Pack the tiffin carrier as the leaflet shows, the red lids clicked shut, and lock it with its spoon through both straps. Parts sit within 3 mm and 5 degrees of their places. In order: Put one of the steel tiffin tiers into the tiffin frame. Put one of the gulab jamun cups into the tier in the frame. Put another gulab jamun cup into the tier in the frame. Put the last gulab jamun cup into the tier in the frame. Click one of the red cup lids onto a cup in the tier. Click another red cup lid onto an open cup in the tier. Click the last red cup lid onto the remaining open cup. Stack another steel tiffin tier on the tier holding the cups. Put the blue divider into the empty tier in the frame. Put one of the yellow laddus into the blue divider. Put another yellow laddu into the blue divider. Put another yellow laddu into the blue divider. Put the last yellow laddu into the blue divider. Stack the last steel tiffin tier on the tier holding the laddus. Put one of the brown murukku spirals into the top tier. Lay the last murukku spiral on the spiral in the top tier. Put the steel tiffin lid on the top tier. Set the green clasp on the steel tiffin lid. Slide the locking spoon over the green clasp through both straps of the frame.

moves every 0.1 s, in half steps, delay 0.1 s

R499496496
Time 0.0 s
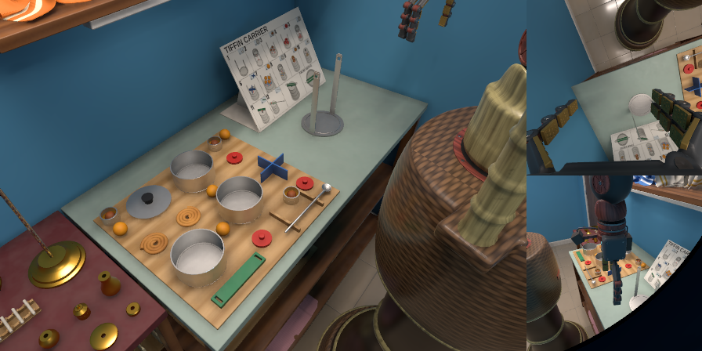C544 R605602493500600501417501445132e603460417

R499500496
R500506498e499512506
R500514498e499522506
R501524496e499532504
R499532496e499538504
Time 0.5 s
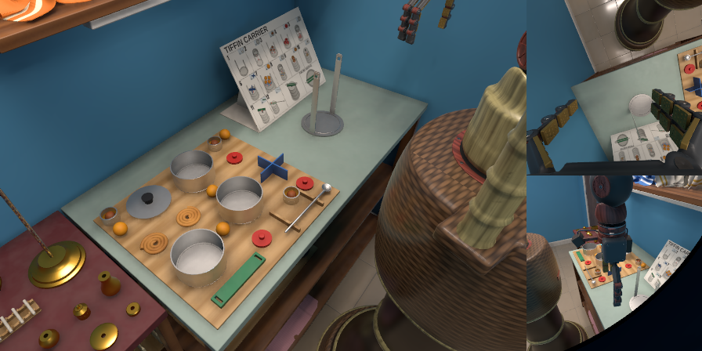C544 R605605493500600501417500445132e603462418

R499540496e499544506
R498546498e498548510
R500548498e498550510
R501546496e499548508
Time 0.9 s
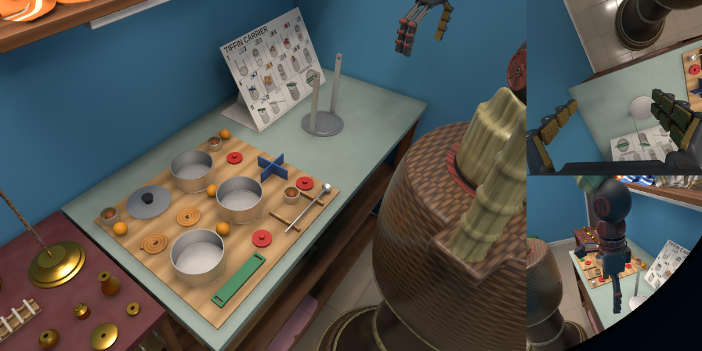C544 R605614493500600501417500445132e603470418

R499540496e499544506
R499534496e497542504
R498534498e499542504
R500536498e499544504
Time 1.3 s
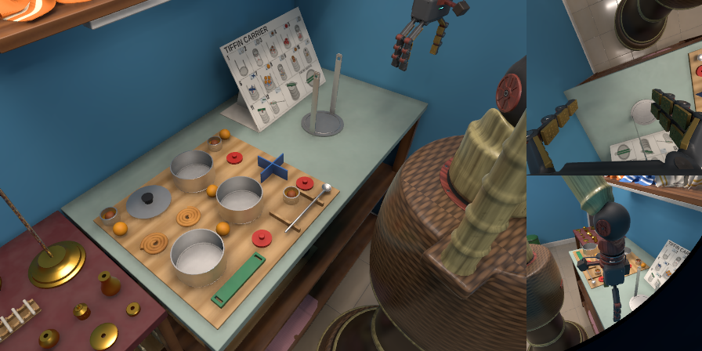C544 R605623493500600501417500445132e603479419

R500538498e499544506
R500538498e499544506
R498536498e499542504
R499538496e499544504
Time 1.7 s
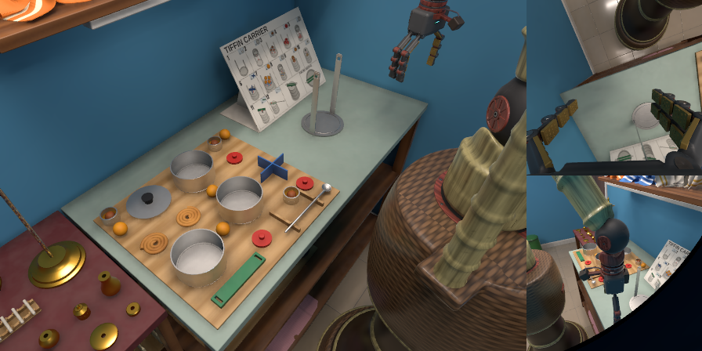C544 R605632493500600501417500445132e603488419

R499536496e499544504
R501540496e499544506
R500538498e499542506
R500536498e499542506
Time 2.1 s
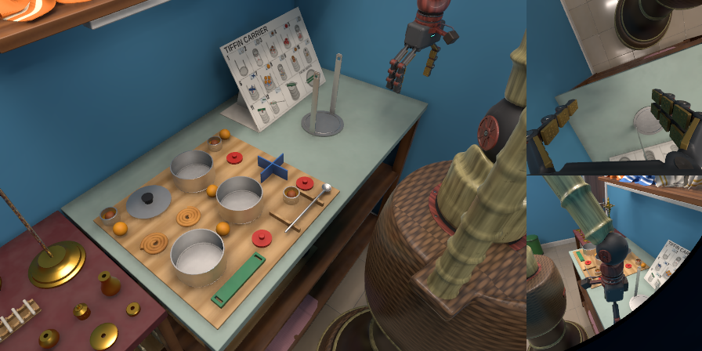C544 R605641493500600501417500445132e603497419

R498532498e497540504
R499532496e498540502
R499534496e499542504
R500536498e499542506
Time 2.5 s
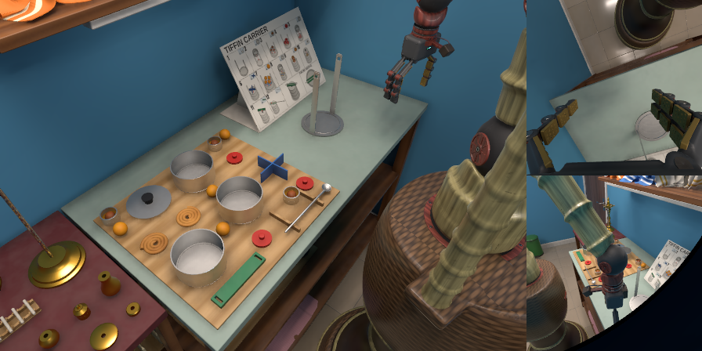C544 R605649493500600501417500445132e603505418

R500536498e499542506
R500536498e499542504
R498536498e499542504
R498536498e499542504
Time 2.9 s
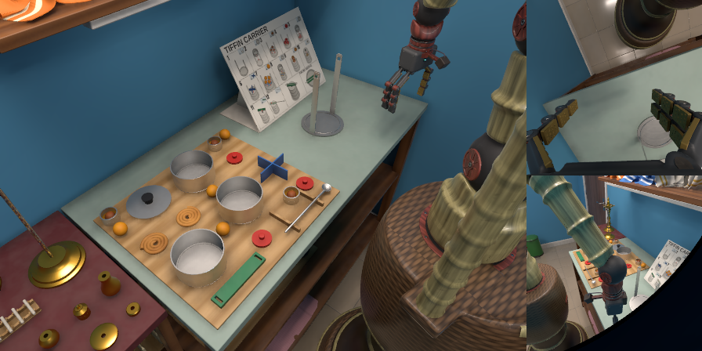C544 R605658493500600501417500445132e603514419

R498536498e499542504
R501536496e499542504
R501530496e500538502
R500522498e498534498
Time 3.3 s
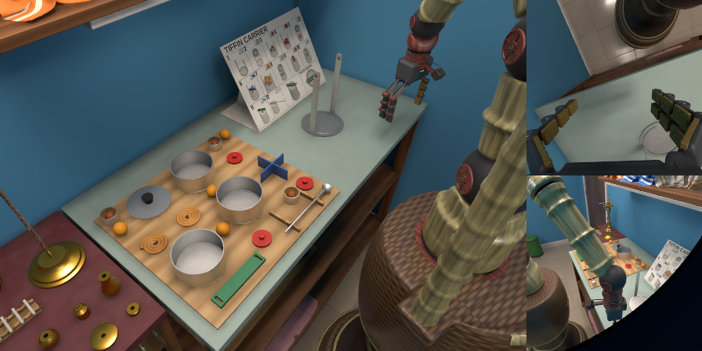C544 R605666493500600501417500445132e603522419

R498512498e498526498
R498504498
hold
R500498498
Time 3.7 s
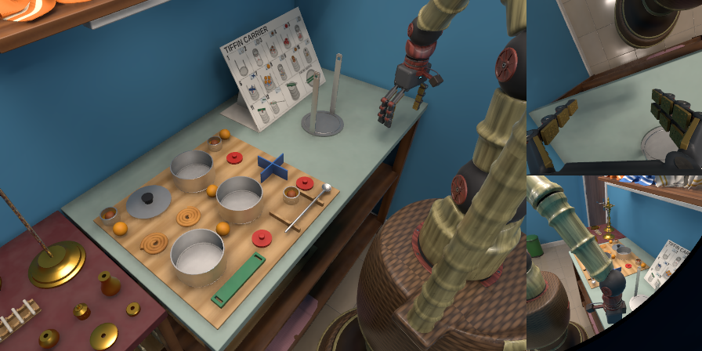C544 R605670493500600501417500445132e603527417

hold
hold
R477494483500502500500
R451492470500504500500
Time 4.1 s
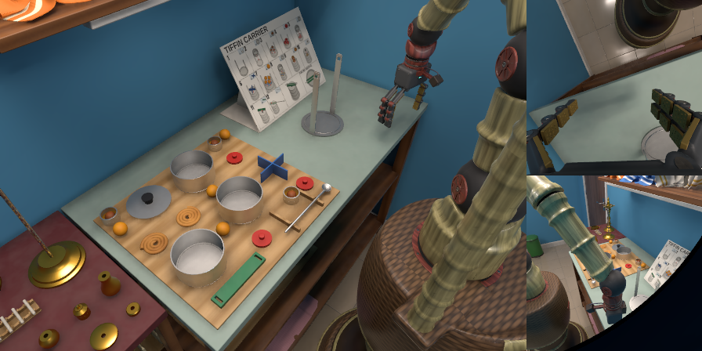C544 R605670493500600501417500445132e603527418

R427488458500506500500
R414488449500508500500
R406486446500508500500
R406486446500508500460
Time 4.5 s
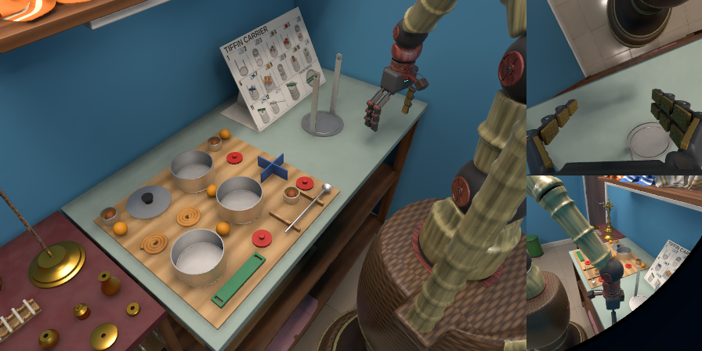C544 R591668485500600501414501449132e597524411

R406486446500510502460
R406488446500510502460
R404488445500510502500
R404486445500510502460
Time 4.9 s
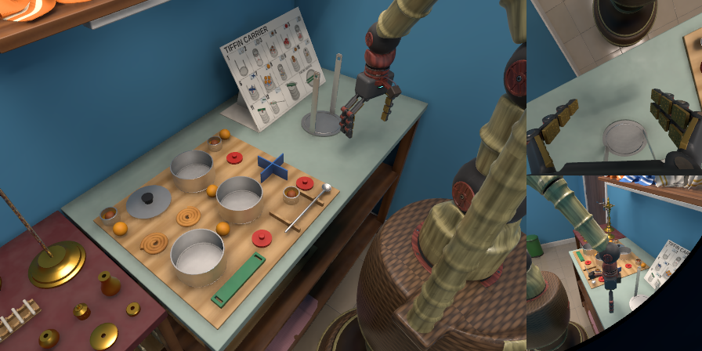C544 R571666474501600501411502455128e590521403

R406488446497512504460
R406488448497512504460
R406488448500512502460
R406486448500512502460
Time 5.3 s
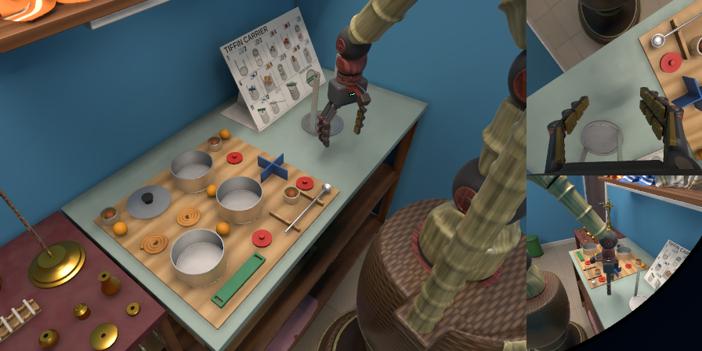C544 R550664463501600501407501463094e584520397

R406486446498512502460
R406488448497512504460
R406488448499512504460
R406488448500510502465
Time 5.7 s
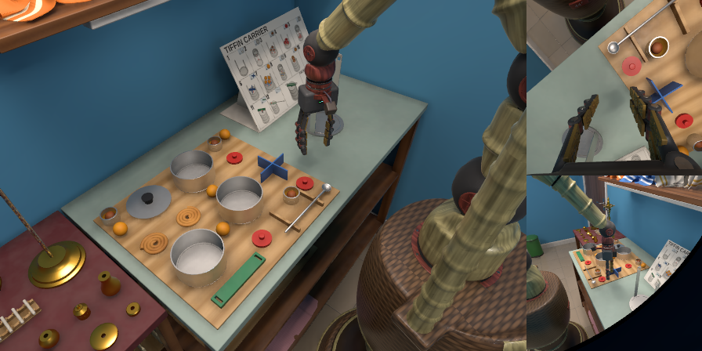C544 R529662452501600501404501471057e577520393

R406488448500510502500
R406490448498512502500
R406492448497512504500
R406494448499512504500
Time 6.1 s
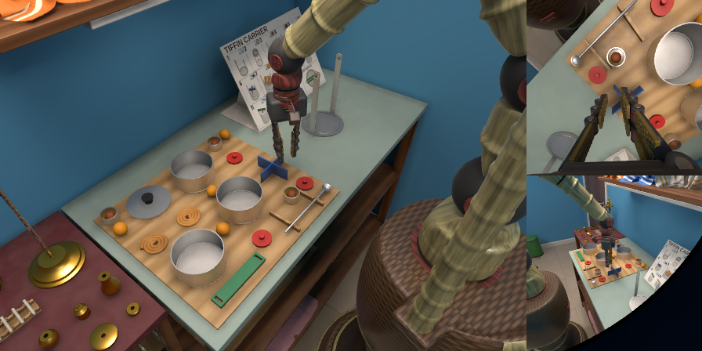C544 R509660441501600502402501479022e569521390

R408496448500510502500
R406498448500510502500
R406504448498510502500
R408506448498510502500
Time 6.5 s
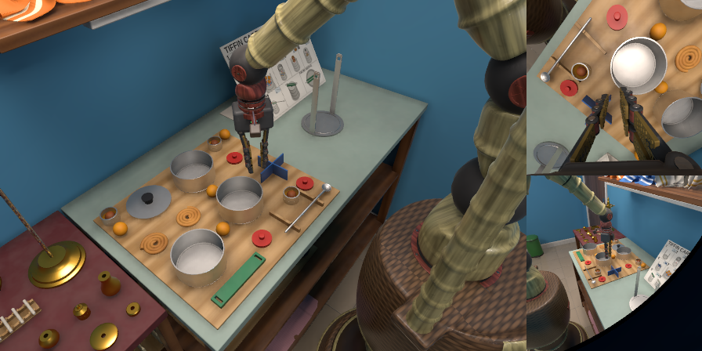C544 R489659429501600502401501487023e559524388

R414510451500508502500
R423514455499506504500
R444516465499506504500
R462512477
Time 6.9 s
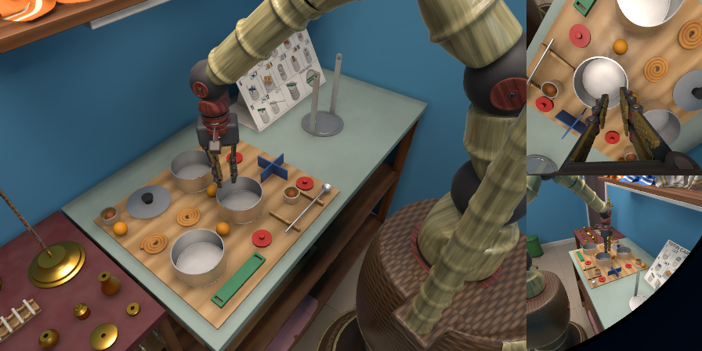C544 R470662419501600501400501493022e547529387

R482504488
hold
hold
hold
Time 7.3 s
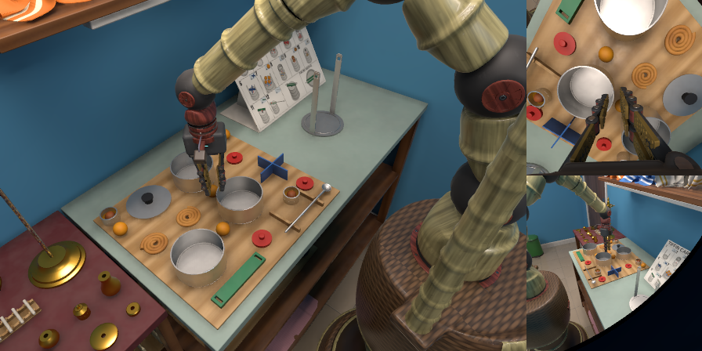C544 R464664416500600501400500495022e543532386

hold
hold
R504496499
hold
hold
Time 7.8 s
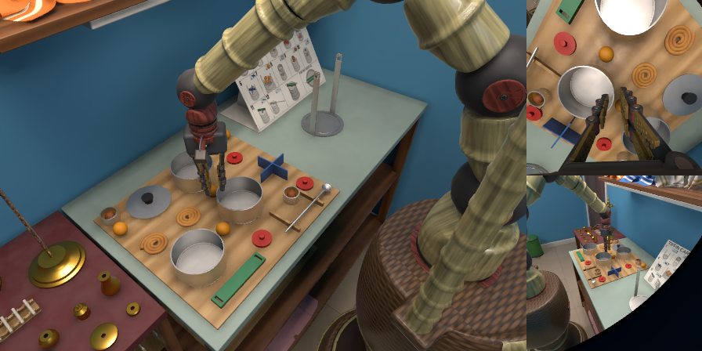C544 R464664416500600501400500495022e544531386

hold
R503518496
R503538494
R503542494
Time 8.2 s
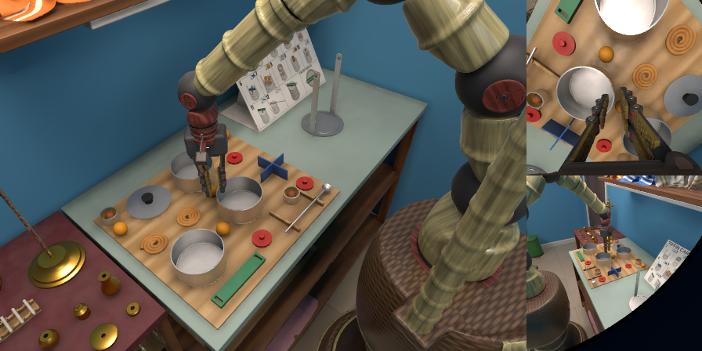C544 R464667415500600501400500495022e543532386

R500530498
R502516498
hold
hold
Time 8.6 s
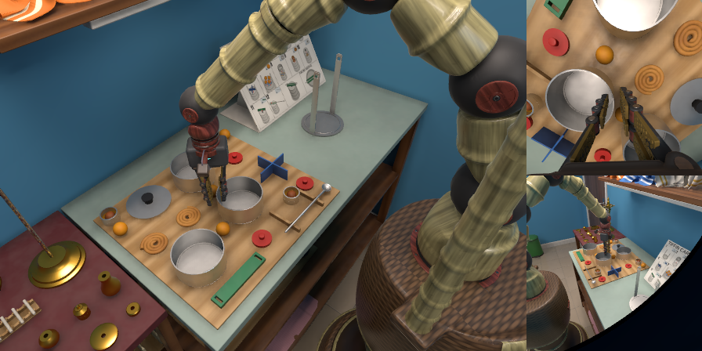C544 R464673415500600501400500495022e540535387

R504496501500500500478
hold
R502496500
hold
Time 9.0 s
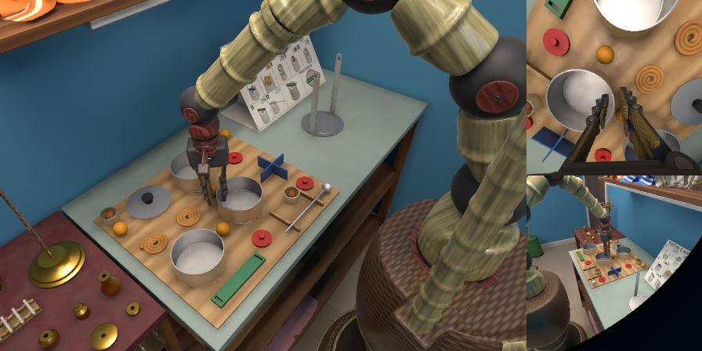C544 R464673415500600501400500495020e540535387

hold
hold
R502494498
R502480498
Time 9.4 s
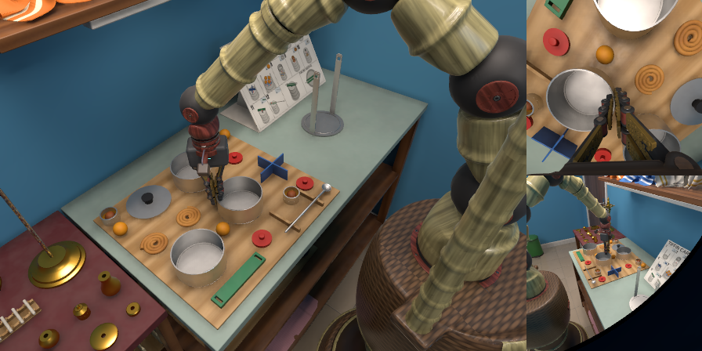C544 R464673415500600501400500495003e540535387

R502464498
R502458500
R504464501
R502476500
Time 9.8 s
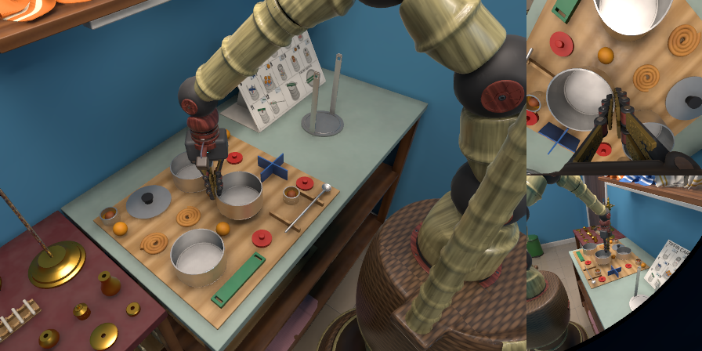C544 R464667415499600501400500495002e542533386

hold
hold
hold
R527486509500504500500
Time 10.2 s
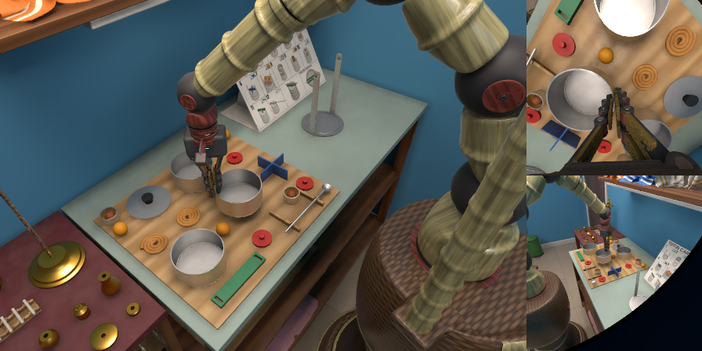C544 R464666415500600501400500495002e543532386

R551474522500508500500
R571462536500510500500
R583460544500512498500
R588462549500516498500
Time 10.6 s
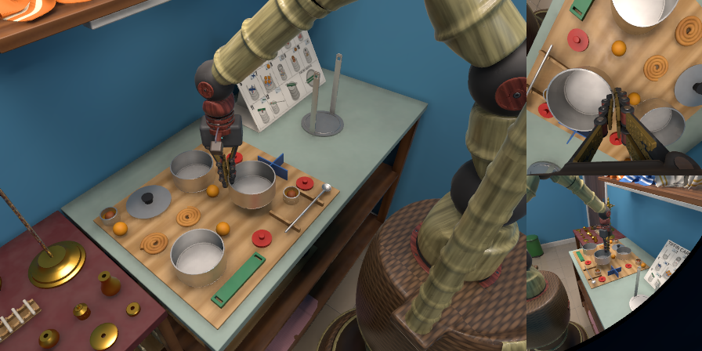C544 R475661420499600501400499500002e551528386

R588468553500518498500
R587474559500518498500
R586478563501518496500
R585482567501518496500
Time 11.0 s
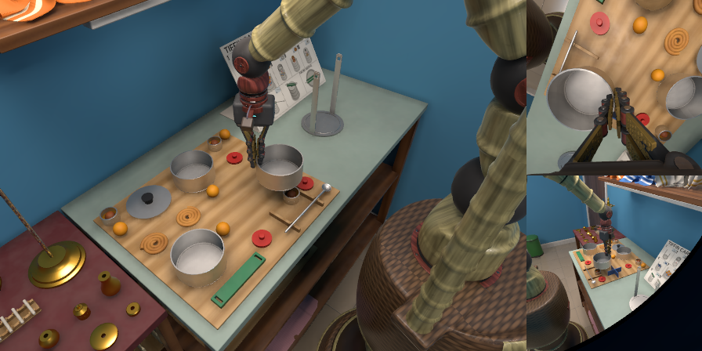C544 R494655432499600500401499513002e564522387

R585484569500518498500
R585486569500520498500
R583488568500520498500
R582490572501520496500
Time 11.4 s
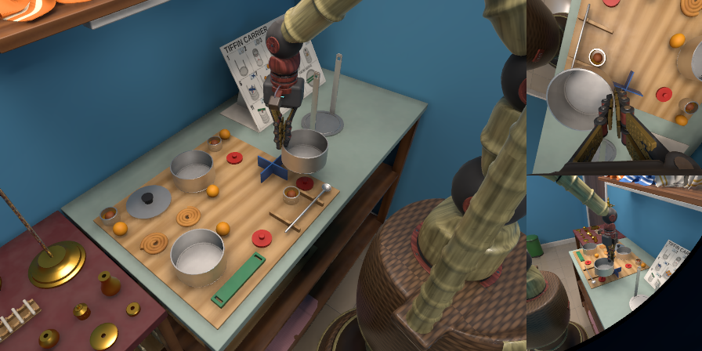C544 R511652447499600500404499527002e573520390

R582492574501520496500
R579494576500520498500
R577496578502520498500
R577498580502520498500
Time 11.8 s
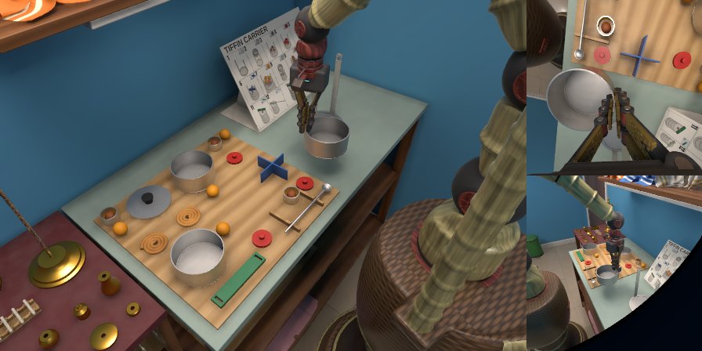C544 R528652463500600499409500541002e578520394

R575502579501518496500
R572506583501518496500
R567508586500518498500
R561514589502518498500
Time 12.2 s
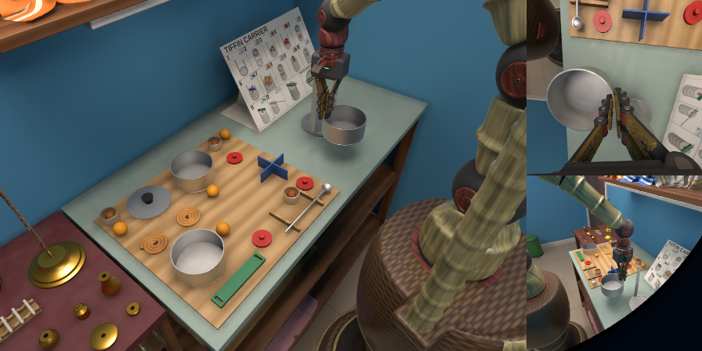C544 R544653480501600499415501553002e581522403

R552522589502516498500
R539530587502514498500
R526532580500512498500
R513528561500510498500
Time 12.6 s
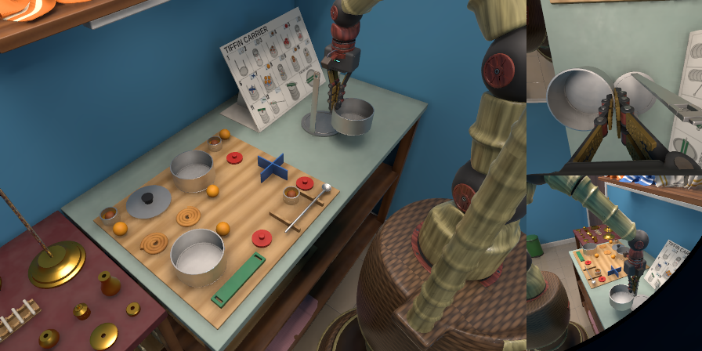C544 R554659498501600499422501562002e582527416

R506520542502506498500
R502508521
hold
hold
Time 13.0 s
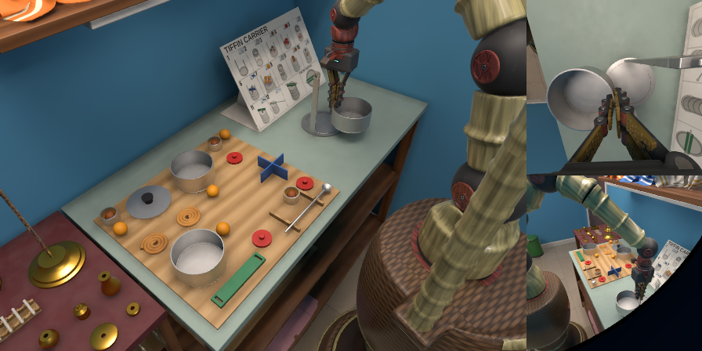C544 R555663506501600500424501565002e581533424

hold
hold
hold
R498496498
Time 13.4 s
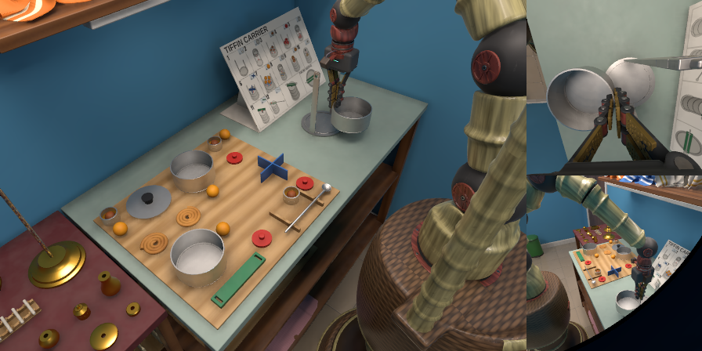C544 R555663506501600500424501565002e581533424

hold
hold
hold
R486498510
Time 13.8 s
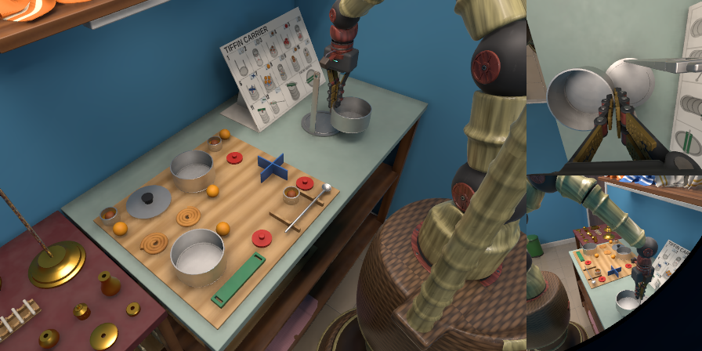C544 R555663506501600500424501565002e581533424

R469500523
R462504529
R460504531
R462502529500502502500
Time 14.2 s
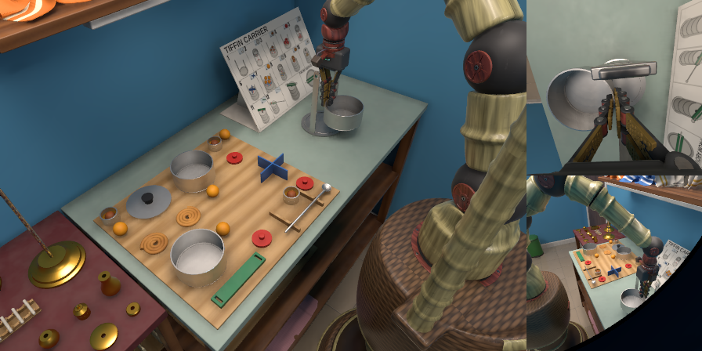C544 R549664511502600499424502565002e578536428

R462502529
R462506529
R462508529
R469516525
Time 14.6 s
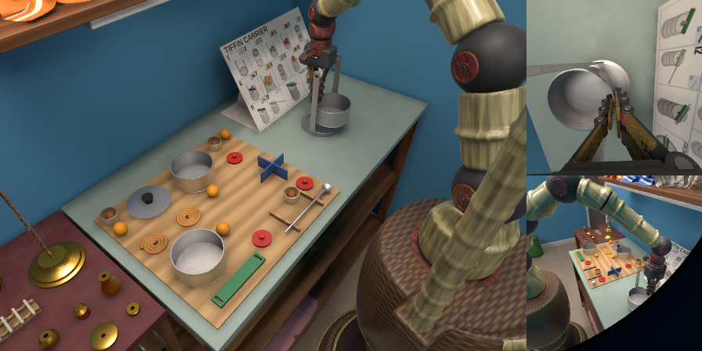C544 R540666518501600499424501565002e574541434

R476524518
R488526508502500500500
R496520501
R500516498
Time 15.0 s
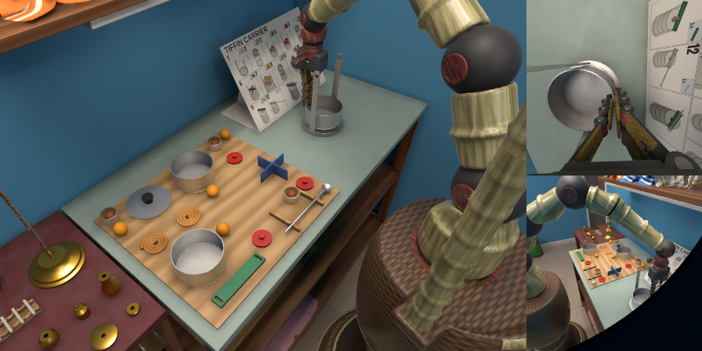C544 R536672522501600500425501566002e570547439

R502514498
R502508498
hold
hold
R500502498500500500510
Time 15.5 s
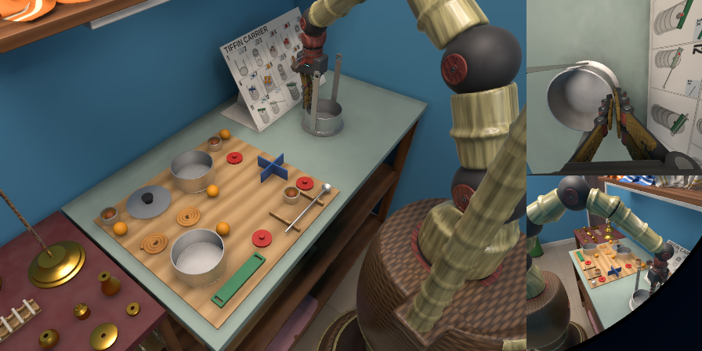C544 R536674522501600500425500566002e570548440

hold
hold
hold
hold
hold
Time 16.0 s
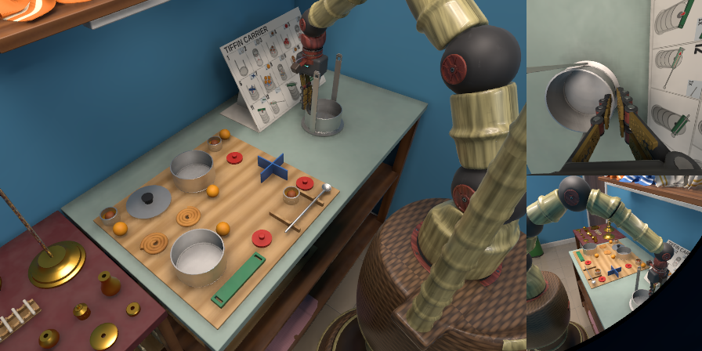C544 R536675522501600500425501566015e570549440

hold
hold
R502484498
R502462498
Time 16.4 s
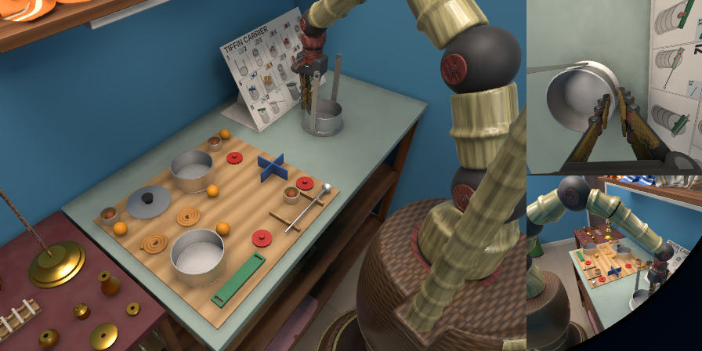C544 R536675522501600500425501566016e570548440

R496450497
R491454492500498500500
R473466479498492502500
R451474466496486501500
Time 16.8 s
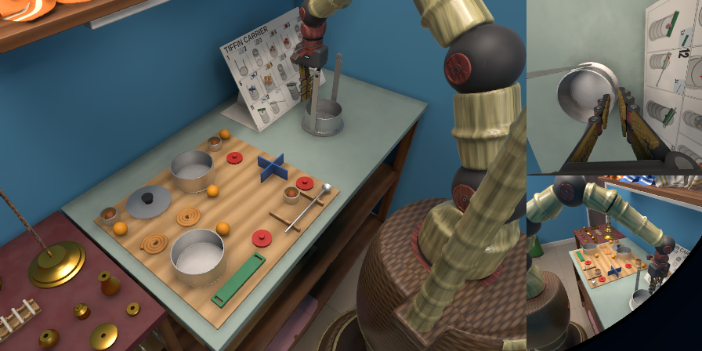C544 R534666521500600500424500565016e570545437

R431482455495480503540
R419486446495476503540
R415488441495472503540
R415490441493470505540
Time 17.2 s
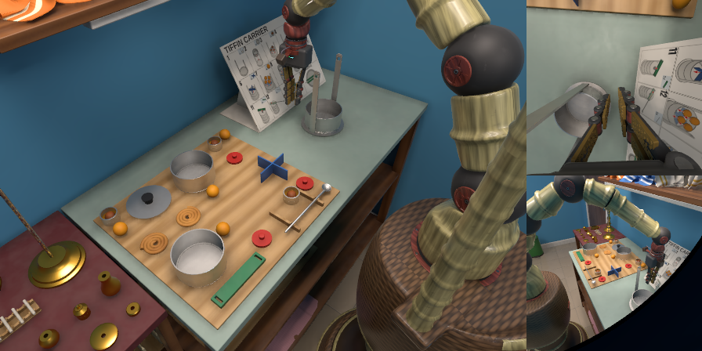C544 R519663511499600497415501552016e565543433

R415492441493470505540
R415494443493468505539
R415496445491468504500
R414500449491468504500
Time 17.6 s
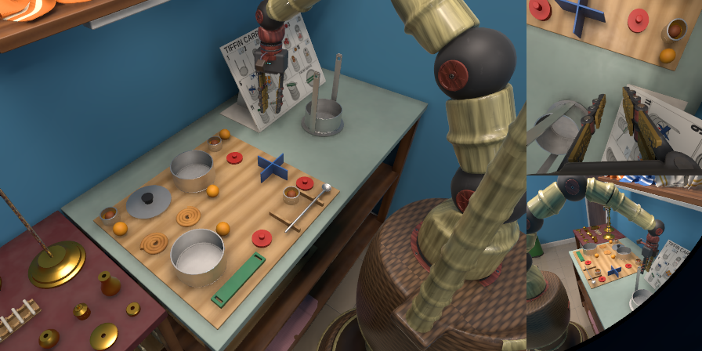C544 R500662499498600492405501531038e557544429

R411506455491468504500
R408508458491470502500
R407510462491470502500
R409514465493470503500
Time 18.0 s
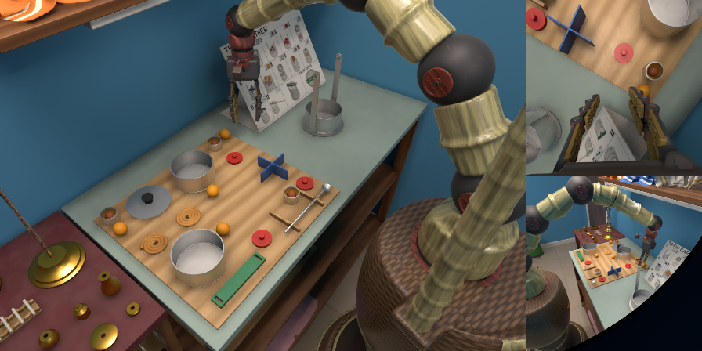C544 R480663490500599485400501508058e546550428

R412514469493474503500
R418512472493478503500
R433510477496484501500
R452508483498488502500
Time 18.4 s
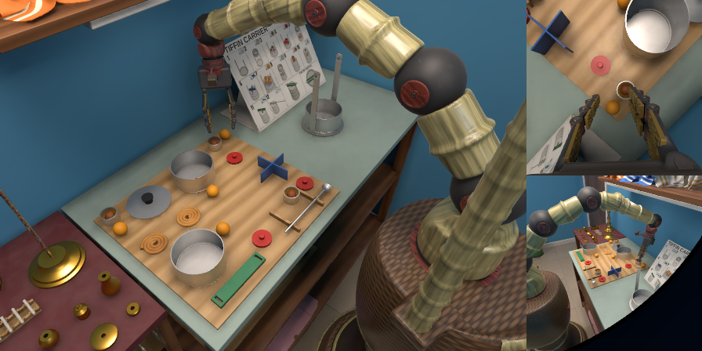C544 R461667483502598481401500489058e533561429

R473502491
R491498496500498502500
hold
R504496499
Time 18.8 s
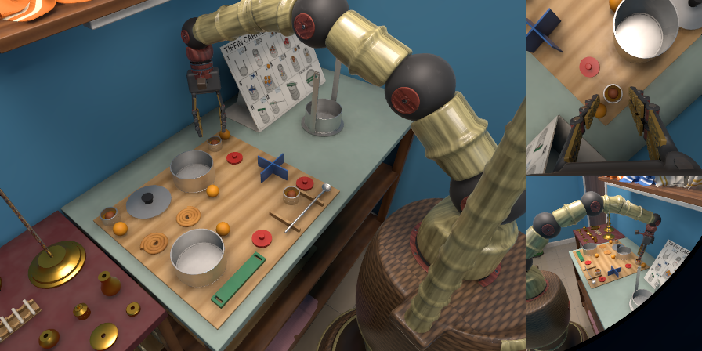C544 R455668482503598480401500485058e529567429

hold
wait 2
R506496499
hold
hold
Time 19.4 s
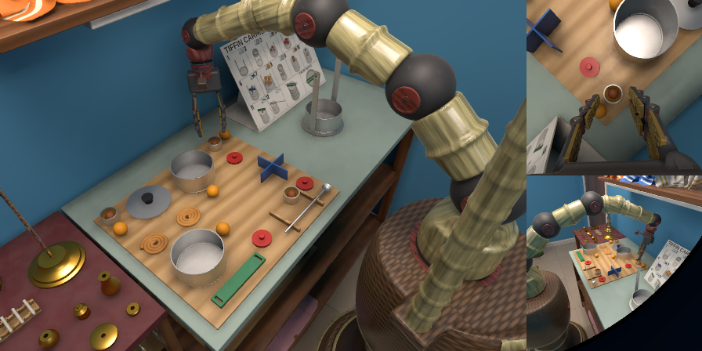C544 R455668482503598480401500485058e529566429

hold
R504516501
R504536501
R504542501
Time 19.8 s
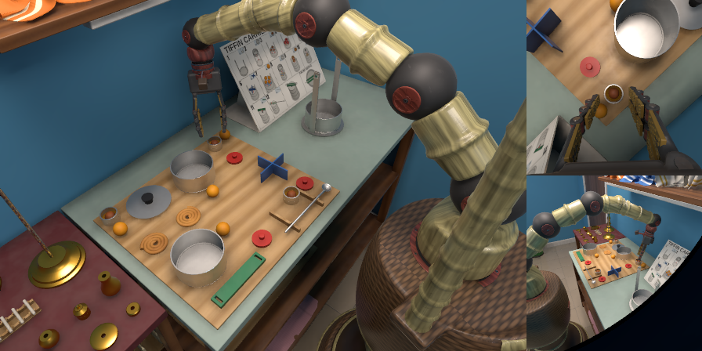C544 R455669482503598480401500485058e529567429

R502530500
R504514499
hold
hold
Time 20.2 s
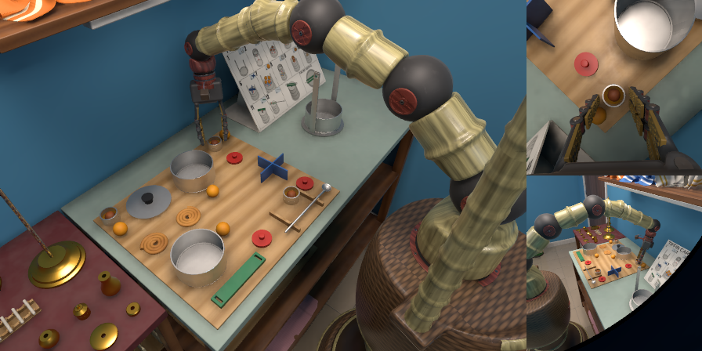C544 R456677482503598480401500485058e528570430

R502494498500500500484
hold
hold
hold
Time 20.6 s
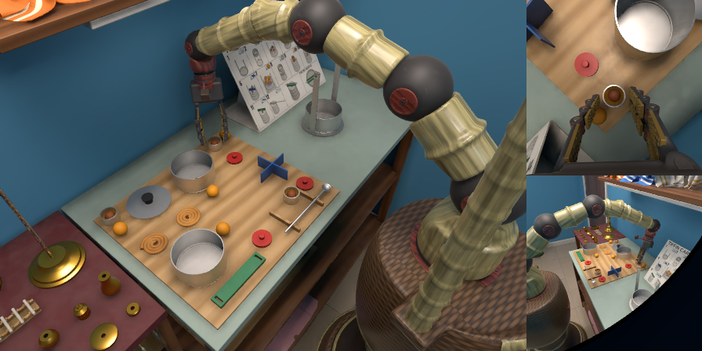C544 R456677482503598480401500485058e528570430

hold
hold
R504494501
R504480501
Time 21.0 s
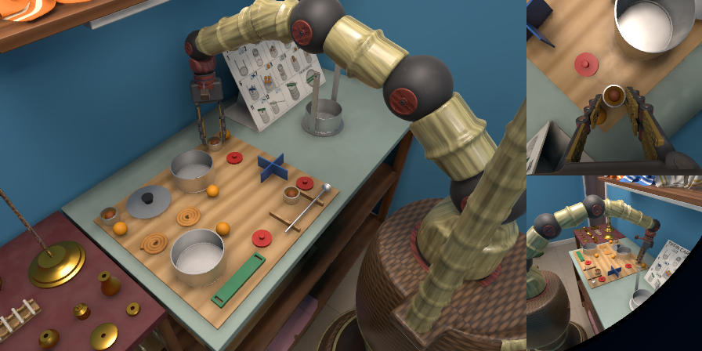C544 R456677482503598480401500485045e528570430

R502464498500500502496
R502458498
R504464499500500500500
R502478500
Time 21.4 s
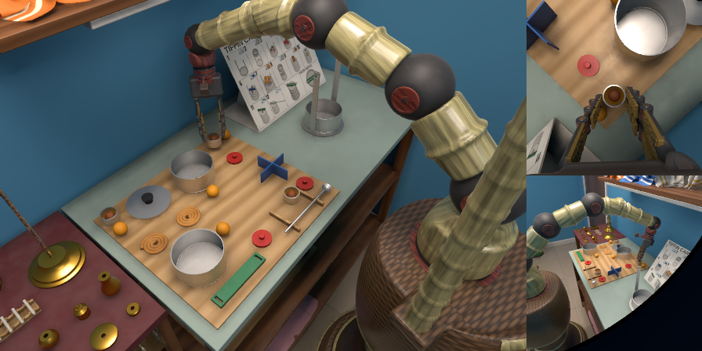C544 R456672482502598480401499485045e529567429

hold
R502498498
hold
hold
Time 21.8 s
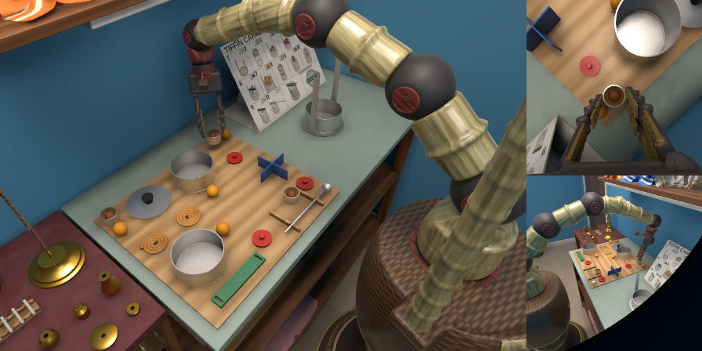C544 R455670482503598480401500485045e529567429

hold
hold
R524482502500492500500
R548466507500482500500
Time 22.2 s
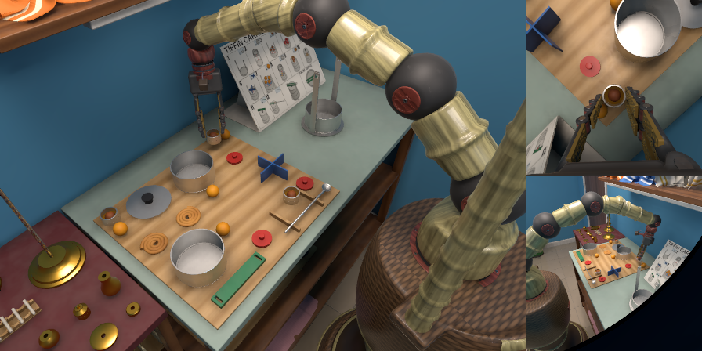C544 R456669482503598480401499485045e529567429

R570454515500474502500
R581456521500468500500
R586464530500464498500
R583474534500462498500
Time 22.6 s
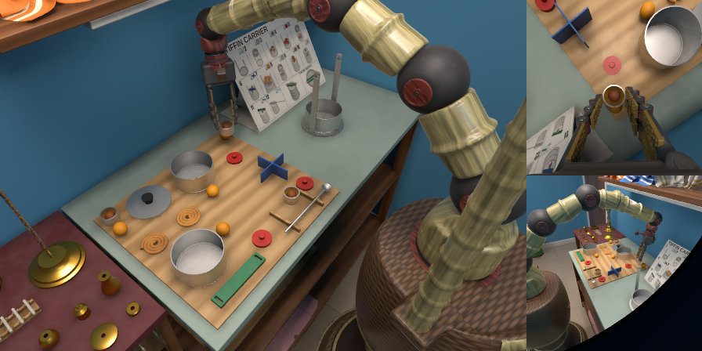C544 R469662485505598481405499468045e536558429

R579482535500464498500
R577488537500464500500
R575492536500462500500
R572492538500462498500
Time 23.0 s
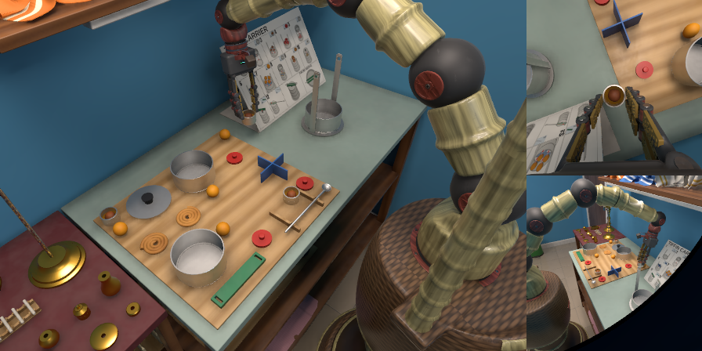C544 R485658493511598484418499443045e544553430

R572494538500464498500
R570496538500464500500
R568494537500464500500
R568490537502464498500
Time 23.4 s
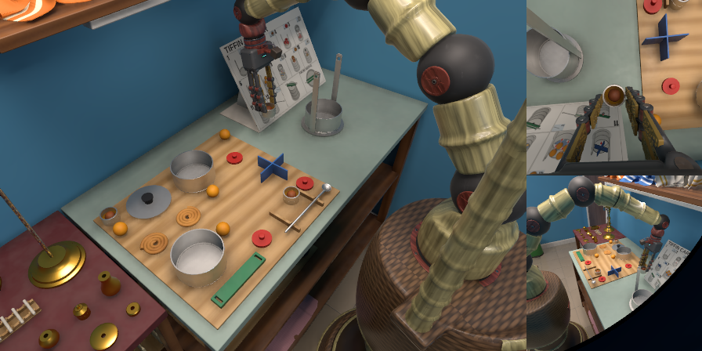C544 R500658501515598487436499423045e550550432

R570490538502464498500
R570490540500464500500
R570490538500464500500
R575492536500462500500
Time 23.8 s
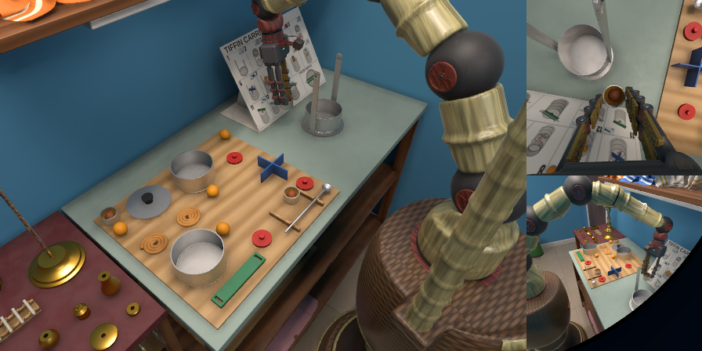C544 R515657509518598492459500409045e556547433

R577494533500462500500
R580496529500464500500
R583504524502466498500
R585510516502466498500
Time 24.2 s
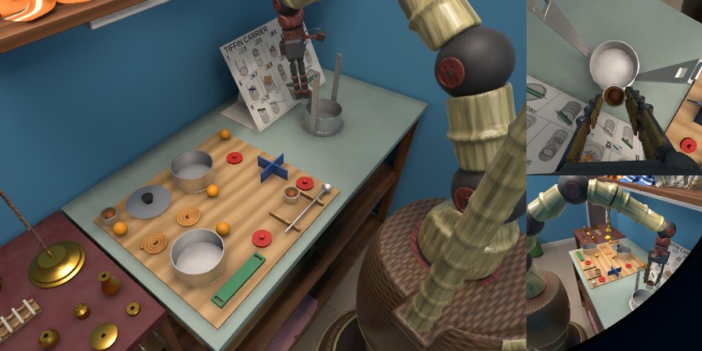C544 R531656517519598497486500401045e563545434

R578522496500468500500
R566528482500472500500
R547526476502480498500
R529520477500486498500
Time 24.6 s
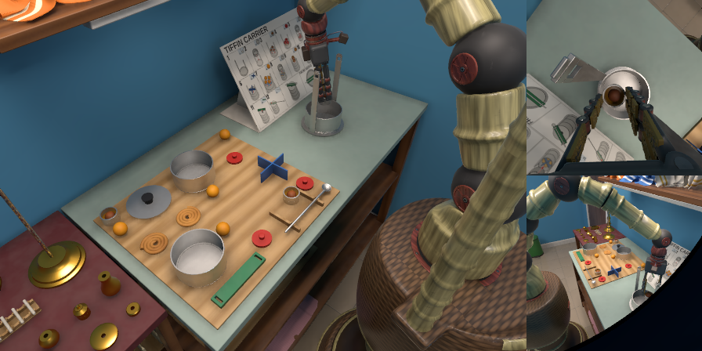C544 R547661517519598502509500400045e571540432

R513510486
R505502495500498500500
hold
hold
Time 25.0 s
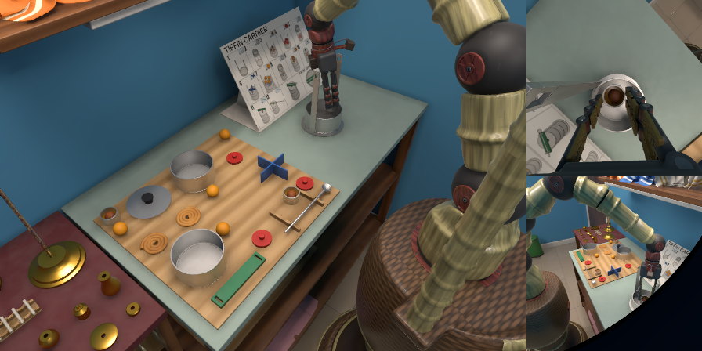C544 R551664514520598504516501401045e573539430

hold
hold
R500496498
R499496496
Re492502513
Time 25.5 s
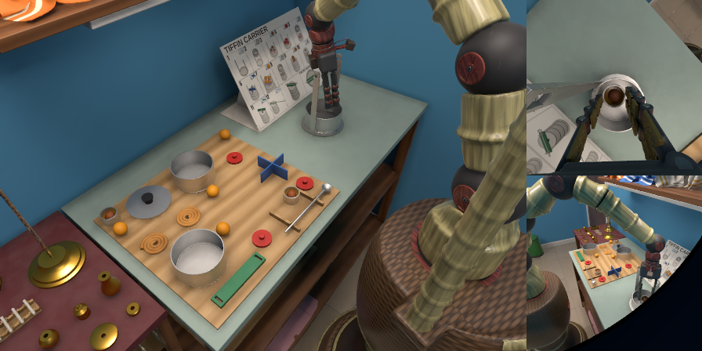C544 R551664514520598504516501401045e573539430

hold
hold
hold
R504516501500498500500
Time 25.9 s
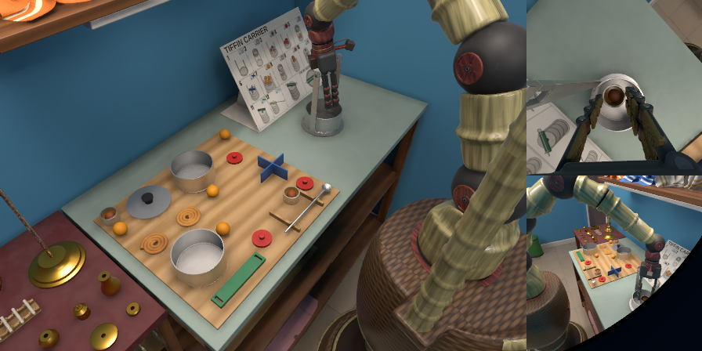C544 R551664514520598504516501401045e572539430

R507536503500496500500
R508548501
R506542501
R502532498
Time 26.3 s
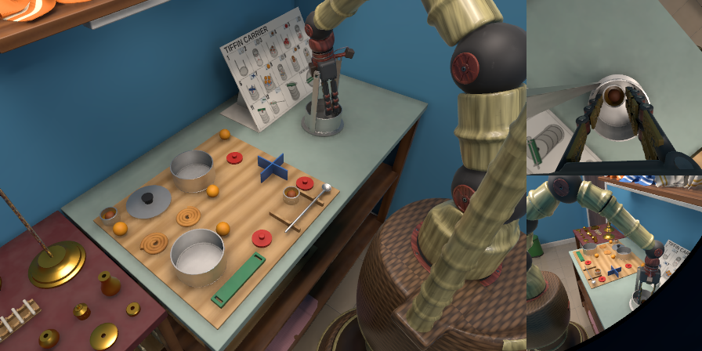C544 R552672515520598504517500402045e572542433

R502522498502500500510
R500510498500500500505
hold
hold
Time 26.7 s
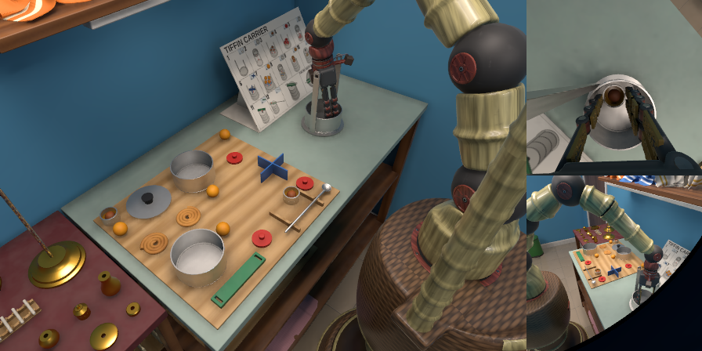C544 R552677515520598504517501402045e571544435

hold
hold
hold
hold
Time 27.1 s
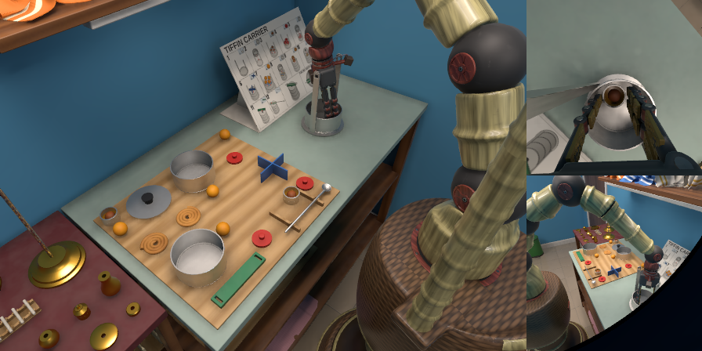C544 R552677515520598504517500402050e571545435

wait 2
R500474498
R498448498
R495430495
R494430491
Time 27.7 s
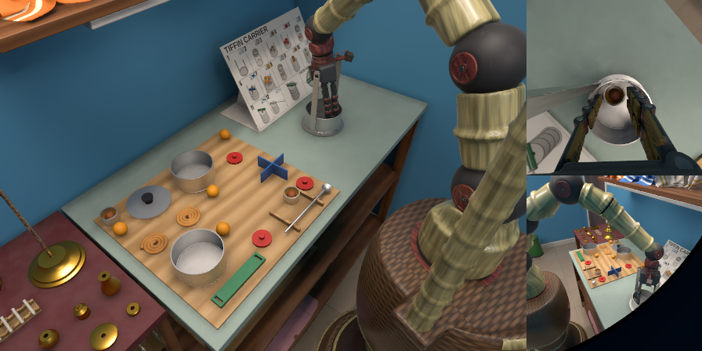C544 R551672515520598504517501402050e572542433

R498436489
R505446483500502500500
R512460459500504500500
R513472431500504500508
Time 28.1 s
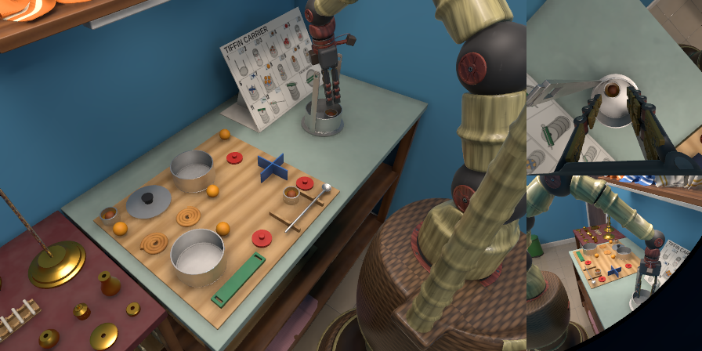C544 R551659513520598504517501401050e574536427

R507480410500506500500
R499486398500506502500
R490494392498506502500
R483498393498508500500
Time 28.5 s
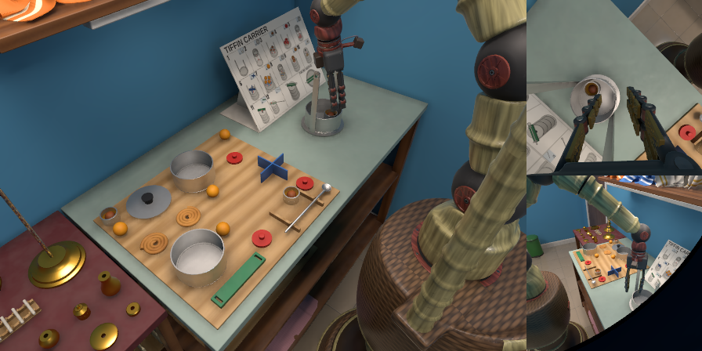C544 R552655495519598504513502401051e577527414

R475504396498508500500
R466510398498508500500
R457514402498508502500
R453518406498508502500
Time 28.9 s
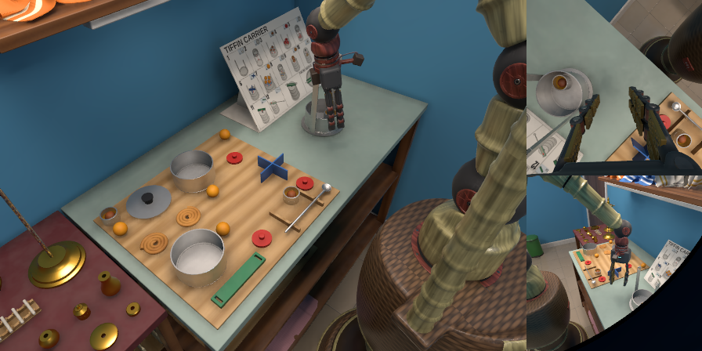C544 R547656473519598503508502400058e577523402

R448520409498506502500
R446520410498506502500
R443520412498508502500
R443520414498508502500
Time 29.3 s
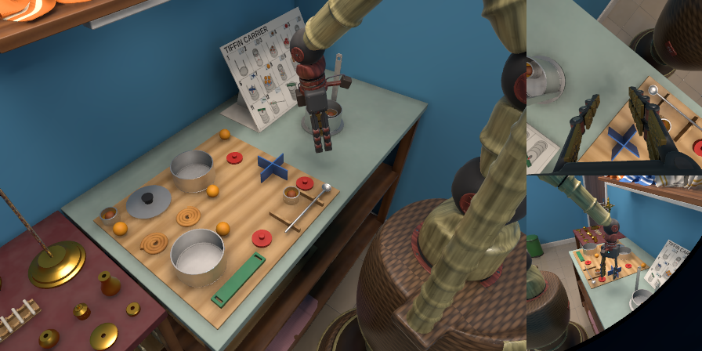C544 R535661453519598502503501400058e574522394

R443522412498506502500
R443520414498506502500
R444518418498506502500
R449516427500506502500
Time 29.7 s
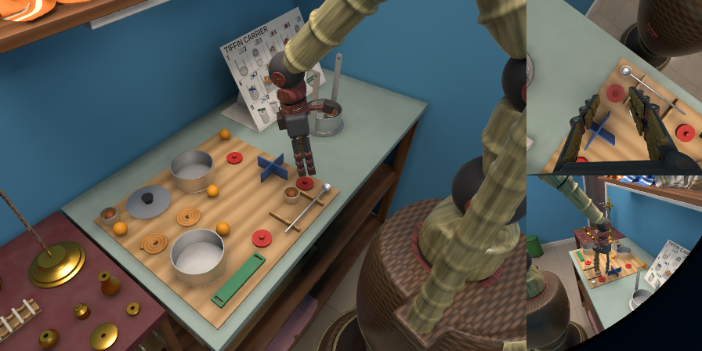C544 R523665435519598501498501400058e568523390

R460512444
R472506462497502504500
R487500481
R497498493
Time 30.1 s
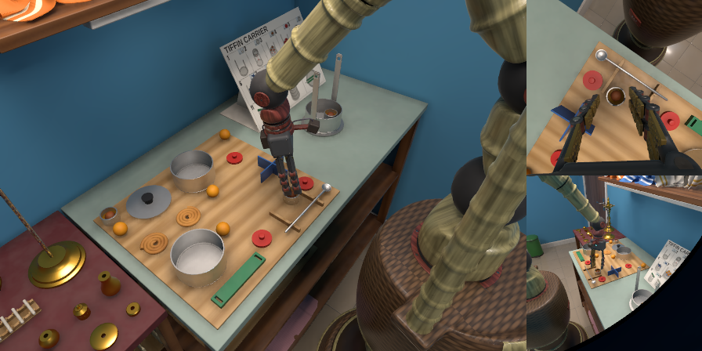C544 R514668422519598500495501400058e563524386

hold
hold
R498518502
R497538504
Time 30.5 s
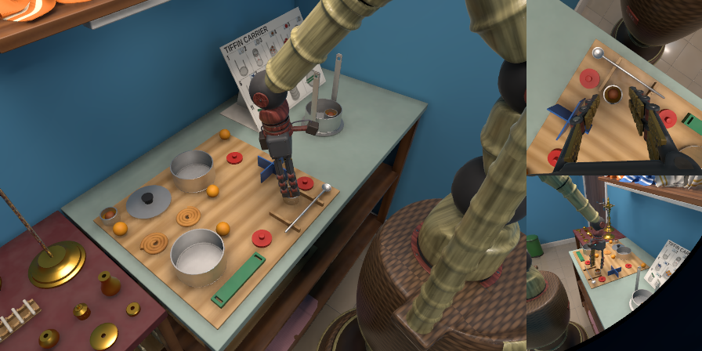C544 R513669422518598500495500400058e563524386

R499542504
R500530502
R502514500
Re484502509
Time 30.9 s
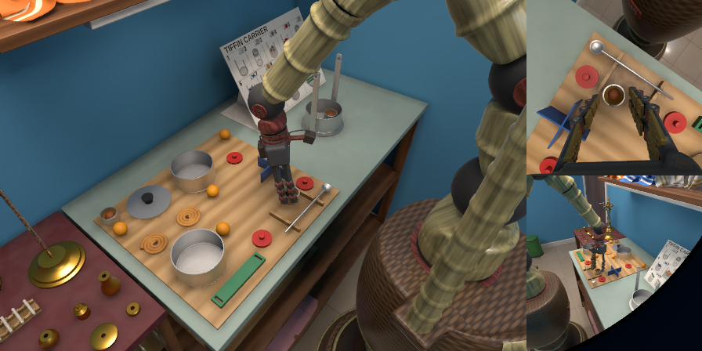C544 R512677422518598499495500400058e558528389

hold
R502496500500500500484
R502498498
hold
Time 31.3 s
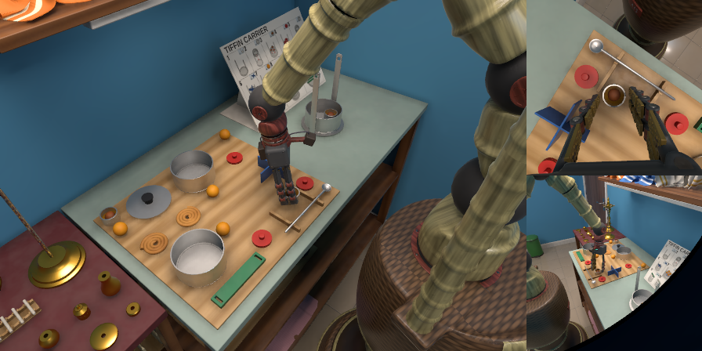C544 R512677422518598499495500400058e557528390

hold
hold
hold
R502494500
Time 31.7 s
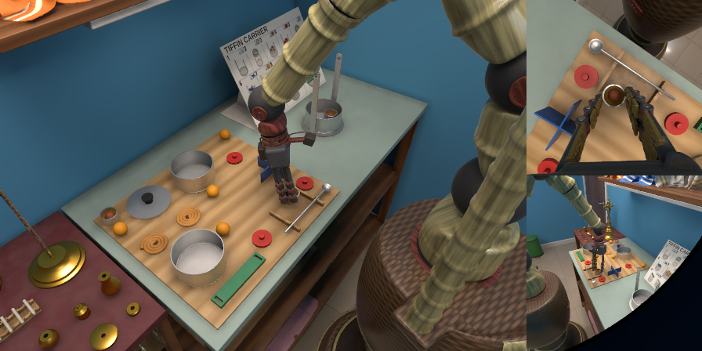C544 R512677422518598499495500400045e557528390

R502480500
R502464500500500500496
R502460498
R502466498
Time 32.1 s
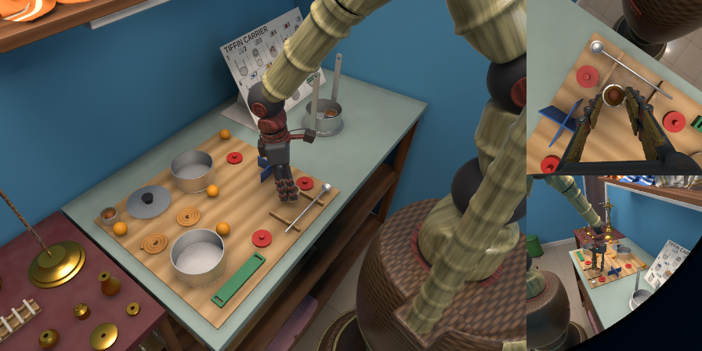C544 R512674422518598499495500400045e559526389

R502480498
hold
R502496500
hold
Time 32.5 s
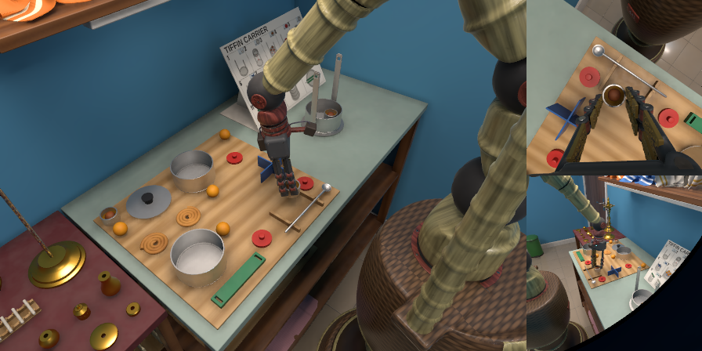C544 R512670422518598499495500400045e561525387

hold
hold
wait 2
R504498501
hold
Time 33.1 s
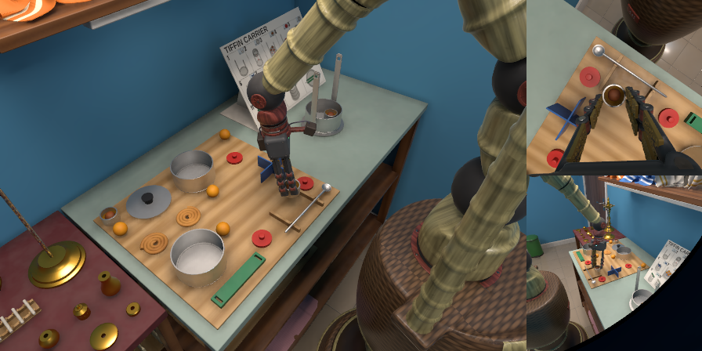C544 R512670422518598499495500400045e561525387

hold
hold
R506482522502508500500
R509468549502518500500
R510460577500526502500
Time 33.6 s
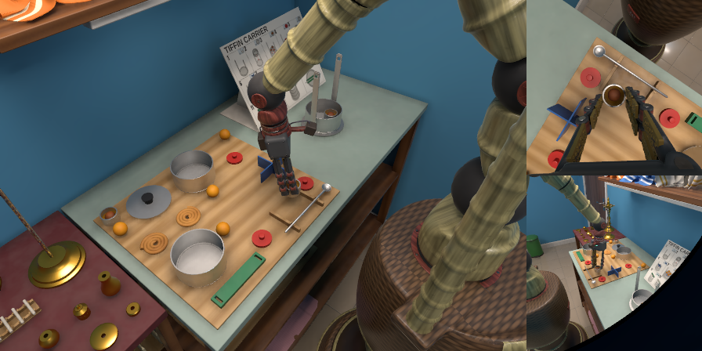C544 R512669424518598500493501400045e562524388

R509462593500532500500
R506464599500536500500
R504470596502538498500
R505472593502538498500
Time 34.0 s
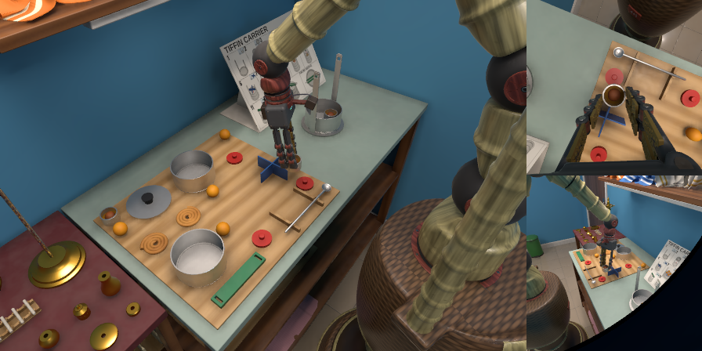C544 R514661443517598494470500404045e564525396

R508476589502538500500
R508478589502538500500
R508480587502538500500
R506482587502538500500
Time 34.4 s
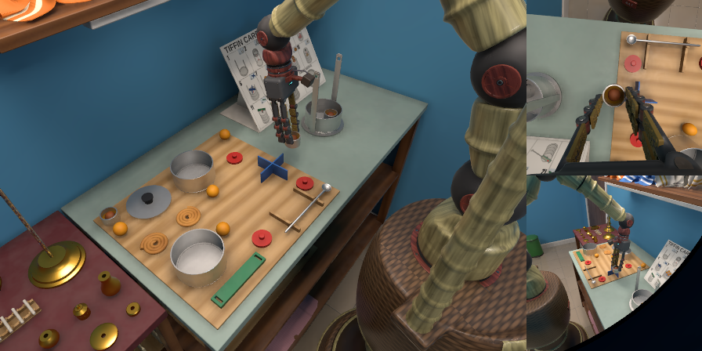C544 R515657462515598490445500417045e563528406

R508484585502538500500
R511488583500538500500
R513488584500538500500
R517492585502538500500
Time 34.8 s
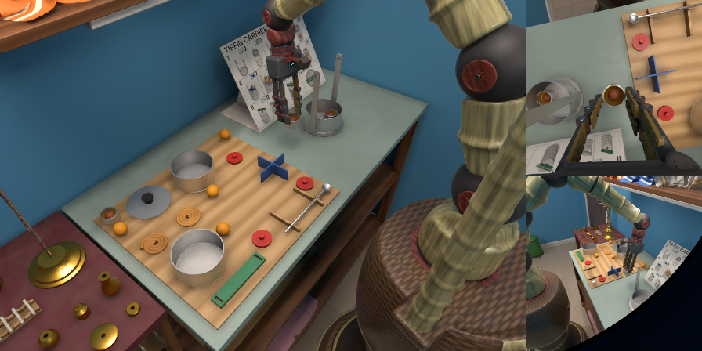C544 R517654481511598486423500436045e563533417

R519492585502538500500
R525494584502538500500
R531496583502536500500
R543502573502534500500
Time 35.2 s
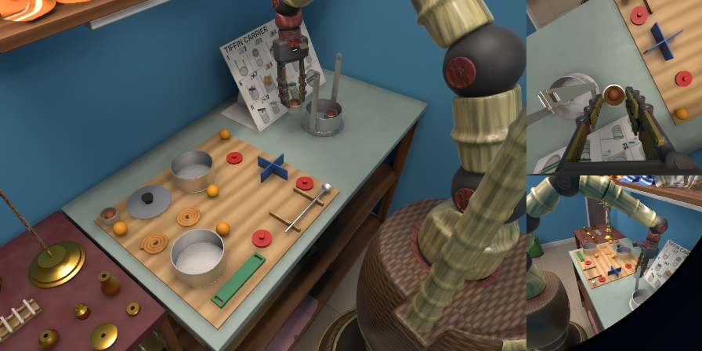C544 R520653499507598483408500460045e564539429

R554508559500532500500
R565514535502530500500
R573520512502530500500
R576530488502530498500
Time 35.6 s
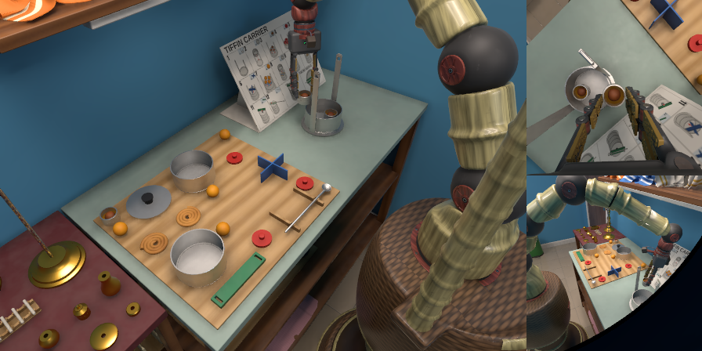C544 R531655513502598482401499484045e569544437

R572538475500528498500
R556534474500520500500
R538524481500514500500
R518510489
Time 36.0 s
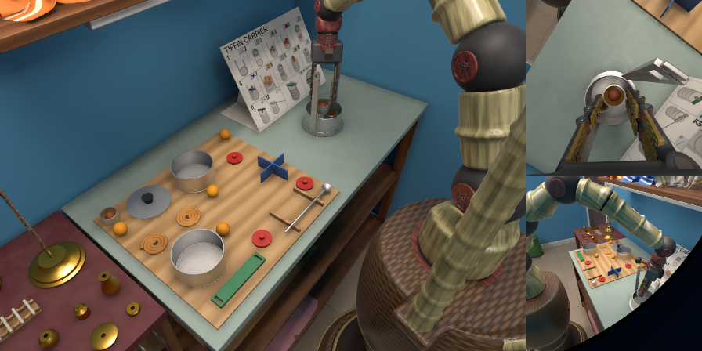C544 R546663509499598482400499504045e577541435

R505502493
hold
hold
hold
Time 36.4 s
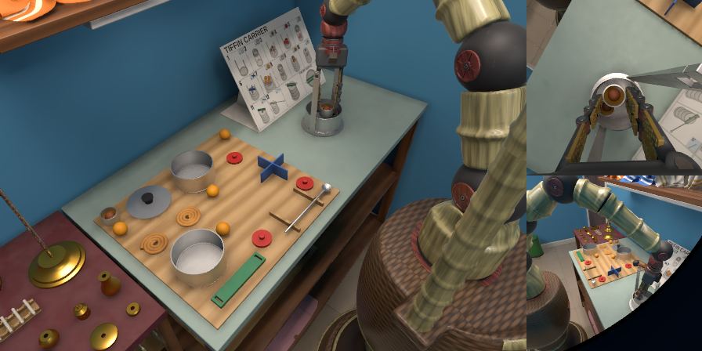C544 R548665508498598482400500506045e578541435

hold
hold
R501496496
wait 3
R501516496500496500500
R501536492500494500500
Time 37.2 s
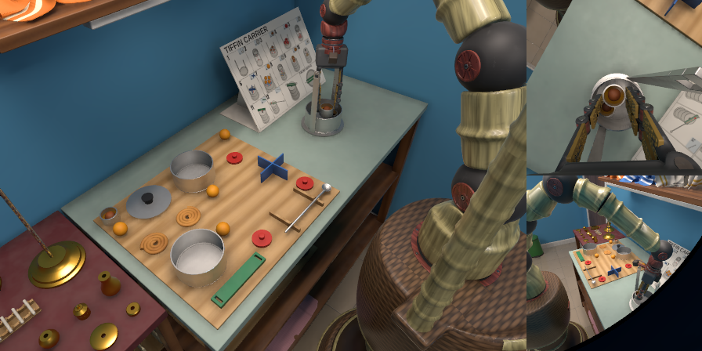C544 R548665508498598482400500506045e578541435

R501546492500494500500
R501542494
R501532496
R501522496500500500510
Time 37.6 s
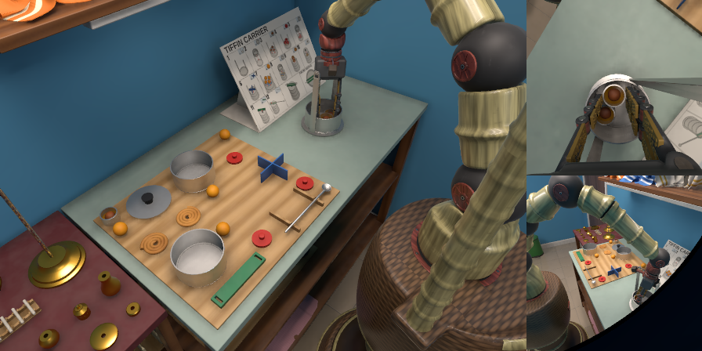C544 R548675507499598482400500503045e577544438

R500510498500500500504
hold
R500496498
hold
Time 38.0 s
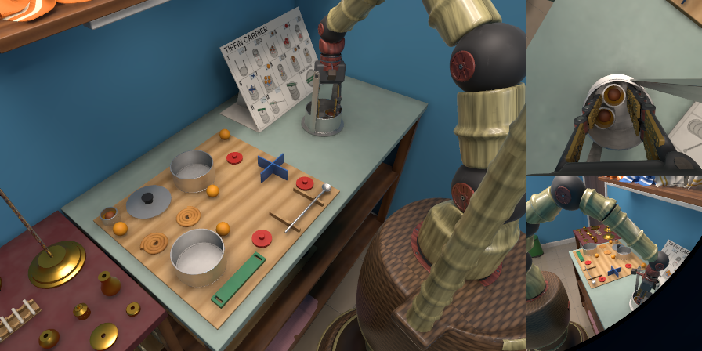C544 R548677507499598482400500503049e576546439

hold
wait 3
R500472500
R500448502
R499436506502500500500
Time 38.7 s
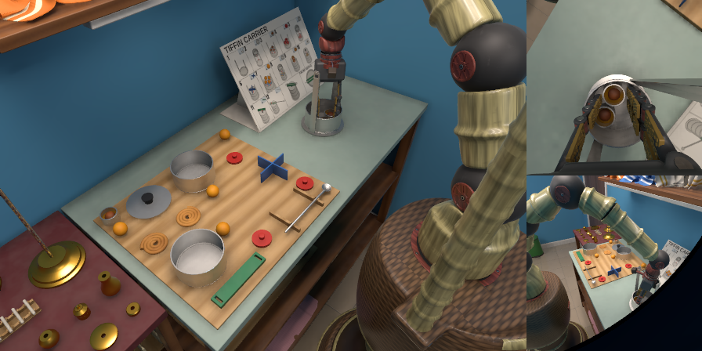C544 R548674507499598482400500503049e576545438

R497442507
R481456515
R460472517500498500500
R433486510502494500500
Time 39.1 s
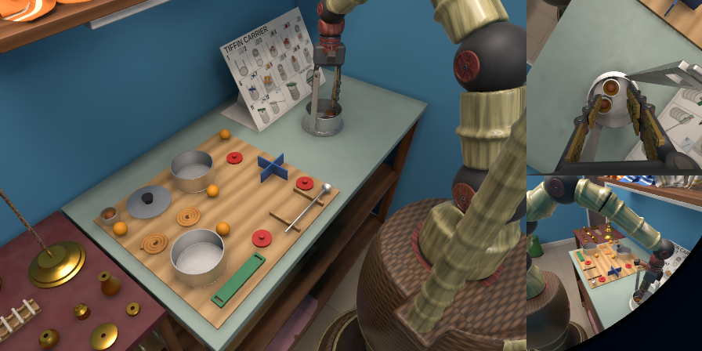C544 R545663509499598483400500503049e577541435

R414488500504494501500
R404486480504494499500
R401484463506494501509
R403484451506492501500
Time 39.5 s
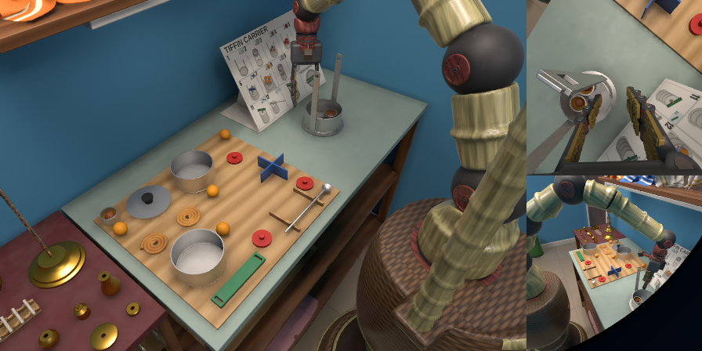C544 R527661508501599485400500498049e569544435

R408486446506492501500
R409488444504492501500
R411490441504492503500
R414492437506492503500
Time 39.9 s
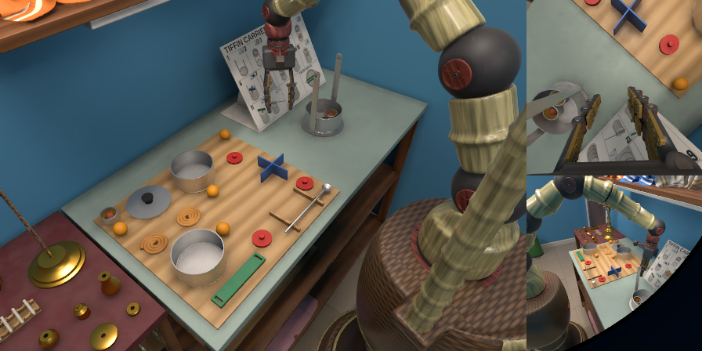C544 R506659497501599489400501492058e559542428

R416492435506492503500
R416492435506492503500
R419494434504492503500
R419496432504490501500
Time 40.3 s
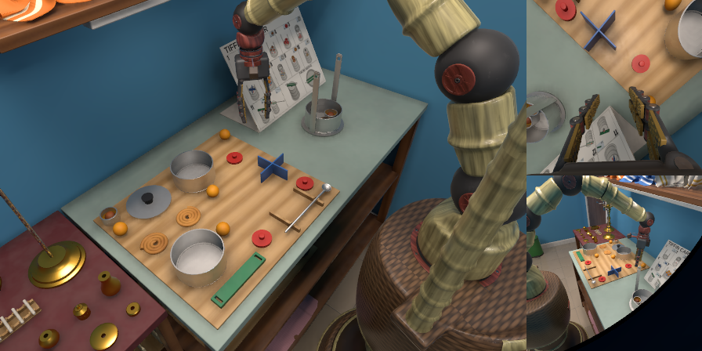C544 R487658483501600493401500486058e552540420

R419496432506490501500
R419498432506492503500
R419498432504492503500
R422500430504490503500
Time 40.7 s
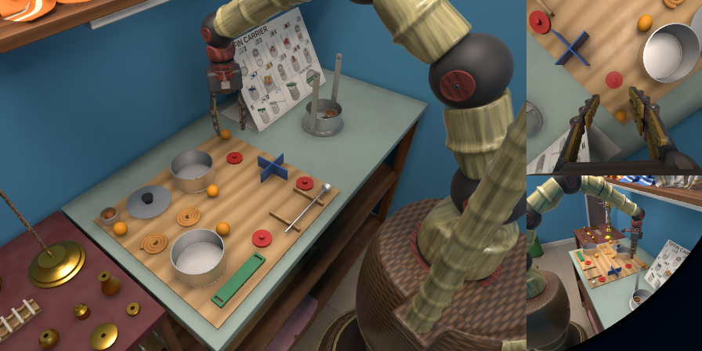C544 R469658469501600497402500480058e543541413

R422502430506490503500
R422504428506490503500
R420504430506492503500
R422504430505492505500
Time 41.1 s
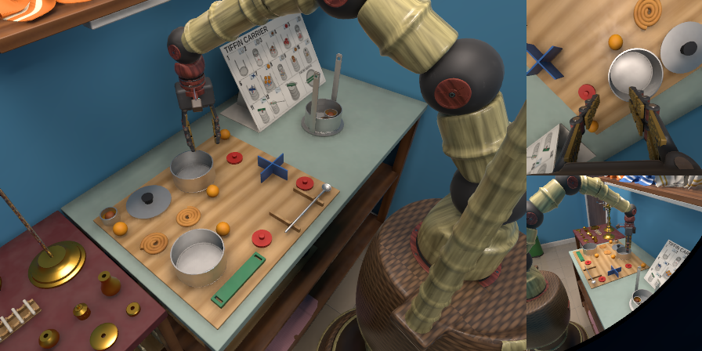C544 R451659454500600501404500472058e535544405

R424506429503492505500
R424506429504490503500
R422508428506490503500
R422508428506492503500
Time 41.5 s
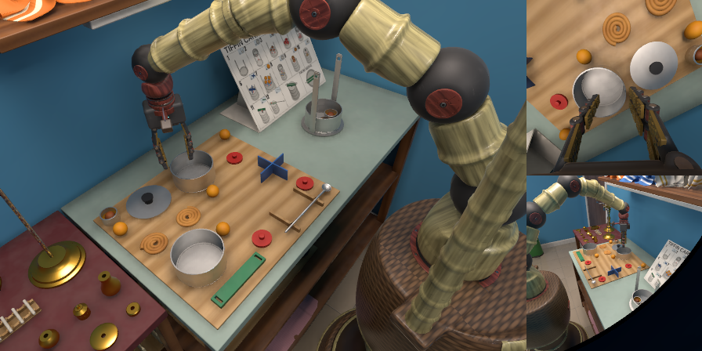C544 R434662439499600505406500466058e525549398

R424508429503492505500
R424508429503492505500
R422508428504492503500
R422508428504492503500
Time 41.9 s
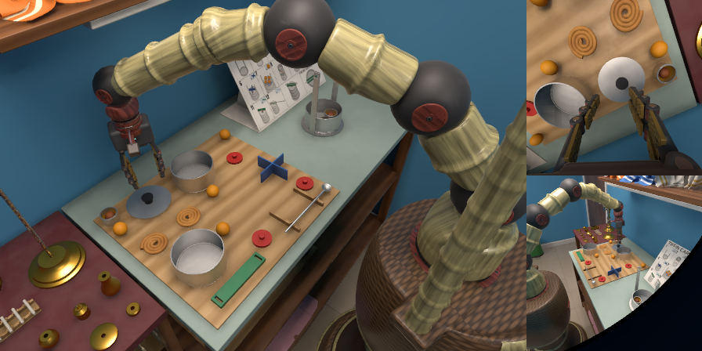C544 R416664423497600508408500461058e515556391

R424512429504494503500
R429510434503494505500
R436508439503494505500
R452504454
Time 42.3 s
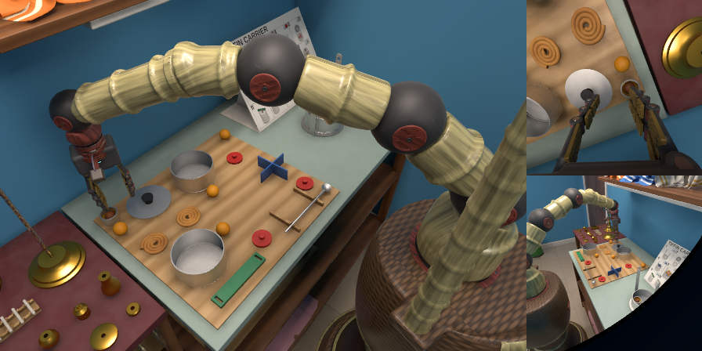C544 R400667409495599511410500456058e505569384

R469500468502498502500
R486498485
R499496496500498502500
hold
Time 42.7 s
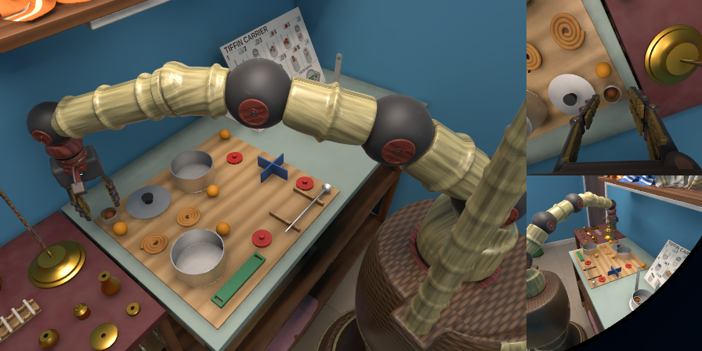C544 R393668403494599512411500455058e500576380

hold
hold
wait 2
R506494501
hold
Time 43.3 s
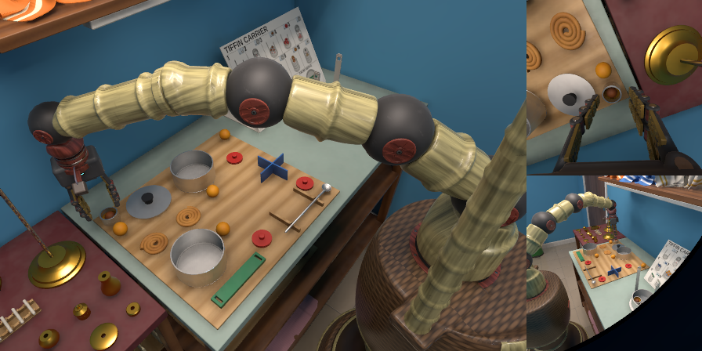C544 R393668403494599511411500455058e500576380

hold
hold
R506518503
R507536507
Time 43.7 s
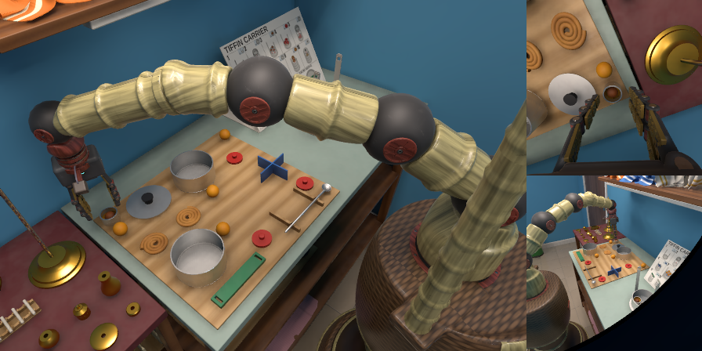C544 R393668403494599511411500455058e500576380

R507542507
R503528505
R506514501
R506502499
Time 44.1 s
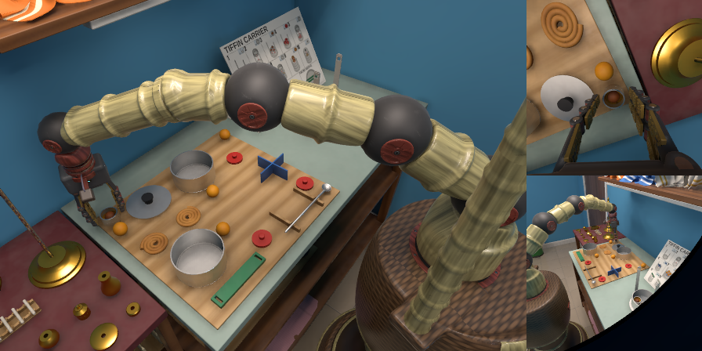C544 R394676405494599511411500455058e499579381

hold
R504494499500500502484
hold
hold
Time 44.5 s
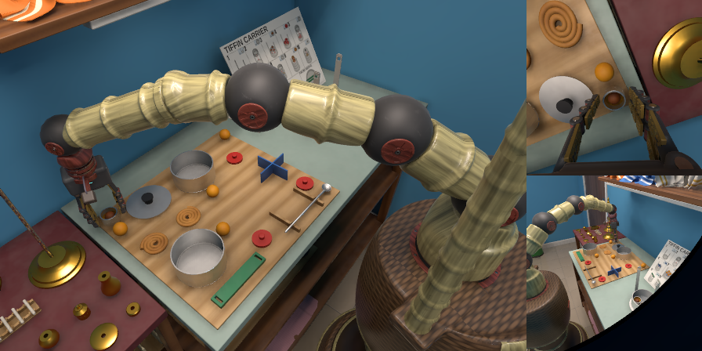C544 R394677405493599511411499455058e499579381

hold
hold
hold
hold
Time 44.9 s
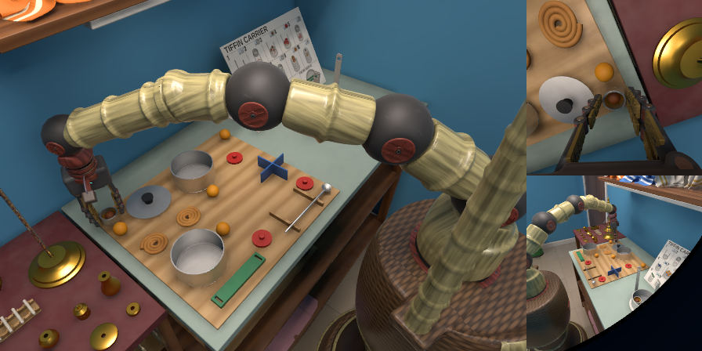C544 R394677405493599511411499455046e499578381

hold
R502494498500500500496
R502478498
R504462499
R506458501
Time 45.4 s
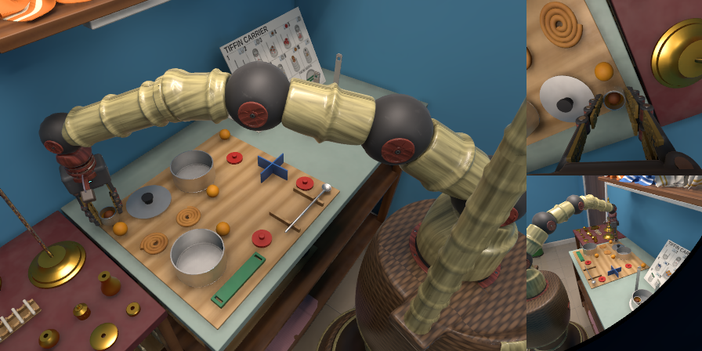C544 R394675404493599511411499455045e499578381

R506466499
R504480499
hold
hold
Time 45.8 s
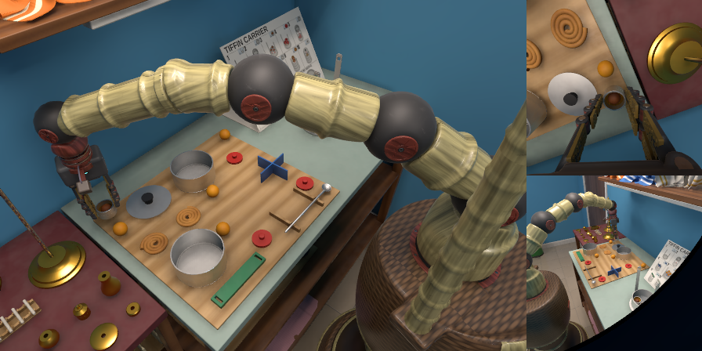C544 R394669404493599511411499455045e501575381

R526488511
R553480522500498500500
R579468533500494500500
R595466538500494500500
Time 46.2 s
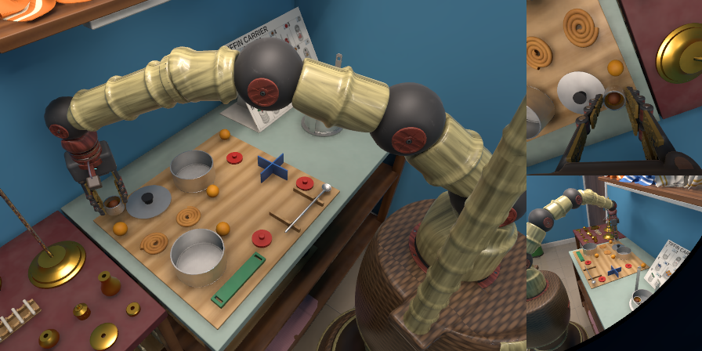C544 R401667408493599511411499453045e504569382

R600468541500494500500
R600472543500494498500
R597474545500492498500
R597474545500492498500
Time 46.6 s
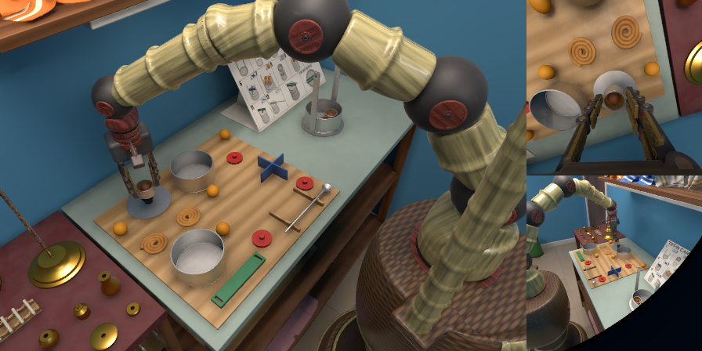C544 R421662417492599511414498449045e519551385

R599474545500492498500
R600474543500492498500
R599474545500492498500
R599476545500492498500
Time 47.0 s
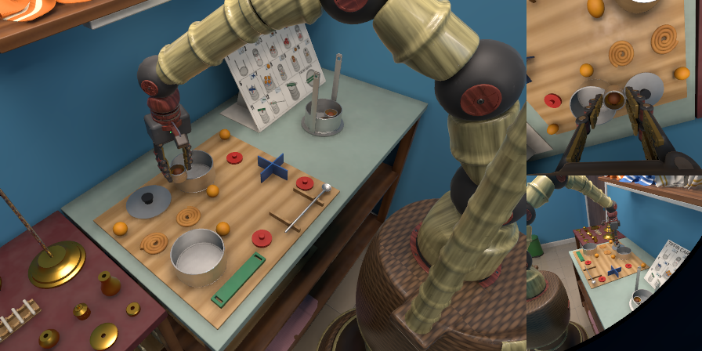C544 R442657426491599511417499444045e534538388

R599478547500492498500
R599480547500492498500
R601482547500490498500
R601484549500490498500
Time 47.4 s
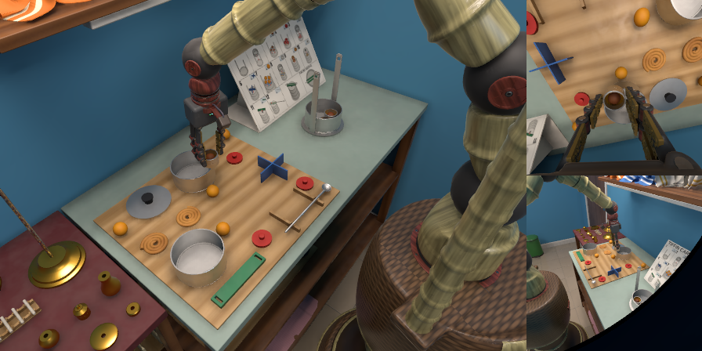C544 R463653437491599510421499438045e549530390

R601486549500492498500
R599488549500492498500
R599490549502490498500
R599492549502490498500
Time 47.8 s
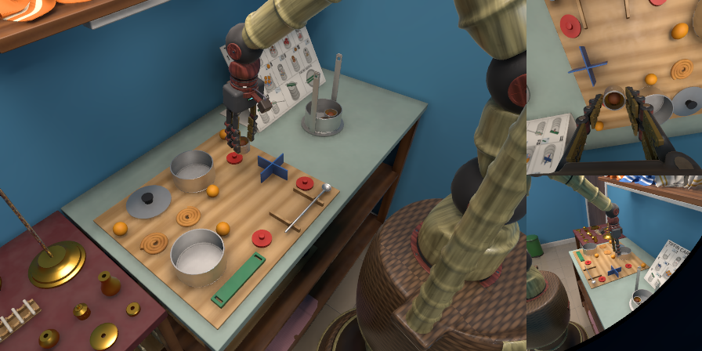C544 R484651447490599509426499433045e562524391

R598494551500492498500
R598496553500492498500
R598498553500490498500
R596500553500490498500
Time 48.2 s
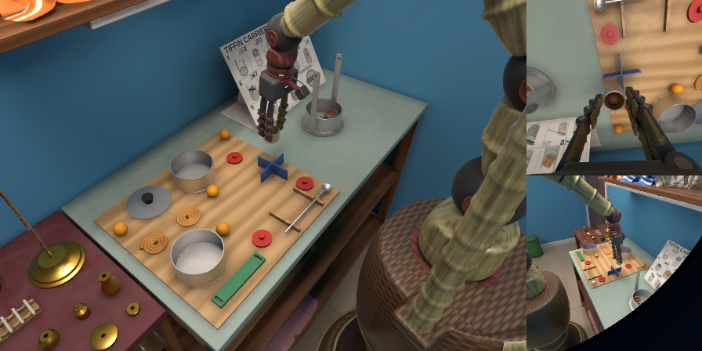C544 R505651458490599509431499428045e572521392

R595502557502492498500
R595504559502492498500
R592506560500492498500
R590506564500492500500
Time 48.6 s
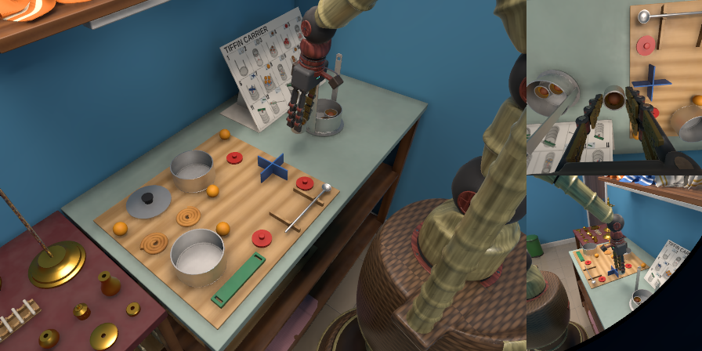C544 R526652470489599509436500423045e580521394

R587508569502492498500
R584510573502492498500
R575512579500492498500
R565512586502492498500
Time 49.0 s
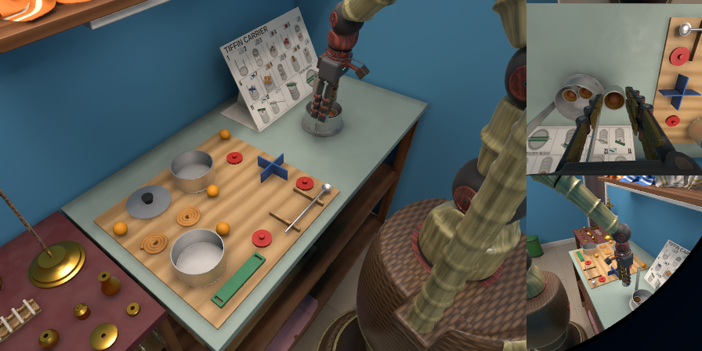C544 R544655485489599508441500419045e584522401

R549514587502494498500
R532512581502496498500
R512510565502496498500
R495510548502496500500
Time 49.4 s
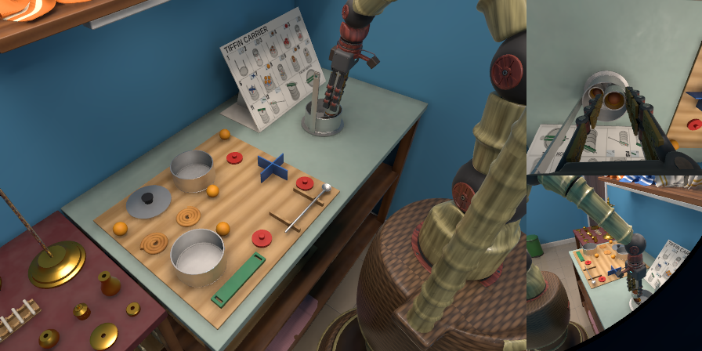C544 R553658503489599507444500417045e586527414

R472514542502496500500
R455520542
R456522537502498500500
R469516527502496500500
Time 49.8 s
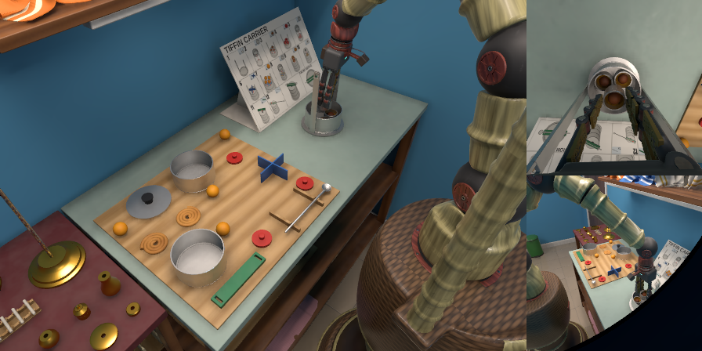C544 R547662512489599507446500416045e582533424

R485504514
hold
hold
R500496498
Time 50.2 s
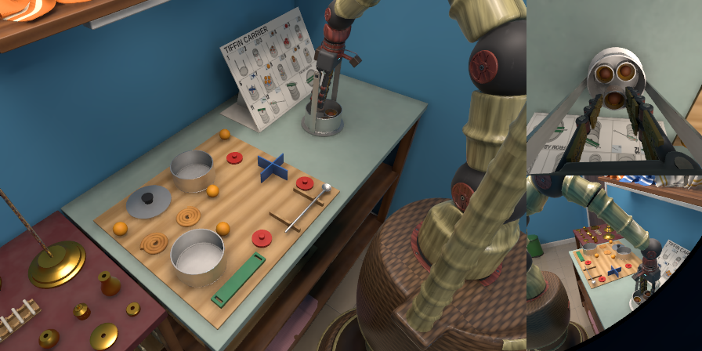C544 R544664515489599508448501415045e580536427

hold
hold
R498496498
R496496497
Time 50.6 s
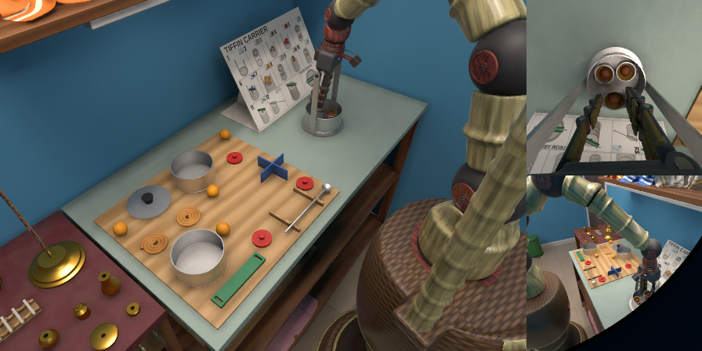C544 R544664515489599508448501415045e580536427

hold
hold
hold
R500516502
R495536503
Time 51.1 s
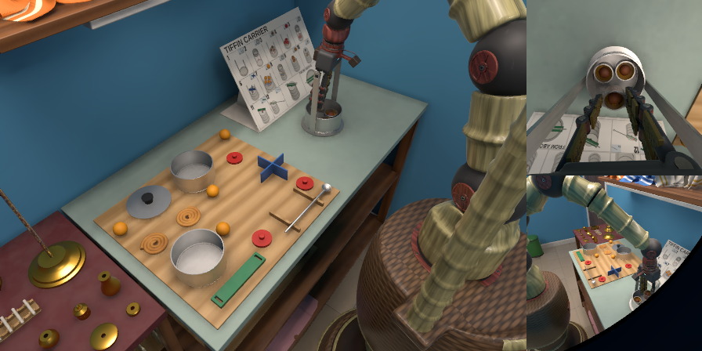C544 R543664515489599508448501415045e579536427

R495548503
R498542502
R500532498
R501522496500500500510
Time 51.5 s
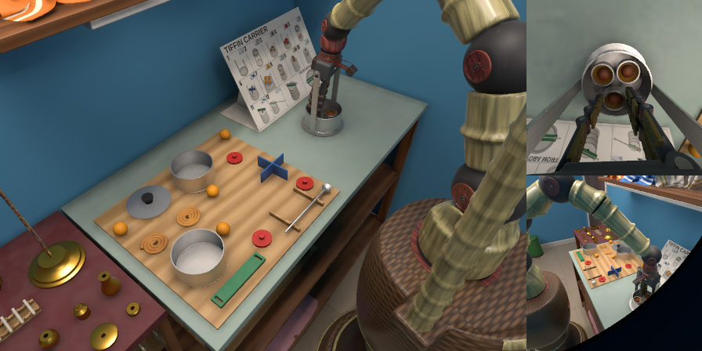C544 R542674516489599508448501415045e578541432

R500510498500500500504
hold
hold
hold
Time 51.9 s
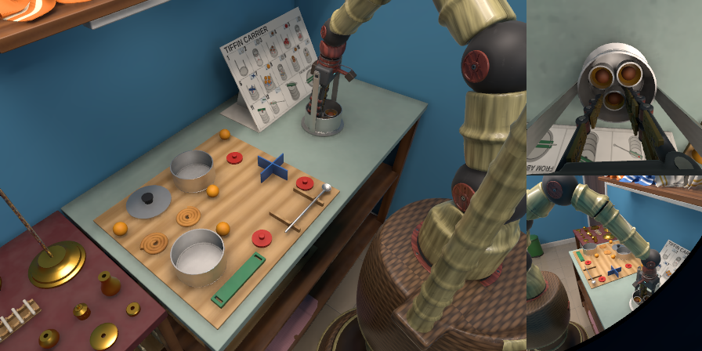C544 R542677516489599507448501415046e577543433

hold
hold
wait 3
R501496496
Re498494512
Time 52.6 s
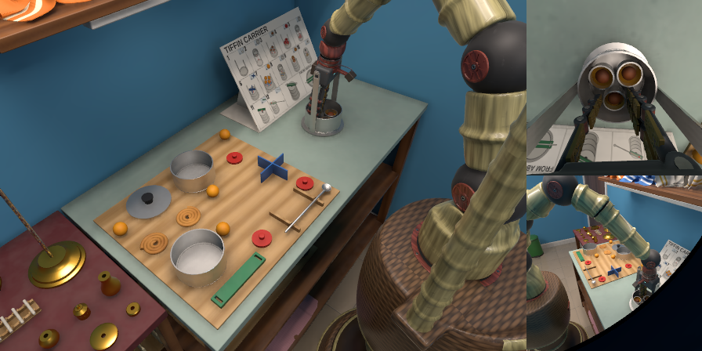C544 R542677516489599507448501415049e577543433

hold
R502496498
hold
R502492498
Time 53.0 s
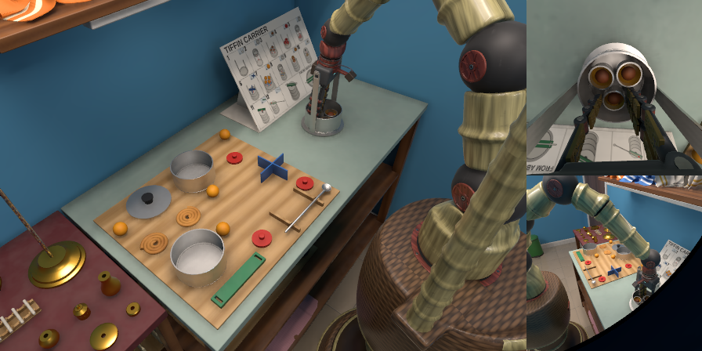C544 R542677516489599508448501415049e577542433

R501474496
R503452496
R505440495
R505442493500502500500
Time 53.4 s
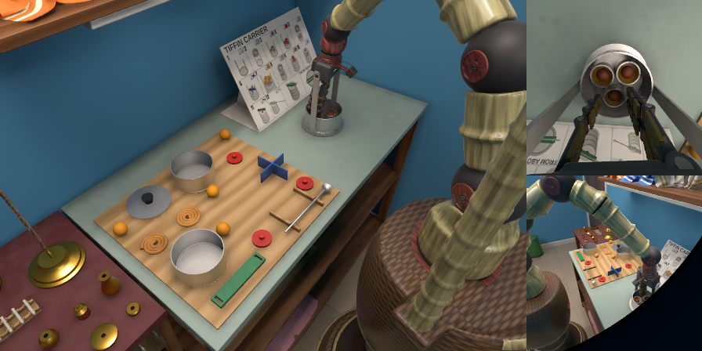C544 R543672516489599508448501415049e578539431

R489454504498504500500
R466462516498508498500
R442474518498512498500
R427482509498514498477
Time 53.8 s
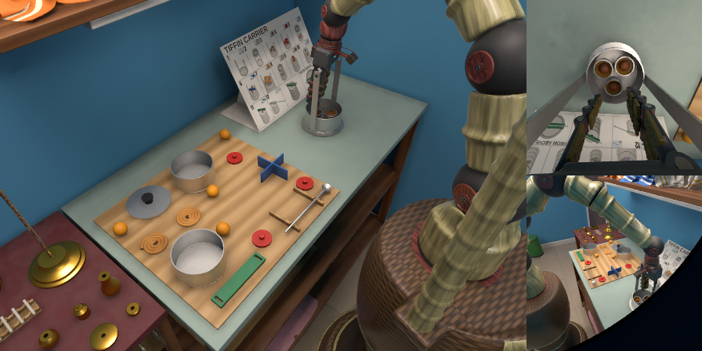C544 R540662517490599507445501416049e578537429

R419488489496516497500
R416494468497518495500
R418498450497520495500
R420502436497520495500
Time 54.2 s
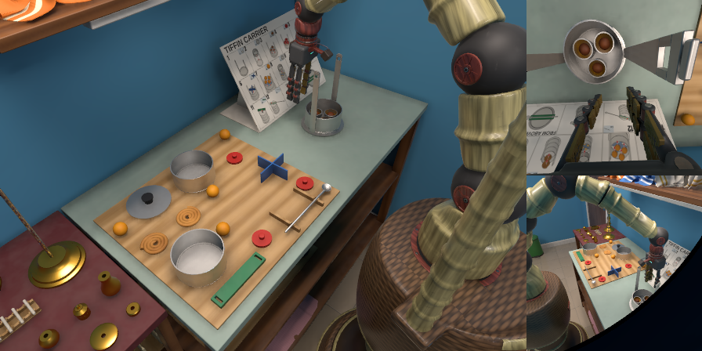C544 R523660516493600506435500424047e569539429

R424508429494522497500
R427510425494524497500
R429510424494524497500
R431510422494522497500
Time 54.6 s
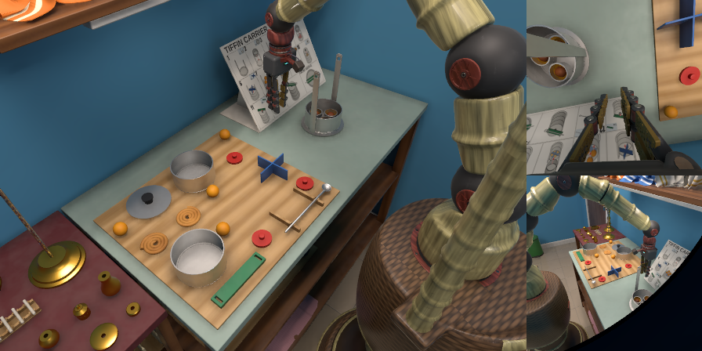C544 R506662501498600504424501435026e560539424

R433514422494522499500
R433516422492522499500
R433518424492522499500
R434518427494520499500
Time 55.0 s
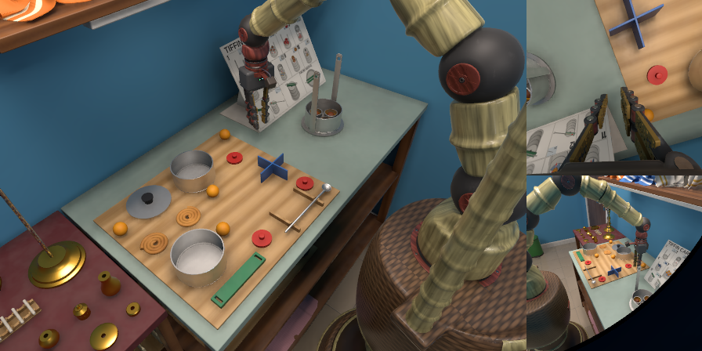C544 R490665485500600500414500449026e551541419

R438518429494518499500
R445516437494516499500
R458512451496510499500
R471506468498506502500
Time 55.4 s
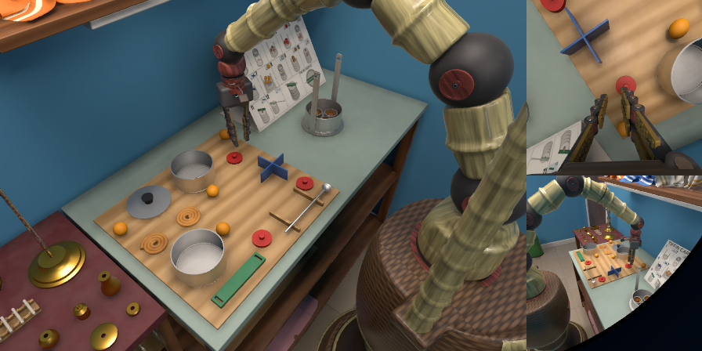C544 R476670470502600496408500461026e543544415

R487502483
R499498494500502502500
hold
hold
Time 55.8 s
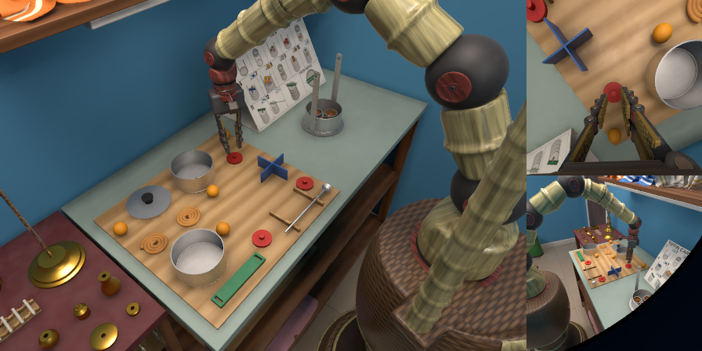C544 R472671466502600495407500464026e540545414

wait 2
R504496501
hold
R504496501
hold
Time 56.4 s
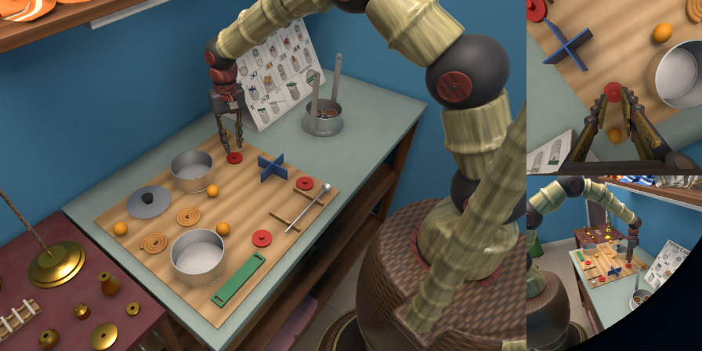C544 R472671466501600495407499464026e541545414

hold
R502518500
R502538500
R504542499
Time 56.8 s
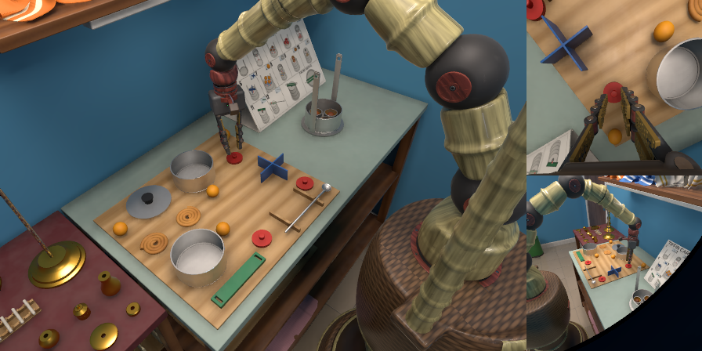C544 R472674466502600495407499464026e540546414

R502528500
R504512499
R502502498
hold
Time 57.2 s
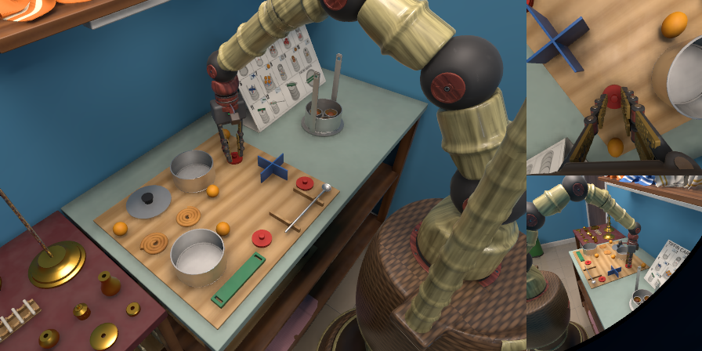C544 R472680466502600495407499464026e538549416

R502498500500500500474
hold
hold
hold
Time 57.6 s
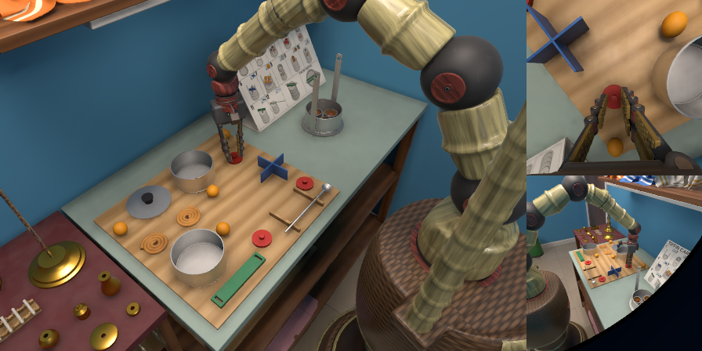C544 R472680466502600495407500464026e538549416

hold
hold
hold
hold
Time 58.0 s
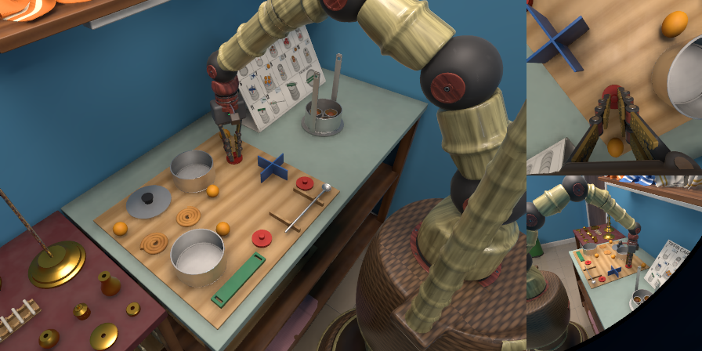C544 R472680466502600495407500464013e538549416

R502492498
R502478498
R502464498
R502460500
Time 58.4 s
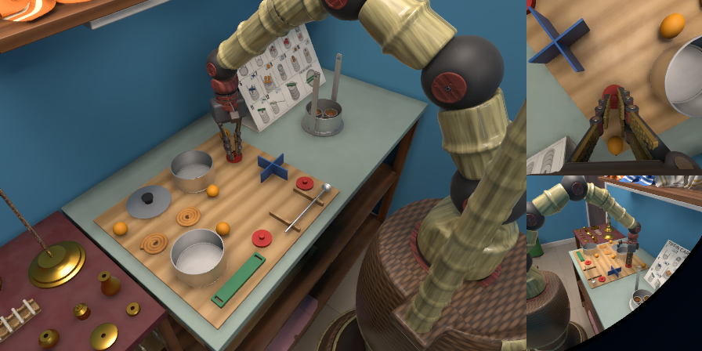C544 R472678466501600495407499464013e538548415

R504466499
R502478500
hold
hold
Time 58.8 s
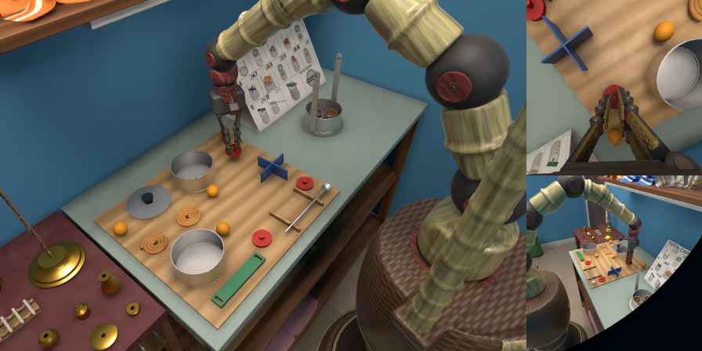C544 R472672466501600495407499464013e540545414

R504498499
R508496501
R521490518500504500500
R540484538500510500500
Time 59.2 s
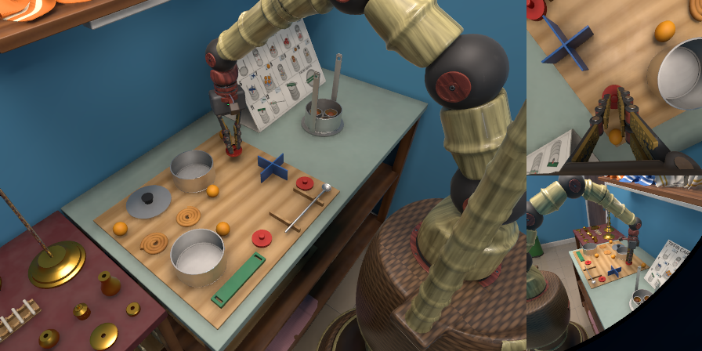C544 R473673467502600495407500465013e540546414

R560478560500516500500
R574474573500518500500
R579472578500522500500
R579472578500524500500
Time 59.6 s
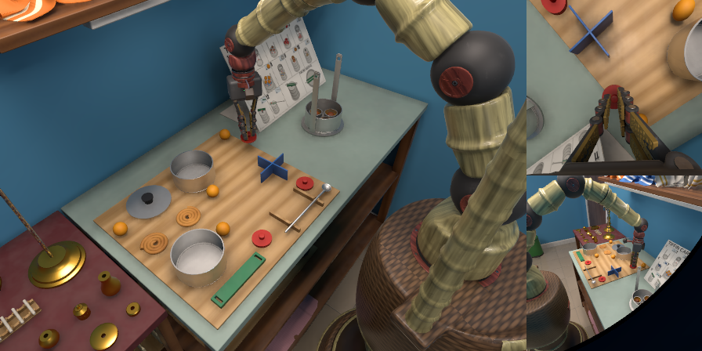C544 R486668480501600494403499476013e547544419

R579472576500524498500
R582474574500524498500
R584476571502526500500
R589476568502526500500
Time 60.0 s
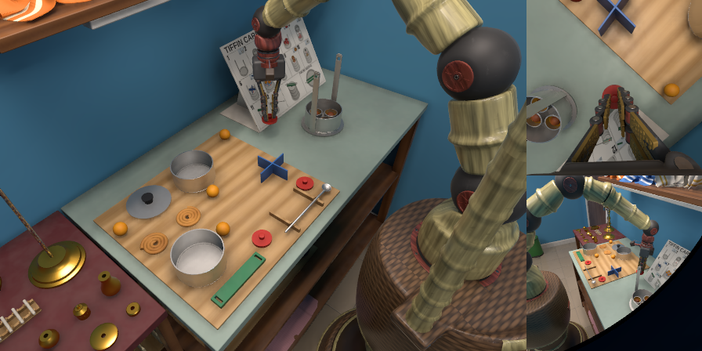C544 R503664496500600493400499494013e556542425

R594478560500526498500
R598484553500526498500
R602492540500524498500
R607496524500522500500
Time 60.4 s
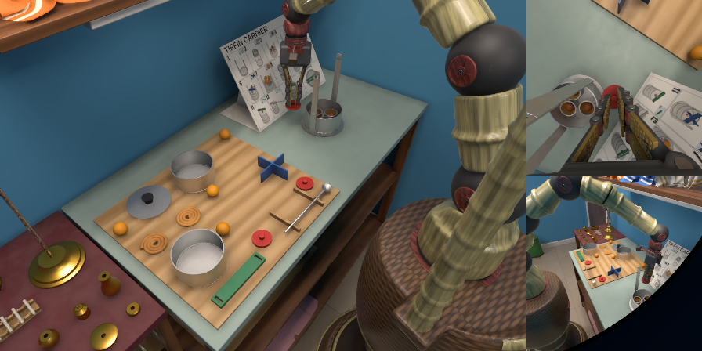C544 R523660509498600494401499514013e566541430

R606498510502520500500
R598500498502518498500
R575502492500514498500
R550502493498508498500
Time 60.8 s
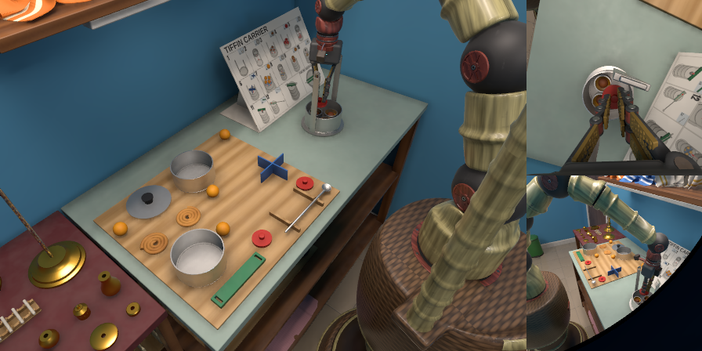C544 R545661511497600495404498528013e577537430

R525500497500504498500
hold
hold
hold
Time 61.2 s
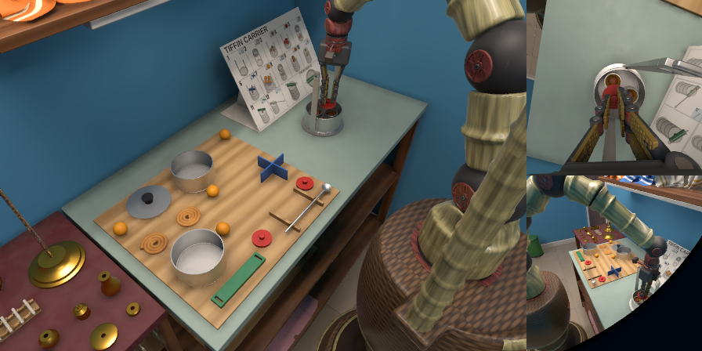C544 R550661510498600495405499530013e580536429

hold
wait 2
R499496496
hold
hold
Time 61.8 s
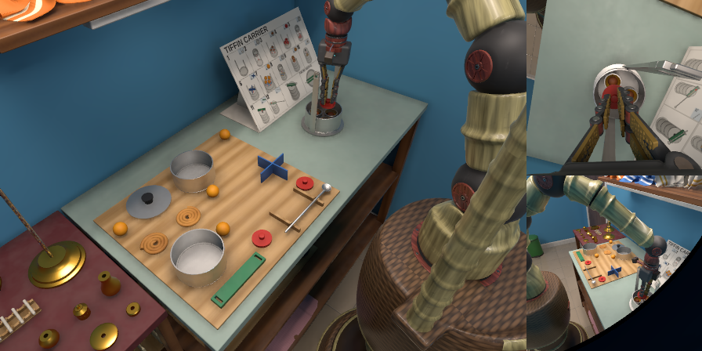C544 R549661510498600495405499530013e580536429

hold
R502508490500500508500
R504520480503500517500
R505528474504500521500
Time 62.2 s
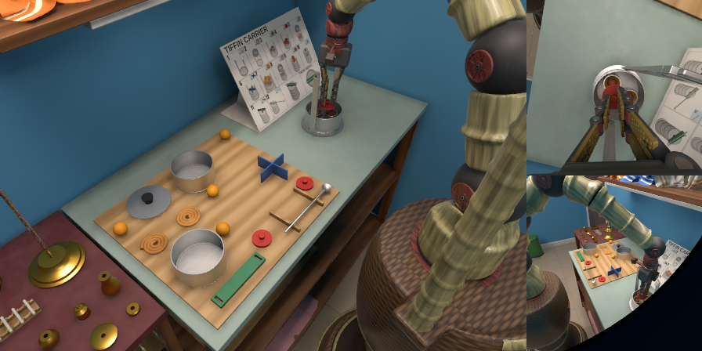C544 R549663509494600495405496530013e580536428

R505530472504500521500
R504532480503500517500
R504530489
R501518494
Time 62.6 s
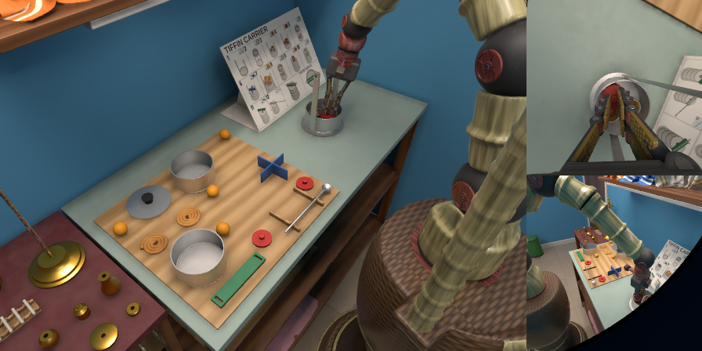C544 R550670504481598498406482530013e584535427

R499508496
R496500499
R494498499
R492496500
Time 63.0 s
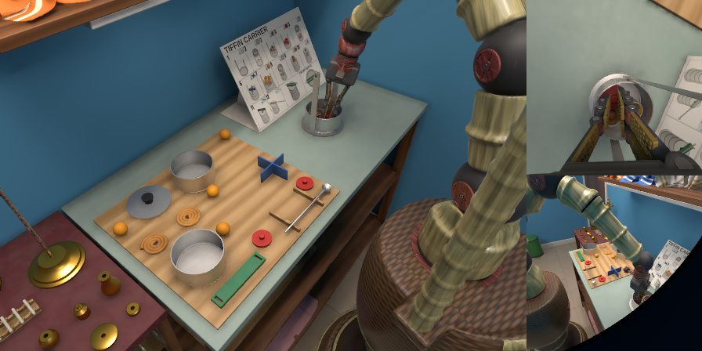C544 R550672504481598498406483530013e584536428

R492498500
R492498500
R492498499
hold
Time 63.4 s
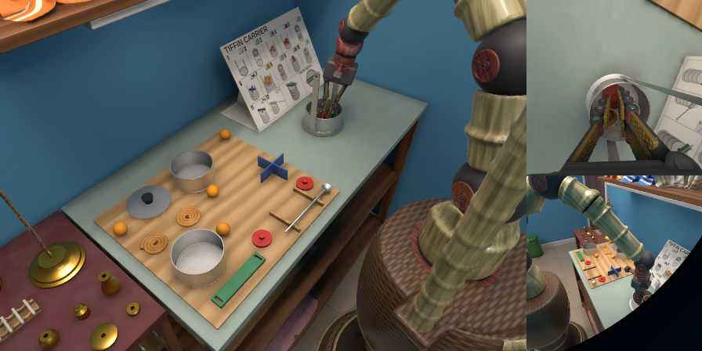C544 R548672505481598498406483530013e583537428

R498498498500500498500
R496500497498500491500
R496502499497500485500
R496502499497500483500
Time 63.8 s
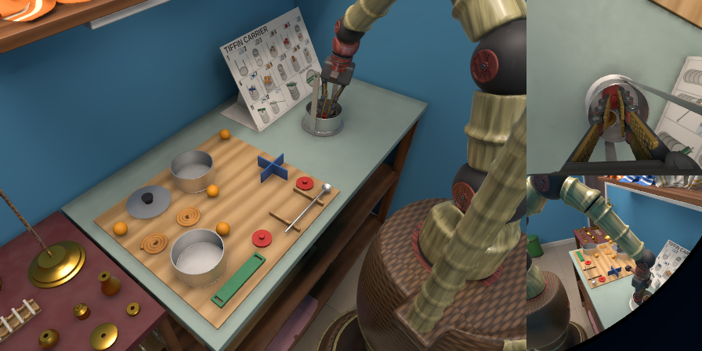C544 R547673505485599497406487530013e582537429

R496500499497500483500
R498500498499500486500
R498502498500500490500
Re487506516
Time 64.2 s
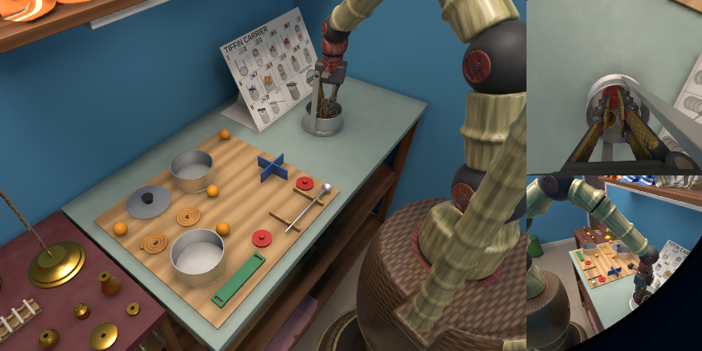C544 R546674505496600495405498530013e578539431

hold
hold
hold
R500508498
R500516498
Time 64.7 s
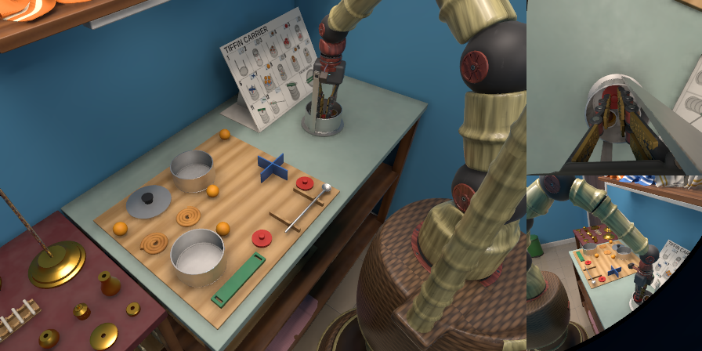C544 R546674505498600495405499530013e577539431

R501522496
R500528498
R500532498
R501534496
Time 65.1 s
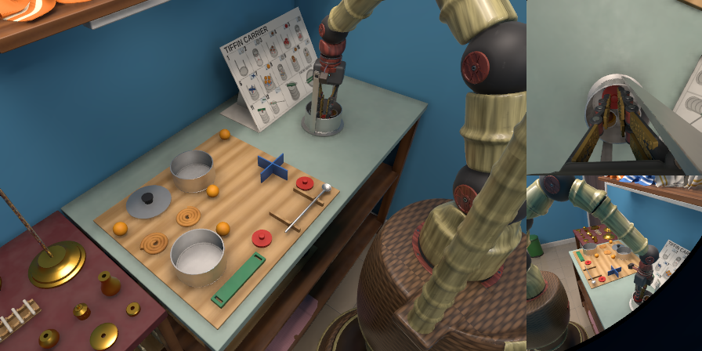C544 R546674505498600495405499530013e576540432

hold
R501534496
hold
hold
R503524496
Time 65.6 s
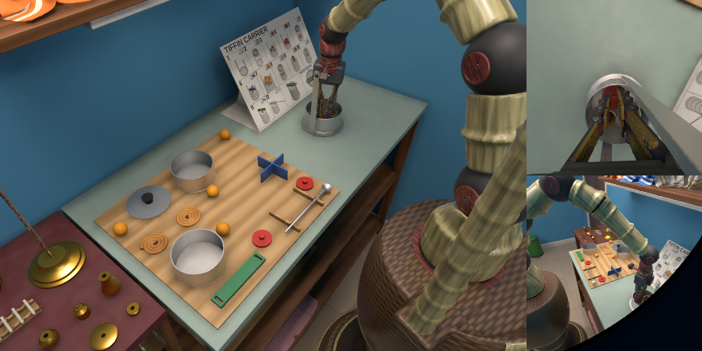C544 R546674505497600495405499530013e576540432

R503512496
R503504496
R503496494
R501494494500500500500
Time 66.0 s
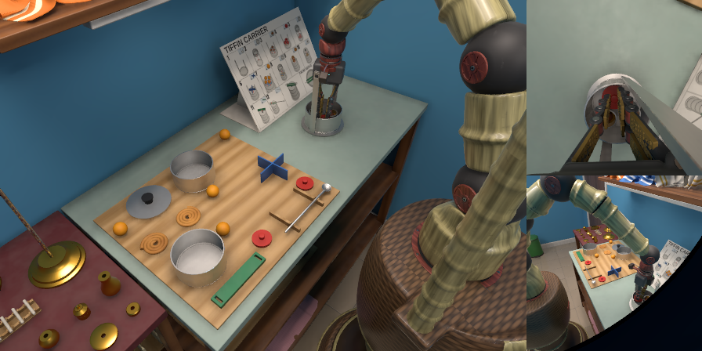C544 R546674505497600495405499530013e576540432

R501492492
R503494493
R503496494500500500510
R501498496500500500505
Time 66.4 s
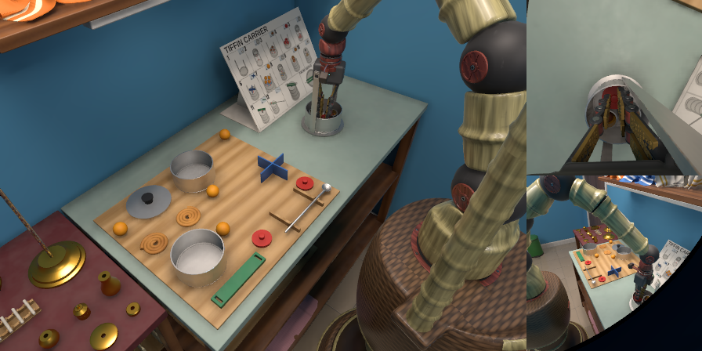C544 R546674504498600494405499530013e577539431

hold
hold
hold
hold
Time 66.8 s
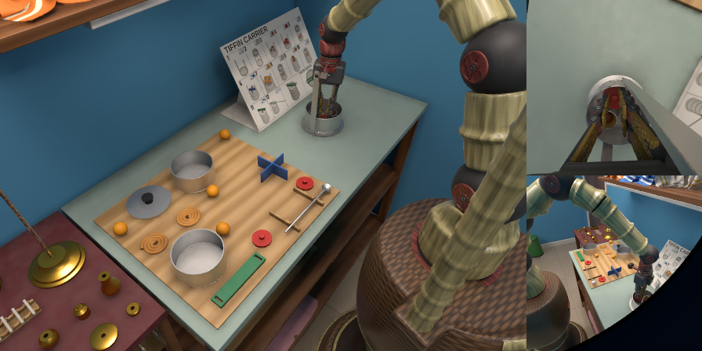C544 R546674504498600494405499530018e577539431

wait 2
R502474500
R504452503
R505442505
R510452502500502500500
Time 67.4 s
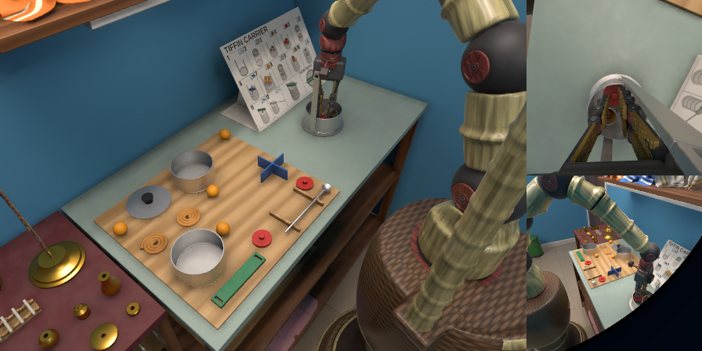C544 R546669505497600495405499530018e577537429

R524458490502504500500
R540464473504506499500
R539474456504508499500
R525486444504508499508
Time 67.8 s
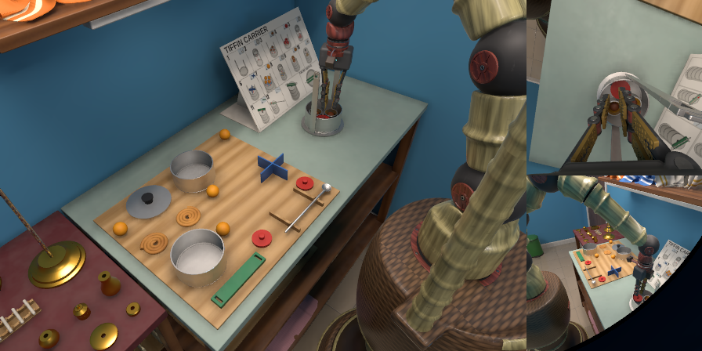C544 R551661503497600496405499533018e581532423

R502500427505508497500
R481508415505512497500
R466510408505514497500
R461514405507514495500
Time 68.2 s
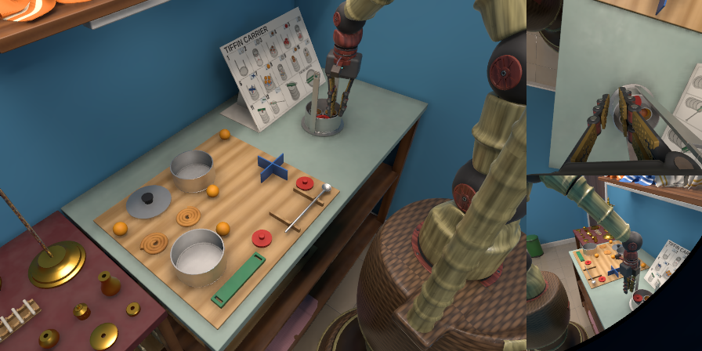C544 R552660488499600500408499539021e583526411

R459516407507514495500
R457518406507516497500
R454518410507516497500
R454518410505514497500
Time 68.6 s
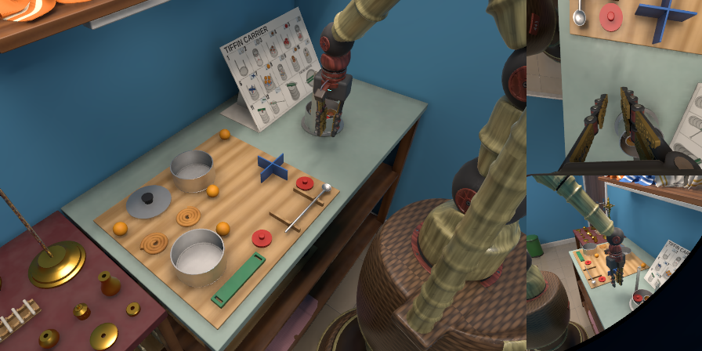C544 R543664469502600506413499549026e580522399

R453516412505514497500
R453516412505514497500
R457516417504512499500
R463514426502510498500e473500483
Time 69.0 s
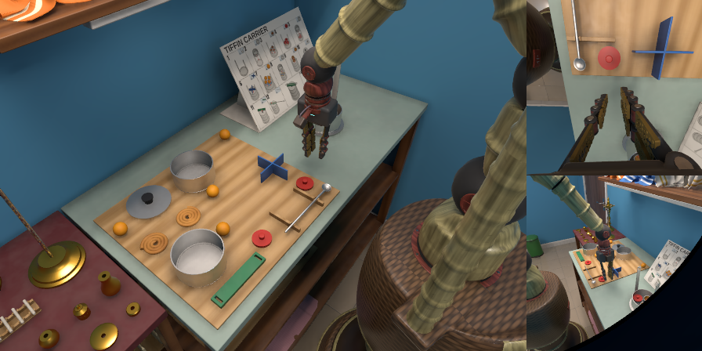C544 R532668449506599510419499558026e576522391

R472510442500508500500
R481506462500506500500
R493502480
hold
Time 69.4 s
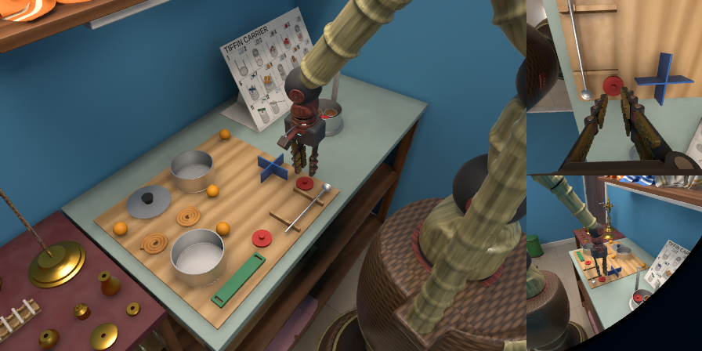C544 R525671437508599512422499563026e572522387

hold
R502496500
hold
hold
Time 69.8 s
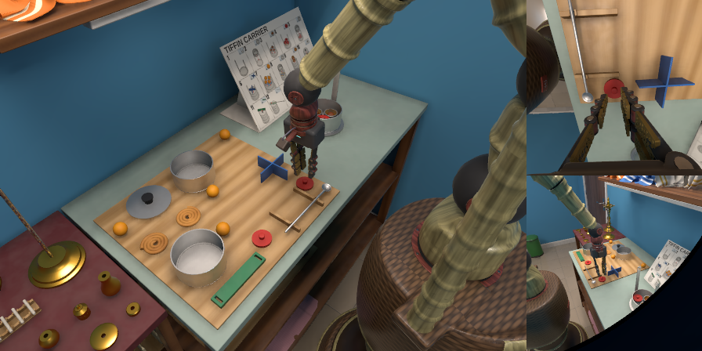C544 R524671436508599512422499563026e572522387

R502518500
R502538500
R502542500
R502530500
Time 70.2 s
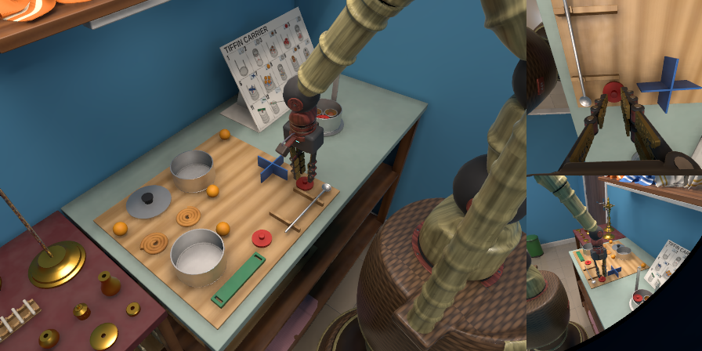C544 R524677436508599511423499563026e569524389

R502514500
hold
hold
R502498498500500500474
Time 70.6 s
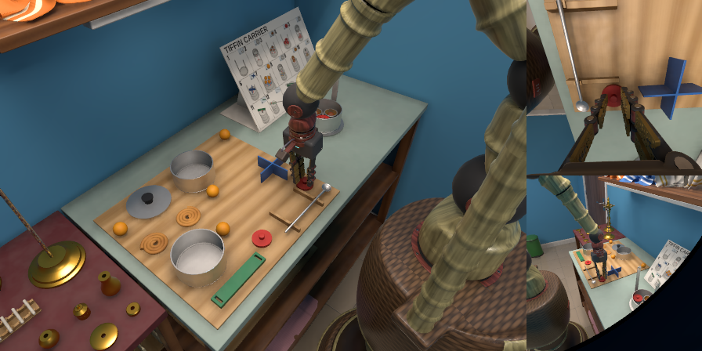C544 R524680436508599512422499563026e567526391

hold
hold
hold
hold
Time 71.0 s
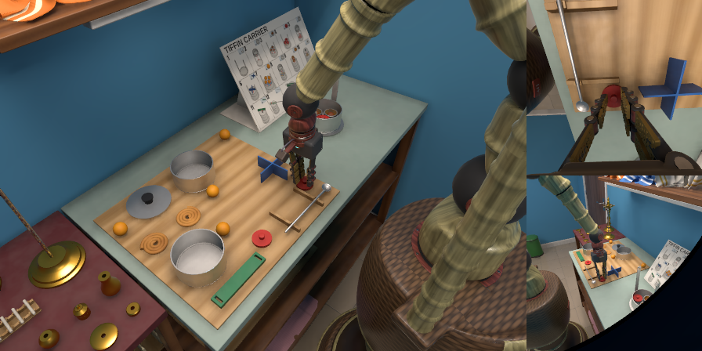C544 R524680436508599512422499563025e566526391

hold
hold
hold
hold
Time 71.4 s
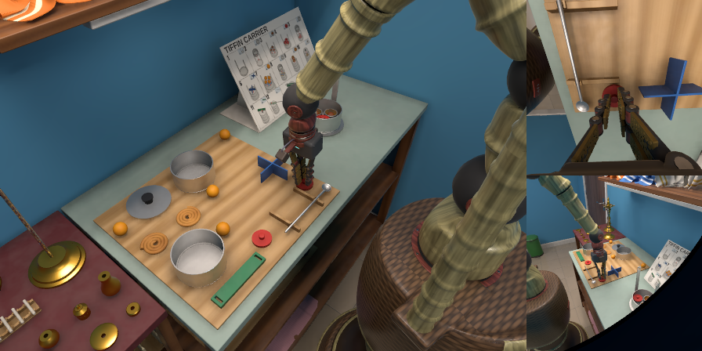C544 R524680436508599511422499563013e566526391

hold
R504494501
R504480501
R502464498
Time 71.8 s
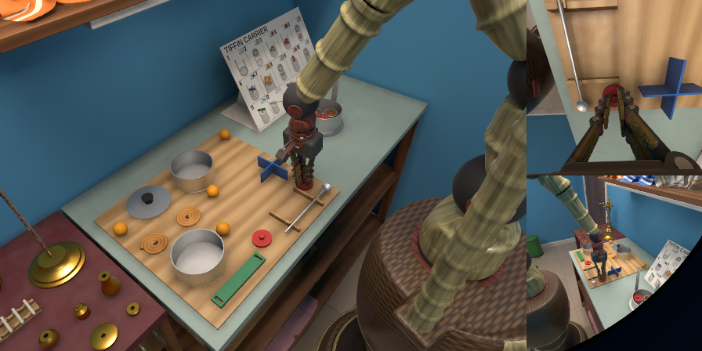C544 R524680436508599511422499563013e567526391

R502460498
R502468498
R502480500500500500500
R502492500
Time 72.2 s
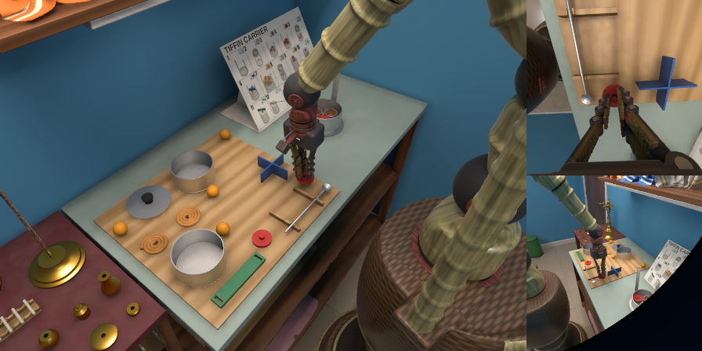C544 R524673436508599512422499563013e571523388

hold
hold
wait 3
R504498501
hold
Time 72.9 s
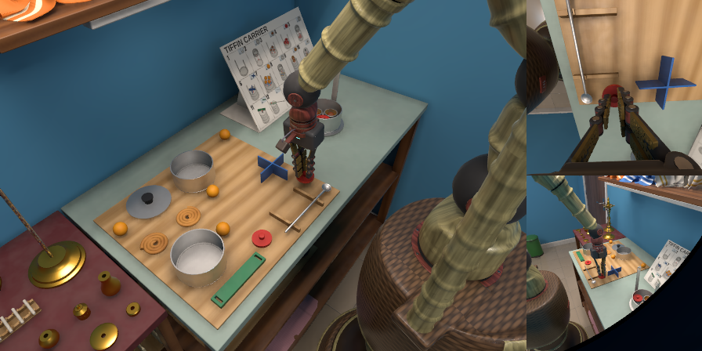C544 R524673436508599512422499563013e571522388

hold
hold
R514488521500498500500
R528480546500494500500
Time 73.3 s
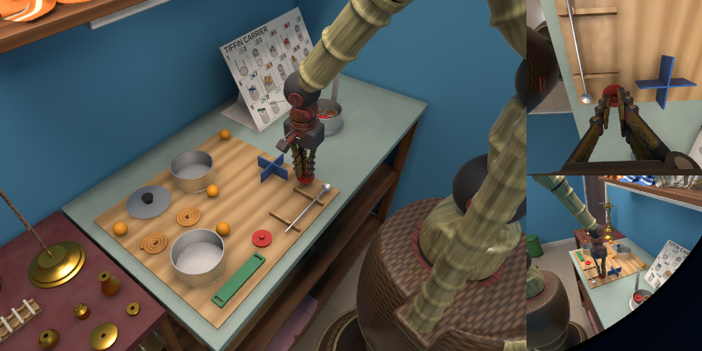C544 R525673436508599512422499563013e571523388

R542472571500492500500
R550468583500490500500
R552466589502488500500
R552466591502486498500
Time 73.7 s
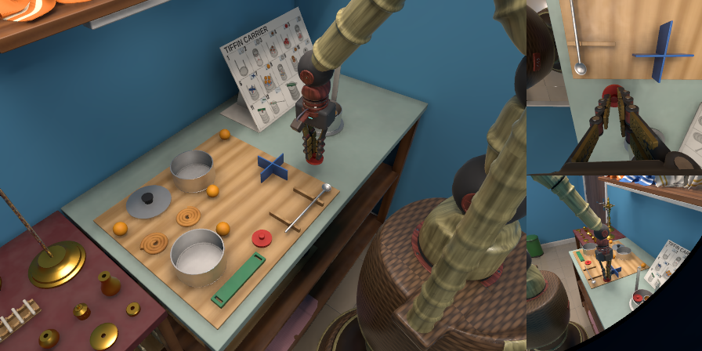C544 R534667452507599511418499558013e576521391

R550466593502486498500
R549468595502486498500
R547470596502484498500
R545472596502484498500
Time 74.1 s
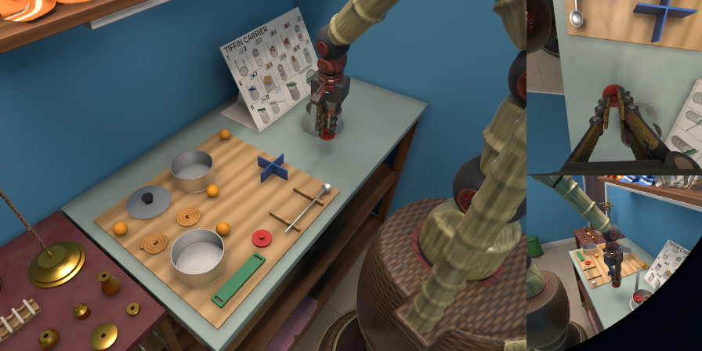C544 R544661472506599513413499549013e580521397

R543476598502486498500
R540480601502486498500
R531488604500486498500
R519498603502486500500
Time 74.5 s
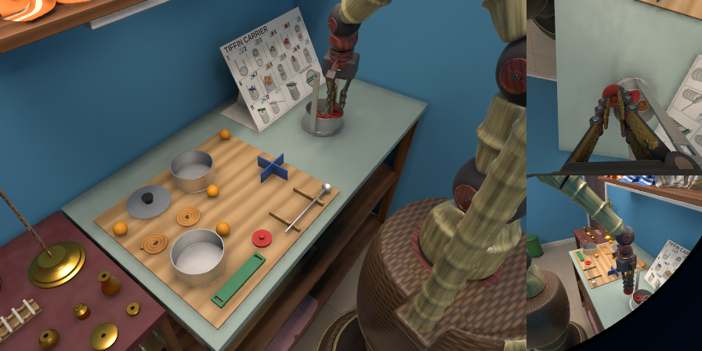C544 R553657493505599513408499539013e582523406

R506510597502488500500
R498518585502490500500
R492516566502492498500
R492512543
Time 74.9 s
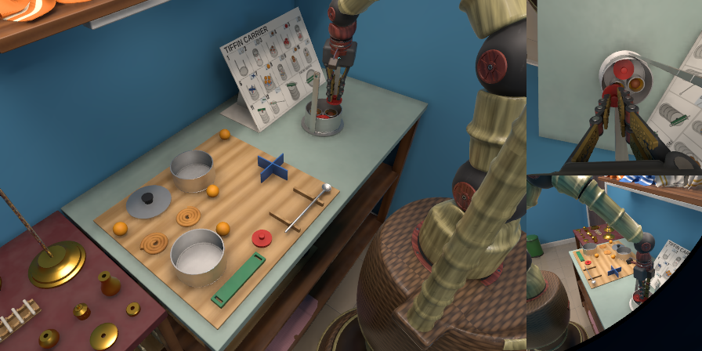C544 R554659513504599513405500532013e581530421

R494504519504498501500
hold
hold
hold
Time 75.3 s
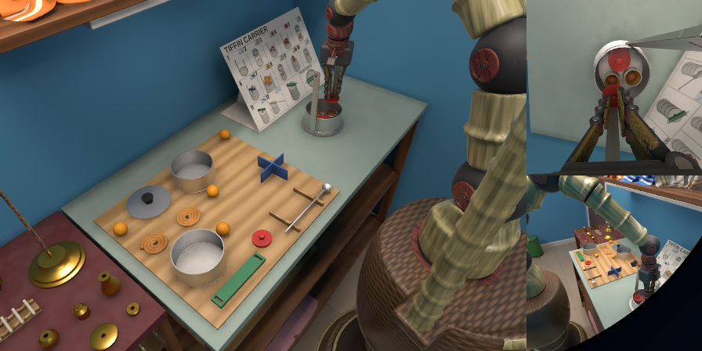C544 R554661518504599515405499530013e580533425

hold
hold
R498498498
R498498498
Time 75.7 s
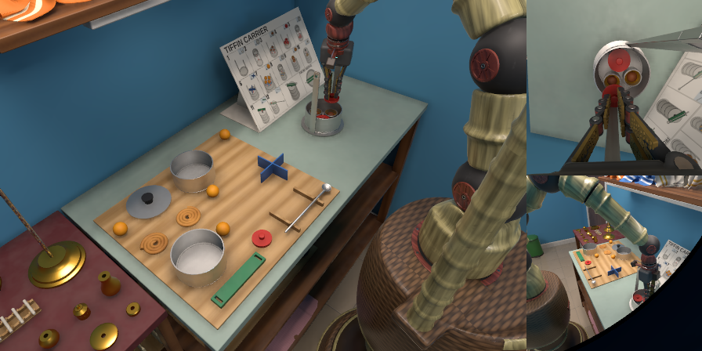C544 R553661518504599515405499530013e580533425

hold
hold
R505504485507500503500
R507514475515500507500
R507526473521500508500
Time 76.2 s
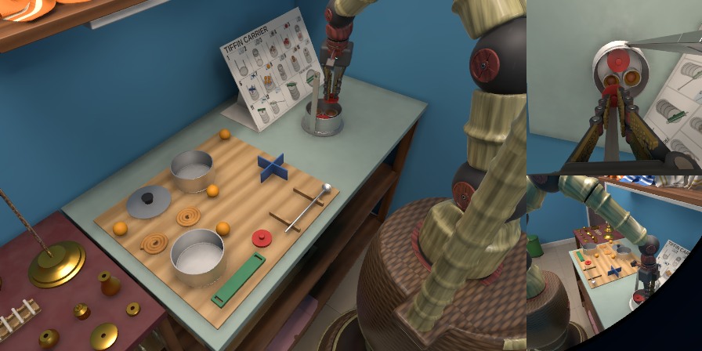C544 R553662517503599516405498530013e580532424

R506532481521500508500
R502536490513500507500
R501532496506500503500
R500522498502500500500
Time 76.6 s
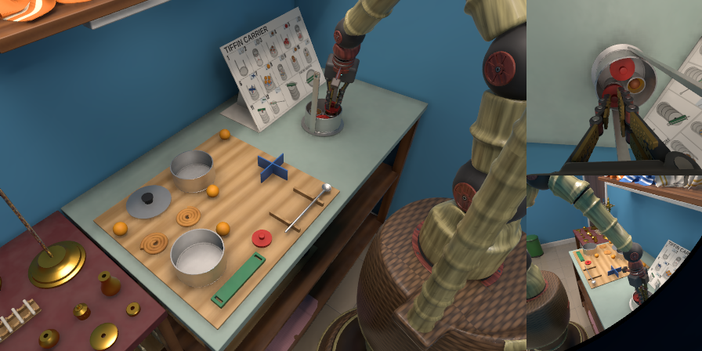C544 R554668513498596529405489529013e582531420

R500510498
R500500500
hold
R500496502
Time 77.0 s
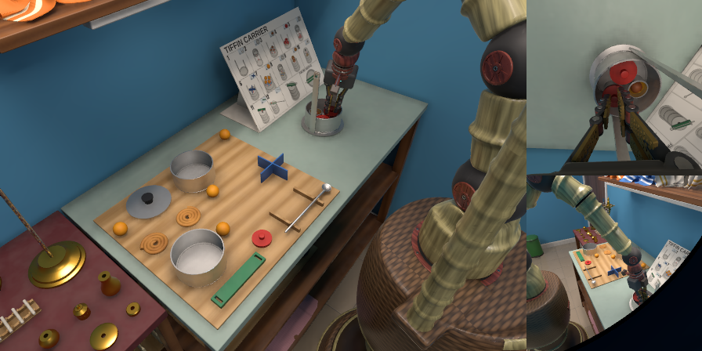C544 R554672513497595530405488529013e581533421

R500496502
R500498502498500500500
R500500500496500499500
R500500502493500497500
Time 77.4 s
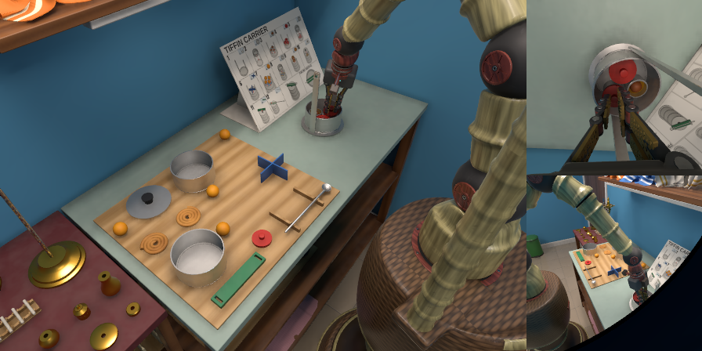C544 R554672514498596529405489529013e581533422

R499500504487500493500
R499502504485500493500
R500502502485500495500
R500502500489500496500
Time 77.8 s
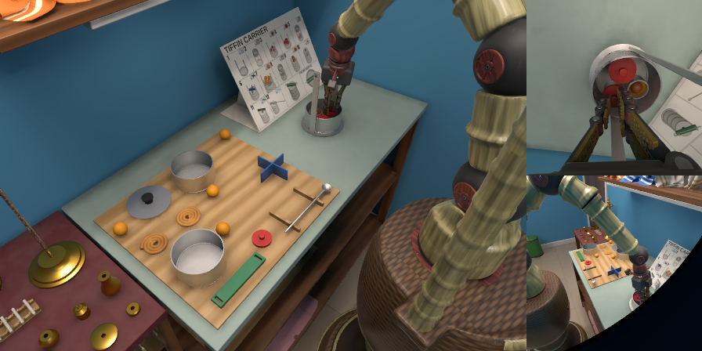C544 R554673515501598521405495530013e579535426

R500504500491500496500
hold
hold
hold
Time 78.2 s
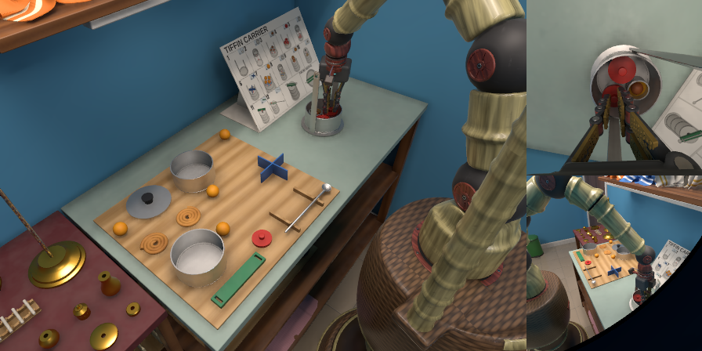C544 R553673515504599514405499530013e578537429

R503510496
R503518496
R503524496
R501530496
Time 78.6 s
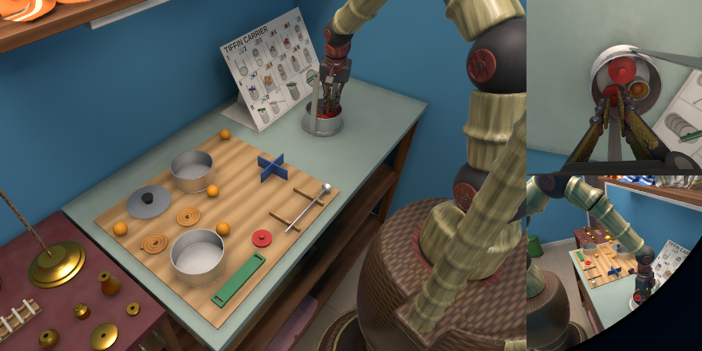C544 R553674515504599515405499530013e578538429

R501534496
R503538496
hold
R503538496
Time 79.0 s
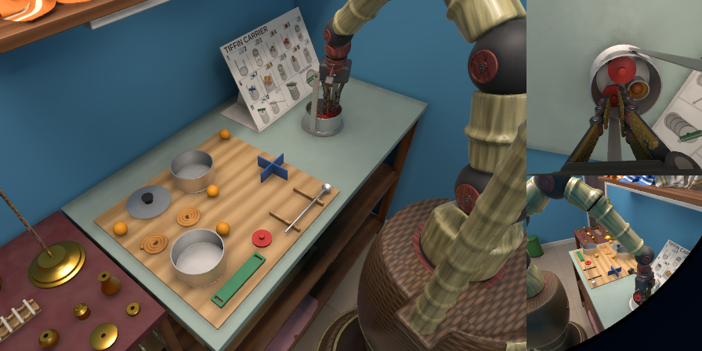C544 R553674515504599516405499530013e578538430

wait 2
R503526496
R503516496
R503506494
R503498494
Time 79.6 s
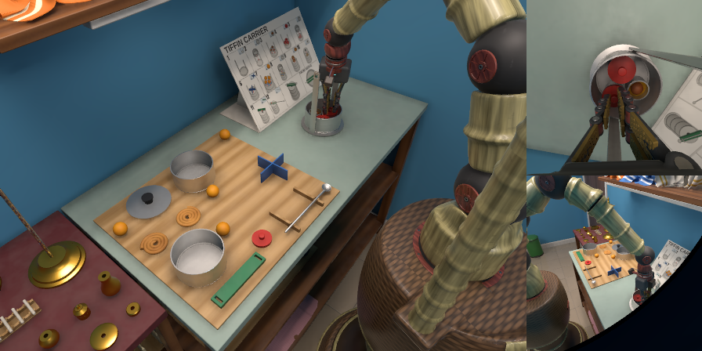C544 R553674515504599515405499530013e578538430

R503494494
R503494493
hold
R505496493500500500510
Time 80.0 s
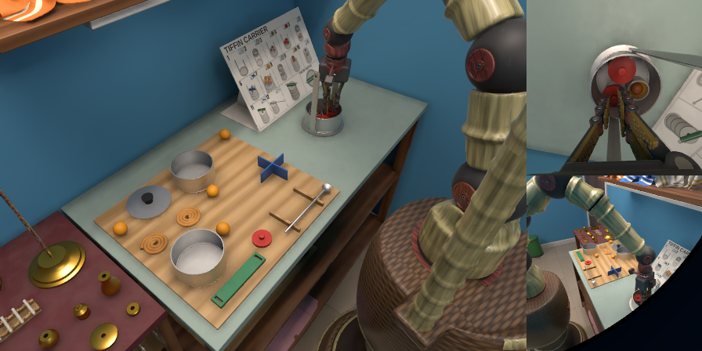C544 R553674515504599514405499530013e578537429

R503498494500500500505
hold
hold
hold
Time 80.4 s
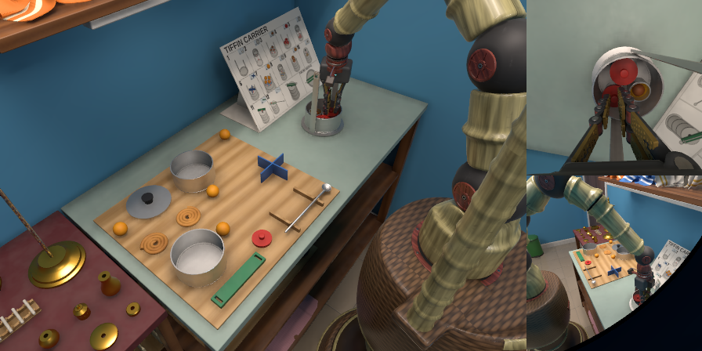C544 R554673514504599514405499530017e578537429

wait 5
R502496498
hold
hold
hold
R498474498
R497450495
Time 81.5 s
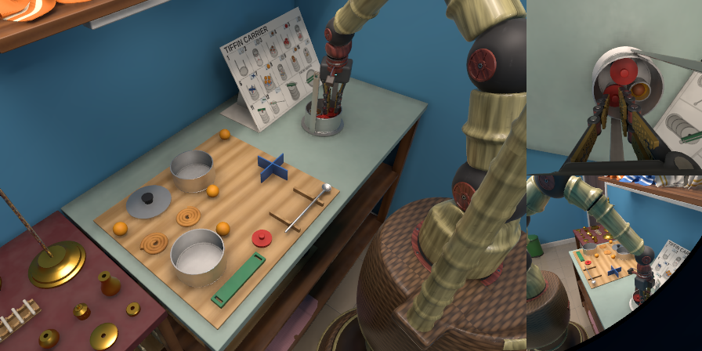C544 R554673514504599514405499530018e578537429

R496440491
R499448482500498500500
R506452458498494500500
R513452433498492502500
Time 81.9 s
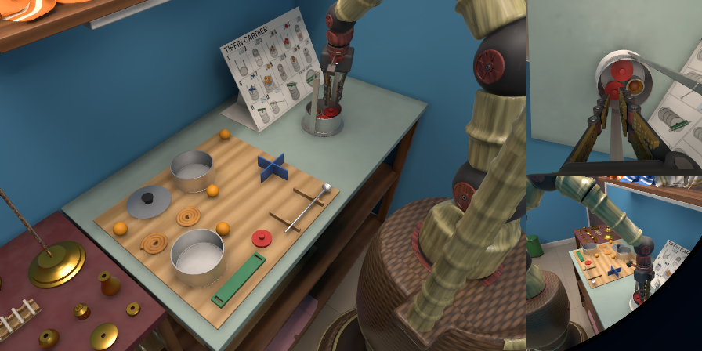C544 R553662512504599514404499529018e580532423

R509460410496492501500
R499470396496490501508
R482484393494488501500
R469492394494488501500
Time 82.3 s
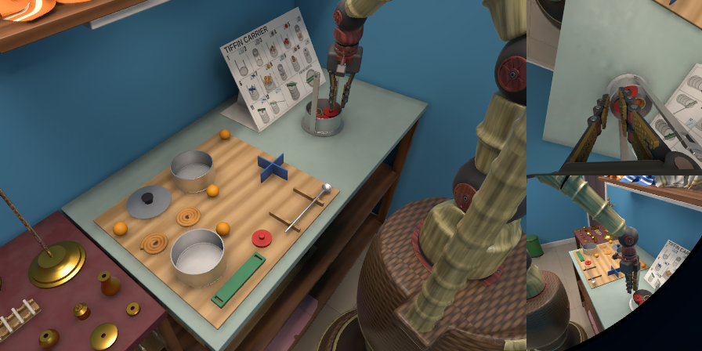C544 R554655492502599513403499522018e584523408

R460500397494486501500
R454506398494486501500
R450510399494486501500
R447512403492486500500
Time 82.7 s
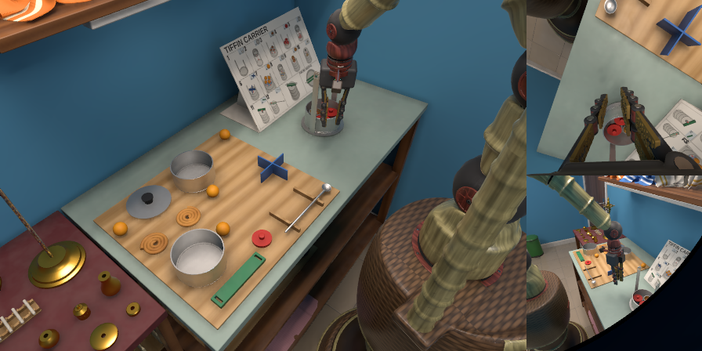C544 R545656471500600510401499513026e584519396

R447514405492486500500
R445516404494486501500
R443516404494486501500
R442516406491486502500
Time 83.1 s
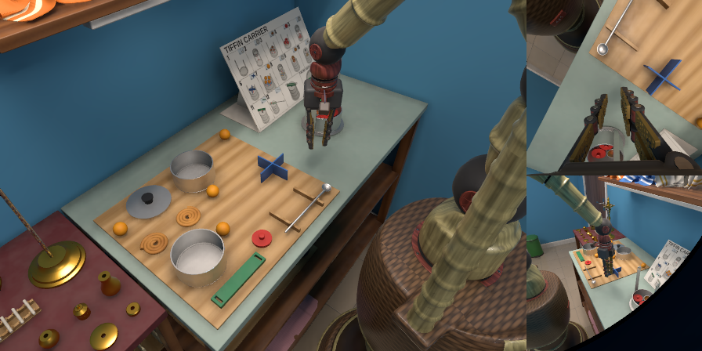C544 R533659450500600506400500503026e582518388

R442516408491486502500
R442516408494486501500
R442516406494486501500
R444516406491486502500
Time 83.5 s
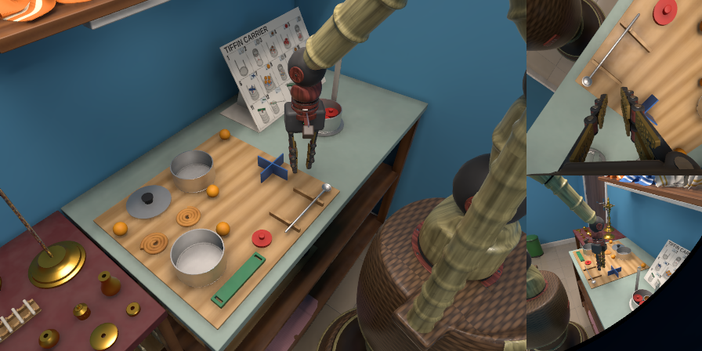C544 R520663431500600502400500492026e578518384

R444516406491486502500
R442518406494486501500
R442518406494488501500
R444518408494488501500
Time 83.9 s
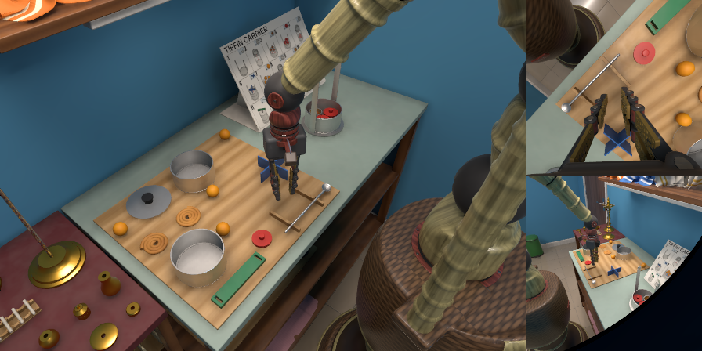C544 R507667411501600498402500482026e571520381

R447516413494490501500
R454516418494492501500
R463510436495494503500
R476506457496496501500
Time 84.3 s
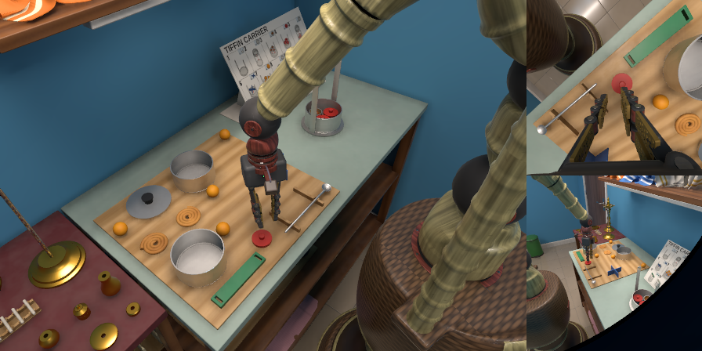C544 R496671393501600495403500476026e563522377

R488502477
R495500493498498502500
hold
R502496500500500502500
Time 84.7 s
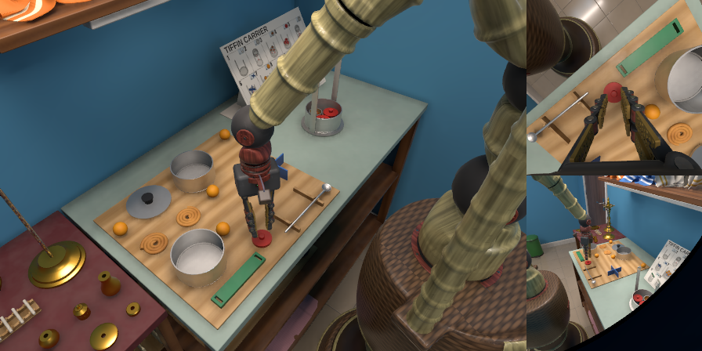C544 R494672389501600494403499474026e560523375

R502500498
R502518498
R504536501
R504540501
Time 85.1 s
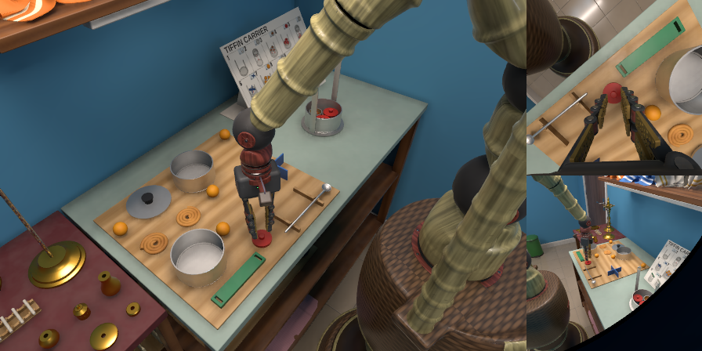C544 R494674389501600494403499474026e559524376

R502530500
R502514498
hold
hold
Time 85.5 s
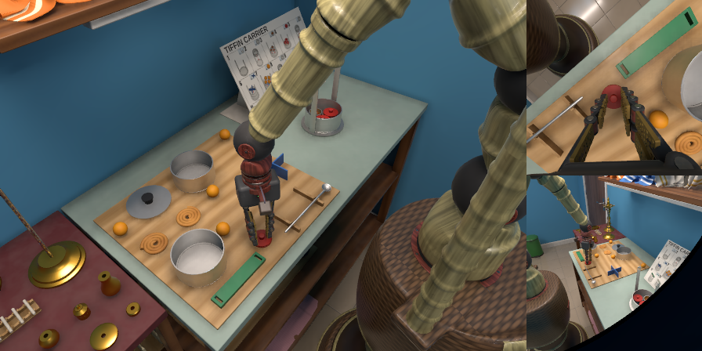C544 R493680389501600494403499474026e554527377

R504496501500500500474
hold
hold
hold
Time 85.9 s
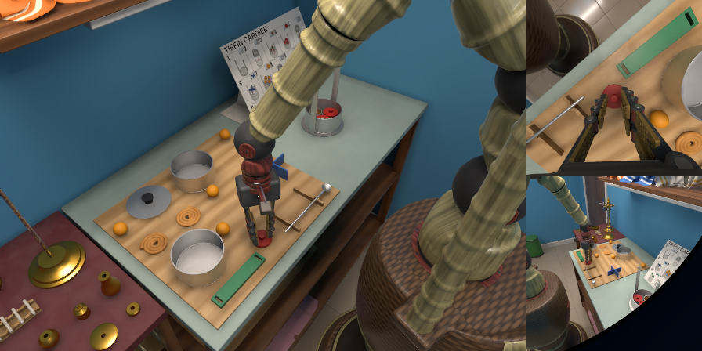C544 R494680389501600494403499474025e554527377

hold
hold
hold
hold
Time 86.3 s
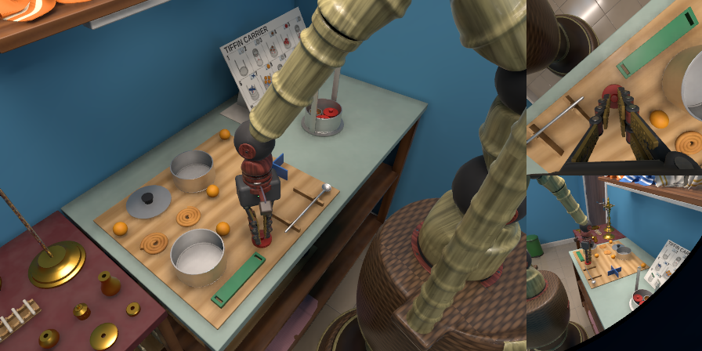C544 R494680389501600494403499474014e554527377

R502494498
R502480498
R502464498
R502460500
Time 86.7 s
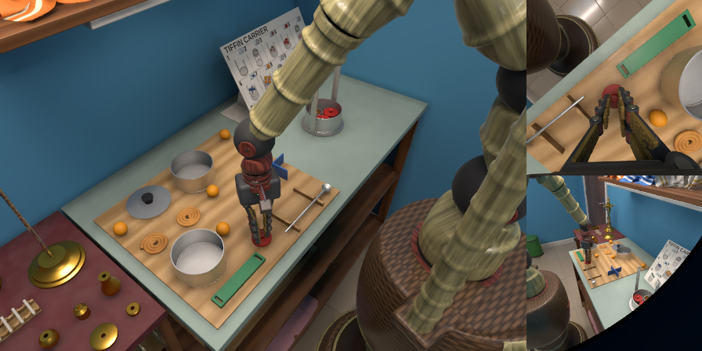C544 R494678389501600494403499474013e555527377

R502468500
R502480500
hold
hold
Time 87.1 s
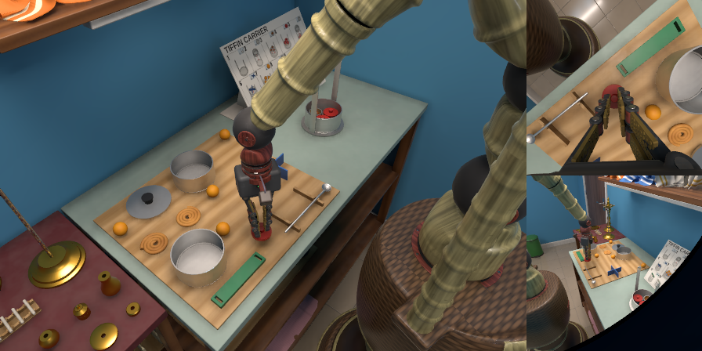C544 R494673389501600494403499474013e559524376

hold
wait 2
R504496501
hold
hold
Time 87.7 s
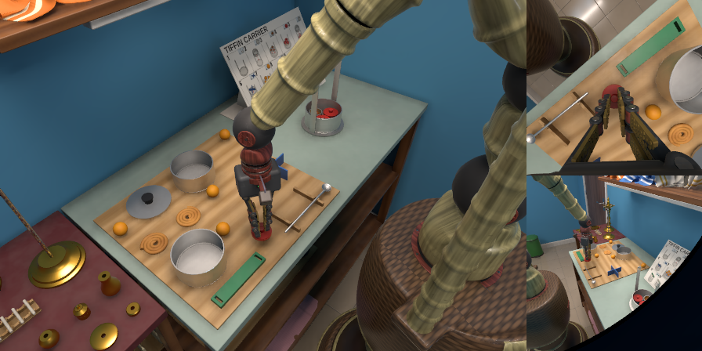C544 R494673389501600494403499474013e559524376

hold
R507492526500496500500
R512488553500492500500
R517484581500488500500
R522482598502486500500
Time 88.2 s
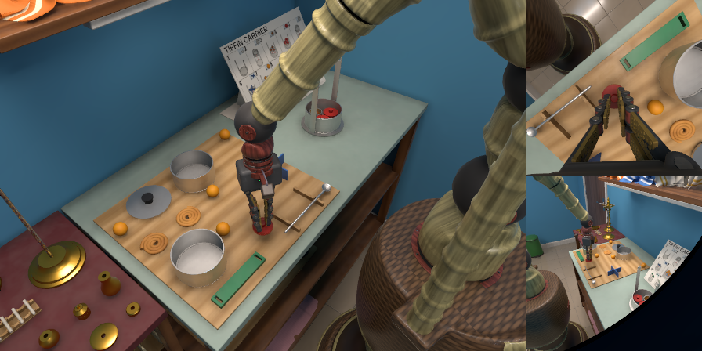C544 R495672395501600493404499471013e560524378

R523480606502484500500
R522480608502482500500
R522482608502480498500
R522482608502478498500
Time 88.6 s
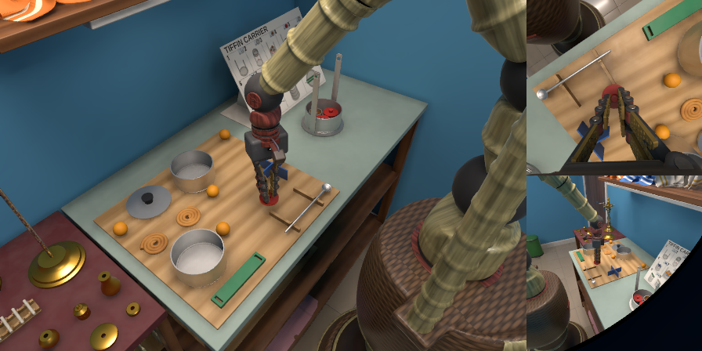C544 R499668417501600493408498461013e562524386

R523484606502478498500
R523484606502478500500
R524484608504478501500
R524484608504478501500
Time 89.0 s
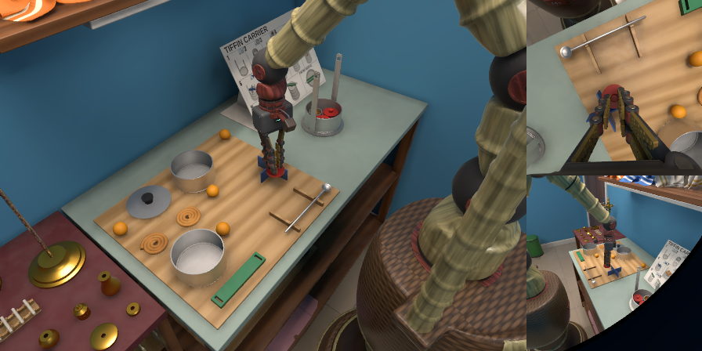C544 R504666439502600494416499447013e563525395

R524486608502476498500
R525486606502476498500
R527486607502478500500
R529486607502478500500
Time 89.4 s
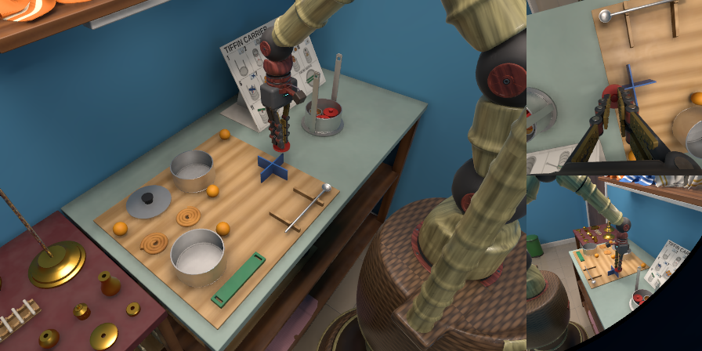C544 R509663463504600495426499433013e563529406

R531486606502478500500
R533488606502478498500
R537490605502478498500
R542490602502480500500
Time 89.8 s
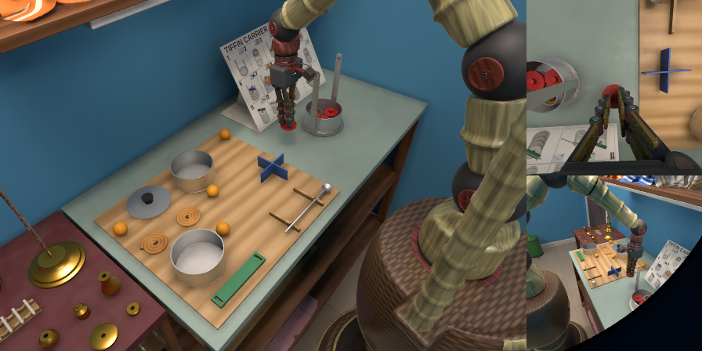C544 R516661485504600495437499422013e564533417

R551494597502482500500
R558494592504482501500
R564500579502484500500
R567500566502486500500
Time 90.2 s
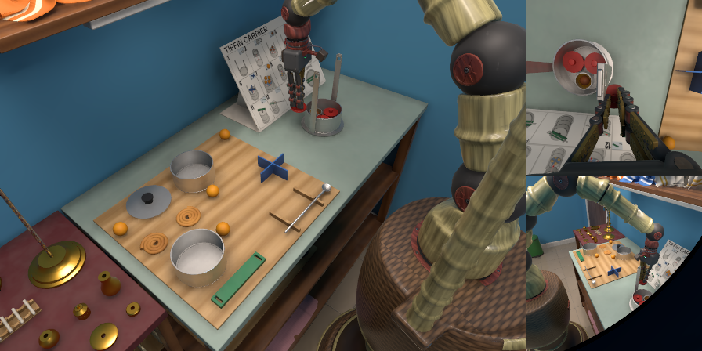C544 R526660507505600497449500414013e567539428

R556502547502490498500
R542500528502492498500
R521500510
hold
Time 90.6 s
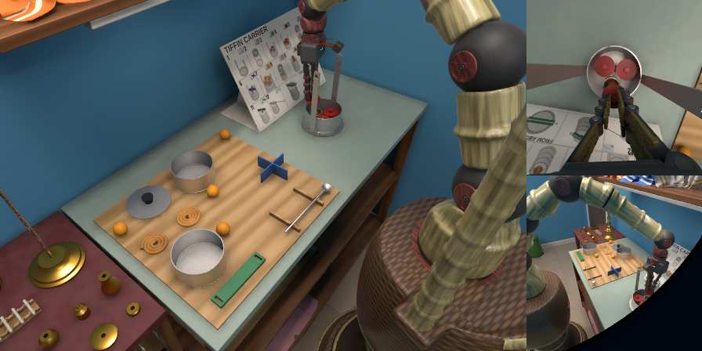C544 R538661518505600497457500410013e571541434

hold
R500498498
hold
hold
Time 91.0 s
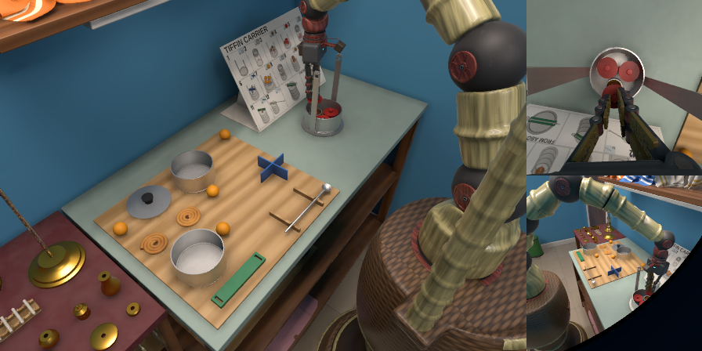C544 R539661518506600498457501410013e571542434

R506506501493500503500
R512518502486500508500
R514530503480500508500
R512536502480500508500
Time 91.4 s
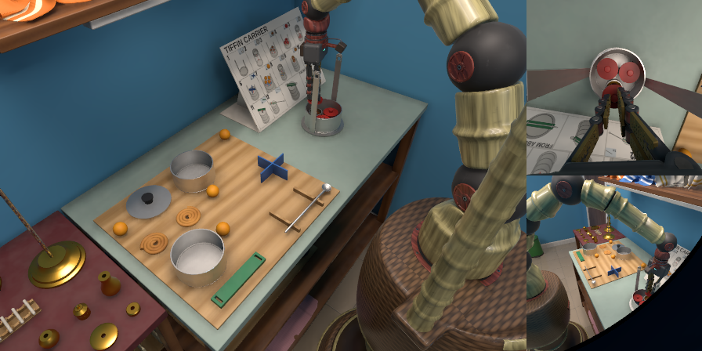C544 R540663519504600493457495410013e572544437

R508534501484500507500
R504526499
R503516496
R501506496
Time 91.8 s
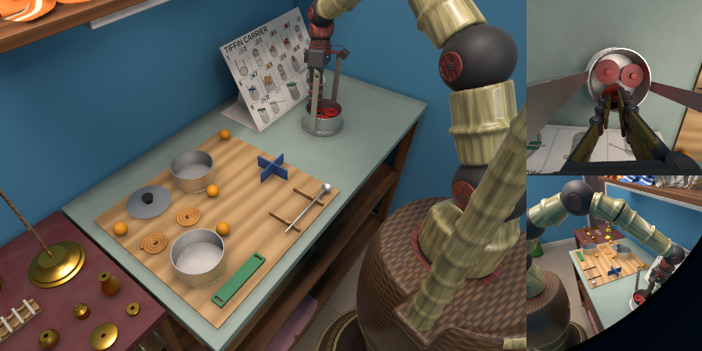C544 R541671519499598482458483411013e573551445

R499502496
R499502494
R499502494
R500500492
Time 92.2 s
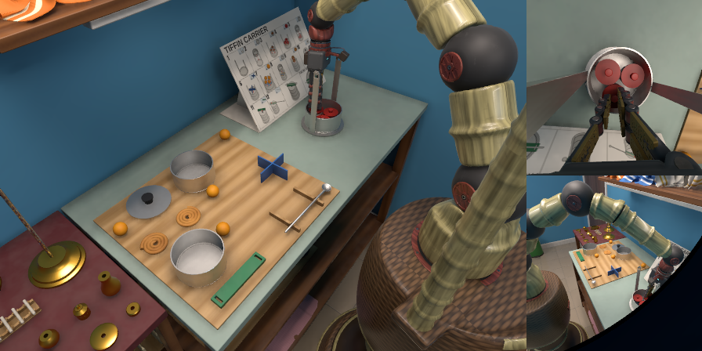C544 R541672519499598482458484411013e573551445

R500502492
R499502494502500498500
R499504494509500496500
R500506492515500495500
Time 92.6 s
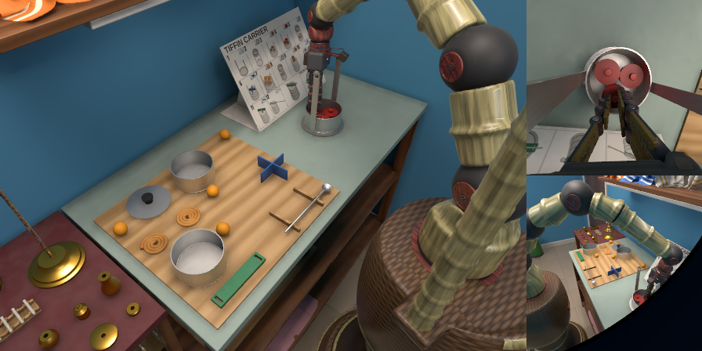C544 R541672519500599483458484411013e572551444

R500506490515500495500
R500504492515500495500
R499506494513500494500
R501506494509500496500
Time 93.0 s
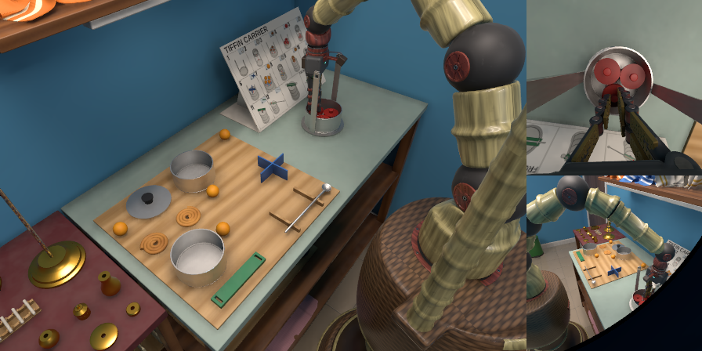C544 R540673518504600494457496410013e571547439

R501508496504500499500
hold
hold
hold
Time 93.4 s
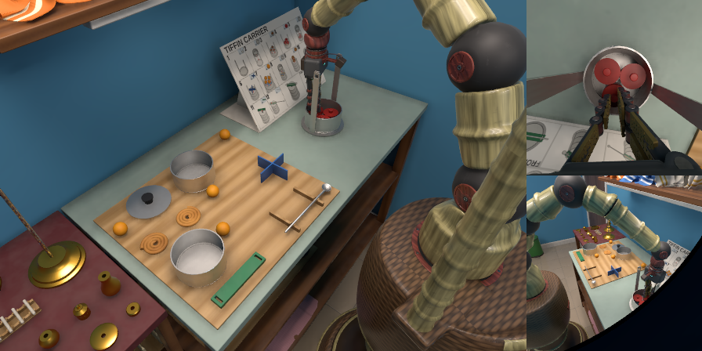C544 R540673517505600498457500410013e571546438

hold
R503490496
R501470496
R498452498
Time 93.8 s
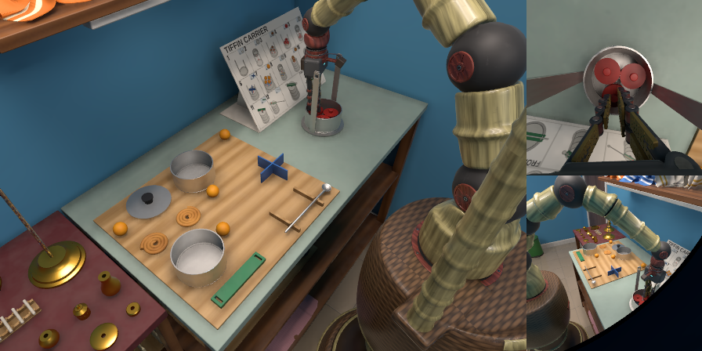C544 R540673517505600498457500410013e571546437

R494446499
R492454500
R492466500
R496482499
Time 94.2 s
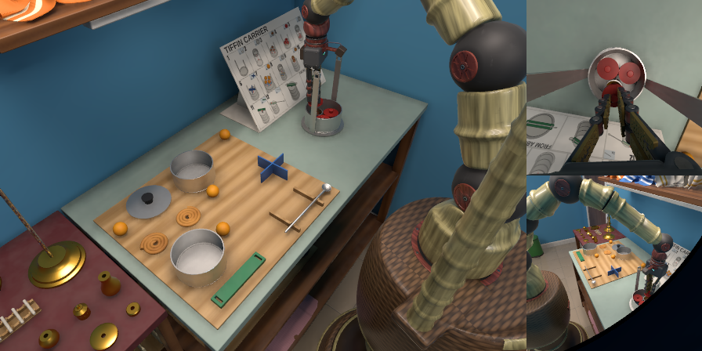C544 R539663517505600498457501410013e572542434

hold
hold
R504502499497496506500
R506508499492492511500
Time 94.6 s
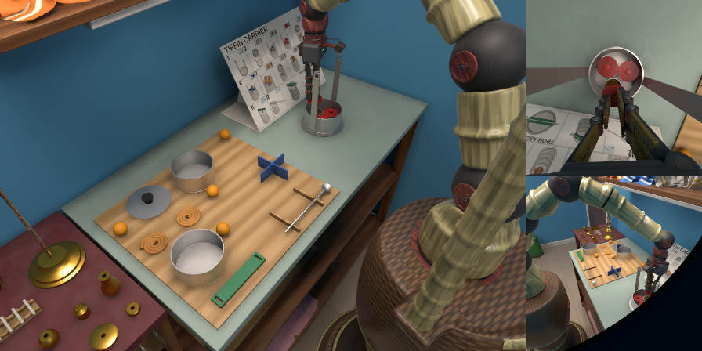C544 R538661518505600498457500410013e571541434

R510512502487488516500
R509514504485486517500
R512520502486488518500
R512526500490490512500
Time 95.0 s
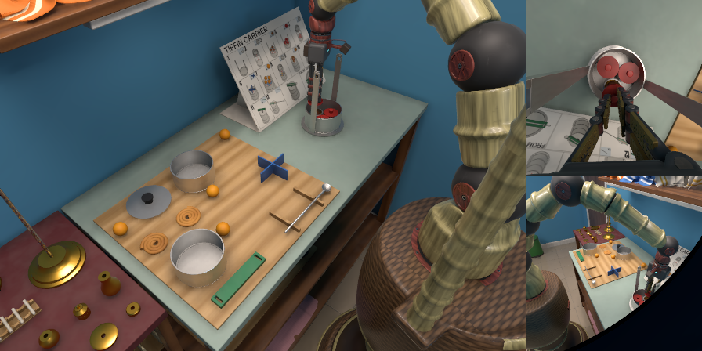C544 R540664518496599490465489407013e574544438

R511526498495494507500
R508526500
R504518499
R500510498
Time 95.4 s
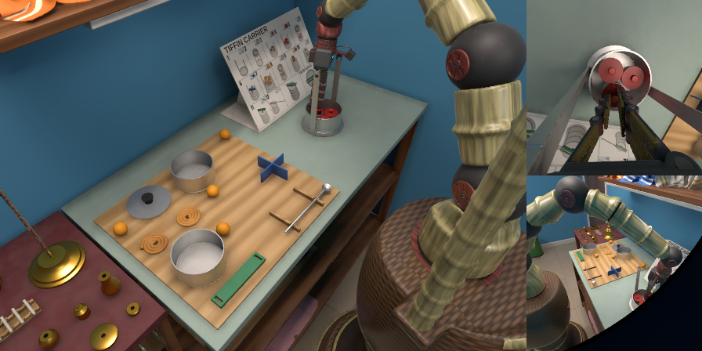C544 R542670519490598484471482406013e576548443

R499502496
R499498494
R501498492
R501498494
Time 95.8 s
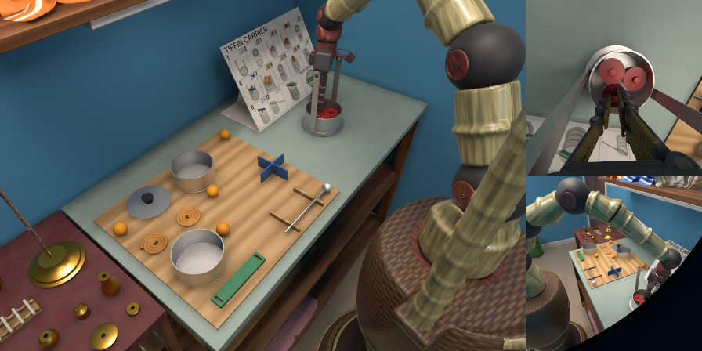C544 R542672518491598484471482406013e576549443

R501498494
R499500494504500499500
R499502494511500498500
R500504492514500499500
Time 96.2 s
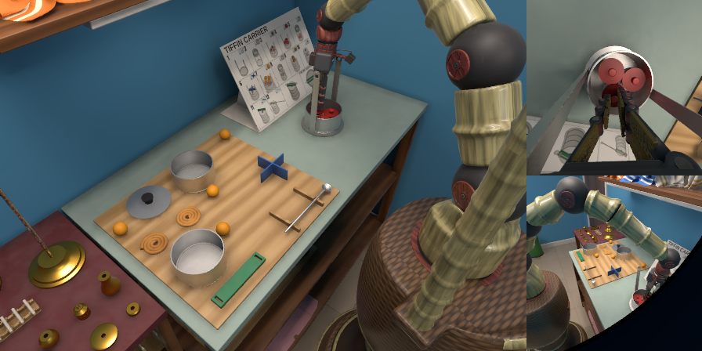C544 R542672518491599486471484406013e576548442

R501504492516500499500
R501506492514500499500
R500508492513500498500
R501510494510500500500
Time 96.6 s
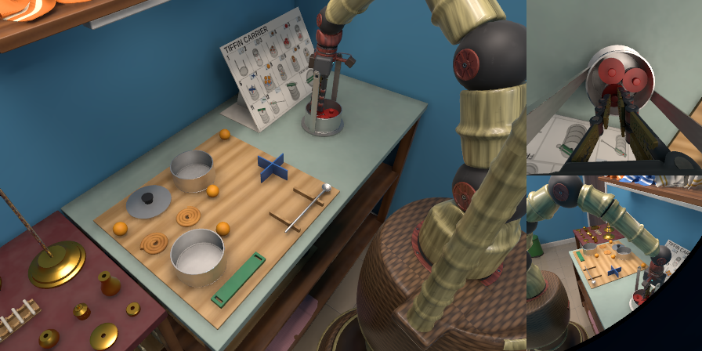C544 R542672517492600497470495405013e576544437

hold
hold
R503510496
hold
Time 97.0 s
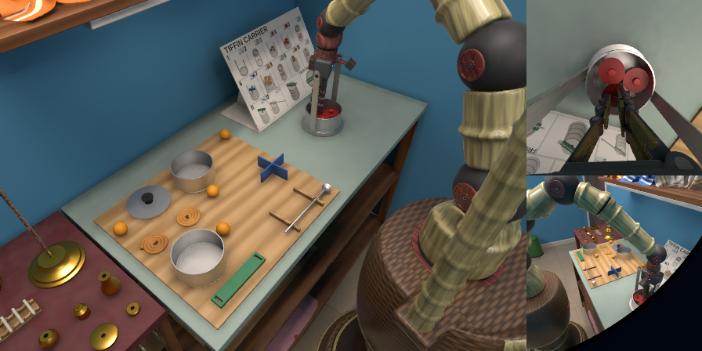C544 R542672517492600502470499404013e576542435

hold
R503492496500506500500
R501474496500512500500
R496454497500514500500
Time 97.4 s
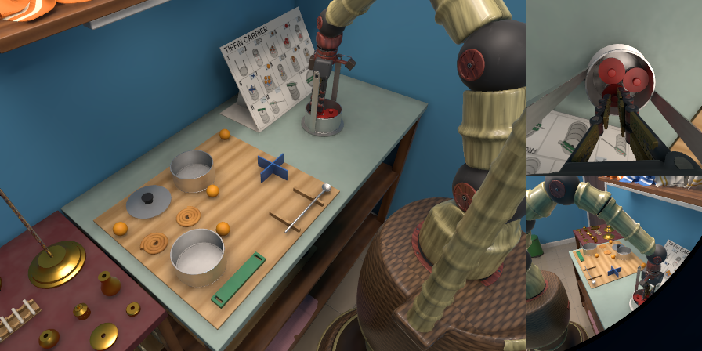C544 R542672517492600502469499405013e576542435

R494444499500514500500
R492450500500512500500
R492464500500510500500
R496482501
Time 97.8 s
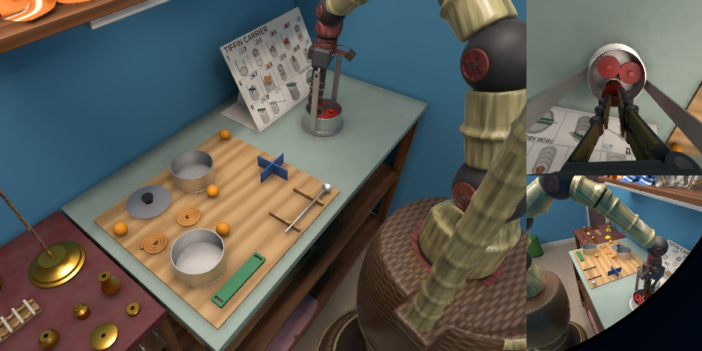C544 R540663517492600503460499409013e577538431

R498492500500502500500
hold
hold
hold
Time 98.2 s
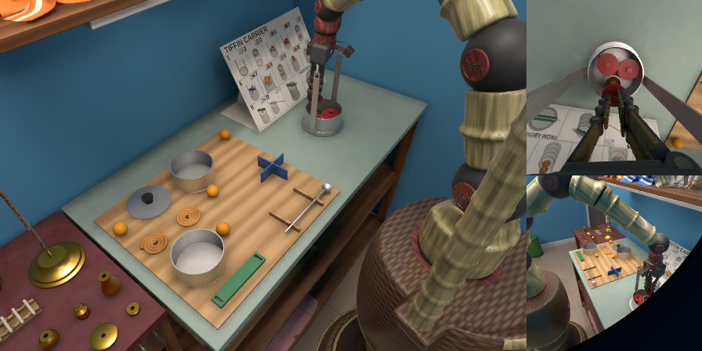C544 R540661517492600503457499410013e577537430

hold
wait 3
R504508499492496500500
R508520501486494501500
R511532504479492504500
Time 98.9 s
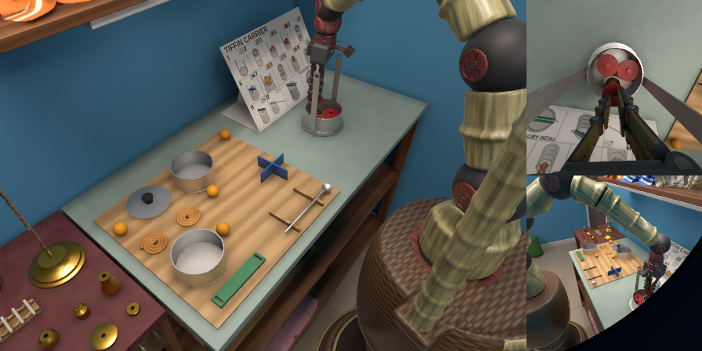C544 R540662517492600499459496409013e577538432

R511534504477492504500
R510532502483494503500
R506526499494496501500
R503514496
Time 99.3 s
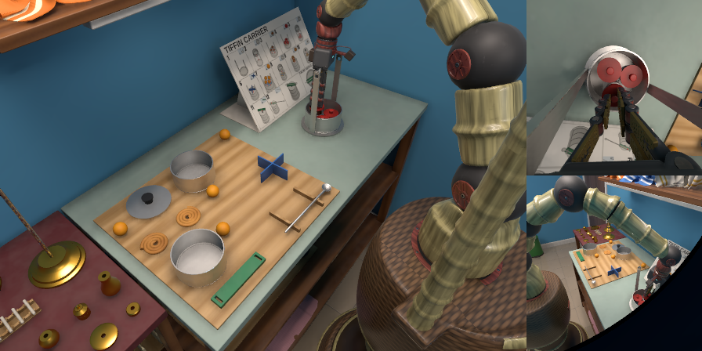C544 R542670518491598485463482409013e576547442

R501506496
R499502496
R499500496
R499498494
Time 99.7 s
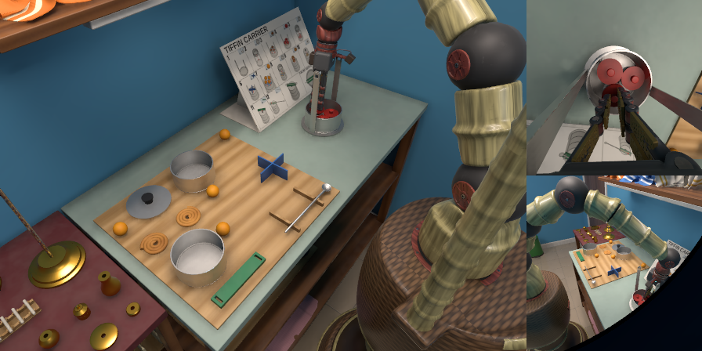C544 R542672518491598485464483408013e576548442

hold
R501498494
R501498494504500501500
R501500494508500500500
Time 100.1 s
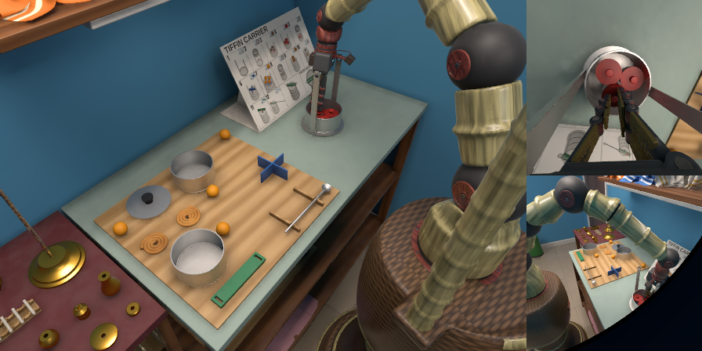C544 R542672517491598485464483408013e576548442

R501502494514500499500
R500502492517500497500
R500504492517500497500
R499506494513500498500
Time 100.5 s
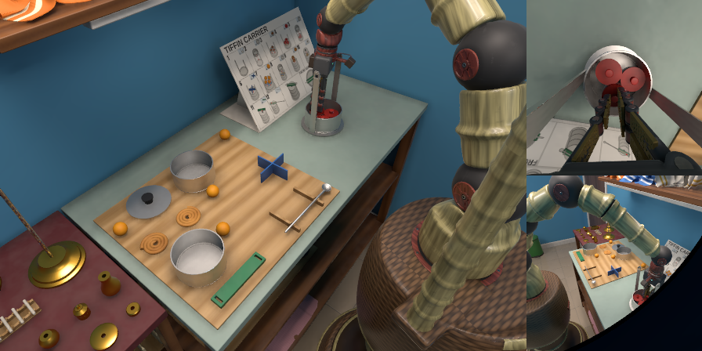C544 R542672516492600496464493407013e576544438

R501508494510500500500
hold
hold
hold
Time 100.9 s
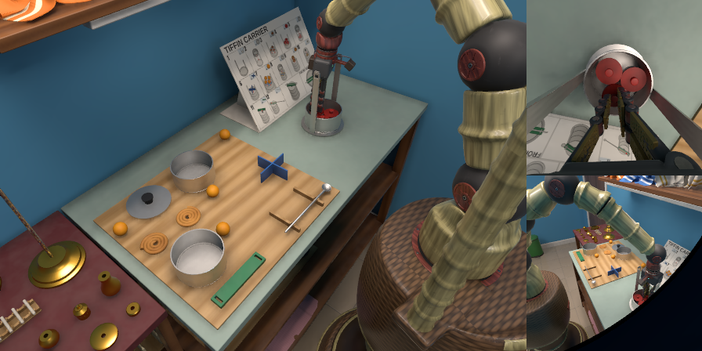C544 R542672516493600502464499407013e576542435

R503492494500504500500
R501472494500506500500
R496454499502506500500
R492446500500508500500
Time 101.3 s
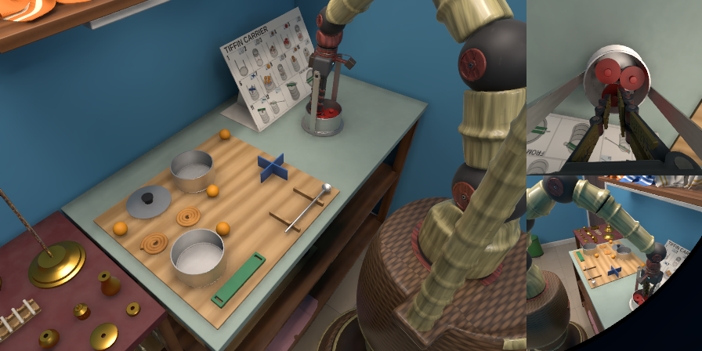C544 R541669516493600502461499408013e576541433

R492456500
R491466502500504500500
R496480501
R498490500500502500500
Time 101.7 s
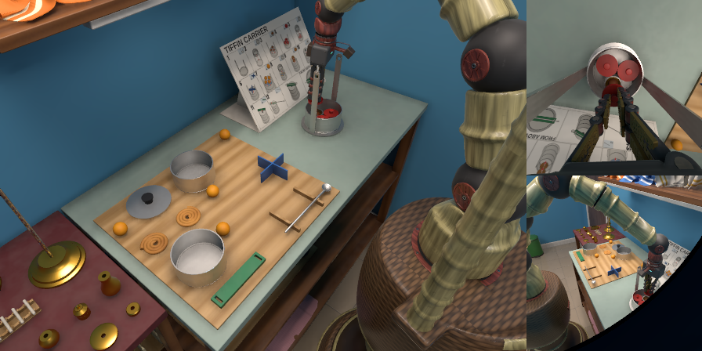C544 R540661517493600502458499409013e577538430

hold
hold
R506508499494496501500
R510520502485494503500
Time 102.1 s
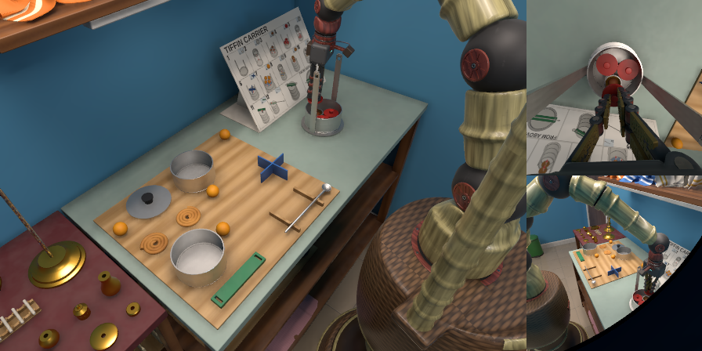C544 R539661517493600502457499410013e576537430

R512530502479492504500
R513532505479492504500
R510532502485494503500
R506528499492496500500
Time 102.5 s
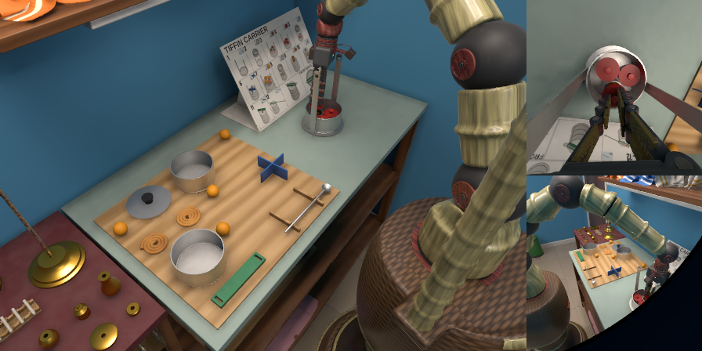C544 R542668518491599487463484409013e577545439

R503516496
R501506496
R499500496
hold
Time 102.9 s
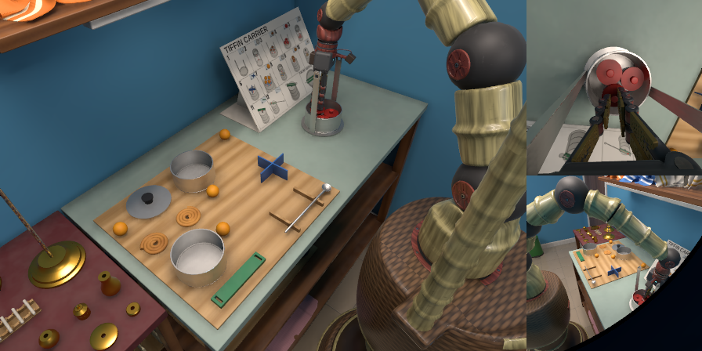C544 R542672518491598485464482409013e576548442

R499498496
R501498494
R501498494502500500500
R501498494504500501500
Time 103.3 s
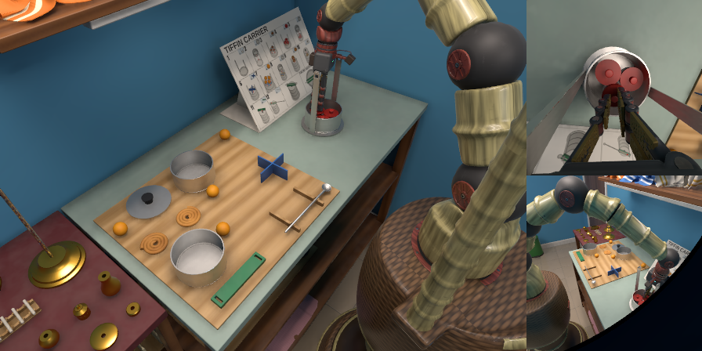C544 R542672517491598485464482408013e576548442

R499500494510500500500
R500500492515500497500
R500502492517500497500
R499504494516500499500
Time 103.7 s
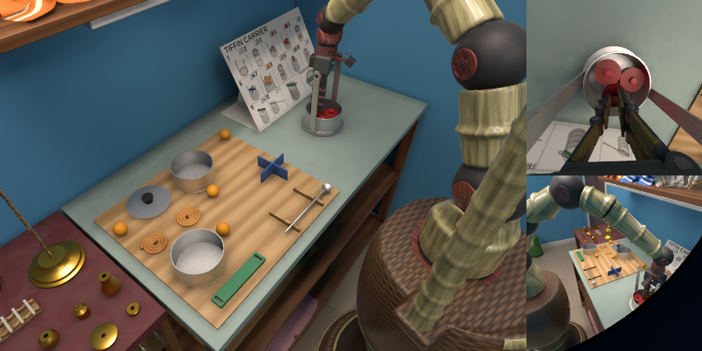C544 R542672516492599493464490407013e576545439

R501506494514500501500
R501506494510500500500
hold
hold
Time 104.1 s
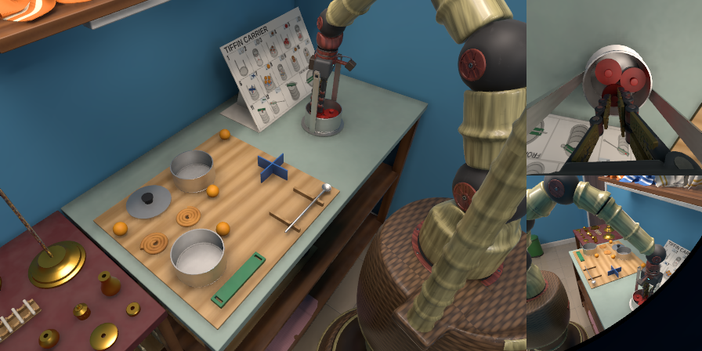C544 R542672516493600502464499407013e576542434

hold
R503508494
hold
R503496494502502500500
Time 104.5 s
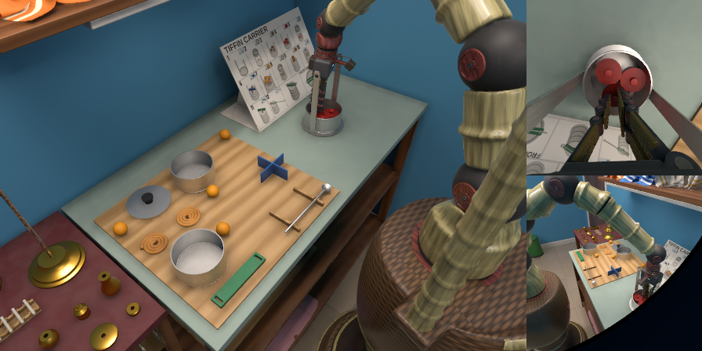C544 R542672516493600501464499407013e576542434

R501478496502506500500
R496460497500508500500
R494446501500508500500
R492454500500506500500
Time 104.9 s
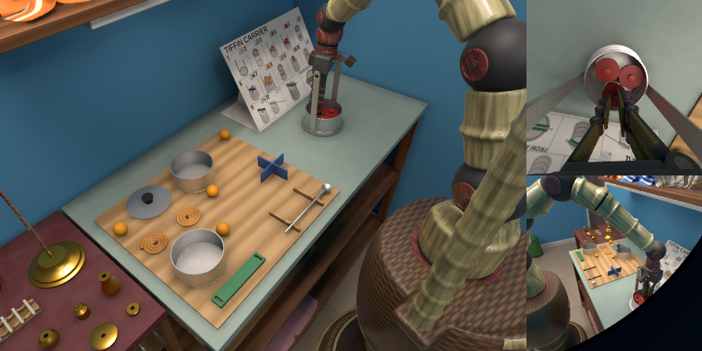C544 R541667516493600502460499408013e577540432

R491462502500504500500
R493476503
R498488502500502500500
hold
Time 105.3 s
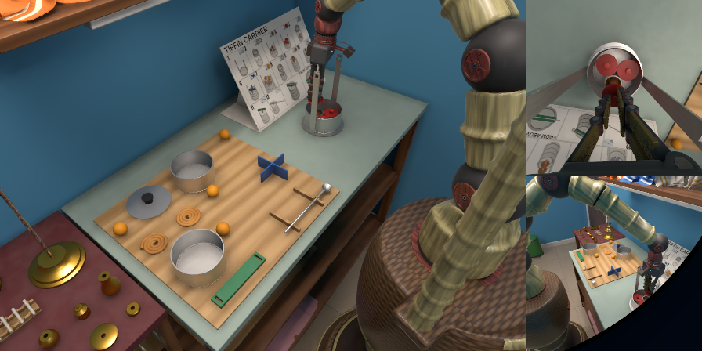C544 R540661516493600503457499409013e577537430

hold
R504506499493494503500
R508518500485488503500
R511530504479484504500
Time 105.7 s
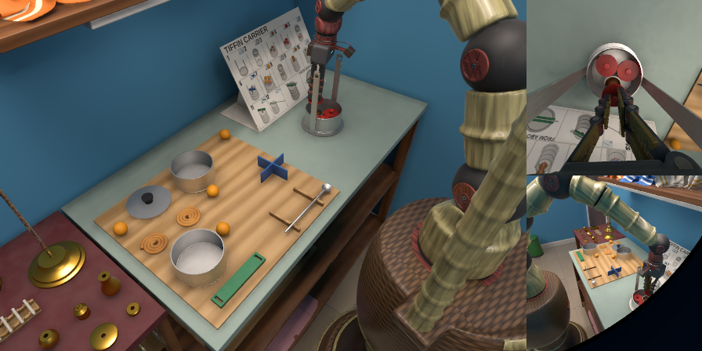C544 R540662516492600499460496409013e577538431

R511534506479482504500
R510532502483486503500
R506526499
R503516496498498500500
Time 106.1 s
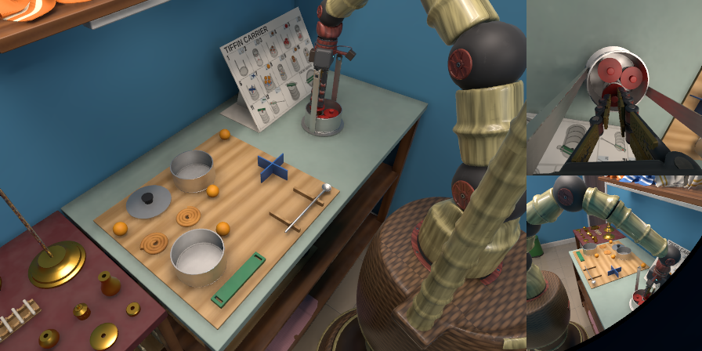C544 R542670518491598484470482406013e577547441

R501508496
R499502496
R499498496
R501496494
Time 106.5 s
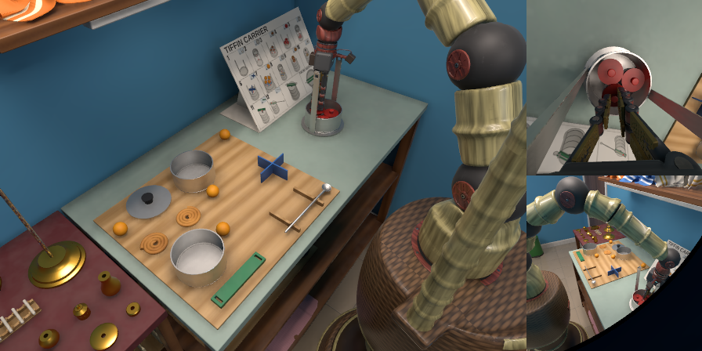C544 R542672517491598484470482406013e576549443

R501496494
R501498494502500500500
R499500494504500501500
R499500494510500500500
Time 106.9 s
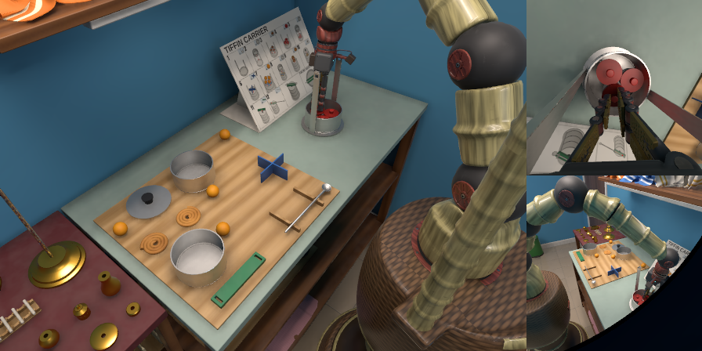C544 R542672517491598485470483406013e576548442

R499500494514500499500
R501502492517500497500
R501504492517500497500
R499506494513500498500
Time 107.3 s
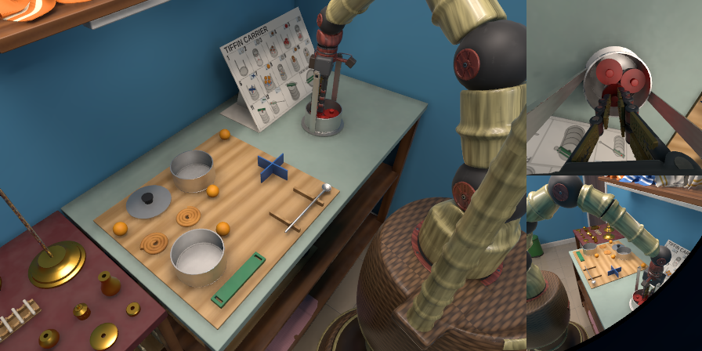C544 R542672516492600496470494405013e576544437

R501506494508500500500
R501508496
R501508496502500500500
hold
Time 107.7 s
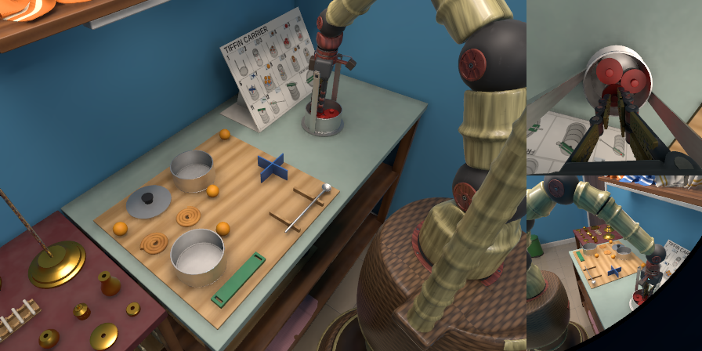C544 R542672516492600501470499405013e576542434

hold
R503492494500506500500
R501472496500512498500
R496454499502514500500
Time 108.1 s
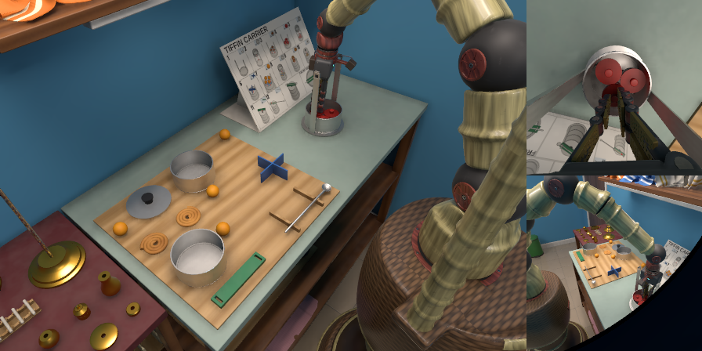C544 R542671515493600501467499405013e576542434

R494446501500514500500
R492456500500512500500
R491466504500510500500
R493480503
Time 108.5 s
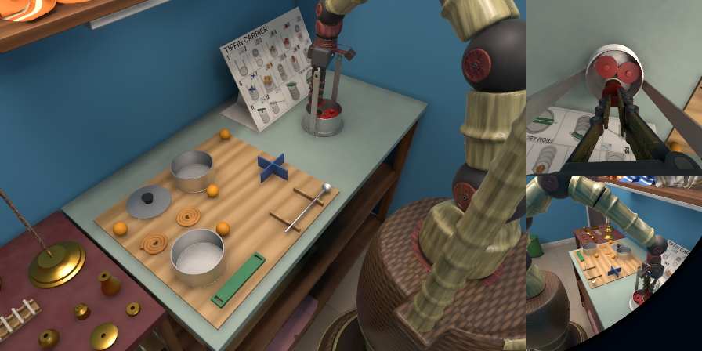C544 R540662516493600503458499409013e577538430

hold
hold
hold
R506508499494494501500
R510520502485488503500
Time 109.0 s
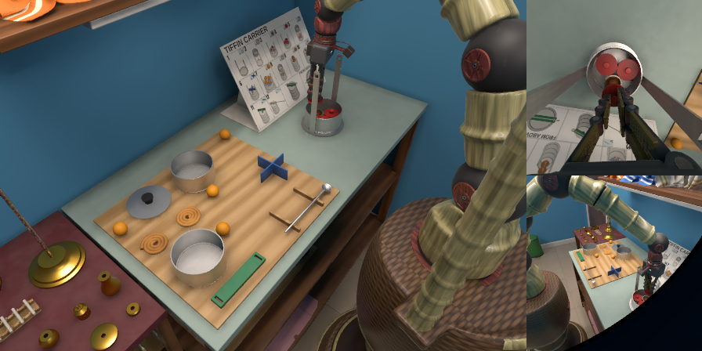C544 R540661516493600502457499410013e577537430

R511530504479484504500
R511532504479484504500
R510530502485488503500
R506526499491494502500
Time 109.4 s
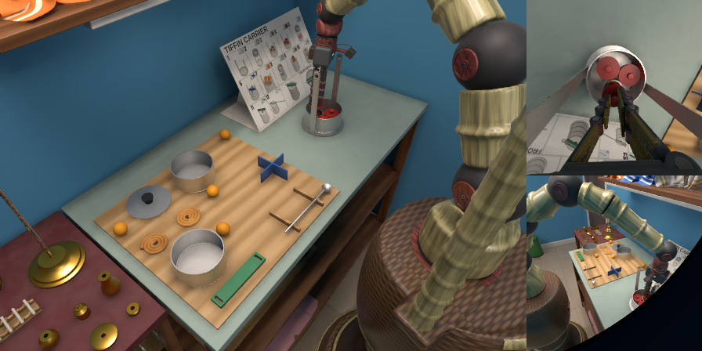C544 R541667517491599488467486407013e577545439

R503516496
R501508496500498500500
R501502496
R499498494
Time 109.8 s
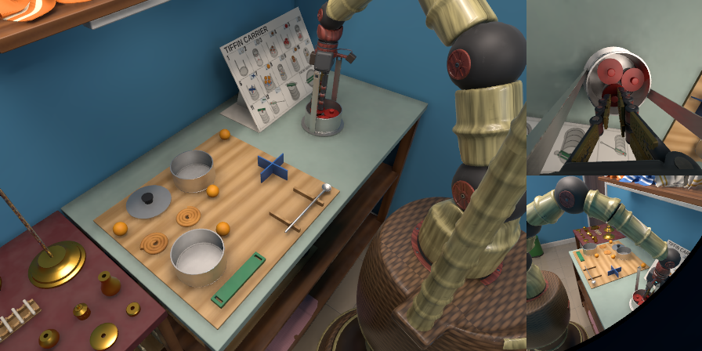C544 R542671517490598484470482406013e577548442

hold
R499498494
R501498496502500500500
R501500494504500499500
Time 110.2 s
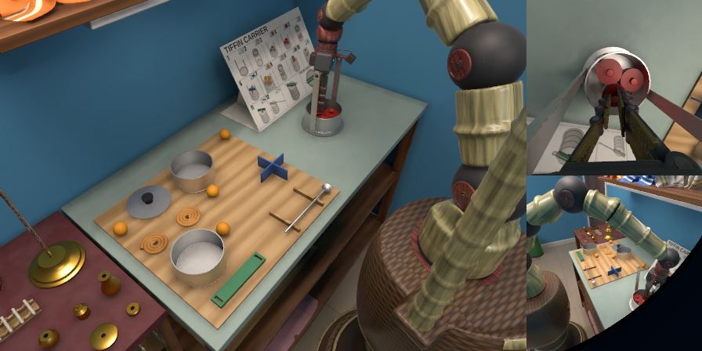C544 R542672517491598484470482406013e576548442

R501502494509500498500
R500502492514500499500
R500504492516500499500
R500506492515500497500
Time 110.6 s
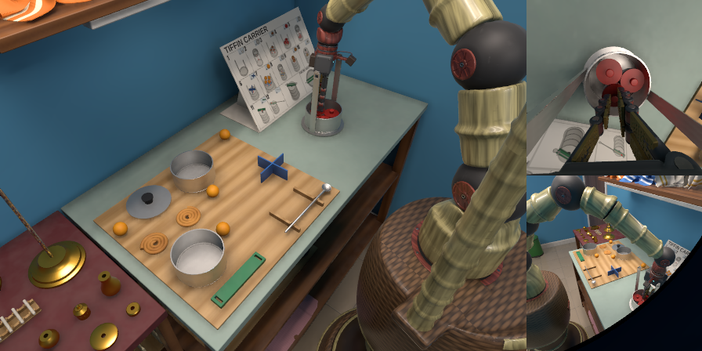C544 R542672516491599491470489405013e576545439

R499506494513500498500
R501506494509500498500
R501508494504500499500
hold
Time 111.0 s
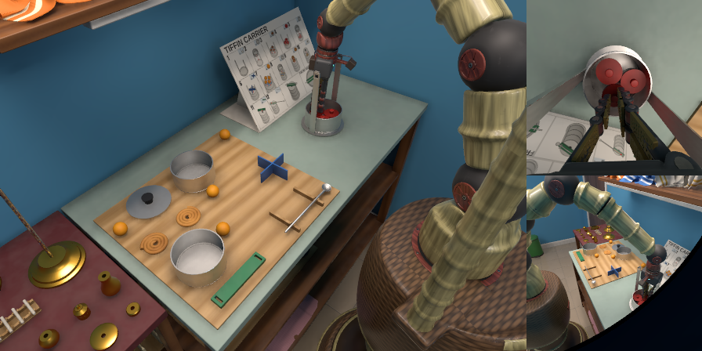C544 R542672515492600501470498405013e576542434

hold
hold
R503490494502506500500
R501472496502512500500
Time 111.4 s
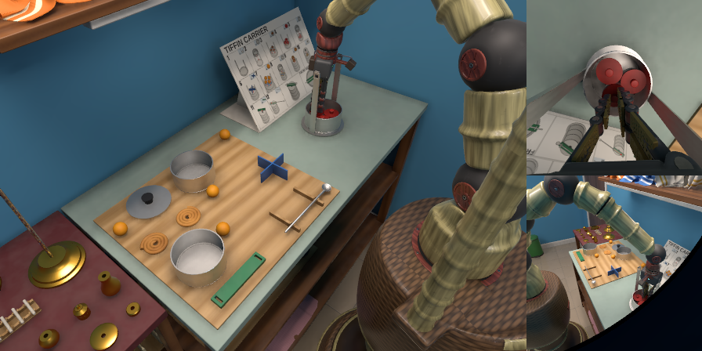C544 R542672515493600501470499405013e576542434

R496454499500514500500
R492448500498514500500
R491456502500512500500
R491466504500510500500
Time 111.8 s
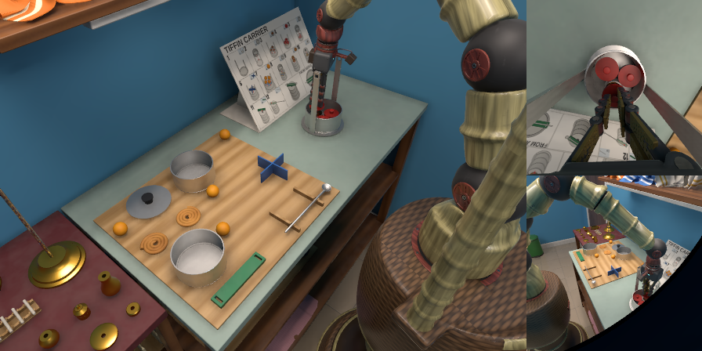C544 R541665515493600502461499408013e577539431

R495480503
R498492500
hold
hold
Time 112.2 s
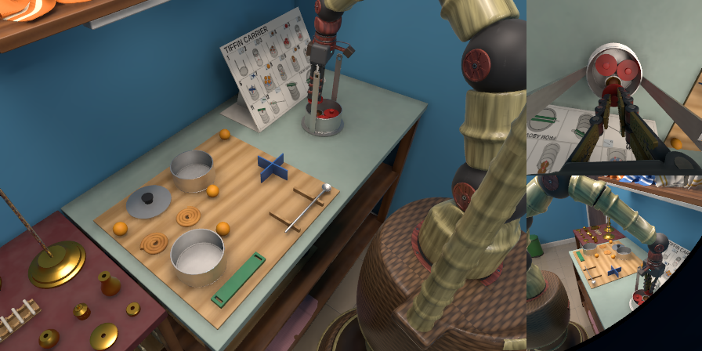C544 R540661516493600502457499410013e577537430

R505502497493502497500
R507512497483504493500
R507522497474504487500
R509524498470504486500
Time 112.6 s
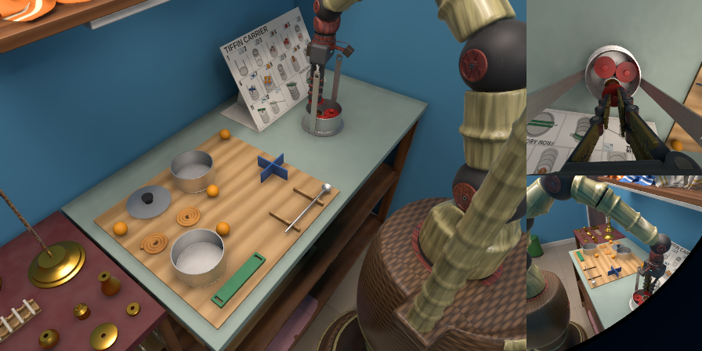C544 R540662516495600496456495410013e576540433

R507522497472504489500
R507518497476502489500
R505516495483502493500
R503516496493502497500
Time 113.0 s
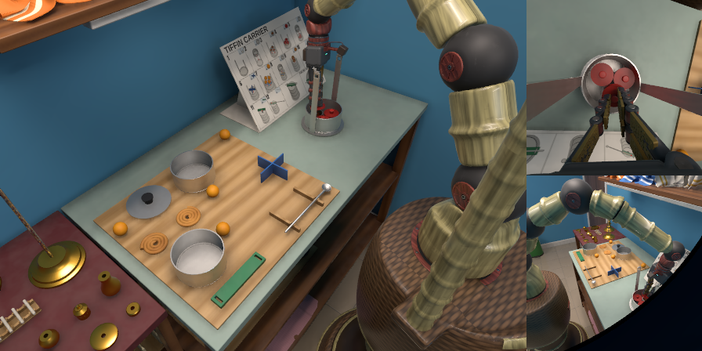C544 R541668516504597476453480414013e572551445

R500512498498500500500
R500508500
R497504504
R497500507
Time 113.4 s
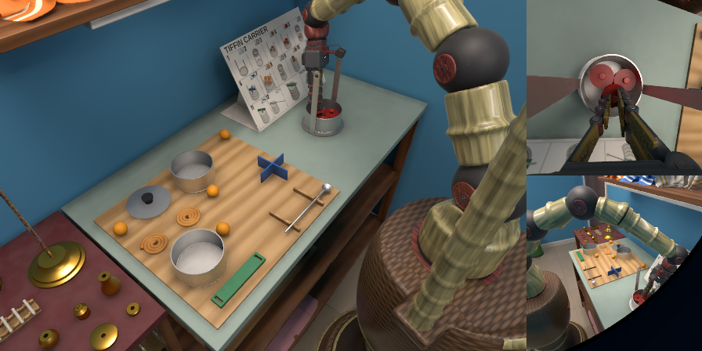C544 R542671516505596472452478415013e571555447

R497496507
R497496506
hold
hold
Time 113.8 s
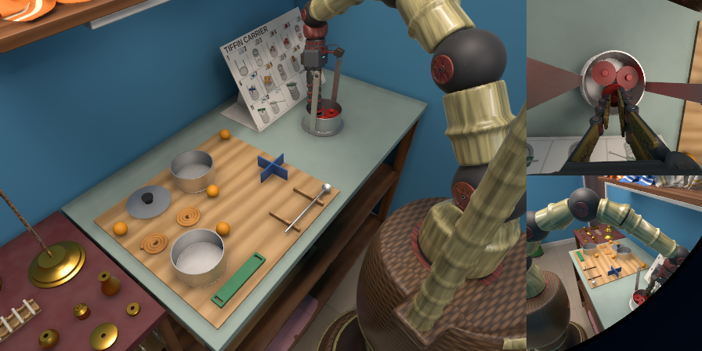C544 R541671518505596472452478415013e570557449

R501488496504500501500
R501476496509500504500
R501470496517498509500
R501472494522498512500
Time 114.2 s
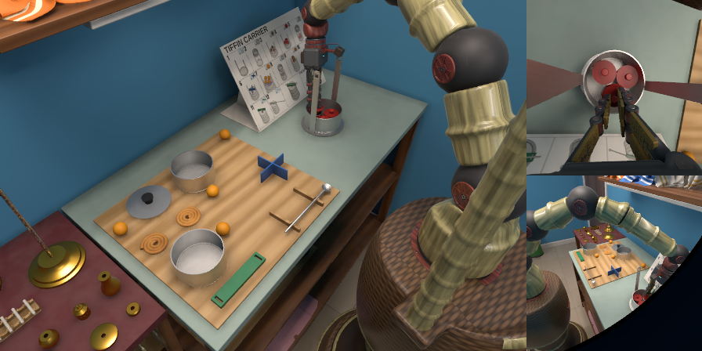C544 R541669518504597475452480415013e571554446

R499476496526498513500
R494476497528498513500
R494478499524498513500
R494478499522498510500
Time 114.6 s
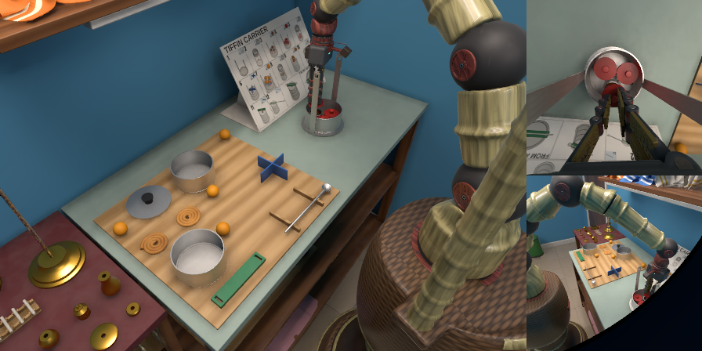C544 R540665517495600493455492411013e575543436

R496482499517498509500
R498488498511498506500
R500492498
R500494498502500500500
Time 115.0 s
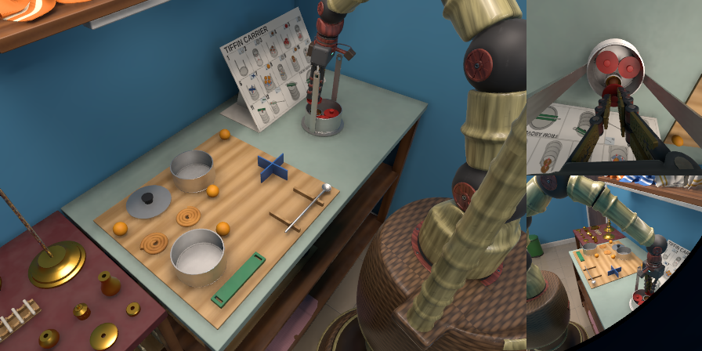C544 R539661517489599506457500410013e578537429

R500496498
hold
R502498498500498500500
R503502496504492501500
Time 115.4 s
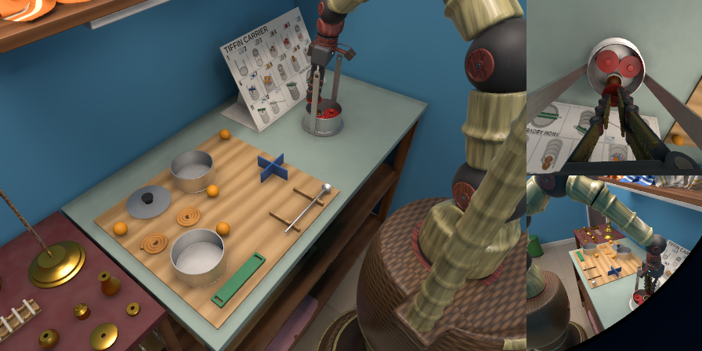C544 R539661517489599506457501410013e578537429

R505506495508482501500
R507510493510474500500
R510512492512470500500
R510514492514466501500
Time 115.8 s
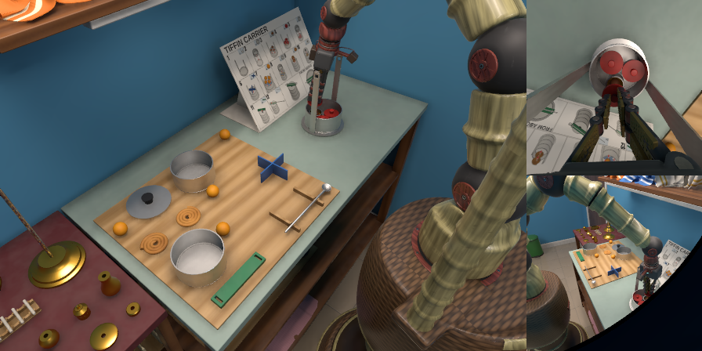C544 R540663517487599510470506405013e578536428

R510516492514466503500
R507516493512470502500
R505516495509476504500
R503520496
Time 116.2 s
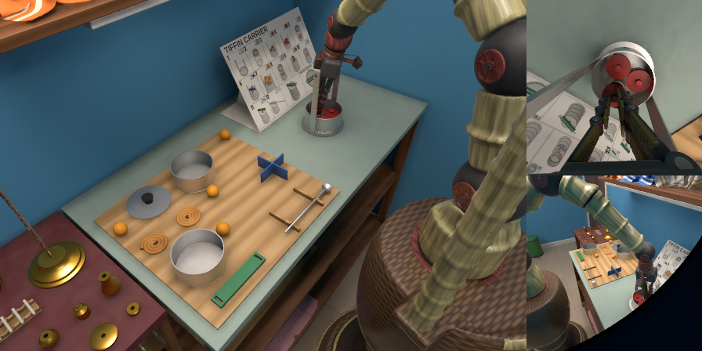C544 R542667515483597516493515401013e580535425

R503522496502496500500
R500518498
R500510498
R500500500
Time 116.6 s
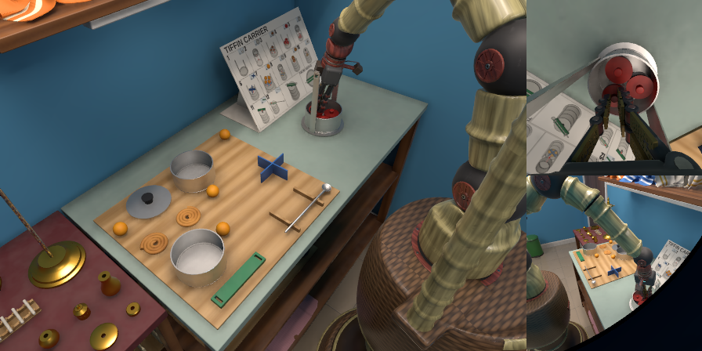C544 R542672515482597517497516401013e580537427

R500496502
R500498502
R500500502496500499500
R500500502490500498500
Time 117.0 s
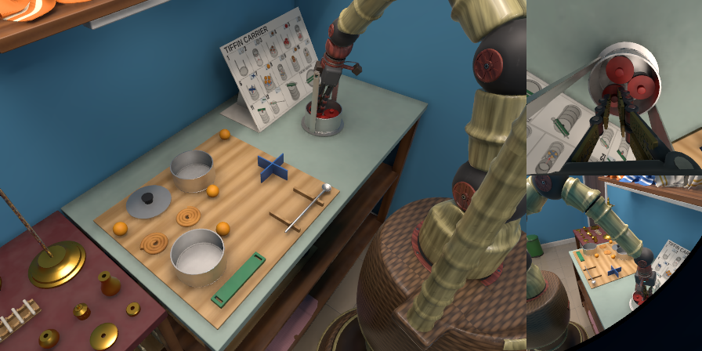C544 R542673516482597516497516401013e580538428

R499502504487500495500
R500502502487500495500
R500502502487500495500
R500504500489500496500
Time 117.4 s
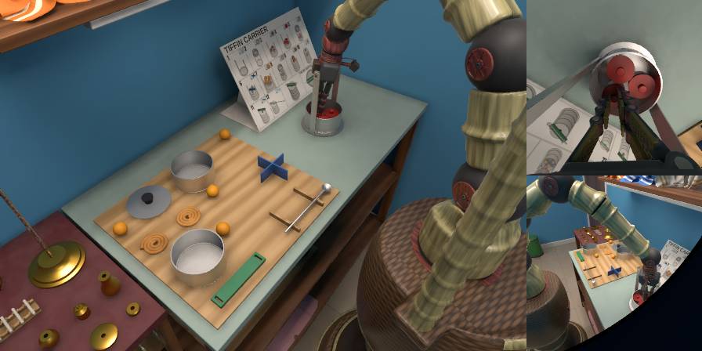C544 R541673517485599507497507400013e579541432

R500504498491500496500
R500504498
hold
hold
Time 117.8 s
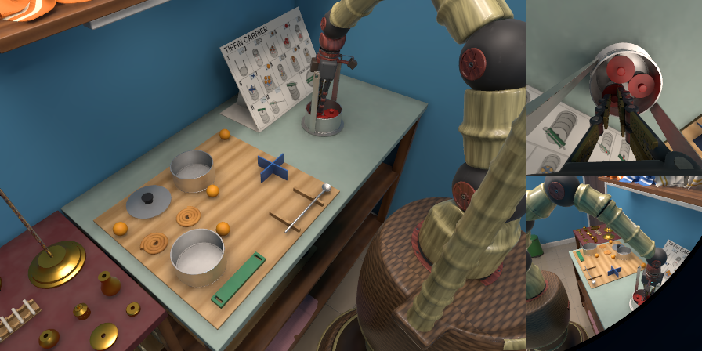C544 R541673517487599501497501400013e577543435

R503512496
R503520496
R503526496
R501532496
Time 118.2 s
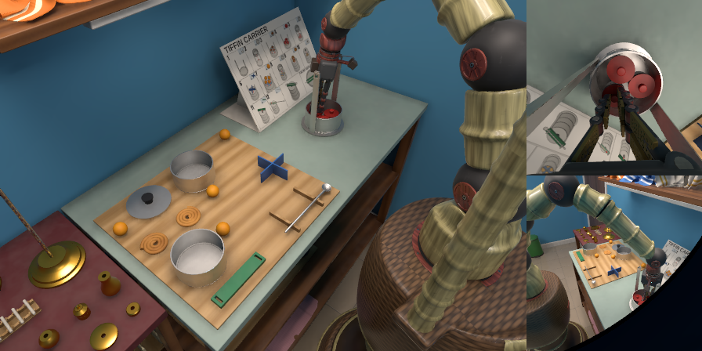C544 R541674517487599502497501400013e577543436

R501534496
R501538496
hold
hold
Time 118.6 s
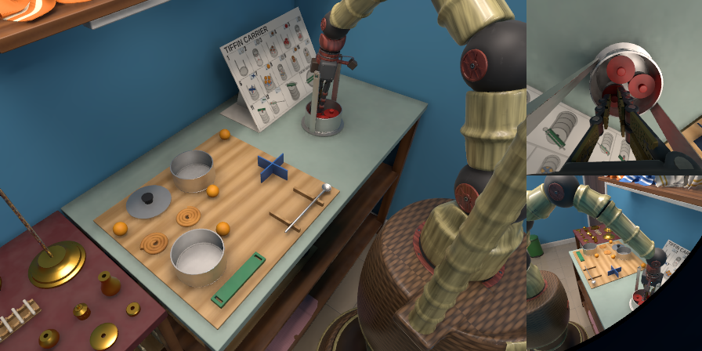C544 R541674517487599502497501400013e577544436

R503528496
R503518496
R503506494
R503496494
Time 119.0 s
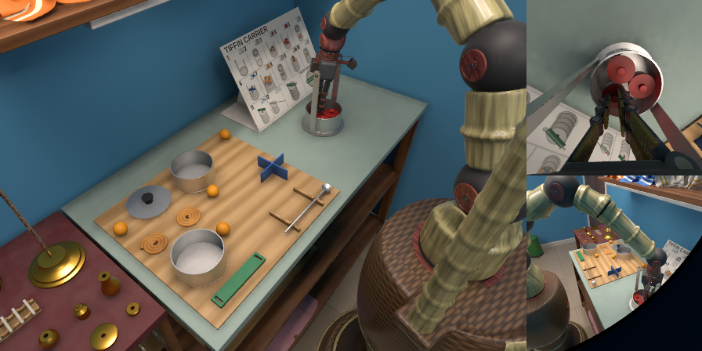C544 R541674517487599501497501400013e577544436

R503494494
R501492494
R501494494
R501496496500500500510
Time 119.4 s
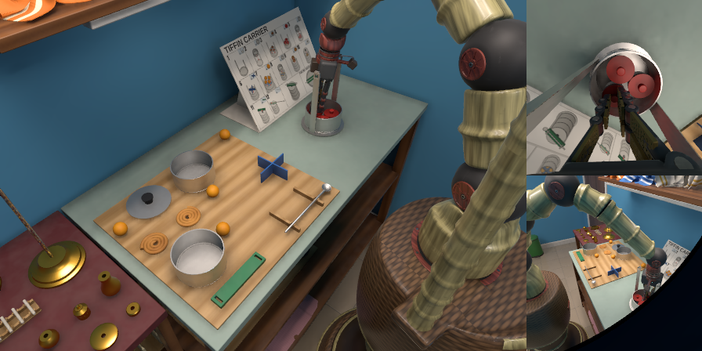C544 R541673517487599501497501400013e578543435

R503498496500500500505
hold
R500496498
hold
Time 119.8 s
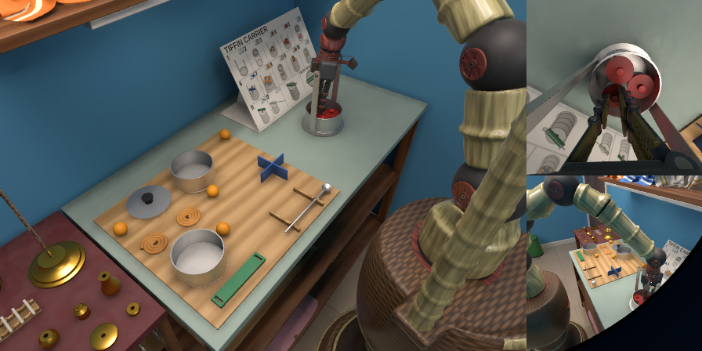C544 R541673517487599501497501400020e578543435

hold
hold
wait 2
R503472496
R505448495500502500500
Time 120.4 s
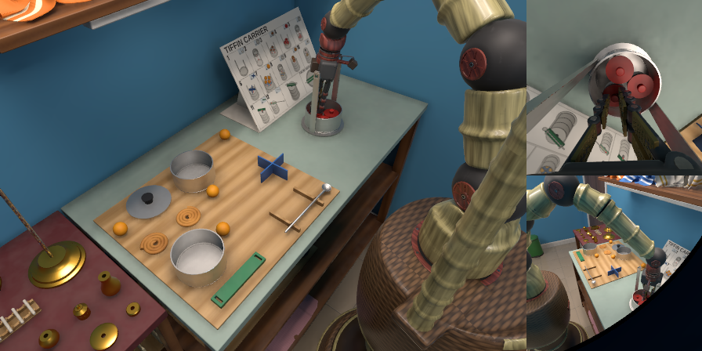C544 R541673517487599501497501400018e578543435

R507442493500508500500
R508454491500518500500
R505466497500528500500
R502472498500534500500
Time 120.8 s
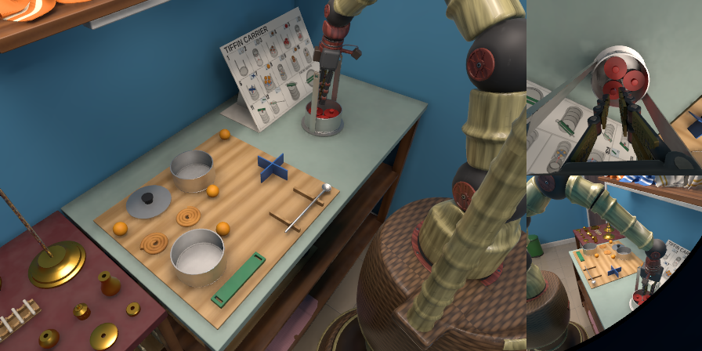C544 R543663516487599503488501401018e579538430

R503478496500538500500
R505478497500538500500
R507478495500538500500
R509480496500538502503
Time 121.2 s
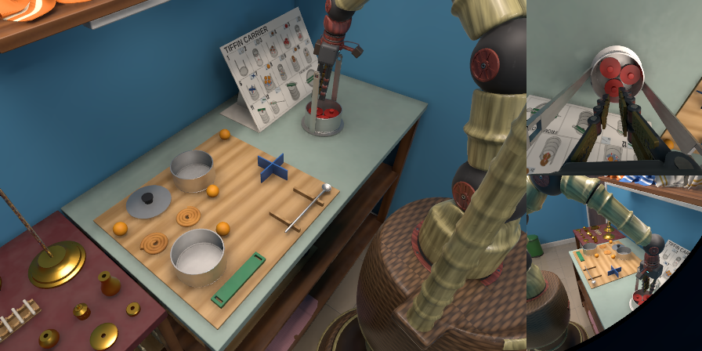C544 R543658516488599506461501408018e580535427

R512486492500538502500
R514488492500538500500
R514492492500538500500
R514498490500538500500
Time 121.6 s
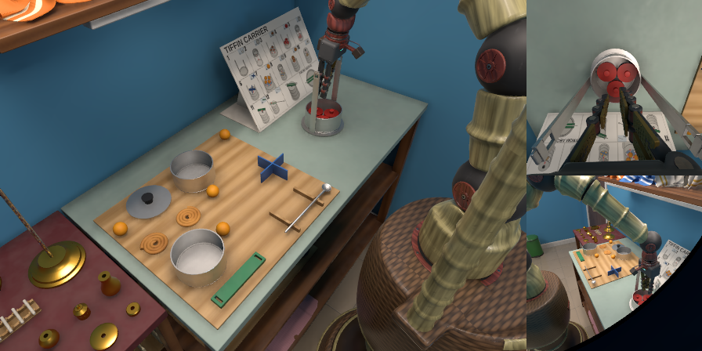C544 R546656515489599510437501423021e582532423

R516502491500538500500
R516500493500538500500
R516502493500538500500
R515506495500538500500
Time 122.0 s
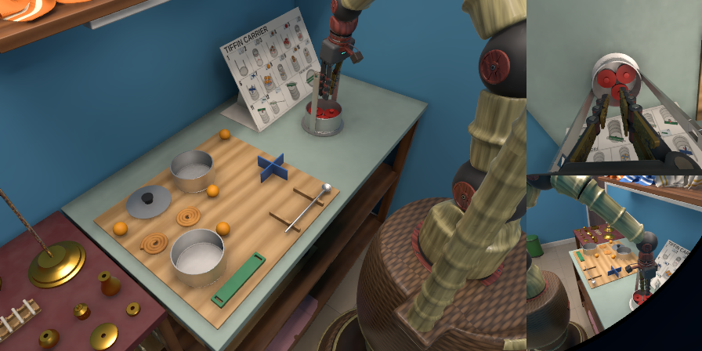C544 R549657513492599512417500444021e582531421

R515508497500538500500
R513508498500538500500
R511510498500538500500
R511512498500538500500
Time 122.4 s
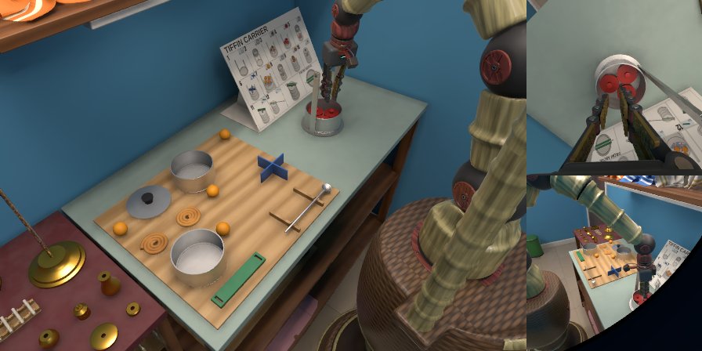C544 R551659513495599514405500469021e582531421

R509514498500538500500
R509514498502538498500
R507516497502538498500
R505516497500538500500
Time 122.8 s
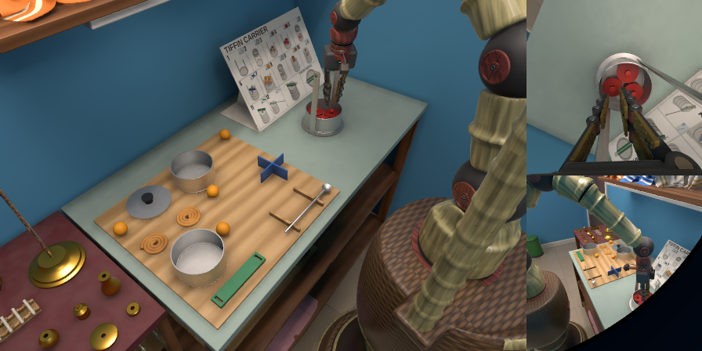C544 R553663513500599515400500497021e582532422

R502516498500536500500
R502518498500534500500
R502520498502524500500
R502522498502514500500
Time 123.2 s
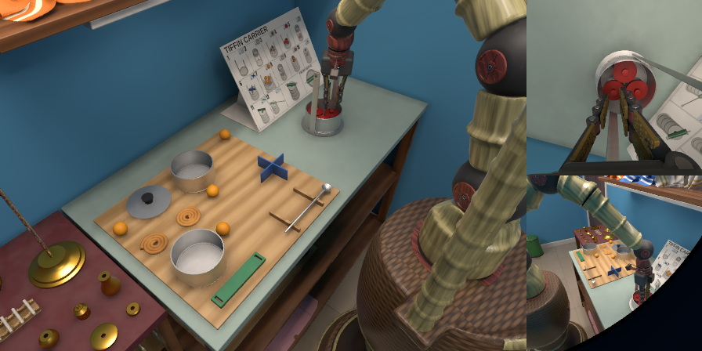C544 R553667513503599515403500523021e580534424

R502524498500508500500
R500526498
R500516498
hold
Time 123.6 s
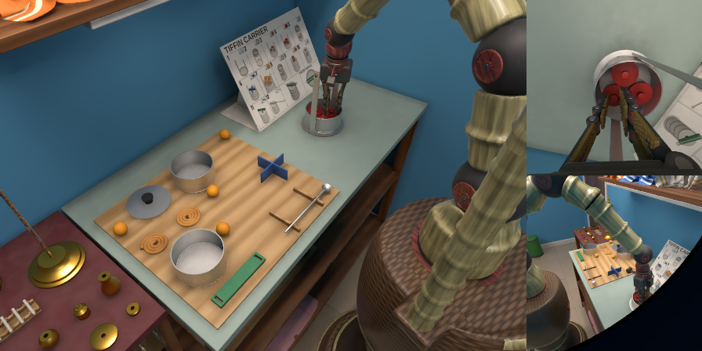C544 R554673513504599514404500528021e579537427

R502496498
R502496498500500500479
hold
hold
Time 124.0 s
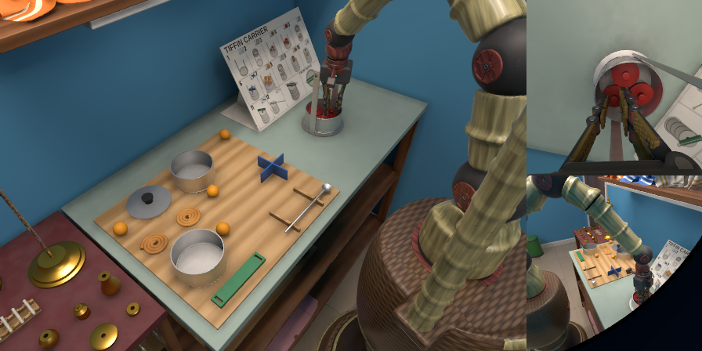C544 R554673513504599514404500528021e579537427

hold
hold
hold
hold
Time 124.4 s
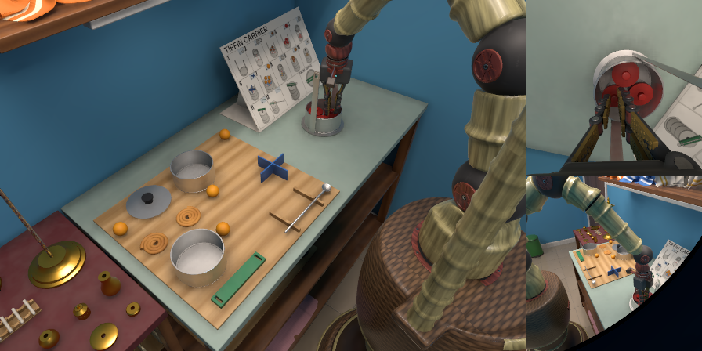C544 R554673513504599514404500528014e579537427

hold
hold
R500494498
R500492498
R500492498
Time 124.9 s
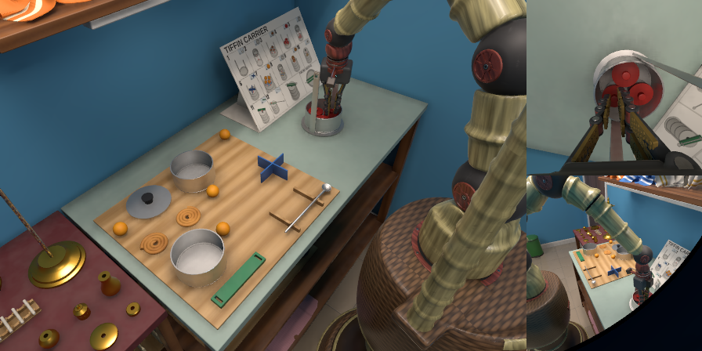C544 R554673513504599514404500528013e579537427

hold
hold
R501496504
R502496509
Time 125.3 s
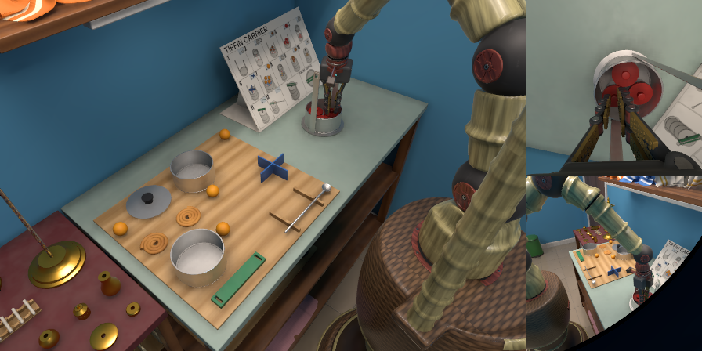C544 R554673513504599514404500528013e579537426

R503500507
R502502502502498500510
R500502498502498500505
R500498498500500500500
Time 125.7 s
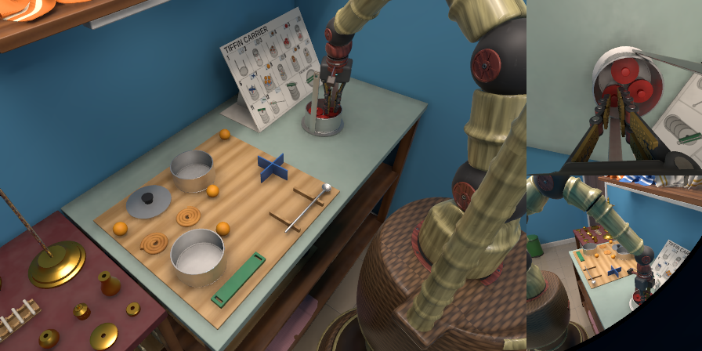C544 R554673514504599515404499527013e579538428

hold
hold
hold
hold
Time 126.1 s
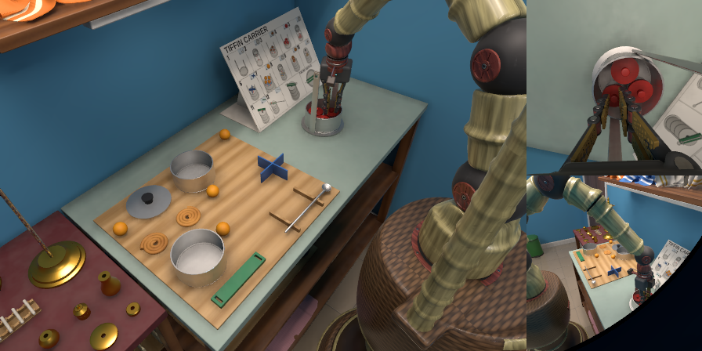C544 R554673514504599515404500527018e579538428

hold
R499472496
R495448495
R492438499500502502500
R489448502496504501500
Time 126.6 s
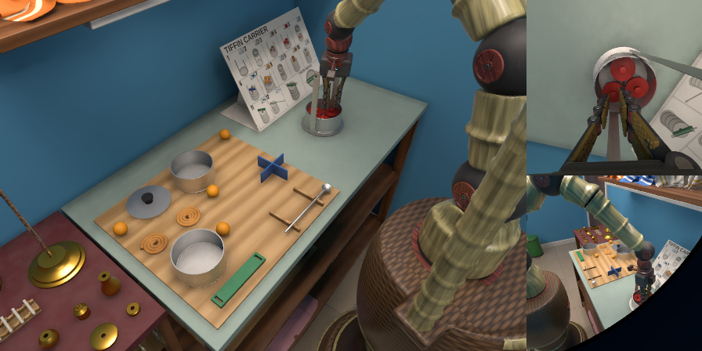C544 R553667514503599515404499527018e579535425

R483460517491508502500
R475472526487512504503
R478494500485516505500
R484512464485516505500
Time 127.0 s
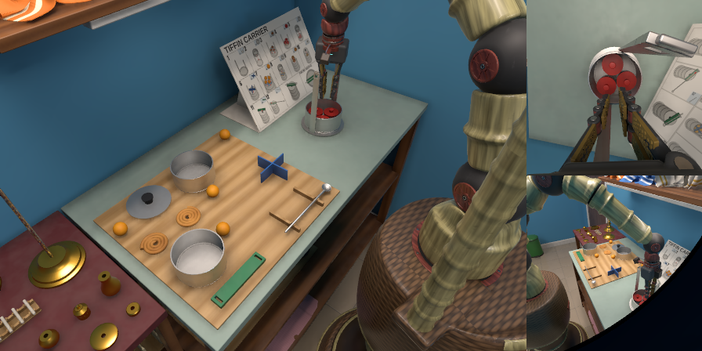C544 R549660518502600508406499534018e579535427

R488526435486516508500
R487532430486516508500
R491536451491510504500
R494536478
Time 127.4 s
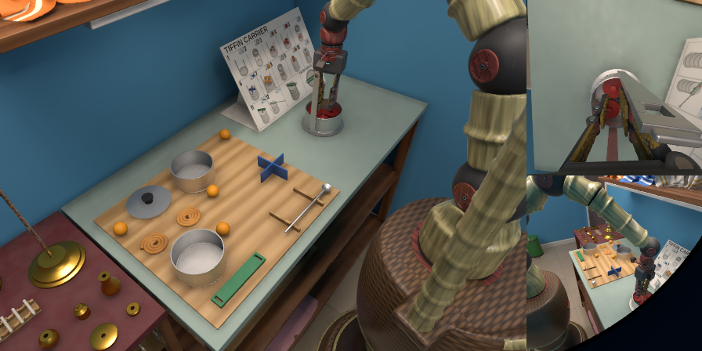C544 R546666505498600497411499545021e578536427

R498536491
R501530496
R502514498
hold
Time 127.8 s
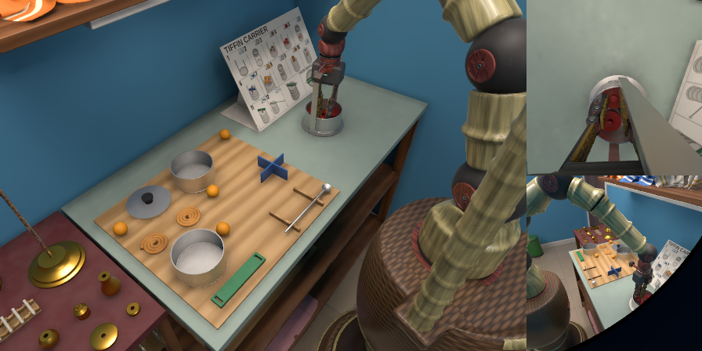C544 R545674504498600497411499545021e577539429

hold
R500496498500500500479
hold
hold
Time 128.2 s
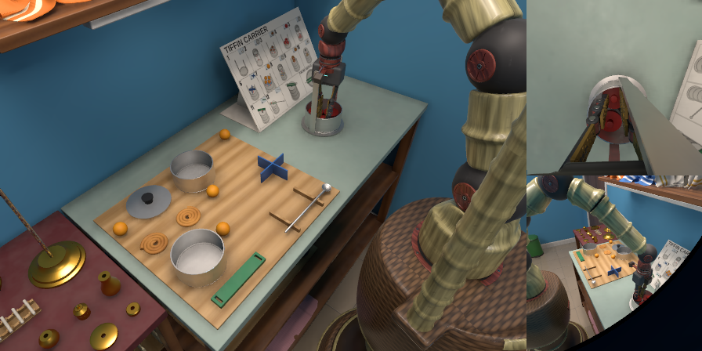C544 R545674504497600497411499545021e577539429

hold
hold
hold
hold
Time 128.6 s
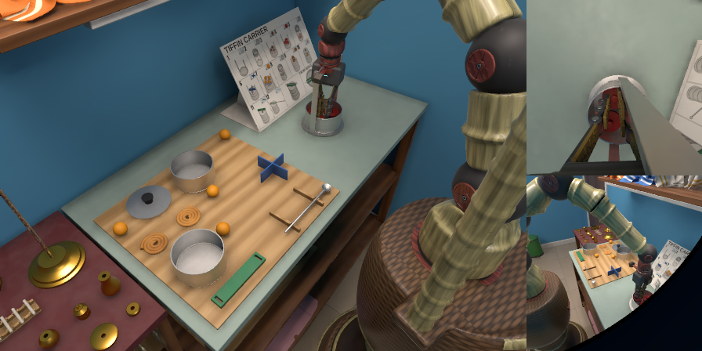C544 R545674504498600497411499545013e576539429

hold
hold
R502494498
R502492498
hold
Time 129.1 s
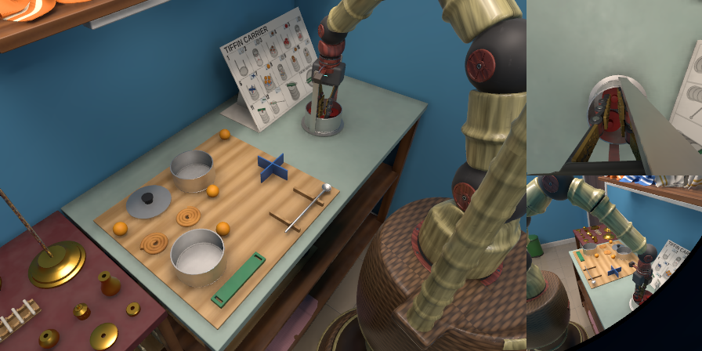C544 R545674504498600497411499545013e577539429

R500494498
hold
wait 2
R504500501
R506502501500500500510
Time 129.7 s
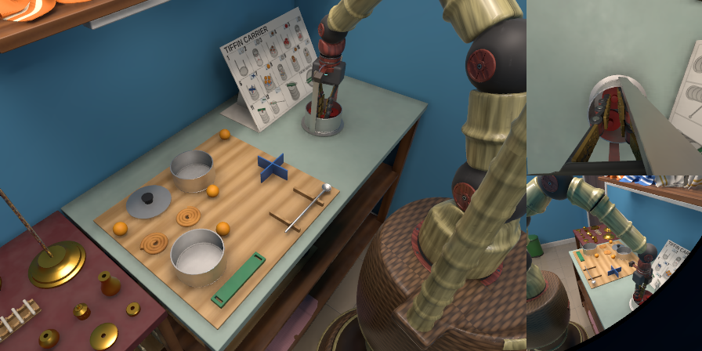C544 R545673504498600497411499545013e577539429

R504502501500500500505
hold
hold
hold
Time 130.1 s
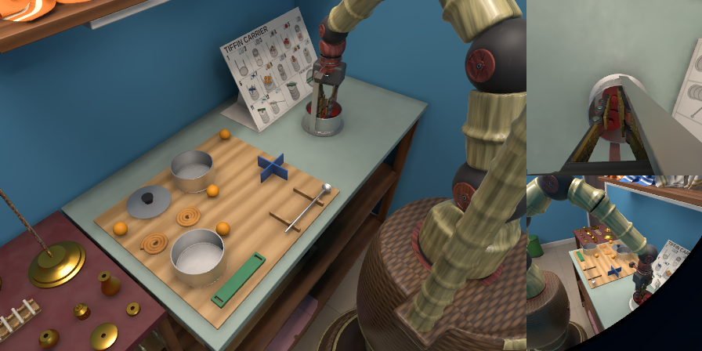C544 R546674505498600497411499545013e577539430

hold
hold
hold
R502470500
R501448504
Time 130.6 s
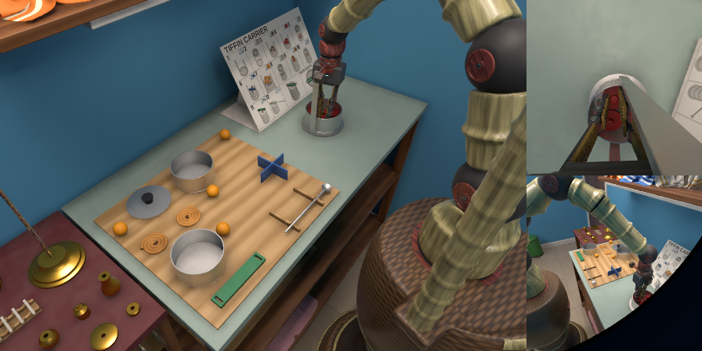C544 R546674505498600497411499545018e577539430

R499440508
R490450510
R461456521
R432462526500502500500
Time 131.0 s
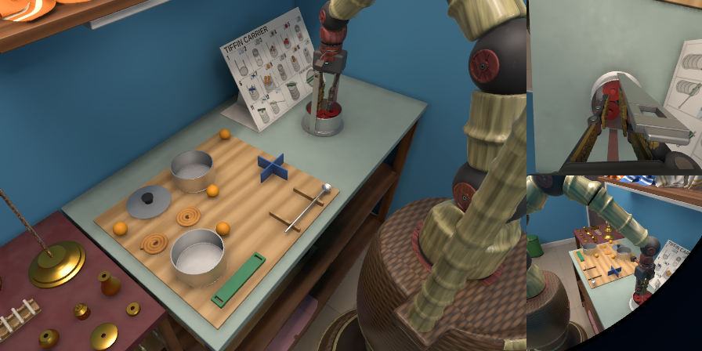C544 R545663506497600497411499545018e578536427

R411470518
R399472505502502500504
R397478485502502500500
R398482467502504500500
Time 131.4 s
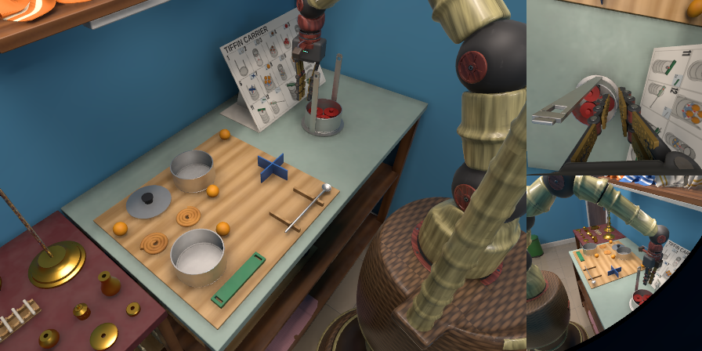C544 R527657510498600497411500546018e570538429

R399488454
R399492451502502500500
R402498447502502500500
R404500445502504502500
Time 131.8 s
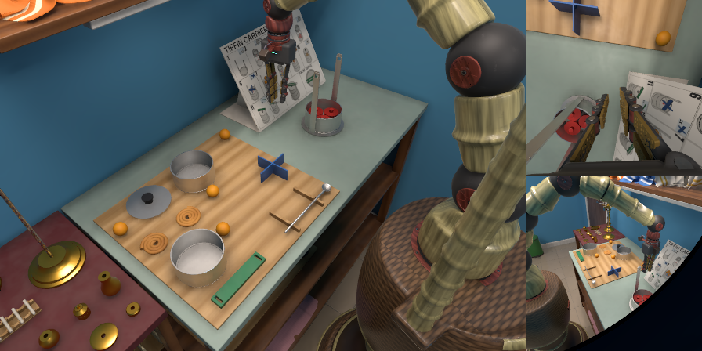C544 R505655502499600498412500548022e560539425

R407500444502504502500
R409500442
R409504440500502500500
R410506438500504500500
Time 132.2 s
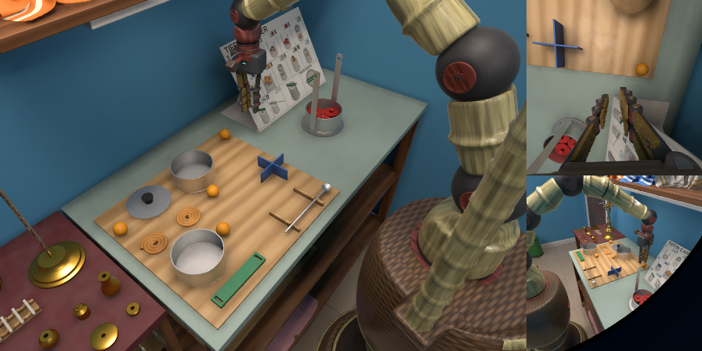C544 R484655490499600499413499550022e550541420

R412508439
R412510437502502502500
R413508435502504502500
R413508435
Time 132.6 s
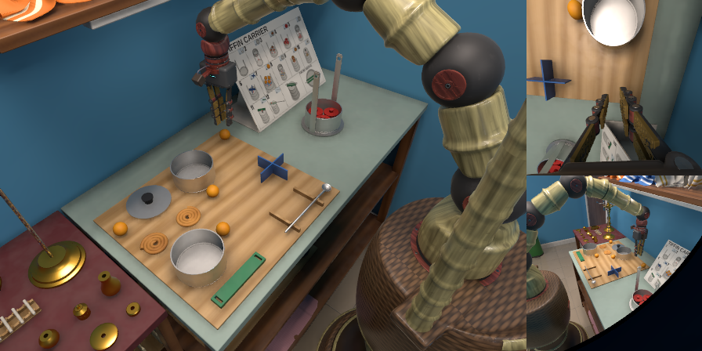C544 R464658477499600500414499552022e539546416

R415510435500502500500
R416514435500502500500
R420514436
R430512442500502502500
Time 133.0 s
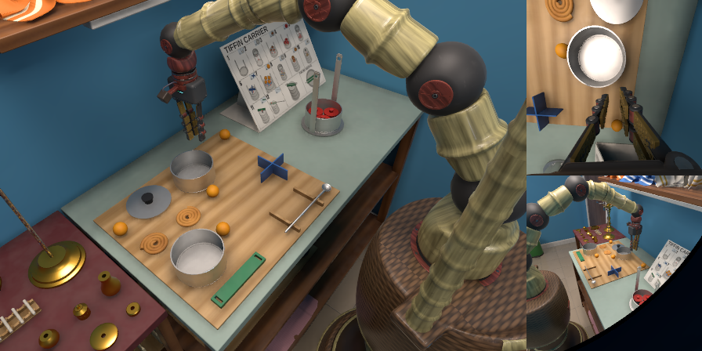C544 R445661463500600501416500554022e528552411

R448510454
R465510467
R485504485
R497498495
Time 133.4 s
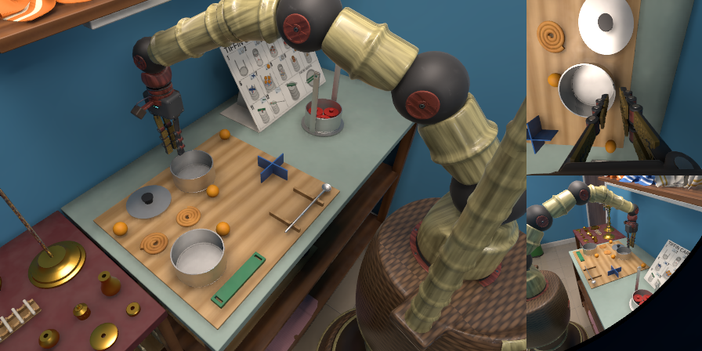C544 R432664453500600501416500554022e520558407

hold
hold
hold
hold
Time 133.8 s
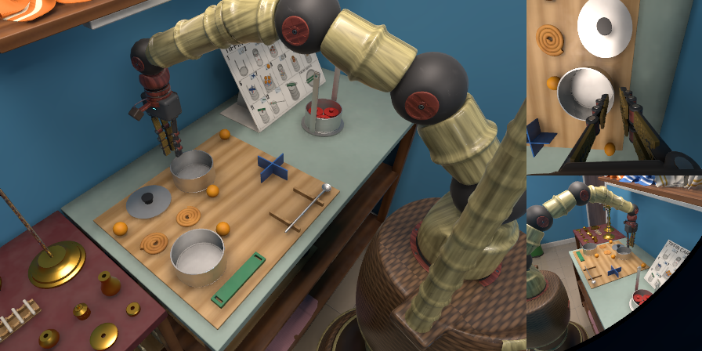C544 R431664453499600500416499554022e520558407

R504496501
hold
hold
R504496499
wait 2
R504516499
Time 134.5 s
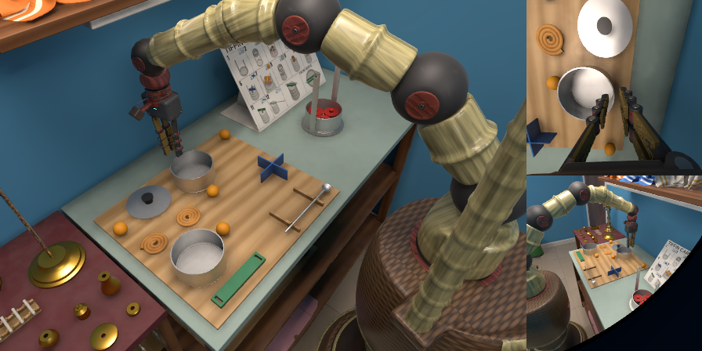C544 R431664453499600500416499554022e520558407

R504536499
R504542499
R502530500502500500500
R502512498
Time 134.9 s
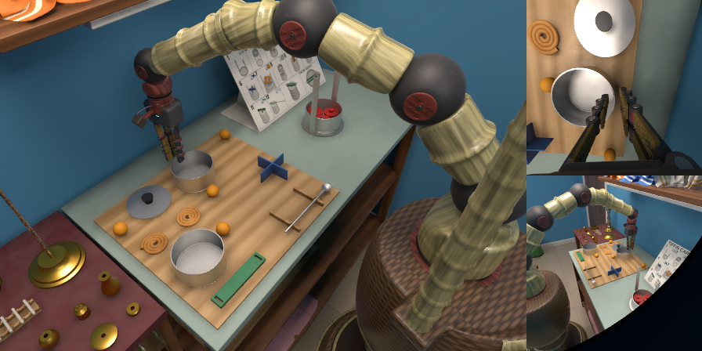C544 R431671453500600500416499554022e519561407

hold
R502494498
R504496501500500500478
hold
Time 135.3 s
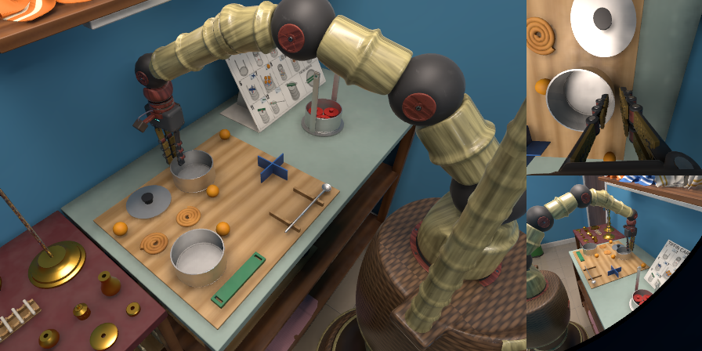C544 R431673453499600501416499554022e518562407

hold
R502496498
hold
hold
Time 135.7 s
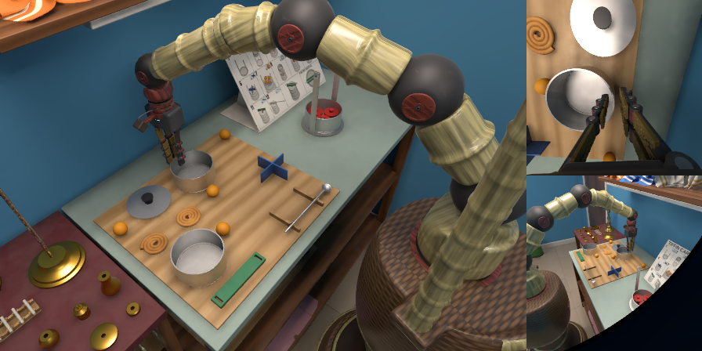C544 R431673453500600501416499554022e518562407

hold
hold
hold
hold
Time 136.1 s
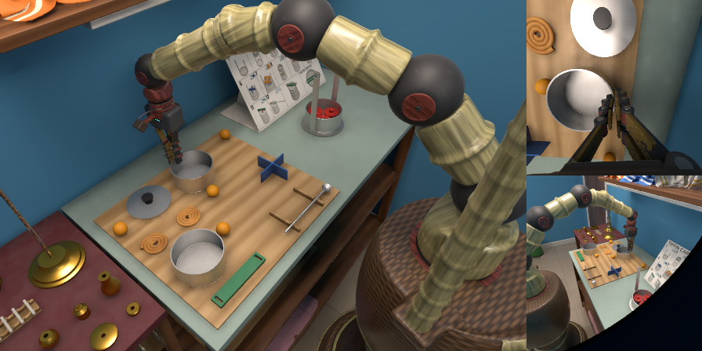C544 R431673453500600501416499554003e518562407

hold
hold
R504494499
R504478499
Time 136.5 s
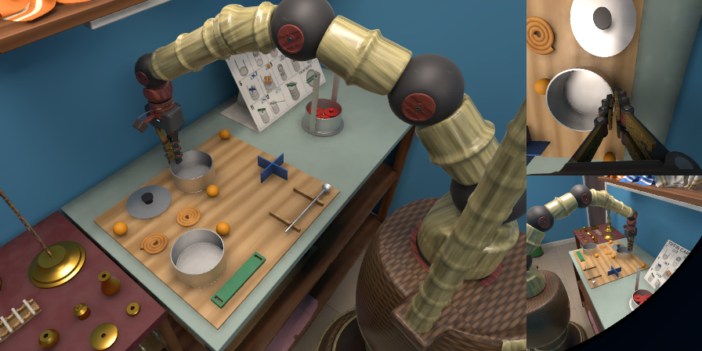C544 R431673453500600501416499554002e518562407

R502462498
R502456500
R504464499
R504478501
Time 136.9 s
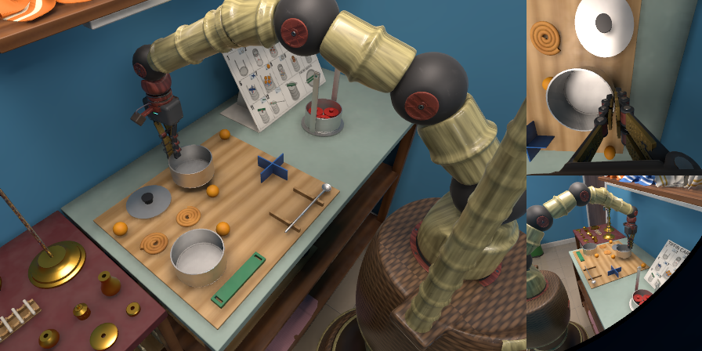C544 R431667453499600501416499554002e520559407

R502490498
hold
hold
R526486511
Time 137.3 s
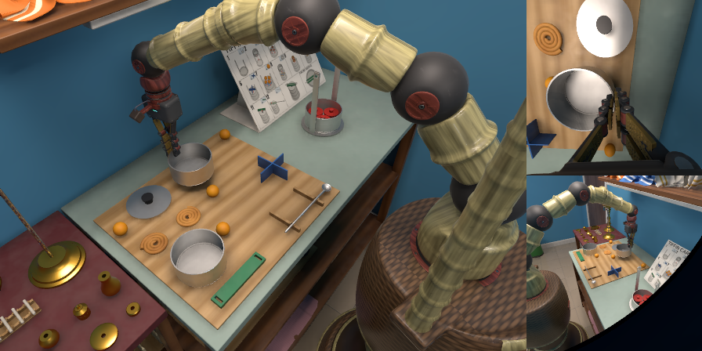C544 R431666453499600501416499554002e520558406

R554476524500502500500
R581466534
R597462537498502500500
R606466534
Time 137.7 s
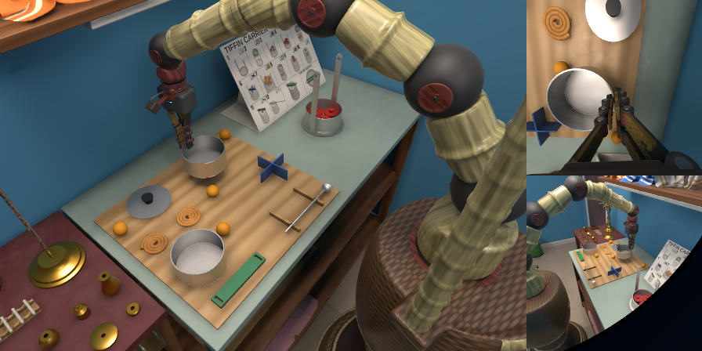C544 R443661458499600501416498555002e527552407

R608470531498502498500
R609474527
R609474525500502498500
R610474523
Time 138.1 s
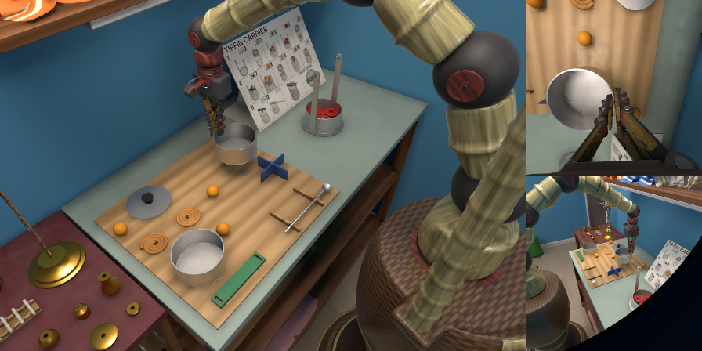C544 R466656465498600501417498556002e541540408

R610474523500502498500
R612474523499504496500
R612476523
R610476523
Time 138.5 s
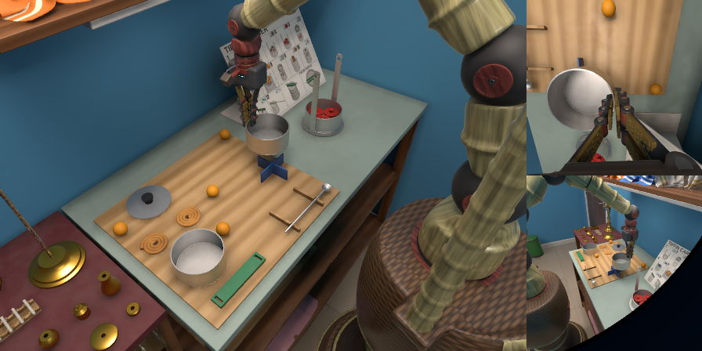C544 R490652470499600501418499558002e556531406

R612476523500502498500
R612476523
R611478527500502498500
R608482531498502498500
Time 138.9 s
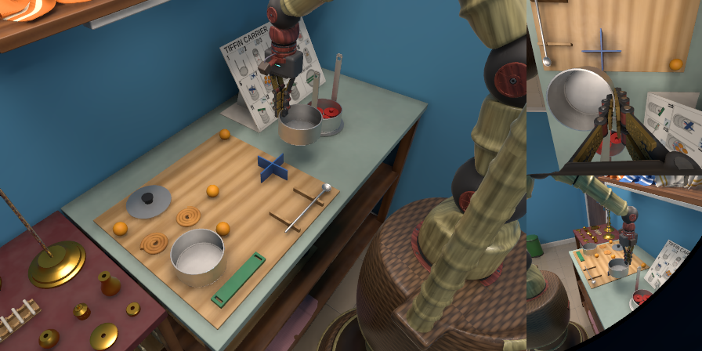C544 R513647474499600501419498559002e569525403

R607484536498502498500
R605490546501502496500
R602498554501502496500
R594508562
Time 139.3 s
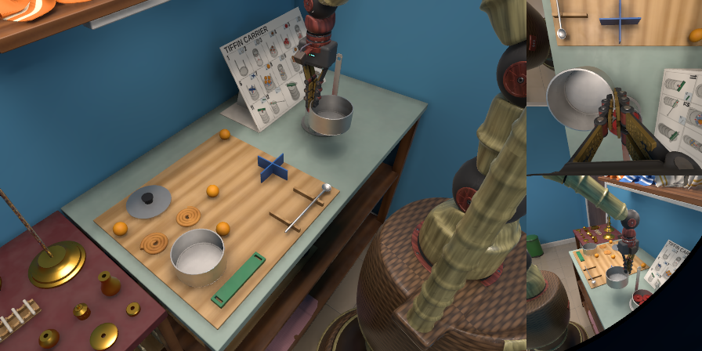C544 R536646483500600501420499560002e579522403

R584516571500502498500
R567526578
R550530579500502498500
R531528563500502498500
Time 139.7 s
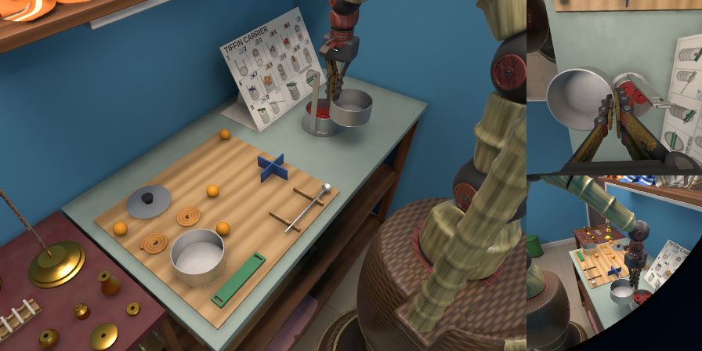C544 R552650498500600501421500561002e583525412

R516520544
R506508522
hold
hold
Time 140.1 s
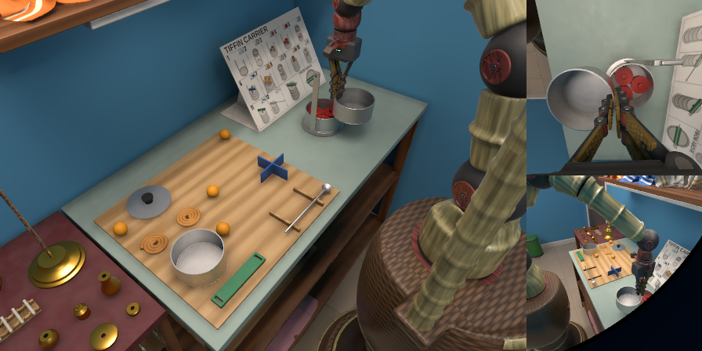C544 R555655506501600501421500561002e583530420

hold
hold
hold
R498496500
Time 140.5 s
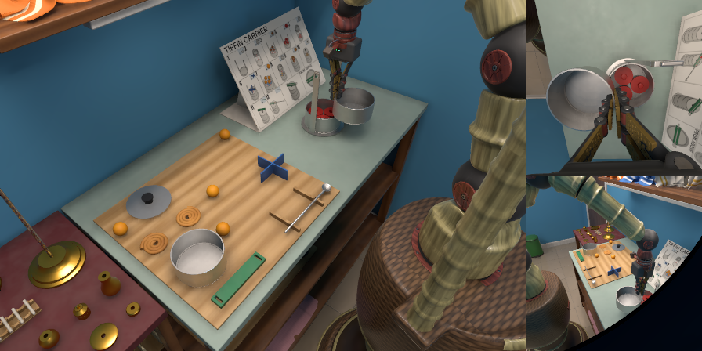C544 R555655506501600501421500561002e583530420

hold
R498496498
hold
hold
hold
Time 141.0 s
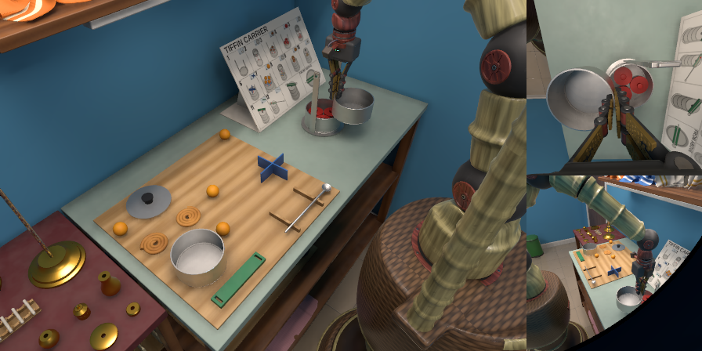C544 R555655506501600501421500561002e583530420

R484498509
R467498522
R458500531
R457500533
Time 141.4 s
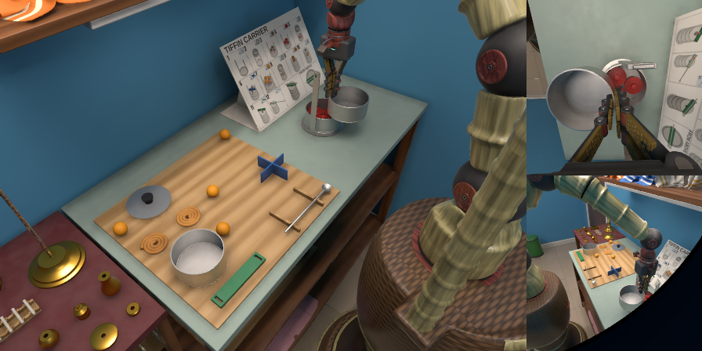C544 R550655510501600501421500561002e581532423

R458498531
R458496531
R458498529
R460502527
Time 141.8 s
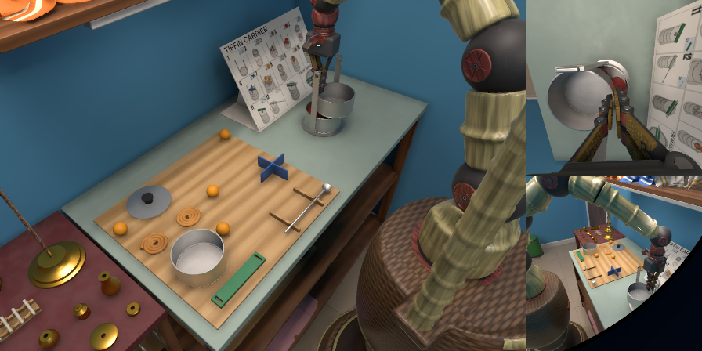C544 R541655517501600501421500561002e576537429

R472508521
R483514513
R493516505
R498514500
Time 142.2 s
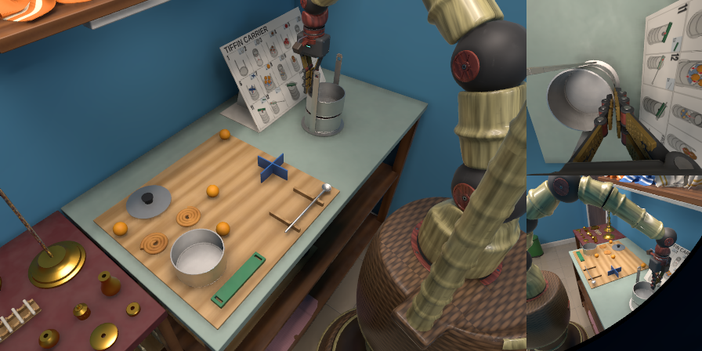C544 R535659521501600501421500561002e572541433

R500508498
hold
R502500498
hold
R502500498500500500510
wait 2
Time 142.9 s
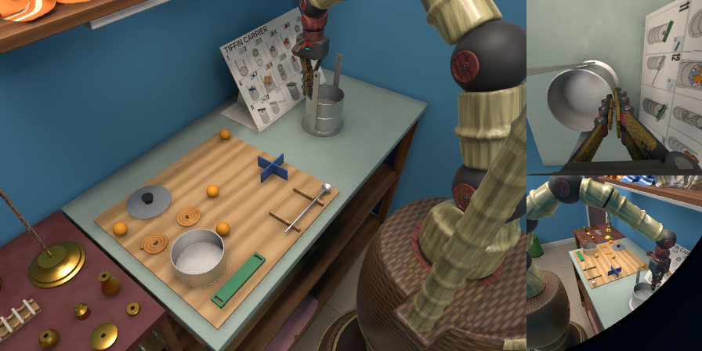C544 R535660521501600501421500561002e572542434

hold
hold
hold
R501492496
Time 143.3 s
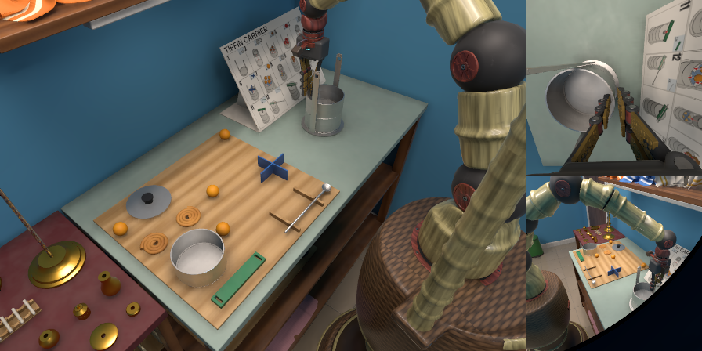C544 R535661521501600501421500561016e571543434

R500474498
R500454498
R496448491500496500500
R490458480500490500500
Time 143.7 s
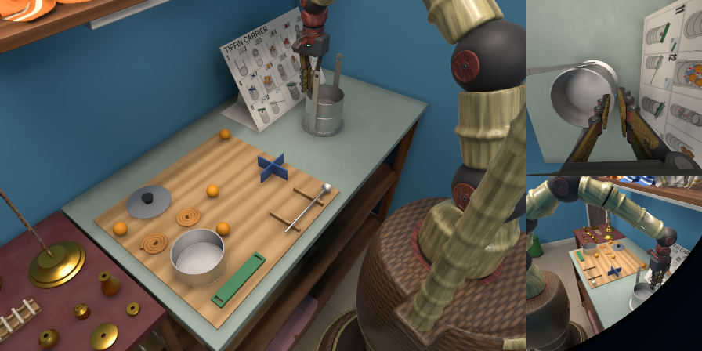C544 R535656521501600501421500561016e572541433

R476474465500480500500
R463482450500472500506
R456488443500466500500
R458492441500464500500
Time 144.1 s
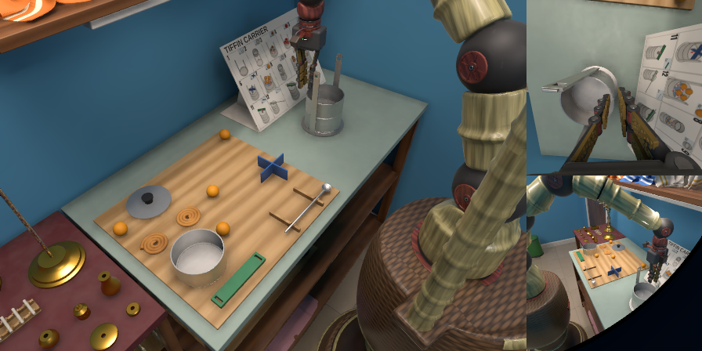C544 R530650515501600501413500550016e571536427

R462496444500462500500
R463496446500462500500
R465500449498464500500
R467500449498464502500
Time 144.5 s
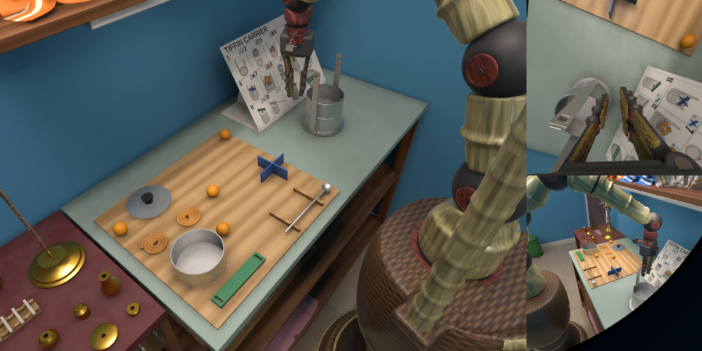C544 R521649503501600502403500524022e568533420

R469504449498464502500
R471504450500464502500
R473508448500464502500
R475510450500462500500
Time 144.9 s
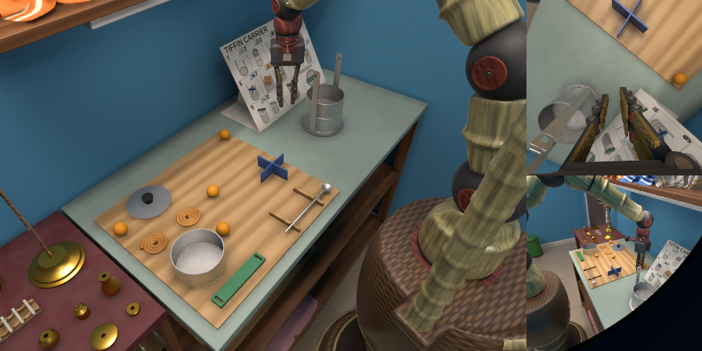C544 R513651492500600502400500498022e566531415

R477514451500462500500
R477516449498464502500
R479520449498464502500
R481520450500464500500
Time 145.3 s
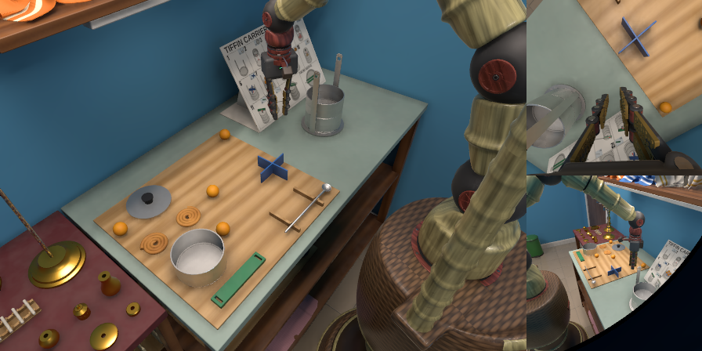C544 R507654481500600502404500470022e564530410

R483524448500464500500
R482524446500464502500
R480526443498464502500
R480526441498464500500
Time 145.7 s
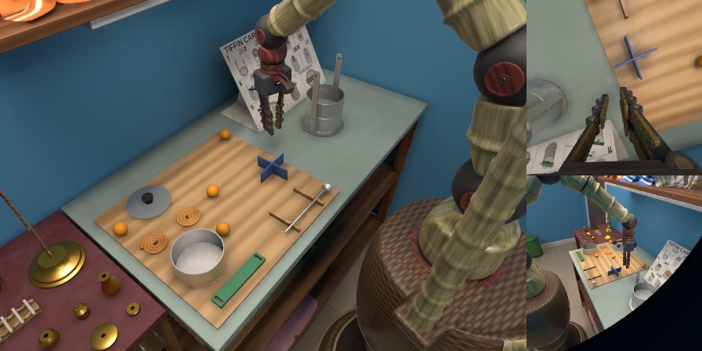C544 R503660470499600502416501446022e562530406

R480528441500466500500
R482524446500468502500
R486518455500476502500
R490514468498484502500
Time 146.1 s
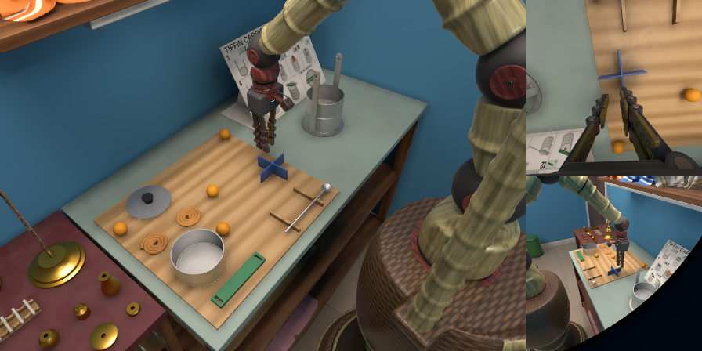C544 R498666458499600502432501426022e559530402

R495506483
hold
R504496499500500500500
hold
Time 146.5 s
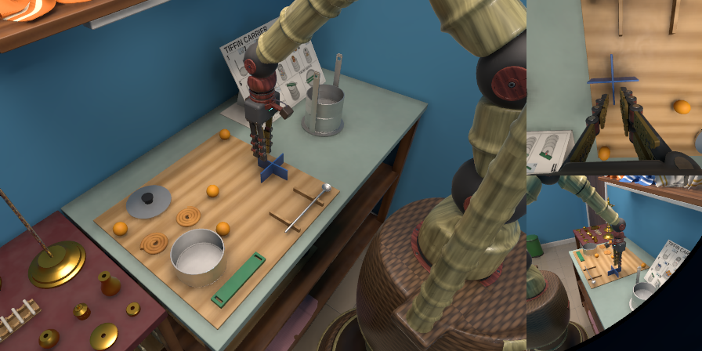C544 R496669454499600501438500422022e558531401

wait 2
R502496500
hold
R504494501
hold
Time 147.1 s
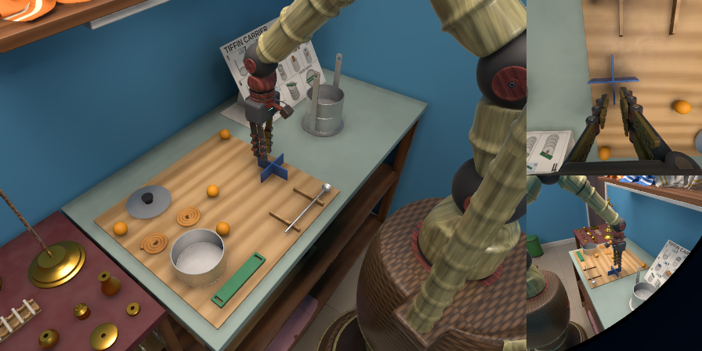C544 R496668454499600501438500421022e558531401

hold
hold
R502518498
R502538498
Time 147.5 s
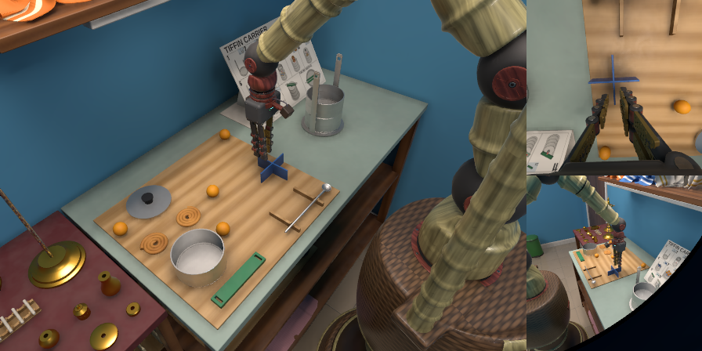C544 R496668454499600501438500422022e558531401

R502542498
R502530500
R502514500
hold
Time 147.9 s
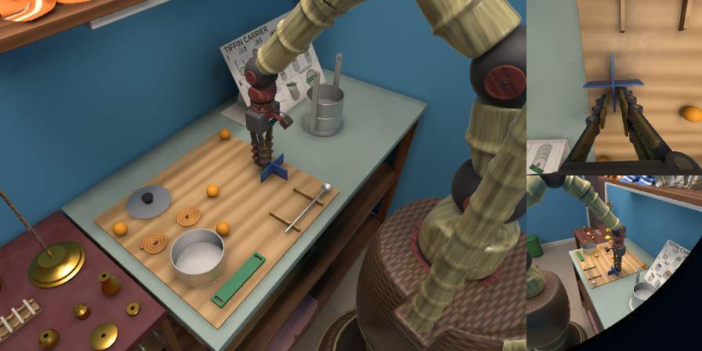C544 R496677454499600501438500422022e555534404

R502496498
R504498499500500500478
hold
R502496500
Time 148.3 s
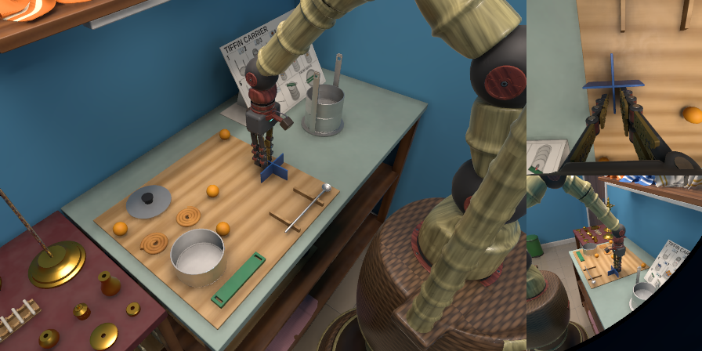C544 R496677454499600501438500422022e554535404

hold
hold
hold
hold
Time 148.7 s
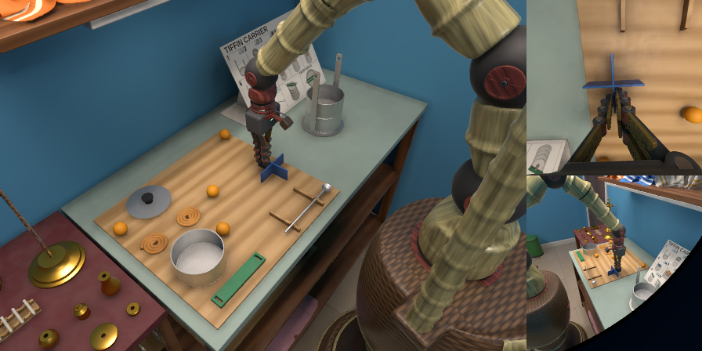C544 R496677454499600501438500422004e554535404

hold
hold
hold
R502494498
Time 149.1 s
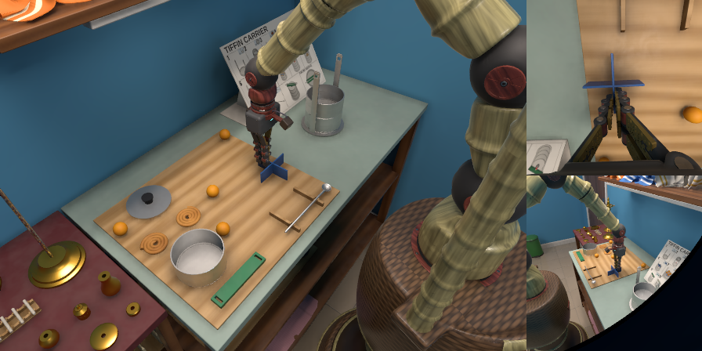C544 R496677454499600501438500422003e554535404

R502480498
R502464498
R504460501
R504466501
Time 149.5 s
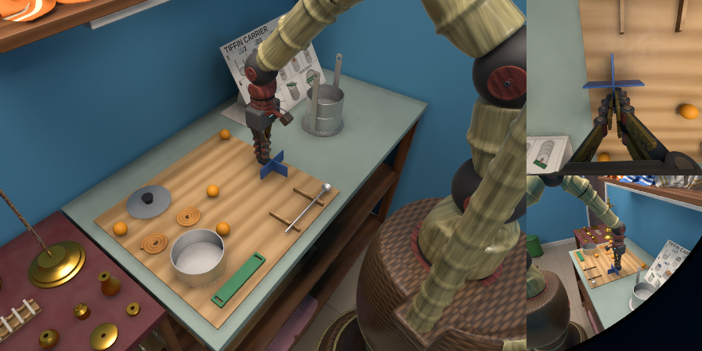C544 R496673454499600501438500422003e556533403

R502480500
hold
R502498498
hold
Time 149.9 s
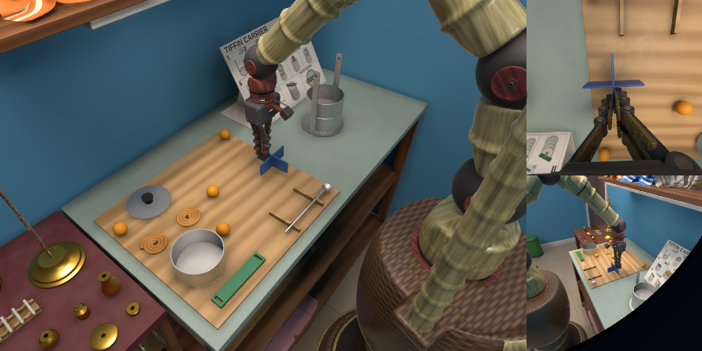C544 R496670454499600501438500422003e557531402

hold
hold
R522486512
R546474525
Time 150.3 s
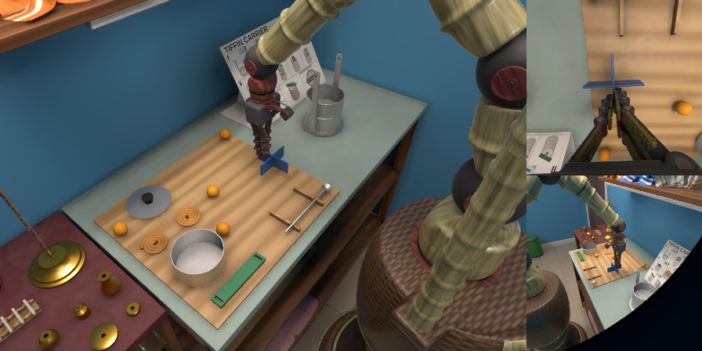C544 R497669454499600501438500421003e557531402

R568462537
R581458546
R586456551
R586456553
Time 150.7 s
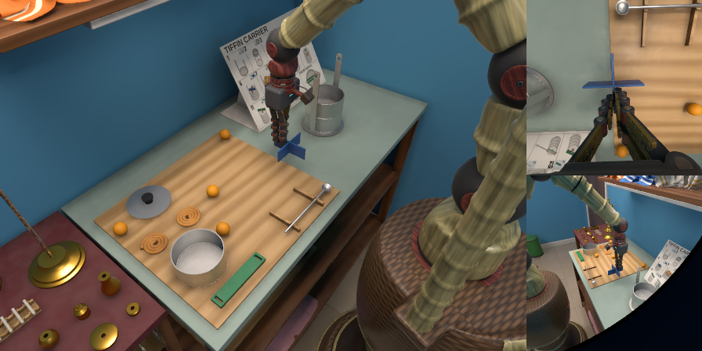C544 R511662463498600501438499422003e566527402

R585456555
R585458555
R585458559
R582458562502498498500
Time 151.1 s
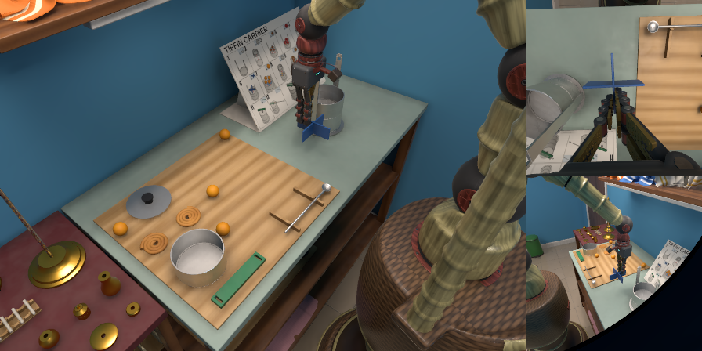C544 R529653474498600501438500422003e576524402

R581460566
R575462569
R562468569
R546478570
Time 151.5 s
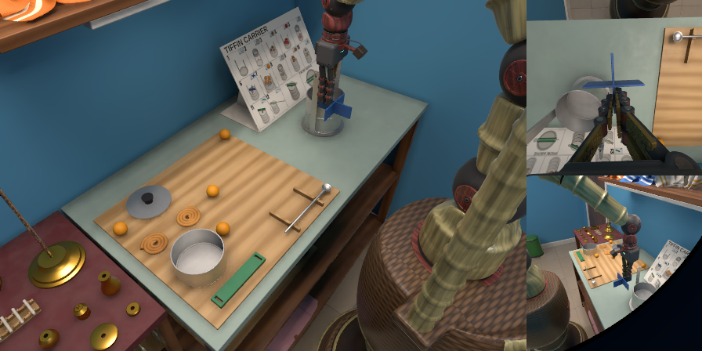C544 R545646488499600501439500421003e583522404

R522488577
R500494586
R480500586
R466502575
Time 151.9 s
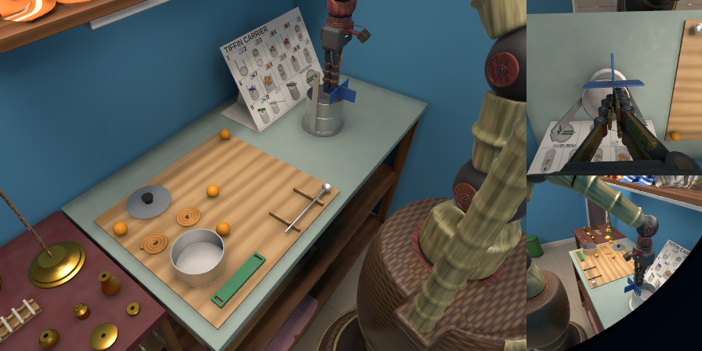C544 R549644506499600501439500421003e582526415

R464500552
R470498531
R483496513
hold
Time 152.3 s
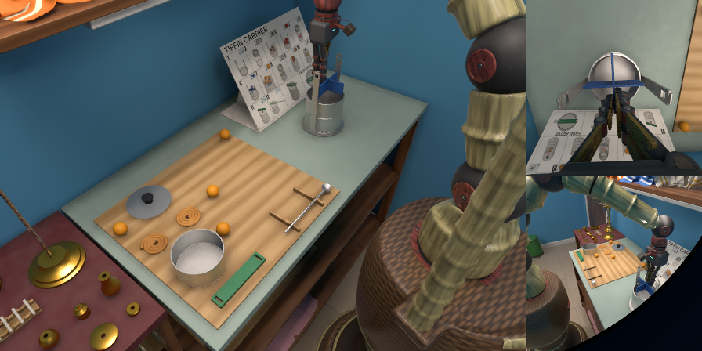C544 R542645516500600501439501421003e578533425

R500498498
hold
hold
hold
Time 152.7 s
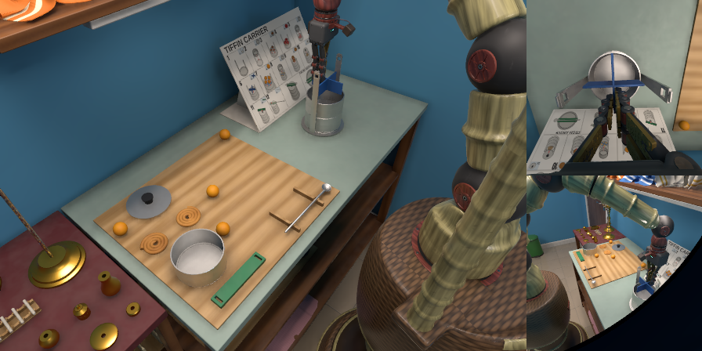C544 R542645516499600502439501421003e577533425

hold
R501496496
hold
hold
hold
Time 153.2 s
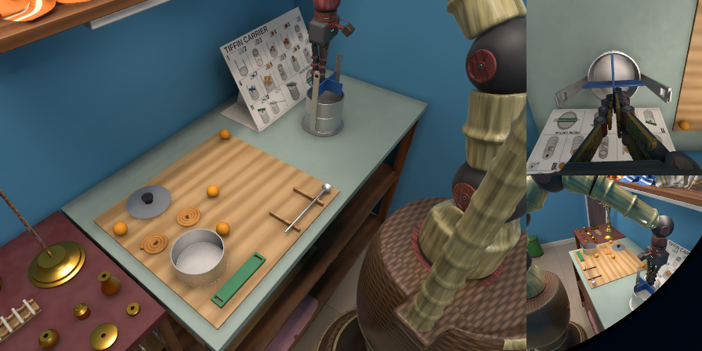C544 R541645516499600502439501421003e577533425

R500518498
R500538498
R500550498
R500546500
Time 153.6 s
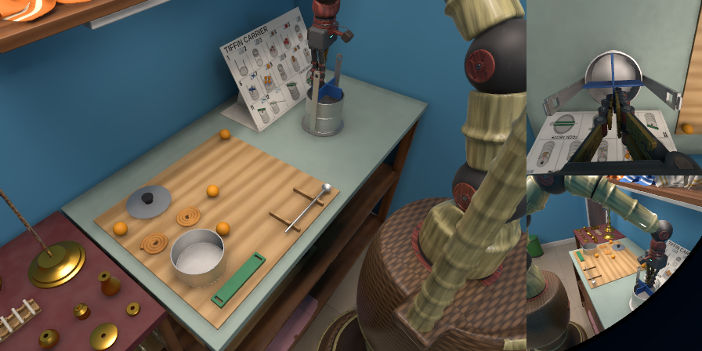C544 R541651516500600501439501421003e577535427

R501544496
R503542496
R503532496
R500522498500500500510
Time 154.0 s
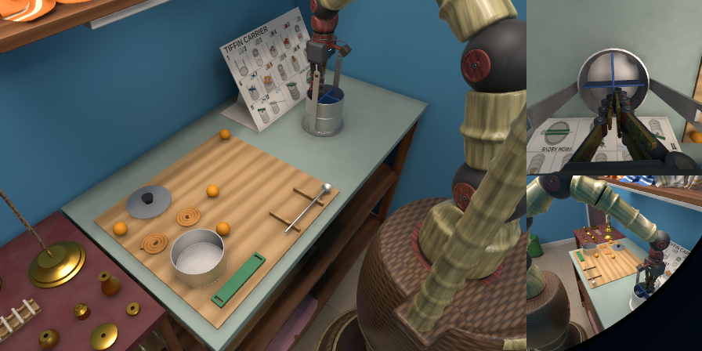C544 R541661516500600501439501421003e575538430

R500510498500500500508
hold
hold
hold
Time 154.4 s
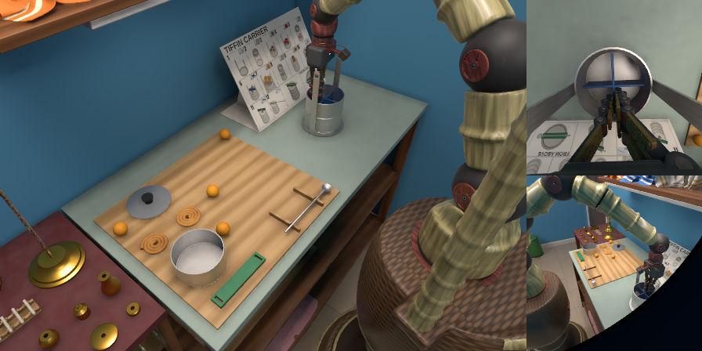C544 R541663516500600501439501421005e575539431

hold
hold
hold
hold
R500472498
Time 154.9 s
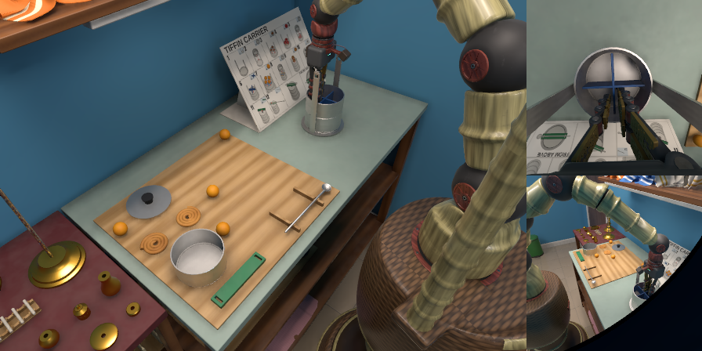C544 R541663516500600501439501421014e575539431

R500450498
R500438498
R497444495
R479458492498502500500
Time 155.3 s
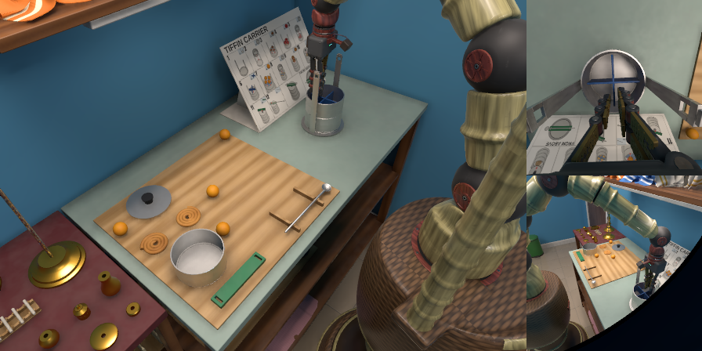C544 R541654516499600502439501421014e576536428

R458476484498506498530
R431492475497510495500
R413496467495512495500
R405504462493514493500
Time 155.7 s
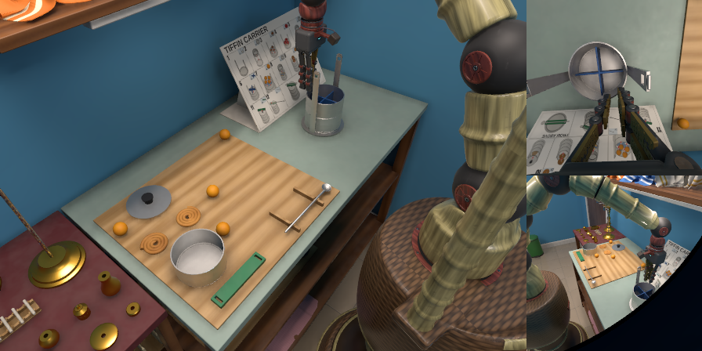C544 R530650512501600500435501424014e572536426

R405510462493516493500
R405516464493516495500
R407518466493516495500
R408522469493518495500
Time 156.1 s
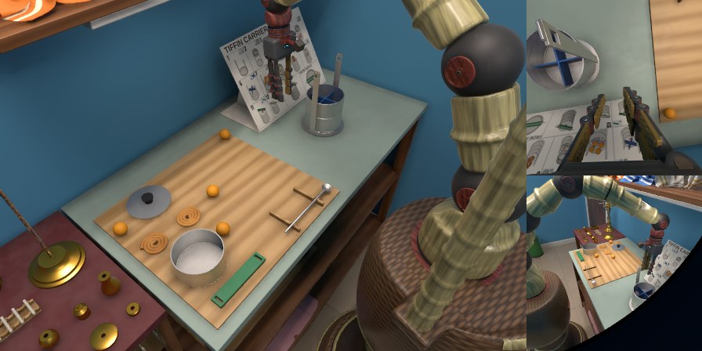C544 R509653505507600494426501432041e560541428

R408524469491518494500
R408526470491516496500
R408530472493516497500
R407532476493516497500
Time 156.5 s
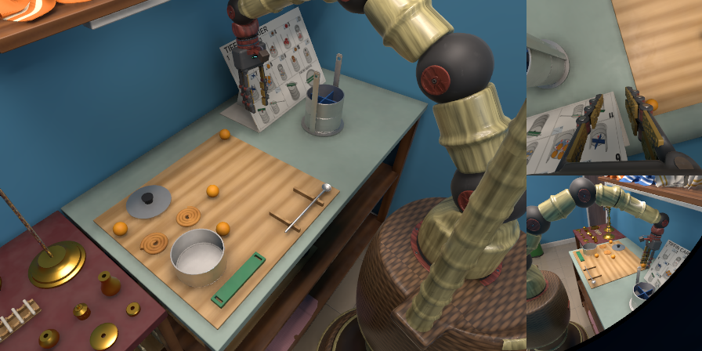C544 R488659499510599487418501442044e547552431

R410532479493516497500
R415532484492514499500
R425528490494512499500
R444522496496508499500
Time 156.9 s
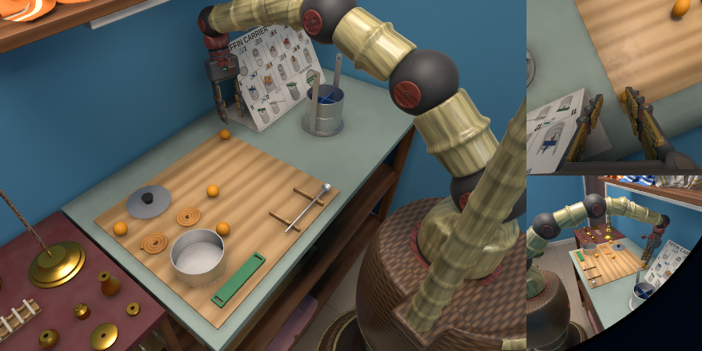C544 R469666495512597480412501452044e533568435

R464514497498504502500
R486506499
R498498500500502502500
hold
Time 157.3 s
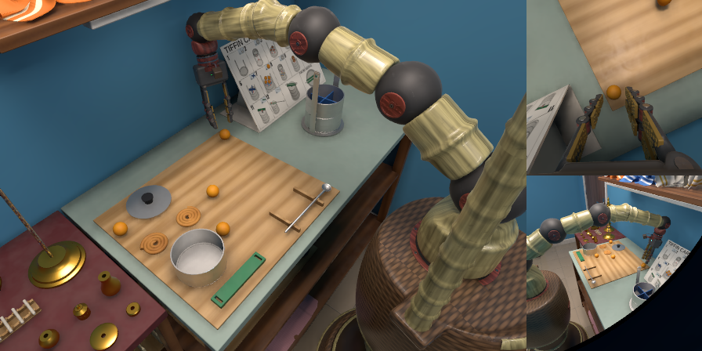C544 R461670495511597478411500454044e528579437

hold
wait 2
R506496499
hold
R506494499
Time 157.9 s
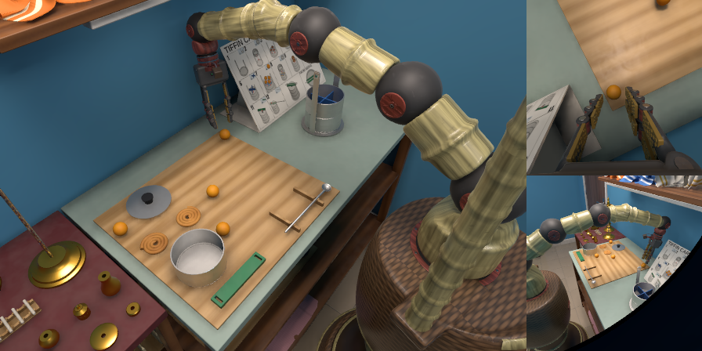C544 R462669495511597478411500455044e528579438

hold
hold
hold
R502518498
R502536498
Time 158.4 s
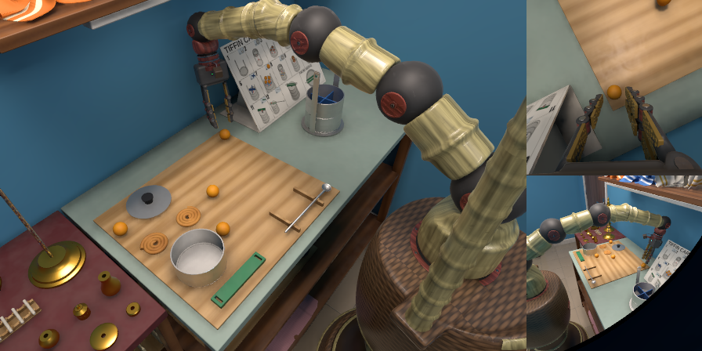C544 R462669495511597478411500455044e528579438

R502542498
R502528498
R505516497
hold
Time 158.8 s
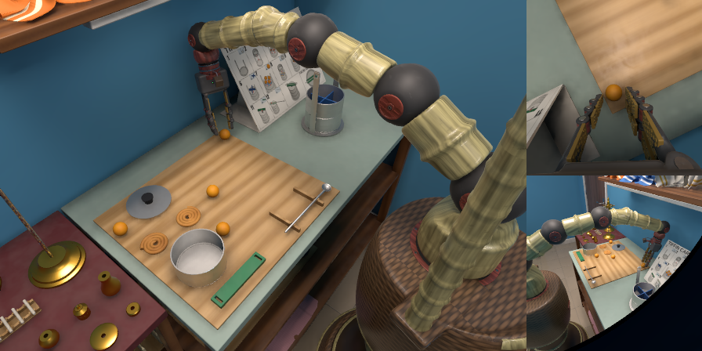C544 R461677495511597477411500455044e527582438

hold
R504494499500500500484
R504496499
hold
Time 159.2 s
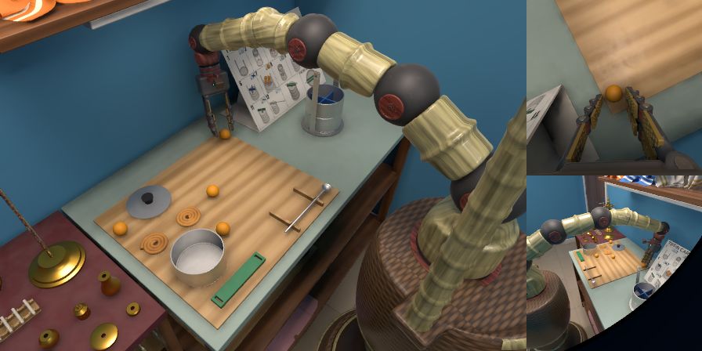C544 R462678495511597478411500455044e527583438

hold
hold
hold
R502494498
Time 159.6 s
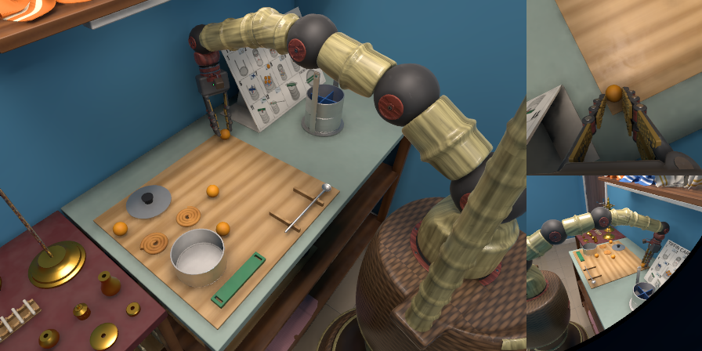C544 R462678495511597478411500455031e527583438

R502478498
R502464498
R504458499
R505466497
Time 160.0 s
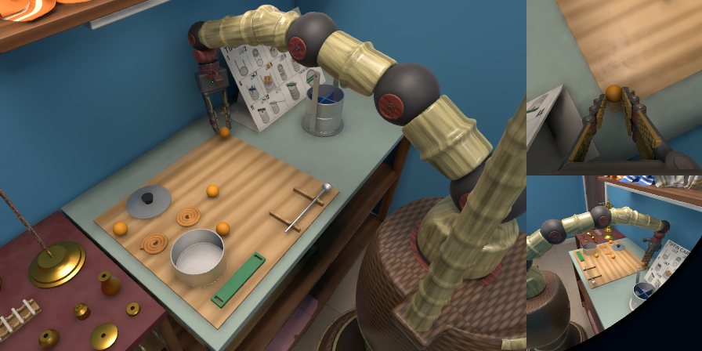C544 R461675495511597478411500455030e527581438

R504478499
hold
hold
hold
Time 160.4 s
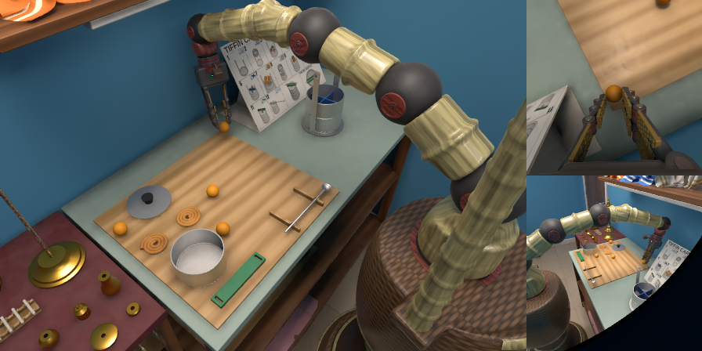C544 R462671495511597478411500455030e527579438

R527482497502504502500
R553466498504508503500
R583448501507514503500
R596446508507520503500
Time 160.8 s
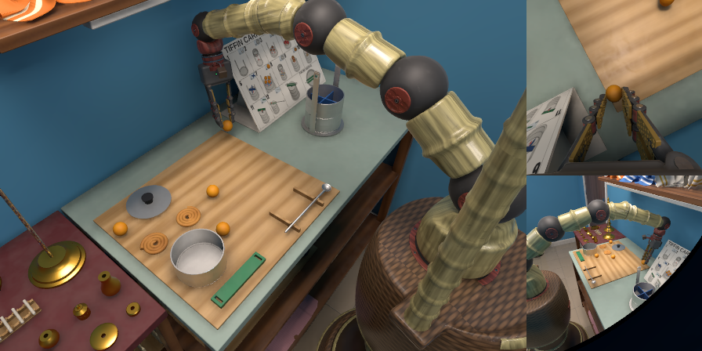C544 R467668495510597478410500457030e532571436

R603448517507522503500
R601454525508522501500
R600456531510524502500
R602456533510526502500
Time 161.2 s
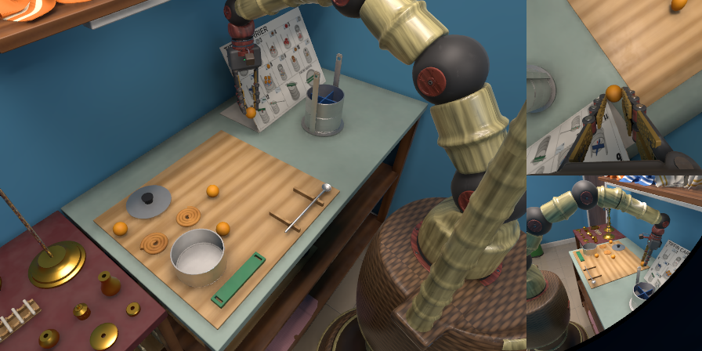C544 R487658498504599484404499472030e547552432

R604456534510526502500
R606460534510524500500
R606462532510524500500
R606466530511526498500
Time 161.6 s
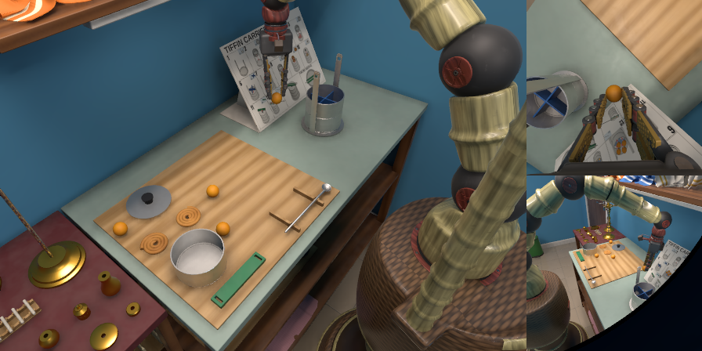C544 R509649505500600491400499490030e561541428

R609472525511524498500
R609478516511522498500
R604488499509520498500
R592496485507516497500
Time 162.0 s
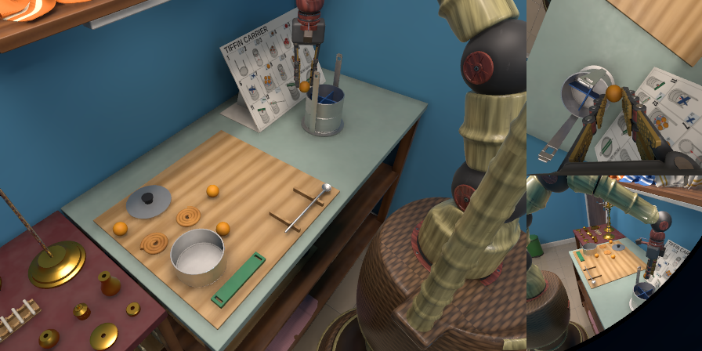C544 R532644511499600499400499508030e574533424

R569500478504512499500
R547500478504508499500
R523500486
hold
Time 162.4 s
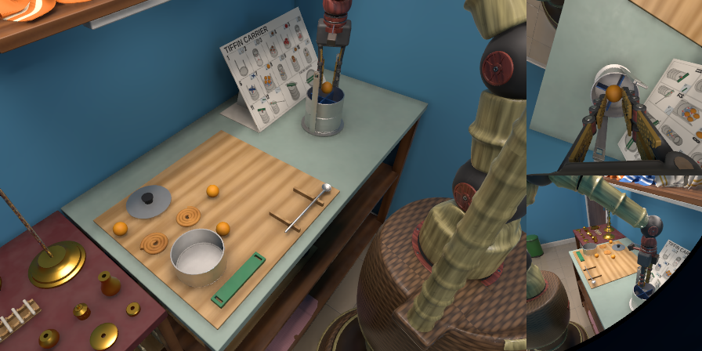C544 R548644507499600503402498518030e581528417

R500498498
hold
hold
hold
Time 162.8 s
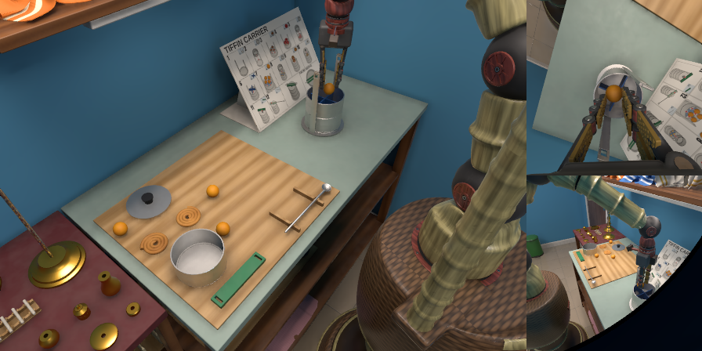C544 R548644507500600503402499518030e582528417

R501494496
R499496496
hold
hold
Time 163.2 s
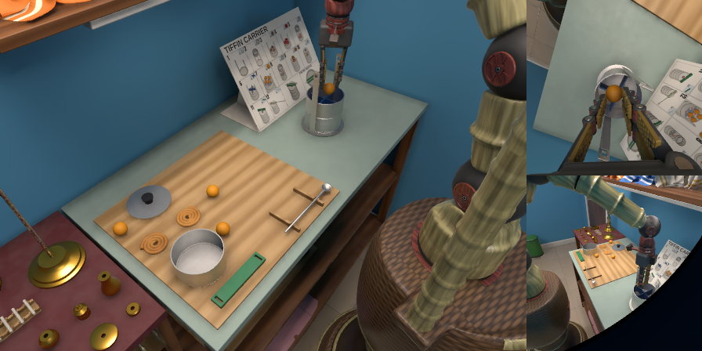C544 R548644507500600503402499518030e582527416

hold
R501512494500498500500
R500526488500494500500
R501538486500492500500
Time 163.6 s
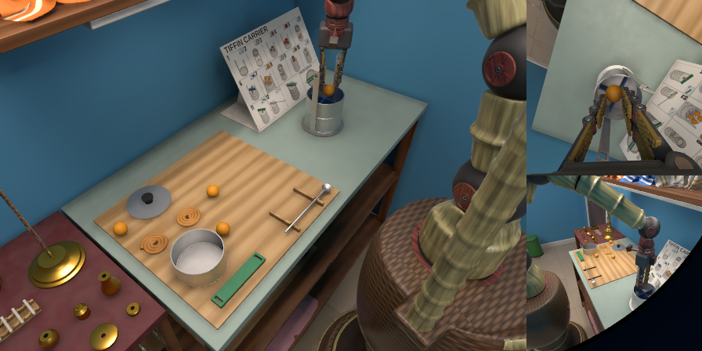C544 R548646506500600503401499517030e582528416

R500536488500494500500
R501532492
R501526496
R503522496
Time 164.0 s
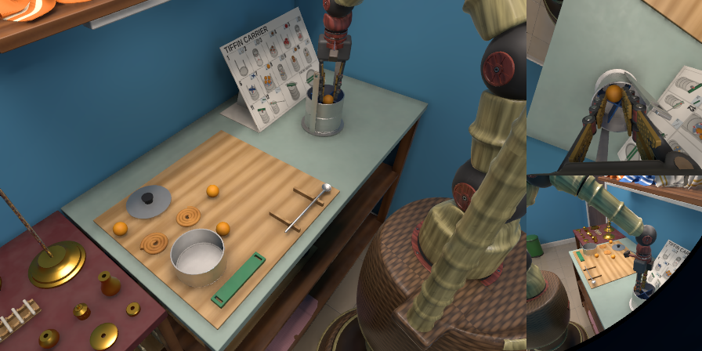C544 R548654504500600503401499513030e581530418

R502516498500500500505
R502506498
R500500498
hold
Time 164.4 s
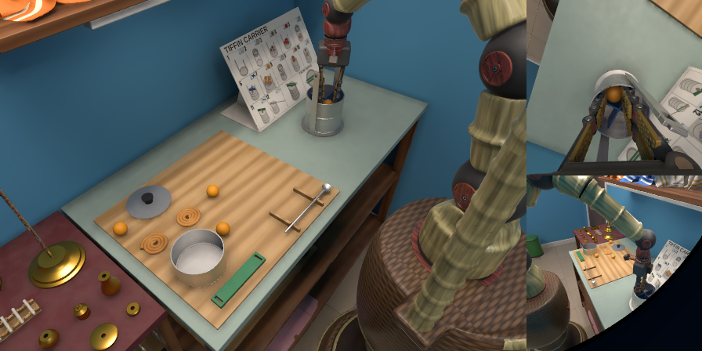C544 R548658504500600503401500513030e580531420

hold
hold
hold
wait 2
R502474502
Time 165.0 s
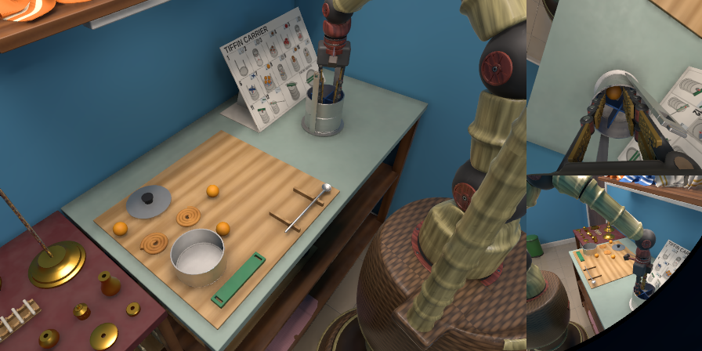C544 R548658504500600503401500513035e580531420

R499452506
R496448511
R489464514
R471480525502498500500
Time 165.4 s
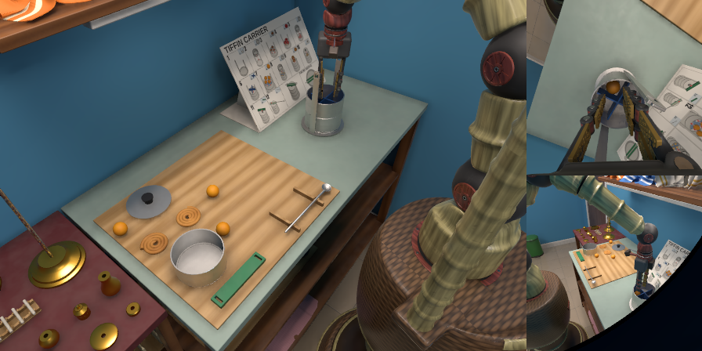C544 R548650505500600503401499513035e581529418

R450492529
R432500518504496501500
R416502501504496499509
R408500479506494499500
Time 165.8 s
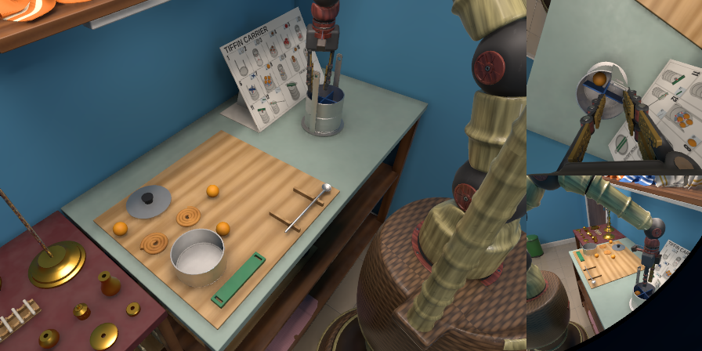C544 R538649511500600504401499512035e576532422

R405500462506494501500
R410502448506494501500
R415506441506494501500
R421510432506492501500
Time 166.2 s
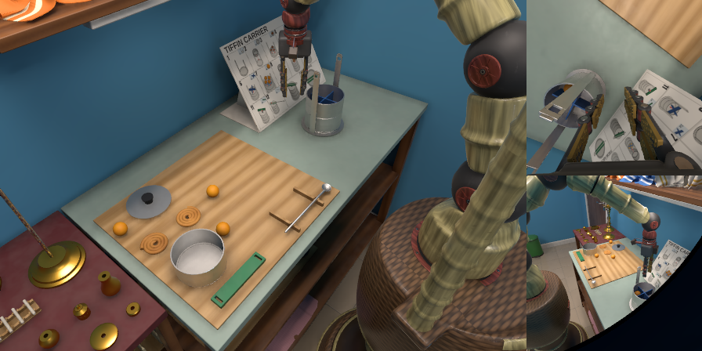C544 R518650504500600508400500508044e567533419

R426512427506492501500
R433514422506492501500
R440518419506492501500
R443518416506492501500
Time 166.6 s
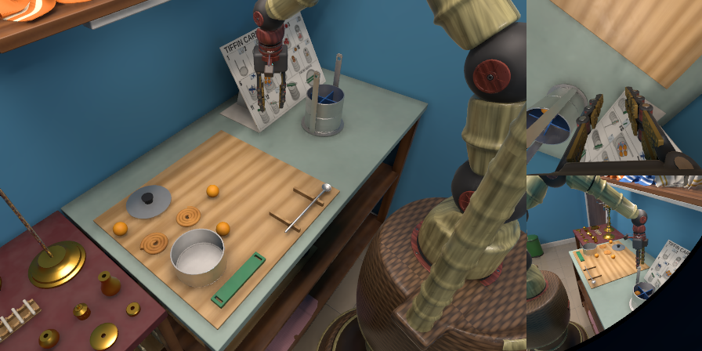C544 R501653489500599513400500502044e561532411

R445518414506492503500
R447518413506492503500
R449518413506492501500
R450520411506492501500
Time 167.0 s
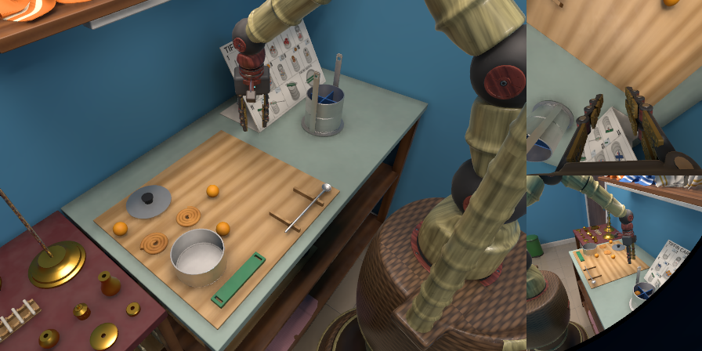C544 R488657471499598518400499496044e556531402

R449520413504494501500
R449518413504494503500
R450520411504494503500
R452518412504492501500
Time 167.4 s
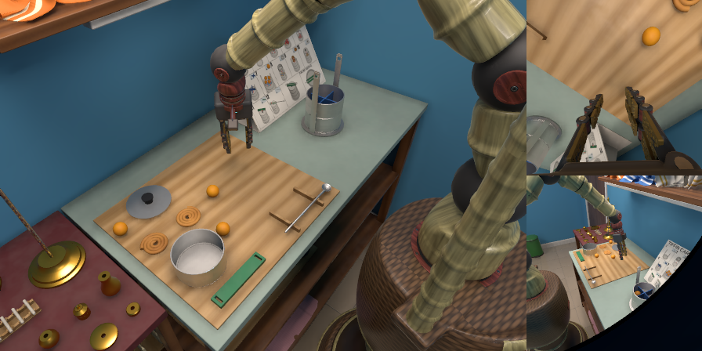C544 R476663452498598522400500491044e551532394

R452518412504492501500
R455516416504494503500
R459514425504496503500
R470508443
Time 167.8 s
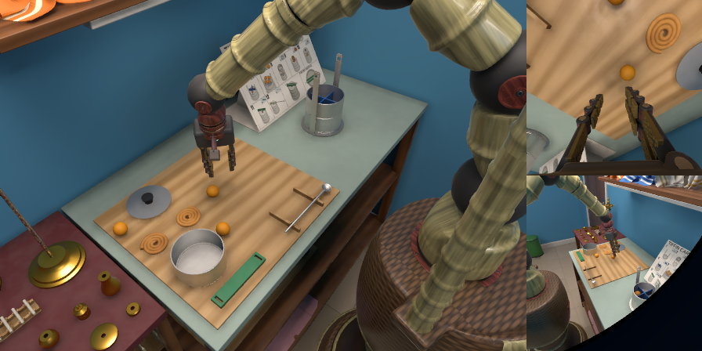C544 R465667433496597525401500486044e545534386

R479506461500498502500
R492502480500498502500
hold
hold
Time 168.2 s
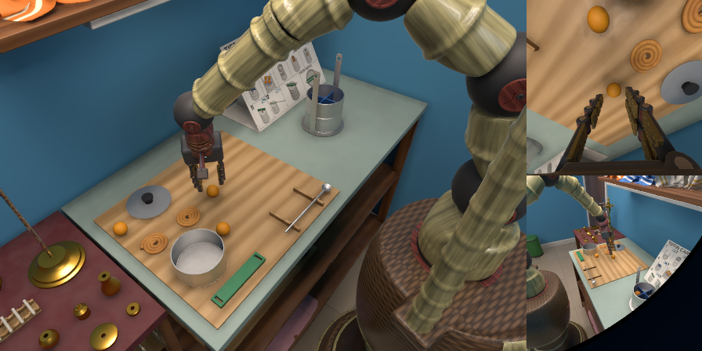C544 R459669424495596527401499485044e541536382

hold
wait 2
R502496500
hold
R504496501
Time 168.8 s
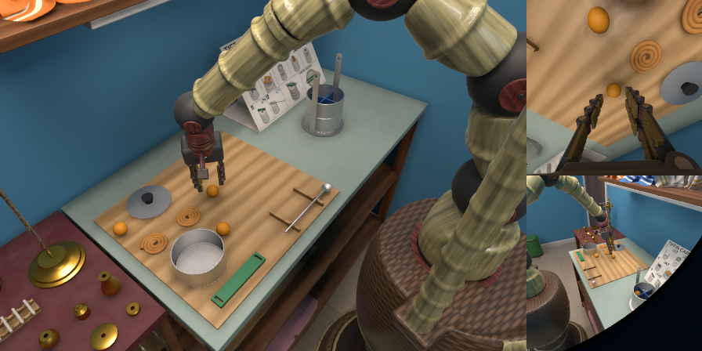C544 R459669424495596526401499484044e541536382

hold
hold
hold
R502518500
R502536500
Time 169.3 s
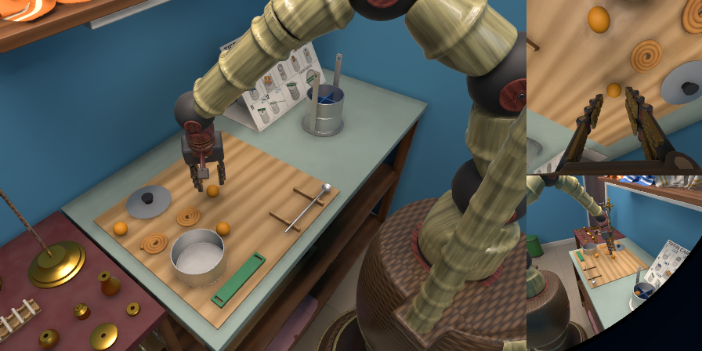C544 R460669424495596526401499484044e542536383

R502542500
R500530500
R504514499
hold
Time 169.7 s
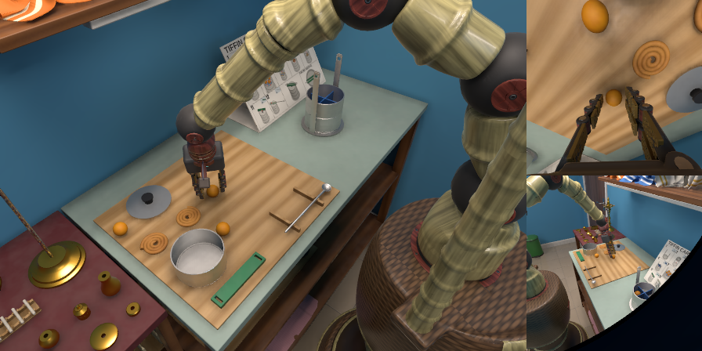C544 R459677425495596526401499485044e538540384

hold
R502496498500500500484
hold
hold
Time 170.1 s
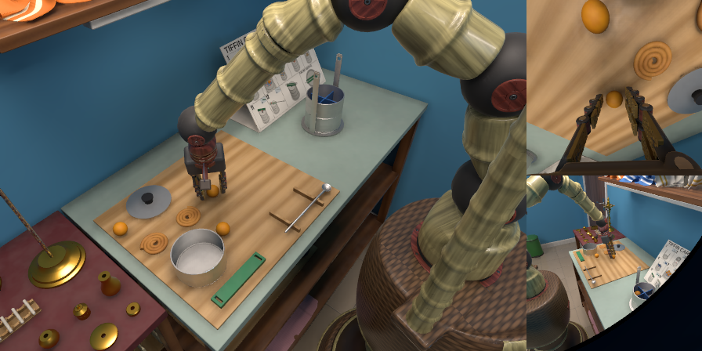C544 R460678424495596526401499485044e538540384

R502496500
hold
hold
R502494500
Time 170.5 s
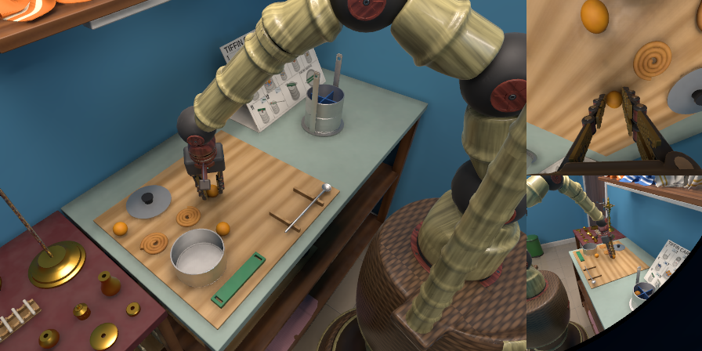C544 R459678424495596526401499484031e538540384

R502480498
R502464498500500500497
R504458499
R504466501
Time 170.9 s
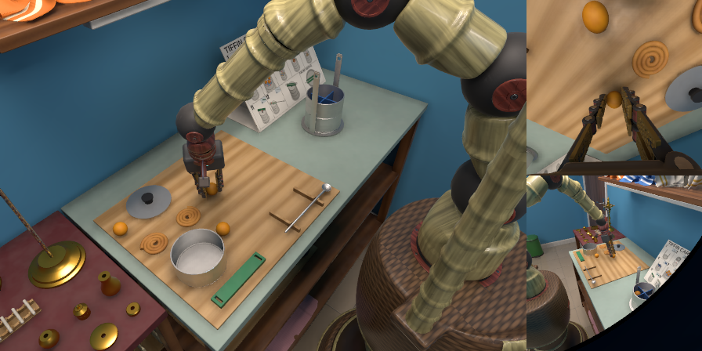C544 R459675424495596526401499484030e539538383

R502480500
hold
hold
hold
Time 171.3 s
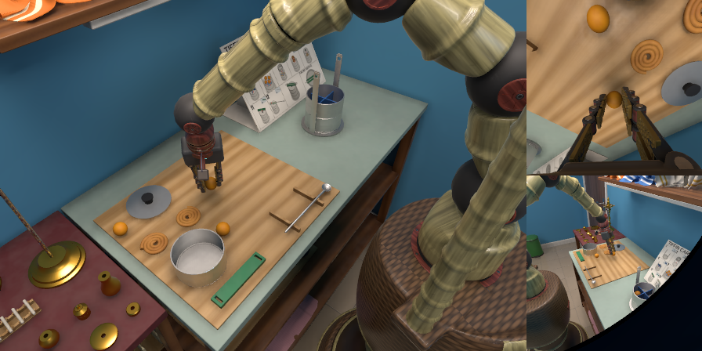C544 R459670424495596526401499484030e541536383

hold
R521488520500498500500
R538480546498498500500
R554472569496496501500
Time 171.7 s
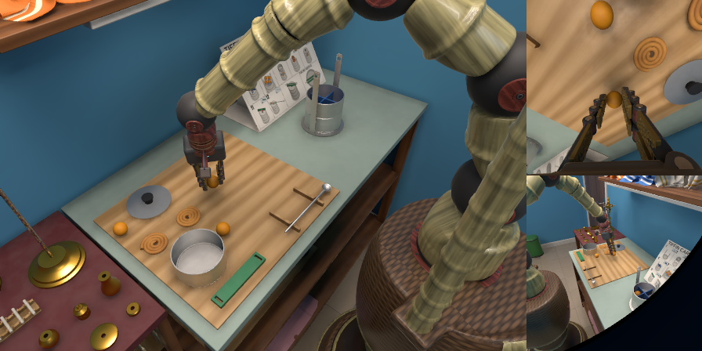C544 R462669427495596526401499484030e542536383

R562468581494494499500
R565466586494494499500
R565466586494494499500
R567466586494492497500
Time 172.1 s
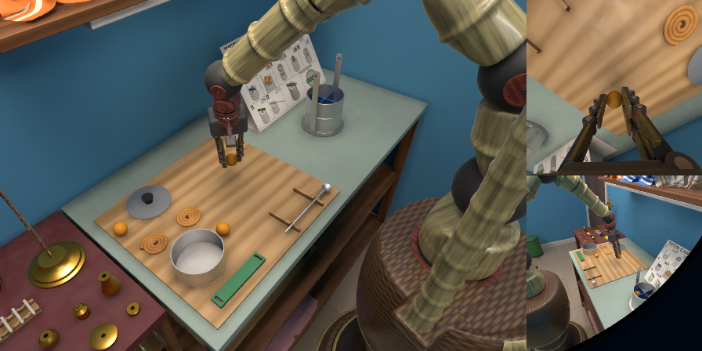C544 R475664445494597521402499480030e551531390

R567466586494492497500
R567466586493492497500
R567466586493494497500
R567468586494492497500
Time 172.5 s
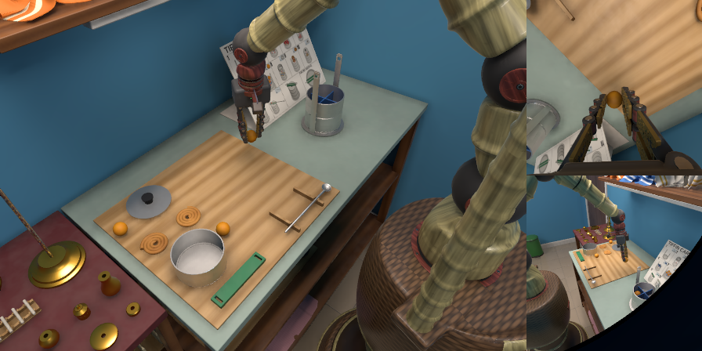C544 R489657463495599516403499474030e559528397

R567468586494492497500
R570468584494492497500
R572468585494492497500
R574470583494492497500
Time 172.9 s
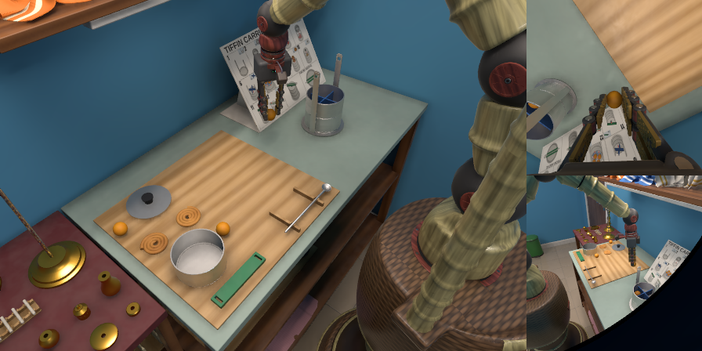C544 R503651482495599510405499468030e565528405

R574472581494492497500
R577474580494494497500
R581476576495494495500
R586482573495492495500
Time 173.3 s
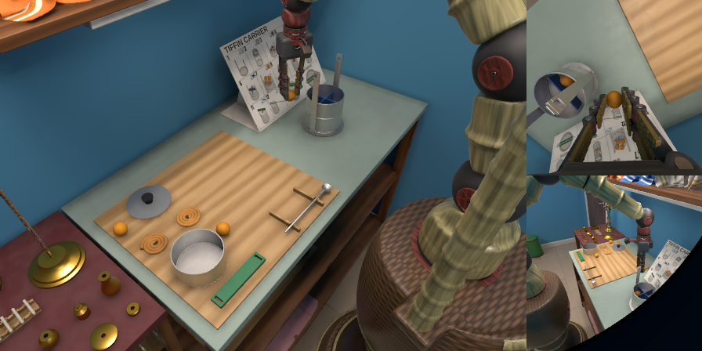C544 R520645499497600505407499463030e570529414

R589488568494494497500
R591494558496494497500
R587496547496494497500
R569498531
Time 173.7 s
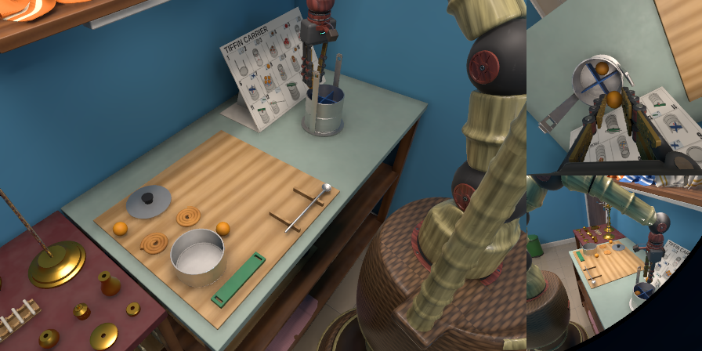C544 R539644513499600501409499458030e576532423

R547500519498498498500
R523498508
hold
hold
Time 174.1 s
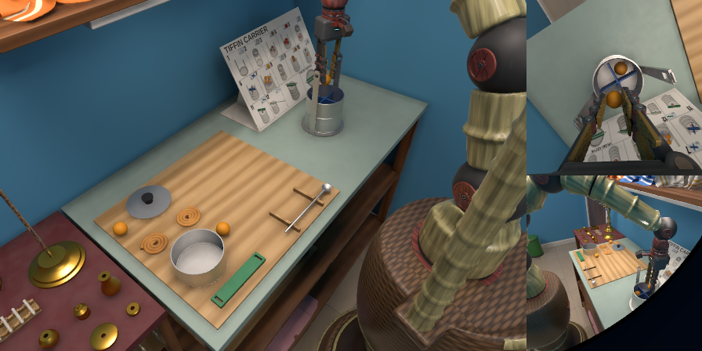C544 R547644517500600499410499457030e580533426

hold
hold
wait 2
R499498496
hold
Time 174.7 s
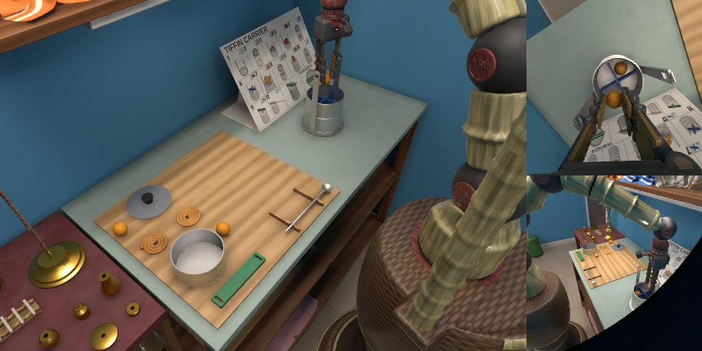C544 R547644517500600499410500457030e579533426

hold
hold
R499510504
R498526510
R496538511
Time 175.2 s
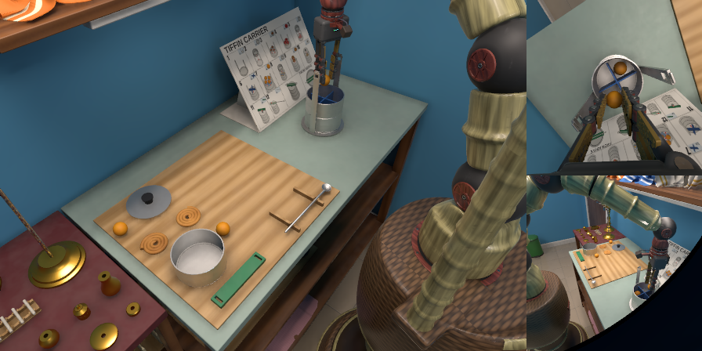C544 R547645517500600499410500457030e579534427

R496538509
R499532504502498500500
R500524500
R500518498
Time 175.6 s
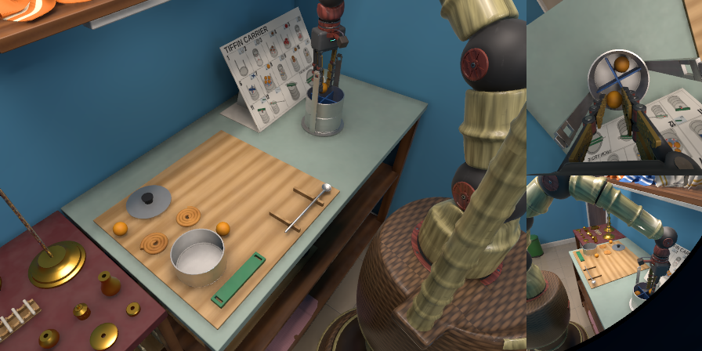C544 R546654520500600499410500457030e578538431

R500516498500500500505
hold
hold
R500496498
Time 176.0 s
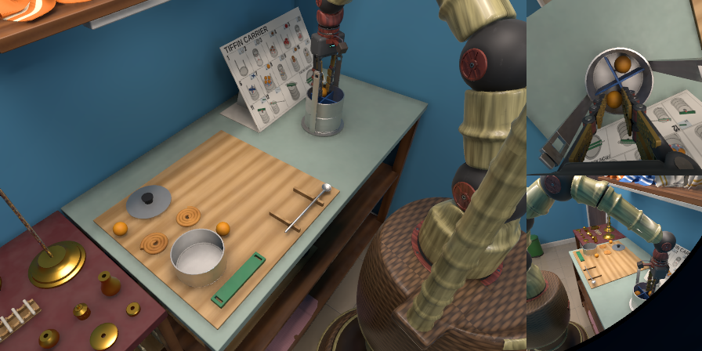C544 R546658520500600499410500456030e577539432

hold
hold
hold
R501474494
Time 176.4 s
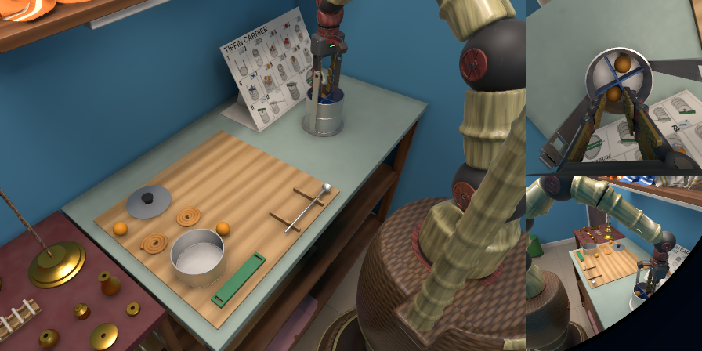C544 R546658520500600499410500456035e577539432

R502452488
R493448482
R480464476500502500500
R454482465498502500500
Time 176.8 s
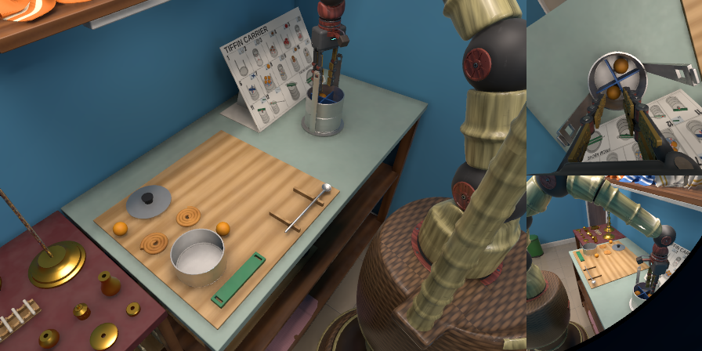C544 R545651518500600500410500456035e578536429

R430492452496502497500
R416498437496504497500
R413500431496504499509
R416504425494504499500
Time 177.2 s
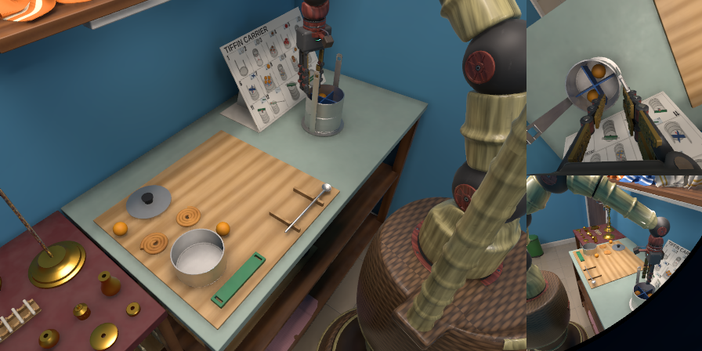C544 R532649509501600498409500458035e572534424

R421508422494504499500
R428510419494504499500
R433510414494504499500
R440510407494504499500
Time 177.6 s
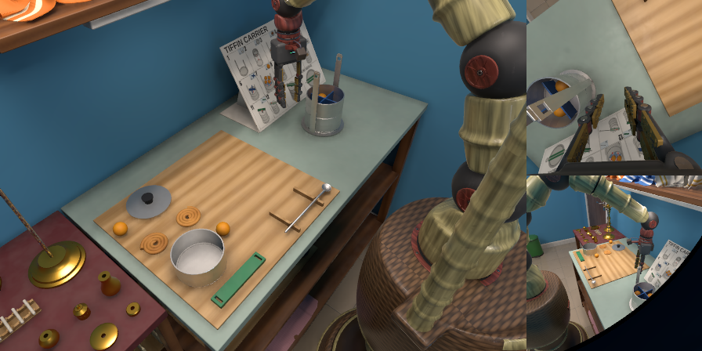C544 R514651493503600495408500461044e565533418

R445512404494504499500
R451512403492506500500
R455514402492506500500
R460514401492504499500
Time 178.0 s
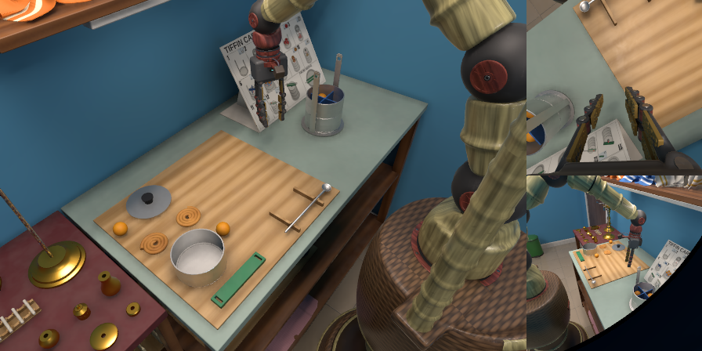C544 R501654472504599490407500464044e559532411

R460516399494504499500
R460516399494506499500
R460516399492506499500
R460518399492504500500
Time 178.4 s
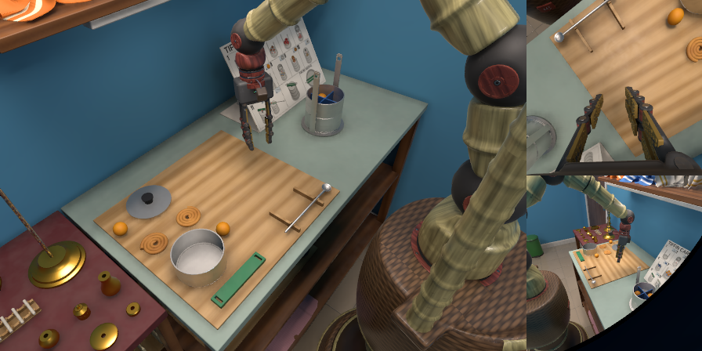C544 R492658451505599486405500467044e555531404

R458518400494504501500
R458516400494504501500
R458516398492504500500
R460518399492504499500
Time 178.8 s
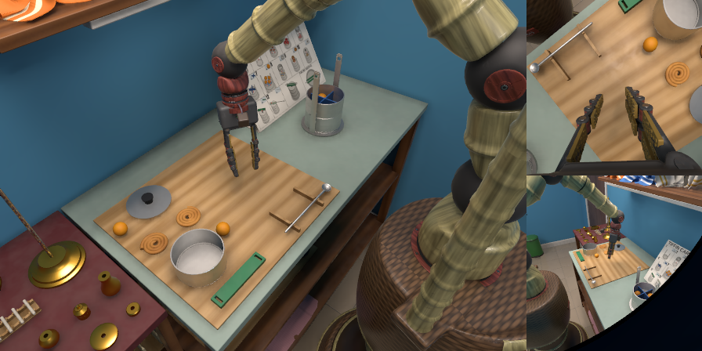C544 R482663429506598482404500470044e550532397

R462518401494504499500
R463516406494504501500
R465514414
R474510434496502501500
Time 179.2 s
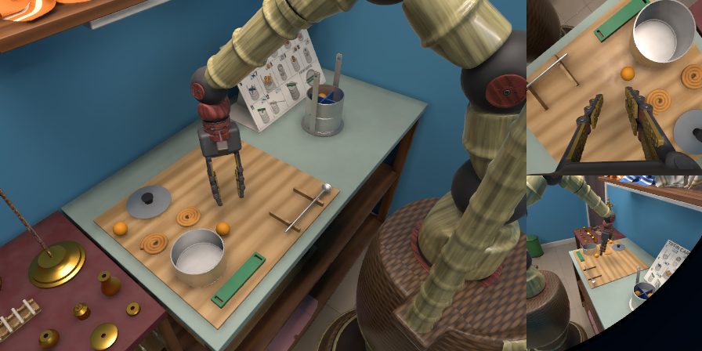C544 R473667408506597478404500473044e544534390

R482506456
R492502478498502502500
hold
hold
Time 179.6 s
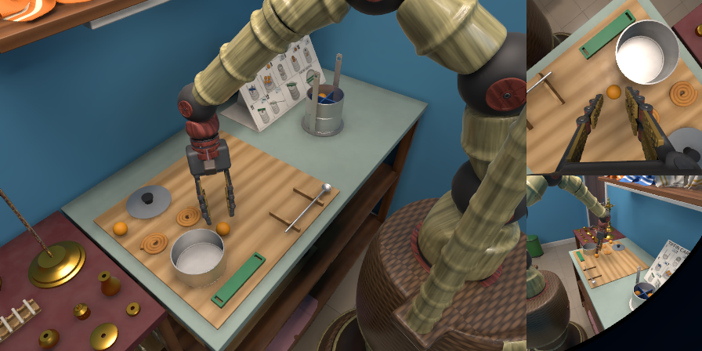C544 R468669397506597476403500474044e541535386

hold
hold
hold
R504496501
hold
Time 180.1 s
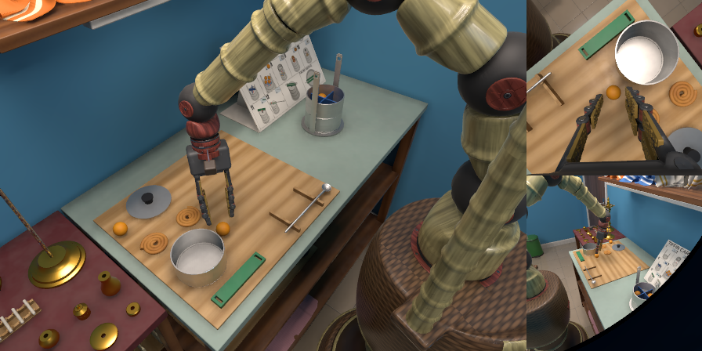C544 R468669397506597476403499474044e541535386

R504496501
hold
hold
R502516500
R504536501
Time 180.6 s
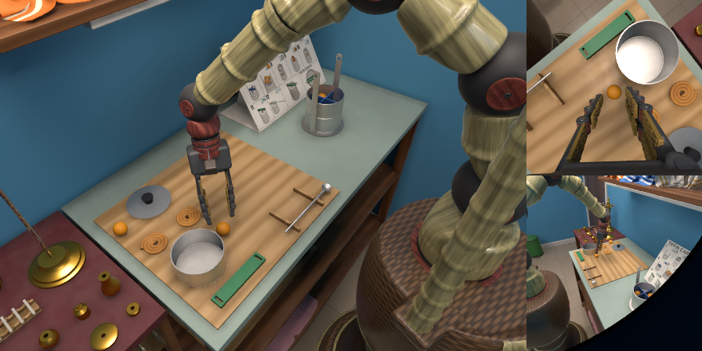C544 R468669398505597476403499474044e541535387

R504542501
R502530500
R502514498
hold
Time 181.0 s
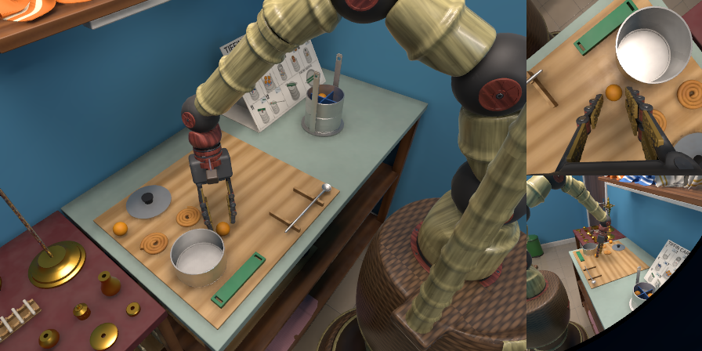C544 R468677398506597476403499474044e537539388

hold
R504496501500500500484
hold
hold
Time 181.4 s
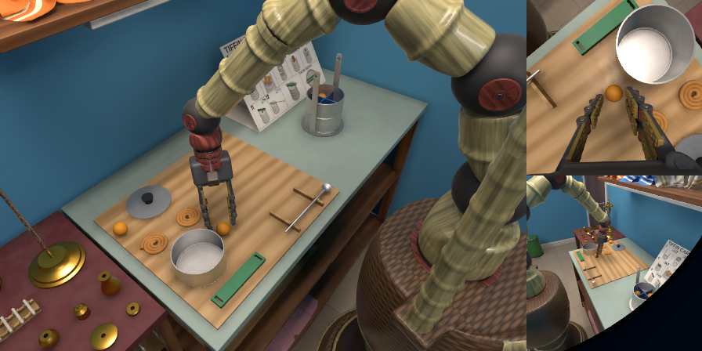C544 R468678398506597476403499474044e537539388

hold
R502496498
hold
R502494498
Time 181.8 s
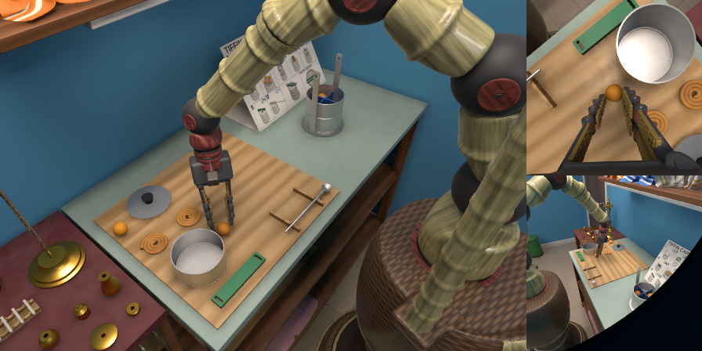C544 R468678398506597476403499474031e537539388

R502480498
R502464500
R502460500
R504466499
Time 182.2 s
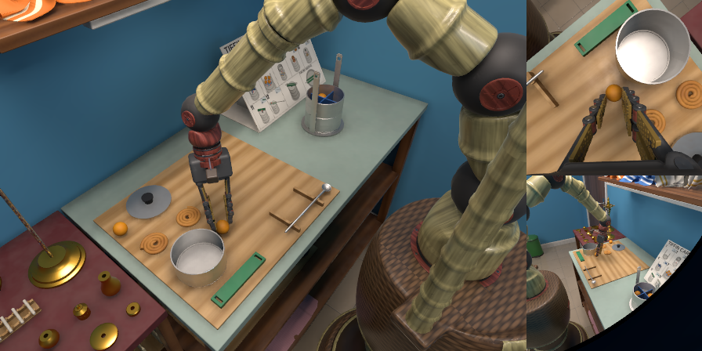C544 R468675398506597476403499474030e539537387

R502478498
R502490500
hold
hold
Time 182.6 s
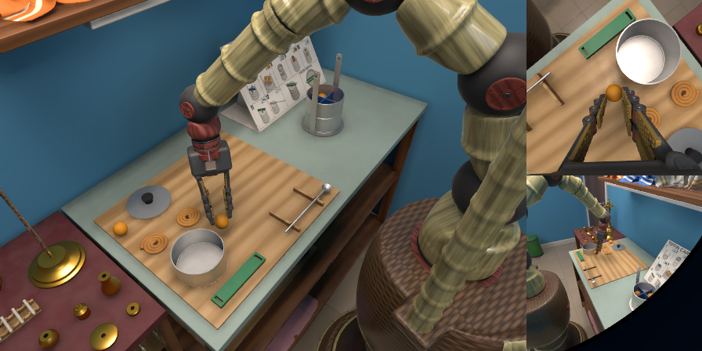C544 R468670398506597476403499474030e540536387

R519490518500496500500
R538484538502490500500
R556476557504486503500
R568472570504482503500
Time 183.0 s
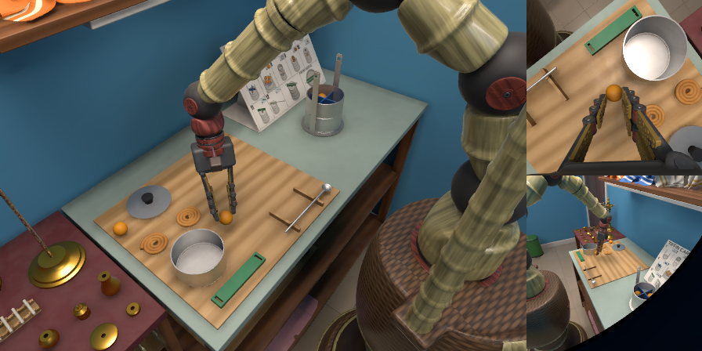C544 R472669402507597477404499471030e543534388

R573470575506480501500
R573472575506478501500
R573472575506476501500
R575472577506474501500
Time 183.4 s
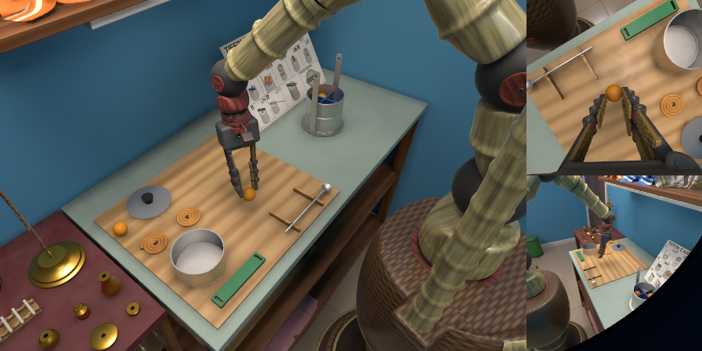C544 R486664417507598481409498458030e553529391

R573472577508474501500
R575472577508474501500
R573474577507474503500
R573474579506474503500
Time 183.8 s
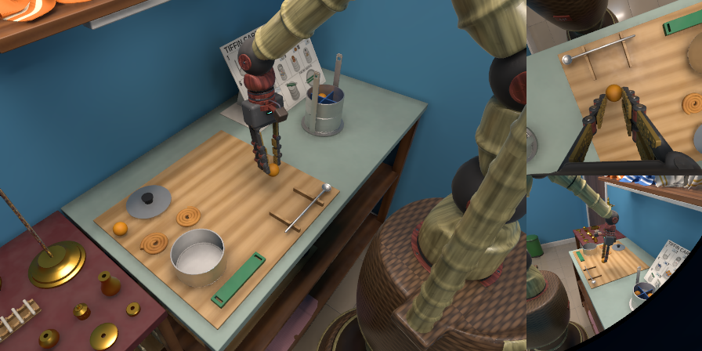C544 R502659434508599487419499442030e563525393

R573474579506472503500
R572474581507472503500
R570474580507472503500
R570474580506472503500
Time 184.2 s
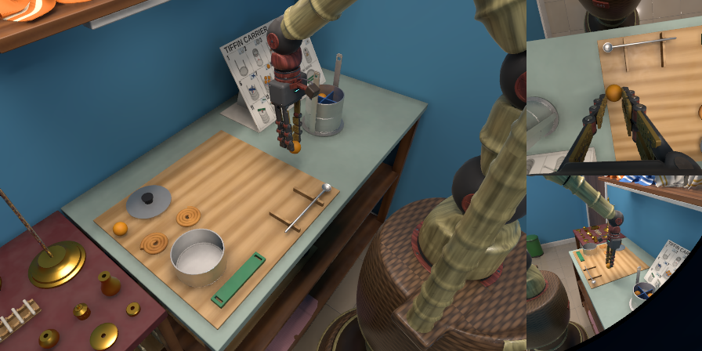C544 R517654451507599492432499427030e571523395

R568474582506472503500
R568474584506472503500
R566476584505474505500
R563478585505474505500
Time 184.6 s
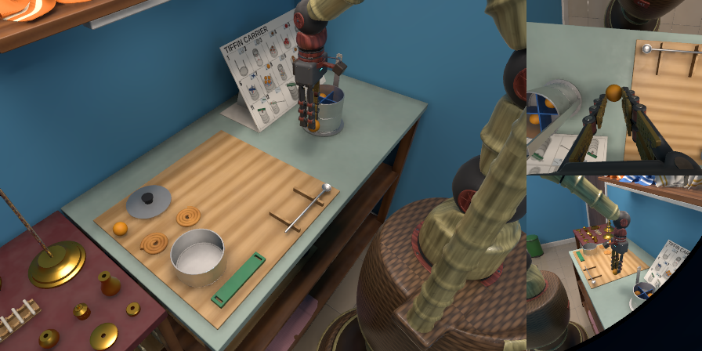C544 R532649468505600497448500415030e578521398

R561478589503474505500
R556480594503476505500
R549484597504478503500
R541490597504478503500
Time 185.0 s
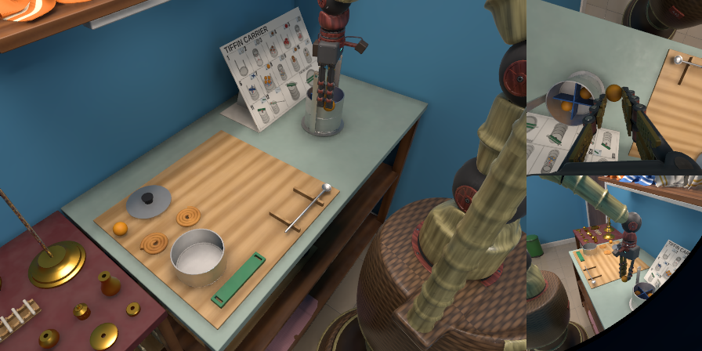C544 R545645487501600499465499406030e582523405

R529494595503480505500
R518498589503484505500
R510500567504488503500
R504498545504492501500
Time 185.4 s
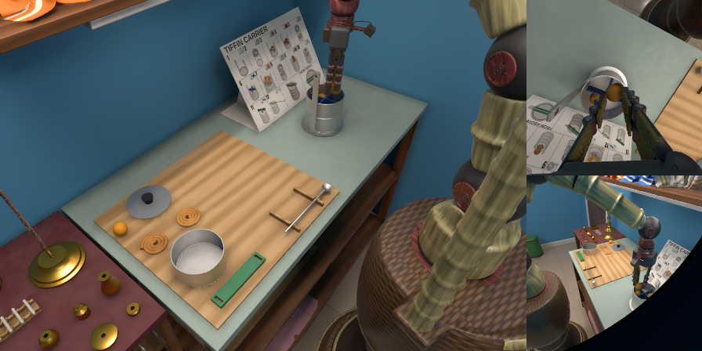C544 R551644507498600500478500402030e583528418

R502496521
R501496504
hold
hold
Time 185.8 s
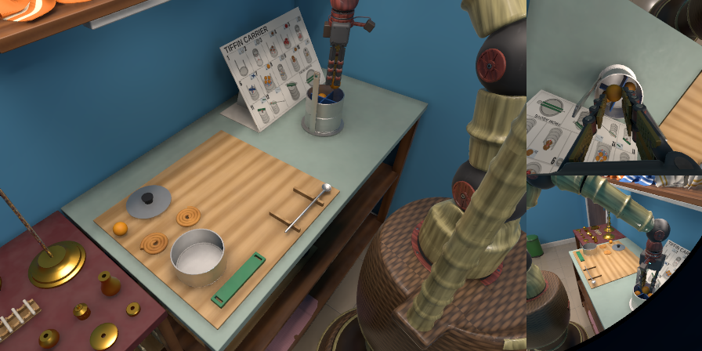C544 R552644514498600501482501402030e583530422

hold
hold
R498498498
hold
hold
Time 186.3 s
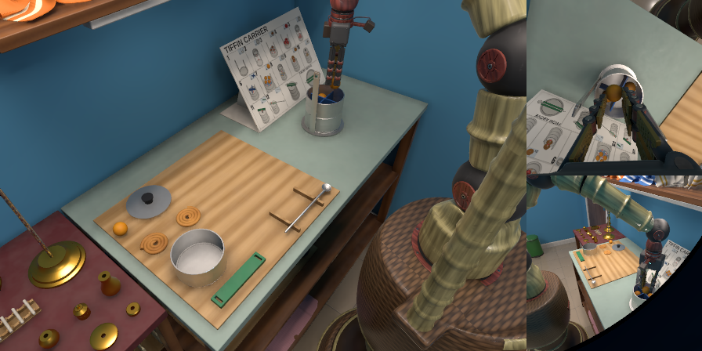C544 R552644514498600502482501402030e583530422

R501496496
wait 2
R507512497
R513528498
R515538497
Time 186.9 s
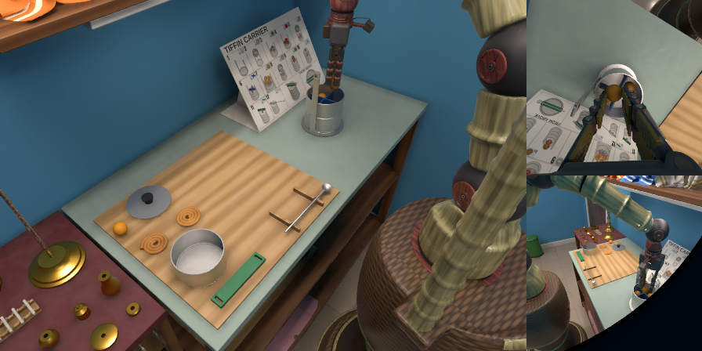C544 R552645513498600502482501402030e583530422

R513536498
R509532498
R502528498
R500520498
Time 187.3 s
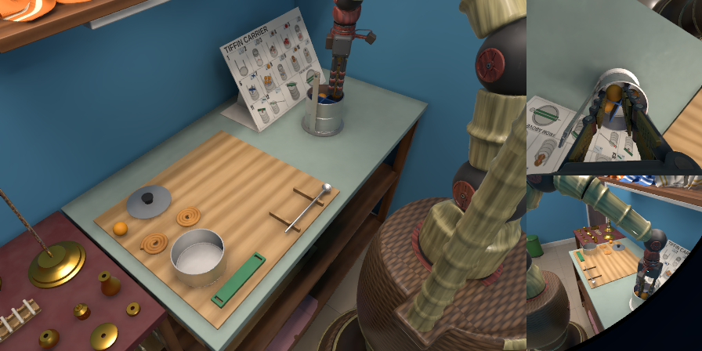C544 R555654513498600501482501402030e583533425

R500514498500500500505
R500506498
hold
hold
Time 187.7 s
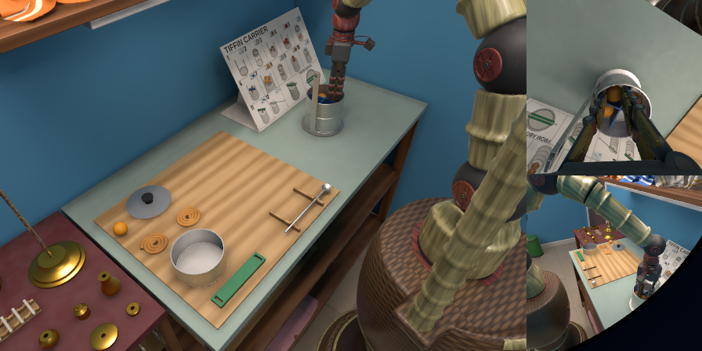C544 R555658513498600501482501402030e582534426

hold
hold
hold
hold
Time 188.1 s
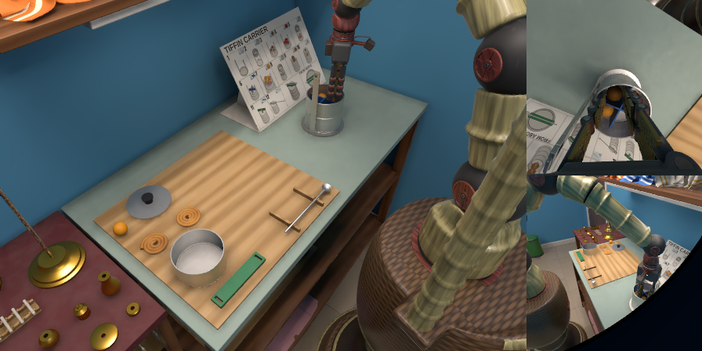C544 R555658513498600501482501402035e582534426

R496472497
R493452495
R490448486
R489466470500498500500
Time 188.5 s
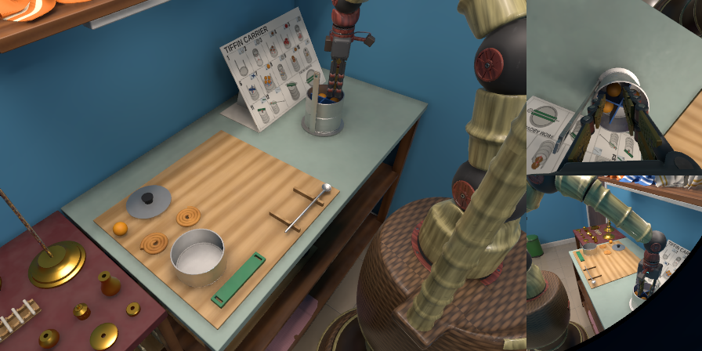C544 R554653513498600502482501402035e583532424

R484480446500496502500
R478490421
R469498403499496504500
R460502397501496504500
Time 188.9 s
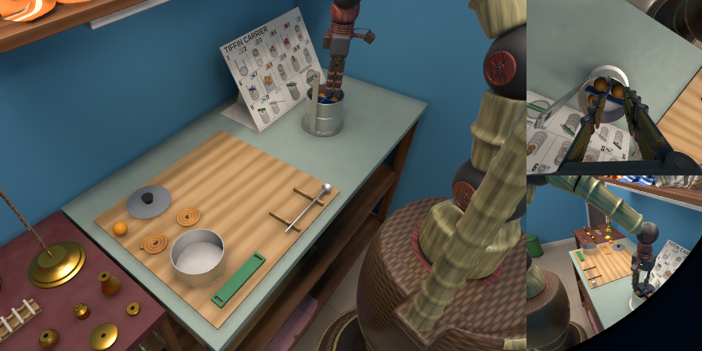C544 R550649503497600502483501401035e583527415

R452506399499496504500
R442506406499494504509
R433508414499494504500
R423508420499494504500
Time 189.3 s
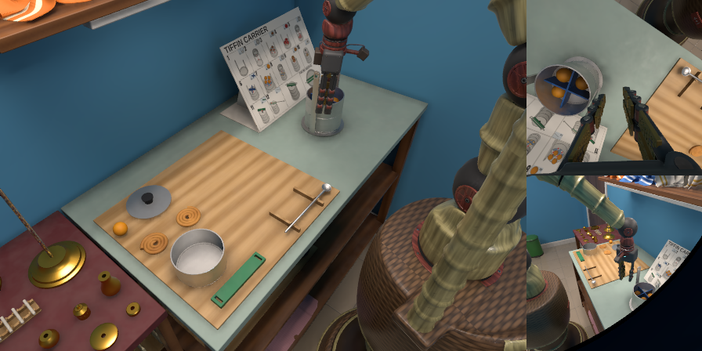C544 R540650482494600502487502401035e582522402

R418506428499494506500
R415508431499494506500
R412508437497494506500
R408508438499494506500
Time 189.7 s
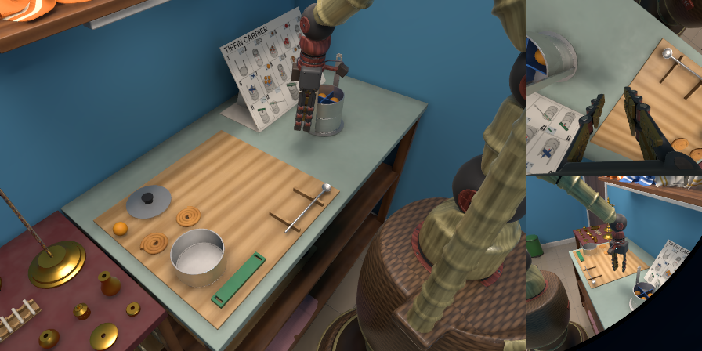C544 R522652466492600503491502400042e578521396

R407510442499494508500
R409510440499492508500
R409510442499492508500
R407510442499494506500
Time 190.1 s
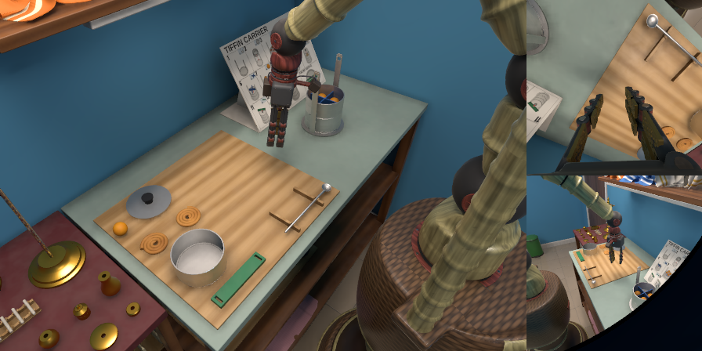C544 R502655453488599502496501400044e571523393

R407512442499494506500
R405510441499494508500
R407510444499494508500
R407510444499494506500
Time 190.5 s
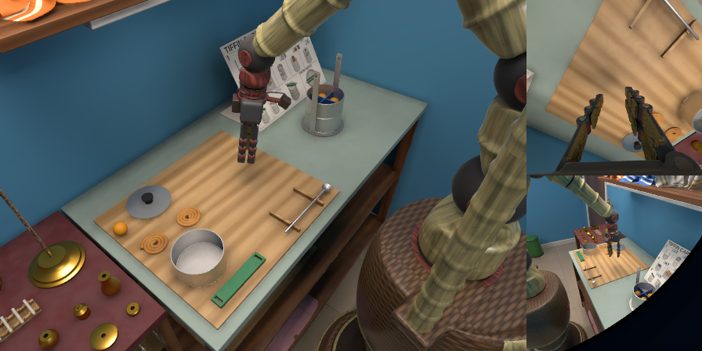C544 R482658440485599501500501400044e561526392

R407510444499492506500
R405510443499492508500
R404510445499494508500
R406510446499494506500
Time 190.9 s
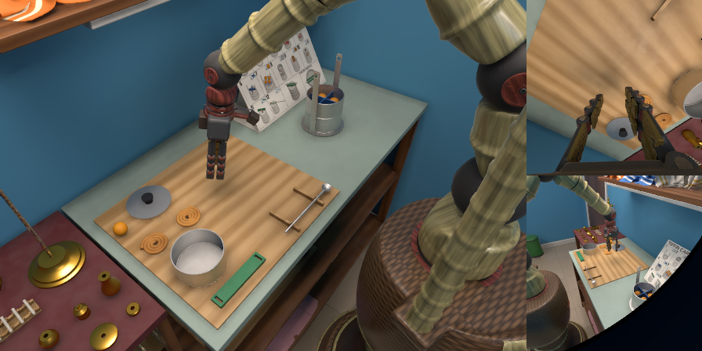C544 R462661428481598500505501400044e550530390

R404510445499494506500
R405510443499494508500
R405510443499494508500
R406510446499494506500
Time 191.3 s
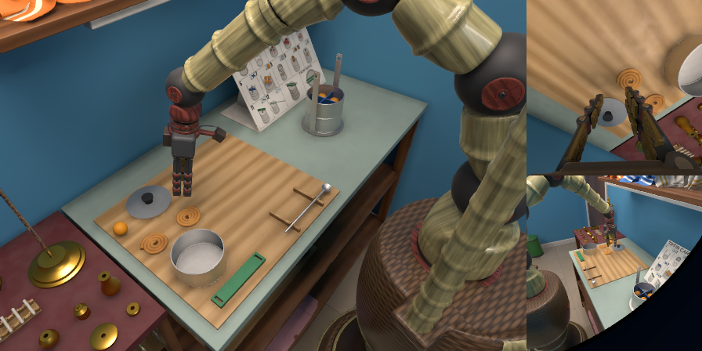C544 R441664416478598498510500400044e538537387

R404510445499496506500
R406510446499496506500
R412510449499496506500
R419508454499496506500
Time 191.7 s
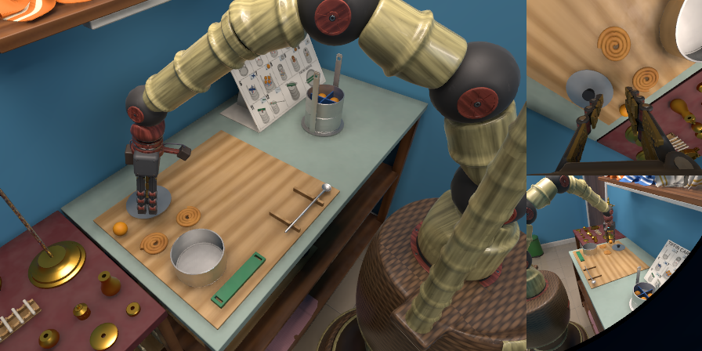C544 R421667404476597497513500401044e526546384

R438506464499496504500
R458502476
R480498488
hold
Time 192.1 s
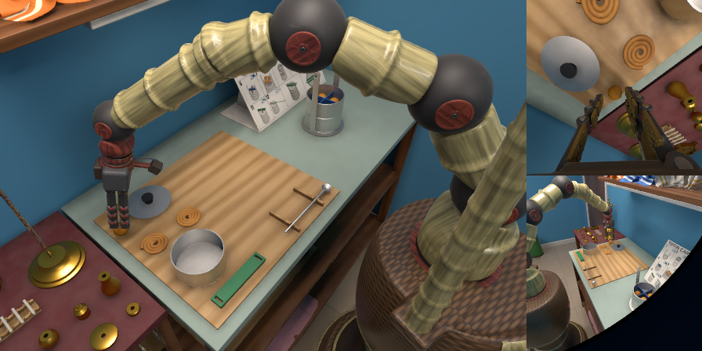C544 R407669396474597496515500401044e517553381

hold
hold
hold
hold
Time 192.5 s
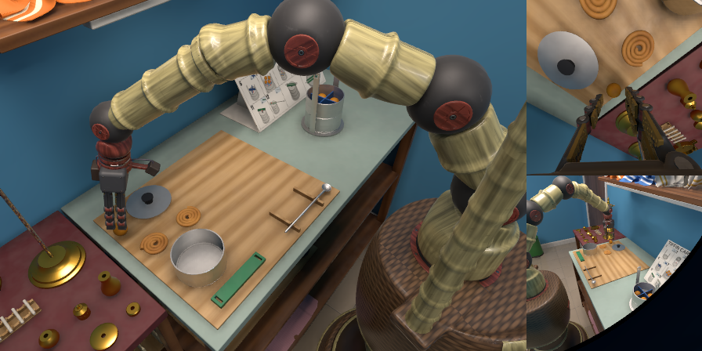C544 R406669396474596496515500401044e517554381

hold
R504494501
hold
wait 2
R502518500
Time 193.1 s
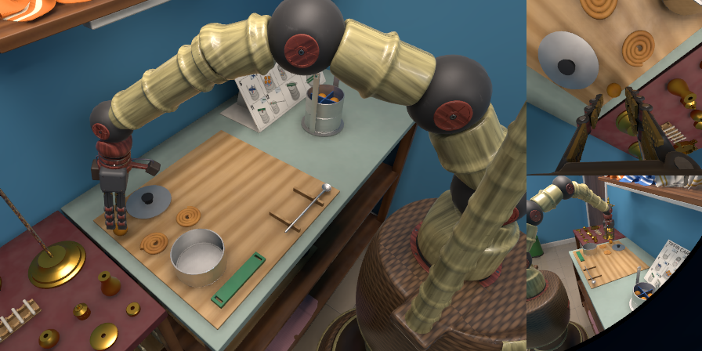C544 R406669396474596496515500401044e517554381

R502536500
R502542498
R502528500
R504514499
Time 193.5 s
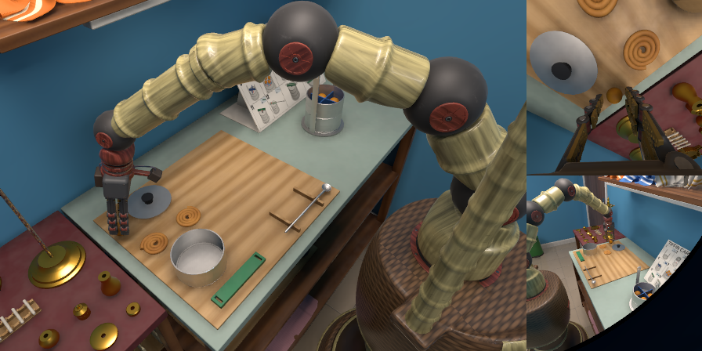C544 R406675396474596496515500401044e515557381

R504502499
hold
R502496500500500502484
R502494500
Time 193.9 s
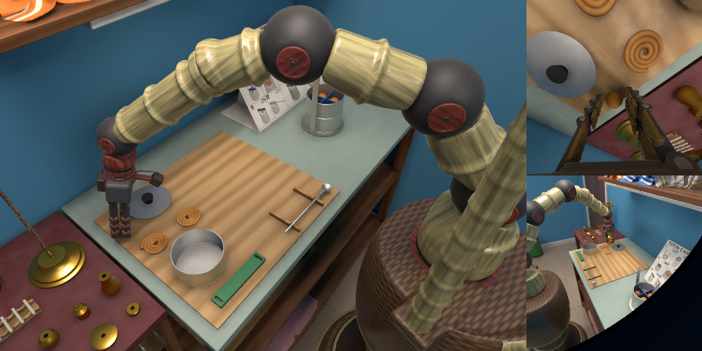C544 R406678396474596496515500401044e514558381

hold
hold
hold
hold
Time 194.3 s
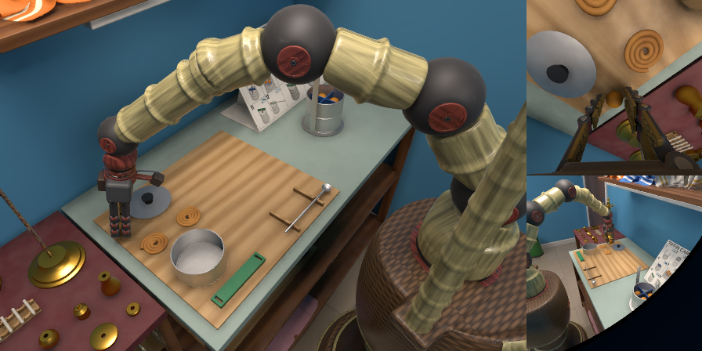C544 R406678396473596496515500401038e515558381

hold
hold
R502494498
R502478498
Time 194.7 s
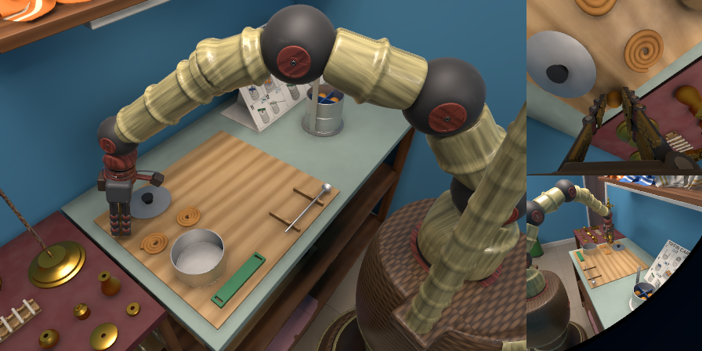C544 R406678396473596496515500401030e515558381

R502462500
R504458501
R504468501
R502480498
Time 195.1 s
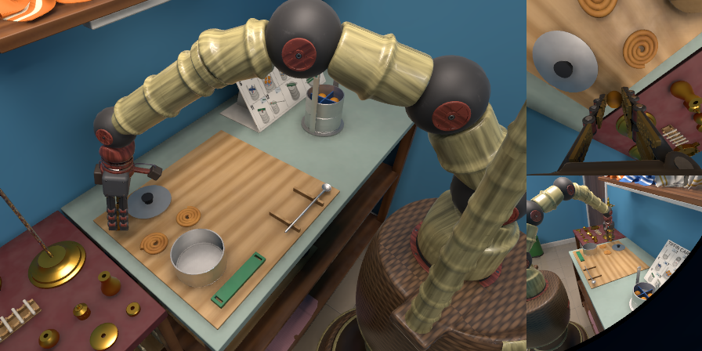C544 R406672396473596496515500401030e516555381

hold
hold
hold
R504494501
hold
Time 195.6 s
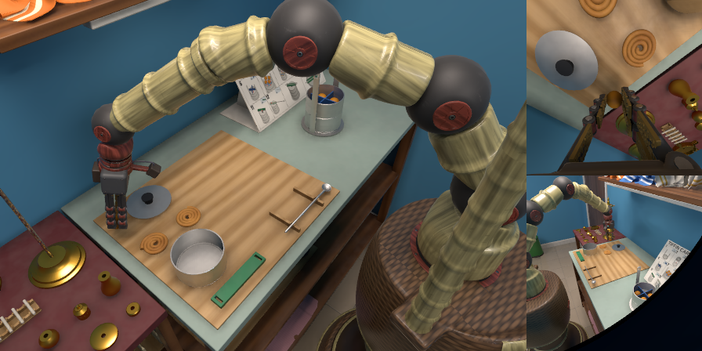C544 R406670396473596496515500401030e517554381

R504494501
hold
R504494499
hold
hold
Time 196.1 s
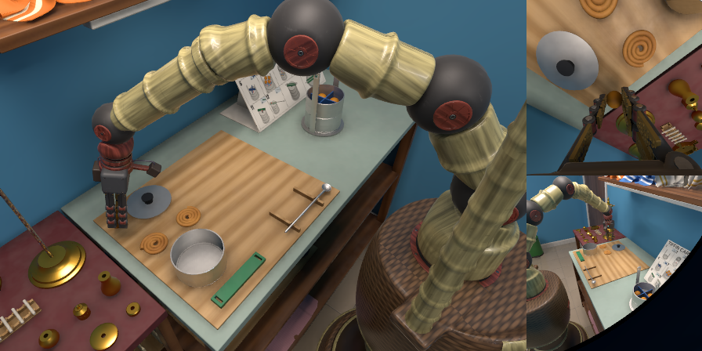C544 R406670396473596496515500401030e517554381

hold
R521490520500498498500
R541482542
R562474562500498498500
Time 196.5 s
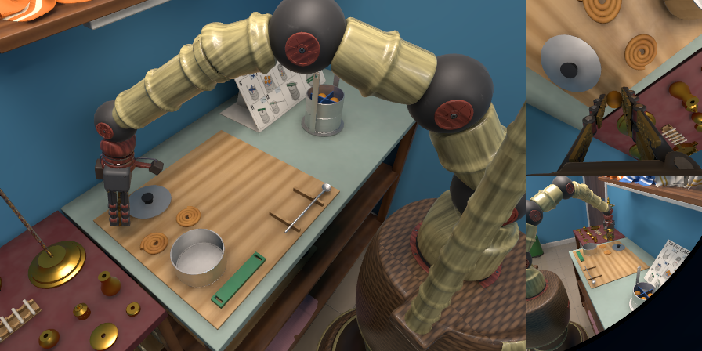C544 R408669399474596496516500401030e518553382

R574472573501496496500
R579472578501496496500
R579474578501496494500
R579474578503494494500
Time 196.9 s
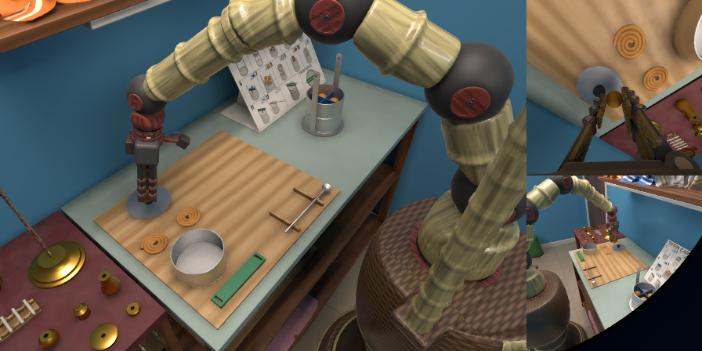C544 R424664415476597496518500402030e527546388

R579472578503494494500
R581474580501494494500
R581474580501496494500
R581476580501496492500
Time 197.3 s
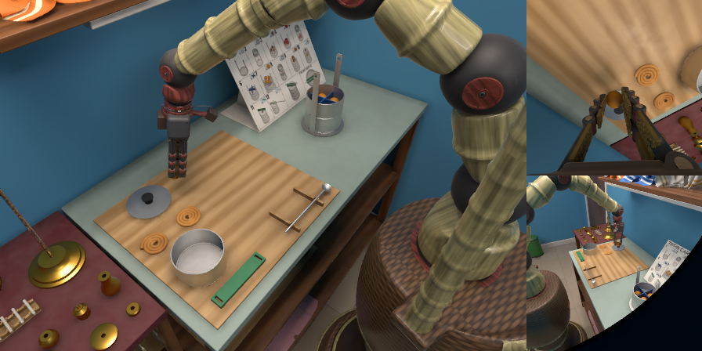C544 R440659432479598496523501403030e536540394

R579476580503494493500
R579476580503494493500
R581476578501494494500
R581476578501494494500
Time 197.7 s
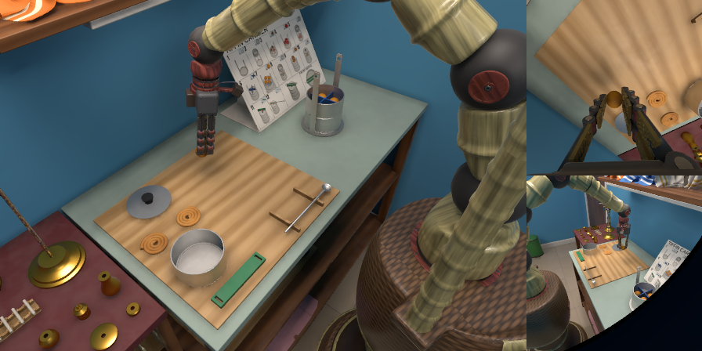C544 R457655449484599496527501404030e545536400

R581478580503494494500
R583480579503494493500
R583478579503494493500
R583480579503494493500
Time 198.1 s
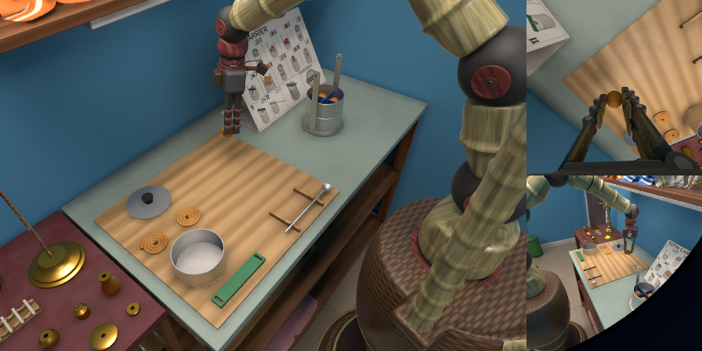C544 R474651466488599497531501405030e552534406

R583480579503494494500
R583482579503494494500
R583482579503494493500
R585484577503496493500
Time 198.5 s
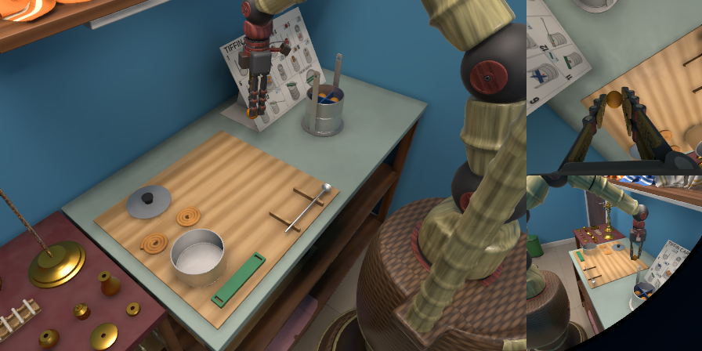C544 R492648483492600498535501406030e559533411

R585484577503496494500
R588484574503494494500
R588486572503494494500
R589488570503496494500
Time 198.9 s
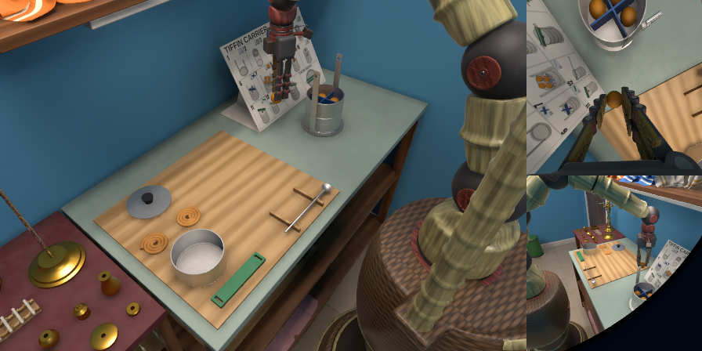C544 R510645499496600499539501408030e565533418

R591488568503496494500
R589488557503496494500
R583490544503496496500
R569494525
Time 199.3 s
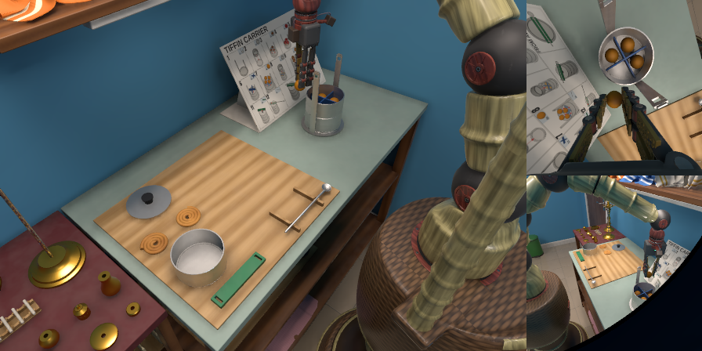C544 R529644512499600500542501409030e572534423

R554496506503498496500
R543500490
R534500480
R521500484
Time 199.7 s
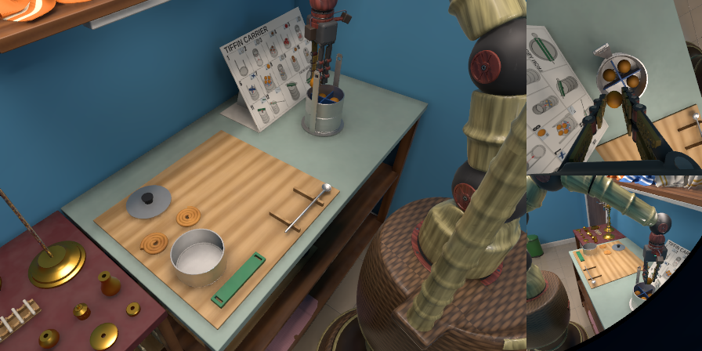C544 R540644513501600502543501410030e577532423

hold
hold
R500498500
hold
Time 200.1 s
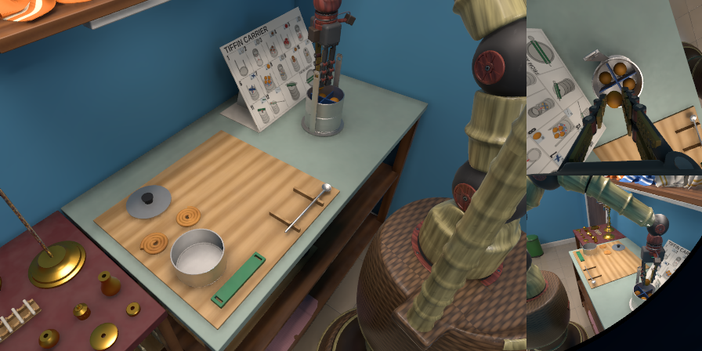C544 R542644512501600502543501410030e578531422

R502496498500498500500
R499504496
R493520495
R489532494
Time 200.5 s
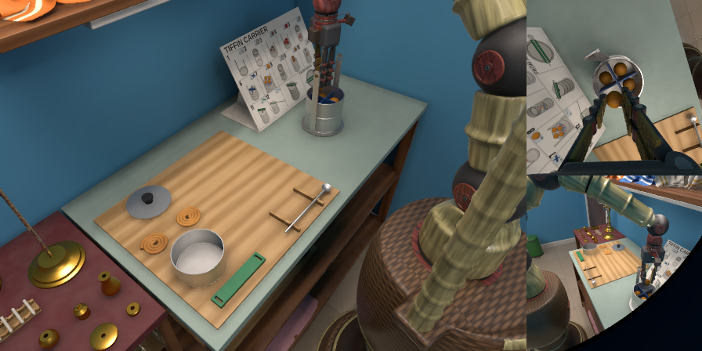C544 R542645512501600502544501410030e578532422

R489538496
R493534497
R497530495
R500524498
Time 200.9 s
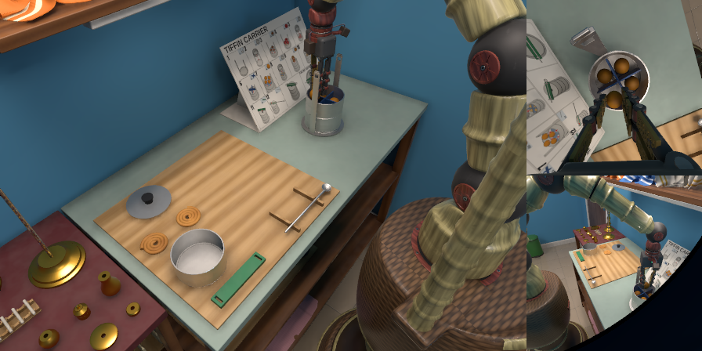C544 R539653511501600501544501410030e576534424

R500518498
R502510498500500500505
R502502498
hold
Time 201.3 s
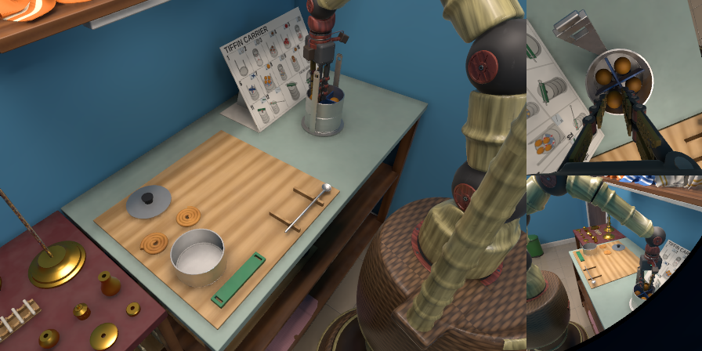C544 R539658511501600501544501410030e575536426

R500496498
hold
hold
hold
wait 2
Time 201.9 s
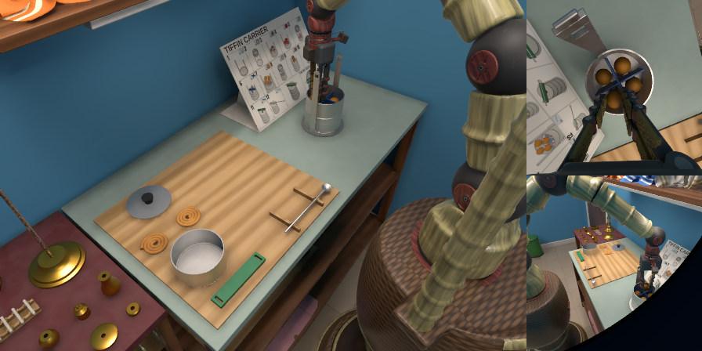C544 R539658511501600501544501410031e575536426

hold
hold
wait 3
R500498498
R499500496
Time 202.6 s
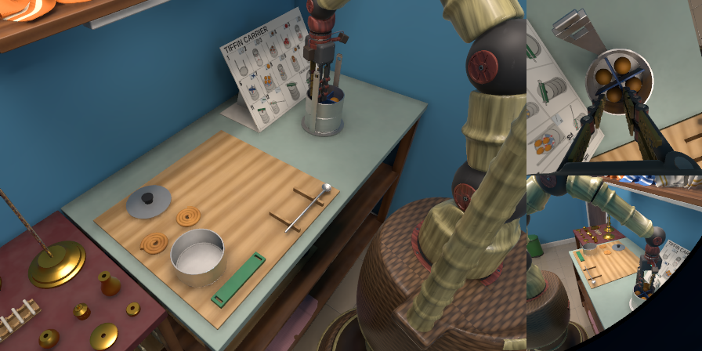C544 R539658511501600501544501410035e575536426

hold
hold
hold
R506472499
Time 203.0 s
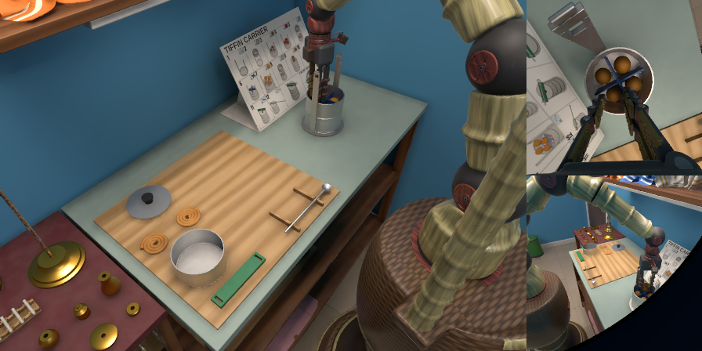C544 R539658511501600501544501410035e575536426

R510450500
R517446497
R525464486
R538482471
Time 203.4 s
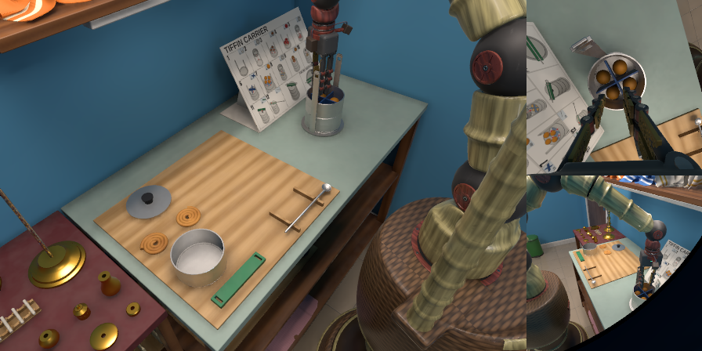C544 R541650510501600502544501410035e577533423

R546494450500498500500
R540498426
R526498407500496500500
R503500395
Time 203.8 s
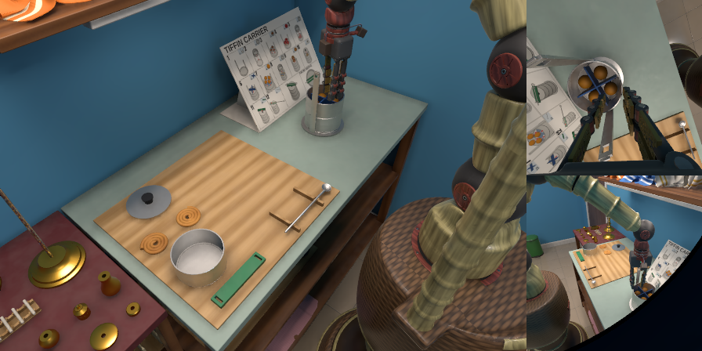C544 R549649498501600502545502411035e582527414

R486502392500496500487
R471504393498496500500
R465502394498496500500
R458504397498496500500
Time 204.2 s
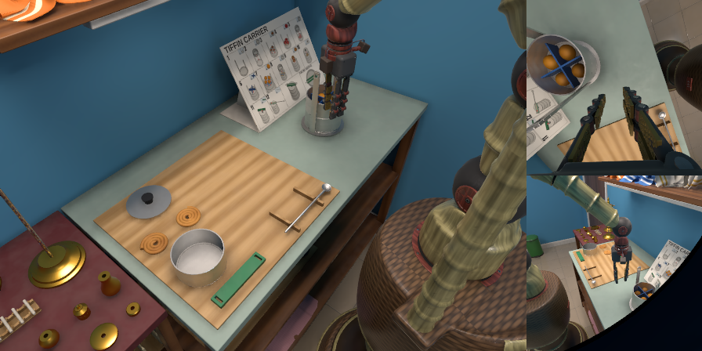C544 R546650476501600503547502412035e584521399

R452506397498496502500
R448506399498496502500
R447508401498494502500
R443508404498494502500
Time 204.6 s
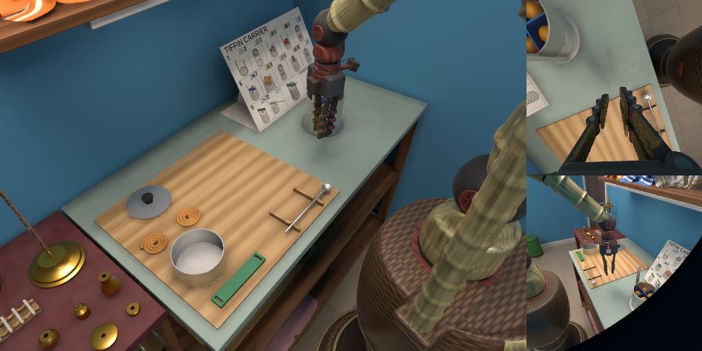C544 R535652454501600503550502414022e585519387

R440508405498496502500
R440508405496496501500
R440508405496496501500
R438508407498496502500
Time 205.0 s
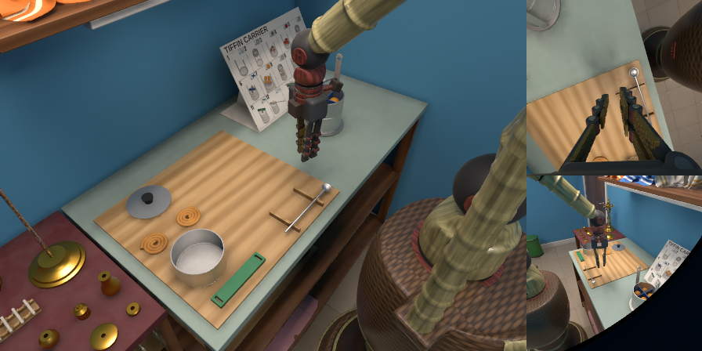C544 R522654434501600502553501415022e583518381

R436508407497494504500
R436508407
R436508409498496502500
R436508409498496502500
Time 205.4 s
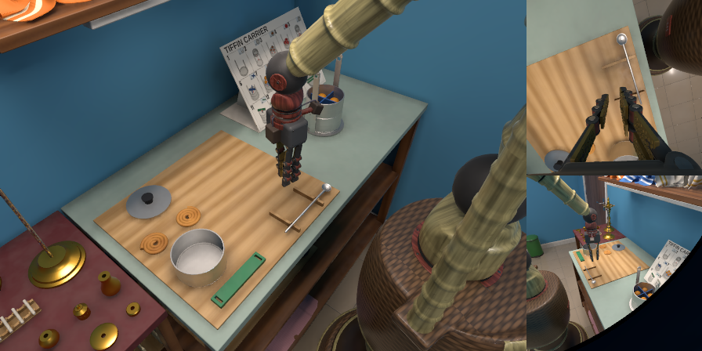C544 R508657414500600502556501417022e579518377

R434508408498496502500
R436510407497496504500
R434508408497494504500
R434508408
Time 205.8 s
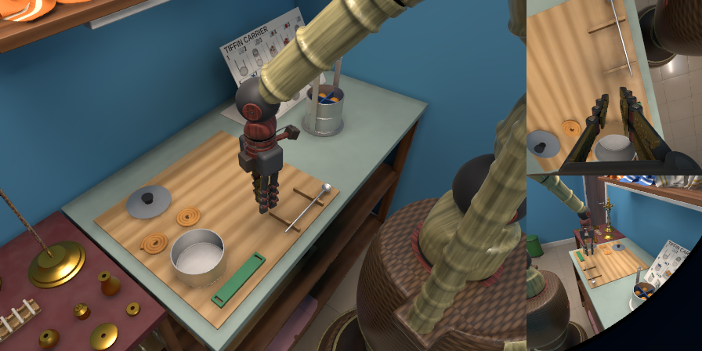C544 R494659394500600502559502419022e571520373

R432508408496496501500
R434510408496496501500
R433510410498496502500
R437510415
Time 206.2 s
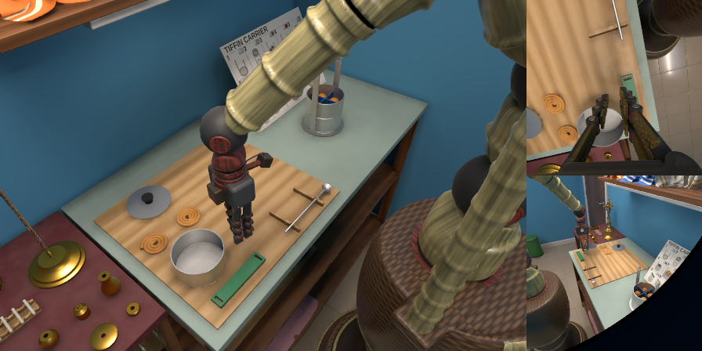C544 R480662375500600501561501421022e561523369

R441510422498498502500
R454508441498498502500
R467506459
R483500481
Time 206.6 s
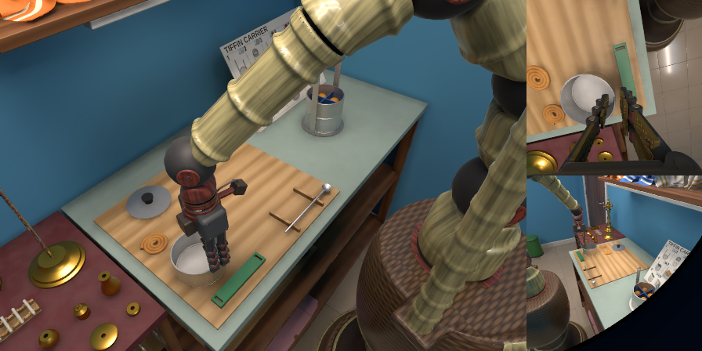C544 R468664360500600501563501422022e551528363

R495496493
R502496498
R502498498500498502500
hold
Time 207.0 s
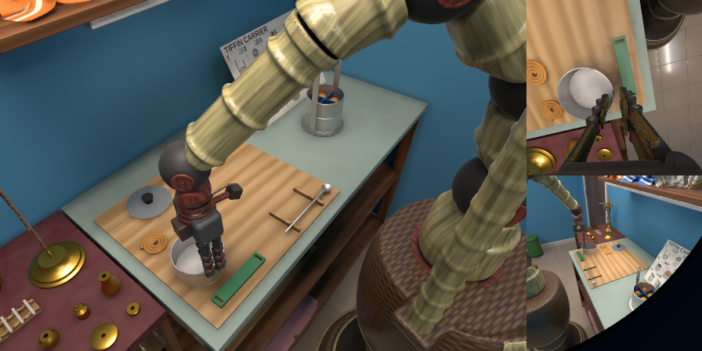C544 R467665359499600500563501422022e549529362

hold
R502516500
R504536503
R504542501
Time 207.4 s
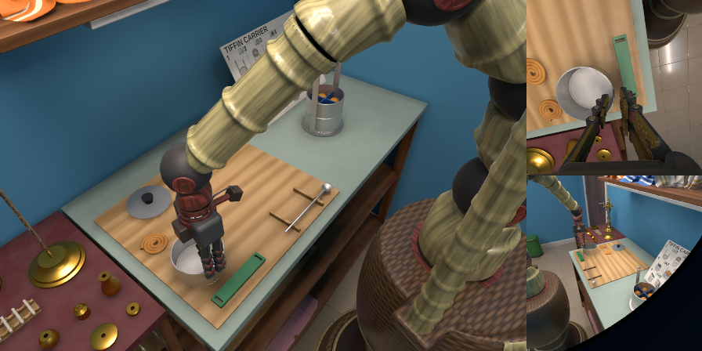C544 R467667359499600500563501422022e548529362

R502530500
R502514498
hold
hold
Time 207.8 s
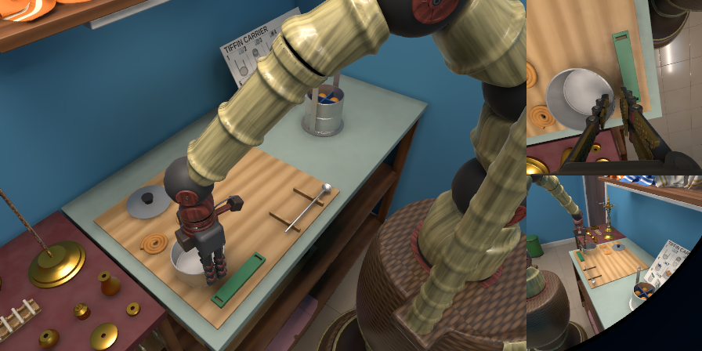C544 R467673359499600500563501422022e545532362

R502496500500500500478
hold
hold
hold
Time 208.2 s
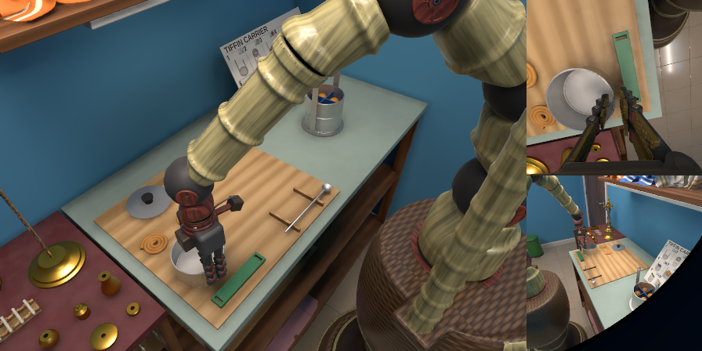C544 R467673359499600500563501422022e544532362

hold
hold
hold
hold
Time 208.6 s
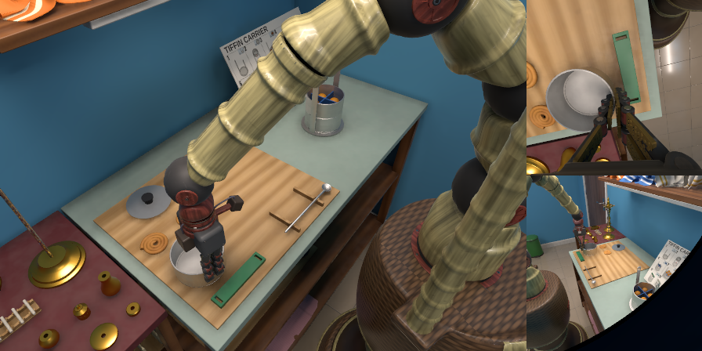C544 R467673359499600500563501422003e544532362

hold
hold
R504494499
R504480499
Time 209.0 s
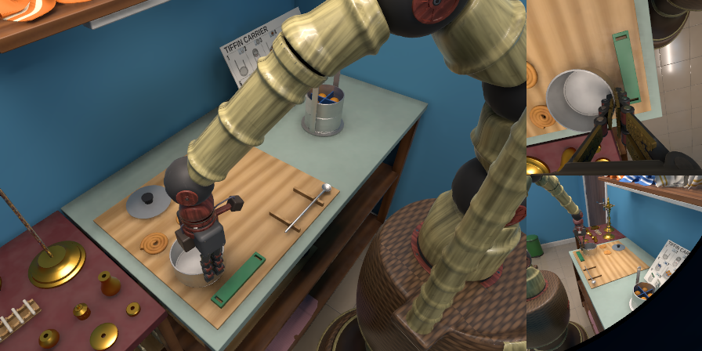C544 R467673359499600500563501422003e544532362

R502464500
R502458500
R502464500
R502478498
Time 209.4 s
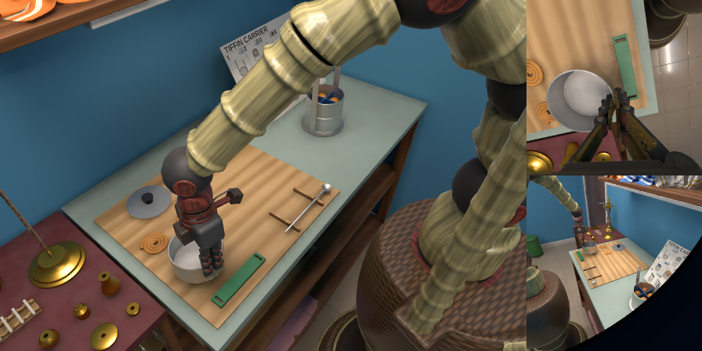C544 R467667359499600500563501422003e547530362

hold
Re490496498
hold
hold
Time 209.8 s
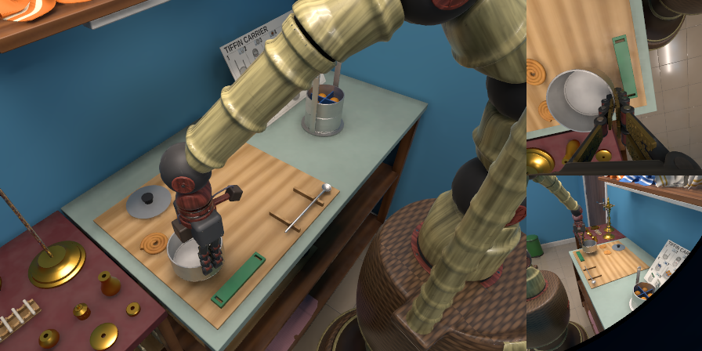C544 R467666359499600500563501422003e548529362

hold
hold
R504494501
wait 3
R511490527
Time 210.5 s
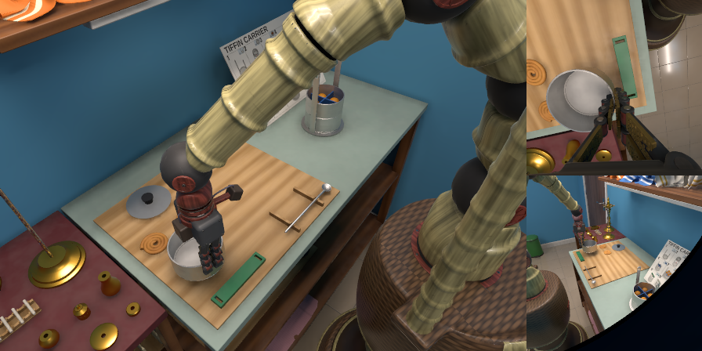C544 R467666359499600500563500422003e548529362

R520486555
R530480581500498502500
R535478596502496502500
R538476603502496500500
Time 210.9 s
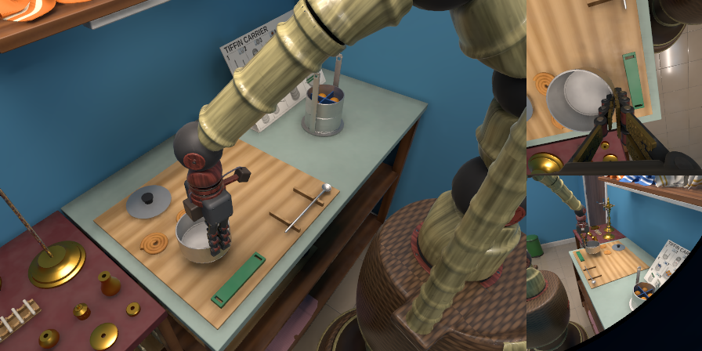C544 R471663372498600499564501423003e552527367

R538476603502496498500
R538478603502496498500
R537478605504496501500
R537476605504496501500
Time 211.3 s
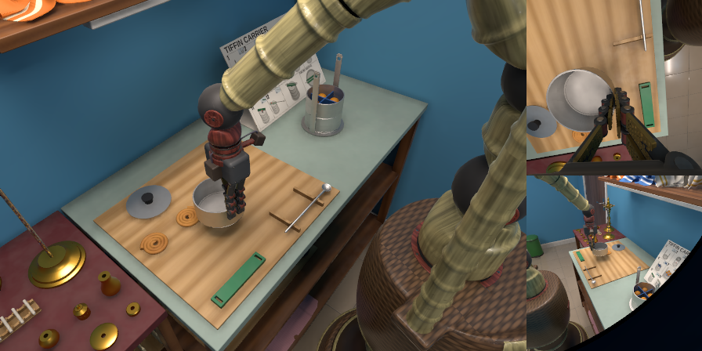C544 R479659394499600499566500425003e559524374

R537476605504494499500
R537476605502494498500
R535478604502496500500
R535478604502496500500
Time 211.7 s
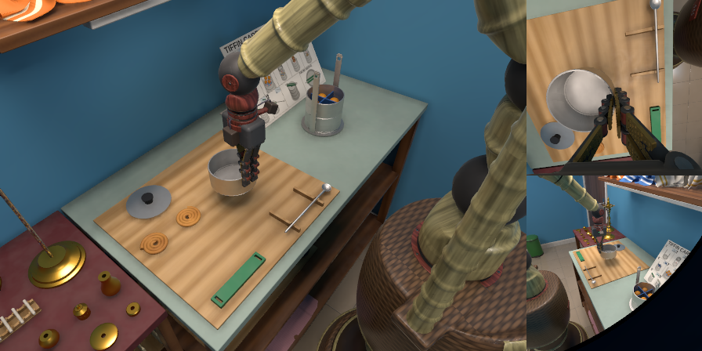C544 R487655417499600500569501427003e563522381

R537478605504494501500
R539476605
R540476603504496499500
R540476603502494498500
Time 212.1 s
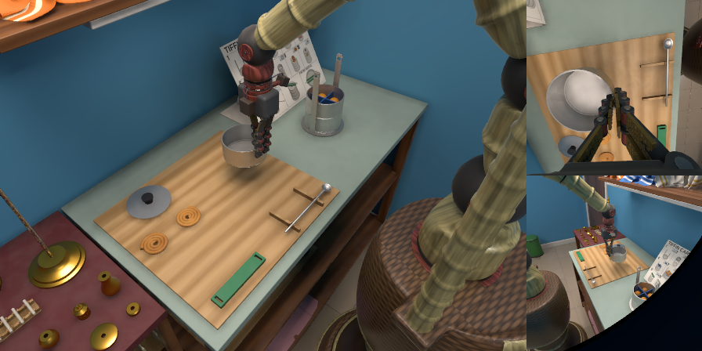C544 R495651439498600500571502430003e567522388

R540476603502494498500
R539476605502496500500
R542476603502496500500
R544476602502494500500
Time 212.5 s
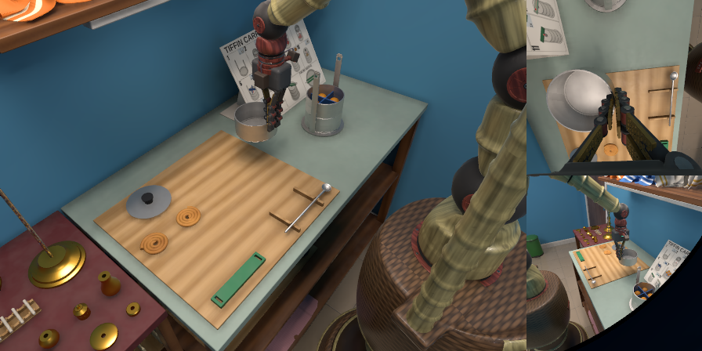C544 R503647461499600500574501432003e568523396

R546478600504494501500
R546478600504496501500
R549480599502496500500
R555484598502496498500
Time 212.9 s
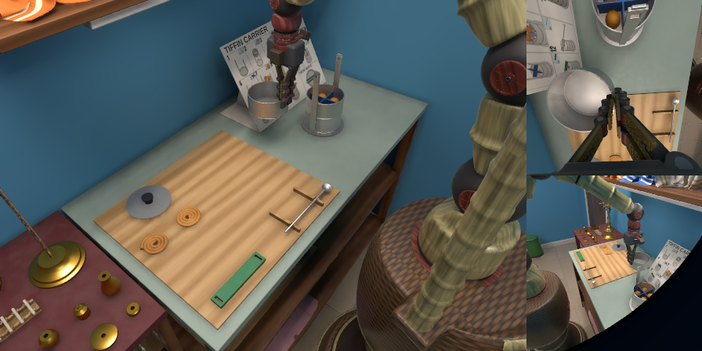C544 R513643483498600501576502435003e570526406

R560486595502496498500
R564486591504496501500
R567488586502496500500
R568492580502496500500
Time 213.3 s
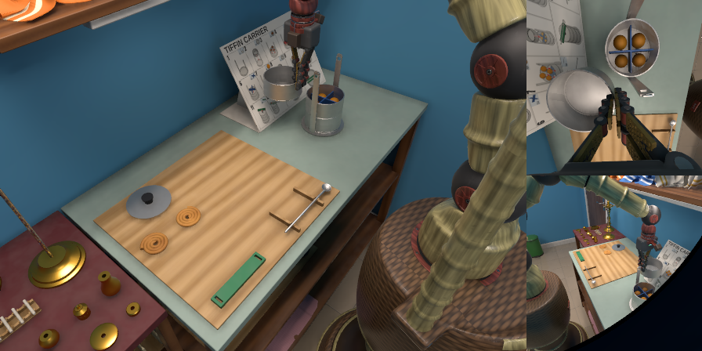C544 R526641503499600501578502438003e572529416

R564494571
R553496553502498500500
R536494533
R519494516
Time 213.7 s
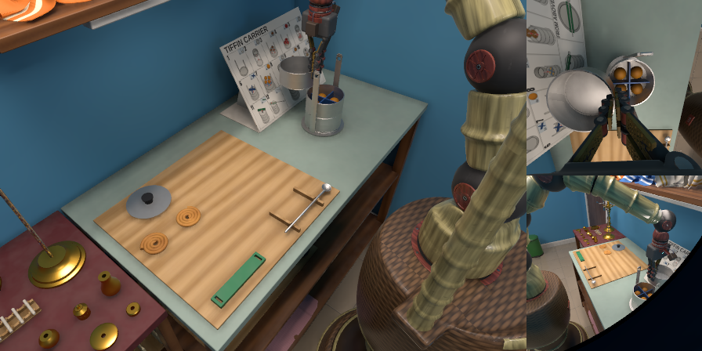C544 R538641517498600501579502439003e576533425

hold
hold
hold
hold
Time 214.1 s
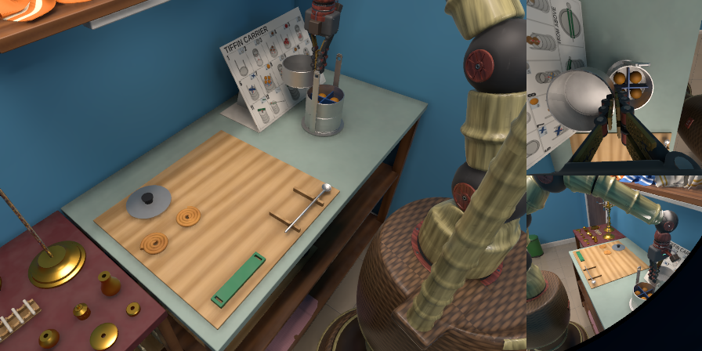C544 R539640518499600501579502439003e577533426

hold
R501496496
R499496496
hold
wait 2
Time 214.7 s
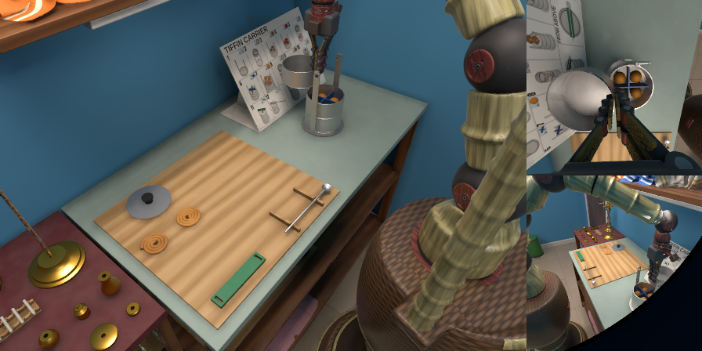C544 R539640518499600501579502439003e577533426

R519498485
R536498472
R545498466
R545496466
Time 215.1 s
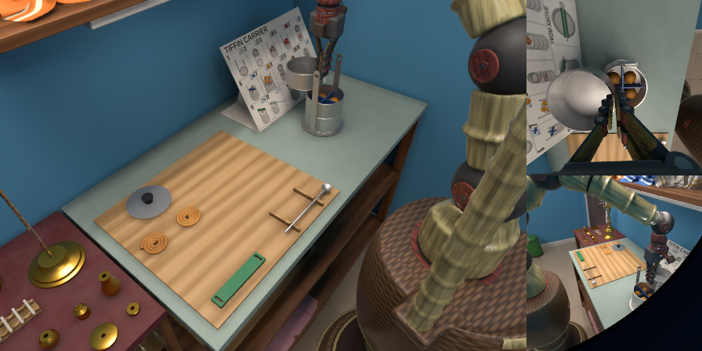C544 R544641515499600502579502439003e579531423

R545500466
R545500466
R543502465
R541500467
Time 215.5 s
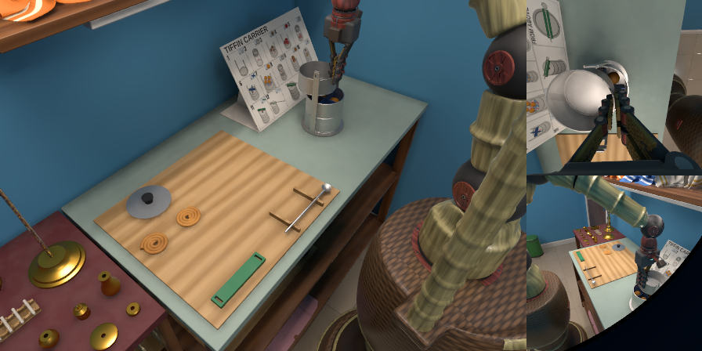C544 R553642507498600502579502439003e584527417

R531506475
R519512485
R508518491
R503516496
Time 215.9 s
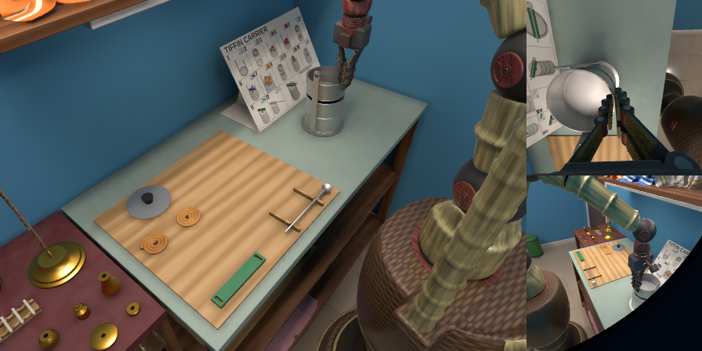C544 R559644503499600501579502439003e586525413

R500508498
hold
hold
R503500496502500500510
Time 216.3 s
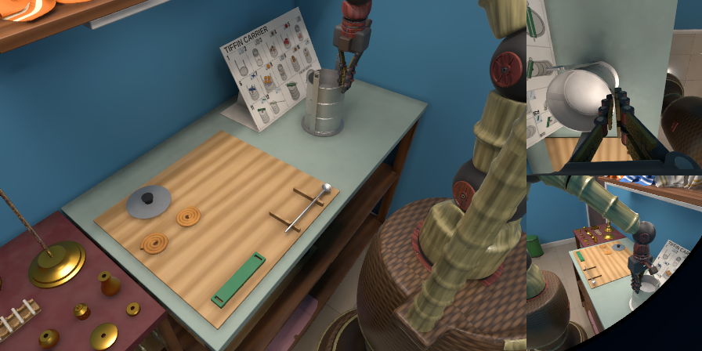C544 R559646503499600501579502439003e586526414

hold
hold
R500500498
hold
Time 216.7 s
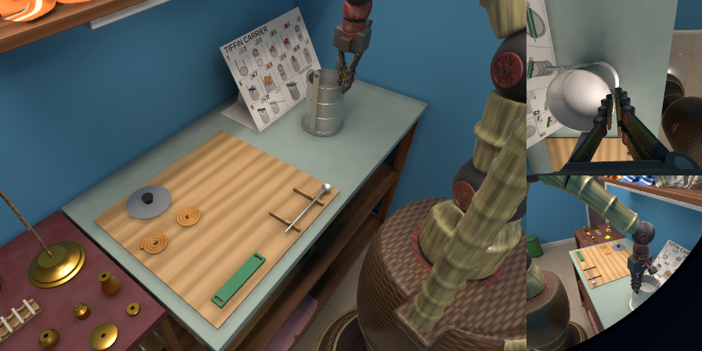C544 R559646503499600502579502439007e586526414

hold
hold
hold
R500484498
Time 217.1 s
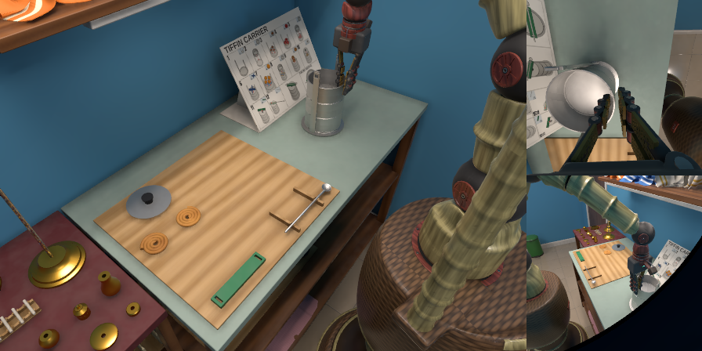C544 R559646503499600502579502439016e586526414

R500462498
R497448493
R491452484
R474466467
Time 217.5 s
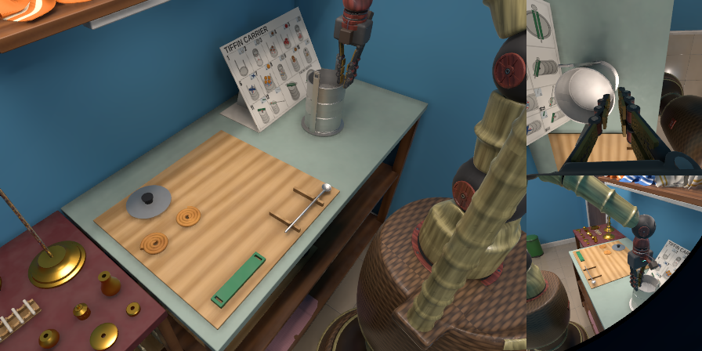C544 R559639502499600502579503439016e587524411

R451478444
R436486429
R430492420498500500500
R426496417498500500540
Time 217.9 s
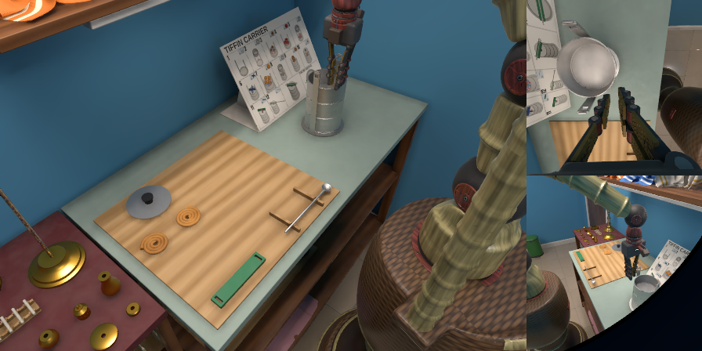C544 R548635491499600503579502439016e586520403

R424500419498500500540
R423504420500500502540
R425508423500500502540
R425512423498500502540
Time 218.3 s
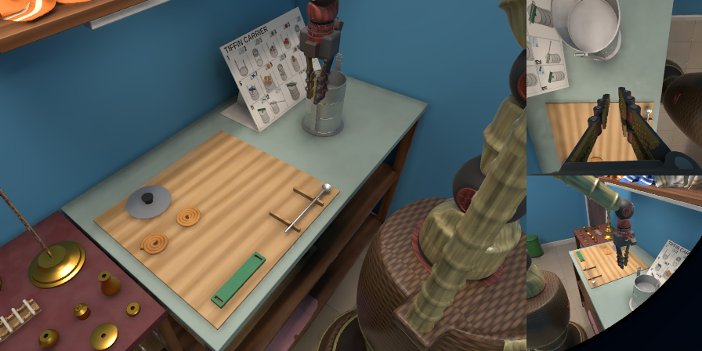C544 R531636473499600503579502439020e583518394

R423514424498502502540
R422518426498502502540
R422522428498500502540
R422524428498500502533
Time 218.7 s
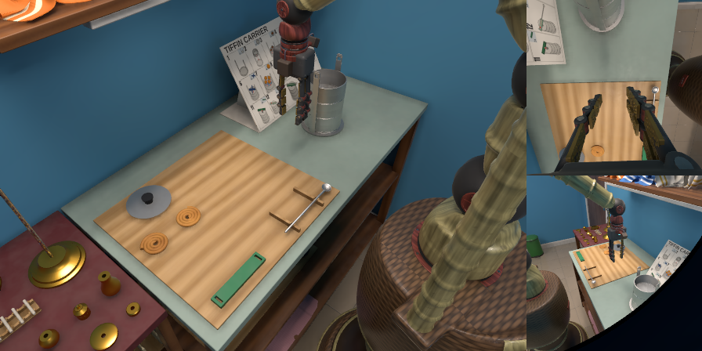C544 R514640457500600502579501438053e578519390

R422526430
R421528432
R419530432
R419530432
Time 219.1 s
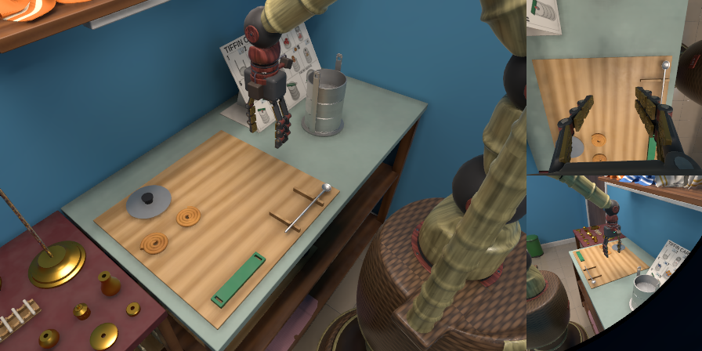C544 R496646443500600501579501438082e569521389

R421532434
R421532434
R421532434500502502500
R421532432
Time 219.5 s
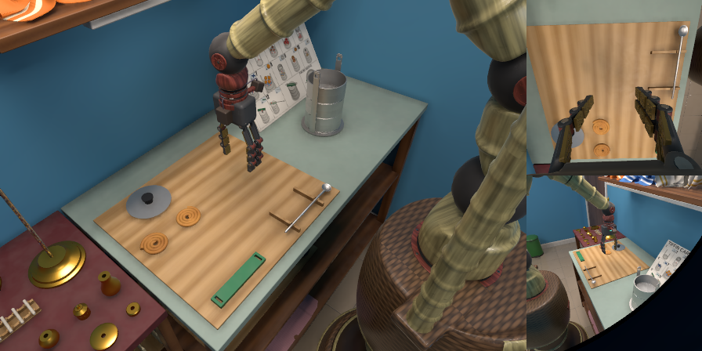C544 R479654428500600501579501438082e558525388

R421530432
R419530432
R419528432
R420528430
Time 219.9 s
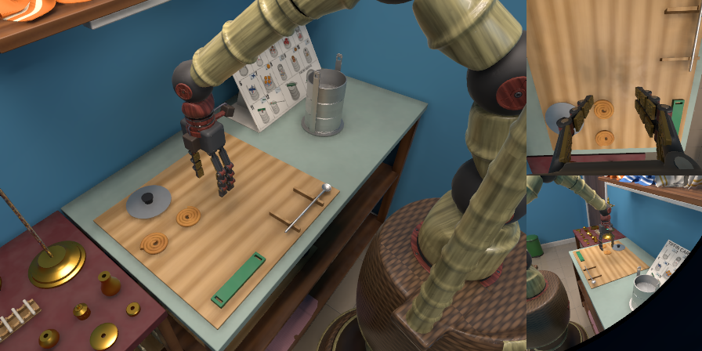C544 R461661414500600501578501438082e545531385

R422528430
R421530432
R419528434
R421528434
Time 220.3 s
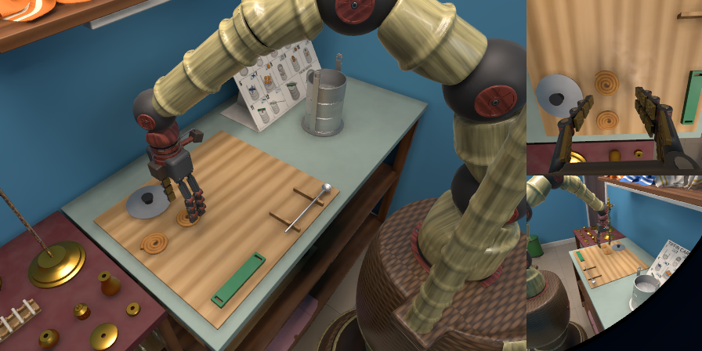C544 R444667399500600501578501438082e532539380

R428526438498502502500
R441522448
R456516463
R473508479
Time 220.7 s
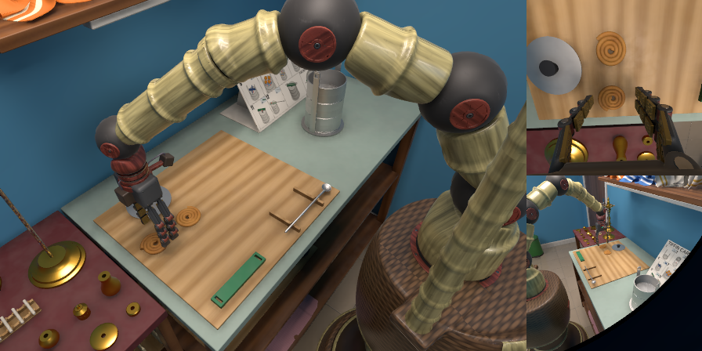C544 R429673387500600500578500437082e521549376

R489500492
hold
hold
hold
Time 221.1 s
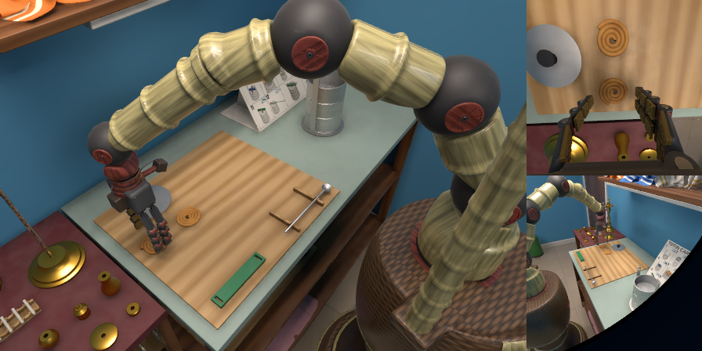C544 R427674385500600500577500437082e518552374

hold
R504496501
hold
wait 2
R504518501
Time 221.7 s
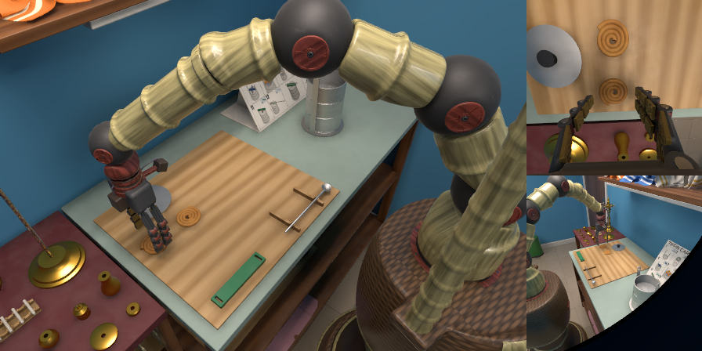C544 R427674385499600500578500437082e518551375

R504536501
R504542501
R500528500
R504514499
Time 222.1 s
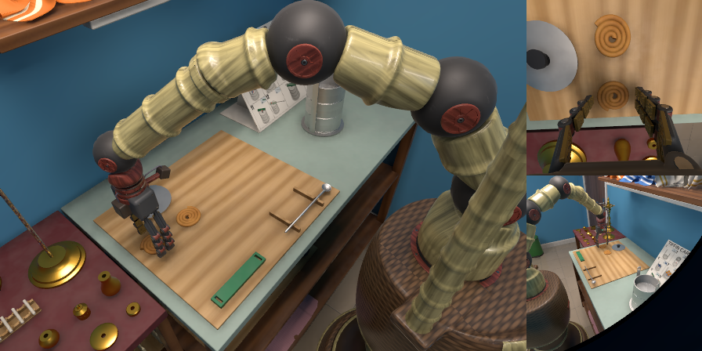C544 R427680386500600500577500437082e516555375

hold
hold
R502496500500500502485
hold
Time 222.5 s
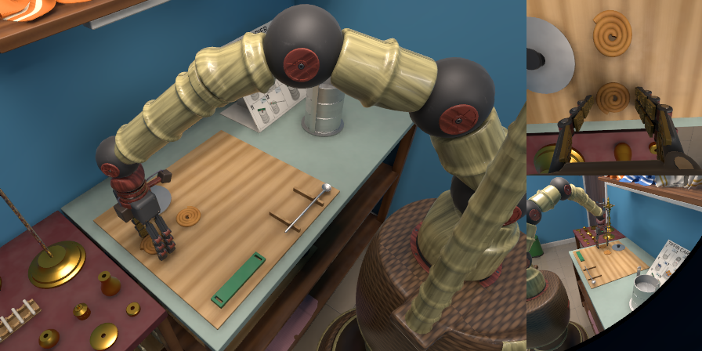C544 R427683385499600500577501437082e516555375

hold
hold
hold
hold
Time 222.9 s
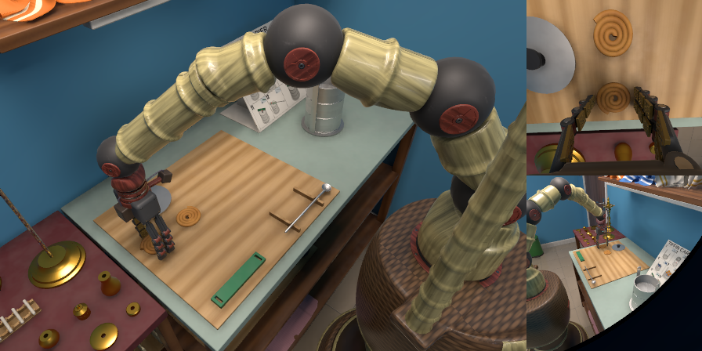C544 R427683386499600500577501437073e516555375

hold
hold
R502478498
R502462498
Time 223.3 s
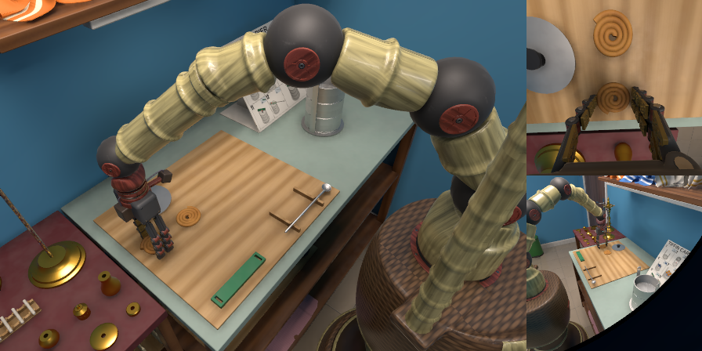C544 R427683386499600500577501437067e516555375

R502456498
R504466499
R502480500
R502492500
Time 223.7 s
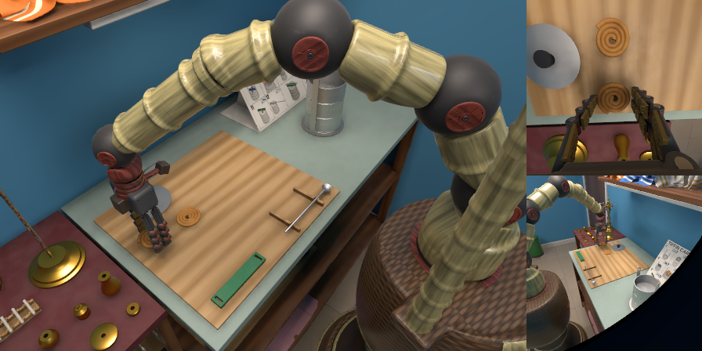C544 R427675385499600500577501437067e518552375

R502496500
hold
hold
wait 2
R502494498
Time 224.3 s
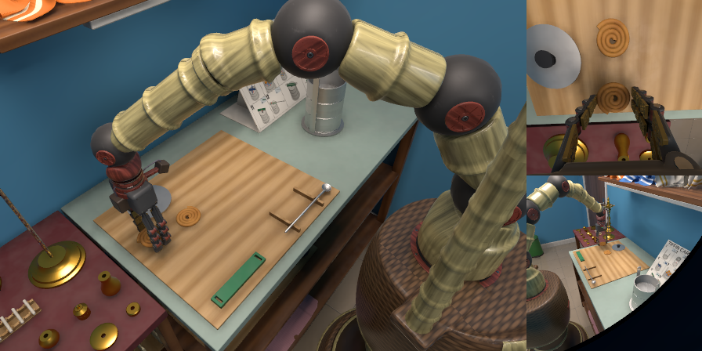C544 R427675386499600500577501437067e518552375

hold
hold
hold
R521484518
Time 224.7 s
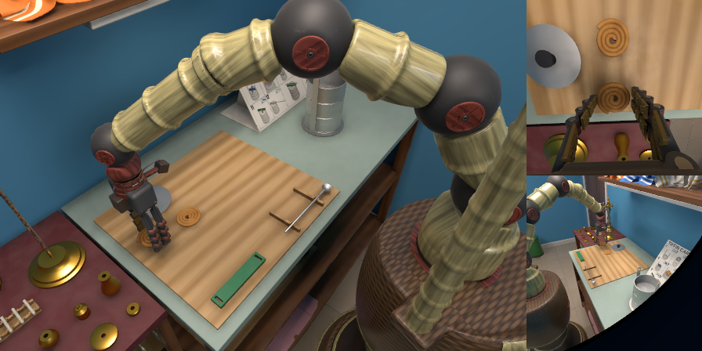C544 R427675385499600500577501437067e518552375

R540472538
R558456558500502500500
R569450566
R572448571
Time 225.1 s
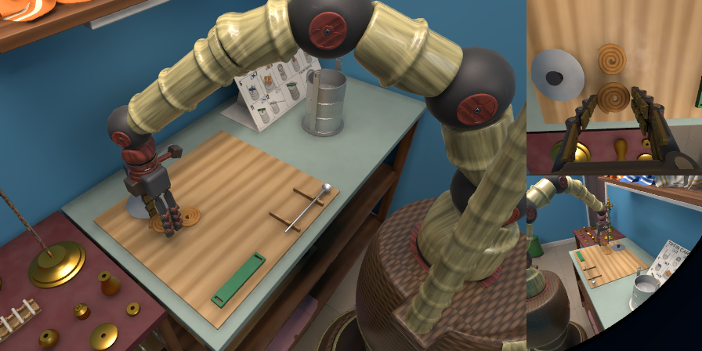C544 R436669395499600500577501436067e524546378

R572450571502502498500
R572450573502504498500
R574450573
R576450573500502498500
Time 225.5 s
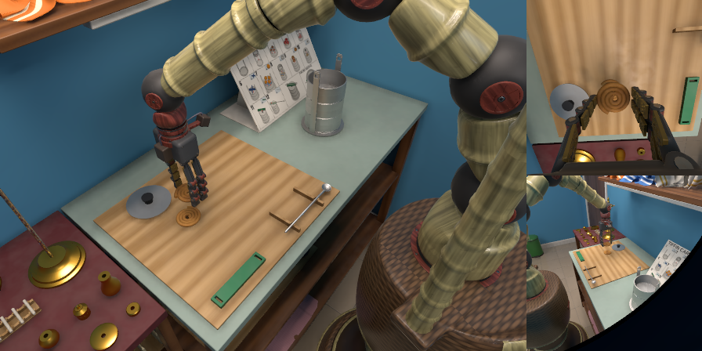C544 R451659410498600501576502435067e537536383

R576450573500504498500
R574450573
R574452573500502498500
R573454575500504498500
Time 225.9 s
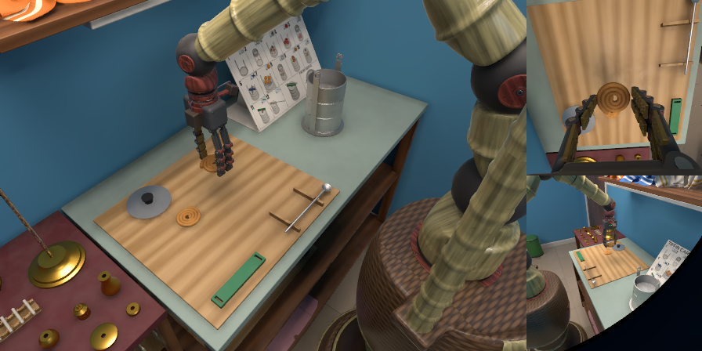C544 R466649426498600500575501433067e550528387

R573456575
R573456577
R575456575502502498500
R575458577502504498500
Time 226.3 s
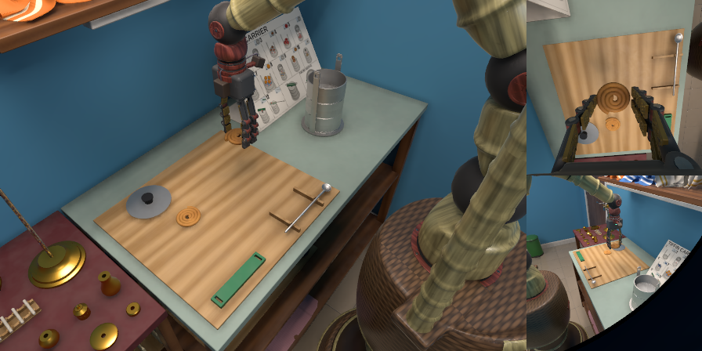C544 R482640442499600500573501432067e560524390

R575458577500504498500
R577462578500504498500
R577464580
R577466580502504498500
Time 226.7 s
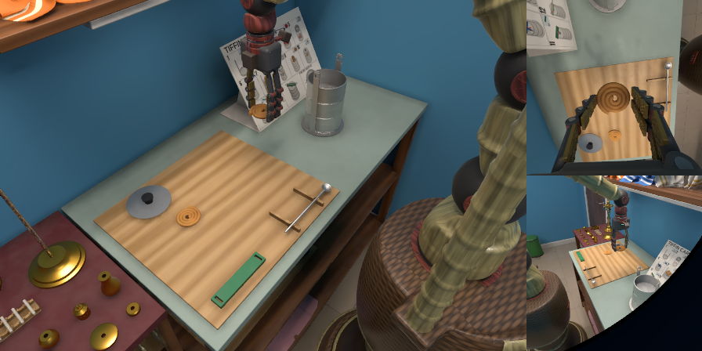C544 R498633458499600500571501430067e569521393

R577466580
R577470580500504500500
R576472581
R578476582500502498500
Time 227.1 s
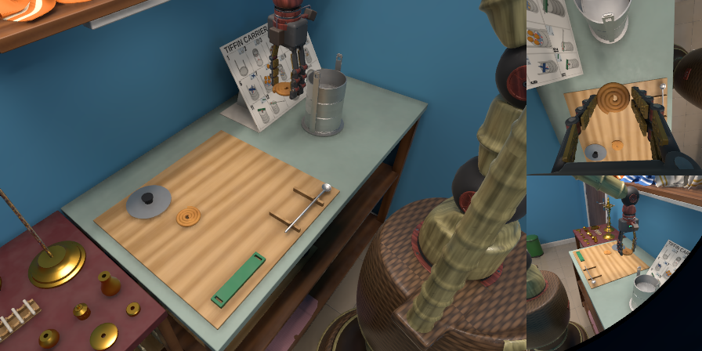C544 R514626475498600500570501428067e575520396

R578476582502502498500
R579480580502504498500
R576482581
R575490579502502498500
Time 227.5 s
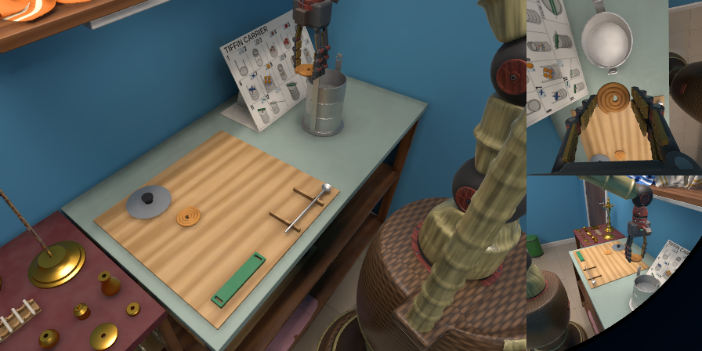C544 R531622492499600501568501427067e579521403

R569496574502502498500
R554504557
R539514540
R525536527500502498500
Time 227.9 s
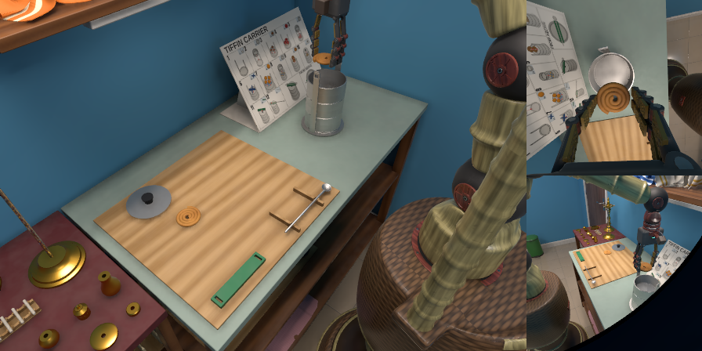C544 R544623507499600501567501426067e582523411

R516552521
R509554516
R508540514502502500500
R505520505
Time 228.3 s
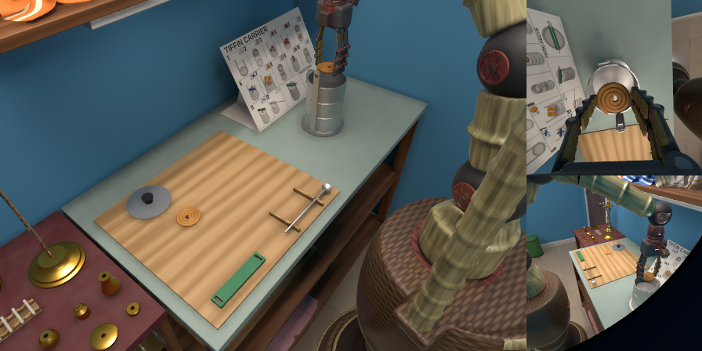C544 R547633512500600501567500426067e581527418

hold
hold
hold
hold
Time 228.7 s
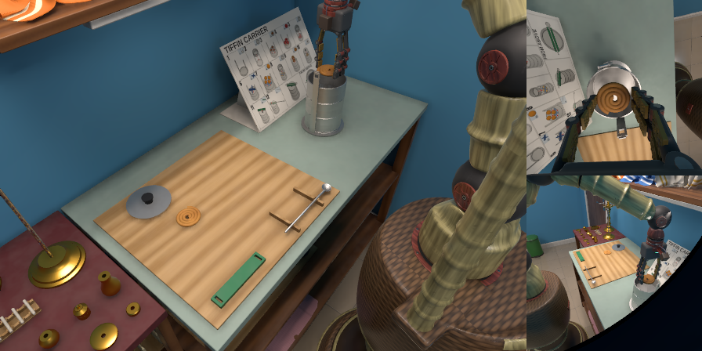C544 R547635512500600501566501425067e581528419

hold
R498498498
hold
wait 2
R502518498
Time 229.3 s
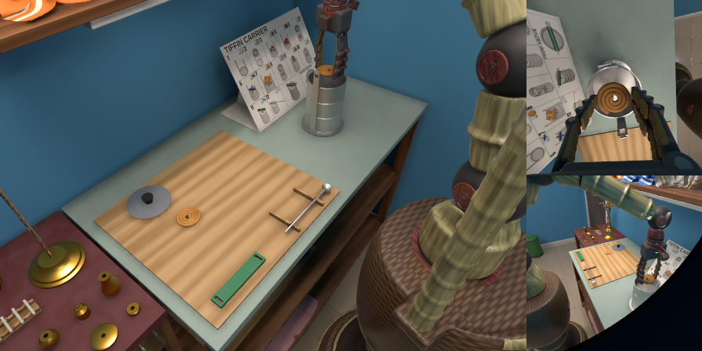C544 R547635512500600501566501425067e581528419

R502538498
R500552498
R500550498
R501550496
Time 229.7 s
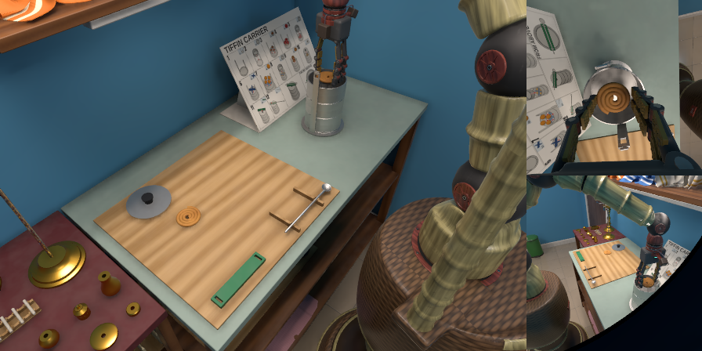C544 R547643512500600501566501425067e580530421

R503544496
R502532498
R500522498502500500506
R500510498
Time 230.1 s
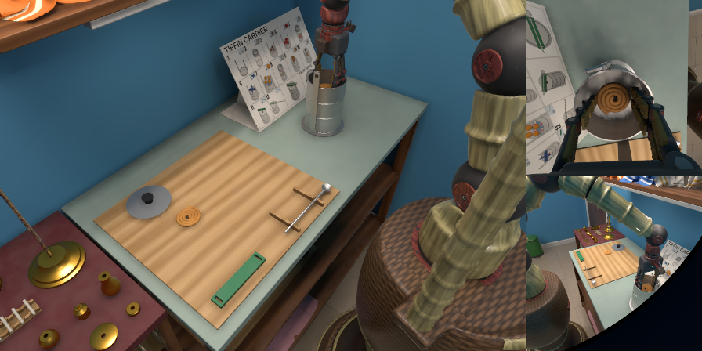C544 R547653512500600501566501425067e579533424

hold
hold
hold
hold
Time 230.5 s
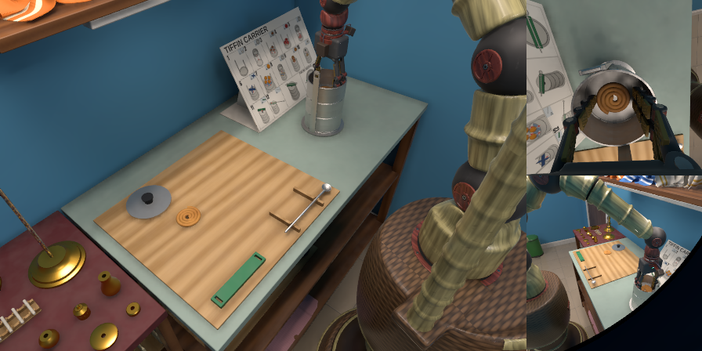C544 R547654512500600502566501425073e579534425

hold
hold
R500474498
R500448498
R500430498
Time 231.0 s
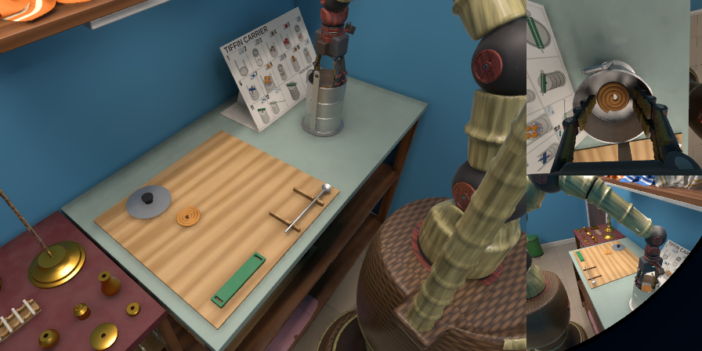C544 R547651512500600502566501425073e579533424

R501430494
R497440493
R490454486498502500500
R472474462498506500500
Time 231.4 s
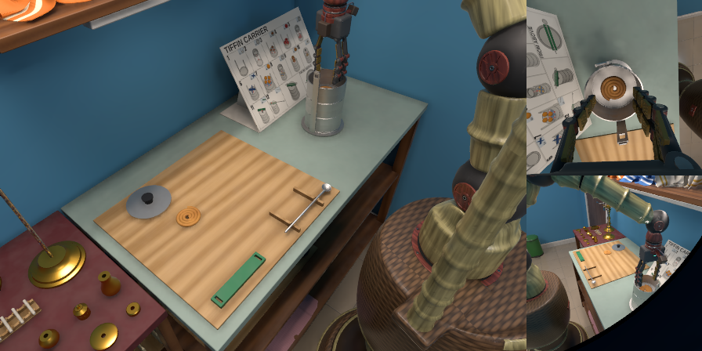C544 R547638511500600502566502425073e581529419

R454484441500510500500
R441492424500512500500
R437498415500514500509
R433506414500516500500
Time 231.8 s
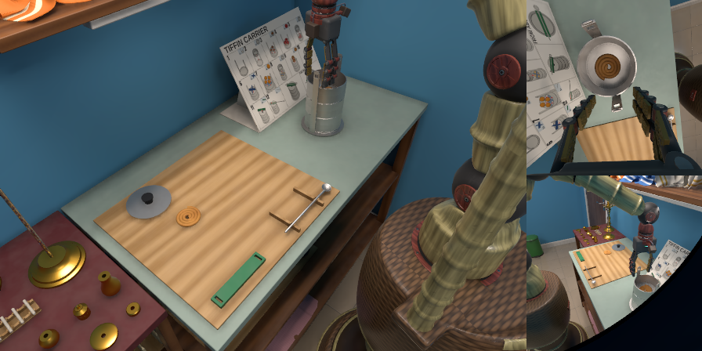C544 R536636499500600502560501420073e579525412

R432508418500518502500
R432512420498518502500
R432516420498518502500
R432520420498518502500
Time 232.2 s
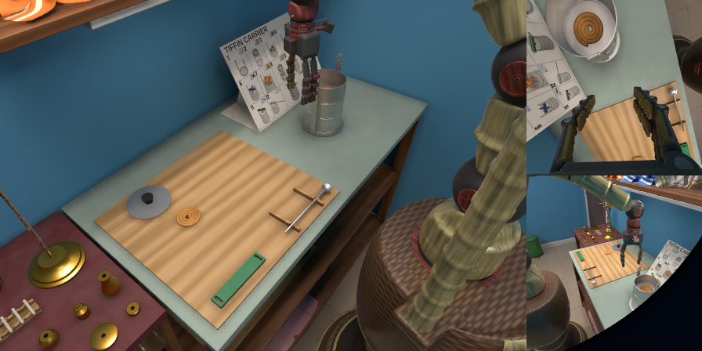C544 R521638481500600502549502413079e575523403

R431522422500520502500
R431524424500520502500
R431528426498520502500
R430530428498520502500
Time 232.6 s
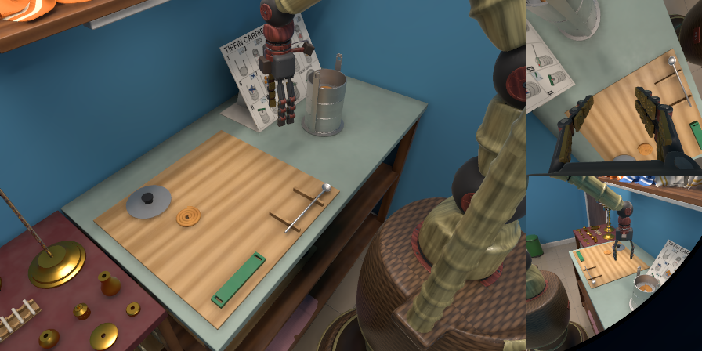C544 R505644464500600502536502407082e570523398

R430532430498520502500
R430532430500520502500
R430532430500520502500
R430534430500520502500
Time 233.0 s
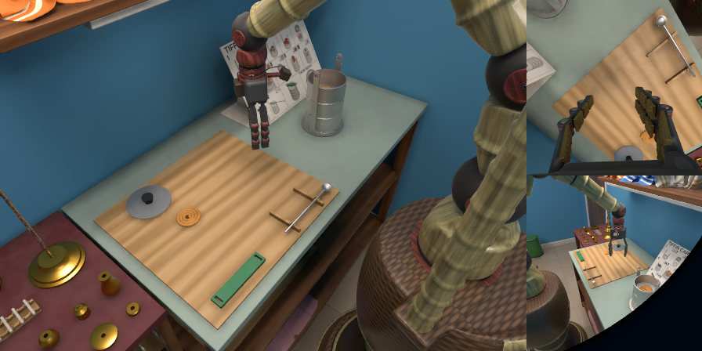C544 R489651449500600502521502402082e562526395

R429536432500520502500
R430536430498520502500
R428534429497518504500
R428534429499518504500
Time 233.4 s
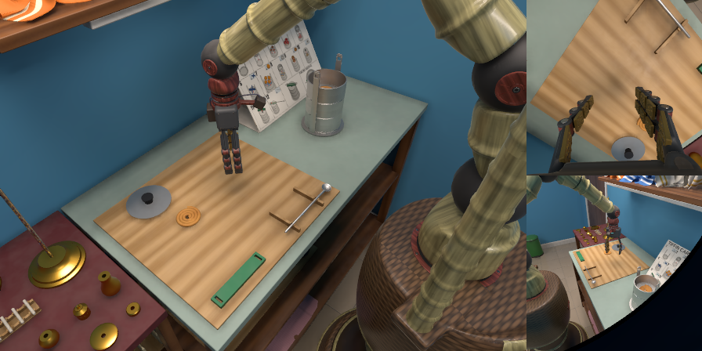C544 R473659434500600501506501400082e551530392

R430534430500518502500
R430534430500516502500
R429532432500516502500
R433530436500514502500
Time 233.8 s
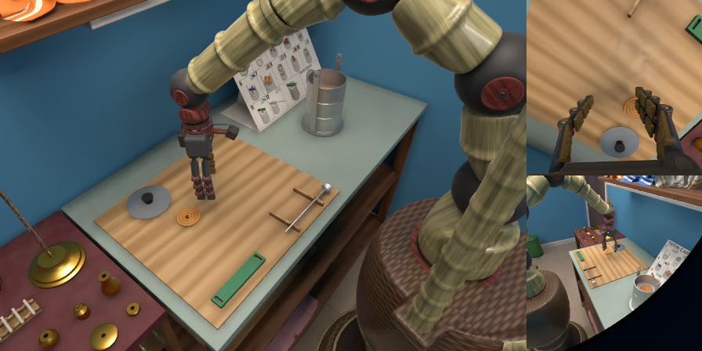C544 R458667419500600501493501400082e540536389

R440528442498512502500
R454520455498508502500
R469512470500506502500
R485504485
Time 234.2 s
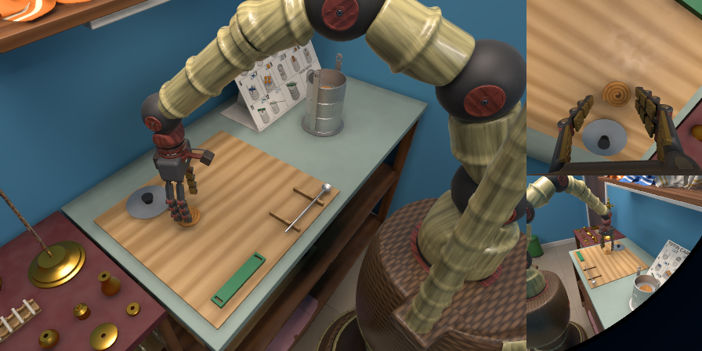C544 R445673408500600501485501401082e530543385

hold
hold
hold
hold
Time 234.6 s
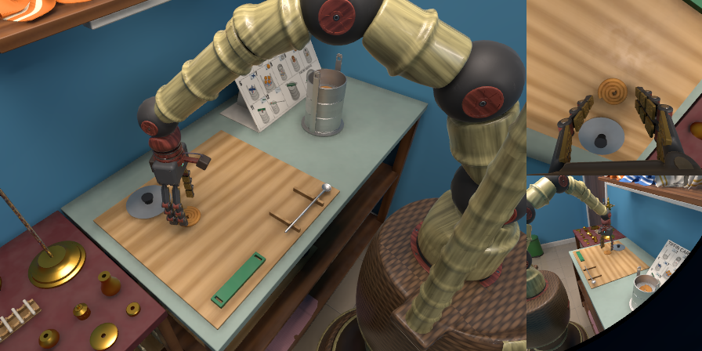C544 R444674406499600501484501401082e528544384

R502496500
R504494501
R504494503
hold
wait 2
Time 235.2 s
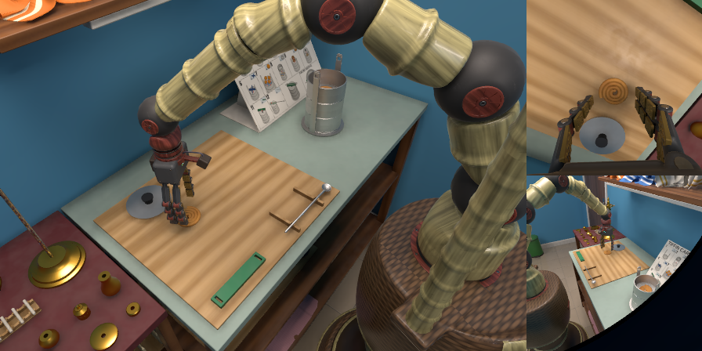C544 R444674407499600501485501401082e529544384

R504516499
R504536499
R504542499
R502530498500500502500
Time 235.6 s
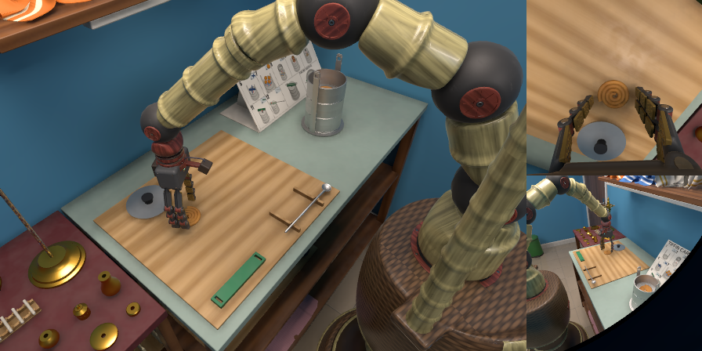C544 R444679407499600501484501401082e527546384

R502514498
hold
hold
R502496500500500500485
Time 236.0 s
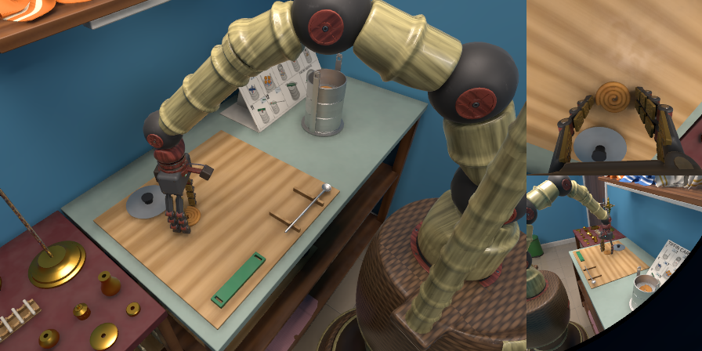C544 R444682407499600501484500401082e526548385

hold
hold
hold
R504496499
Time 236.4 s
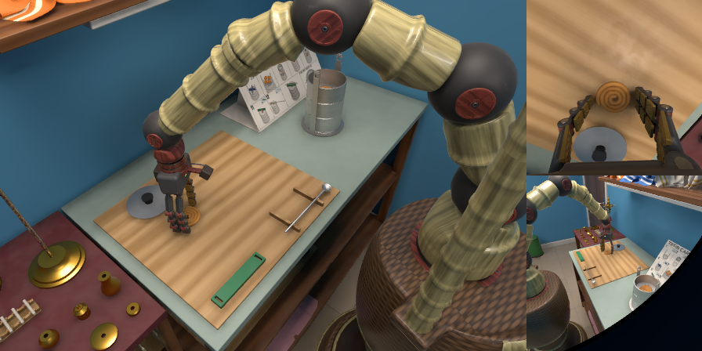C544 R444683407499600501484500401082e525548385

hold
hold
hold
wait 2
R502478500
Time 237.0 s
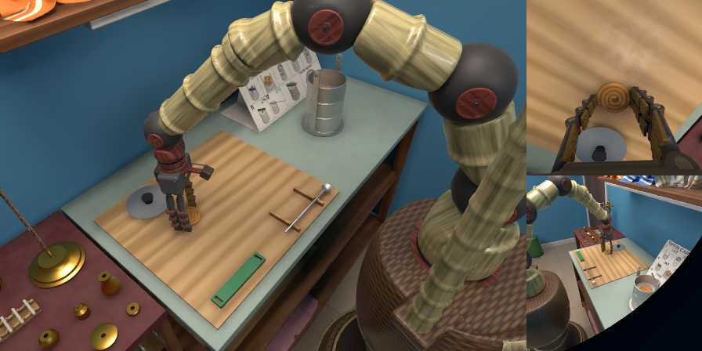C544 R444683407499600501484500401067e526548385

R502462500
R502456500
R504468499
R502482498
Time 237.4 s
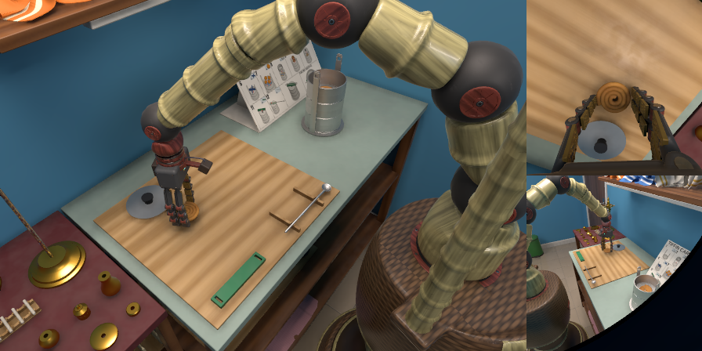C544 R444677407499600501485501401067e528545384

hold
hold
hold
hold
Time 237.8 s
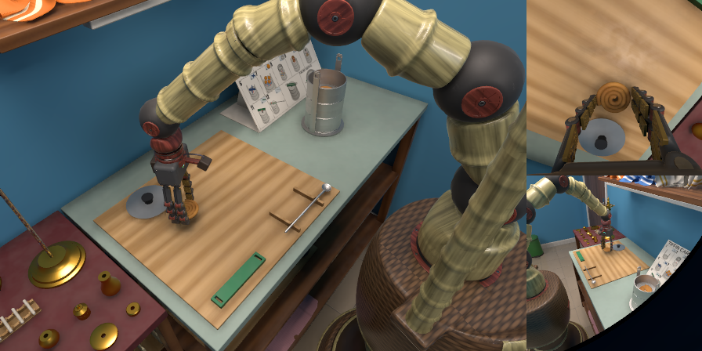C544 R444675407499600501485500401067e528545384

R521482516500494500500
R540466534500488500500
R557452552500482502500
R568446562500476500500
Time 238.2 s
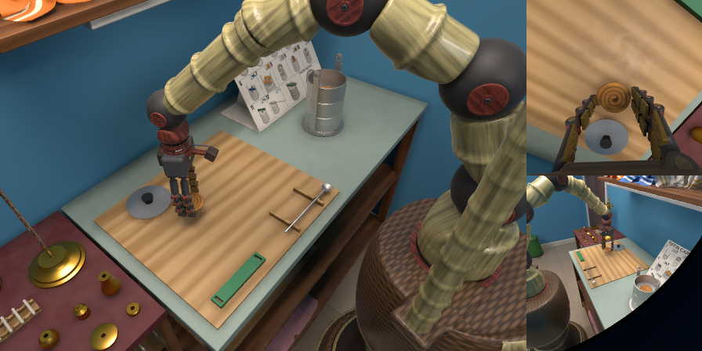C544 R449671412499600501490501400067e532542385

R571442566500472500500
R571442566500470498500
R571442566500470498500
R571442568500468498500
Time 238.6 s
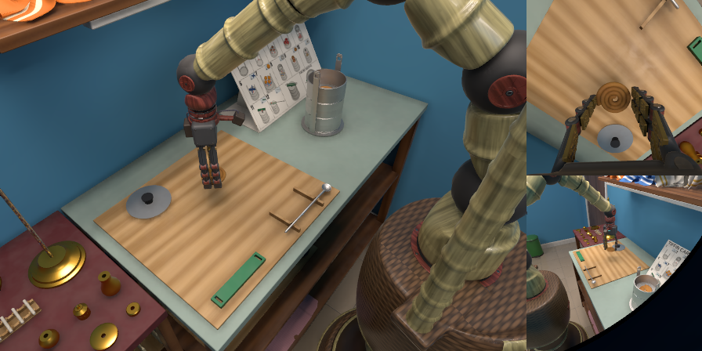C544 R464659426498600500511500401067e544533389

R573444569502466498500
R572446571502466498500
R572444571500466498500
R572446571500464498500
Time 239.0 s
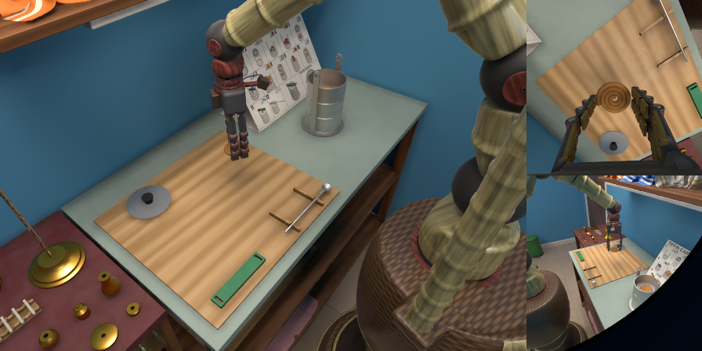C544 R479648440498600501535501406067e556527391

R572448573502464498500
R574450573502464498500
R574452573500464498500
R573454575500462498500
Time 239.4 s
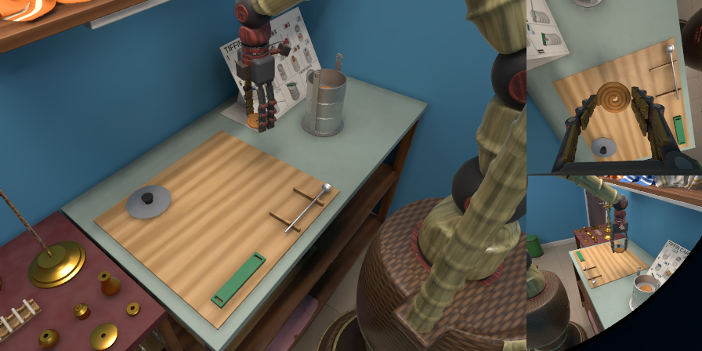C544 R495638456498600501559501419067e566522393

R575458577500462498500
R575460577502464498500
R575462579502464500500
R575462579502464500500
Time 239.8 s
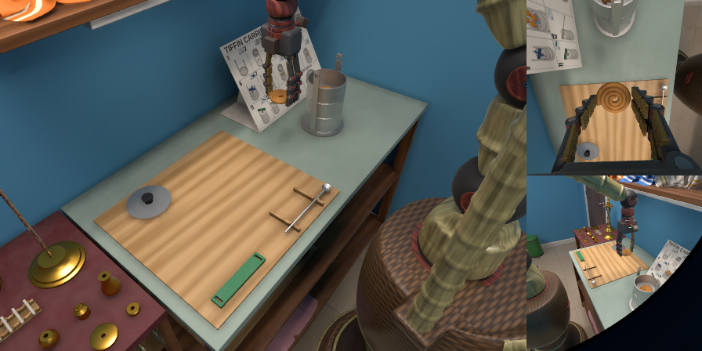C544 R510630472499600501578501438067e573521396

R575466579502464498500
R575470579500466498500
R576476581500468498500
R576480581502468498500
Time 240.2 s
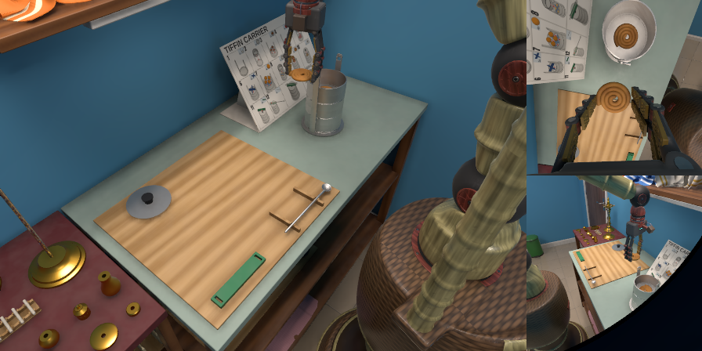C544 R526623489499600500592501460067e578521402

R575486577502470498500
R570492570502474498500
R555504555502480498500
R539518540500484500500
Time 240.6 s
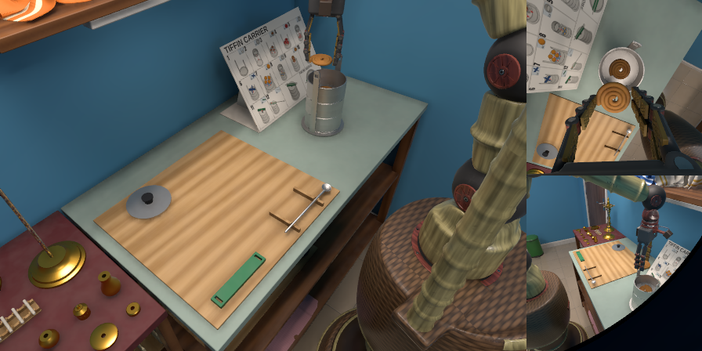C544 R541621505499600501598501480067e581523410

R525538527500486500500
R516554521502486498500
R512554514502488498500
R508540510502490500500
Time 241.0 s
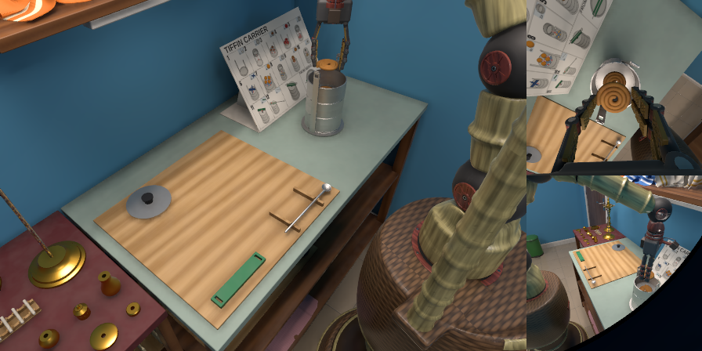C544 R546631511500600500600500491067e582526417

R505520505
hold
hold
hold
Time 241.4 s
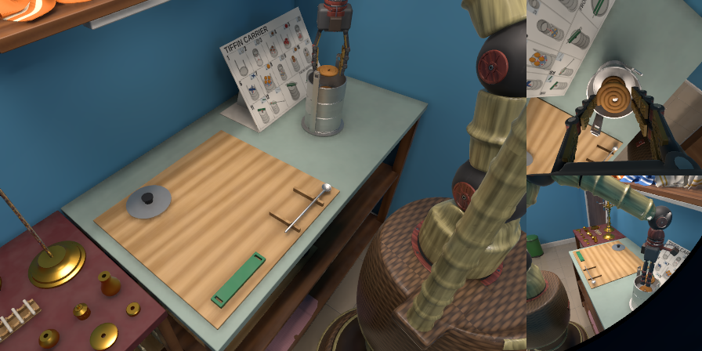C544 R547635512499600501600501494067e581528419

hold
hold
R501498496
hold
hold
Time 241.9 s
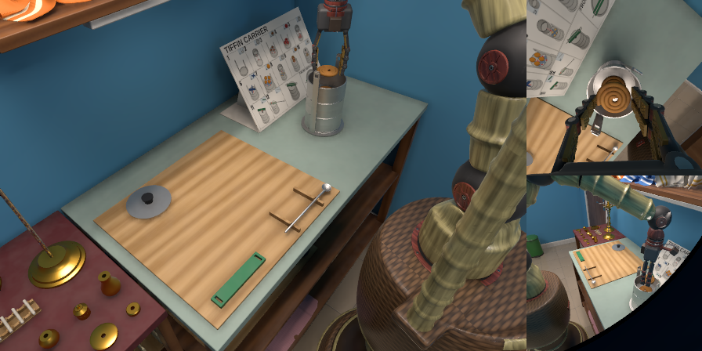C544 R547635512499600501600501494067e581528419

hold
R500514498
R498534498
R498546498
R500544500
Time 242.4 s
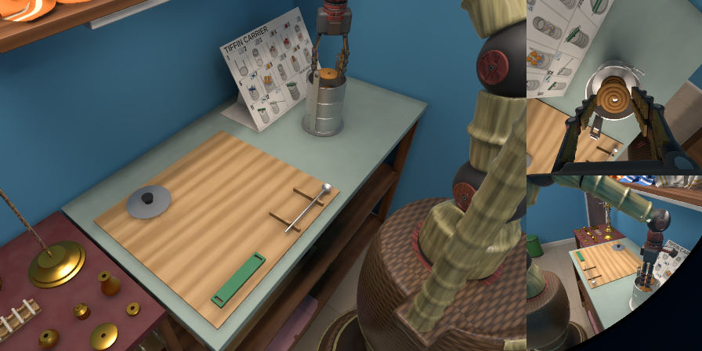C544 R547639512499600501600501494067e581529420

R502542498
R503536496
R501528496
R500520498500500500505
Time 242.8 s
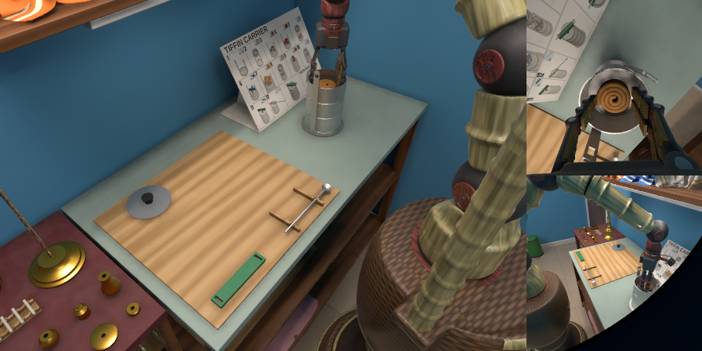C544 R547649512499600501600501494067e580532423

hold
R500500498
hold
hold
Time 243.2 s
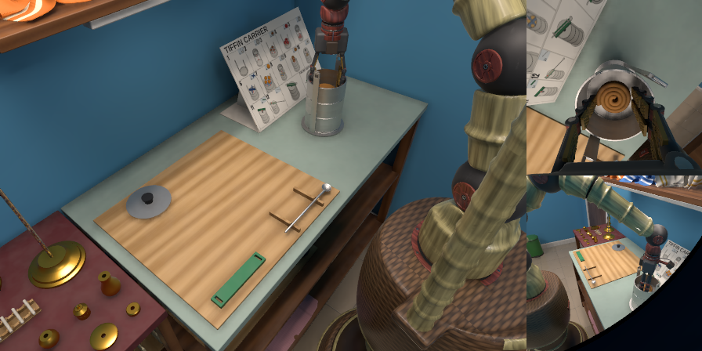C544 R547652512499600501600501494068e579533424

hold
hold
hold
R502472498
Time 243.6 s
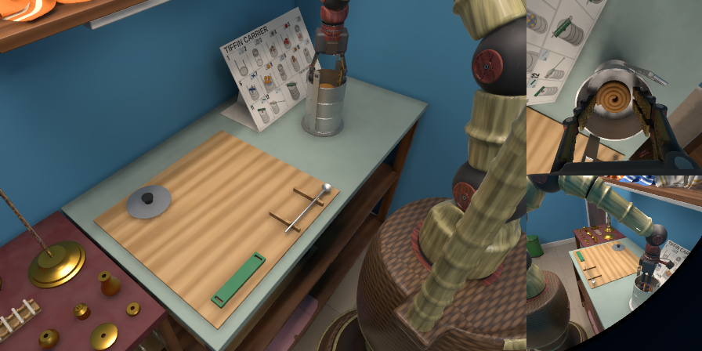C544 R547652512499600501600501494072e579533424

R502448498
R500430500
R499436494
R493450484500502500500
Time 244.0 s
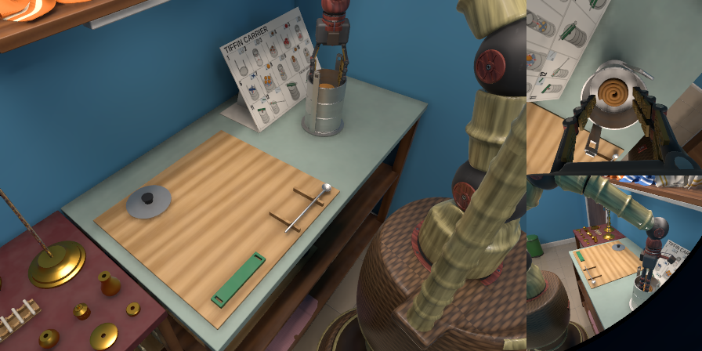C544 R547643512499600501600501494072e580530421

R483468470500504500500
R466482445500508500500
R449490423500510500500
R441496412500514500500
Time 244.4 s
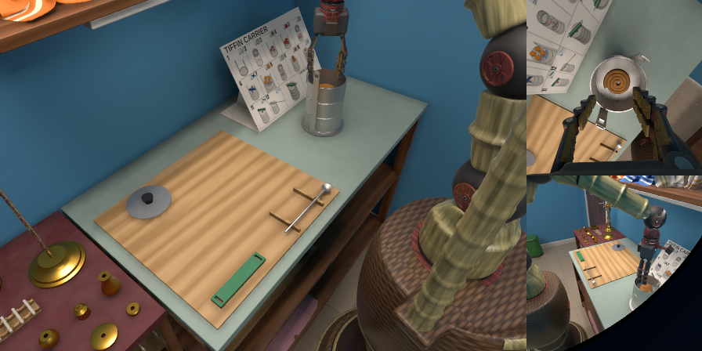C544 R543636506499600501600501491072e580526415

R437498413500516500474
R437502415498516500500
R434506416498516500500
R432512420498516502500
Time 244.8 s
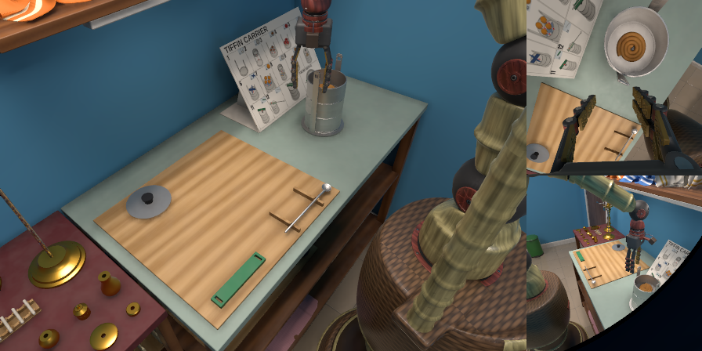C544 R529636488500600502598500480072e578523404

R427514423500518502500
R424516429500518502500
R421518432498518502500
R418522440498520502500
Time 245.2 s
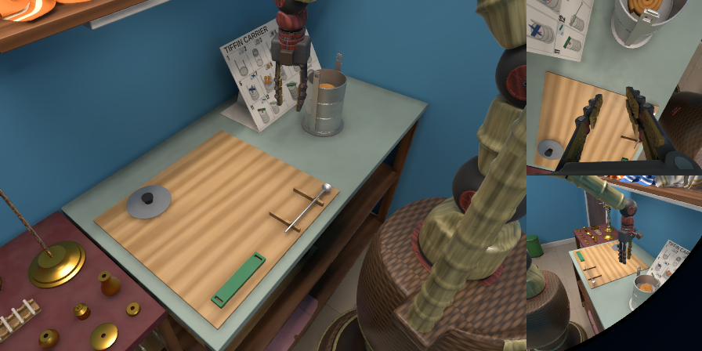C544 R513640471500600502595501467046e573522398

R415526445500520502500
R412528449500520502500
R412528451500520502500
R411530455498520502500
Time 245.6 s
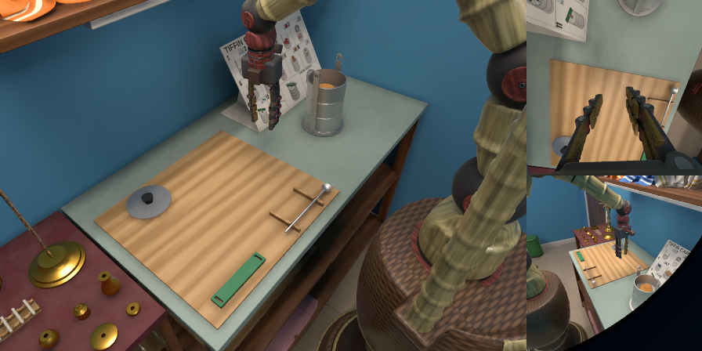C544 R494645459500600501589501454046e564525397

R411530455498520502500
R409528454500518502500
R409526452501518504500
R409526452499520504500
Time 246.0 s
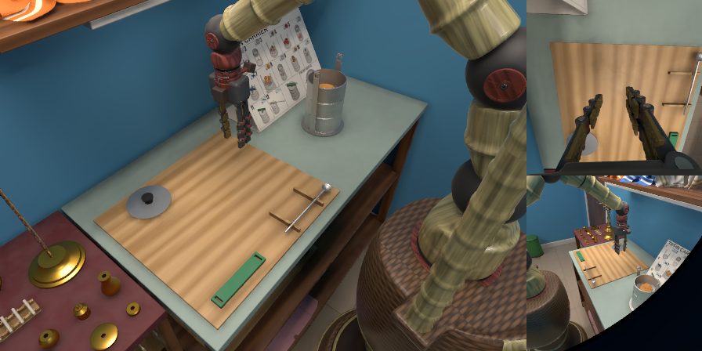C544 R474652449501600501581500441046e551531398

R411526455500520502500
R408526456500518502500
R408526456500518502500
R408526456500518502500
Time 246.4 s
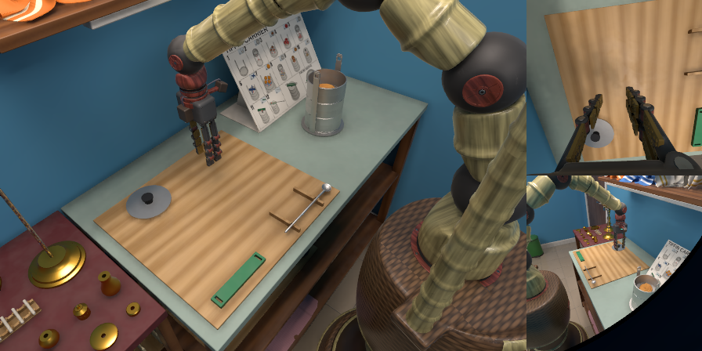C544 R454658439500600501572500431046e537539397

R408526456500516502500
R408528456499516504500
R410528457499516504500
R416524460500514502500
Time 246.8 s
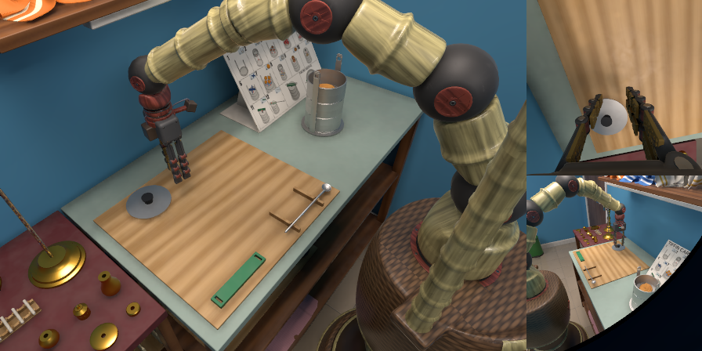C544 R434665430500600500562500422046e523550395

R423522463500510502500
R442516473500508502500
R461510480502506502500
R483502491
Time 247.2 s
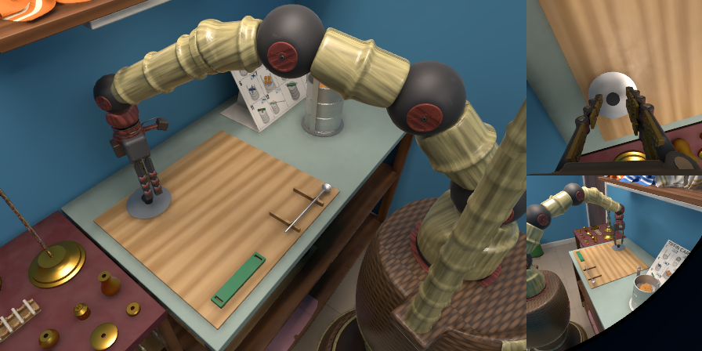C544 R417671422500600500556500417046e512563392

R496496497
hold
hold
hold
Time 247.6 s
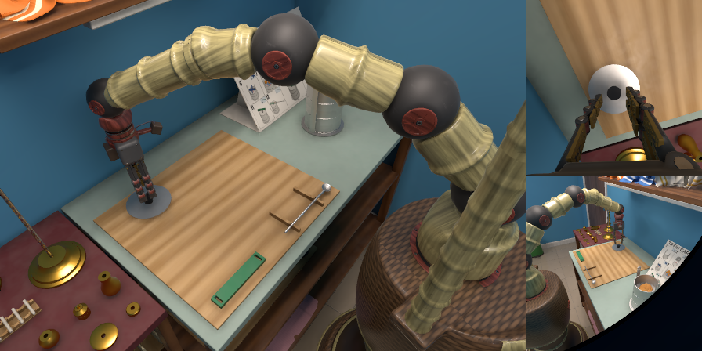C544 R415671421500600501555501416046e510564392

hold
hold
R506496501
hold
hold
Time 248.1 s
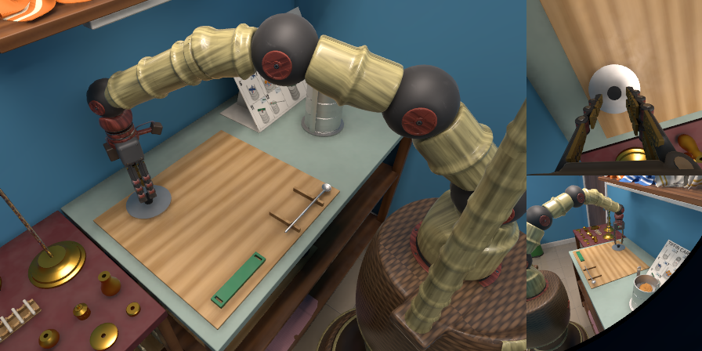C544 R415671421499600501555501416046e510564392

hold
R502516498
R503534496
R505540497
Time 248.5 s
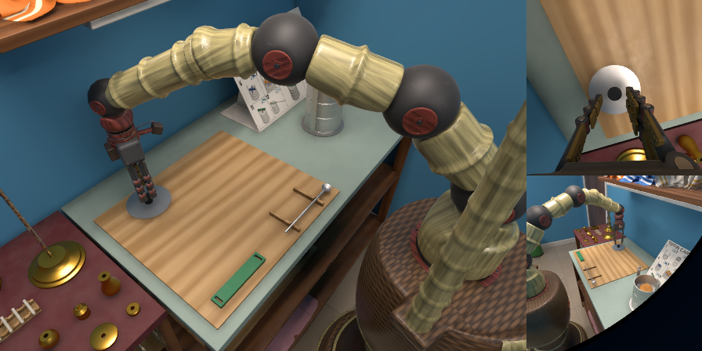C544 R415672421499600501555501416046e510565392

R502528498500500502500
R504514501
hold
hold
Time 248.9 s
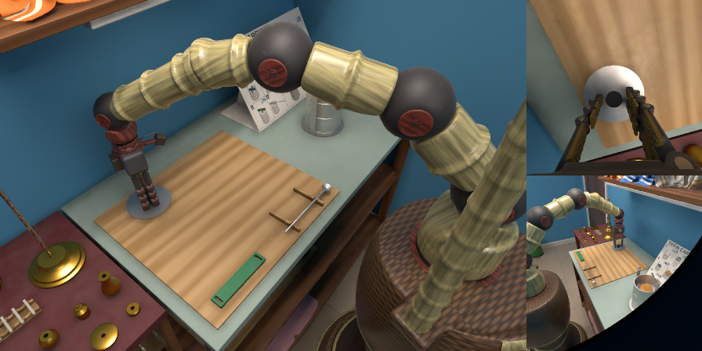C544 R415680421499600501555501416046e509568392

R502496498500500500474
R502496498
hold
hold
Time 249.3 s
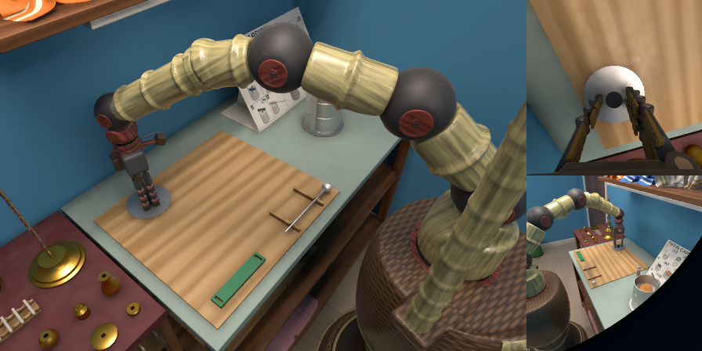C544 R415680421499600501555501416046e509568392

hold
hold
hold
hold
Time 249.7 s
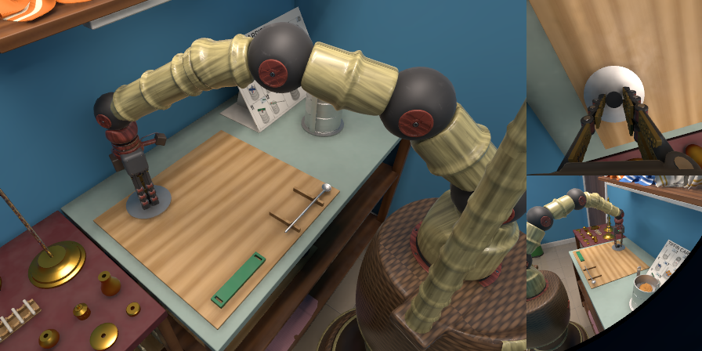C544 R415680421499600501555501416031e509568392

hold
hold
R502494498
R502478498
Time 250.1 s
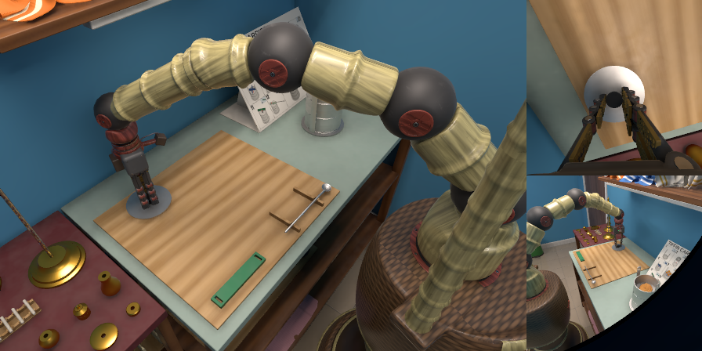C544 R415680421499600501554501416030e509568392

R502462500
R504456501
R506464499
R504478499
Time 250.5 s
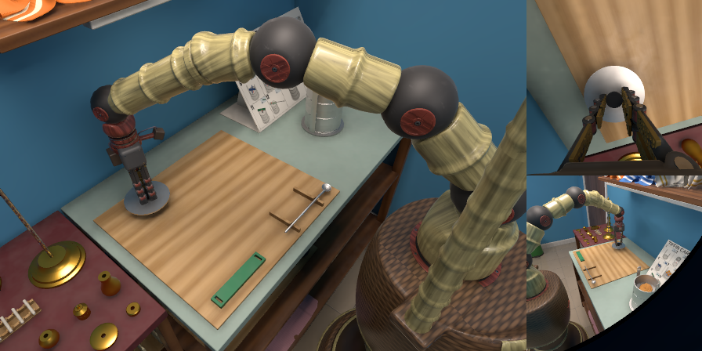C544 R415674421499600501555501416030e510565392

hold
hold
R522486514500504502500
R545474533500508502500
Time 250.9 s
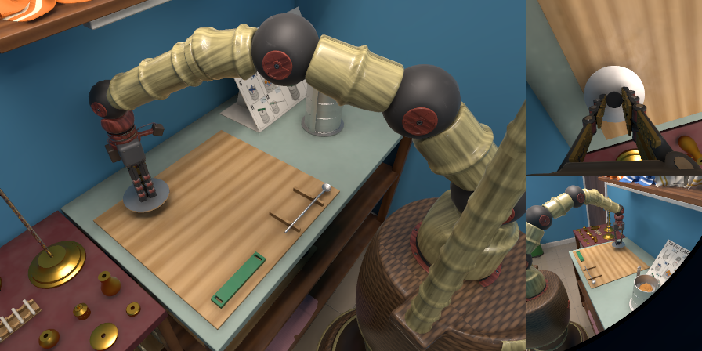C544 R415672421499600501555501416030e510565392

R566460549499512504500
R578458560499516504500
R584458563499518504500
R584462563500520502500
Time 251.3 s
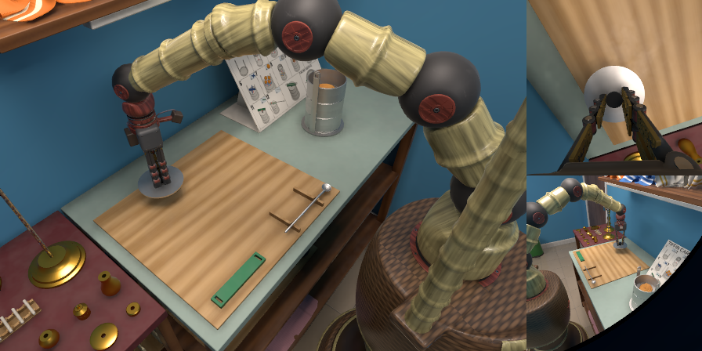C544 R427666430496600500547502412030e520554396

R584462563500520502500
R584462565501522504500
R585462565501522504500
R587464565501522504500
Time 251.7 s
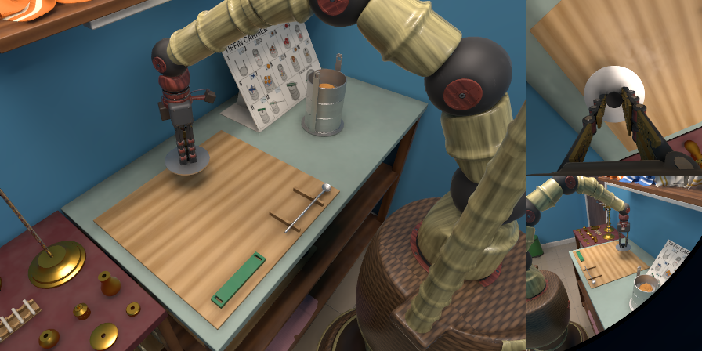C544 R445659444493600501533503406030e534543400

R585464565501522504500
R585466565501524504500
R585466565501524504500
R586466563501524504500
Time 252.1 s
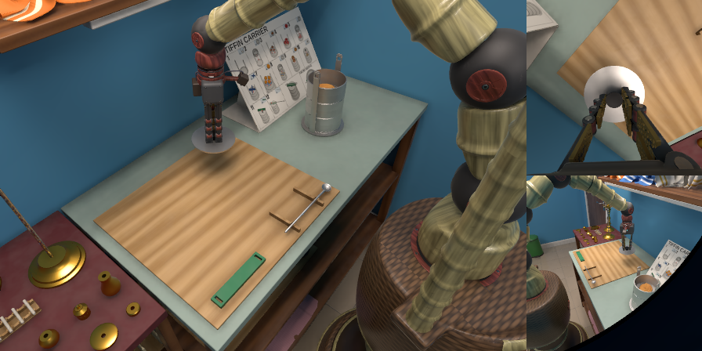C544 R463652458489599503517505402030e547535402

R588462563501522504500
R588462561504522503500
R586462563504522503500
R584462563504522503500
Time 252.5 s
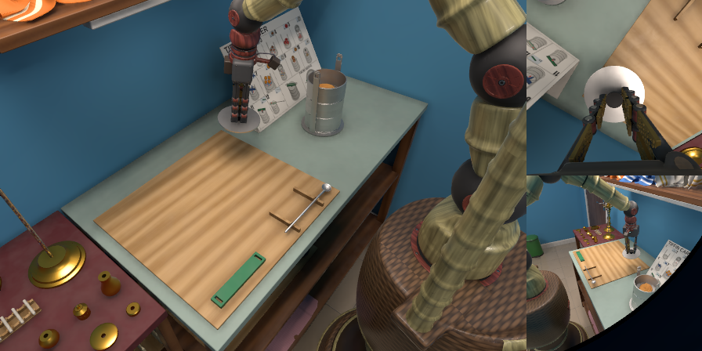C544 R481645472486599506500506400030e560529403

R584462565501522504500
R583462567502522502500
R580462572504520503500
R575464575504518503500
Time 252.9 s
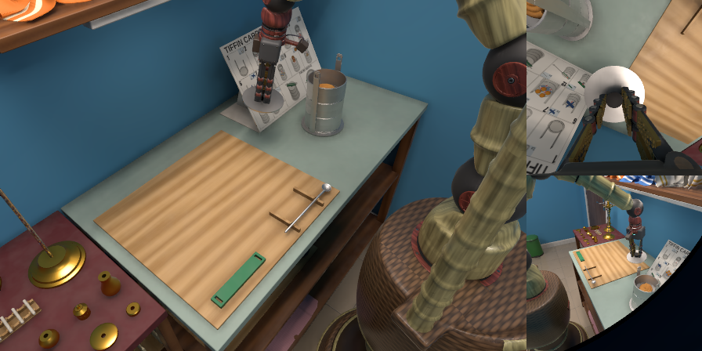C544 R499638486484598509483507402030e570525404

R570468580504516503500
R568472584504516503500
R569478586
R572484583
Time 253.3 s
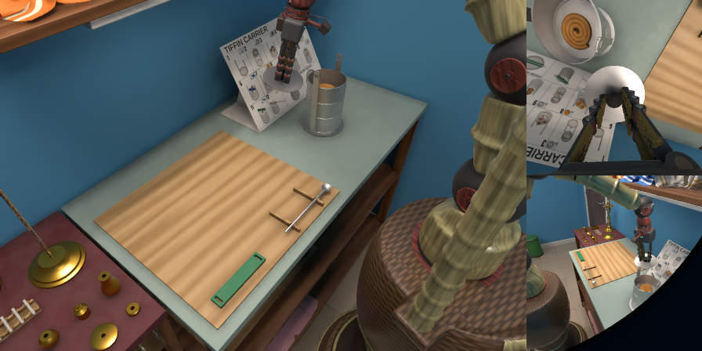C544 R514632503483598513471508405030e575525409

R577492569
R576498553
R564500530
R546502513
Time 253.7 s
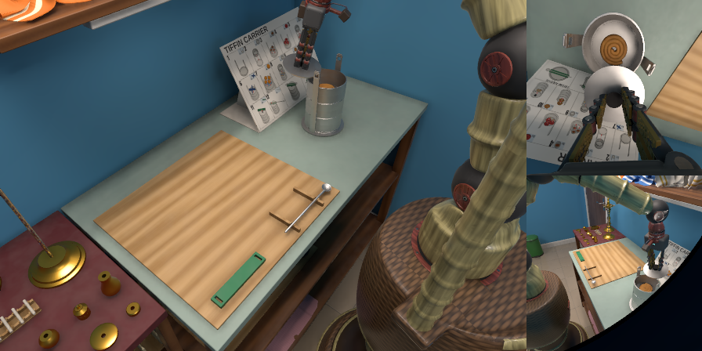C544 R530631518483598514470508405030e580527417

R526502501
hold
R500496498
hold
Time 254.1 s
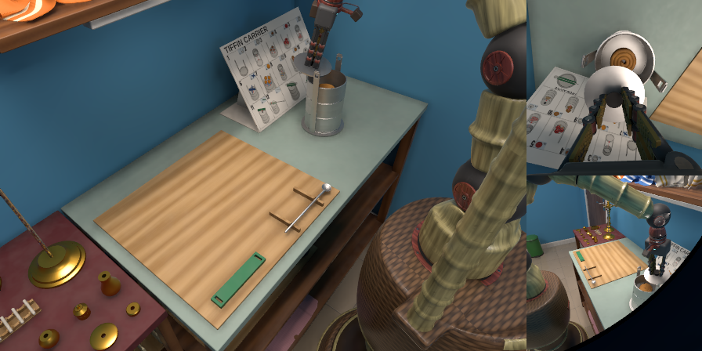C544 R537632520483597514470509405030e582527417

hold
hold
R501496496
hold
hold
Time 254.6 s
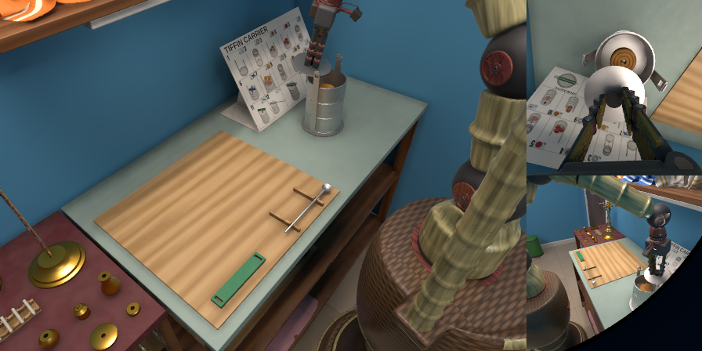C544 R537631520483598514470509405030e582527417

hold
R517500485495500493500
R533504474492500488500
R541506467488502486500
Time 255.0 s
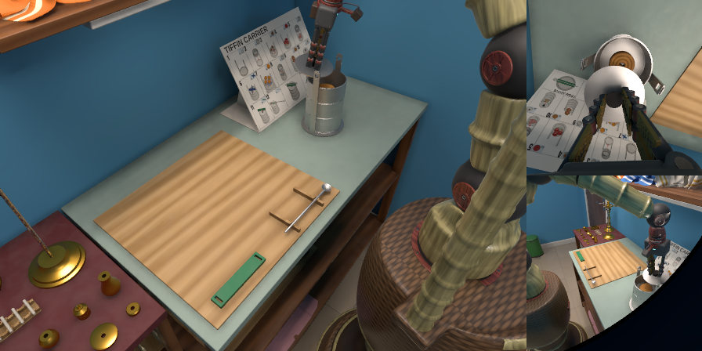C544 R539632518486598512470507405030e582527417

R543508467488502486500
R533516474490500488500
R522520482492500490500
R510522492492500490500
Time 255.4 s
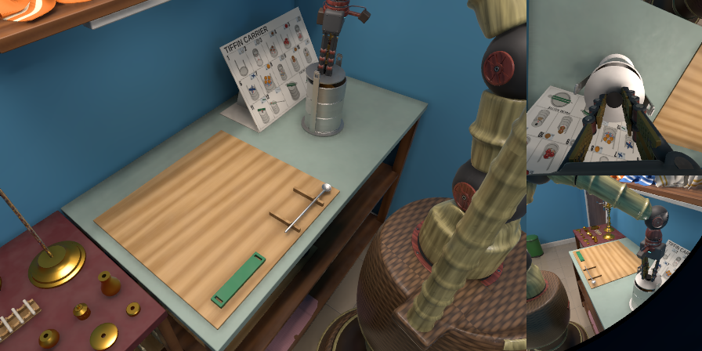C544 R546635513495600505470503405030e583527417

R503518496493500493500
R500508498
R503500496
hold
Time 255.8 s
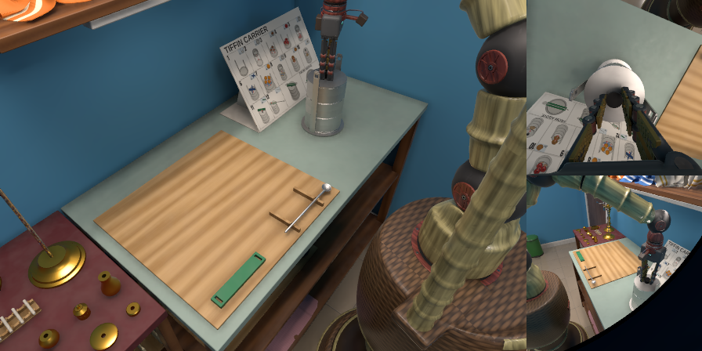C544 R547639512499600501470501405030e581529420

hold
hold
hold
R500500498500500500512
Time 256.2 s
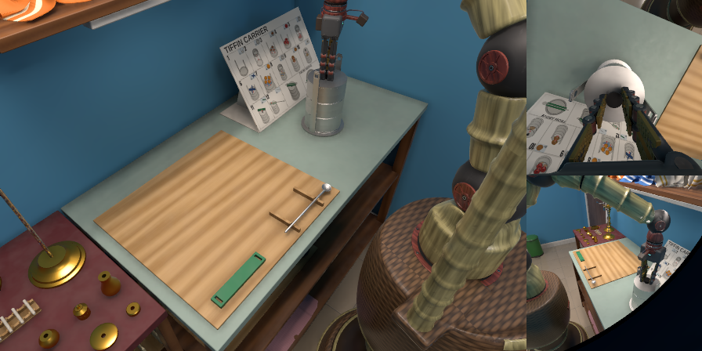C544 R547639512499600501470501405030e581529420

hold
hold
hold
hold
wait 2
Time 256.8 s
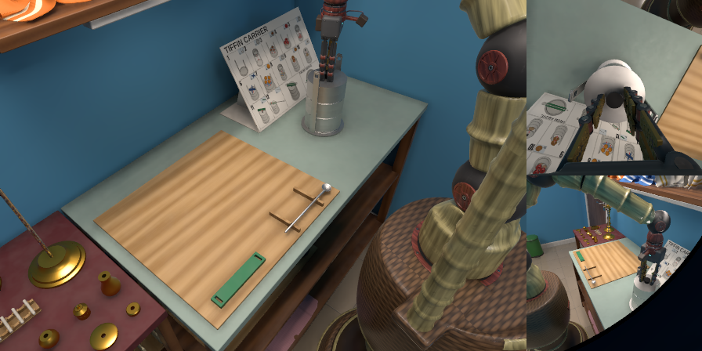C544 R547639512500600501470501405042e581529420

hold
hold
R500480498
R502456498
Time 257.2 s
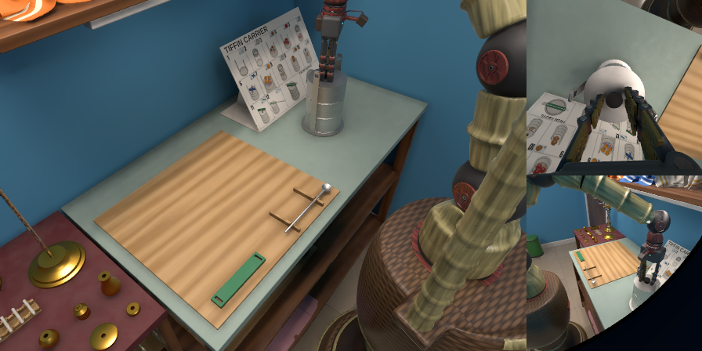C544 R547639512499600501470501405042e581529420

R506446491
R510456479500496500500
R516478456500492500500
R524496429500488500500
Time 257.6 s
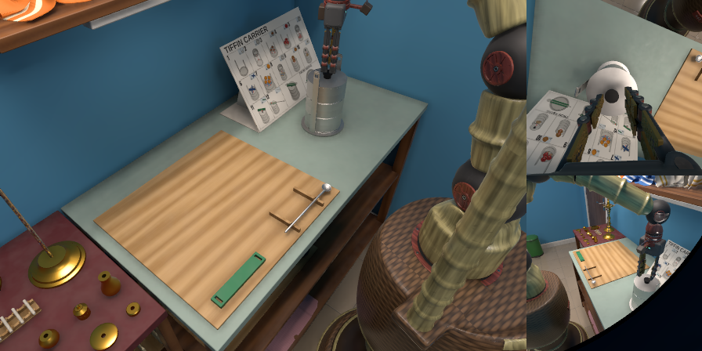C544 R548630509499600501472501404042e582526416

R520510404500484500500
R508514392500482500504
R492520389500480500500
R478524392498480498500
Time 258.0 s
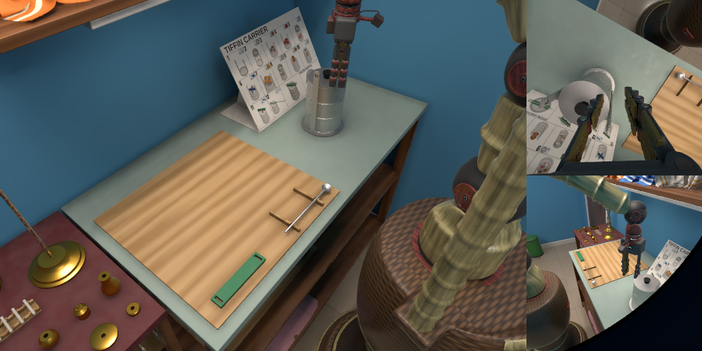C544 R551633489499600502483502401042e587520401

R469526394498478500500
R462526397498476500500
R460524399498476500500
R456524398498476500500
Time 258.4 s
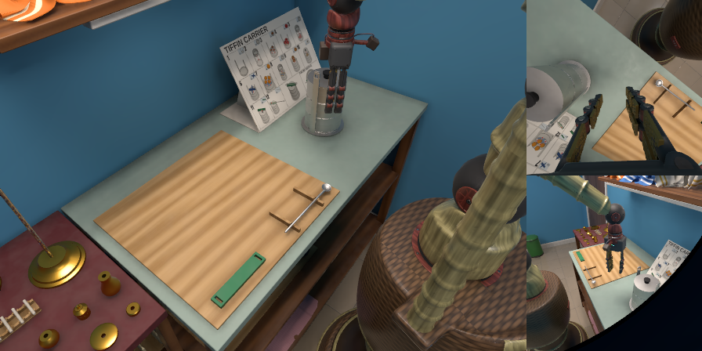C544 R543639467500600502500502400046e588517388

R453524402498476502500
R451524403498476502500
R449524403498476502500
R447524403498474502500
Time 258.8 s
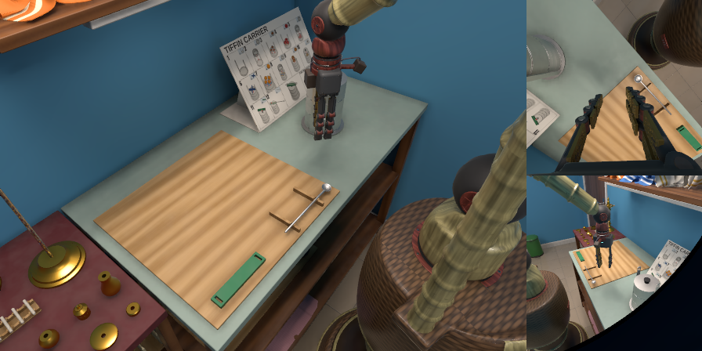C544 R533645446500600502518502402046e589516380

R449524405498474502500
R449526405498474502500
R447526405498474502500
R444526406498474502500
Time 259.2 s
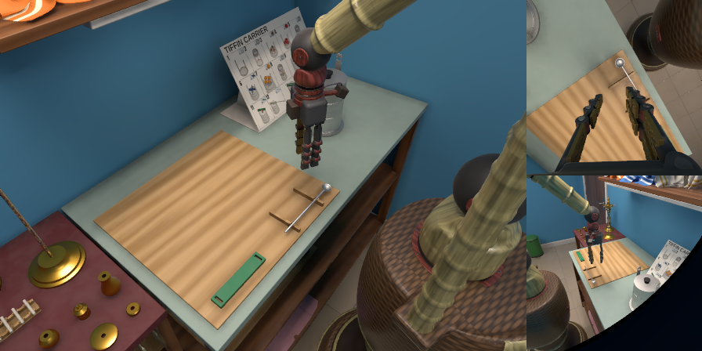C544 R521651425500600502536502407046e587516375

R446528406498476502500
R446530406498476502500
R447528405498476502500
R445528404495476503500
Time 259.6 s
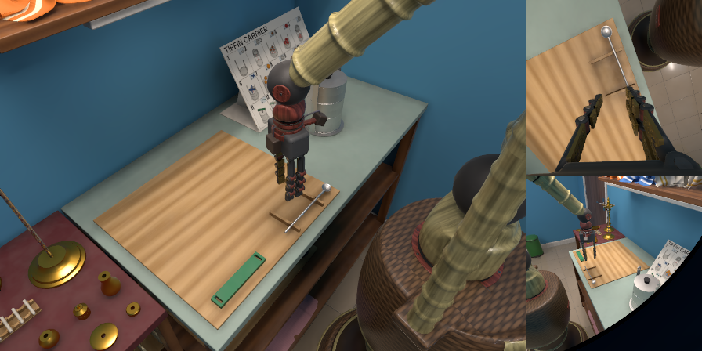C544 R509658405500600502553502415046e582518373

R444530406495476503500
R446530408498478502500
R444530408498480502500
R444530406498480502500
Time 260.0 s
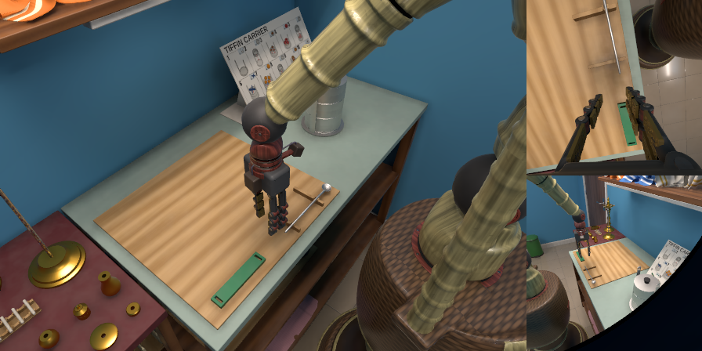C544 R497665385500600501566501425046e572521371

R446532410498482502500
R448530417498482502500
R460522433498486502500
R471516450498492502500
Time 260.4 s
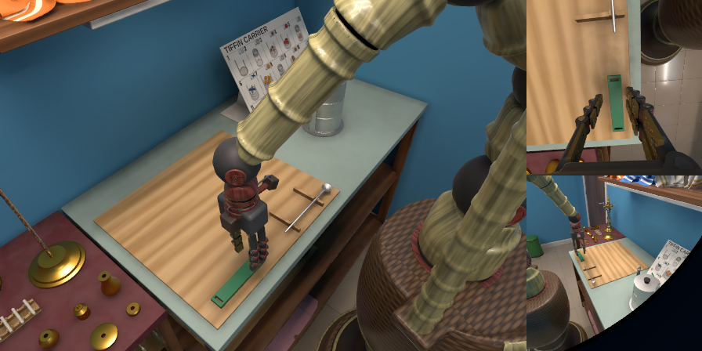C544 R485672366500600501576501435046e559526366

R483508472498496502500
hold
R500496498
hold
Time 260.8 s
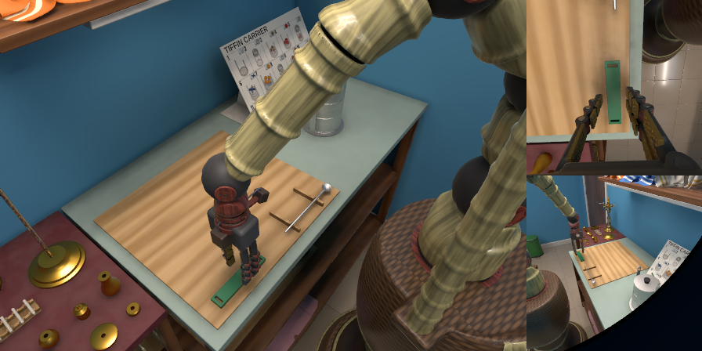C544 R482674361500600500577501437046e555528363

hold
R498512498
R495532495
R495540493
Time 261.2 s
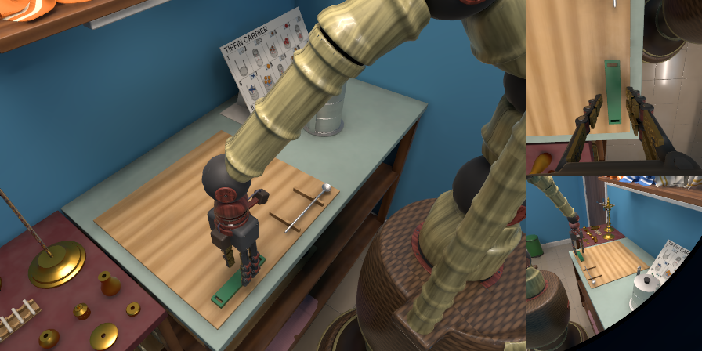C544 R482676361499600500577501437046e554528363

R499532496500500502500
R502518498
hold
hold
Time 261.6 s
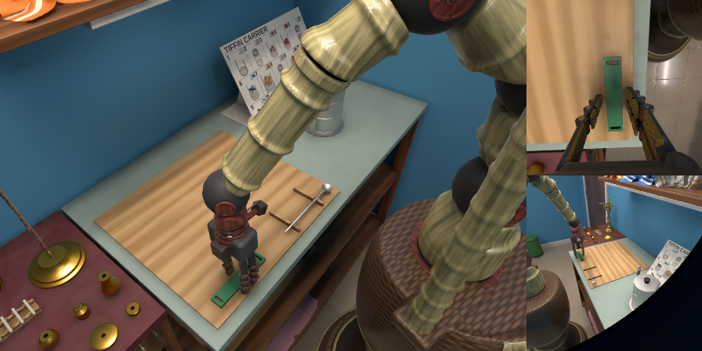C544 R481682360499600500577501437046e549532363

R502496500500500500474
hold
hold
hold
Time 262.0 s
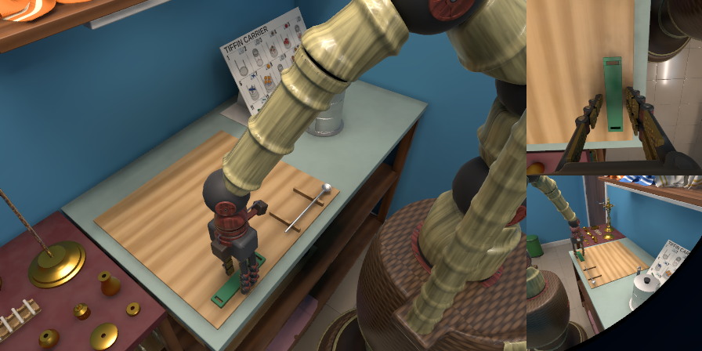C544 R481682360499600500577501437046e549532363

hold
hold
R502498498
hold
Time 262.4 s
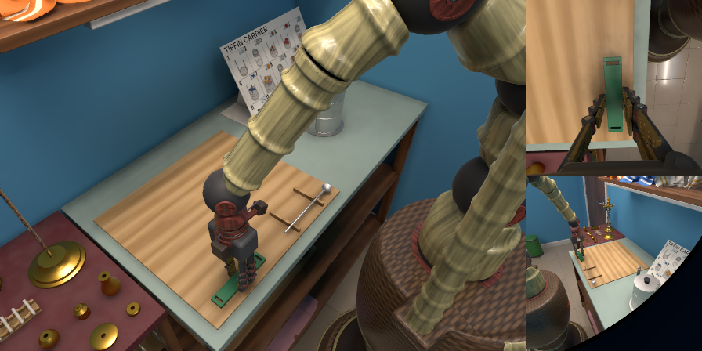C544 R481682360499600500577501437032e549532363

hold
hold
hold
R502486500
R502468500
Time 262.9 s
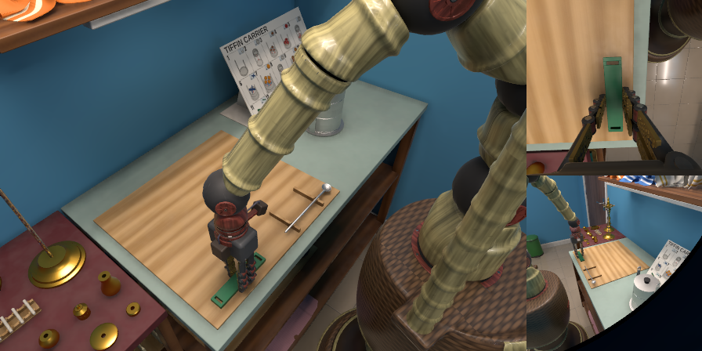C544 R481682360499600500577501437031e549532363

R502458500
R504462499
R502476498
hold
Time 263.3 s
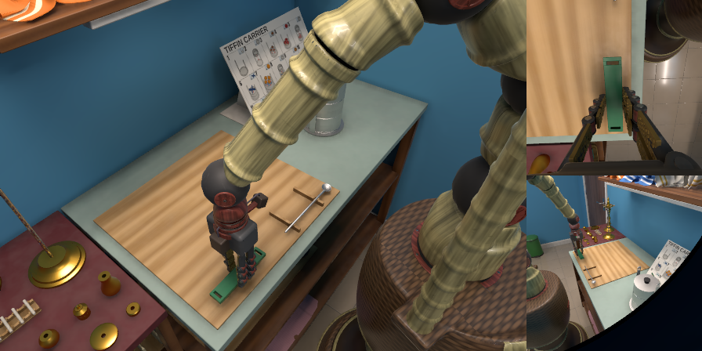C544 R481676360499600500577501437031e553529363

R502496500
hold
hold
hold
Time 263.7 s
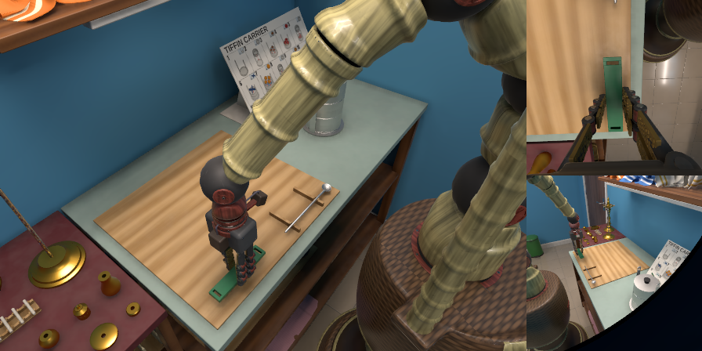C544 R481675360499600500577501437031e553528363

hold
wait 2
R514488523
R524476547
R536464570
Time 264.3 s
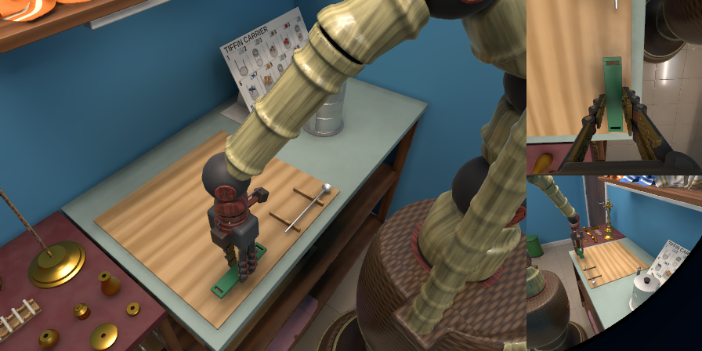C544 R482674364499600500577501437031e554528364

R542458581
R545454588
R543454587
R543454587
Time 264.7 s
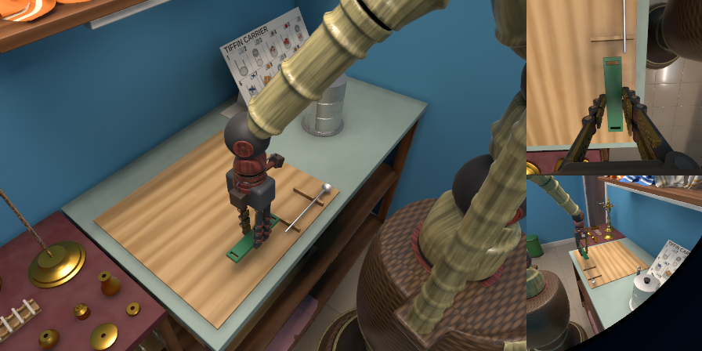C544 R491665381498600499577501437031e565523369

R544454590502498498500
R544456590
R544456590
R544454590
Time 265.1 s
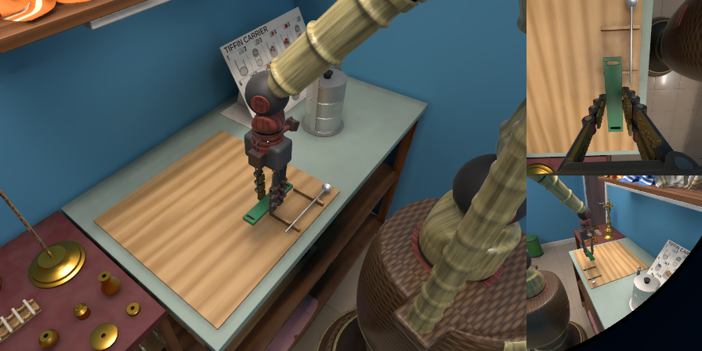C544 R500656400498600499578501437031e575519373

R544454590
R544454590
R542456589
R544456590502498498500
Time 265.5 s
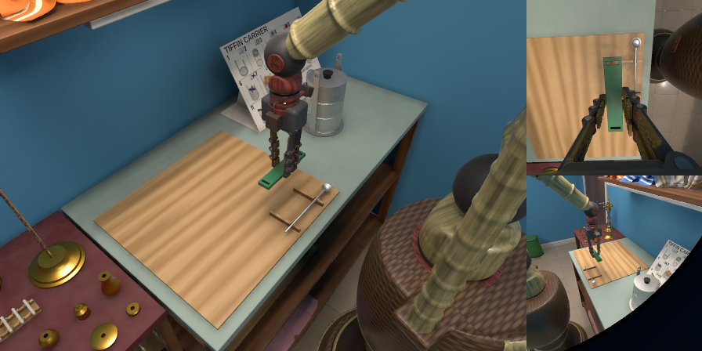C544 R509647419498600499578501437031e582517375

R544456592
R544456592
R544458592
R542456591
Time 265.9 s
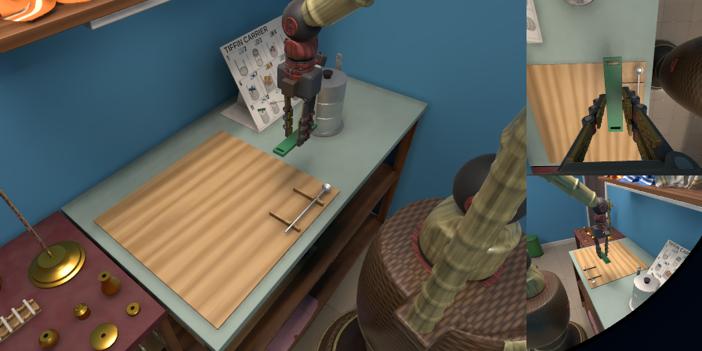C544 R518639439499600500578501438031e586516378

R542456591
R542460591
R541460593502498500500
R541464595
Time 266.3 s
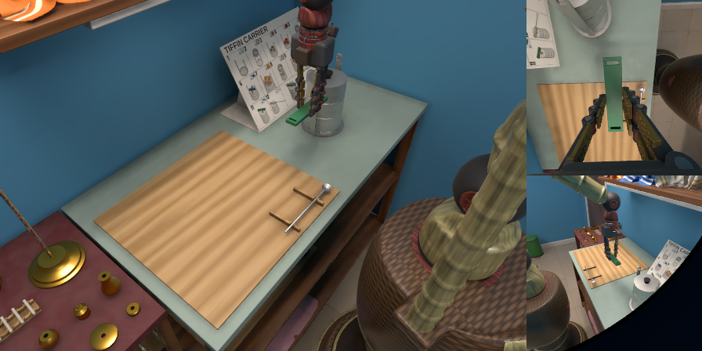C544 R527630458499600500578501438031e586515383

R541466597
R539470597
R538474599
R536478600
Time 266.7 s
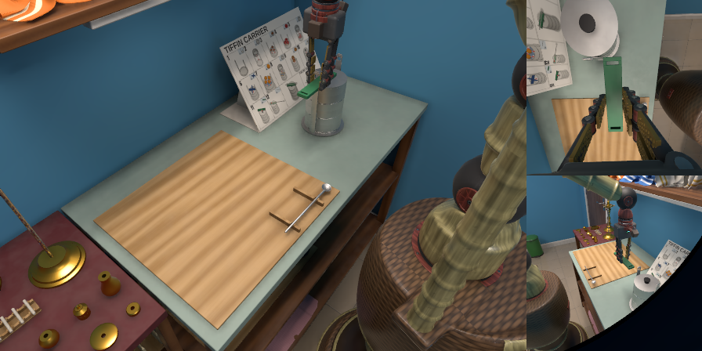C544 R535624479498600500579501439031e585517392

R534484600
R529490595500498498500
R525494586
R518498565
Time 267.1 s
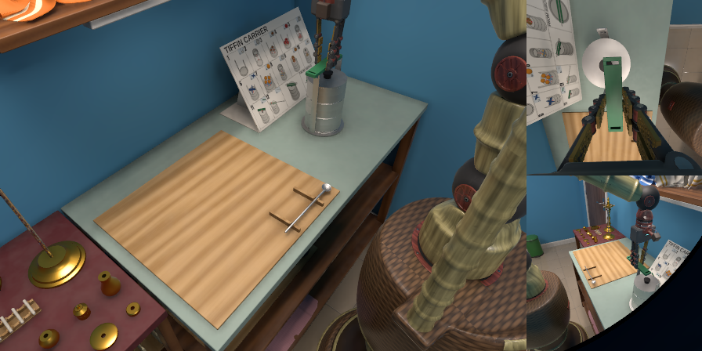C544 R542622500499600499580500439031e583521406

R514496543
R507496520
hold
R500498498502500500500
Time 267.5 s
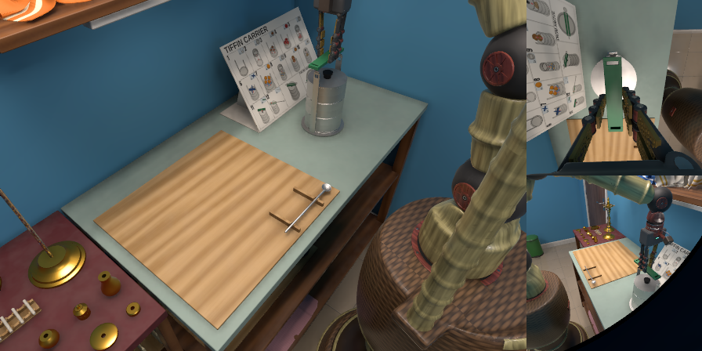C544 R544622508499600500580500439031e582524414

hold
hold
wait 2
R501496496
R499496496
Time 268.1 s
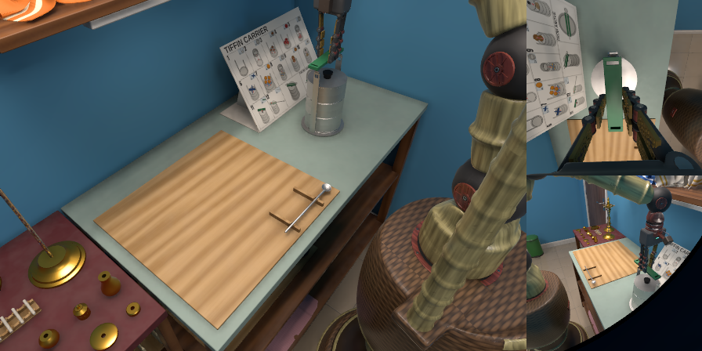C544 R544622508499600500580501439031e582524413

hold
hold
hold
R511498508
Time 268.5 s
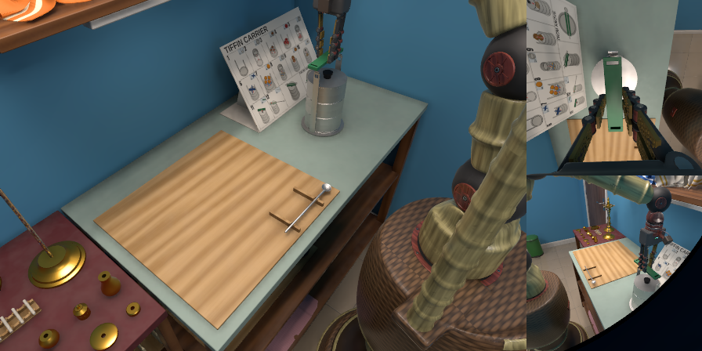C544 R544622508499600500580501439031e582524413

R519500516
R517502517
R512502512
R505504505
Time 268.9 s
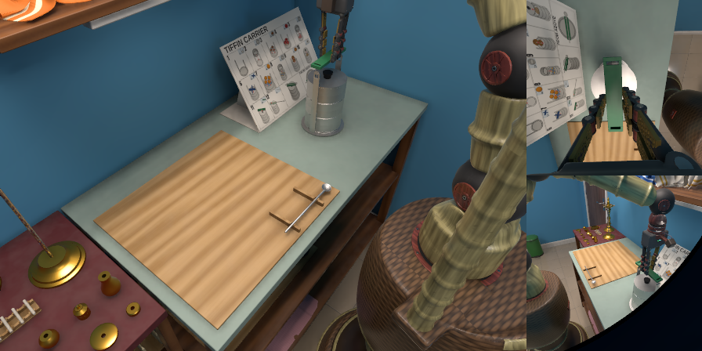C544 R547623511499600500580501439031e582525415

R502508498
R503510496
R502512498
R500512498
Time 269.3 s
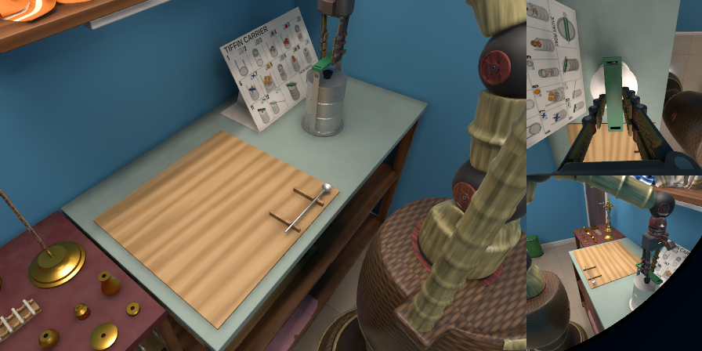C544 R547625512499600500580501439031e582526416

R500514498
R500520498
R502526498
R502526498
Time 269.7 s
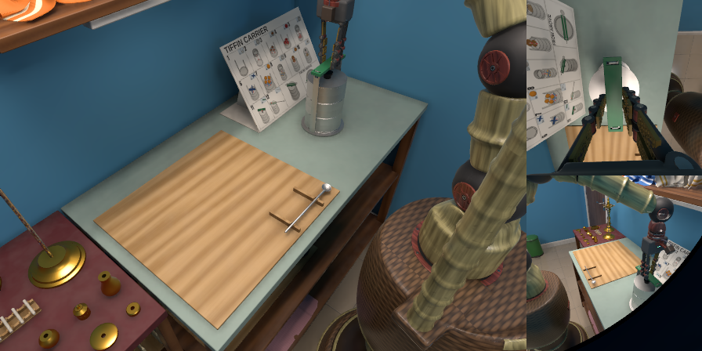C544 R547630512499600500580501439031e582527417

R500520498
R501512496
R501506496
hold
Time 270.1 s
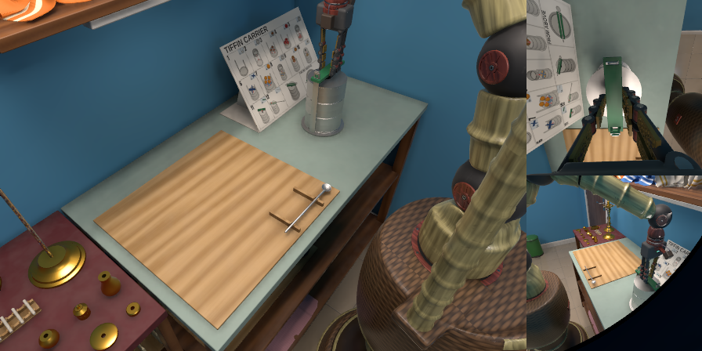C544 R547634512499600500580501439031e582528419

hold
R500500498500500500511
hold
hold
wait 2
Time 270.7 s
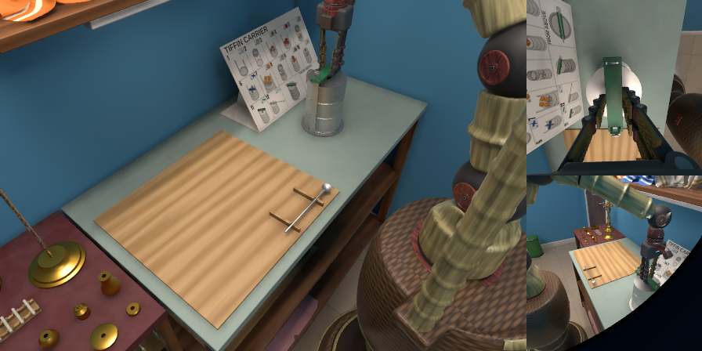C544 R547634512499600501579501439033e581528419

R502496498
R502494498
hold
R500484498
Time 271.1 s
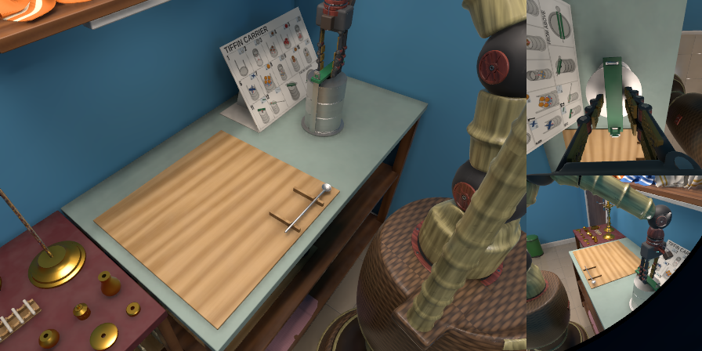C544 R547635512499600501579501439042e581528419

R500462498
R500444498
R503440496
R505456485
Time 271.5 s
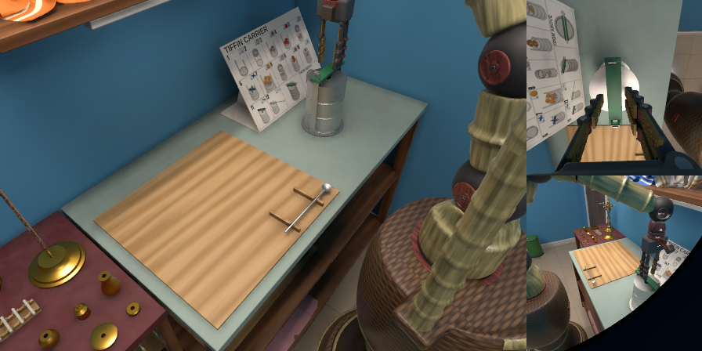C544 R547627512499600501579501439042e582526417

R509480465
R515506440
R519522418498500502500
R520532406498502502500
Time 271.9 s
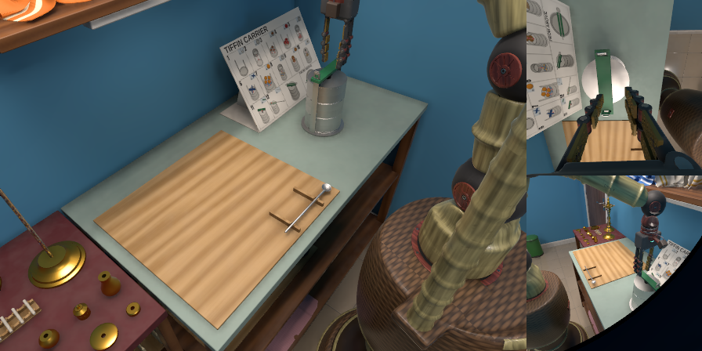C544 R549625503499600501579501439042e584523410

R518538404498502502500
R512542405
R503546407496500501500
R497552410
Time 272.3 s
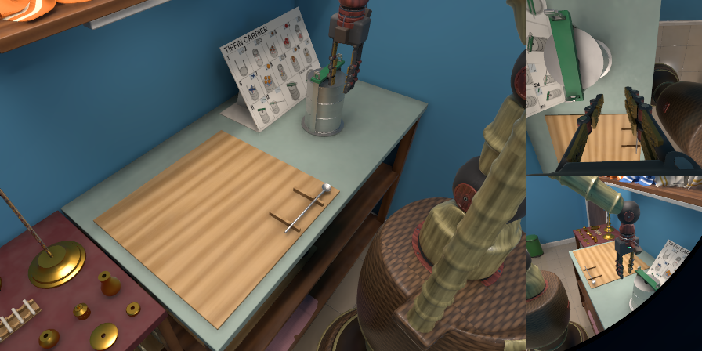C544 R552634482498600500579502439042e588518397

R490554413
R486556412498502502500
R484556413
R483556415498500502500
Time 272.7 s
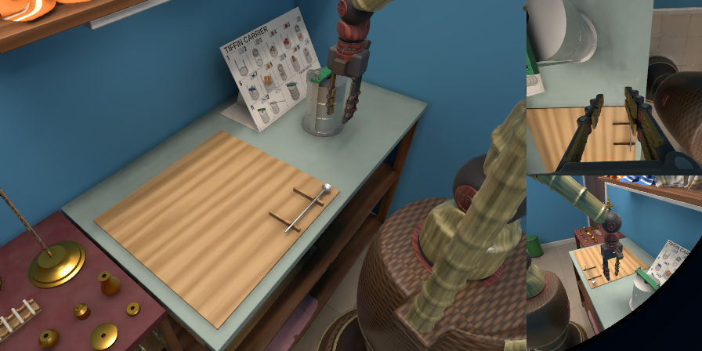C544 R549646464497600498578501438042e589517389

R481556417498500502500
R479558415495502503500
R479556417
R481554419
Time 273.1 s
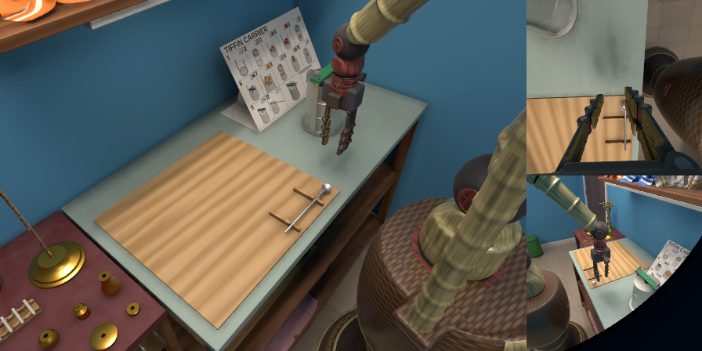C544 R544659446496600496578501437042e589518384

R483548426
R486540436497500504500
R490530453
R495516475
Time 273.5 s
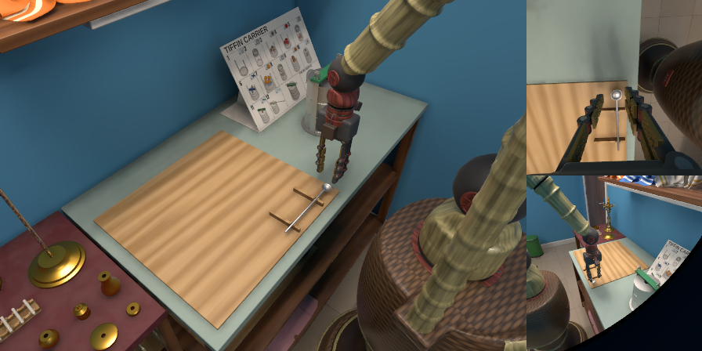C544 R540670431495600496578501437042e586520383

R500504490
hold
hold
hold
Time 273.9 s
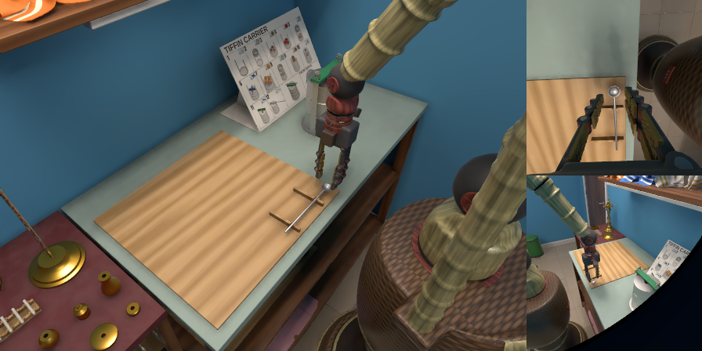C544 R540671429495600495578501437042e586520383

hold
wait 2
R504506501505500507500
R504516499512500512500
R507522497513500517500e510504492
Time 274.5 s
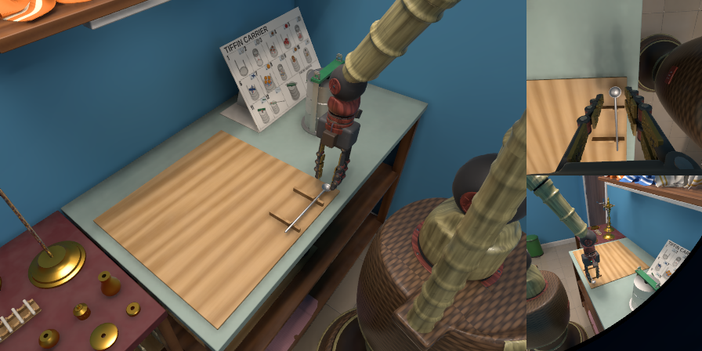C544 R540673429492600498578505437042e586521382

R505524497513500517500e507506497
R504526501
R504526501
R502516500
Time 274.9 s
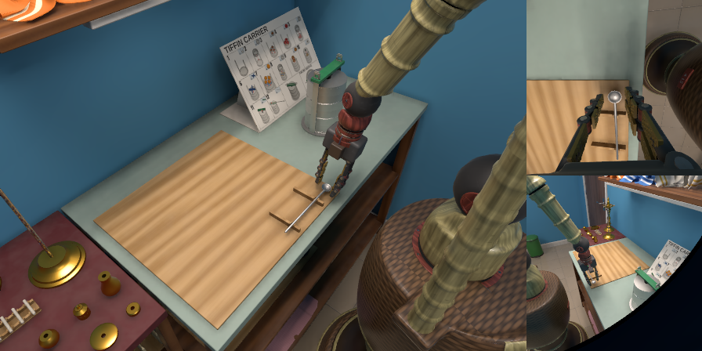C544 R540678429483598505577516438042e587522382

hold
R502496498502500502500
R504496499502500502460
R504496499500500500460
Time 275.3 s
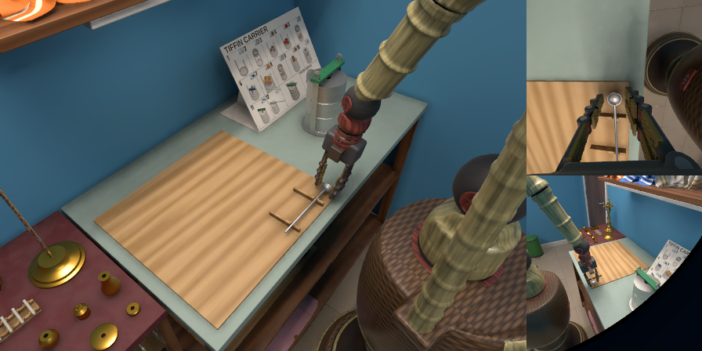C544 R540680429483598505577517438042e586523383

R502496500500500500460
hold
R502498500500500500464
R502498498
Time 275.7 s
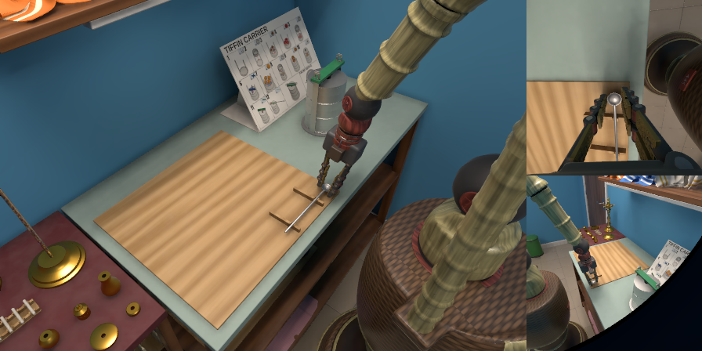C544 R540680429483598505577517438026e587523383

hold
hold
R502494498
R502480500
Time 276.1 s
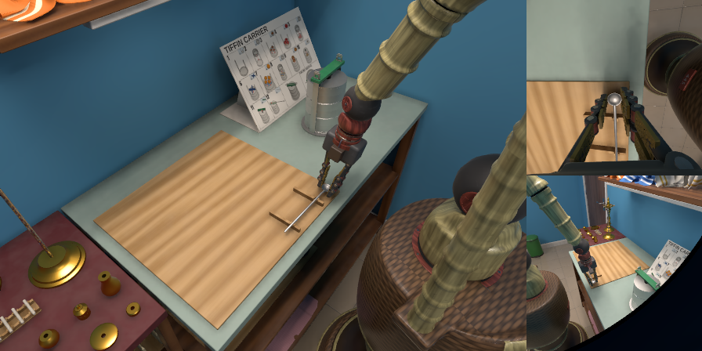C544 R540680429483598505577517438025e586523383

R502464500
R504462499
R504468499
R502480500
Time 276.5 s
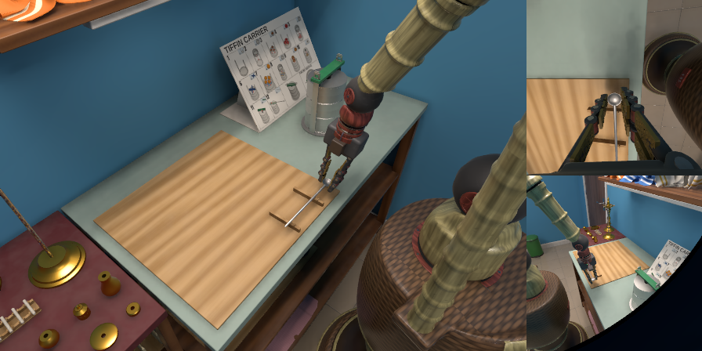C544 R540674429483598505577517438025e590521379

hold
hold
hold
R510486520
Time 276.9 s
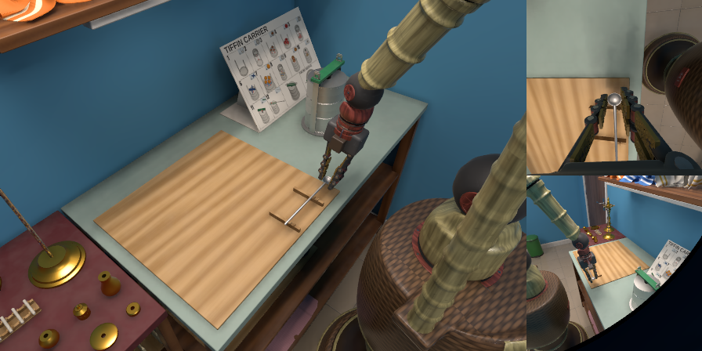C544 R540672429483598505577517438025e591520378

R520474546500500498500
R527462570501502496500
R531456583503502494500
R534450592503500494500
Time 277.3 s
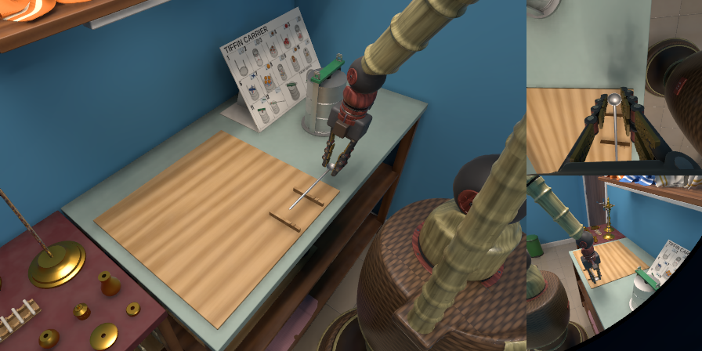C544 R544667440484599505577516438025e591519379

R536450592503500494500
R536452592503500493500
R534452592503500493500
R533450594503500493500
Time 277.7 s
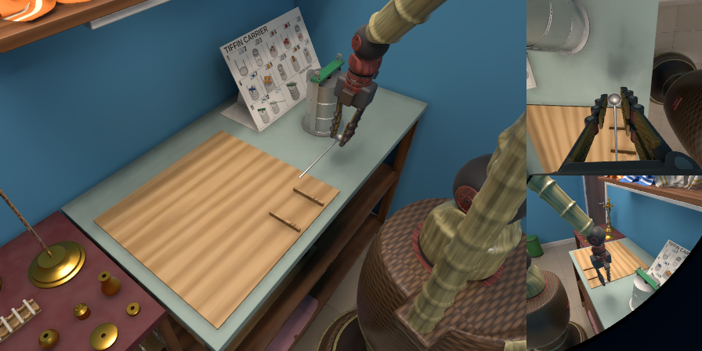C544 R551657459488599507578513438025e592518384

R535450594505500493500
R536452592505500493500
R534452592503500493500
R533452594503500493500
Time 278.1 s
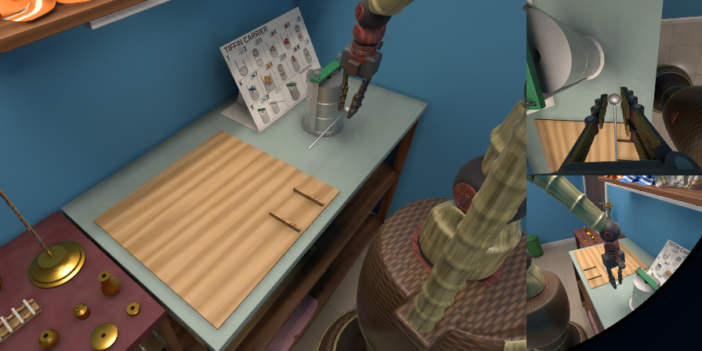C544 R559647479493599509578511439025e592518391

R533452594505500493500
R534452592505500493500
R534452590505500493500
R534452592503500493500
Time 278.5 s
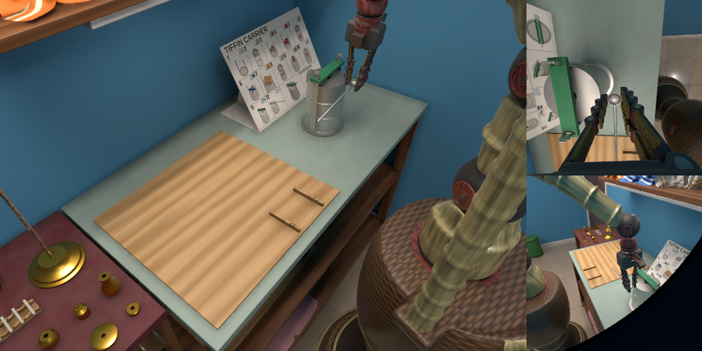C544 R566637499498599511579508439025e591520400

R534454592503500493500
R532454591505500493500
R532452591505500493500
R532452589505500493500
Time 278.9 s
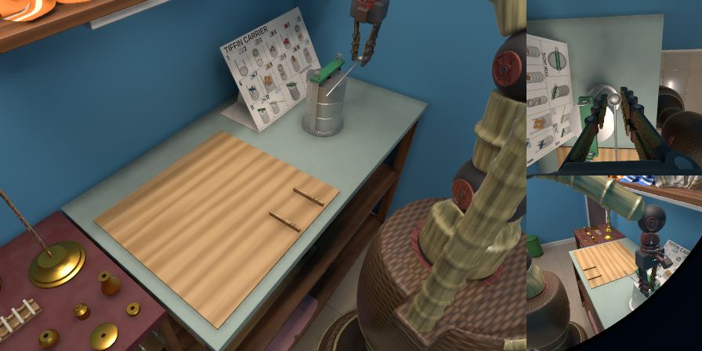C544 R573628519503599513579505439025e591523412

R532454591505500495500
R532454591503500494500
R532454591503500494500
R532454589505500493500
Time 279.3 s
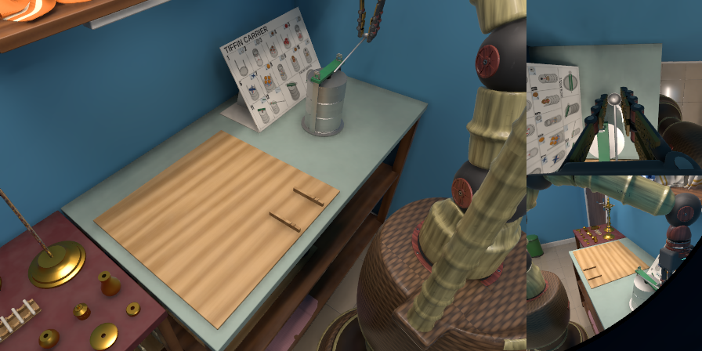C544 R580618539507599514579503439025e591529425

R530454587505500495500
R527456582505500495500
R524462576
R520470557503500496500
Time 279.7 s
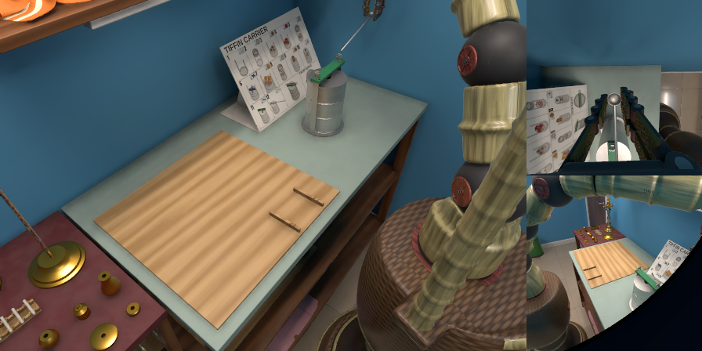C544 R586610558511598516579501439025e592539440

R513478537
R505486515
hold
hold
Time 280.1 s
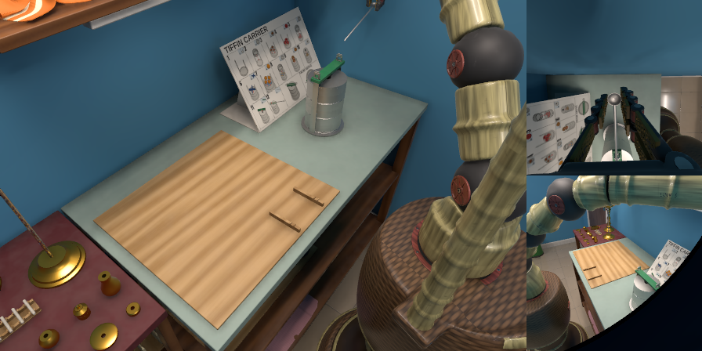C544 R589606566512598517579500439025e592548450

hold
hold
hold
R499496496
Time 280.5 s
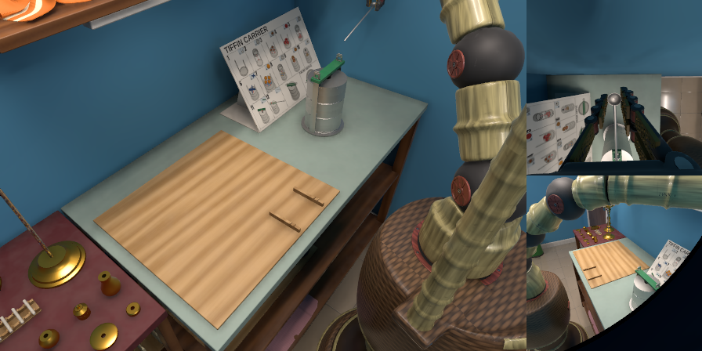C544 R589606566512598517579501439025e592548449

R497496493
hold
hold
hold
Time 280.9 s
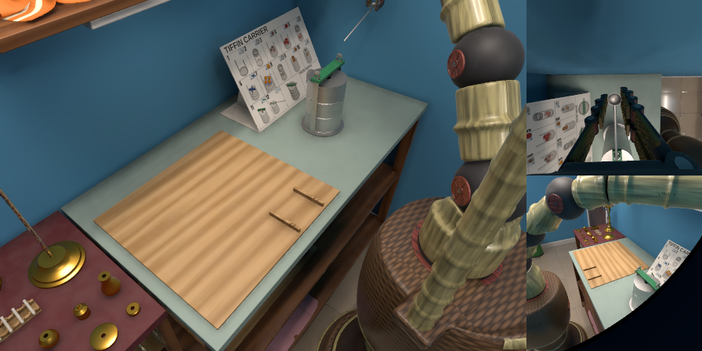C544 R589606566512598517579501439025e592547449

R501514496
R499532494
R497542493502500498500
R495536493
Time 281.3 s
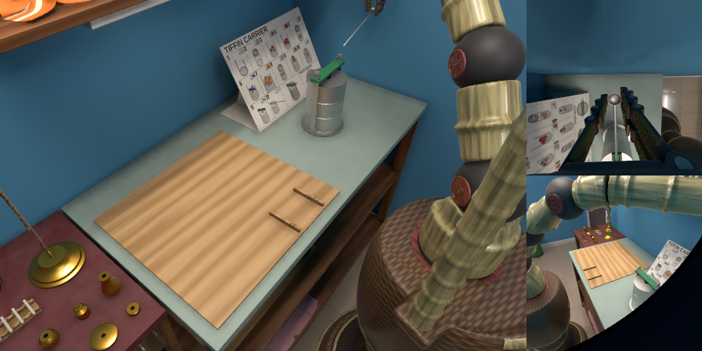C544 R589612565512598517579500439025e592547449

R492528486
R489516482
R488508479
R488504479
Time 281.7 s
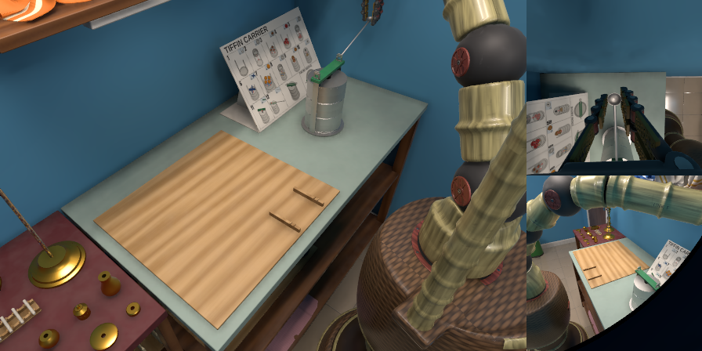C544 R587618563513598518579501439025e591545446

R489504482498500502500
R489508484495500503500
R490516486491500506500
R490526486488500510500
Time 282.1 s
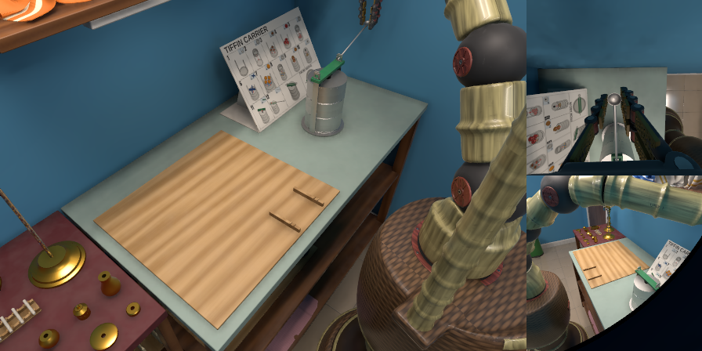C544 R584620560511598516579501439025e591544445

R489536482483500515500
R484542475479498516500
R481536472479498516500
R477528469481500515500
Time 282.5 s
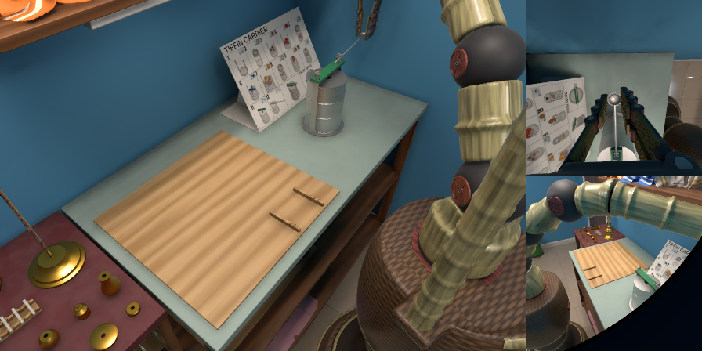C544 R582629557501600502580501440025e592549449

R471512458
R465502447495500503500
R459492439
R457494439
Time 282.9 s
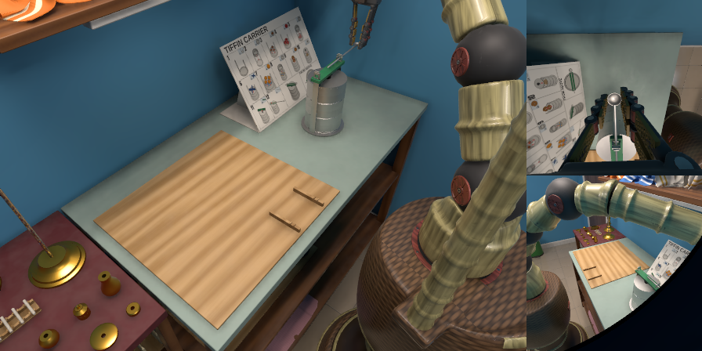C544 R575632548496600496580501440025e591548448

R463496450500500500500
R469498460
R478498467
R481498472
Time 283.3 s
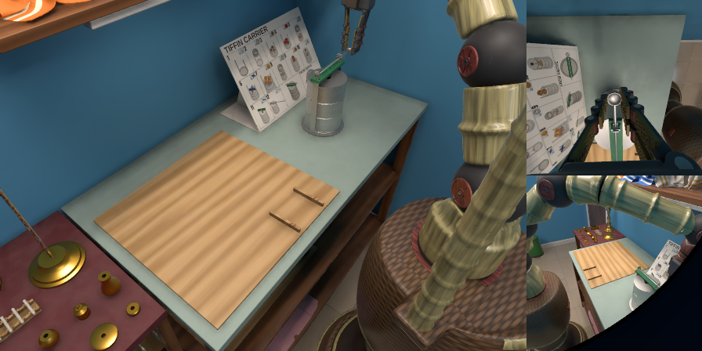C544 R567632538496600496580501440025e588541440

R482496474
R480496474500498500500
R479498474500496500500
R478498478500494502500
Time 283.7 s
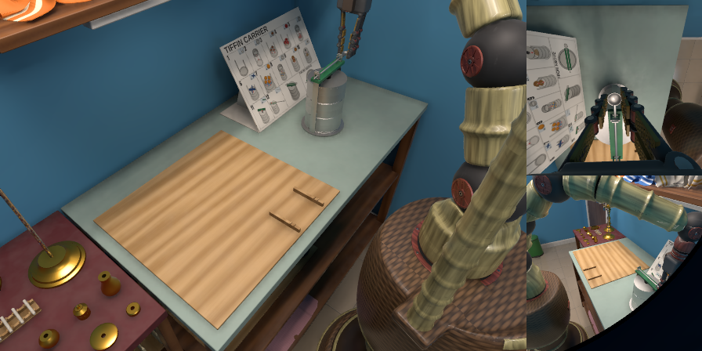C544 R563632533496600496580501440025e587538436

R485498485500494502500
hold
hold
hold
hold
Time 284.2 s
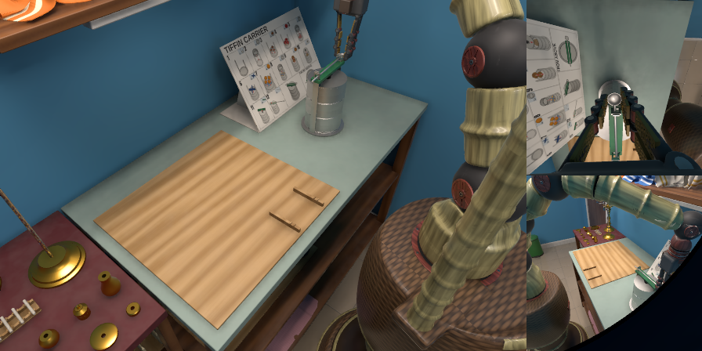C544 R561632531495600495582501443025e586537434

hold
R500494498
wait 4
R500498498502498500500
hold
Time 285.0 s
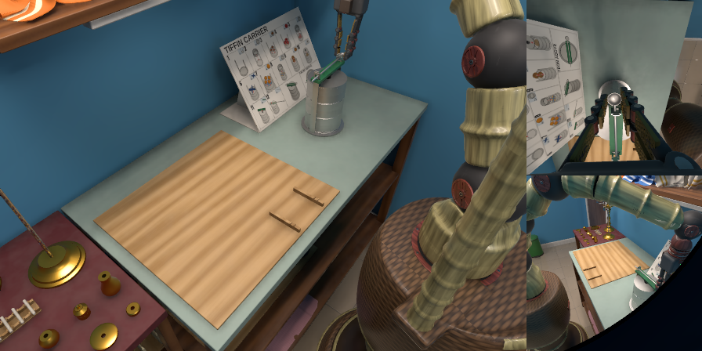C544 R561632531495600495582501443025e586537434

R500498498500498500515
hold
hold
hold
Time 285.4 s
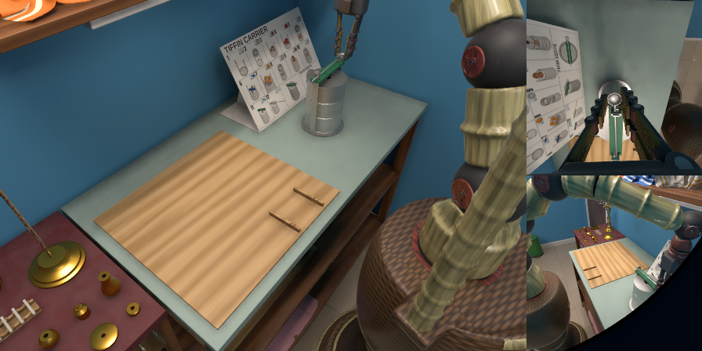C544 R561632532495600495582502443025e586537435

hold
hold
hold
hold
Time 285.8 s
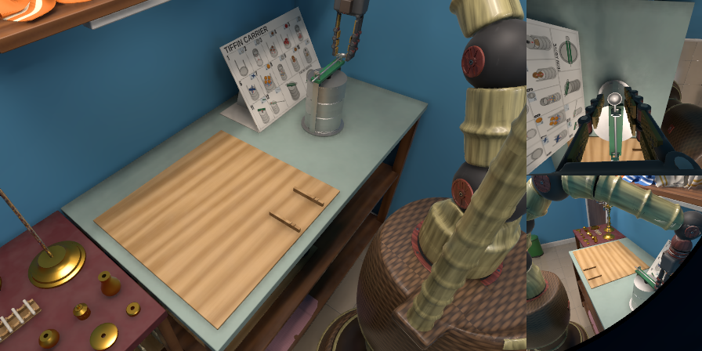C544 R561632532495600496582502443040e586537435

R501496496504502503500
R501496496505502505500
R501496494505502507500
R501498494505502507500
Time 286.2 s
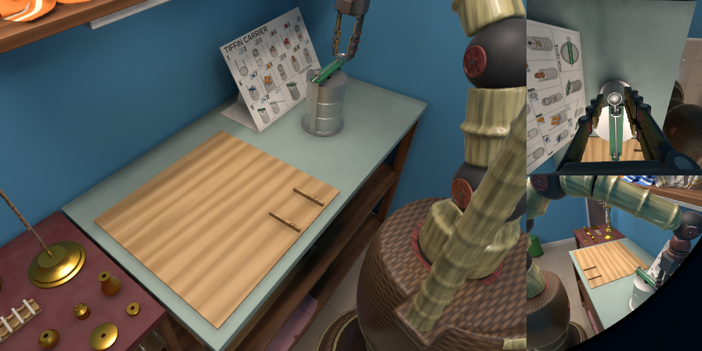C544 R561632532493600498582504443040e587536433

hold
hold
hold
R501498496500502500460
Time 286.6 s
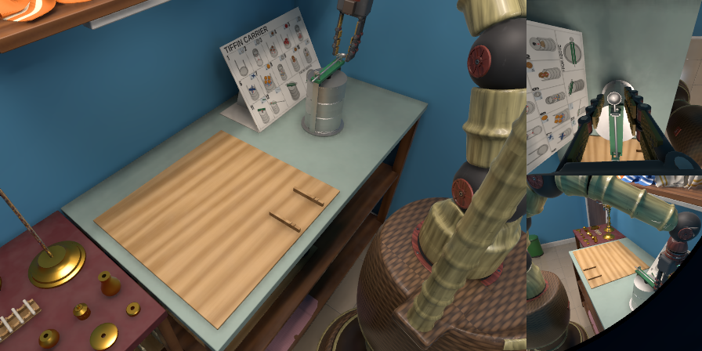C544 R561632531490599500581508442040e588535432

R501496496
R501496496500500500500
hold
hold
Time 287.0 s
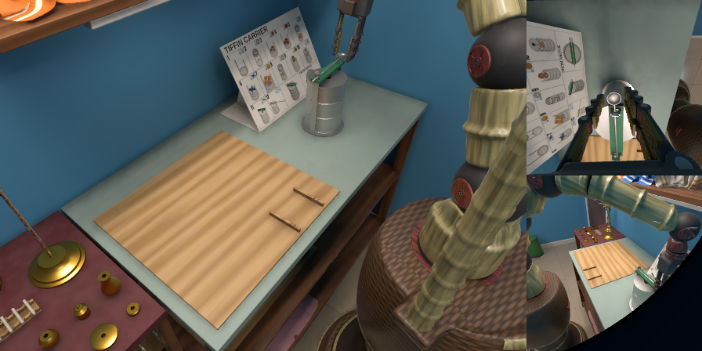C544 R562632531490599500581508442040e588535432

hold
hold
hold
hold
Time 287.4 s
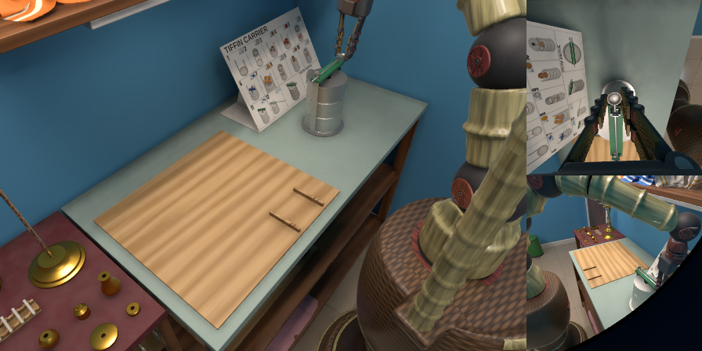C544 R562632531490599500581508442026e588535432

hold
R498494498
hold
R499492496
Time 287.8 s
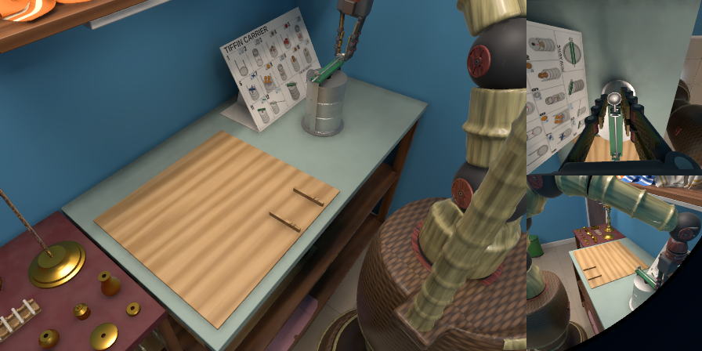C544 R561632531490599500581508442025e588535432

R501494496
hold
hold
hold
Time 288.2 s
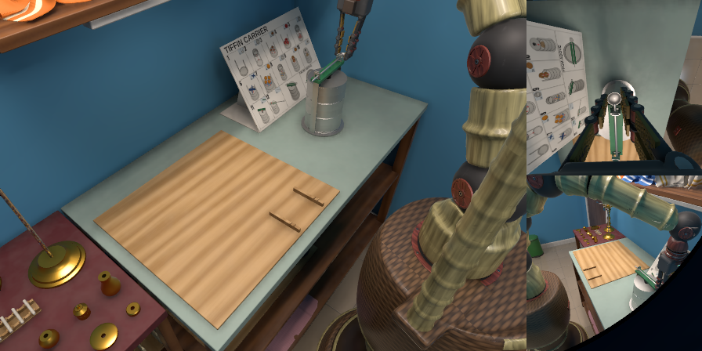C544 R562632531490600500581508442025e588534432

R498496498498500498500
R496498497497498495500
R496498499495498493500
R496498499495498493500
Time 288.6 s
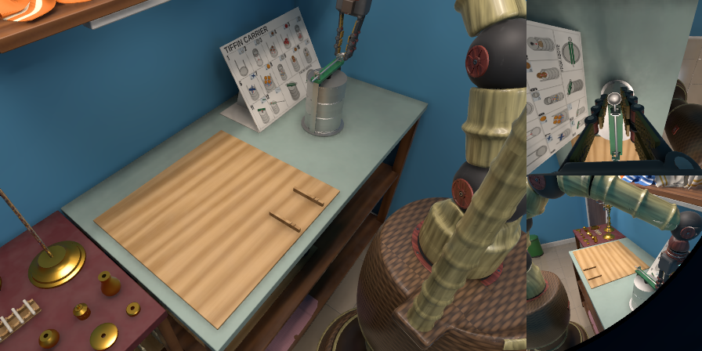C544 R561632531492600498581505442025e587535433

hold
R498496498500500498515
R498496498
hold
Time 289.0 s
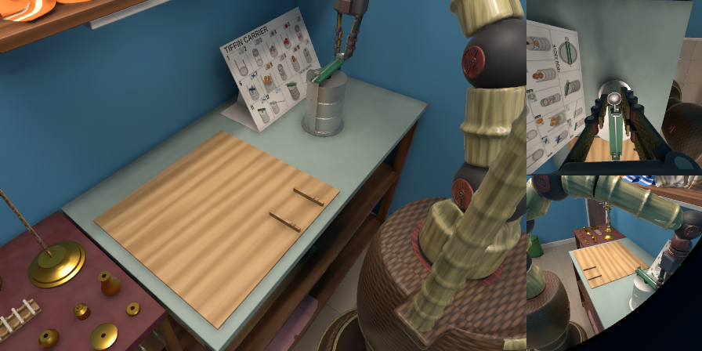C544 R561632531496600496582501442025e586537435

hold
hold
hold
hold
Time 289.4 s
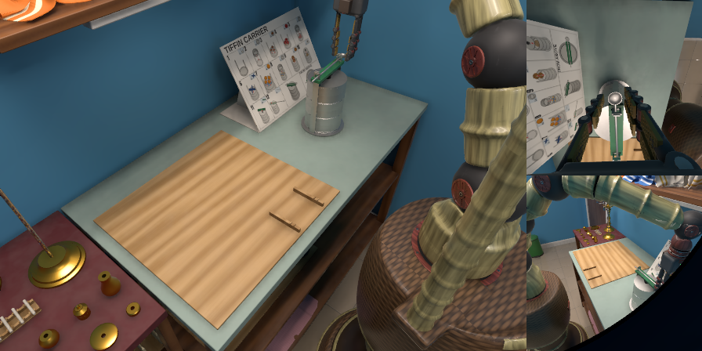C544 R561632532496600496582501442040e586537434

hold
R501476496
R505456493500500500540
R518450481500500500540
R531462465500500500540
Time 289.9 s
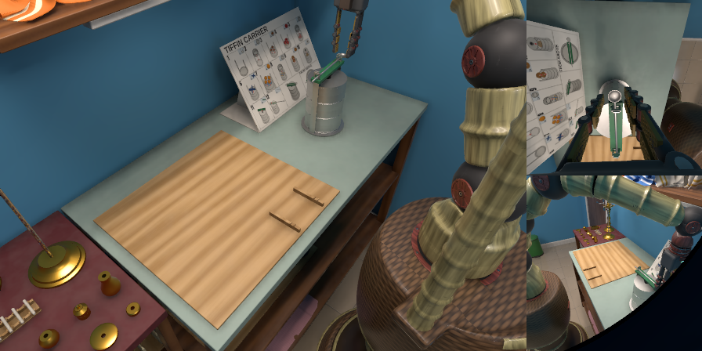C544 R561628531495600496582501442040e586535433

R544470449500500500540
R551476436500498500540
R553478433500500500540
R549480436500500500540
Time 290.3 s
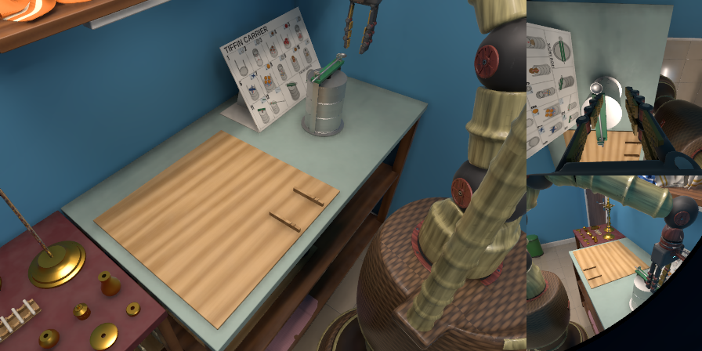C544 R570622522495600496582502443048e591528423

R540484449498500500540
R527488464498500500540
R514492482498500498540
R503496493498500498540
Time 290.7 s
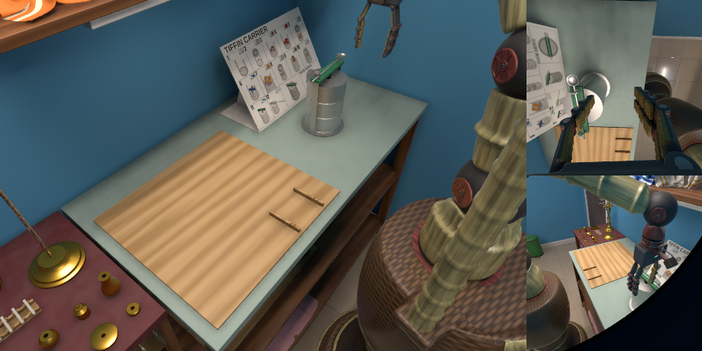C544 R579619511495600496582502442082e595522413

R498496498498500500540
R501496496500500500532
hold
hold
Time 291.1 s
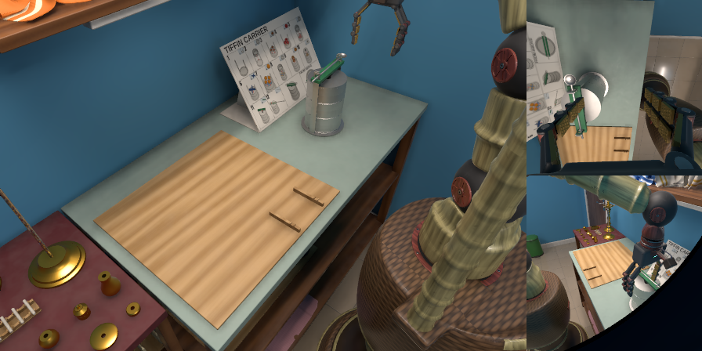C544 R579619511495600496582501442117e595522413

hold
hold
hold
hold
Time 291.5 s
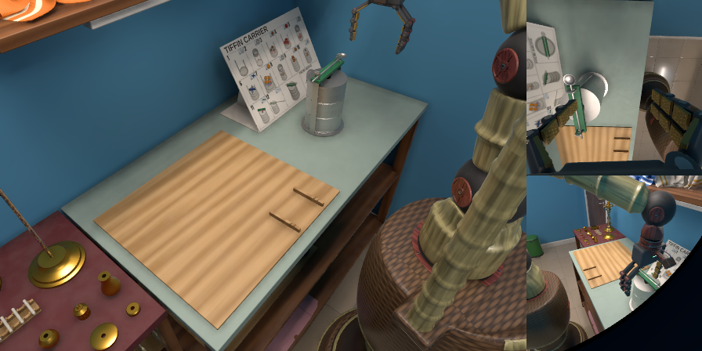C544 R579619510495600496582501442132e595522412

R483500517502500502460
R467504536502500502460
R456510551502500502460
R454512552503500505500
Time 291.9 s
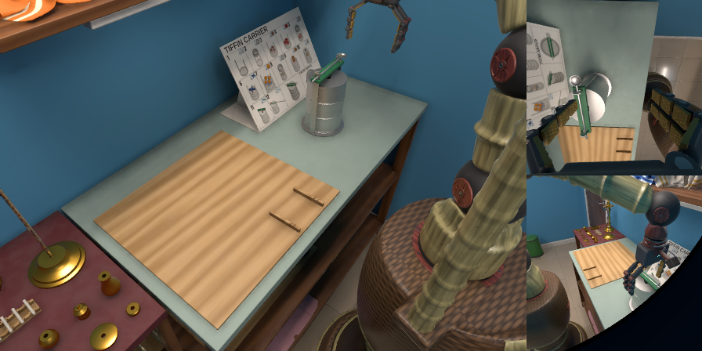C544 R576619514494600496582502442132e594524416

R454510552503500505460
R458510549505502505460
R461518544505502505460
R467526533503500505460
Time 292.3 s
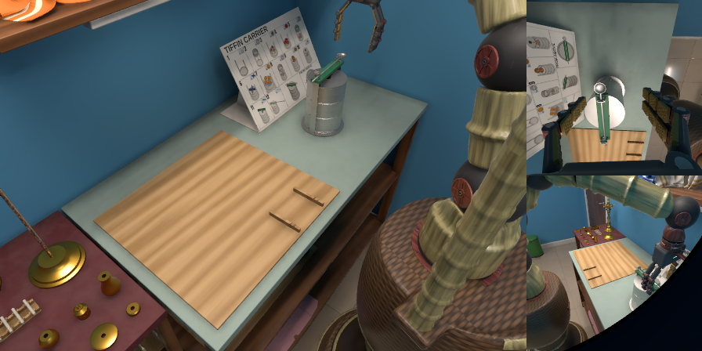C544 R566623526492600497581505442102e590530427

R478530518504500503460
R489530504504500503461
R497526495
R501518496
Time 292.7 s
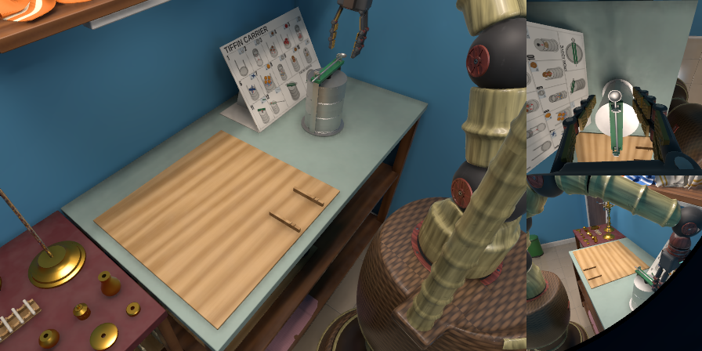C544 R561630532490599499581508442068e588534432

R500510498
hold
hold
R499496496502500500460
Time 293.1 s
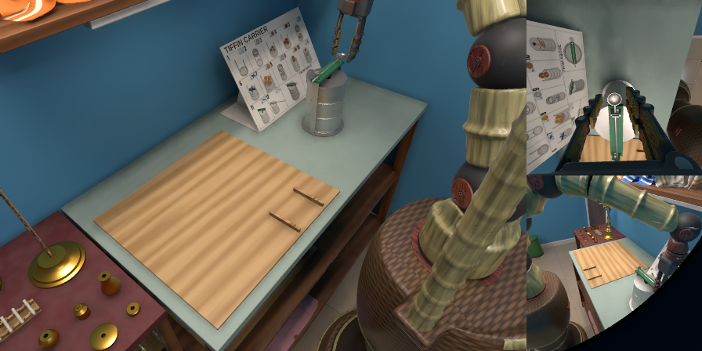C544 R561633532489599499581508442046e588535432

R499496496502500500460
R499496496500500500460
hold
R500496498
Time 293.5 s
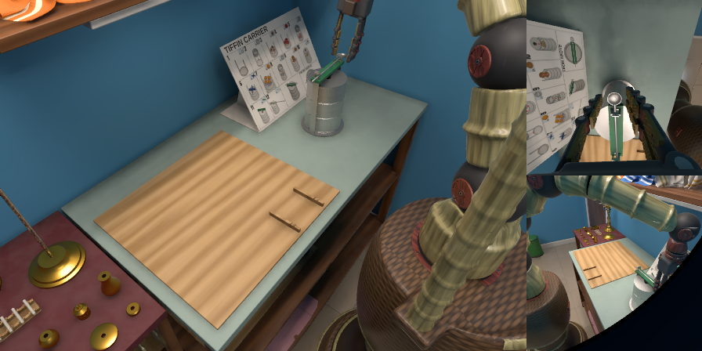C544 R561633531489599500581509442047e588535432

R501496496500500500460
R501496496500500500462
hold
hold
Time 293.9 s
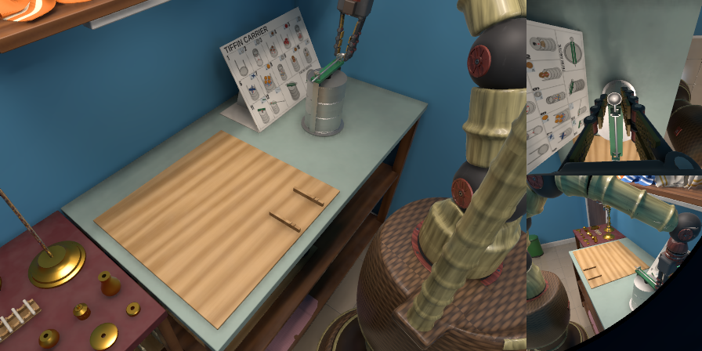C544 R561632531489599500581509442026e588535432

hold
hold
R498494498
hold
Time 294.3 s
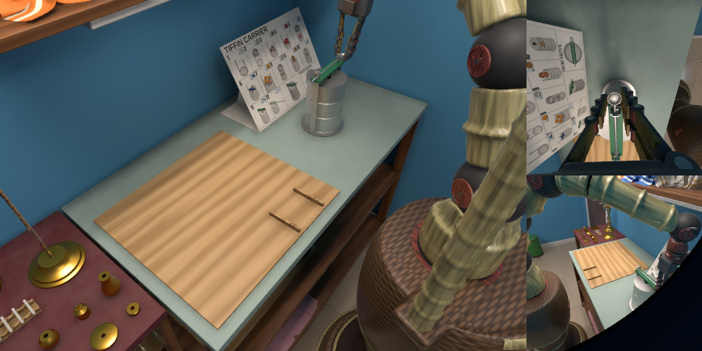C544 R561632531489599500581509442025e588535432

R501494496
hold
hold
R498496498
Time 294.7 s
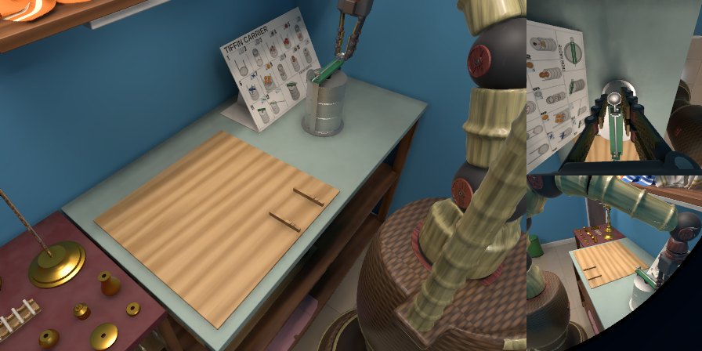C544 R561632531489599500581509442025e588535432

hold
R498496498498500498500
R498496498497500493500
R498496498496500491500
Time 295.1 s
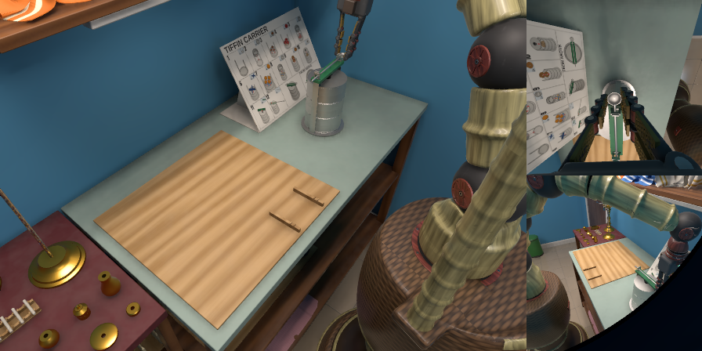C544 R561632531490599499581508442025e588535432

R496496497494500491500
R496496497494500491500
R496498499494500491500
R498496500494498491500
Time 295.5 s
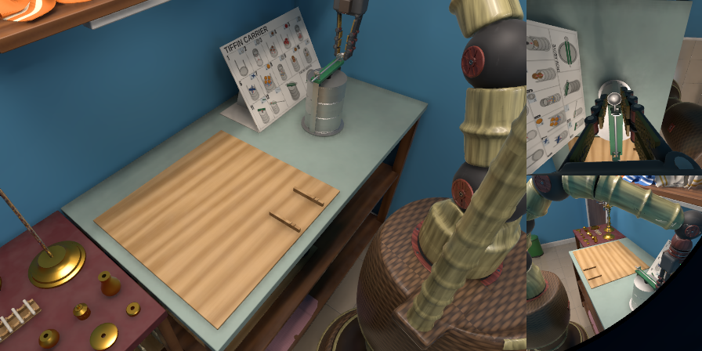C544 R561632531497600495581500442025e586537435

R498498500494500491500
hold
R498496498500500500515
hold
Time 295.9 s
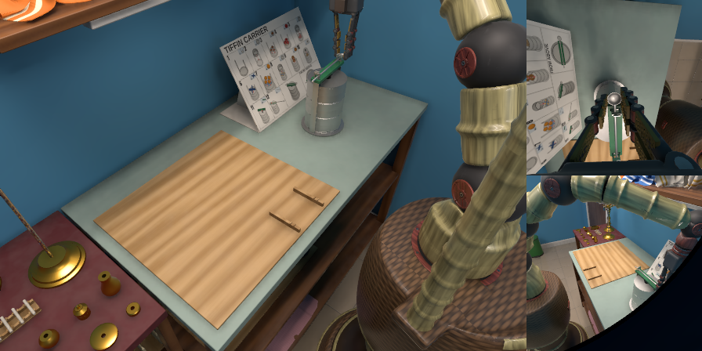C544 R561633532503599490581491443025e583540439

hold
hold
hold
hold
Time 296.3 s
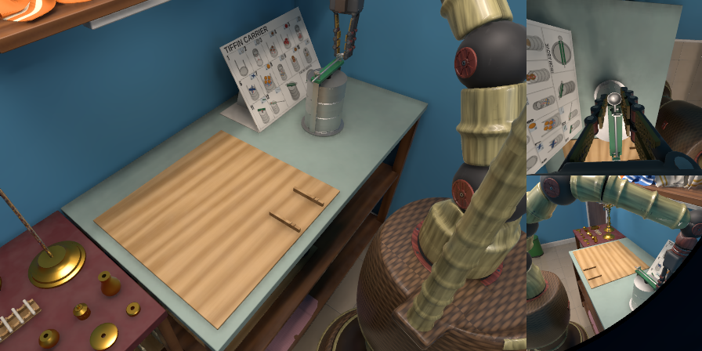C544 R561632532502599490582492443028e583540438

hold
hold
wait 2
R499498496500500500460
hold
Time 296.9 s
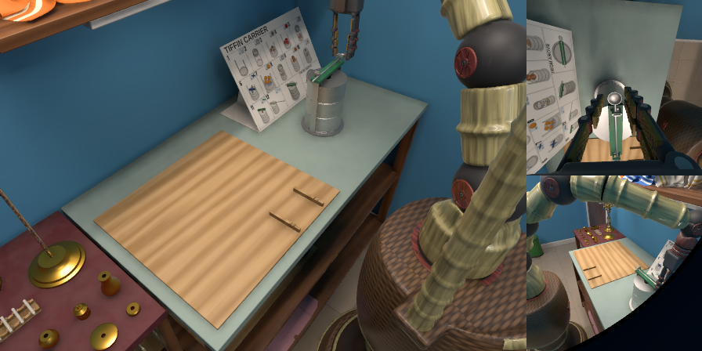C544 R561632532502600490582493443040e583540438

hold
hold
hold
hold
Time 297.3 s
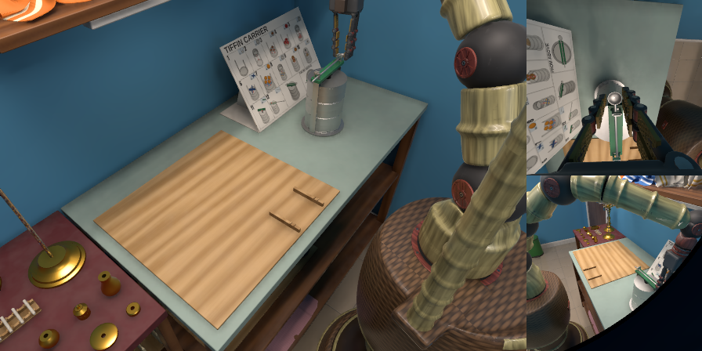C544 R561633532502599490582492443028e583540438

hold
hold
hold
hold
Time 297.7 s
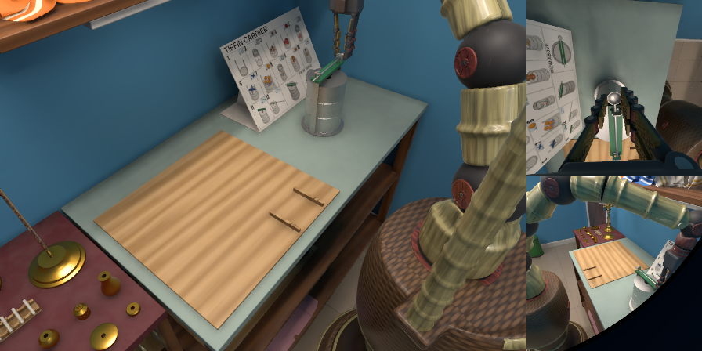C544 R561633532502599490581492443025e583540438

R500496498502500500500
R501496496504500503500
R501496496505500505500
R501496496505500505500
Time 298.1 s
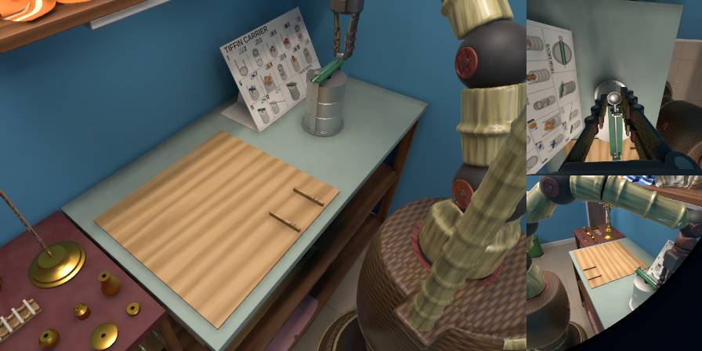C544 R561633532502600491582494442025e584540438

R501496496503500505500
R501496496503500505500
hold
hold
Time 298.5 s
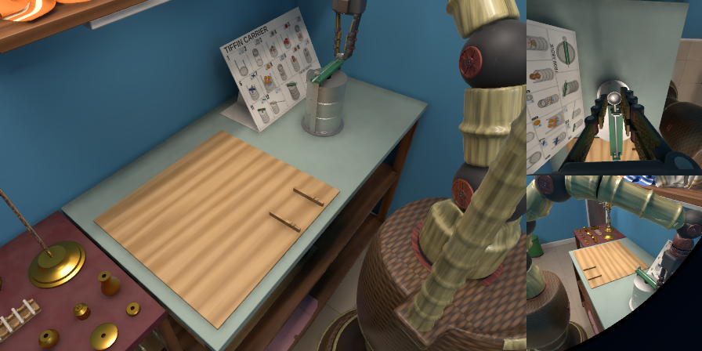C544 R561632532498600494582498442025e585538436

hold
R500496498500498500515
hold
hold
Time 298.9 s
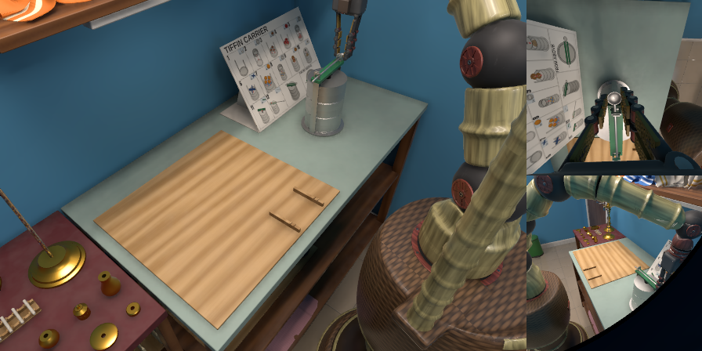C544 R561632532497600494582499443025e585538435

hold
hold
R499498496
hold
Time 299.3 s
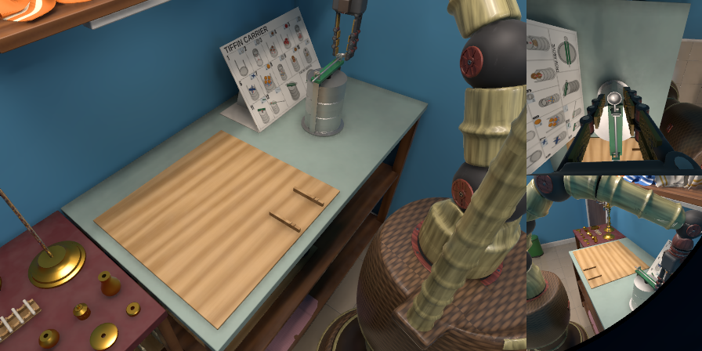C544 R561632532497600495582499443040e585538435

hold
hold
R503476496
R505456493500500500540
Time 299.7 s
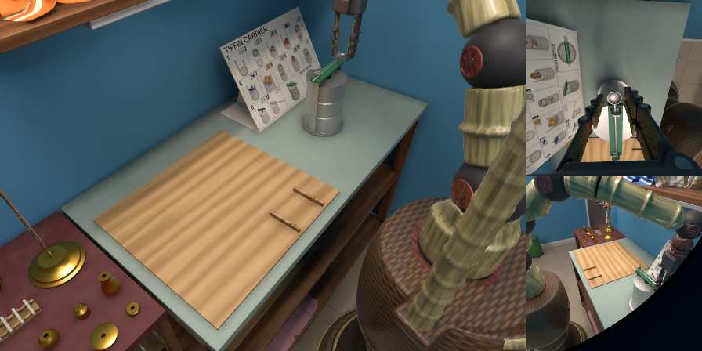C544 R561632532497600494582499443040e585538435

R518450481500500500540
R531460465500500500540
R545468447500500500540
R551474436500500500540
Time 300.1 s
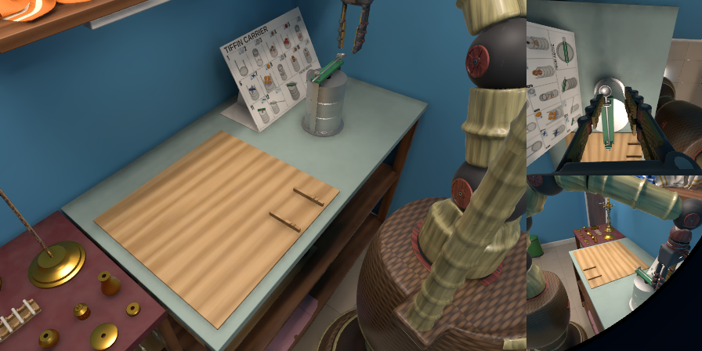C544 R566624527497600495582499443044e588533431

R553478433500500500540
R550480438500500500540
R540484449498500500540
R527488464498500500540
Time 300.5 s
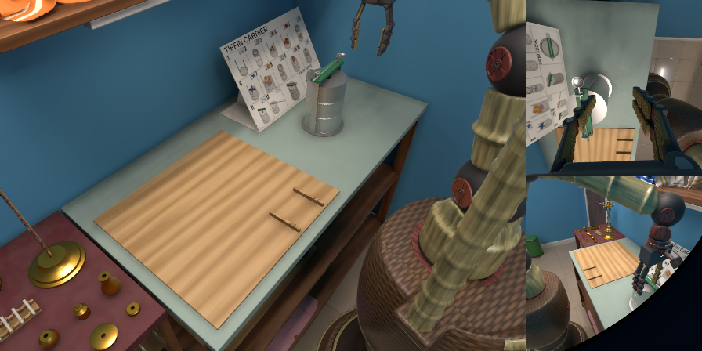C544 R577620513497600495582500443077e593525417

R512492480498500500540
R503496493500500498540
R500498498500500498533
hold
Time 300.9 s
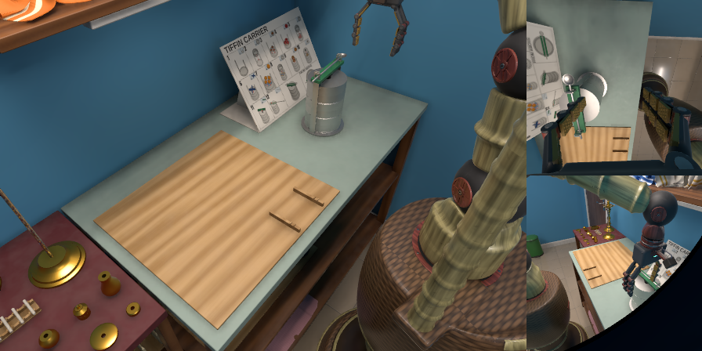C544 R579619510497600495582500443112e595522413

hold
hold
hold
hold
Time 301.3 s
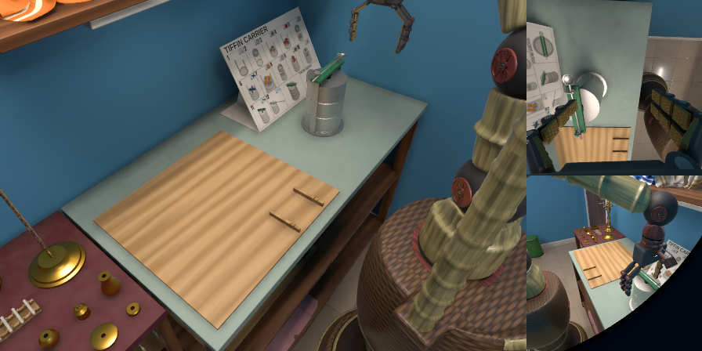C544 R579619510497600495582499443132e595522413

hold
hold
hold
hold
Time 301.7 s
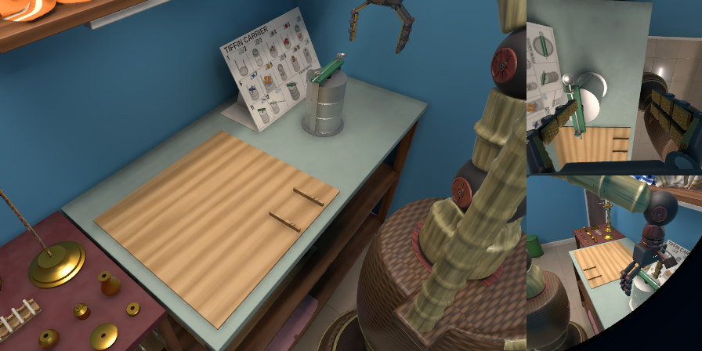C544 R579619510497600495582499443132e595522413

hold
hold
hold
hold
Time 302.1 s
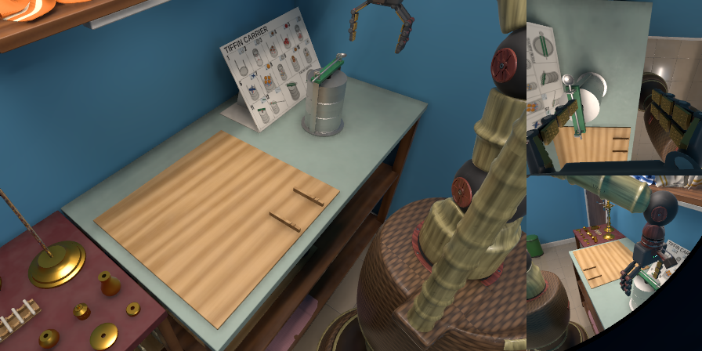C544 R579619510497600495582499443132e595522413

done
